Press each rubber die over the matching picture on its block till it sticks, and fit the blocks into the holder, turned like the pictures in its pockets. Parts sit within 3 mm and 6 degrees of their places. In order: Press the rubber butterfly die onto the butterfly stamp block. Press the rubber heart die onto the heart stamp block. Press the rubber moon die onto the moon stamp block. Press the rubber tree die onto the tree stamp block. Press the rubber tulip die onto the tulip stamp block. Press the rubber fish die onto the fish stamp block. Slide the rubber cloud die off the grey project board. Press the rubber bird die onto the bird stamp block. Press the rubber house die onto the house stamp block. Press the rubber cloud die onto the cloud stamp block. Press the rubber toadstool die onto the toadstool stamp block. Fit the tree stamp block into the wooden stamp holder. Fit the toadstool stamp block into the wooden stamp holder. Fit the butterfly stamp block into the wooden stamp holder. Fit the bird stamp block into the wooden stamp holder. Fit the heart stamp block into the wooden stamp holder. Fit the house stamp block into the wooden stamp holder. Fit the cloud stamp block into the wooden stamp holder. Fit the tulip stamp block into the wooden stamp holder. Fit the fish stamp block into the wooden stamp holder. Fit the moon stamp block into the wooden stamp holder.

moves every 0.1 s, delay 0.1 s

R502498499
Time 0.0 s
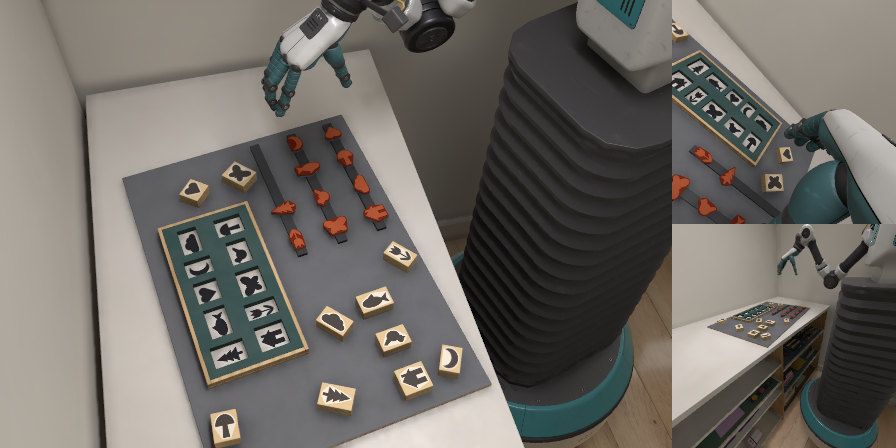C554 R487709465500600500412500452096t515488623i521606624m504606625r487607622l472604602e535719522

Rm500498500
Ri498500500m500481499r500489501l500498501
Ri496500500m500456485r500458494l502476507
Ri495500500m502446462r502437467l506446496
R501499500m502461457r503451448l507440468
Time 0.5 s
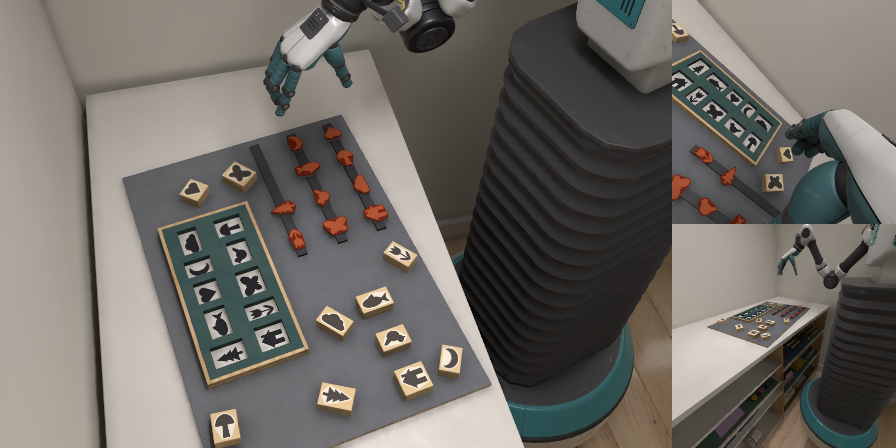C554 R487709465501600500412501452091t515488623i519605624m504582622r487588622l472597606e535719522

Ri498500500m502484470l505463455
Rl501490466
Rm500499494
Rm500500496r500500498l500502495
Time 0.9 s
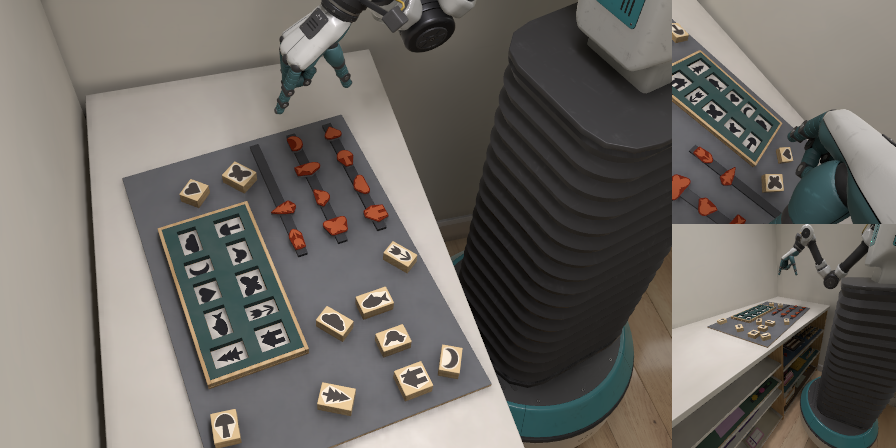C554 R487709465500600500412500452072t515488623i515605624m506544579r490540571l479538566e535719522

Rm500500497r500501496l501501497 B502505498
B506516492
R502498497r500500498l500500499 B512531485
Rr500500499 B516544479
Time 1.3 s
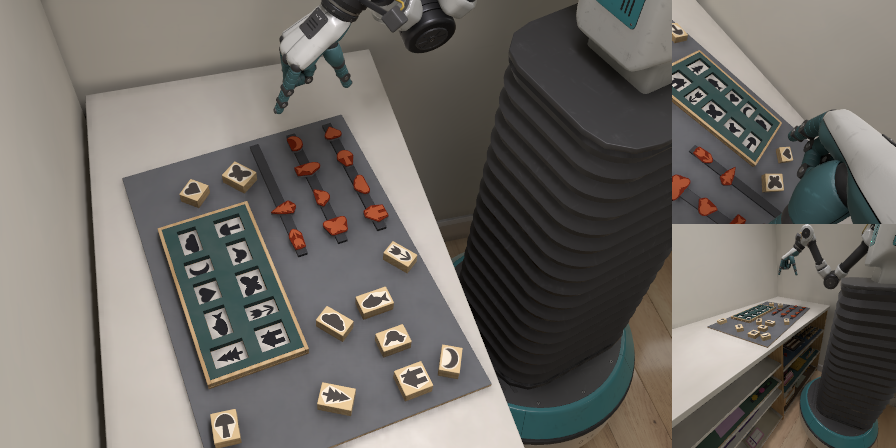C554 R487710465501600500412500453072t515488623i515606624m506544575r490540567l479539560e535719520

B519550477
B519550477
B516542480
B510528486
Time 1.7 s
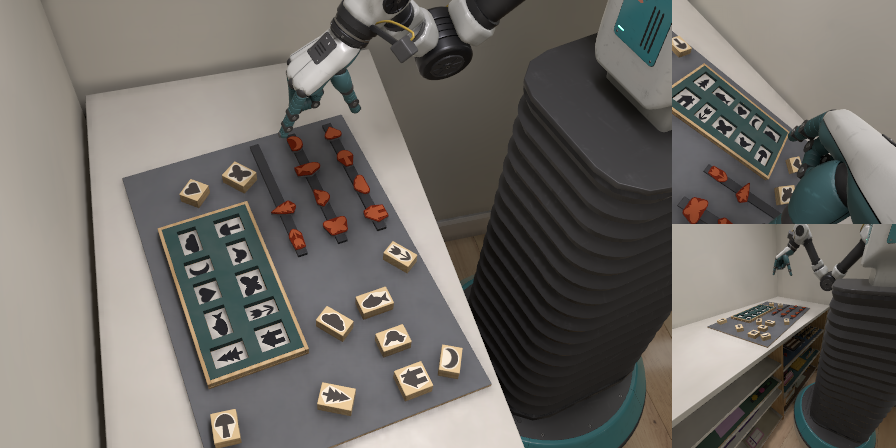C554 R490709451500600500409500458072t515488623i515606624m506544574r490540566l479539560e541719503

B505512494
hold
hold
hold
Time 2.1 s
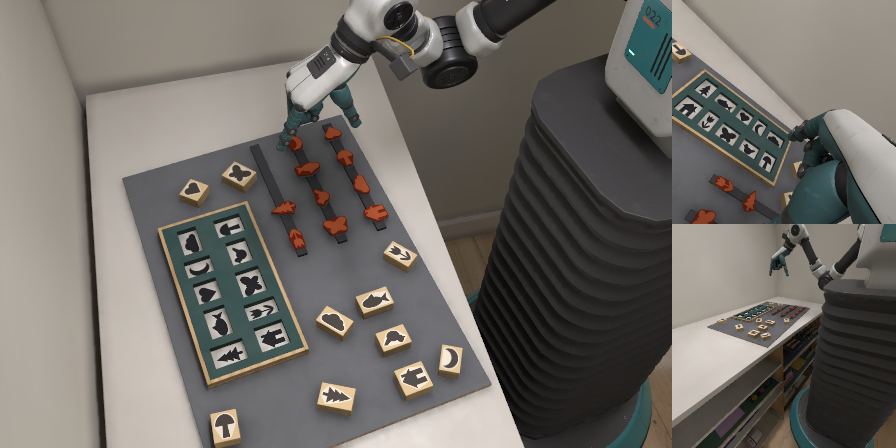C554 R489709445500600500408500461072t515488623i515606624m506544574r490540566l479539560e542719500

hold
hold
hold
hold
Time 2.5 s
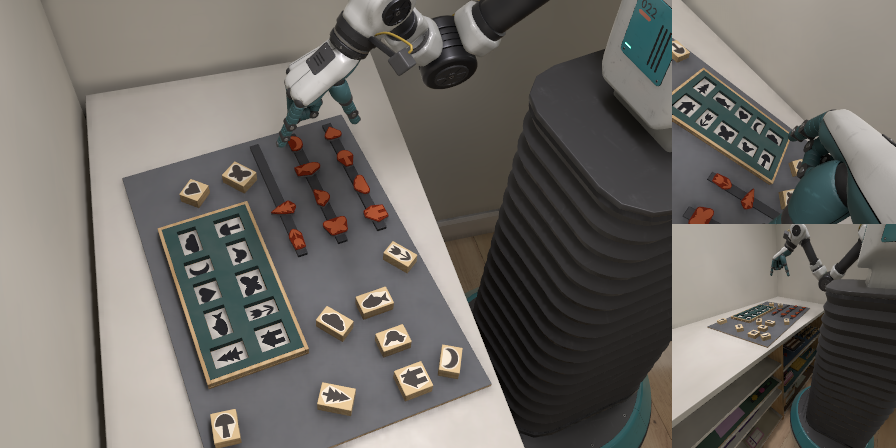C554 R489709446501600500408501461072t515488623i515606624m506544574r490540566l479539560e542719498

hold
hold
hold
hold
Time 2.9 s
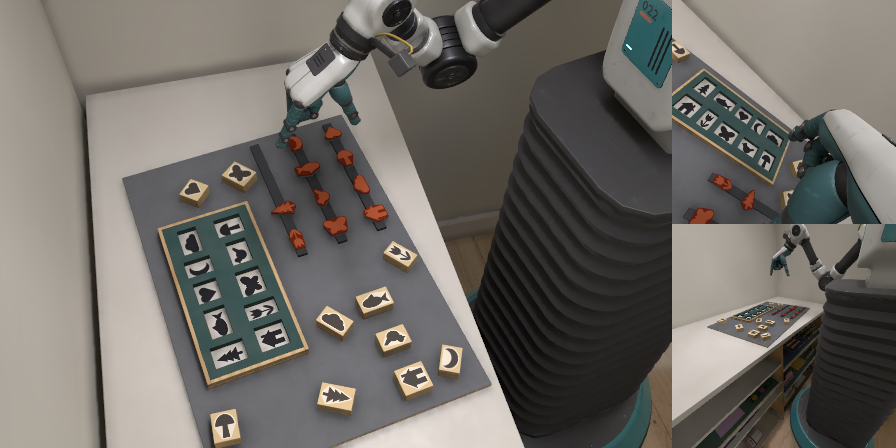C554 R489709446500600500408500461072t515488623i515606624m506544574r490540566l479539560e542719499

hold
R502499498499500500500
R502499497498500499500
R503500497497500498500
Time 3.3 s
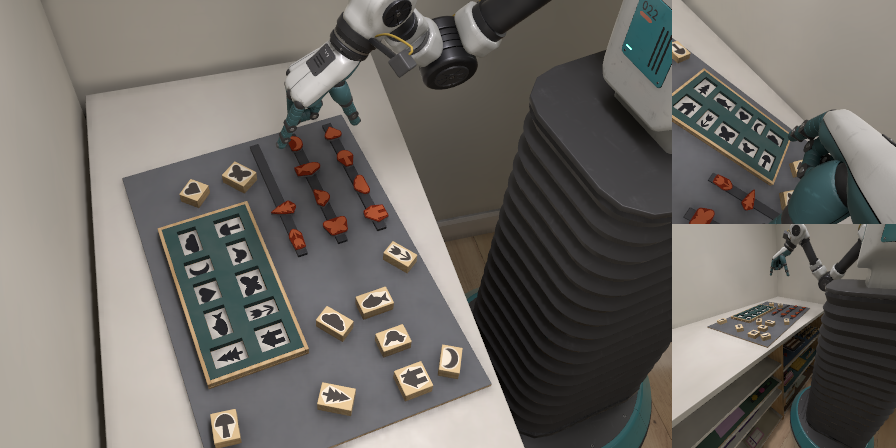C554 R489709446501600500408500461072t515488623i515606624m506544574r490540566l479539560e542719499

R504500495496501498500
R505501494495501498500
R506502492494501497500
R506502492494501496500
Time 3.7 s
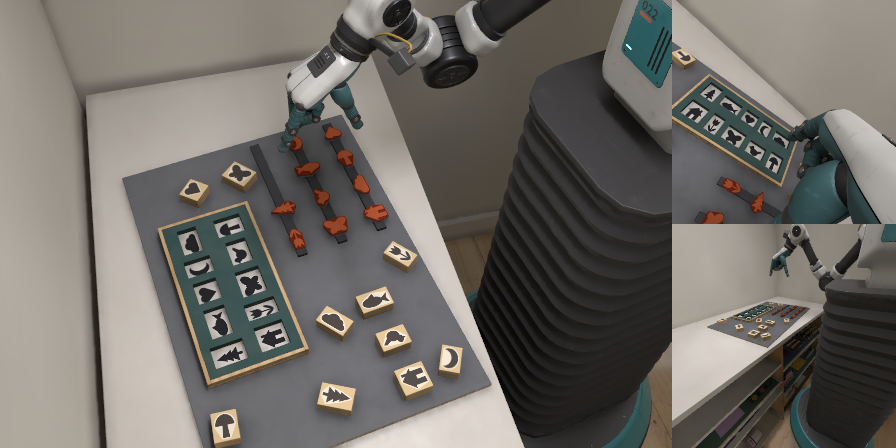C554 R490710444503600496408501462072t515488623i515606624m506544574r490540566l479539560e542720499

R507502491492501494500
R508502490491501494500
R509502489490502493500
R510501488489502492500
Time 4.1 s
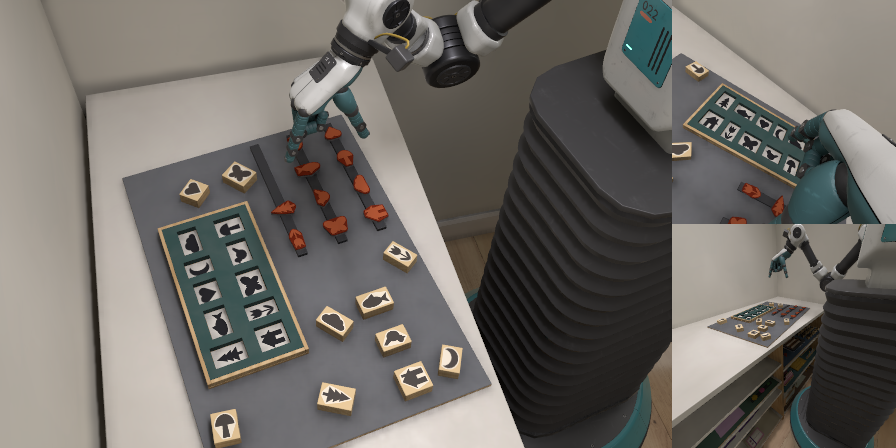C554 R492711440510598484407503463072t515488623i515606624m506544574r490540566l479539560e543720501

R510500488488503490500
R511500488487503489500
R512499487486504488500
R513498487485504487500
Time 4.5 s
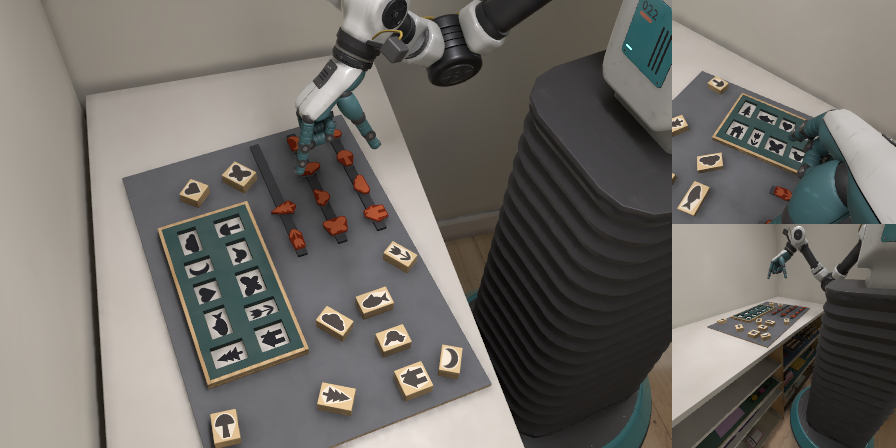C554 R496712435521593469407509465072t515488623i515606624m506544574r490540566l479539560e545721502

R514497488484505485500
R514496488483505483500
R514493489483506481500
R513491489483507478500
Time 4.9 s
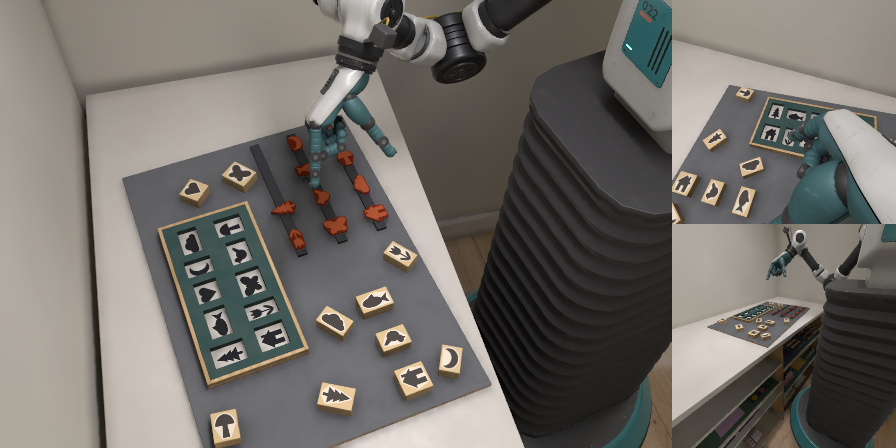C554 R502711430535578449407520468072t515488623i515606624m506544574r490540566l479539560e547722506

R513489491482507476500
R511488492482508475500
R510485495482508473500
R507483497482509471500
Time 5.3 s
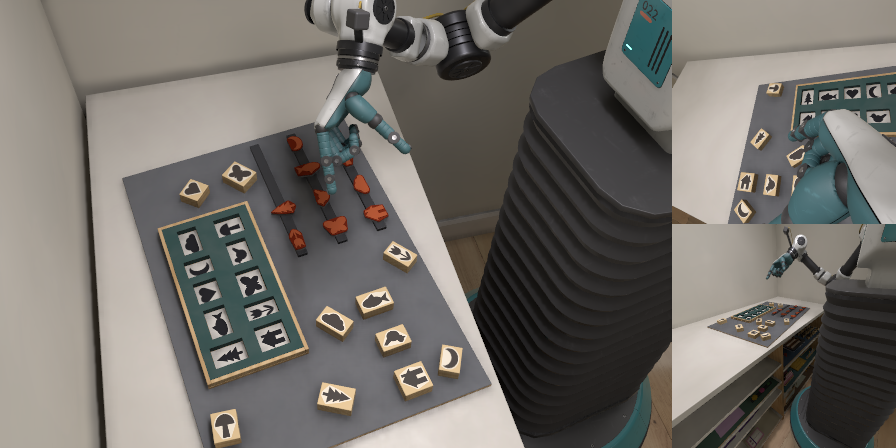C554 R507706426549550429414541470072t515488623i515606624m506544574r490540566l479539560e550723509

R504481499481509468500
R501481502481510465500
R498479505481509463500
R494479508482509461500
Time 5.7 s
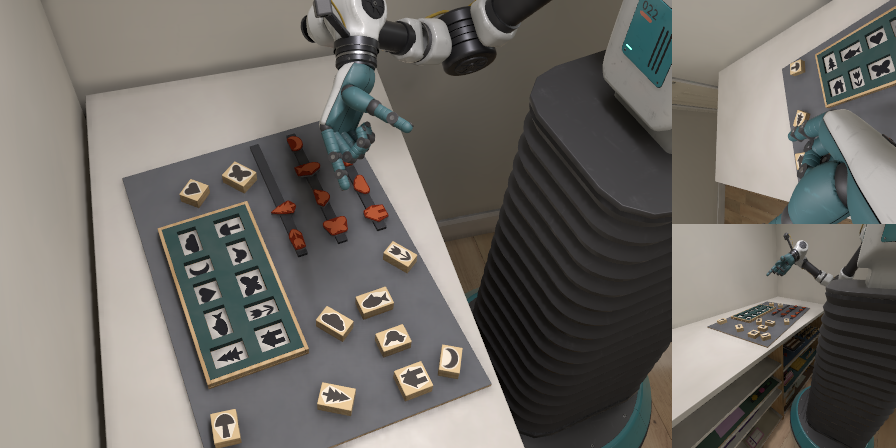C554 R508698425551508414432565466072t515488623i515606624m506544574r490540566l479539560e553724513

R490479511482509459500
R486480514481508457500
R483481517481507456500
R482482519480505455500
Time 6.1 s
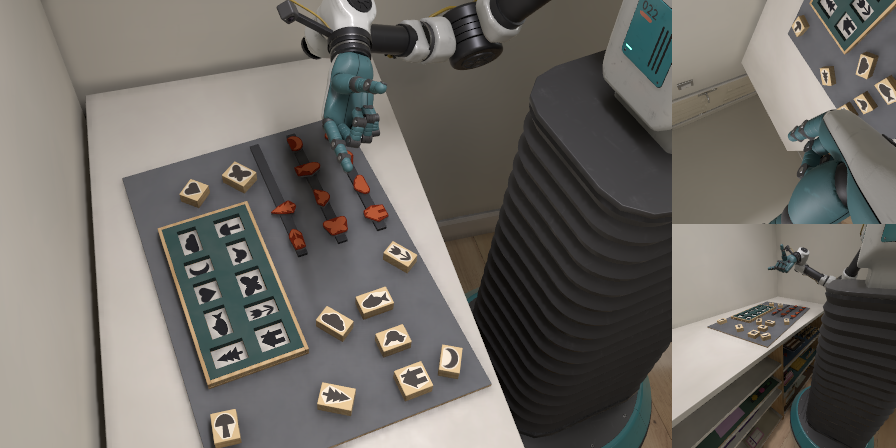C554 R504689429532462413469583453072t515488623i515606624m506544574r490540566l479539560e556725517

R481483522480504453500
R480485523479501453500
R480487525478499453500
R481488526476496454500
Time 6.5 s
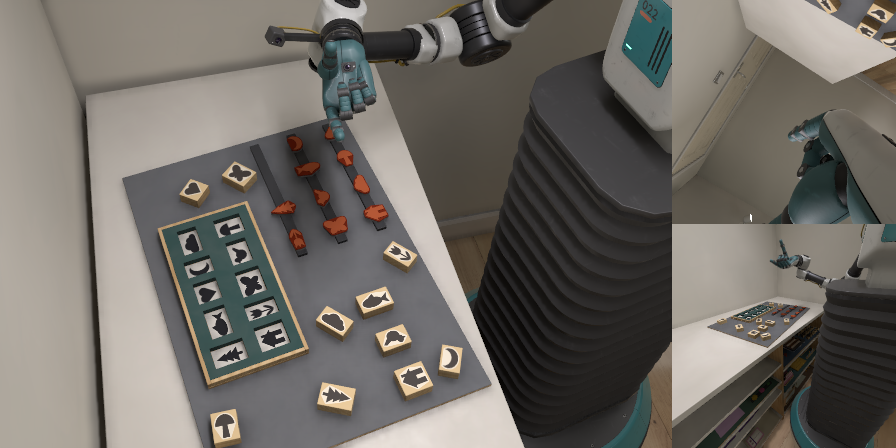C554 R494681438494432427515572432072t515488623i515606624m506544574r490540566l479539560e561726520

R484490526475493455500
R487492526473490456500
R489494525472487457500
R492495525471485459500
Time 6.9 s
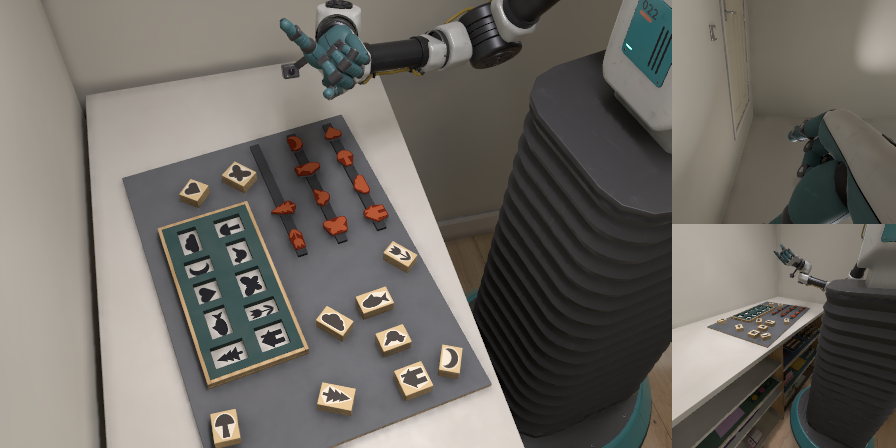C554 R487678448458427446550531419072t515488623i515606624m506544574r490540566l479539560e566729520

R493496525469482460500
R495499525467480462500
R495501524465478464500
R496504523465477467500
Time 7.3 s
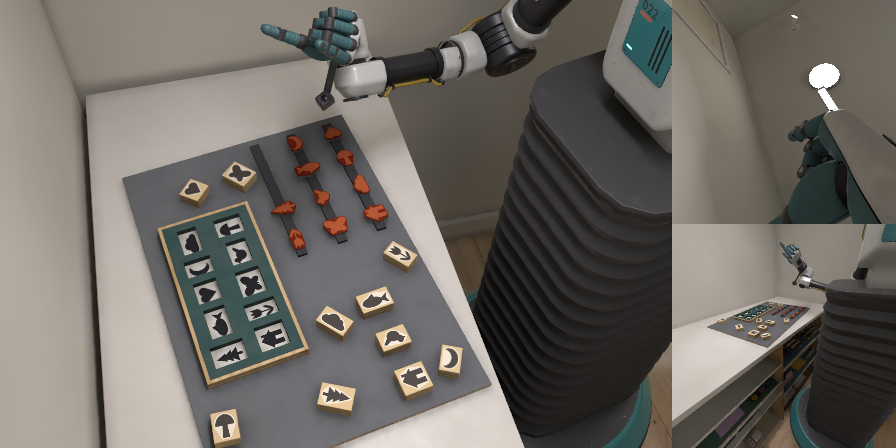C554 R481677461428443462566459437072t515488623i515606624m506544574r490540566l479539560e572732518

R496506523464477469500
R496508523463477471500
R495508522463478474500
R494509520465480477500
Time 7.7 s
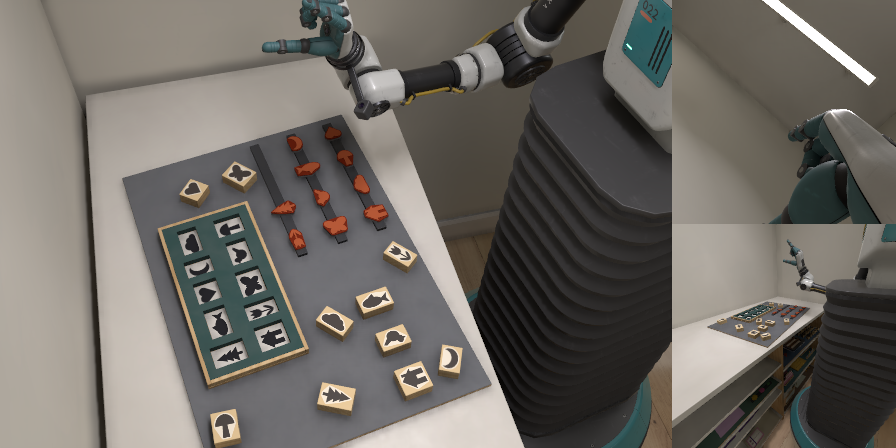C554 R479681470418458461550414488072t515488623i515606624m506544574r490540566l479539560e579735514

R493507516467483480500
R492506513470486482500
R491503508473488484500
R489500502478490486500
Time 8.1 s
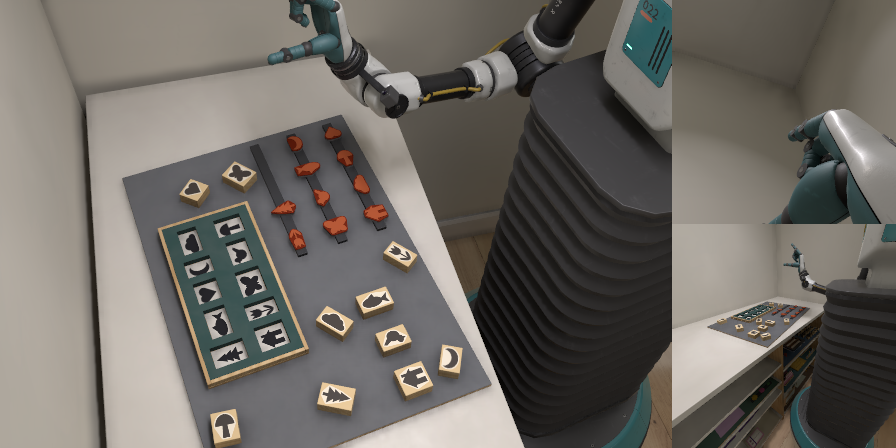C554 R476685477417463458521410538072t515488623i515606624m506544574r490540566l479539560e584736511

R488496494483491487500
R488492484490492487500
R488488471499491488500
R490486457509490490500
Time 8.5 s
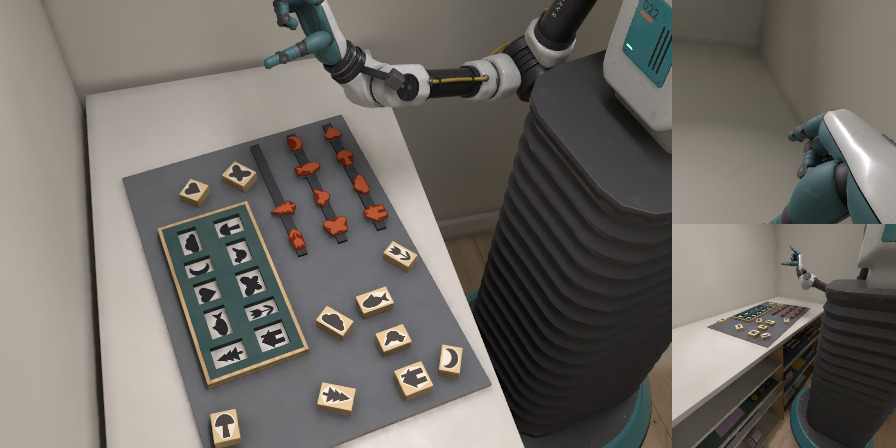C554 R471684476416467456499421561072t515488623i515606624m506544574r490540566l479539560e584737508

R493488449518489493500
R497494447523488496500
R500503449526487498500e485496502
R501512454527487499500
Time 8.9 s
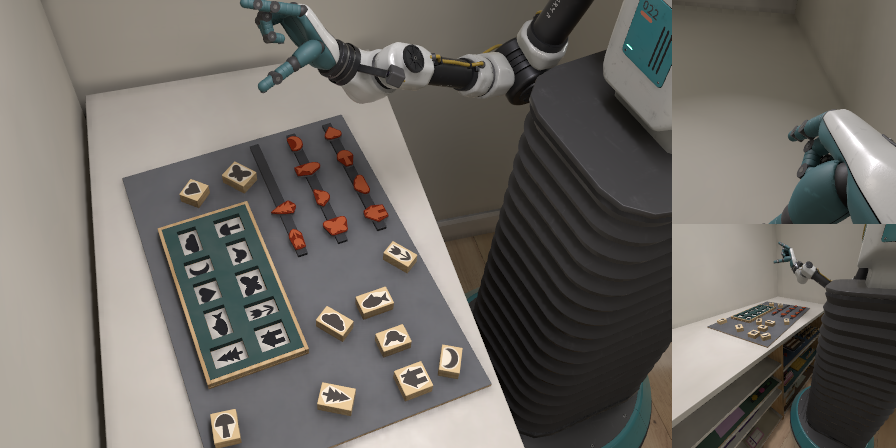C554 R468681458421485440483412545072t515488623i515606624m506544574r490540566l479539560e579736506

R501520457528487499500
R501526462528488499500
R502531466528488499500
R503535471528488498500
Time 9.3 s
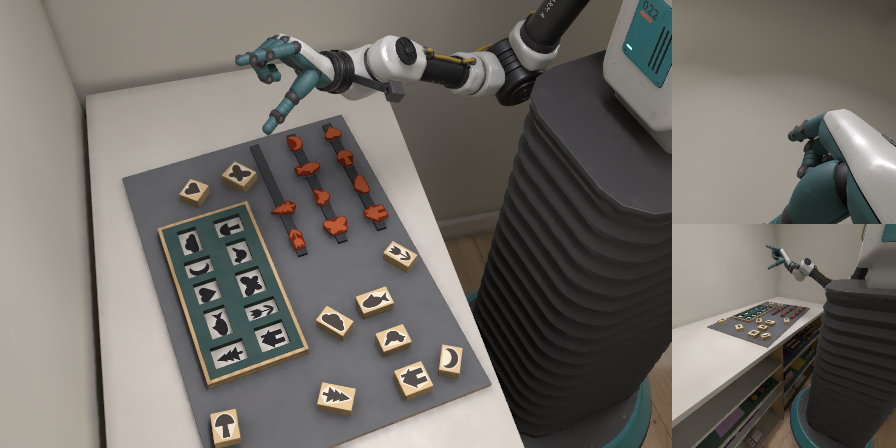C554 R468689441432510427476403509072t515488623i515606624m506544574r490540566l479539560e574735505

R504537475527488498500
R505538480526488497500
R507538484524488497500
R508538487524488497500
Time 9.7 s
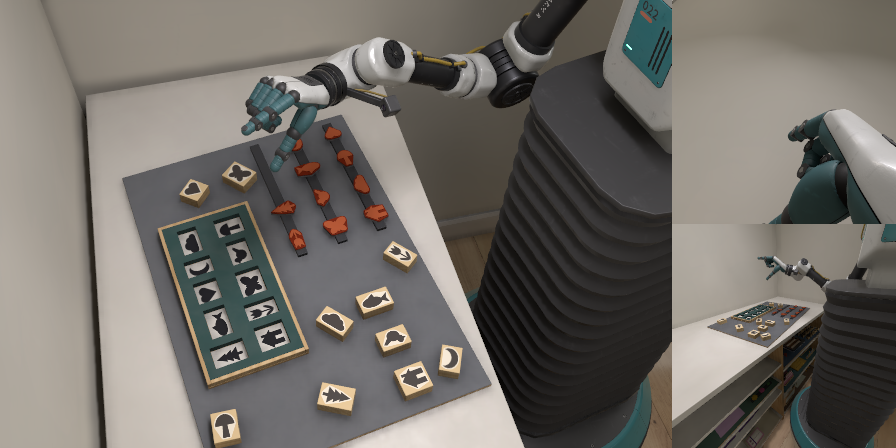C554 R470702431443535426475406475072t515488623i515606624m506544574r490540566l479539560e571735503

R510537491523489497500
R511535494522489497500
R512534497521488497500
R512532500520488496500
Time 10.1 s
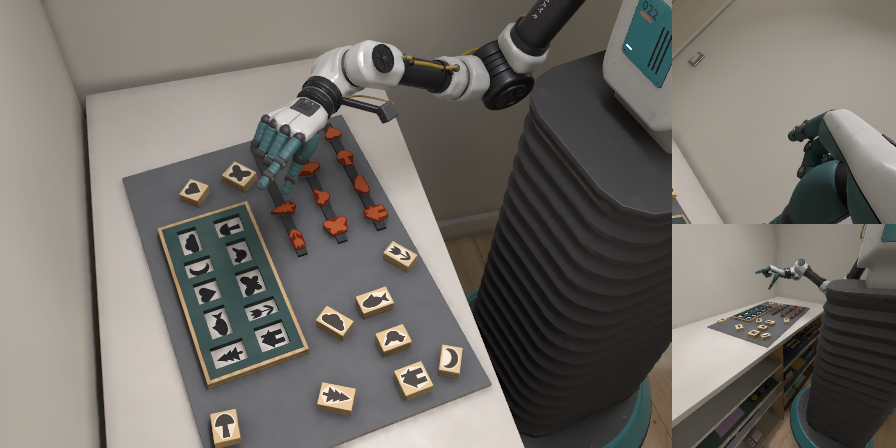C554 R474720427458562434478423441072t515488623i515606624m506544574r490540566l479539560e568734501

R512530503519488496500
R513528505518489496500
R513526507518489497500
R513524508517489497500
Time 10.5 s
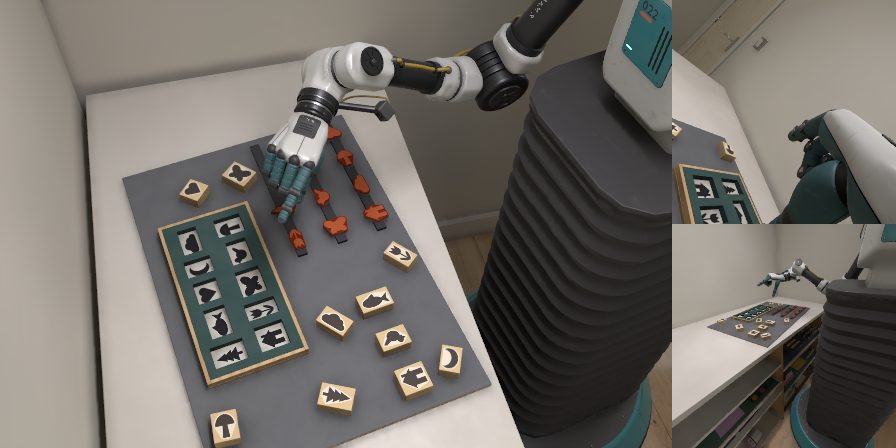C554 R479733428471580447486441420072t515488623i515606624m506544574r490540566l479539560e565733499

R512521509516489497500
R513519510515490497500
R512516511514490497500
R512514512514490497500
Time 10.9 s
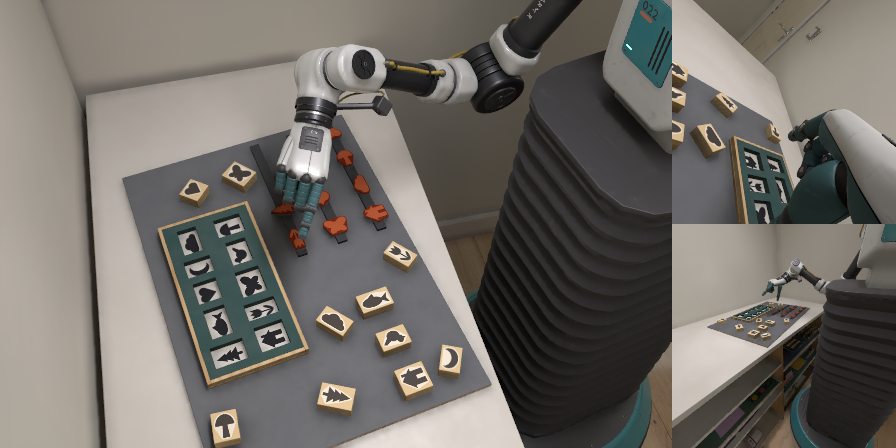C554 R484743432481591462496461408072t515488623i515606624m506544574r490540566l479539560e563732497

R511512512513491497500
R511511511512491497500
R510509511510492497500
R509507510510492497500
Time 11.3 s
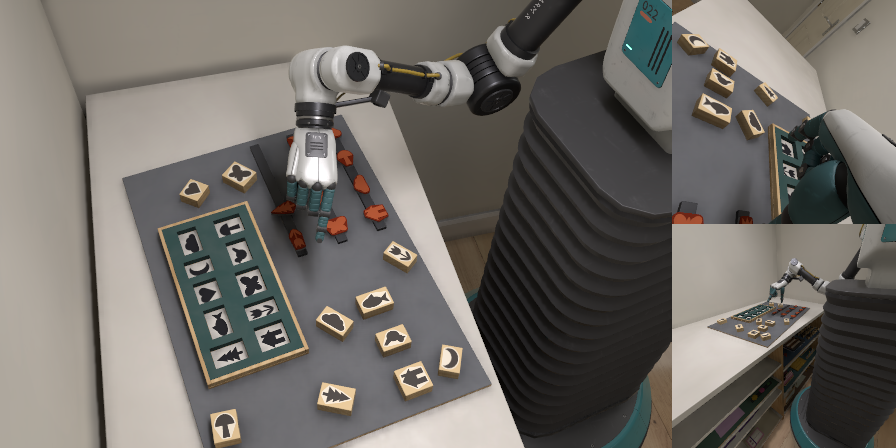C554 R488748437488596475506475403072t515488623i515606624m506544574r490540566l479539560e561731495

R509506510509492497500
R508504509508493498500
R507503510508494498500
R507502509507494498500
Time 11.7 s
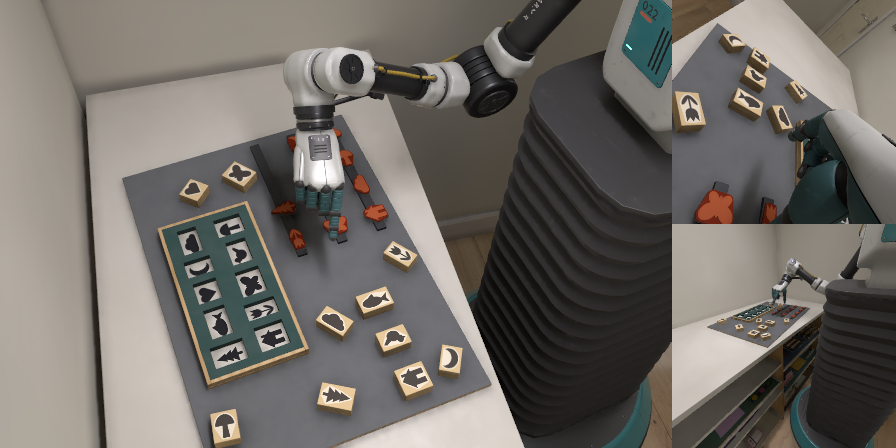C554 R492752442495599487517488402072t515488623i515606624m506544574r490540566l479539560e559731493

R506502508506494498500
R506501506505495498500
R505501505504496498500
R504500505504497499500
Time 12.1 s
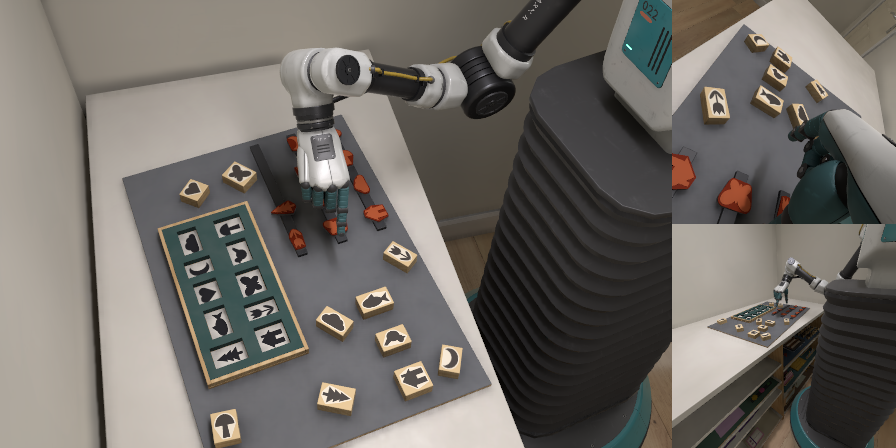C554 R494754446498600495524496403072t515488623i515606624m506544574r490540566l479539560e558730492

R503499504503498499500
R503498503502498500500
R503499501501499500500
R502499501501499500500
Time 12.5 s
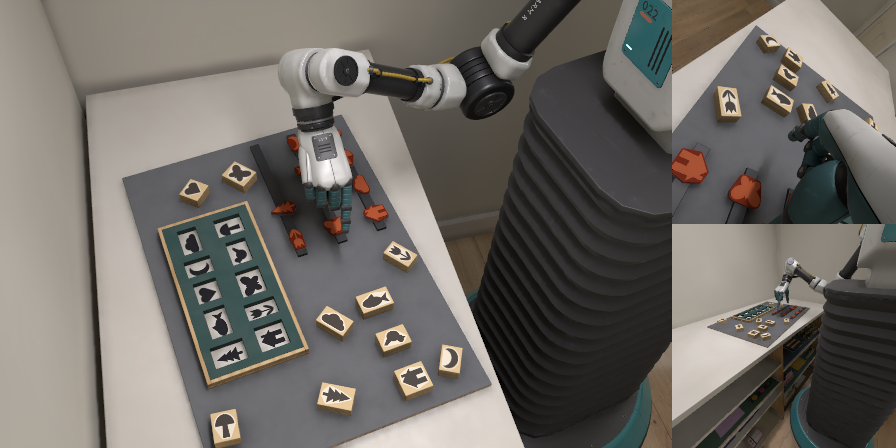C554 R495754448500600499527499404072t515488623i515606624m506544574r490540566l479539560e557730491

hold
hold
hold
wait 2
R502497498
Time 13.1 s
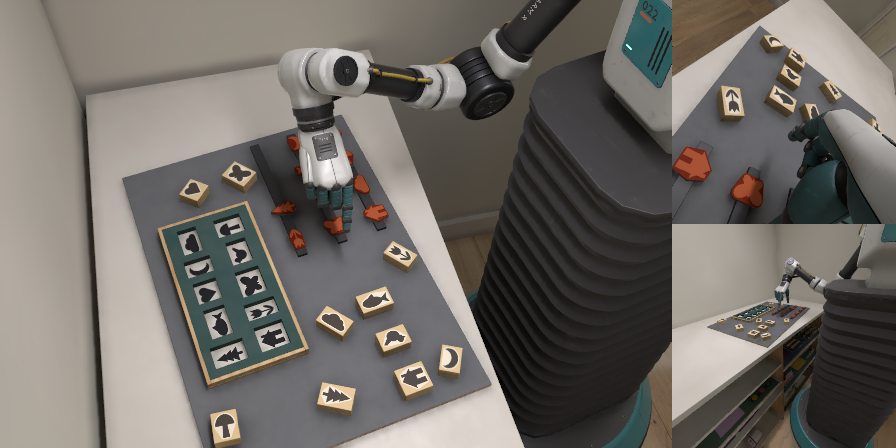C554 R495754448500600500528500404072t515488623i515606624m506544574r490540566l479539560e557730491

hold
hold
hold
R502510499t500509502i500491502
R502522500t500512502i500489502
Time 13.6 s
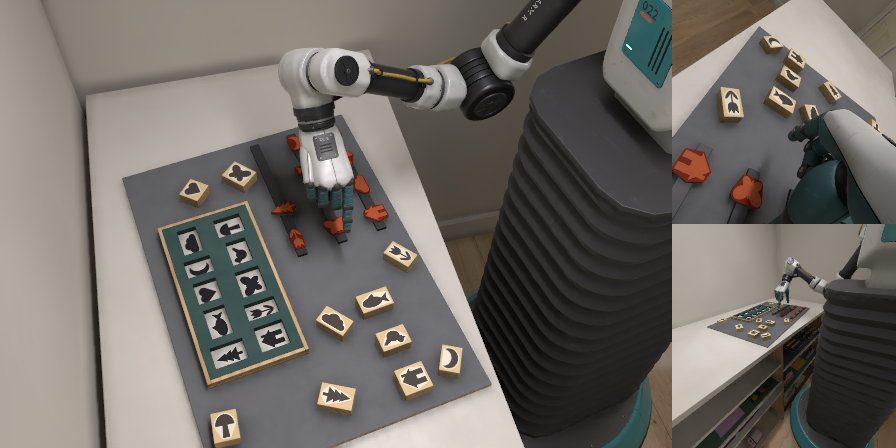C554 R496754448500600500528500404072t515488623i515606624m506544574r490540566l479539560e557730491

R502532500t500513501i500487500
R501532500t500509498i500489494
R501521499t500509492i500489488
R501508499t500511485i501489484
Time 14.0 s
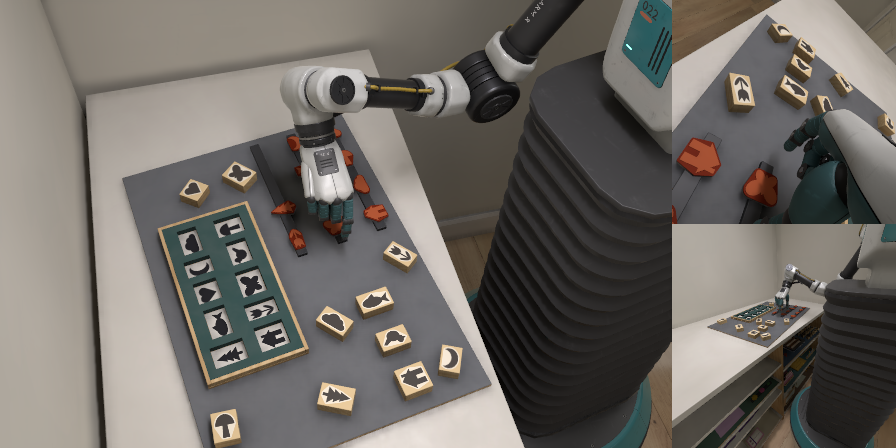C554 R496763448500600500528500404051t515501625i515591625m506544574r490540566l479539560e560731491

Rt501510484i501490488
Rt501510489i500497494
Rt500505495i500497498
Rt500504499i500498500
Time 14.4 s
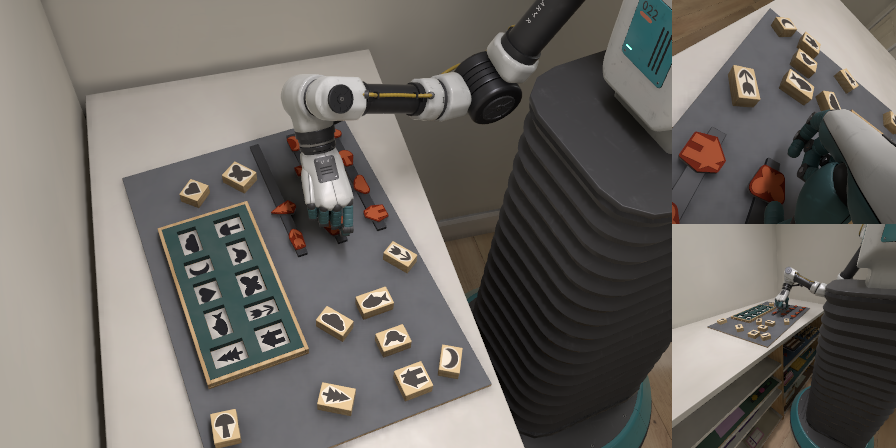C554 R496767448500600500528500404030t516515609i516576608m506544574r490540566l479539560e561731490

Rt500503499i501496499m500500499r500500499l500500499
Rt500501500i500499500m500499500r500500499
R501505500t500504499i500495499m500500499r500500499
R499516499t500499500i500500501m500500501r500500501
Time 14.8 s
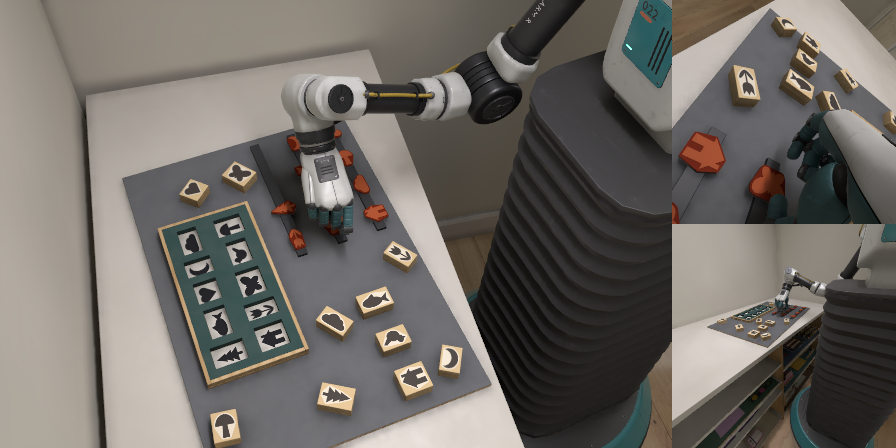C554 R496767448500600500528500404023t516521606i517573607m506544574r490540566l478539559e561731490

R499522499r500500501l500500501
R499517499
R500509499t501503500i501495500
hold
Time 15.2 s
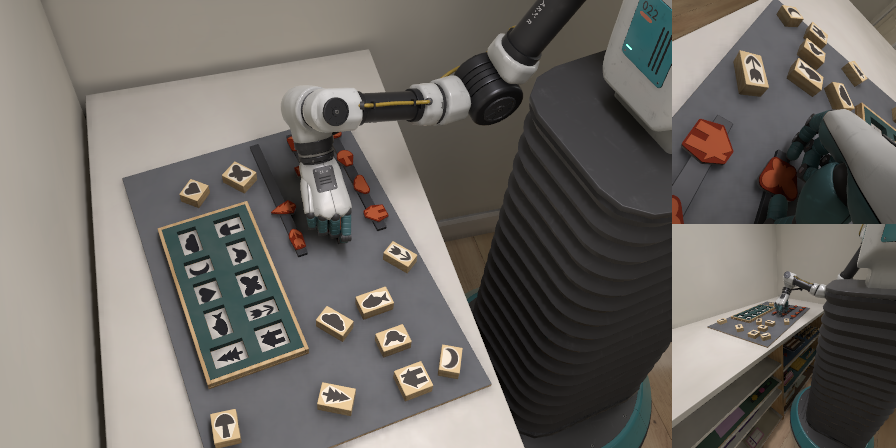C554 R495774448500600500528500404023t516520606i517573608m506544575r490540566l478539560e561731490

Rt500505500i500496500
Rt500504500i499501499
Rt500503499i501495498m500500499r500500499l501500499
R501499500t501510497i502488495m500500497r500500497l501500497
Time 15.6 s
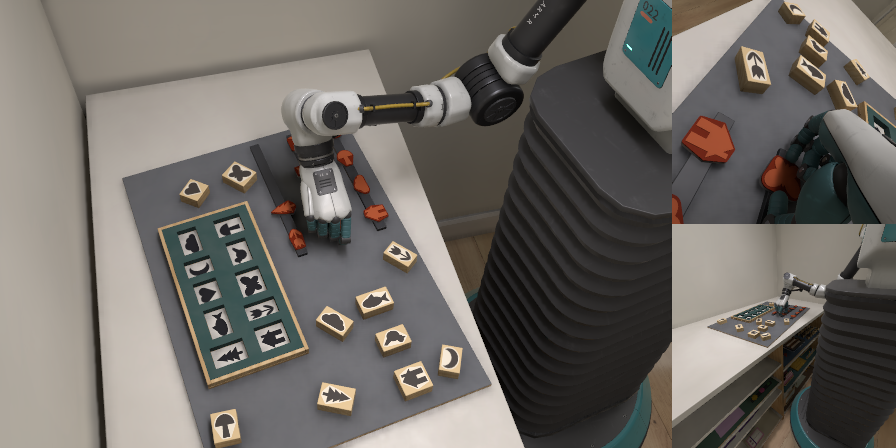C554 R495775448500600500528500404018t517524606i517570608m506544575r490540566l478539560e561731489

Rt501516494i503481491
Ri503482492m500500497r500500497l501500497
R501493500m500500497r500500497
R501483500t501514495i503485493m500500497r500500497l500500498
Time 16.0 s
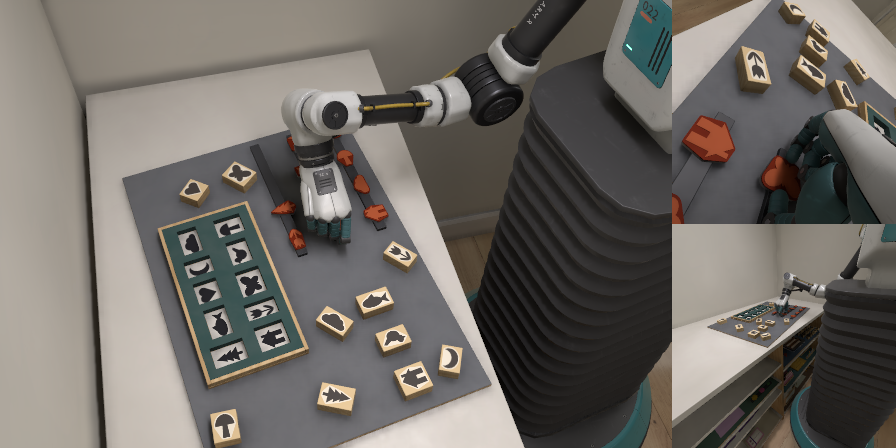C554 R495775448500600500528500404017t517525606i517568607m506544572r490540563l479539557e561731489

R497474502500502500500t501512495i503486494m500500497r500500497l500500498
R491470505500506500500t500511496i502488495m500500497r500500497l500500498
R480475513500513500500t500509497i502489496m500500497l500501498
R467486521500521500500t499508497i501491496m500500497r500501498l500501498
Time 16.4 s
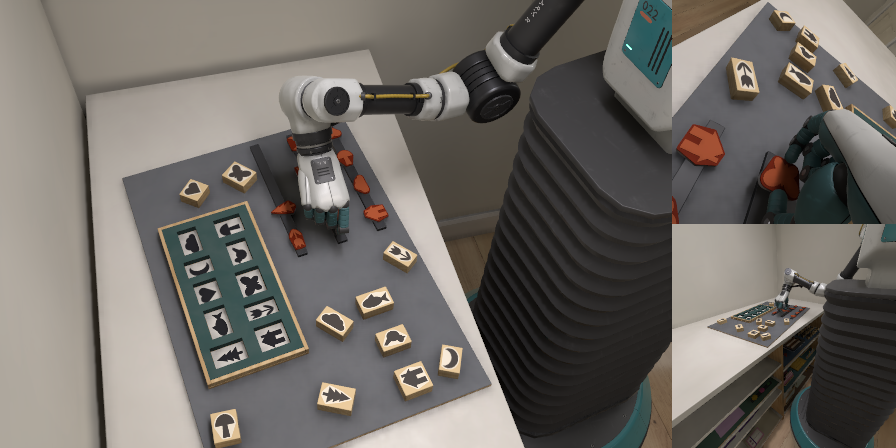C554 R494768448500600500526500404017t518524607i518568608m506544568r491540560l479539554e559731491

R457495528500527500500t499507497i501492497m500500497l500501498
R452498530500530500500t499506497i500493497r499501498
R451498530500531500500t500505498m500501498l500501499
R451499530500531501500t500504498i501494498r499501499
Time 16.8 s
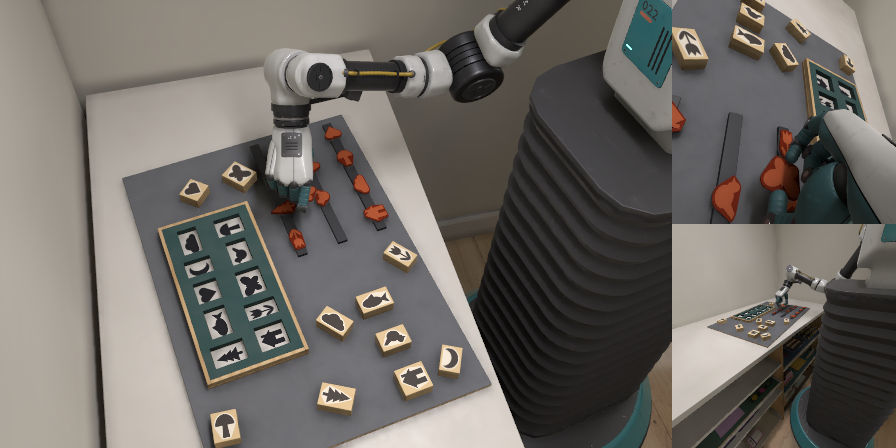C554 R479764459501600500493500400017t517524607i517568608m506544564r490541557l479541552e553727500

R452498530500530501500r500502499
R453498530501530501500
R460498526501526501500t499504498
R470499519501519501500
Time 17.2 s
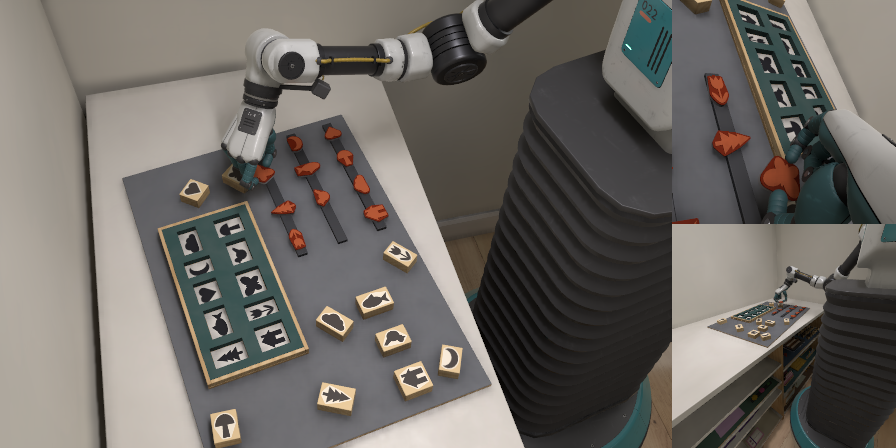C554 R460764471501600500454500411017t518524607i517568608m506545563r490542556l478542551e546722505

R484499511500511501500
R494498504i501494498
hold
R501498499
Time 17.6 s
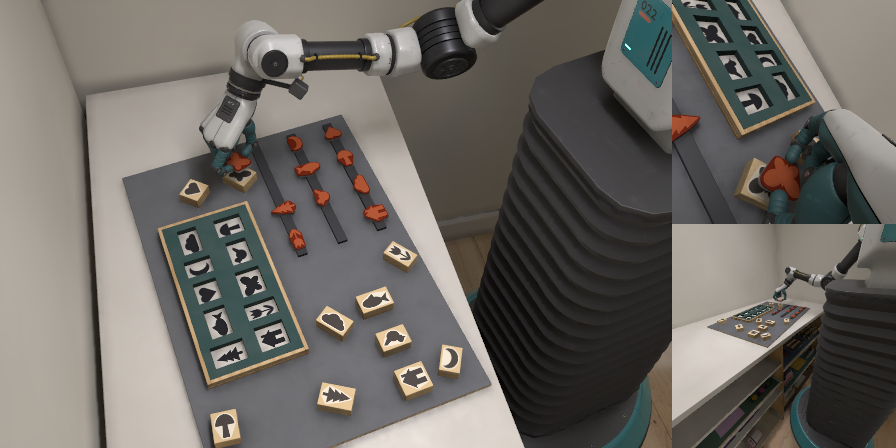C554 R451764476501600500439500421017t517524607i517569608m506545563r490543556l478542551e543719505

hold
R501500499
R501506500t500503499
R501512500500499500500i501495498
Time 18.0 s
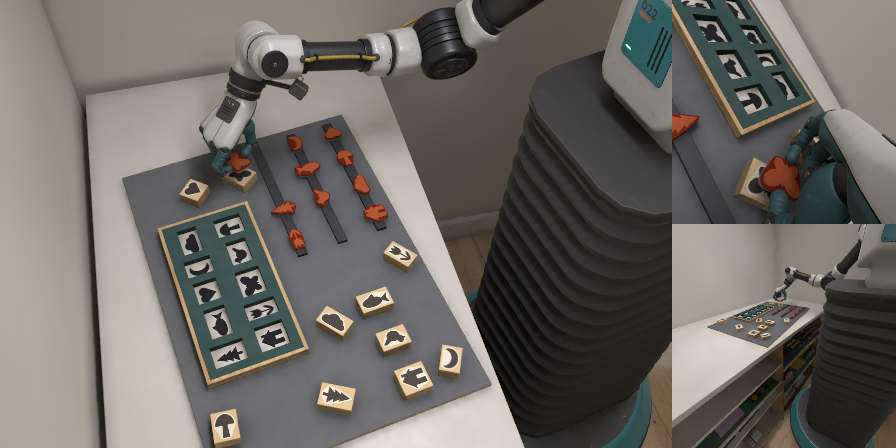C554 R451764476500600500438500421017t517524607i517569608m506545563r490543556l478542551e543719504

R501513500
R501511499
R501506499
R502503499t500502499i501496499
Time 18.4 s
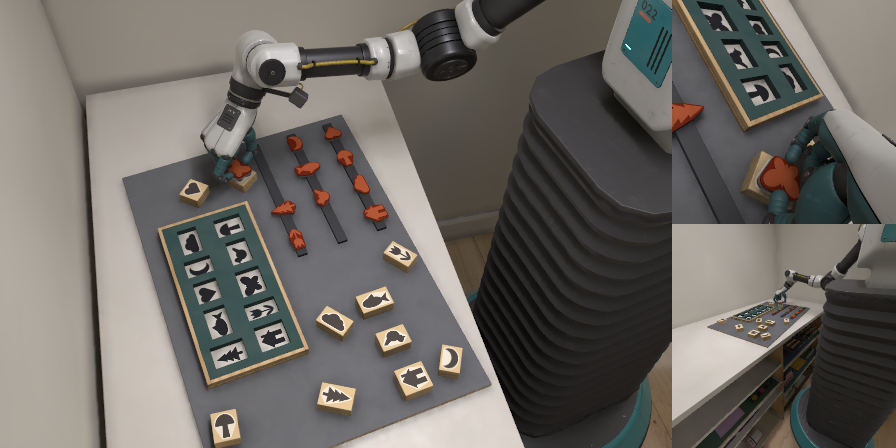C554 R451769477500600500439500421017t517524607i517568608m506545563r490543556l478542551e543719503

Rt500501500i500499500
Rt500499500i500501500
Rt499496500i499503500
Rt499495501i499504500
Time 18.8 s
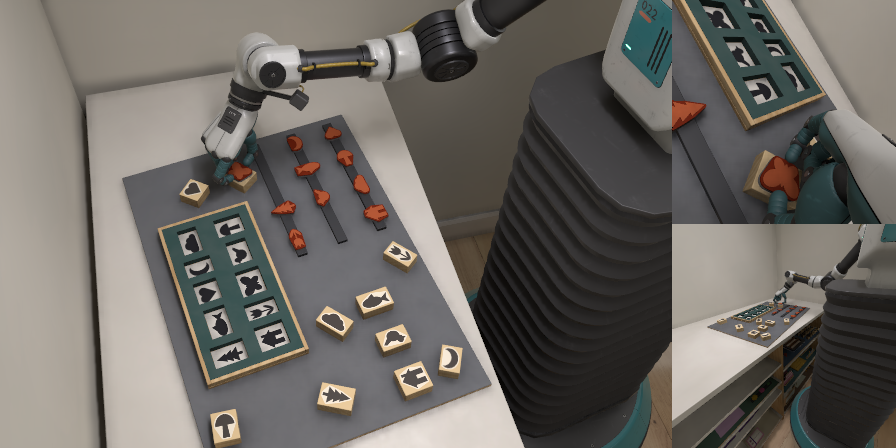C554 R451770477500600500439500421019t517523607i517570609m506545563r490543556l478542551e543719503

Rt500497500i500504500m500500501
Ri500502499m500499505r500498503l500499504
Rm500500506r500498506l500499503
Rm500500506r500498505l501498506
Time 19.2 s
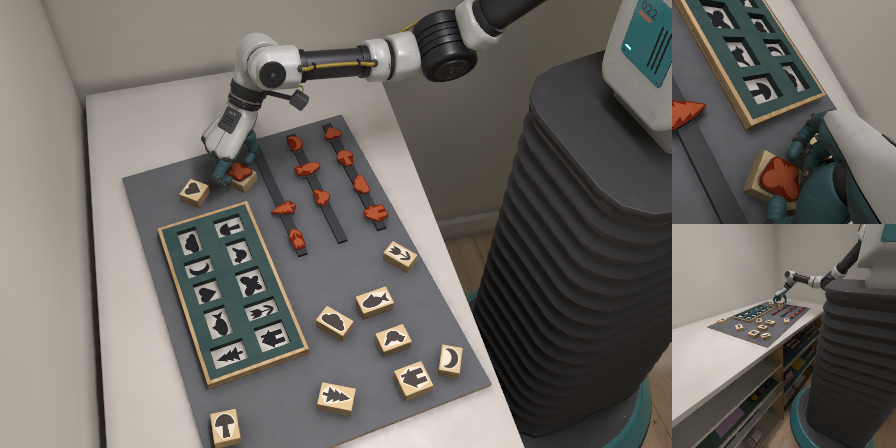C554 R451770477500600500439500421024t517520607i517574608m506544565r490542557l478541552e543719503

R501493500m500500506l501499504
R502488501501499500500m500499505r500500502l501499504
R508490510504499497500r500500502l500500502
R513495517507500495500r500500502
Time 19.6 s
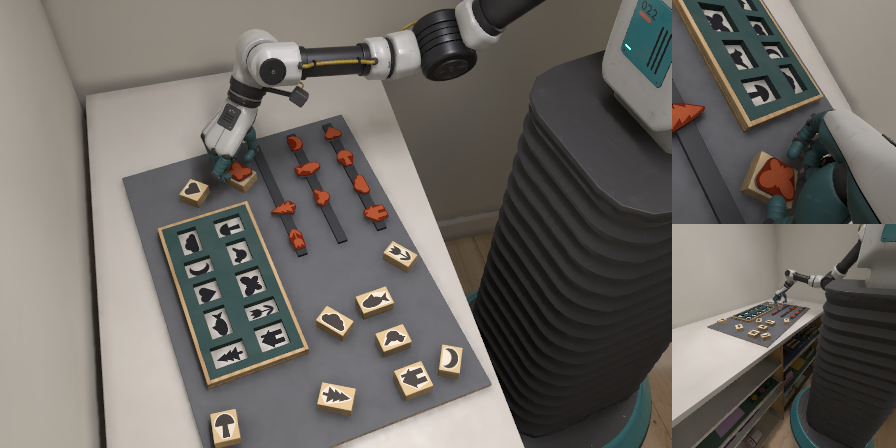C554 R451768477500600501440501420024t517520607i517573608m506544573r490540563l479539558e543719504

R512500515506500496500r500500502l500500501
R506501507503500498500r500500502
R503502501
R501501499
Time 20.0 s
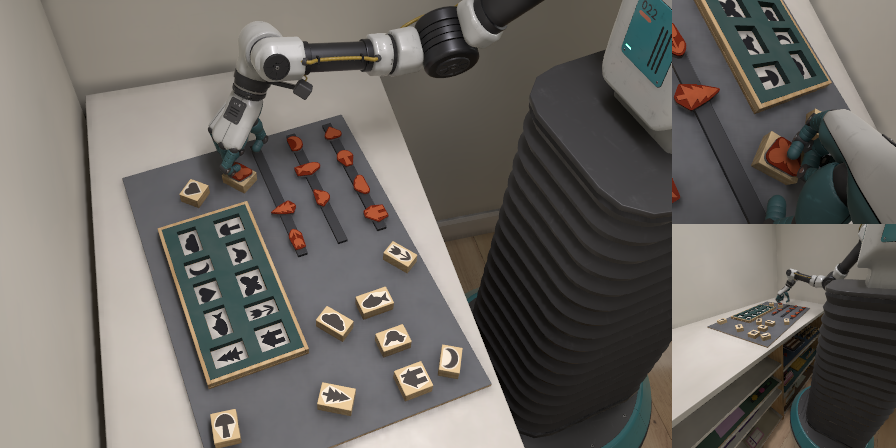C554 R455769482505600507440509421024t517520607i517573608m506543574r490540565l479539560e544720506

R501501499
hold
R502501500
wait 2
R502498500
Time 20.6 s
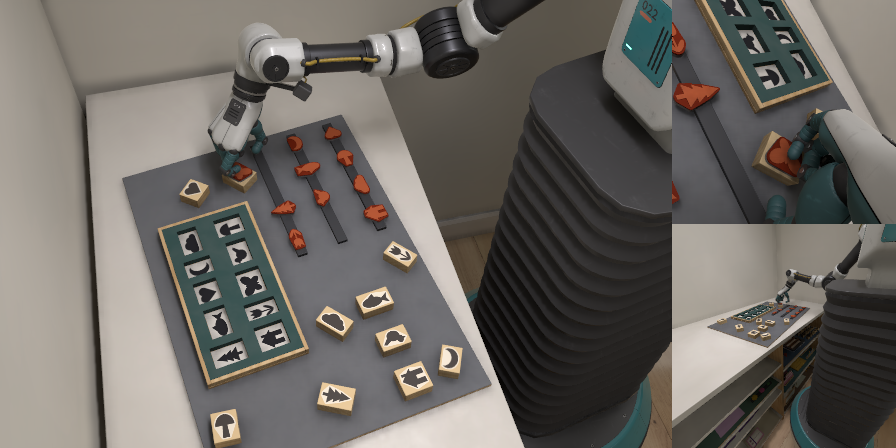C554 R454769482505600507440508421023t517520607i517573607m506543574r490540566l479539560e544720505

R501495498500500500500i499501501
R496496491497500503500i499501501
R491498484493500506500
R492501486490500507500
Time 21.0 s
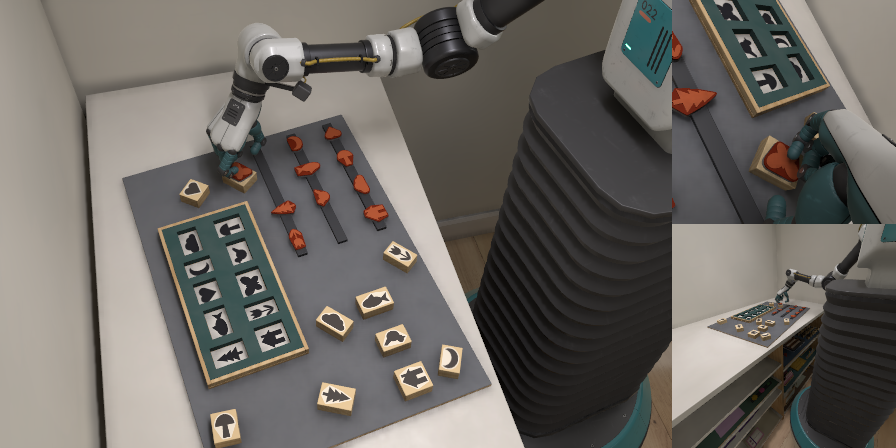C554 R453769480503600504440505420024t517520607i516574608m506543574r490540566l479539560e544720505

R495502492490500507500i500500499
R497502495494500505500
R497500493497500503500
R497498493
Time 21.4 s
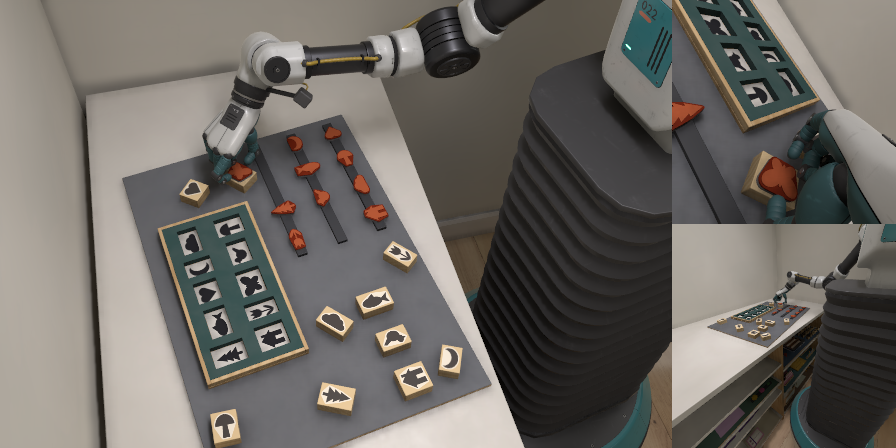C554 R450770476495600494440492420024t517520607i516574607m506543574r490540566l479539560e545720506

Rt499501499
hold
hold
R502498500
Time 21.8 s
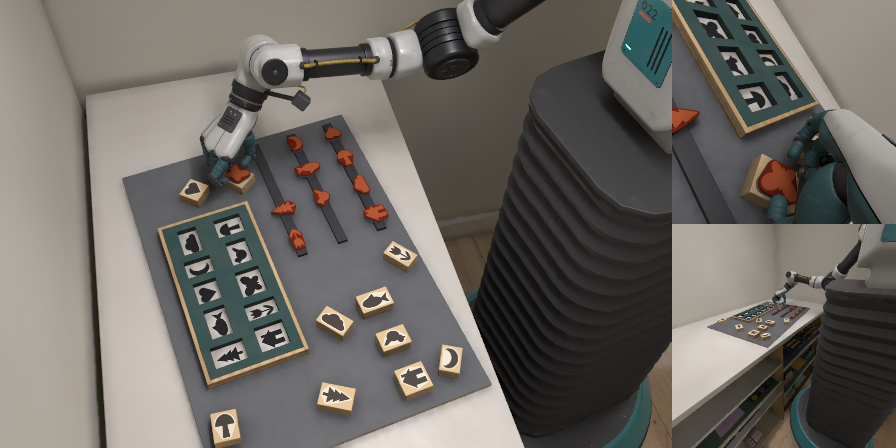C554 R449770475495600493440491420023t516520606i516574607m506543574r490540566l479539560e544720505

hold
R502496500
R503493502
R503490502502500499500
R502489501506500496500
R504489500507497495500t500502500i500499500
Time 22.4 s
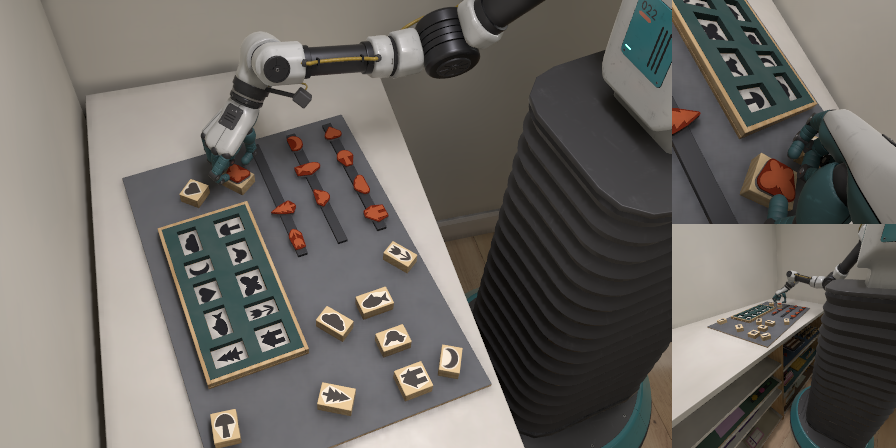C554 R450769476495600494440492420023t516520606i516574607m506543574r490540566l479539560e544720506

R510492504505493496500t501504499i501496499m500500498r500500498l500500498
R522495513502484499500t500501500i500499500m500500501r500500501l501500500
R535497523500474500500t500499501m500500501r500500501
R545498529500466500500t500498501l500500501
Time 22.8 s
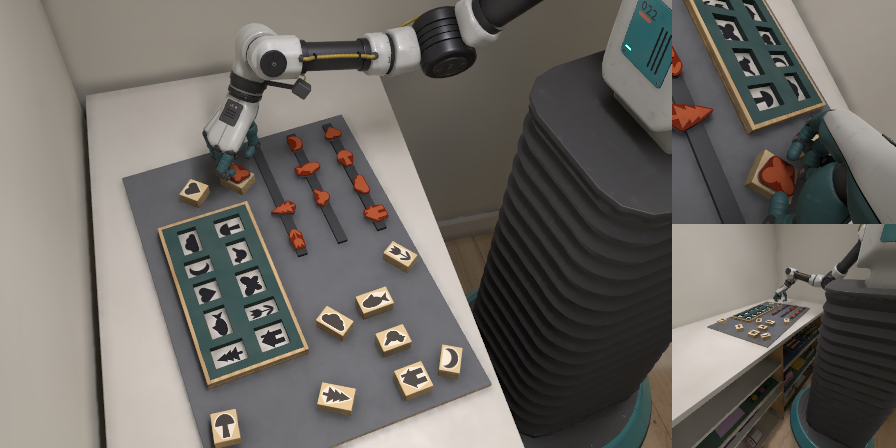C554 R454766478500600500448500415019t517523605i517571607m506543573r490540565l479539559e543719507

R550498532500462500500i500501501
R550498531500461500500
R551498531500461499500
R550498530500461499500
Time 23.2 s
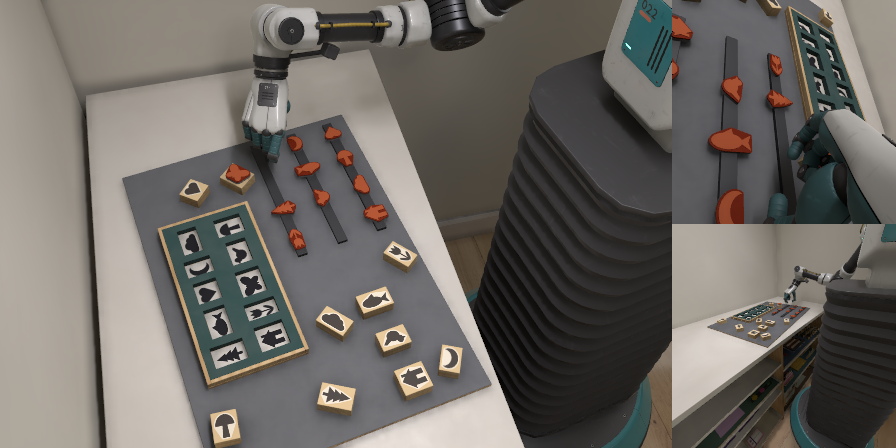C554 R471766489499600501492501400022t516521606i517573608m506543574r490540566l479539560e549718522

R549499530499462499500
R542500527499468499500
R532502520500476499500
R520502511500486499500
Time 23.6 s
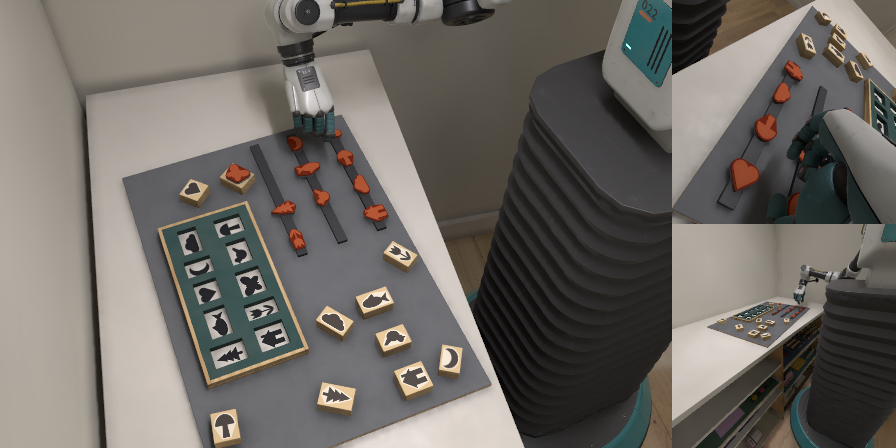C554 R489766501499600500540500408022t516521606i517573608m506543574r490540566l479539560e555715534

R509502504500493499500
hold
hold
hold
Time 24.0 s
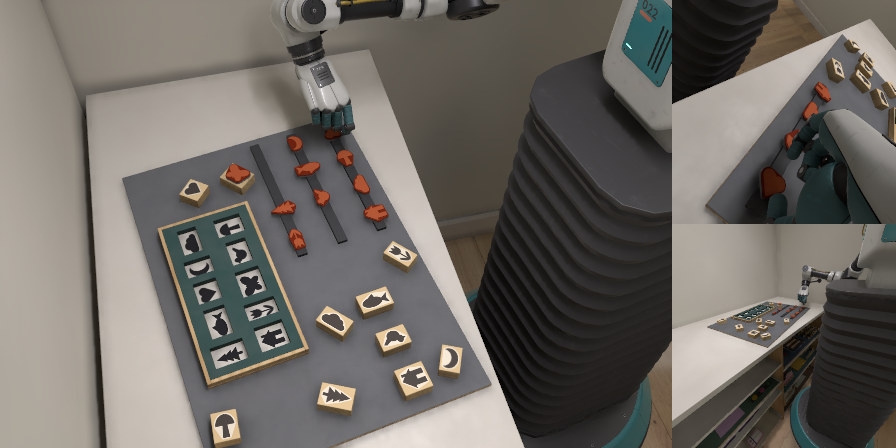C554 R494767504500600500552500415022t516521606i517573608m506543574r490540566l479539560e556715536

R501510500
R501521500
R501522499
R500514499t501505500i501495500
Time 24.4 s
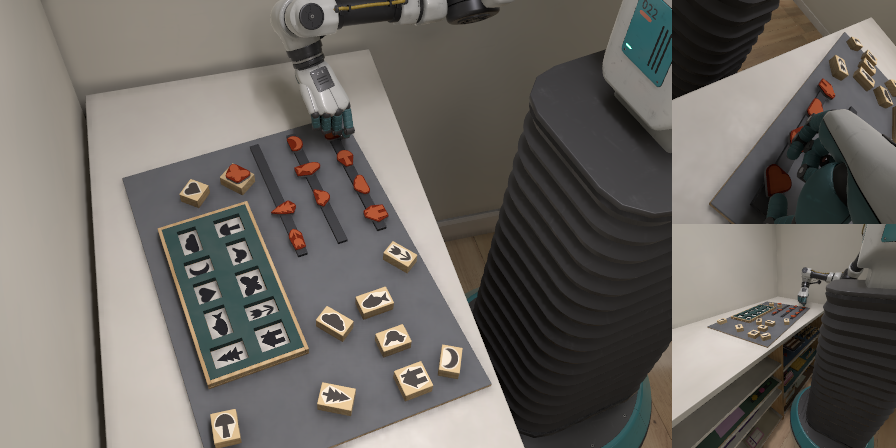C554 R494771504500600500552500415022t516521606i517573608m506543574r490540566l479539560e556717534

hold
Ri500495500
Rt500501499i500497499
Rt501510496i502488495m500500497r500501498l500500498
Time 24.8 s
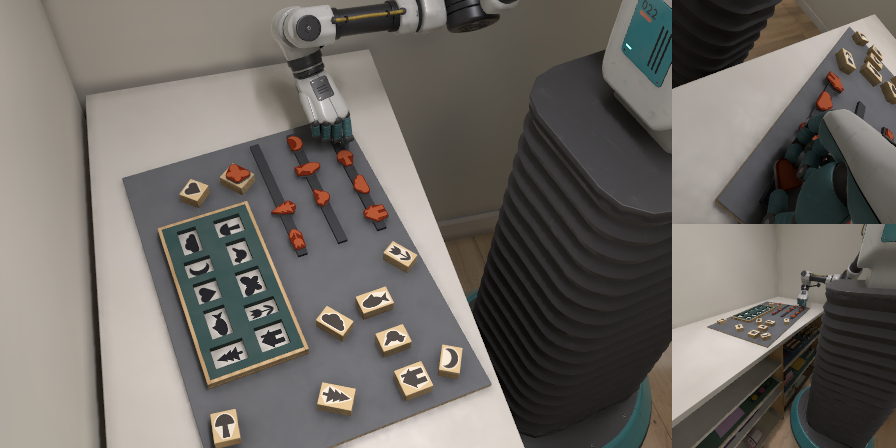C554 R494775504500600500552500415017t517525607i517569608m506543574r490540566l479539560e556718531

Rt502519492i504481490r500500497l501500497
R501497499t501515494i502486493m500500497r500500497
R501488499t501510497i501490496m500500497r500500497l501501497
R500478498500501500500t501505498i500495498m500500497r500500497
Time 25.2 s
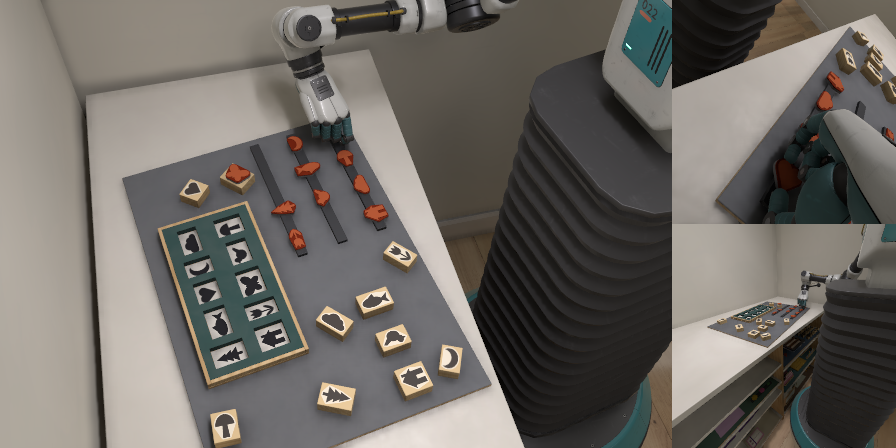C554 R494775504500600500552500415015t517525606i518567607m506543571r490540563l479539557e556718532

R495471496500506500500t500503498i500496499m500500497r500500497l500500498
R488472492500514500500i500497499m500500497r500500497l500500498
R477480485500526500500t500502499i501497499m500500497l500500498
R468490479500537500500t500501499i501498499m500500497r500501497l500501498
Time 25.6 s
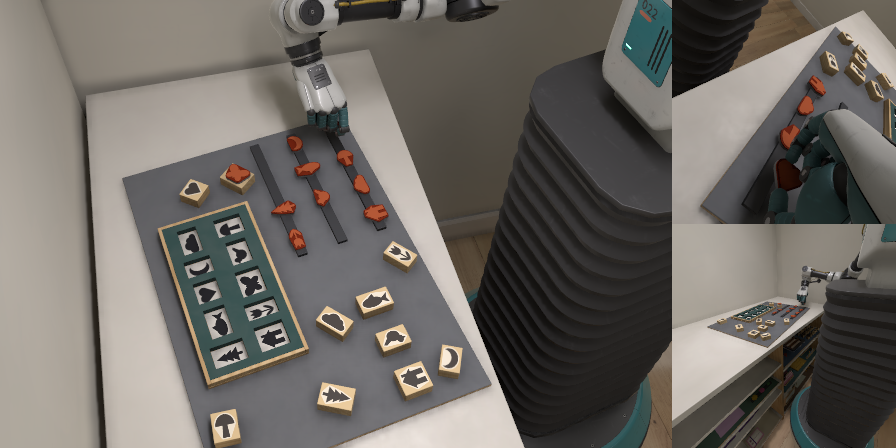C554 R493767503500600500548500412015t517526606i517568607m506543568r490540560l479540555e556715536

R462497475500543500500m500500497l500501498
R459499474500545500500t500502498i500496498m500501498
R458499473500547501500t500503498i500495498r499501499l500501499
R458499473500548501500t500505498i501493498m500501499
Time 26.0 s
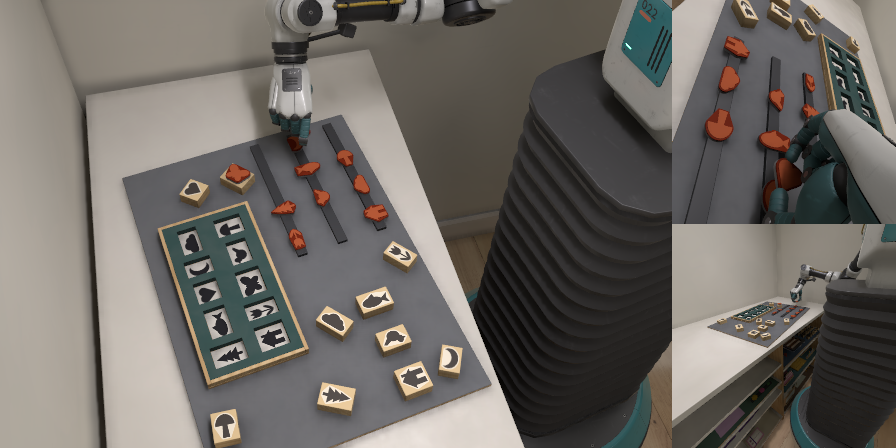C554 R480764496501600500501500400015t517526606i518568607m506544564r490541557l479541552e554717532

R459499473500547501500t500507497i501492497r500501499
R459499474501546501500t500508497i501491496r500502499
R458499474501547501500
R458498473501547501500t501510497i502489497
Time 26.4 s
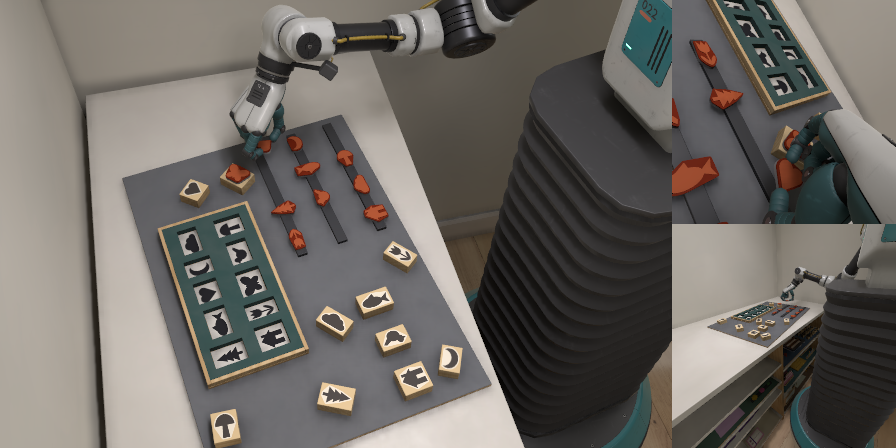C554 R462764485501600500436500423016t517526606i517568607m506545563r490542556l478542551e553723517

R458499473501548501500
R459499474501547501500
R463499476501543501500t501509496i501491496
R466498478502539501500t501507497i501492497
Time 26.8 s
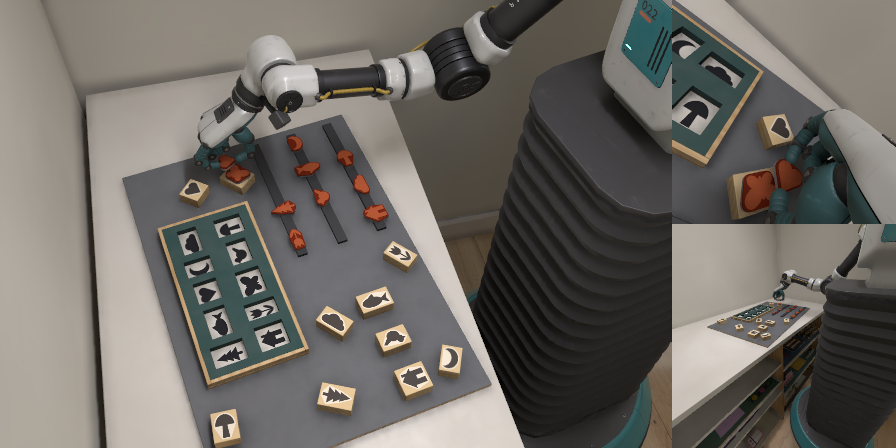C554 R447764476501600499405501468016t517526607i518567608m506545563r490543556l478542551e546723494

R472498481502532501500t501506497i501493497
R479498485501525501500t500505498i501494498
R488498490501516501500i501495498
Rt500503498i501496498
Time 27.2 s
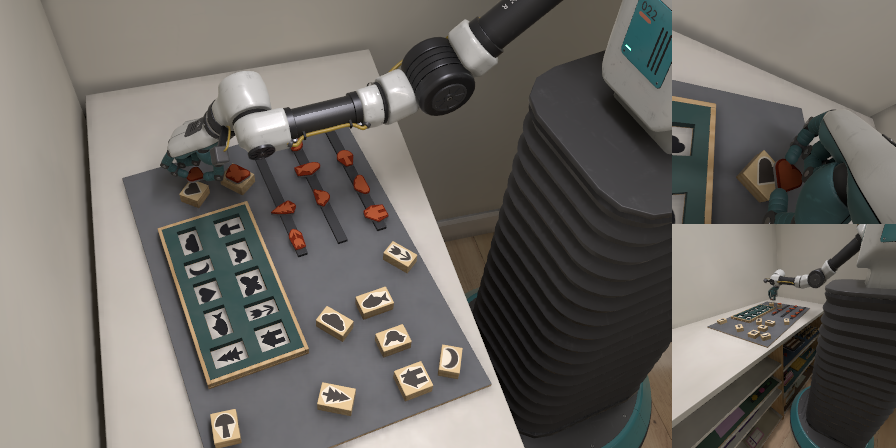C554 R433764468501600499402501519016t517525607i517567608m506545563r490543556l478542551e536712477

Rt500502499i500497499m500500501r500499501l500500501
Rm500500503r500499502l501499502
Rr500499502
R502500499500501500500t500503499
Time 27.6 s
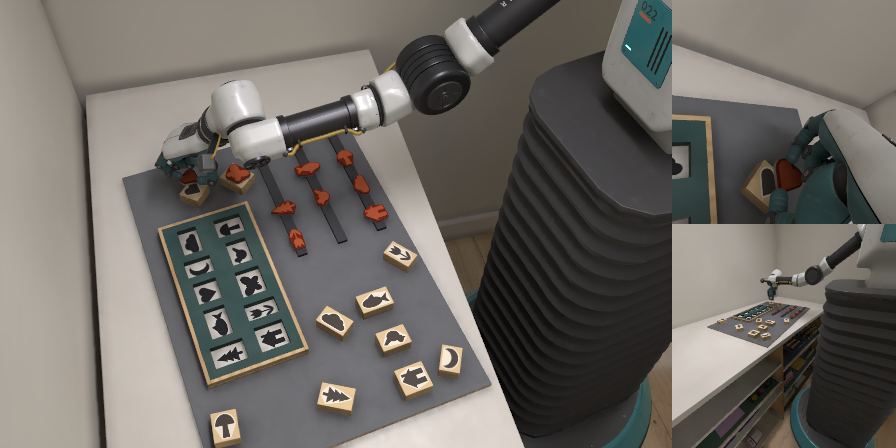C554 R432764467500600500403500526016t517525607i517568608m506545564r490542557l478541552e535709475

R502506499500503500500
R501512499500504500500
R501514500500503500500
R501511500
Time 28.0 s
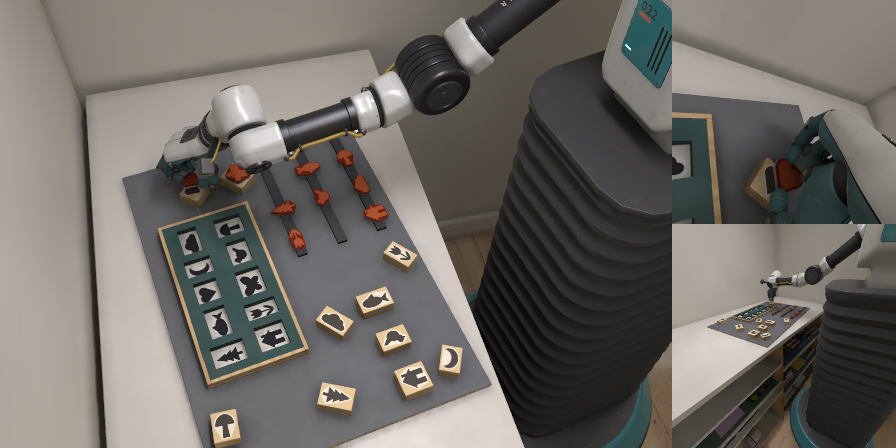C554 R432766467500600500404500528016t517525607i517568608m506545566r490542558l479541553e534709474

R502506500
R502503500t500502499
Rt500501500i500499500
Rt500499500i500501500
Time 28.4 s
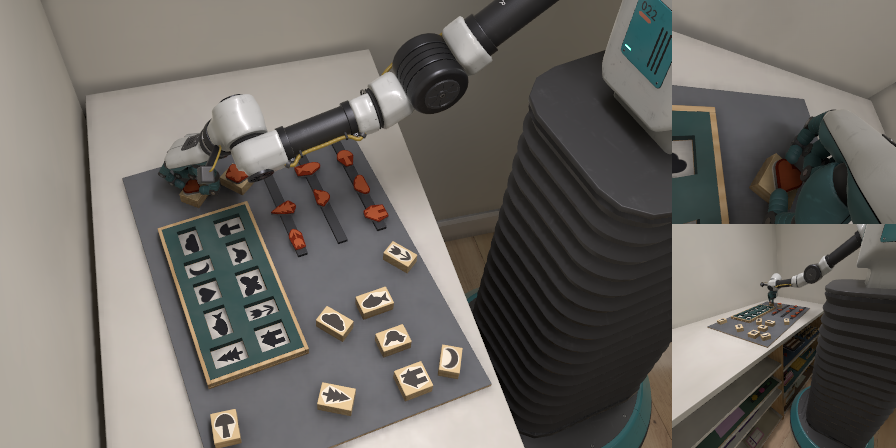C554 R432770467500600500405500530016t517525607i517568608m506545566r490542558l479541553e533707474

Rt500497500i500503500
Rt500495501i500504500
Rt499496500
Rt499498500
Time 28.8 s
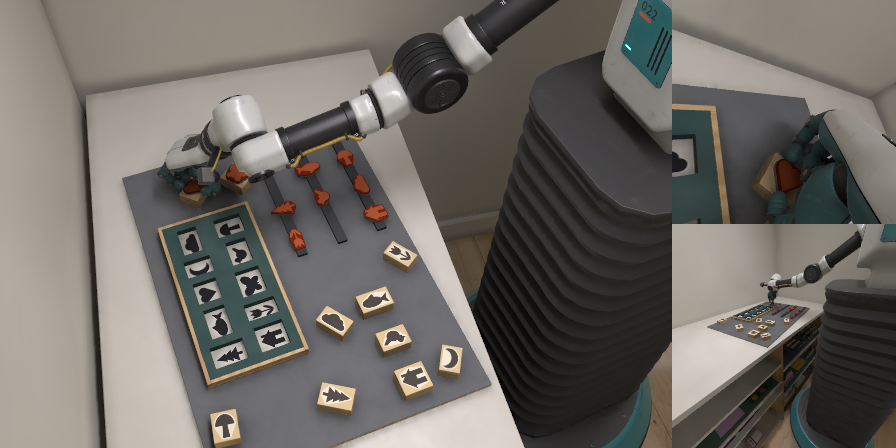C554 R432771467500600500405500530021t517522607i517571608m506545566r490542558l479541553e533707474

Rt500500499m500499504r500500502l500499502
R501497500m500499505r500500504l500499504
R501492500m500500506
R503487500500500499500m500500505r500500503l500500503
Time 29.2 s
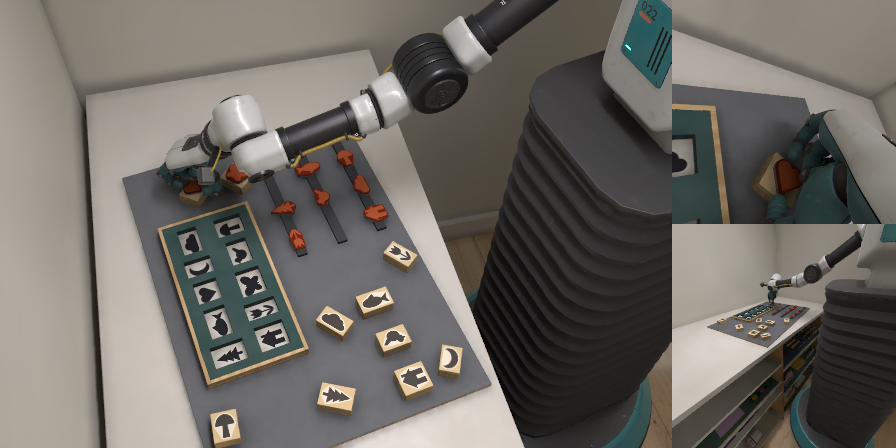C554 R432771467500600500405500530023t516520607i517573608m506544568r490542559l479540554e533707474

R512489499499500495500
R520495498498500492500r500500502l500500502
R517500498498500493500
R509502499r500499501
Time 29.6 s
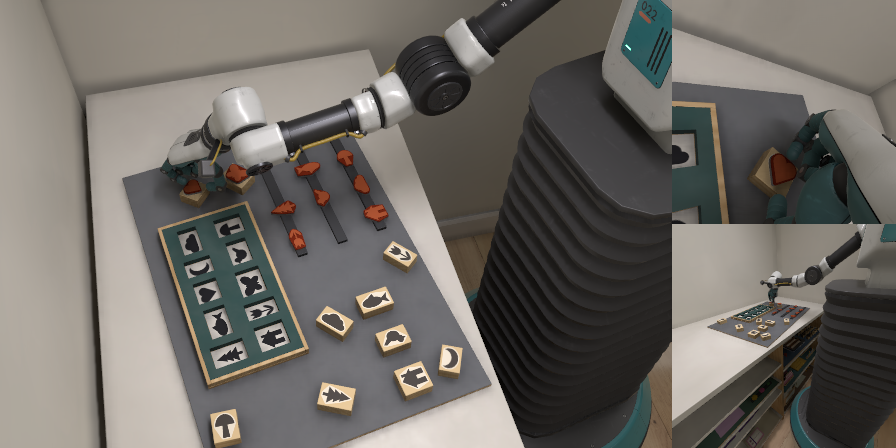C554 R435768467506600498405506530023t517520606i517573608m506544574r490542563l478540558e535710474

R502501499r500499501
R501501499
R501501499i499501500r500499501
R502501499
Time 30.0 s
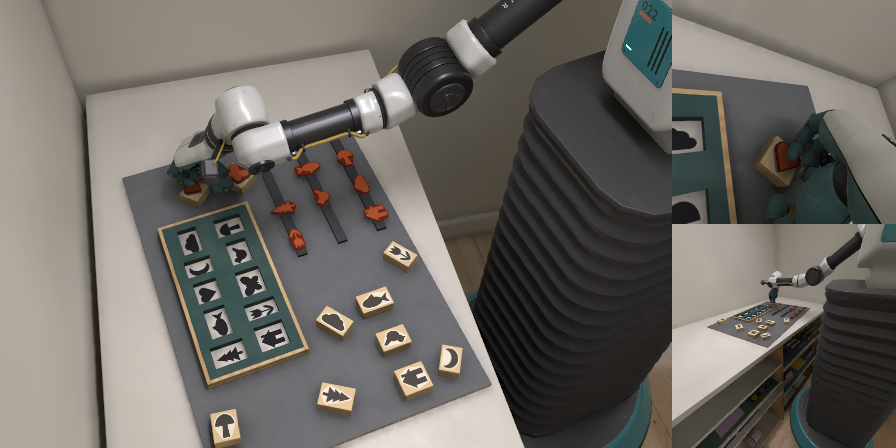C554 R437769466508600497405509530022t517520606i517572607m506544574r490541565l478540559e535710475

R502502500
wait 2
Ri499502501
R502498500i499502502
R501495500500500500500i499503502
R494495500501500504500
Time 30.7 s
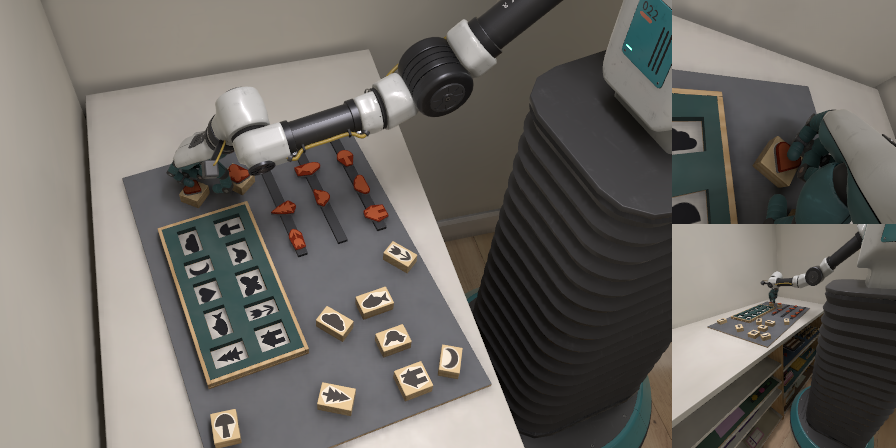C554 R437769466508600497405508530022t517520606i517572607m506544574r490540566l478540559e535710475

R487498500503500509500
R488501500504500512500i500499500
R494503500504500512500i500498499
R496502501502500508500
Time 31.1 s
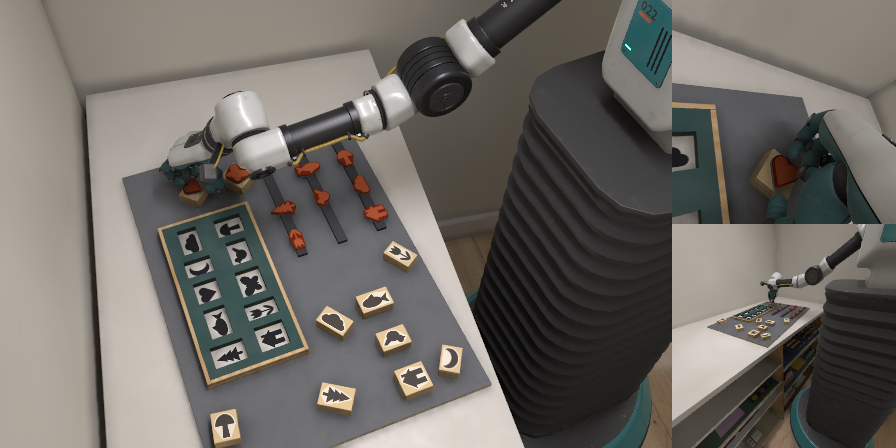C554 R433769467501600500405501530024t517520606i516574609m506544574r490540566l478540559e535710474

R493499502
hold
hold
Rt500501500
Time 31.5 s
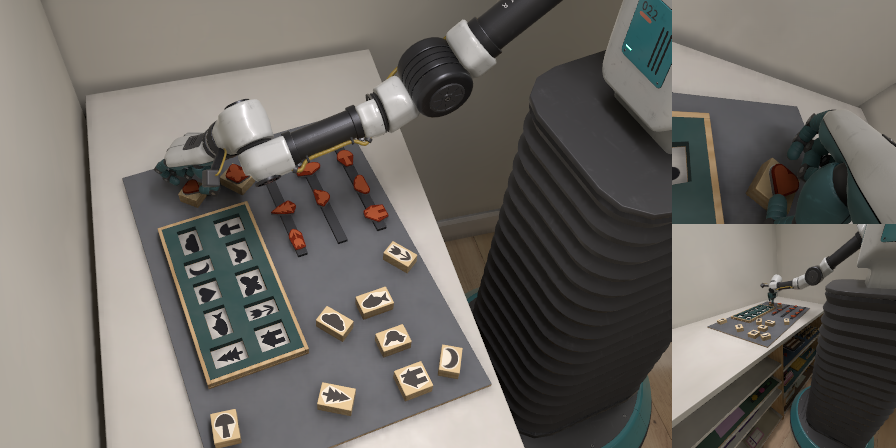C554 R430770467492600502405492530023t517520606i517573608m506544574r490540566l478540559e535710474

hold
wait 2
R502495499
R503492499
R502489499499500496500
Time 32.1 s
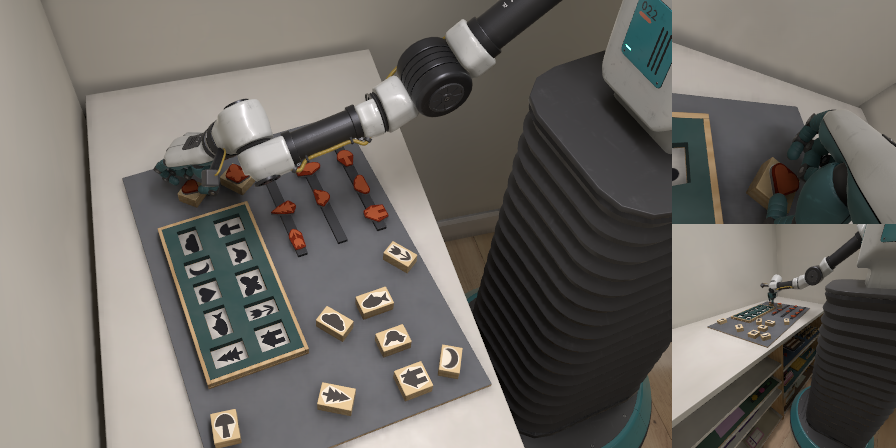C554 R430770467492600502405492530022t517521606i517573608m506544574r490540566l478540559e535710474

R501488500498499492500t500497500i500503500
R504489503498494493500
R511494507499486496500
R520497512500475499500
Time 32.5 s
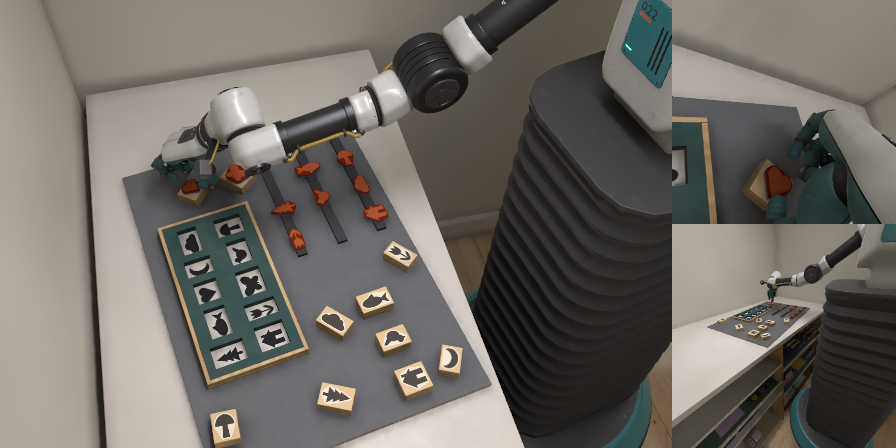C554 R430766468499600500404499527025t517519606i516575608m506544574r490540566l478540559e533708475

R525496515500467500500
R530497518500460500500
R532498520500455500500
R535498522500451500500
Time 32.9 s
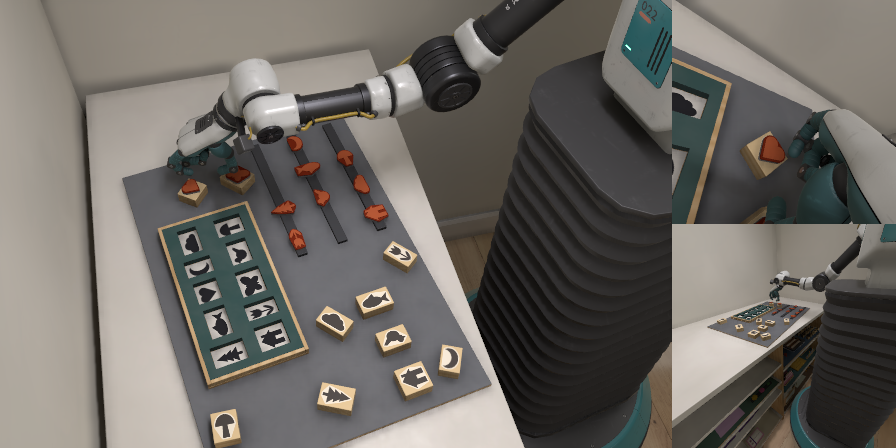C554 R439766473500600500401500488026t517518606i517576608m506544574r490540566l478540559e542719487

R536498522500449500500
R536497522499449500500
R536498522499449499500
R537498523499449499500
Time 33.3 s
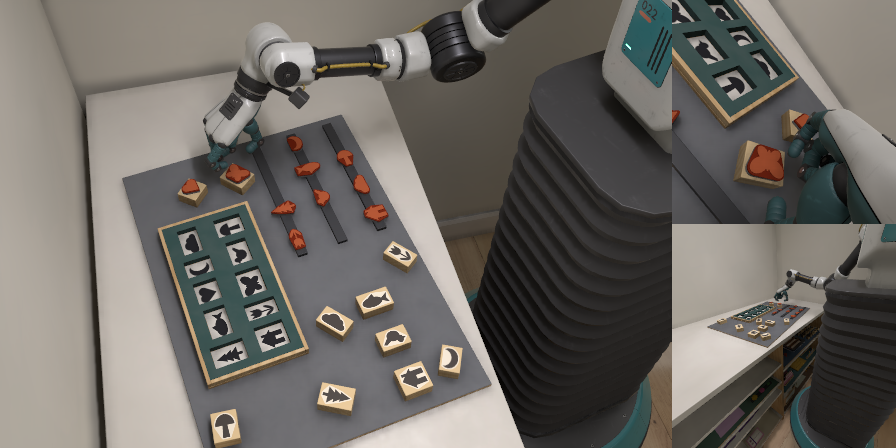C554 R452766481500600501429500429026t517518606i517576608m506544574r490540566l478540559e547722508

R537498523500448499500
R536498524500449499500
R534498523499451499500
R530499520499458499500
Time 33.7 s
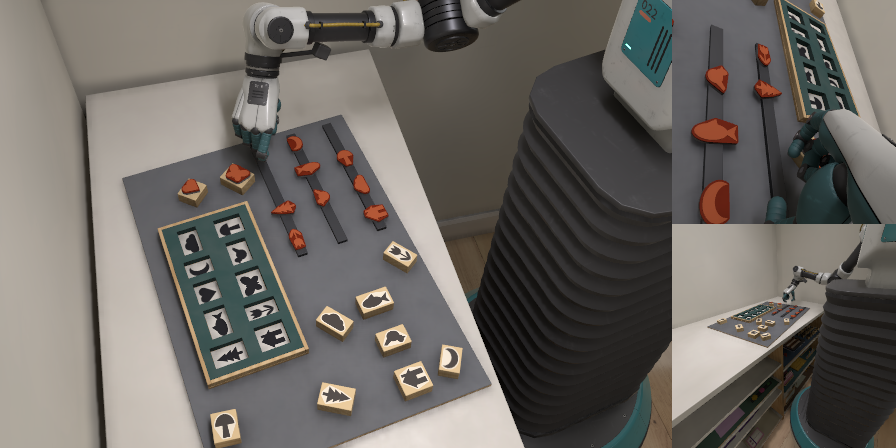C554 R466766490499600501490501400026t517518606i517576608m506544574r490540566l478540559e545716519

R523502514500469499500
R514502509500482499500
R507501504500492499500
hold
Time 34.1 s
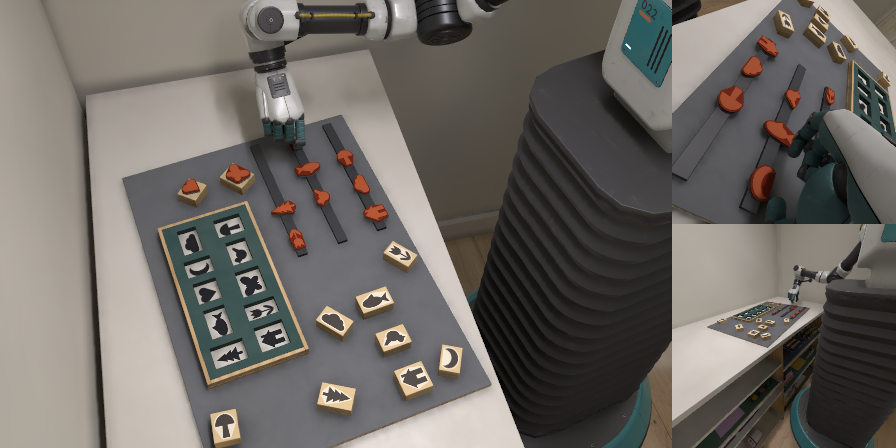C554 R475767496499600500534500406026t517518606i517576608m506544574r490540566l478540559e543714519

hold
R502511500
R502521500501500500500
R502522500
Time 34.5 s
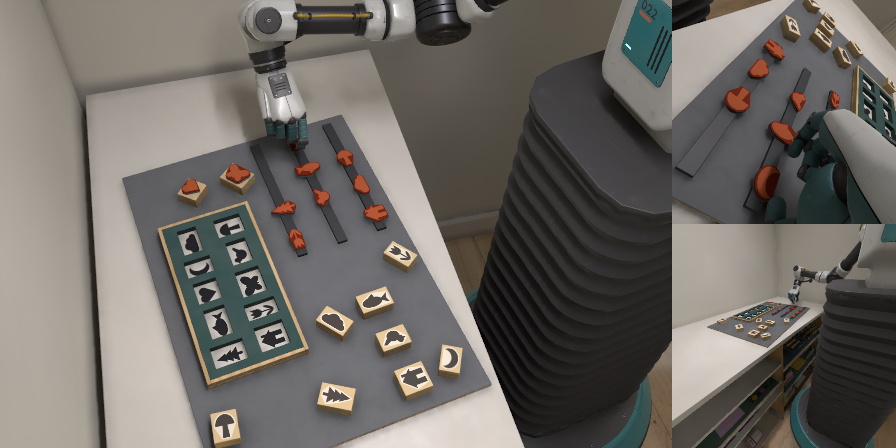C554 R475767497500600500536500407026t517518606i517576608m506544574r490540566l478540559e542714519

R501513499t500505500i500495500
hold
R502501499i500495500
Rt499498500i500499500
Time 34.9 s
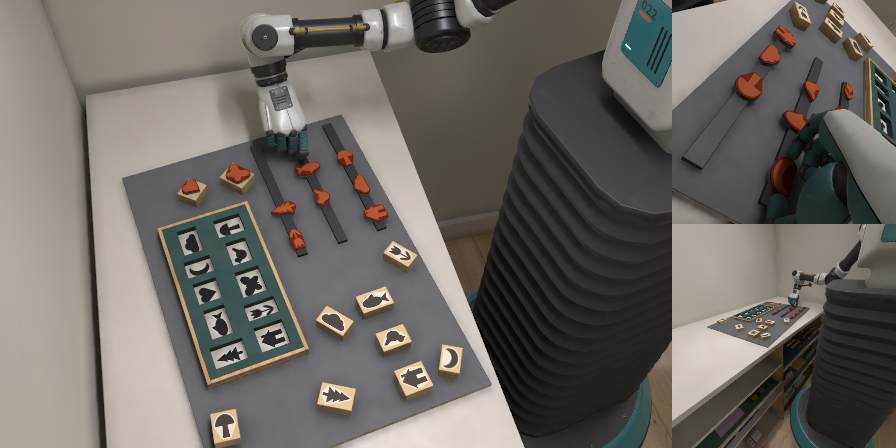C554 R476775496500600500536500407022t517521606i517572607m506544574r490540566l478540559e541715516

Rt500506498i501492497m500500499r500500499l501500499
Rt501516495i503484493m500500497r500500497l501500498
R501497500t502522492i504479490l501500497
R501488500t502519493i503482491m500500497r500500497
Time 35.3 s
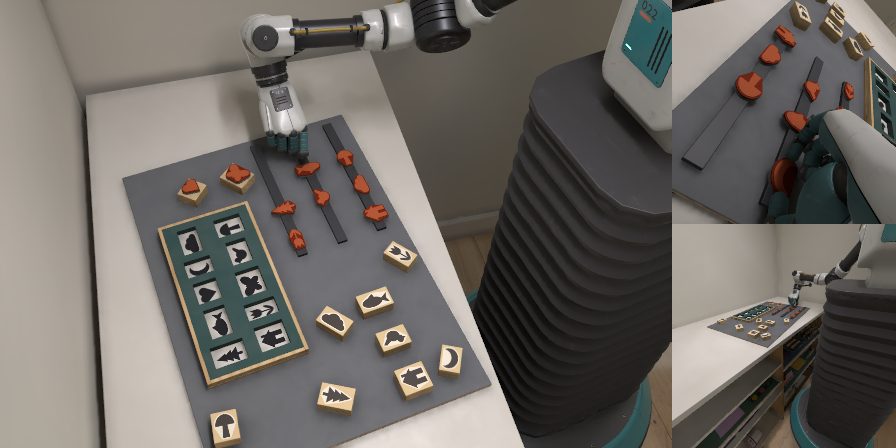C554 R476775497500600500536500407019t516523606i517570607m506544572r490540564l479540558e542715516

R501477499500501500500t502519493i503482492m500500497r500500497l500500498
R502468493500505500500t502516494i503485494m500500497r500500497l500500498
R504467484500510500500t501514495i502486495m500500497r500500497l500500498
R507477469500519500500t501512496i502488496m500500497r500501497l500501498
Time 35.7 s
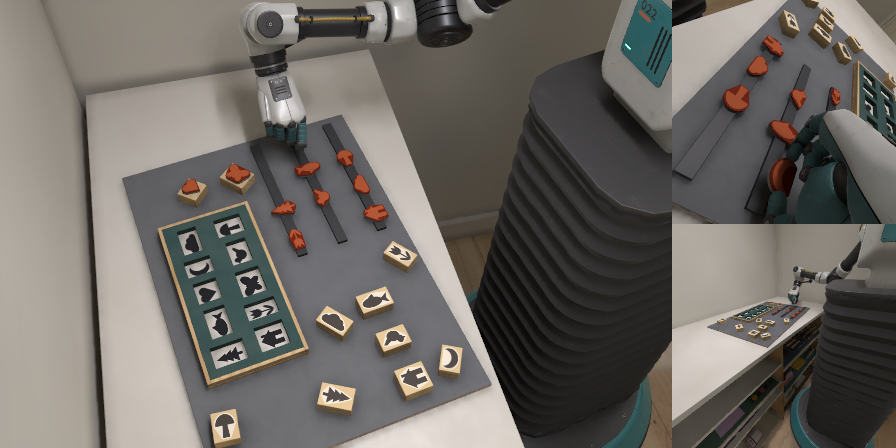C554 R476767495500600501532501405019t517523607i517570607m506544568r490540560l479540555e543715519

R509489456500528500500t500510496i501489496m500500497l500501498
R511497448499533500500t500508497i501491497m500500497r500501498l500501498
R511499445499535500500t500507497i501492497l500501498
R510499445500535500500t500506498i501494498m500501498r499501499
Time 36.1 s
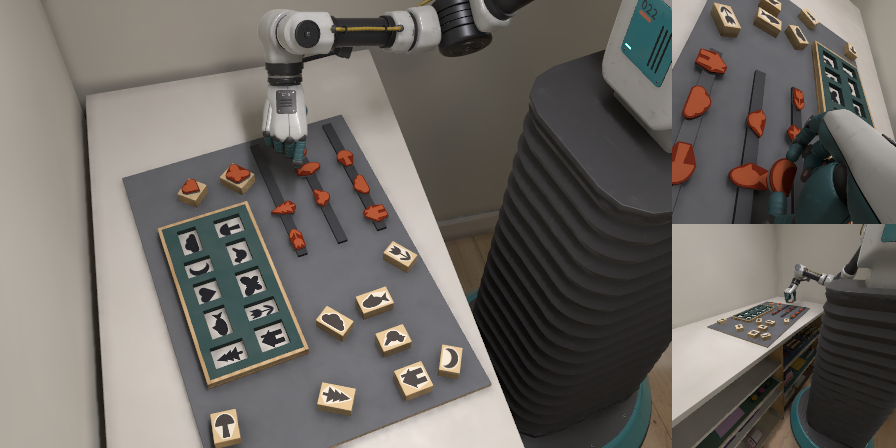C554 R479763479500600501496501400019t517523607i517570607m506544564r491541557l478541552e552721520

R510499445500536500500t500505498
R509498446500535500500i501495498r499501499
R509498450500533500500t500504498r500501499
R507498461500526501500
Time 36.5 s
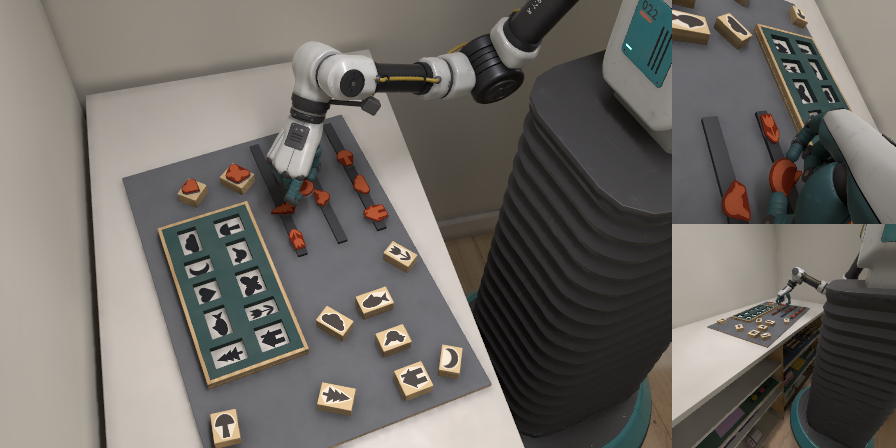C554 R482763460501600500456500410020t517523607i517570608m506545563r490542556l478542551e564732503

R506498475500518501500t500505498
R503499488i501494498r500501500
R501499496501503500500t500506498i501493498
hold
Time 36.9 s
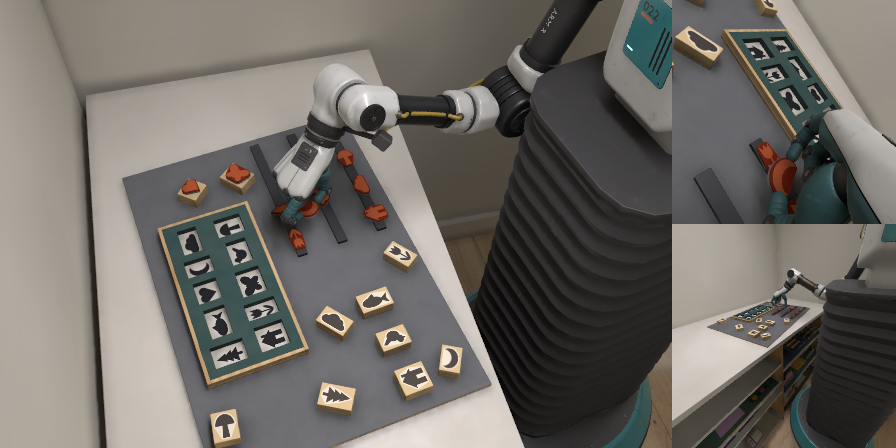C554 R483763449500600500434500425020t517523607i517570607m506545563r490543556l478542551e572735486

hold
hold
B499501503
B495504514
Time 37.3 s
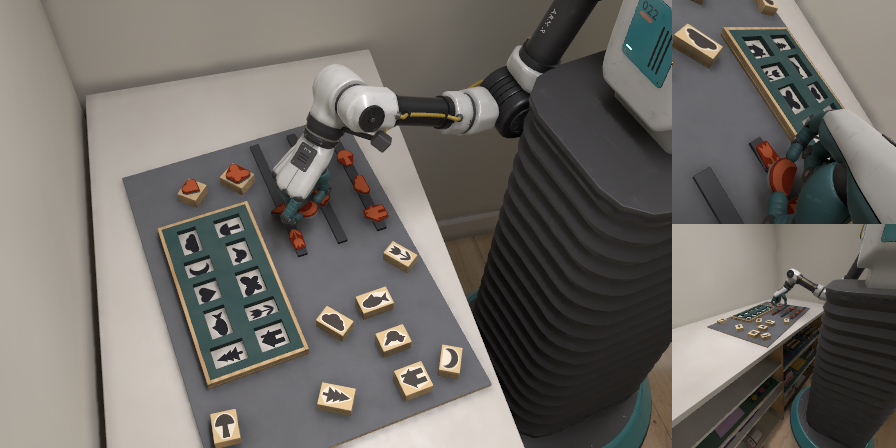C554 R483763449500600500434501425020t517523607i517570608m506545563r490543556l478542551e571735486

B489508528
B483512543
B478516555
B474519565
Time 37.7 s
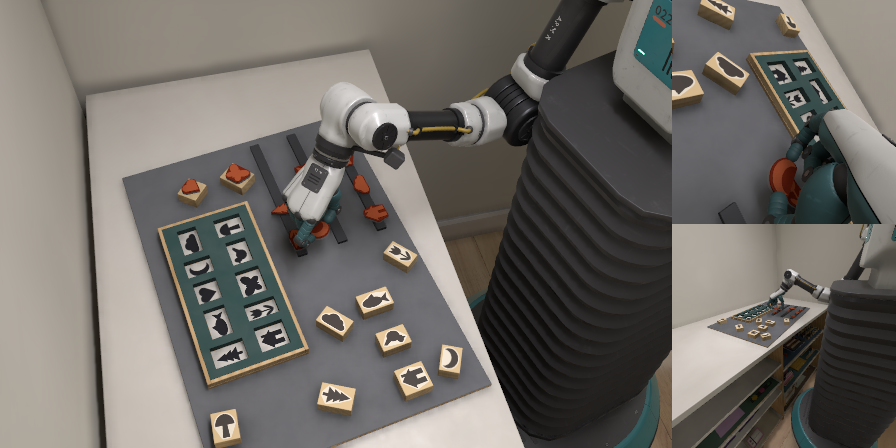C554 R488763438501600500439501420020t517523607i517570608m506545563r490543556l478542551e574735481

B471520571
B469520575
B470520575
B472519571
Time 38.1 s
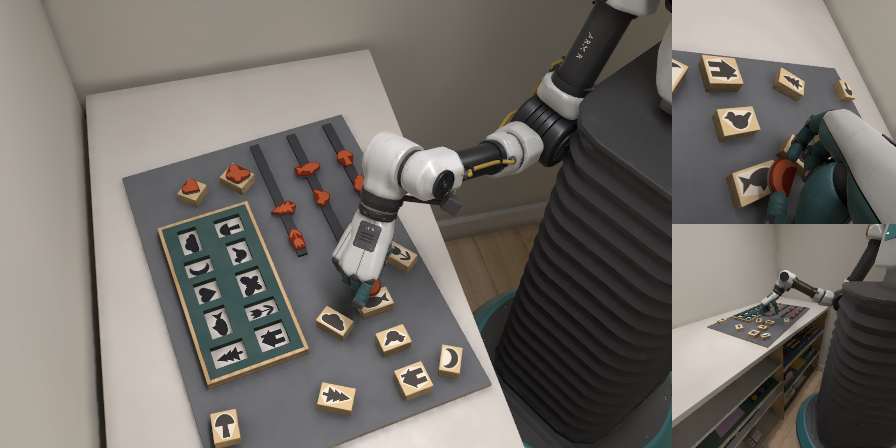C554 R512763407500600501459501409020t517523607i517570608m506545563r490543556l478542551e583735470

B475518565
B478515555
B484512541
B489508528
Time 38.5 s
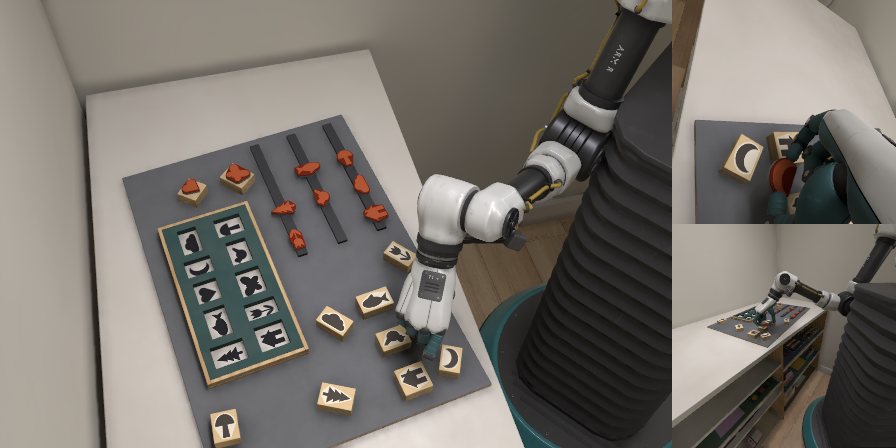C554 R534763387500600501476501403020t517523607i517570608m506545563r490543556l478542551e593735461

hold
hold
hold
R500499499
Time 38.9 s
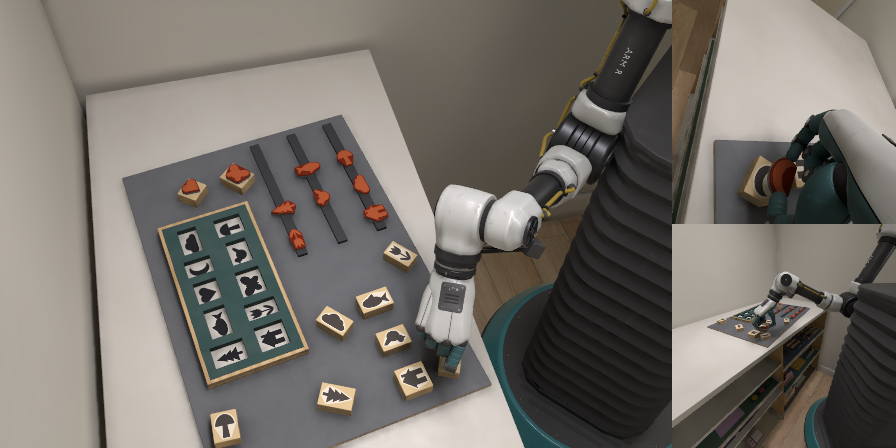C554 R538763384500600501479501402020t517523607i517570608m506545563r490543556l478542551e596735459

hold
hold
hold
hold
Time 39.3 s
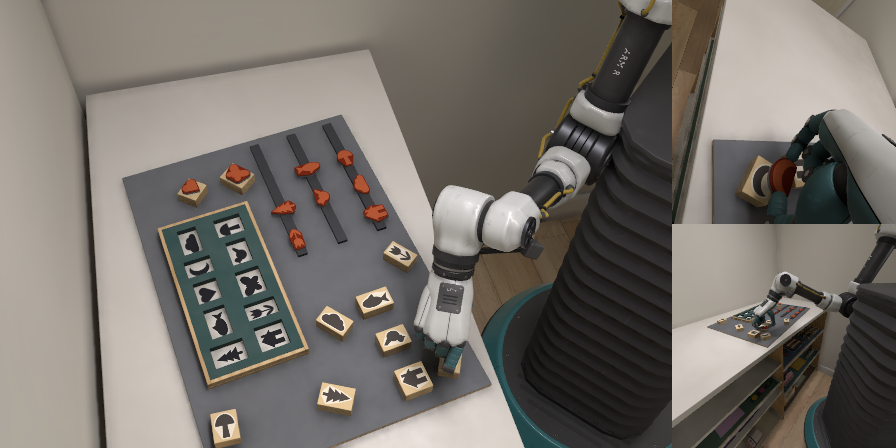C554 R538763384500600501479501402020t517523607i517570608m506545563r490543556l478542551e596735459

hold
R501509498500499500500
R502518497499498500500
R502520497
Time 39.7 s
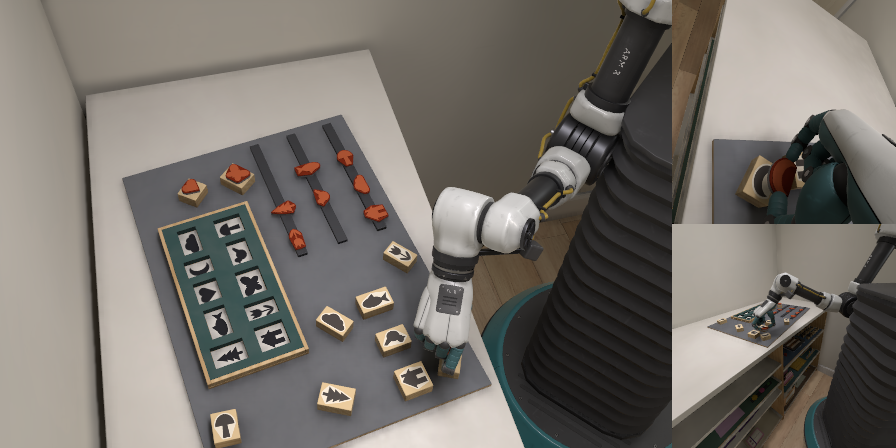C554 R538765383500600500480500402020t517523607i517570608m506545563r490543556l478542551e596735459

R501513499
R501507499
R502504500t500504499i500495499
Rt500501500i500498500
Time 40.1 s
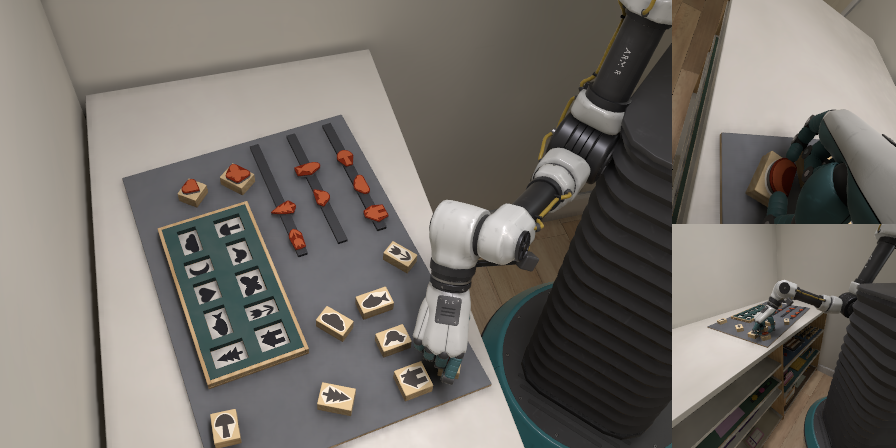C554 R538771383500600500481500402020t517523607i517570608m506545563r490543556l478542551e597735460

R501499500t500499500i500501500
Rt500496500i500503499
Rt499496500i500504499
Ri500503500
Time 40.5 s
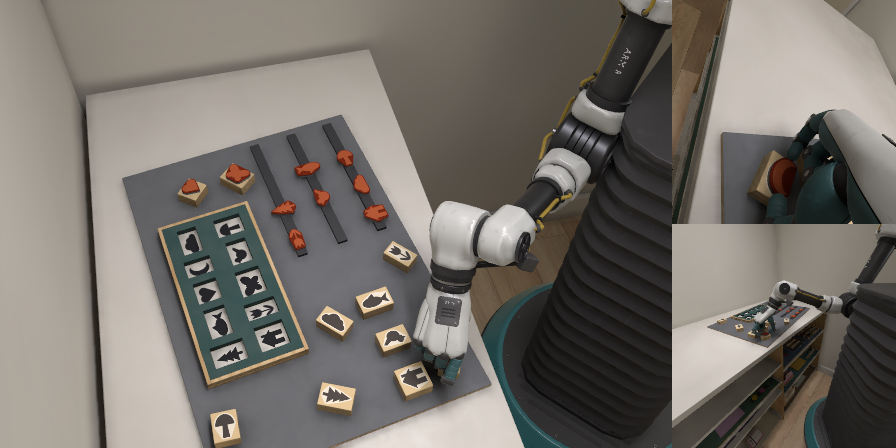C554 R538771383500600500481500402024t517520607i517573607m506545563r490543556l478542551e597736460

Rm500499504r500499502l500499501
Rm500498507r500500504l501498505
R501497500m500498507r500499504l500499504
R501493500m500500506r500497504l500499503
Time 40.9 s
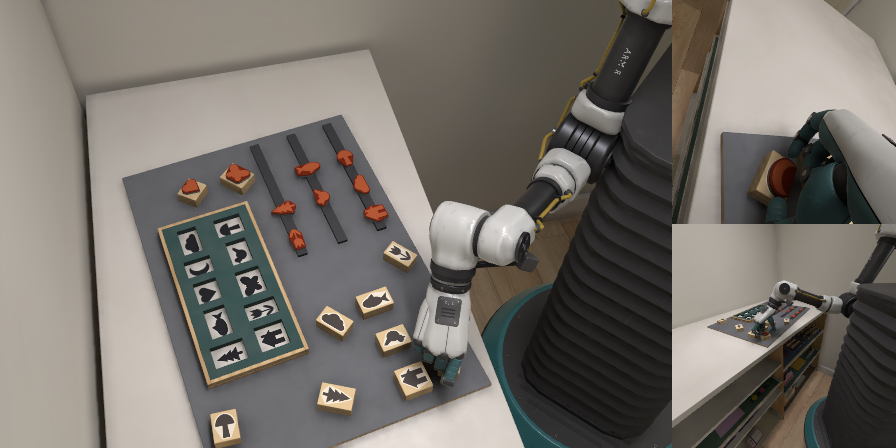C554 R538771383500600500481500402026t516518607i517575608m506543568r490542559l479540554e597736460

R501488502501500500500m500501504r500498504l500500502
R503490512505500499500m500501503r500499505
R505495522509500499500l501500502
R505501519508500499500
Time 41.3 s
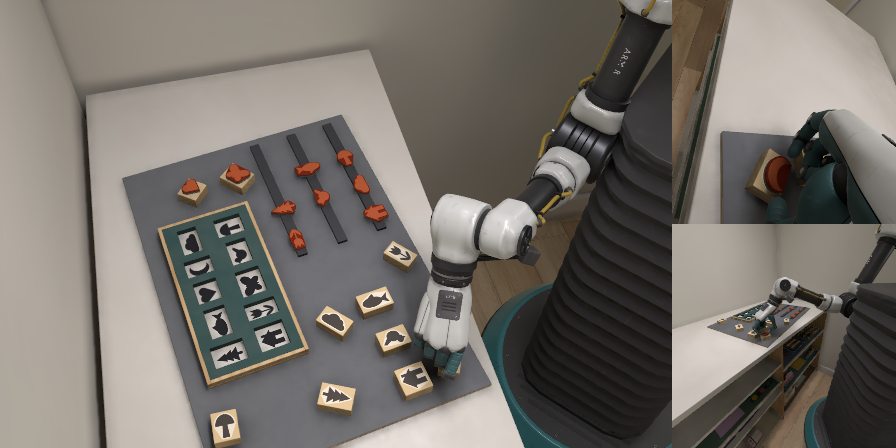C554 R538768385501600503481504402026t516518607i517575608m506544573r490540565l478540557e597735460

R503502509l500500502
R502502502
R501502500
hold
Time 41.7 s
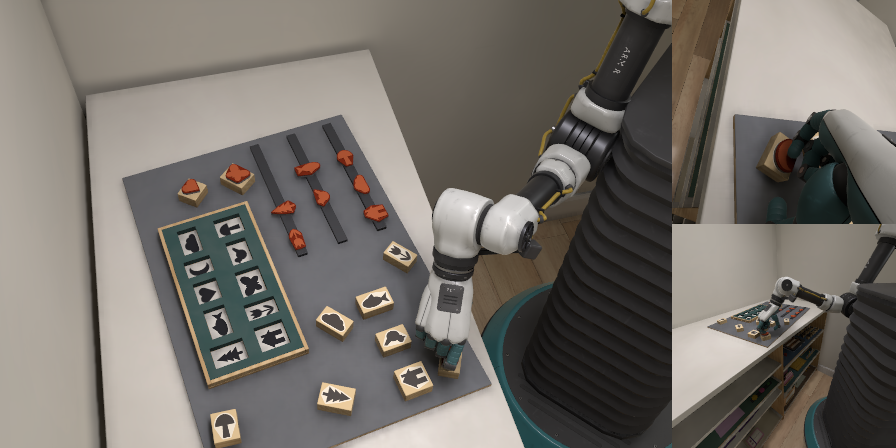C554 R539769389502600509481509402026t516518607i517575607m506544574r490540566l478540559e597736462

R501502500i499501500l501499501
hold
R501502500
Ri499502502
hold
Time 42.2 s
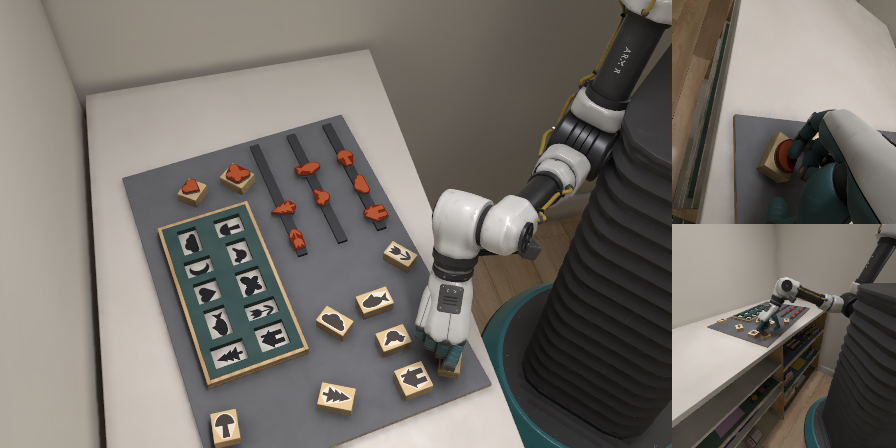C554 R539769389501600508481508402026t516518607i517574606m506544574r490540566l479539560e597736462

R501498500
R501495499500500500500i499503502
R499496490496500501500
R497499481491500502500
R498502482488500502500i500499500
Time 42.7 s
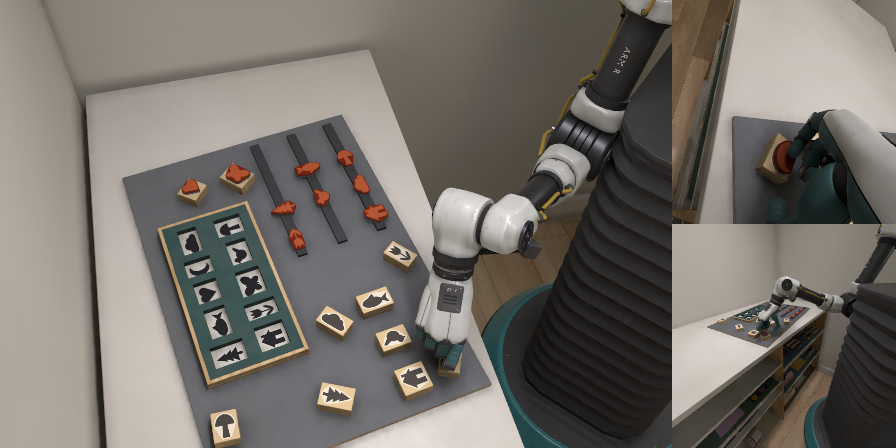C554 R539769389501600508481508402027t516518607i516576608m506544574r490540566l479539560e597736461

R499503490488500502500i500499499
R500502494492500501500i500499499
R500500492496500501500
hold
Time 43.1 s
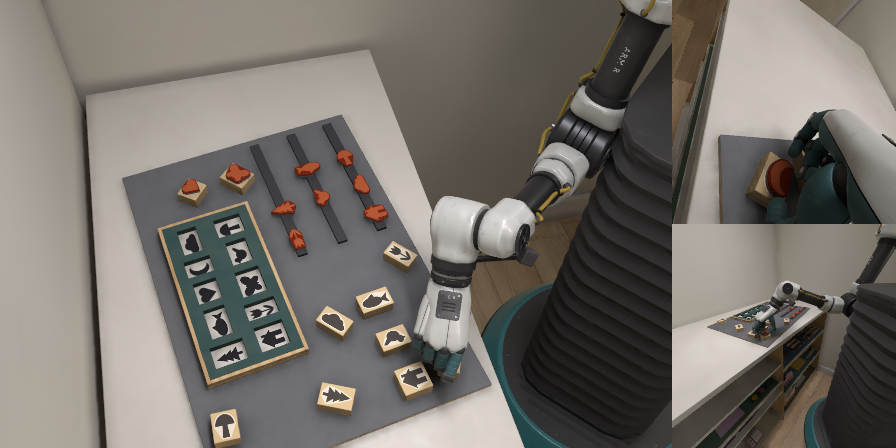C554 R538770383499600493481492402027t516518607i516576608m506544574r490540566l479539560e597736464

R501499496
hold
hold
hold
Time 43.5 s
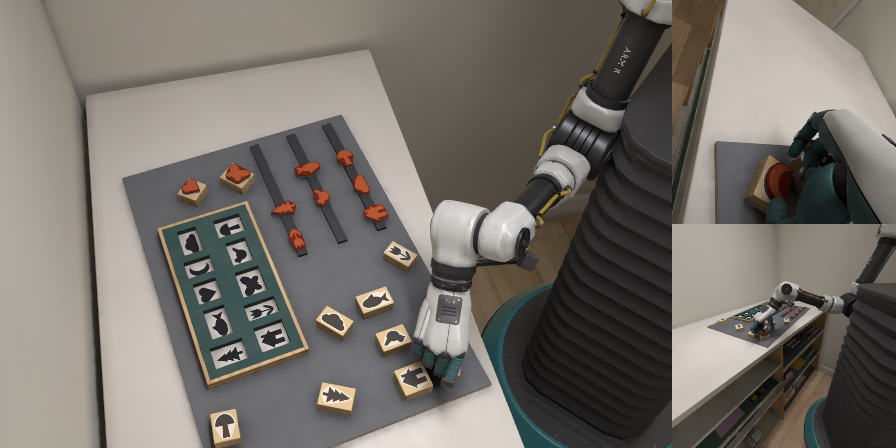C554 R538770381499600491481491402027t516518607i516576608m506544574r490540566l479539560e598736462

Rt500501499
hold
R500499500
hold
Rt500499500
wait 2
R502495501
R502492502501500500500
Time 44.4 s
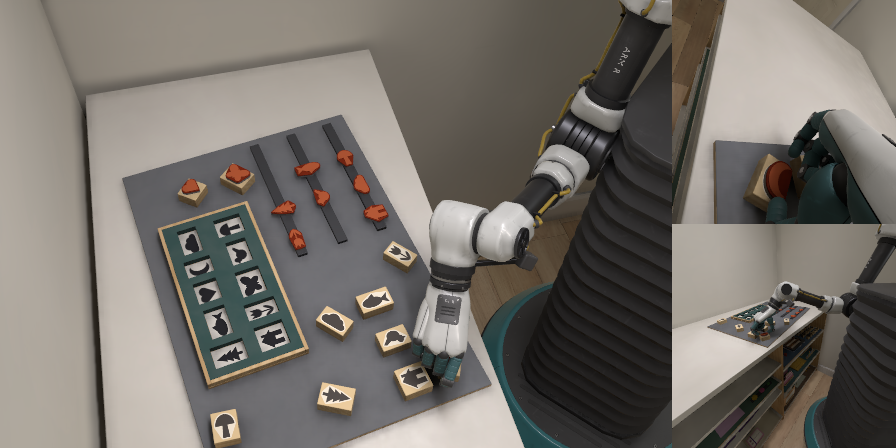C554 R537770381499600492481491402027t516518606i516576608m506544574r490540566l479539560e597736462

R502489501505500499500
R501489500508501498500t501504500i501495500
R497491504507505499500
R491494511504511500500i500495500
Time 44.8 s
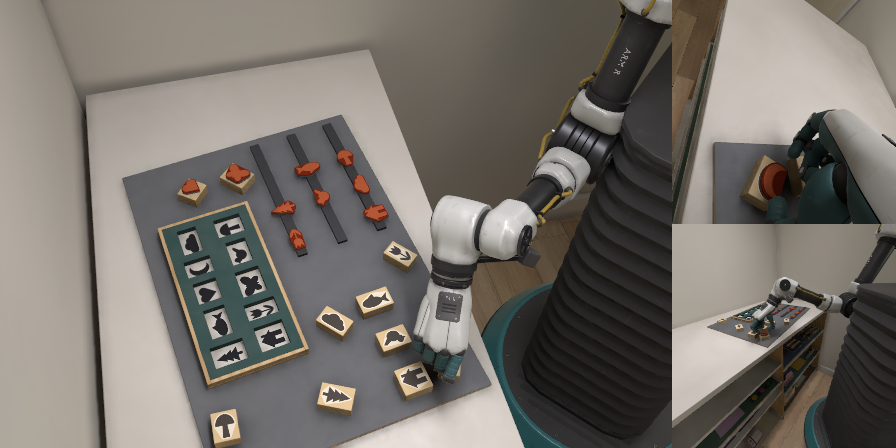C554 R537767382500600498480498402024t517520606i517573608m506544574r490540566l479539560e597735460

R481497523501522500500t500502500i500497500
R473498533500531500500
R468498539500537500500t500501500
R467498540500540500500i500498500
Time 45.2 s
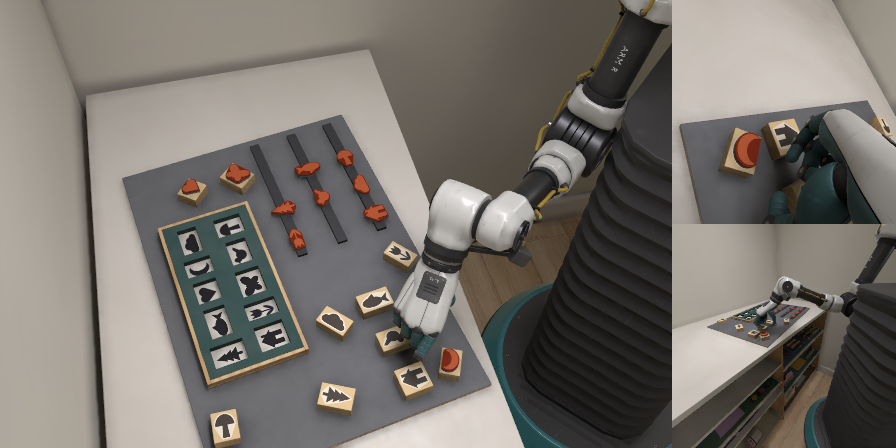C554 R529766391500600500450500413019t517523606i517569608m506544574r490540566l479539560e596736464

R467499540500540500500t500504499i501494498m500500498r500500498l500501498
R466499540500540501500t500501500i500499500m500500501r499500500l500501500
R467499540501540501500i500502501m500500501r500500501
R466498540501540500500r500500501l500500501
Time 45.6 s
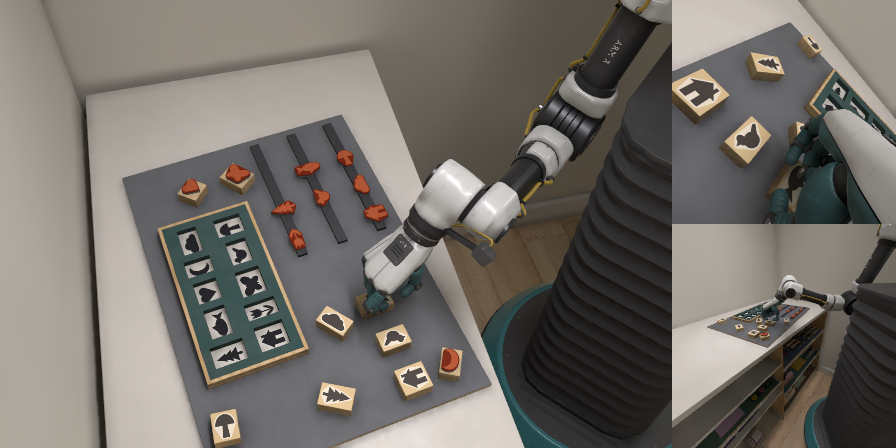C554 R518766405501600499417500445014t517525606i518566607m506544573r490540565l479540559e593736473

R466499541501540500500
R466498540501540500500
R466499540501540501500
R466498540500541501500
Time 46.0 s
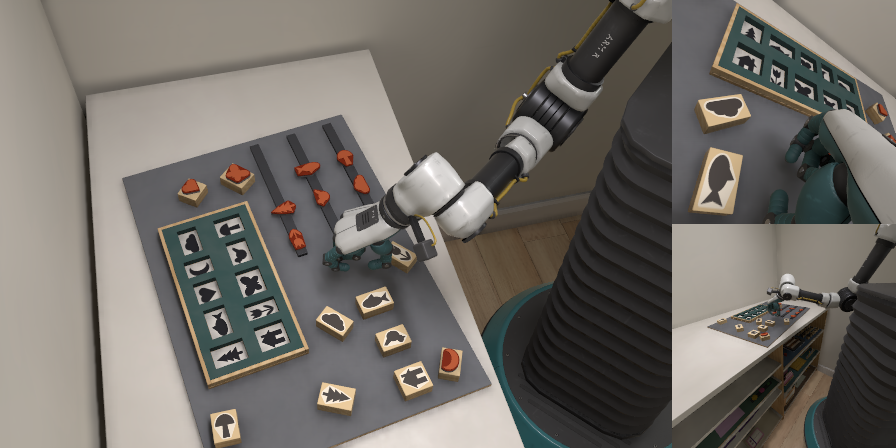C554 R503766423501600500400501502017t517524606i517569608m506544574r490540566l478540560e586734477

R466499540500541500500
R466498541501540500500
R466498540501539500500
R466498540501540500500
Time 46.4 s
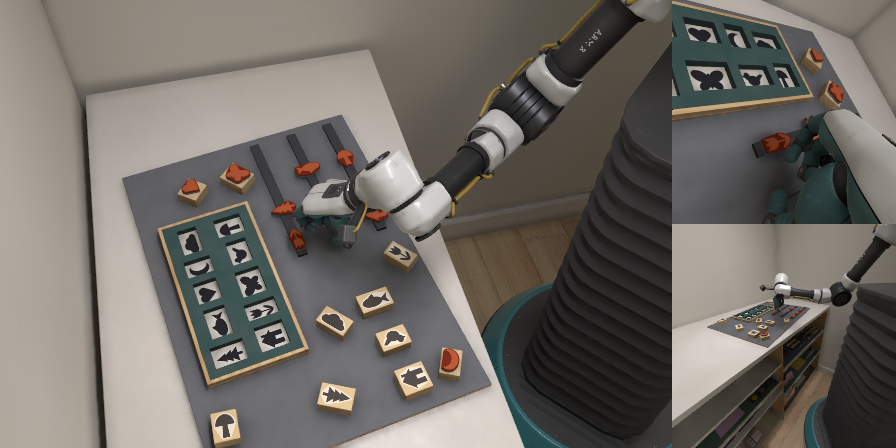C554 R489766439500600500415500553017t517524606i517569608m506544574r490540566l478540560e575730476

R467498539500540500500
R469498537500537500500
R477500529501528501500
R485501520501519501500
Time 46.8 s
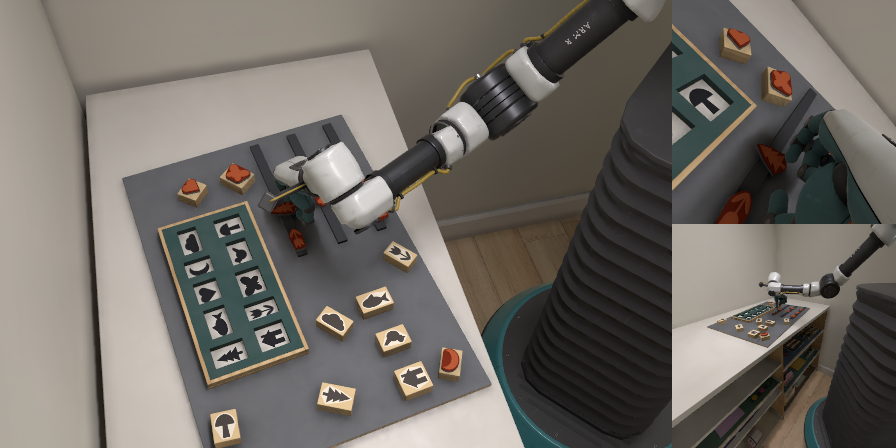C554 R476766454501600499452501588017t517524606i517569608m506544574r490540566l478540560e562721471

R494502510500510500500
R498499504500504500500
hold
hold
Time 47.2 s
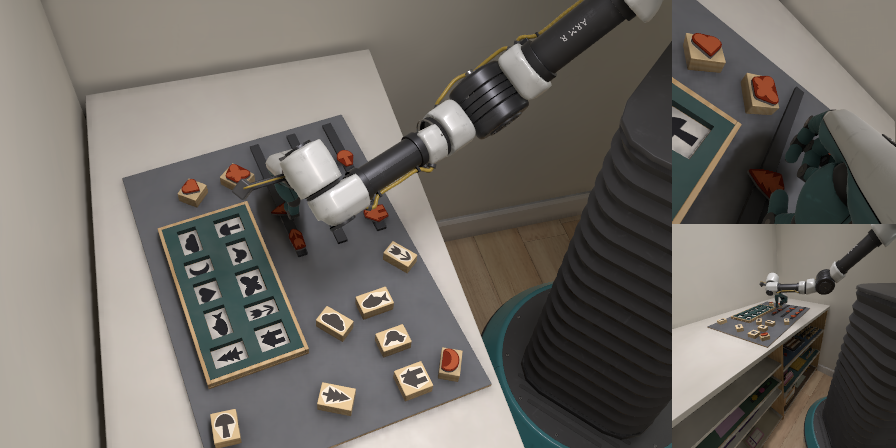C554 R473767458500600500464500593017t517524606i517569608m506544574r490540566l478540560e557716468

hold
R502498500
R502504500
R502515501
R502520501
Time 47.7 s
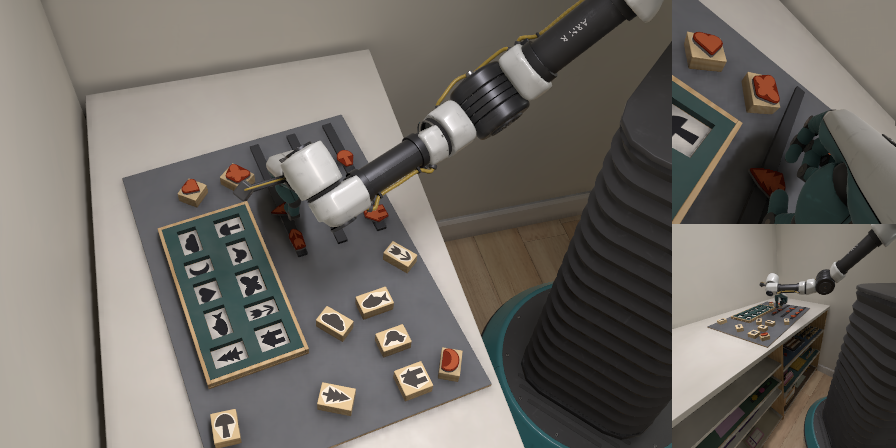C554 R473768458500600500464500593017t517524606i517569608m506544574r490540566l478540560e557716467

R501516500
R501508499t500505500i500495499
R502503500
Ri500496500
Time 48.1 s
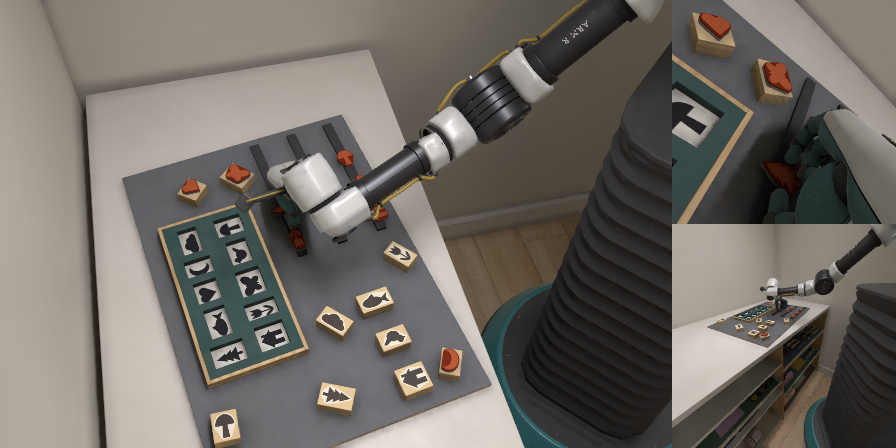C554 R473775458500600500464500593013t517527606i517566608m506544574r490540566l478540560e557716465

Ri500500501
R502499500t501505498i502492497m500500499r500500499l500500499
Rt502514494i503485492m500500497r500500497l500500497
Rt502519490i504480488l501500497
Rt501517492i503482490m500500497r500500497
R502493500i503483491m500500497r500500497l501501498
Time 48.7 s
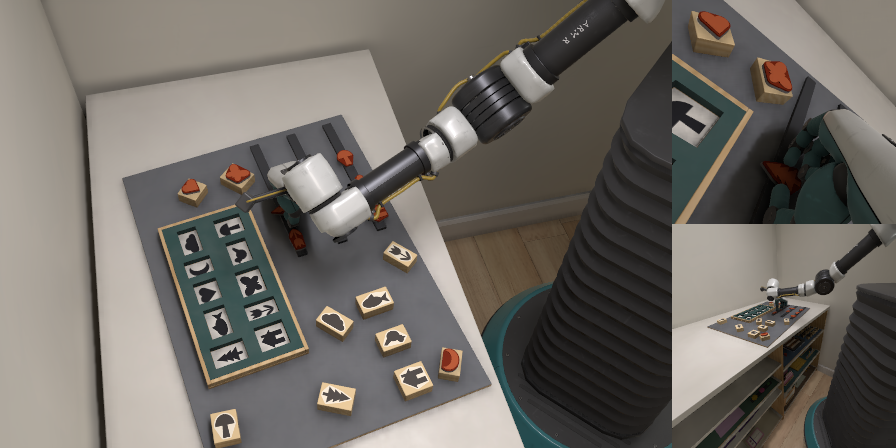C554 R473775458500600500464500593009t517529606i518564607m506544571r490540563l479540557e558716465

R502482500t501514494i503485493m500500497l501500498
R502472496500497501500t501512494i502487494m500500497r500500497l500500498
R503469489500491500500t501510495i502490495m500500497l500500498
R507475477500481500500t500508496i501492496m500500497r500501497l500500498
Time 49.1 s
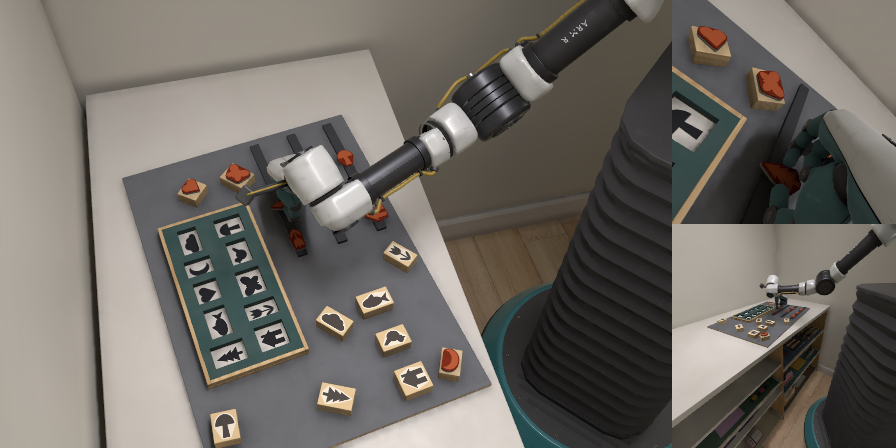C554 R474769457500600500462500592009t518529607i518563608m506544567r490540560l479540554e558717467

R510485464500470500500t499506497i501494497m500500497l500501498
R513495453500462500500t499504498i501495498m500500497r500501498l500501498
R514498448500457500500t500503498i501496498m500501498r500501498
R514498446500456500500t500502498l500501499
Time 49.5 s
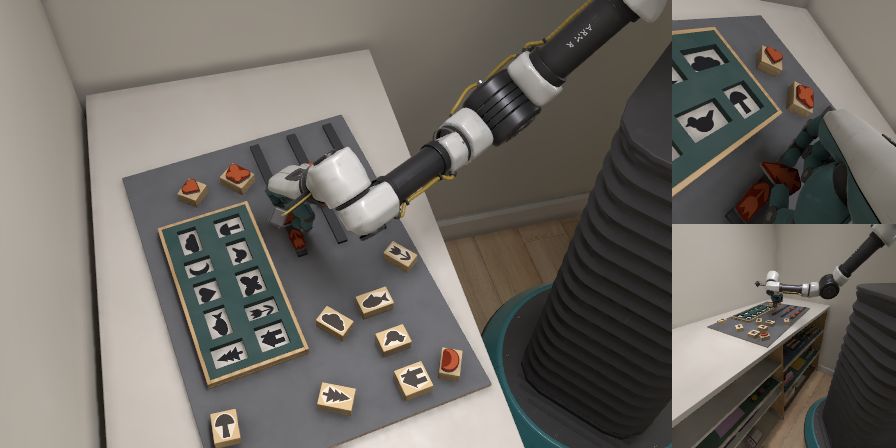C554 R476764445500600500433500574010t518529607i518564608m506544564r490541558l478541552e563721468

R514498447500456500500i501496498m500501501r499502500
R514499446499456500500m500500502r499501501l500500501
R514499446499456500500
R514498446499455500500
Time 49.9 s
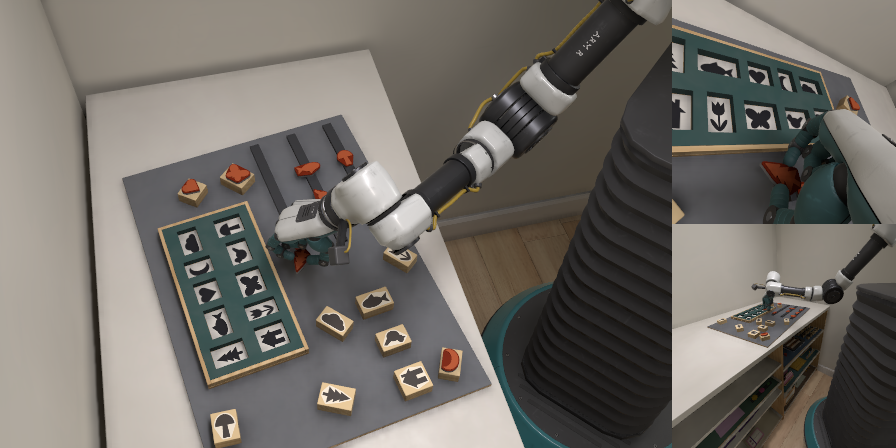C554 R481764424501600501403500525010t518529606i518564608m506545564r490542557l478542551e570726466

R513498447499456501500t499503499i500495498m500500499
R513498446499455500500t499503498r500501499l501500499
R514498446499456500500
R514498446499456500500m500500499
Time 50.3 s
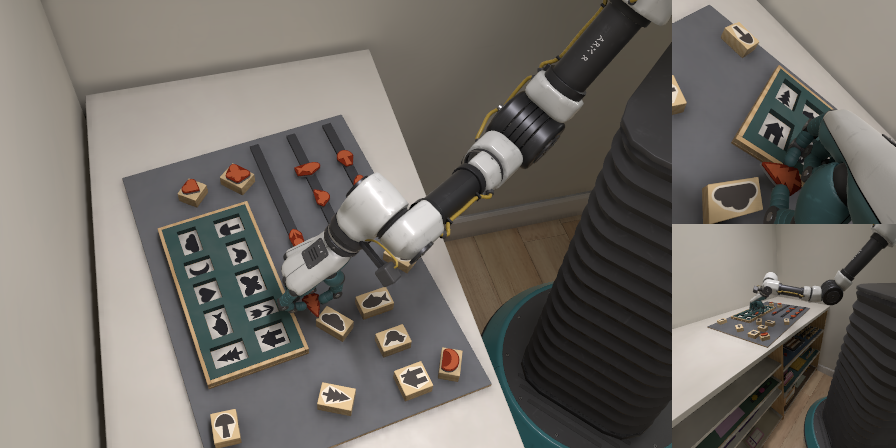C554 R486764401500600501409501459010t517529607i517564608m506545564r490543557l478541552e572726461

R514498447499456500500t500503498r500500499
R513498448499457500500
R513498448499457499500
R512498454499463499500
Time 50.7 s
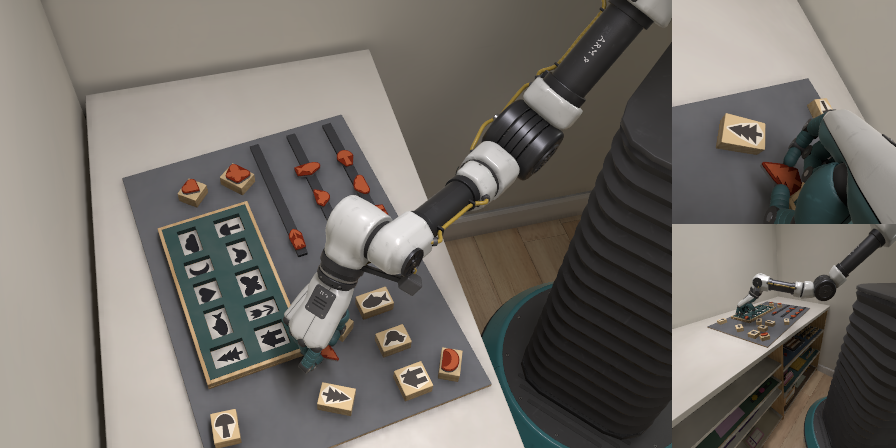C554 R491764380500600501447500415010t517529606i517564608m506545563r490543556l478541551e568720450

R509497467499472500500
R507498481500484500500i501494497
R503497493500493500500
R502497499
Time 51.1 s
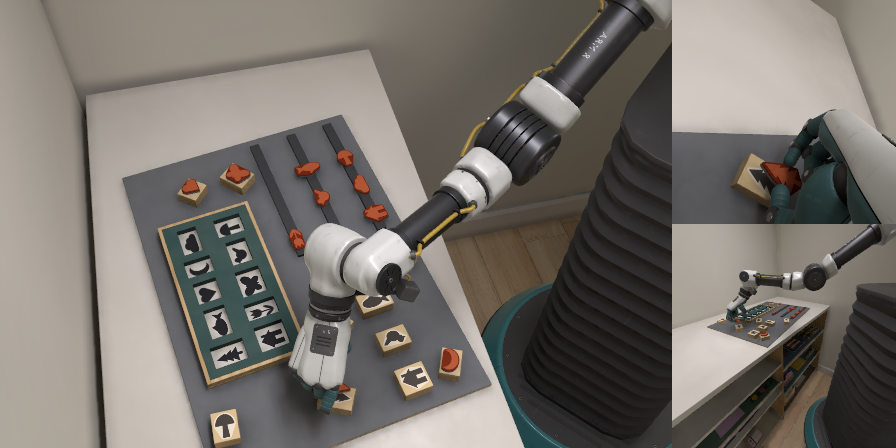C554 R494764368500600500477500403010t517529606i517564608m506545563r490543556l478541551e562708438

Rt500504498
hold
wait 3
R502497500
hold
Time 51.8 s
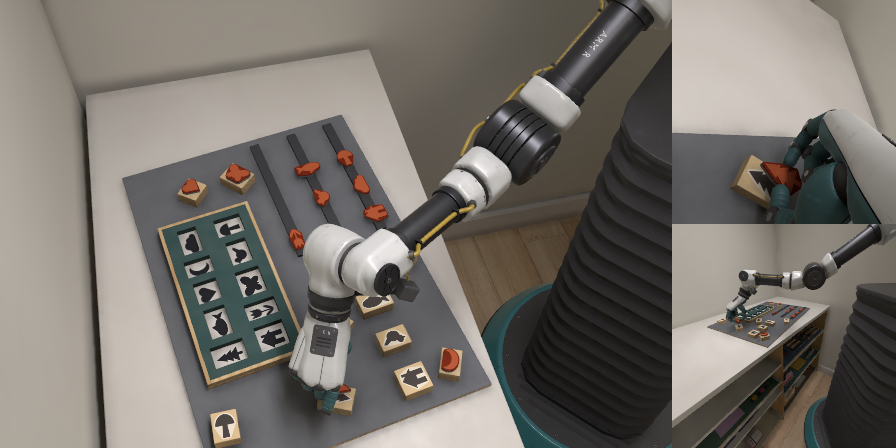C554 R494764368500600500478500402010t517529606i518564608m506545563r490543556l478541551e562707437

hold
R502498501
hold
R502499501
R502506500500499500500
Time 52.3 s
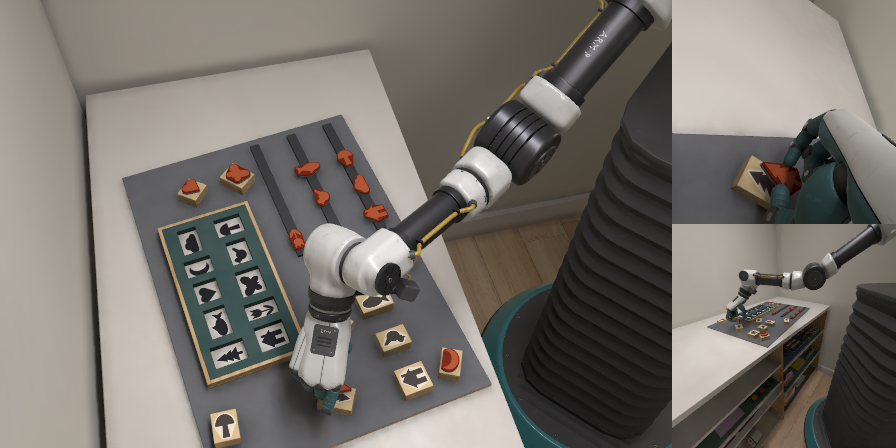C554 R494764368500600500478500402010t517529606i518564608m506545563r490543556l478541551e562707437

R502513500
R502514499
R502511500
R502506500
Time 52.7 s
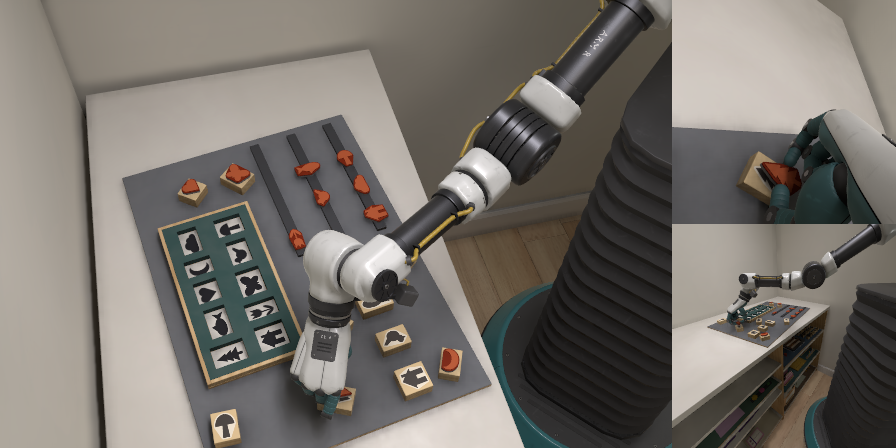C554 R494768368501600500479501402010t517529606i518564608m506545563r490543556l478541551e561705436

R502503501t500503499i501495498
Rt500501499i500498499
Rt500499500i500501500
Rt500496501i500503500
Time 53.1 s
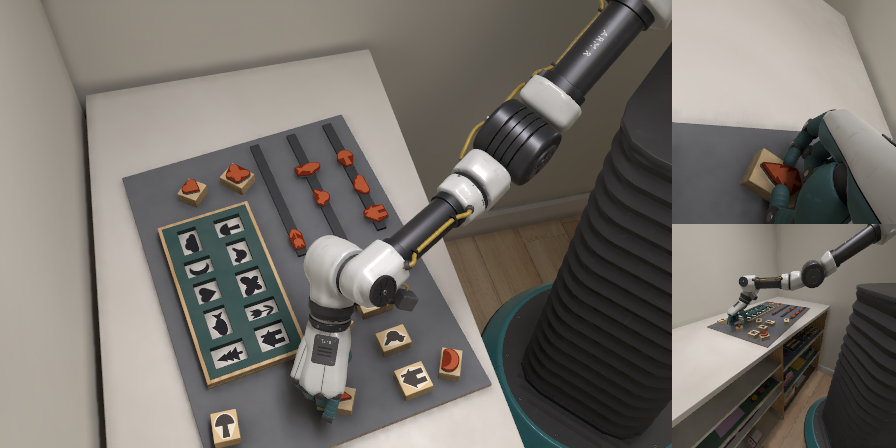C554 R494771368500600500479500402010t517529607i518564608m506545563r490543556l478541551e561705435

Rt499495500i499505500
Rm500500501r500500501
Rm500499505r500498504l501498503
Rm500498507r500499503l500498505
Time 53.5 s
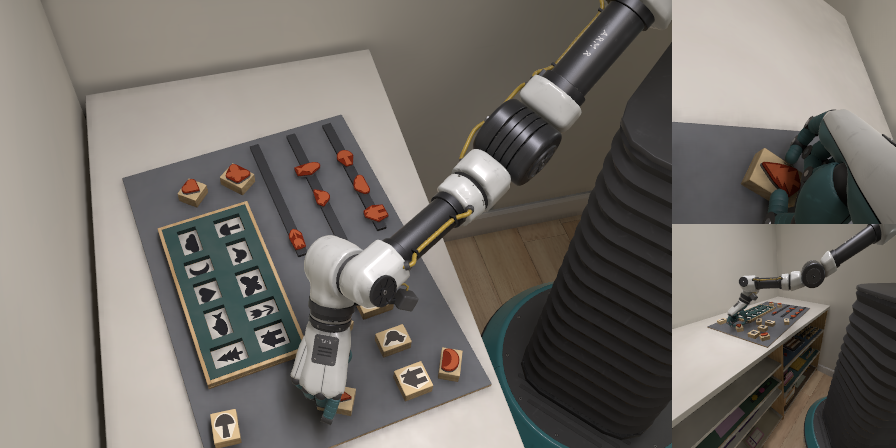C554 R494771368500600500479500402017t517524607i517569608m506545563r490543556l478541551e561705435

R501497500m500499507r500497504
R501492500m500500506r500499505
R502487502l501500502
R503490510504500500500r500501503
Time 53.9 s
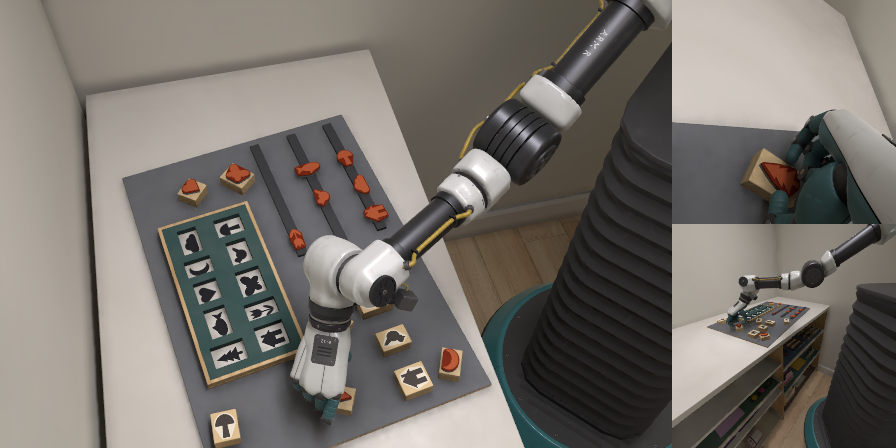C554 R494770368500600500479500402017t517524606i517570608m506543572r490540562l478539556e561705435

R503496518508500499500r500500502l500500502
R502500515508500499500r500500502l500500502
R502501507504500499500
R502501501
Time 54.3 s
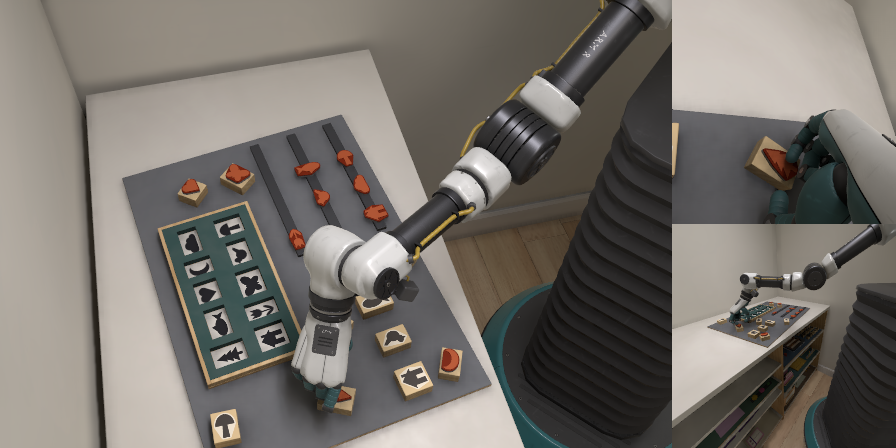C554 R494769373501600508479508403017t517524606i517570608m506543574r490540565l478539558e562707437

R502501500
hold
R502501501
hold
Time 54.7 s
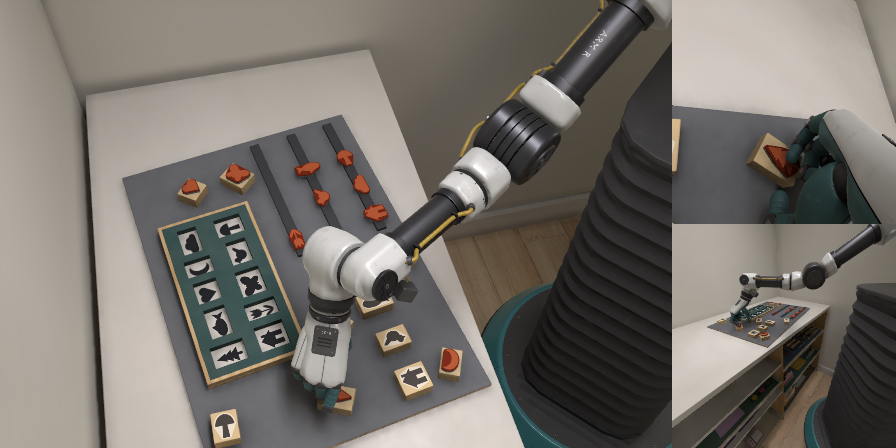C554 R494769373502600508479509403017t517524606i517569608m506543574r490540566l478539559e561706437

R502502501
hold
R502501501
R502497501i500501501
R502494500500500500500
R501495494496500501500
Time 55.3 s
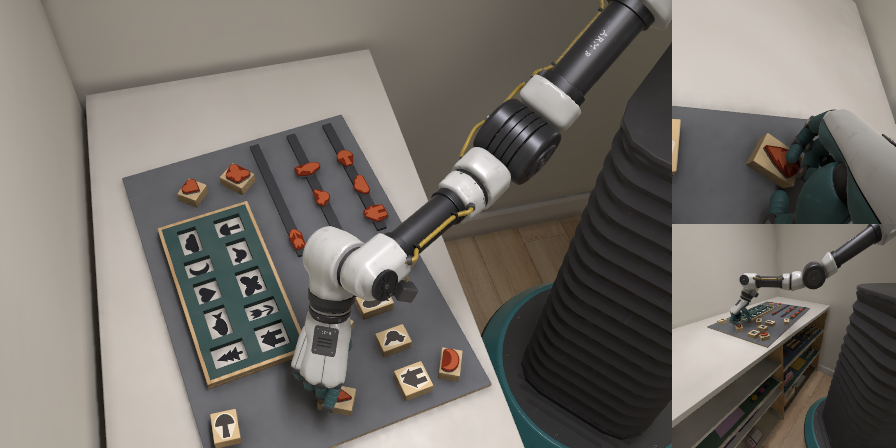C554 R495769373502600508479509403017t517524606i517569608m506543574r490540566l478539559e561706437

R501497487491500502500
R501501488488500503500
R501503493488500503500
R500502495492500502500
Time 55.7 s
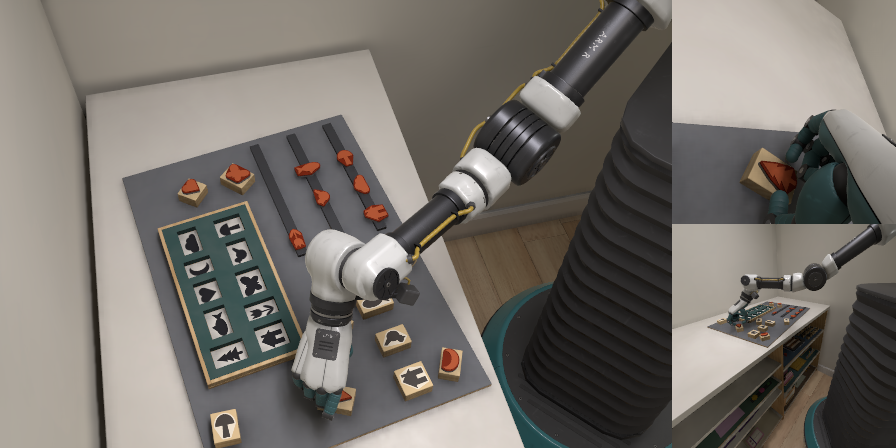C554 R494769368499600497479497402017t517524606i517569608m506543574r490540566l478539559e562708438

R500500493
R500497492
hold
hold
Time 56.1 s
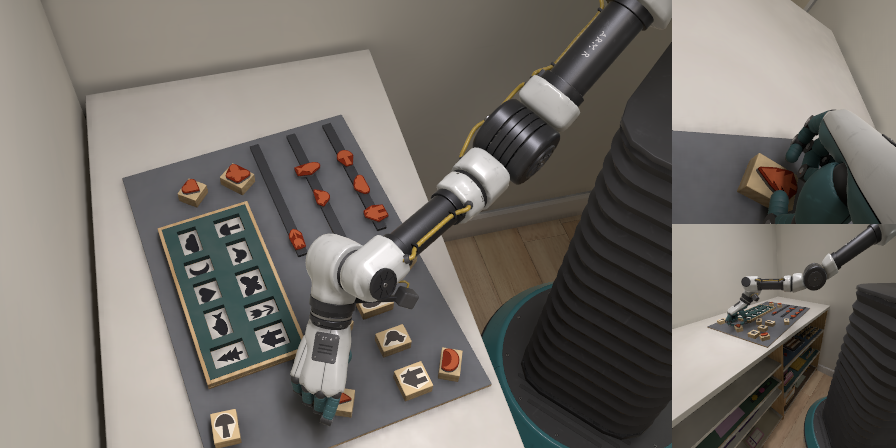C554 R494770366498600492479492403017t517524606i517569608m506543574r490540566l478539559e562707438

R502498501
hold
hold
R502495502
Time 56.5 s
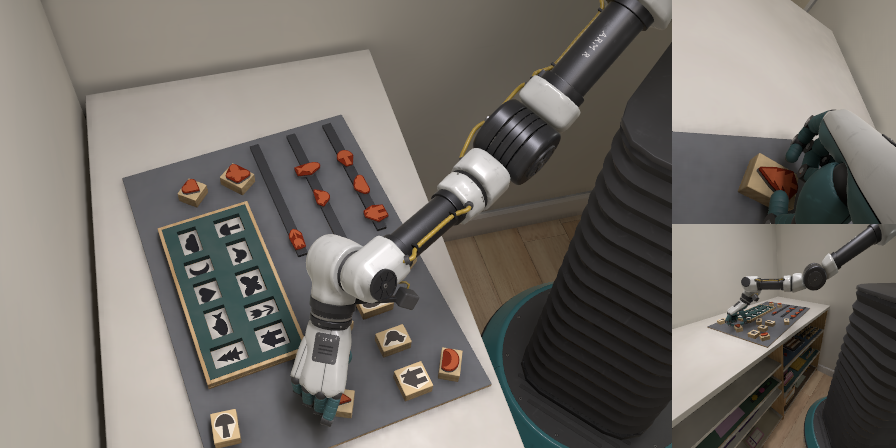C554 R494770366498600492479492403017t517524606i517569608m506543574r490540566l478539559e562707438

R502492503
R501489502504500499500
R501489501508501498500t500495500i499506500
R500490504507506498500t499492501i499509500
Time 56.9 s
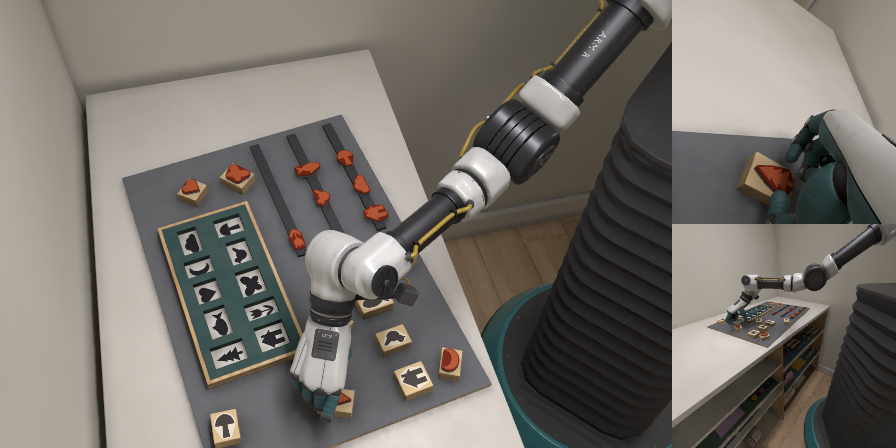C554 R494768367499600495479495402018t517524606i517570608m506543574r490540566l478539559e562708438

R499494513504513499500
R497496526501524500500
R495497536500533500500
R494498542500539500500
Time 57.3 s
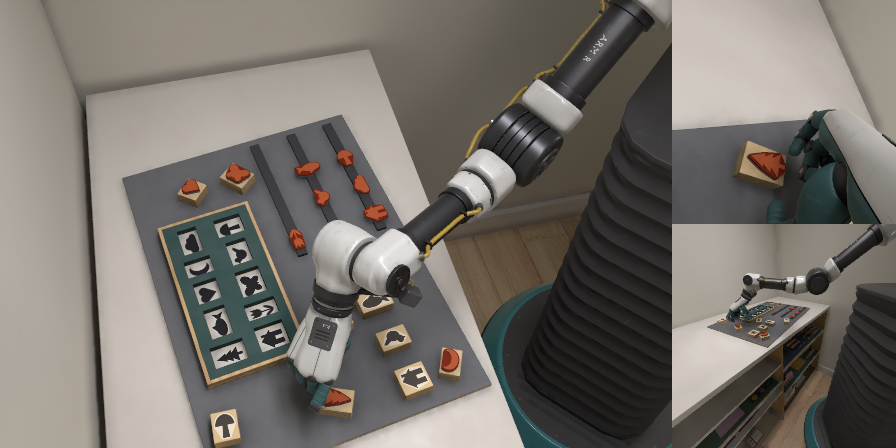C554 R492766373500600500458500409030t516516607i516578608m506543574r490540566l478539559e564712441

R492498543500543500500
R492498543500544500500
R492499544500545500500
R492499545501544500500
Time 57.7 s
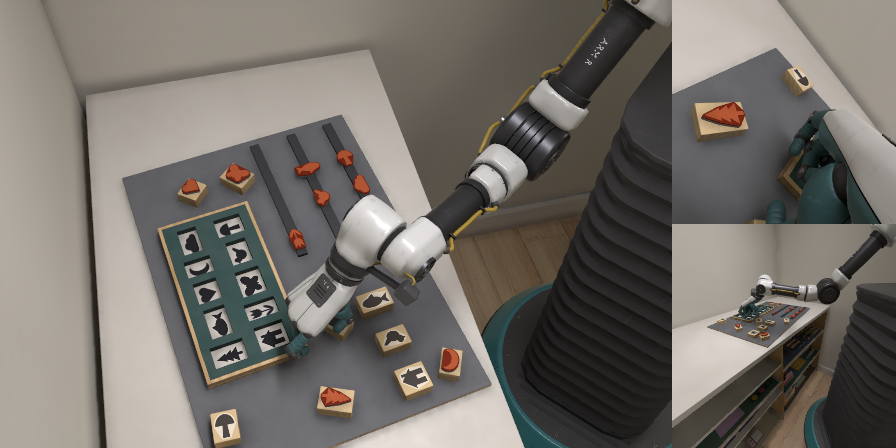C554 R489766390500600499416500446030t516516607i516578608m506543574r490540566l478539559e572723452

R492499545501545500500
R492498544501544500500
R492498545501545500500
R491499546501545500500
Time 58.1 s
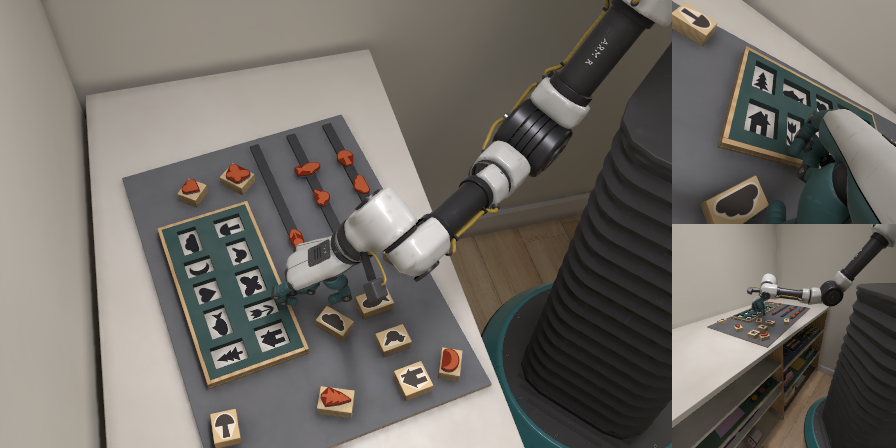C554 R486766407500600499400500502030t516516607i516578608m506543574r490540566l478539559e574726457

R491499546501545500500
R492499545501545500500
R492498545501545500500
R492498544500544499500
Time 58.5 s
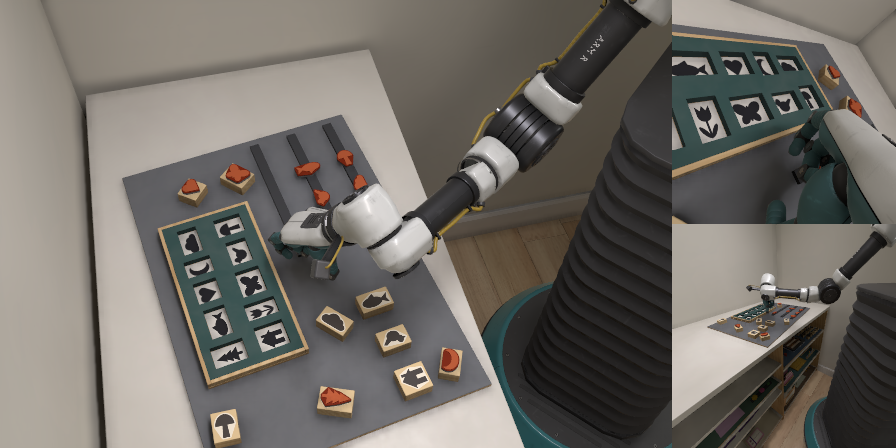C554 R482766425500600500419500558030t516516607i516578608m506543574r490540566l478539559e570724457

R492498542500541499500
R494500534500533499500
R497502524501524500500
R500502512501512500500
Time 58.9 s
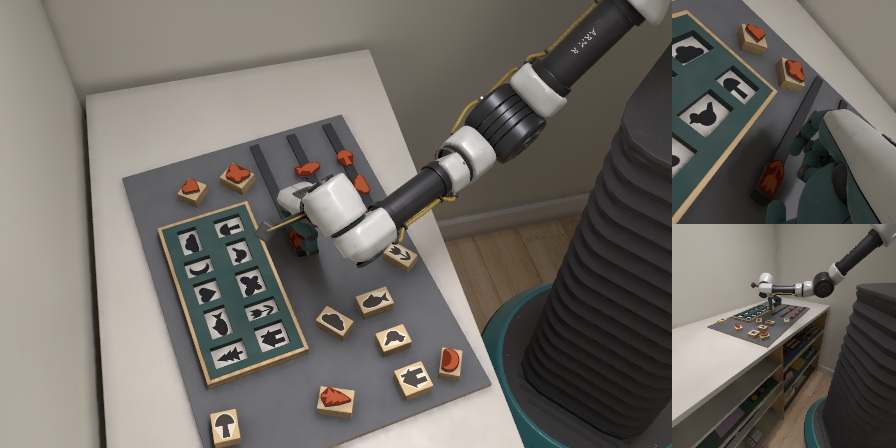C554 R479766440500600499457501590030t516516607i516578608m506543574r490540566l478539559e562718457

R501499505501505500500
hold
hold
hold
R501510500
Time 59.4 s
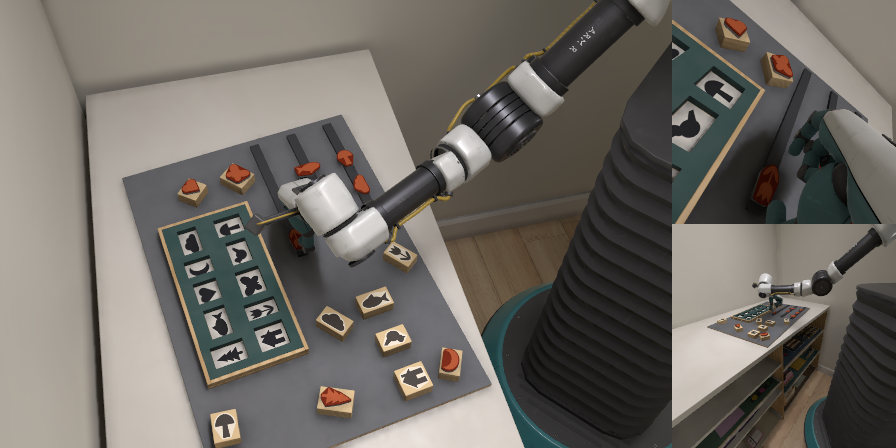C554 R479767442500600500464500593030t516516607i516578608m506543574r490540566l478539559e560716456

R501521499
R502522499
R501513499t500503499i500495500
R501505500t501503499
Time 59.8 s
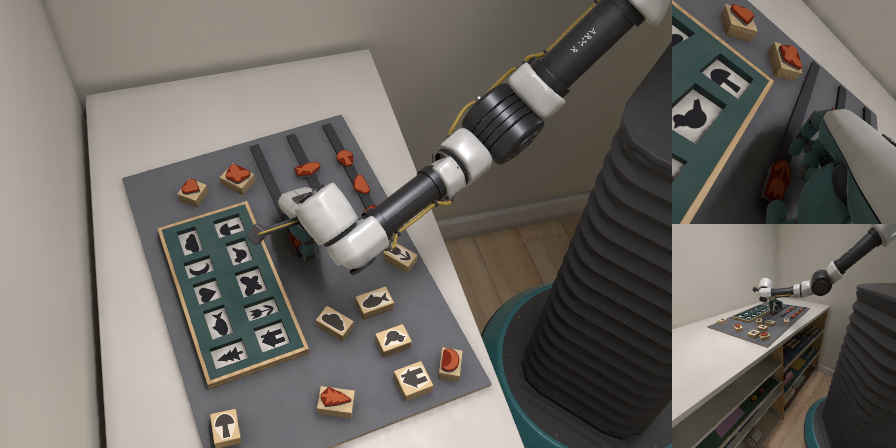C554 R479773442500600500464500593030t516516607i516578608m506543574r490540566l478539559e560715454

Rt501505499i500495500
Rt501507498i501495498r500500499
Rt501514496i502488495m500500497r500500497l501500498
Rt501520494i503482492
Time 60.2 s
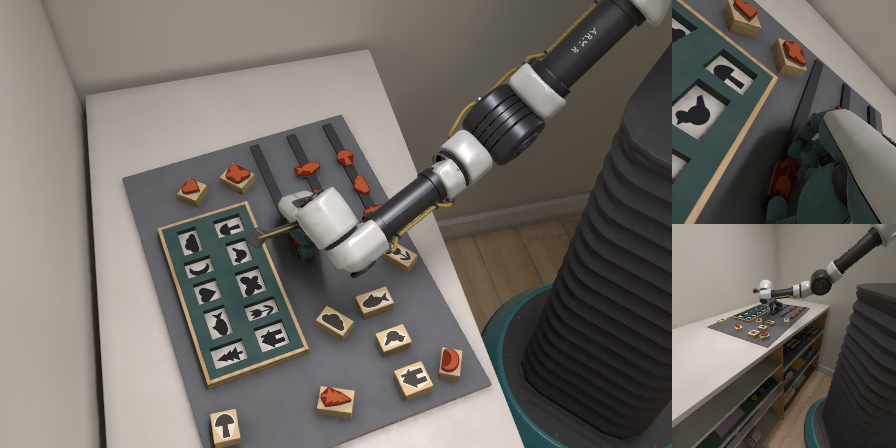C554 R479775442500600500464500593024t516520606i516574608m506543574r490540566l478539559e560715453

R502497500t501518495i503483494m500500497r500500497l501500497
R502488501m500500497r500500497
R502478501500499500500t502515495i503485495m500500497r500500497l501500498
R504470500500493500500t502513496i502488496m500500497r500500497l500500498
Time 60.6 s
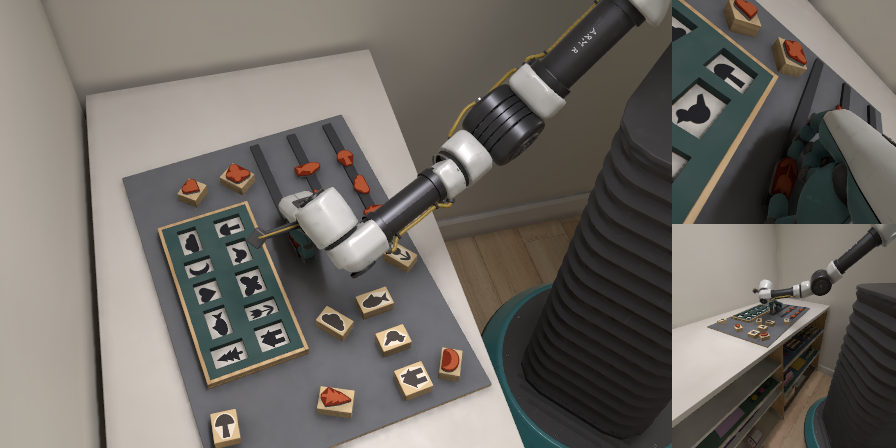C554 R479774441500600500464500593022t516521607i517574607m506543570r490540562l479539556e560715454

R508470498500484500500t501511497i501490497m500500497r500500497l500500498
R514480498500470500500t500509497i500492497m500500497l500500498
R518490497500460500500t500507498i500493498m500500497r500501498l500501498
R522498496500451500500r500501498
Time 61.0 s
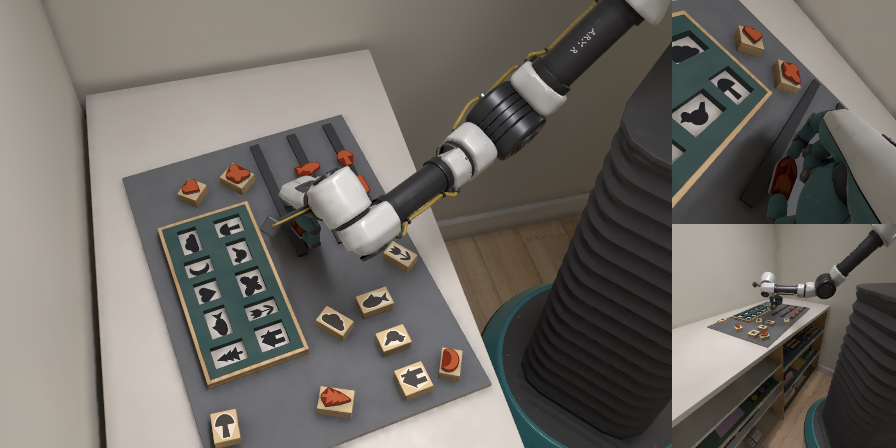C554 R481764441500600500446500584023t516521607i517574607m506543566r490540559l479539553e564721462

R523498495499446500500i501494498m500501498l500501499
R524498495499444500500r500501499l500501499
R524498495500443500500t501507498m500501499
R525499494500442500500i501493498r499501499l500501499
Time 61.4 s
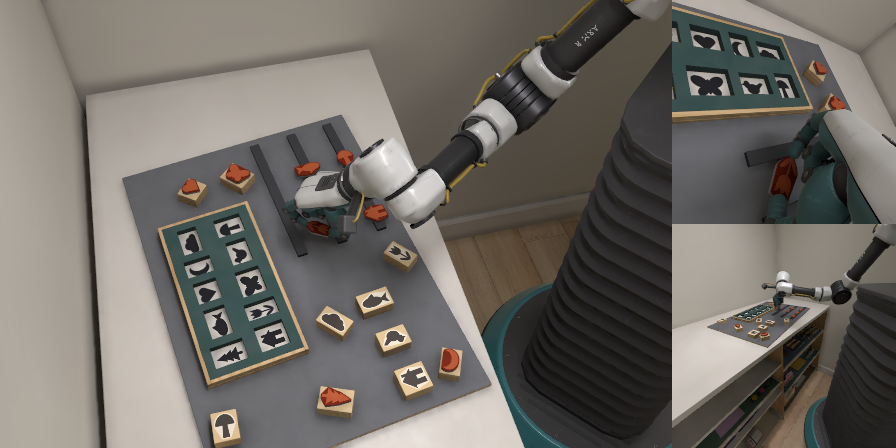C554 R489764439500600500405500530023t516521607i516574607m506544563r490541557l478541552e574728484

R525499494499442500500
R524498494499442500500
R524498494499443499500r500502499
R523498494499446499500
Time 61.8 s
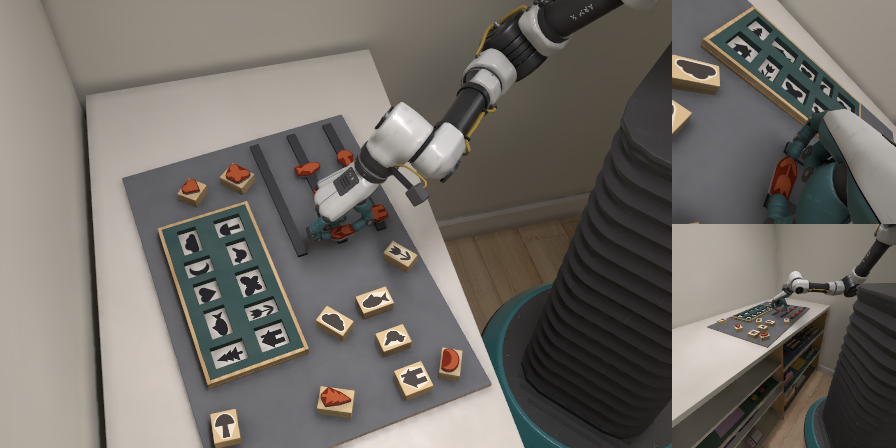C554 R498764438500600501407500463024t517521607i516574607m506545563r490542556l478542551e573721510

R521498494499448499500
R519498494499451499500
R518498495499453499500
R518498495499454499500
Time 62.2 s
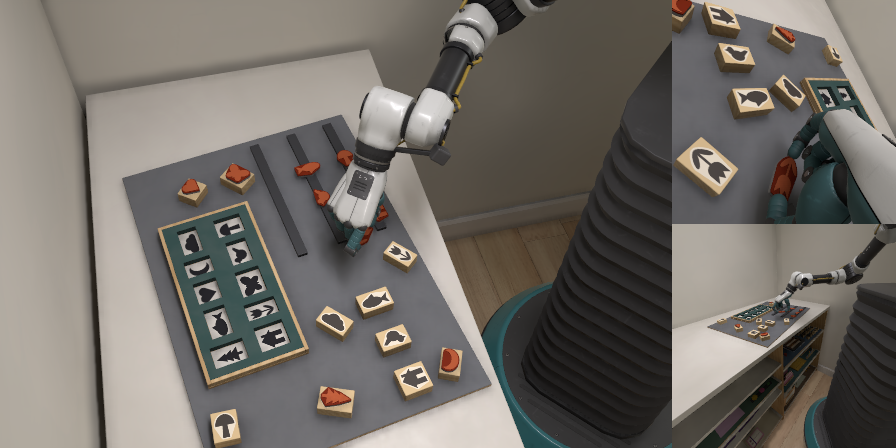C554 R507764435500600501462501408024t517521607i516574607m506545563r490543556l478542551e564707521

R518498495500453499500
R519498494500450499500
R521498494500447499500
R522498494499446499500
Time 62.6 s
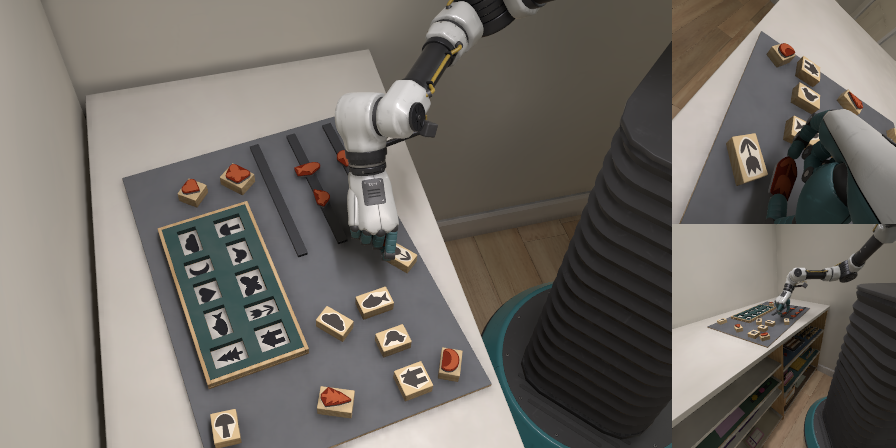C554 R515764434499600501525501403024t517521607i516574607m506545563r490543556l478542551e559707514

R519497495500454499500
R514497496500466499500
R508497498501480499500
hold
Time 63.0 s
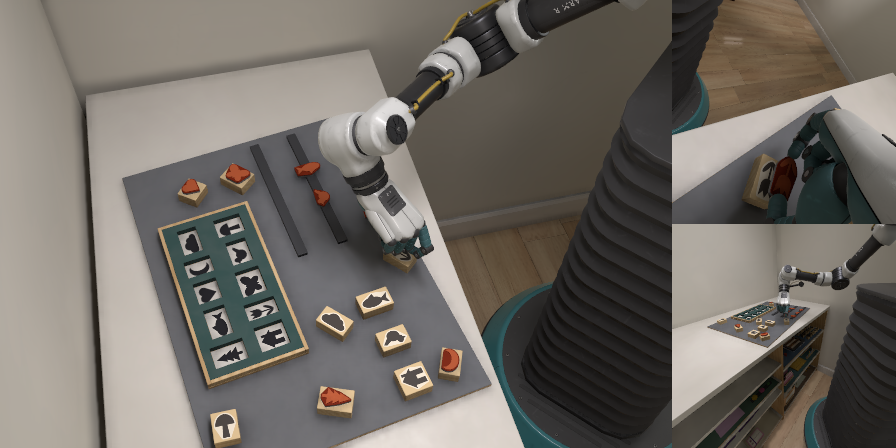C554 R522764432499600500576500435024t517521607i516574607m506545563r490543556l478542551e559715499

hold
R500499500500500500500
hold
hold
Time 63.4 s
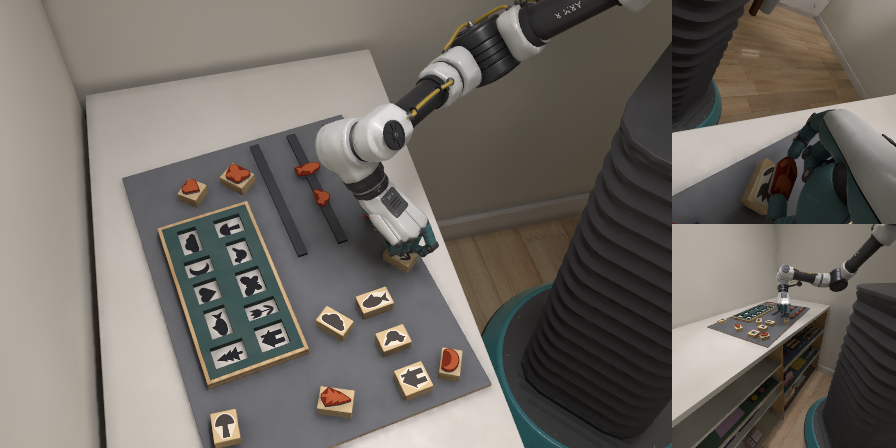C554 R522764432500600500581500441024t517521607i516574607m506545563r490543556l478542551e559716496

hold
hold
Rt499507497
R501499499
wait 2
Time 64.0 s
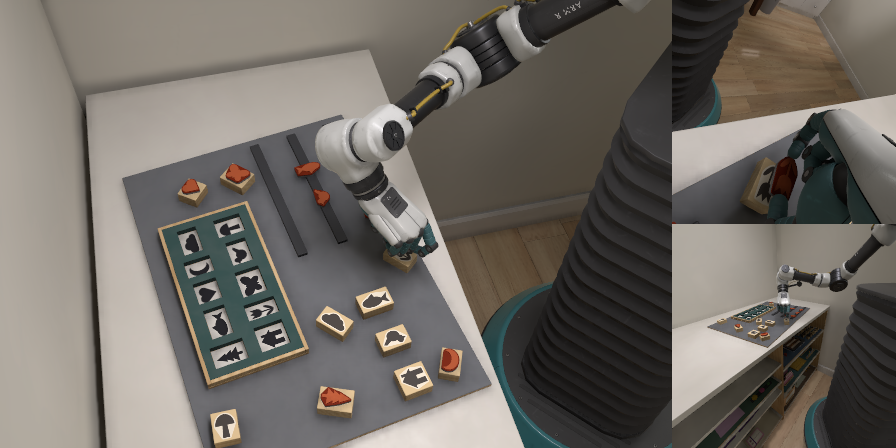C554 R522764431500600500581500441024t516521606i516574607m506545563r490543556l478542551e559716496

hold
R501506501
R501512501
R501515501
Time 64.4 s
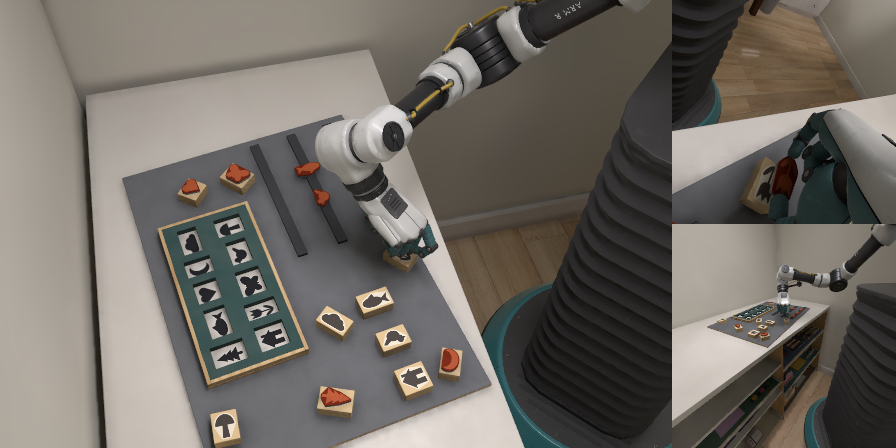C554 R522765431500600500581500441023t516521606i516574607m506545563r490543556l478542551e559716495

R501511500
R501507500
R501503500t501505499i501494499
Rt500502500i500498500
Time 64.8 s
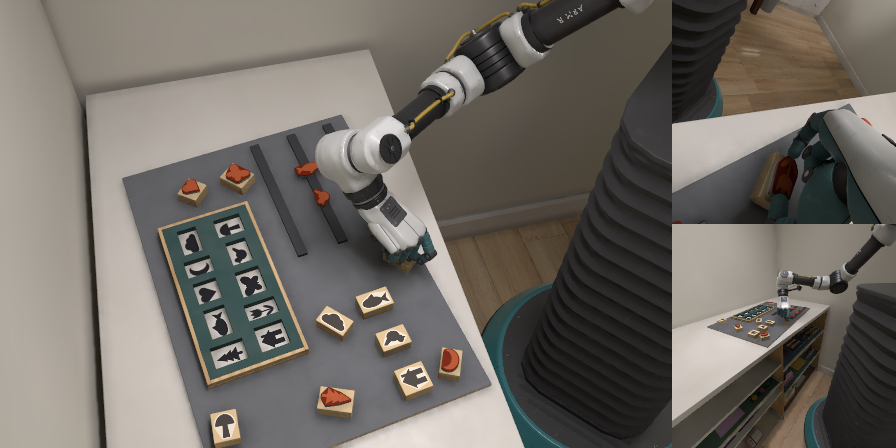C554 R522770432500600500581500441023t516521606i516574607m506545563r490543556l478542551e561718494

Rt500499500i500501500
Rt499497500i500503500
Rt498496500i500503500
hold
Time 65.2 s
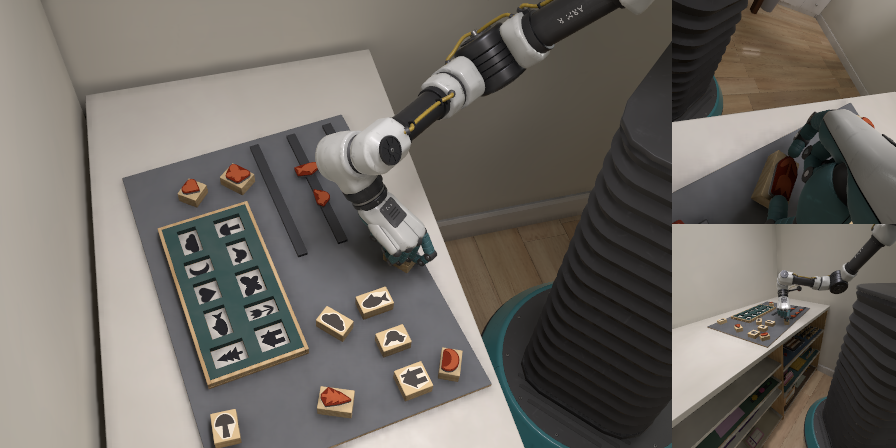C554 R522771432500600500581500441025t516520606i516576608m506545563r490543556l478542551e561718493

R501498500t501498501m500499503r500498502l500499502
R501493500m500499507r500499504l500499503
R499489501501500501500m500498507r500498507l501498506
R489490506503500504500m500500506l500499504
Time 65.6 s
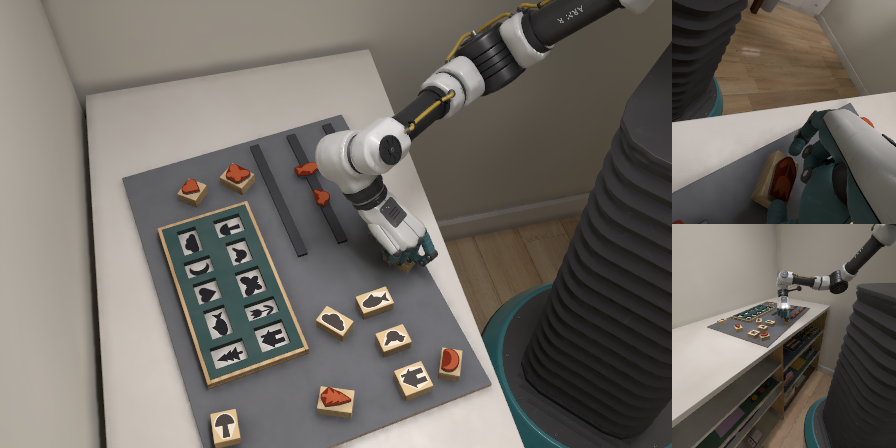C554 R522771432500600500581500441030t515516607i516578608m506544565r490542557l478541552e561718494

R480495511505501507500m500500505r500500504l500500503
R483500510504501506500r500500502l500500502
R492502505502500503500r500500502
R499502501l501500501
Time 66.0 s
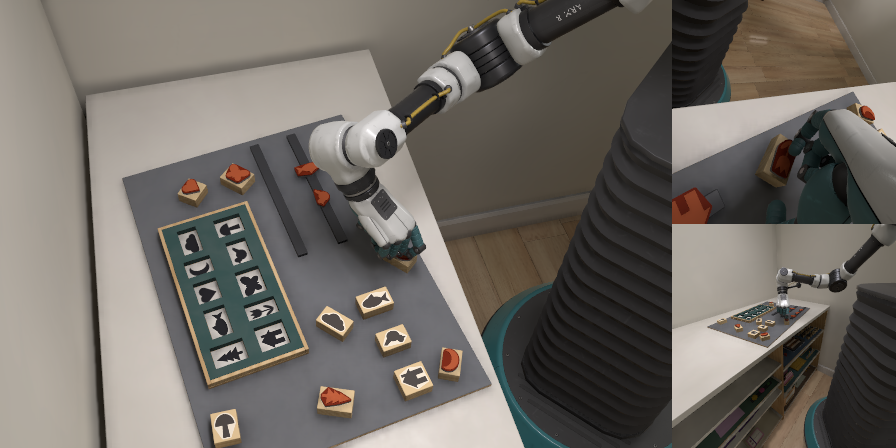C554 R516768435494600505580508441030t516516607i516578608m506543573r490541564l478540557e559716494

Rr500500501l501500501
R502501500r500499501
hold
R501502500l500499501
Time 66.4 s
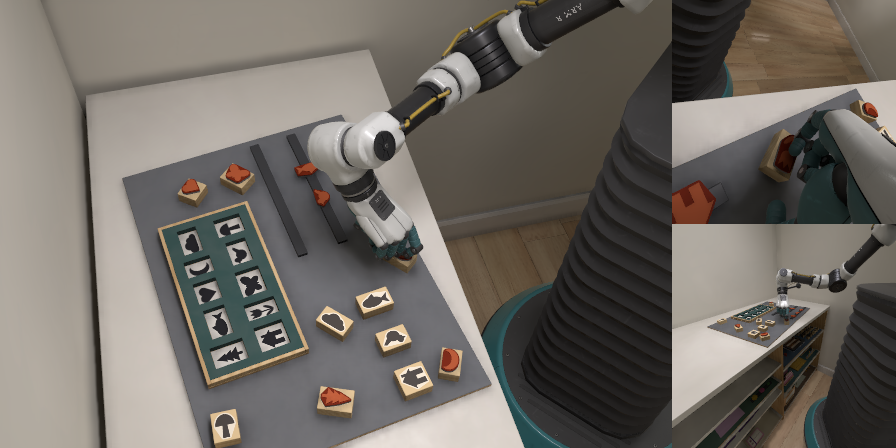C554 R516769435493600505580509441029t516516607i516578607m506543574r490541565l479540559e559717493

R501502500i499501501
hold
R501501500
R501498500i499502502
R503495499500500500500
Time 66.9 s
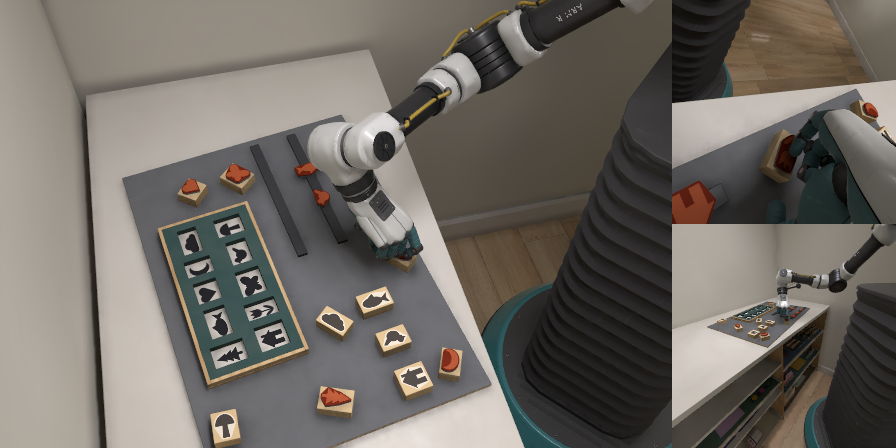C554 R516769435493600505580508441029t516516607i516577606m506543574r490540566l478539560e559717493

R511496494498500496500i499502502
R519499490495500493500
R518501491493500490500i500500499
R511502494492500490500i500499499
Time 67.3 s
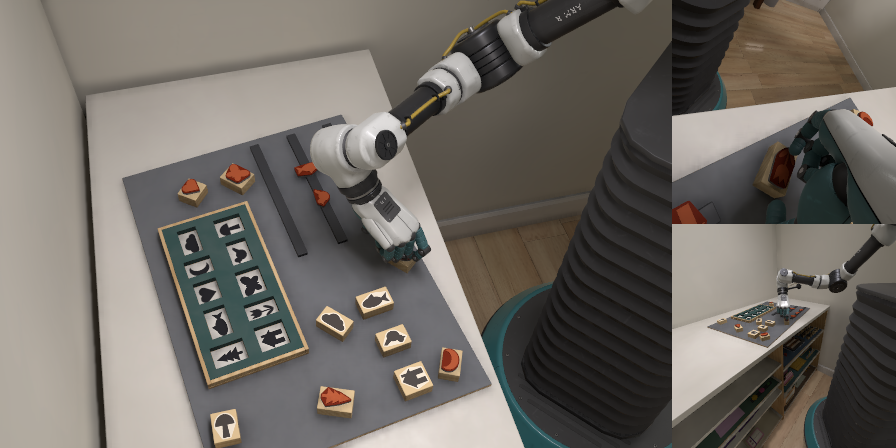C554 R520769433499600501581501441030t516516607i516579609m506543574r490540566l478539560e560717494

R507502495
R507500495
R507499496
R504498498500500500500
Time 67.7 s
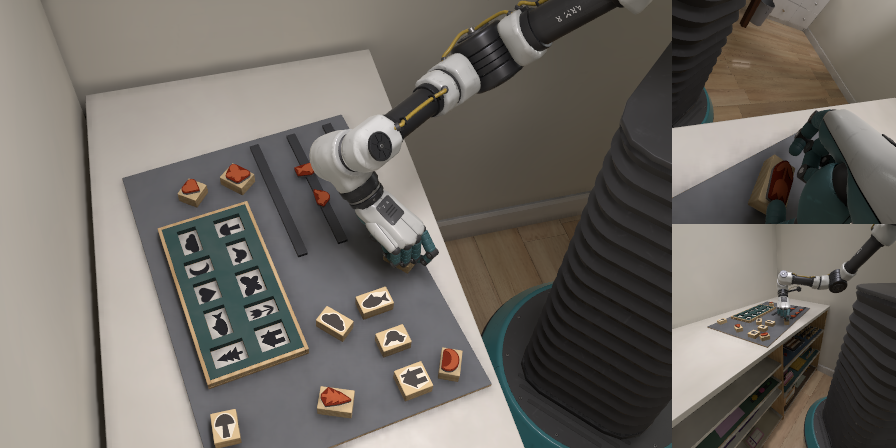C554 R523770431507600495580492441030t516516607i516579608m506543574r490540566l478539560e560717494

hold
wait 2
R499496501
R499493501
R500490501503500504500
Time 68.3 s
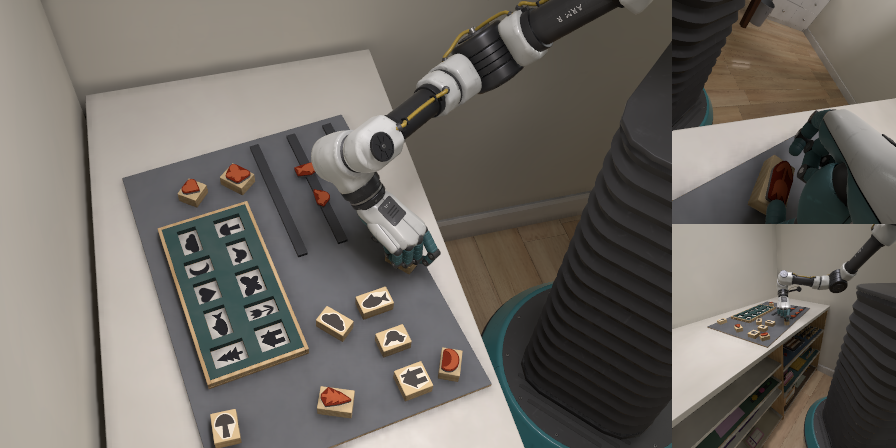C554 R524770431507600495580491441030t516516607i516579608m506543574r490540566l478539560e560717494

R501489500505501507500t501503499i501495500
R499489500505508506500t501504499
R494489502503519503500t501506500i501495500
R488493504501535501500t500504500i500495500
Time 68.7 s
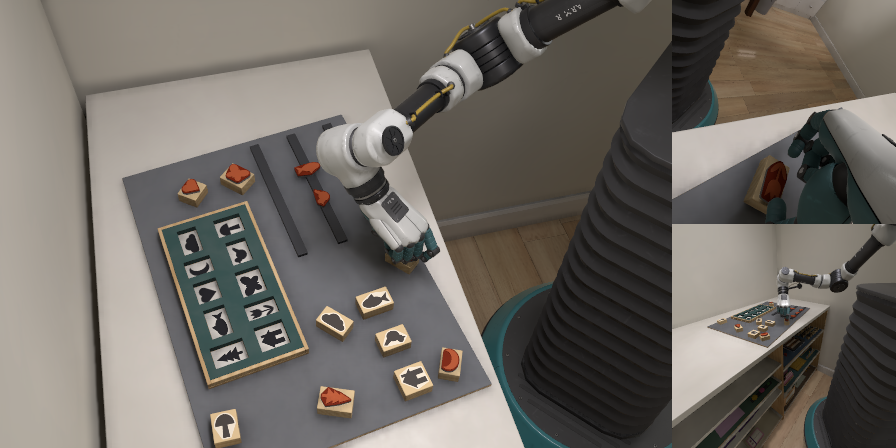C554 R523766431501600500579499438026t516518607i516575608m506543574r490540566l478539560e560717496

R483496506500548500500
R482499507499553500500t500501500i500498500
R483498506499552500500t500501500
R484499504499549501500t500500499
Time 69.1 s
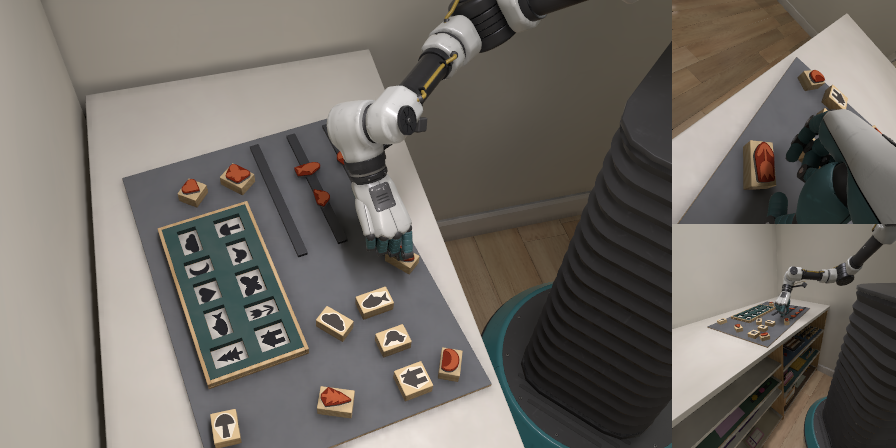C554 R517765433500600501534501406019t517523607i517570608m506543574r490540566l478539560e559708513

R484498503500547501500t500500499i500497499l500500499
R484499503500545501500t500501500i500500499l501500500
R483499504500546501500i500501500
R483499505500549501500
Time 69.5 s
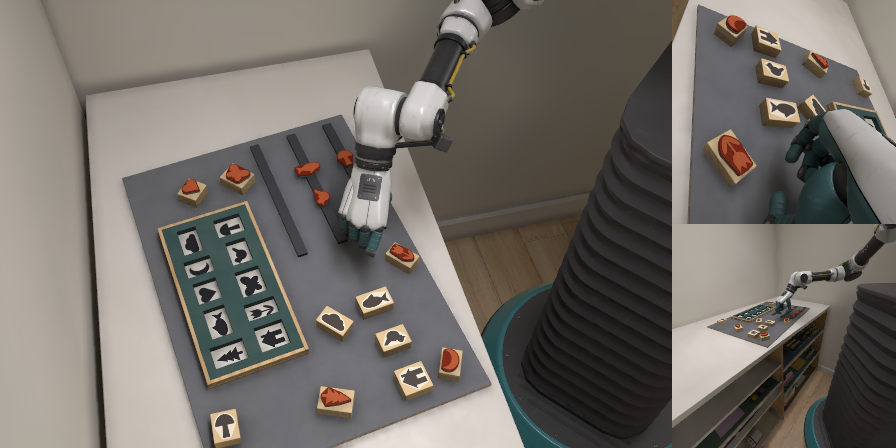C554 R511764435501600501479501402018t517523606i517569607m506543574r490540566l478539559e563705522

R482499505500551501500
R480499506500556501500
R477500506500561501500
R477499507501563501500
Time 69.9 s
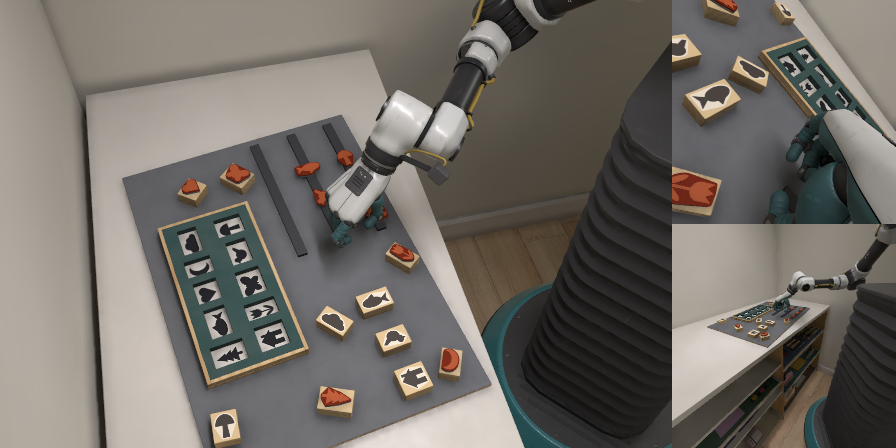C554 R503764438501600500418500443018t516524606i517570608m506543574r490540566l479539559e572717515

R477499506501564500500
R477499506501565500500
R478500506501564500500
R479499506502563500500
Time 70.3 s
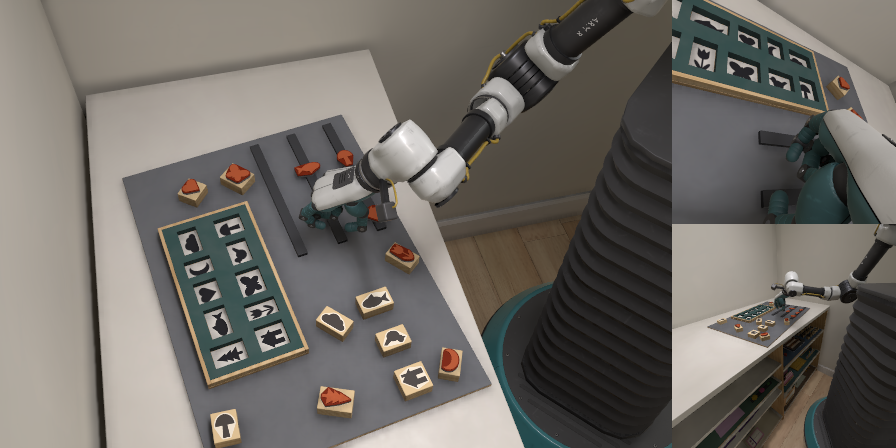C554 R494764440500600499403501522018t516524606i517570608m506543574r490540566l479539559e576729491

R481499506502558500500
R486498504501545500500
R491498503501530500500
R497498502501515500500
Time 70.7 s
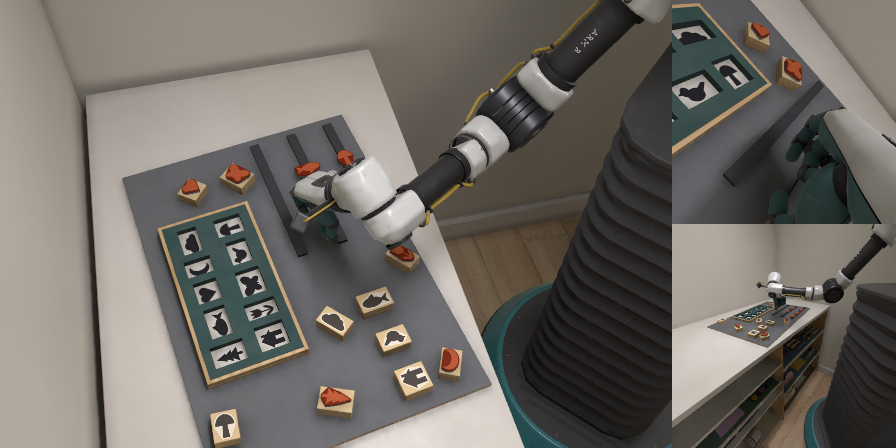C554 R486765443500600499444500583018t516524606i517570608m506543574r490540566l479539559e568724467

hold
R502498500500501500500
hold
hold
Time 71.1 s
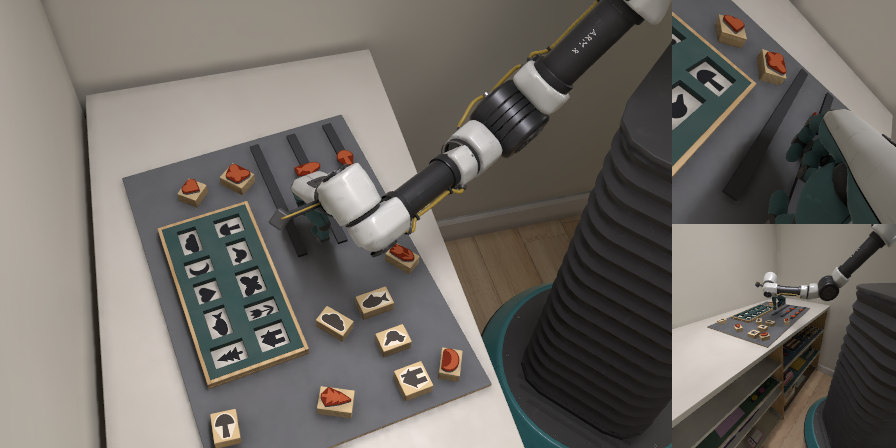C554 R485765443500600500456500590018t516524606i517570608m506543574r490540566l479539559e565722463

R501498500 B499498494
B496493479
B492487461
B489483450
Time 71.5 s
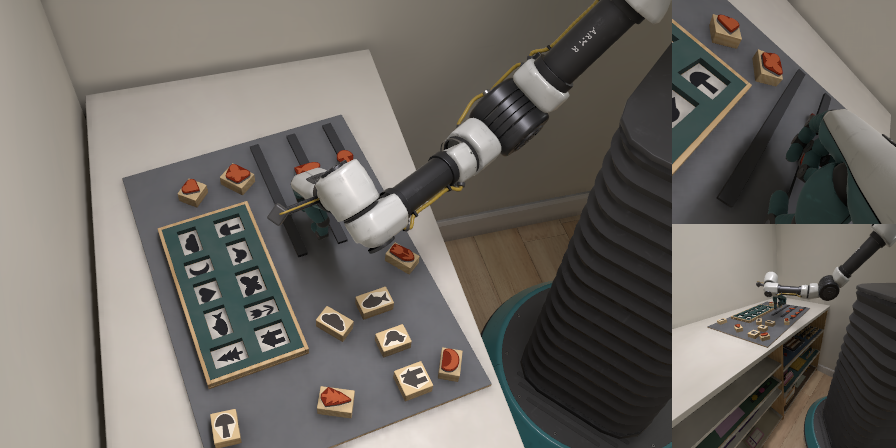C554 R484765447500600500458500591018t516524606i517570608m506543574r490540566l479539559e565722466

B489482450
B492486461
B496493479
hold
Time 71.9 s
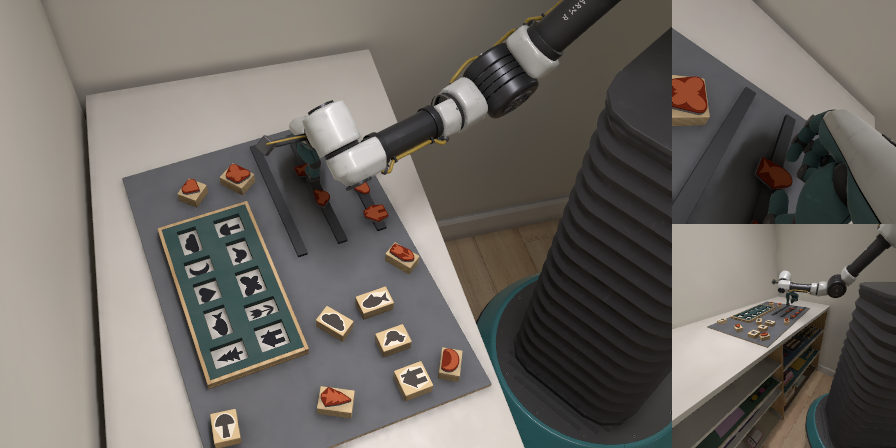C554 R482765480500600499471501596018t516524606i517570608m506543574r490540566l479539559e565722486

hold
hold
hold
hold
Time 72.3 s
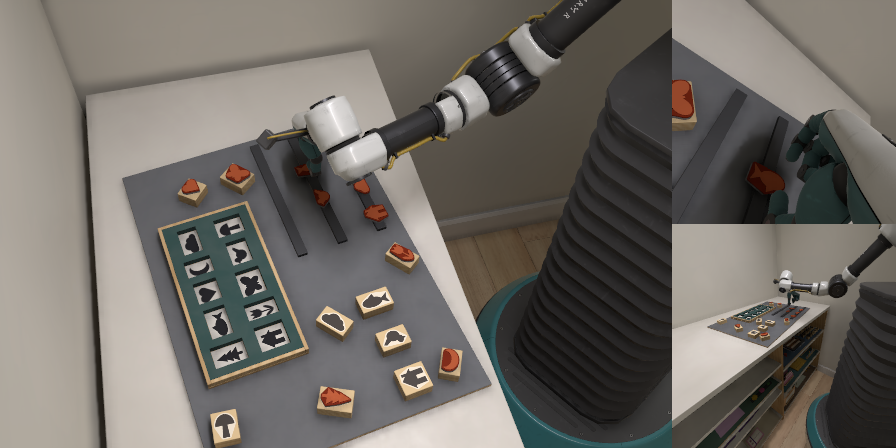C554 R483764479500600500472500596018t516524606i517570608m506543574r490540566l479539559e565722486

hold
hold
hold
R502506499
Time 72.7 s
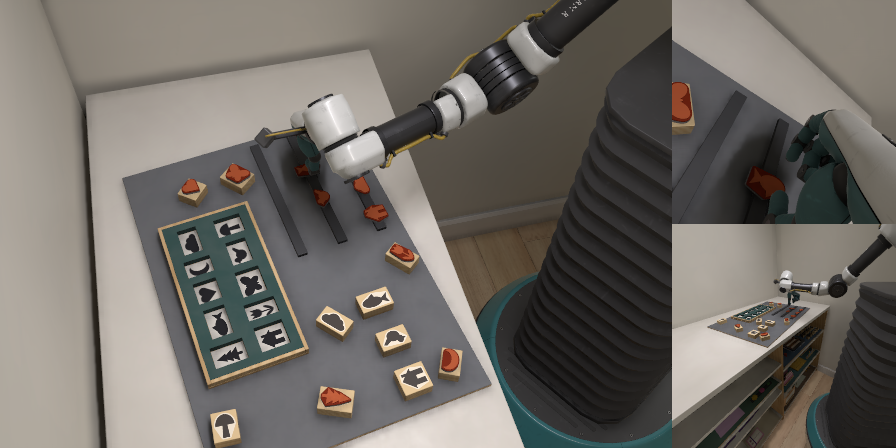C554 R483765481500600500472500596018t516524606i517570608m506543574r490540566l479539559e565722486

R502514500
R502520501
R502518501
R502515500
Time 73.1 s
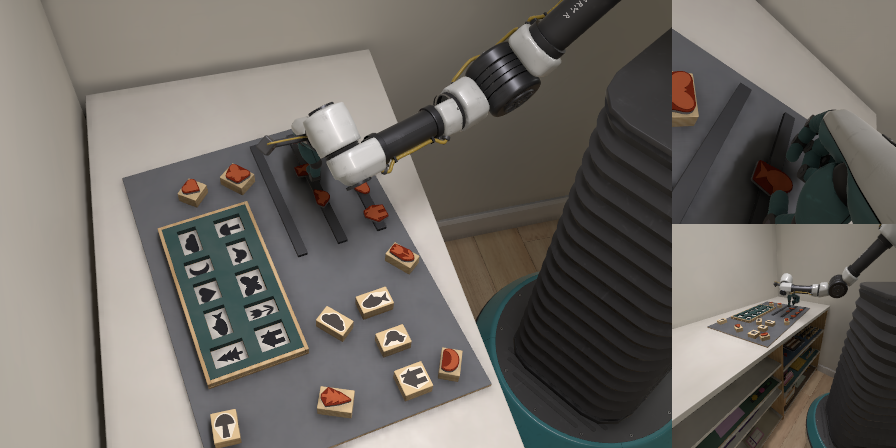C554 R483770480500600500472500596018t516524606i517570608m506543574r490540566l479539559e566722486

R502511500t501505500i501495500
hold
R501500500i501495500
Rt500498500i500499500
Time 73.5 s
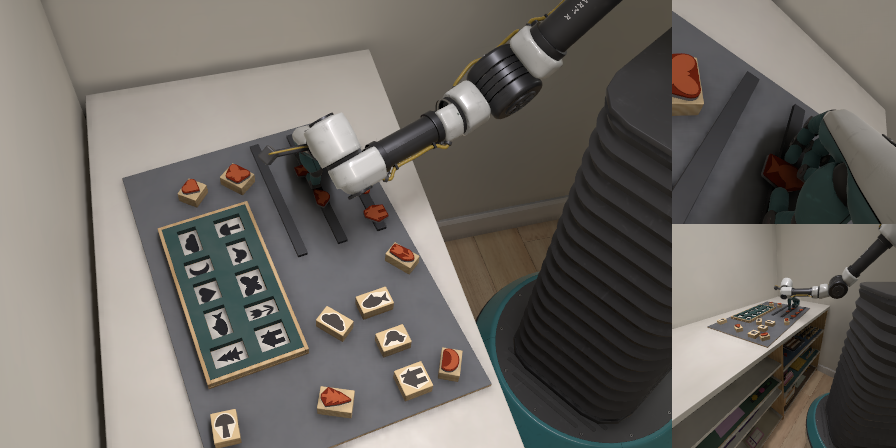C554 R483775481500600500472500596014t517526606i517568608m506543574r490540566l479539559e566723485

Rt500506497i501492496m500500499r500500499l500501499
Rt501515493i502484492m500500497r500500497l500500498
R501497499t502521490i504480489l500500497
R501488499t502519491i504482490m500500497r500500497l501500497
R502477499500499500500t502519491m500500497r500500497
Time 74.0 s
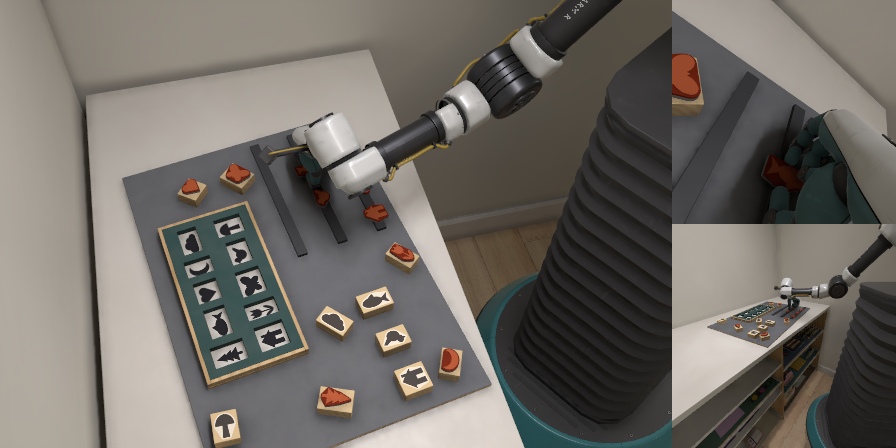C554 R483775481500600500472500596012t517528606i517565607m506543571r490540563l479539557e566723485

R503470495500494500500t502517492i502484492m500500497r500500497l501501498
R506471489500486500500t503514494i496486493m500500497r500500497l500500498
R510481479501473500500t503512495i495488494m500500497l500500498
R514491470500462500500t504511495i498489494m500500497r500501497l500500498
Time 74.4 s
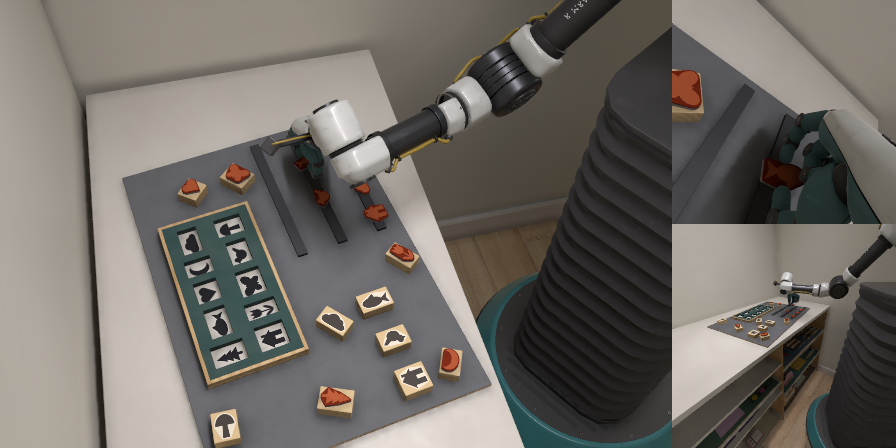C554 R483767479500600500467500594010t515529606i523564608m506543568r490540560l479540555e567724487

R517498464500454500500t502509495i500491495m500500497l500501498
R517498462500452500500t500507496i501493497m500501498
R517499462500451500500t499506497i501494498m500501498r499501499l500501499
R516498462500452500500t499505497m500501499l500501499
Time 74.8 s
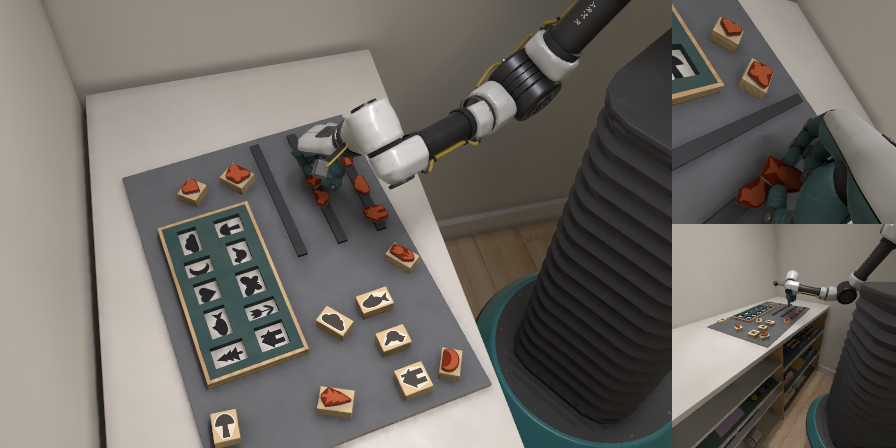C554 R489764466500600500420500560011t519528607i517565608m506544564r490541557l479540552e578730491

R516499462499452500500m500501499r500501499
R516499462499452500500i501494497r500502499l500501499
R517499461499451500500t500504498
R517498462499451500500
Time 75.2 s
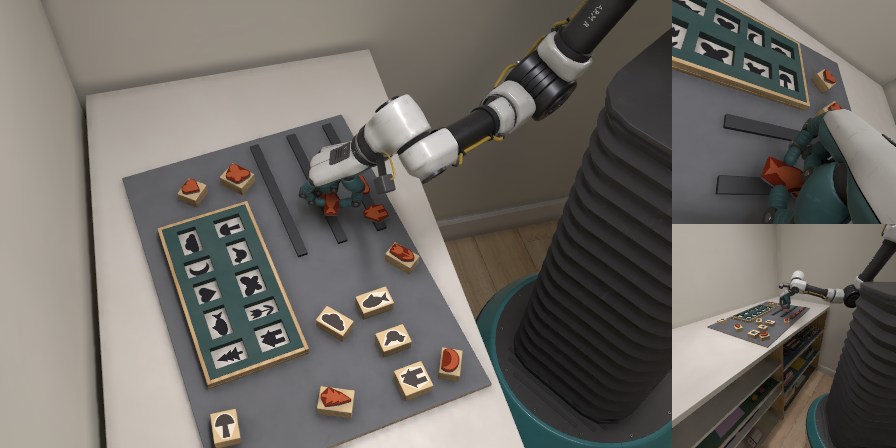C554 R494764453500600500400500507012t518528607i518565608m506545563r490542556l478541551e585733494

R516498461499451500500t500505498
R516498462499451500500i501493497
R516499461499451500500t500506497
R516499461500451500500
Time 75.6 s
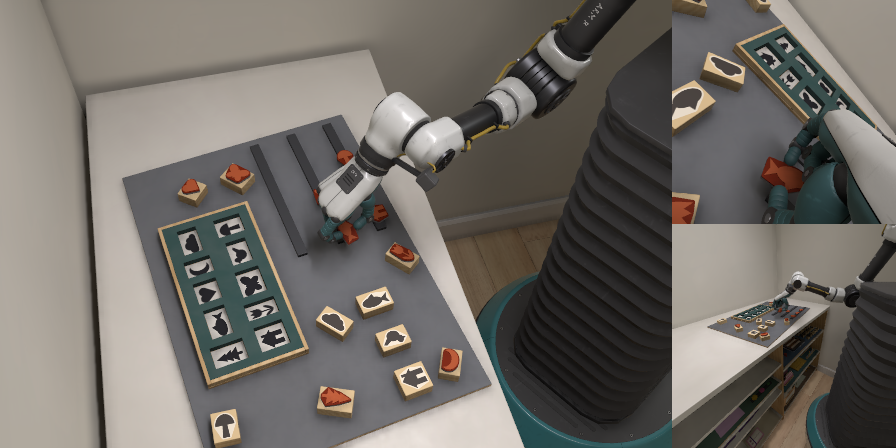C554 R501764436500600500421500438012t518528607i518565608m506545563r490543556l478542551e584733495

R516499461500451499500
R516498461500451499500
R516498463499453499500
R515498465499455499500
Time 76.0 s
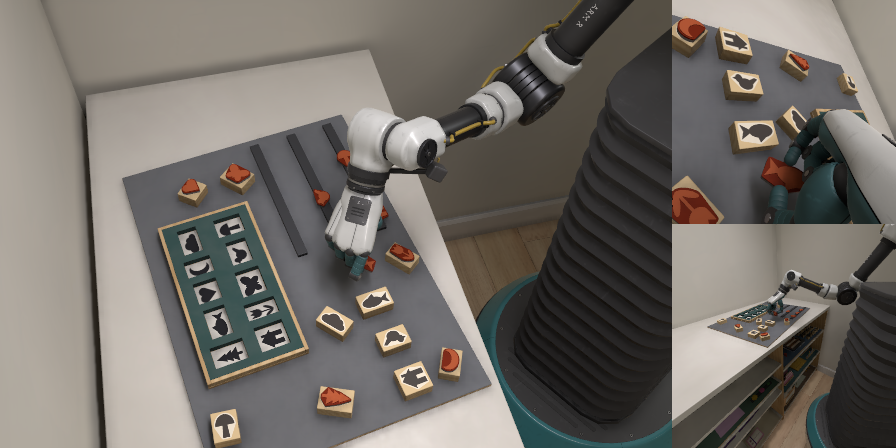C554 R506764421500600501475500403012t518528607i517565608m506545563r490543556l478542551e576729486

R512497472499464499500
R509497481500475500500t499506497
R505498491500488500500
hold
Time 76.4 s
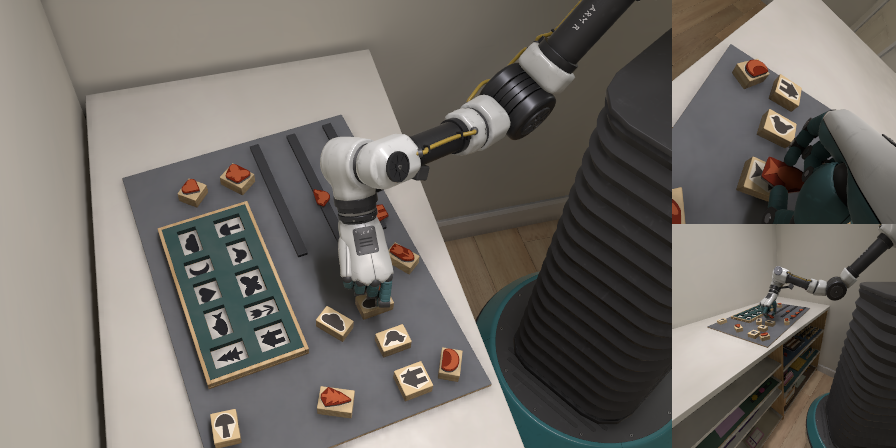C554 R510764410500600500521500402012t518528607i517565608m506545563r490543556l478542551e569722473

hold
hold
hold
hold
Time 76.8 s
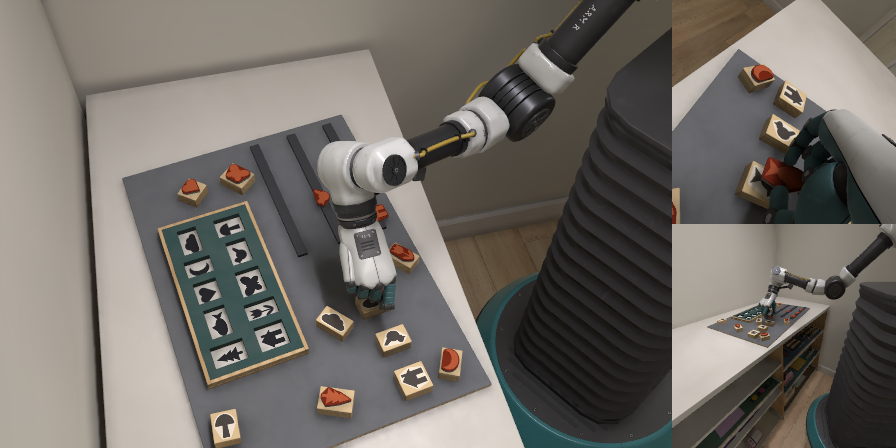C554 R511764409501600500528500404012t518528607i517565608m506545563r490543556l478542551e569722472

R500504500502500493500
R500510499505500485500
R499513499506500481500
R501512499504500487500
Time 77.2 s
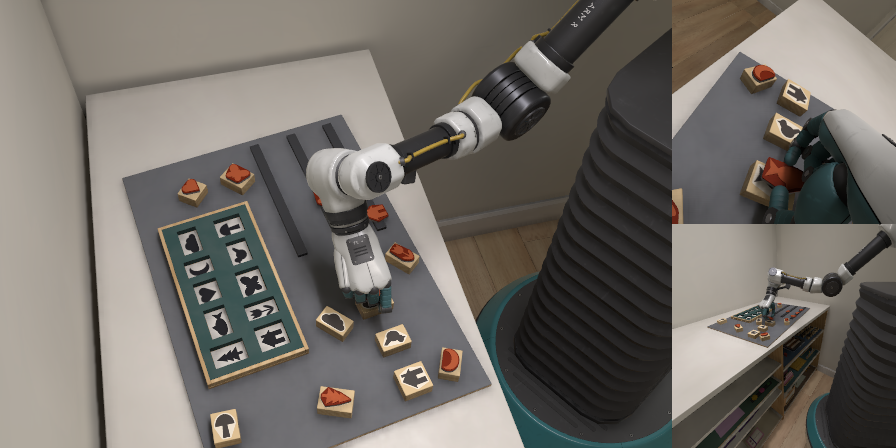C554 R511767409513599504528500404012t518528607i517565608m506545563r490543556l478542551e566718469

R502509500
R502506501
R502502501t500505498i501494497
Rt500501499i500498499
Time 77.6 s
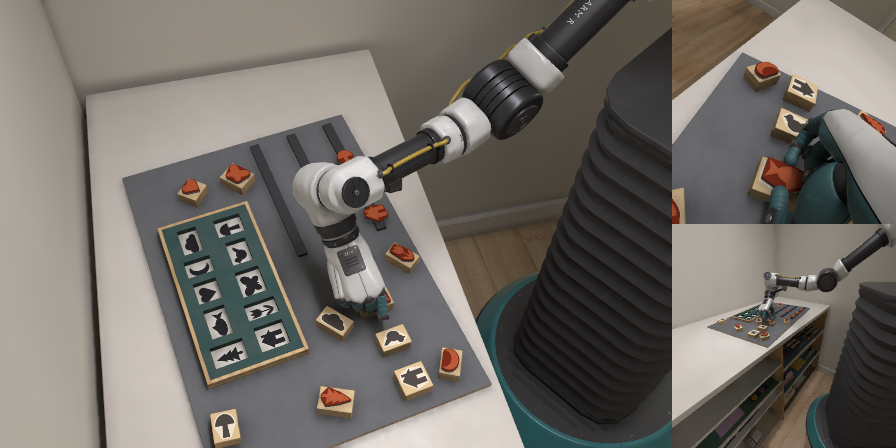C554 R512771409521598506528500404012t518528607i517565608m506545563r490543556l478542551e561713465

Rt500499500i500501500
R501499500t500496501i500503500
Rt500495501i500504500
Rt500497500
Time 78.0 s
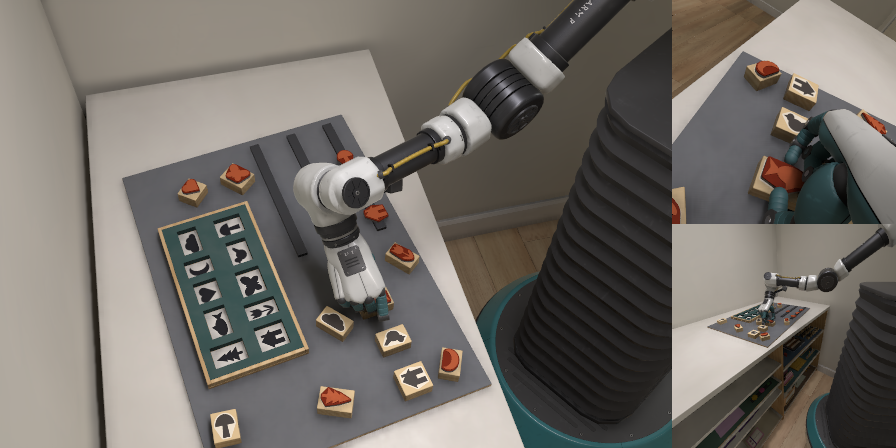C554 R512771409521598506528500404016t518525607i517568608m506545563r490543556l478542551e561713465

Rt499499499m500499503r500499502l500499501
Rm500499505
R501497500500500502500m500500506r500498506l501498505
R502494500498500508500m500500506r500499504l501499504
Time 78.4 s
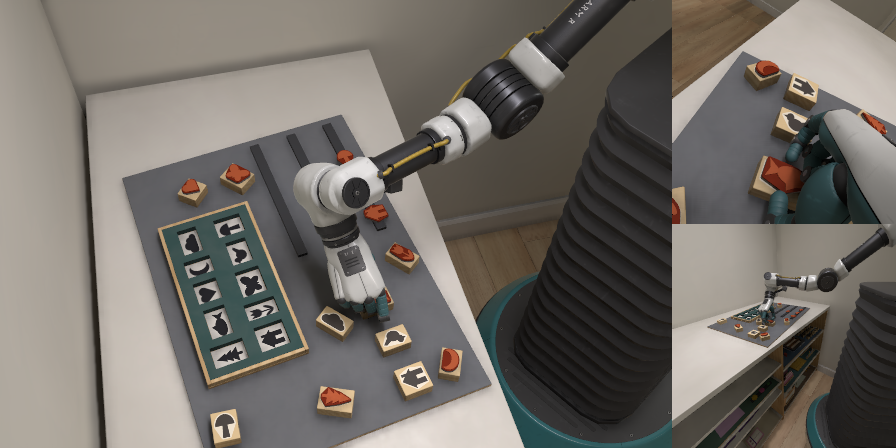C554 R512771409521598506528500404019t517524606i517570608m506544565r490542557l478541551e561713465

R503490500495500515500m500500505
R503489503495500518500m500499504r500500502l500499504
R499492510501500514500m500499503l500499504
R495497515507500508500m500500502r500500502l501499503
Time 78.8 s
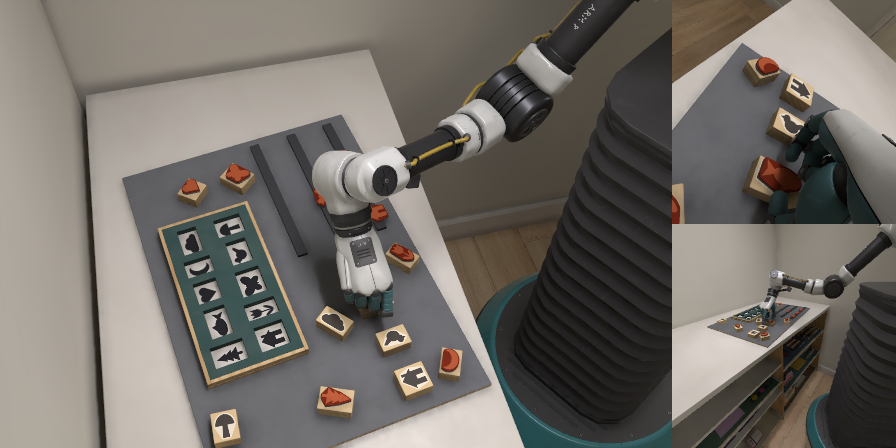C554 R511768410502600501528501404018t517524606i517570608m506544573r490541562l478539557e568720470

R495501512507500503500r500500502
R498503506r500500502
R501502501
R501501500r500499501
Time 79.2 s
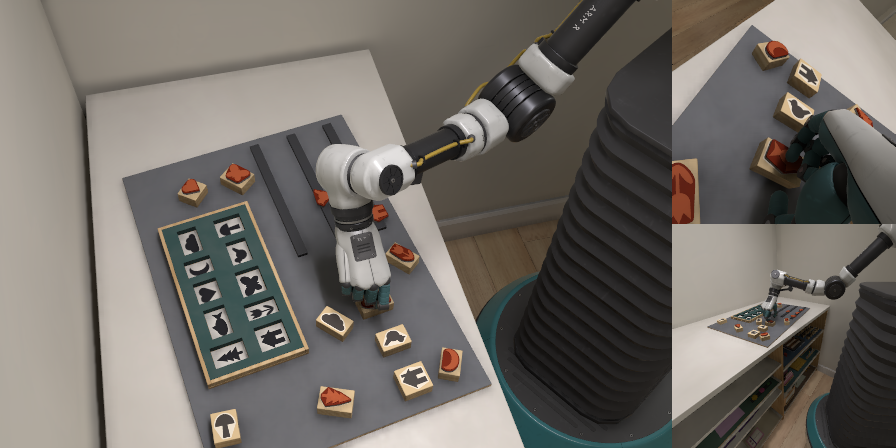C554 R509769414498600508527508404018t517524606i517570608m506544574r490541565l479539559e569722471

Rr500499501
R501501500i499501500
R501502500
hold
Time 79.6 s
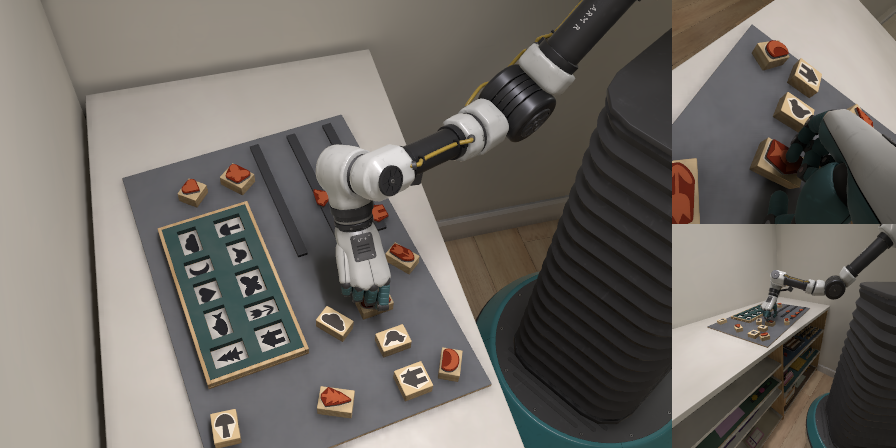C554 R509769414498600508527508404018t517524606i517569607m506544574r490540566l479539559e569721471

hold
Ri499502502
R501497501
R502494499499500500500
R505495492495500499500i499502502
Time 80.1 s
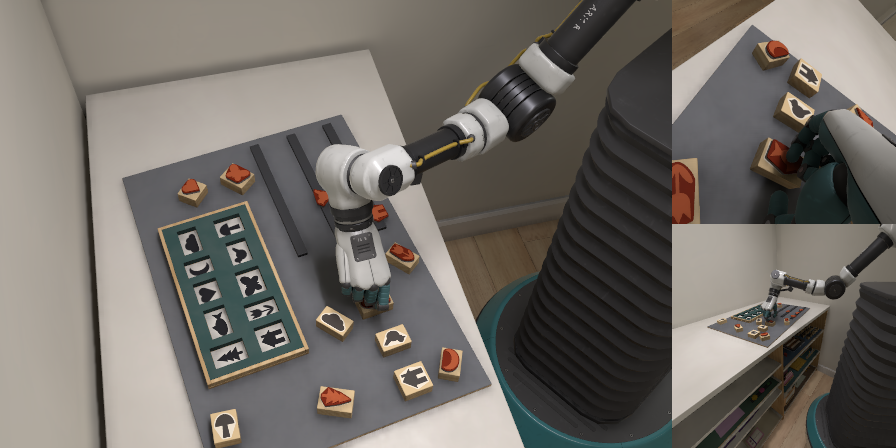C554 R509769414498600508527508404018t517524606i517570608m506544574r490540566l479539559e569721471

R508498487491500497500i499500500
R507502489489500496500i500499499
R504504494489500497500
R503503494492500498500
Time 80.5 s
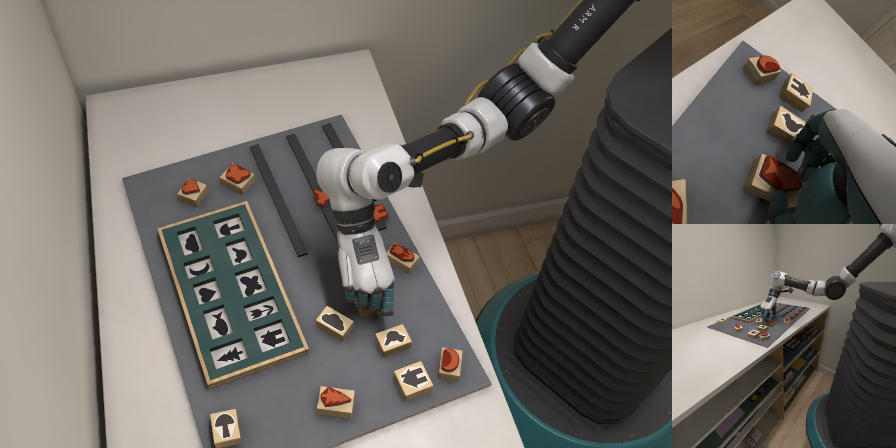C554 R511769409501600496528496404019t517524606i517571608m506544574r490540566l479539559e569722473

R504500492
hold
hold
hold
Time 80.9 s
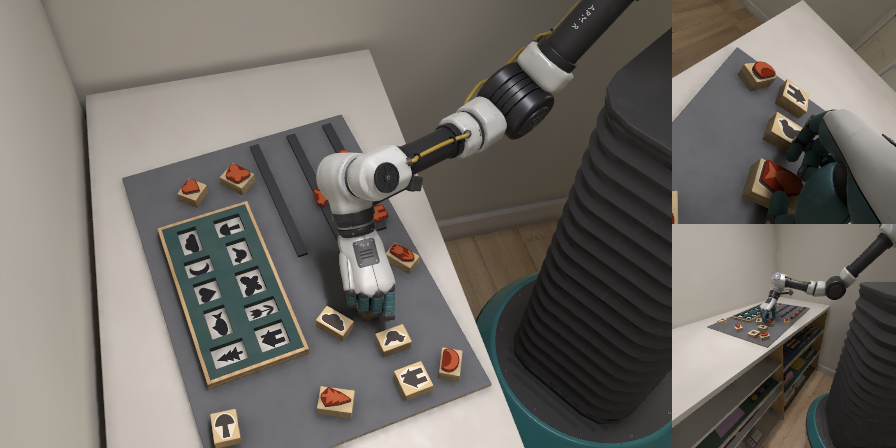C554 R512770407503600491528491404019t517523606i517570608m506544574r490540566l479539559e569722473

R502498500
hold
R501497501
R501494502
R501491502503500501500
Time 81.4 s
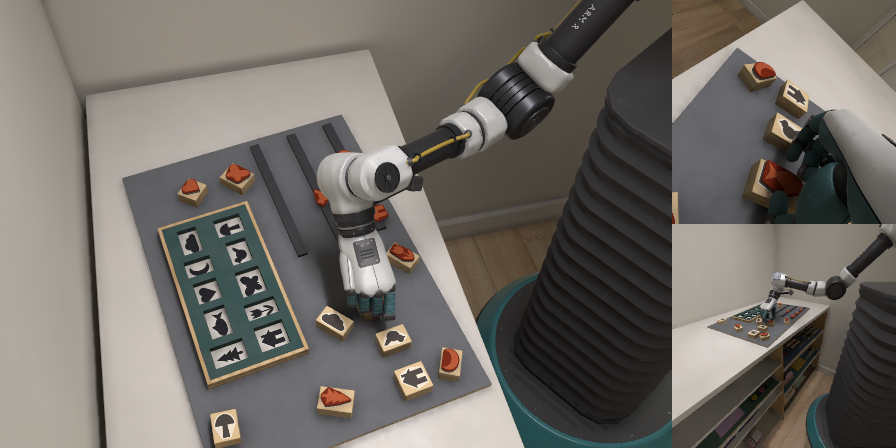C554 R512770407503600491528491404019t517523606i517570608m506544574r490540566l479539559e569722473

R501489500508500502500t500499500i500501500
R501489504508499503500t499494500i499506500
R500491514505497502500
R499495532502493501500t500496500
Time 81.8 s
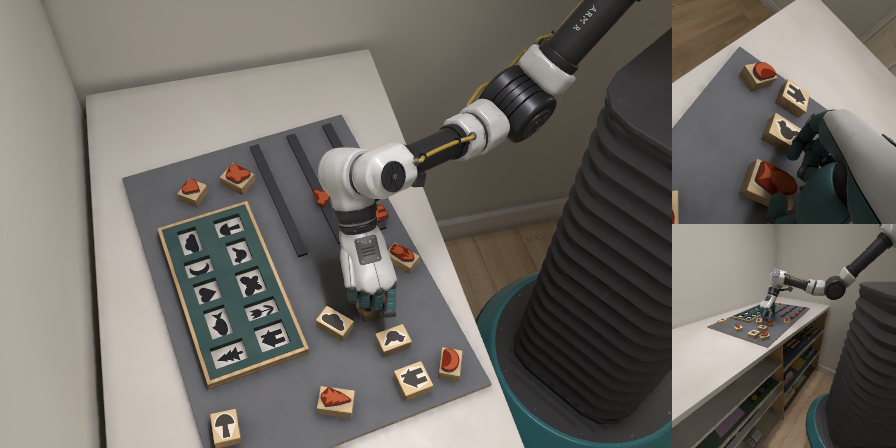C554 R512766409500600499529499404024t516520606i516574608m506544574r490540566l479539559e569722471

R497497551500490500500
R496499564500487500500
R495499569500486500500
R495498569500486499500
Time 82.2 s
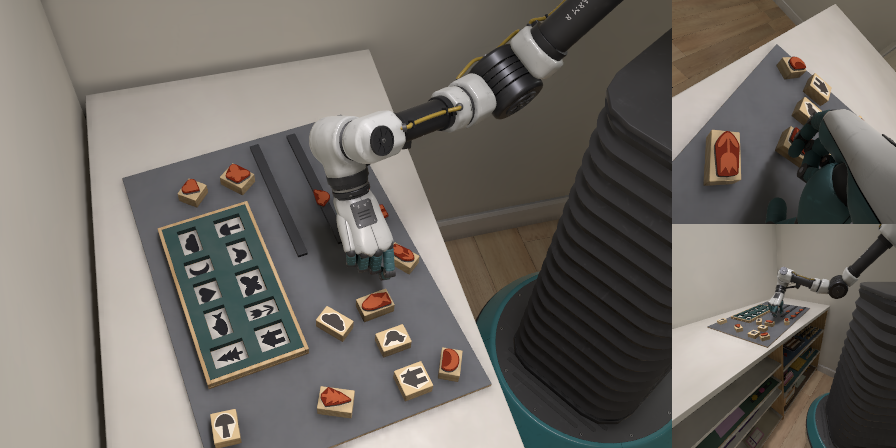C554 R510766425500600500539500408027t516518606i516576608m506544574r490540566l479539559e567723485

R495498569500486499500
R495498569500486499500
R496498567500486500500
R496500557500489500500
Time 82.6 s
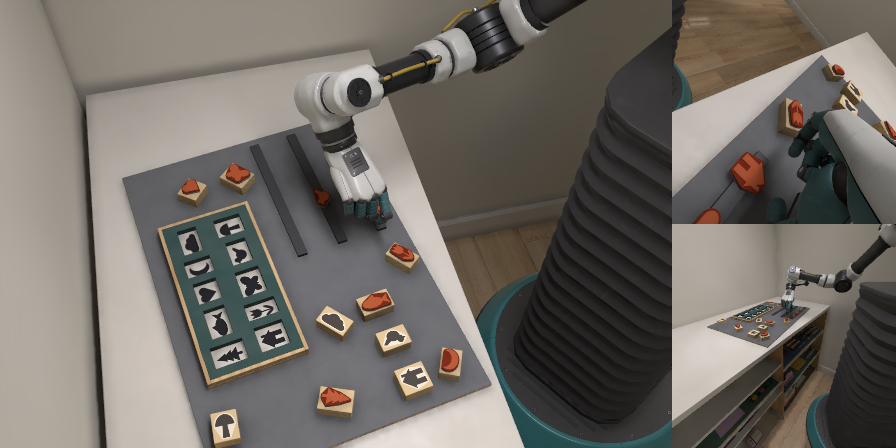C554 R508766452500600499556499417027t516518606i516576608m506544574r490540566l479539559e562718506

R498502541500492500500
R499503522501495500500
R500501509
R501499501
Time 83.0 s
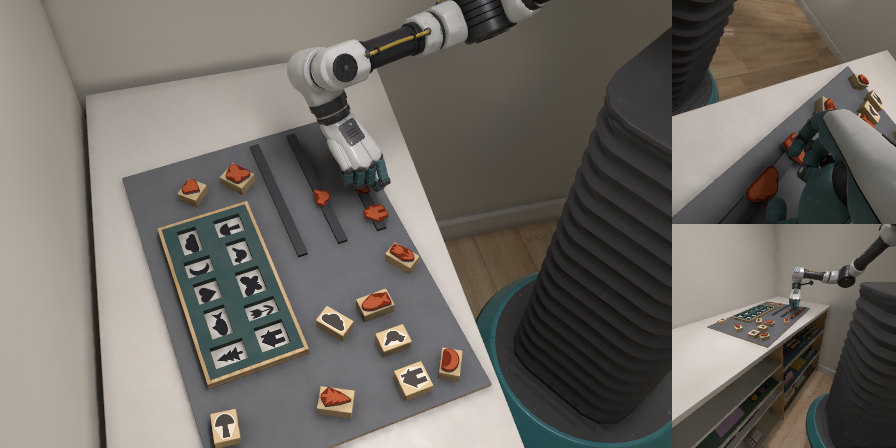C554 R507767470500600499566500425027t516518606i516576608m506544574r490540566l479539559e560713518

hold
hold
R501510500
R501521499
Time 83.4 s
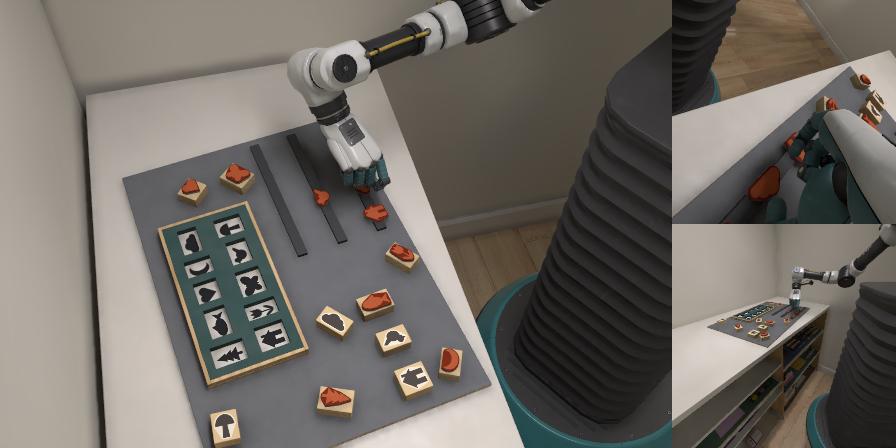C554 R507767470500600500566500425027t516518606i516576608m506544574r490540566l479539559e560713518

R502522499
R501514499500500500500t501505500i501495500
R501505500
Rt500504500i500495500
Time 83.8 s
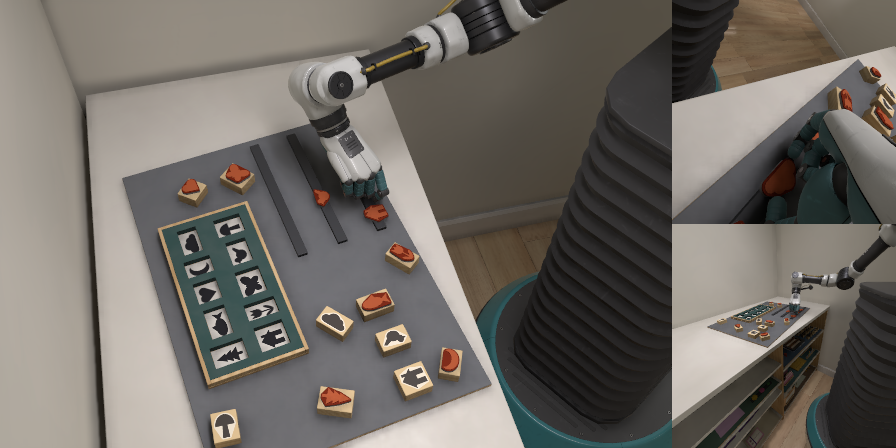C554 R507775470500600500566500425024t517520606i517574608m506544574r490540566l479539559e561715514

Ri500496499
Rt500511497i502488495m500500497r500501498l500501498
Rt502520493i504481491r500500497l500500497
R501497500t502521493i504481491m500500497r500500497l501500497
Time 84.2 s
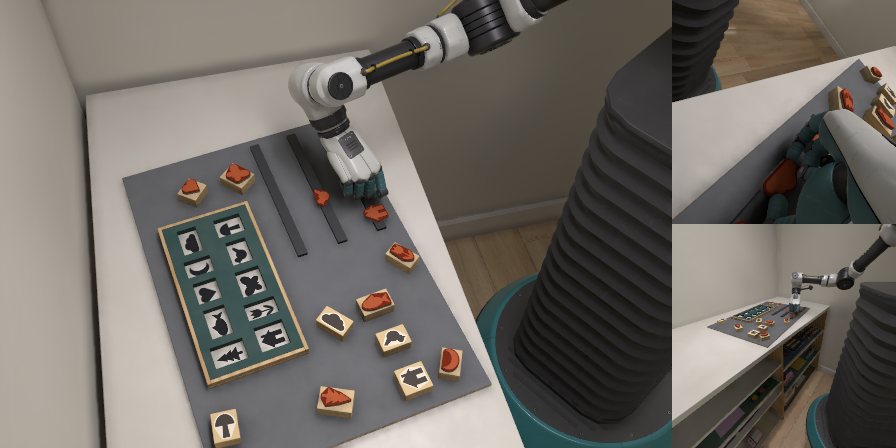C554 R507775470500600500566500425022t516521607i517571607m506544574r490540565l479539559e561715514

R501488500i503482493m500500497r500500497l501500497
R501478499500501500500t499490503i497513506m500500503r500500502l500500503
R500471493500507500500i497516507m500500502r500501503l499501503
R500475490500510500500i497513505m500500502l500500503
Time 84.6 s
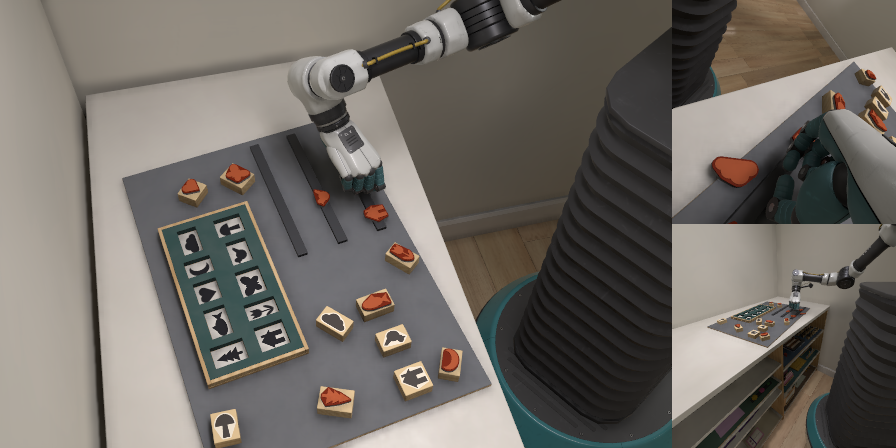C554 R507771470500600500566500425000t518537602i519557602m506544571r490540562l479539556e561714516

R500484492m500500502r500500502
R501494497t500498501l500500501
Rm500500501
Rt500497500i500503500
R500497500500504500500t499494500i499506500
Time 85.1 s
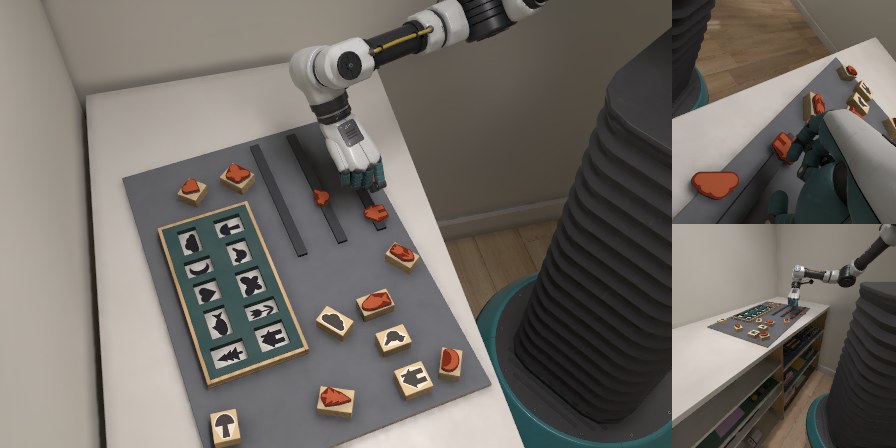C554 R506765467500600500559500419018t517524606i517570607m506544574r490540566l479539560e560712519

R499496502500510500500
R497496504500519500500
R496497506500528501500
R496498505500528501500
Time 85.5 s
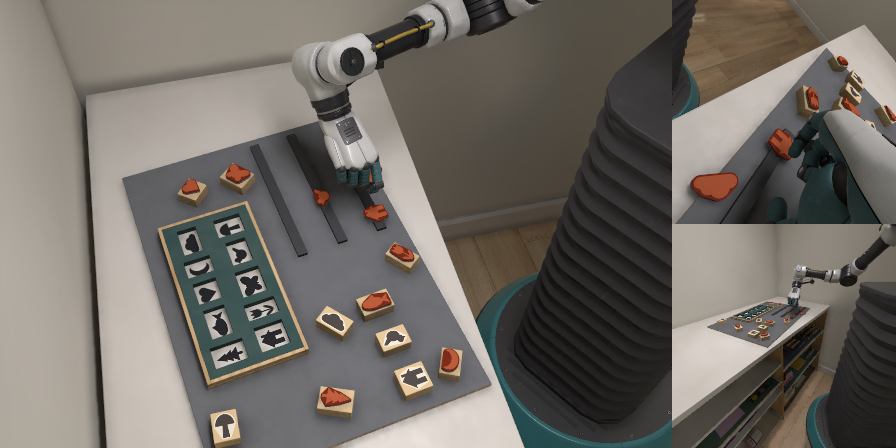C554 R506765468500600500548500412027t516518606i516576607m506544574r490540566l478539560e561711523

R497498504500522500500
R499498502499513500500
R500499500
hold
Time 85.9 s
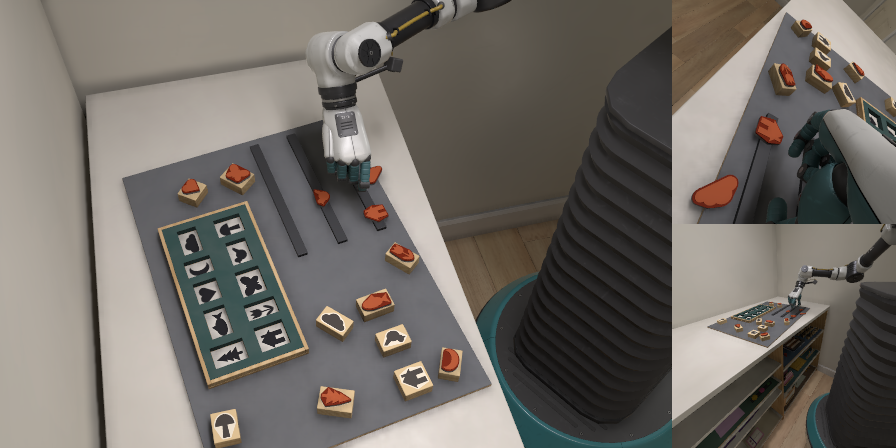C554 R504764470500600500520500402027t516518606i516576607m506544574r490540566l478539560e564707533

R501499499500500500500
hold
hold
B501502497
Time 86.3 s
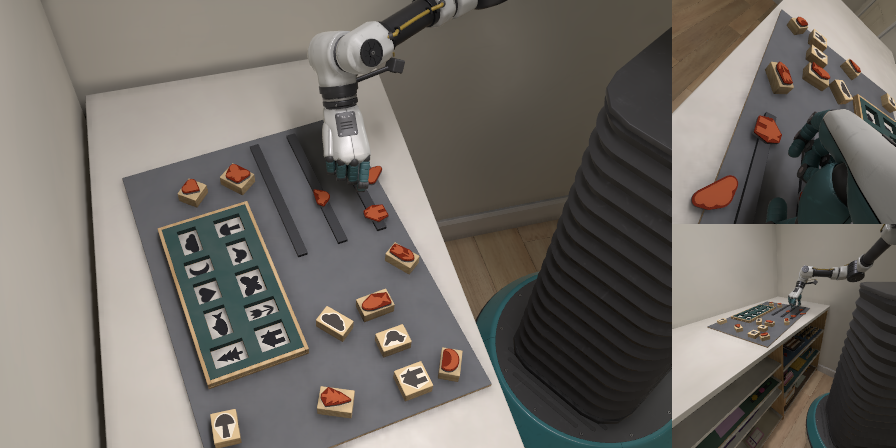C554 R504765470500600500519499402027t516518606i516576607m506544574r490540566l478539560e564706534

B504509486
B509521468
B514531453
B515535448
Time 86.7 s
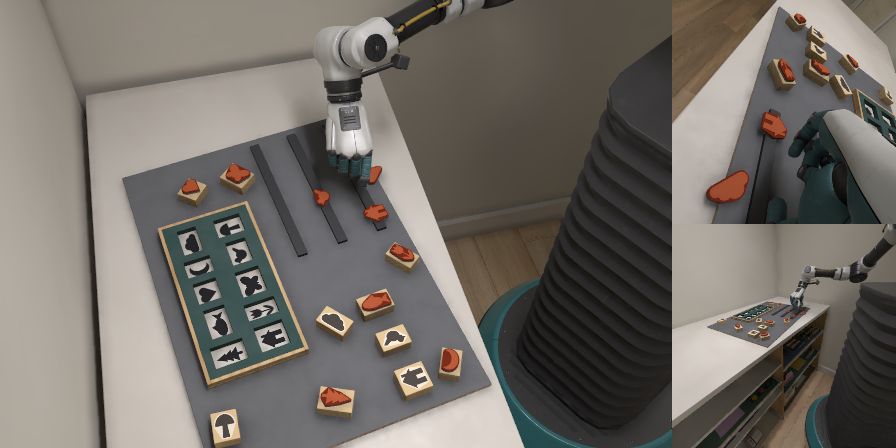C554 R506765474500600499513499401027t516518606i516576607m506544574r490540566l478539560e569706534

B513530455
B508519471
hold
hold
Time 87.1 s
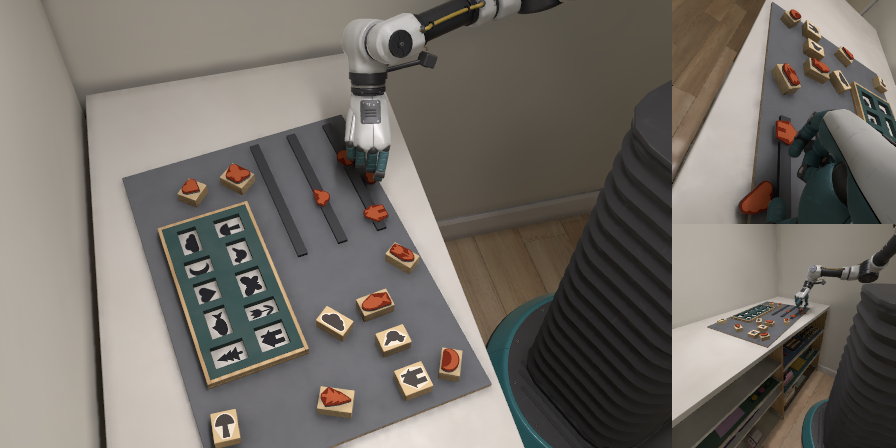C554 R513764476500600500502500400027t516518606i516576607m506544574r490540566l478539560e582706531

hold
hold
hold
hold
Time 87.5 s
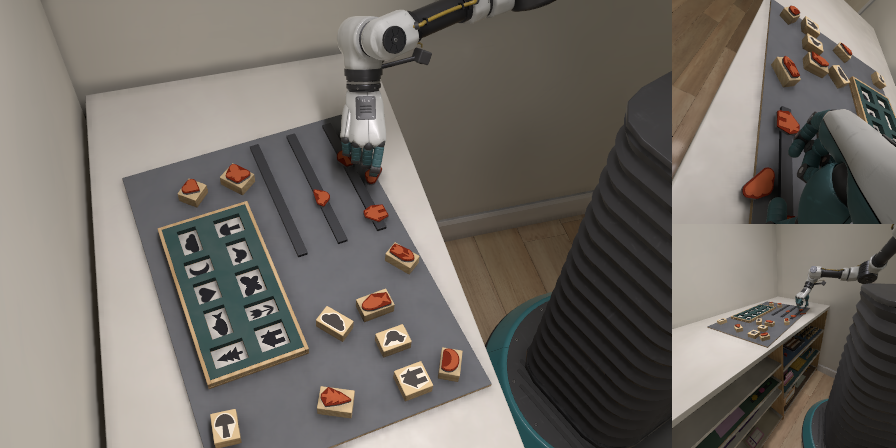C554 R512765479500600499502499400027t516518606i516576607m506544574r490540566l478539560e582706531

hold
R500499500
hold
hold
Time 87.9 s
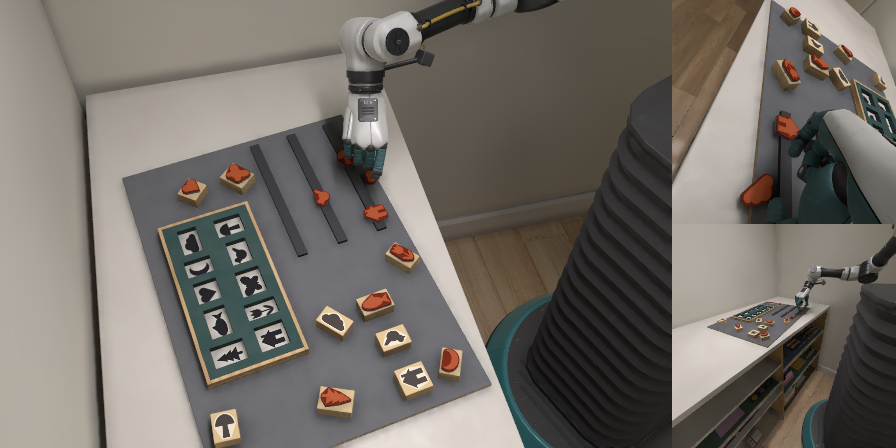C554 R513765478500600500502500400027t516518606i516576607m506544574r490540566l478539560e583706531

hold
R501510500
R500522501501500500500
R500526501
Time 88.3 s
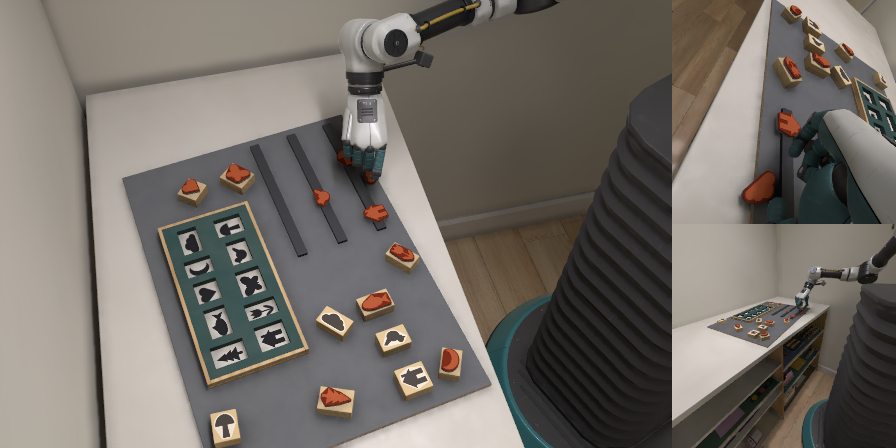C554 R512766478500600499502499400027t516518606i516576607m506544574r490540566l478539560e583707530

R500521500
R500515500
R501511500t501504500i501495500
R501505499
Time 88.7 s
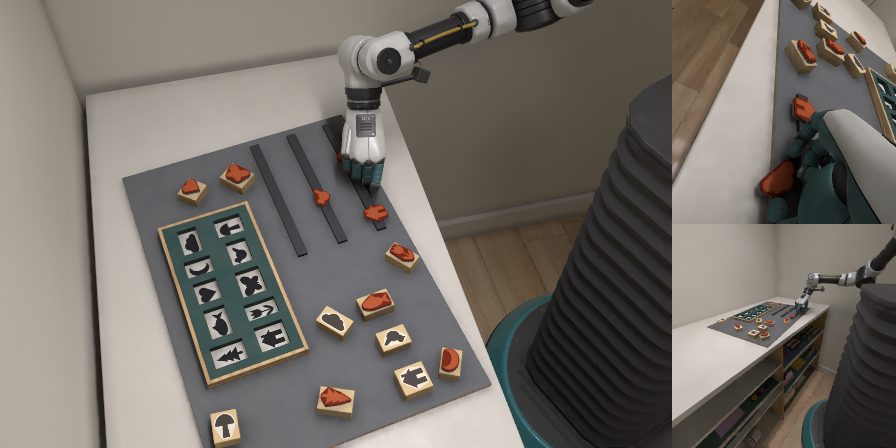C554 R512775478501600500502500400027t516518606i516576607m506544574r490540566l478539560e583712525

Rt501504500i501495500
Rt500499500i499500500
Rt500506498i501492497m500500499r500500499l500500499
Rt501516495i503484493m500500497r500500497l501500497
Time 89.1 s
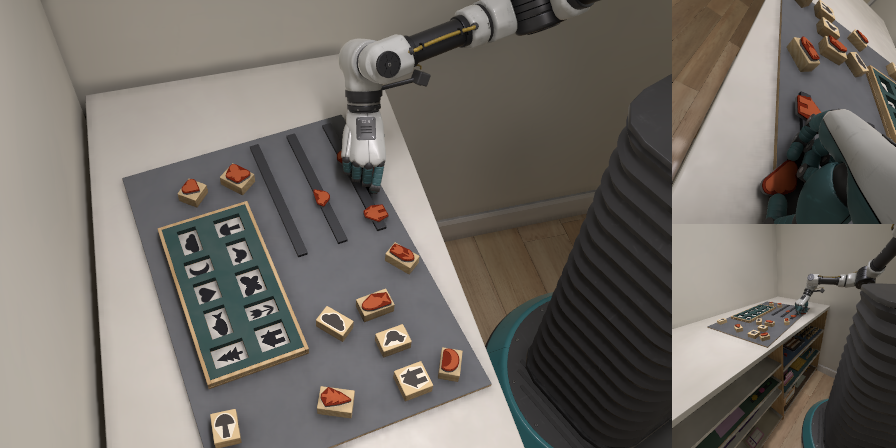C554 R512777478500600500502500400022t517521606i517572607m506544574r490540566l478539560e584713524

R501497500t502522492i504480490
R501488499t501518494i503482492m500500497r500500497l501501497
R501477498500501500500t500515495i502486495m500500497r500500497
R499468491500505500500t499488505i497514507m500500502r500500502l500500502
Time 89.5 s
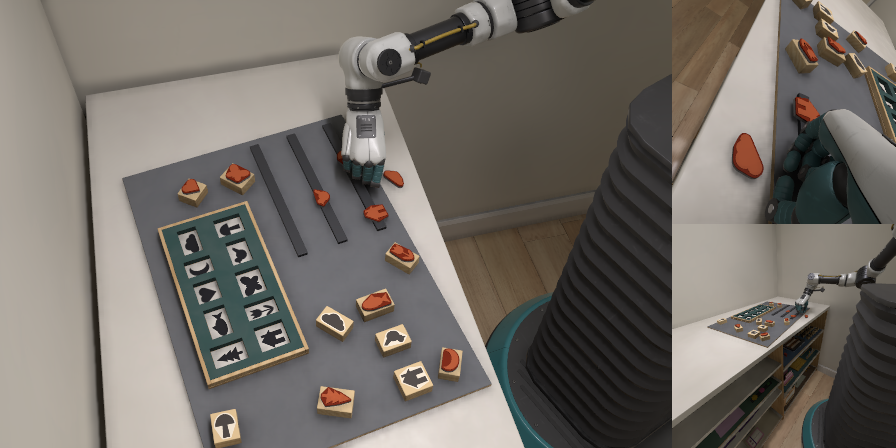C554 R512774478500600500502500400000t518538601i520554600m506544570r490540563l479540556e584713525

R497467482500512500500m500499504r499501503l500498503
R496477475500516500500t499487504l500499503
R497489481m500500502r500500502
R499498491
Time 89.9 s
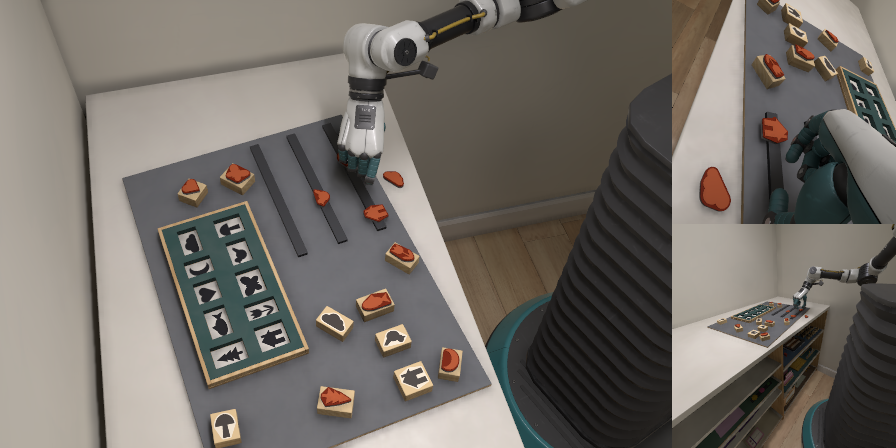C554 R511765473500600500489500401015t517525606i517569607m506543573r490541565l479539559e584710528

hold
hold
R497501498500507500500
R492503496500515500500
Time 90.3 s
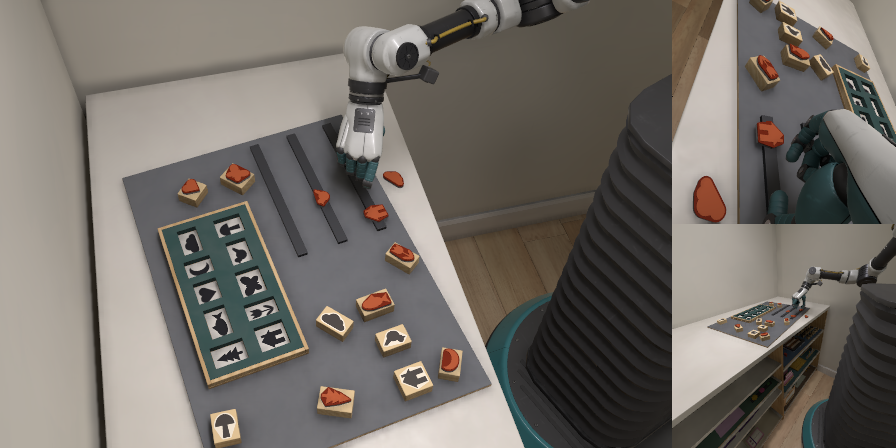C554 R510765471500600500485500401018t517524606i517570607m506543574r490540566l479539559e584711527

R484503494500529500500
R477501492500540501500
R473499490500548501500
R472498489500550501500
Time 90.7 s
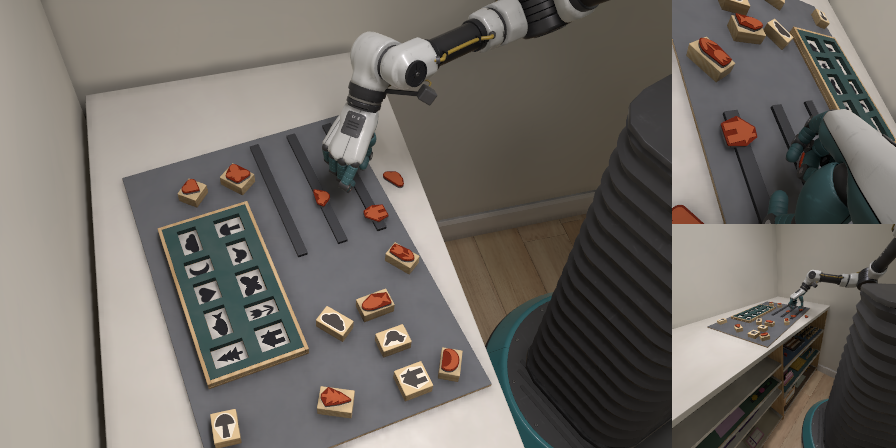C554 R503766469501600500446500416018t517524606i517570607m506543574r490540566l479539559e586715524

R471498489500550501500
R472499490501548501500
R479501492501537500500
R486502494501526500500
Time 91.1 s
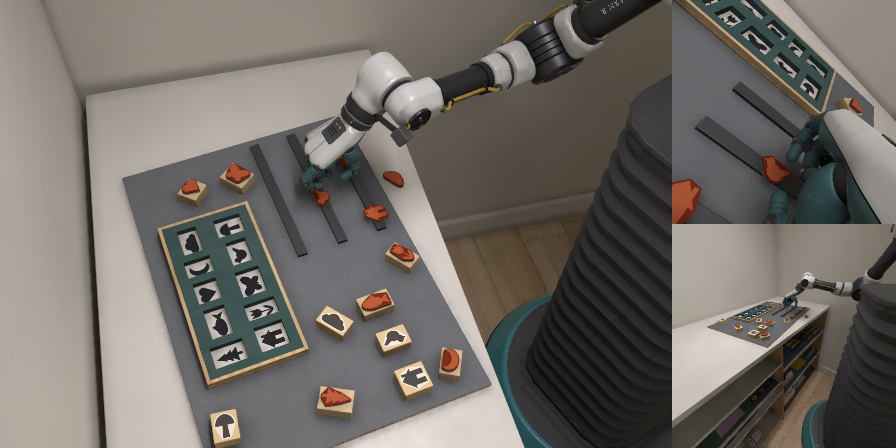C554 R493766466500600499409500458018t517524606i517570607m506543574r490540566l479539559e589725507

R493502497501514501500
hold
R501499500
hold
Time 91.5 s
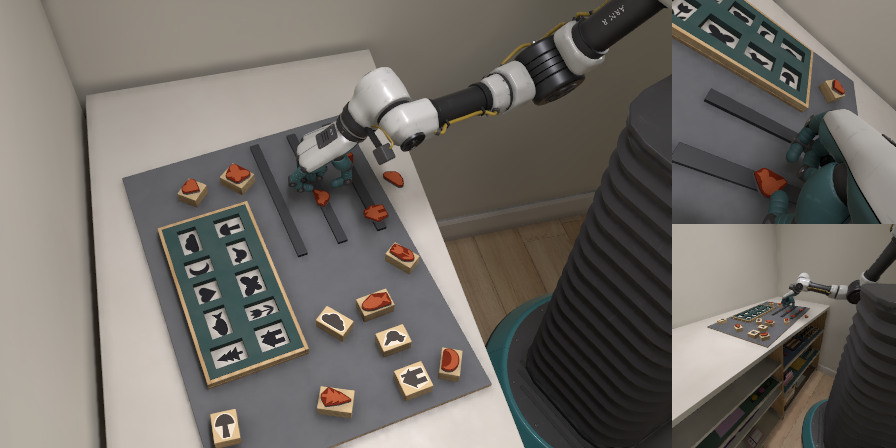C554 R489767464500600500402500481018t517524606i517570607m506543574r490540566l479539559e588728497

hold
R501510500
R501520501
R502522501
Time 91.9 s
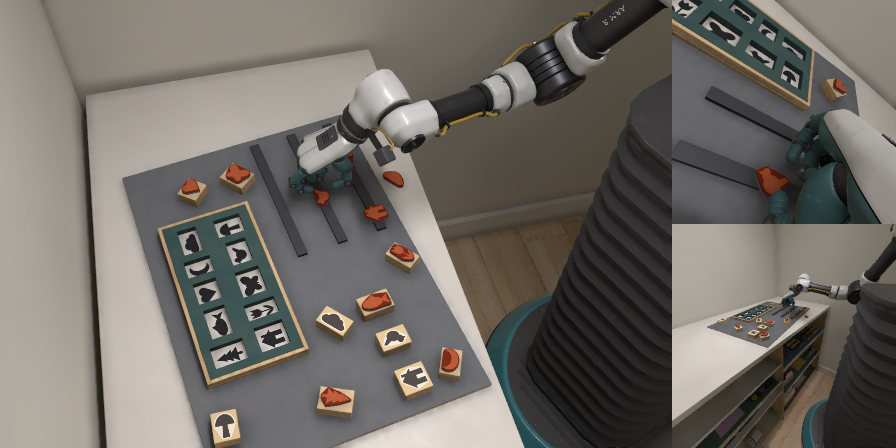C554 R489770464500600500402500481018t517524606i517570607m506543574r490540566l479539559e588728497

R501513500t501505500i501496500
R501505499
Ri500495500
Rt500499500i499500500
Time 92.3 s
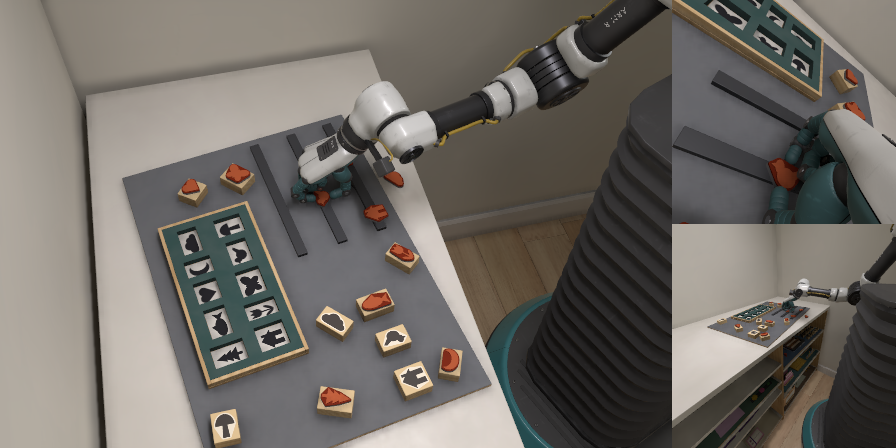C554 R490775465500600500402500481013t517527606i518567607m506543574r490540566l479539559e589729496

R501499500t500506497i501493497m500500498r500500499l500500499
Rt501515493i503485492m500500497r500500497l500500498
R501497500t502521490i504480488m500500497l501500497
R501488500t502519491i504481489m500500497r500500497
R502477498500499500500i503481490m500500497r500500497l501501497
R504470492500495500500t501518492i502482491m500500497r500500497
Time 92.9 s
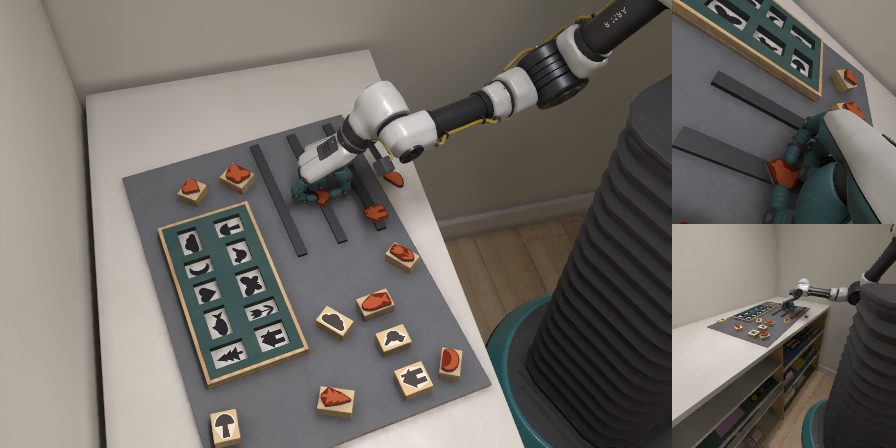C554 R490774465500600500402500481011t518529606i519565607m506543571r490540563l479539556e589729496

R508471483500489500500t501516492i503484492m500500497r500500497l500500498
R513481468500480500500t500515493i503485493m500500497r500500497l500500498
R518491455500472500500t500513494i503487494m500500497l500500498
R522497446500467500500t499511494i502488494m500500497r499501498l500501498
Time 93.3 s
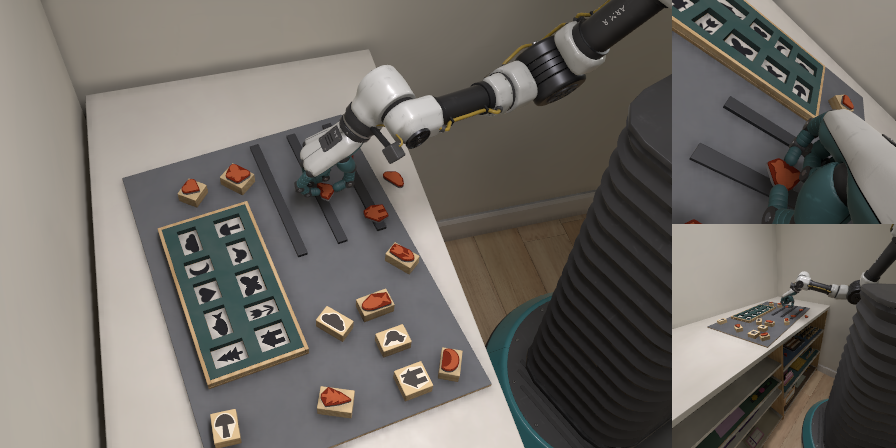C554 R491765461500600500404500472011t518529607i517565608m506543567r491540560l479540554e588728496

R523498443500465500500t500510495i502489494m500501498
R523498443500465500500t500509496i501490495m500501498r500501499l500501499
R523499444500465499500t500508496m500501499r500501499l500501499
R524499444500464499500i501491496m500501499
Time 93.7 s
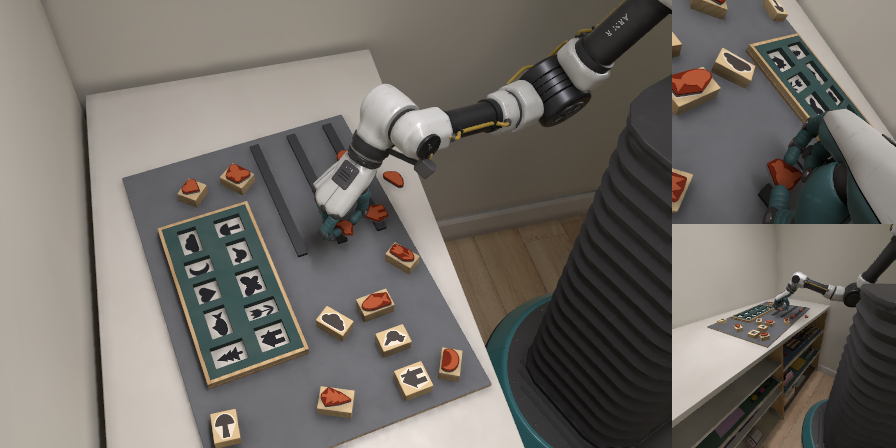C554 R500764437500600501429500430011t518528606i518565608m506544564r490541557l479541552e588730485

R524498443499464500500t500508497r500501499
R523498444499465500500r500501499
R523498444499465500500t500507497
R523498445500465500500
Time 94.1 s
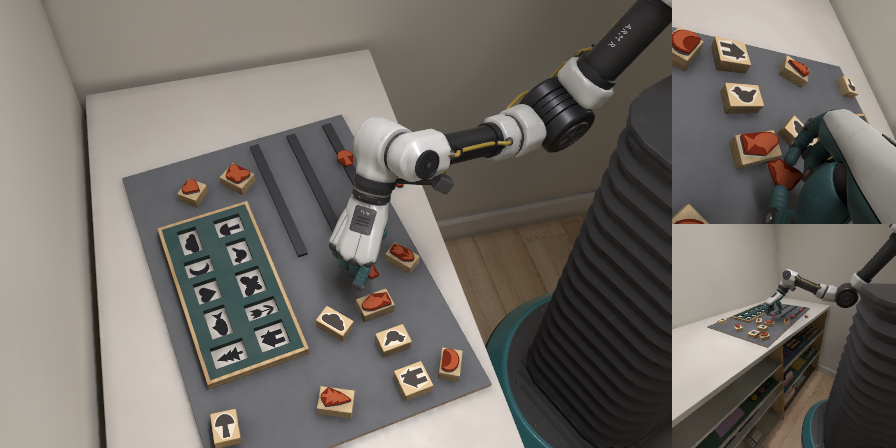C554 R508764416500600500469500405012t518528607i517565608m506545563r490542556l478541551e586728469

R521498449500468500500i502492496
R517498459500475500500
R512498472500483500500
R507498487500491501500
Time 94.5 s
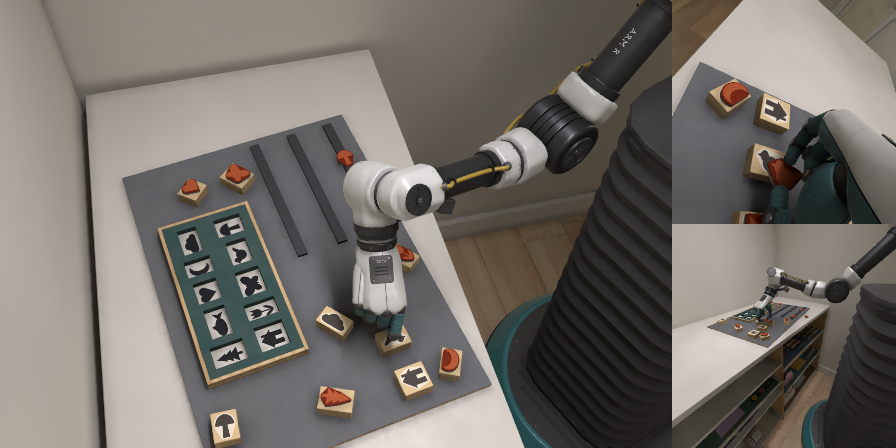C554 R516764396500600500511500401012t518528606i518565608m506545563r490542556l478541551e581720452

hold
hold
hold
hold
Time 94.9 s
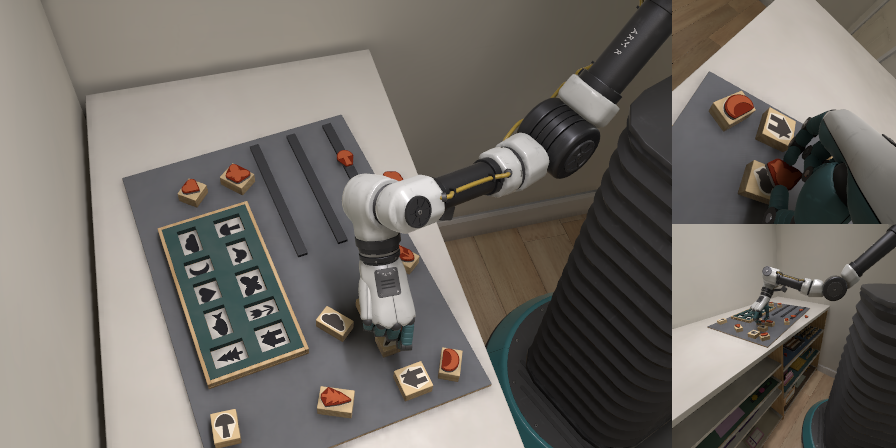C554 R517764392500600500520500402012t518528606i518565608m506545563r490542556l478541551e581718449

R501506499
R500513498500501500500
R501515499
R501511499
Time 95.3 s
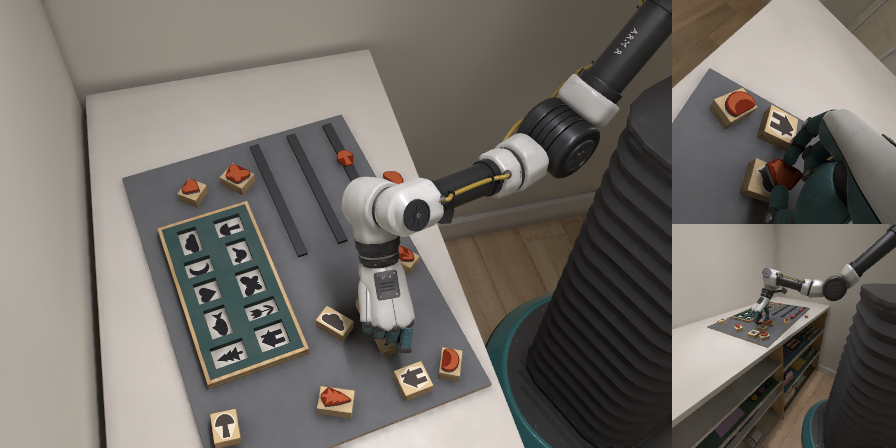C554 R517767392500600500519500402012t518528606i518565608m506545563r490542556l478541551e581718449

R501506500
R501503500t500506498i501493497
R501500500t500502499i500498499
Rt500499500i500501500
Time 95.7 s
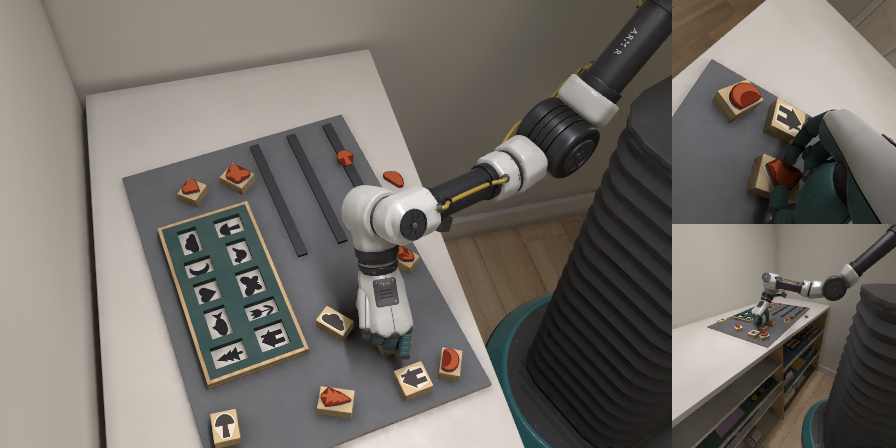C554 R517771392500600500519500402012t518528606i518565608m506545563r490542556l478541551e581718449

Rt500496500i500503500
Rt500496500i500504500
hold
Ri499502500m500499504r500500503l500500502
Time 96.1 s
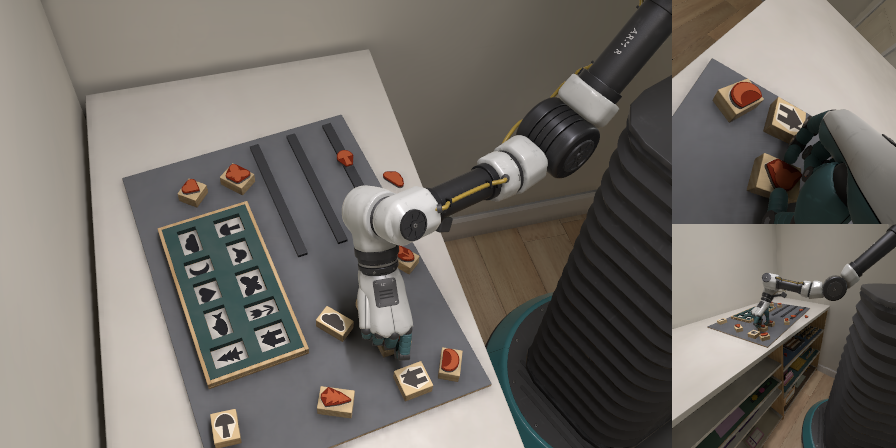C554 R517771392500600500519500402017t518525606i518568608m506545563r490542556l478541551e581718449

Rt499500500m500498507r500499504l500499503
Rm500498507r500497504l501498506
R501493499m500500506r500499505l500499503
R501488501m500500505
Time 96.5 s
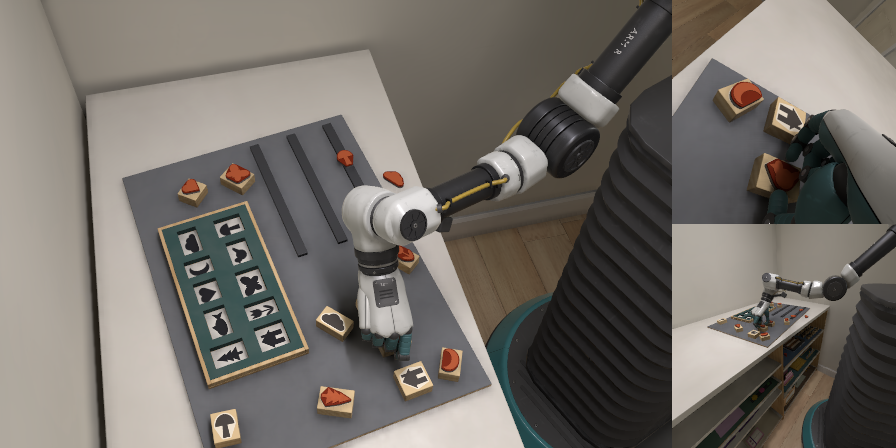C554 R517771392500600500519500402018t517524606i517570608m506543569r490541560l478540554e581718449

R499489508504500501500r500500504l500500502
R497496515509500501500m500500502
R498501513508500501500r500500502
R500502506l500500502
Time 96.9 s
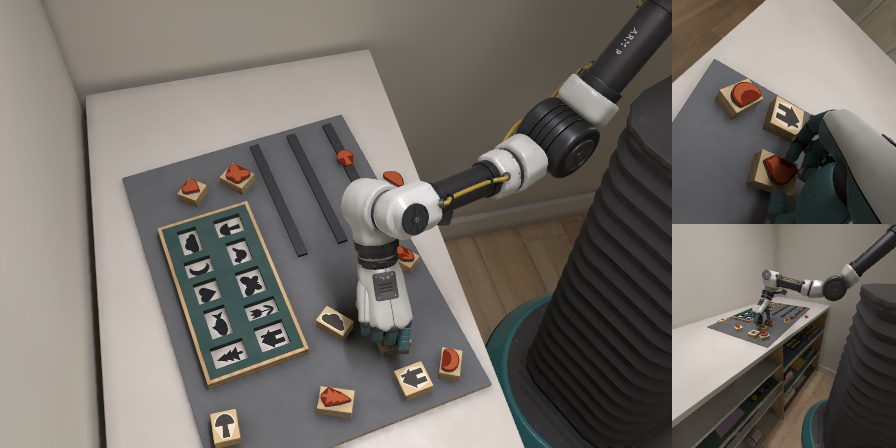C554 R516768395499600505519505402018t517524607i517570608m506543574r490540565l478540557e580718449

R501502501
R501501500
R501501500l501499501
hold
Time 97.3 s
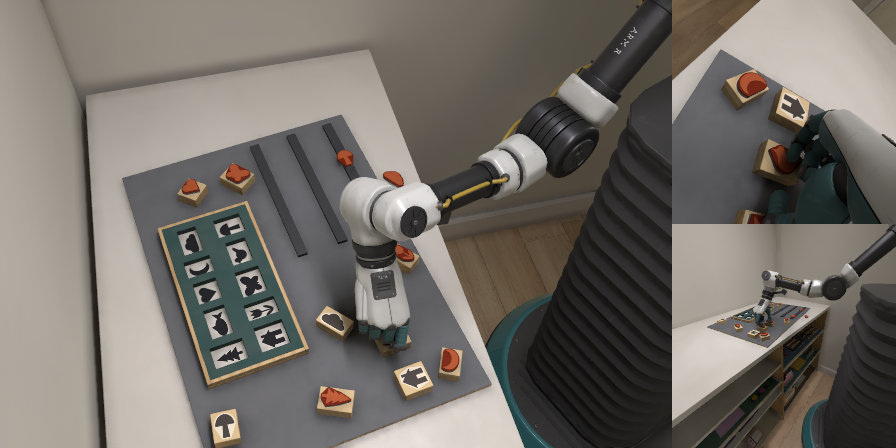C554 R516769397499600508519508402017t517524607i517570607m506543574r490541566l478540559e580718449

R501502500
Ri499500501
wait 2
R501498501i499501502
R502495500i499502502
R503496494496500500500
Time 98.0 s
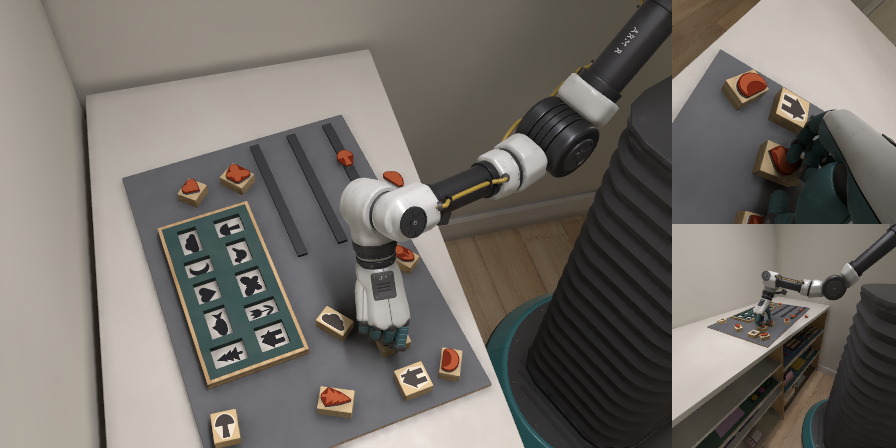C554 R516769396499600508519508402017t517524606i517569607m506543574r490540566l479539560e580717449

R505498488491500499500
R505501489488500498500i500500499
R503502493488500498500i500499499
R502502494492500498500
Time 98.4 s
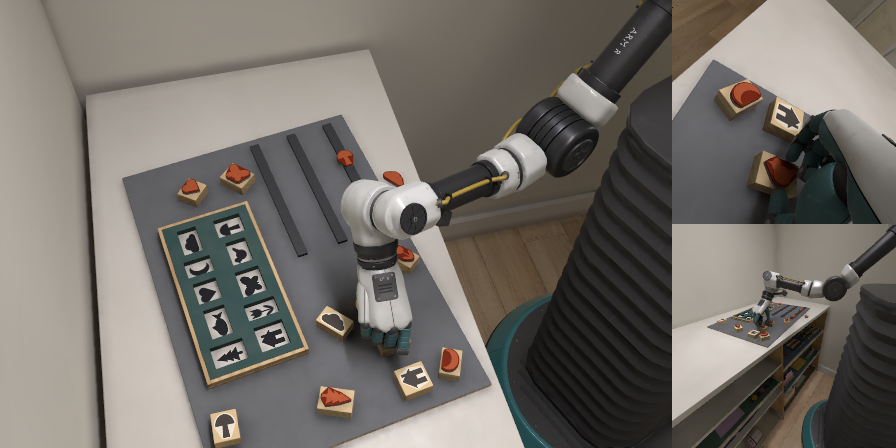C554 R517769393500600499519499402018t517524606i517571609m506543574r490540566l479539560e581719450

R503501492496500499500
R503499492
hold
hold
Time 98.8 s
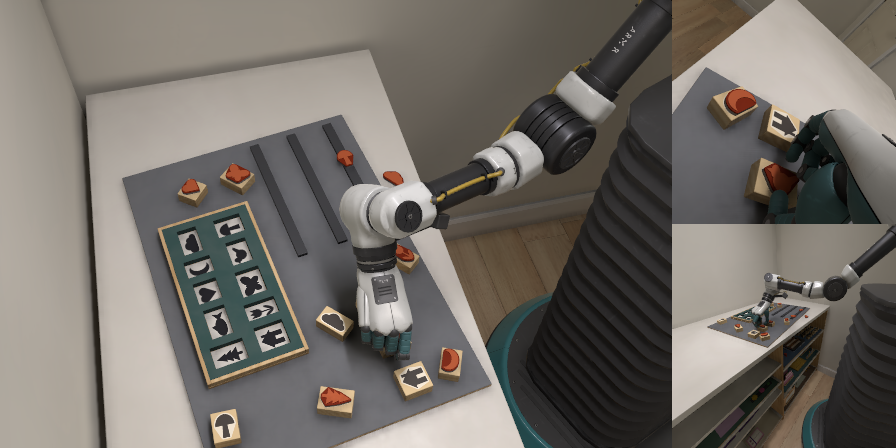C554 R517770390502600491519491402018t517524606i517570608m506543574r490540566l479539560e580719451

hold
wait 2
R501495501
R500492502501500500500t501500500
R500489502505500501500
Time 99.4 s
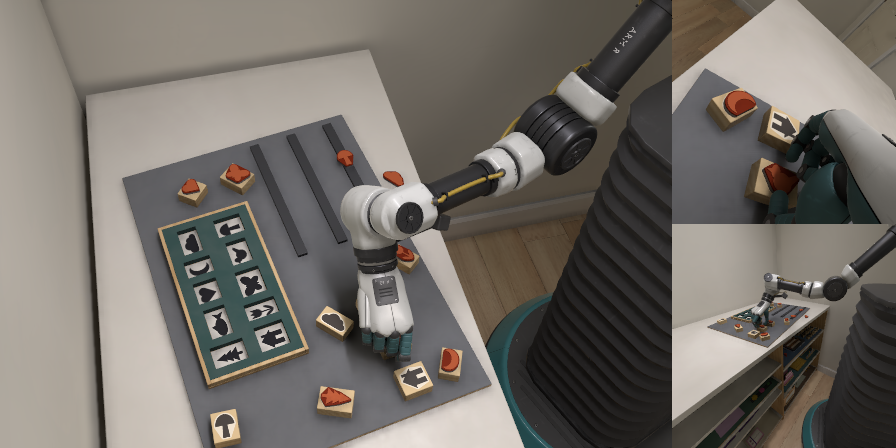C554 R518770390502600491519491402018t517524606i517570608m506543574r490540566l479539560e580719451

R501489502508500502500t500495500i500505500
R501490508507500502500t499495500
R500493520504501501500
R498497541501502500500
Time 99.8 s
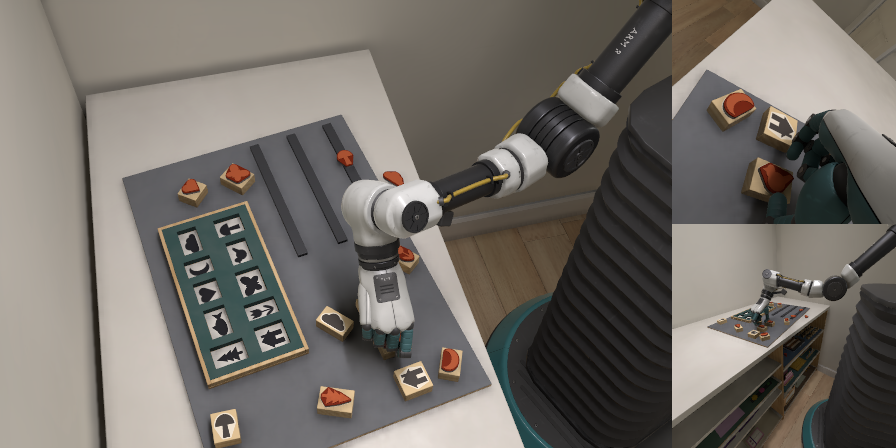C554 R517766392500600499519499402023t517520606i517574608m506543574r490540566l479539560e581718449

R497499557500502500500
R496499568500502500500
R496498571500502500500
R496498571500502500500
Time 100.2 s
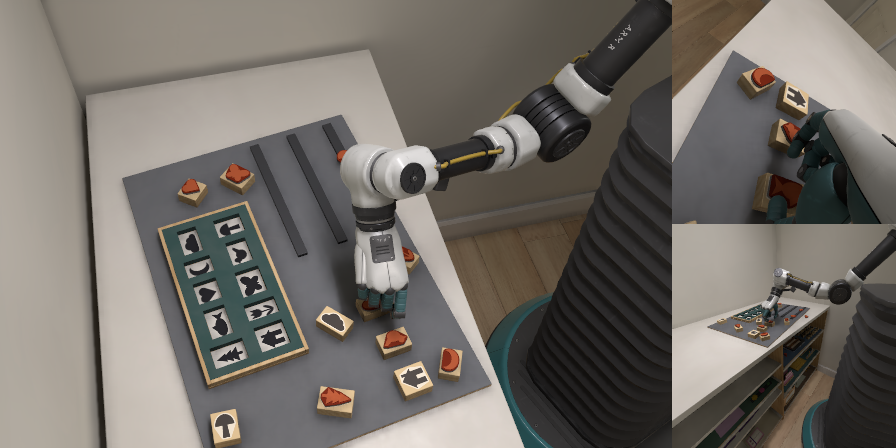C554 R516766411500600500516500401025t516519606i517575608m506543574r490540566l479539560e582724465

R496498570500502500500
R497499569500502500500
R497499566501503499500
R498501551
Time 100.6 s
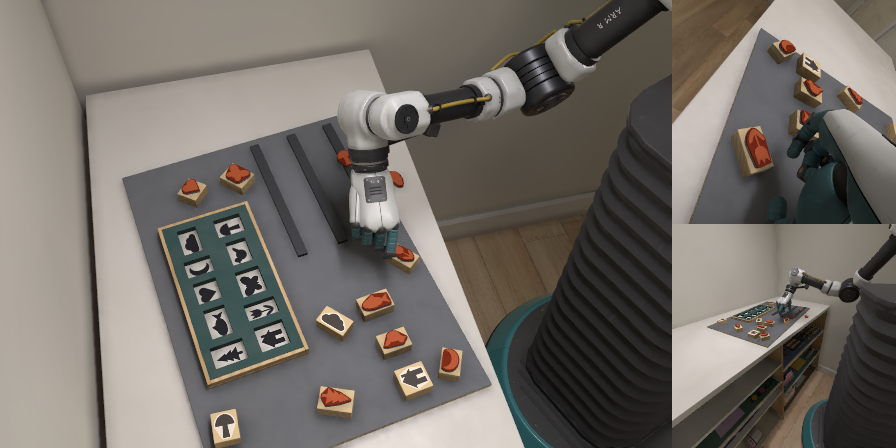C554 R514766439499600500513500401025t516519606i517575608m506543574r490540566l479539560e581725492

R498502535
R500502516
hold
hold
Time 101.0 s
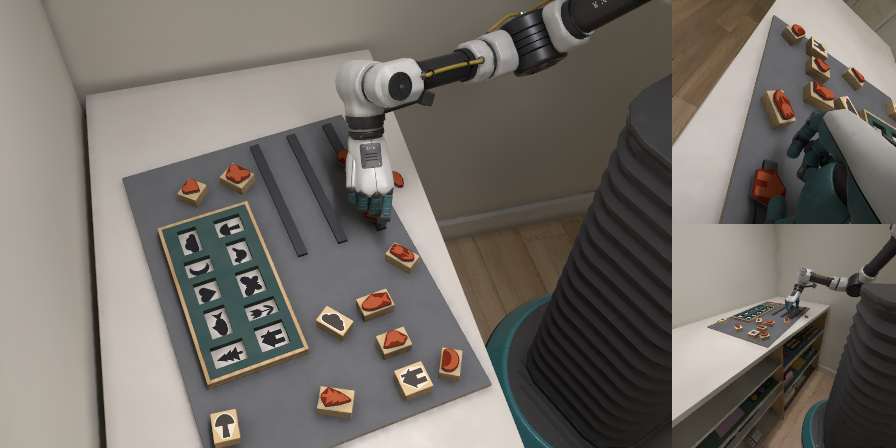C554 R513767455500600500511500401025t516519606i517575608m506543574r490540566l479539560e581721507

hold
hold
R500511500
R500521499
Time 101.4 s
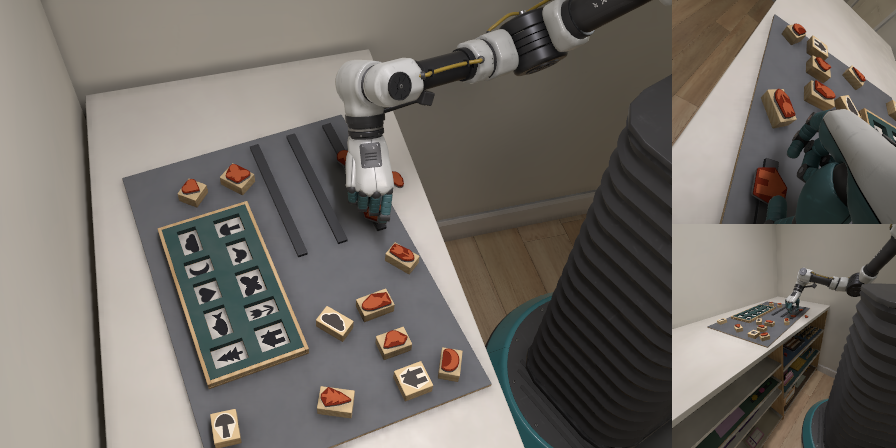C554 R514767455500600500511500401025t516519606i517575608m506543574r490540566l479539560e581721507

R501522499
R500513499500501501500t500504500i500495500
R501506500
Ri500495500
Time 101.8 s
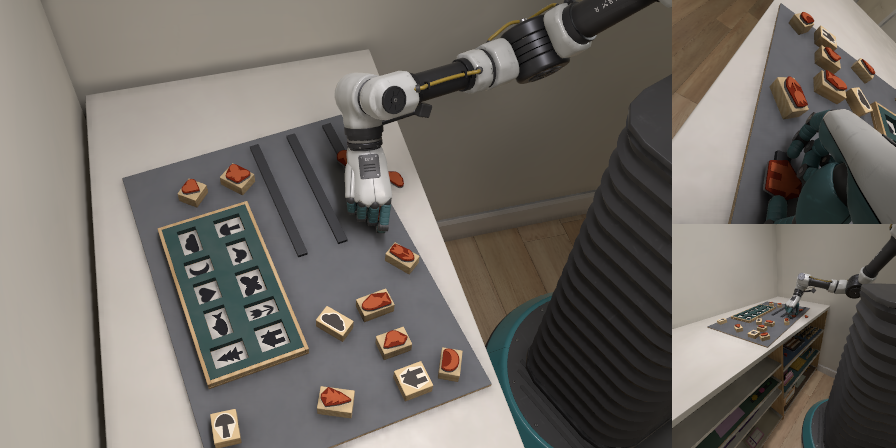C554 R513774455500600500511500401025t516519606i517575608m506543574r490540566l479539560e582723504

Rt500500499i500498499
Rt501509497i502490496m500500498r500500498l500501498
Rt502518494i503483492m500500497r500500497l500500497
R501497500t502520494i503482492m500500497l501500497
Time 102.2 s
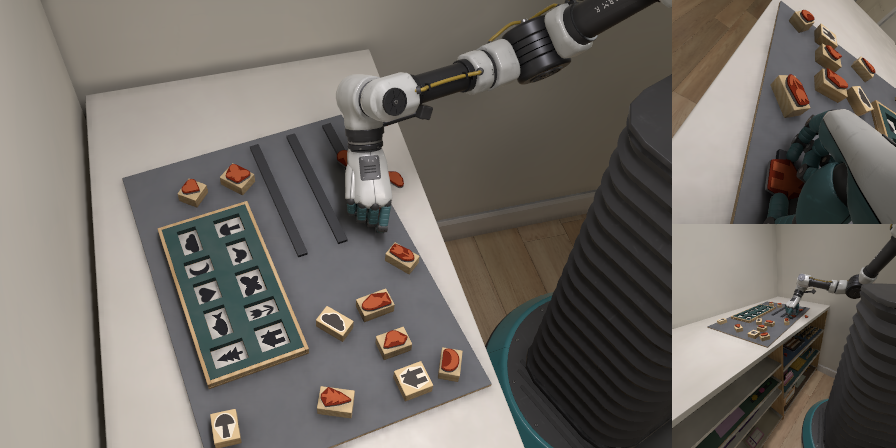C554 R513775455500600500510500401019t516522606i517569607m506543574r490540565l479539559e582723504

R501488499t502519494i503482492m500500497r500500497l501500497
R501478498t502516494i503485494m500500497r500500497
R502471490t502511496i502490497m500500497l500500498
R505471478t500493502i498510504m500500505r500500502l500500502
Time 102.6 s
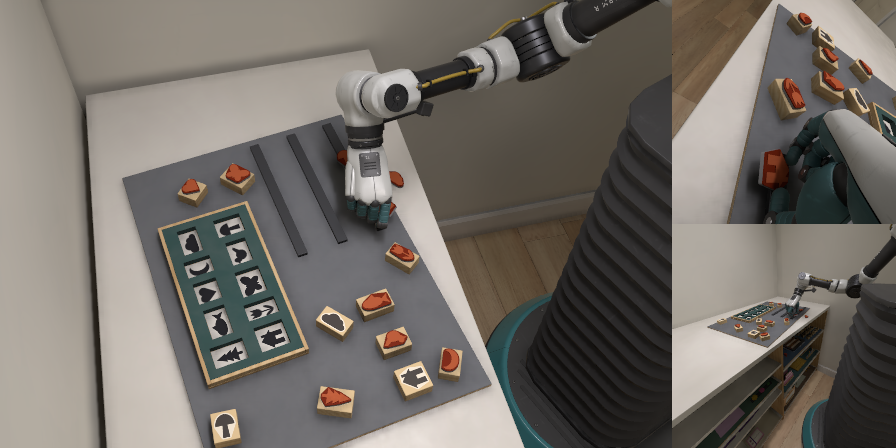C554 R513772455500600500510500401004t517532604i519559603m506543570r491540561l479539555e582722506

R507479457i497514506
R508490452
R506497467r500500502l500500502
hold
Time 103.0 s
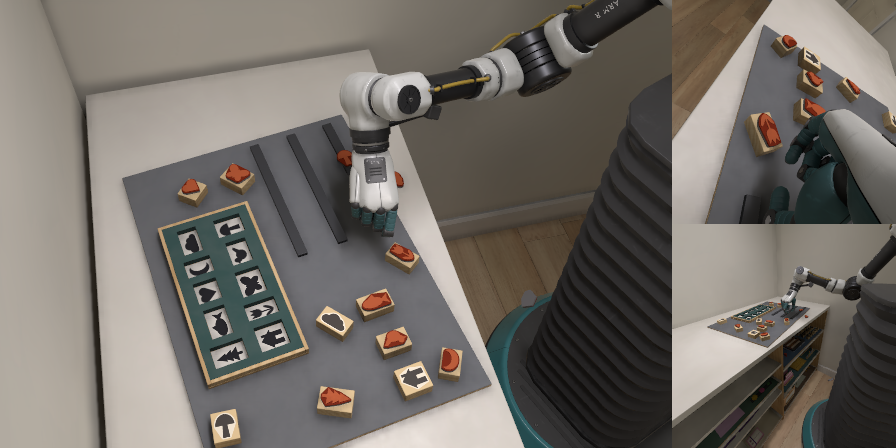C554 R515764444500600500510500401013t517527606i517567607m506543574r491540563l479539557e582725496

Rr499500502l500500502
R501498501
Rr500500501
hold
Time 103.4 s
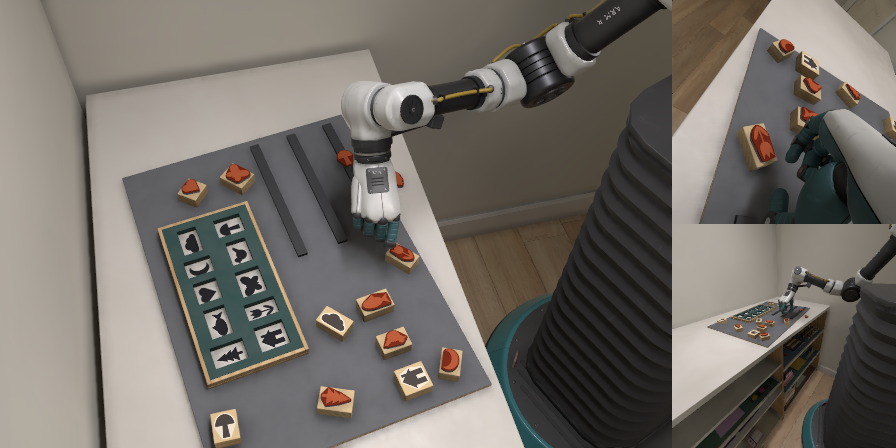C554 R515764439500600500510500401016t517526606i517569608m506543574r490540565l479539559e582725493

R502498499t500497501i500502500
R510492507t499494501i499506500
R523483518
R534479526500499500500
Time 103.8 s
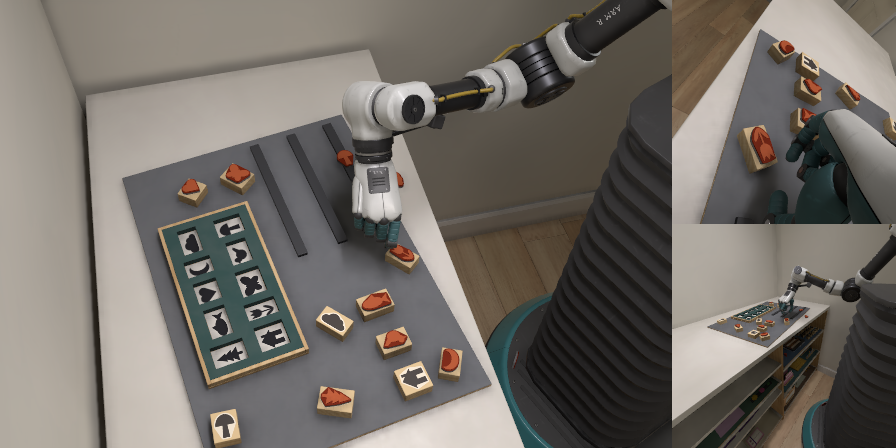C554 R516764439500600500510500401018t517524606i517570608m506543574r490540566l479539560e583726495

R539483528500497500500
R541490528500493499500
R543497527500487499500
R545501528500483499500
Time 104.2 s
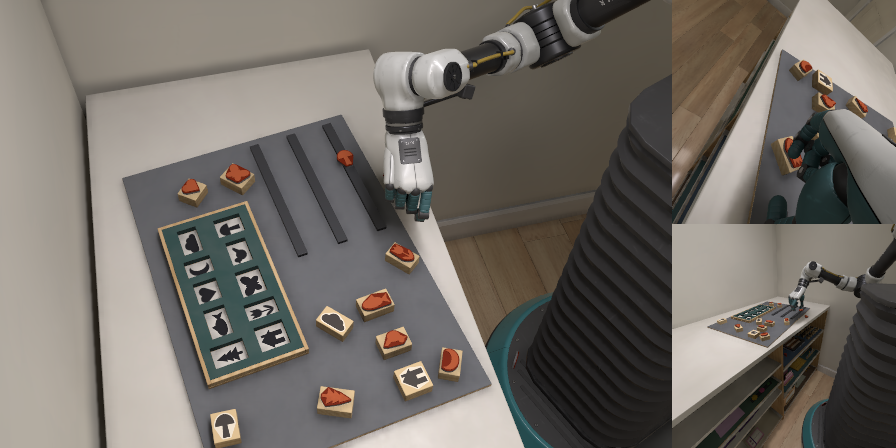C554 R530757450499600500514500401024t516520607i516575608m506543574r490540566l479539560e589721516

R546503529500482499500
R546504531500482499500
R547505530500482499500
R544507528499482499500
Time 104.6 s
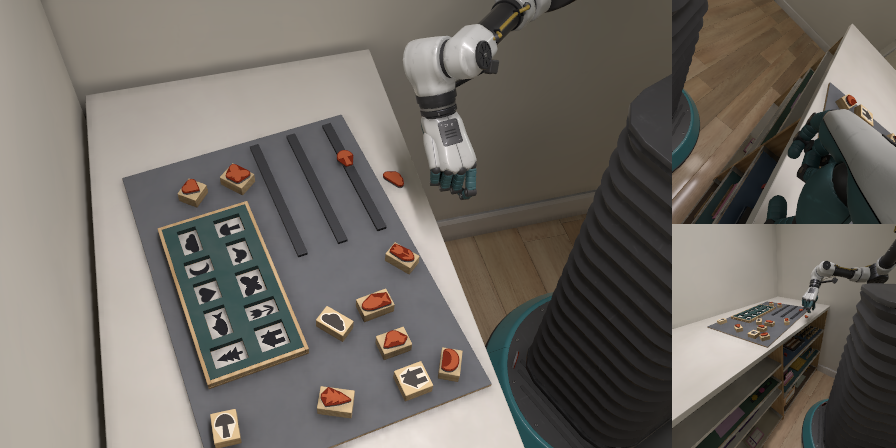C554 R548758461500600500537501407024t516520607i516575608m506543574r490540566l479539560e593706538

R542508526499482499500
R535509523500483500500
R530510519500483500500
R525515515500486500500
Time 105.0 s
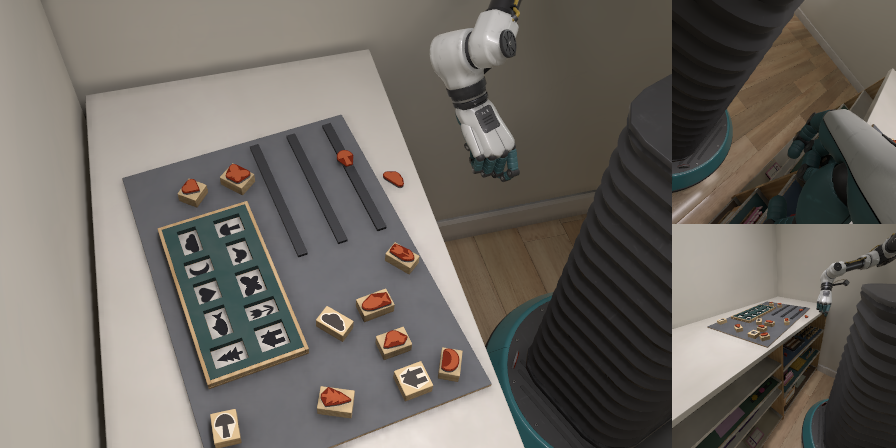C554 R563761471500600500555500417024t516520607i516575608m506543574r490540566l479539560e589683550

R521522513500490499500
R518532512500493500500
R515539510500495500500
R512546507501495500500
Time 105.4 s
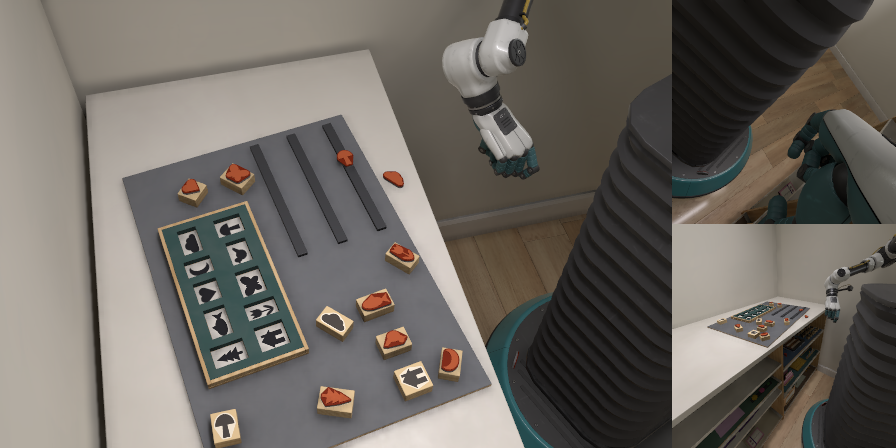C554 R573770478500600499570499428024t516520607i516575608m506543574r490540566l479539560e596689551

R509553505501494500500
R507544502501495500500
R504525501
hold
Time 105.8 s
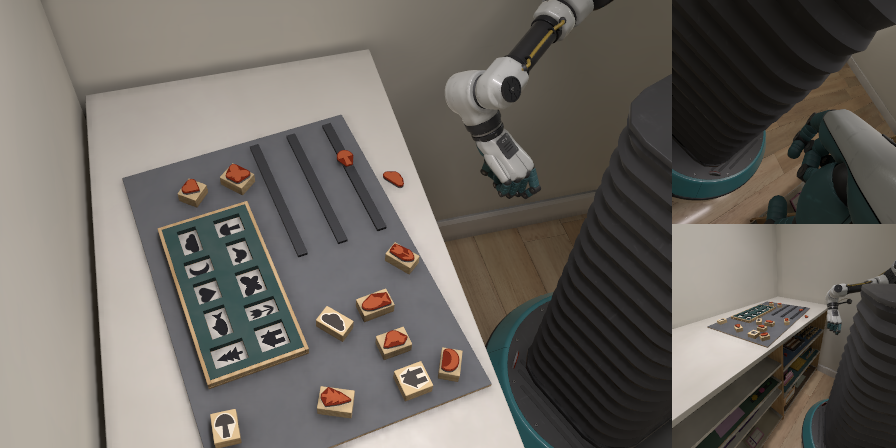C554 R577789480500600499574499433024t516520607i516575608m506543574r490540566l479539560e615714540

hold
hold
hold
hold
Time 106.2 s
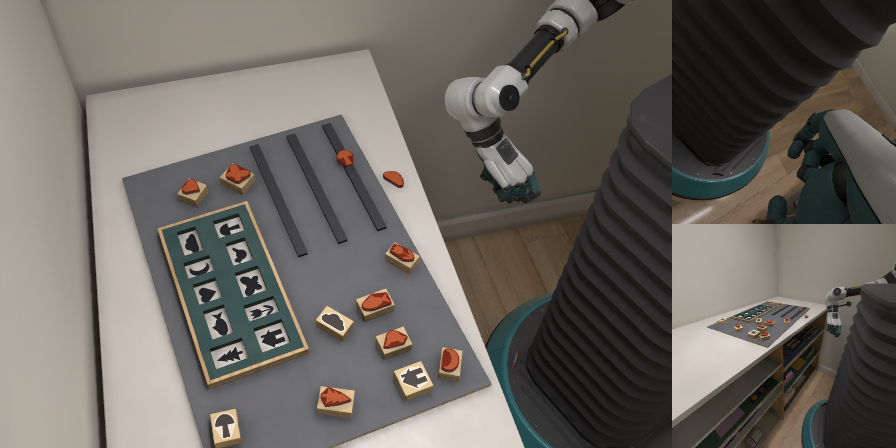C554 R577791481500600500575500434024t516520607i516575608m506543574r490540566l479539560e616715538

R500499498
R499499498
hold
hold
hold
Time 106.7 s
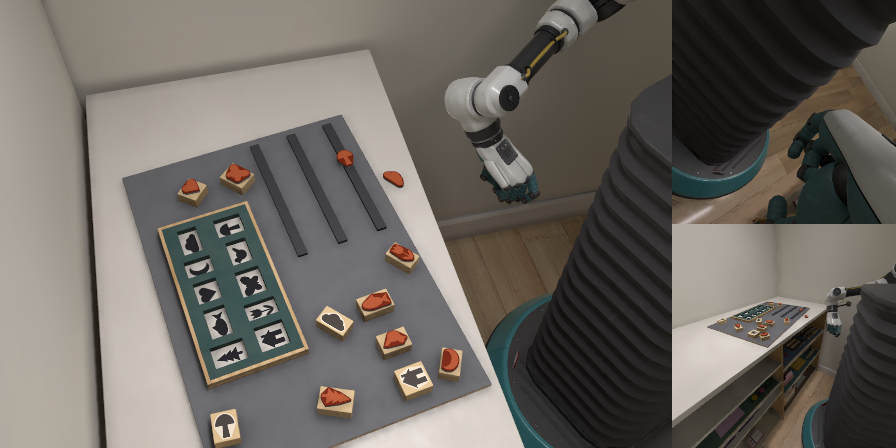C554 R577791481500600500575500434024t516520607i516575608m506543574r490540566l479539560e616716538

Ri500501502
Rt501495508i499507510
Rt502485515i498518516
Rt500475515i499524513
Rt499476508i501518505
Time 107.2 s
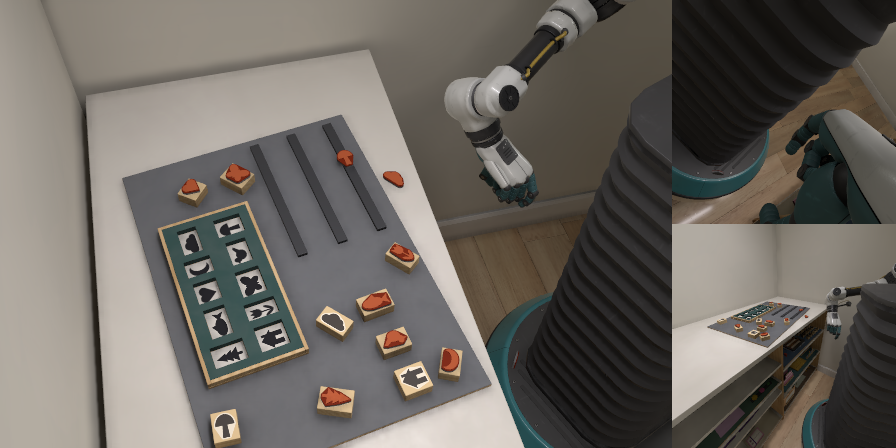C554 R577791481500600500575500434042t518509619i514590623m506543574r490540566l479539560e616716538

Rt499485501i501511499
Rt499493499
Rt499497499
hold
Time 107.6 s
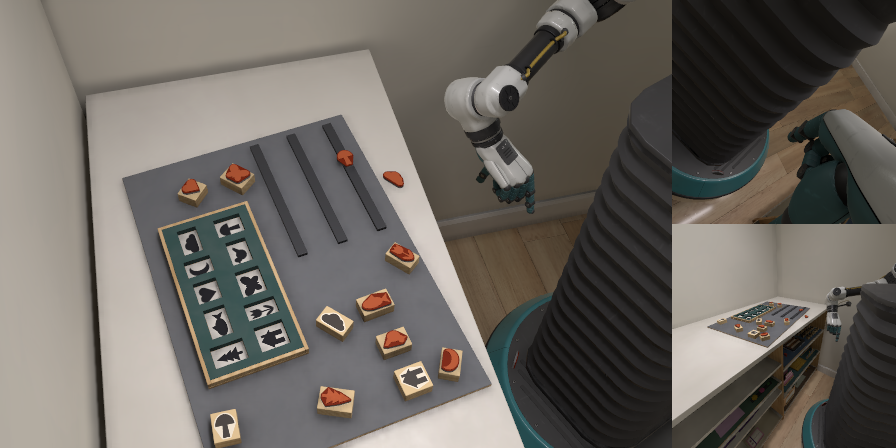C554 R577791481500600500575500434069t516490623i515604624m506543574r490540566l479539560e616716538

hold
R500500499
R500502499e499502501
R500506499e498506501
R500510498e498510502
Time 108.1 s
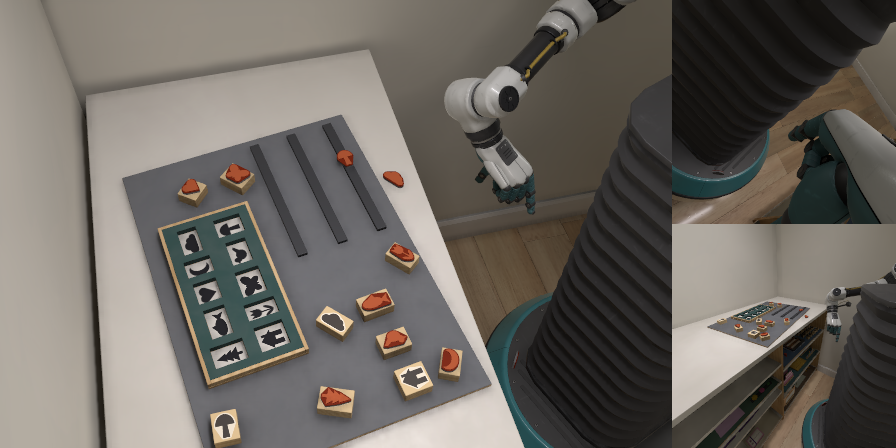C554 R577792481500600500575500434072t516488623i515606624m506543574r490540566l479539560e616716538

R500514498e497513502
R500517499e497516502
R500520499e497519502
R501523499e498522501
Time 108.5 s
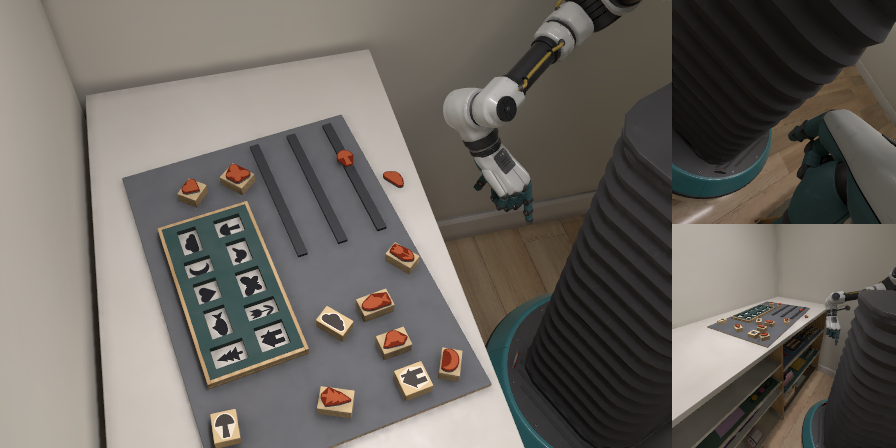C554 R577799481500600500575500434072t516488623i515606624m506543574r490540566l479539560e616721538

R500527499e499525499
R500528499e499525498
R500524499e497522501
R501522499e496520502
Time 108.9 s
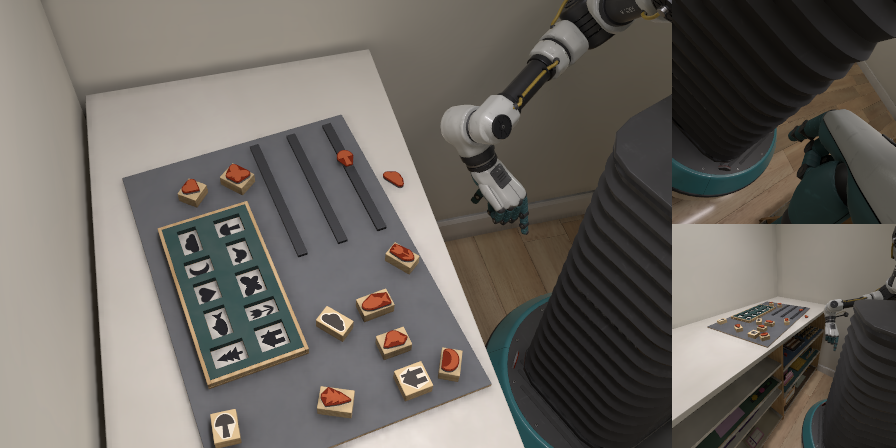C554 R577810481500600500575500434072t516488623i515606624m506543574r490540566l479539560e616731537

R501522500500500499500e496519503
R500520500e495518503
R500520499e496518502
R500520499e496518502
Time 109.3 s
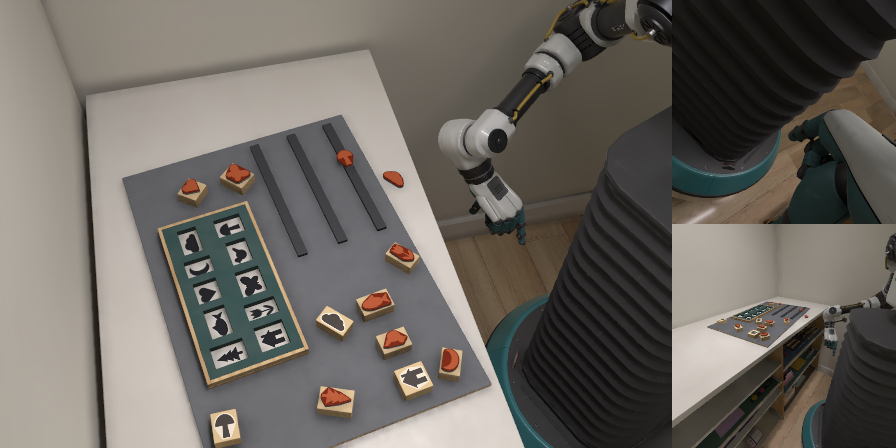C554 R578818481501600500575499434072t516488623i515606624m506543574r490540566l479539560e615739538

R501521499e496518502
R500520500e495516504
R500520500e495517503
R500520499e495517502
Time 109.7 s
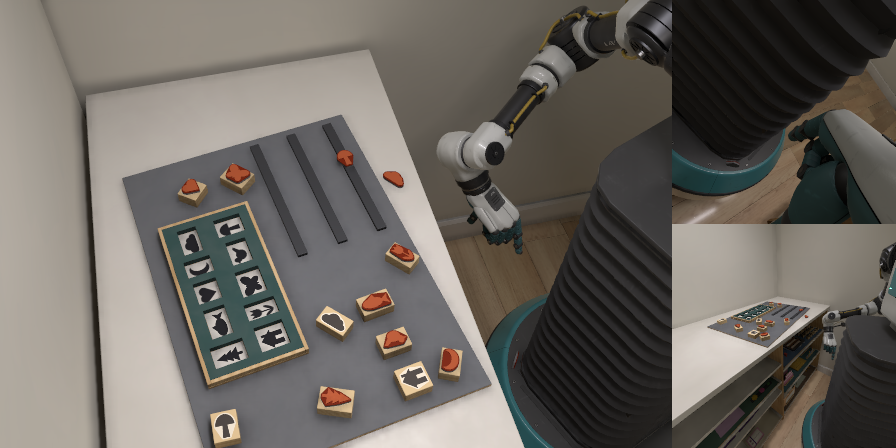C554 R578827481501600500575499434072t516488623i515606624m506543574r490540566l479539560e614746538

R501520499e495517502
R501520499e495517502
R501519500501500500500e494515503
R500521499e494517502
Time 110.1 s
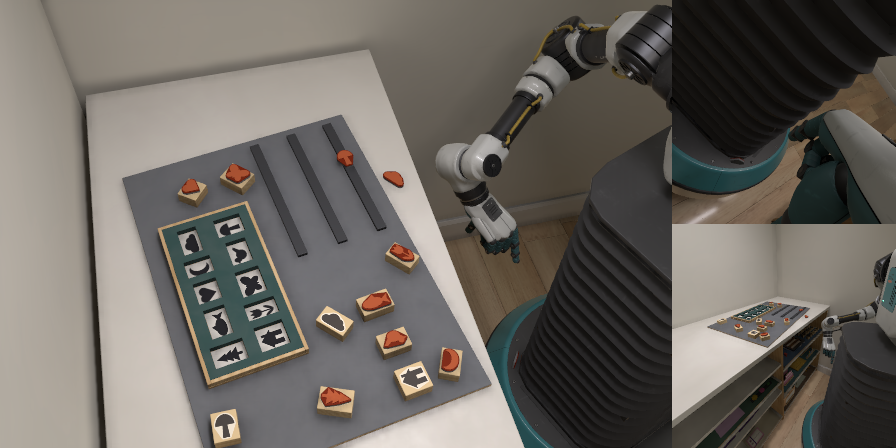C554 R578835481501600500575499434072t516488623i515606624m506543574r490540566l479539560e612752539

R500522499e493517503
R500523499e493517503
R501522500e491515504
R501523500e492516503
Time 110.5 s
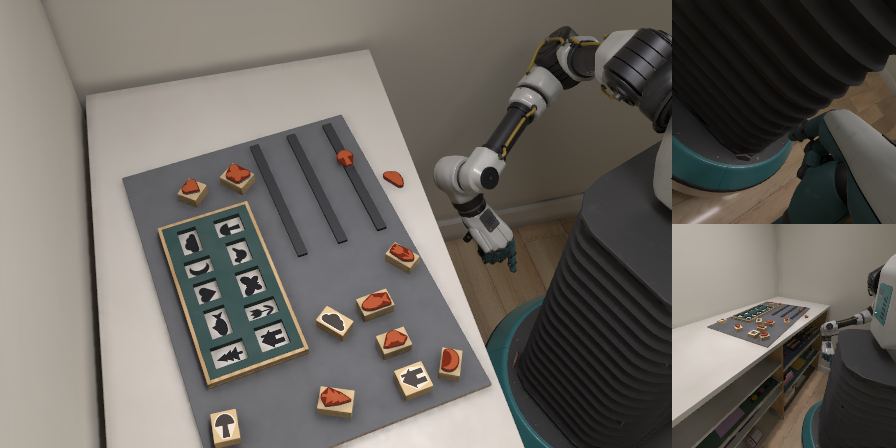C554 R578843481501600501575500434072t516488623i515606624m506543574r490540566l479539560e610759540

R501522500e491515503
R500521499e490514503
R501521499e489514503
R501523500e489514503
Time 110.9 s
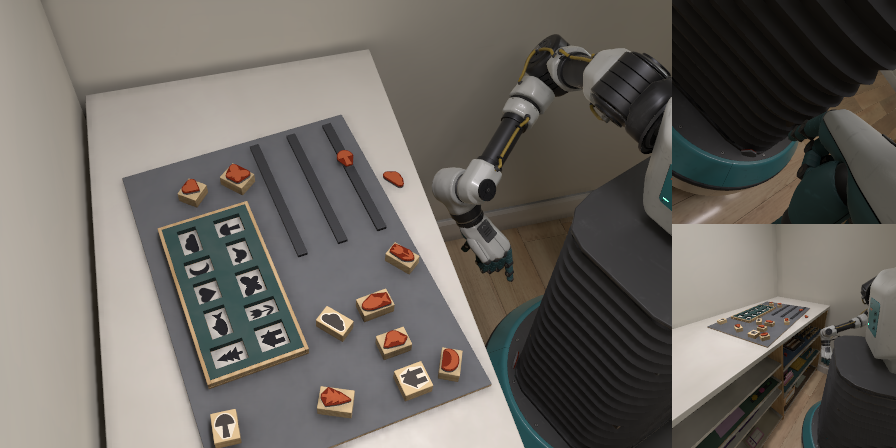C554 R578853481501600501575500434072t516488623i515606624m506543574r490540566l479539560e607765541

R501523500e488514503
R500522500e486512503
R500521500e485511503
R501521500e484510503
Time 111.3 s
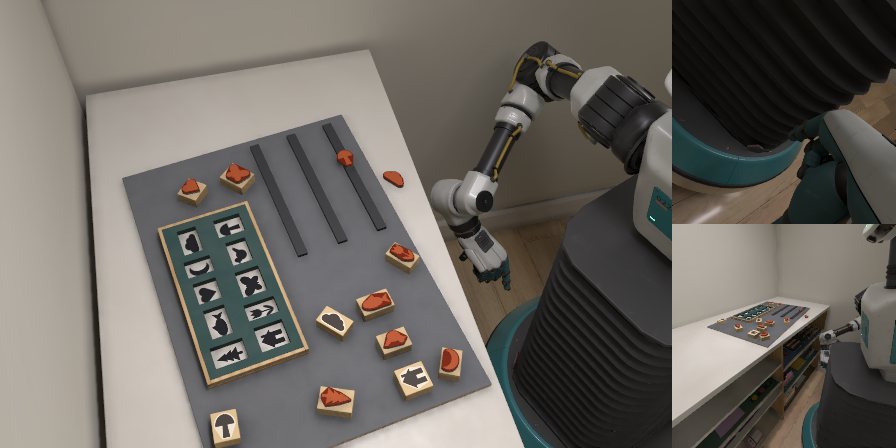C554 R578861481501600501575500433072t516488623i515606624m506543574r490540566l479539560e603771543

R501521499e483510503
R501521500e480508503
R500520500e477505502
R500520499e475505501
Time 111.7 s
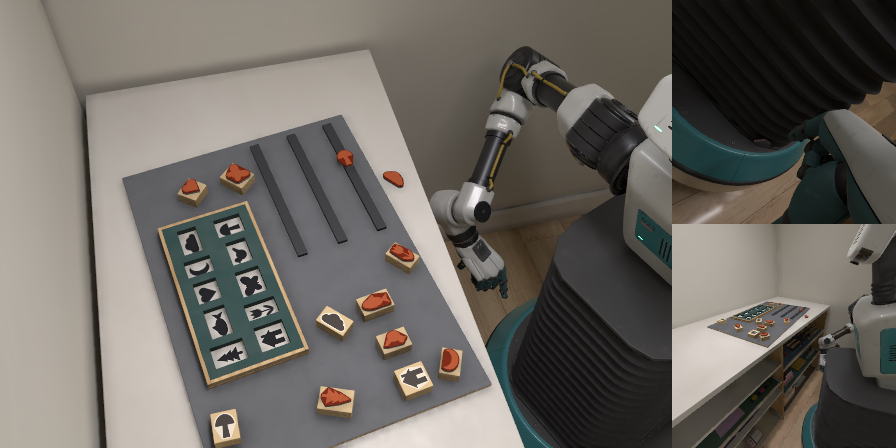C554 R578871481501600501575500434072t516488623i515606624m506543574r490540566l479539560e596774544

R500521499e473504500
R501520499e465499498
R500518500e448488493
R501515499e422474480
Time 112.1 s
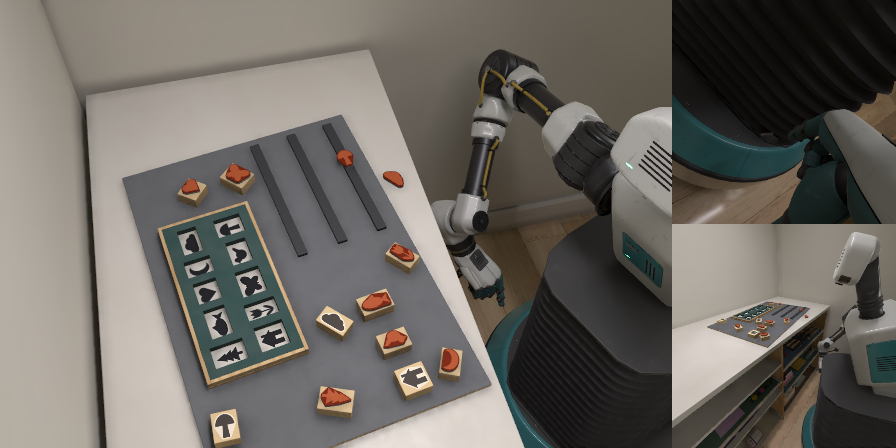C554 R578879481501600501575500433072t516488623i515606624m506543574r490540566l479539560e586776544

R503512500e439483481
R504509500500500499500e471497488
Re499504499
hold
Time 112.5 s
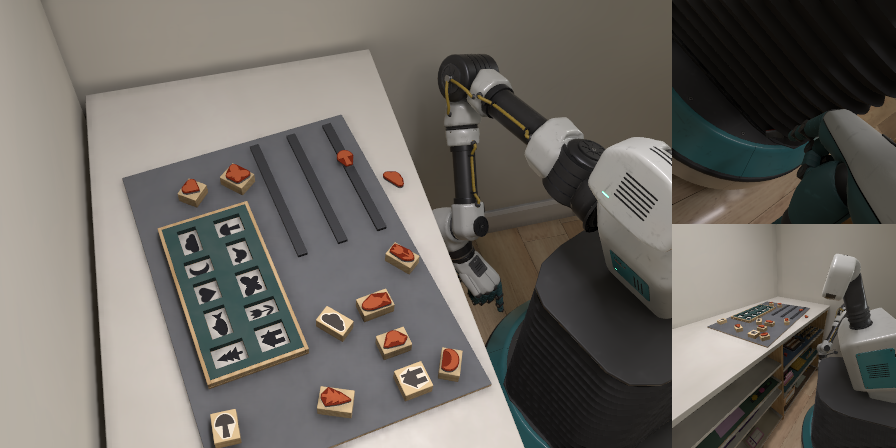C554 R578885481502600501575499434072t516488623i515606624m506543574r490540566l479539560e564770538

hold
R502500497500509494500t500513502i500492502
R504502493500518489500t500517502i500488502
R506504488499524485500i500487501
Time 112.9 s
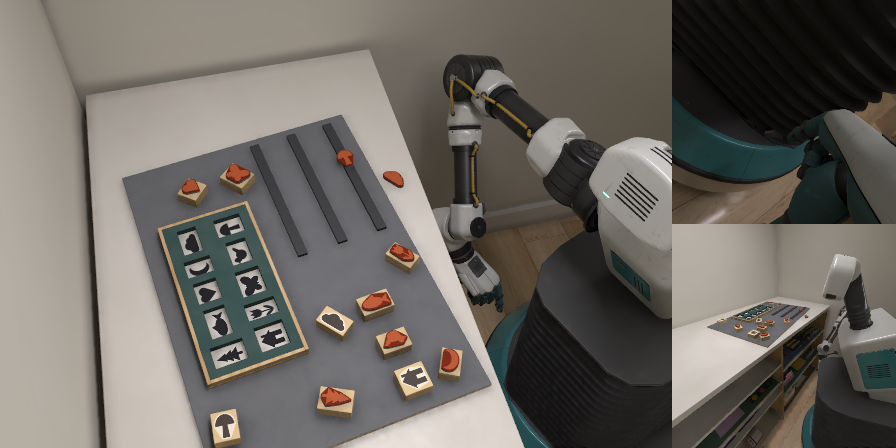C554 R578885480506600501570496428062t516495624i515601625m506543574r490540566l479539560e567772540

R507506487499525484500t500510500i500489500
R507510485499525484500t499509500i500489500
R507513485499525485500t500511500i500489500
R508516484499525485500t500502500i500497500
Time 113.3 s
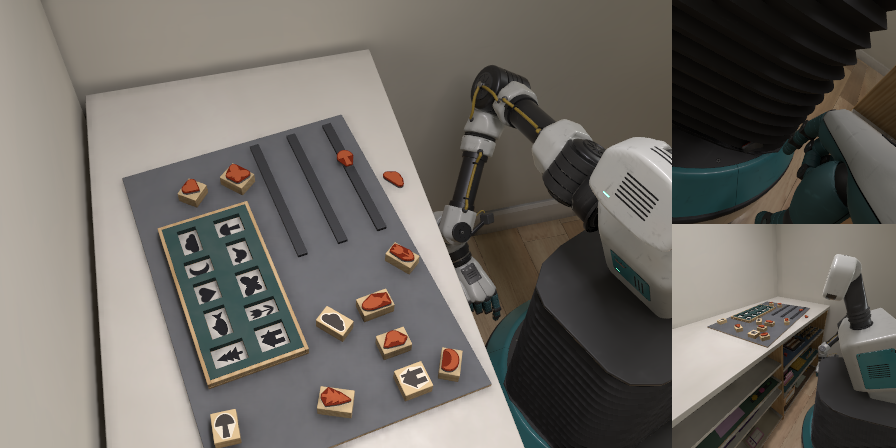C554 R582888474526596494540483410039t515510625i515585626m506543574r490540566l479539560e583784542

R509518484499525485500t501516497i501485498m500500498r500500498l500500498
R510520484499524485500t500501500i500496500m499500500r500500501l501500500
R510521483499524485500t500499500r500500501l500500501
R510523483499525485500t499496501m500500501l500500501
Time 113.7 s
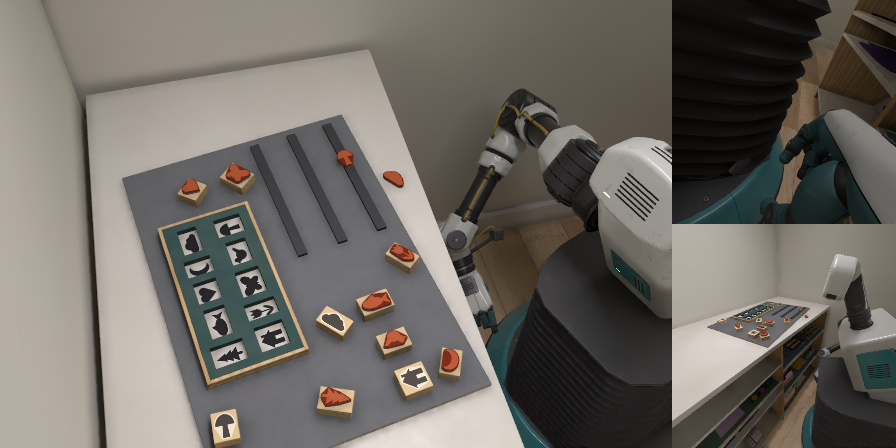C554 R585895467541589480504477403026t516519624i516575625m506543574r490540566l479539559e599799539

R511524483500524485500
R514528484500521487500
R516528485500517490500
R512519490500510494500
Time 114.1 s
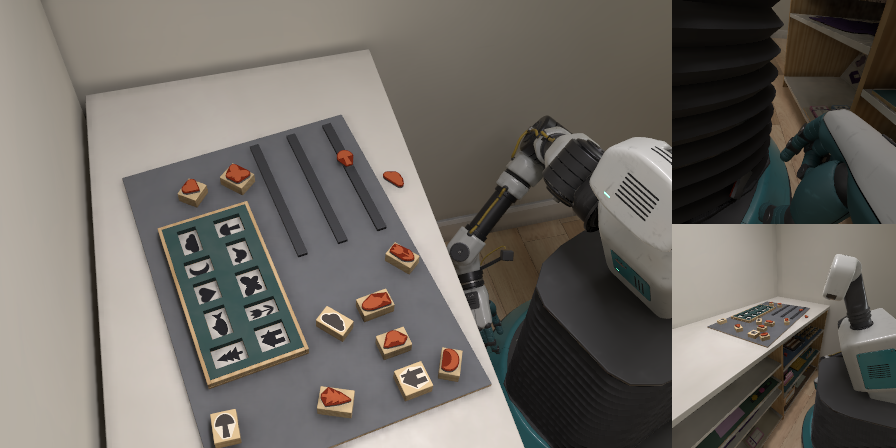C554 R590906460549580465470478407029t515516625i515577626m506543574r490540566l479539560e612811530

R505508496
hold
hold
R501498500
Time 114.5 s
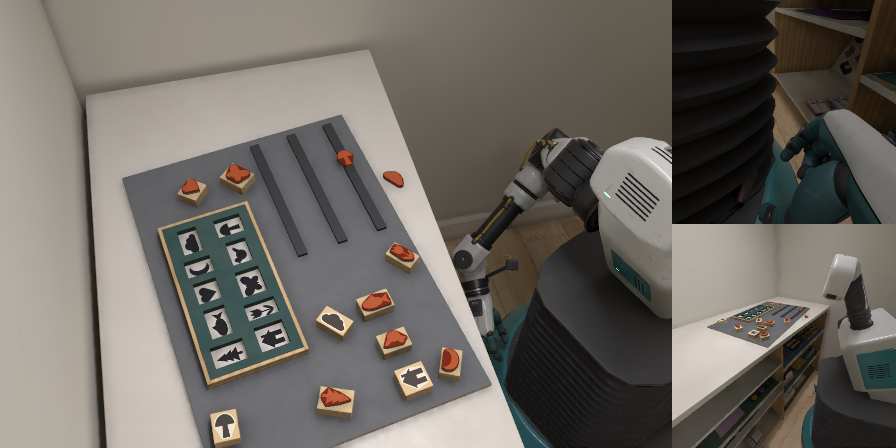C554 R592909458550578462464479409029t515516625i515577626m506543574r490540566l479539560e616816525

hold
hold
R505503499501500500500t500499500i500502500
R509507498
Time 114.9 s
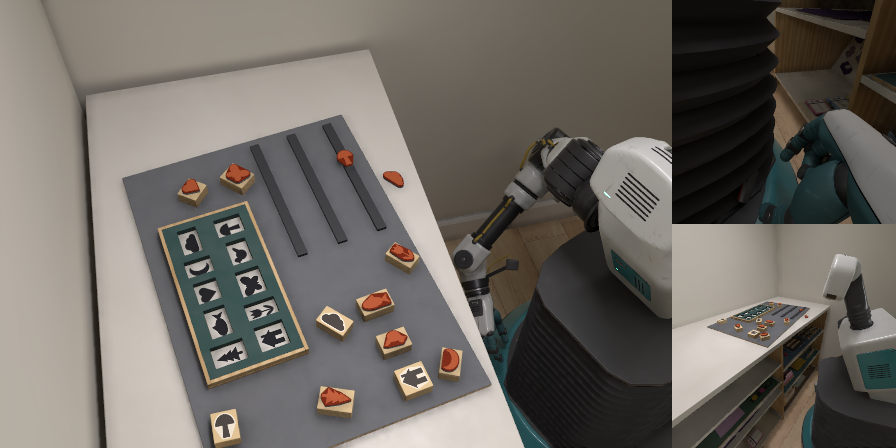C554 R592909458550578463464479409029t515516625i515577626m506543574r490540566l479539560e616816525

R512509496501500500500i500501500
R512507496501500500500
R511505496
R510504497
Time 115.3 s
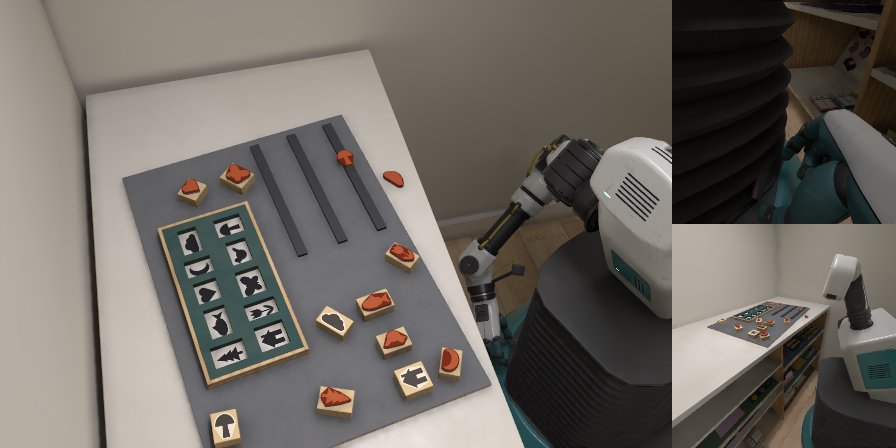C554 R597913457550578464464481409031t515515625i515579626m506543574r490540566l479539560e620818522

R508503497
R506502498
R504501499
hold
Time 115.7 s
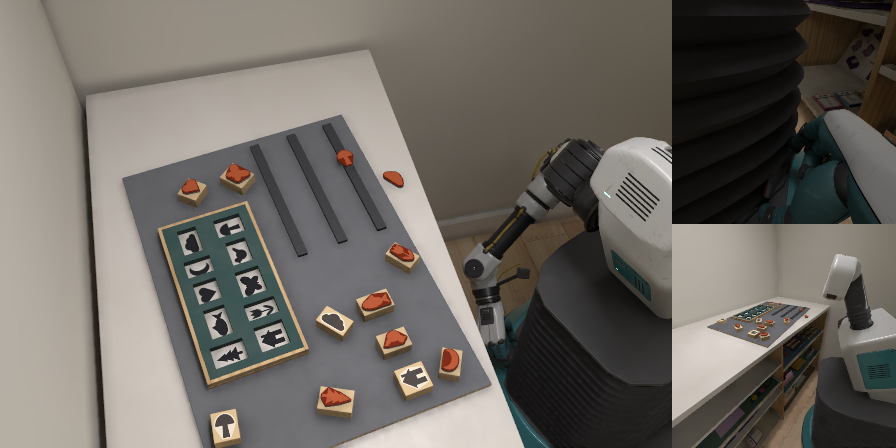C554 R599914456550578464464481409031t515515625i515579626m506543574r490540566l479539560e623819520

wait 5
R501499501
hold
hold
hold
R501499499
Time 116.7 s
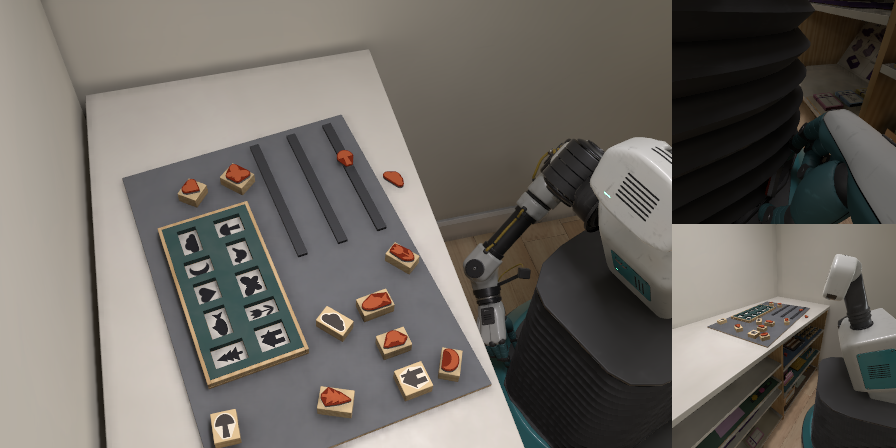C554 R600914456550578464464481409031t515515625i515579626m506543574r490540566l479539560e623819520

hold
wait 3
R501498498
R502498496
hold
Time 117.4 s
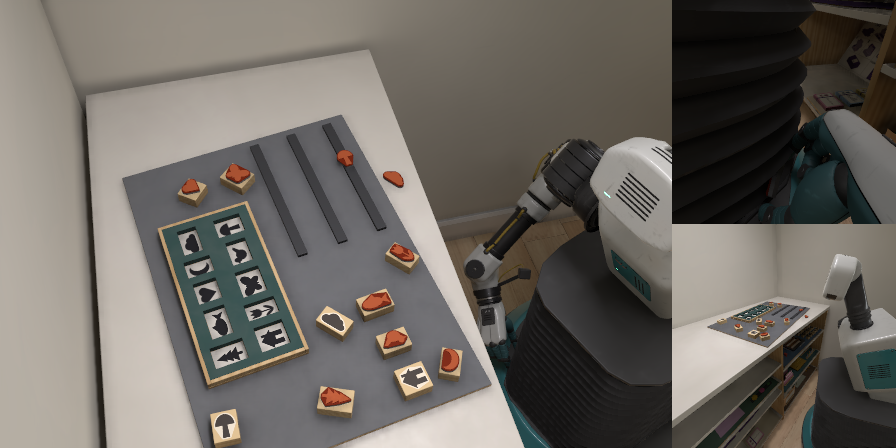C554 R600914456550578464464481409031t515515625i515579626m506543574r490540566l479539560e623819520

hold
hold
Rt500506500i500494500
Ri500490500
Rt500506500i500495500
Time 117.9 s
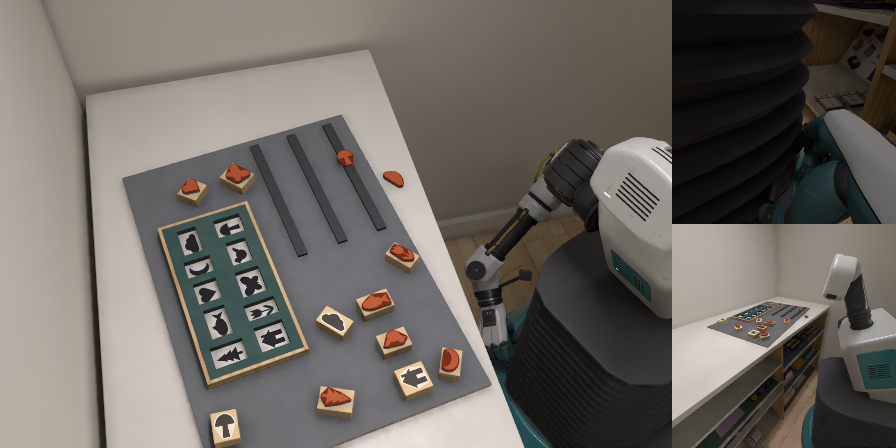C554 R600914455550578464464481409029t515516625i515577626m506543574r490540566l479539560e624819520

Rt500506500i500495500
Rt500504499i500496499
Rt501507498i501491498m500500498r500500498l500500498
Rt501511497i502487497m500500497r500500497l501500497
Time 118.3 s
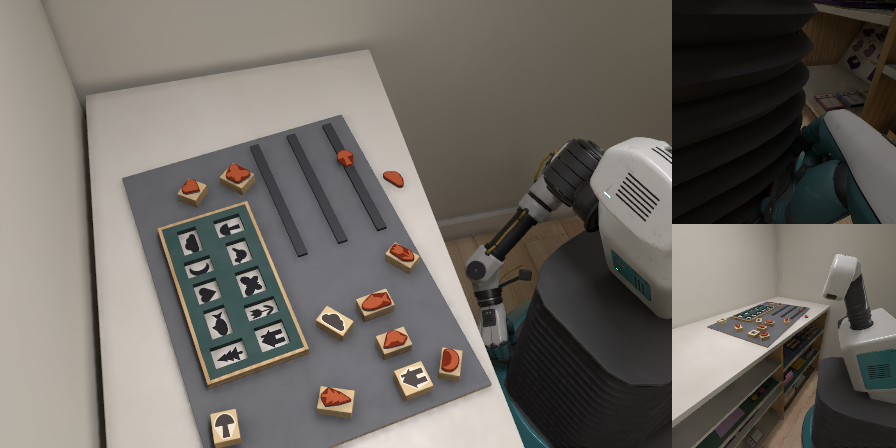C554 R600914455550578464464481409021t515522625i515572626m506543574r490540566l479539560e624819520

Rm500500497
Rt500511498m500500497r500500497l501501497
Rm500500497r500500497
Rm500500497r500500497l500500498
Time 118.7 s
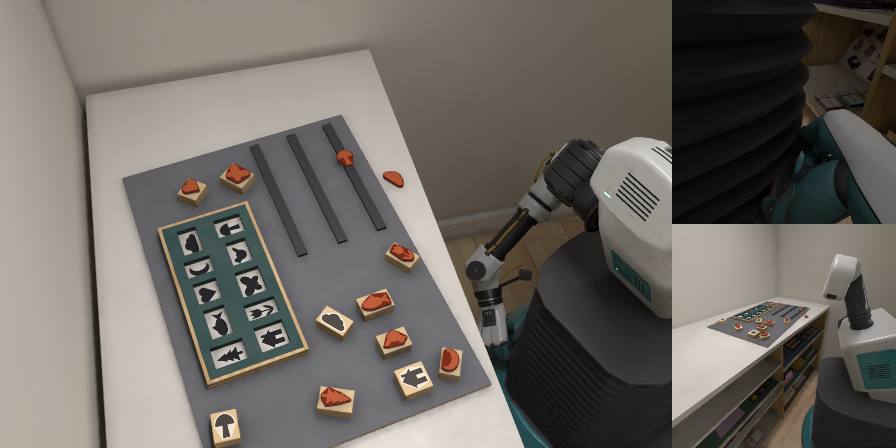C554 R600914455550578464464481409019t515523624i516571625m506543571r490540563l479539556e624819520

Rm500500497r500500497l500500498
hold
Rt501511498m500500497r500501497l500501498
hold
Ri500488497m500500497r499501498l500501498
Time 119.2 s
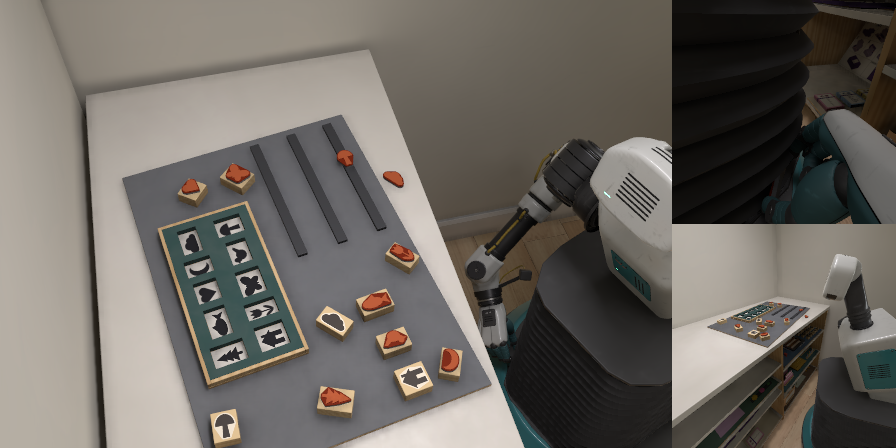C554 R600914455550578464464481409020t515523624i516570625m506543566r491540559l479540553e624819520

R500498500
R499497500
R498496501m500502499r500502499l500501499
R496495502
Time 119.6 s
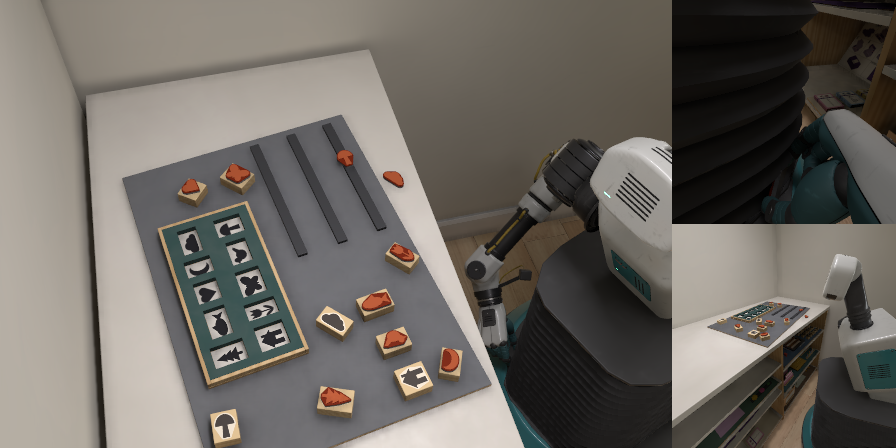C554 R600914455550578464464481409019t515522624i514570625m506543563r490541557l478541551e624819520

R494495503
R492495503
R492495502
R492493502
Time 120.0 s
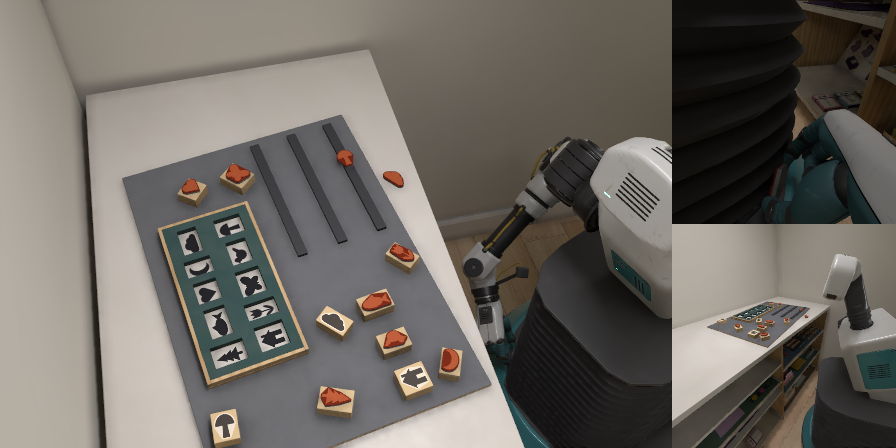C554 R598913456550578464464481409020t515522624i514570625m506545563r490543556l478542551e622818521

R494494502
hold
R500498501
hold
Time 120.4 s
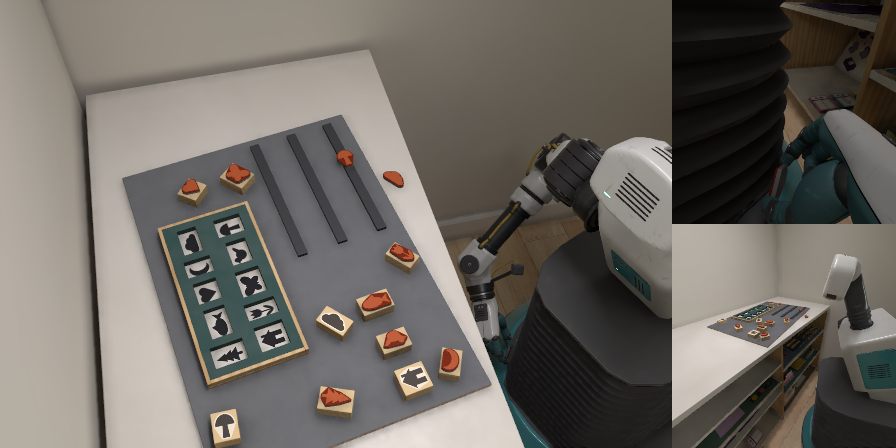C554 R595911457550578464464481409020t515522624i514570625m506545563r490543556l478542551e620817523

hold
R491489503
R481480507
R476474509
R478473509
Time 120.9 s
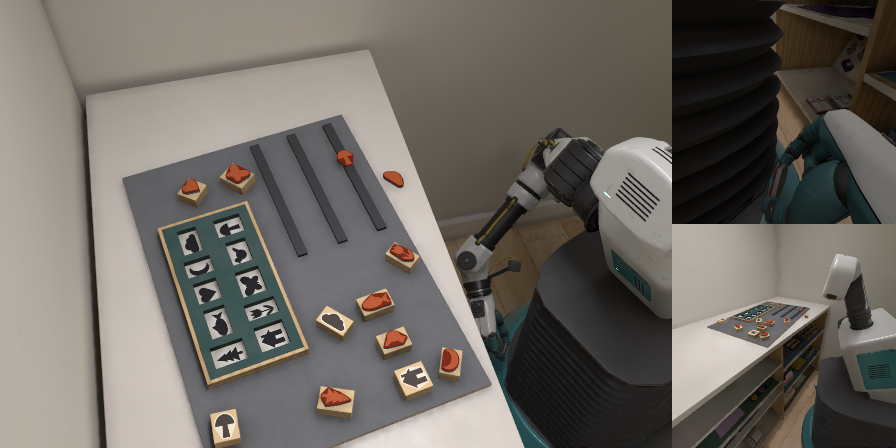C554 R592908458550578464464481409020t515522624i514570625m506545563r490543556l478542551e616815526

R480471509
R480470510
R481469510
R482469509
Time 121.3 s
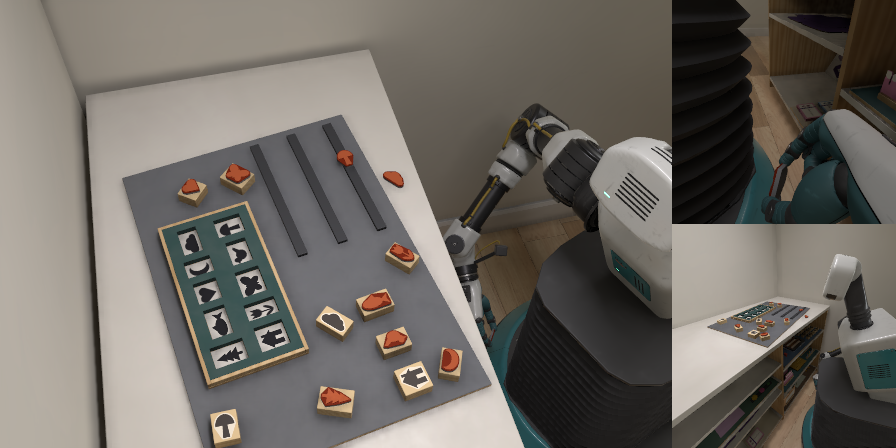C554 R583897462550579464464481409020t515522624i514570625m506545563r490543556l478542551e604804536

R484469509t499511498i502488498
R486470510
R491479506
hold
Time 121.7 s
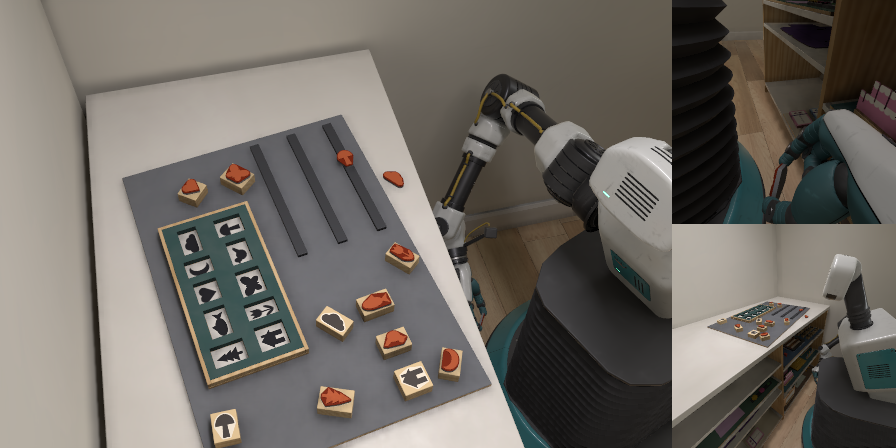C554 R577886466550579464464481409020t514522624i515570625m506545563r490543556l478542551e586788542

R500497500
R501498500
hold
R501497500
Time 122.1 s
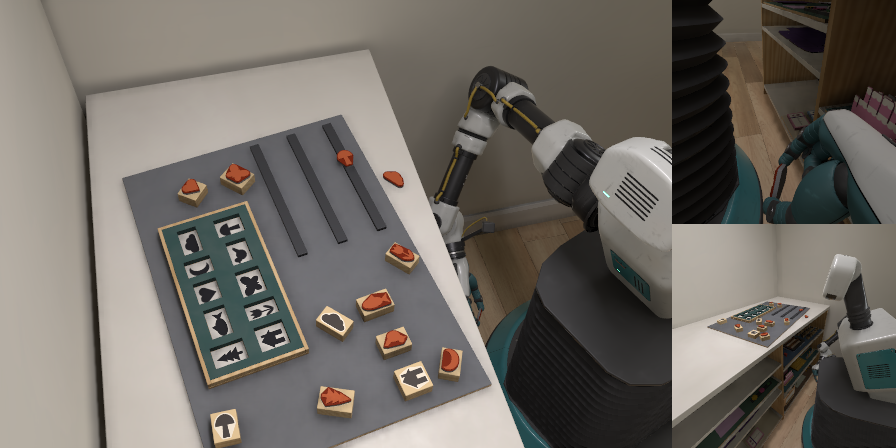C554 R576884467550579464464481409020t513522624i515570626m506545563r490543556l478542551e581785542

R500495500e503499500
R500490500t502511498i502488497e507497501
R500486499e512495502
R500482500e515492502
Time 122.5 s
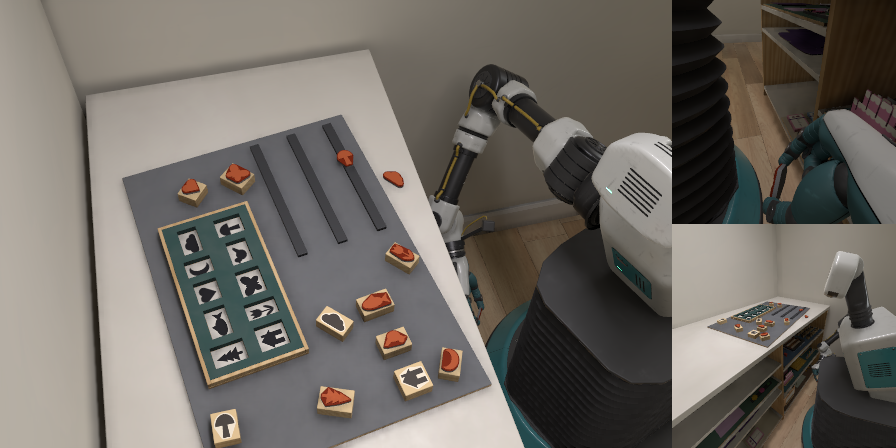C554 R575881466550578464464481409020t514522624i515570625m506545563r490543556l478542551e582784542

R500479500500500501500e517491502
R500475500e519487502
R500472500e517485502
R500469499e513480502
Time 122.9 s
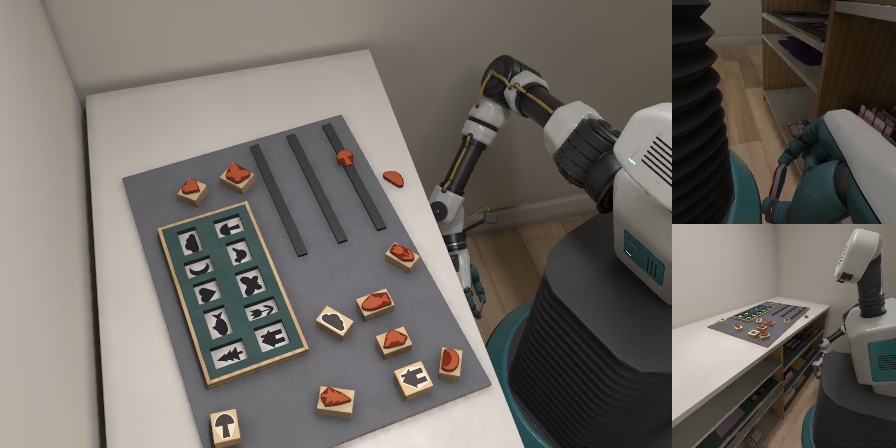C554 R575875466550579463464480409021t515522624i515570625m506545563r490543556l478542551e587779543

R500470500e511480502
R501473500e514484501
R501474500e515486500
R501475500e515487500
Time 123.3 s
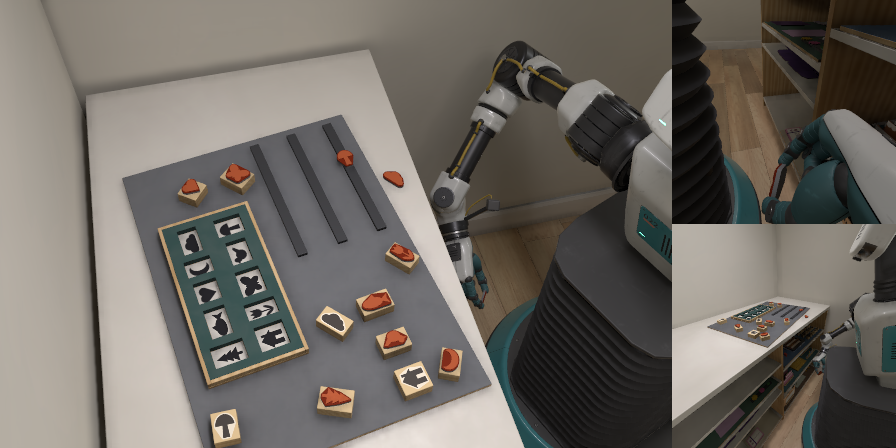C554 R575862466550579463464480409021t515522624i515570625m506545563r490543556l478542551e592771544

R501475500e513486500
R500477500e513488499
R500476500e512486499
R501476500e512486498
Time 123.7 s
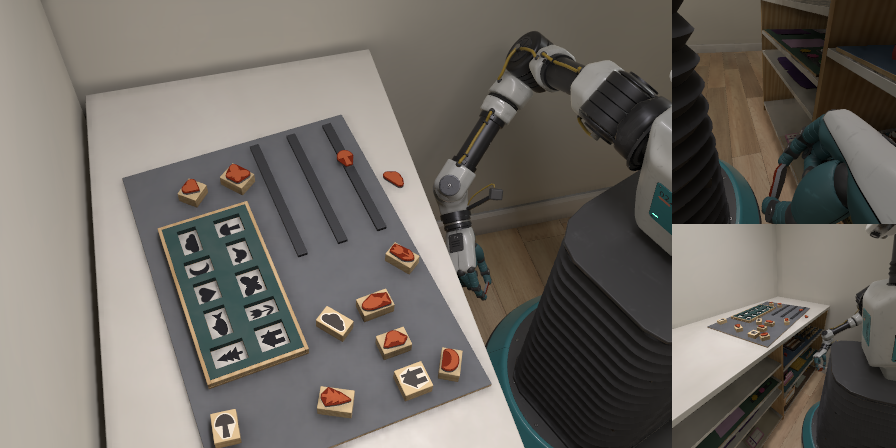C554 R575853466550579463464480409021t515522624i515570625m506545563r490543556l478542551e598765544

R501475500e511484499
R501476500e510485498
R501475500e508483499
R501476499e508484499
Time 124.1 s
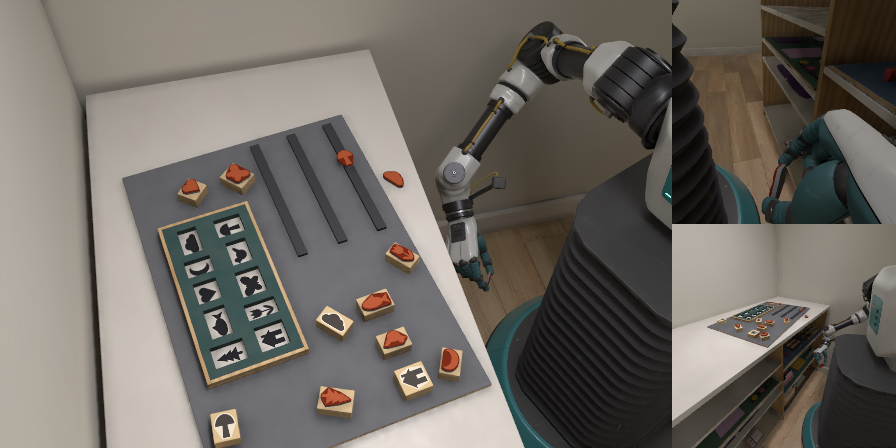C554 R575845466550579463464480409021t515522624i515570625m506545563r490543556l478542551e602759544

R501476499e507484499
R501477500e507485498
R501475500e506482499
R501476500e506483498
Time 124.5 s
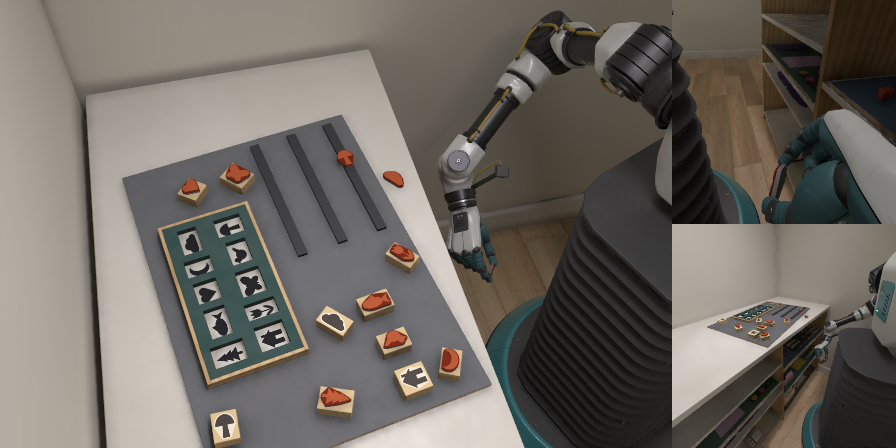C554 R575835466550579463464480409021t515522624i515570625m506545563r490543556l478542551e605752543

R501477500e506484498
R501476500e505483498
R500476499e505483498
R500476499e504482498
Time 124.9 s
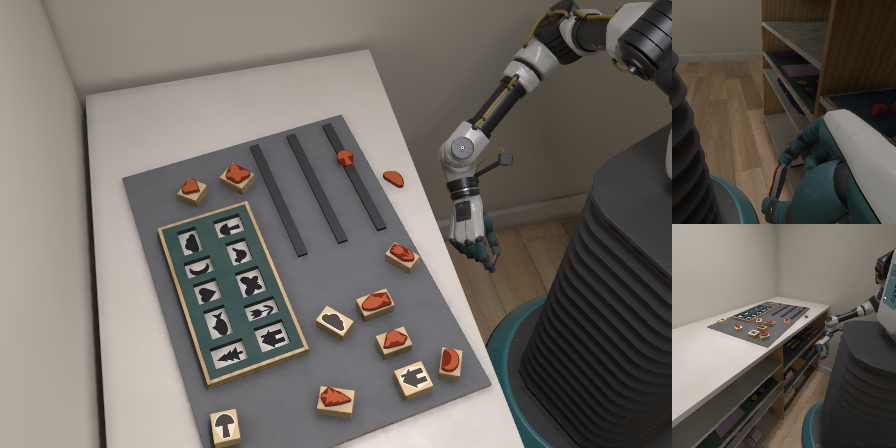C554 R575826466550579463464480409021t515522624i515570625m506545563r490543556l478542551e608745543

R501476499e504482499
R501477500e504482498
R501476500e503480498
R500476499e503481498
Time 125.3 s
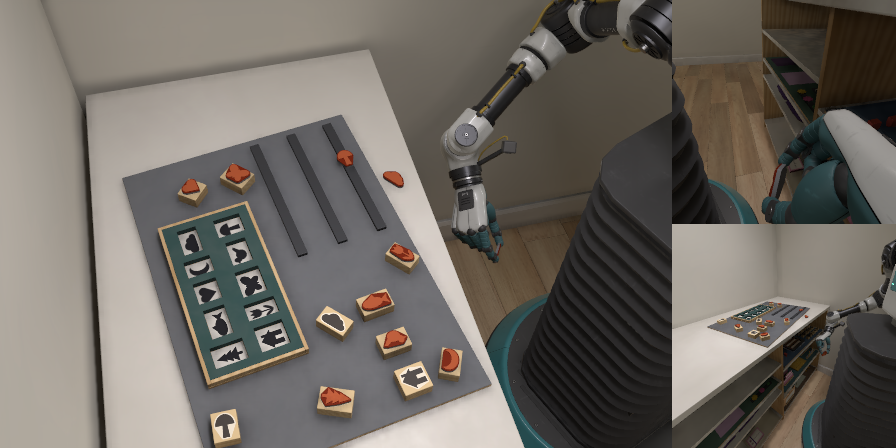C554 R575817467550579463464480409021t515522624i515570625m506545563r490543556l478542551e610738542

R501475499e502480499
R501475499e502480499
R501476500e502480499
R500478500e502481497
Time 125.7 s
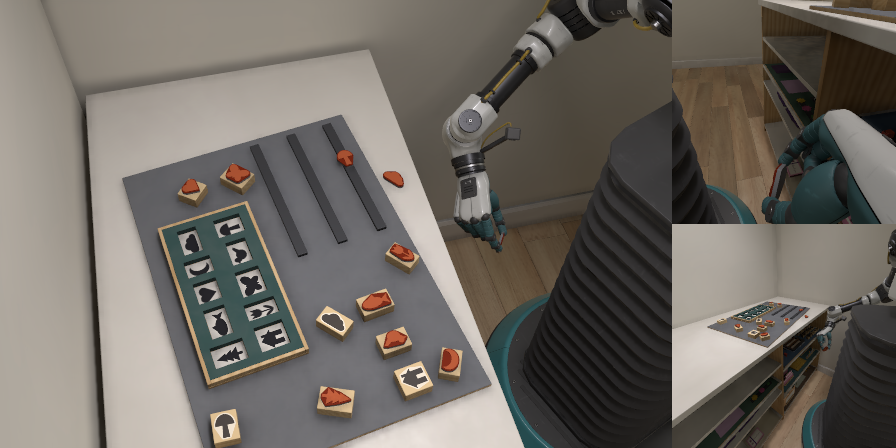C554 R575809466550579463464480409021t515522624i515570625m506545563r490543556l478542551e611730542

R500477500e502481497
R500476499500500499500e502479497
R501477499e502480497
R501480499e503483496
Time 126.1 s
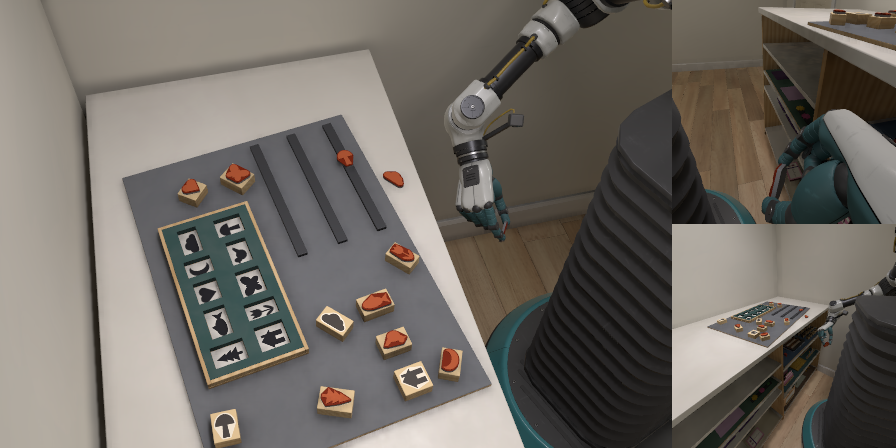C554 R576799467550578463464480409021t515522624i515570625m506545563r490543556l478542551e612722541

R500484499e502485495
R500487499e501489496
R500492499e500493498
hold
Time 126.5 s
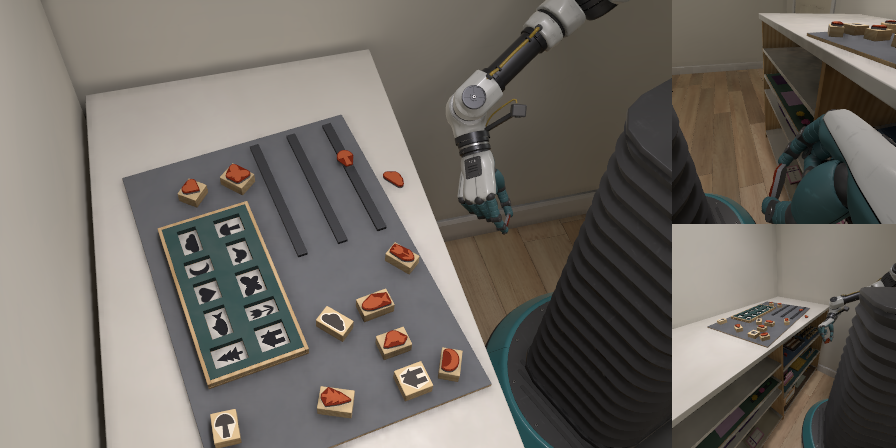C554 R576794467550578463464480409021t515522624i515570625m506545563r490543556l478542551e613716540

hold
hold
R498478495501502500500
R496459491500504499500
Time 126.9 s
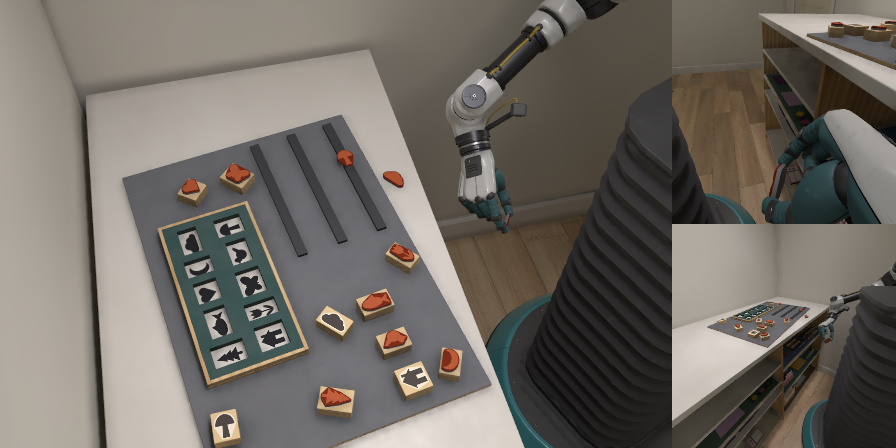C554 R576793467550578463464480409021t515522624i515570625m506545563r490543556l478542551e614716540

R493449488500505498500
R490452487499505497500
R487457486499505497500
R484461486499506498500
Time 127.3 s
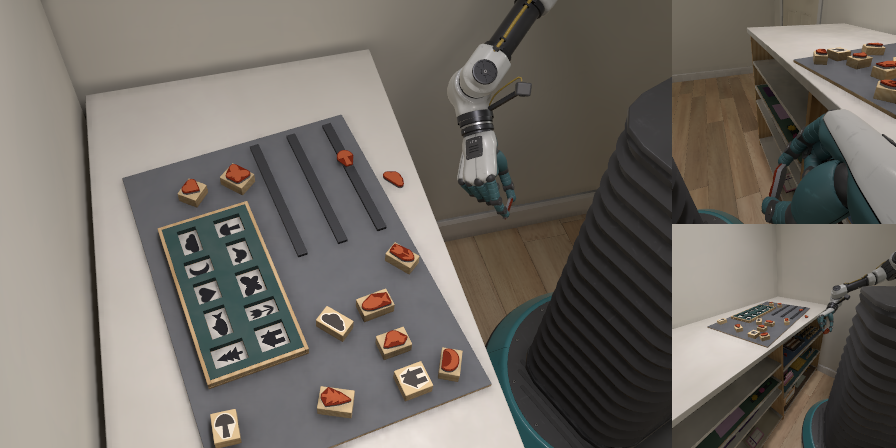C554 R572775463550577460458481411021t515522624i515570625m506545563r490543556l478542551e606701549

R480466486499507498500
R477469486498509497500
R471472485497511496500
R465475484497513496500
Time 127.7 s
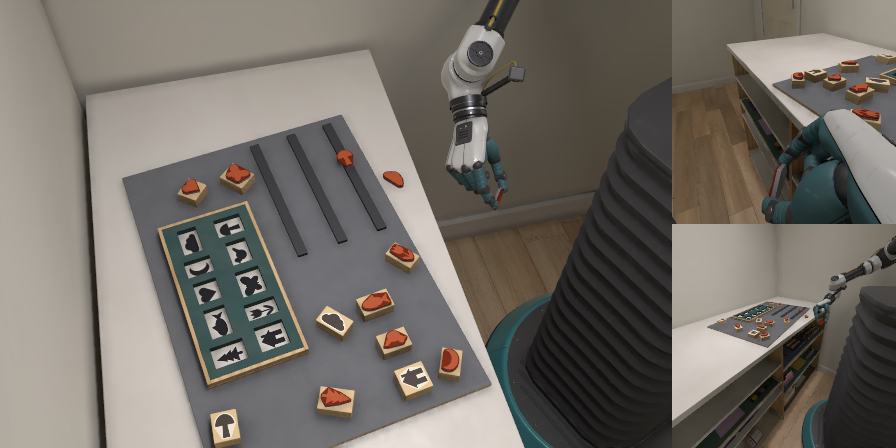C554 R564763458548575454448481417021t515522624i515570625m506545563r490543556l478542551e594687552

R461480483497514497500
R460485482497513497500
R460491480497511496500
R461496478497509496500
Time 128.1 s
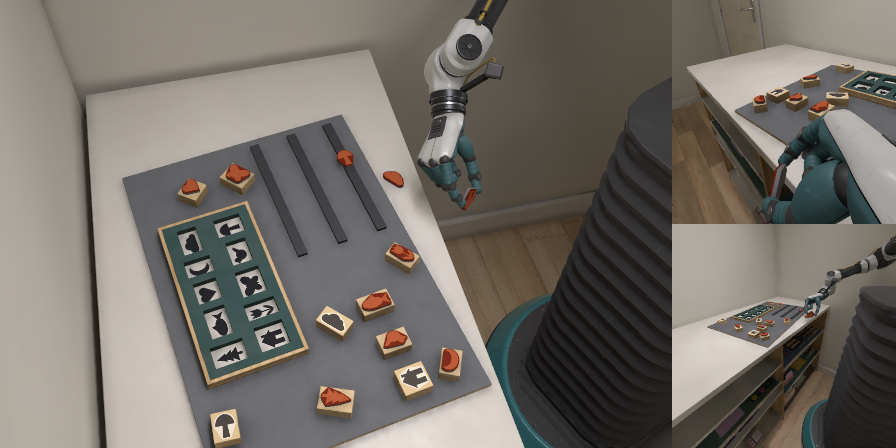C554 R549755452542570443434481427021t515522624i515570625m506545563r490543556l478542551e591688550

R462499477497507497500
R462500477497506498500
R463501477496506498500
R463502477496506497500
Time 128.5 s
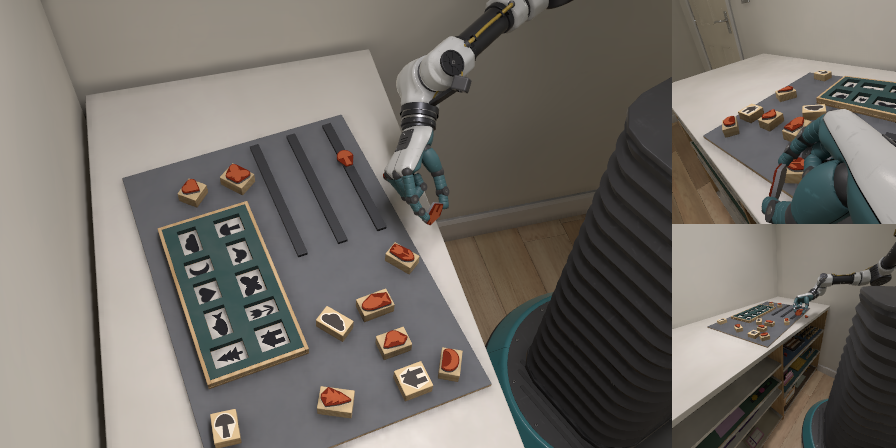C554 R536755444540566437427481434021t515522624i515570625m506545563r490543556l478542551e595709538

R463502477497505497500t502511498
R462503476497505498500
R462505475497506498500
R462506474497506498500
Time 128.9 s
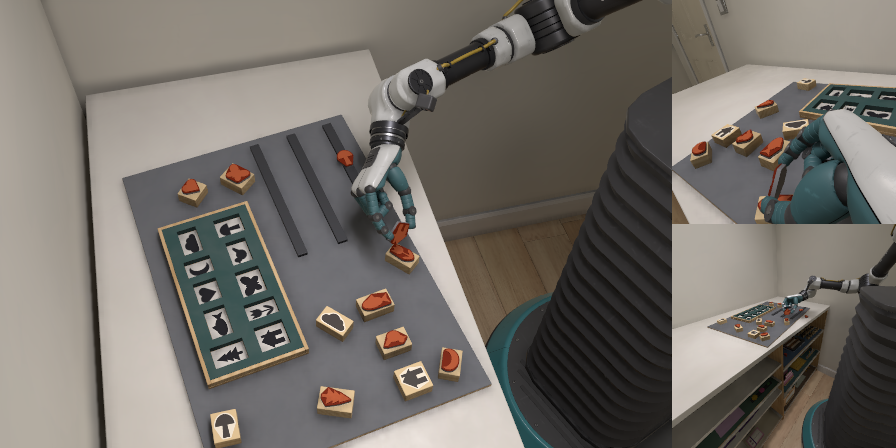C554 R519757434538560430422481441021t516522624i515570625m506545563r490543556l478542551e590722521

R462508473496506497500
R465508474497505498500
R478506482498504499500
R491501492
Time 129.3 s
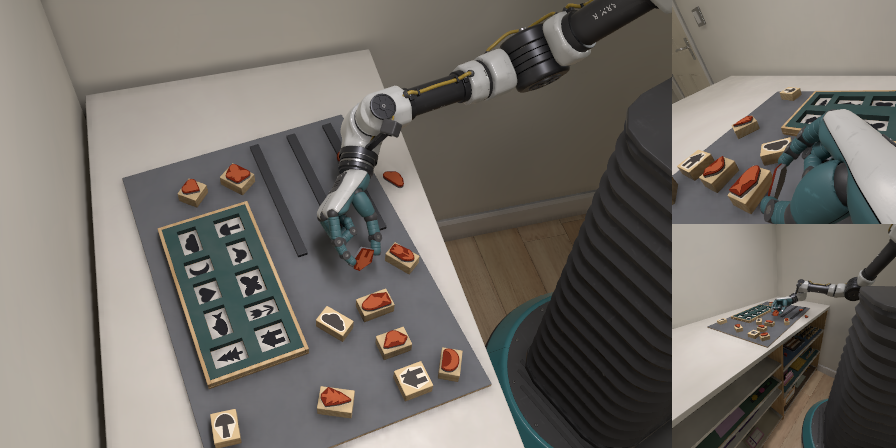C554 R506760425536556425418481447021t516522624i515570625m506545563r490543556l478542551e582726502

R500499500500501500500
hold
hold
R501506499t500518496i502482495m500499501r500500501l500499501
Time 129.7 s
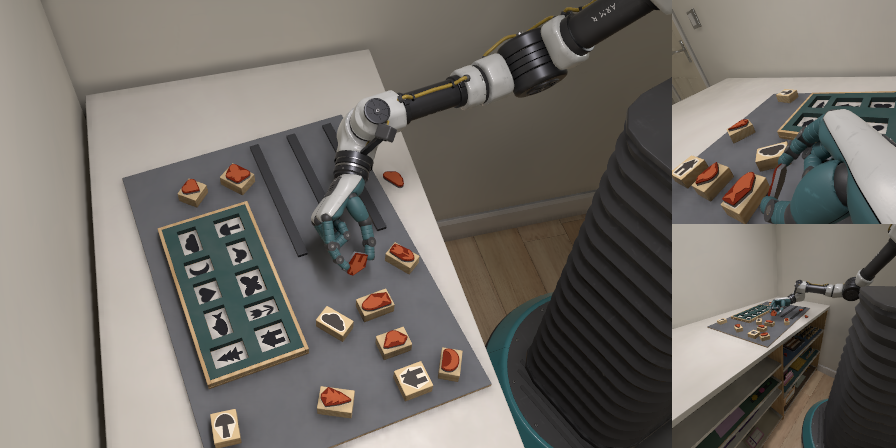C554 R503761423535555424417481448021t516522624i515570625m506545563r490543556l478542551e581725499

R501513499t501527492i503474491
R501516499i504474491
R501512500i505473491m500500499r500500499
R501509500t502524493i505475491l501501499
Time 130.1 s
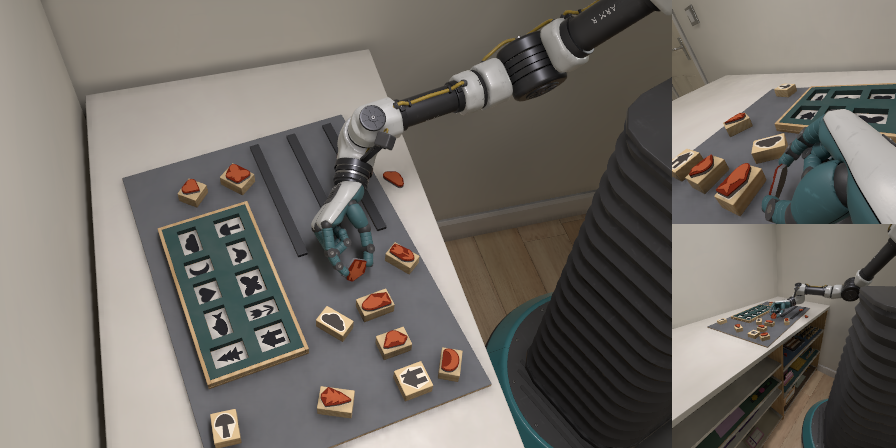C554 R503766423535555424417481448018t515524624i515569625m506544564r490543557l478541552e580726497

R501507500i503475492
R501504500t502523494i502476492
R501502500t502517496i501482495
Rt501506499i501494499
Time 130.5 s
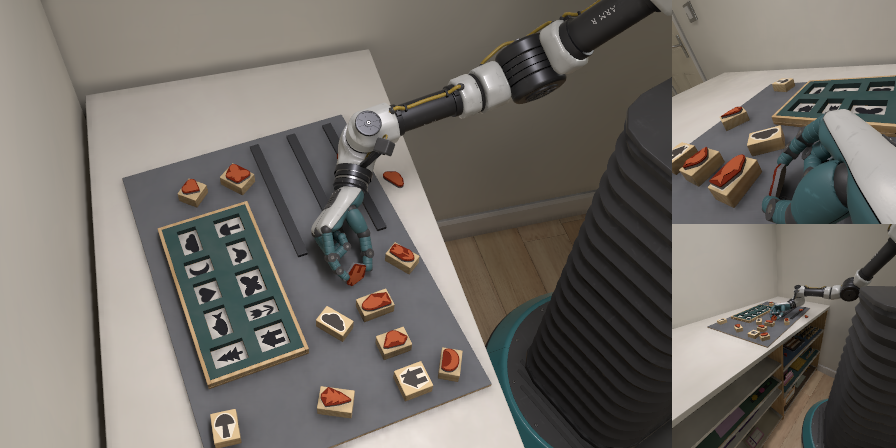C554 R503769423535555424417481448019t515523624i516569625m506545562r490543556l478542551e579725496

R502499499t500499500i501501500
Rt500497500i501503500
Rt500496500i501504500
Rt500489500i500512500m500499505r500499504l500499501
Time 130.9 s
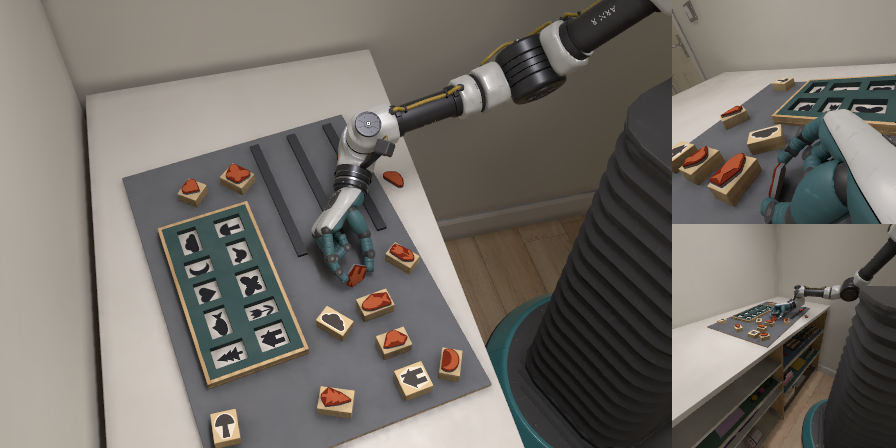C554 R503769423535555424417481448023t515520624i517572626m506545562r490543556l478542551e579726495

Ri499510500m500498507l501498505
Rt500494500i498506500m500499509r500498507l500498504
Rt500499500m500500506l500498506
Rm500501504r500500503l500499504
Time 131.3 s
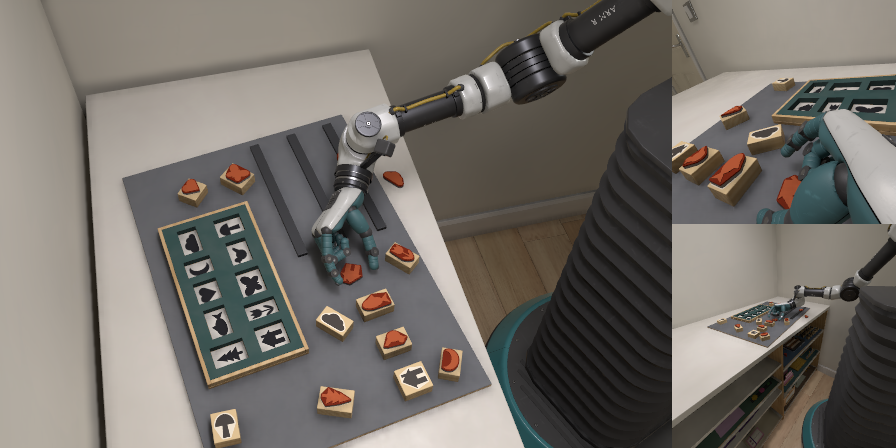C554 R503769423535555424417481448037t515511624i516583626m506543571r490541562l479540555e579726495

Rr500500502l500500504
Rr500500502
R501497500501500501500m500500501
R502491499505501502500r500500501
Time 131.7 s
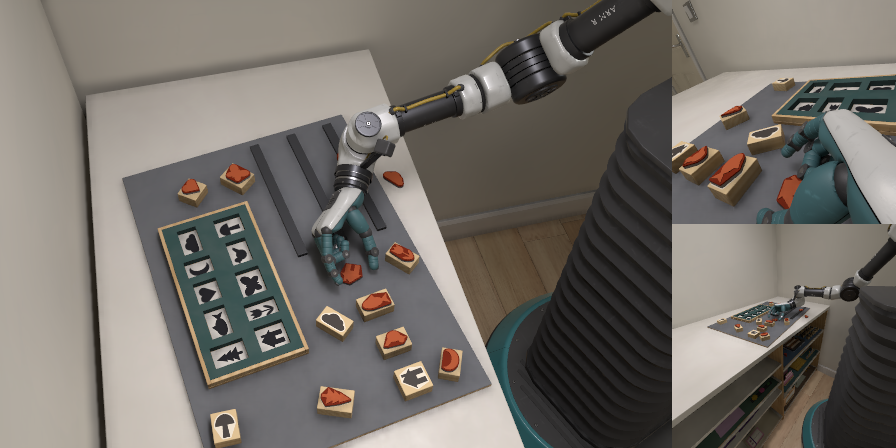C554 R503769423535555424417481448037t515511624i515583626m506544574r490541565l478539559e579726495

R502484498511501504500
R503479497520500508500
R503479496527498512500
R503480495532495516500
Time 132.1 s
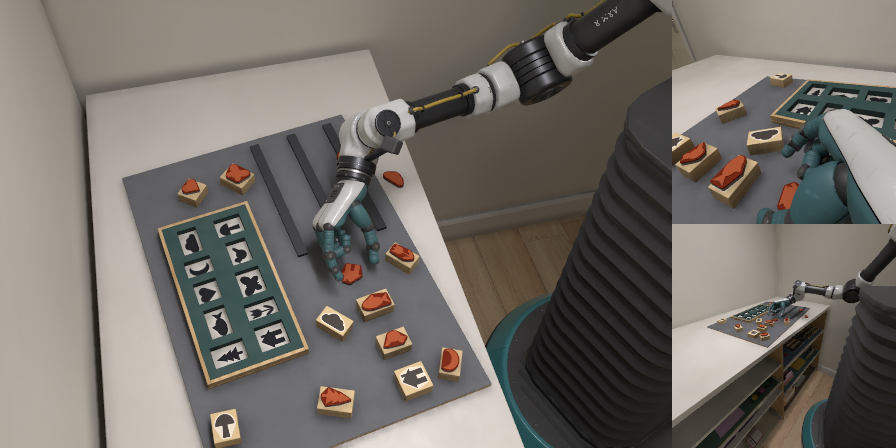C554 R503765423530571436418485445037t515511624i515583626m506544574r490541566l478539560e583727497

R502483494536492519500
R502486494537491520500
R502489495533489520500
R503492496526490517500
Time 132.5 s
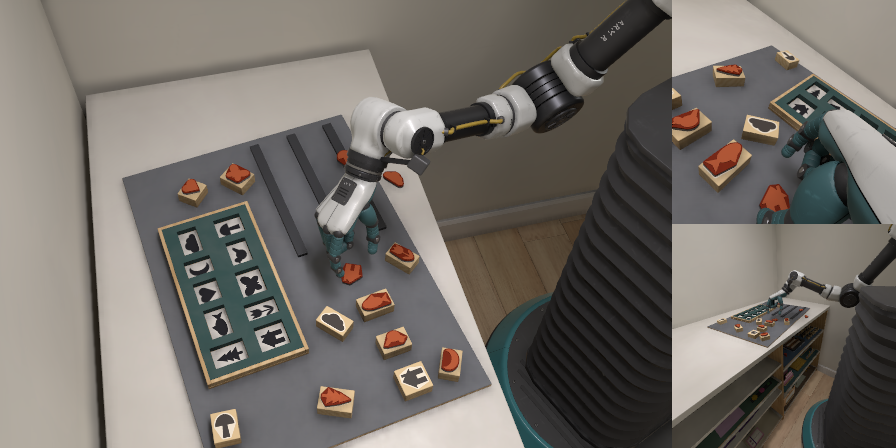C554 R503760423514596477426495433037t515511624i515583626m506544574r490541566l478539560e585731484

R503495498519491512500
R503497499511495507500
R502499500505497503500
R501499500
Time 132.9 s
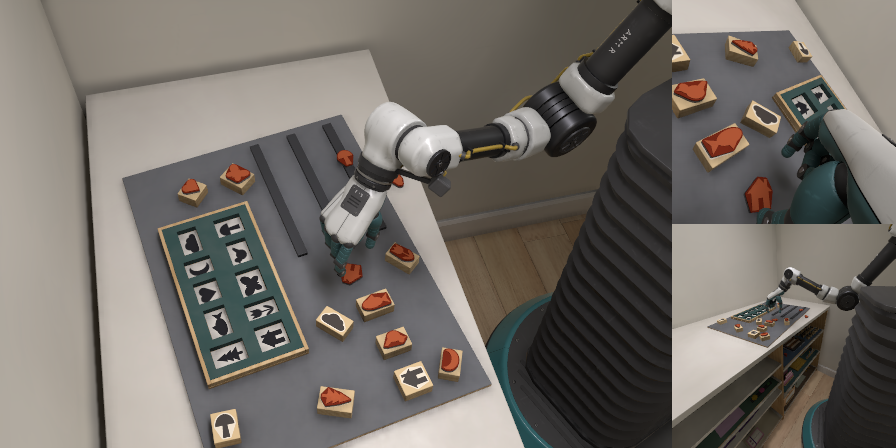C554 R503759423501600500433500425037t515511624i515583626m506544574r490541566l478539560e588731472

hold
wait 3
R502498499
hold
R502498499
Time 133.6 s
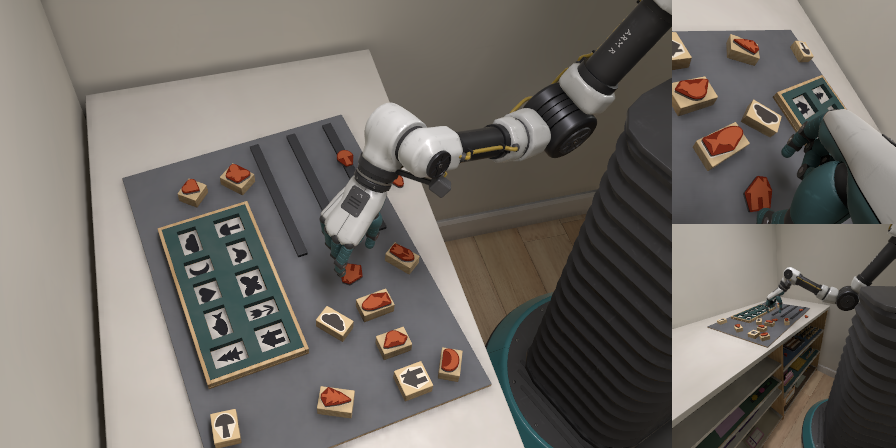C554 R503759423501600500434501425037t515511624i515583626m506544574r490541566l478539560e588731471

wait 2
Rt500499500i500501500
Rt500494501i499507501
Rt500486501i499515500
Rt500481499i500519498
Rt501484497i501515497
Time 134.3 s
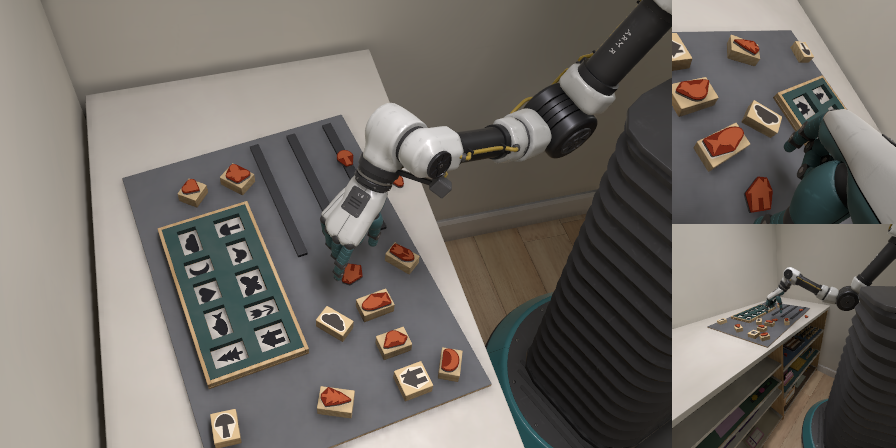C554 R503759422501600500434501425048t515504626i514591626m506544574r490541566l478539560e588732471

hold
Rt500495499
hold
hold
hold
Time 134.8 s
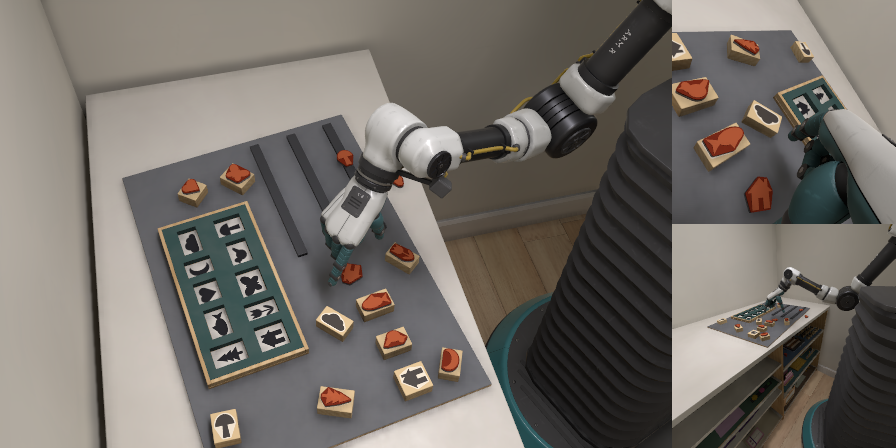C554 R503759423501600500434501425072t515487623i515606624m506544574r490541566l478539560e588732471

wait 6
R501501501500509501500t500516501i500484501
R500505502500519501500t500517500i499482498
R499512504500535500500t500514497i500485494
R497515505500545500500t500509492i501487483
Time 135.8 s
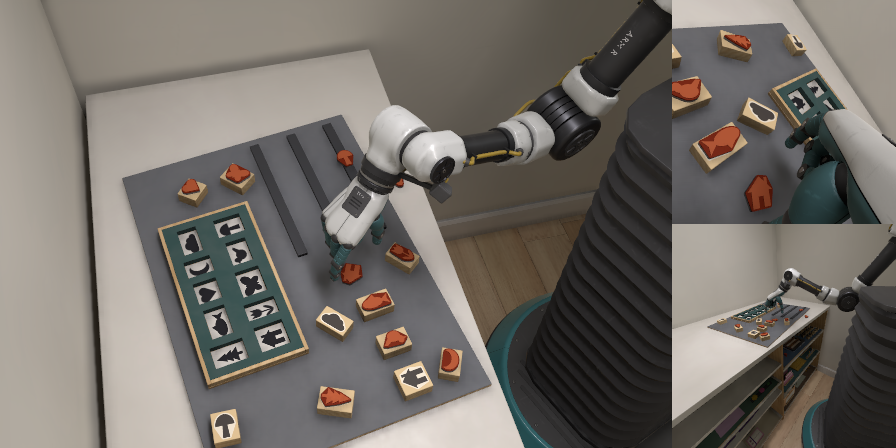C554 R503760423500600500426500433052t515500624i515591624m506544574r490541566l478539560e590733470

R498516504500542500500t501511484i501489486
R499513502501530501500t501510486i500496492
R500508501501516501500t500505492i500497498
R500503501t500504497
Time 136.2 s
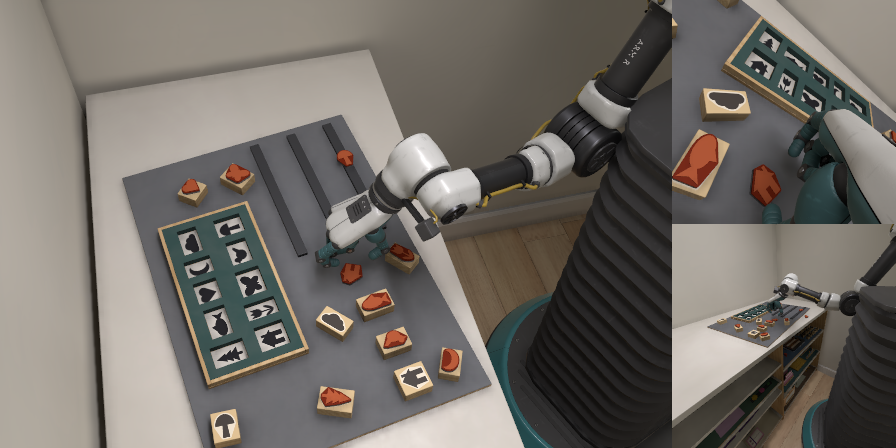C554 R502765424501600500404501474032t516513612i516577608m506544574r490541566l478539560e597734462

R501499501500502500500t500503499
Rt500509498i501492498m500500497r500500498l501500498
R501498500500500500500t500501500i500499500m499500500r500500501l501500500
R501502499i500502500m500500501
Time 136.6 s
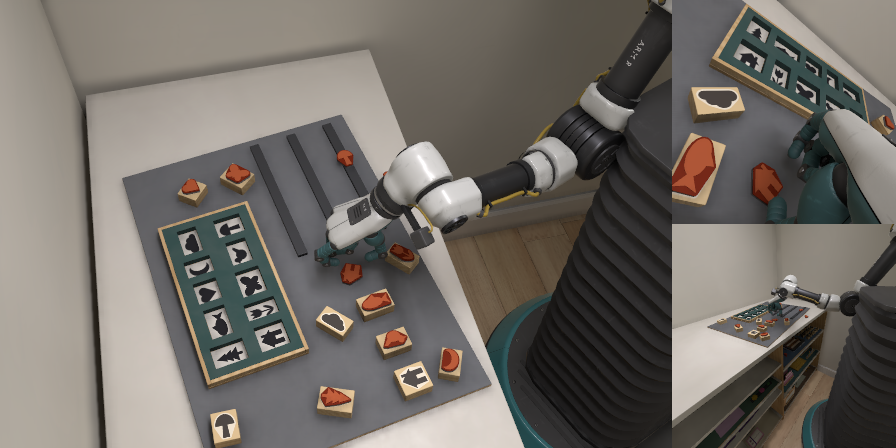C554 R502767425501600500401501484023t516520606i517573607m506544574r490541565l479539559e597734461

R501509500
R501515501
R501518501
R501516500
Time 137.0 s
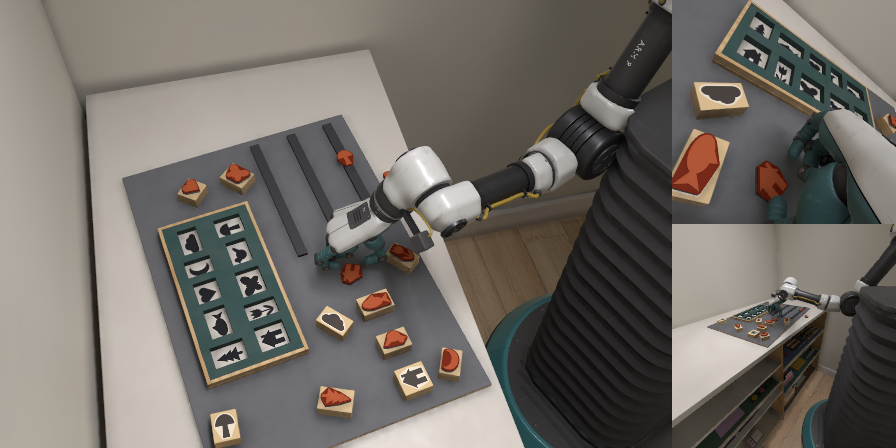C554 R502770425501600500401501483025t516519607i517575607m506544574r490540566l479539560e598734461

R501513499
R501507499t500505500i500495500
hold
R501499500t501504500i501495501
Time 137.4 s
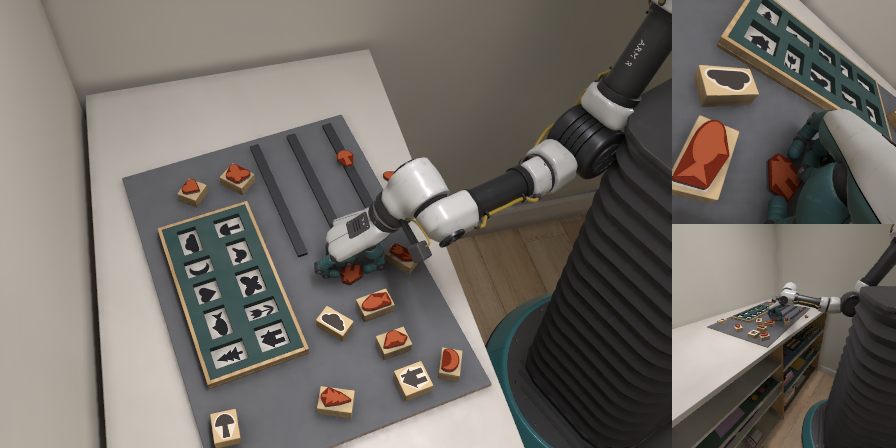C554 R502776425501600500401501483024t516520607i516574607m506544574r490540566l479539560e598734462

Rt500497500i500499500
Rt500506498i501492497m500500498r500500498l500500499
Rt501516494i503484492m500500497r500500497l500500497
Rt502521492i504481490m500500497
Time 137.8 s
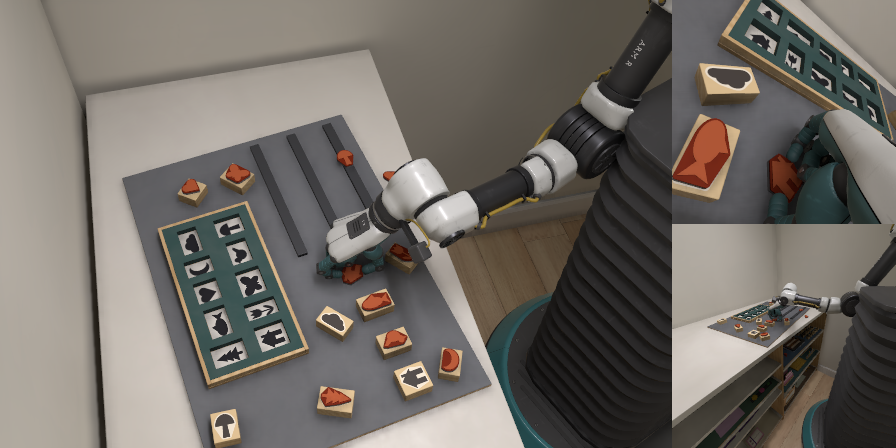C554 R502777425501600500401501483019t516522607i517569607m506544573r490541565l479539559e598734462

Rt502519493i503483492m500500497r500500497l501500497
R501492500i502482492m500500497r500500497
R501482499t502517494i502484494m500500497l500500498
R501472499500504500500t501515494i502486494m500500497r499500497l500500498
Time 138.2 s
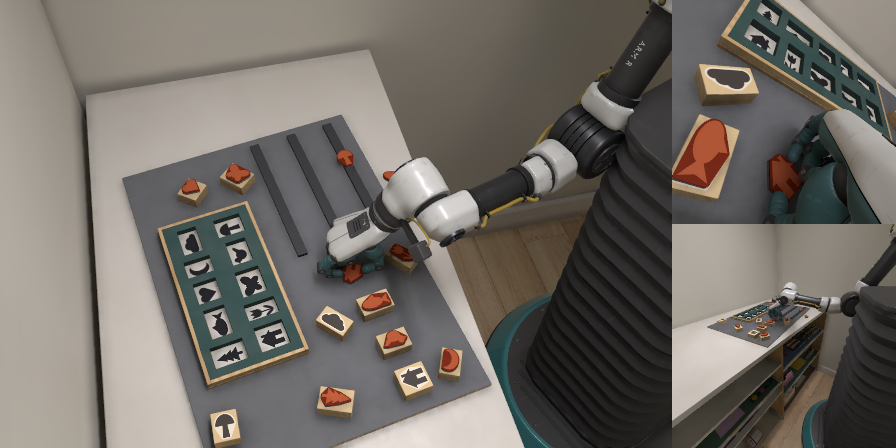C554 R502775425501600500401501483018t517523607i517569607m506544569r491540562l479540556e598734462

R502466499500511500500t501513495i502487495m500500497l500500498
R503469499500524500500t501511495i502489496m500500497r500501497l500501498
R505479499501539500500t501510496i502490496m500500497l500501498
R507489498501551500500t500509497i501492497r500501498l500501498
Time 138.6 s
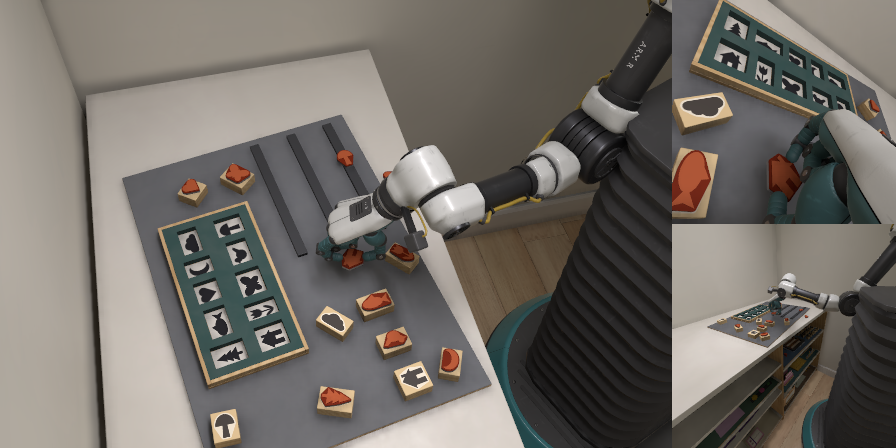C554 R502764425501600500400501504019t517523607i517569607m506544565r490541558l479540553e598733458

R508496497501556500500t500507497m500501498
R508498497500556500500i501493498r499501499l500501499
R510499497500556500500t500506497
R511498498501547500500i501494498r500501499
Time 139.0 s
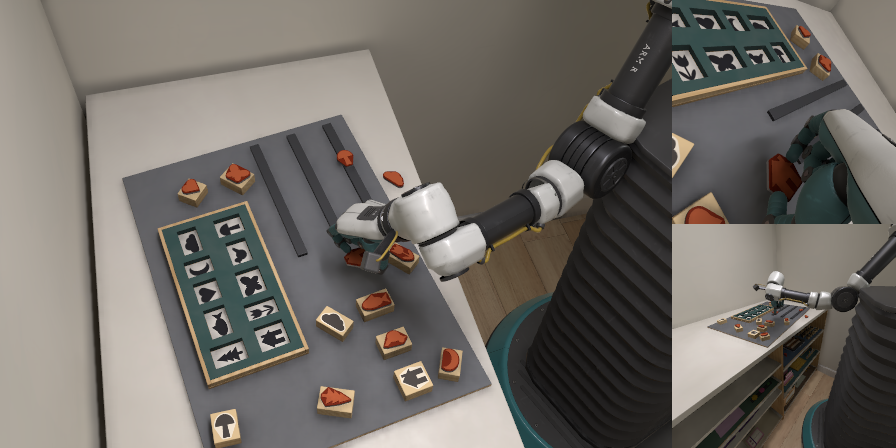C554 R505763424501600499428501570019t517523607i517569608m506545563r490542557l478541551e594727446

R512497497501533500500r500501499
R510498498501519500500
R506498499t500506498
hold
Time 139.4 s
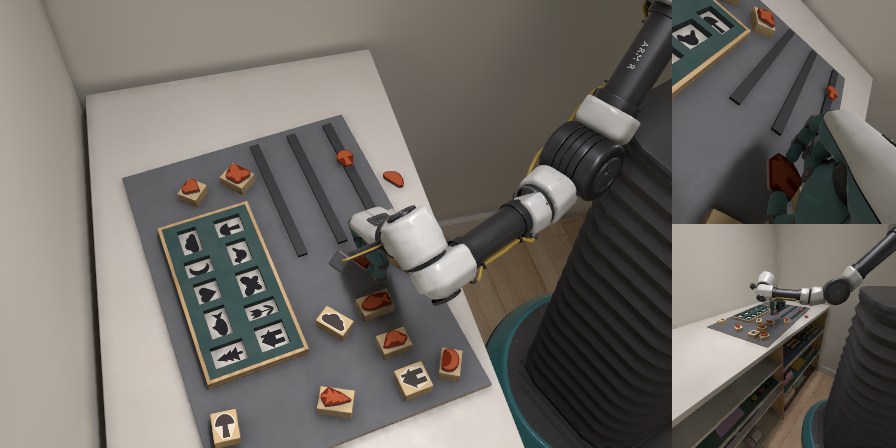C554 R508763423500600500462500593019t517523607i517570608m506545563r490543556l478542551e588719439

R501498499
R501498499500500500500
hold
B500500501
B500500509
B500501525
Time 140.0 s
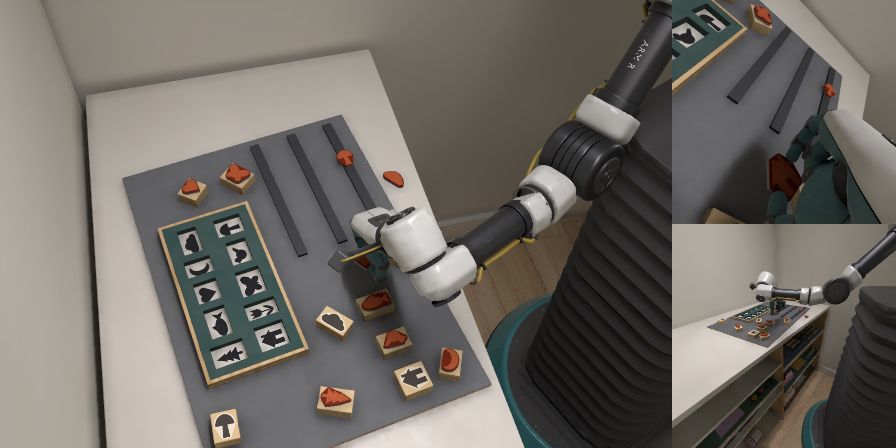C554 R509763423501600500463500593019t517523607i517570608m506545563r490543556l478542551e588719439

B500501542
B500501556
B500501565
B500501568
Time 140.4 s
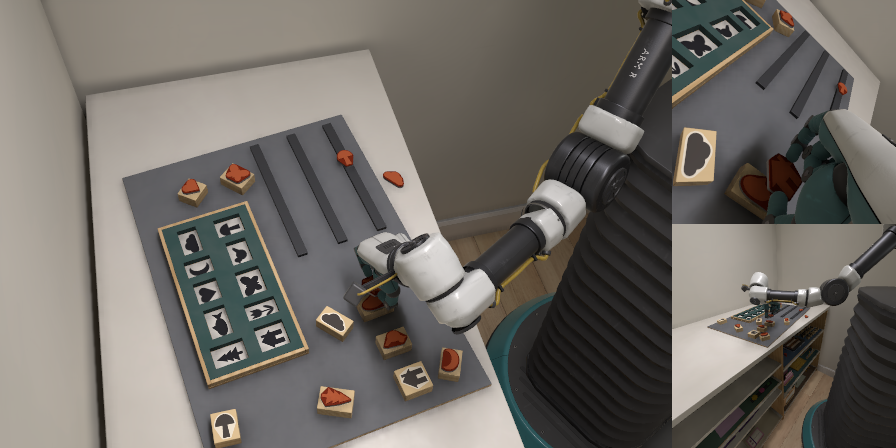C554 R512763407501600500453500588019t517523607i517570608m506545563r490543556l478542551e589719431

B500501565
B499501557
B499501544
B500501526
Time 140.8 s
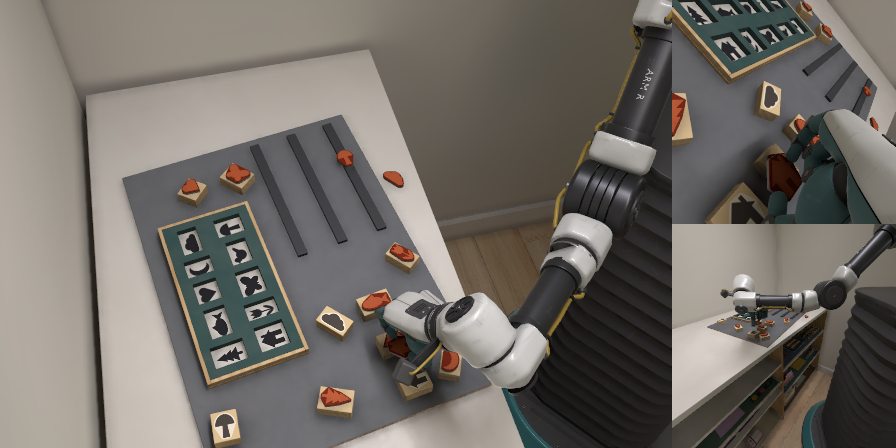C554 R520763384501600500439500579019t517523607i517570608m506545563r490543556l478542551e593719419

hold
hold
hold
hold
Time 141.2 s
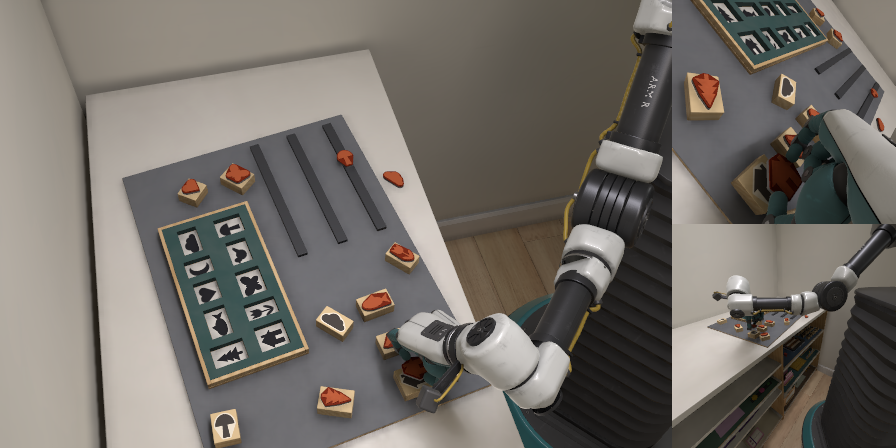C554 R525763375500600500434500575019t517523607i517570608m506545563r490543556l478542551e595719416

hold
hold
R502508501
R502518501
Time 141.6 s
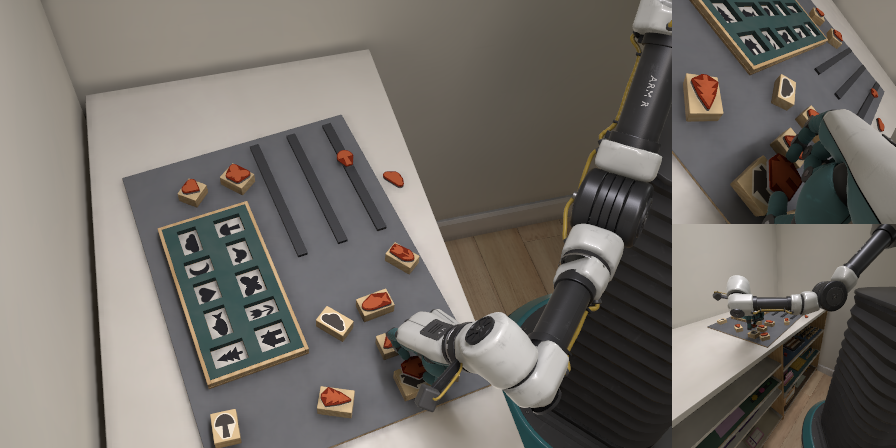C554 R525763375500600500434500575019t517523607i517570608m506545563r490543556l478542551e595719416

R502520502500500501500
R501513501
R501507500
R501503500t500504498i501495498
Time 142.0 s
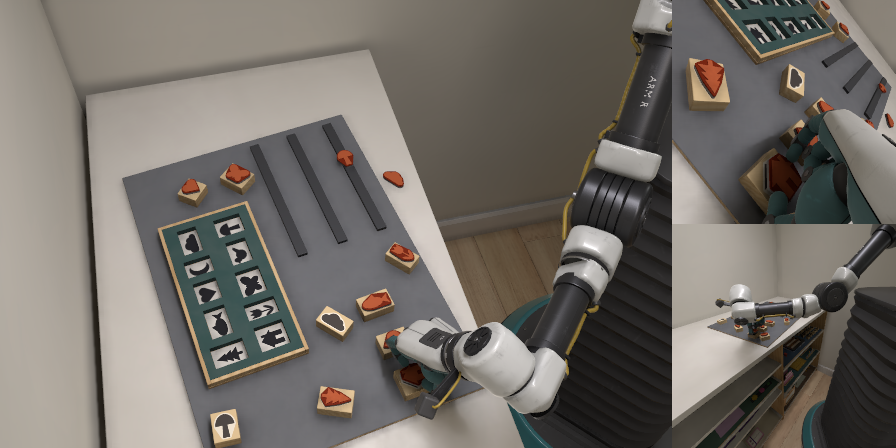C554 R525769375500600500434500575019t517523607i517570608m506545563r490543556l478542551e595720417

Rt500501499i500498499
Rt500499500i500501500
Rt500496500i500503500
Rt499495500i499504500
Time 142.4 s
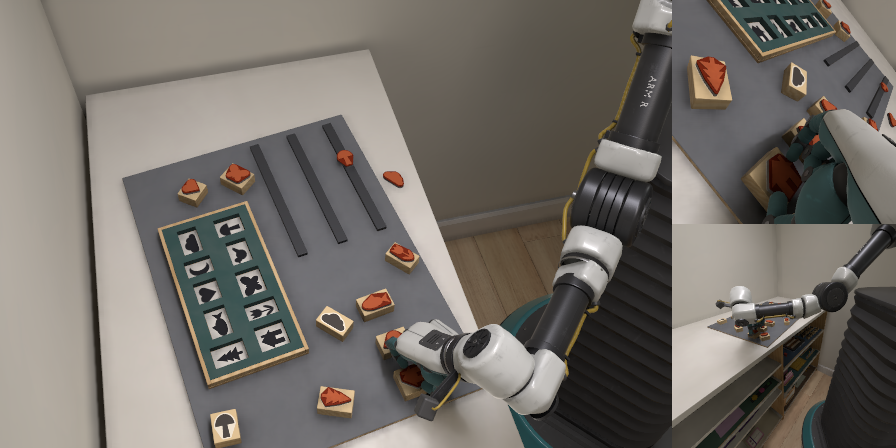C554 R525771375500600500434500575020t517523607i517571608m506545563r490543556l478542551e595720417

hold
Rt500499500i500502500m500499505r500498503l500500502
Rt500501500i500501500m500500506r500498506l500499504
Rm500500506r500498506l501498506
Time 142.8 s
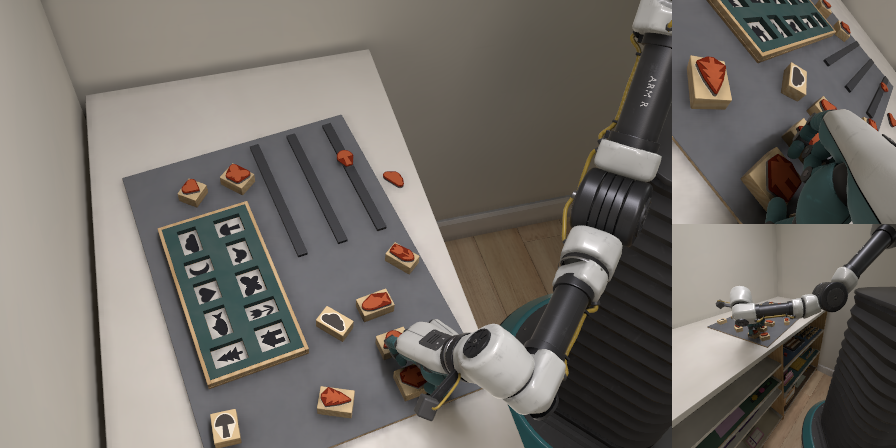C554 R525771375500600500434500575026t516518607i516575608m506544566r490541558l478542552e595720417

R502493500m500500506r500500502l500499503
R503488499499500499500m500499505r500500502l500500502
R510489491496500497500r500500502l500500502
R516495485494500494500
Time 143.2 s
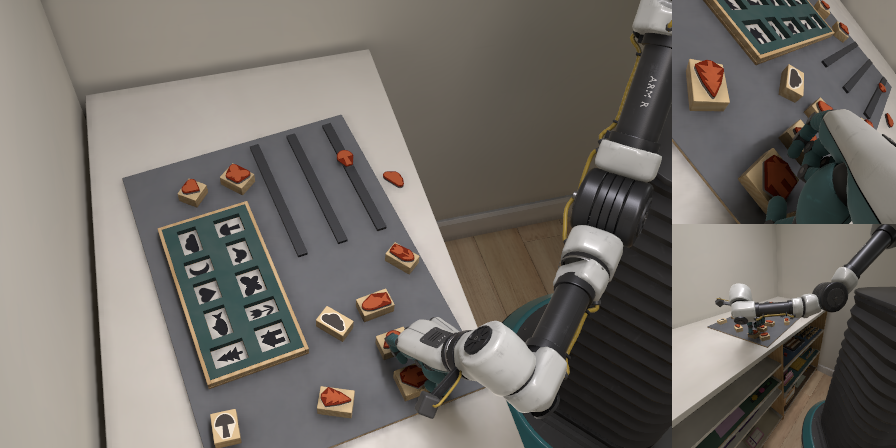C554 R525769375500600500434500575025t516519607i516575608m506544573r490540562l478540556e595720417

R515500487495500495500m500500501r500500502
R508501494r500500502l501500501
R502502499r500500502
Rl500499501
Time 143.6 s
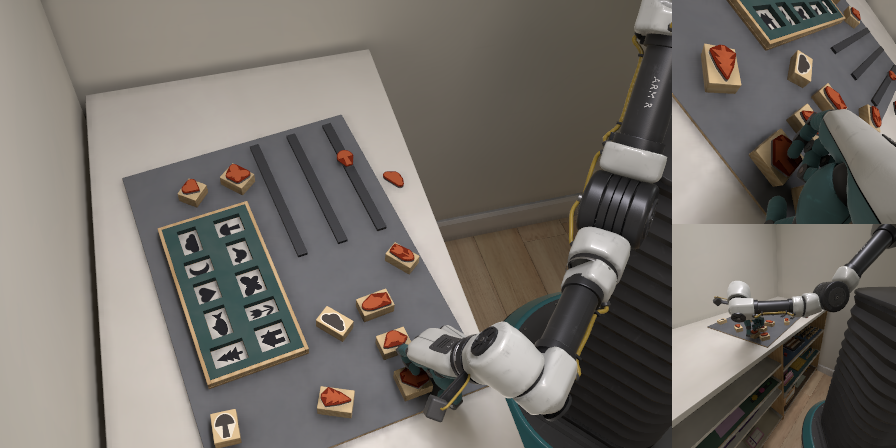C554 R530768371506600494434508575025t516519607i516575608m506543574r490540565l478540558e596719416

R500501500l500499501
R501501500
R501501500
R501502500
hold
R501501500
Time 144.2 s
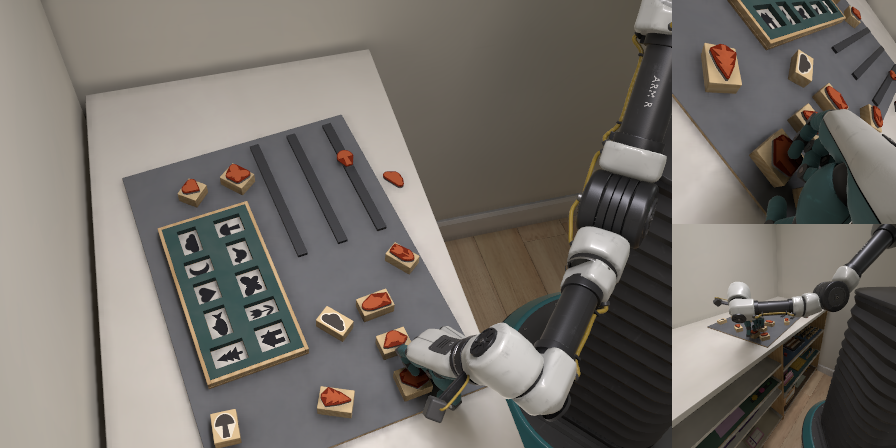C554 R530769371505600494434508575025t516519607i516574607m506543574r490540566l479539560e596719416

R502497500
R500494501500499500500i499502502
R494495507503499503500
R488498513507500506500
R490502512509500508500i500499500
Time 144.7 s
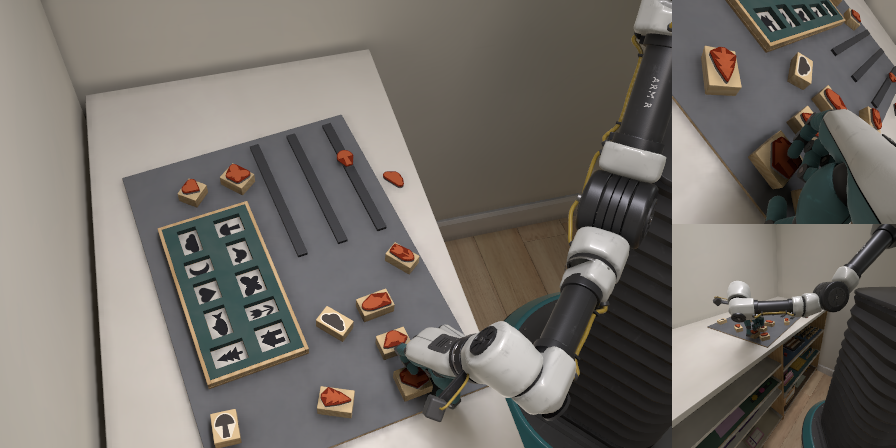C554 R529768371505600494434508574025t516519607i516575608m506543574r490540566l479539560e596719416

R495503507509500509500i500499499
R497502505506500506500
R496500506
hold
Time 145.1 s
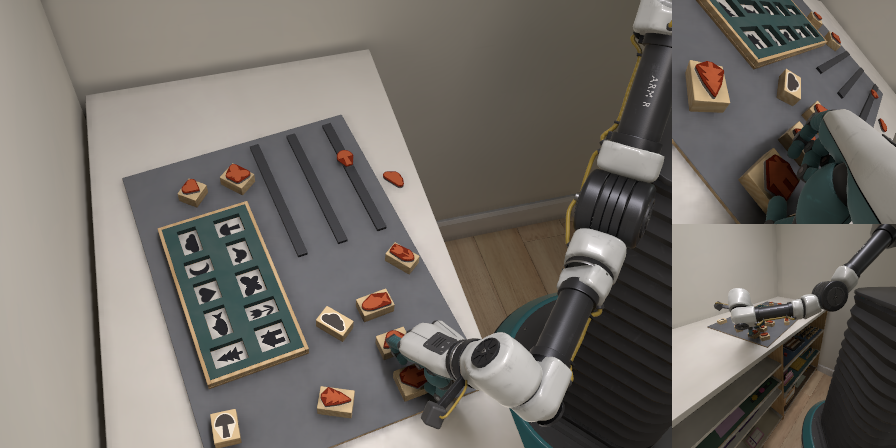C554 R525770375495600505434493574025t516519607i516575608m506543574r490540566l479539560e595719416

hold
R501498501
hold
hold
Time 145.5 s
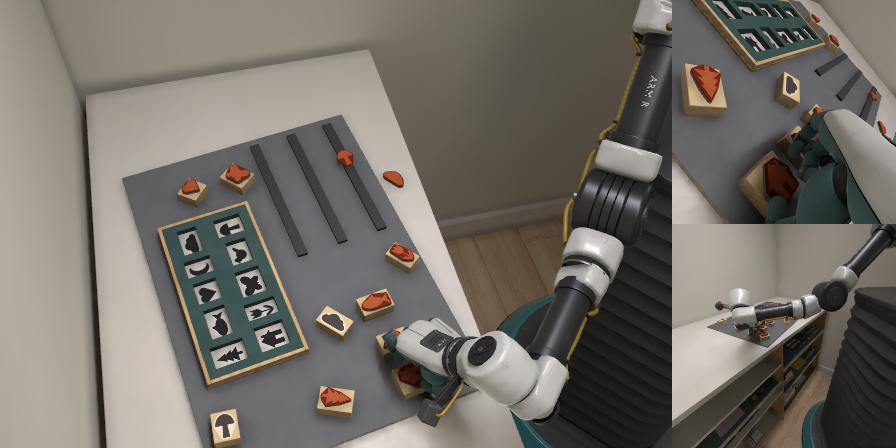C554 R524770377494600506434491574025t516519607i516575608m506543574r490540566l479539560e595719417

hold
R502496500
R502492499
R502489499496500497500
R500488501493499494500t501504500i501495500
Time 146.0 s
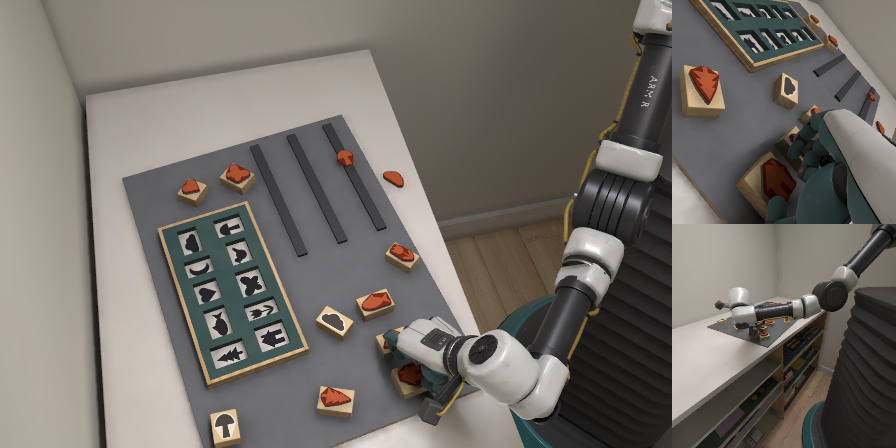C554 R524768377495600506434492574025t516519607i516575608m506543574r490540566l479539560e595719417

R496489505495493495500
R492490510498485498500
R490493518500470500500t500502500
R491496526500458500500
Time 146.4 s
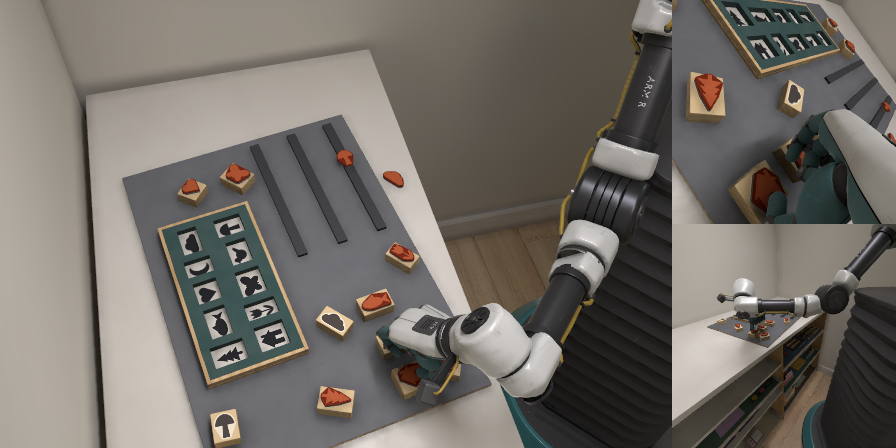C554 R522765379500600500424500565019t517523607i517570608m506543574r490540566l479539560e595722420

R496498534500449500500t500499500i500499500
R501498537500446500500t500502499i500496499m500500499r500500499l500500499
R505497538500445501500t500501499i500499499m500500499r500500499l501500500
R507497538500445501500t500501500i500501500m500501500r500500501
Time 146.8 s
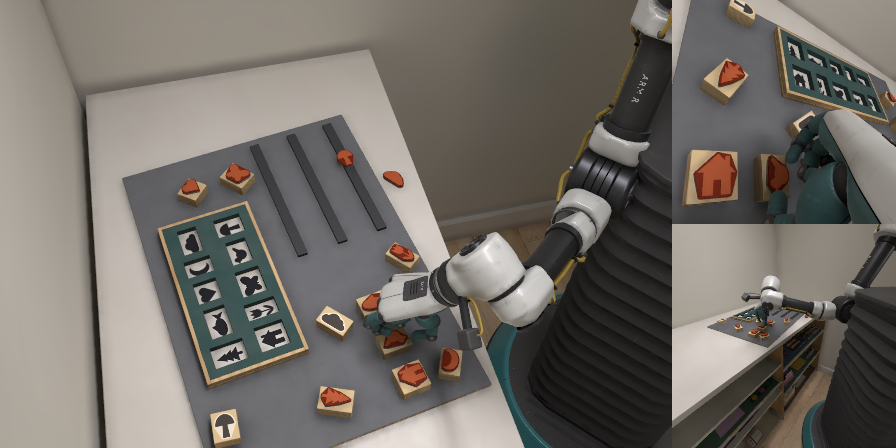C554 R520765390501600500401501513017t517524607i517568607m506543574r490540566l478539560e601735441

R509498537499445501500m500500501r500500501
R511498536500446500500
R512498534500450500500
R512498532500453500500
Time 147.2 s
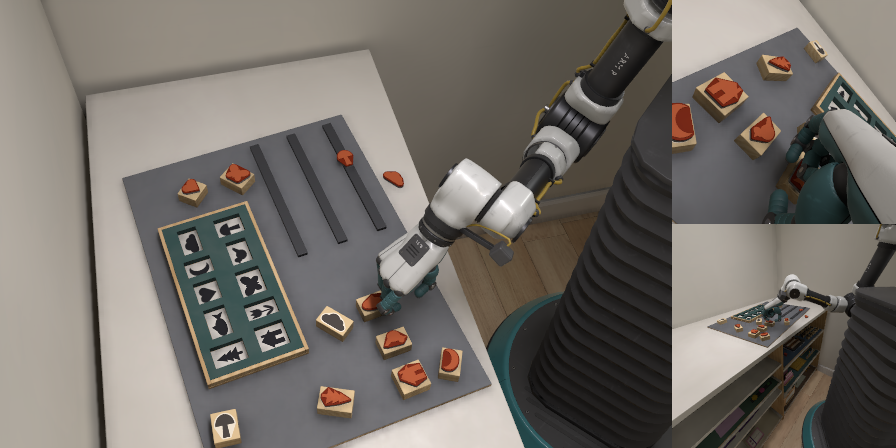C554 R523765405499600500418500443017t517525606i517569607m506544574r490540566l479539560e596739474

R512498528500460499500
R509498521500470499500
R506498512500482499500
R502499505500492499500
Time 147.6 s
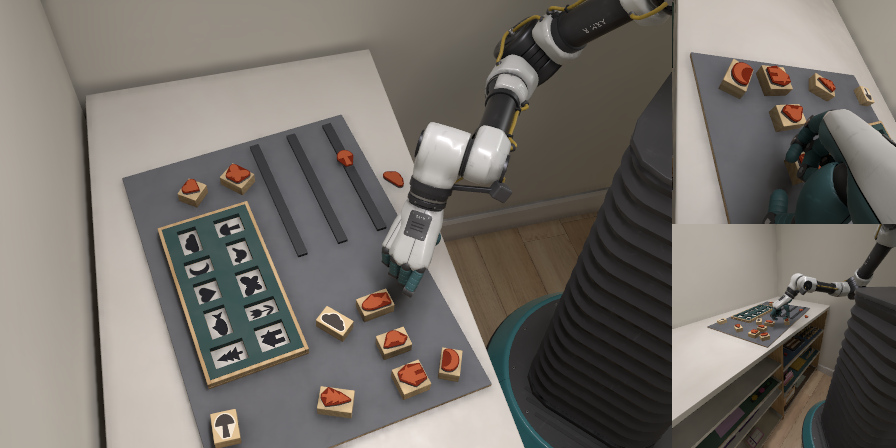C554 R528764416499600500462500407017t517525607i517569607m506543575r490540566l479539560e580724504

hold
hold
R500499499
hold
hold
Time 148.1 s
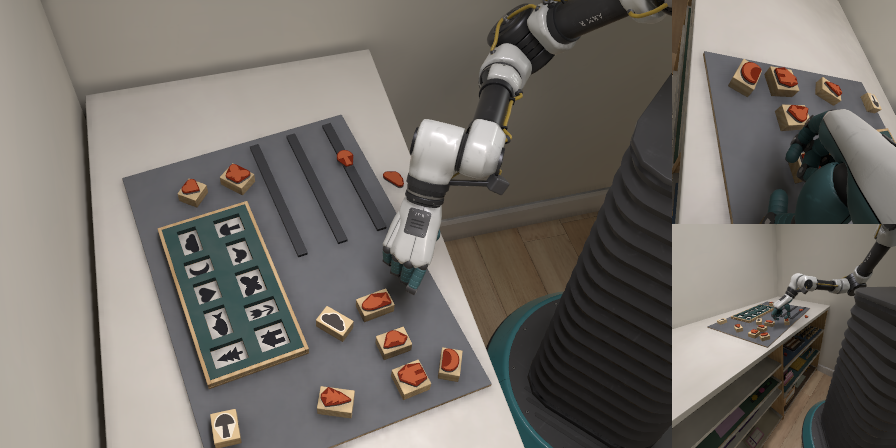C554 R528764417500600500466500406017t517525607i517569607m506543575r490540566l479539560e577720508

R500499499
R499500499
hold
hold
hold
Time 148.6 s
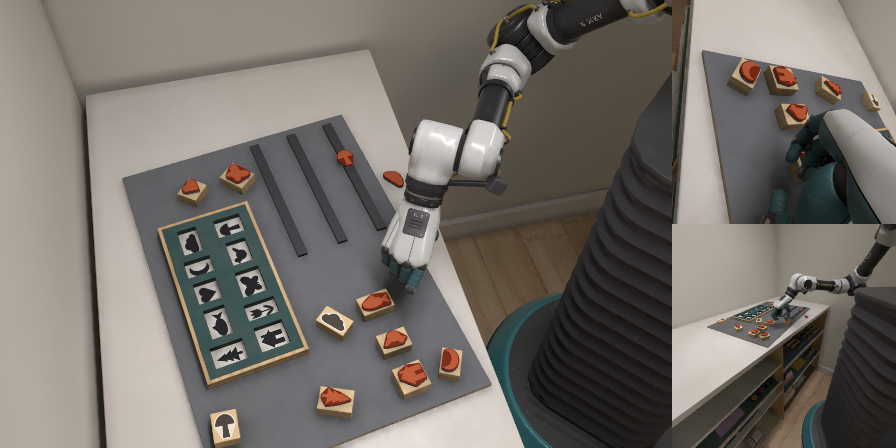C554 R527765417500600500466500406017t517525607i517569607m506543575r490540566l479539560e577721508

B500500499
B498497491
B495492475
B492487458
R500498502 B489483444
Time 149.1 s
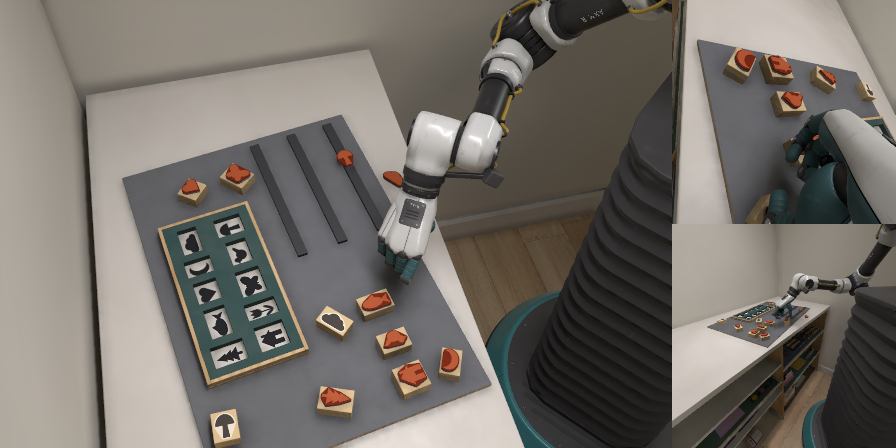C554 R526765425500600500461500408017t517525607i517569607m506543575r490540566l479539560e579721511

B487480435
B486478432
B486479434
B488482443
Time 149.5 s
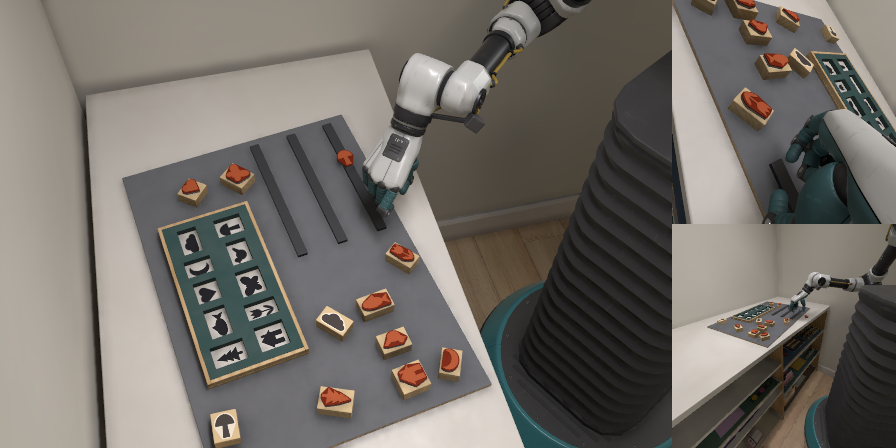C554 R521765455500600500447500415017t517525607i517569607m506543575r490540566l479539560e589720533

B491487456
B495492472
hold
hold
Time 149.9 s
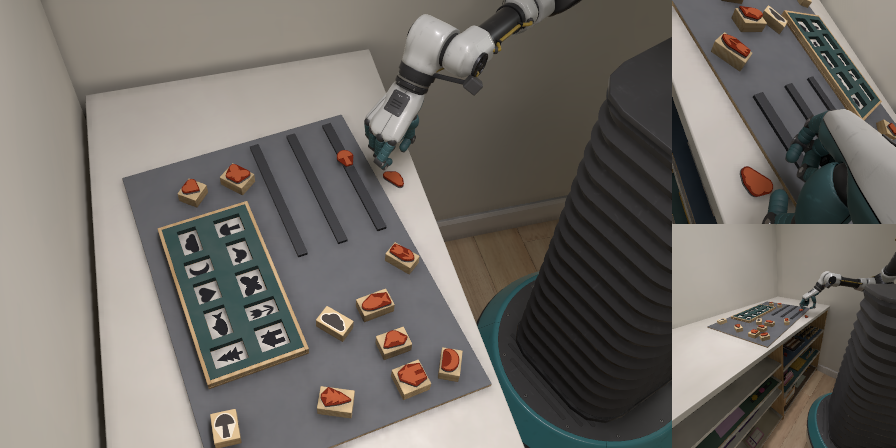C554 R522764480500600499436499424017t517525607i517569607m506543575r490540566l479539560e599721547

hold
hold
hold
hold
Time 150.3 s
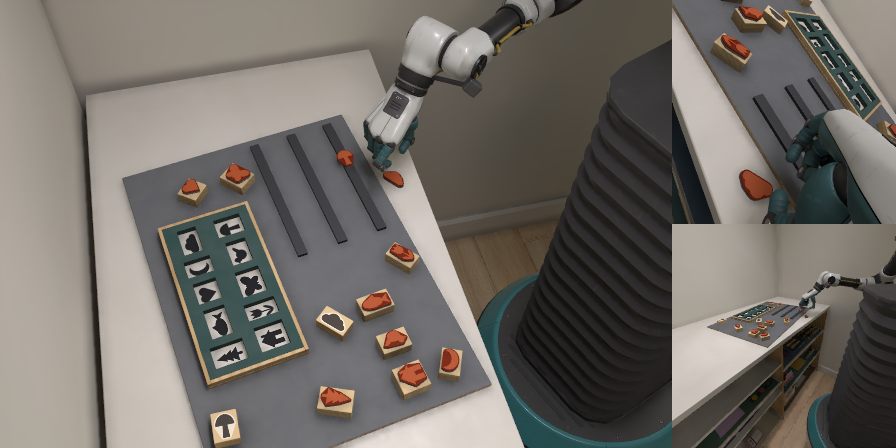C554 R522764479500600500436500423017t517525607i517569607m506543575r490540566l479539560e599721547

hold
hold
hold
R501507498
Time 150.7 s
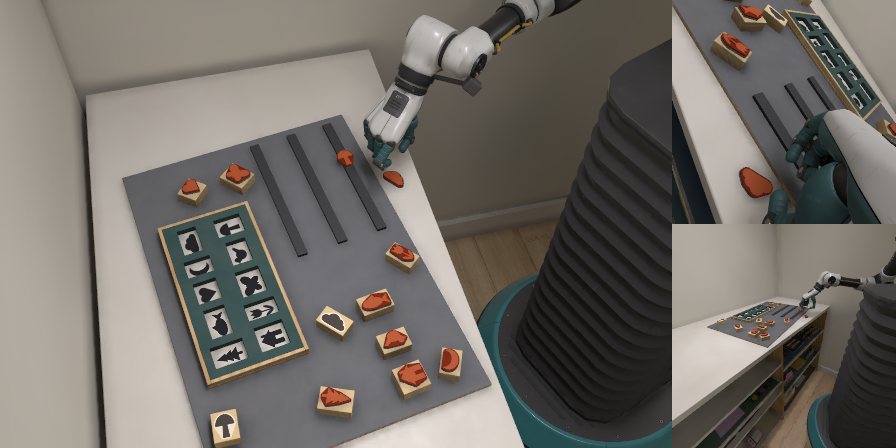C554 R522765479500600500436500423017t517525607i517569607m506543575r490540566l479539560e599721548

R501515498
R501520498
R501519498
R501518499
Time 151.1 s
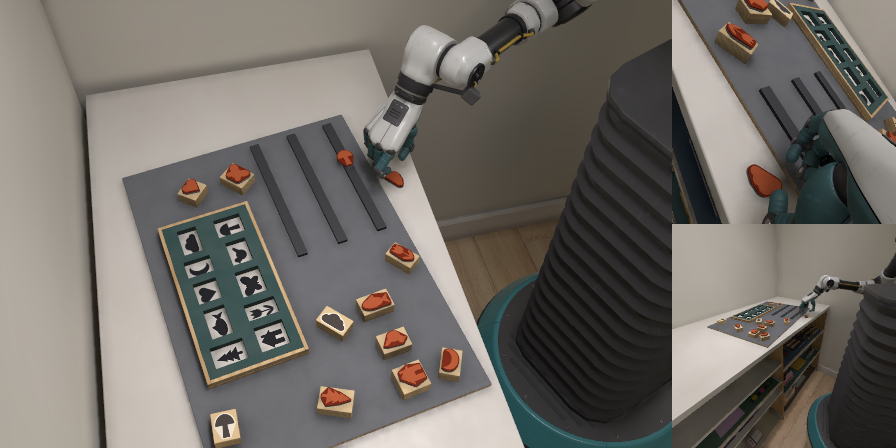C554 R522770479500600500436500423017t517525607i517569607m506543575r490540566l479539560e602724544

R501516499
R500513499
R500509499
R501505501
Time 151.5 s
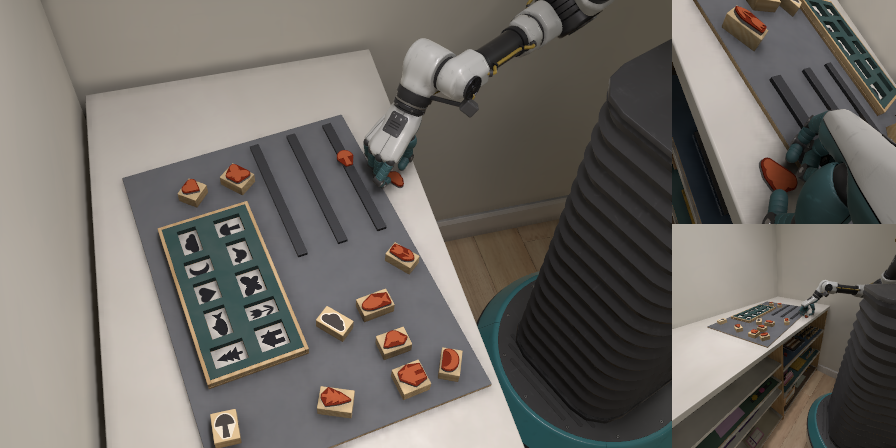C554 R522777479500600500436500423017t517525607i517569607m506543575r490540566l479539560e604727540

R503501502
R504499504
R504499504
R504499504
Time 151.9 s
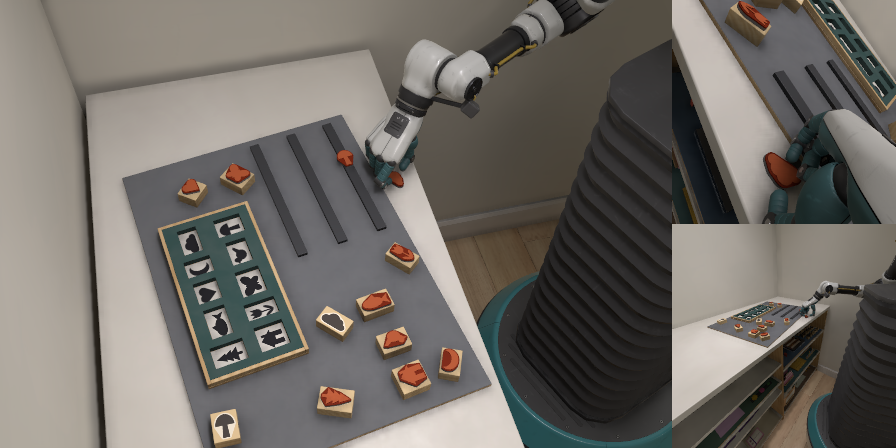C554 R523778480500600500436500423017t517525607i517569607m506543575r490540566l479539560e605727541

R504499502
hold
R500498499
R499498498
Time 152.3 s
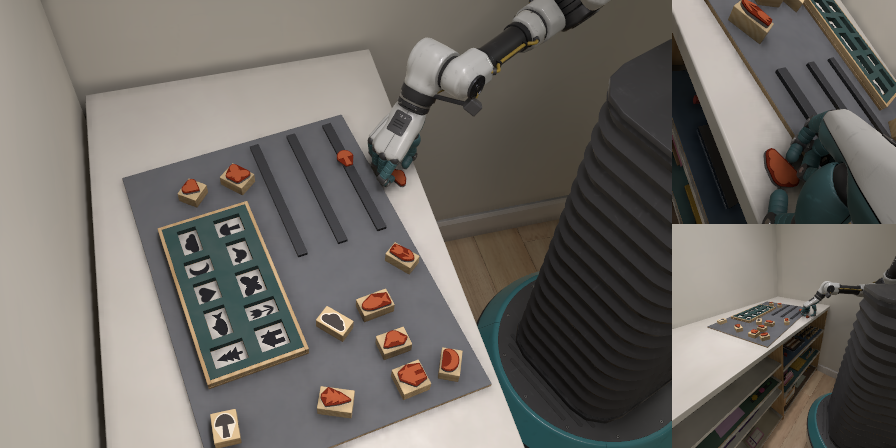C554 R524778481500600500436500423017t517525607i517569607m506543575r490540566l479539560e606726543

hold
hold
hold
R501501497500508500500
R502502496500514500500t500505500i500496501
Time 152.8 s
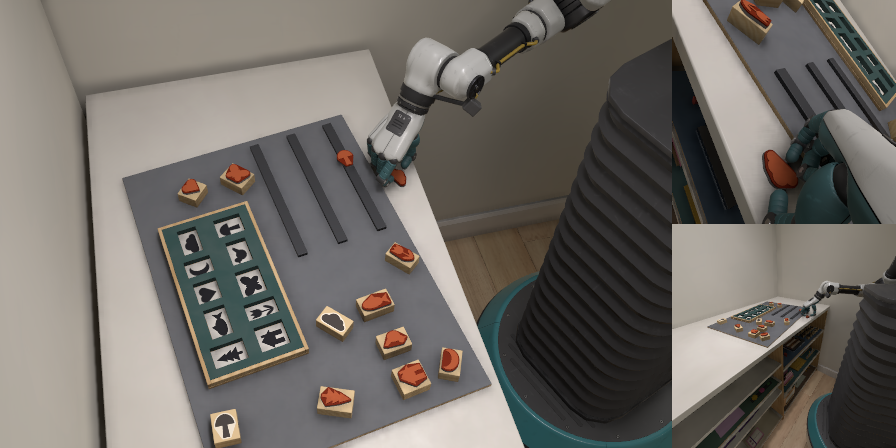C554 R524778481500600500436500423017t517525607i517569607m506543575r490540566l479539560e606726543

R503502495500512500500
R502501498i500495500
Rt500498500i500499500
Rt501506497i501492496m500500498r500500498l500500499
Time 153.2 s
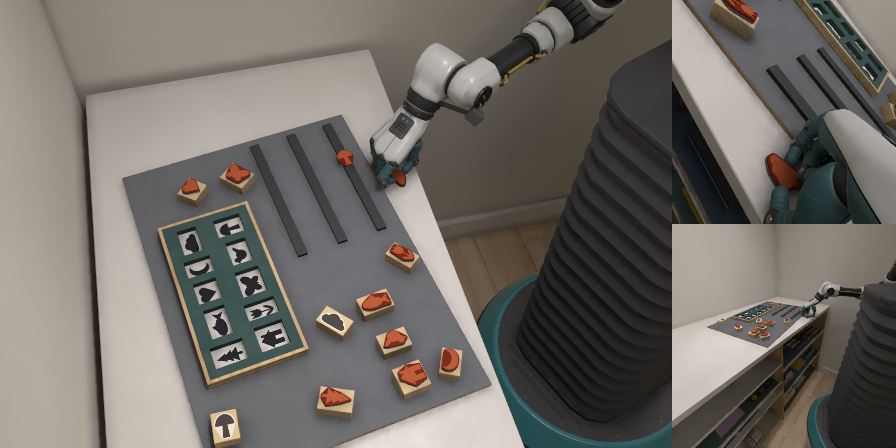C554 R524779480500600500426500433012t517528607i517566608m506543575r490540566l479539560e609729539

Rt502515493i503484491m500500497r500500497l500500497
R501497499t502520491i504481489m500500497r500500497
R501488499t502517492i503483491m500500497r500500497l501500497
R500478498t502515493i503485493m500500497r500500497
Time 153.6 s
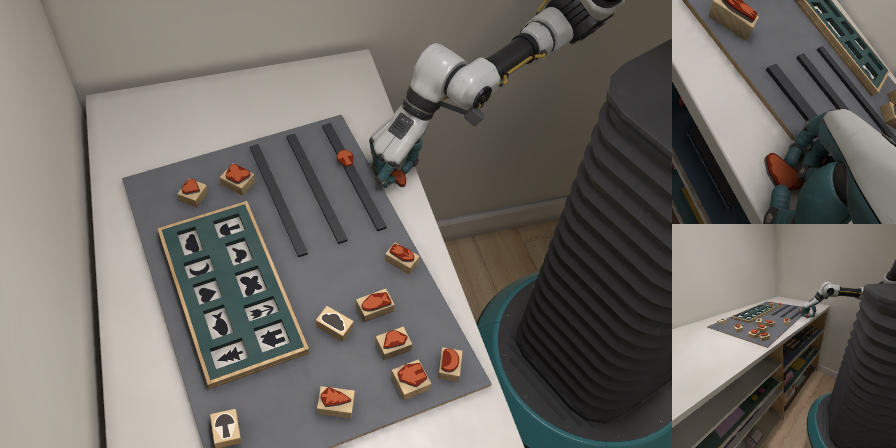C554 R524779480500600500426500433010t517529606i518565607m506543572r490540564l479539557e609729539

R497469491500499500500t501510495i502489496m500500497r500500497l501501498
R493467481500498500500t500505497i501494498m500500497r500500497l500500498
R487473464500496500500i501495498m500500497l500500498
R481482449500494500500t500504498i501496498m500500497r500501497l500500498
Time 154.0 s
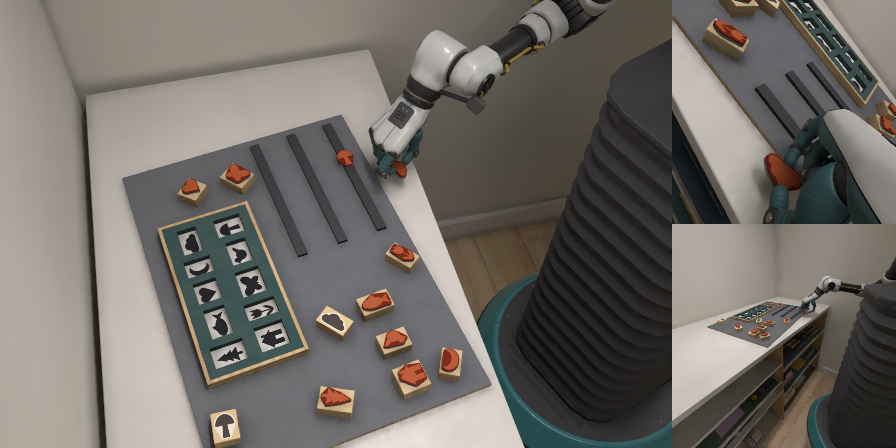C554 R523769477500600500427500432010t518529607i518564608m506543568r490540560l479540554e605728539

R478490438501493500500t500503498m500500497l500501498
R477495435501493500500m500501498
R477498436500493500500i500496499r499502499l500501499
R477499437500493500500l500501500
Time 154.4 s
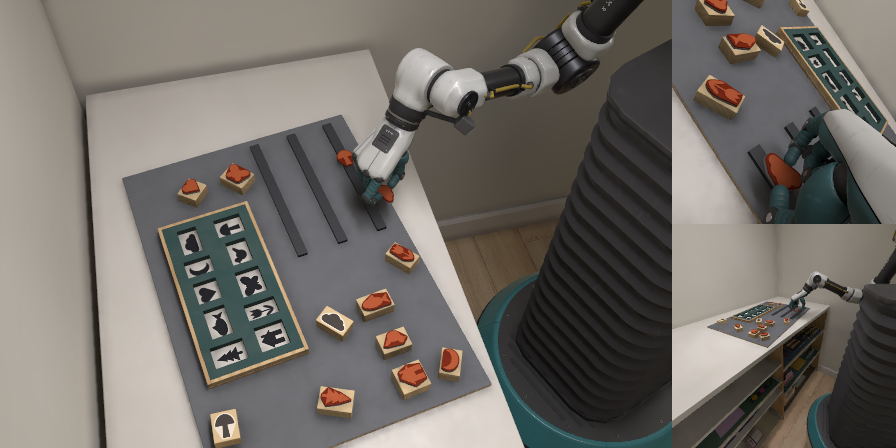C554 R515764456500600500433500426011t517529606i518565608m506544564r490541557l479540552e598737509

R478499438500493501500
R478498438500492501500t500504498i501495498l500501500
R478498438500492501500i501494497m500501499r500501499
R478498439500493501500t500505498i501493497l500500499
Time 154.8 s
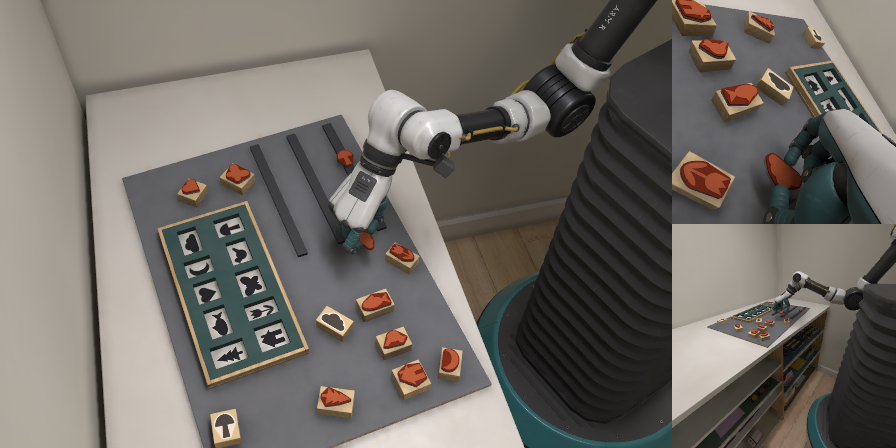C554 R506765432500600500441501419011t517529606i517565608m506544564r490542557l478541552e589733482

R480498440499494501500t500506497
R481498444499494501500i501492497
R485498456500495501500
R489498470500497500500
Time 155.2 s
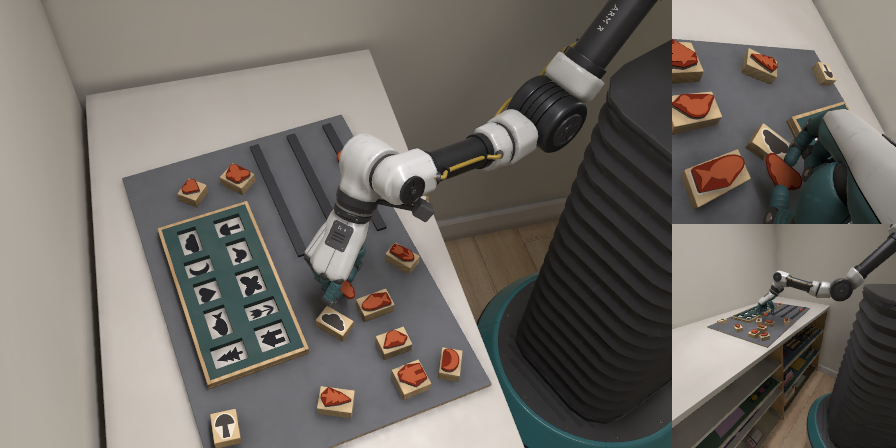C554 R497764408500600500449500414011t517529606i517565608m506545563r490543556l478541551e579720464

R495498485
hold
R501499500499500501500
hold
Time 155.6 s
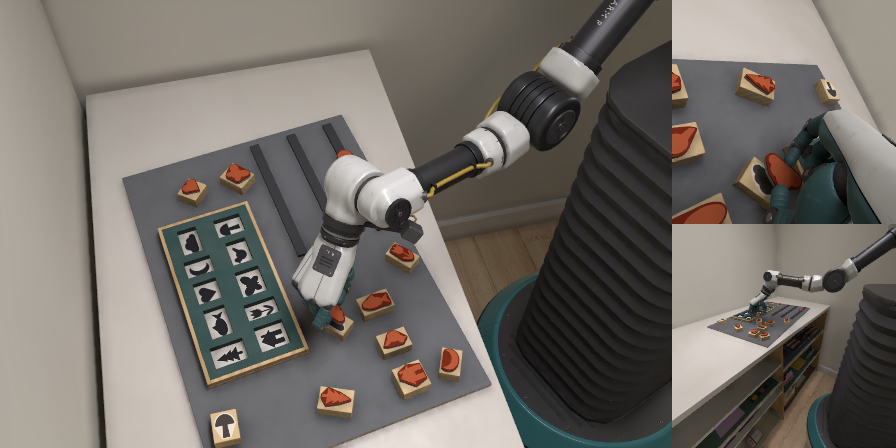C554 R494764400501600501452501413011t517529606i517565608m506545563r490543556l478541551e574712458

hold
R500506500500499500500
R500513500500498500500
R500515501
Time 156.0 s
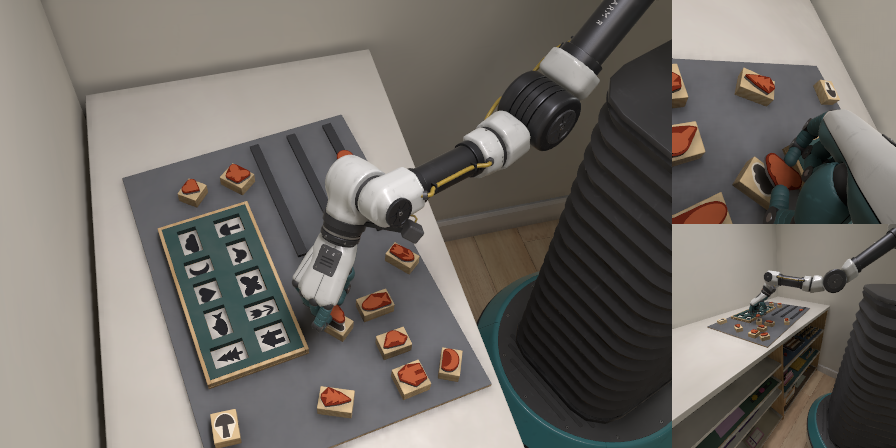C554 R494765400500600500452500412011t517529606i517565608m506545563r490543556l478541551e574712458

R501511501
R502506500
R502503500t500504498i501495498
Rt500501499i500498499
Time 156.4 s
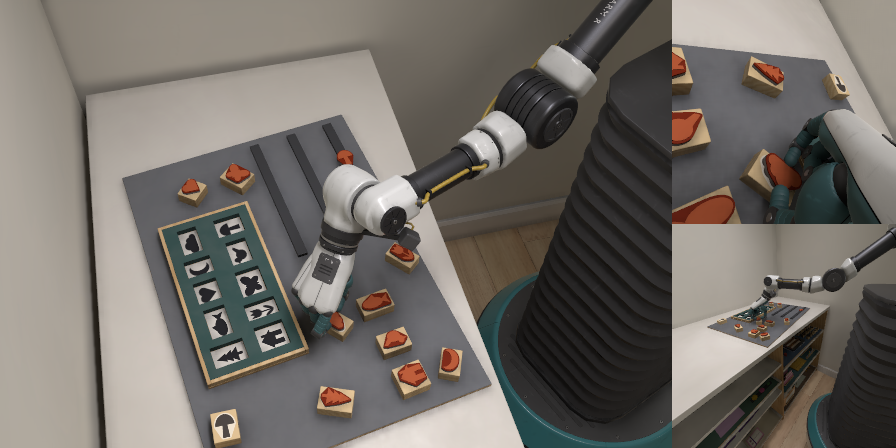C554 R493770400500600500453500412011t517529606i517565608m506545563r490543556l478541551e573711458

Rt500499500i500501500
Rt500496501i500503500
Rt500495502i500504500
Rt500496500
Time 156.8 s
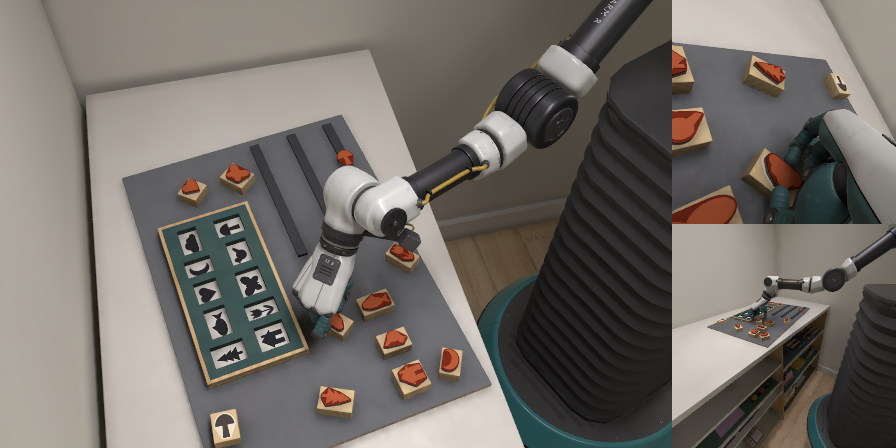C554 R493771400500600500453500412014t517527606i517567608m506545563r490543556l478541551e573711458

Rt500499499m500499503r500499502l500499501
Rm500499505l501499504
R501497499m500499507r500498506l500499503
R501492499i500500499m500500506r500499504l501499506
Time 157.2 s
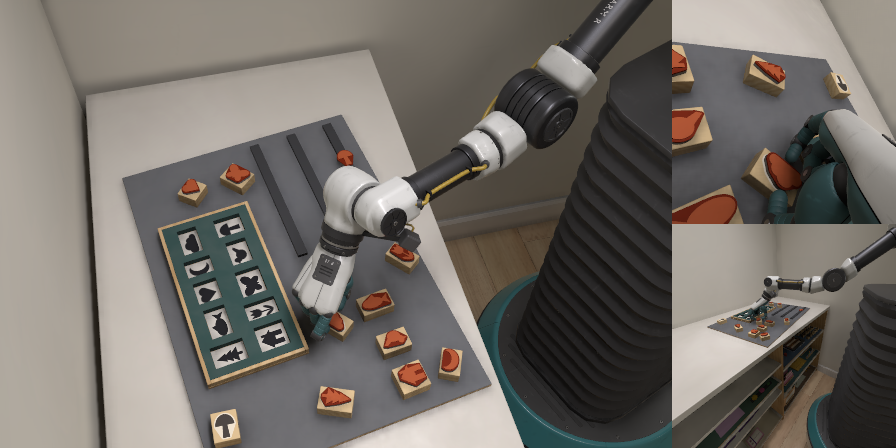C554 R493771400500600500453500412018t517524606i517570608m506545565r490542557l478541552e573711458

R502488501501500500500m500499505
R506490508505500498500m500500503r500500502l501499504
R510496513508500496500m500500502r500500502l500500502
R508500511507500497500r500500502
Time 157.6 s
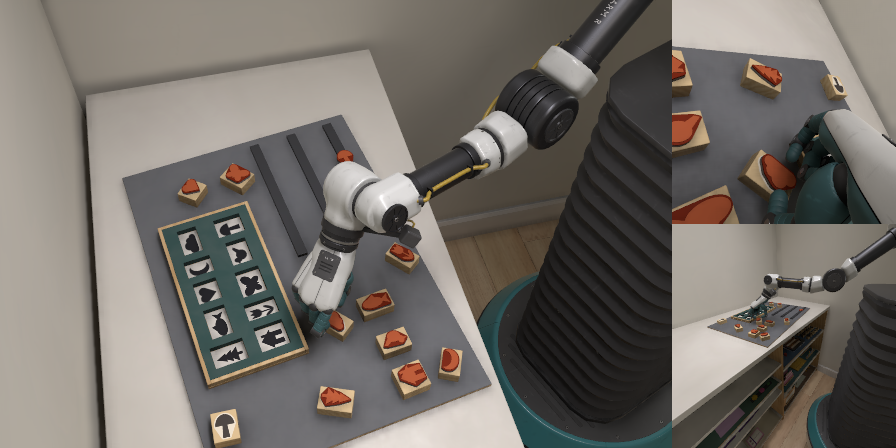C554 R494768401501600502453502412017t517524606i517570607m506543573r490541562l479539558e573712458

R505502505m500500501r500500502
R502501501
R501501500r500500502
R501501500r500499501
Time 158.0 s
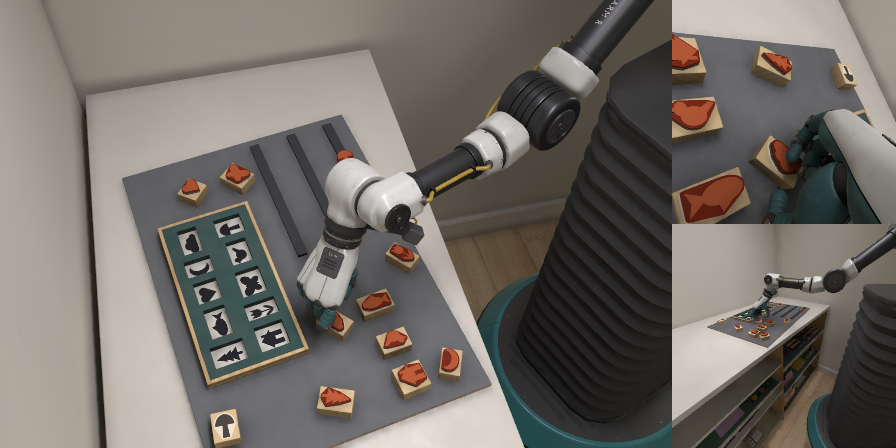C554 R496769404504600508453509412017t517524606i517569607m506544574r490541565l478539559e574712458

R501501500
R502502500i499500501
Ri499501502
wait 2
R502499501
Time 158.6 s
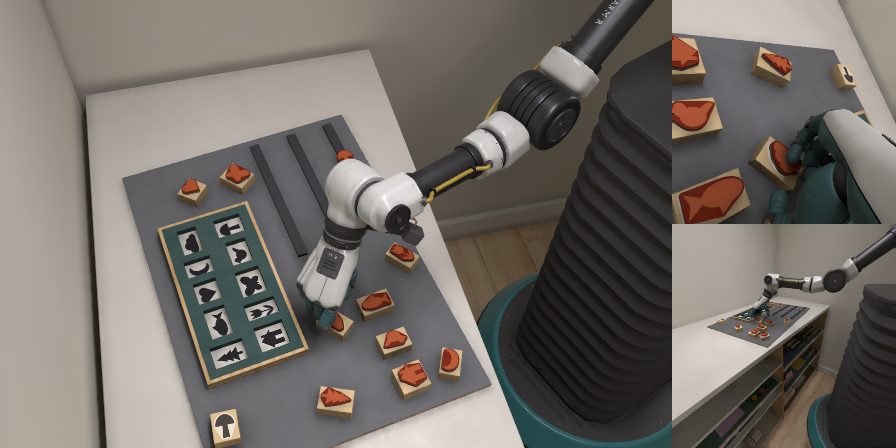C554 R496769404503600507453508412017t517524606i517568607m506544574r490540566l478539559e574712458

R501496500500500500500i499502502
R498496495496500502500
R495498490492500504500
R495501490489500505500
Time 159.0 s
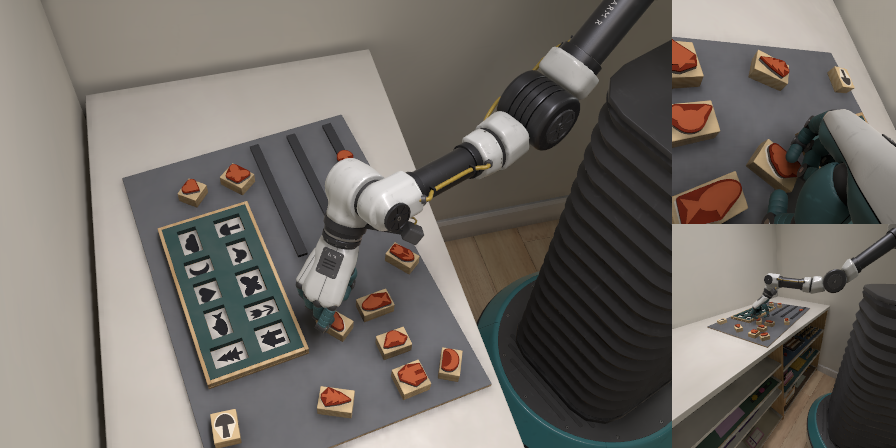C554 R495769403502600504453505412018t517524606i517570609m506544574r490540566l478539559e574712458

R497503494489500506500i500499499
R498502494
R499500493497500502500
R499497493
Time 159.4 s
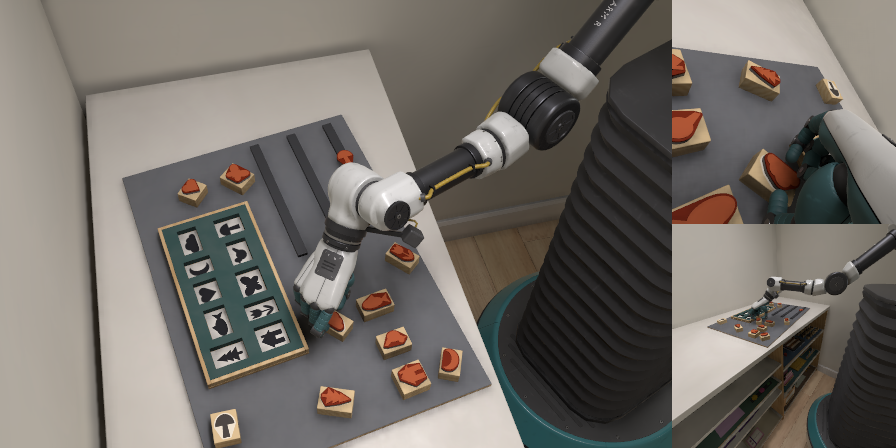C554 R493770400496600493453492412017t517524606i517569608m506544574r490540566l478539559e575715461

hold
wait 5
R502498500
hold
hold
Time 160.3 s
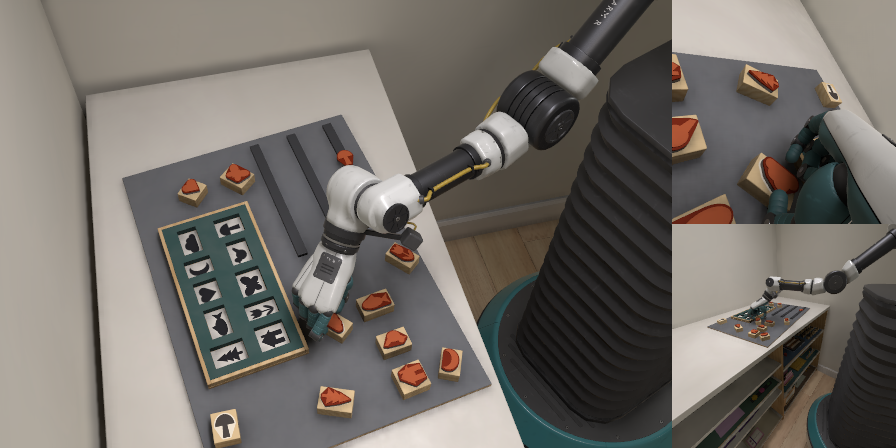C554 R493770399496600493453492412017t517524606i517569608m506544574r490540566l478539559e574714460

hold
R502495500
R502492501
R502489500504500498500
R501489501508500496500t499497500i500503499
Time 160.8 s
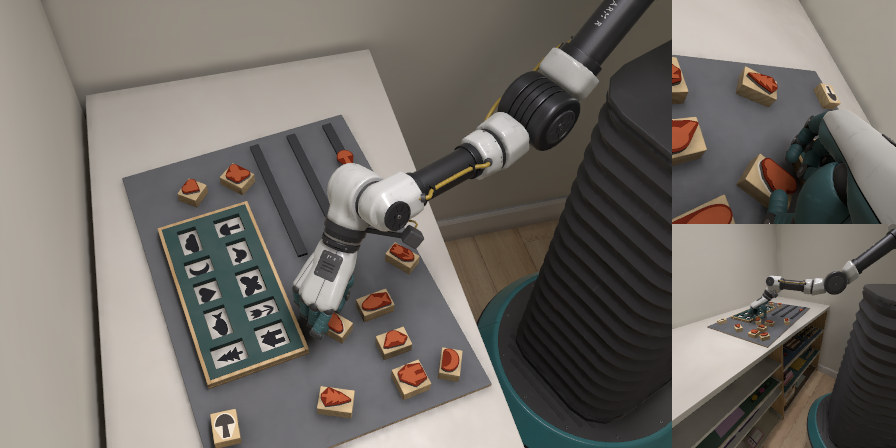C554 R493769399496600492453491412017t517524606i517569608m506544574r490540566l478539559e575714460

R501489507507500497500
R502493520503502498500i500502500
R504497540501504500500
R505498556500505500500
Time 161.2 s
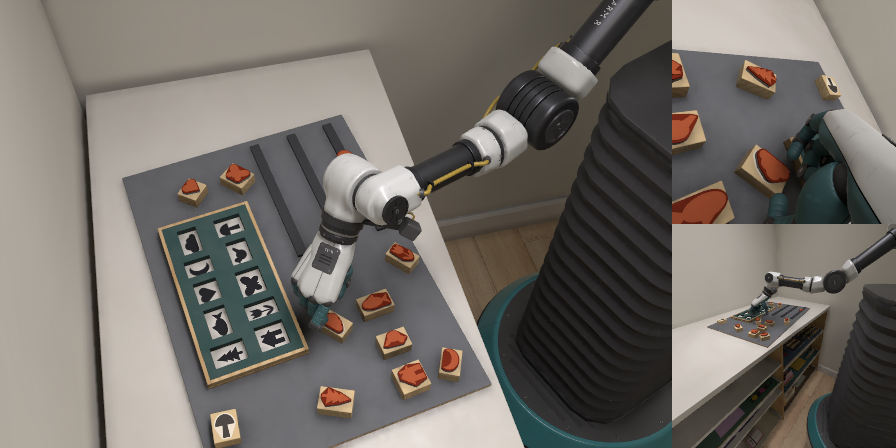C554 R493766402500600500453500412022t516521606i517572607m506544574r490540566l478539559e574713460

R506499566500505500500
R506498569500506500500
R506498568500506500500
R506498569501506500500
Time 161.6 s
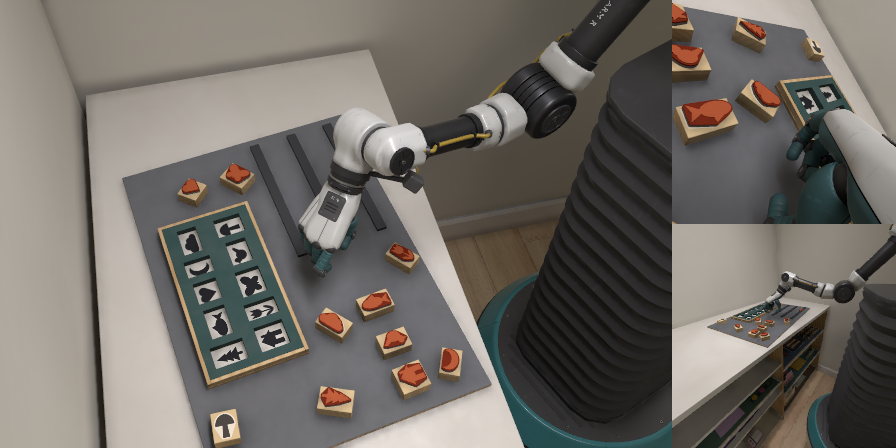C554 R495766429500600500445500416022t516521606i517572608m506544574r490540566l478539559e579726477

R505498569500506499500
R506499569500506499500
R506499569500506500500
R506499569501506500500
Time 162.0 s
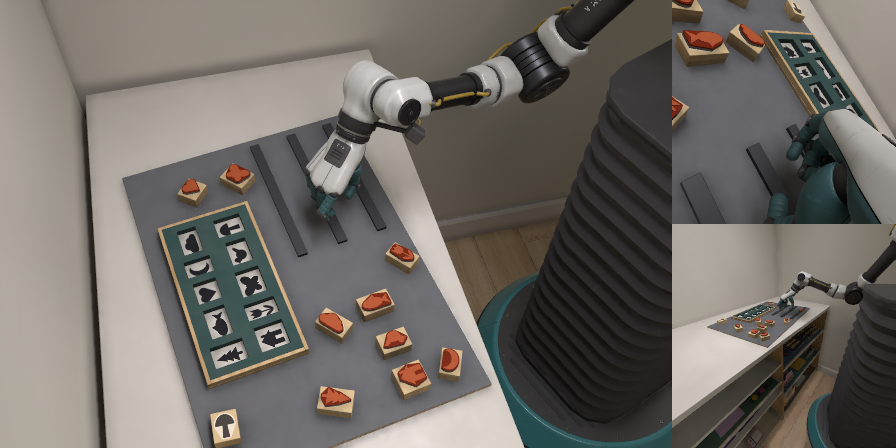C554 R497766453500600500439500421022t516521606i517572608m506544574r490540566l478539559e583731502

R505498566500506500500
R505498562500506500500
R505500549500505500500
R503503533
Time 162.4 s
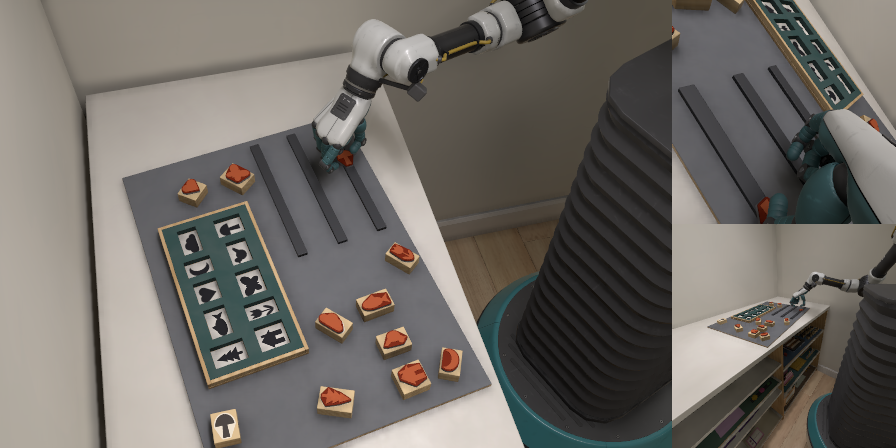C554 R499766482500600500432500426022t516521606i517572608m506544574r490540566l478539559e586724532

R502503516
hold
hold
hold
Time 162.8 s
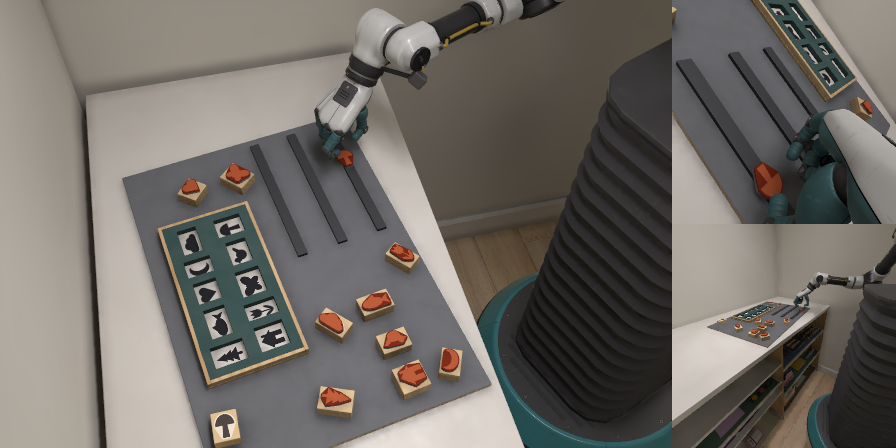C554 R500767488500600500431500427022t516521606i517572608m506544574r490540566l478539559e587719542

hold
R500498500
R500500500
R500510500
R500521500
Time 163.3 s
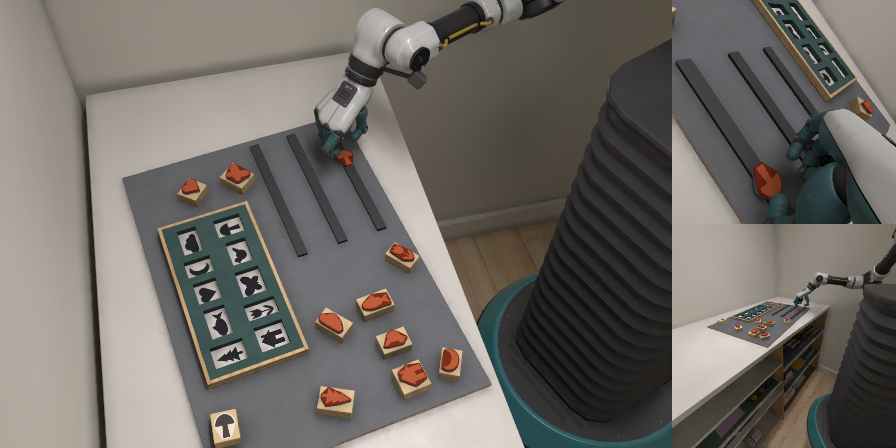C554 R500767488500600500431500427022t516521606i517572608m506544574r490540566l478539559e587719542

R500521500
R500514500
R500505499
R501501499
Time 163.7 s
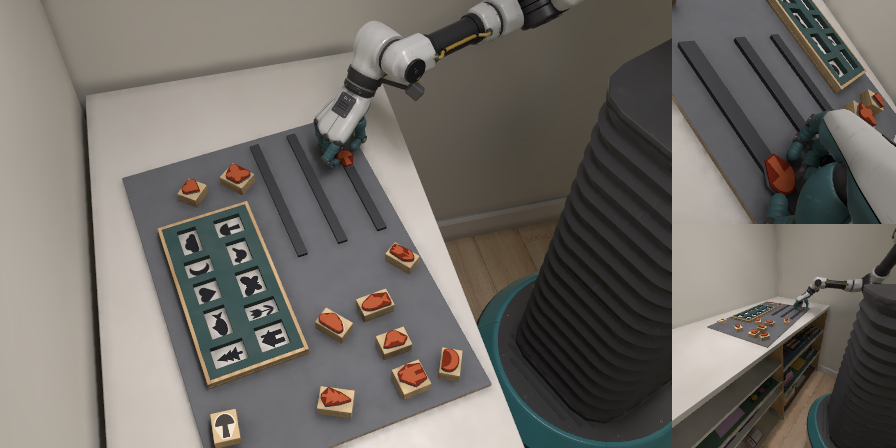C554 R499774489500600500431500427022t516521606i517572608m506544574r490540566l478539559e588722539

hold
Rt501505500i501495500
hold
Ri500495500
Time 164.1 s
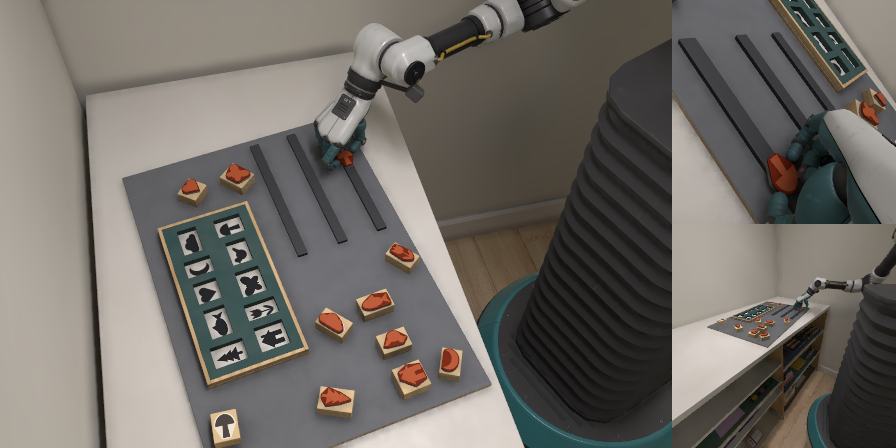C554 R499775489500600500431500427018t517524606i517569608m506544574r490540566l478539559e589723538

Rt500498500i500499500
Rt500506498i501492496m500500499r500500499l501500499
Rt501516494i503484491m500500497r500500497l501500497
R501497500t502521491i504481489
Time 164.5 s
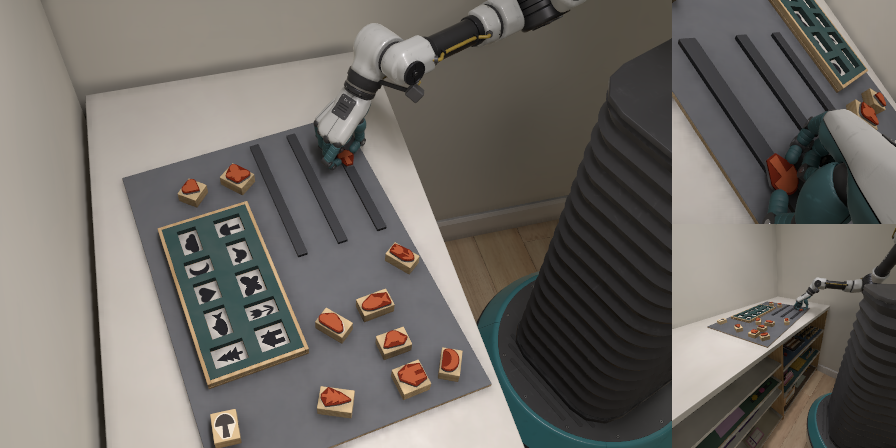C554 R499775489500600500431500427015t517525606i517567607m506544573r490540565l479539559e589722538

R501488500t502518492i504482491m500500497r500500497l501500497
R501478499t502518493i502482492m500500497r500500497
R501469499t502515494i498484493m500500497l500500498
R501467499t501513495i497486493m500500497r500500497l500500498
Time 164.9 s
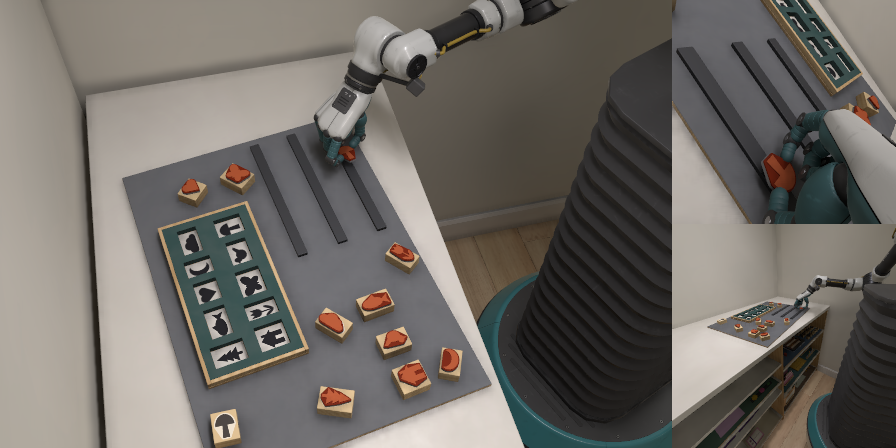C554 R500770489500600500431500427014t517526607i522566608m506544569r490540561l479539555e588721540

R501476499t501511495i498488494m500500497l500500498
Rt501508496i500491495m500500497r500501497l500501498
Rt500506497i501493497m500500497l500501498
Rt499505498i501494498m500500497
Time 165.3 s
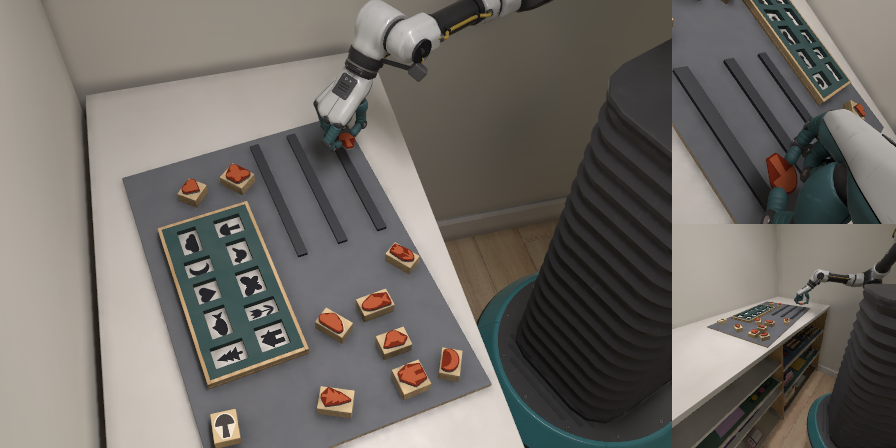C554 R500763489500600500431500427014t519526607i517567608m506544565r490540558l479540553e586716544

Rt499504498i501495498m500501498r500501499l500501499
Rt499503498l500501499
Ri501495498r500501499
R500498499r499502499
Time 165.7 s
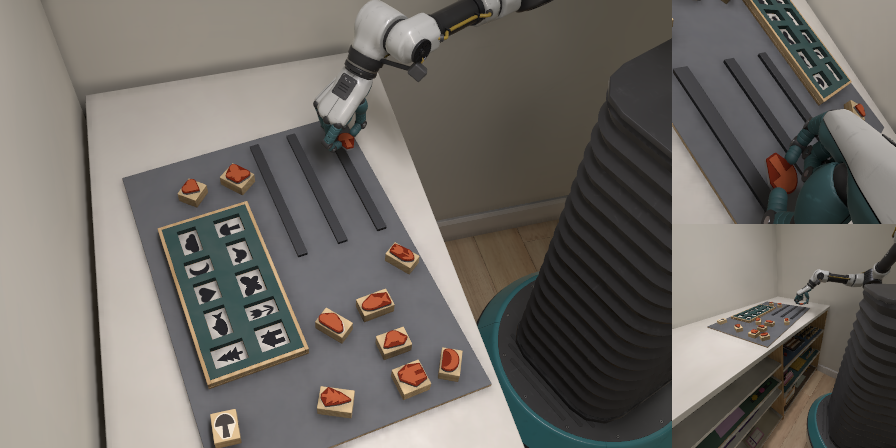C554 R500763489500600500431500427015t518526607i517567608m506545563r490541557l478541551e586717544

hold
hold
R500499499t500504498i501494497
Rt499504498
hold
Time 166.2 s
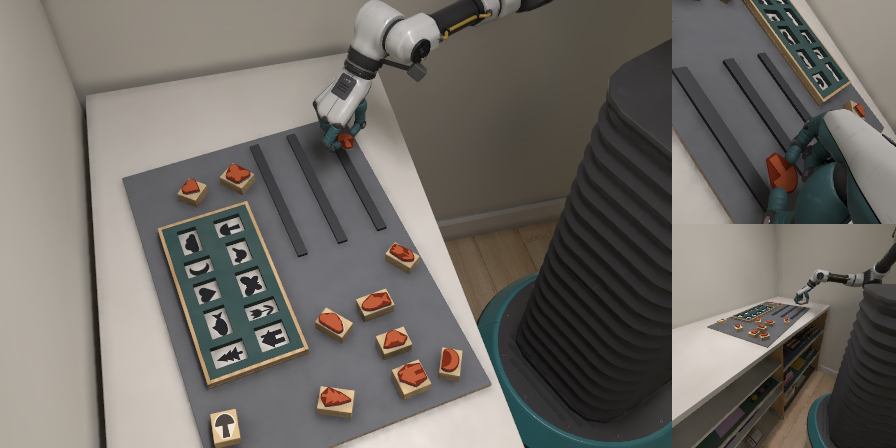C554 R499763489500600500431500427015t518526606i517567608m506545563r490543556l478541551e586717544

Rt499505498i501493497 B500499502
Rt500506498i501492497 B502498510
B503495521
B505493532
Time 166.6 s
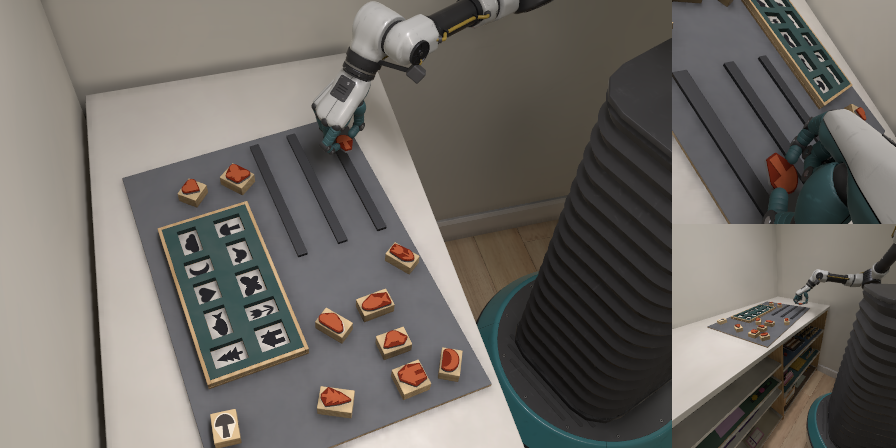C554 R498763486500600500433500426015t518526606i517567608m506545563r490543556l478541551e585717544

B507490542
B509488552
B510486560
B511484566
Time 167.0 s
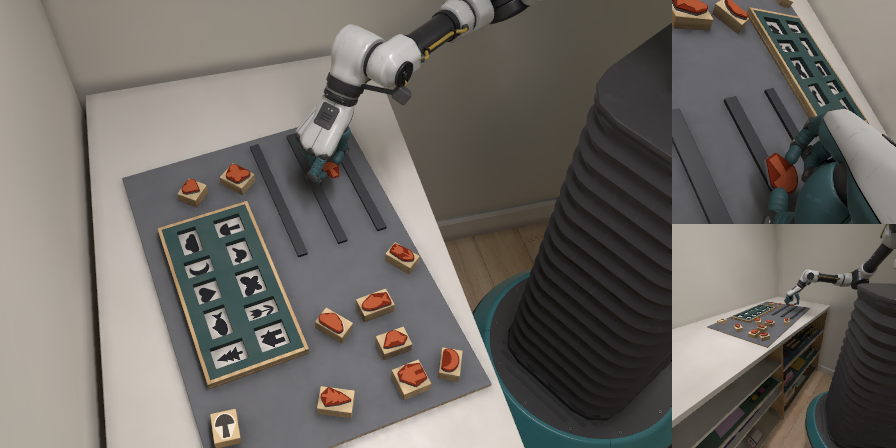C554 R491763468500600500443500418015t518526607i517567608m506545563r490543556l478541551e571717537

B513483573
B514482578
B514482580
B514481582
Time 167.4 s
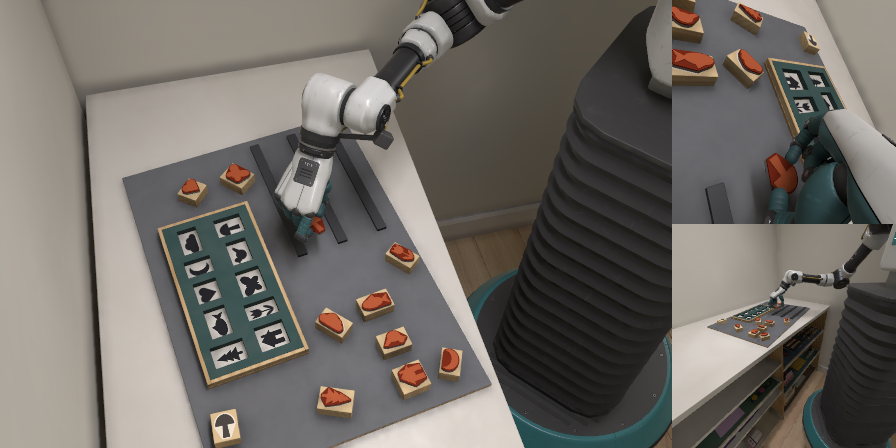C554 R485763436500600500462500408015t518526607i517567608m506545563r490543556l478541551e549717522

B514481582
B514481582
B513483576
B513484572
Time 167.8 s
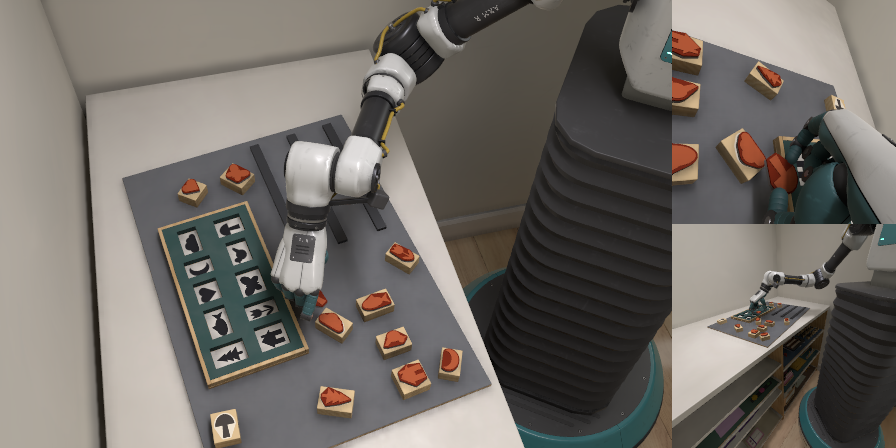C554 R486763401500600500485500401015t518526607i517567608m506545563r490543556l478541551e528717499

B512485566
B510486559
B508488550
B506490542
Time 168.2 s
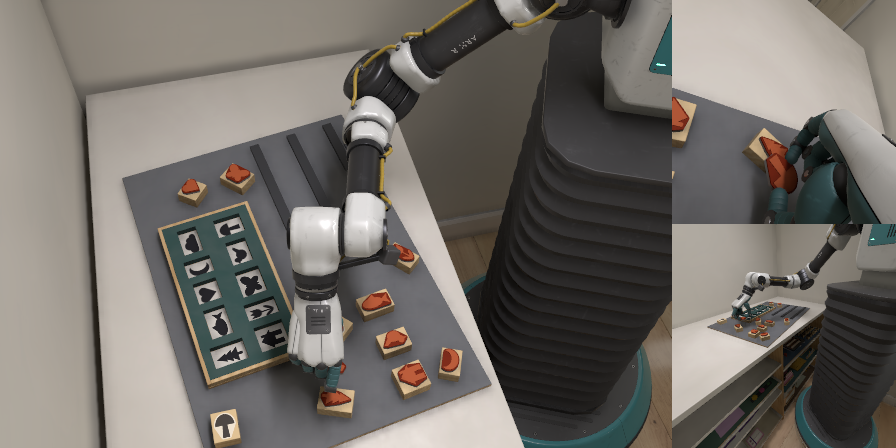C554 R492763376500600500502500400015t518526607i517567608m506545563r490543556l478541551e515717477

B505493530
B503496519
B502498509
hold
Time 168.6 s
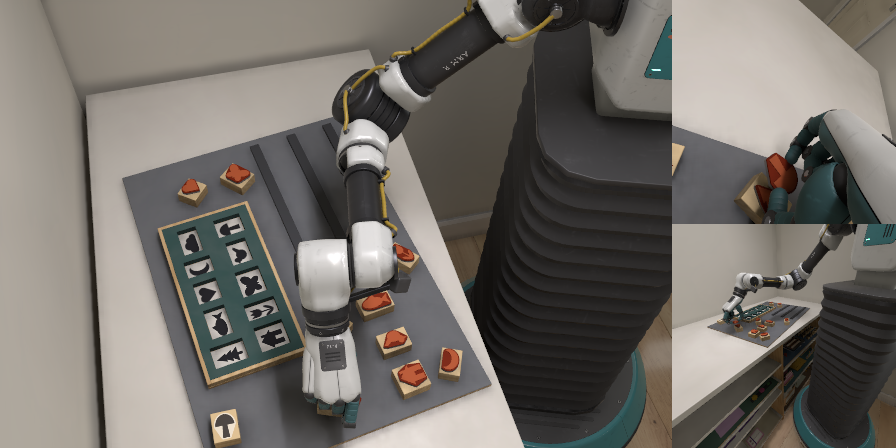C554 R498763363500600500512500401015t518526607i517567608m506545563r490543556l478541551e511717465

hold
hold
hold
hold
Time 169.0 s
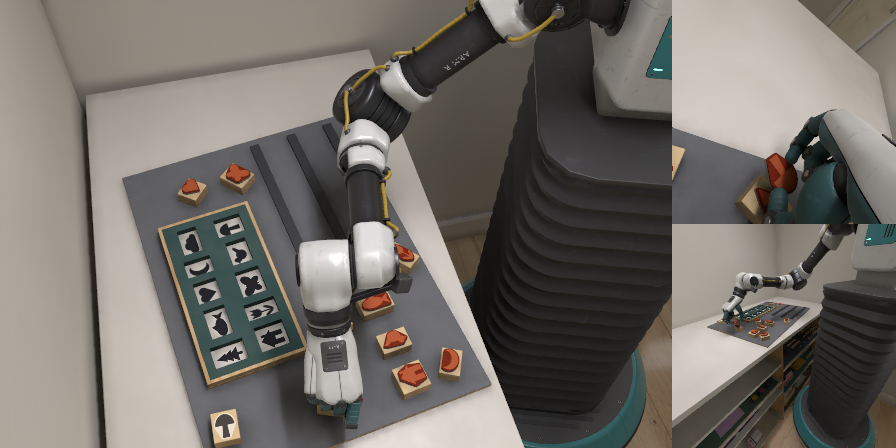C554 R498763363500600500512500401015t518526607i517567608m506545563r490543556l478541551e511717465

hold
hold
R493498499500506500500
R482498498500513500500
R465498495500524500500
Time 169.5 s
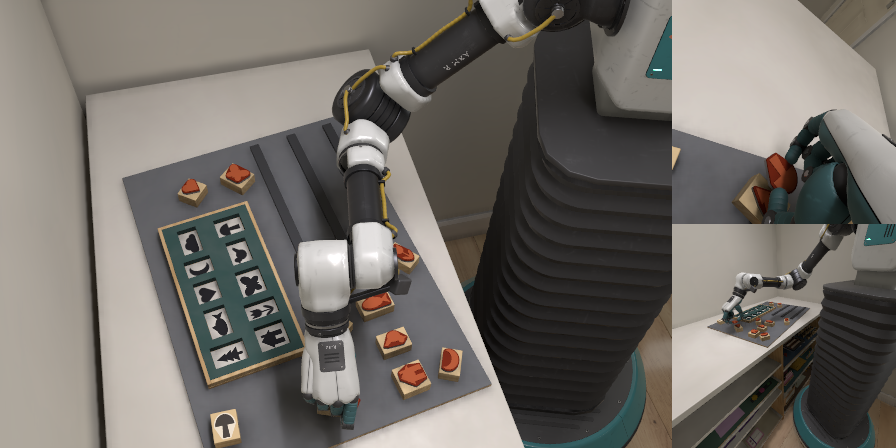C554 R496763362500600500507500400015t518526607i517567608m506545563r490543556l478541551e511717465

R451498493500533500500t499506497
R442499492500540500500
R439499492500542501500
R440499492500542501500
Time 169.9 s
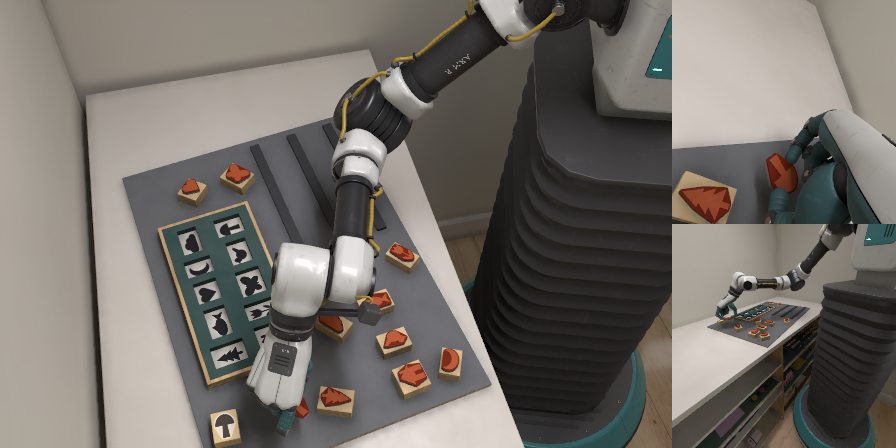C554 R477763360501600500464500407015t517526606i517567608m506545563r490543556l478541551e511717460

R443498493500540501500
R456500495500532501500
R470502497500522501500
R486502499501511501500
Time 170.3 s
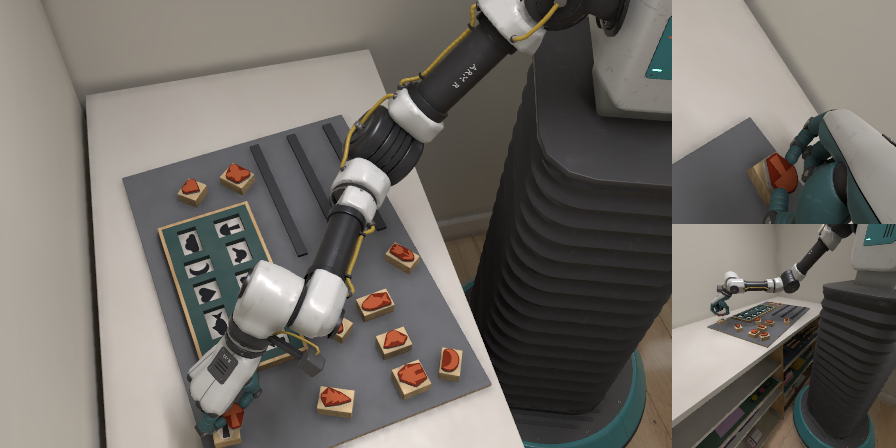C554 R456763358501600500425501434015t517526606i517567608m506545563r490543556l478541551e514718446

R496500500
R501498501500501501500
hold
hold
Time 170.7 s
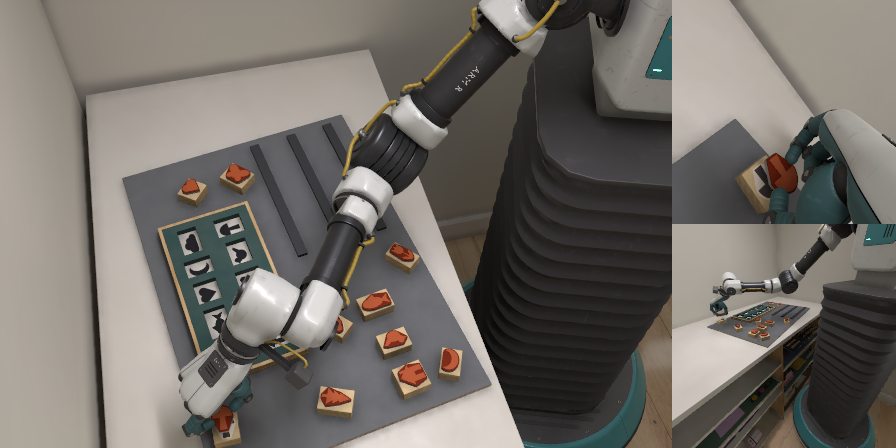C554 R454764357500600500421501439015t517526606i517567608m506545563r490543556l478541551e516718441

R501498500
R501502500500499500500
R501509501500498500500
R501513502
R501513502
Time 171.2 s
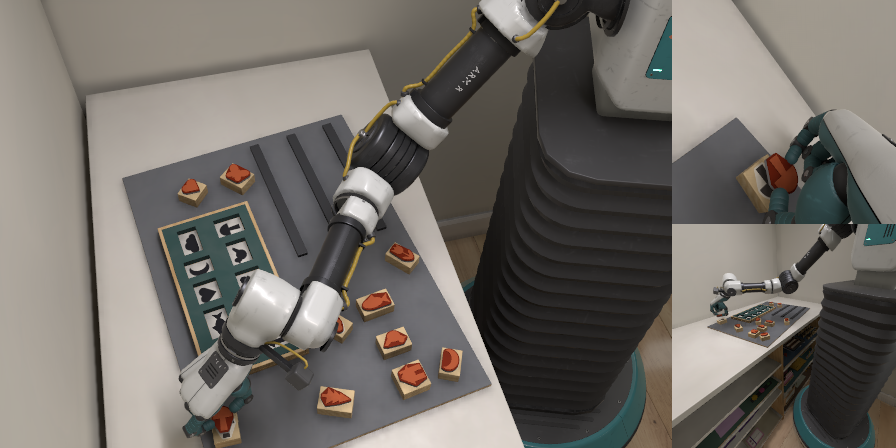C554 R454766357500600500421500438015t517526606i517567608m506545563r490543556l478541551e516718441

R501509501
R501504501
R501501501t500503499i501496499
Rt500501500i500499500
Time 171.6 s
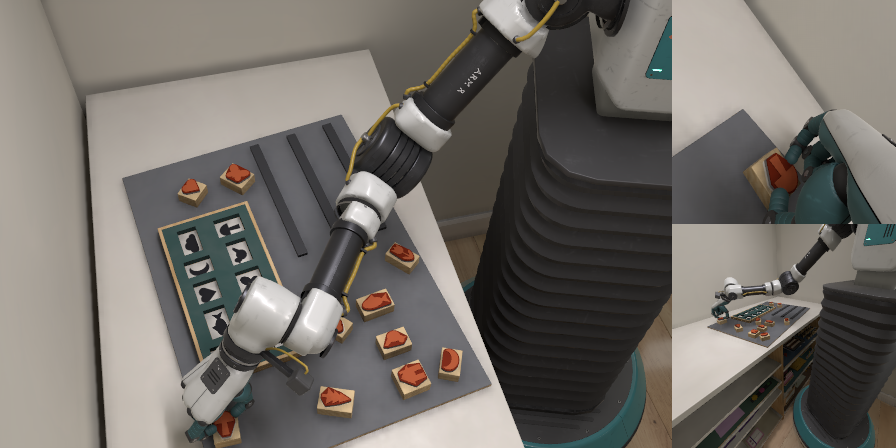C554 R454770358500600500422500438015t517526606i517567608m506545563r490543556l478541551e517719441

Rt500498500i500502500
Rt499495500i499504500
hold
Rt500498500i500503500m500500502r500499501l500499501
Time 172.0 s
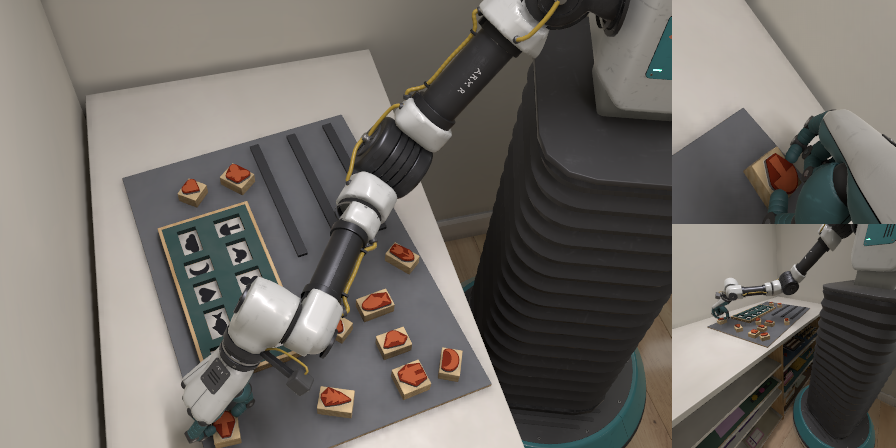C554 R454771358500600500422500438019t517524606i517570608m506545563r490543556l478541551e518719441

Ri500501499m500499505r500498504l501498503
Rm500500506l501498505
R501495500m500500506r500499507l500500504
R501490500m500500506l500500502
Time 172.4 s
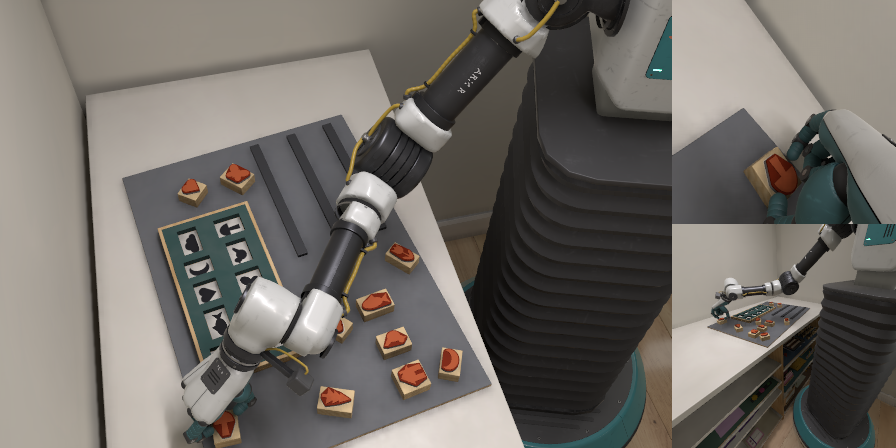C554 R454771358500600500422500438022t517522606i517572608m506544568r490541559l479539554e518719441

R506488504502500498500r500500504l500500502
R513493510505500495500m500499503r500500502
R515498512505500494500l501500502
R510501507503500496500r500500501
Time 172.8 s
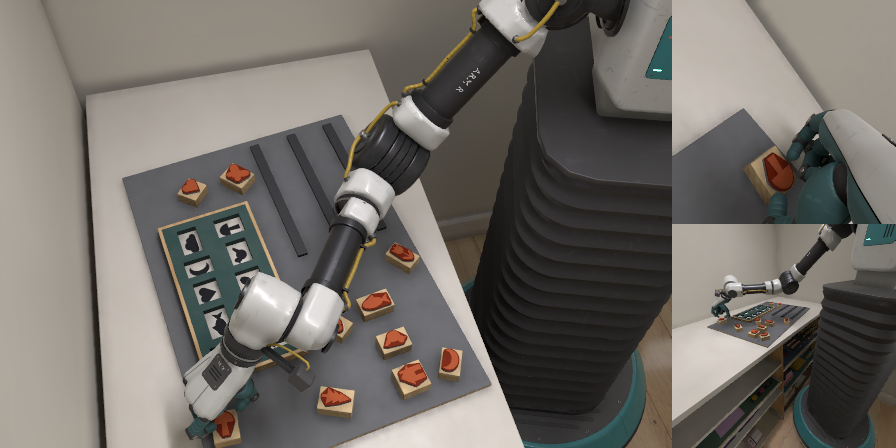C554 R455768359502600502422503438021t517522606i517572607m506544573r490540565l478539557e516718442

R504501503l501500502
R502501500
R501501500
hold
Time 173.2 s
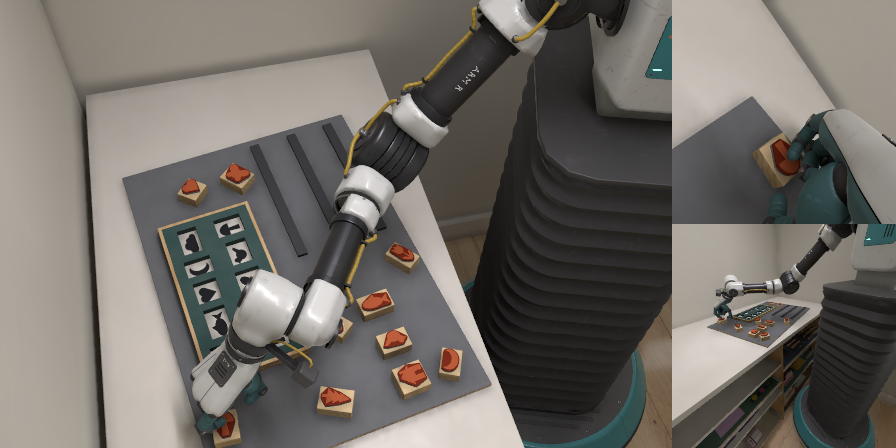C554 R458769361507600506422509438021t517522606i517572607m506543574r490540566l479539559e516719443

R501501501
R502501501
Ri500501501
R502501501
R501499501i500501502
R501496501
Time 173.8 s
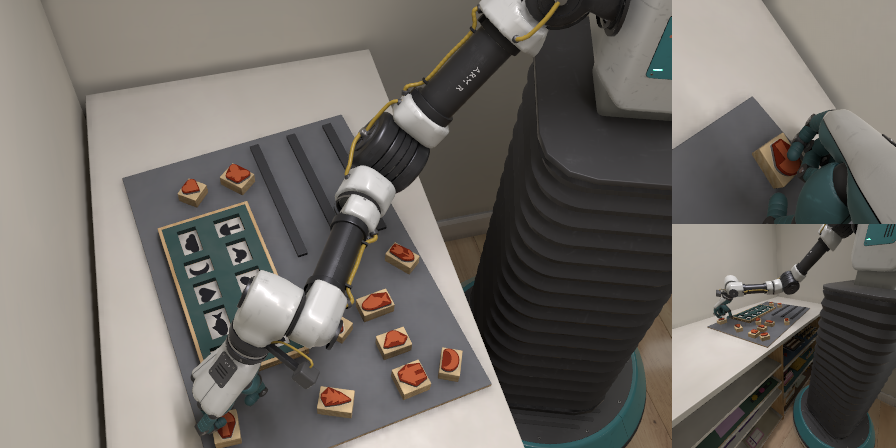C554 R458769361506600505422508438021t517522606i517571607m506543574r490540566l479539560e516719443

R498495498499500501500
R492496494496500505500i499501501
R489499492493500509500
R493503495492500510500i500500499
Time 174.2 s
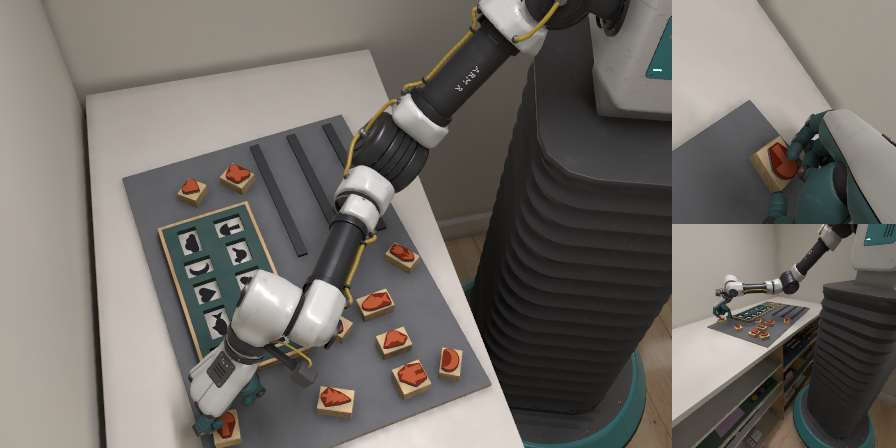C554 R457769360504600503422505438021t517522606i517572609m506543574r490540566l479539560e516719443

R496503497493500508500
R495500496496500505500
R495498496
R498498497
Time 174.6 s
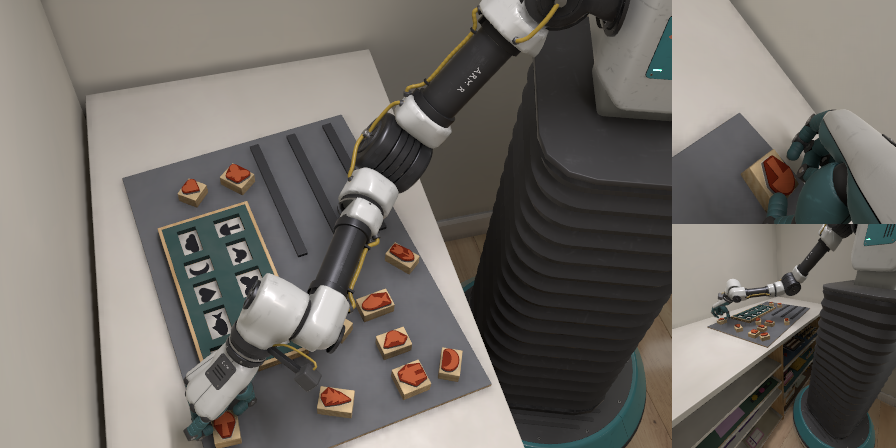C554 R453770358494600495422492438021t517522606i517572608m506543574r490540566l479539560e518720444

hold
R501498500
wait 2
R502495501
R502492502
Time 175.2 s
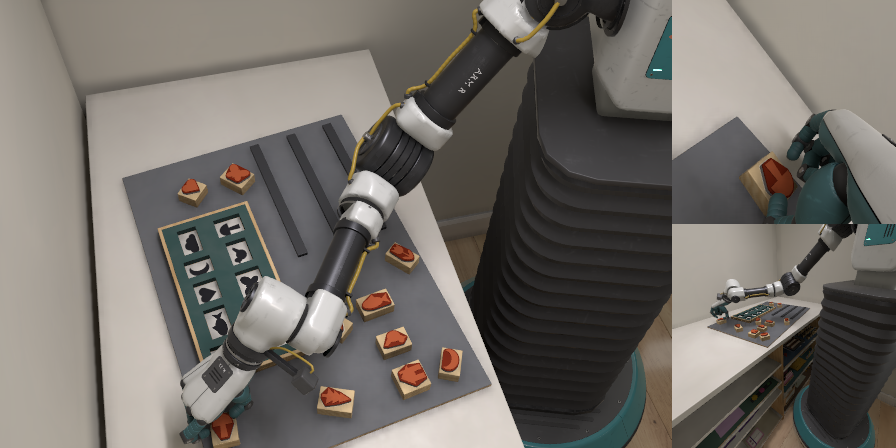C554 R452770357493600495422491438021t517522606i517572608m506543574r490540566l479539560e518720443

R501490502503500496500
R500488501506500493500
R500481499505500494500
R501478500
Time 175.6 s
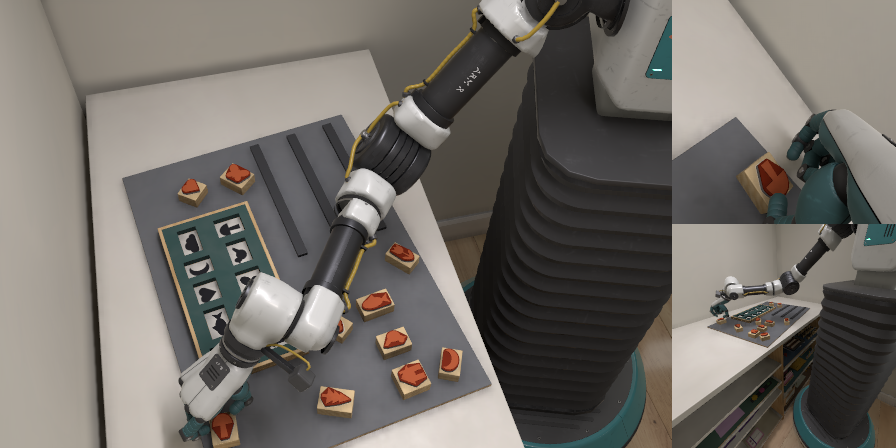C554 R453767357498600498422497438021t517522606i517572608m506543574r490540566l479539560e517718441

R502483501
hold
R501497501
hold
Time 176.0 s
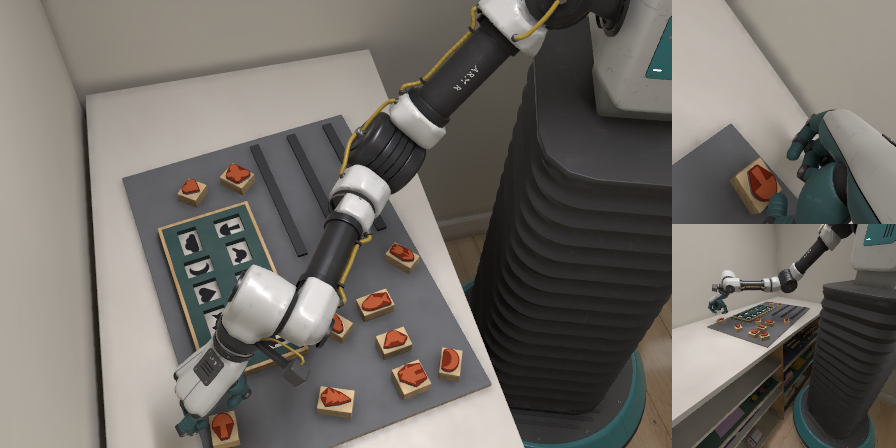C554 R453762357500600500422500438021t517522606i517572608m506543574r490540566l479539560e515716441

hold
Rt500500501i500501502m500500501
Rt501495508i500508510m499501511
Rt501484516i501520516m498515534
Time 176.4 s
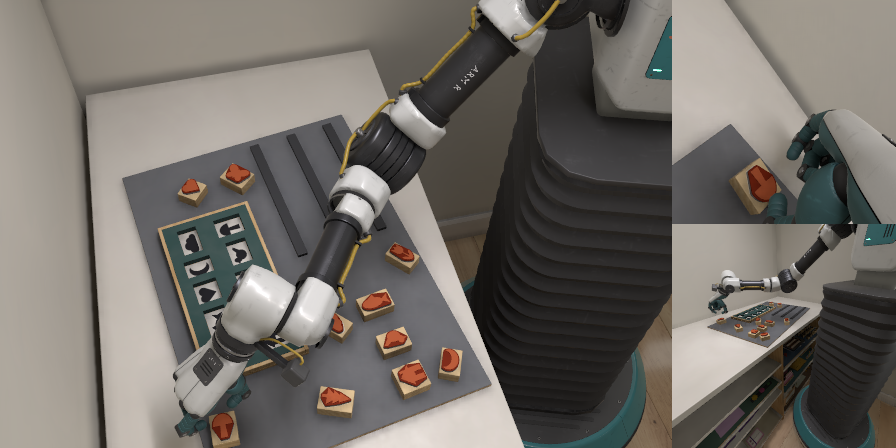C554 R453762357500600500422500438022t517521607i517573609m506543575r490540566l479539560e515716441

Rt501473515i505527513m499537546
Rt498473507i506519506m501557535
Rt499484501i505508501m502546515
Rt498494499i503505499m501527502
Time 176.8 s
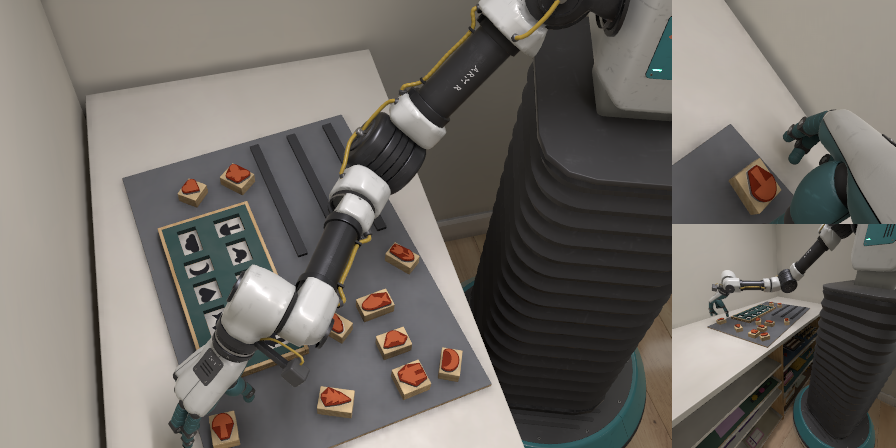C554 R453762357500600500422500438089t517492624i521602625m505590626r490540566l479539560e515716441

Rt499497499
hold
hold
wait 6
R506498502500493500500t500513502i500493501m500493500
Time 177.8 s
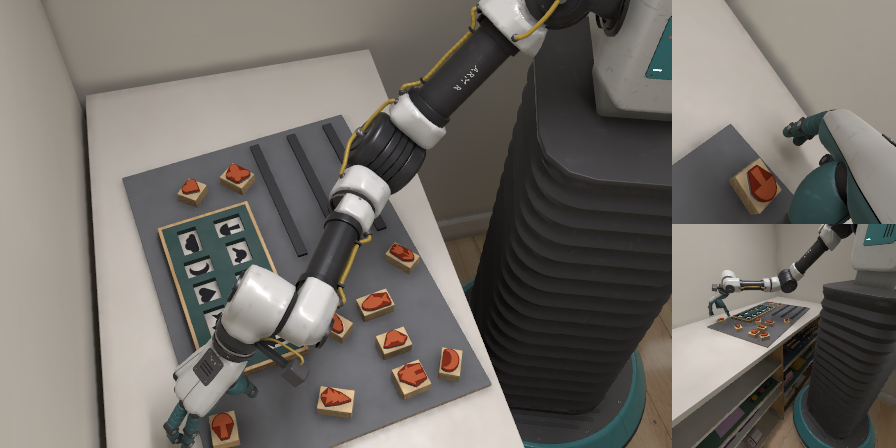C554 R453762357500600500422500438096t515488623i524606624m506606626r490540566l479539560e515716441

R511499503500484500500t500519502i500488501m500488500
R520499506500470500500i500486501m500489500
R527498507500459500500t500506500i500488500m500488500
R532498509500451500500t500501500i500499500m500494500
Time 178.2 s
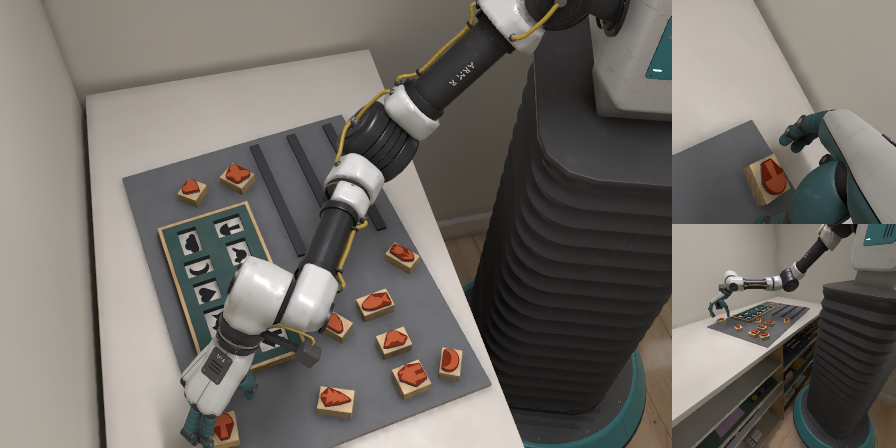C554 R458762358500600501441501419073t515505625i523592626m506594625r490540566l479539560e512716446

R534498509500448499500t500513499i500496500m500495499r500500499l500500499
R535498508499447499500t499504500i500496500m500496500r501500500l500499500
R535497508499447499500t500514499i500492500m500492499r500500499l500500499
R534497508500447499500t500496500i500498500m500498500r500500501l500500501
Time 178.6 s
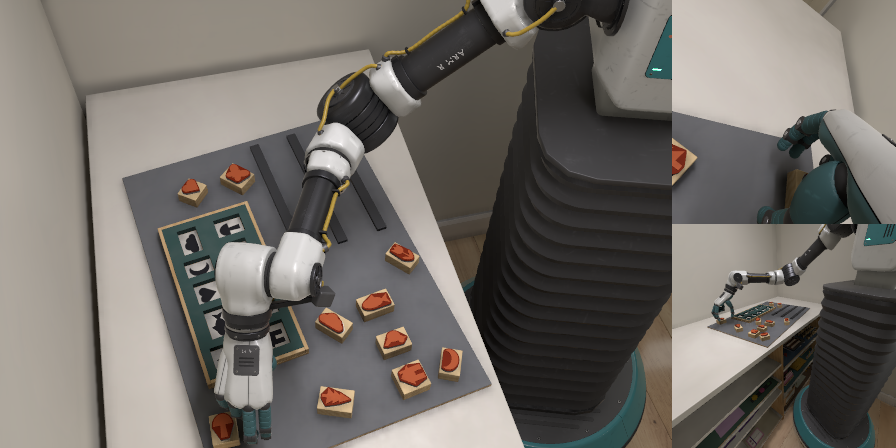C554 R470762361499600501505501400059t515512624i523586626m506586625r490540566l479539559e505710455

R534497507500447499500
R534497507500447499500
R535498508500447499500
R534498508500448499500r500500499
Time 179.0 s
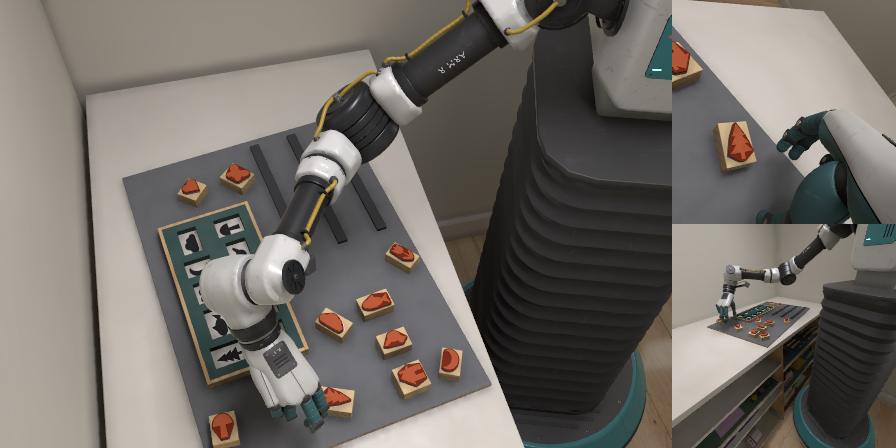C554 R481762363499600500562501421060t515510624i523585626m506585625r490540567l478539560e505708449

R533498507500451499500
R526499506500461499500
R518501505501473500500
R510501504501486500500
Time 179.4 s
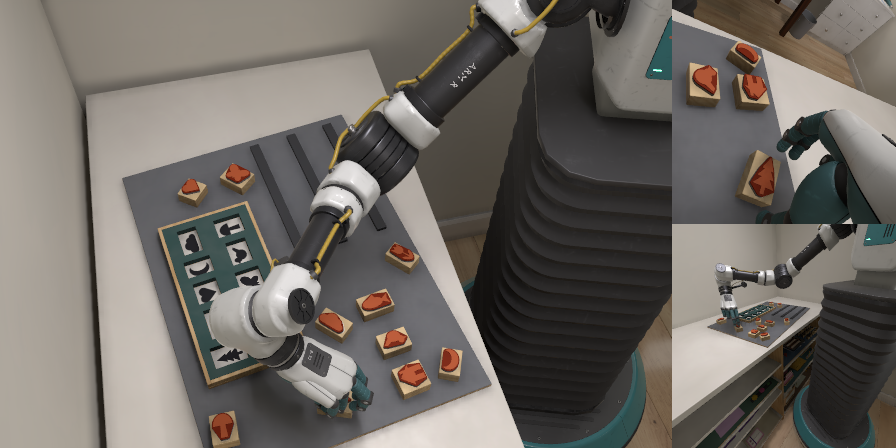C554 R493762366500600499597500477061t515509624i523585626m506585625r490540566l478539560e511710436

hold
hold
hold
hold
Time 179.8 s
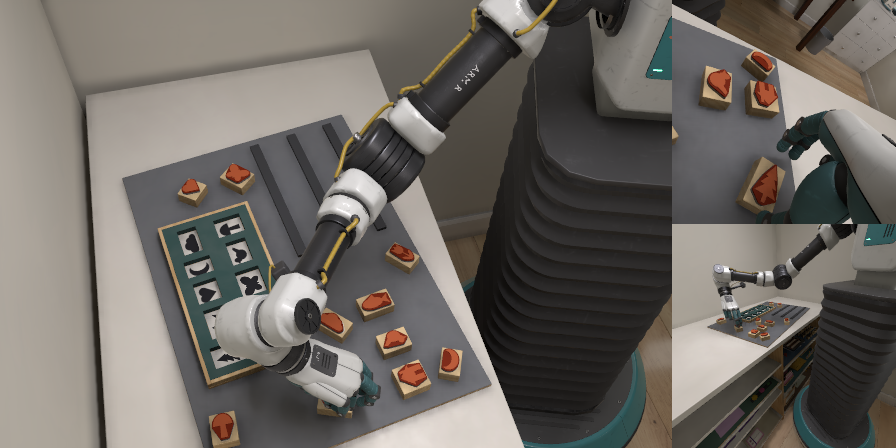C554 R495763366500600500599500485061t515509624i523585626m506585625r490540566l478539560e513711433

hold
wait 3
R501506501
R502514501
R502518501
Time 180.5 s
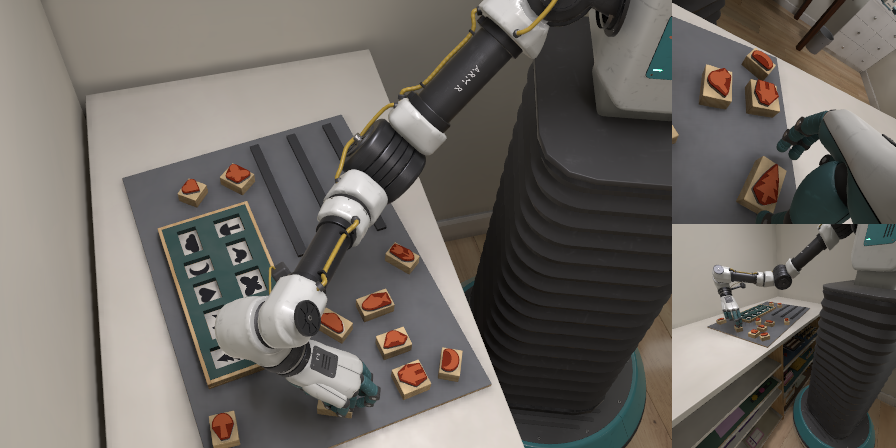C554 R495765366500600500599500485061t515509624i523585626m506585625r490540566l478539560e514711432

R501514501t500505500i500496500m500495500
R501508501
Rt500505500i500496500m500495500
Rt500504500i500495500m500496500
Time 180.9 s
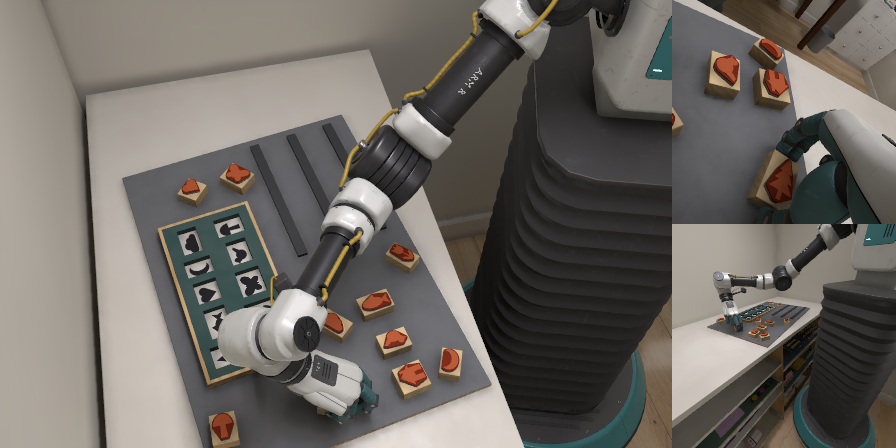C554 R495770366500600500599500485054t515512624i523582626m506581625r490540566l478539560e516712430

Rt500505500i500497500m500498500l500500499
Rt501521497i499490499m500491498r500500498l501500498
R501496501t503536491i499484497m500484496r500500497l501500497
R501487501t503535490i499482496m500483495r500500497
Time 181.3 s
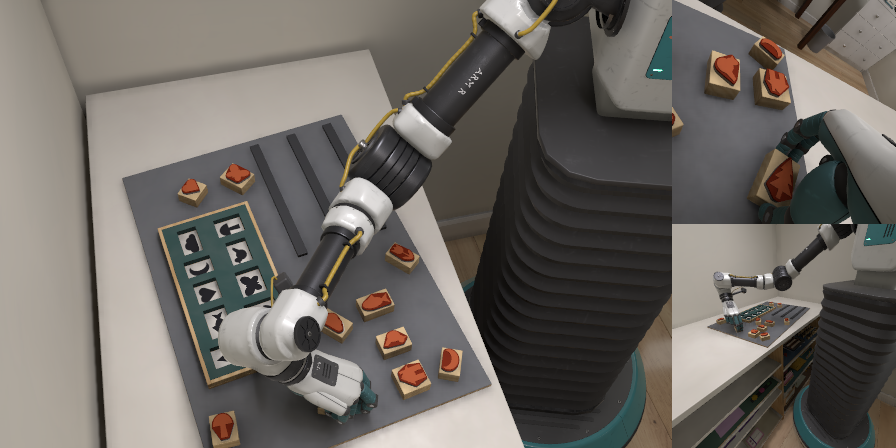C554 R495770366500600500599500485048t515516624i523579626m506579625r490540565l479539559e516712430

R500477501500501500500t502530492r500500497l501500497
R497472500500507500500t502524495i499487498m500487497r500500497
R492474498500515500500t501518497i499490499m499490498r500500497l500500498
R484482496500529500500t501513498i499493499m499493499r500500497l500500498
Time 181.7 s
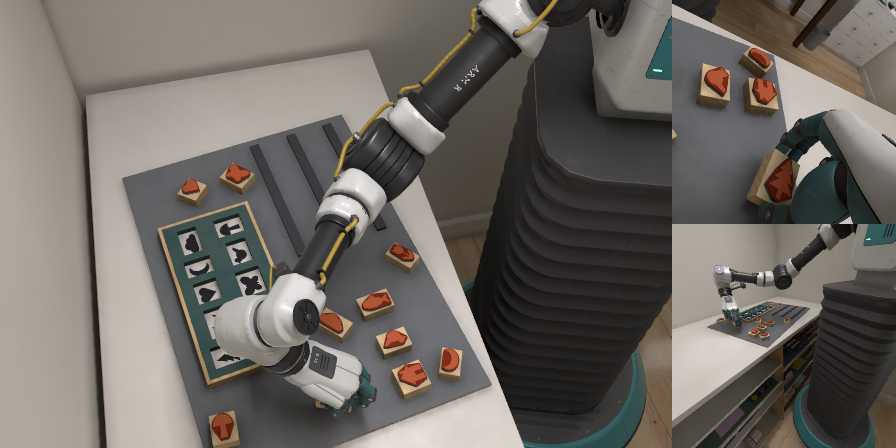C554 R494763366500600500598500479046t515517625i524578625m507578625r490540561l479539555e513711433

R477491495500541500500t501510498i499495499m500494499l500500498
R472497497500549500500t501507499i500496500m500496500r500501498l500501498
R471499499499552500500t500506499i500497500
R471499502499552501500t500509499i500495500m500495499r499502499l500501499
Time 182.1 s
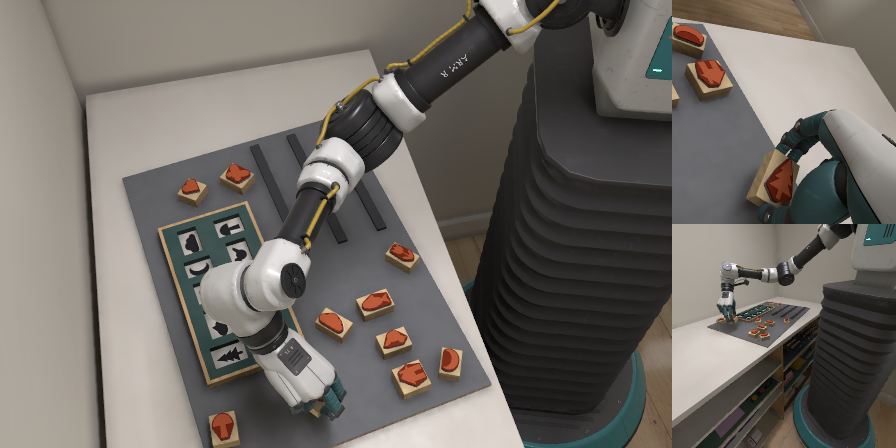C554 R484760364500600501573501432048t516515624i524579625m506579625r490540558l479540553e506708445

R473498505499551501500t500512498i499494499m500493498l500501499
R475498508499548500500r500501499
R477498510499545500500m500494499r500501499l500501499
R478499513500543500500t501513499
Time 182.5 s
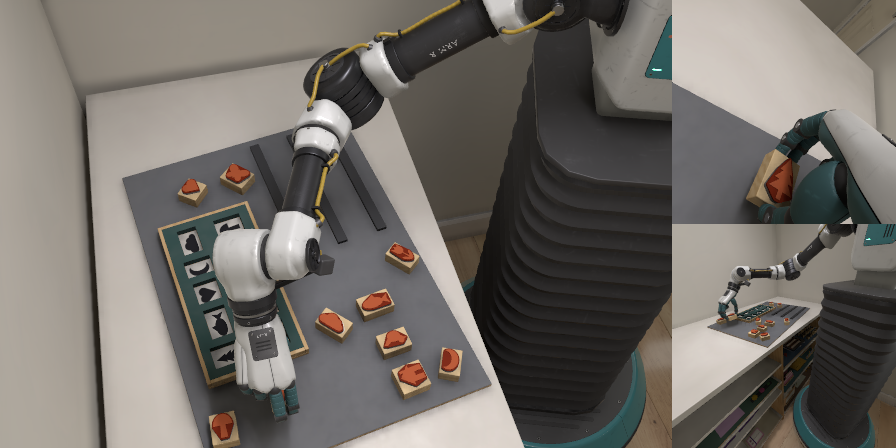C554 R474760367500600500515500401048t515515624i523578625m506578625r490542557l478541552e500704462

R479498514500542501500t501515498i500493499m500493498
R479499516500542501500t501514498r500501499
R479499519500543500500i500494499
R479499523500545500500t501513498m499494499
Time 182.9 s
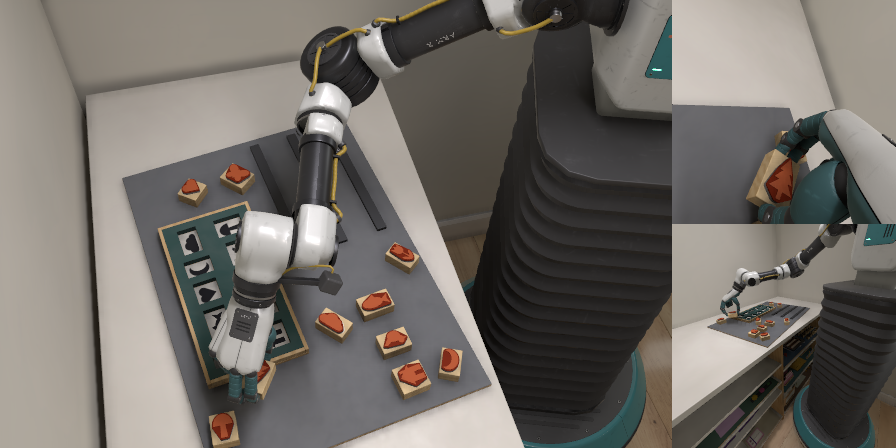C554 R465760373500600501461500408047t515516624i524578625m507578625r490543556l478542551e499701471

R478498527500546500500
R478498529500546501500
R481498525500538501500
R487499519500528500500i499494500
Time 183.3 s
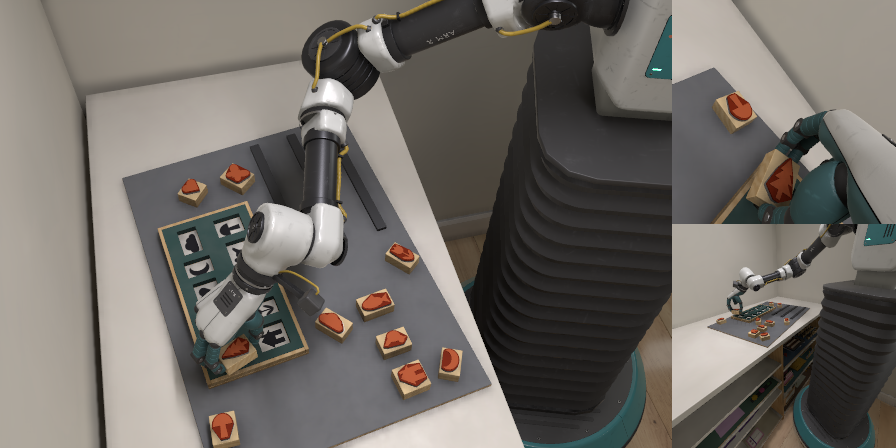C554 R456759383500600500416500446047t515516624i524578625m506578625r490543556l478542551e499701474

R494501512500516500500
R499505505
R501505502t501512498
R501502500501500500500
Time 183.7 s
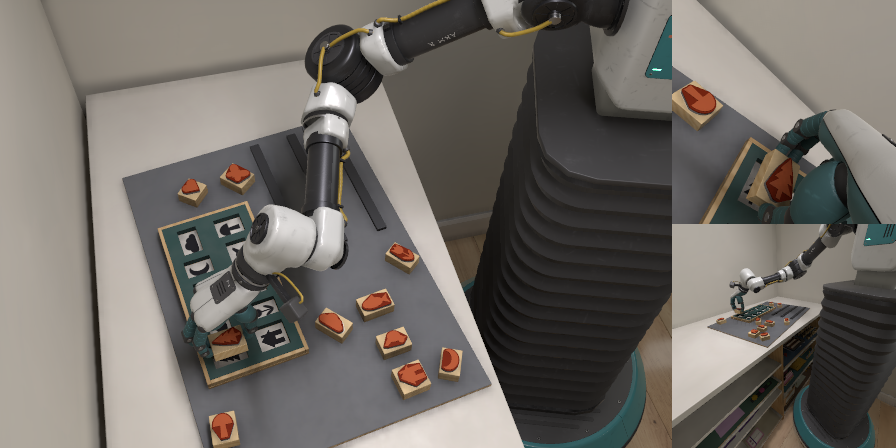C554 R454761387500600500407500463048t516516624i523578626m506578625r490543556l478542551e500703474

hold
hold
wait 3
R501498499
hold
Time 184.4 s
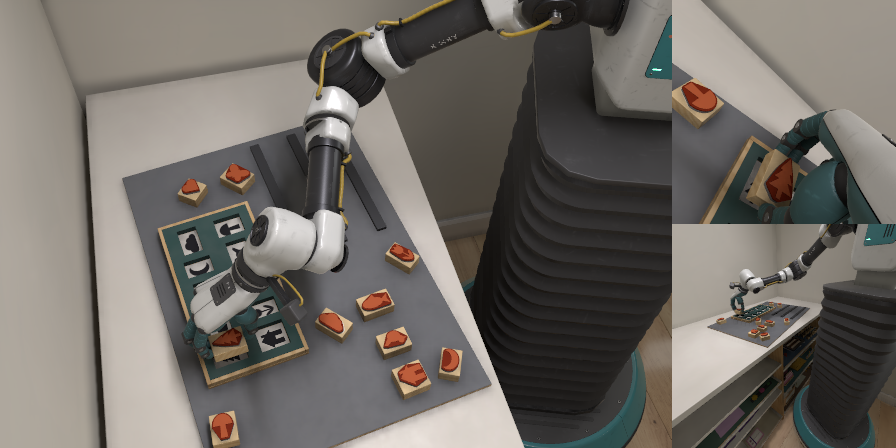C554 R454762387500600500407500463048t516516624i523578626m506578625r490543556l478542551e501704474

hold
hold
R500503500t500512498
R499507500500499500500
R500508500
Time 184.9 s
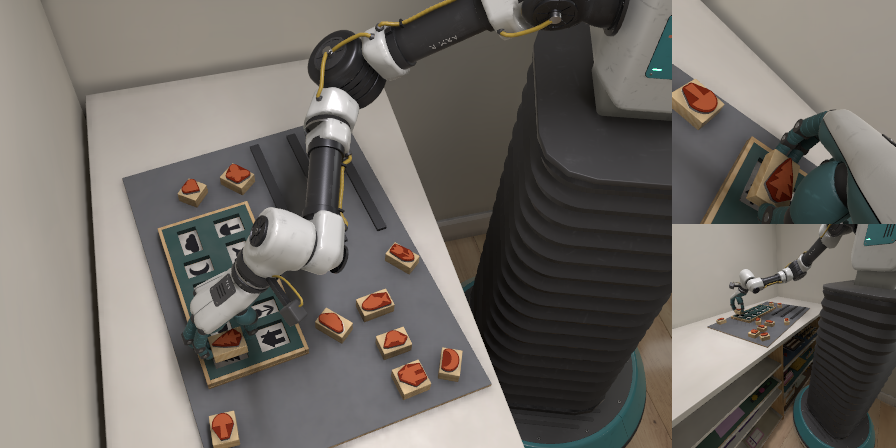C554 R454762387500600500407500463048t516516624i523578626m506578625r490543556l478542551e502705473

R500506500
R501505500t500513498i500493499
R501505500
R501505500
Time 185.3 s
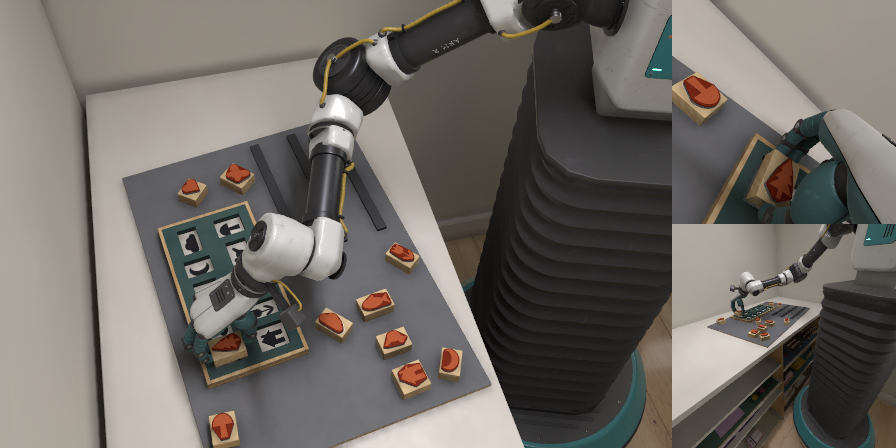C554 R453765387500600500407500463048t515516624i523578626m506578625r490543556l478542551e504708472

R501504500
R501503500
hold
hold
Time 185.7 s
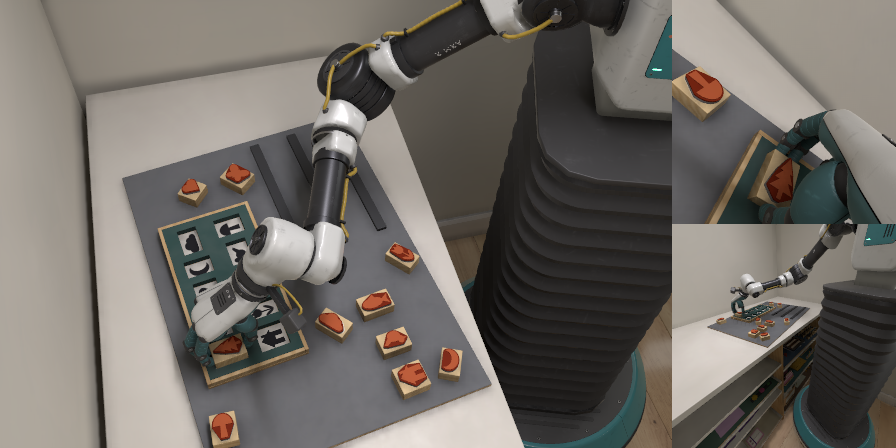C554 R453768387500600501407500463047t515516624i524578625m506578625r490543556l478542551e505710472

hold
Rt500507500i500497500m500496500
Rt500499500i500499500m500499500
Rt500498500i500502500m500502500
Rt500497500i500504500m500505500
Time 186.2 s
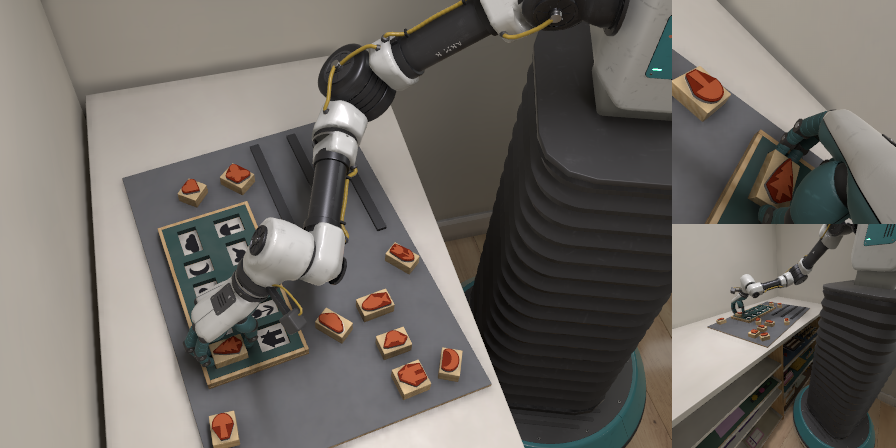C554 R453768387500600500407500463049t515514624i524578626m506578626r490543556l478542551e505710472

Rt500497500i500505500
hold
Rm500502500
Rm500502500
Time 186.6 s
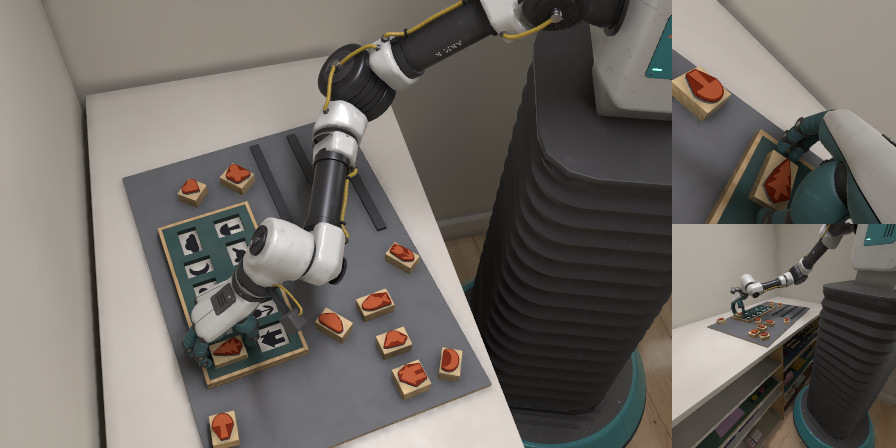C554 R453768387500600500407500463057t515511624i524583626m506583625r490543556l478542551e505710472

R501493500
R501484500
R501480496t500505500i500495500m500495500r500497510l501497509
R501484488500501500500
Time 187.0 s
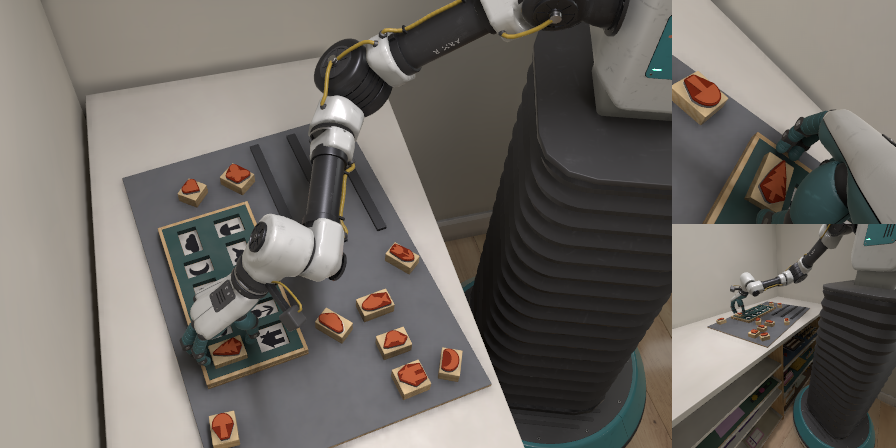C554 R453764387500600500407500463058t515511624i524583626m506584625r490543556l478542551e504708472

R501491475500504500500i500495500m501495500
R502496461500506500500t501509499i500496499m500496499r500500502l500500501
R503499450500507500500t500503500i500498500m500498500
R504499445500508500500t500499500i500501500
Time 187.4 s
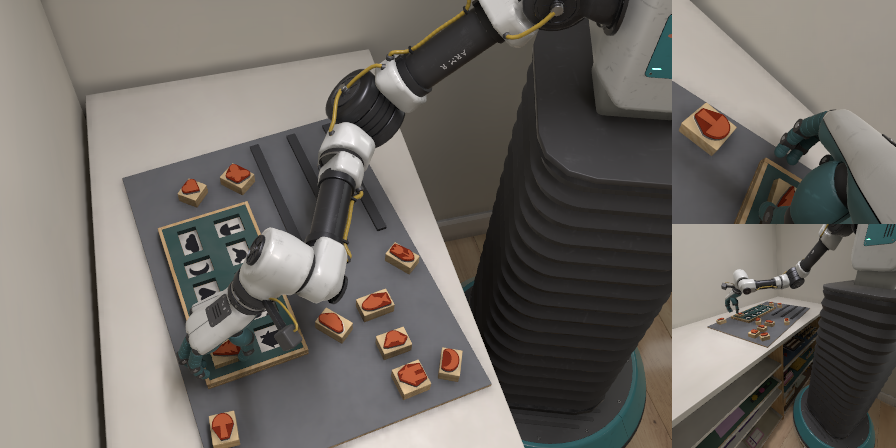C554 R453762376501600500405501468043t515519624i524577625m506577625r490540566l479539559e508714462

R504499448500508501500i500501500m500501500
R503500460500506501500
R502502475500504501500l500500501
R501501490
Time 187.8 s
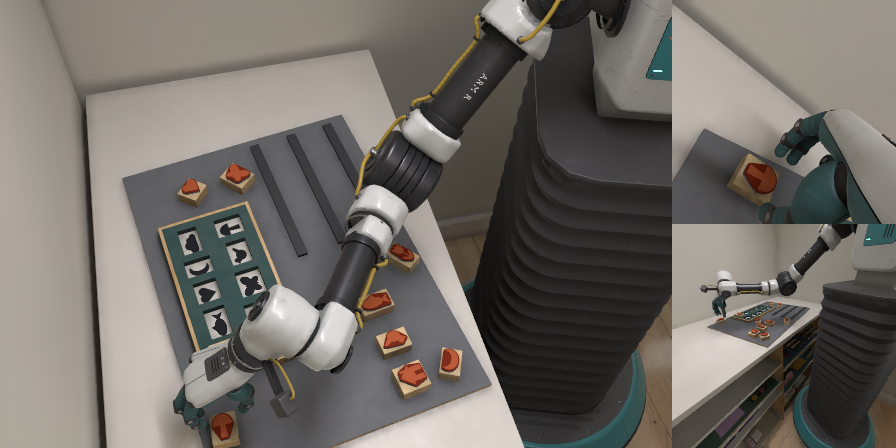C554 R454762357501600501403501477047t515516624i524577625m506578625r490540566l479539559e520718434

hold
hold
hold
hold
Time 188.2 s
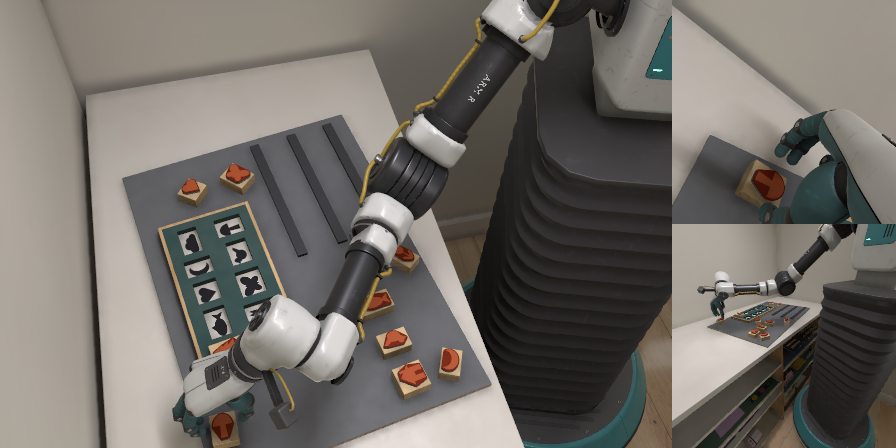C554 R454763356500600500403500478047t515516624i524577625m506578625r490540566l478539560e522718430

hold
R502506500
R502513500
R502517501
R501514501t500505500i500496500m500496500
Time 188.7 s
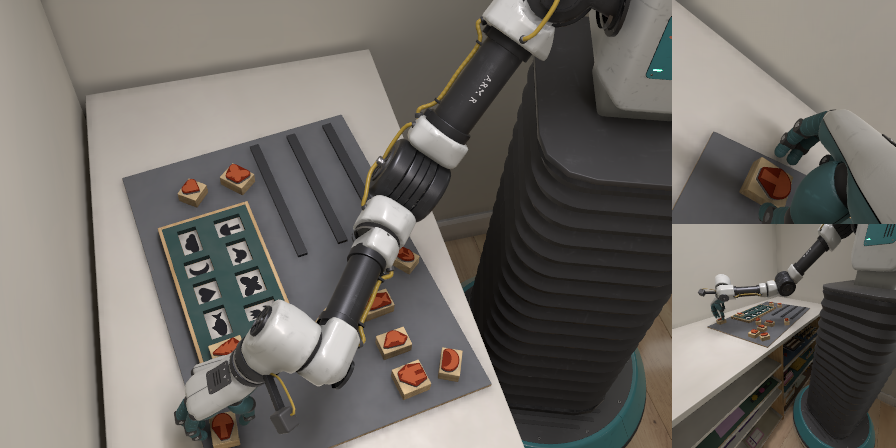C554 R454767356500600500403500478047t515516624i524577625m506578625r490540566l478539560e523718429

R501508501
R501502501i500496500m500496500
Rt500504500i500496500m500496500
Rt500500501i500499500m500499500
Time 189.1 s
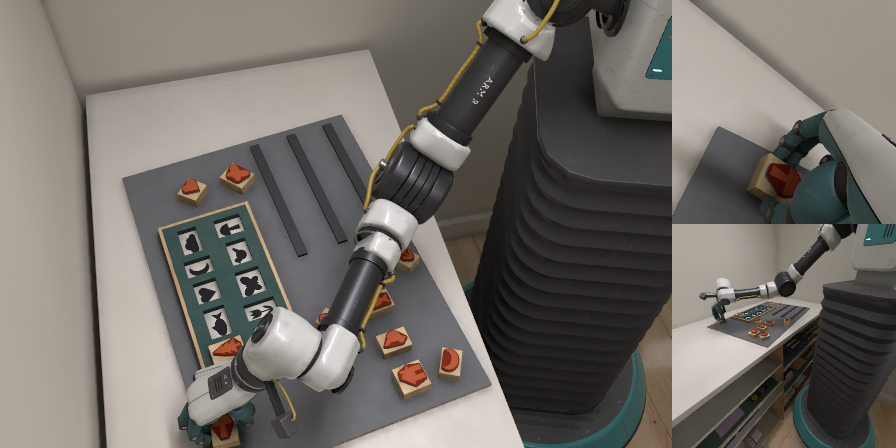C554 R454770355500600500403500478038t515521624i524573625m506574625r490540566l478539560e524718428

Rt501515497i499493499m500494498r500500499l501501498
Rt503530490i498486496m500487495r500500497
Rt504537485i498482495m500483494l501500497
R501496501t503531489i498483496m499485495r500500497l500500497
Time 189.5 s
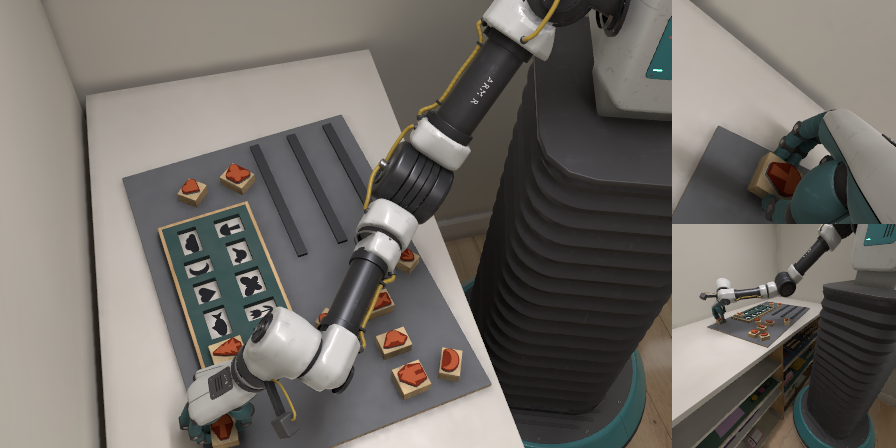C554 R454770356500600500403500478032t515525624i523572625m506572624r490540564l479540558e524718428

R501487501t502529490m499484495r500500497
R501477501500498500500t502526492i499484497m499485496r500500497l501500498
R504469502500492500500t501521494i499488497m500489497r500500497l501501498
R510469502500483500500t501516496i499490498m500492498l500501498
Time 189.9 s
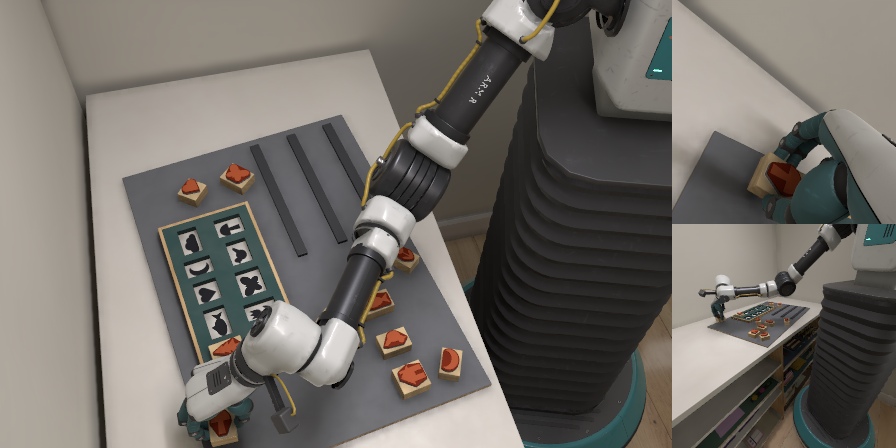C554 R454765356500600500403500476032t515524624i524571626m506572625r490540560l479539555e523718429

R518478503500467500500t500511497i499493498m500494498r500501497l500500498
R524490504500453500500t500508498i500495499m500496499l500500498
R528497505500444500500t500507498i500496499l500501498
R529498505500442499500t501512498i500494499m500495499r499501499
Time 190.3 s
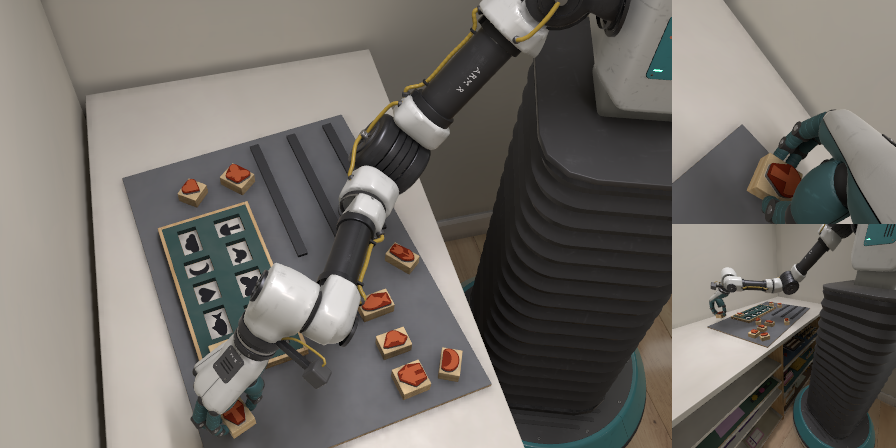C554 R459759356500600501419500441034t515523624i523571625m506571625r491541557l479540553e517719442

R529498504500443499500t501518496i499491498m500492498
R528498504499445499500t502522495i499489498m500490497r499502499
R526498504499448499500t502520495
R525497503499449499500
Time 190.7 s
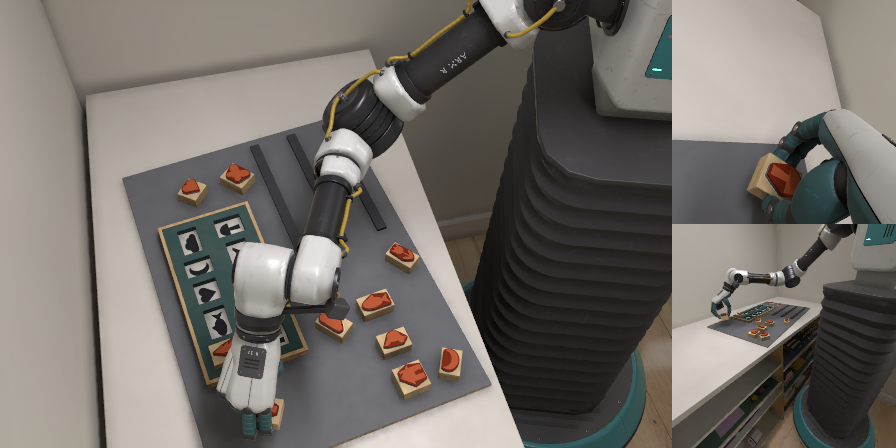C554 R471759358499600501490501401033t515523624i524571625m506571625r490542556l478541551e507712454

R525498503499450499500t501517496i499491498m499491498
R526498503500447499500t501515497i499492498m499492498
R525498503500450499500t501513497i499493498m500493498
R520497502500460499500t501512497m500494498
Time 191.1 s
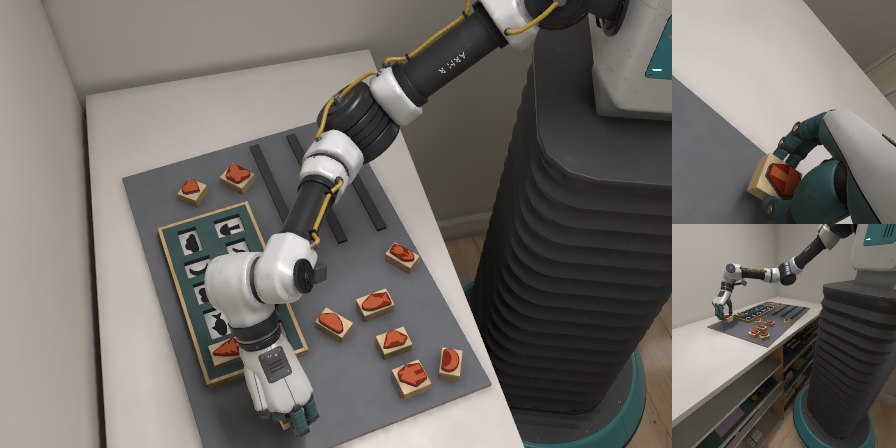C554 R479759359499600501547501412033t515523624i524571625m506571625r490543556l478541551e505708449

R513498502500474499500t501512498i499494499
R507498502
R503498502500496500500t502515497i499493499m500493498
Rm500494498
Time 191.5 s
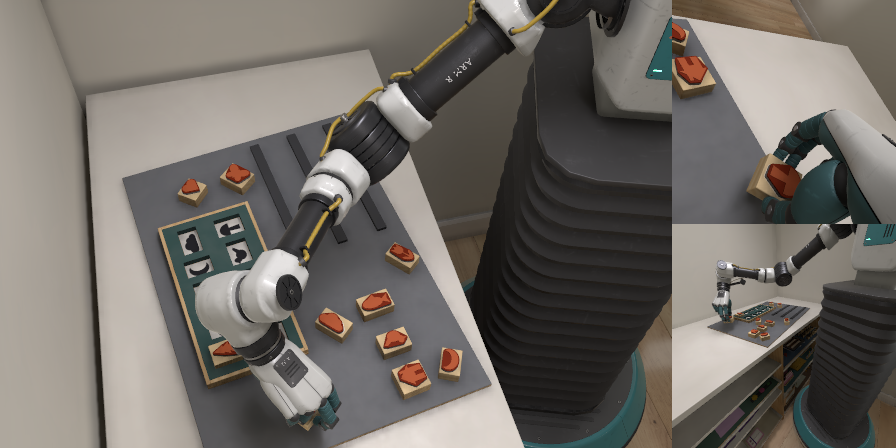C554 R485758360500600500578500438034t515522624i523571625m506571625r490543556l478541551e508708439

R501498501t501513497
Rt501512498i500494499m500495499
Rt501511498i500495499 B499500494
B498499483
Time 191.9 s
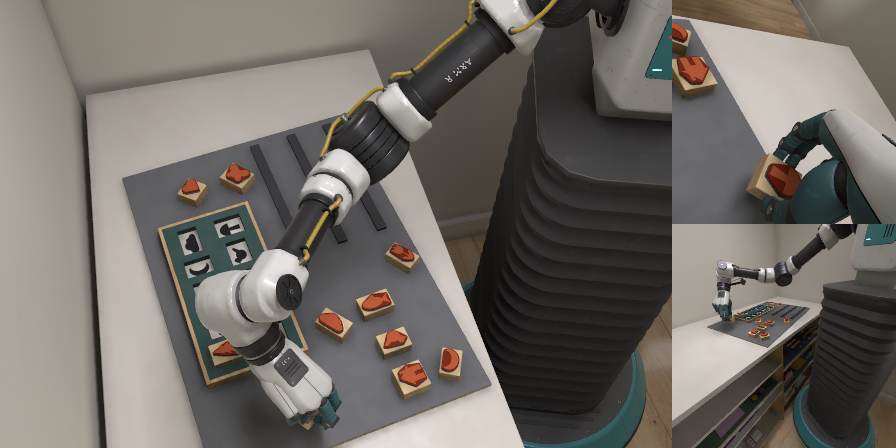C554 R485759360500600500578500438034t515522624i524571625m507571625r490543556l478541551e508708439

Rt501510498m499496499 B497498468
Rt501509498i499496499 B496496454
B494496441
B493495433
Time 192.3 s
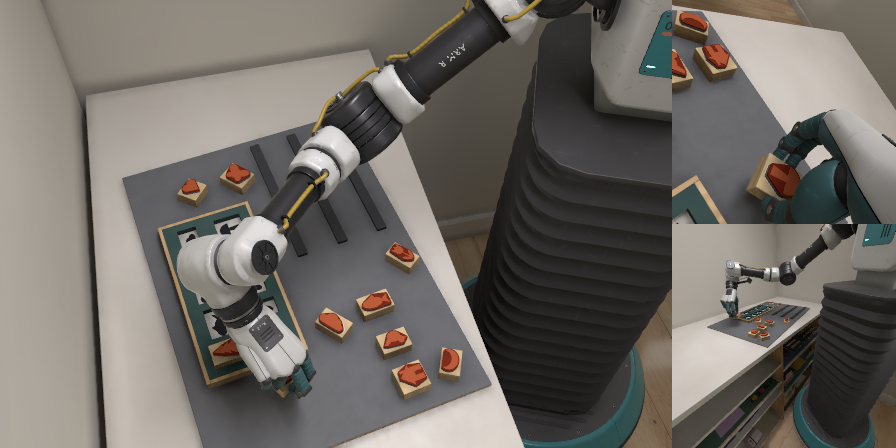C554 R474758375500600500571500430034t515522624i524571625m506571625r490543556l478541551e506708449

Rt501512498i500494499m500495498 B492495427
Rt501514497i500492499m500493498 B493495425
Rt501515497 B493495426
Rt501514497 B493495430
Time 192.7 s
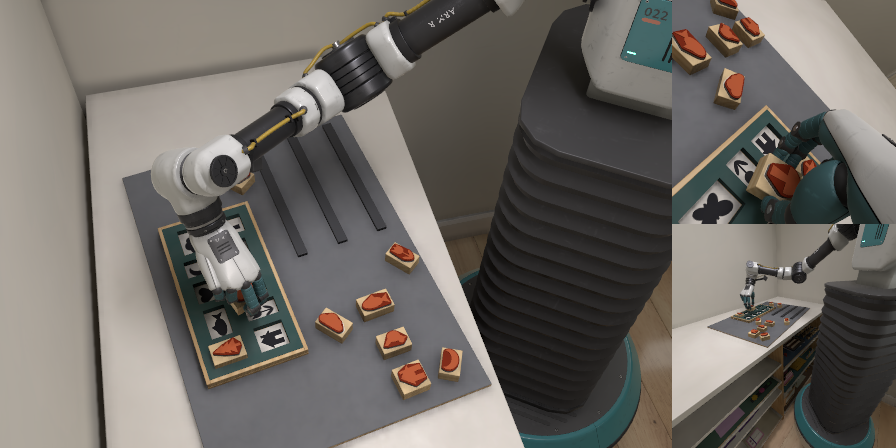C554 R458759411500600500555500416033t515523624i524571626m506571625r490543556l478541551e504708475

Rt501513497i499494498m500494498 B493496437
Rt500511498m500495499 B494497447
Rt500510498i499495499 B496497458
Rt501512497i499494499m500495498 B498498472
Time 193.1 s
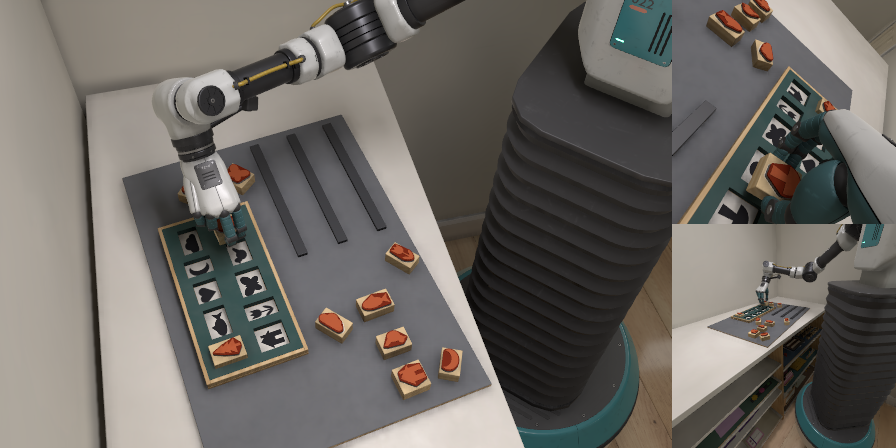C554 R450758442500600500539500408034t515523624i524571625m506571625r490543556l478541551e507708498

Rt501513497m500494498 B499499487
hold
Rt501515497i499492498m500493498
hold
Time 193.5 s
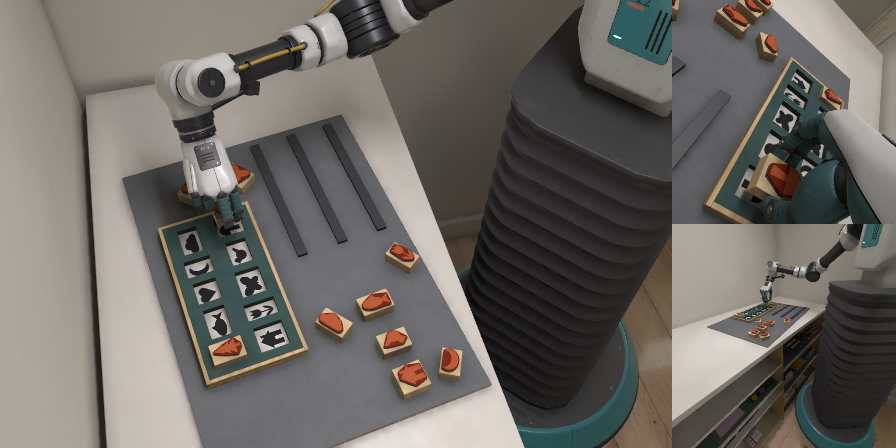C554 R449759448500600500536500407033t515523624i524571625m506571625r490543556l478541551e509708505

hold
hold
R501508501500501500500
R501518500
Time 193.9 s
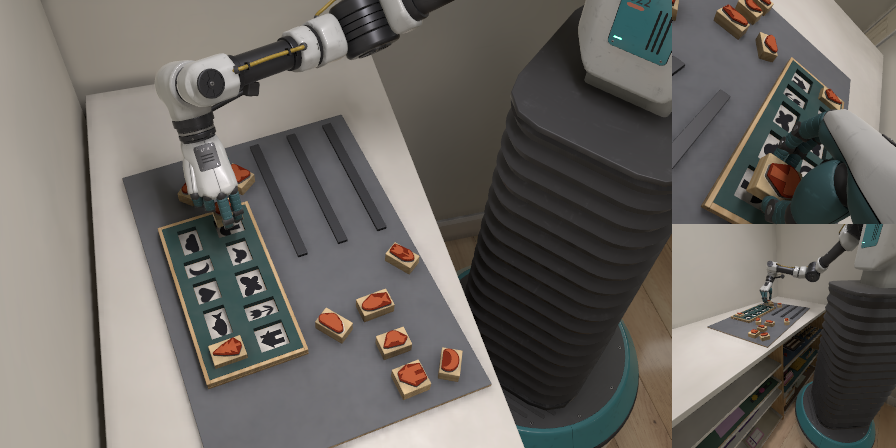C554 R449759448500600500536500407033t515523624i524571625m507571625r490543556l478541551e509708504

R502518500500501500500
R501510500
R501506500
R502505500
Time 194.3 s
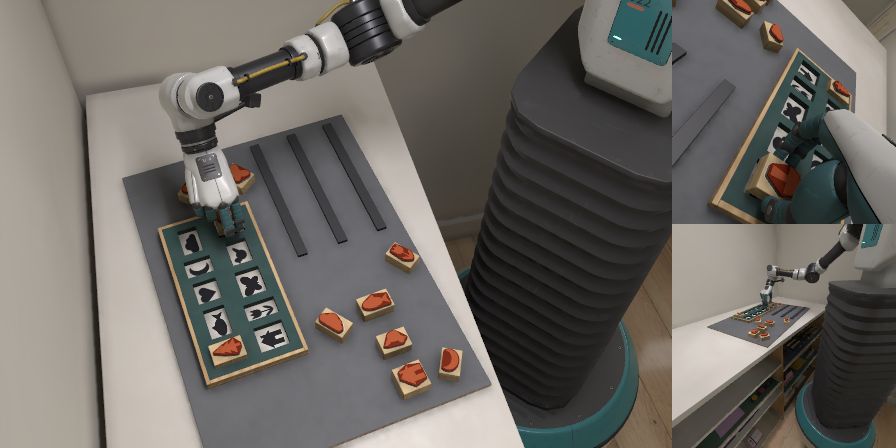C554 R449765448500600500535500406033t515523624i524571625m507571625r490543556l478541551e510710502

R502504500
R502504501
hold
hold
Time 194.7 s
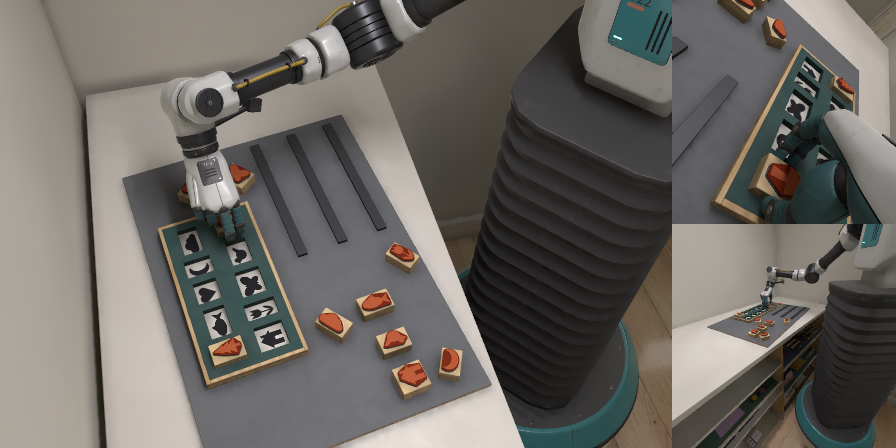C554 R449768448500600500535500406033t515523624i524571625m507571625r490543556l478541551e510710501

Rt501514497i500493499
hold
hold
hold
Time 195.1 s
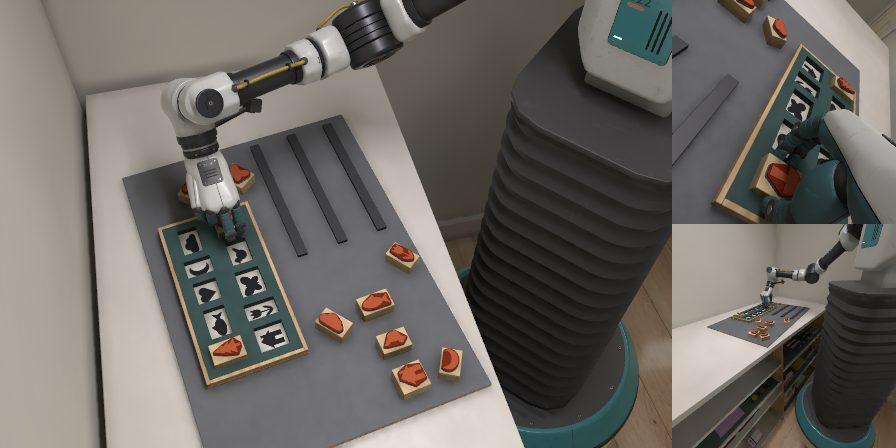C554 R449768448500600500535500406033t515523624i524571625m507571625r490543556l478541551e510710501

Rt501513497i499494498m499494498
R502499501t501512498i499494499
hold
Rt501514497i499493499
hold
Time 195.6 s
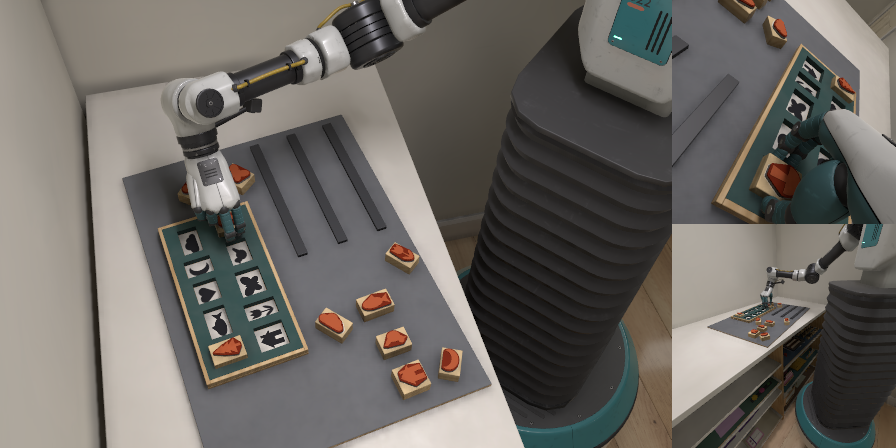C554 R449768448500600500535500406034t515523624i524571625m506571625r490543556l478541551e510710501

Rt501513497
hold
Rt501506499i500497499m500497499
Rt500500501i500499500m500499500
Rt500498500i500502500m500502500
Rt500496500i500504500m500504500
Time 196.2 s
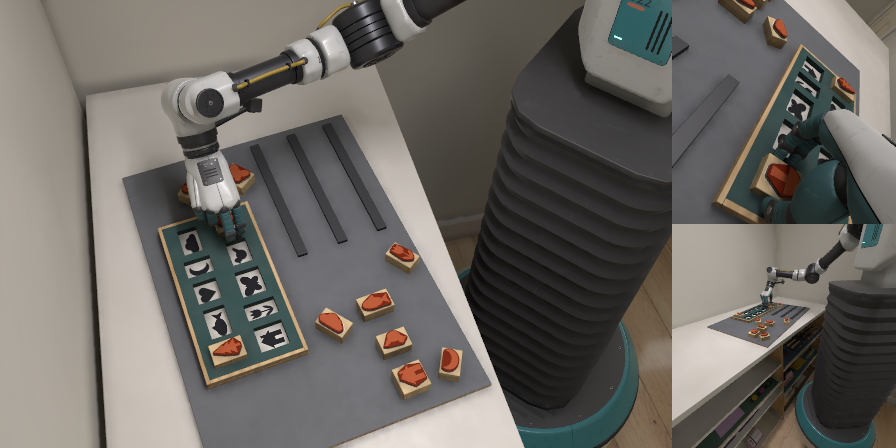C554 R449768448500600500535500406035t515522625i524572625m506572625r490543556l478541551e510710501

Rt500496500i500504500m500504500
Rt500496500
Ri500503500m500502500
Rt500497500
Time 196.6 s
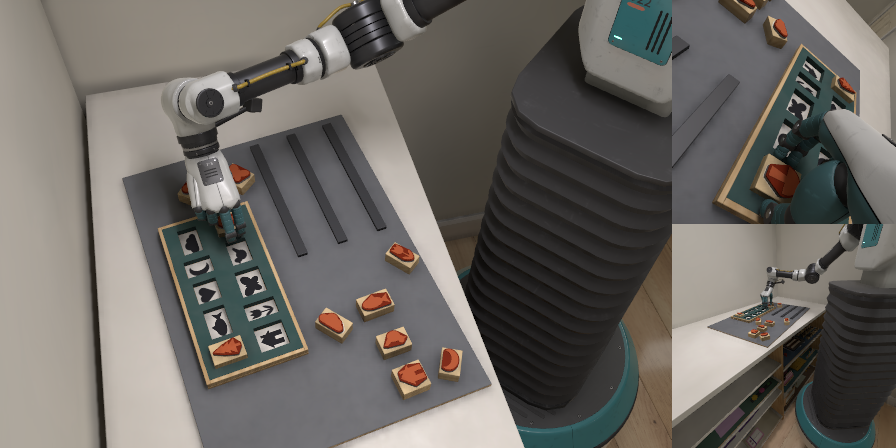C554 R449768448500600500535500406041t515519625i524575625m506575625r490543556l478541551e510710501

R502493500i500503500
R502484500t500498500
R501479502500504500500t500492500i500508500m500507500r500498503l500499502
R501483505500512500500t500493500i500506500r500498506l500498505
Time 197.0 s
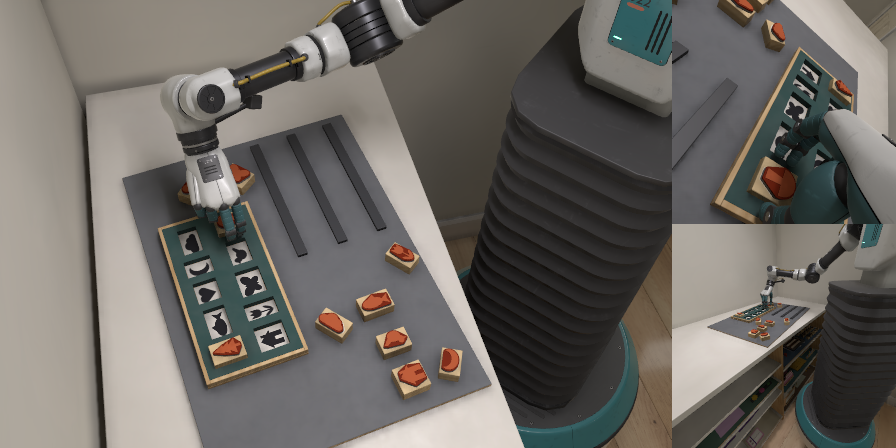C554 R449766448500600500535500406046t515516624i524578625m506577625r490543556l478541551e510710502

R502491509500523500500r500500505l500499504
R502496514500535500500r500500503
R503497516500541500500r500500502l501500502
R503498516499542500500r500500502
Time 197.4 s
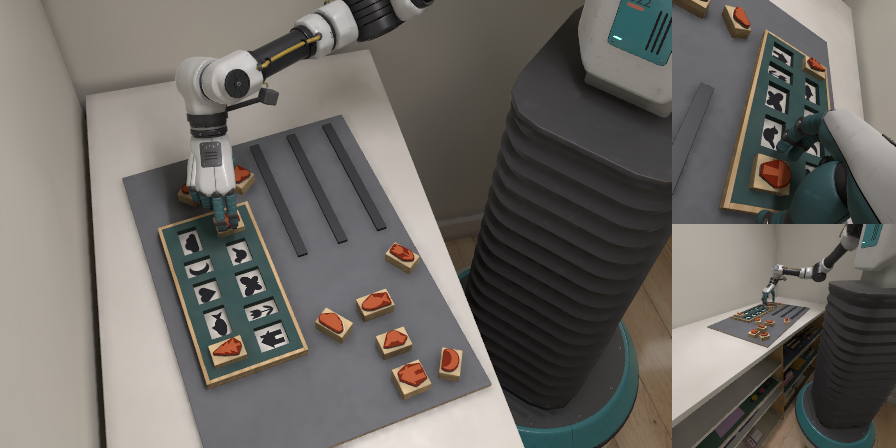C554 R449762452500600501501501400059t515510624i524583625m506583625r490541562l478540556e512709516

R503498514499540500500r500500502
R502499513499539500500r500500502l500500502
R502498512500539500500
R502498513500539500500
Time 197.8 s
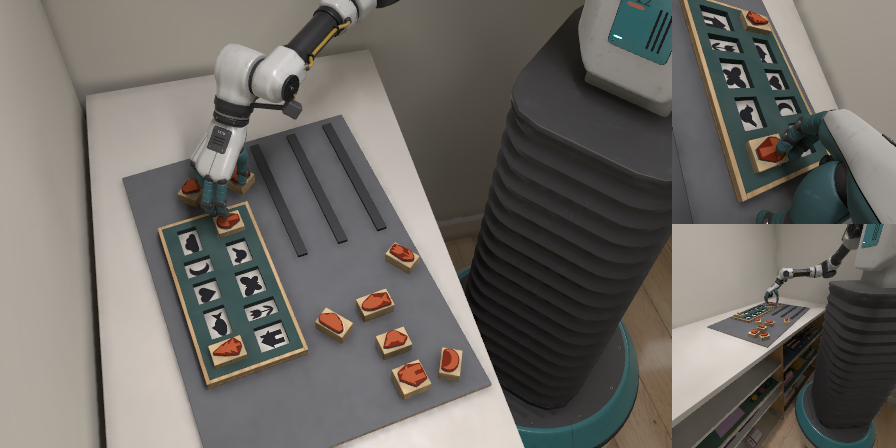C554 R450762458500600500450500413059t515509624i524583625m506583625r490541564l478539558e518704534

R502498514500541500500r500499501
R501499516500545500500
R501499517500548501500r500499501
R501499519500552501500
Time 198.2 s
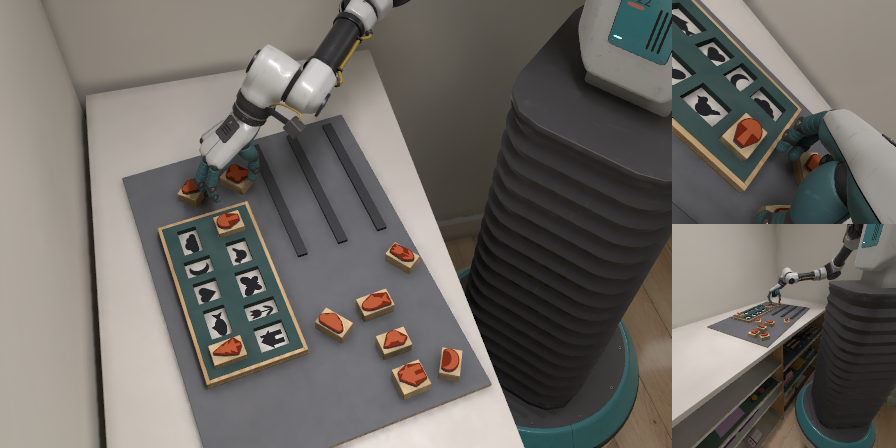C554 R450762463500600500415500447059t515509624i524583625m506583625r490540565l478540559e523707538

R501499520500555500500
R501499520500556500500
R501500518501551499500
R502501514501540499500
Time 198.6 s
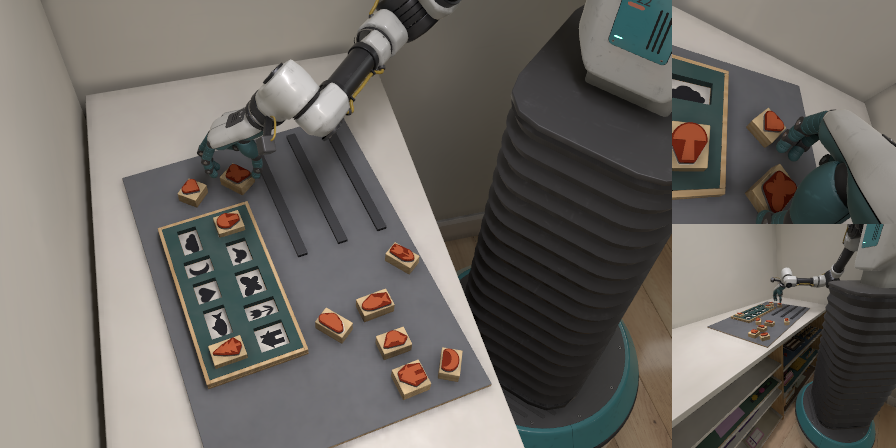C554 R451762472499600499403500523059t515509624i524583625m506583625r490540566l478540559e530719529

R502502509501527499500
R502502505501514500500
hold
R501499500
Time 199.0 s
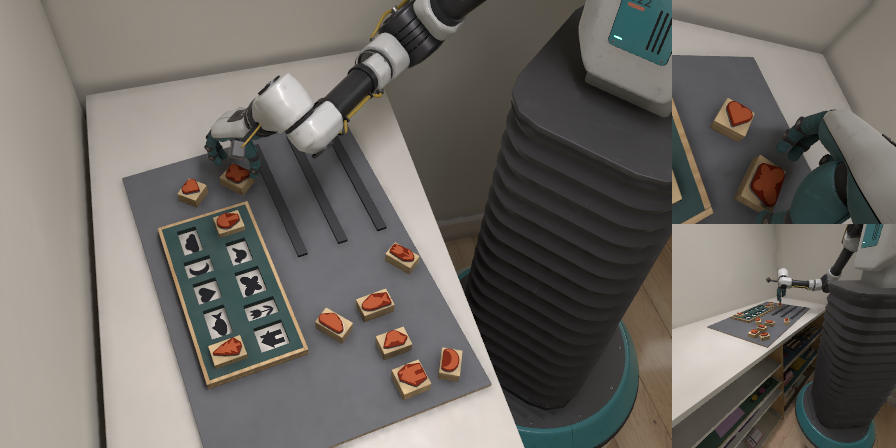C554 R451763475500600500415500553059t515509624i524583625m506583625r490540566l478540559e531725519

hold
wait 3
R500499499
hold
R500499499
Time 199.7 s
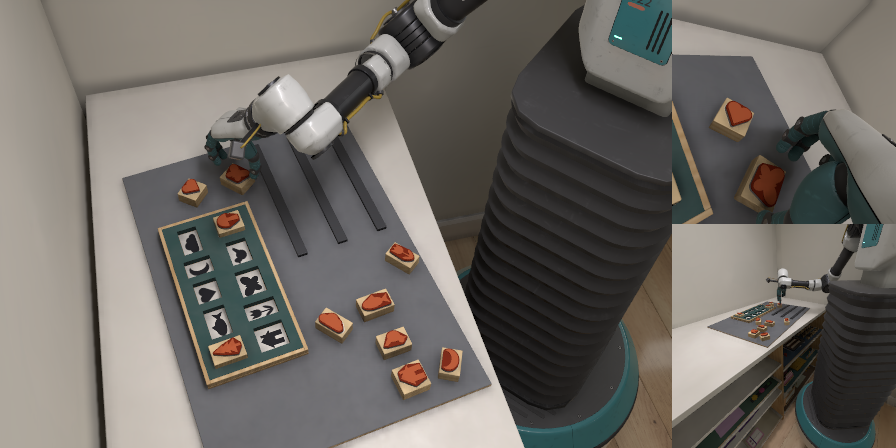C554 R451763475500600500415500553059t515509624i524583625m506583625r490540566l478540559e531725518

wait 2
R501499499
R500506499
R500514499
R500518500
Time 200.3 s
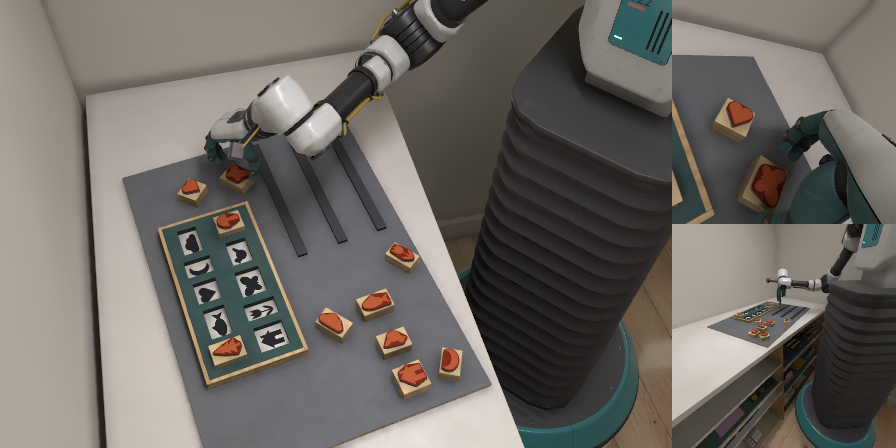C554 R451764475500600500415500553059t515509624i524583625m506583625r490540566l478540559e531725517

R500515500t500505500i500495500m500495500
R501508500
Rt500505500i500495500m500495500
Rt500504500i500496500m500496500
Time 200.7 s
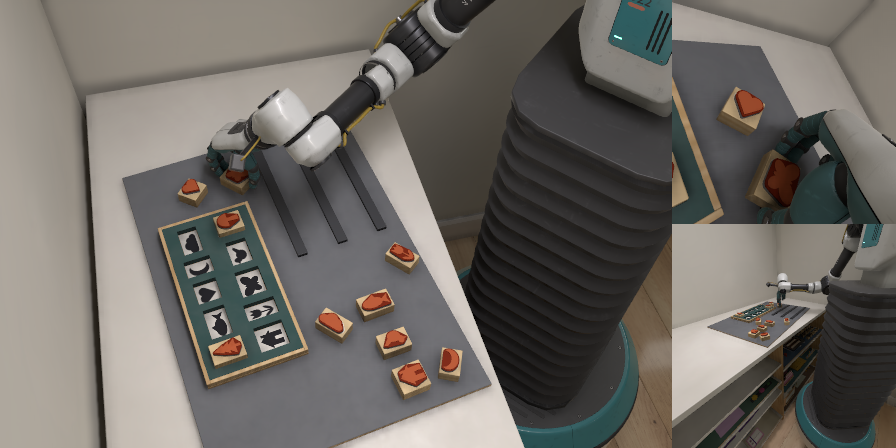C554 R450770475500600500415500553052t515513624i524580625m506580625r490540566l478540559e533727515

Rt500501500i500499500m501500500
Rt501516497i499493499m500493498r500500499l501500499
Rt502531492i499486497m500486496r500500497l501500498
Rt503535490i498482496m499483495l501500497
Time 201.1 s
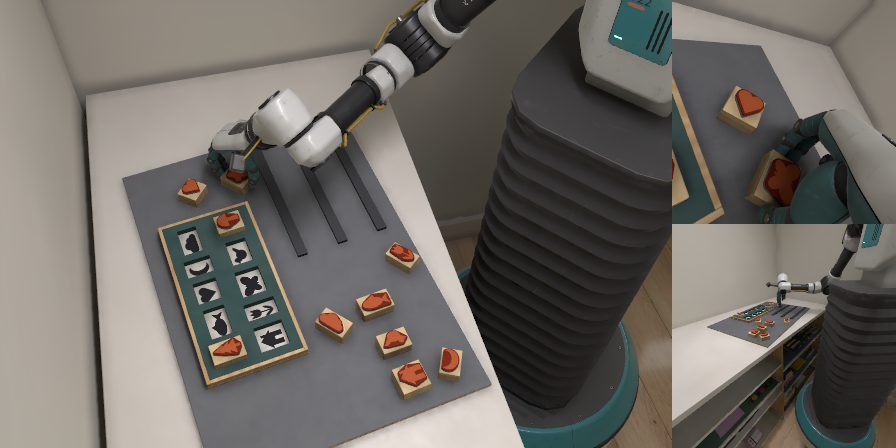C554 R451770475500600500415500553048t515515625i524578625m506578625r490540566l478540559e533727515

R500497499t502529493i499484497m499485496r500500497
R500488499t502523495i499488498m499488497r500500497l501500498
R501478499500499500500t502518497i499491499m500491498r500500497l500500498
R502472495500494500500t501513498i499494499m500494499r500500497l500500498
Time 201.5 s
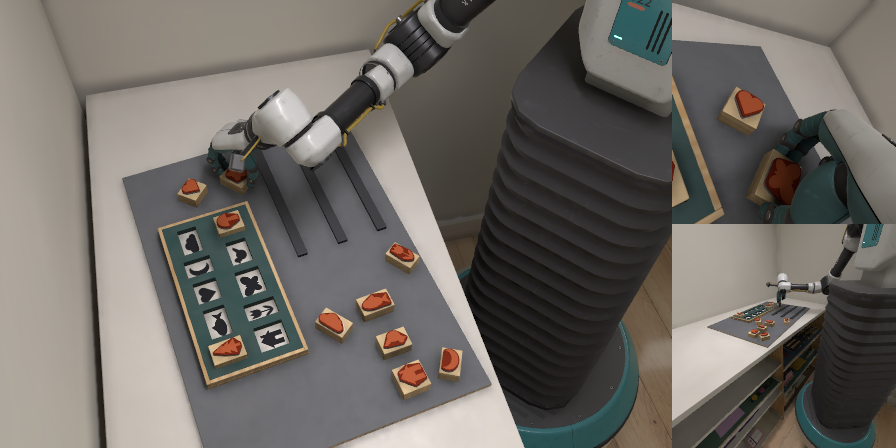C554 R450769475500600500415500553044t515517624i524576625m506577625r490540562l479540556e533727516

R504474489500486499500t501508499i500496500m500496499r500501497l500500498
R505482478500473500500t500506500i500497500m500498500r500501497l500501498
R506491469500461500500t500505500l500501498
R507498464500455500500t500508499i500496499m500496499r500501498
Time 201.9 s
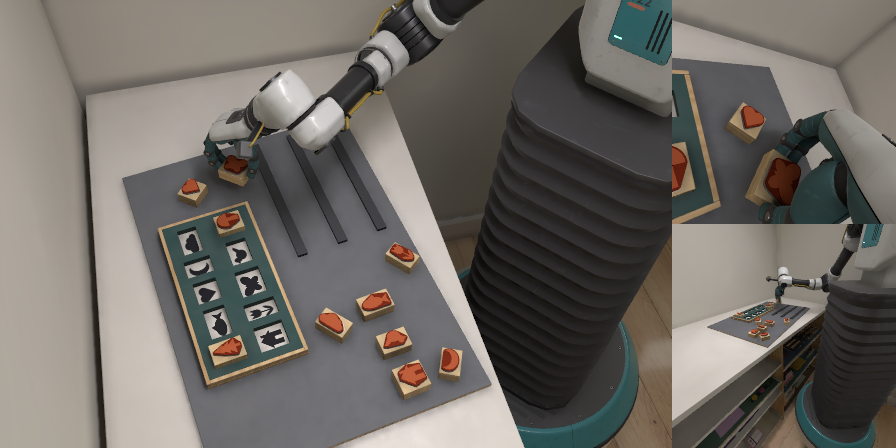C554 R451760471500600500407500537046t515516624i524577625m506577625r490540558l479540553e530724520

R508499462500452500500t501510498i499495499l500501499
R508499461500451500500t501512498m500495498r500501499l500501499
R508498461499450500500t501513498i499494499m500494498r500502499
R508498460499451500500t501515497i500492499m500493498
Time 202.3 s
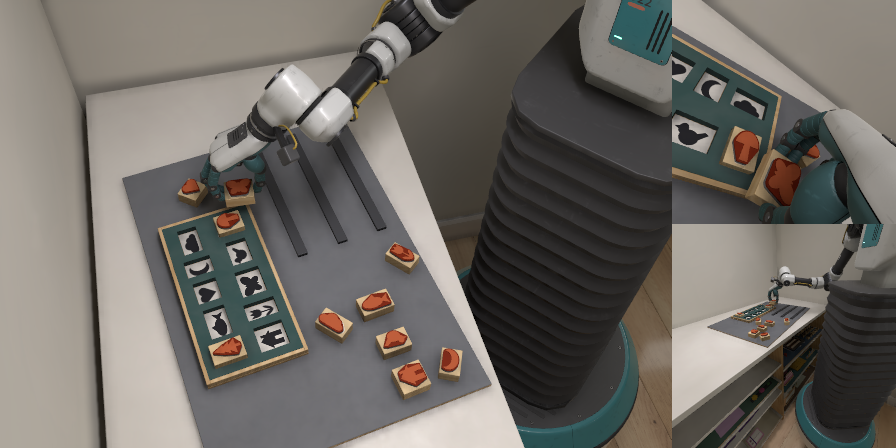C554 R454760457500600501403501476046t515516624i523577625m506577625r490541556l478541551e530722523

R508498461499451500500t501516497
R507499461499451500500t501519497i499490499m500490498
R507498461499451500500t501518497i499490499r499500500
R507498461499451500500t501517498
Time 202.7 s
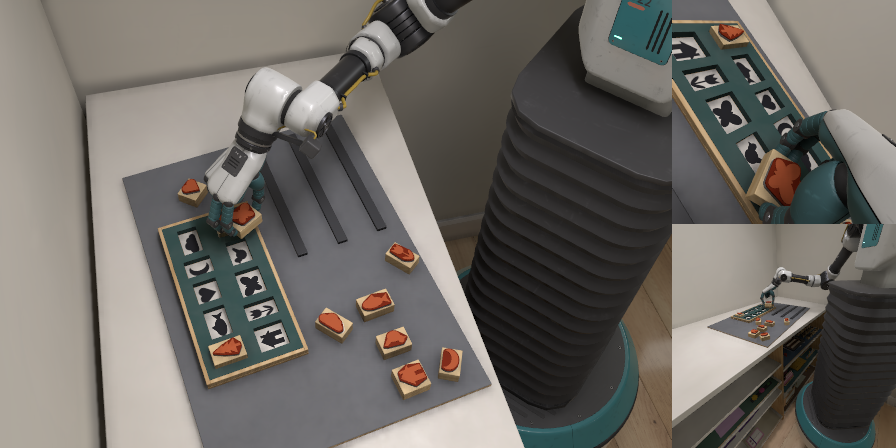C554 R456760444500600501432501427045t515517624i524577625m506577625r490543556l478542551e525721519

R507498461499451500500t501516498i499492499m499492499
R507498463500452500500t501514498i500493499m499494499
R507498464500455500500t501512498i500495499m500495499
R507497471499463500500t501510499m500496499
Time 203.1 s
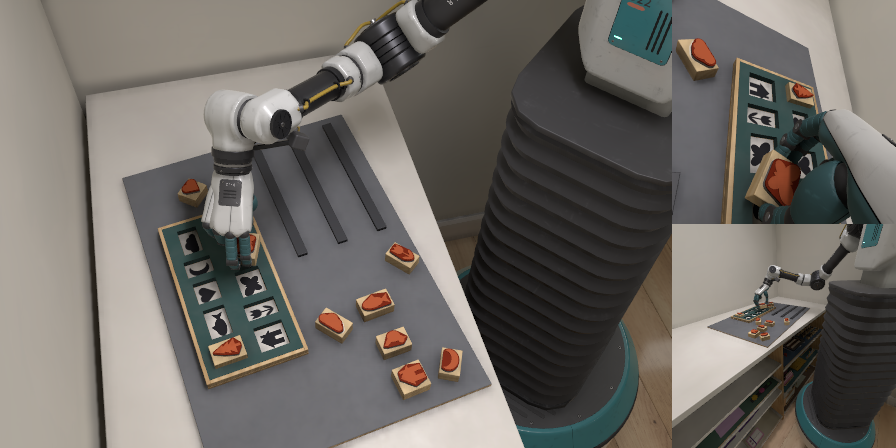C554 R458760429500600500490500401045t515516625i524576625m506576625r490543556l478542551e519720500

R506498481499475500500t500509499i500496500
R503501492500487500500
R502503498t500510499i499495500m500495499
R501503501i499495499
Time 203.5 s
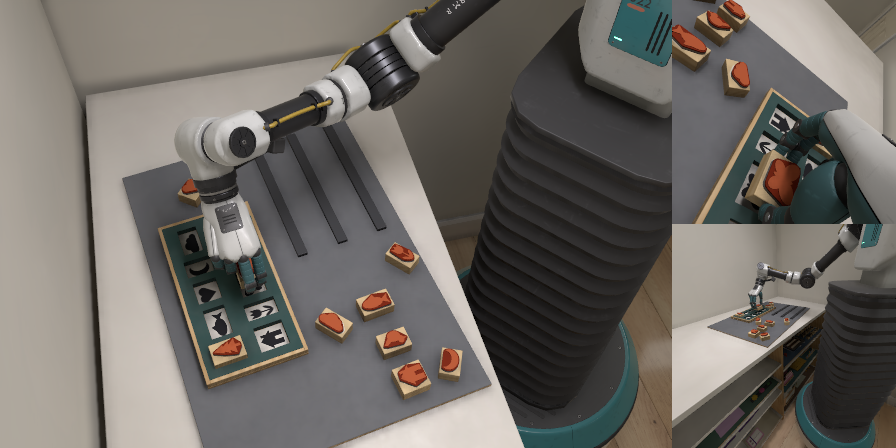C554 R460760419500600500535500406046t515516624i524577626m506577625r490543556l478542551e515715483

hold
Rt501509499i500496499m500496499
Rt501510499
Rt501511499i500495500m500495499
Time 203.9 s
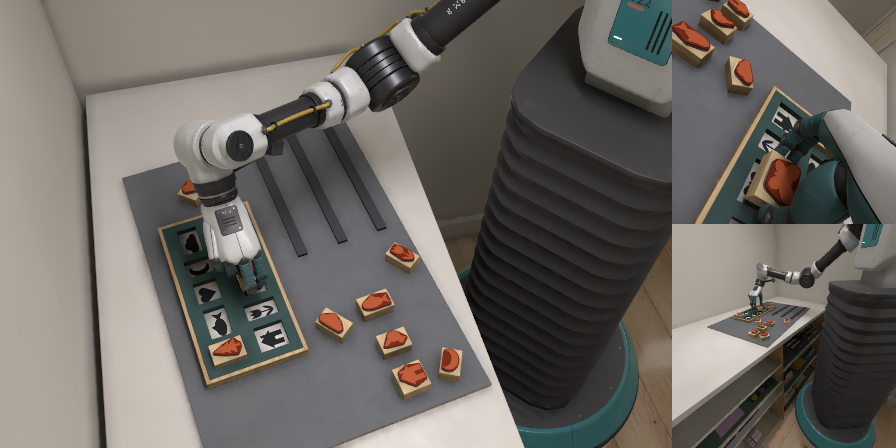C554 R460762419501600500536500407046t515515625i524576625m506576625r490543556l478542551e515715482

Rt501512499
Rt501512498i499494499
R502497501t501511498
Rt501509499i499495499
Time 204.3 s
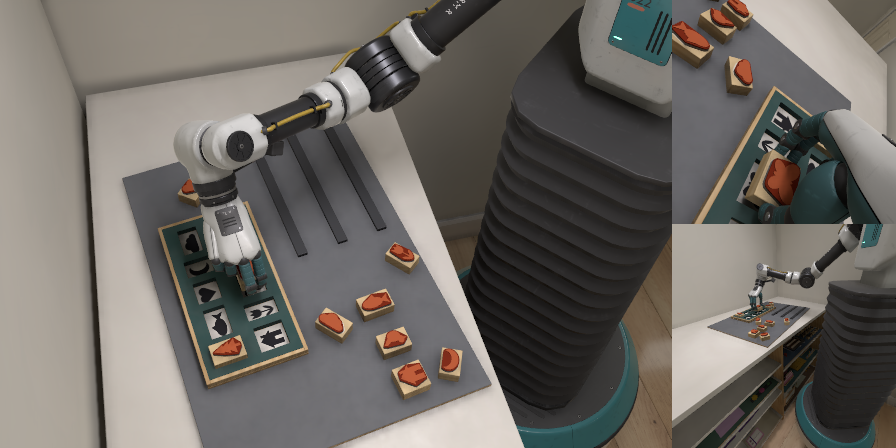C554 R460762419500600500536500407046t515516625i524576626m506577625r490543556l478542551e515715482

hold
Rt501511499
Rt501513498i500494499
hold
R502501500t501512498
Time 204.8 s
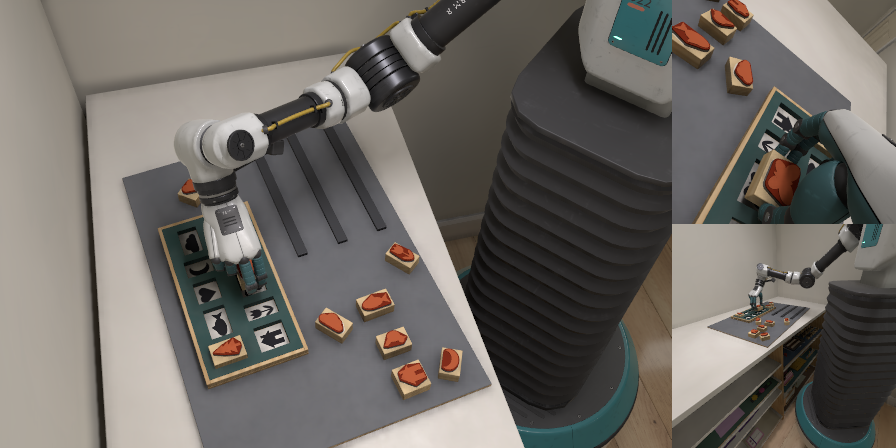C554 R460761419500600500536500407046t515516624i524576625m506576625r490543556l478542551e515715482

R502506500500499501500
R502509499
R501508499
R501505500
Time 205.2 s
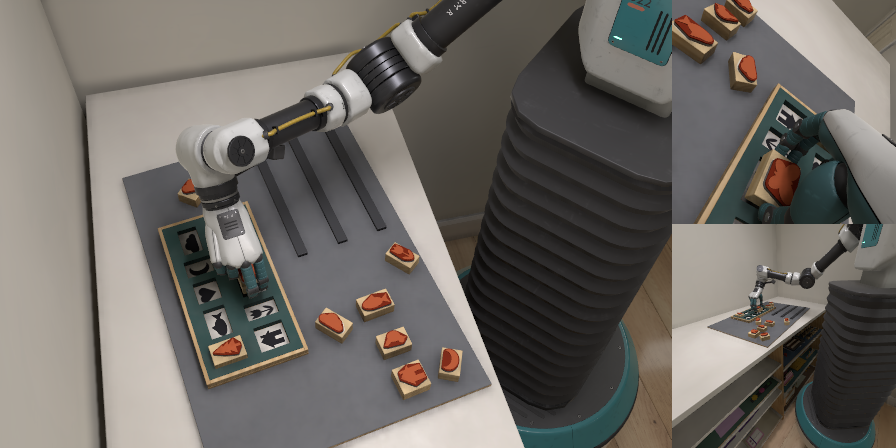C554 R460764419500600500536500407046t515516624i524576625m506576625r490543556l478542551e516716482

R501504501
R501504501
R501505500
R502503500
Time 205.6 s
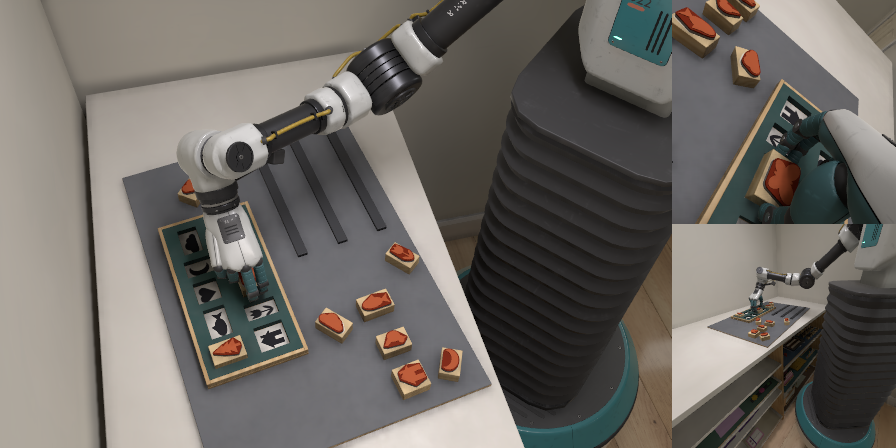C554 R460767419500600500536500407046t515516624i524576625m506576625r490543556l478542551e516716481

R502501500
hold
hold
Rt500509499i500496500
Rt500503500i500499500m500498500
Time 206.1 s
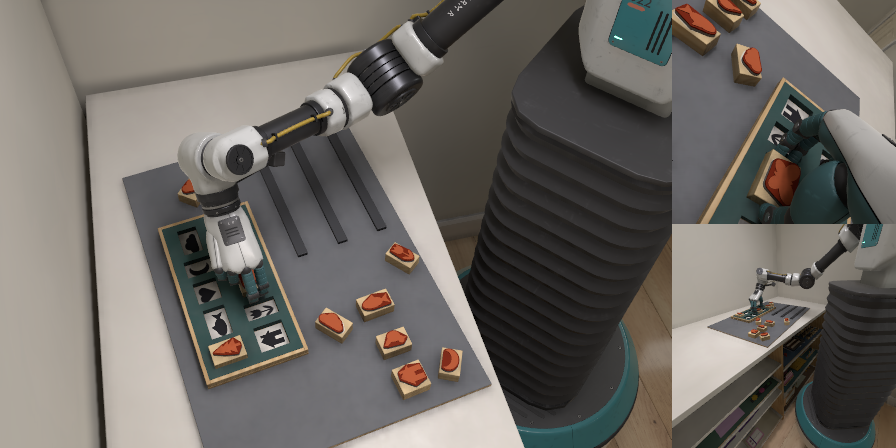C554 R460768419500600500536500407046t515516624i524576625m506576625r490543556l478542551e516716481

Rt500499500i500501500m500501500
Rt500497500i500503500m500503500
R502499500500500500500t500496500i500505500m500505500
hold
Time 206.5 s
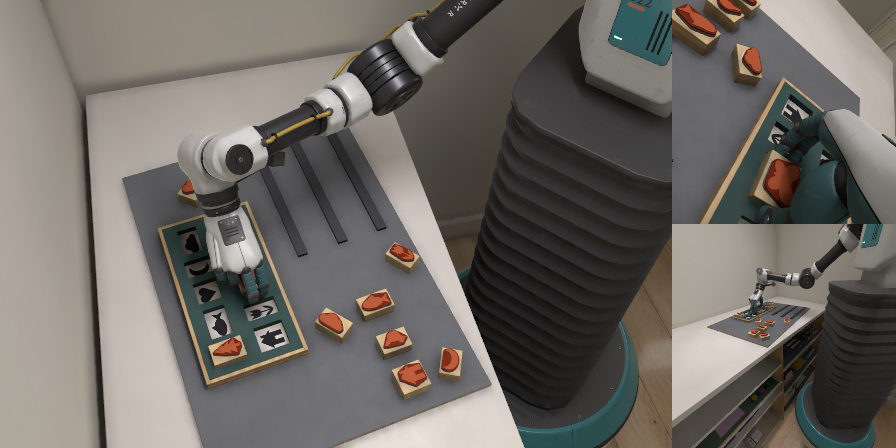C554 R460768419500600500536500407050t515513624i524578625m506578625r490543556l478542551e516716481

hold
Ri500502500m500503500
R501497500i500502500
R501489500
R503481499t500506500i500496500m500496500r500497510l501497509
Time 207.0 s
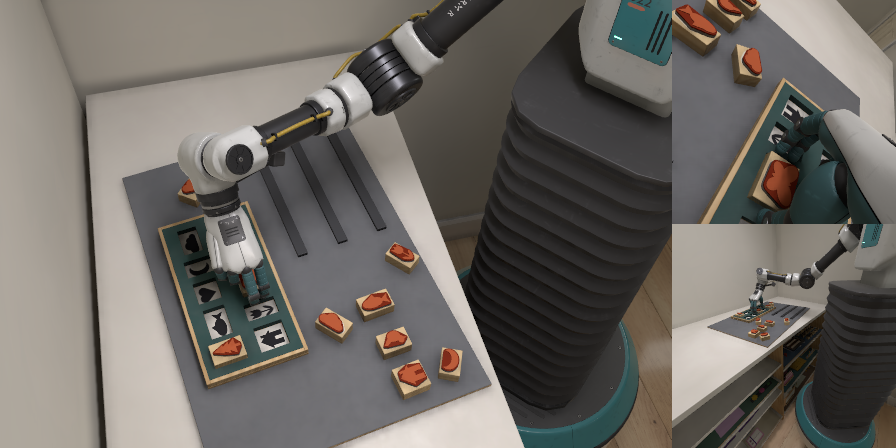C554 R460768419500600500536500407056t515510624i524582625m506582625r490543556l478542551e516716481

R510480496
R521487492i500495500m500495500
R538494484t500504500m500498500
R553497476t501516497i499492499m500493498r500501499l500501498
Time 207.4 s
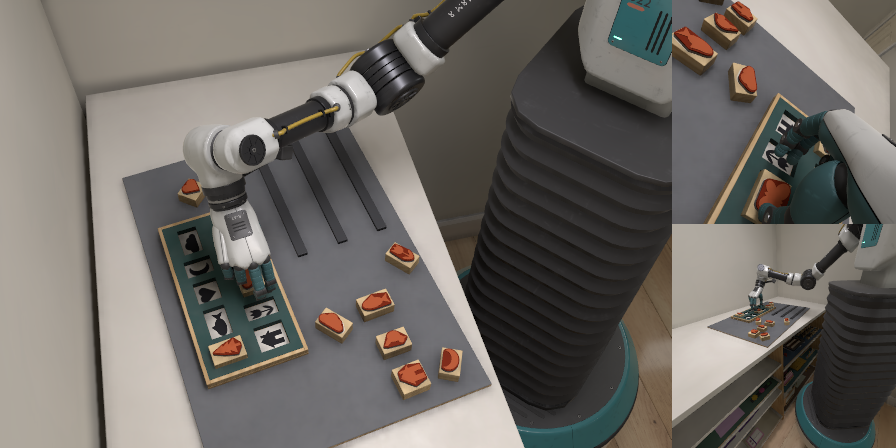C554 R463762417500600500536500407047t515516624i524578625m506578625r490540565l479539559e518717483

R563498471t500505500i499497500m500497500r500501500l500501500
R566498469t500497501i500501501m500500501
R565498470t499492501r500500501
R565499470i500502500
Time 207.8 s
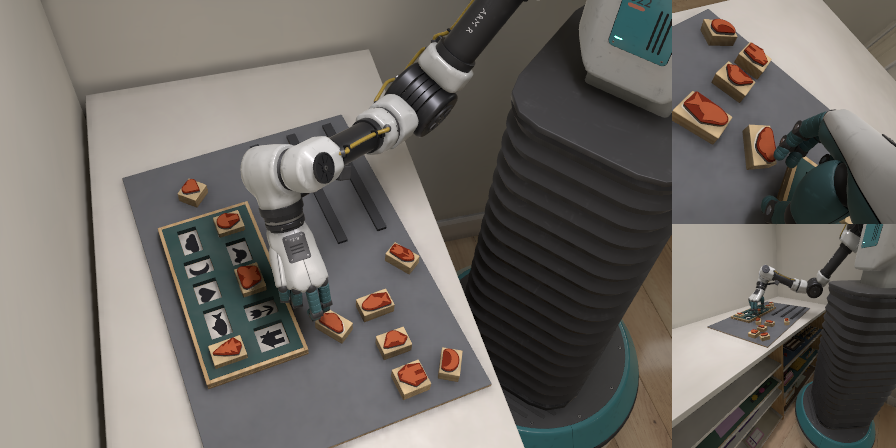C554 R485762407499600500536500407037t515522624i523574625m506574625r490541565l478539559e532728480

R564499470
R562499472
R548500478500501500500
R533502486
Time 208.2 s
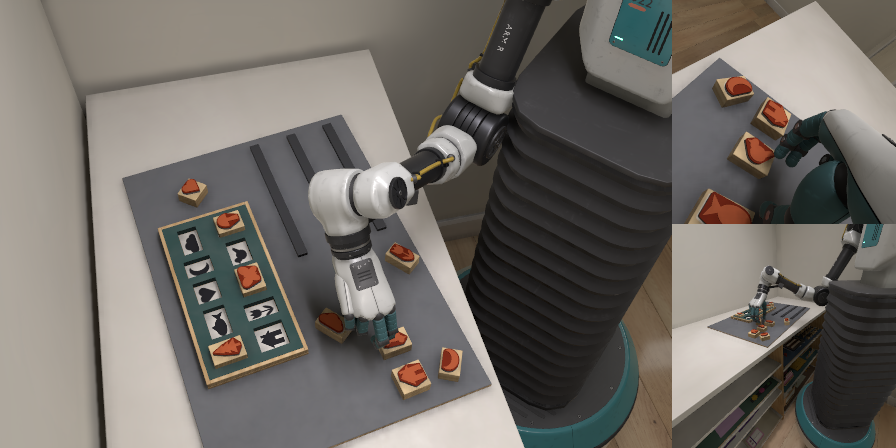C554 R512762394500600500536500407043t515518624i523576625m506575625r490540566l478540560e553734469

R516501493
hold
R501499500
hold
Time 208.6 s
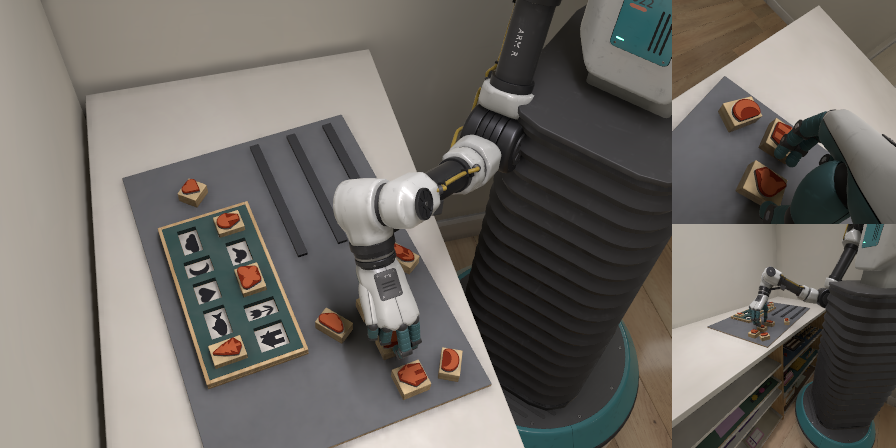C554 R518763391500600500535500406043t515518624i523576625m506575625r490540566l478540560e562735465

hold
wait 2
R502499499
hold
hold
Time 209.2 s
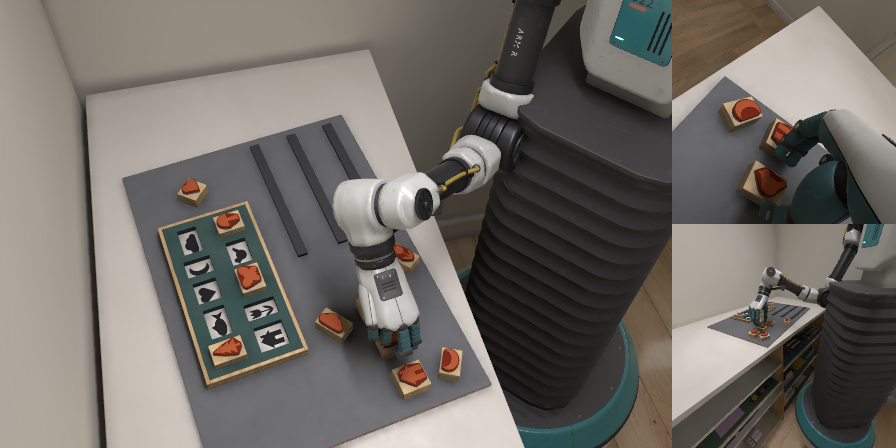C554 R518763391500600500535500407043t515518624i523576625m506575625r490540566l478540560e562735465

hold
R500507500
R500515500
R500518500
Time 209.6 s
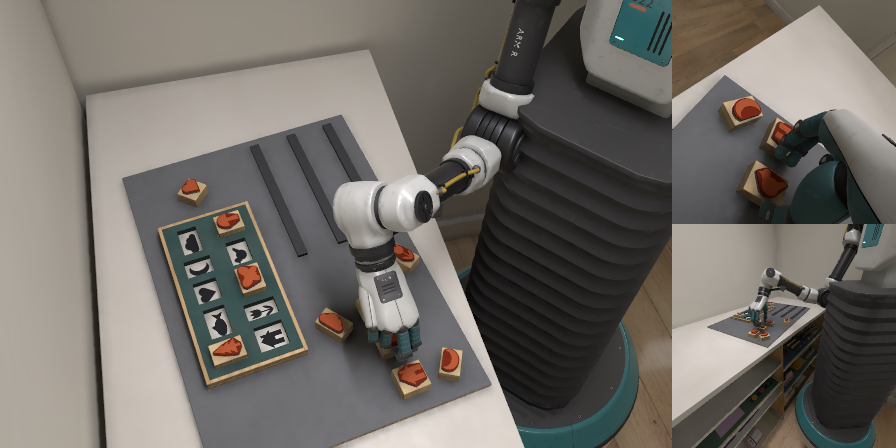C554 R518764391500600500536500407043t515518624i523576625m506575625r490540566l478540560e562735465

R501514500t500506500i500495500m500495500
R501508500
Rt500505500i500495500m500495500
Rt500501500i500498500m500499500
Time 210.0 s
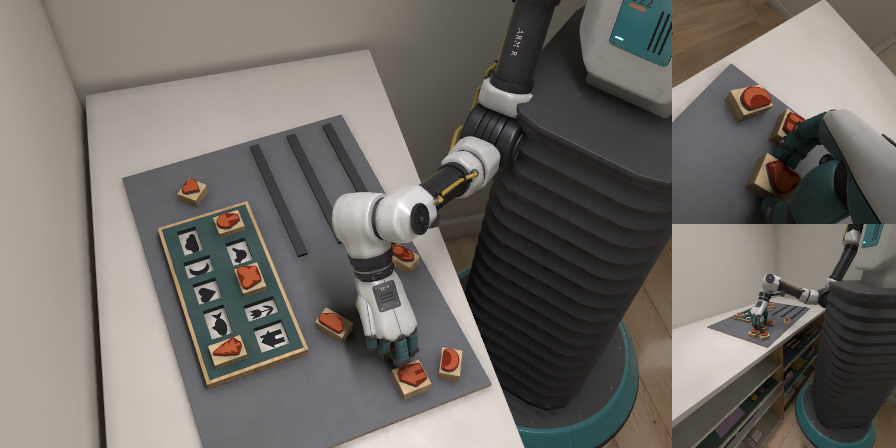C554 R518770391500600500536500407034t515522624i523571625m506571625r490540566l478540560e562735466

Rt501515496i500493498m500493497r500500499l501500499
Rt503530490i499485496m499486494r500500497l501500497
R501497500t504536485i498482494m499482492
R501488500t503533487i498483495m499483494r500500497l501500497
R500477501500501500500t503531488r500500497
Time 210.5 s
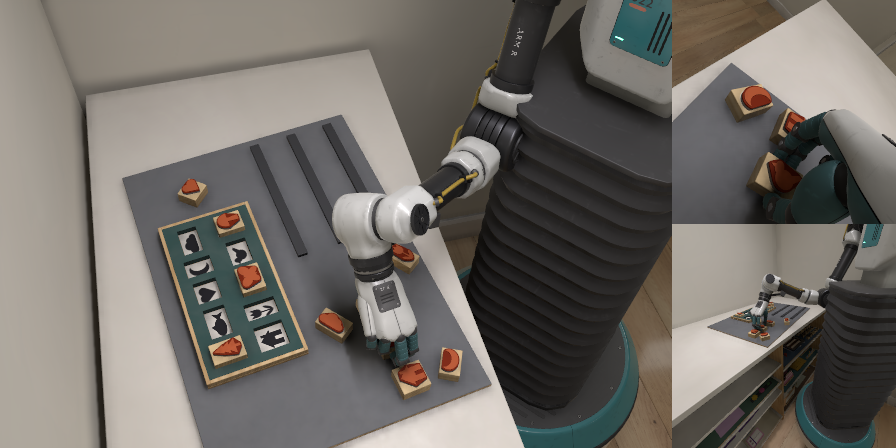C554 R518770391500600500536500407028t515526623i524569625m506569624r490540563l479540557e562735466

R495472504500505500500t503529490i498484496m500485495l500500498
R486474509500510500500t502525492i498487497m500487496r500500497l500500498
R473483519500519500500t502520494i499489497m500489496l500500498
R461492527500527500500t501515496i499492498m499491497r500501497l500501498
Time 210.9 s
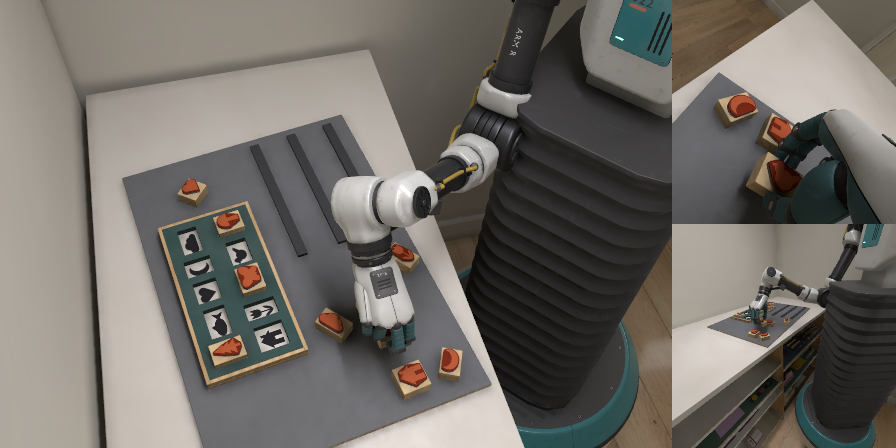C554 R515762392500600500530500404028t515526624i523569625m506569625r490540560l479540555e560735466

R454498533500533500500t501512497i499493498m500493498l500501498
R452499534500535500500t501511498i499494499m500494499r500501498l500501498
R452498533500535500500m500494498r500501498
R451498532500536501500t501515496i499493498m499492497l500501499
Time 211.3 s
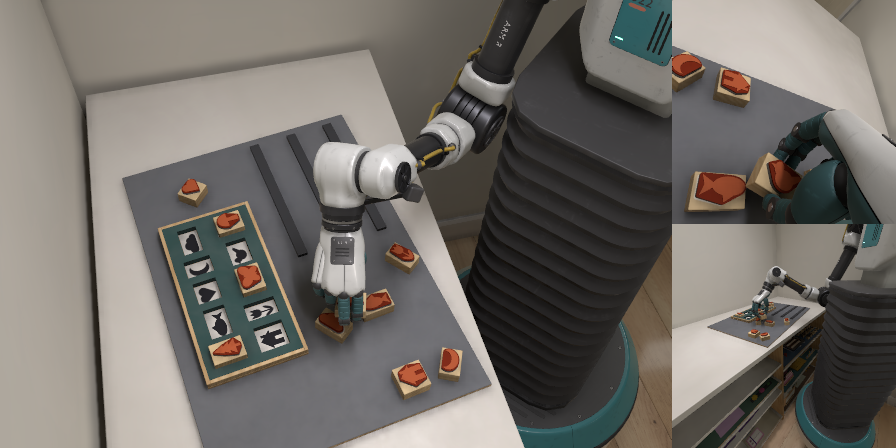C554 R499760404500600500490500401030t515525624i523569625m507569625r490541557l478541552e552737480

R452498532500535501500r500501499
R452499533500536501500t501514497m500493498r500502499
R451499534500536500500t501517496i500492499m500492498
R451499533500536500500t502520494i500491498m500491497
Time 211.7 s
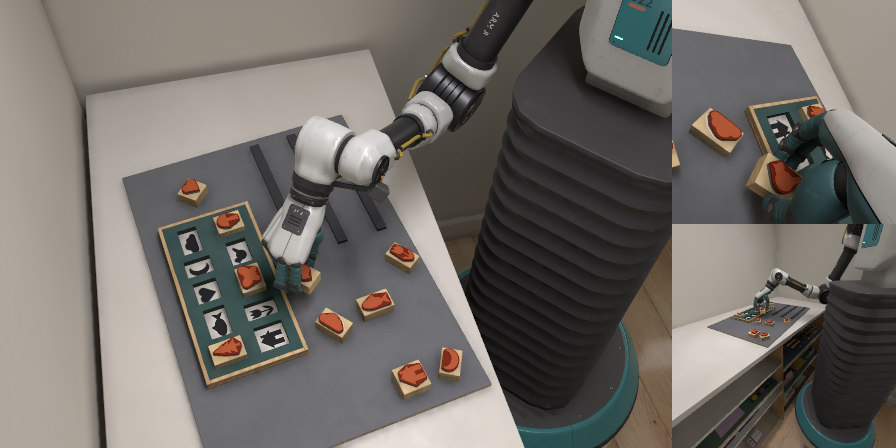C554 R479760417500600500445500416029t515525624i523569625m506568625r490542556l478542551e545736492

R452498532501535500500
R456498530501532501500t501518495
R466498523501525501500t501516496i499492498m500491497
R477499516500518501500m500492497
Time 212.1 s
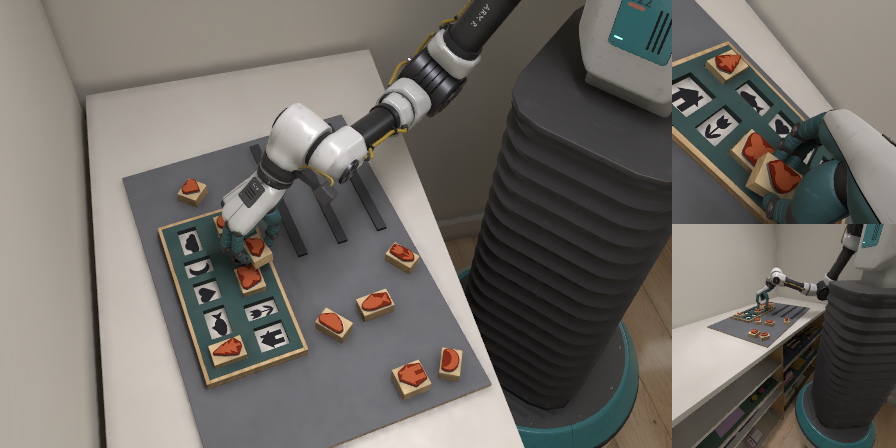C554 R460760430500600500414500450029t515525624i524569625m506569625r490543555l478542551e537732496

R489501508500509500500t501515496
R497504503i499493498
R501504500t501514497m499493498
hold
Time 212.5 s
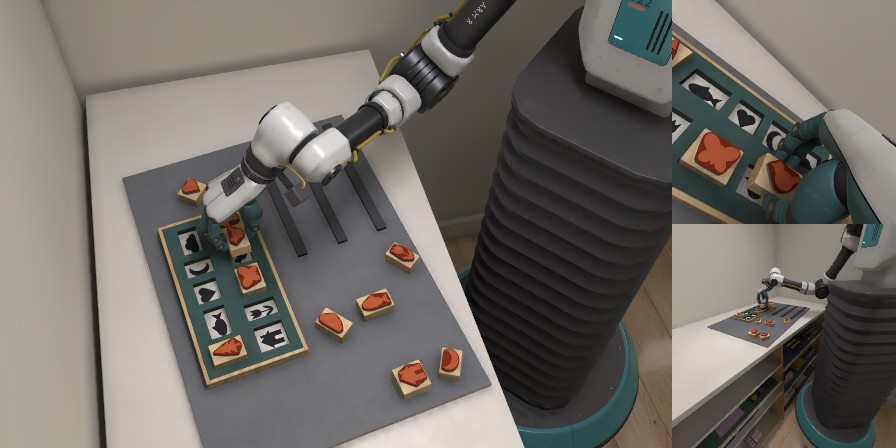C554 R454761434500600500407500464029t515525624i524569625m507569625r490543555l478542551e534731497

Rt501516496m499492497
Rt501517495i499492498
hold
R502501500t501518495
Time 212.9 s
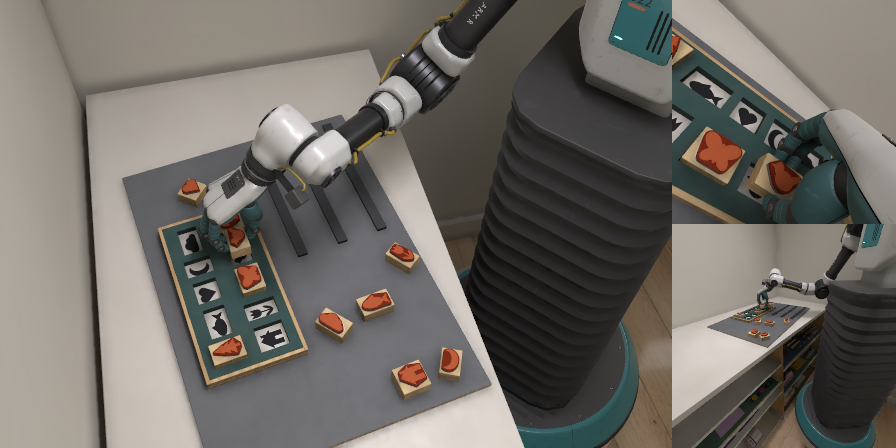C554 R454762434500600500407500464029t515525624i524569625m506569625r490543555l478542551e535731496

R502505500500499500500t502519495i499491498m500491497
R502508500t502520495i499490498m500490497
R501507500
R501506500
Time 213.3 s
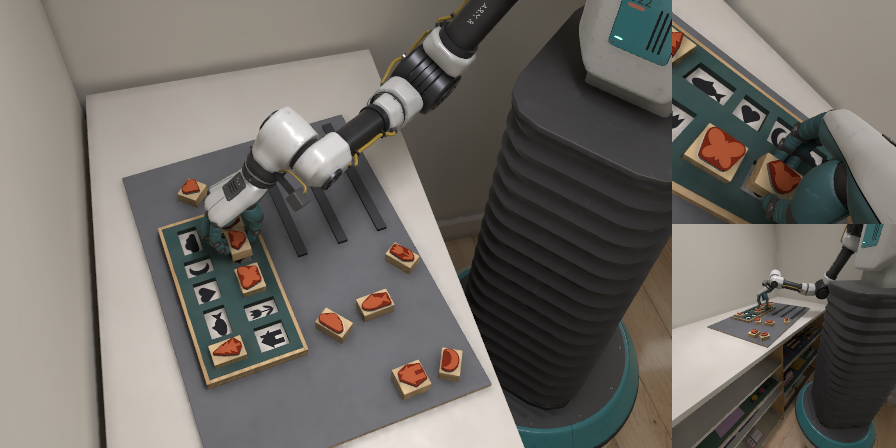C554 R454764434500600500407500463029t515525624i524569625m506569625r490543555l478542551e535731496

R501505500t501518495i499491498m500491497
R501504500t501517496i499492498m500492497
R501504500t501515496i499493498
R501504500t501514497m500493498
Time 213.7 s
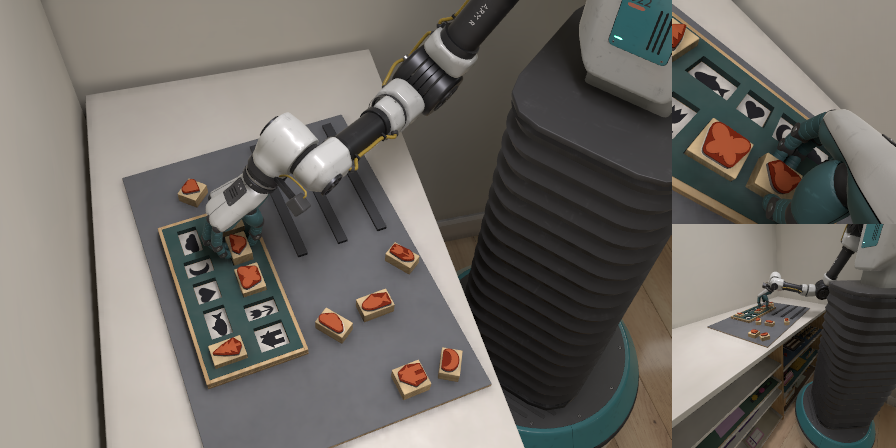C554 R454767434500600500407500463029t515525624i524569625m506569625r490543555l478542551e536732496

Ri499494499
hold
hold
Rt501507498i500497499m500496499
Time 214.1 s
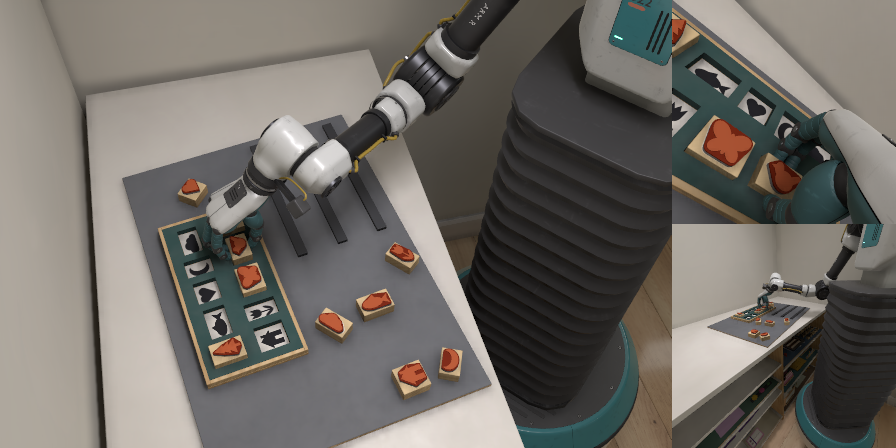C554 R454768434500600500407500463029t515525624i524569625m507569625r490543555l478542551e536732496

Rt500499500i500500499m500499500
Rt500498500i500502500m500502500
Rt500496500i500504500m500504500
Ri500504500m500504500
hold
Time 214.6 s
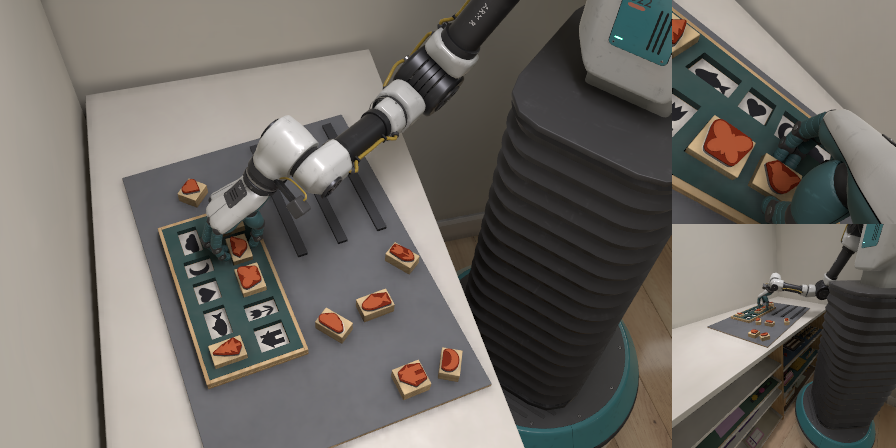C554 R454768434500600500407500463035t515522624i524572625m507571625r490543555l478542551e536732496

Rt500498500m500503500
Rt500498500
R501493500
R501484500
R498480503500502501500t500496500i500503500m500504500r500498504l501498502
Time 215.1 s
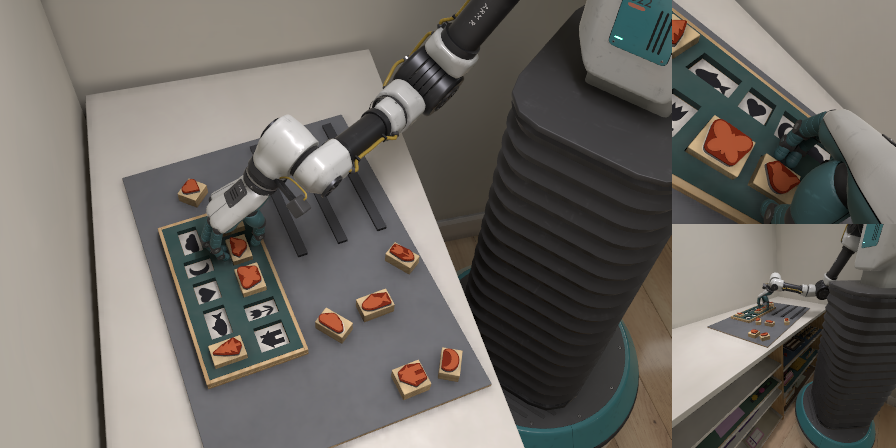C554 R454767434500600500407500463040t515519624i524574625m507574625r490543555l478542551e536732496

R494483509500506501500l501497503
R487491519500514500500t500498500i500503500r500498507l501498506
R478496532500523500500r500500504
R471498541500530500500r500500502l500500503
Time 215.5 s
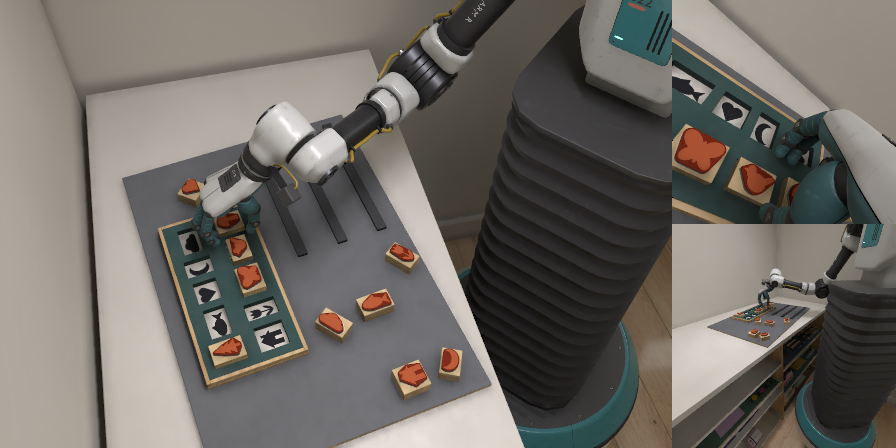C554 R451762439500600500403500475047t515516624i524577625m507578625r490541562l479539556e534730498

R468498546500533500500r500500502l500500502
R468497545500533500500l500500502
R468498545501533500500r500500502
R473499539501528500500r500500502
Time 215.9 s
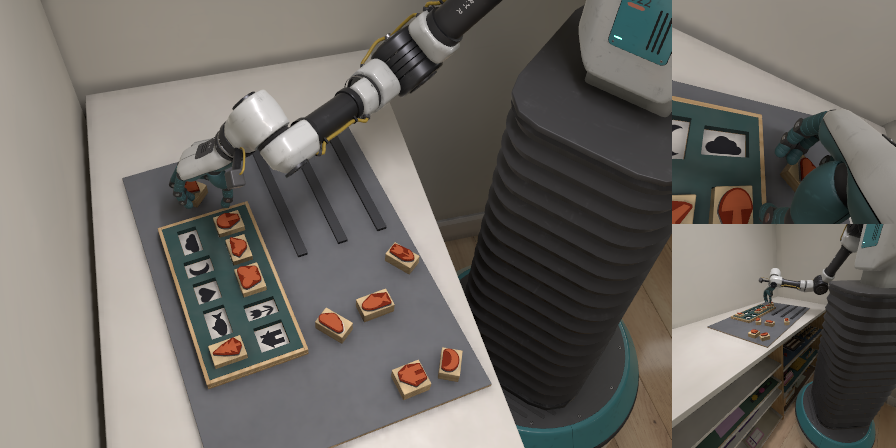C554 R440762455500600499401500512047t515516624i524578625m507578625r490541564l479539558e527726502

R481501528501520501500
R489501516500512501500r500499501
R496500507
R500498502500502500500
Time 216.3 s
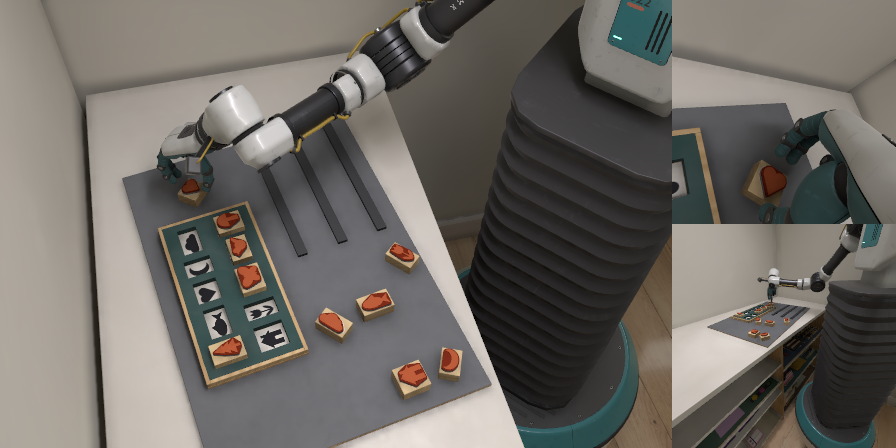C554 R431763467500600500409500541047t515516624i524578625m507578625r490541566l479539559e522722501

hold
hold
R501507500
R501514501
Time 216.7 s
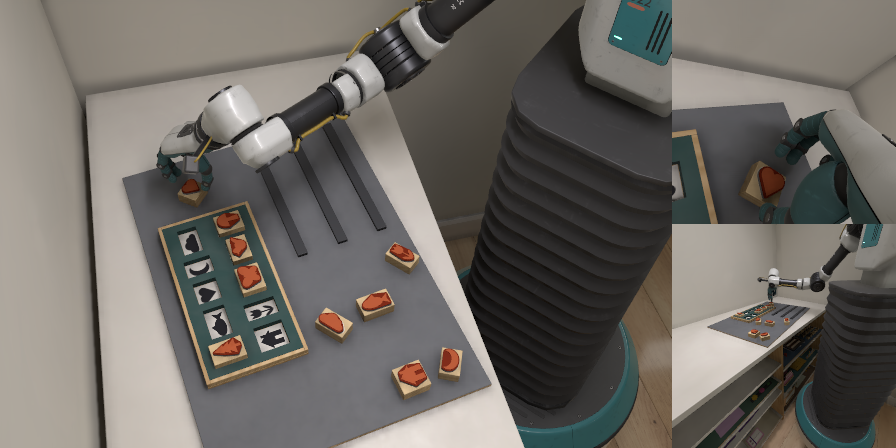C554 R431763467500600500410500543047t515516624i524578625m507578625r490540566l479539559e522722501

R502518501
R502514500t500505500i500496500m500495500
R502508500
R501502500i500496500m500496500
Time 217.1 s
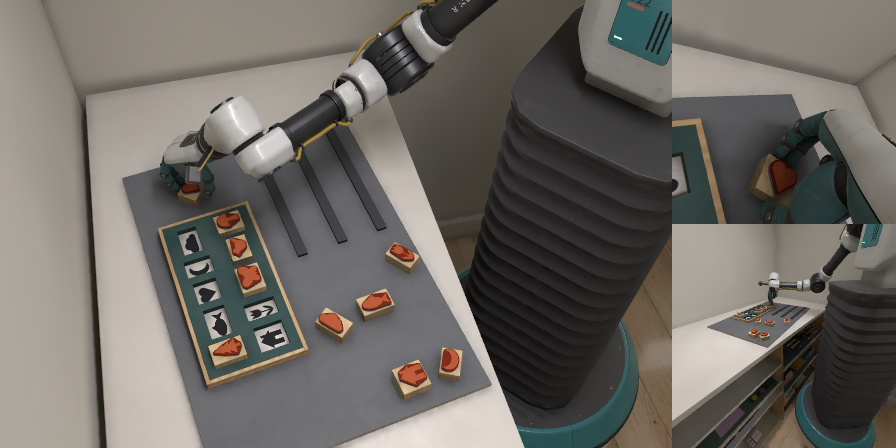C554 R431769467500600500410500543045t515517624i524577625m507577625r490540566l479539559e523723499

Rt500503500i500496500m500496500
Rt500503500
Rt501507499
Rt502523494i499491498m499491497r500500498l500500498
Rt504536487i498483496m499483494r500500497l501500497
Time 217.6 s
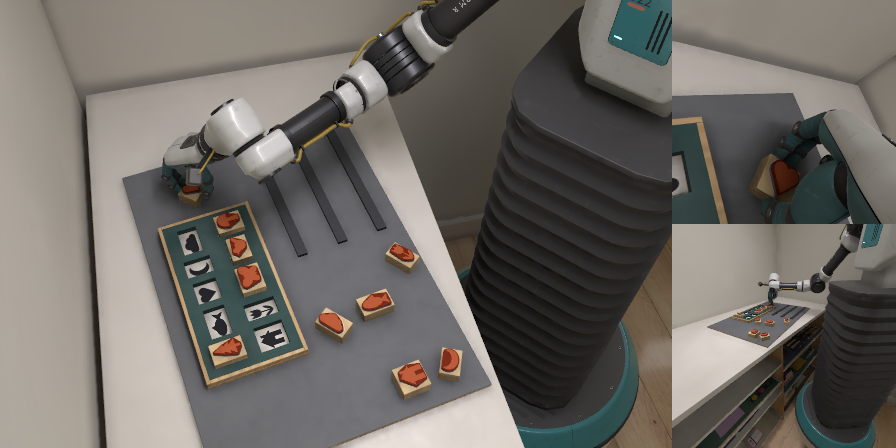C554 R431770467500600500409500543036t515521624i524572625m507572625r490540566l479539559e524724499

R501496500i498483495m499483493
R501487500t503532489i498482495m499482493r500500497l501501497
R501477498t502528491i498484496m499484495r500500497
R503472492500497500500t502524493i499487497m500487496l500500498
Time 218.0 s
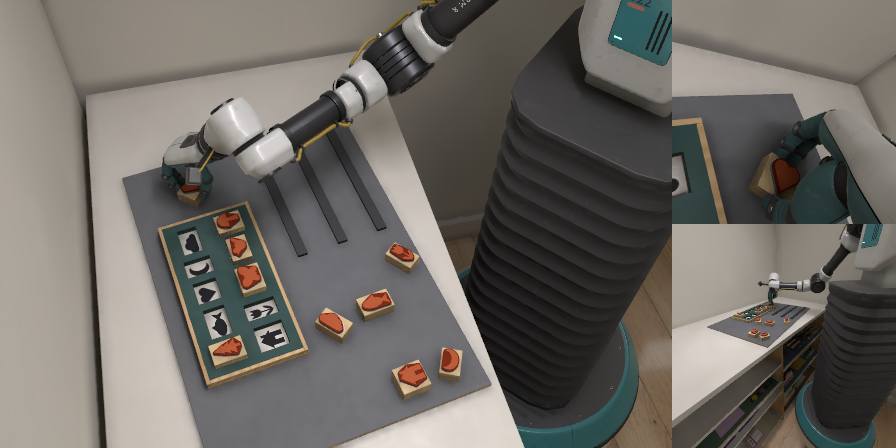C554 R431769467500600500409500543032t515524624i523571625m506571625r490540563l479539556e523723499

R506474482500493500500t501520495i499490498m500490497r500500497l500500498
R509483467500485500500t501515497i500493499m500492498l500500498
R512492453500479500500t501511497i500494499m500494498r500501497l500501498
R514498444500475500500t500509498i500496499m500495498
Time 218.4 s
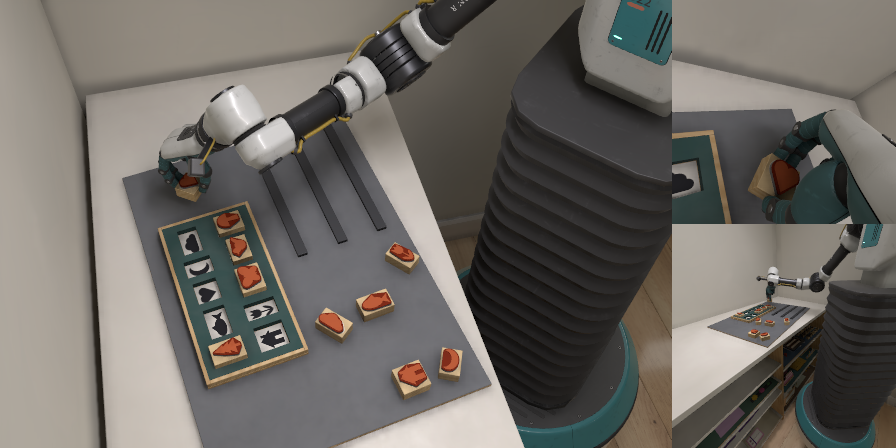C554 R432760461500600500406500534033t515523624i523571625m506571625r491540559l479540553e522723498

R514498441500475500500t500508498r499501498l500501499
R515499441500474500500t501512498i499495499r499501499l500501499
R515498441500474500500t501519496i499492499m499491498
R514498443500474501500t502522494i499490498m499490497r500502499
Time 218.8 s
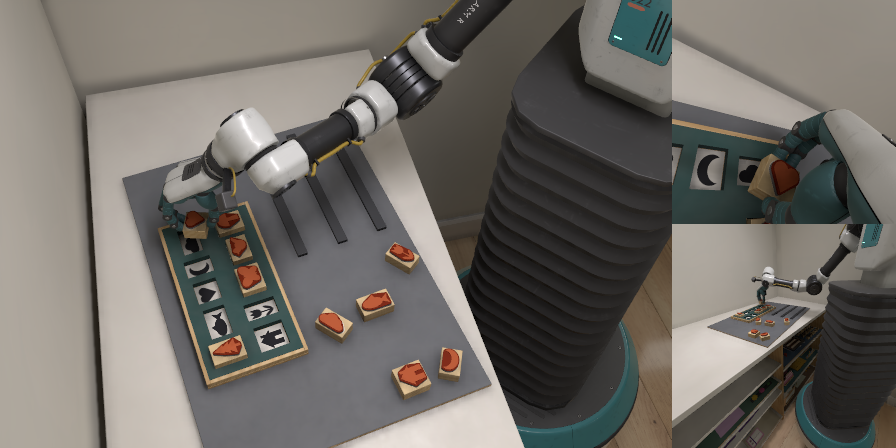C554 R436760442500600500400500506034t515522624i524571625m507571625r490541557l478541552e526725486

R513498446499476501500
R511498459499481500500t501518495i499490498m500490497
R508498472499488500500t501516496i499491498m500491497
R505501487500494500500t501515496i499492498
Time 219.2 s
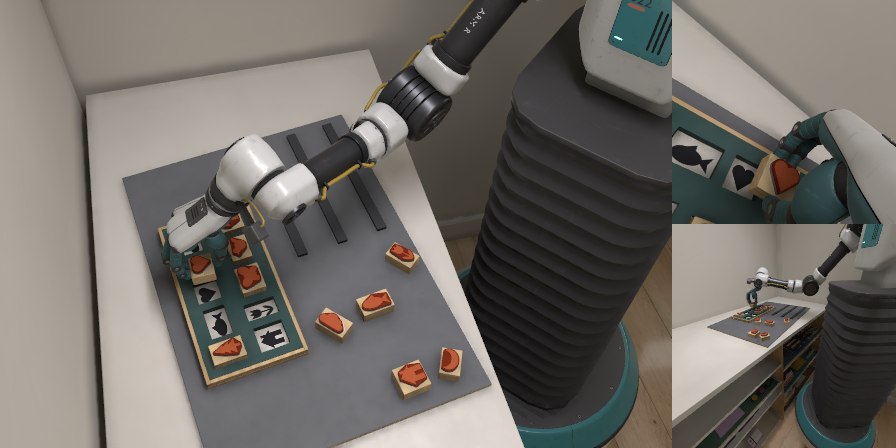C554 R441760420500600500404500472033t515523624i524571625m506571625r490543556l478541551e529724473

R503504495t501515497m500492498
R502504500t501514497
Rt501516497
hold
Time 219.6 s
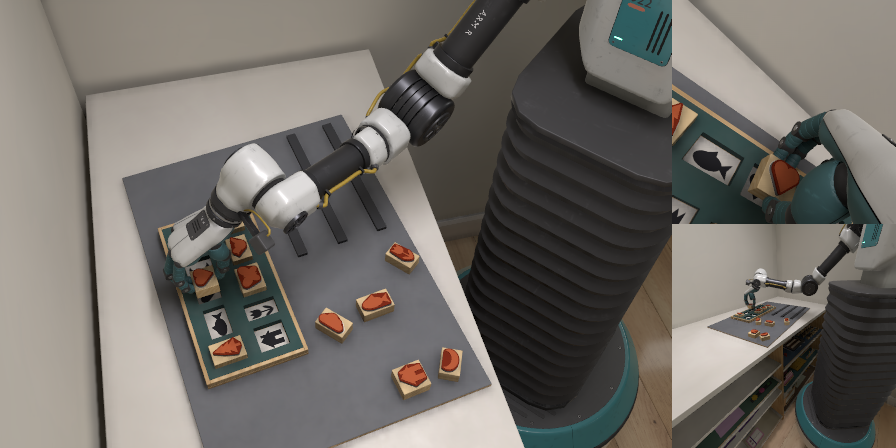C554 R442762415500600500407500464033t515522624i524571625m507571625r490543556l478541551e529723471

R501498501
Rt501515497i499494499m499493498
Rt501514497
Rt501513497i499495499m500494498
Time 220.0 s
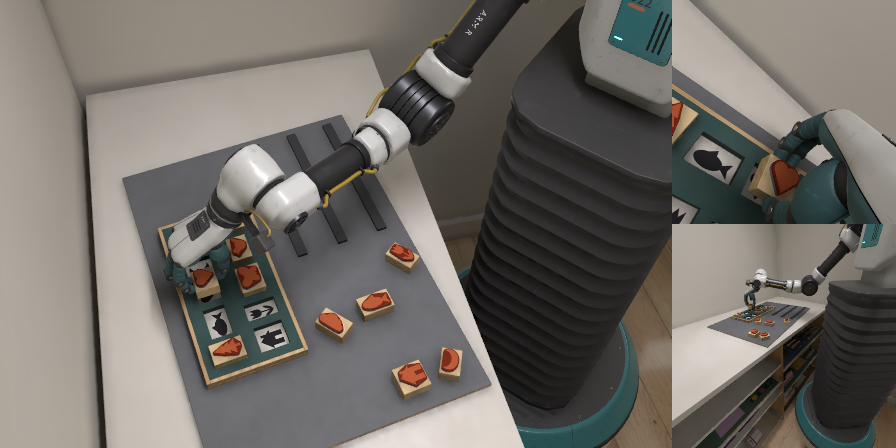C554 R442762415500600500407500464033t514523624i524571625m507571625r490543556l478541551e529724471

R501497501t501512497
Rt501511498
Rt501512498
Rt501514497i500493499m499493498
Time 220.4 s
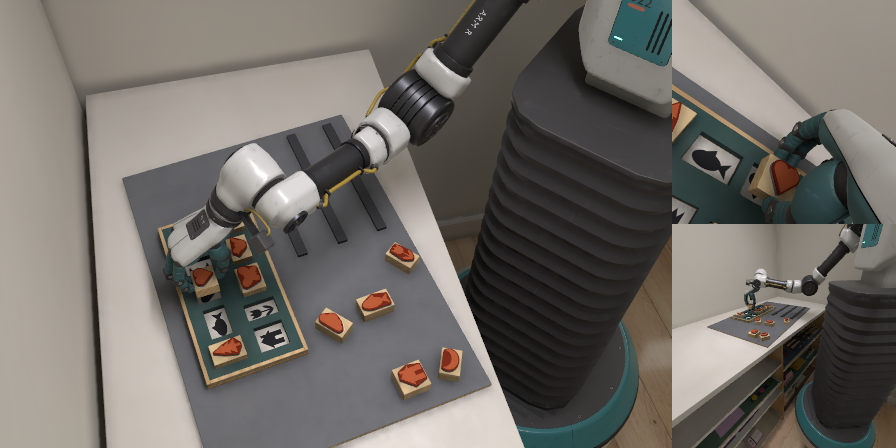C554 R442762415500600500406500465034t515522624i523571625m507571625r490543556l478541551e529724471

Rt501515497
hold
R501500500t501513497i499494499m500494498
R501505500500499500500
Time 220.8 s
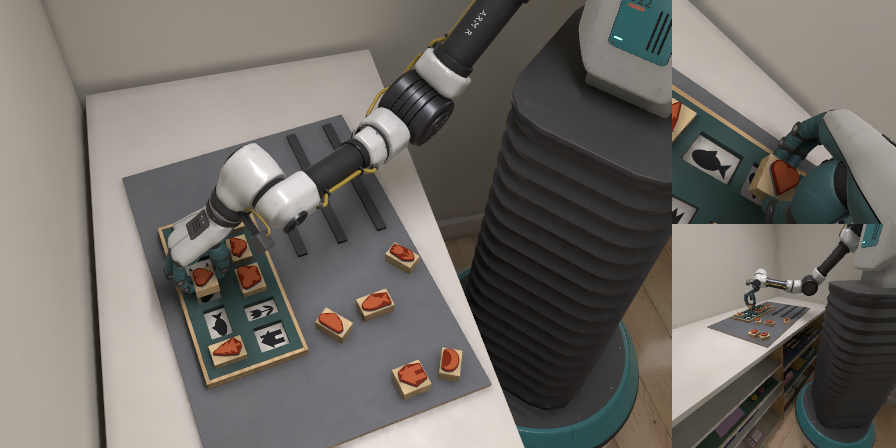C554 R442762415500600500406500465033t515523624i524571625m506571625r490543556l478541551e529724471

R501508500t501511498i499495499
R501508500
R501505500
R501504500m500495499
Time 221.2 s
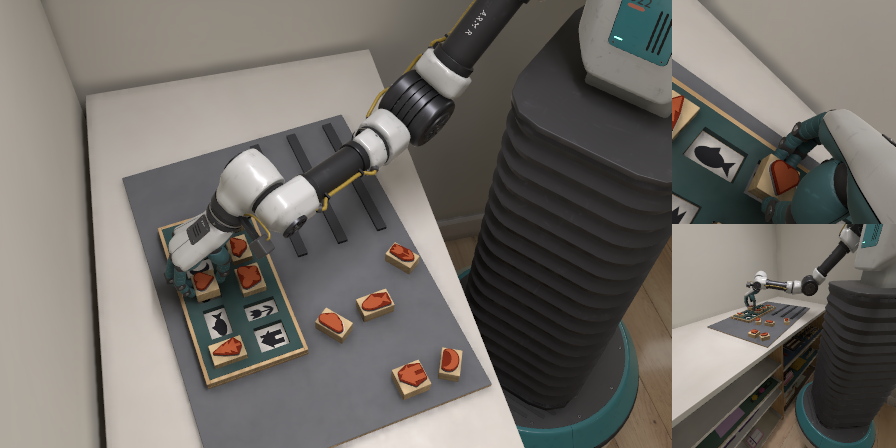C554 R442765415500600500407500464034t515522624i523571625m506571625r490543556l478541551e529724471

R501504500
R501505500
R502504500
hold
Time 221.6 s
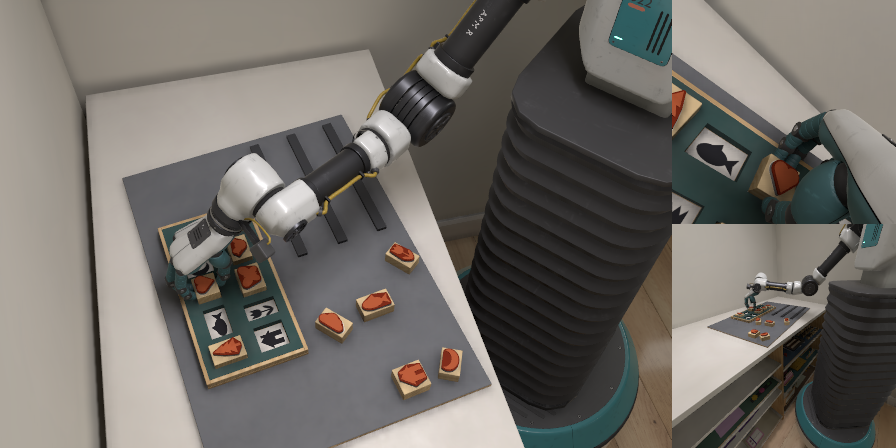C554 R442767415500600500407500464034t515522624i523571625m507571625r490543556l478541551e529724471

hold
Rt500508498i500496499m500496498
Rt500503500i500499500m500499500
Rt500499500i500501500m500501500
Rt500497500i500503500m500503500
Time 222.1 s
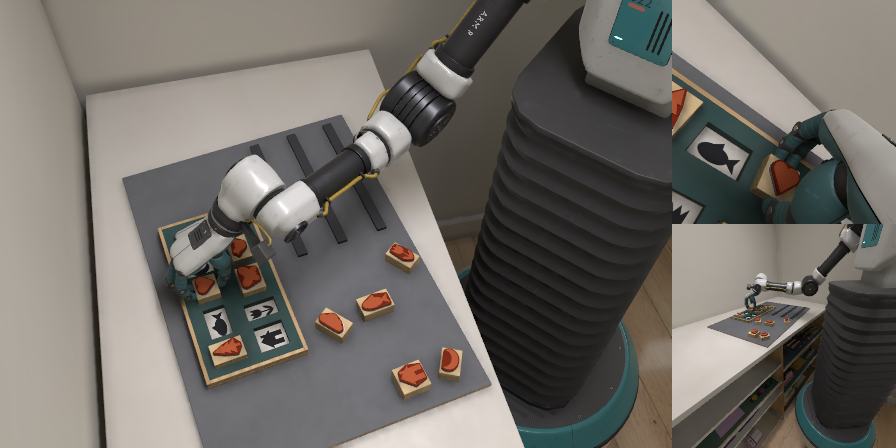C554 R442768415500600500407500464034t515522624i523571625m507571625r490543556l478541551e530724471

Rt500496500i500505500m500505500
hold
Rt500497500
Ri500502500m500502500
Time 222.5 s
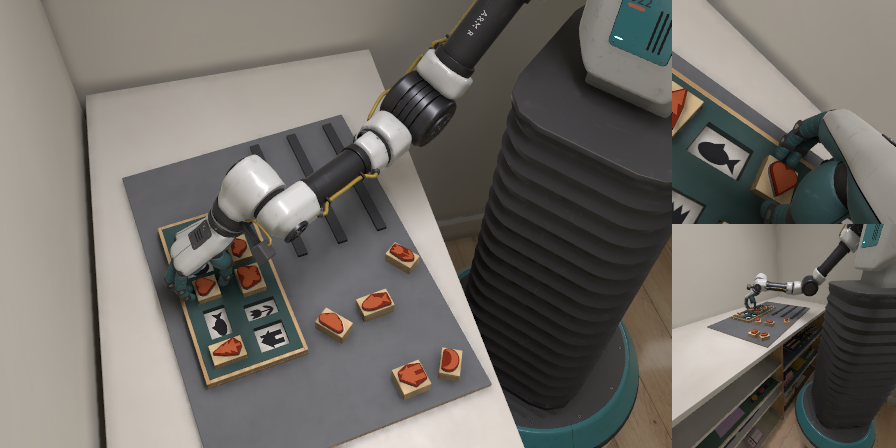C554 R442768415500600500407500464041t514519624i523574625m507575625r490543556l478541551e530724471

R501497501i500502500
R501489501
R502480500500499500500t500496500i500506500m500505500r500499502l500499501
R509477499500494501500i500504500r500497503l501497503
R519482498500489501500t501497500m500503500r500498506l500498505
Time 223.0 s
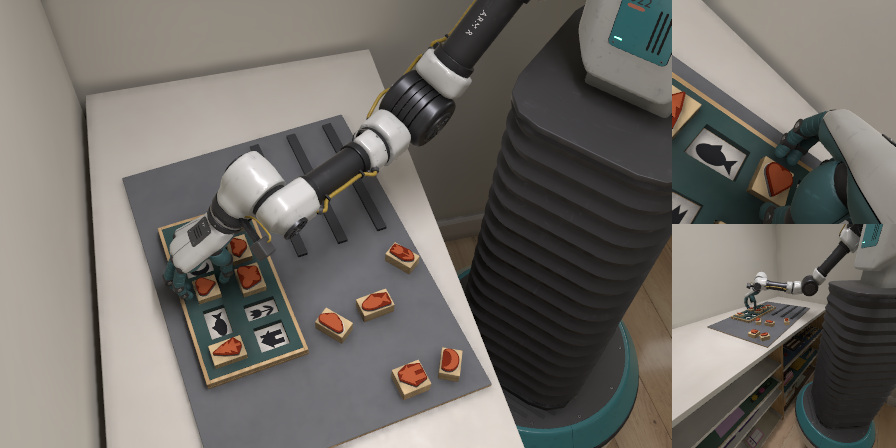C554 R442765415500600500407500463048t514516624i524578625m507578625r490543556l478541551e529724472

R535490498500479500500r500499504l500499503
R548495497500471499500l500500502
R558498496500465500500r500500502l501500502
R561498495500463500500
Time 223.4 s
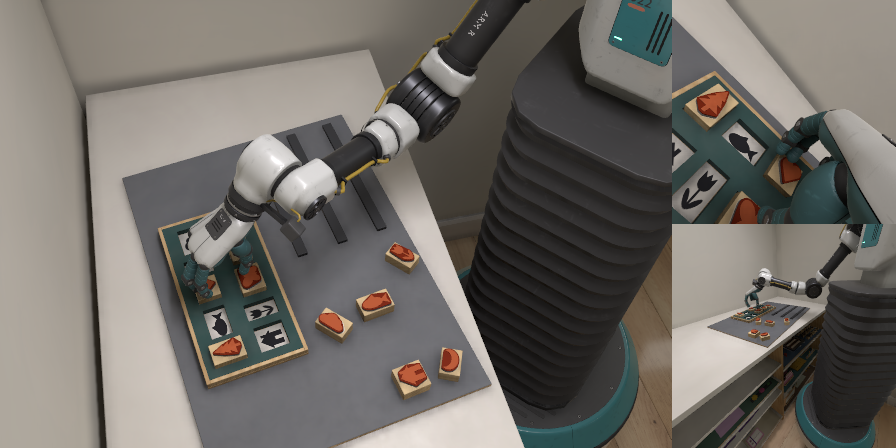C554 R453760414500600500419500442053t515513624i524581625m507581625r490540562l478539556e533728478

R562499495500462499500r500500502
R561499495500462499500r500500502l500500502
R561499495500462499500r500500502
R561499495500462499500r500500502
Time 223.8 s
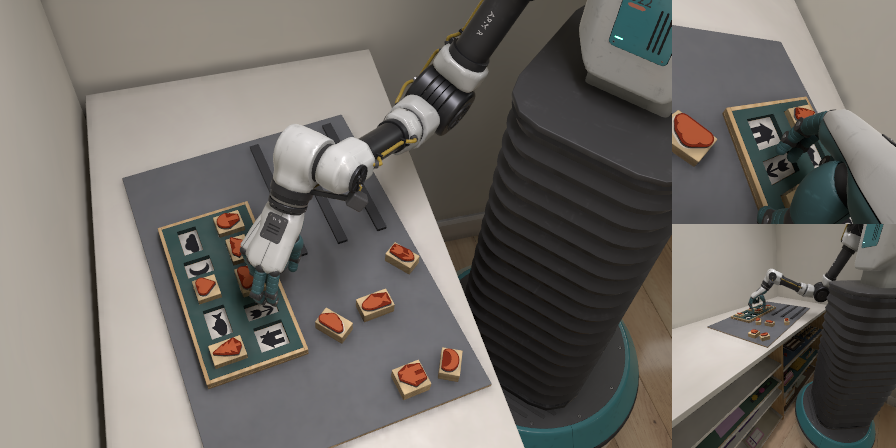C554 R474760412499600501450500413053t515513624i524581625m507581625r490540564l479539557e541734487

R561499495500462499500l500500501
R557499495500465499500
R544498496500473499500
R531499497500481499500
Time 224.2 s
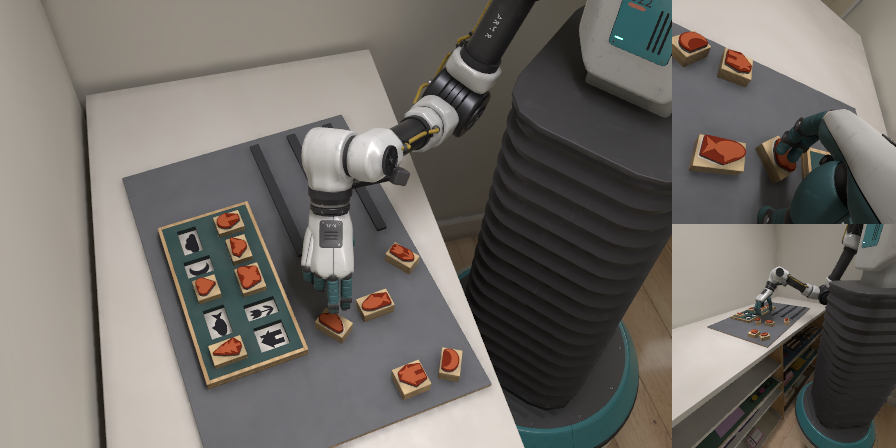C554 R496760410499600500498500400053t515513624i524581625m507581625r490540566l478539559e548737487

R516499498500490499500
R507499499
hold
hold
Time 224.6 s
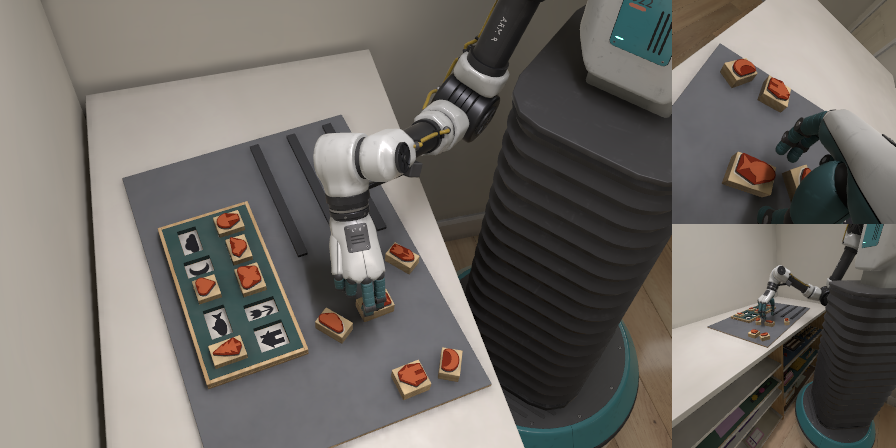C554 R507760409500600500521500402053t515513624i524581625m507581625r490540566l478539559e551737486

hold
R501499499
R501500498
hold
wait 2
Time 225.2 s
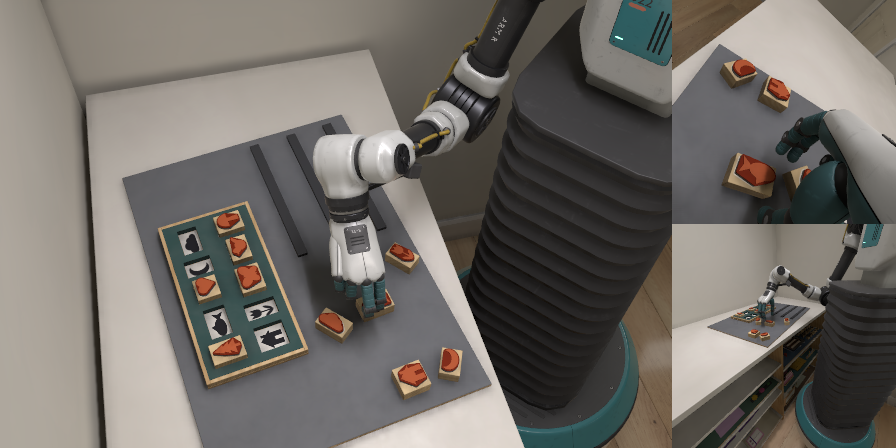C554 R507761409500600500521500402053t515513624i524581625m507581625r490540566l478539559e551737485

B501501501
B505505511
B512513528
B519522545
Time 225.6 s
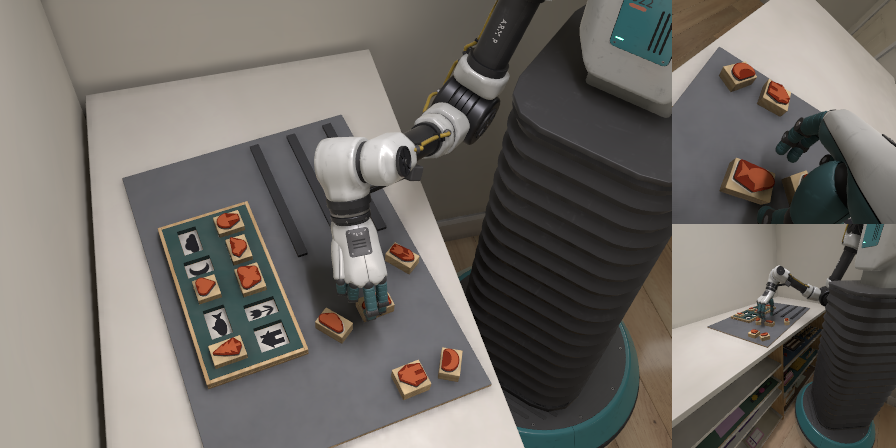C554 R508760406500600500523500403053t515513624i524581625m507581625r490540566l478539559e551737483

B522526552
B521525550
B516518537
B507509517
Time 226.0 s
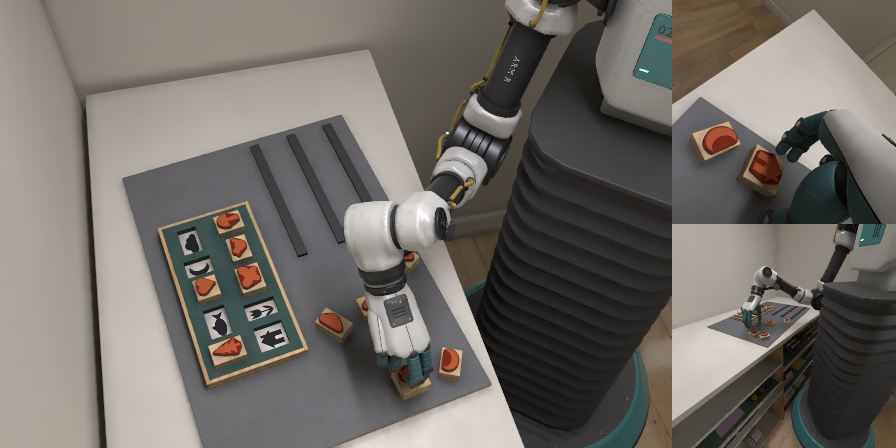C554 R521761379500600500535500406053t515513624i524581625m507581625r490540566l478539559e554737462

hold
R499497507
hold
hold
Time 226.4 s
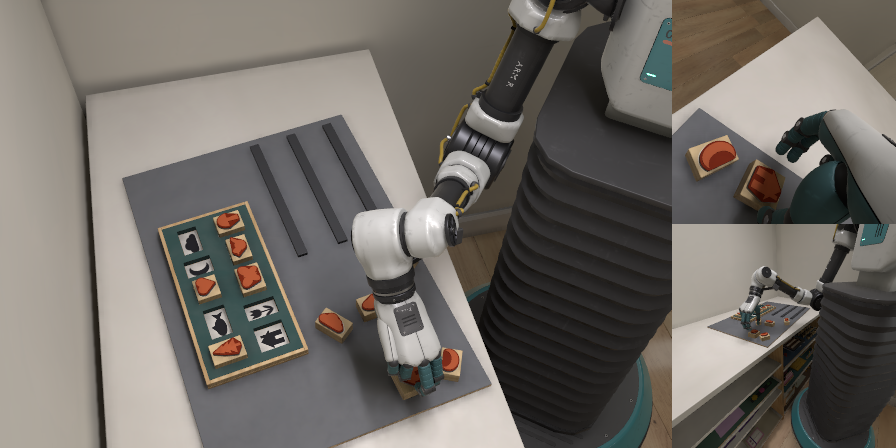C554 R524760377500600500538500407053t515513624i524581625m507581625r490540566l478539559e554737459

hold
hold
hold
hold
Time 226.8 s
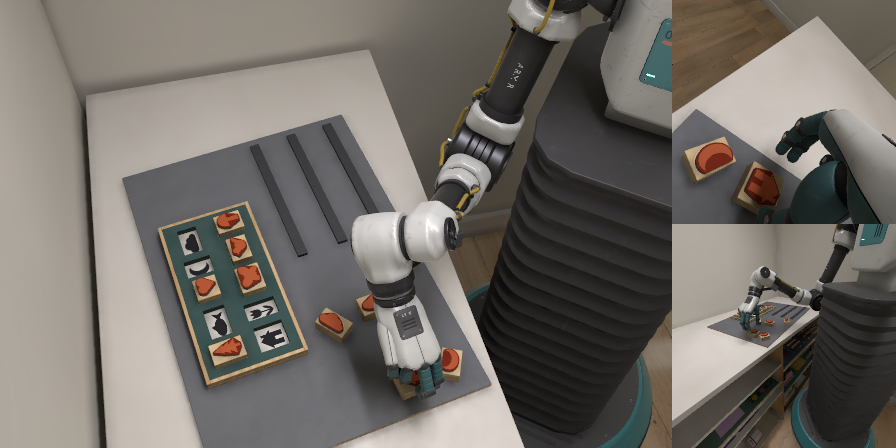C554 R524761375500600500538500407053t515513624i524581625m507581625r490540566l478539559e554737458

hold
hold
R501511500
R501522500
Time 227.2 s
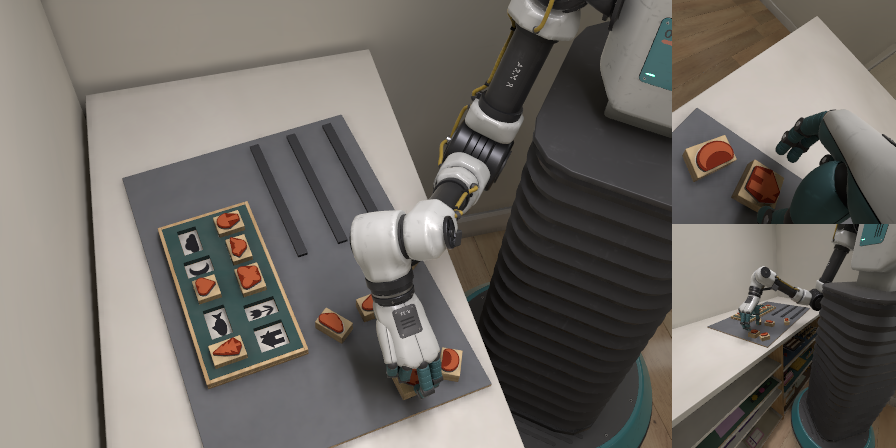C554 R524761375500600500538500407053t515513624i524581625m507581625r490540566l478539559e554737458

R500526501500499500500
R500518501
R500509501
hold
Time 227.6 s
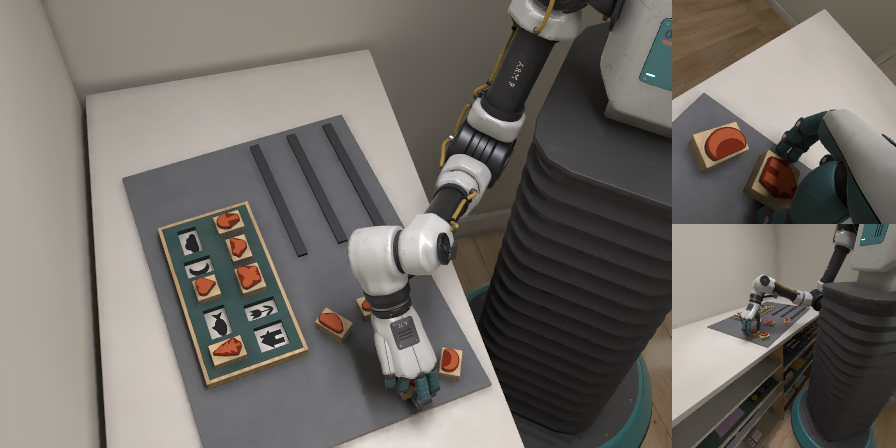C554 R523770376500600500539500408053t515513624i524581625m507581625r490540566l478539559e555738460

hold
Rt500505500i500495500m500495500
hold
Rt500505500i500495500m500495500
Rt500504500i500496500m500496500
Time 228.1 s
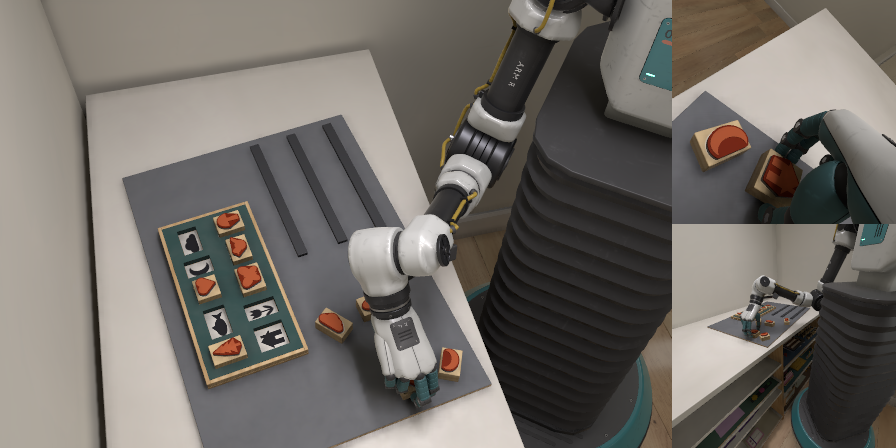C554 R523770376500600500538500408046t515516624i524577625m507577625r490540566l478539559e555738460

Rt500504500i500498500m500498500
Rt501520496i499491499m499491498r500500498l501501498
R501497500t503534489i498484496m499485494r500500497
R501488500t503533489i498483496m499484494r500500497l501500497
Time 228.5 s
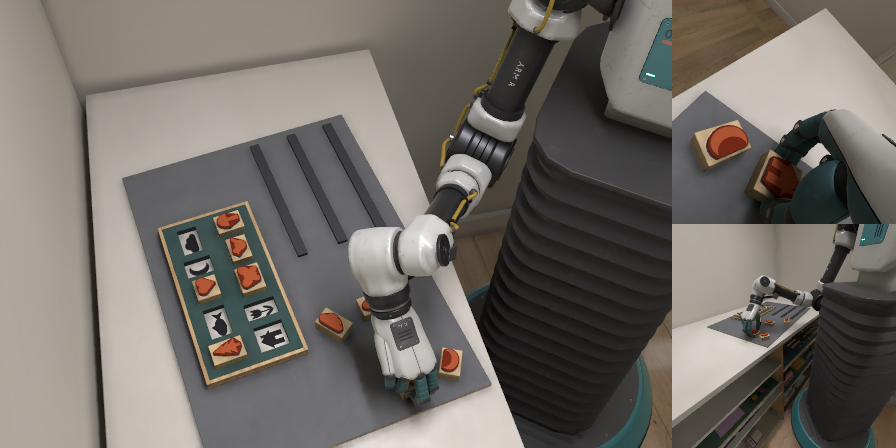C554 R523770376500600500538500408039t515520624i523574625m506574625r490540565l479539558e555738460

R500478500t502528491i499483496m500484495r500500497l501500498
R493473502t502524494i500486497m500487497r500500497l500500498
R483474505t501519496i500489498m500490498r500500497l500500498
R467483511500501500500t501514497i499492498m500492498r500500497l500500498
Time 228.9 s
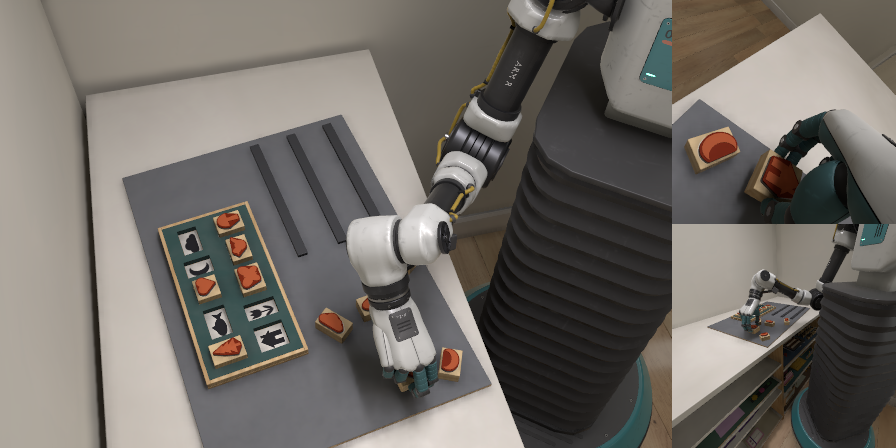C554 R522763376500600500538500408038t515521624i524574625m507574625r490540561l479540555e553737460

R453492516t500510498i499494499m500494498l500501498
R444498520t500508499i499495500m500495499r500501497l500501498
R441498520500501500500t500507499i500496500m499496499l500501498
R442498519t501510498i500495499m499495499
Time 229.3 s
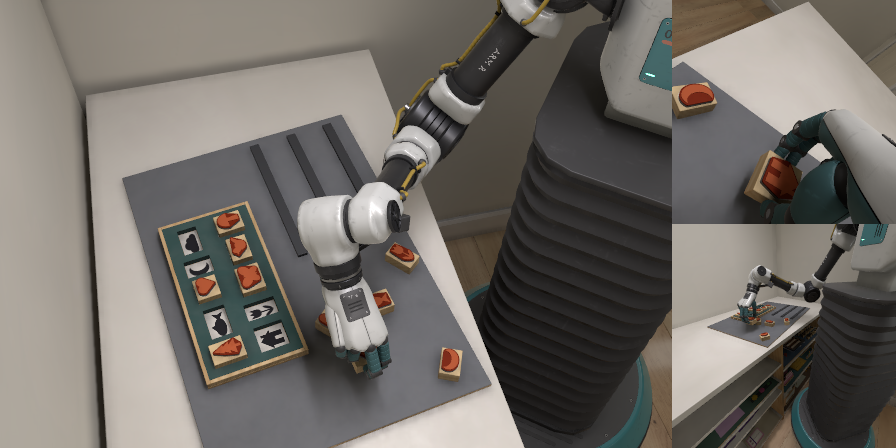C554 R506760382500600500538500407040t515519624i524574625m507574625r490541558l479540553e535731468

R442498519r499501499l500501499
R443498519l500501499
R445498519500501501500t501514498i499494499m500494499r499501499
R458498515t501516497i499492499m500493498r500501499
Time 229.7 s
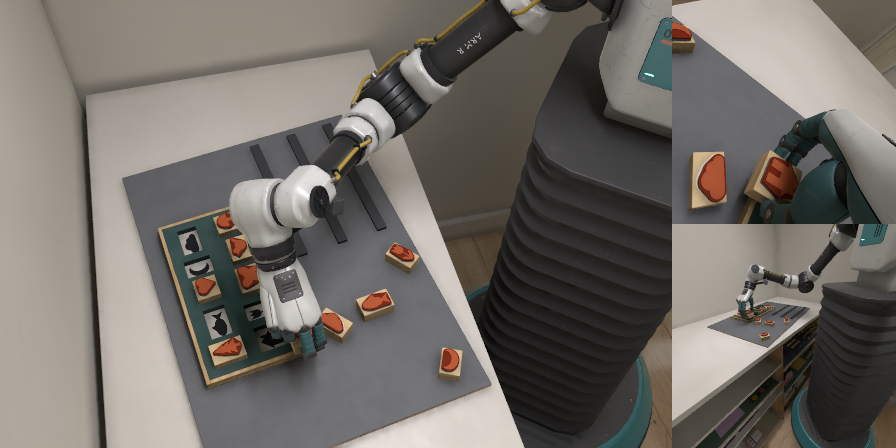C554 R483760389500600500537500407040t515519624i524574625m506574625r490542557l478542551e520720473

R472499510t501517497m500492498
R487501505500500500500t501516497
R496504502t501515498m500493498r500501500
Rt501513498i499493499
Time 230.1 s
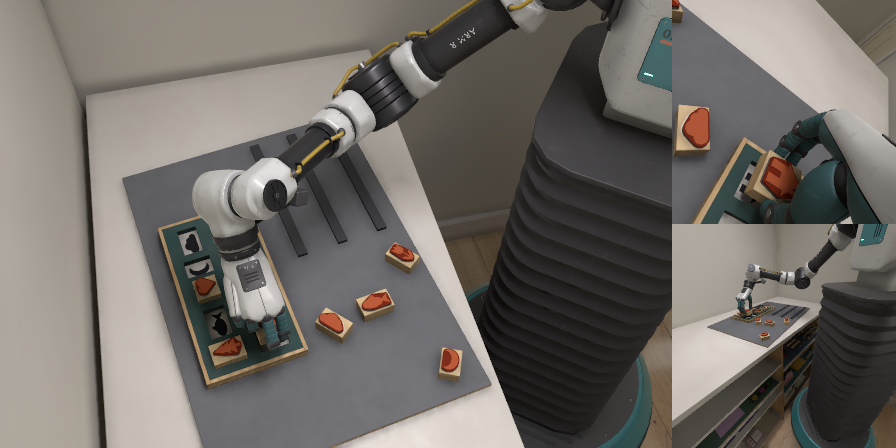C554 R469761394500600500536500407039t515520624i524574625m506574625r490542556l478542551e514715471

Rt501512498i499494499m500494498
Rt501511498m500495499
Rt501509498i500495499m500496499
Ri500496499
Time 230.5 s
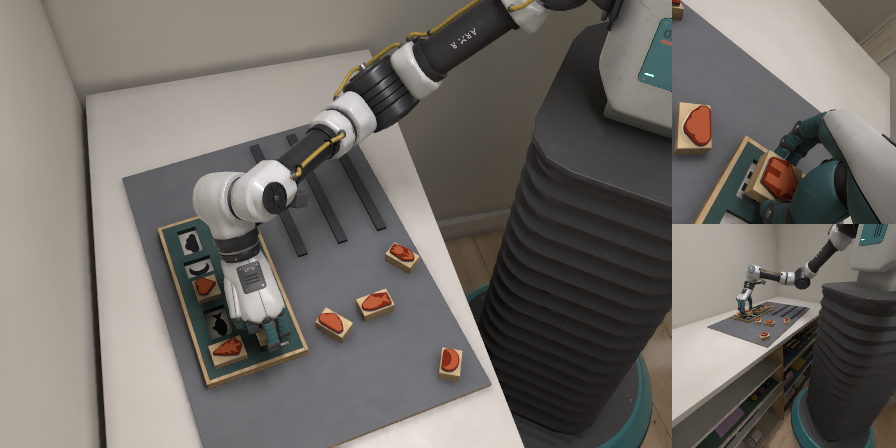C554 R470762394500600500536500407040t515519624i523574626m507574625r490543556l478542551e515715471

R502501500
R502505500t501512498i499494499m500494498
R502508500t501516498i499492499m500493498
R501508500t501517497m499492498
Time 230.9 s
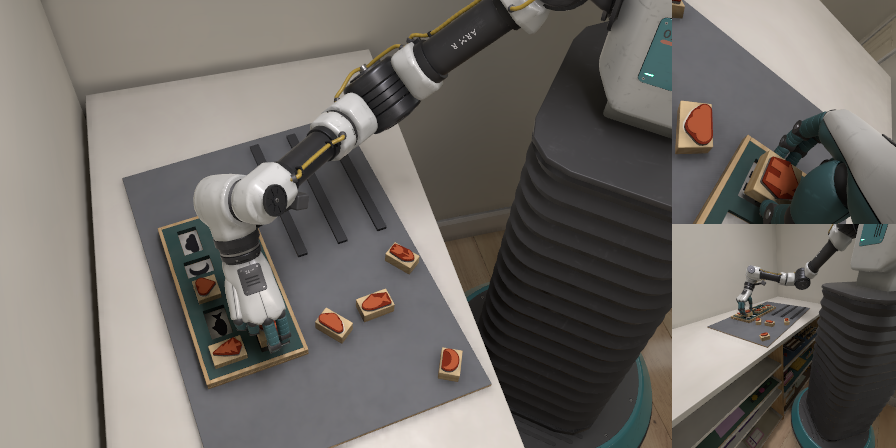C554 R470763394500600500536500407040t515519624i523574625m507574625r490543556l478542551e515716471

R501506499
R501504500t501515497m500493498
R501504500t501513498i500493499m500494499
R501505501t500511498i500494499
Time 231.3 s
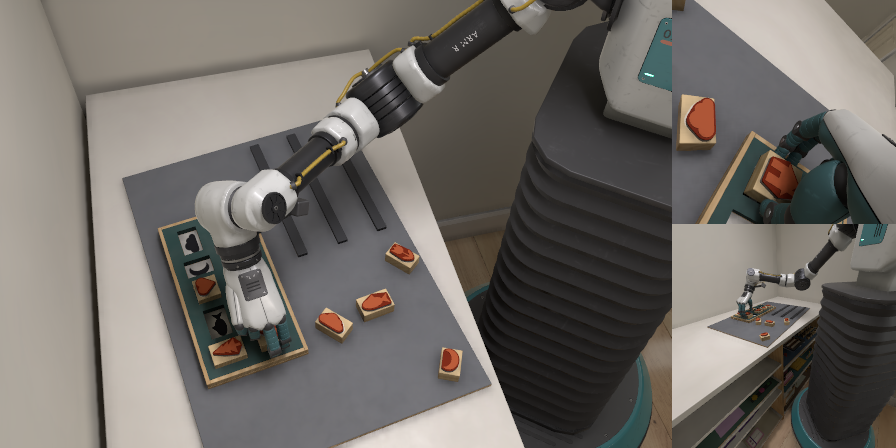C554 R470766394500600500536500407039t515519624i523574626m506574625r490543556l478542551e516717470

R501504500t500510498m500495499
Ri499495499
Rt500509499i499496499m500496499
Rt501510499i499495499
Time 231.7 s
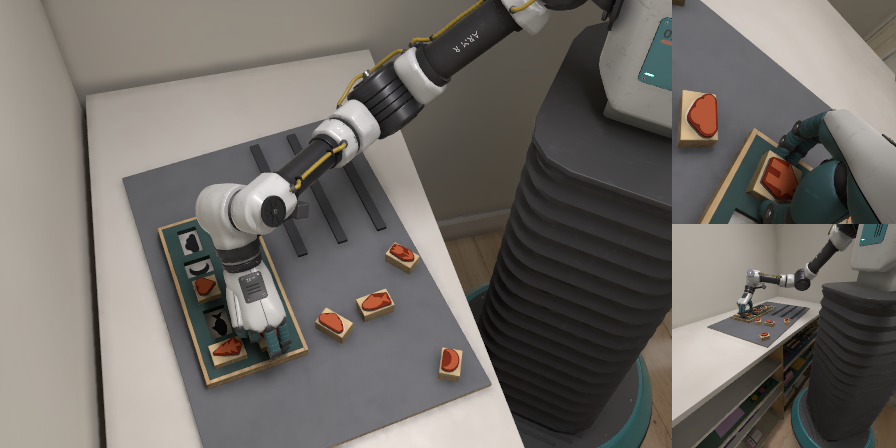C554 R470768394500600500536500407040t515519624i524574625m507574625r490543556l478542551e516717469

Rt501512498m500495498
Rt501510499m500496499
Rt500503500i500498500m500498500
Rt500499500i500501500m500501500
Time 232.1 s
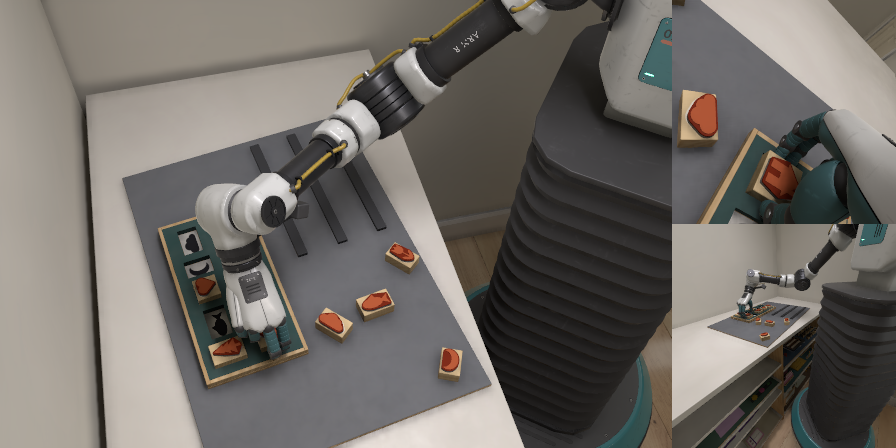C554 R470768394500600500536500407040t515519624i523574625m507574625r490543556l478542551e516717469

Rt500497500i500503500m500503500
Rt500495500i500505500m500505500
Rt500496500
hold
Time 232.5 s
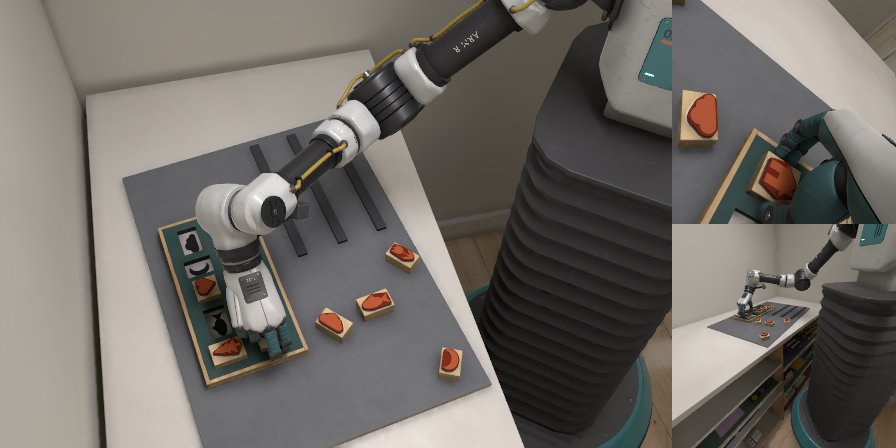C554 R470768394500600500536500407047t515516625i523577625m507577625r490543556l478542551e516717469

Rt500497500m500502500
R502498500i500501500
R502490500
R503481501500499500500t500495500i500507500m500507500r500499502l500499501
R507480502500495500500i500506500m500506500r500500504l500500503
R515486504500490500500t500497500r500498506l500499503
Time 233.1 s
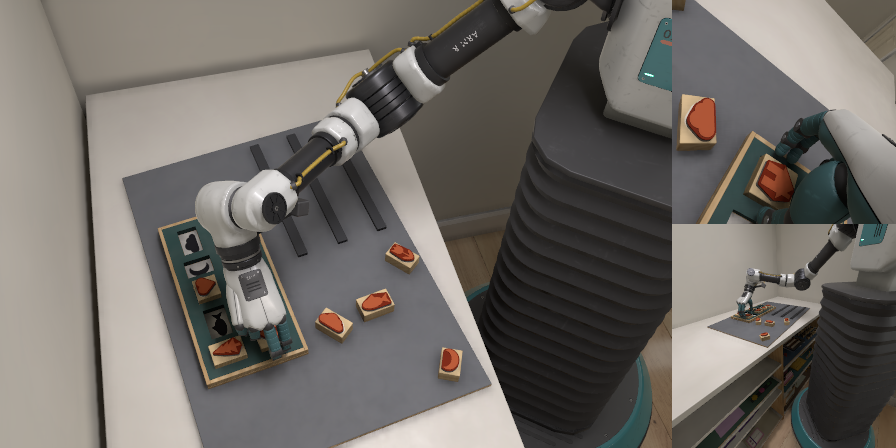C554 R470765394500600500536500407055t515512625i524581625m507581625r490543556l478542551e516716470

R529494506500481500500r500499503l501498506
R540497509500473500500r500497504
R546498510500468500500r500498503l500500503
R545499510500468500500r500499503l500500502
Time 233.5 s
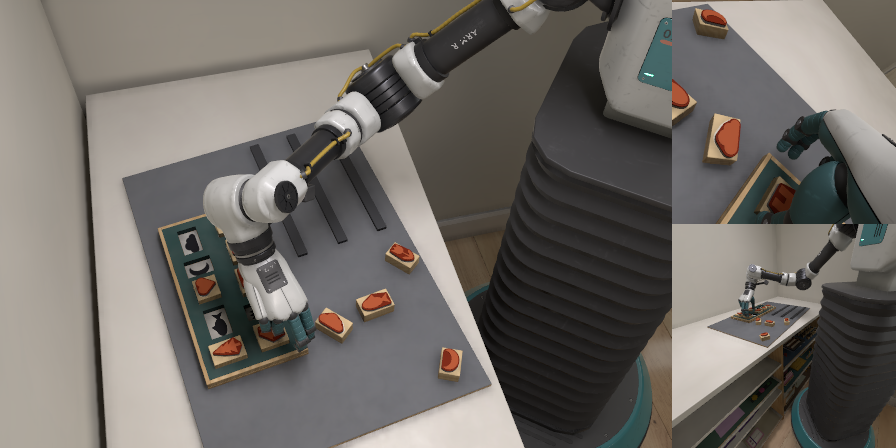C554 R479762396500600500557500418062t515508625i524585625m507585625r490541562l479539557e516717473

R536500508500475500500
R526502506500482500500r500501501
R513501503500491499500r500501501
R505500501
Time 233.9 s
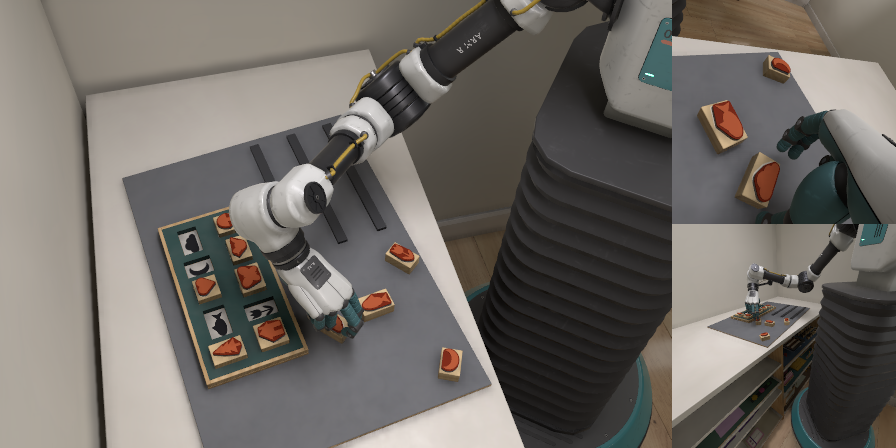C554 R492762399499600500580500440062t515508625i524585625m507585625r490540565l478539559e520720473

hold
hold
R501506499
R501514499
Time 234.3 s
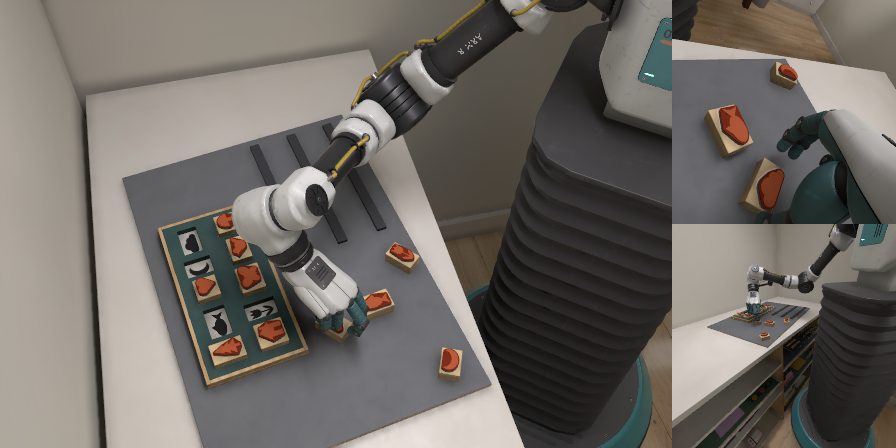C554 R494763399500600500583500444062t515508625i524585625m507585625r490540566l478539559e520721472

R501518499
R501515500t500505500i500495500m500495500
R501508500
Ri500495500m500495500
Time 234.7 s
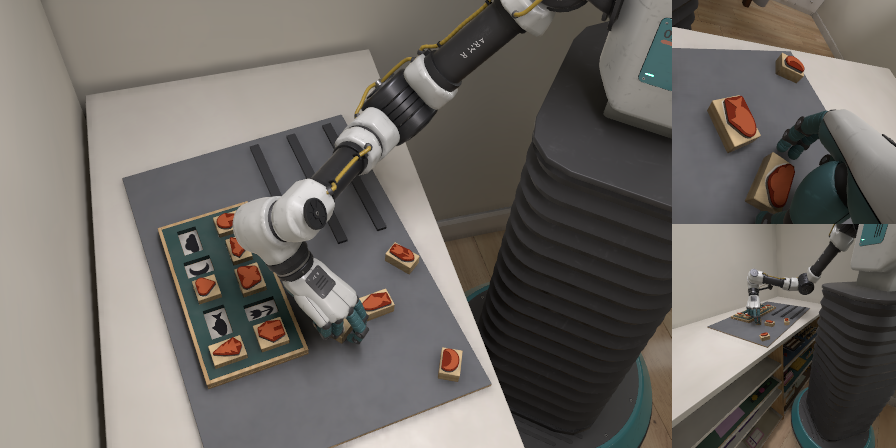C554 R494769399501600500583499444060t515509625i524584625m507584625r490540566l478539559e522722470

R501499500t500504500i500496500m500495500
Rt500499500i501500500m499500500
Rt501511499i500495500m499495499r500500499
Rt502527494i499487498m499488497r500500497l501500498
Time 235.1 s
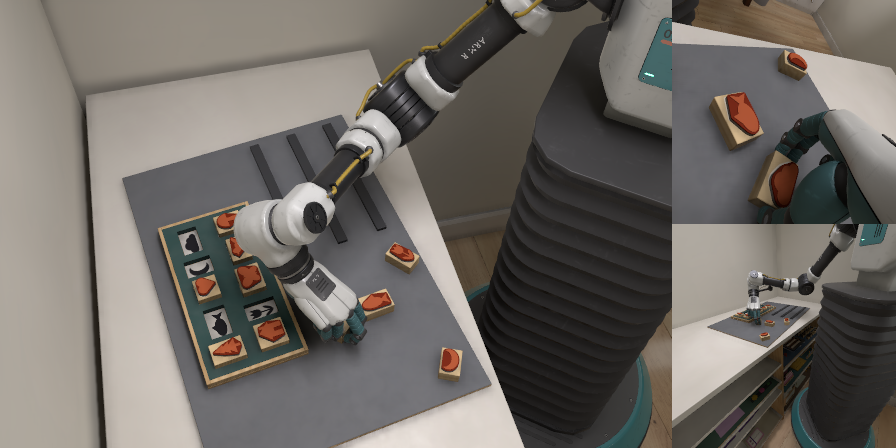C554 R494770399500600500583500444051t515513625i524579625m506579625r490540566l478539559e523723470

Rt503539489i498480496m500482495
R501496501t502531492i498483497m500485496r500500497l501500497
R501488501t501524495i499487498m500489497r500500497
R500478501500501501500t501517497i499491499m500492498l501500498
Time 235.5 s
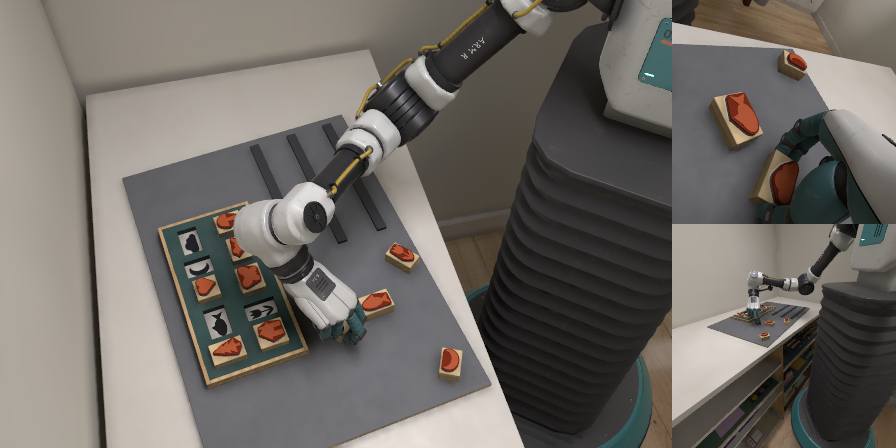C554 R494770399500600500583500444046t515517624i524578625m506578625r490540562l479539556e523723470

R497472503500507501500t501511498i499494499m500495499r500500497l500500498
R492474506500515500500t500507499i499496499m500496499l500500498
R483483512500528500500t500505500i500497500m500498500r500501497l500500498
R475492516500540500500t500504500i500497500l500501498
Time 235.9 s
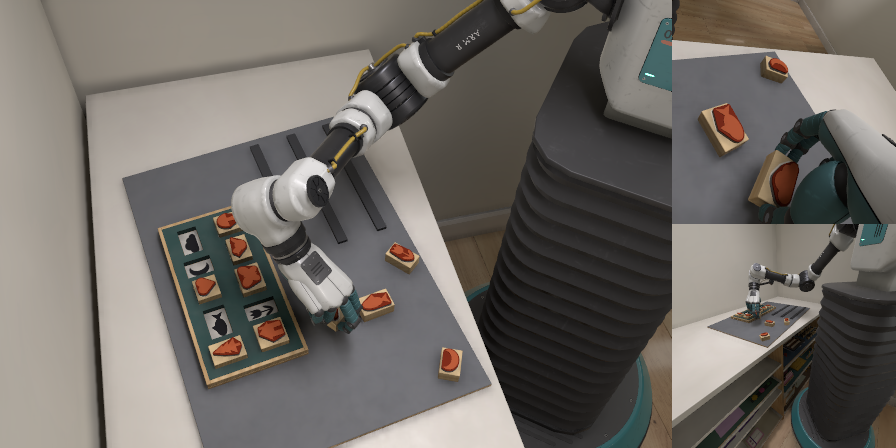C554 R492761400500600500575500434048t515515624i524578625m506578625r490540559l479539554e519719476

R470497519500548500500t501509499i500496499m500496499
R469499520500550500500t501512498i499494499m500494498r499501499l500501499
R470499519500549500500t501513498r499501499l500501499
R472499517500547500500t501514498i499493499m500494499
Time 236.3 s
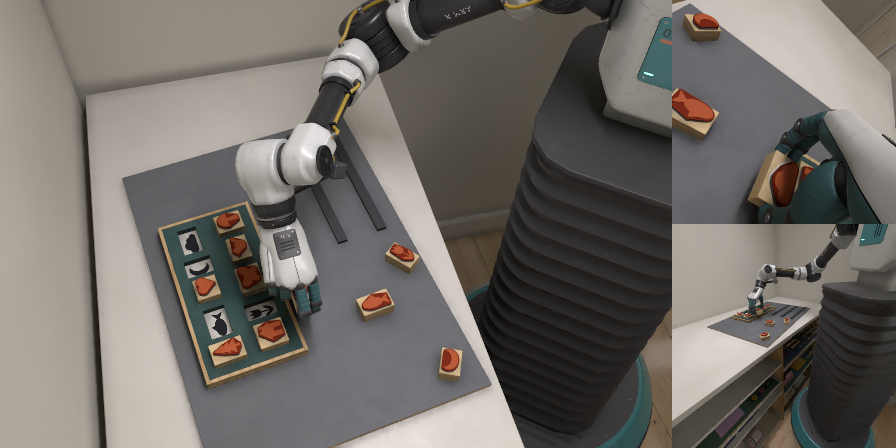C554 R480760408500600501522501402048t515515624i524578625m506578625r490541557l478541552e513708497

R474498516499545501500t501516498i499490499m500491499r500501499l500501499
R474499516499544501500
R474499516500544501500i500491499r500501499
R472499517500548500500t501515498i500493499m499493498
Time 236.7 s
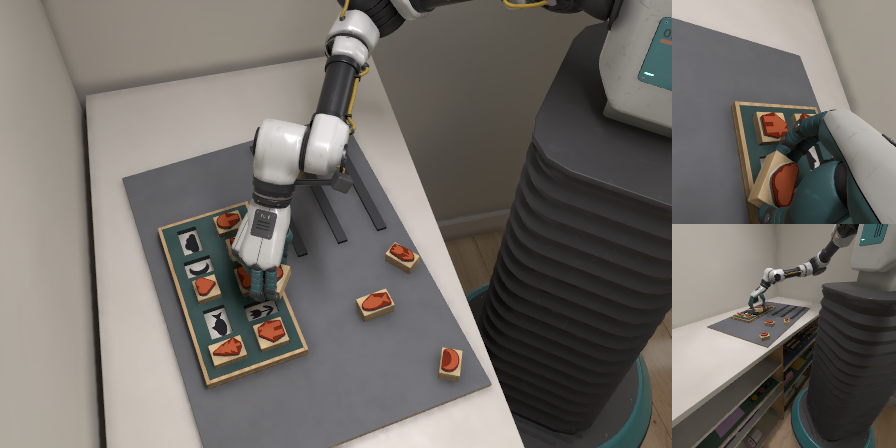C554 R469760415500600500463500407047t515515624i524577625m507577625r490542556l478542551e512699508

R470499519500551500500t501512499i500494500m499495499
R468499520500553501500t501511499i499495500
R469499520501554501500t501510499m500496499
R470499520501554500500t500509499i499496499
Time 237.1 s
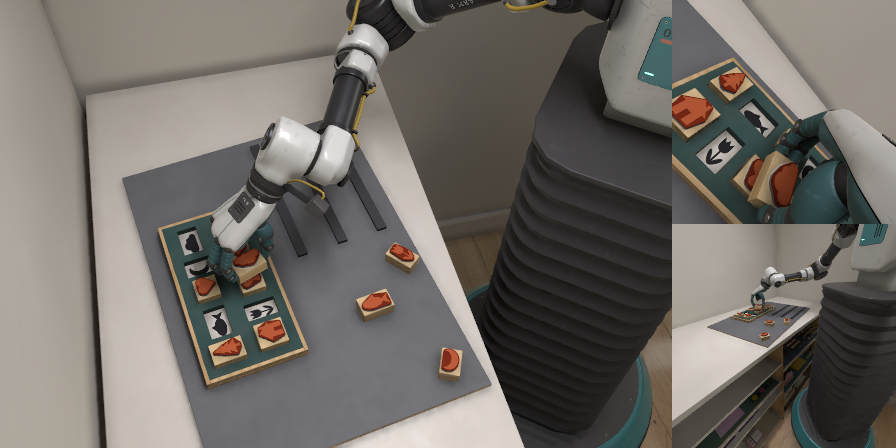C554 R458760422500600499413500450048t515515625i524577626m506577625r490543556l478542551e517705507

R471499519501554500500t500508499m500497499
R471499520501554500500r500500501
R473500519501554500500t500510499m500496499
R474500520501555500500t501513498i500494499m500494499
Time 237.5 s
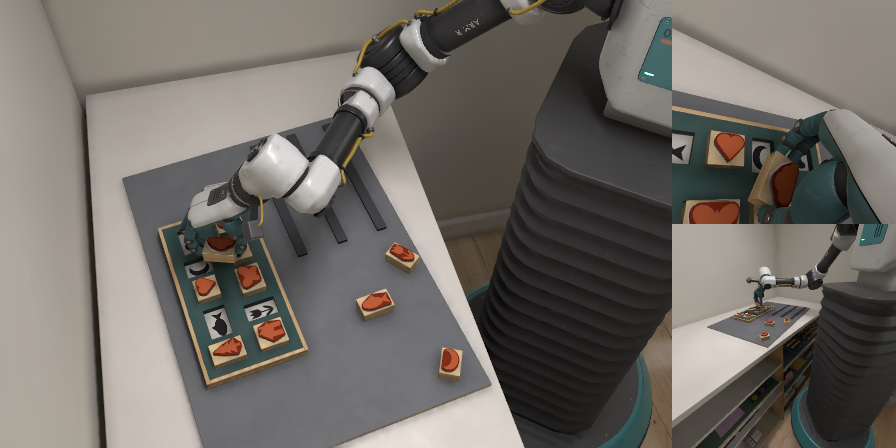C554 R447760429500600499400500510048t515514624i523577625m506578625r490543556l478542551e521718492

R476499518501554500500t501515498i500493499m500493499
R479499517501551499500r500500499
R482499515501546499500t501514498
R487499512501537499500t501513498
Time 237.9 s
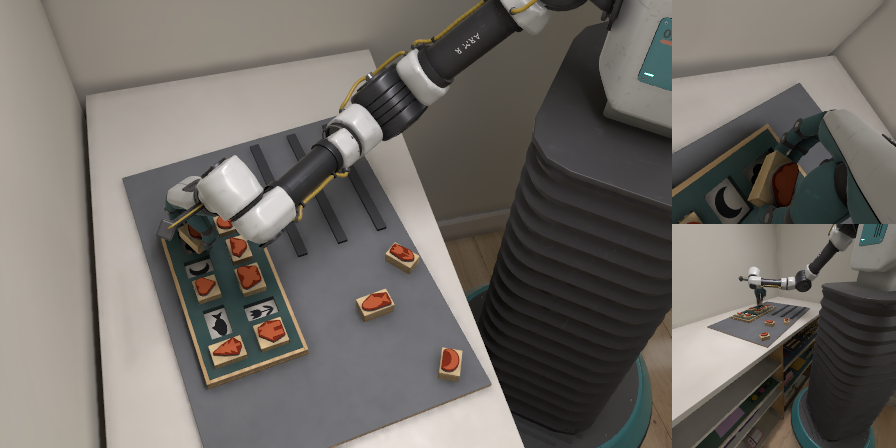C554 R436760437500600499437501577047t515515624i524577625m506577625r490543556l478542551e518719470

R492498508501526500500t501512499i499494500m500494499
R498501504501514500500t501511499
R501504502r500501500
R502503501t501510499i500495499m500495499
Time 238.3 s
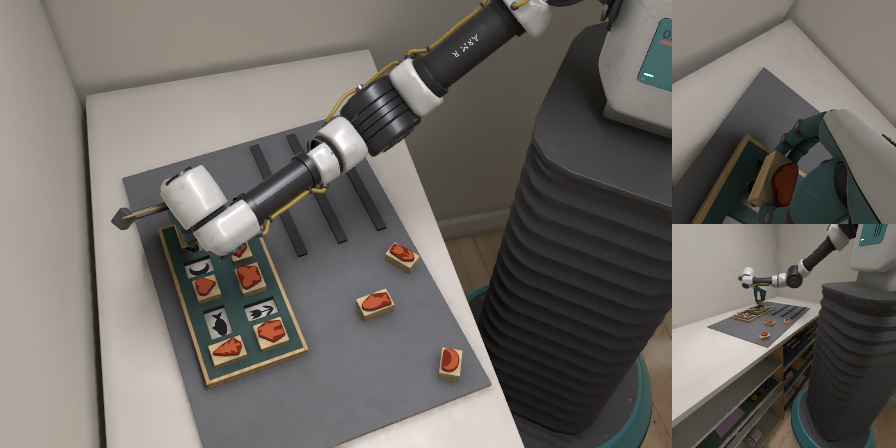C554 R433760440500600500463500593048t515515624i524577626m506577625r490543556l478542551e514712456

Rt500509499m500496499
Rt500508499i500496499
hold
Rt501510499
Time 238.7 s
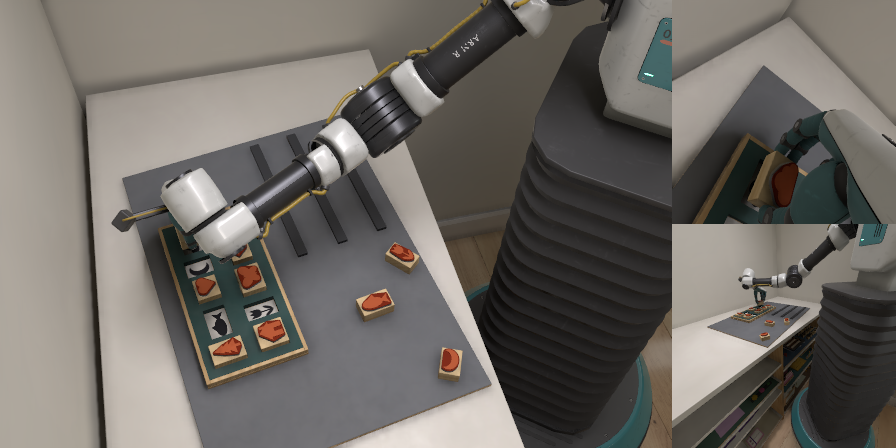C554 R433762440500600500464500593048t515514624i524577625m506577625r490543556l478542551e514712455

Rt501512499i499495500m500495499
Rt501513499
R502497501
Rt501511498i500494499
Rt500509499i500495499
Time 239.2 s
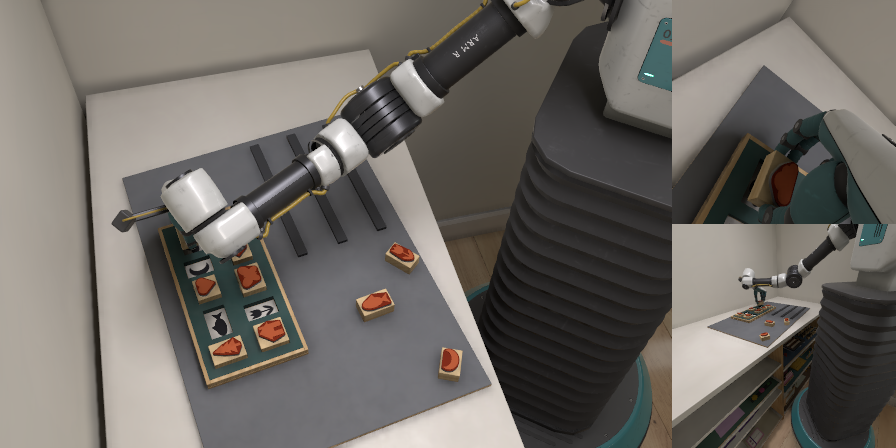C554 R433762440500600500464500593048t515515625i524578626m506578625r490543556l478542551e514712455

R502498501t500508499m500496499
hold
Rt501510499m499495499
R501500501t501511499i499495500
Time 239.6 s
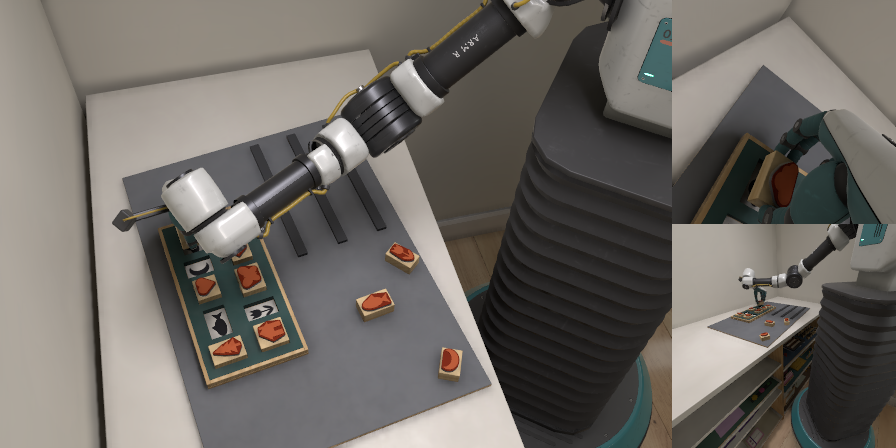C554 R433762440500600500464500593048t515515624i524577625m506578625r490543556l478542551e514712455

R501504502
R502507502
R502507501i500494499
R502506500
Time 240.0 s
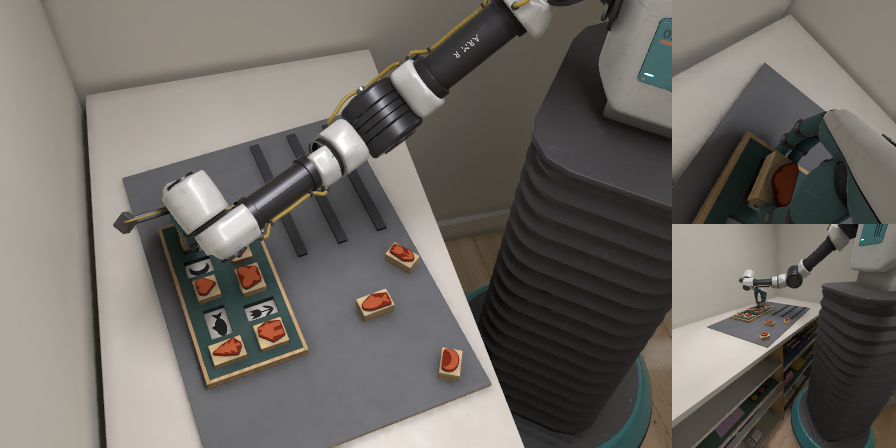C554 R433764440500600500464500593048t515515624i524578626m506578625r490543556l478542551e514712455

R501505500
R502504501t500510499i500495500
R501504501
R502503501
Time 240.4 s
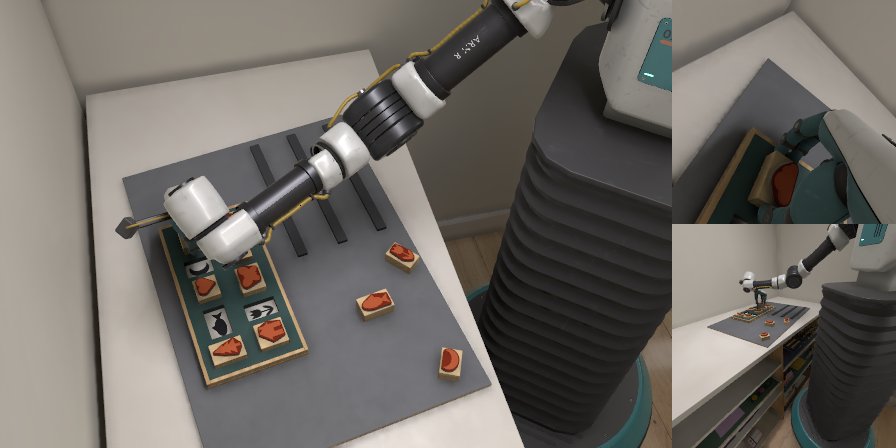C554 R433767440500600500464500593048t515515624i524577626m506578625r490543556l478542551e515712454

Rt500509499
Rt500508499i499496499m500496499
Rt500507499r500499501
Ri500497499l501499501
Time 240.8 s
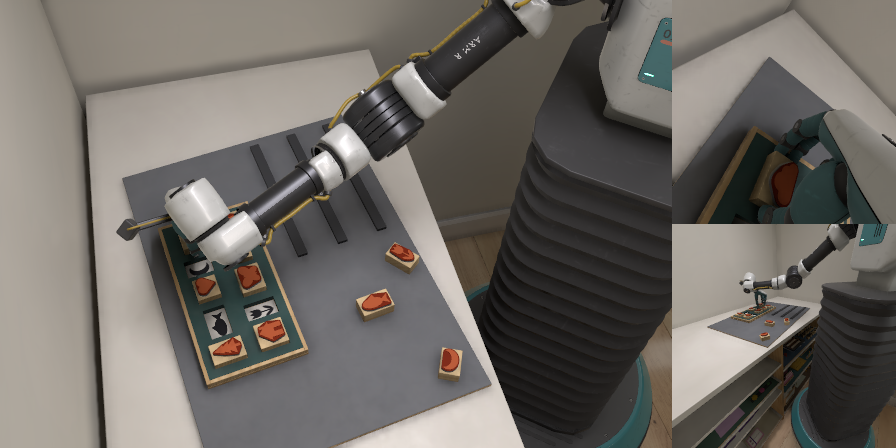C554 R433768440500600500464500593048t515515624i524577626m506578625r490543556l478542551e515712453

Rt500506500m500497500
Rt500502500i500499500m500499500r500501500l500501500
Rt500499500i500501500m500501500r500501499l500501499
Rt500497500i500504500m500504500
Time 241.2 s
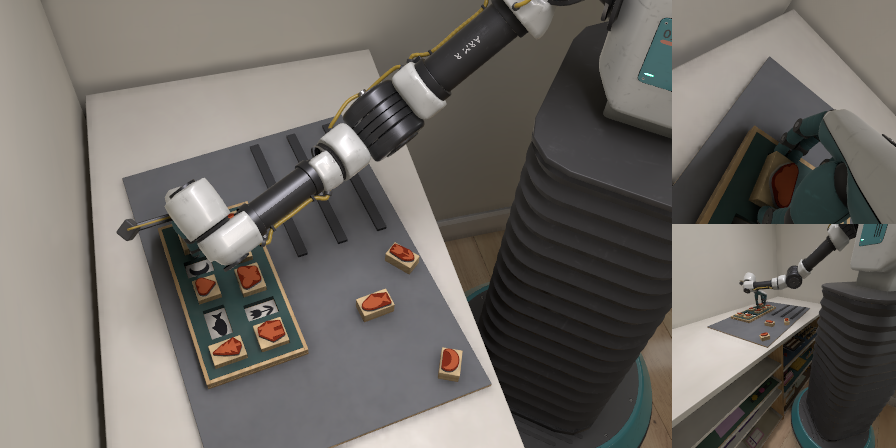C554 R433768440500600500464500593049t515513625i524578625m506578625r490543557l478542551e515712453

Rt500496500i500505500m500505500
hold
Rm500503500
Rm500502500
R501497501m500502500
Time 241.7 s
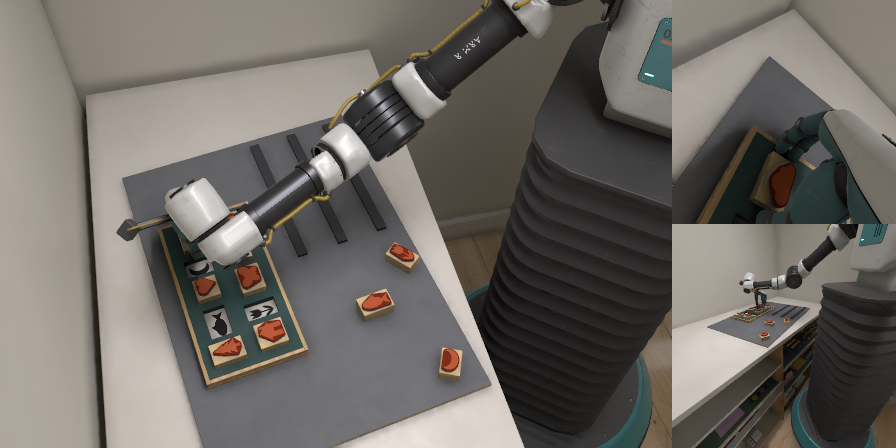C554 R433768440500600500464500593058t515510624i524582625m506582625r490543556l478542551e515712453

R501489501
R502480499i500501500r500499502l500499501
R507478493500497500500r500498504l501497503
R514482484500493500500l500499504
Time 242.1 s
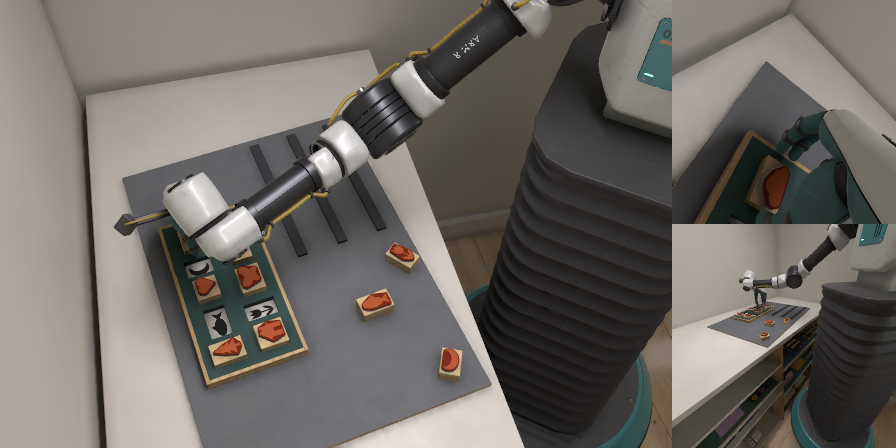C554 R433763440500600500464500593060t515509624i524583625m506584625r490542557l478541551e514712455

R526490469500487500500t500501500r500499506l500499503
R536495458500482500500r500499505l500501504
R545499453500478500500r500499505l501499504
R550499454500476500500r500500502l501499504
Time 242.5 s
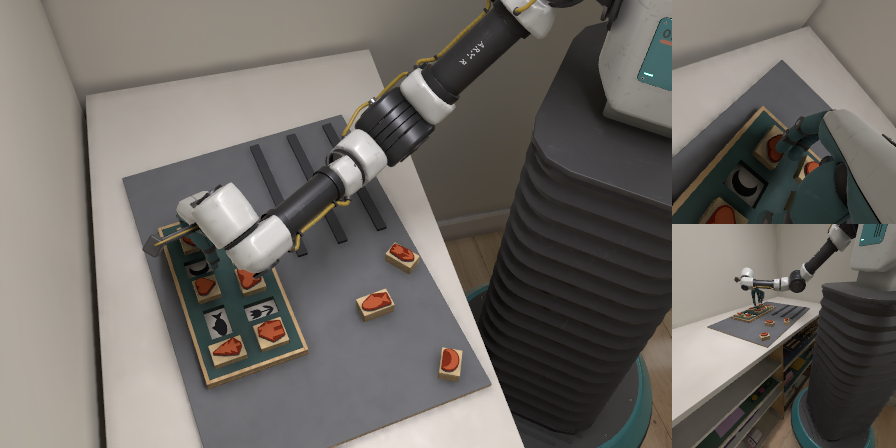C554 R443760427500600500447500585059t515510624i524583625m506584625r490540564l478540557e519718455

R555499459500475500500r500500501
R558498465500475500500l500500501
R562499471500475499500
R564499477500475499500
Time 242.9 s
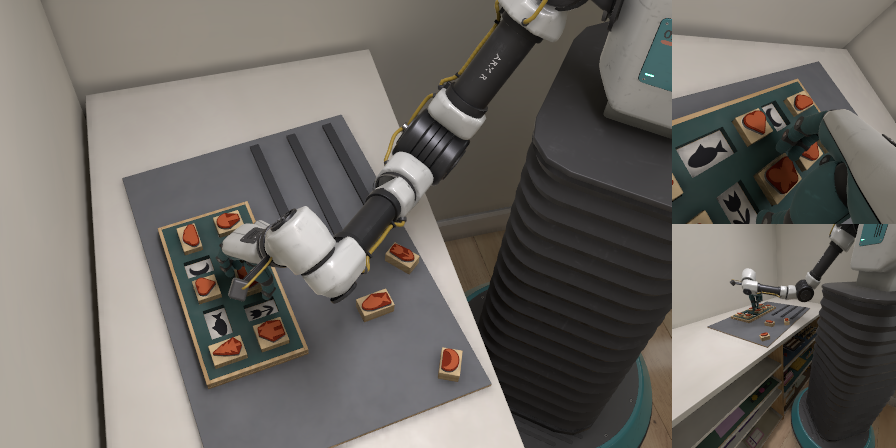C554 R464760412500600500422499563059t515510624i524583625m506584625r491540566l479539559e534728454

R565499484500475500500
R563498490499477500500
R550499495499483500500
R534499498500489499500
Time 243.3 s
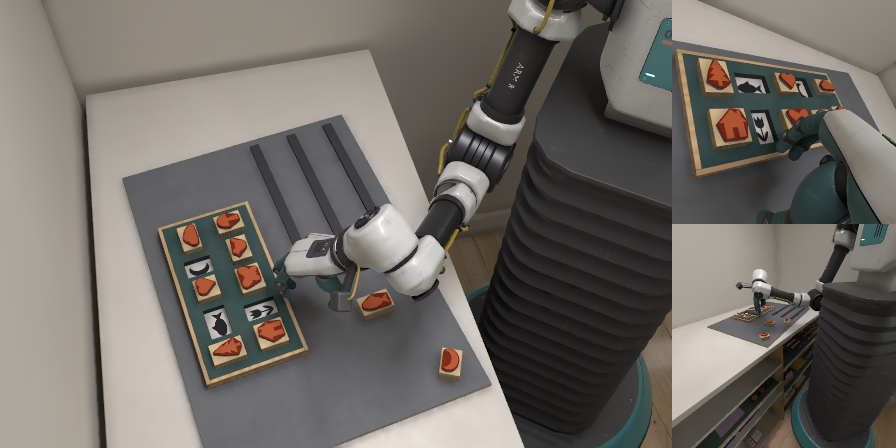C554 R488760405500600500406500535059t515510624i524583625m506584625r491540566l479539559e555737457

R517499499500494499500
hold
hold
hold
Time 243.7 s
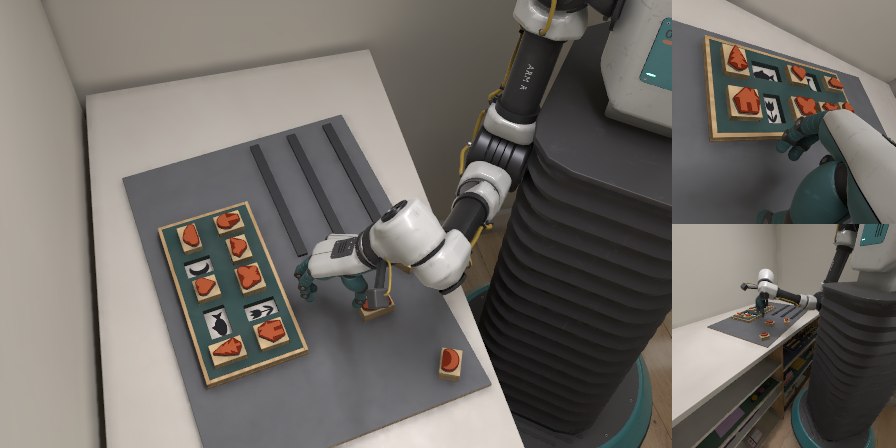C554 R494760405500600500404500528059t515510624i524583625m506584625r491540566l479539559e563739458

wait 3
R501499499
R500500499
hold
hold
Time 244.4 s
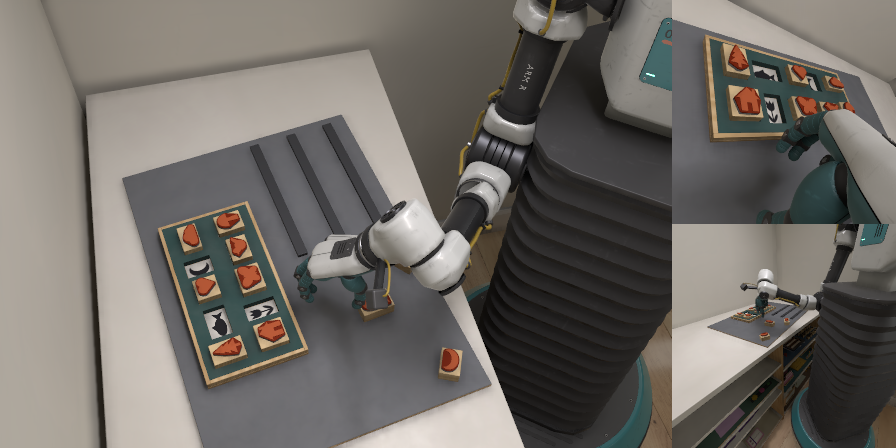C554 R494760405501600500404501528059t515510624i524583625m506584625r491540566l479539559e563739458

hold
B500501499
B499507492
R502498500 B497517479
R504497500500500501500 B495530465
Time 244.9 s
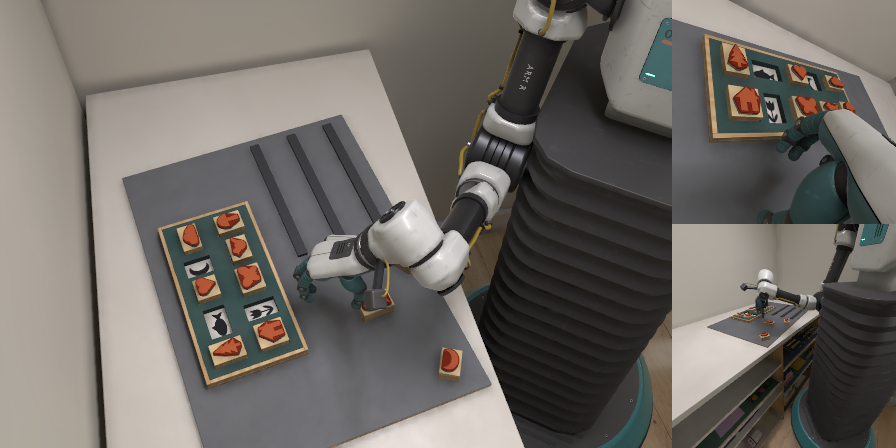C554 R494761405501600500404501529059t515510624i524583625m506584625r491540566l479539559e564739458

B493541452
B492549443
B492553438
B492553438
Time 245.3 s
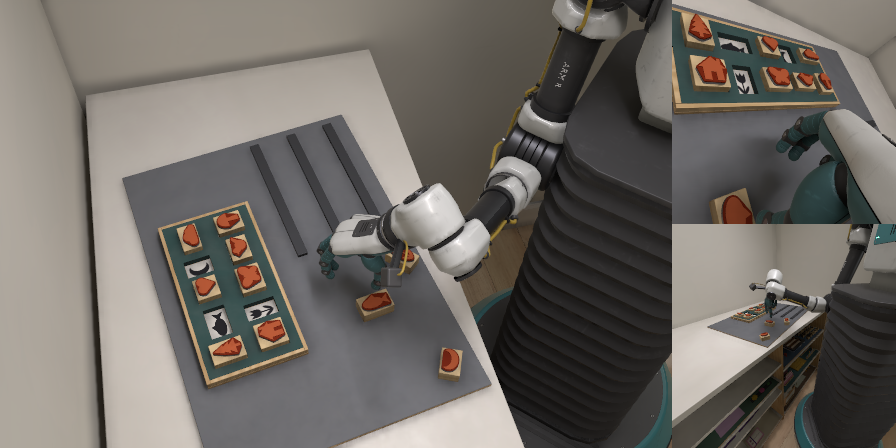C554 R502761415500600500408500539059t515510624i524583625m506584625r491540566l479539559e581739459

B493550441
B494542450
B495532462
B496520475
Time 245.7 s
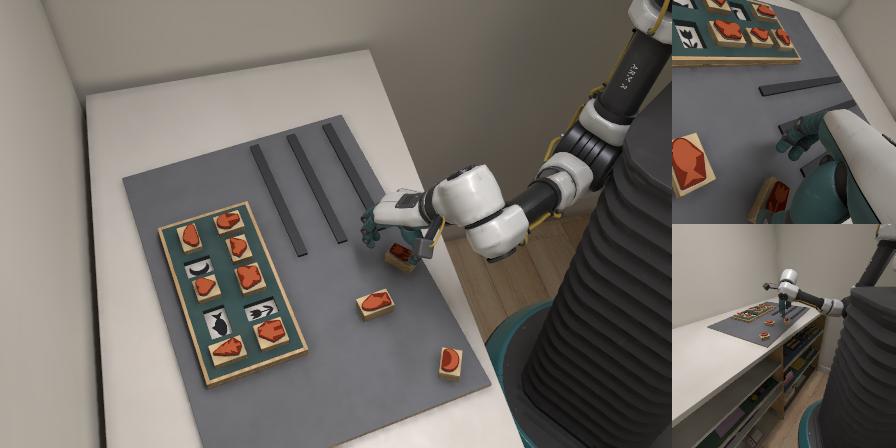C554 R519760427500600500416500554059t515510624i524583625m506584625r491540566l479539559e601739459

hold
hold
hold
hold
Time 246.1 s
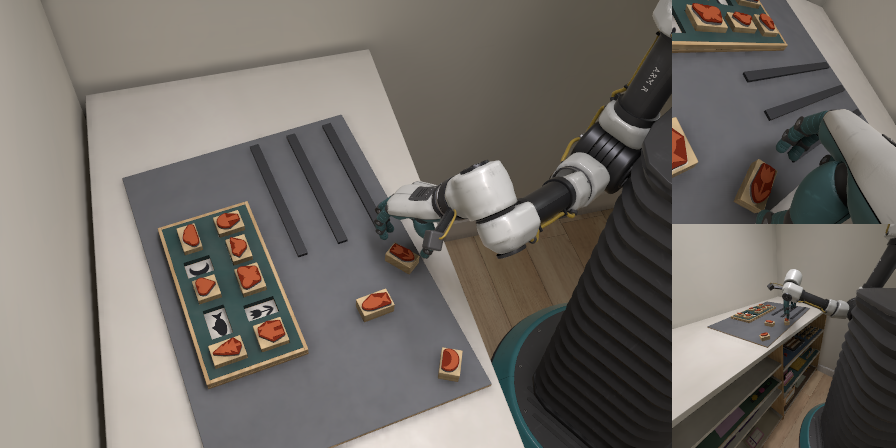C554 R524760431500600500419500559059t515510624i524583625m506584625r491540566l479539559e607739459

hold
hold
hold
hold
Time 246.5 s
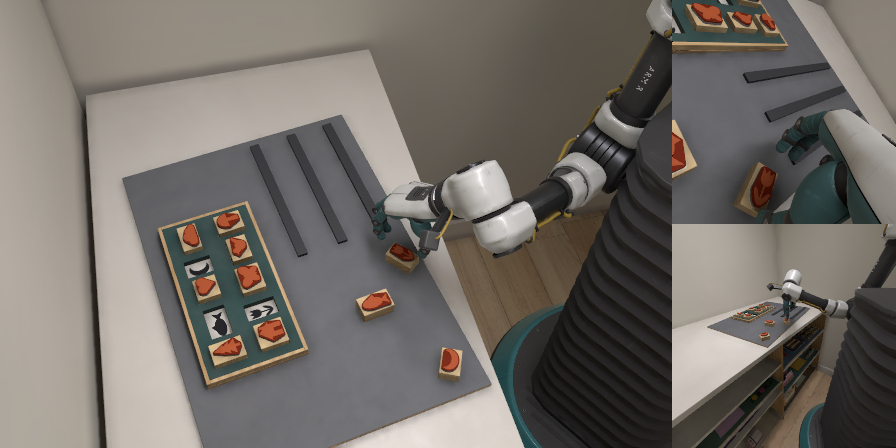C554 R523761431500600500419500559059t515510624i524583625m506584625r491540566l479539559e607739458

hold
R500504499
R501509498
R502515498
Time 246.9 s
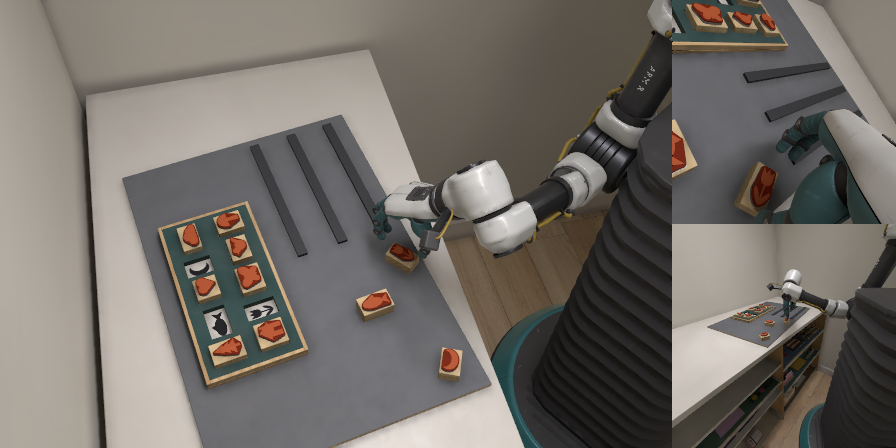C554 R523761432500600500419500559059t515510624i524583625m506584625r491540566l479539559e607739458

R501517499
R501517499
R500514499t500505500i500495500m500495500
R501508500
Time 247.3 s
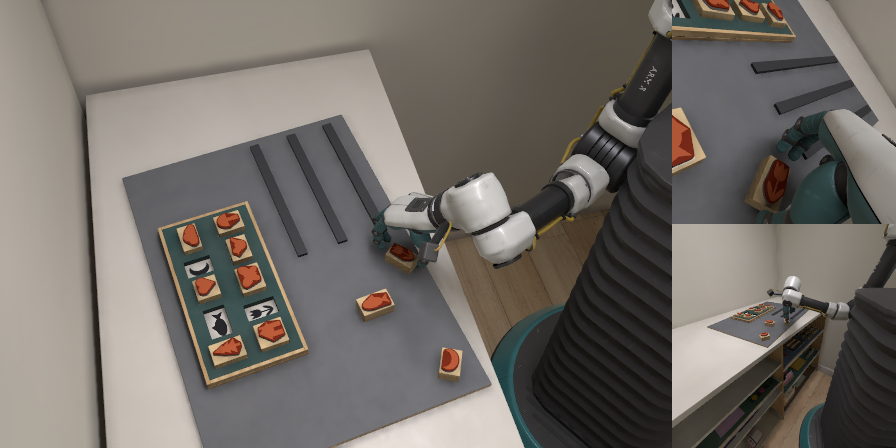C554 R523768431500600500419500559059t515510624i524583625m506584625r491540566l479539559e609740459

R501503500t500505500i500495500m500495500
Rt500504500i500496500m500496500
Ri500498500m500498500
Rt501519497i499491499m500492498r500500498l500500498
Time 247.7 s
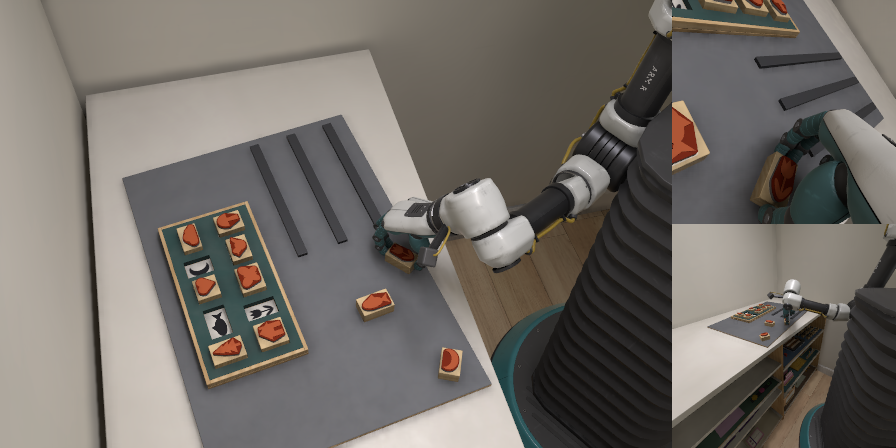C554 R523770431500600500419500559048t515515625i524578625m506578625r491540566l479539559e609740459

Rt503534491i498484497m500485495r500500497
Rt503534490i498483496m500484495l501500497
R501496499t503530492i498483497m500484496r500500497
R501487499t502524495i499486498m500487497r500500497l501501497
R500478499500499500500t501518496i499489498m500490498
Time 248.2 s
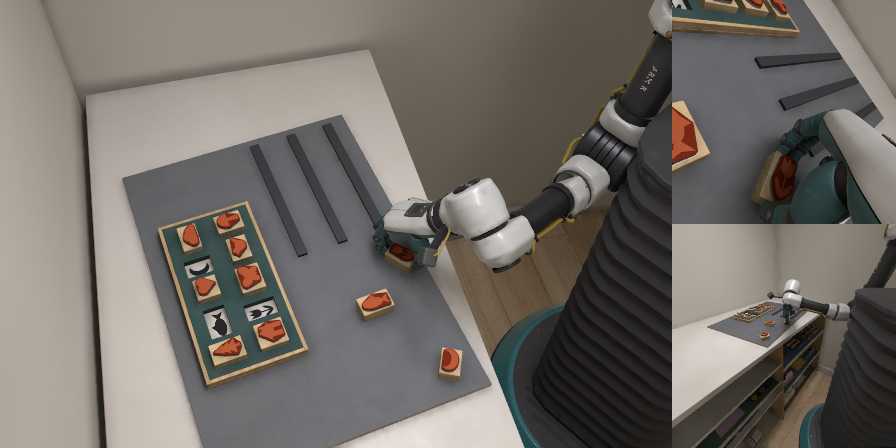C554 R523770431500600500419500559044t515518624i524577625m506577625r491540563l479539557e609740459

R494473497500496500500t501513498i499492499m500493499r499500497l500500498
R485474493500492500500t501510498i499494499m500494499l500500498
R470482486500485500500t501508499i500495499m500496499r500501497l500500498
R458492481500479500500t500506499i500496499l500501499
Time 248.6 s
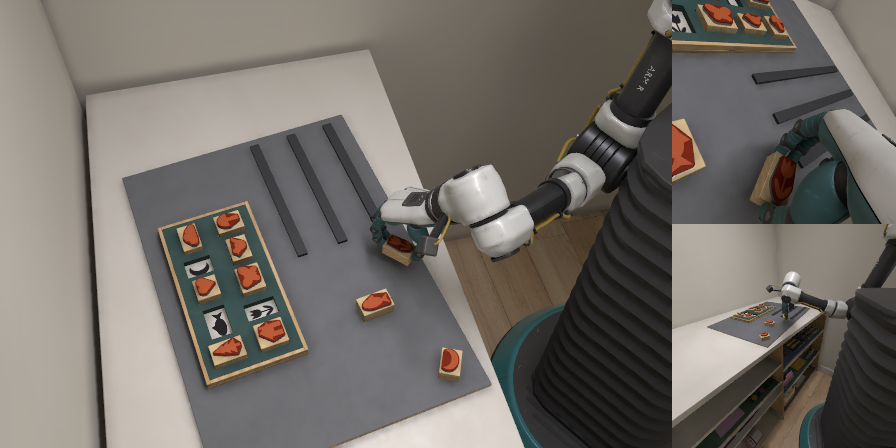C554 R521761430500600500416500555045t515516624i524576625m506577625r490540559l479540554e605739458

R450498478500475500500t500508499r500502499
R447499477500474500500t501512499i499495500m500495499l500501499
R447498476500474501500t501516498i499493500m499493499r499502499
R448498476500474501500t501517497i499492499l500501499
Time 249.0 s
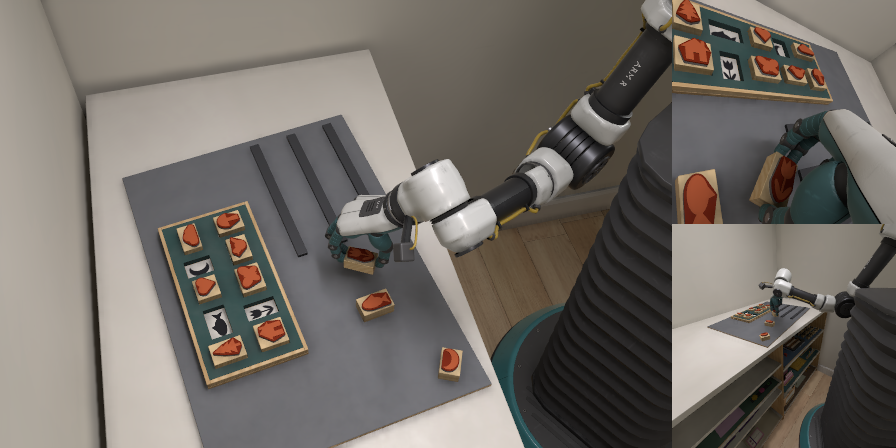C554 R503760422501600500404501527046t515516624i524576625m507577625r490542557l479541552e591735457

R449498476499474501500t501515498
R449498477499474501500t501512498i500493499m500494498
R449497478499474501500t500510498i500494499
R452498479500476501500t500509499i500495499m500495499r500500499
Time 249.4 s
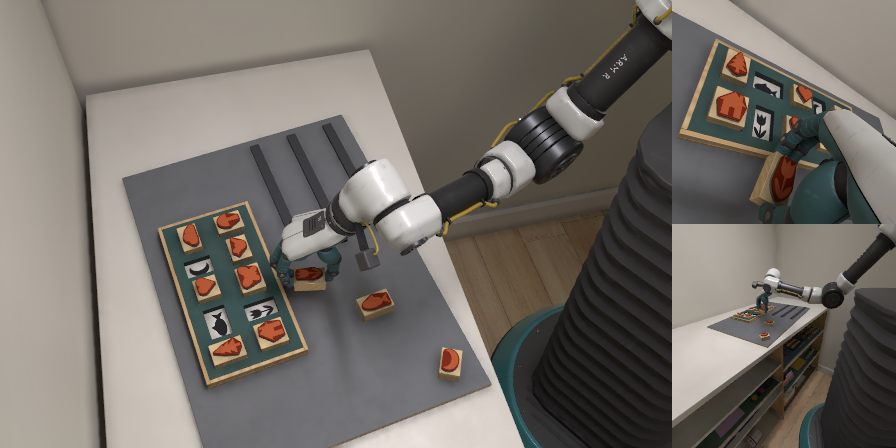C554 R482760413501600500400501493045t515516624i524576625m506577625r490543556l478542551e576726453

R463498483499481501500
R475498487499486501500t501513498i499494499m500495499
R488501494t501515498m500494498
R496503498500497501500
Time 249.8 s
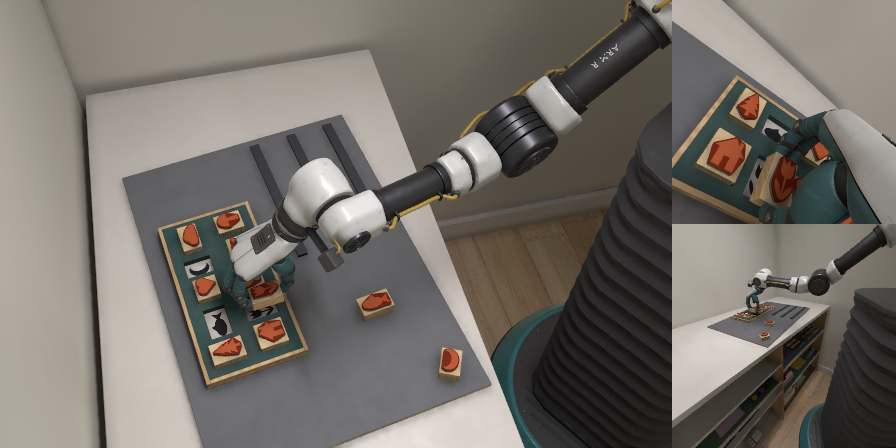C554 R466760407501600500406501466046t515516624i524576625m506576625r490543556l478542551e563712445

R501504500t501514498
hold
Rm500494499
Ri500493499
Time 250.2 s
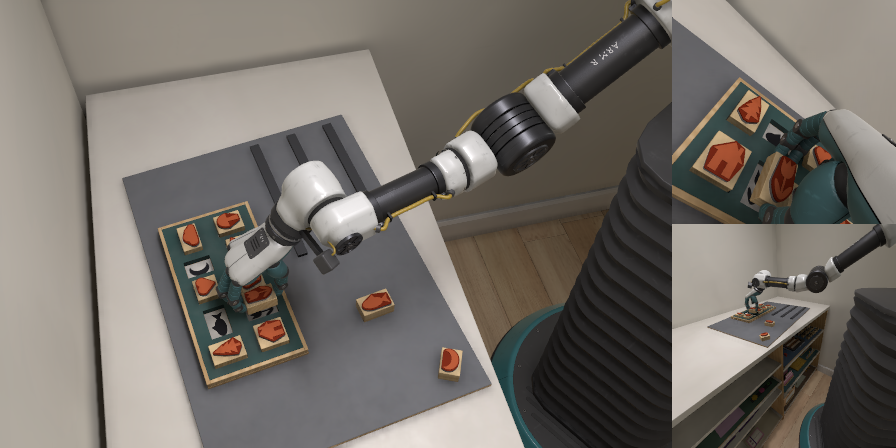C554 R465762406500600500407500464045t515516624i524576625m506576625r490543556l478542551e562710444

hold
hold
hold
R502497501
hold
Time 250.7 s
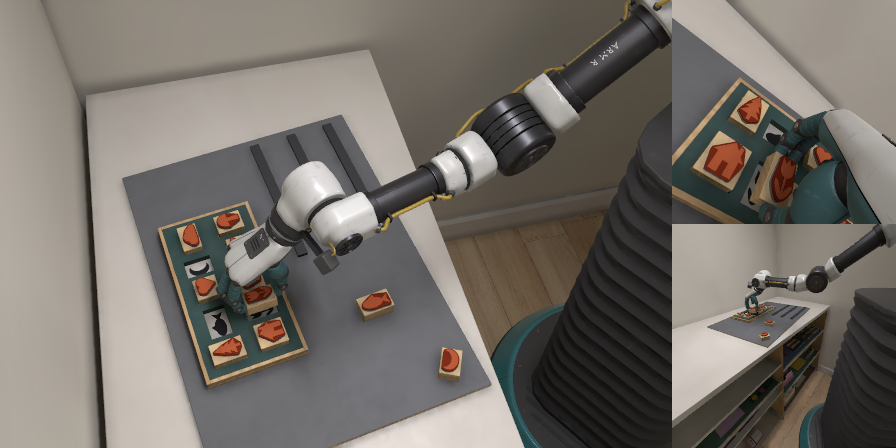C554 R465762406500600500407500464045t515516624i524576625m506577625r490543556l478542551e562711444

hold
hold
R502502500500501500500
R502506499500502500500t501513499i499494500
R503508499500502500500
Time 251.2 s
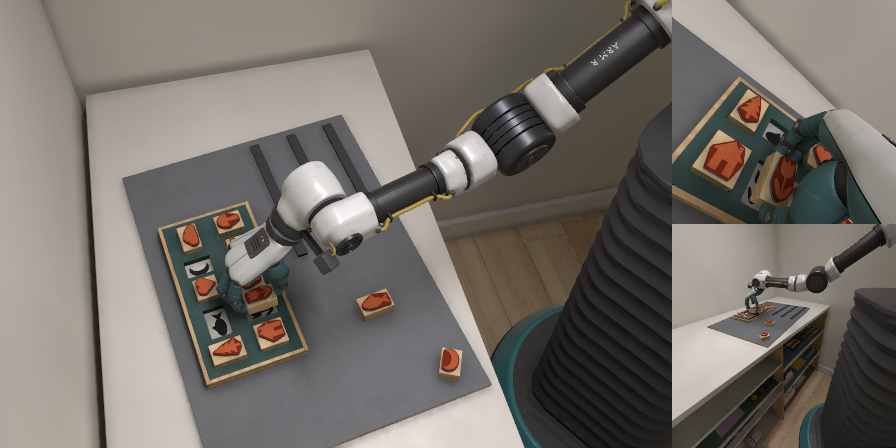C554 R465762406500600500407500464045t515516624i524576625m506577625r490543556l478542551e562711444

R502506499i499494499
R502505500t501511498m500495499
R501504500t501509499i499495499
R501504500t501508499i500496500m500496500
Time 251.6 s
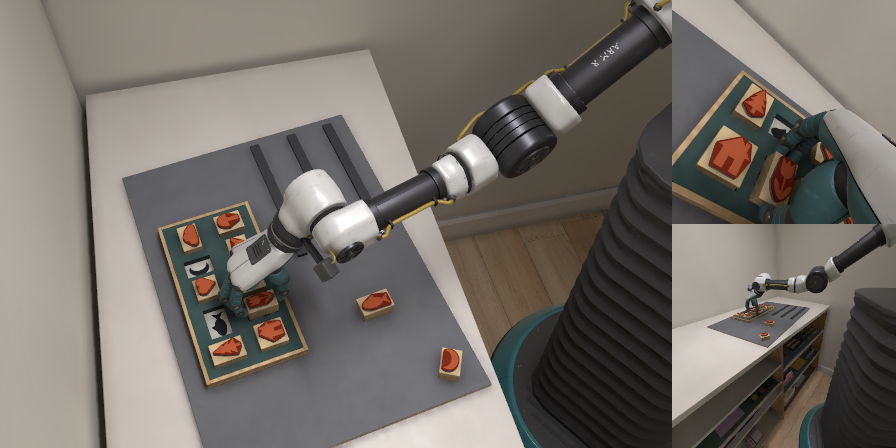C554 R465766406500600500406500466046t515516625i524576625m506577625r490543556l478542551e562711443

R502504500t501510498i500495499m500495499
R502503500t501512498
R502500500t501511498i499494499
Rt501512499m499494499
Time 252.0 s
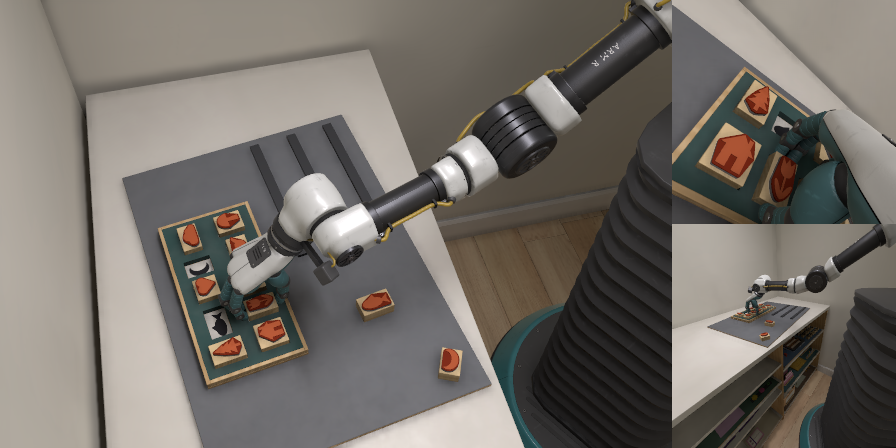C554 R465768406500600500406500466046t515516624i524576625m506577625r490543556l478542551e562710443

Rt501514498i499493499
Rt501515498m500493498
Rt501507499i500496499m500496499
Rt500499500i501500500m501500500
Rt500498500i500502500m500502500
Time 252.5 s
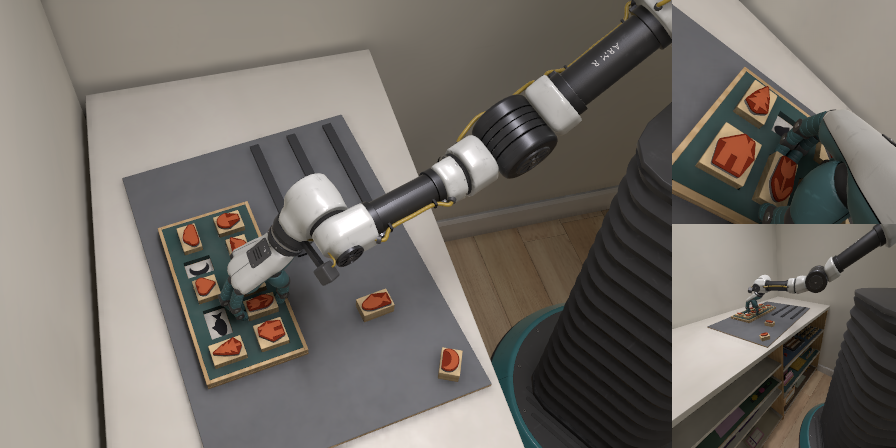C554 R465768406500600500406500466046t515516624i524577625m506577625r490543556l478542551e562710443

Rt500496500i500504500m500504500
Rt500496500i499504500m500504500
Rt500497500i500503500
Ri500502500m500503500
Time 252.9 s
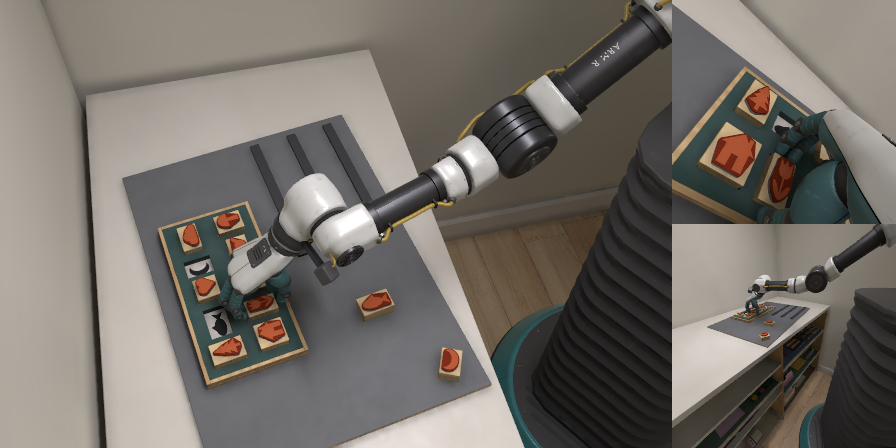C554 R465768406500600500406500466053t515512624i524580625m506580625r490543556l478542551e562710443

Rm500503501
R502493500
R502484500
R505479500500504500500t500506500i500495500m500495500r500497510l501497509
R511483501500510500500
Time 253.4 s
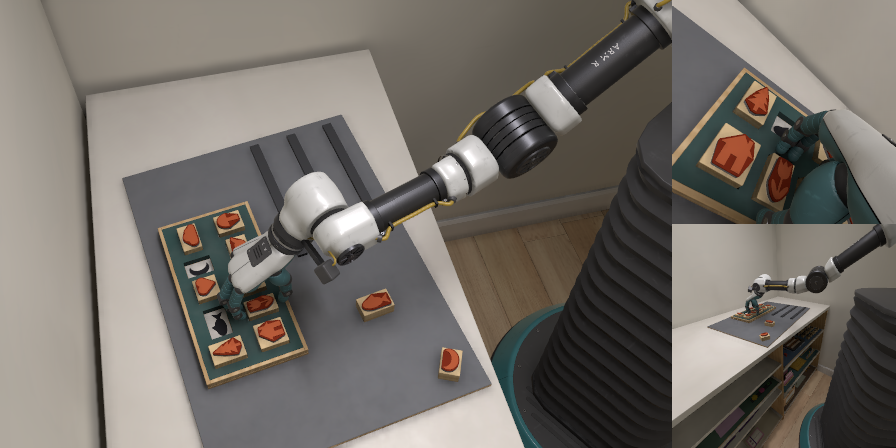C554 R465767406500600500406501466057t515511624i524582625m506583626r490543556l478542551e563711443

R524491501500521500500i500495500m500494499
R537496502500533500500t500504500i499498500l500500501
R547497502500543500500t501515498i499493500m500493499r500501498l500501498
R552498502500547500500t500504500i500498500m500498500r500501500l500500499
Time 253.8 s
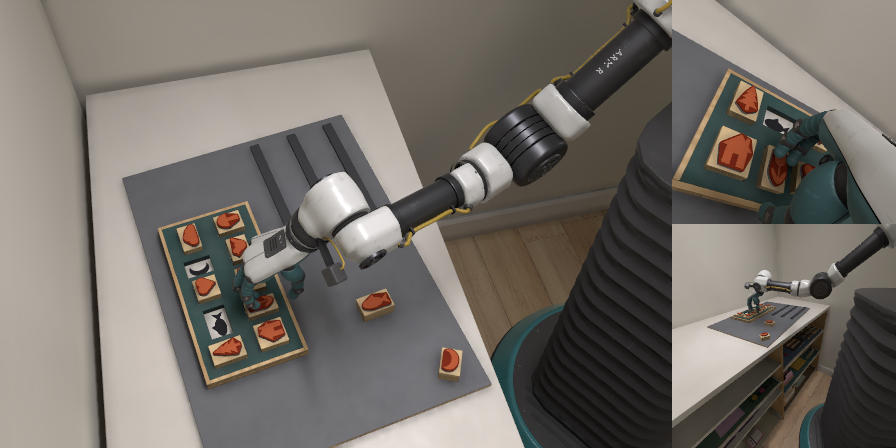C554 R473762407501600500400501491045t515517624i524576625m506576625r490540566l479539560e570718444

R552498502501549500500t500497500i500501500m500501500r500500501l500500501
R553499503501550500500t499493501m500503501
R552498503501549500500
R551499503501548499500
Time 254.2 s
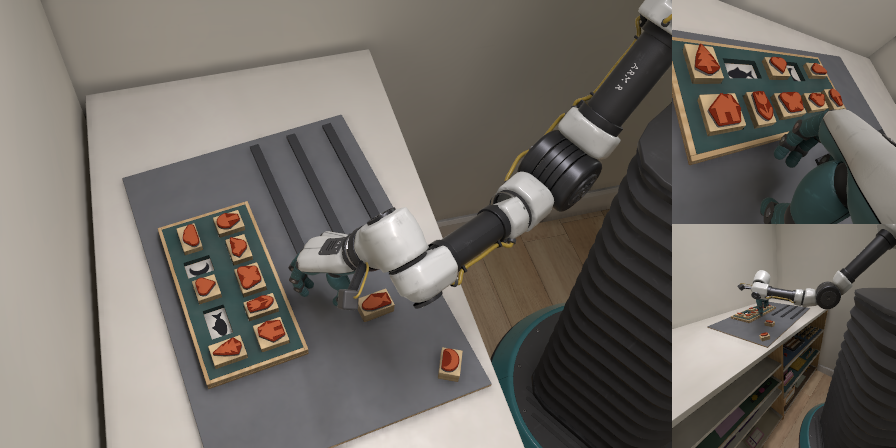C554 R492762407500600499415500552041t515519624i523575625m506575625r490540566l478539560e582724437

R544500502501541499500
R533501501501531499500
R520502501501518500500
R509500500500508500500
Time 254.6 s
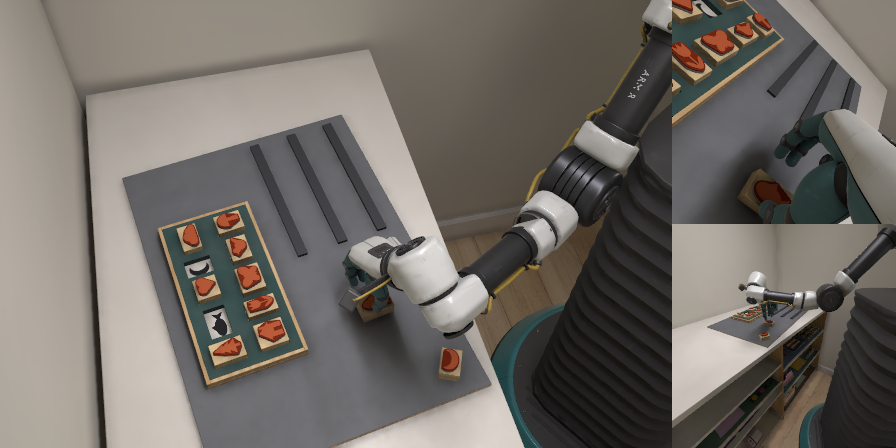C554 R508762408500600500451500587043t515518625i523576625m506576626r490540566l478539560e587724430

hold
R501498500
hold
R502500500
R501507500
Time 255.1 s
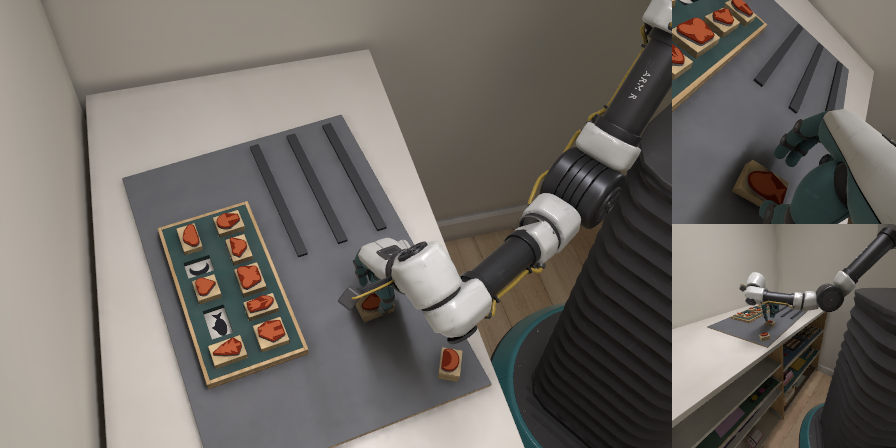C554 R511763408500600500461500592043t515518625i523576625m506576626r490540566l478539560e588724429

R501514500
R501517500
R502515500t500506500i500496500m500494500
R502508500
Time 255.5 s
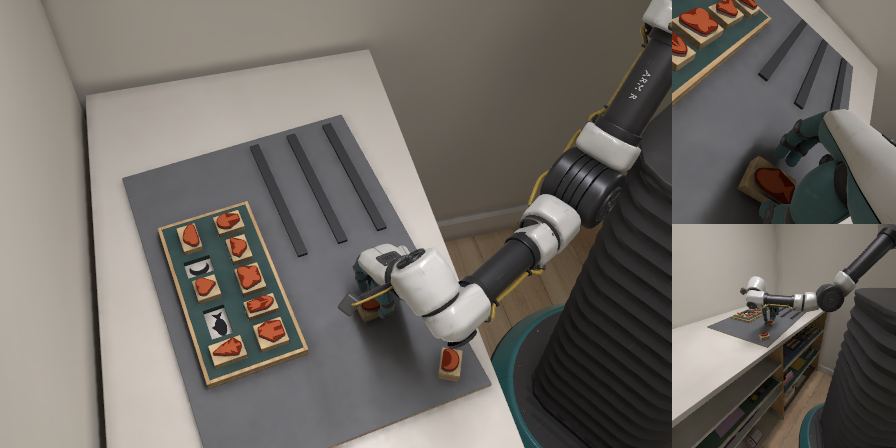C554 R511767408500600500461500592043t515518625i523576625m506576626r490540566l478539560e588724429

Rt500506500i500496500m500494500
R501499500i500496500
Rt500501499i500501500m500499499
Rt501515496i500495499m500492497r500500499l501500498
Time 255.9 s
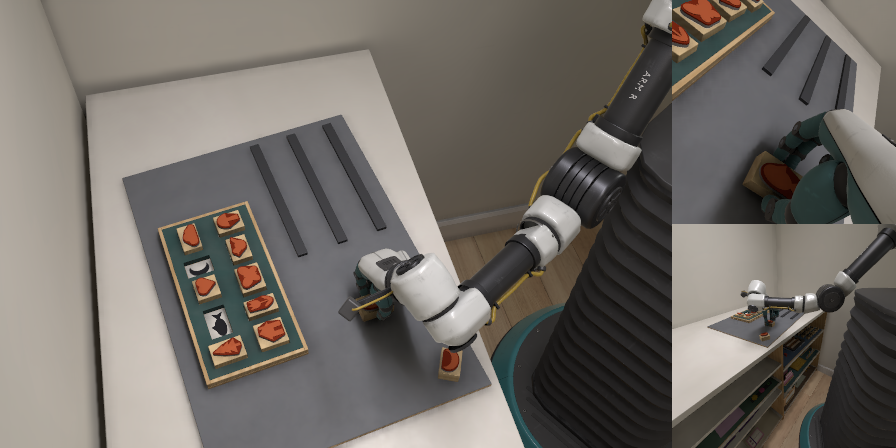C554 R511770408500600500461500592032t515523625i523571625m506570626r490540566l478539560e588724430

R501496500t502527491i499488497m499487495r500500497
R501487500t503532489i498485496m499484494l501500497
R500477501t503530489r500500497
R495470506500497500500t503528490r500500497l501501497
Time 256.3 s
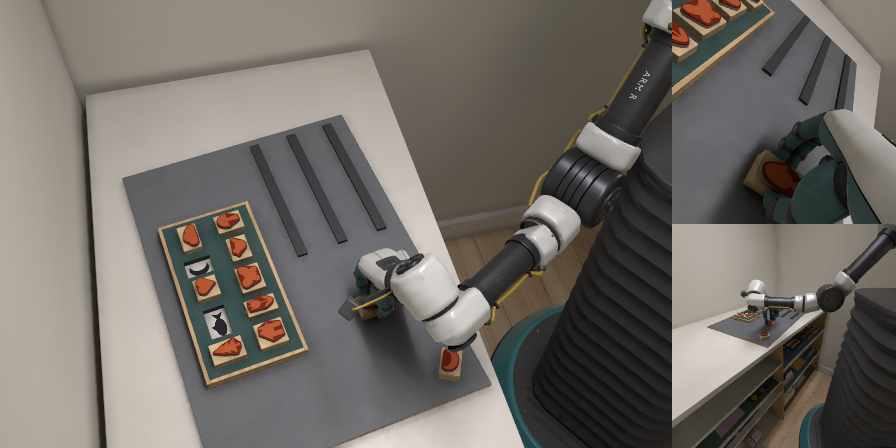C554 R511769408500600500461500592028t515526624i523570625m506569625r490540564l479539558e588724430

R488470514500492500500t502525492i499487497m500485495r500500497
R476479527500485500500t501522493i499488497m500487495r500500497l500500498
R467490539500479500500t501520494i500490498m500489496r500501497l500500498
R460497547500475500500t501517495i500492498m500490497l500500498
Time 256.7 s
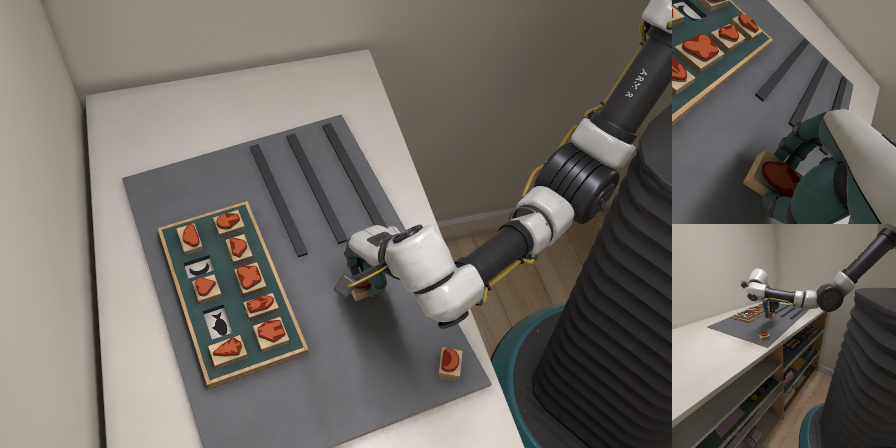C554 R506759413500600500452500588028t515526624i523570625m506569625r490540560l479540555e585725434

R458498548500473500500t500515496i500493498m500491497r500501498l500501498
R457498548500473500500t500513497i499494499m499492498r500501498
R458497547500473501500l500501499
R458497548500473501500t501515496m499491497r500501499l500501499
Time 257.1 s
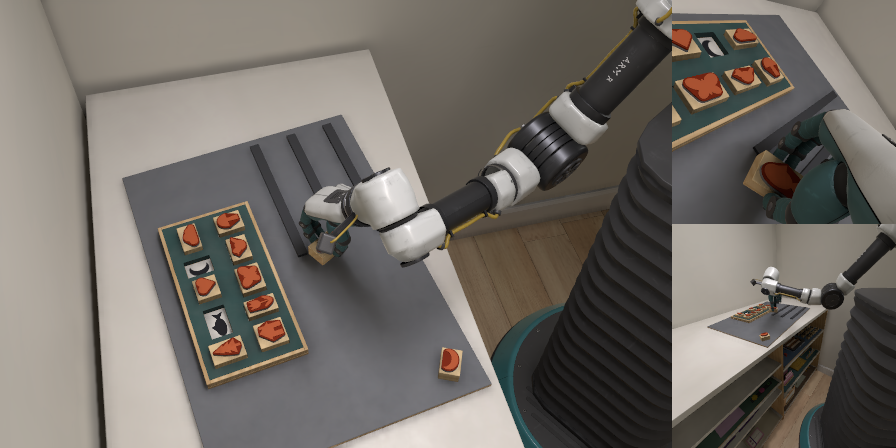C554 R492759430501600500428501570029t515526624i524570625m507569625r490541558l478540552e578727453

R458497548500473501500
R458497548500474501500
R461498545500476501500
R469498535500481501500
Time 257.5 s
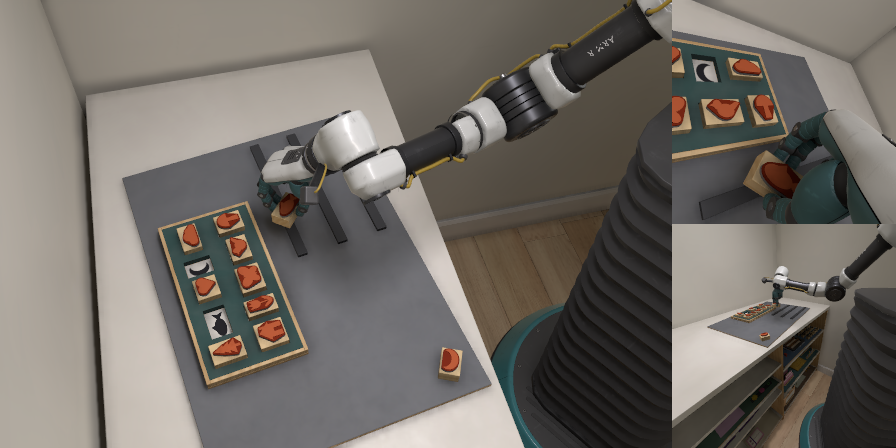C554 R473759451501600500406501535029t515525624i523570625m506569625r490542556l478541551e570722474

R480498524500487501500
R491498511499493501500
hold
R501498500500500500500
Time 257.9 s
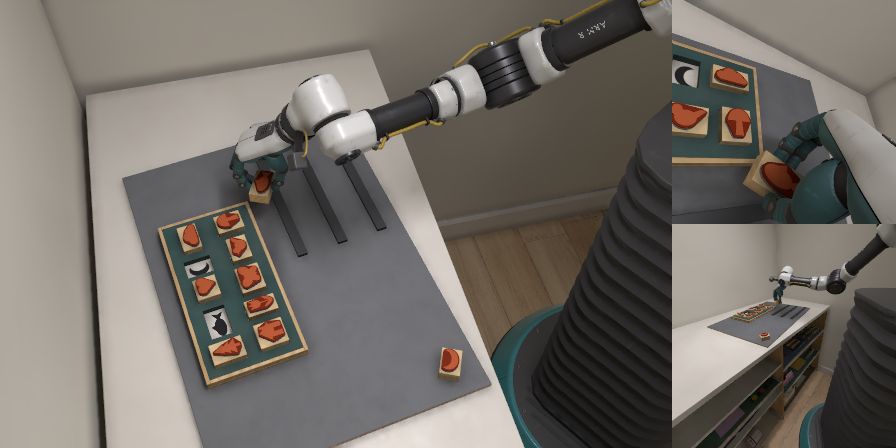C554 R464759461500600500401500516029t515525624i523570625m506569625r490542556l478541551e565716483

hold
hold
B499498503
B498494510
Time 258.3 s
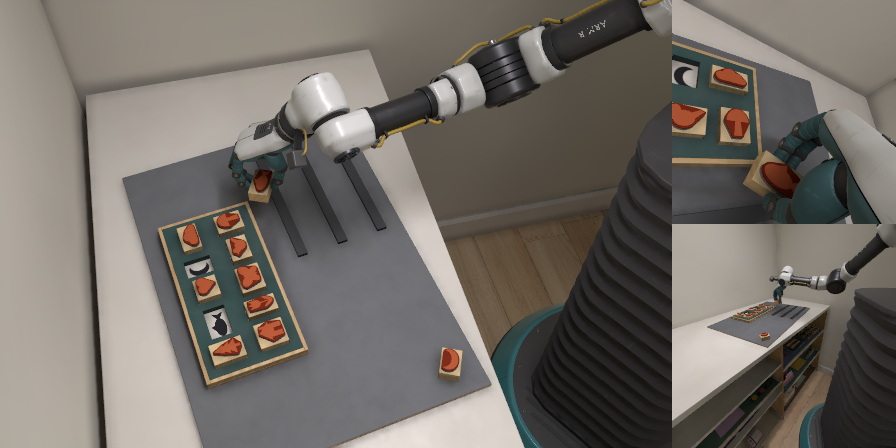C554 R463758462500600500401500516029t515525624i523570625m506569625r490542556l478541551e565716483

B495487522
R501499501 B493480533
B490473544
B489468552
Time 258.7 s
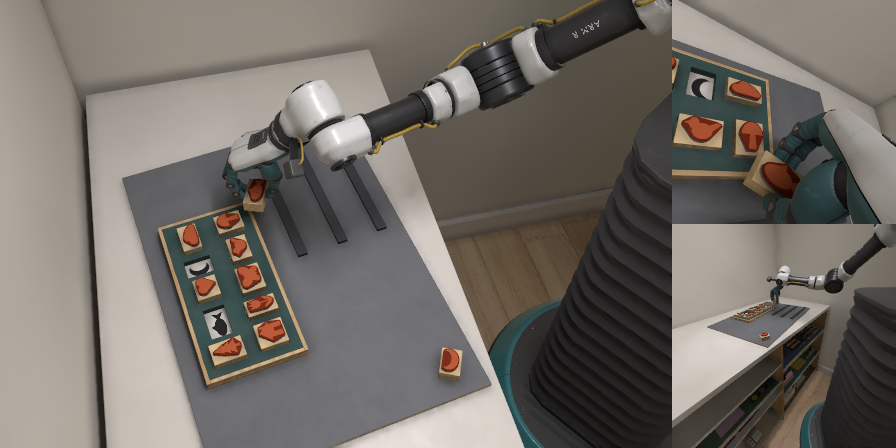C554 R460758455500600500401500510029t515525624i523570625m506569625r490542556l478541551e560716482

B488464558
B487461562
B487460565
B487460565
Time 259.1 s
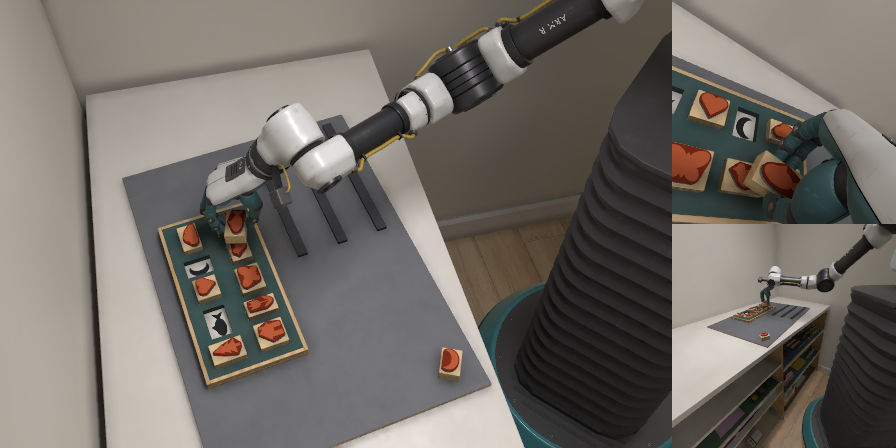C554 R453759437500600500400500494029t515525624i523570625m506569625r490542556l478541551e547716480

B488462563
B488464560
B489468553
B490473545
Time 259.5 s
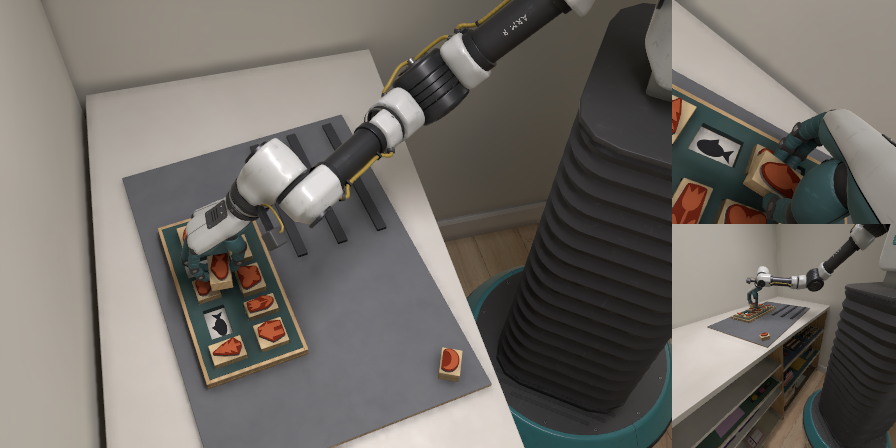C554 R449759418500600500403500477029t515525624i523570625m506569625r490542556l478541551e533716474

B493479534
B495486523
B498493512
hold
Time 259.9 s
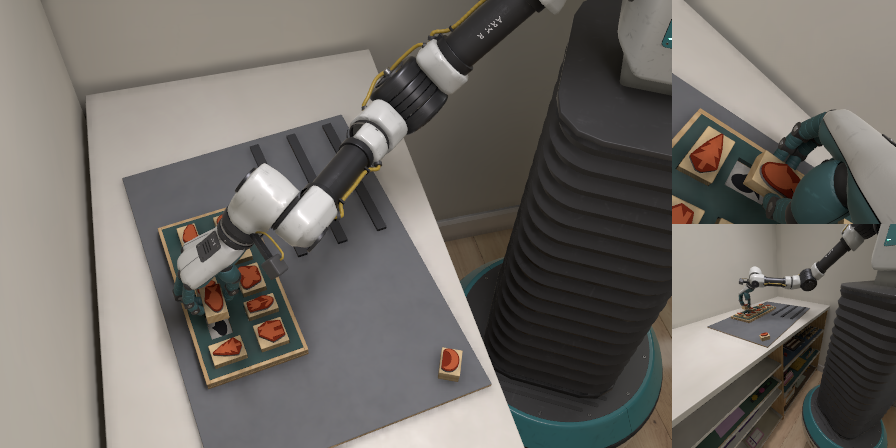C554 R448759402500600500406500465029t515525624i523570625m506569625r490542556l478541551e526716470

hold
hold
Rt500515496i499493498m500491497r499501499
hold
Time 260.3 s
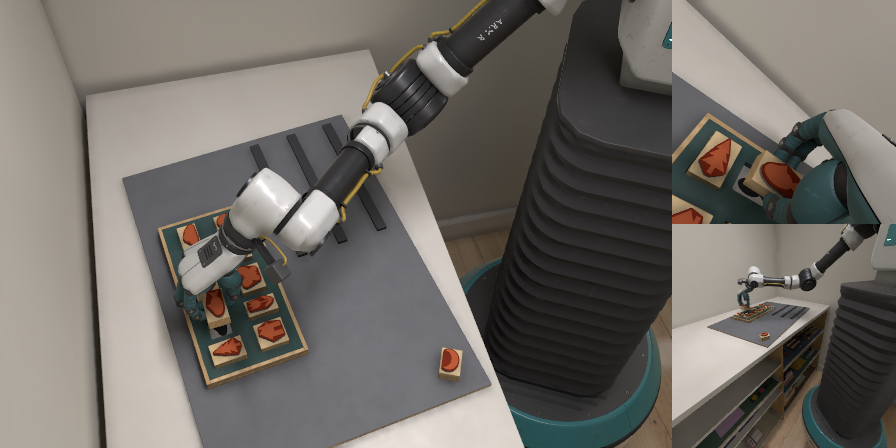C554 R448758401500600500407500465029t515525624i523570625m506569625r490542556l478541551e526716470

hold
Rt500516496
Rt501517496i500492499m500490497
Ri500492498
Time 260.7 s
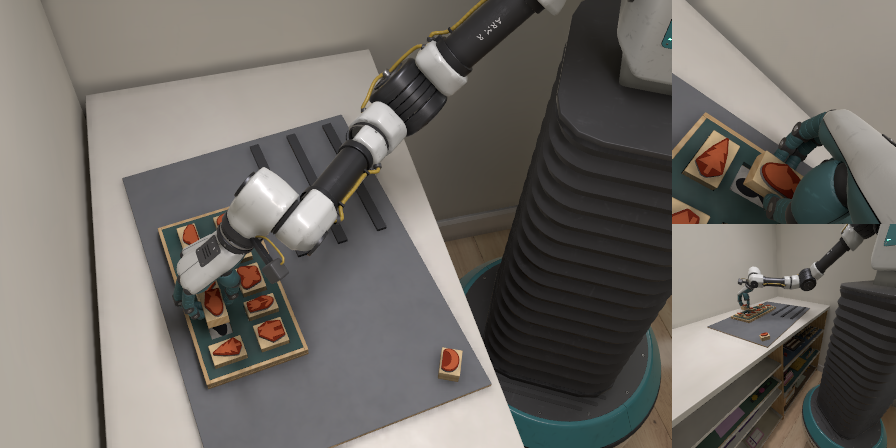C554 R448759401500600500406500465029t514525624i523570625m506569625r490543556l478542551e525716470

hold
Rt501515496i499494498m500491497
R501505500500499500500t501515496i499495499m500492497
R502515499500498500500t501514496
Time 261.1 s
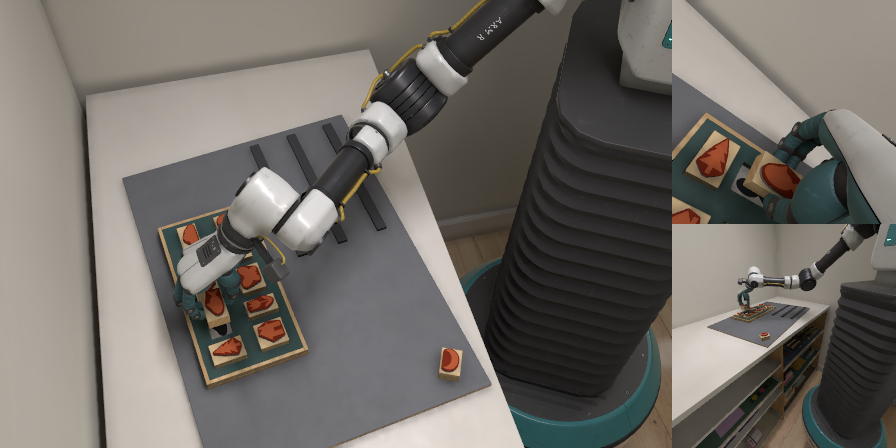C554 R448759401500600500406500465029t514525624i524569625m506569625r490543556l478542551e525716470

R502518499500498500500
R502512499t501515496
R501506500t501517496i499493498m499491497
R501504501t502519495i499492498m499490496
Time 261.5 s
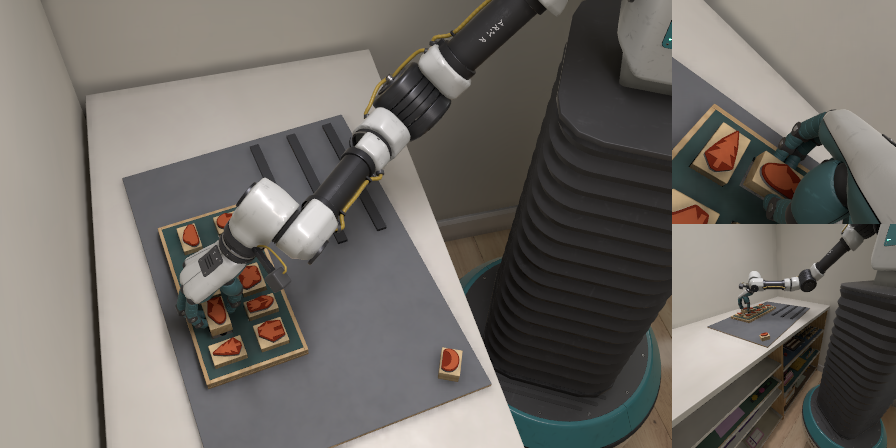C554 R448765400500600500407500463029t514525624i523570625m507569625r490543556l478542551e527717468

R501505501
R501504501
R502503500i499492498m500490497
hold
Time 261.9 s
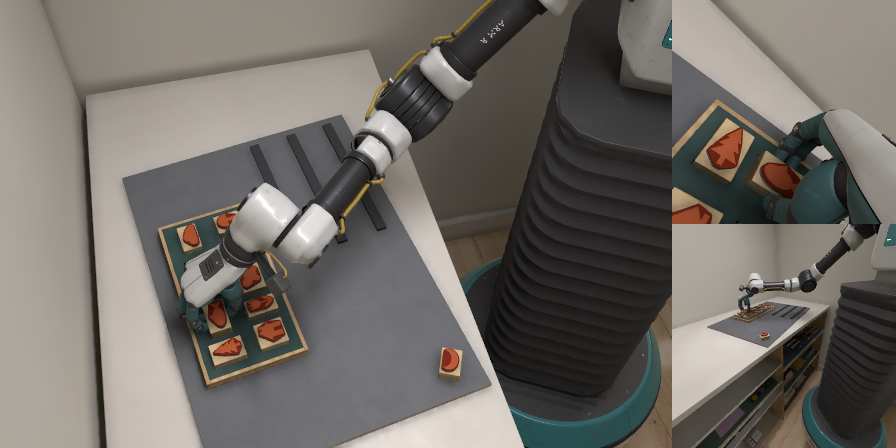C554 R448767401500600500407500463029t515525624i523569625m506569625r490543556l478542551e528718468

hold
Rt501518495m500491497
Rt500508499i500497500m500496499
Rt500499500i500501500m500501500
Rt500497500i500503500m500503500
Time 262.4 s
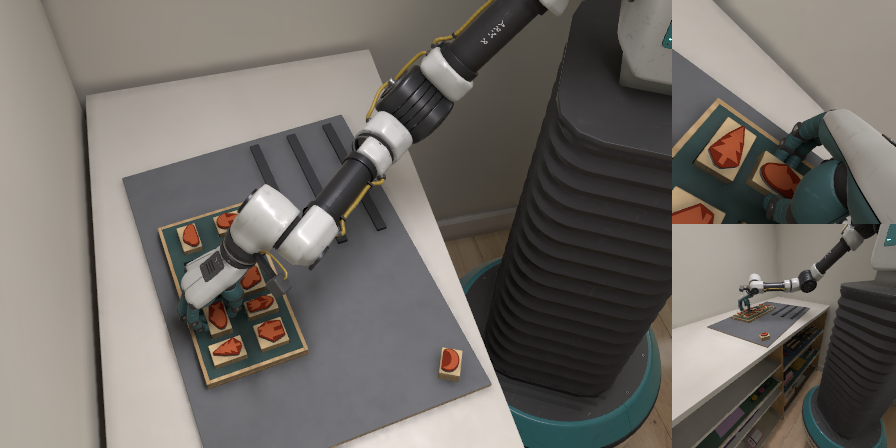C554 R448768400500600500407500463029t515525624i523570625m507569625r490543556l478542551e528718468

Rt500496500i500504500m500504500
hold
Ri500499500
hold
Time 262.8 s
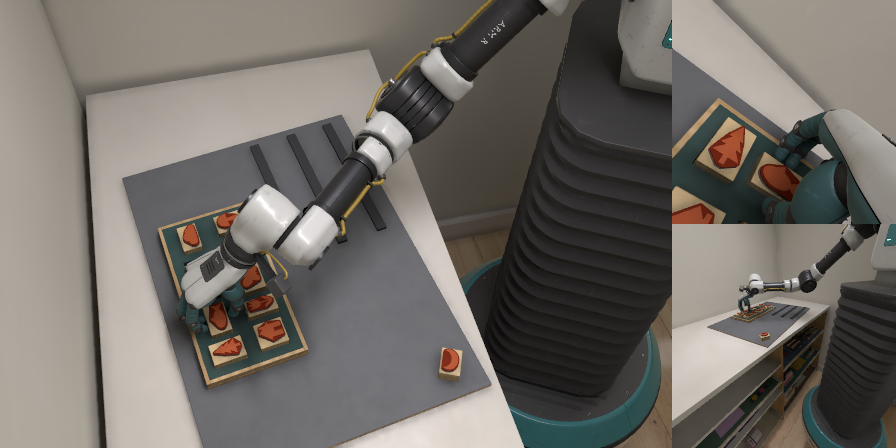C554 R448768400500600500407500463037t514521624i523573625m507573625r490543556l478542551e528718468

hold
R501491501
R501482501t500498500i500501500m500502500
R508479499500498500500t500492500i500508500m500508500r500498504l501498502
R518485497500495500500r500499504l501498505
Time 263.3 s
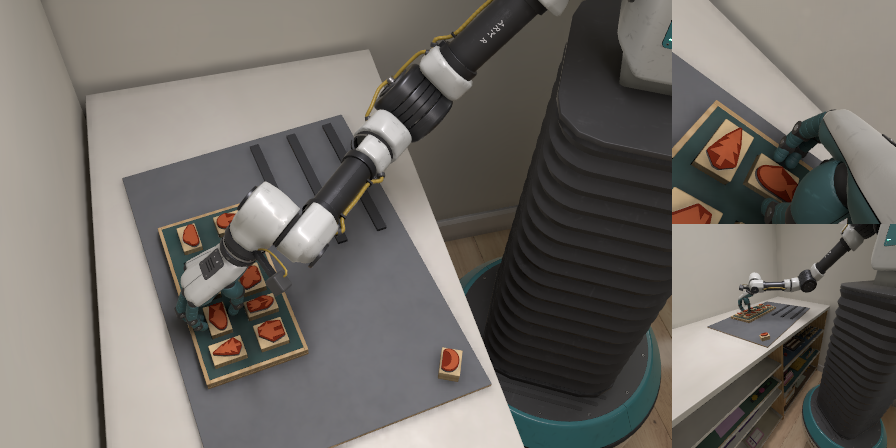C554 R448766401500600500407500463037t514521624i523572625m507573625r490543556l478542551e527717468

R536492494500489500500i500506500r500498507l501498505
R553496490500484500500m500501500l500500502
R566498488500480500500r500501503l500500502
R571499486500478500500r500500502
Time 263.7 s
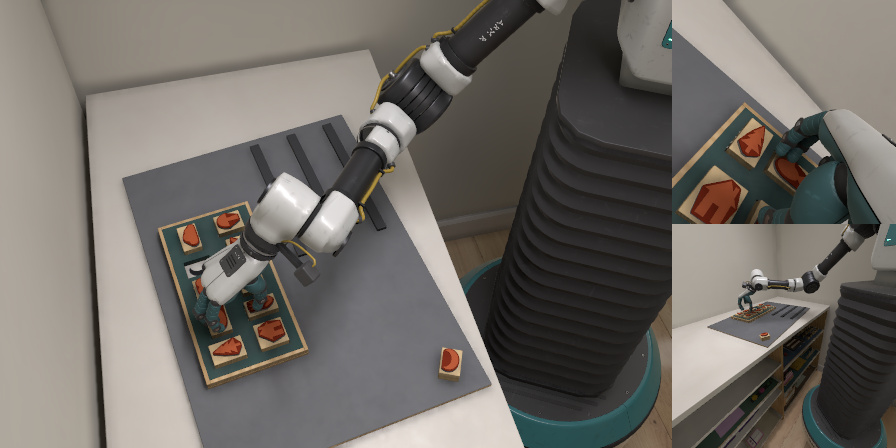C554 R460762398500600500413500451052t514513624i523580625m507581625r490540563l479539556e529721475

R573499486500477500500r500500502
R573499486500477499500l500500502
R573499486500478499500r500500501
R573499485500478499500r500500501
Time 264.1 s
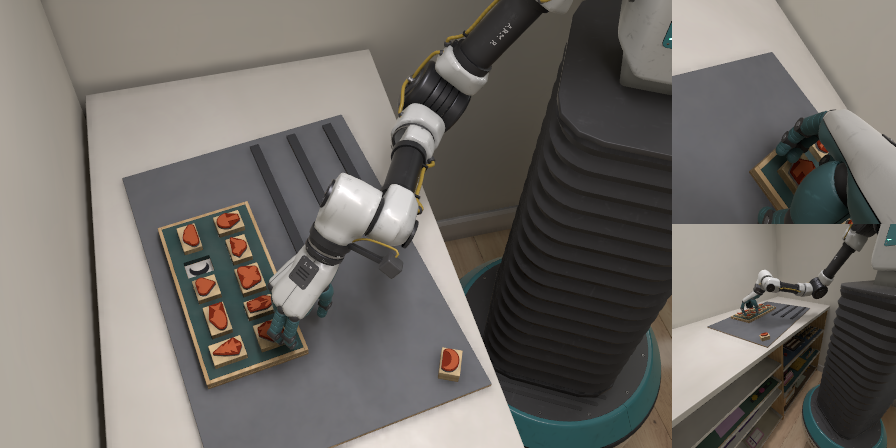C554 R487762393499600500431500428053t514513624i523580625m507581625r490541565l478539558e539728481

R573499485500478499500l501500501
R572498486500477499500i500501500
R571499486500478500500
R569499486500479500500
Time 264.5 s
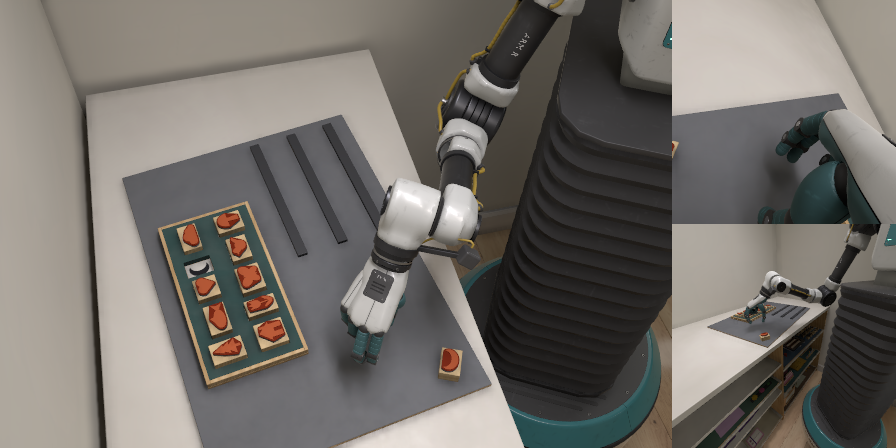C554 R511762387500600500451500413053t514513624i523580625m507581625r490541566l478539559e556736478

R556500489500483499500
R540501492500487499500
R522502496
R510501498500497500500
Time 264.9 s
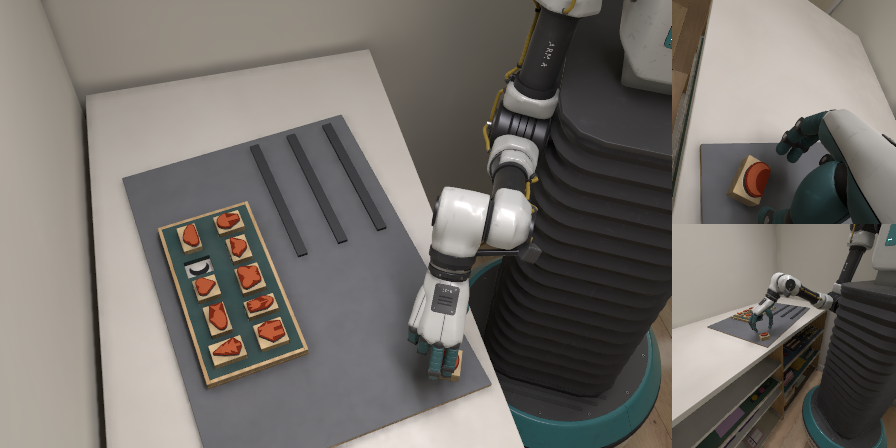C554 R535762382500600500476500403053t514513624i523581625m507581625r490541566l479539559e574740472

hold
R501499500
hold
hold
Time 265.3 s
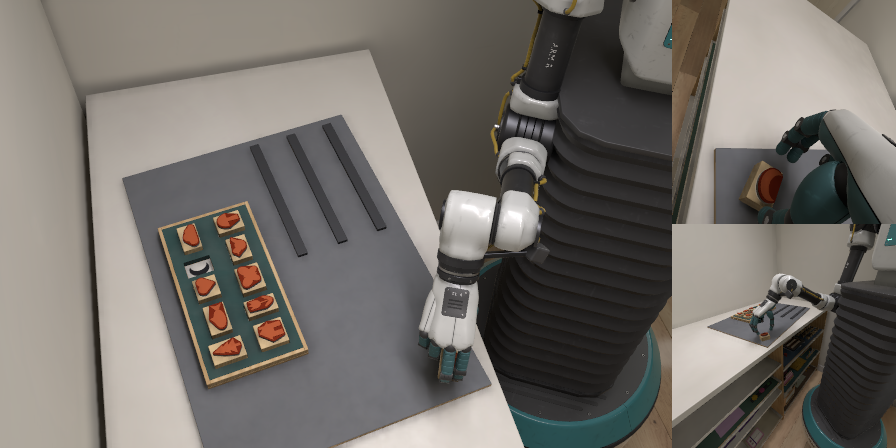C554 R539763382500600500480500402053t514513624i523581625m507581625r490541566l479539559e577740472

hold
R500499499
hold
hold
R501499500
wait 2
R502507501
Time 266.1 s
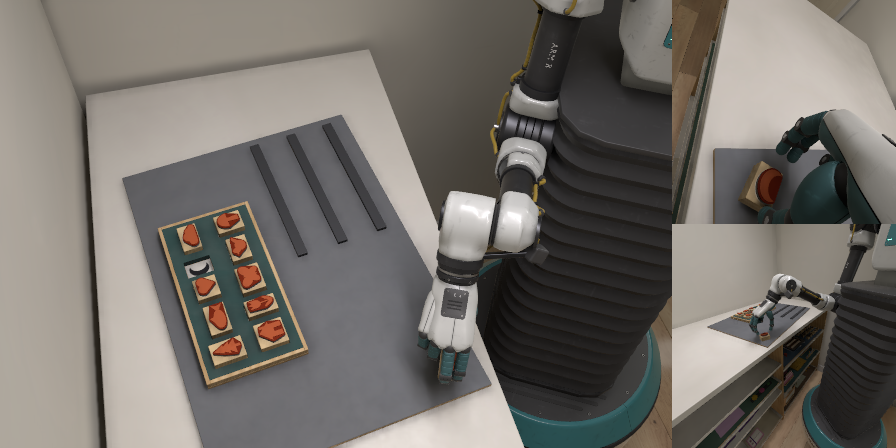C554 R539763381500600500480500402053t514513624i523581625m507581625r490541566l479539559e577740472

R502515501
R502518501
R501514500t501505500i500495500m500495500
R501509500
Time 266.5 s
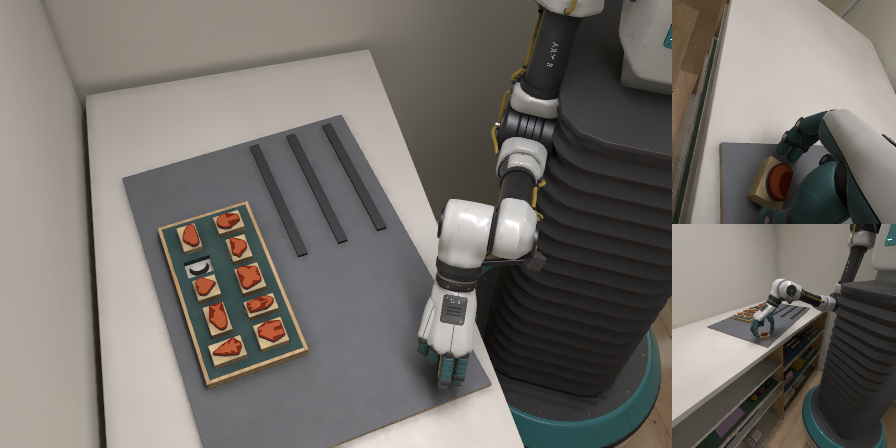C554 R539768382500600500480500402053t514513624i523581625m507581625r490541566l479539559e577740473

Rt500505500m500495500
Rt500504500i500496500m500496500
Ri500499500m500498500
Rt501519496i500492499m499491497r500500498l500500498
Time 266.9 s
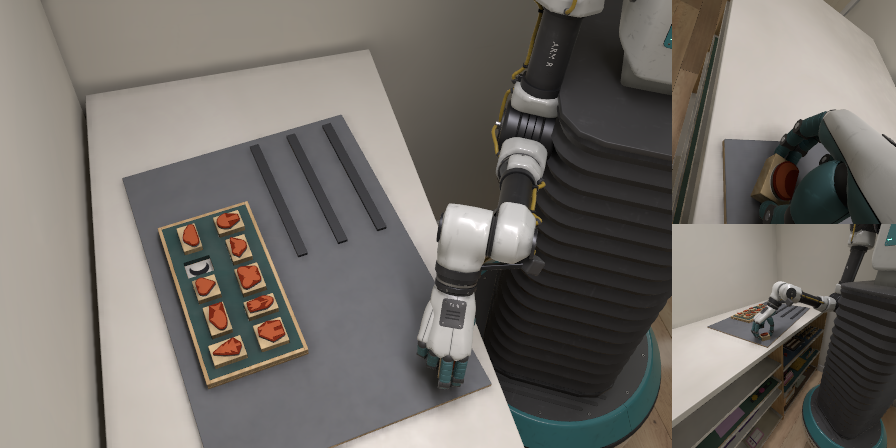C554 R539770381500600500480500402042t515518624i523575625m507575625r490541566l479539559e578740474

Rt503534490i499485497m499484495r500500497
Rt503535488i498482496m499483494r500500497l501500497
R501496500t503531490m500483494r500500497
R501488500t502526493i499485497m500485496r500500497l501501498
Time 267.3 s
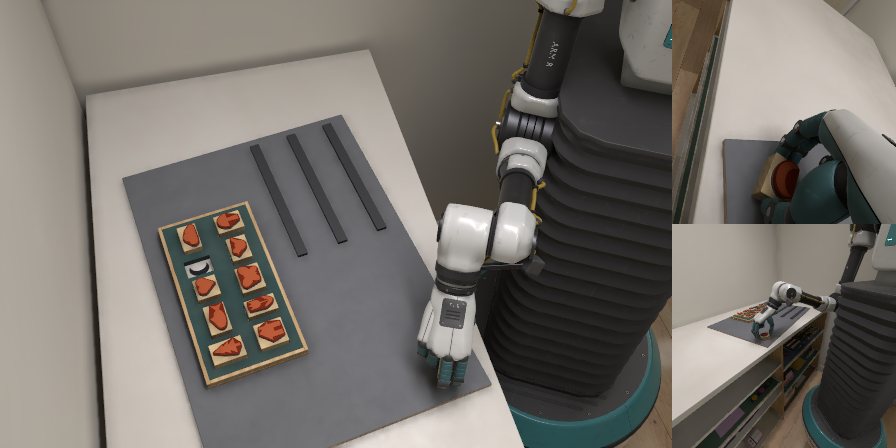C554 R539770382500600500480500402038t515521624i523574625m506574625r490540563l479539557e578740474

R499478500t501521495i500488498m500488497r500500497l500500498
R492473503500502500500t501516497i500491499m500491498r500500497l500500498
R483474508500505500500t500512498i499493499m500493498l500500498
R467483515500510500500t500509499i499495500m500495499r500501497l500501498
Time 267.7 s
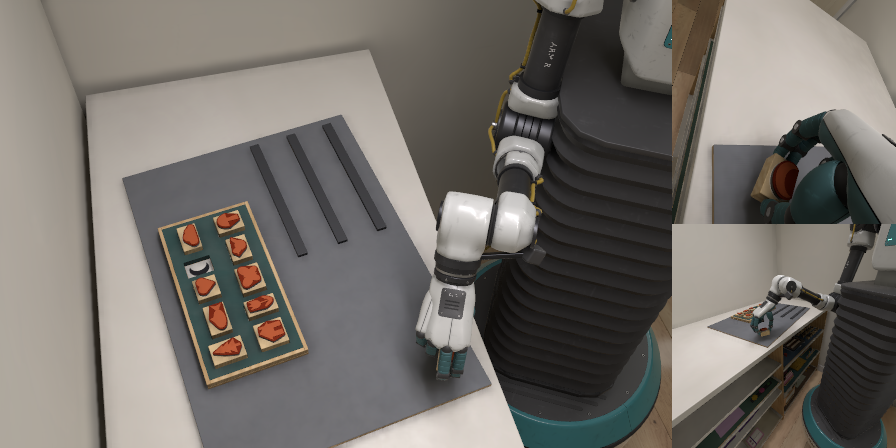C554 R537763382500600500478500402039t515520624i524574625m507574625r490540560l479540554e576740473

R453492521500514500500t500507499i499497499m499496499l500501498
R444498525500516500500t501506499m499497499l500501499
R440498527500517500500t501505499i500498499r500501500
R440498527500517500500t501507499i500497500m500496499r500501501l501500501
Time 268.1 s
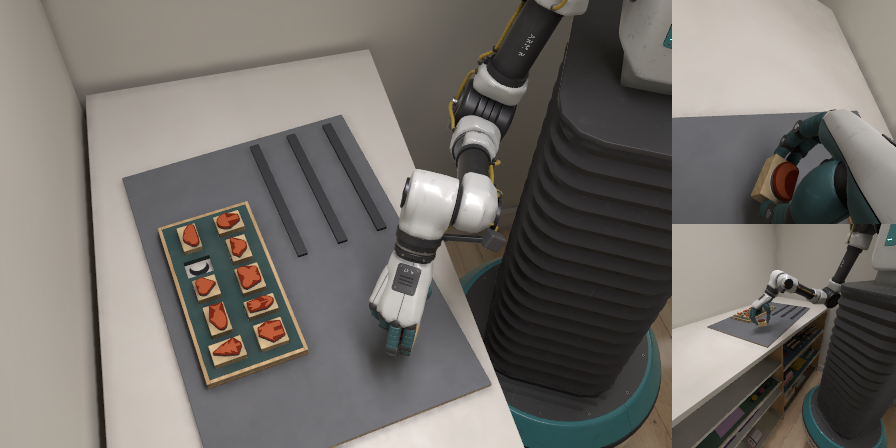C554 R519760391500600500461500408040t515519625i523574625m506574625r490541557l478541552e559737482

R441499526500517500500t501513498i500495500m500494499
R442499526500517500500t501519496i499491499m500491498r500501500
R442498525500517501500r500501498l500501499
R441498526500517501500t501516497i499492499m500492498
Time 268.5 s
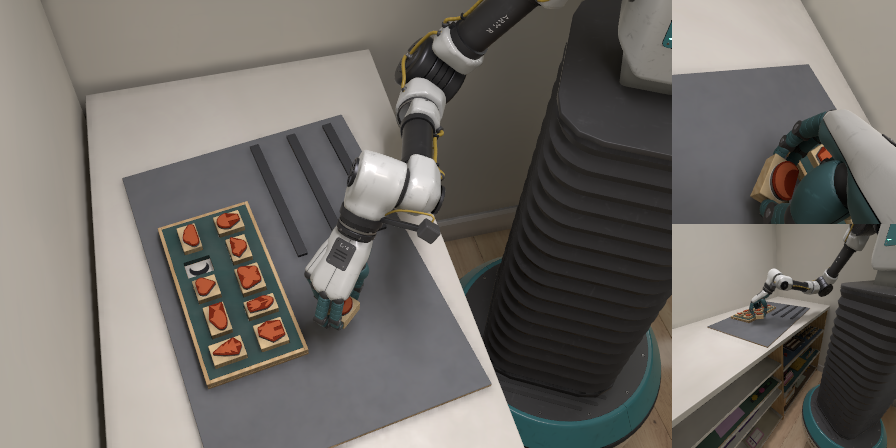C554 R495760401501600500441500419039t515520624i524574626m506574625r490542558l479541553e537726495

R440498526500518501500t501513497i499493498m500493498
R440498526500518500500t500511498i499494499m500494498l500500499
R441498526500517500500t500510498i500495499
R441498526500517501500t500512498
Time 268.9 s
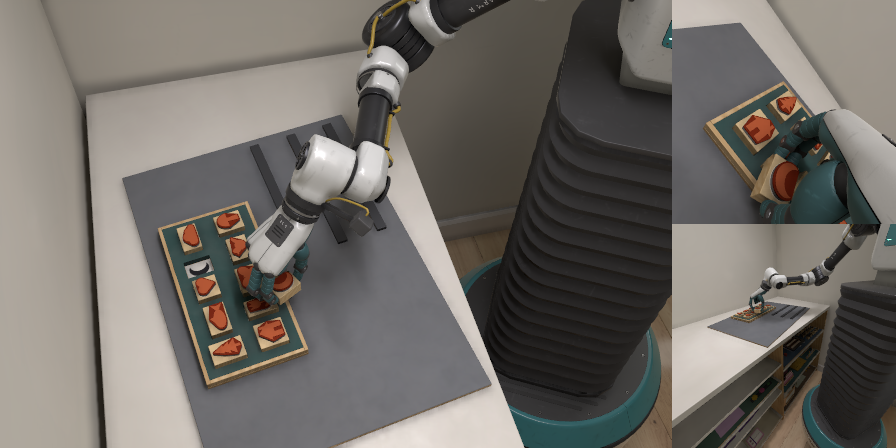C554 R472760412501600500424500435040t515519624i523574625m506573625r490543556l478542551e523713502

R441498526500517501500t501513498i500494499
R443498525500517501500t501514498
R445498524501516501500i499494499
R458498518500513500500
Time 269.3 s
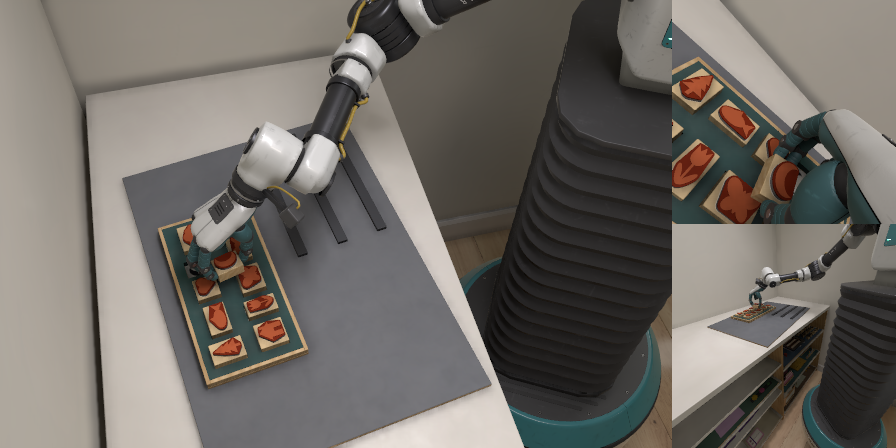C554 R448760422500600500411500455040t515519624i524574625m506574625r490543556l478542551e517706501

R473499512500508500500
R488502506500504501500t501512498m500494499
R496505502
R501504501t501511498i499495499
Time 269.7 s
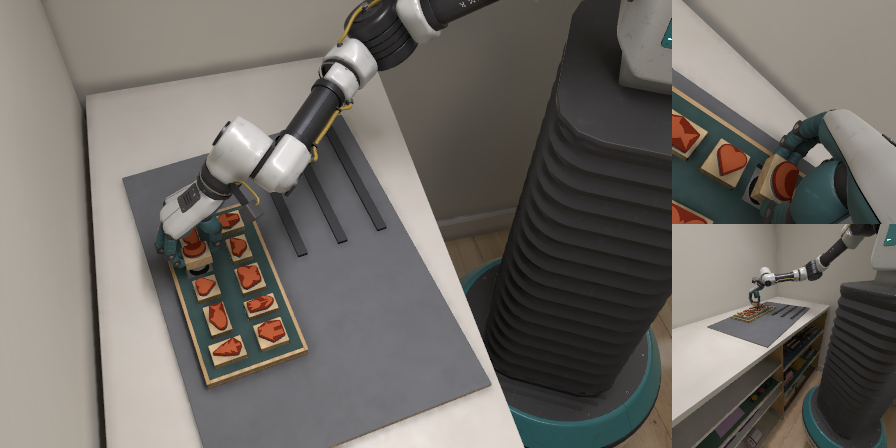C554 R438760427500600500407500464040t515519624i523574625m507574625r490543556l478542551e516705496

hold
Rt501510498m500495498
Ri500495499
hold
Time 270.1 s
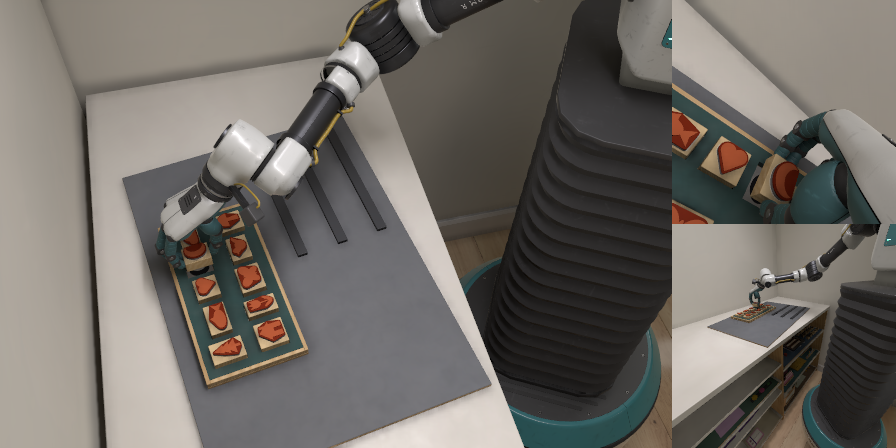C554 R438762427500600500407500464040t515519624i523574625m507574625r490543556l478542551e516706496

R501500499t501515497i500493499m500493498
R501505499500499500500t501517497i499492499
R501507500t501517497m499492499
R501507500
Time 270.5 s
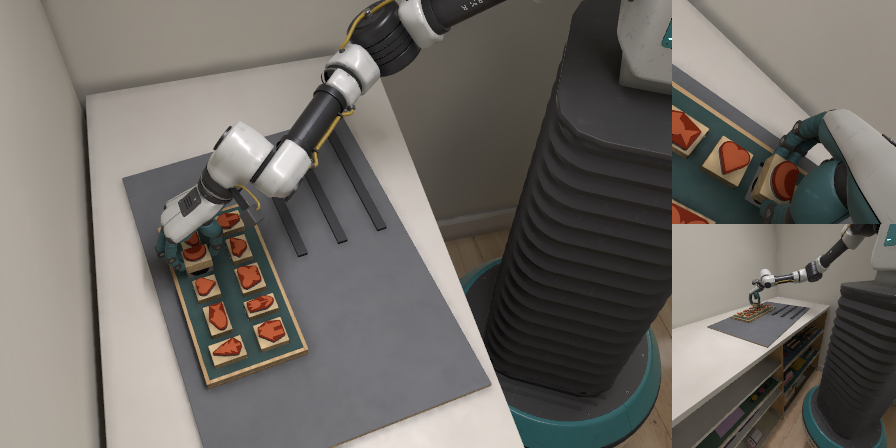C554 R438763427500600500407500463039t515519624i524574625m507574625r490543556l478542551e517707495

R501505500t501516497
R501505500t500514498i499493499m500493498
R502505500t500512498i500494499m500494498
R501505500t500510498i500495499m500495498
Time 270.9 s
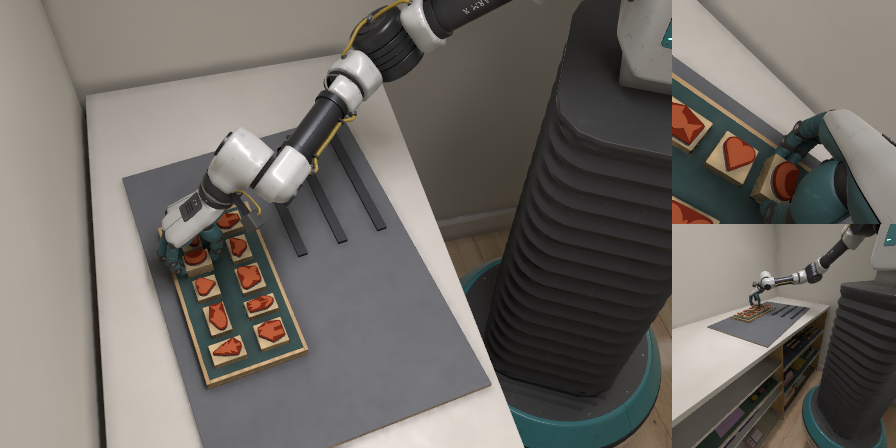C554 R438766427500600500407500463039t515519624i523574625m506574626r490543556l478542551e518709493

R501503500t501509499i500496499m500496499
R501501500t501508499
Rt501510498i499495499m500495499
Rt501513498i499494499m500494499
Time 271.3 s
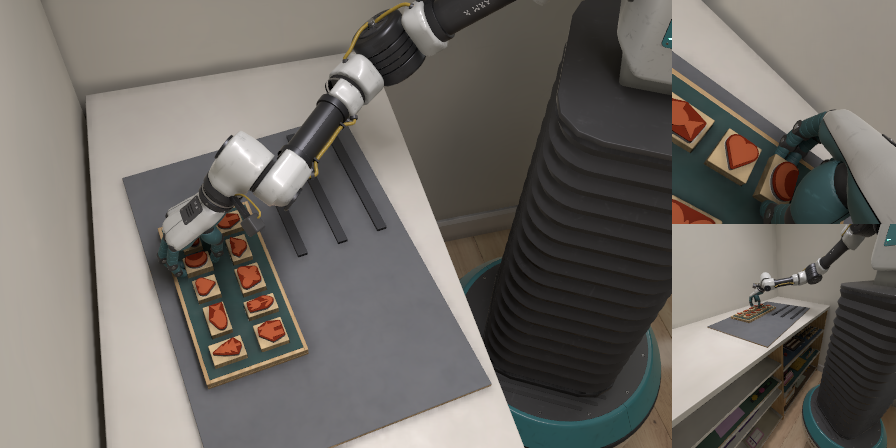C554 R438768426500600500407500463040t515519624i524574625m506574625r490543556l478542551e519710492

hold
Rt501510499i500495500m500495499
Rt500503500i500498500m500498500
Rt500499500i500501500m500501500
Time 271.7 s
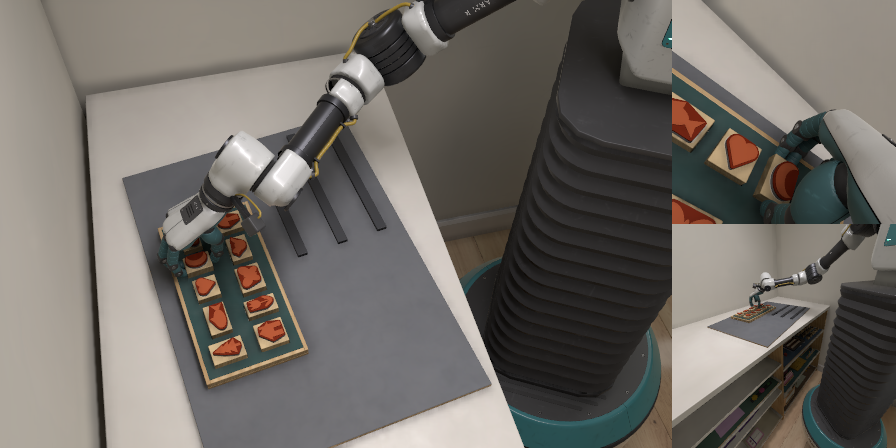C554 R438768427500600500407500463040t515519624i523574626m506574626r490543556l478542551e519710492

Rt500497500i500503500m500503500
Rt500496500i500505500m500505500
hold
Rt500496500i500501500
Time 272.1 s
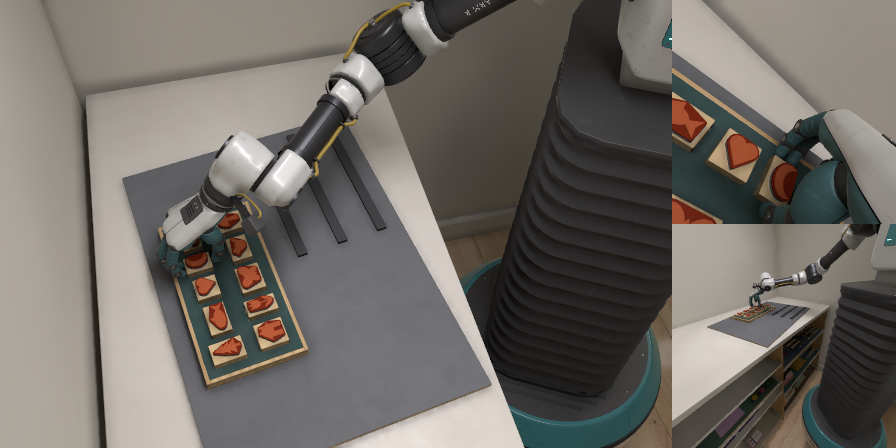C554 R438768426500600500407500463046t515516624i523578626m506577625r490543556l478542551e519710492

Rm500502500
R501497501m500502500
R502489500
R503479500i500501500m500503500r500499502l500499501
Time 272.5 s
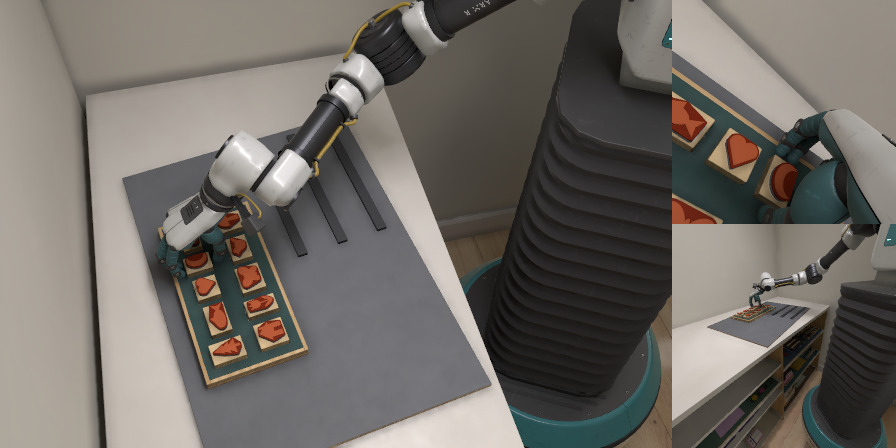C554 R438768427500600500407500463050t515514624i523578626m506579625r490543556l478542551e519710493

R508467498m500501500l500499504
R517462497t500498500i500504500m500503500r500498506l500499503
R534460494r500500504l501499505
R551462490t500495500i500506500m500505500r500499503l500500503
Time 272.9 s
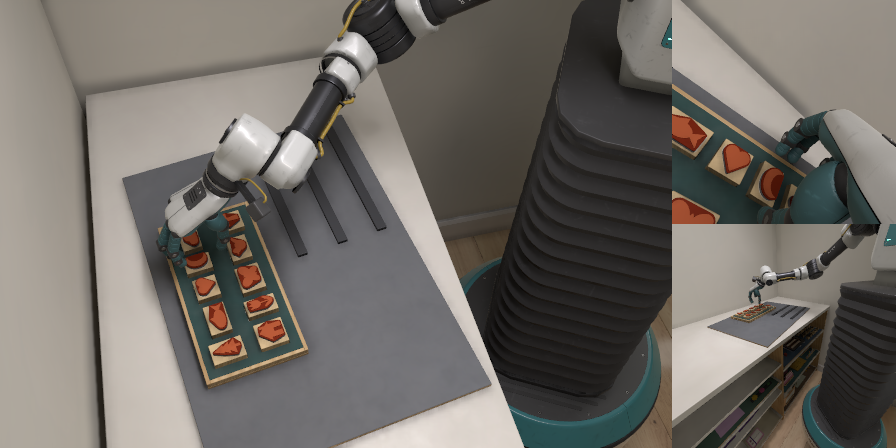C554 R442756426499600500407499463054t515512624i523581626m506582625r490541561l478540554e515704499

R568467487r500500502l500500503
R576474485t500495500i500505500m500505500
R575481485501500499500t500496500r500500502
R566486486t500496500i500503500m500503500r500500502l501500501
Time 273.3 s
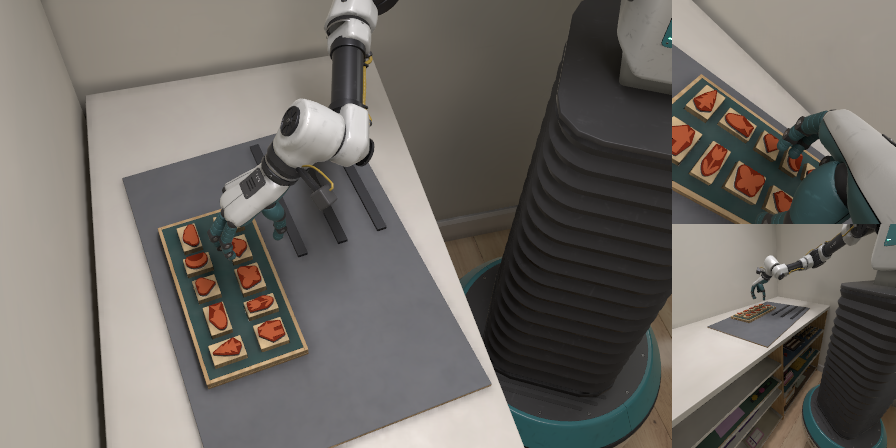C554 R467745421499600500407499463065t515507625i524587626m506587625r490541563l478540558e510688509

R548490489
R530494493r500500502l500499501
R515497496l500499501
hold
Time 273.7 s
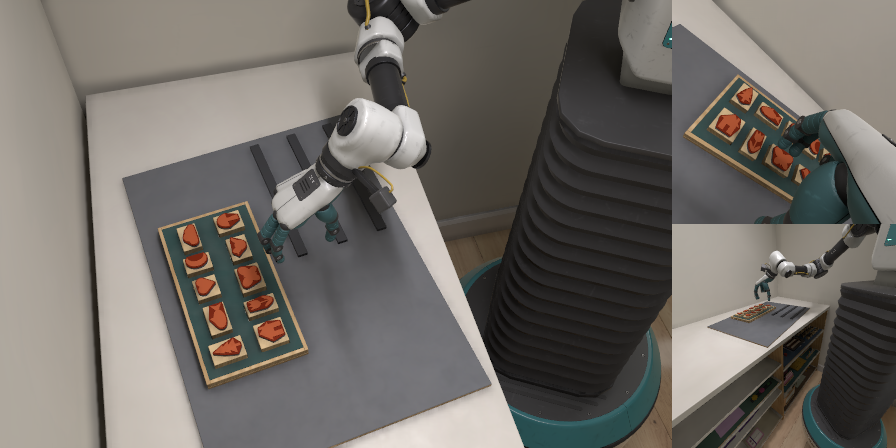C554 R483742417499600500407500463070t515504625i524589626m506589625r490541565l479540559e517703507

hold
hold
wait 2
R501499498
hold
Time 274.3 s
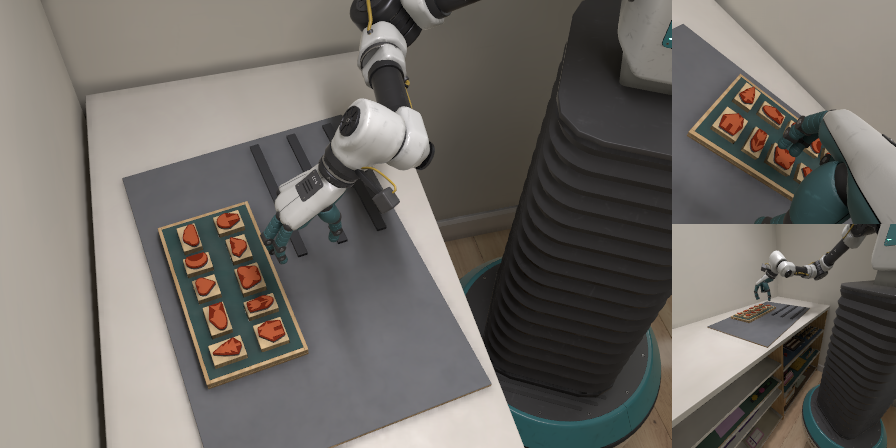C554 R484742417500600500407500463070t515504625i524589626m506589625r490541566l479539560e518705506

hold
hold
hold
hold
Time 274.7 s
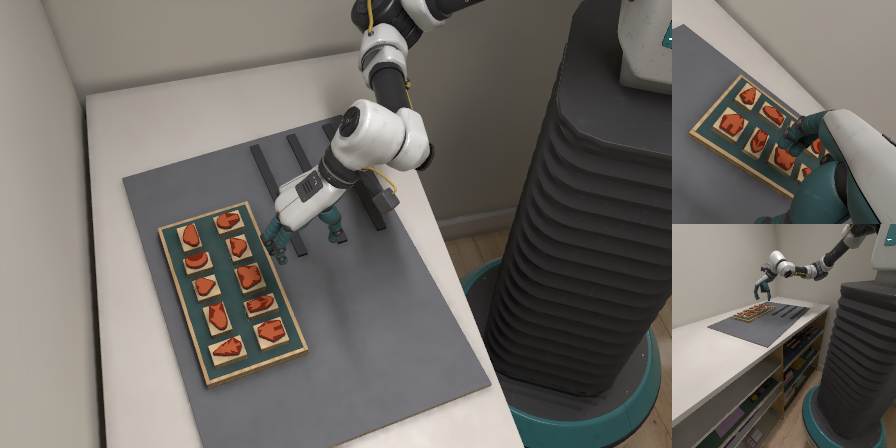C554 R484742417500600500407500463070t515504625i524589626m506589625r490541566l479539560e519706505

hold
hold
hold
hold
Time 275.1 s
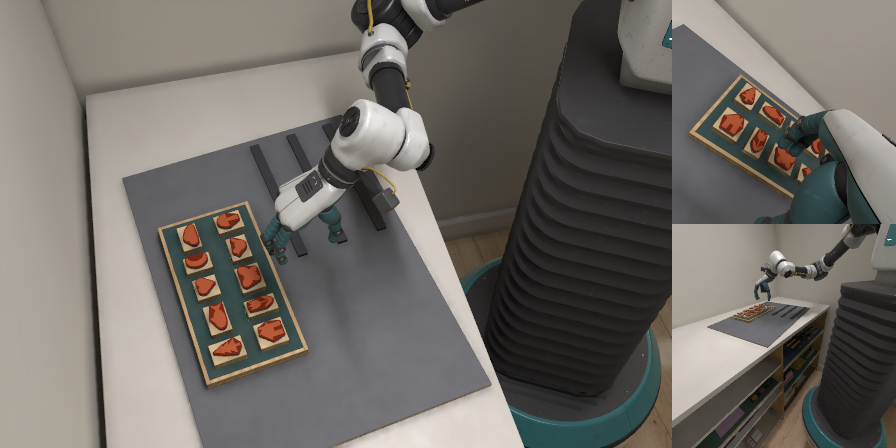C554 R484742417500600500407500463070t515504625i524589626m506589625r490541566l479539560e519706506

hold
hold
hold
hold
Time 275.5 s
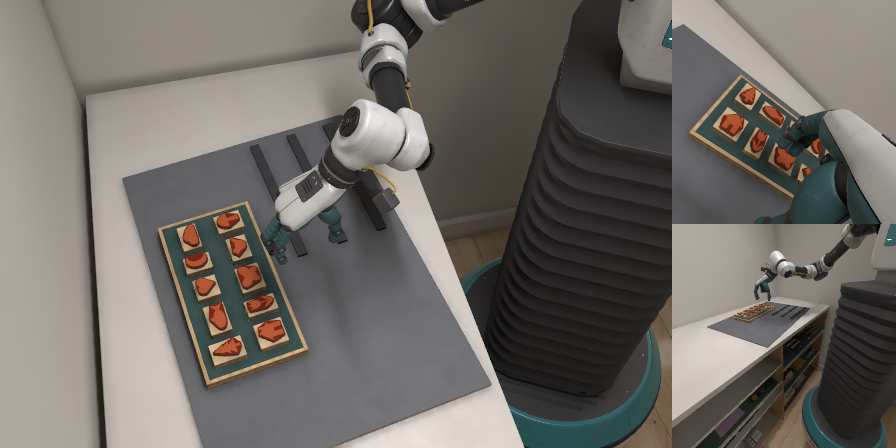C554 R484742417500600500407500463070t515504625i524589626m506589625r490541566l479539560e519706506

done
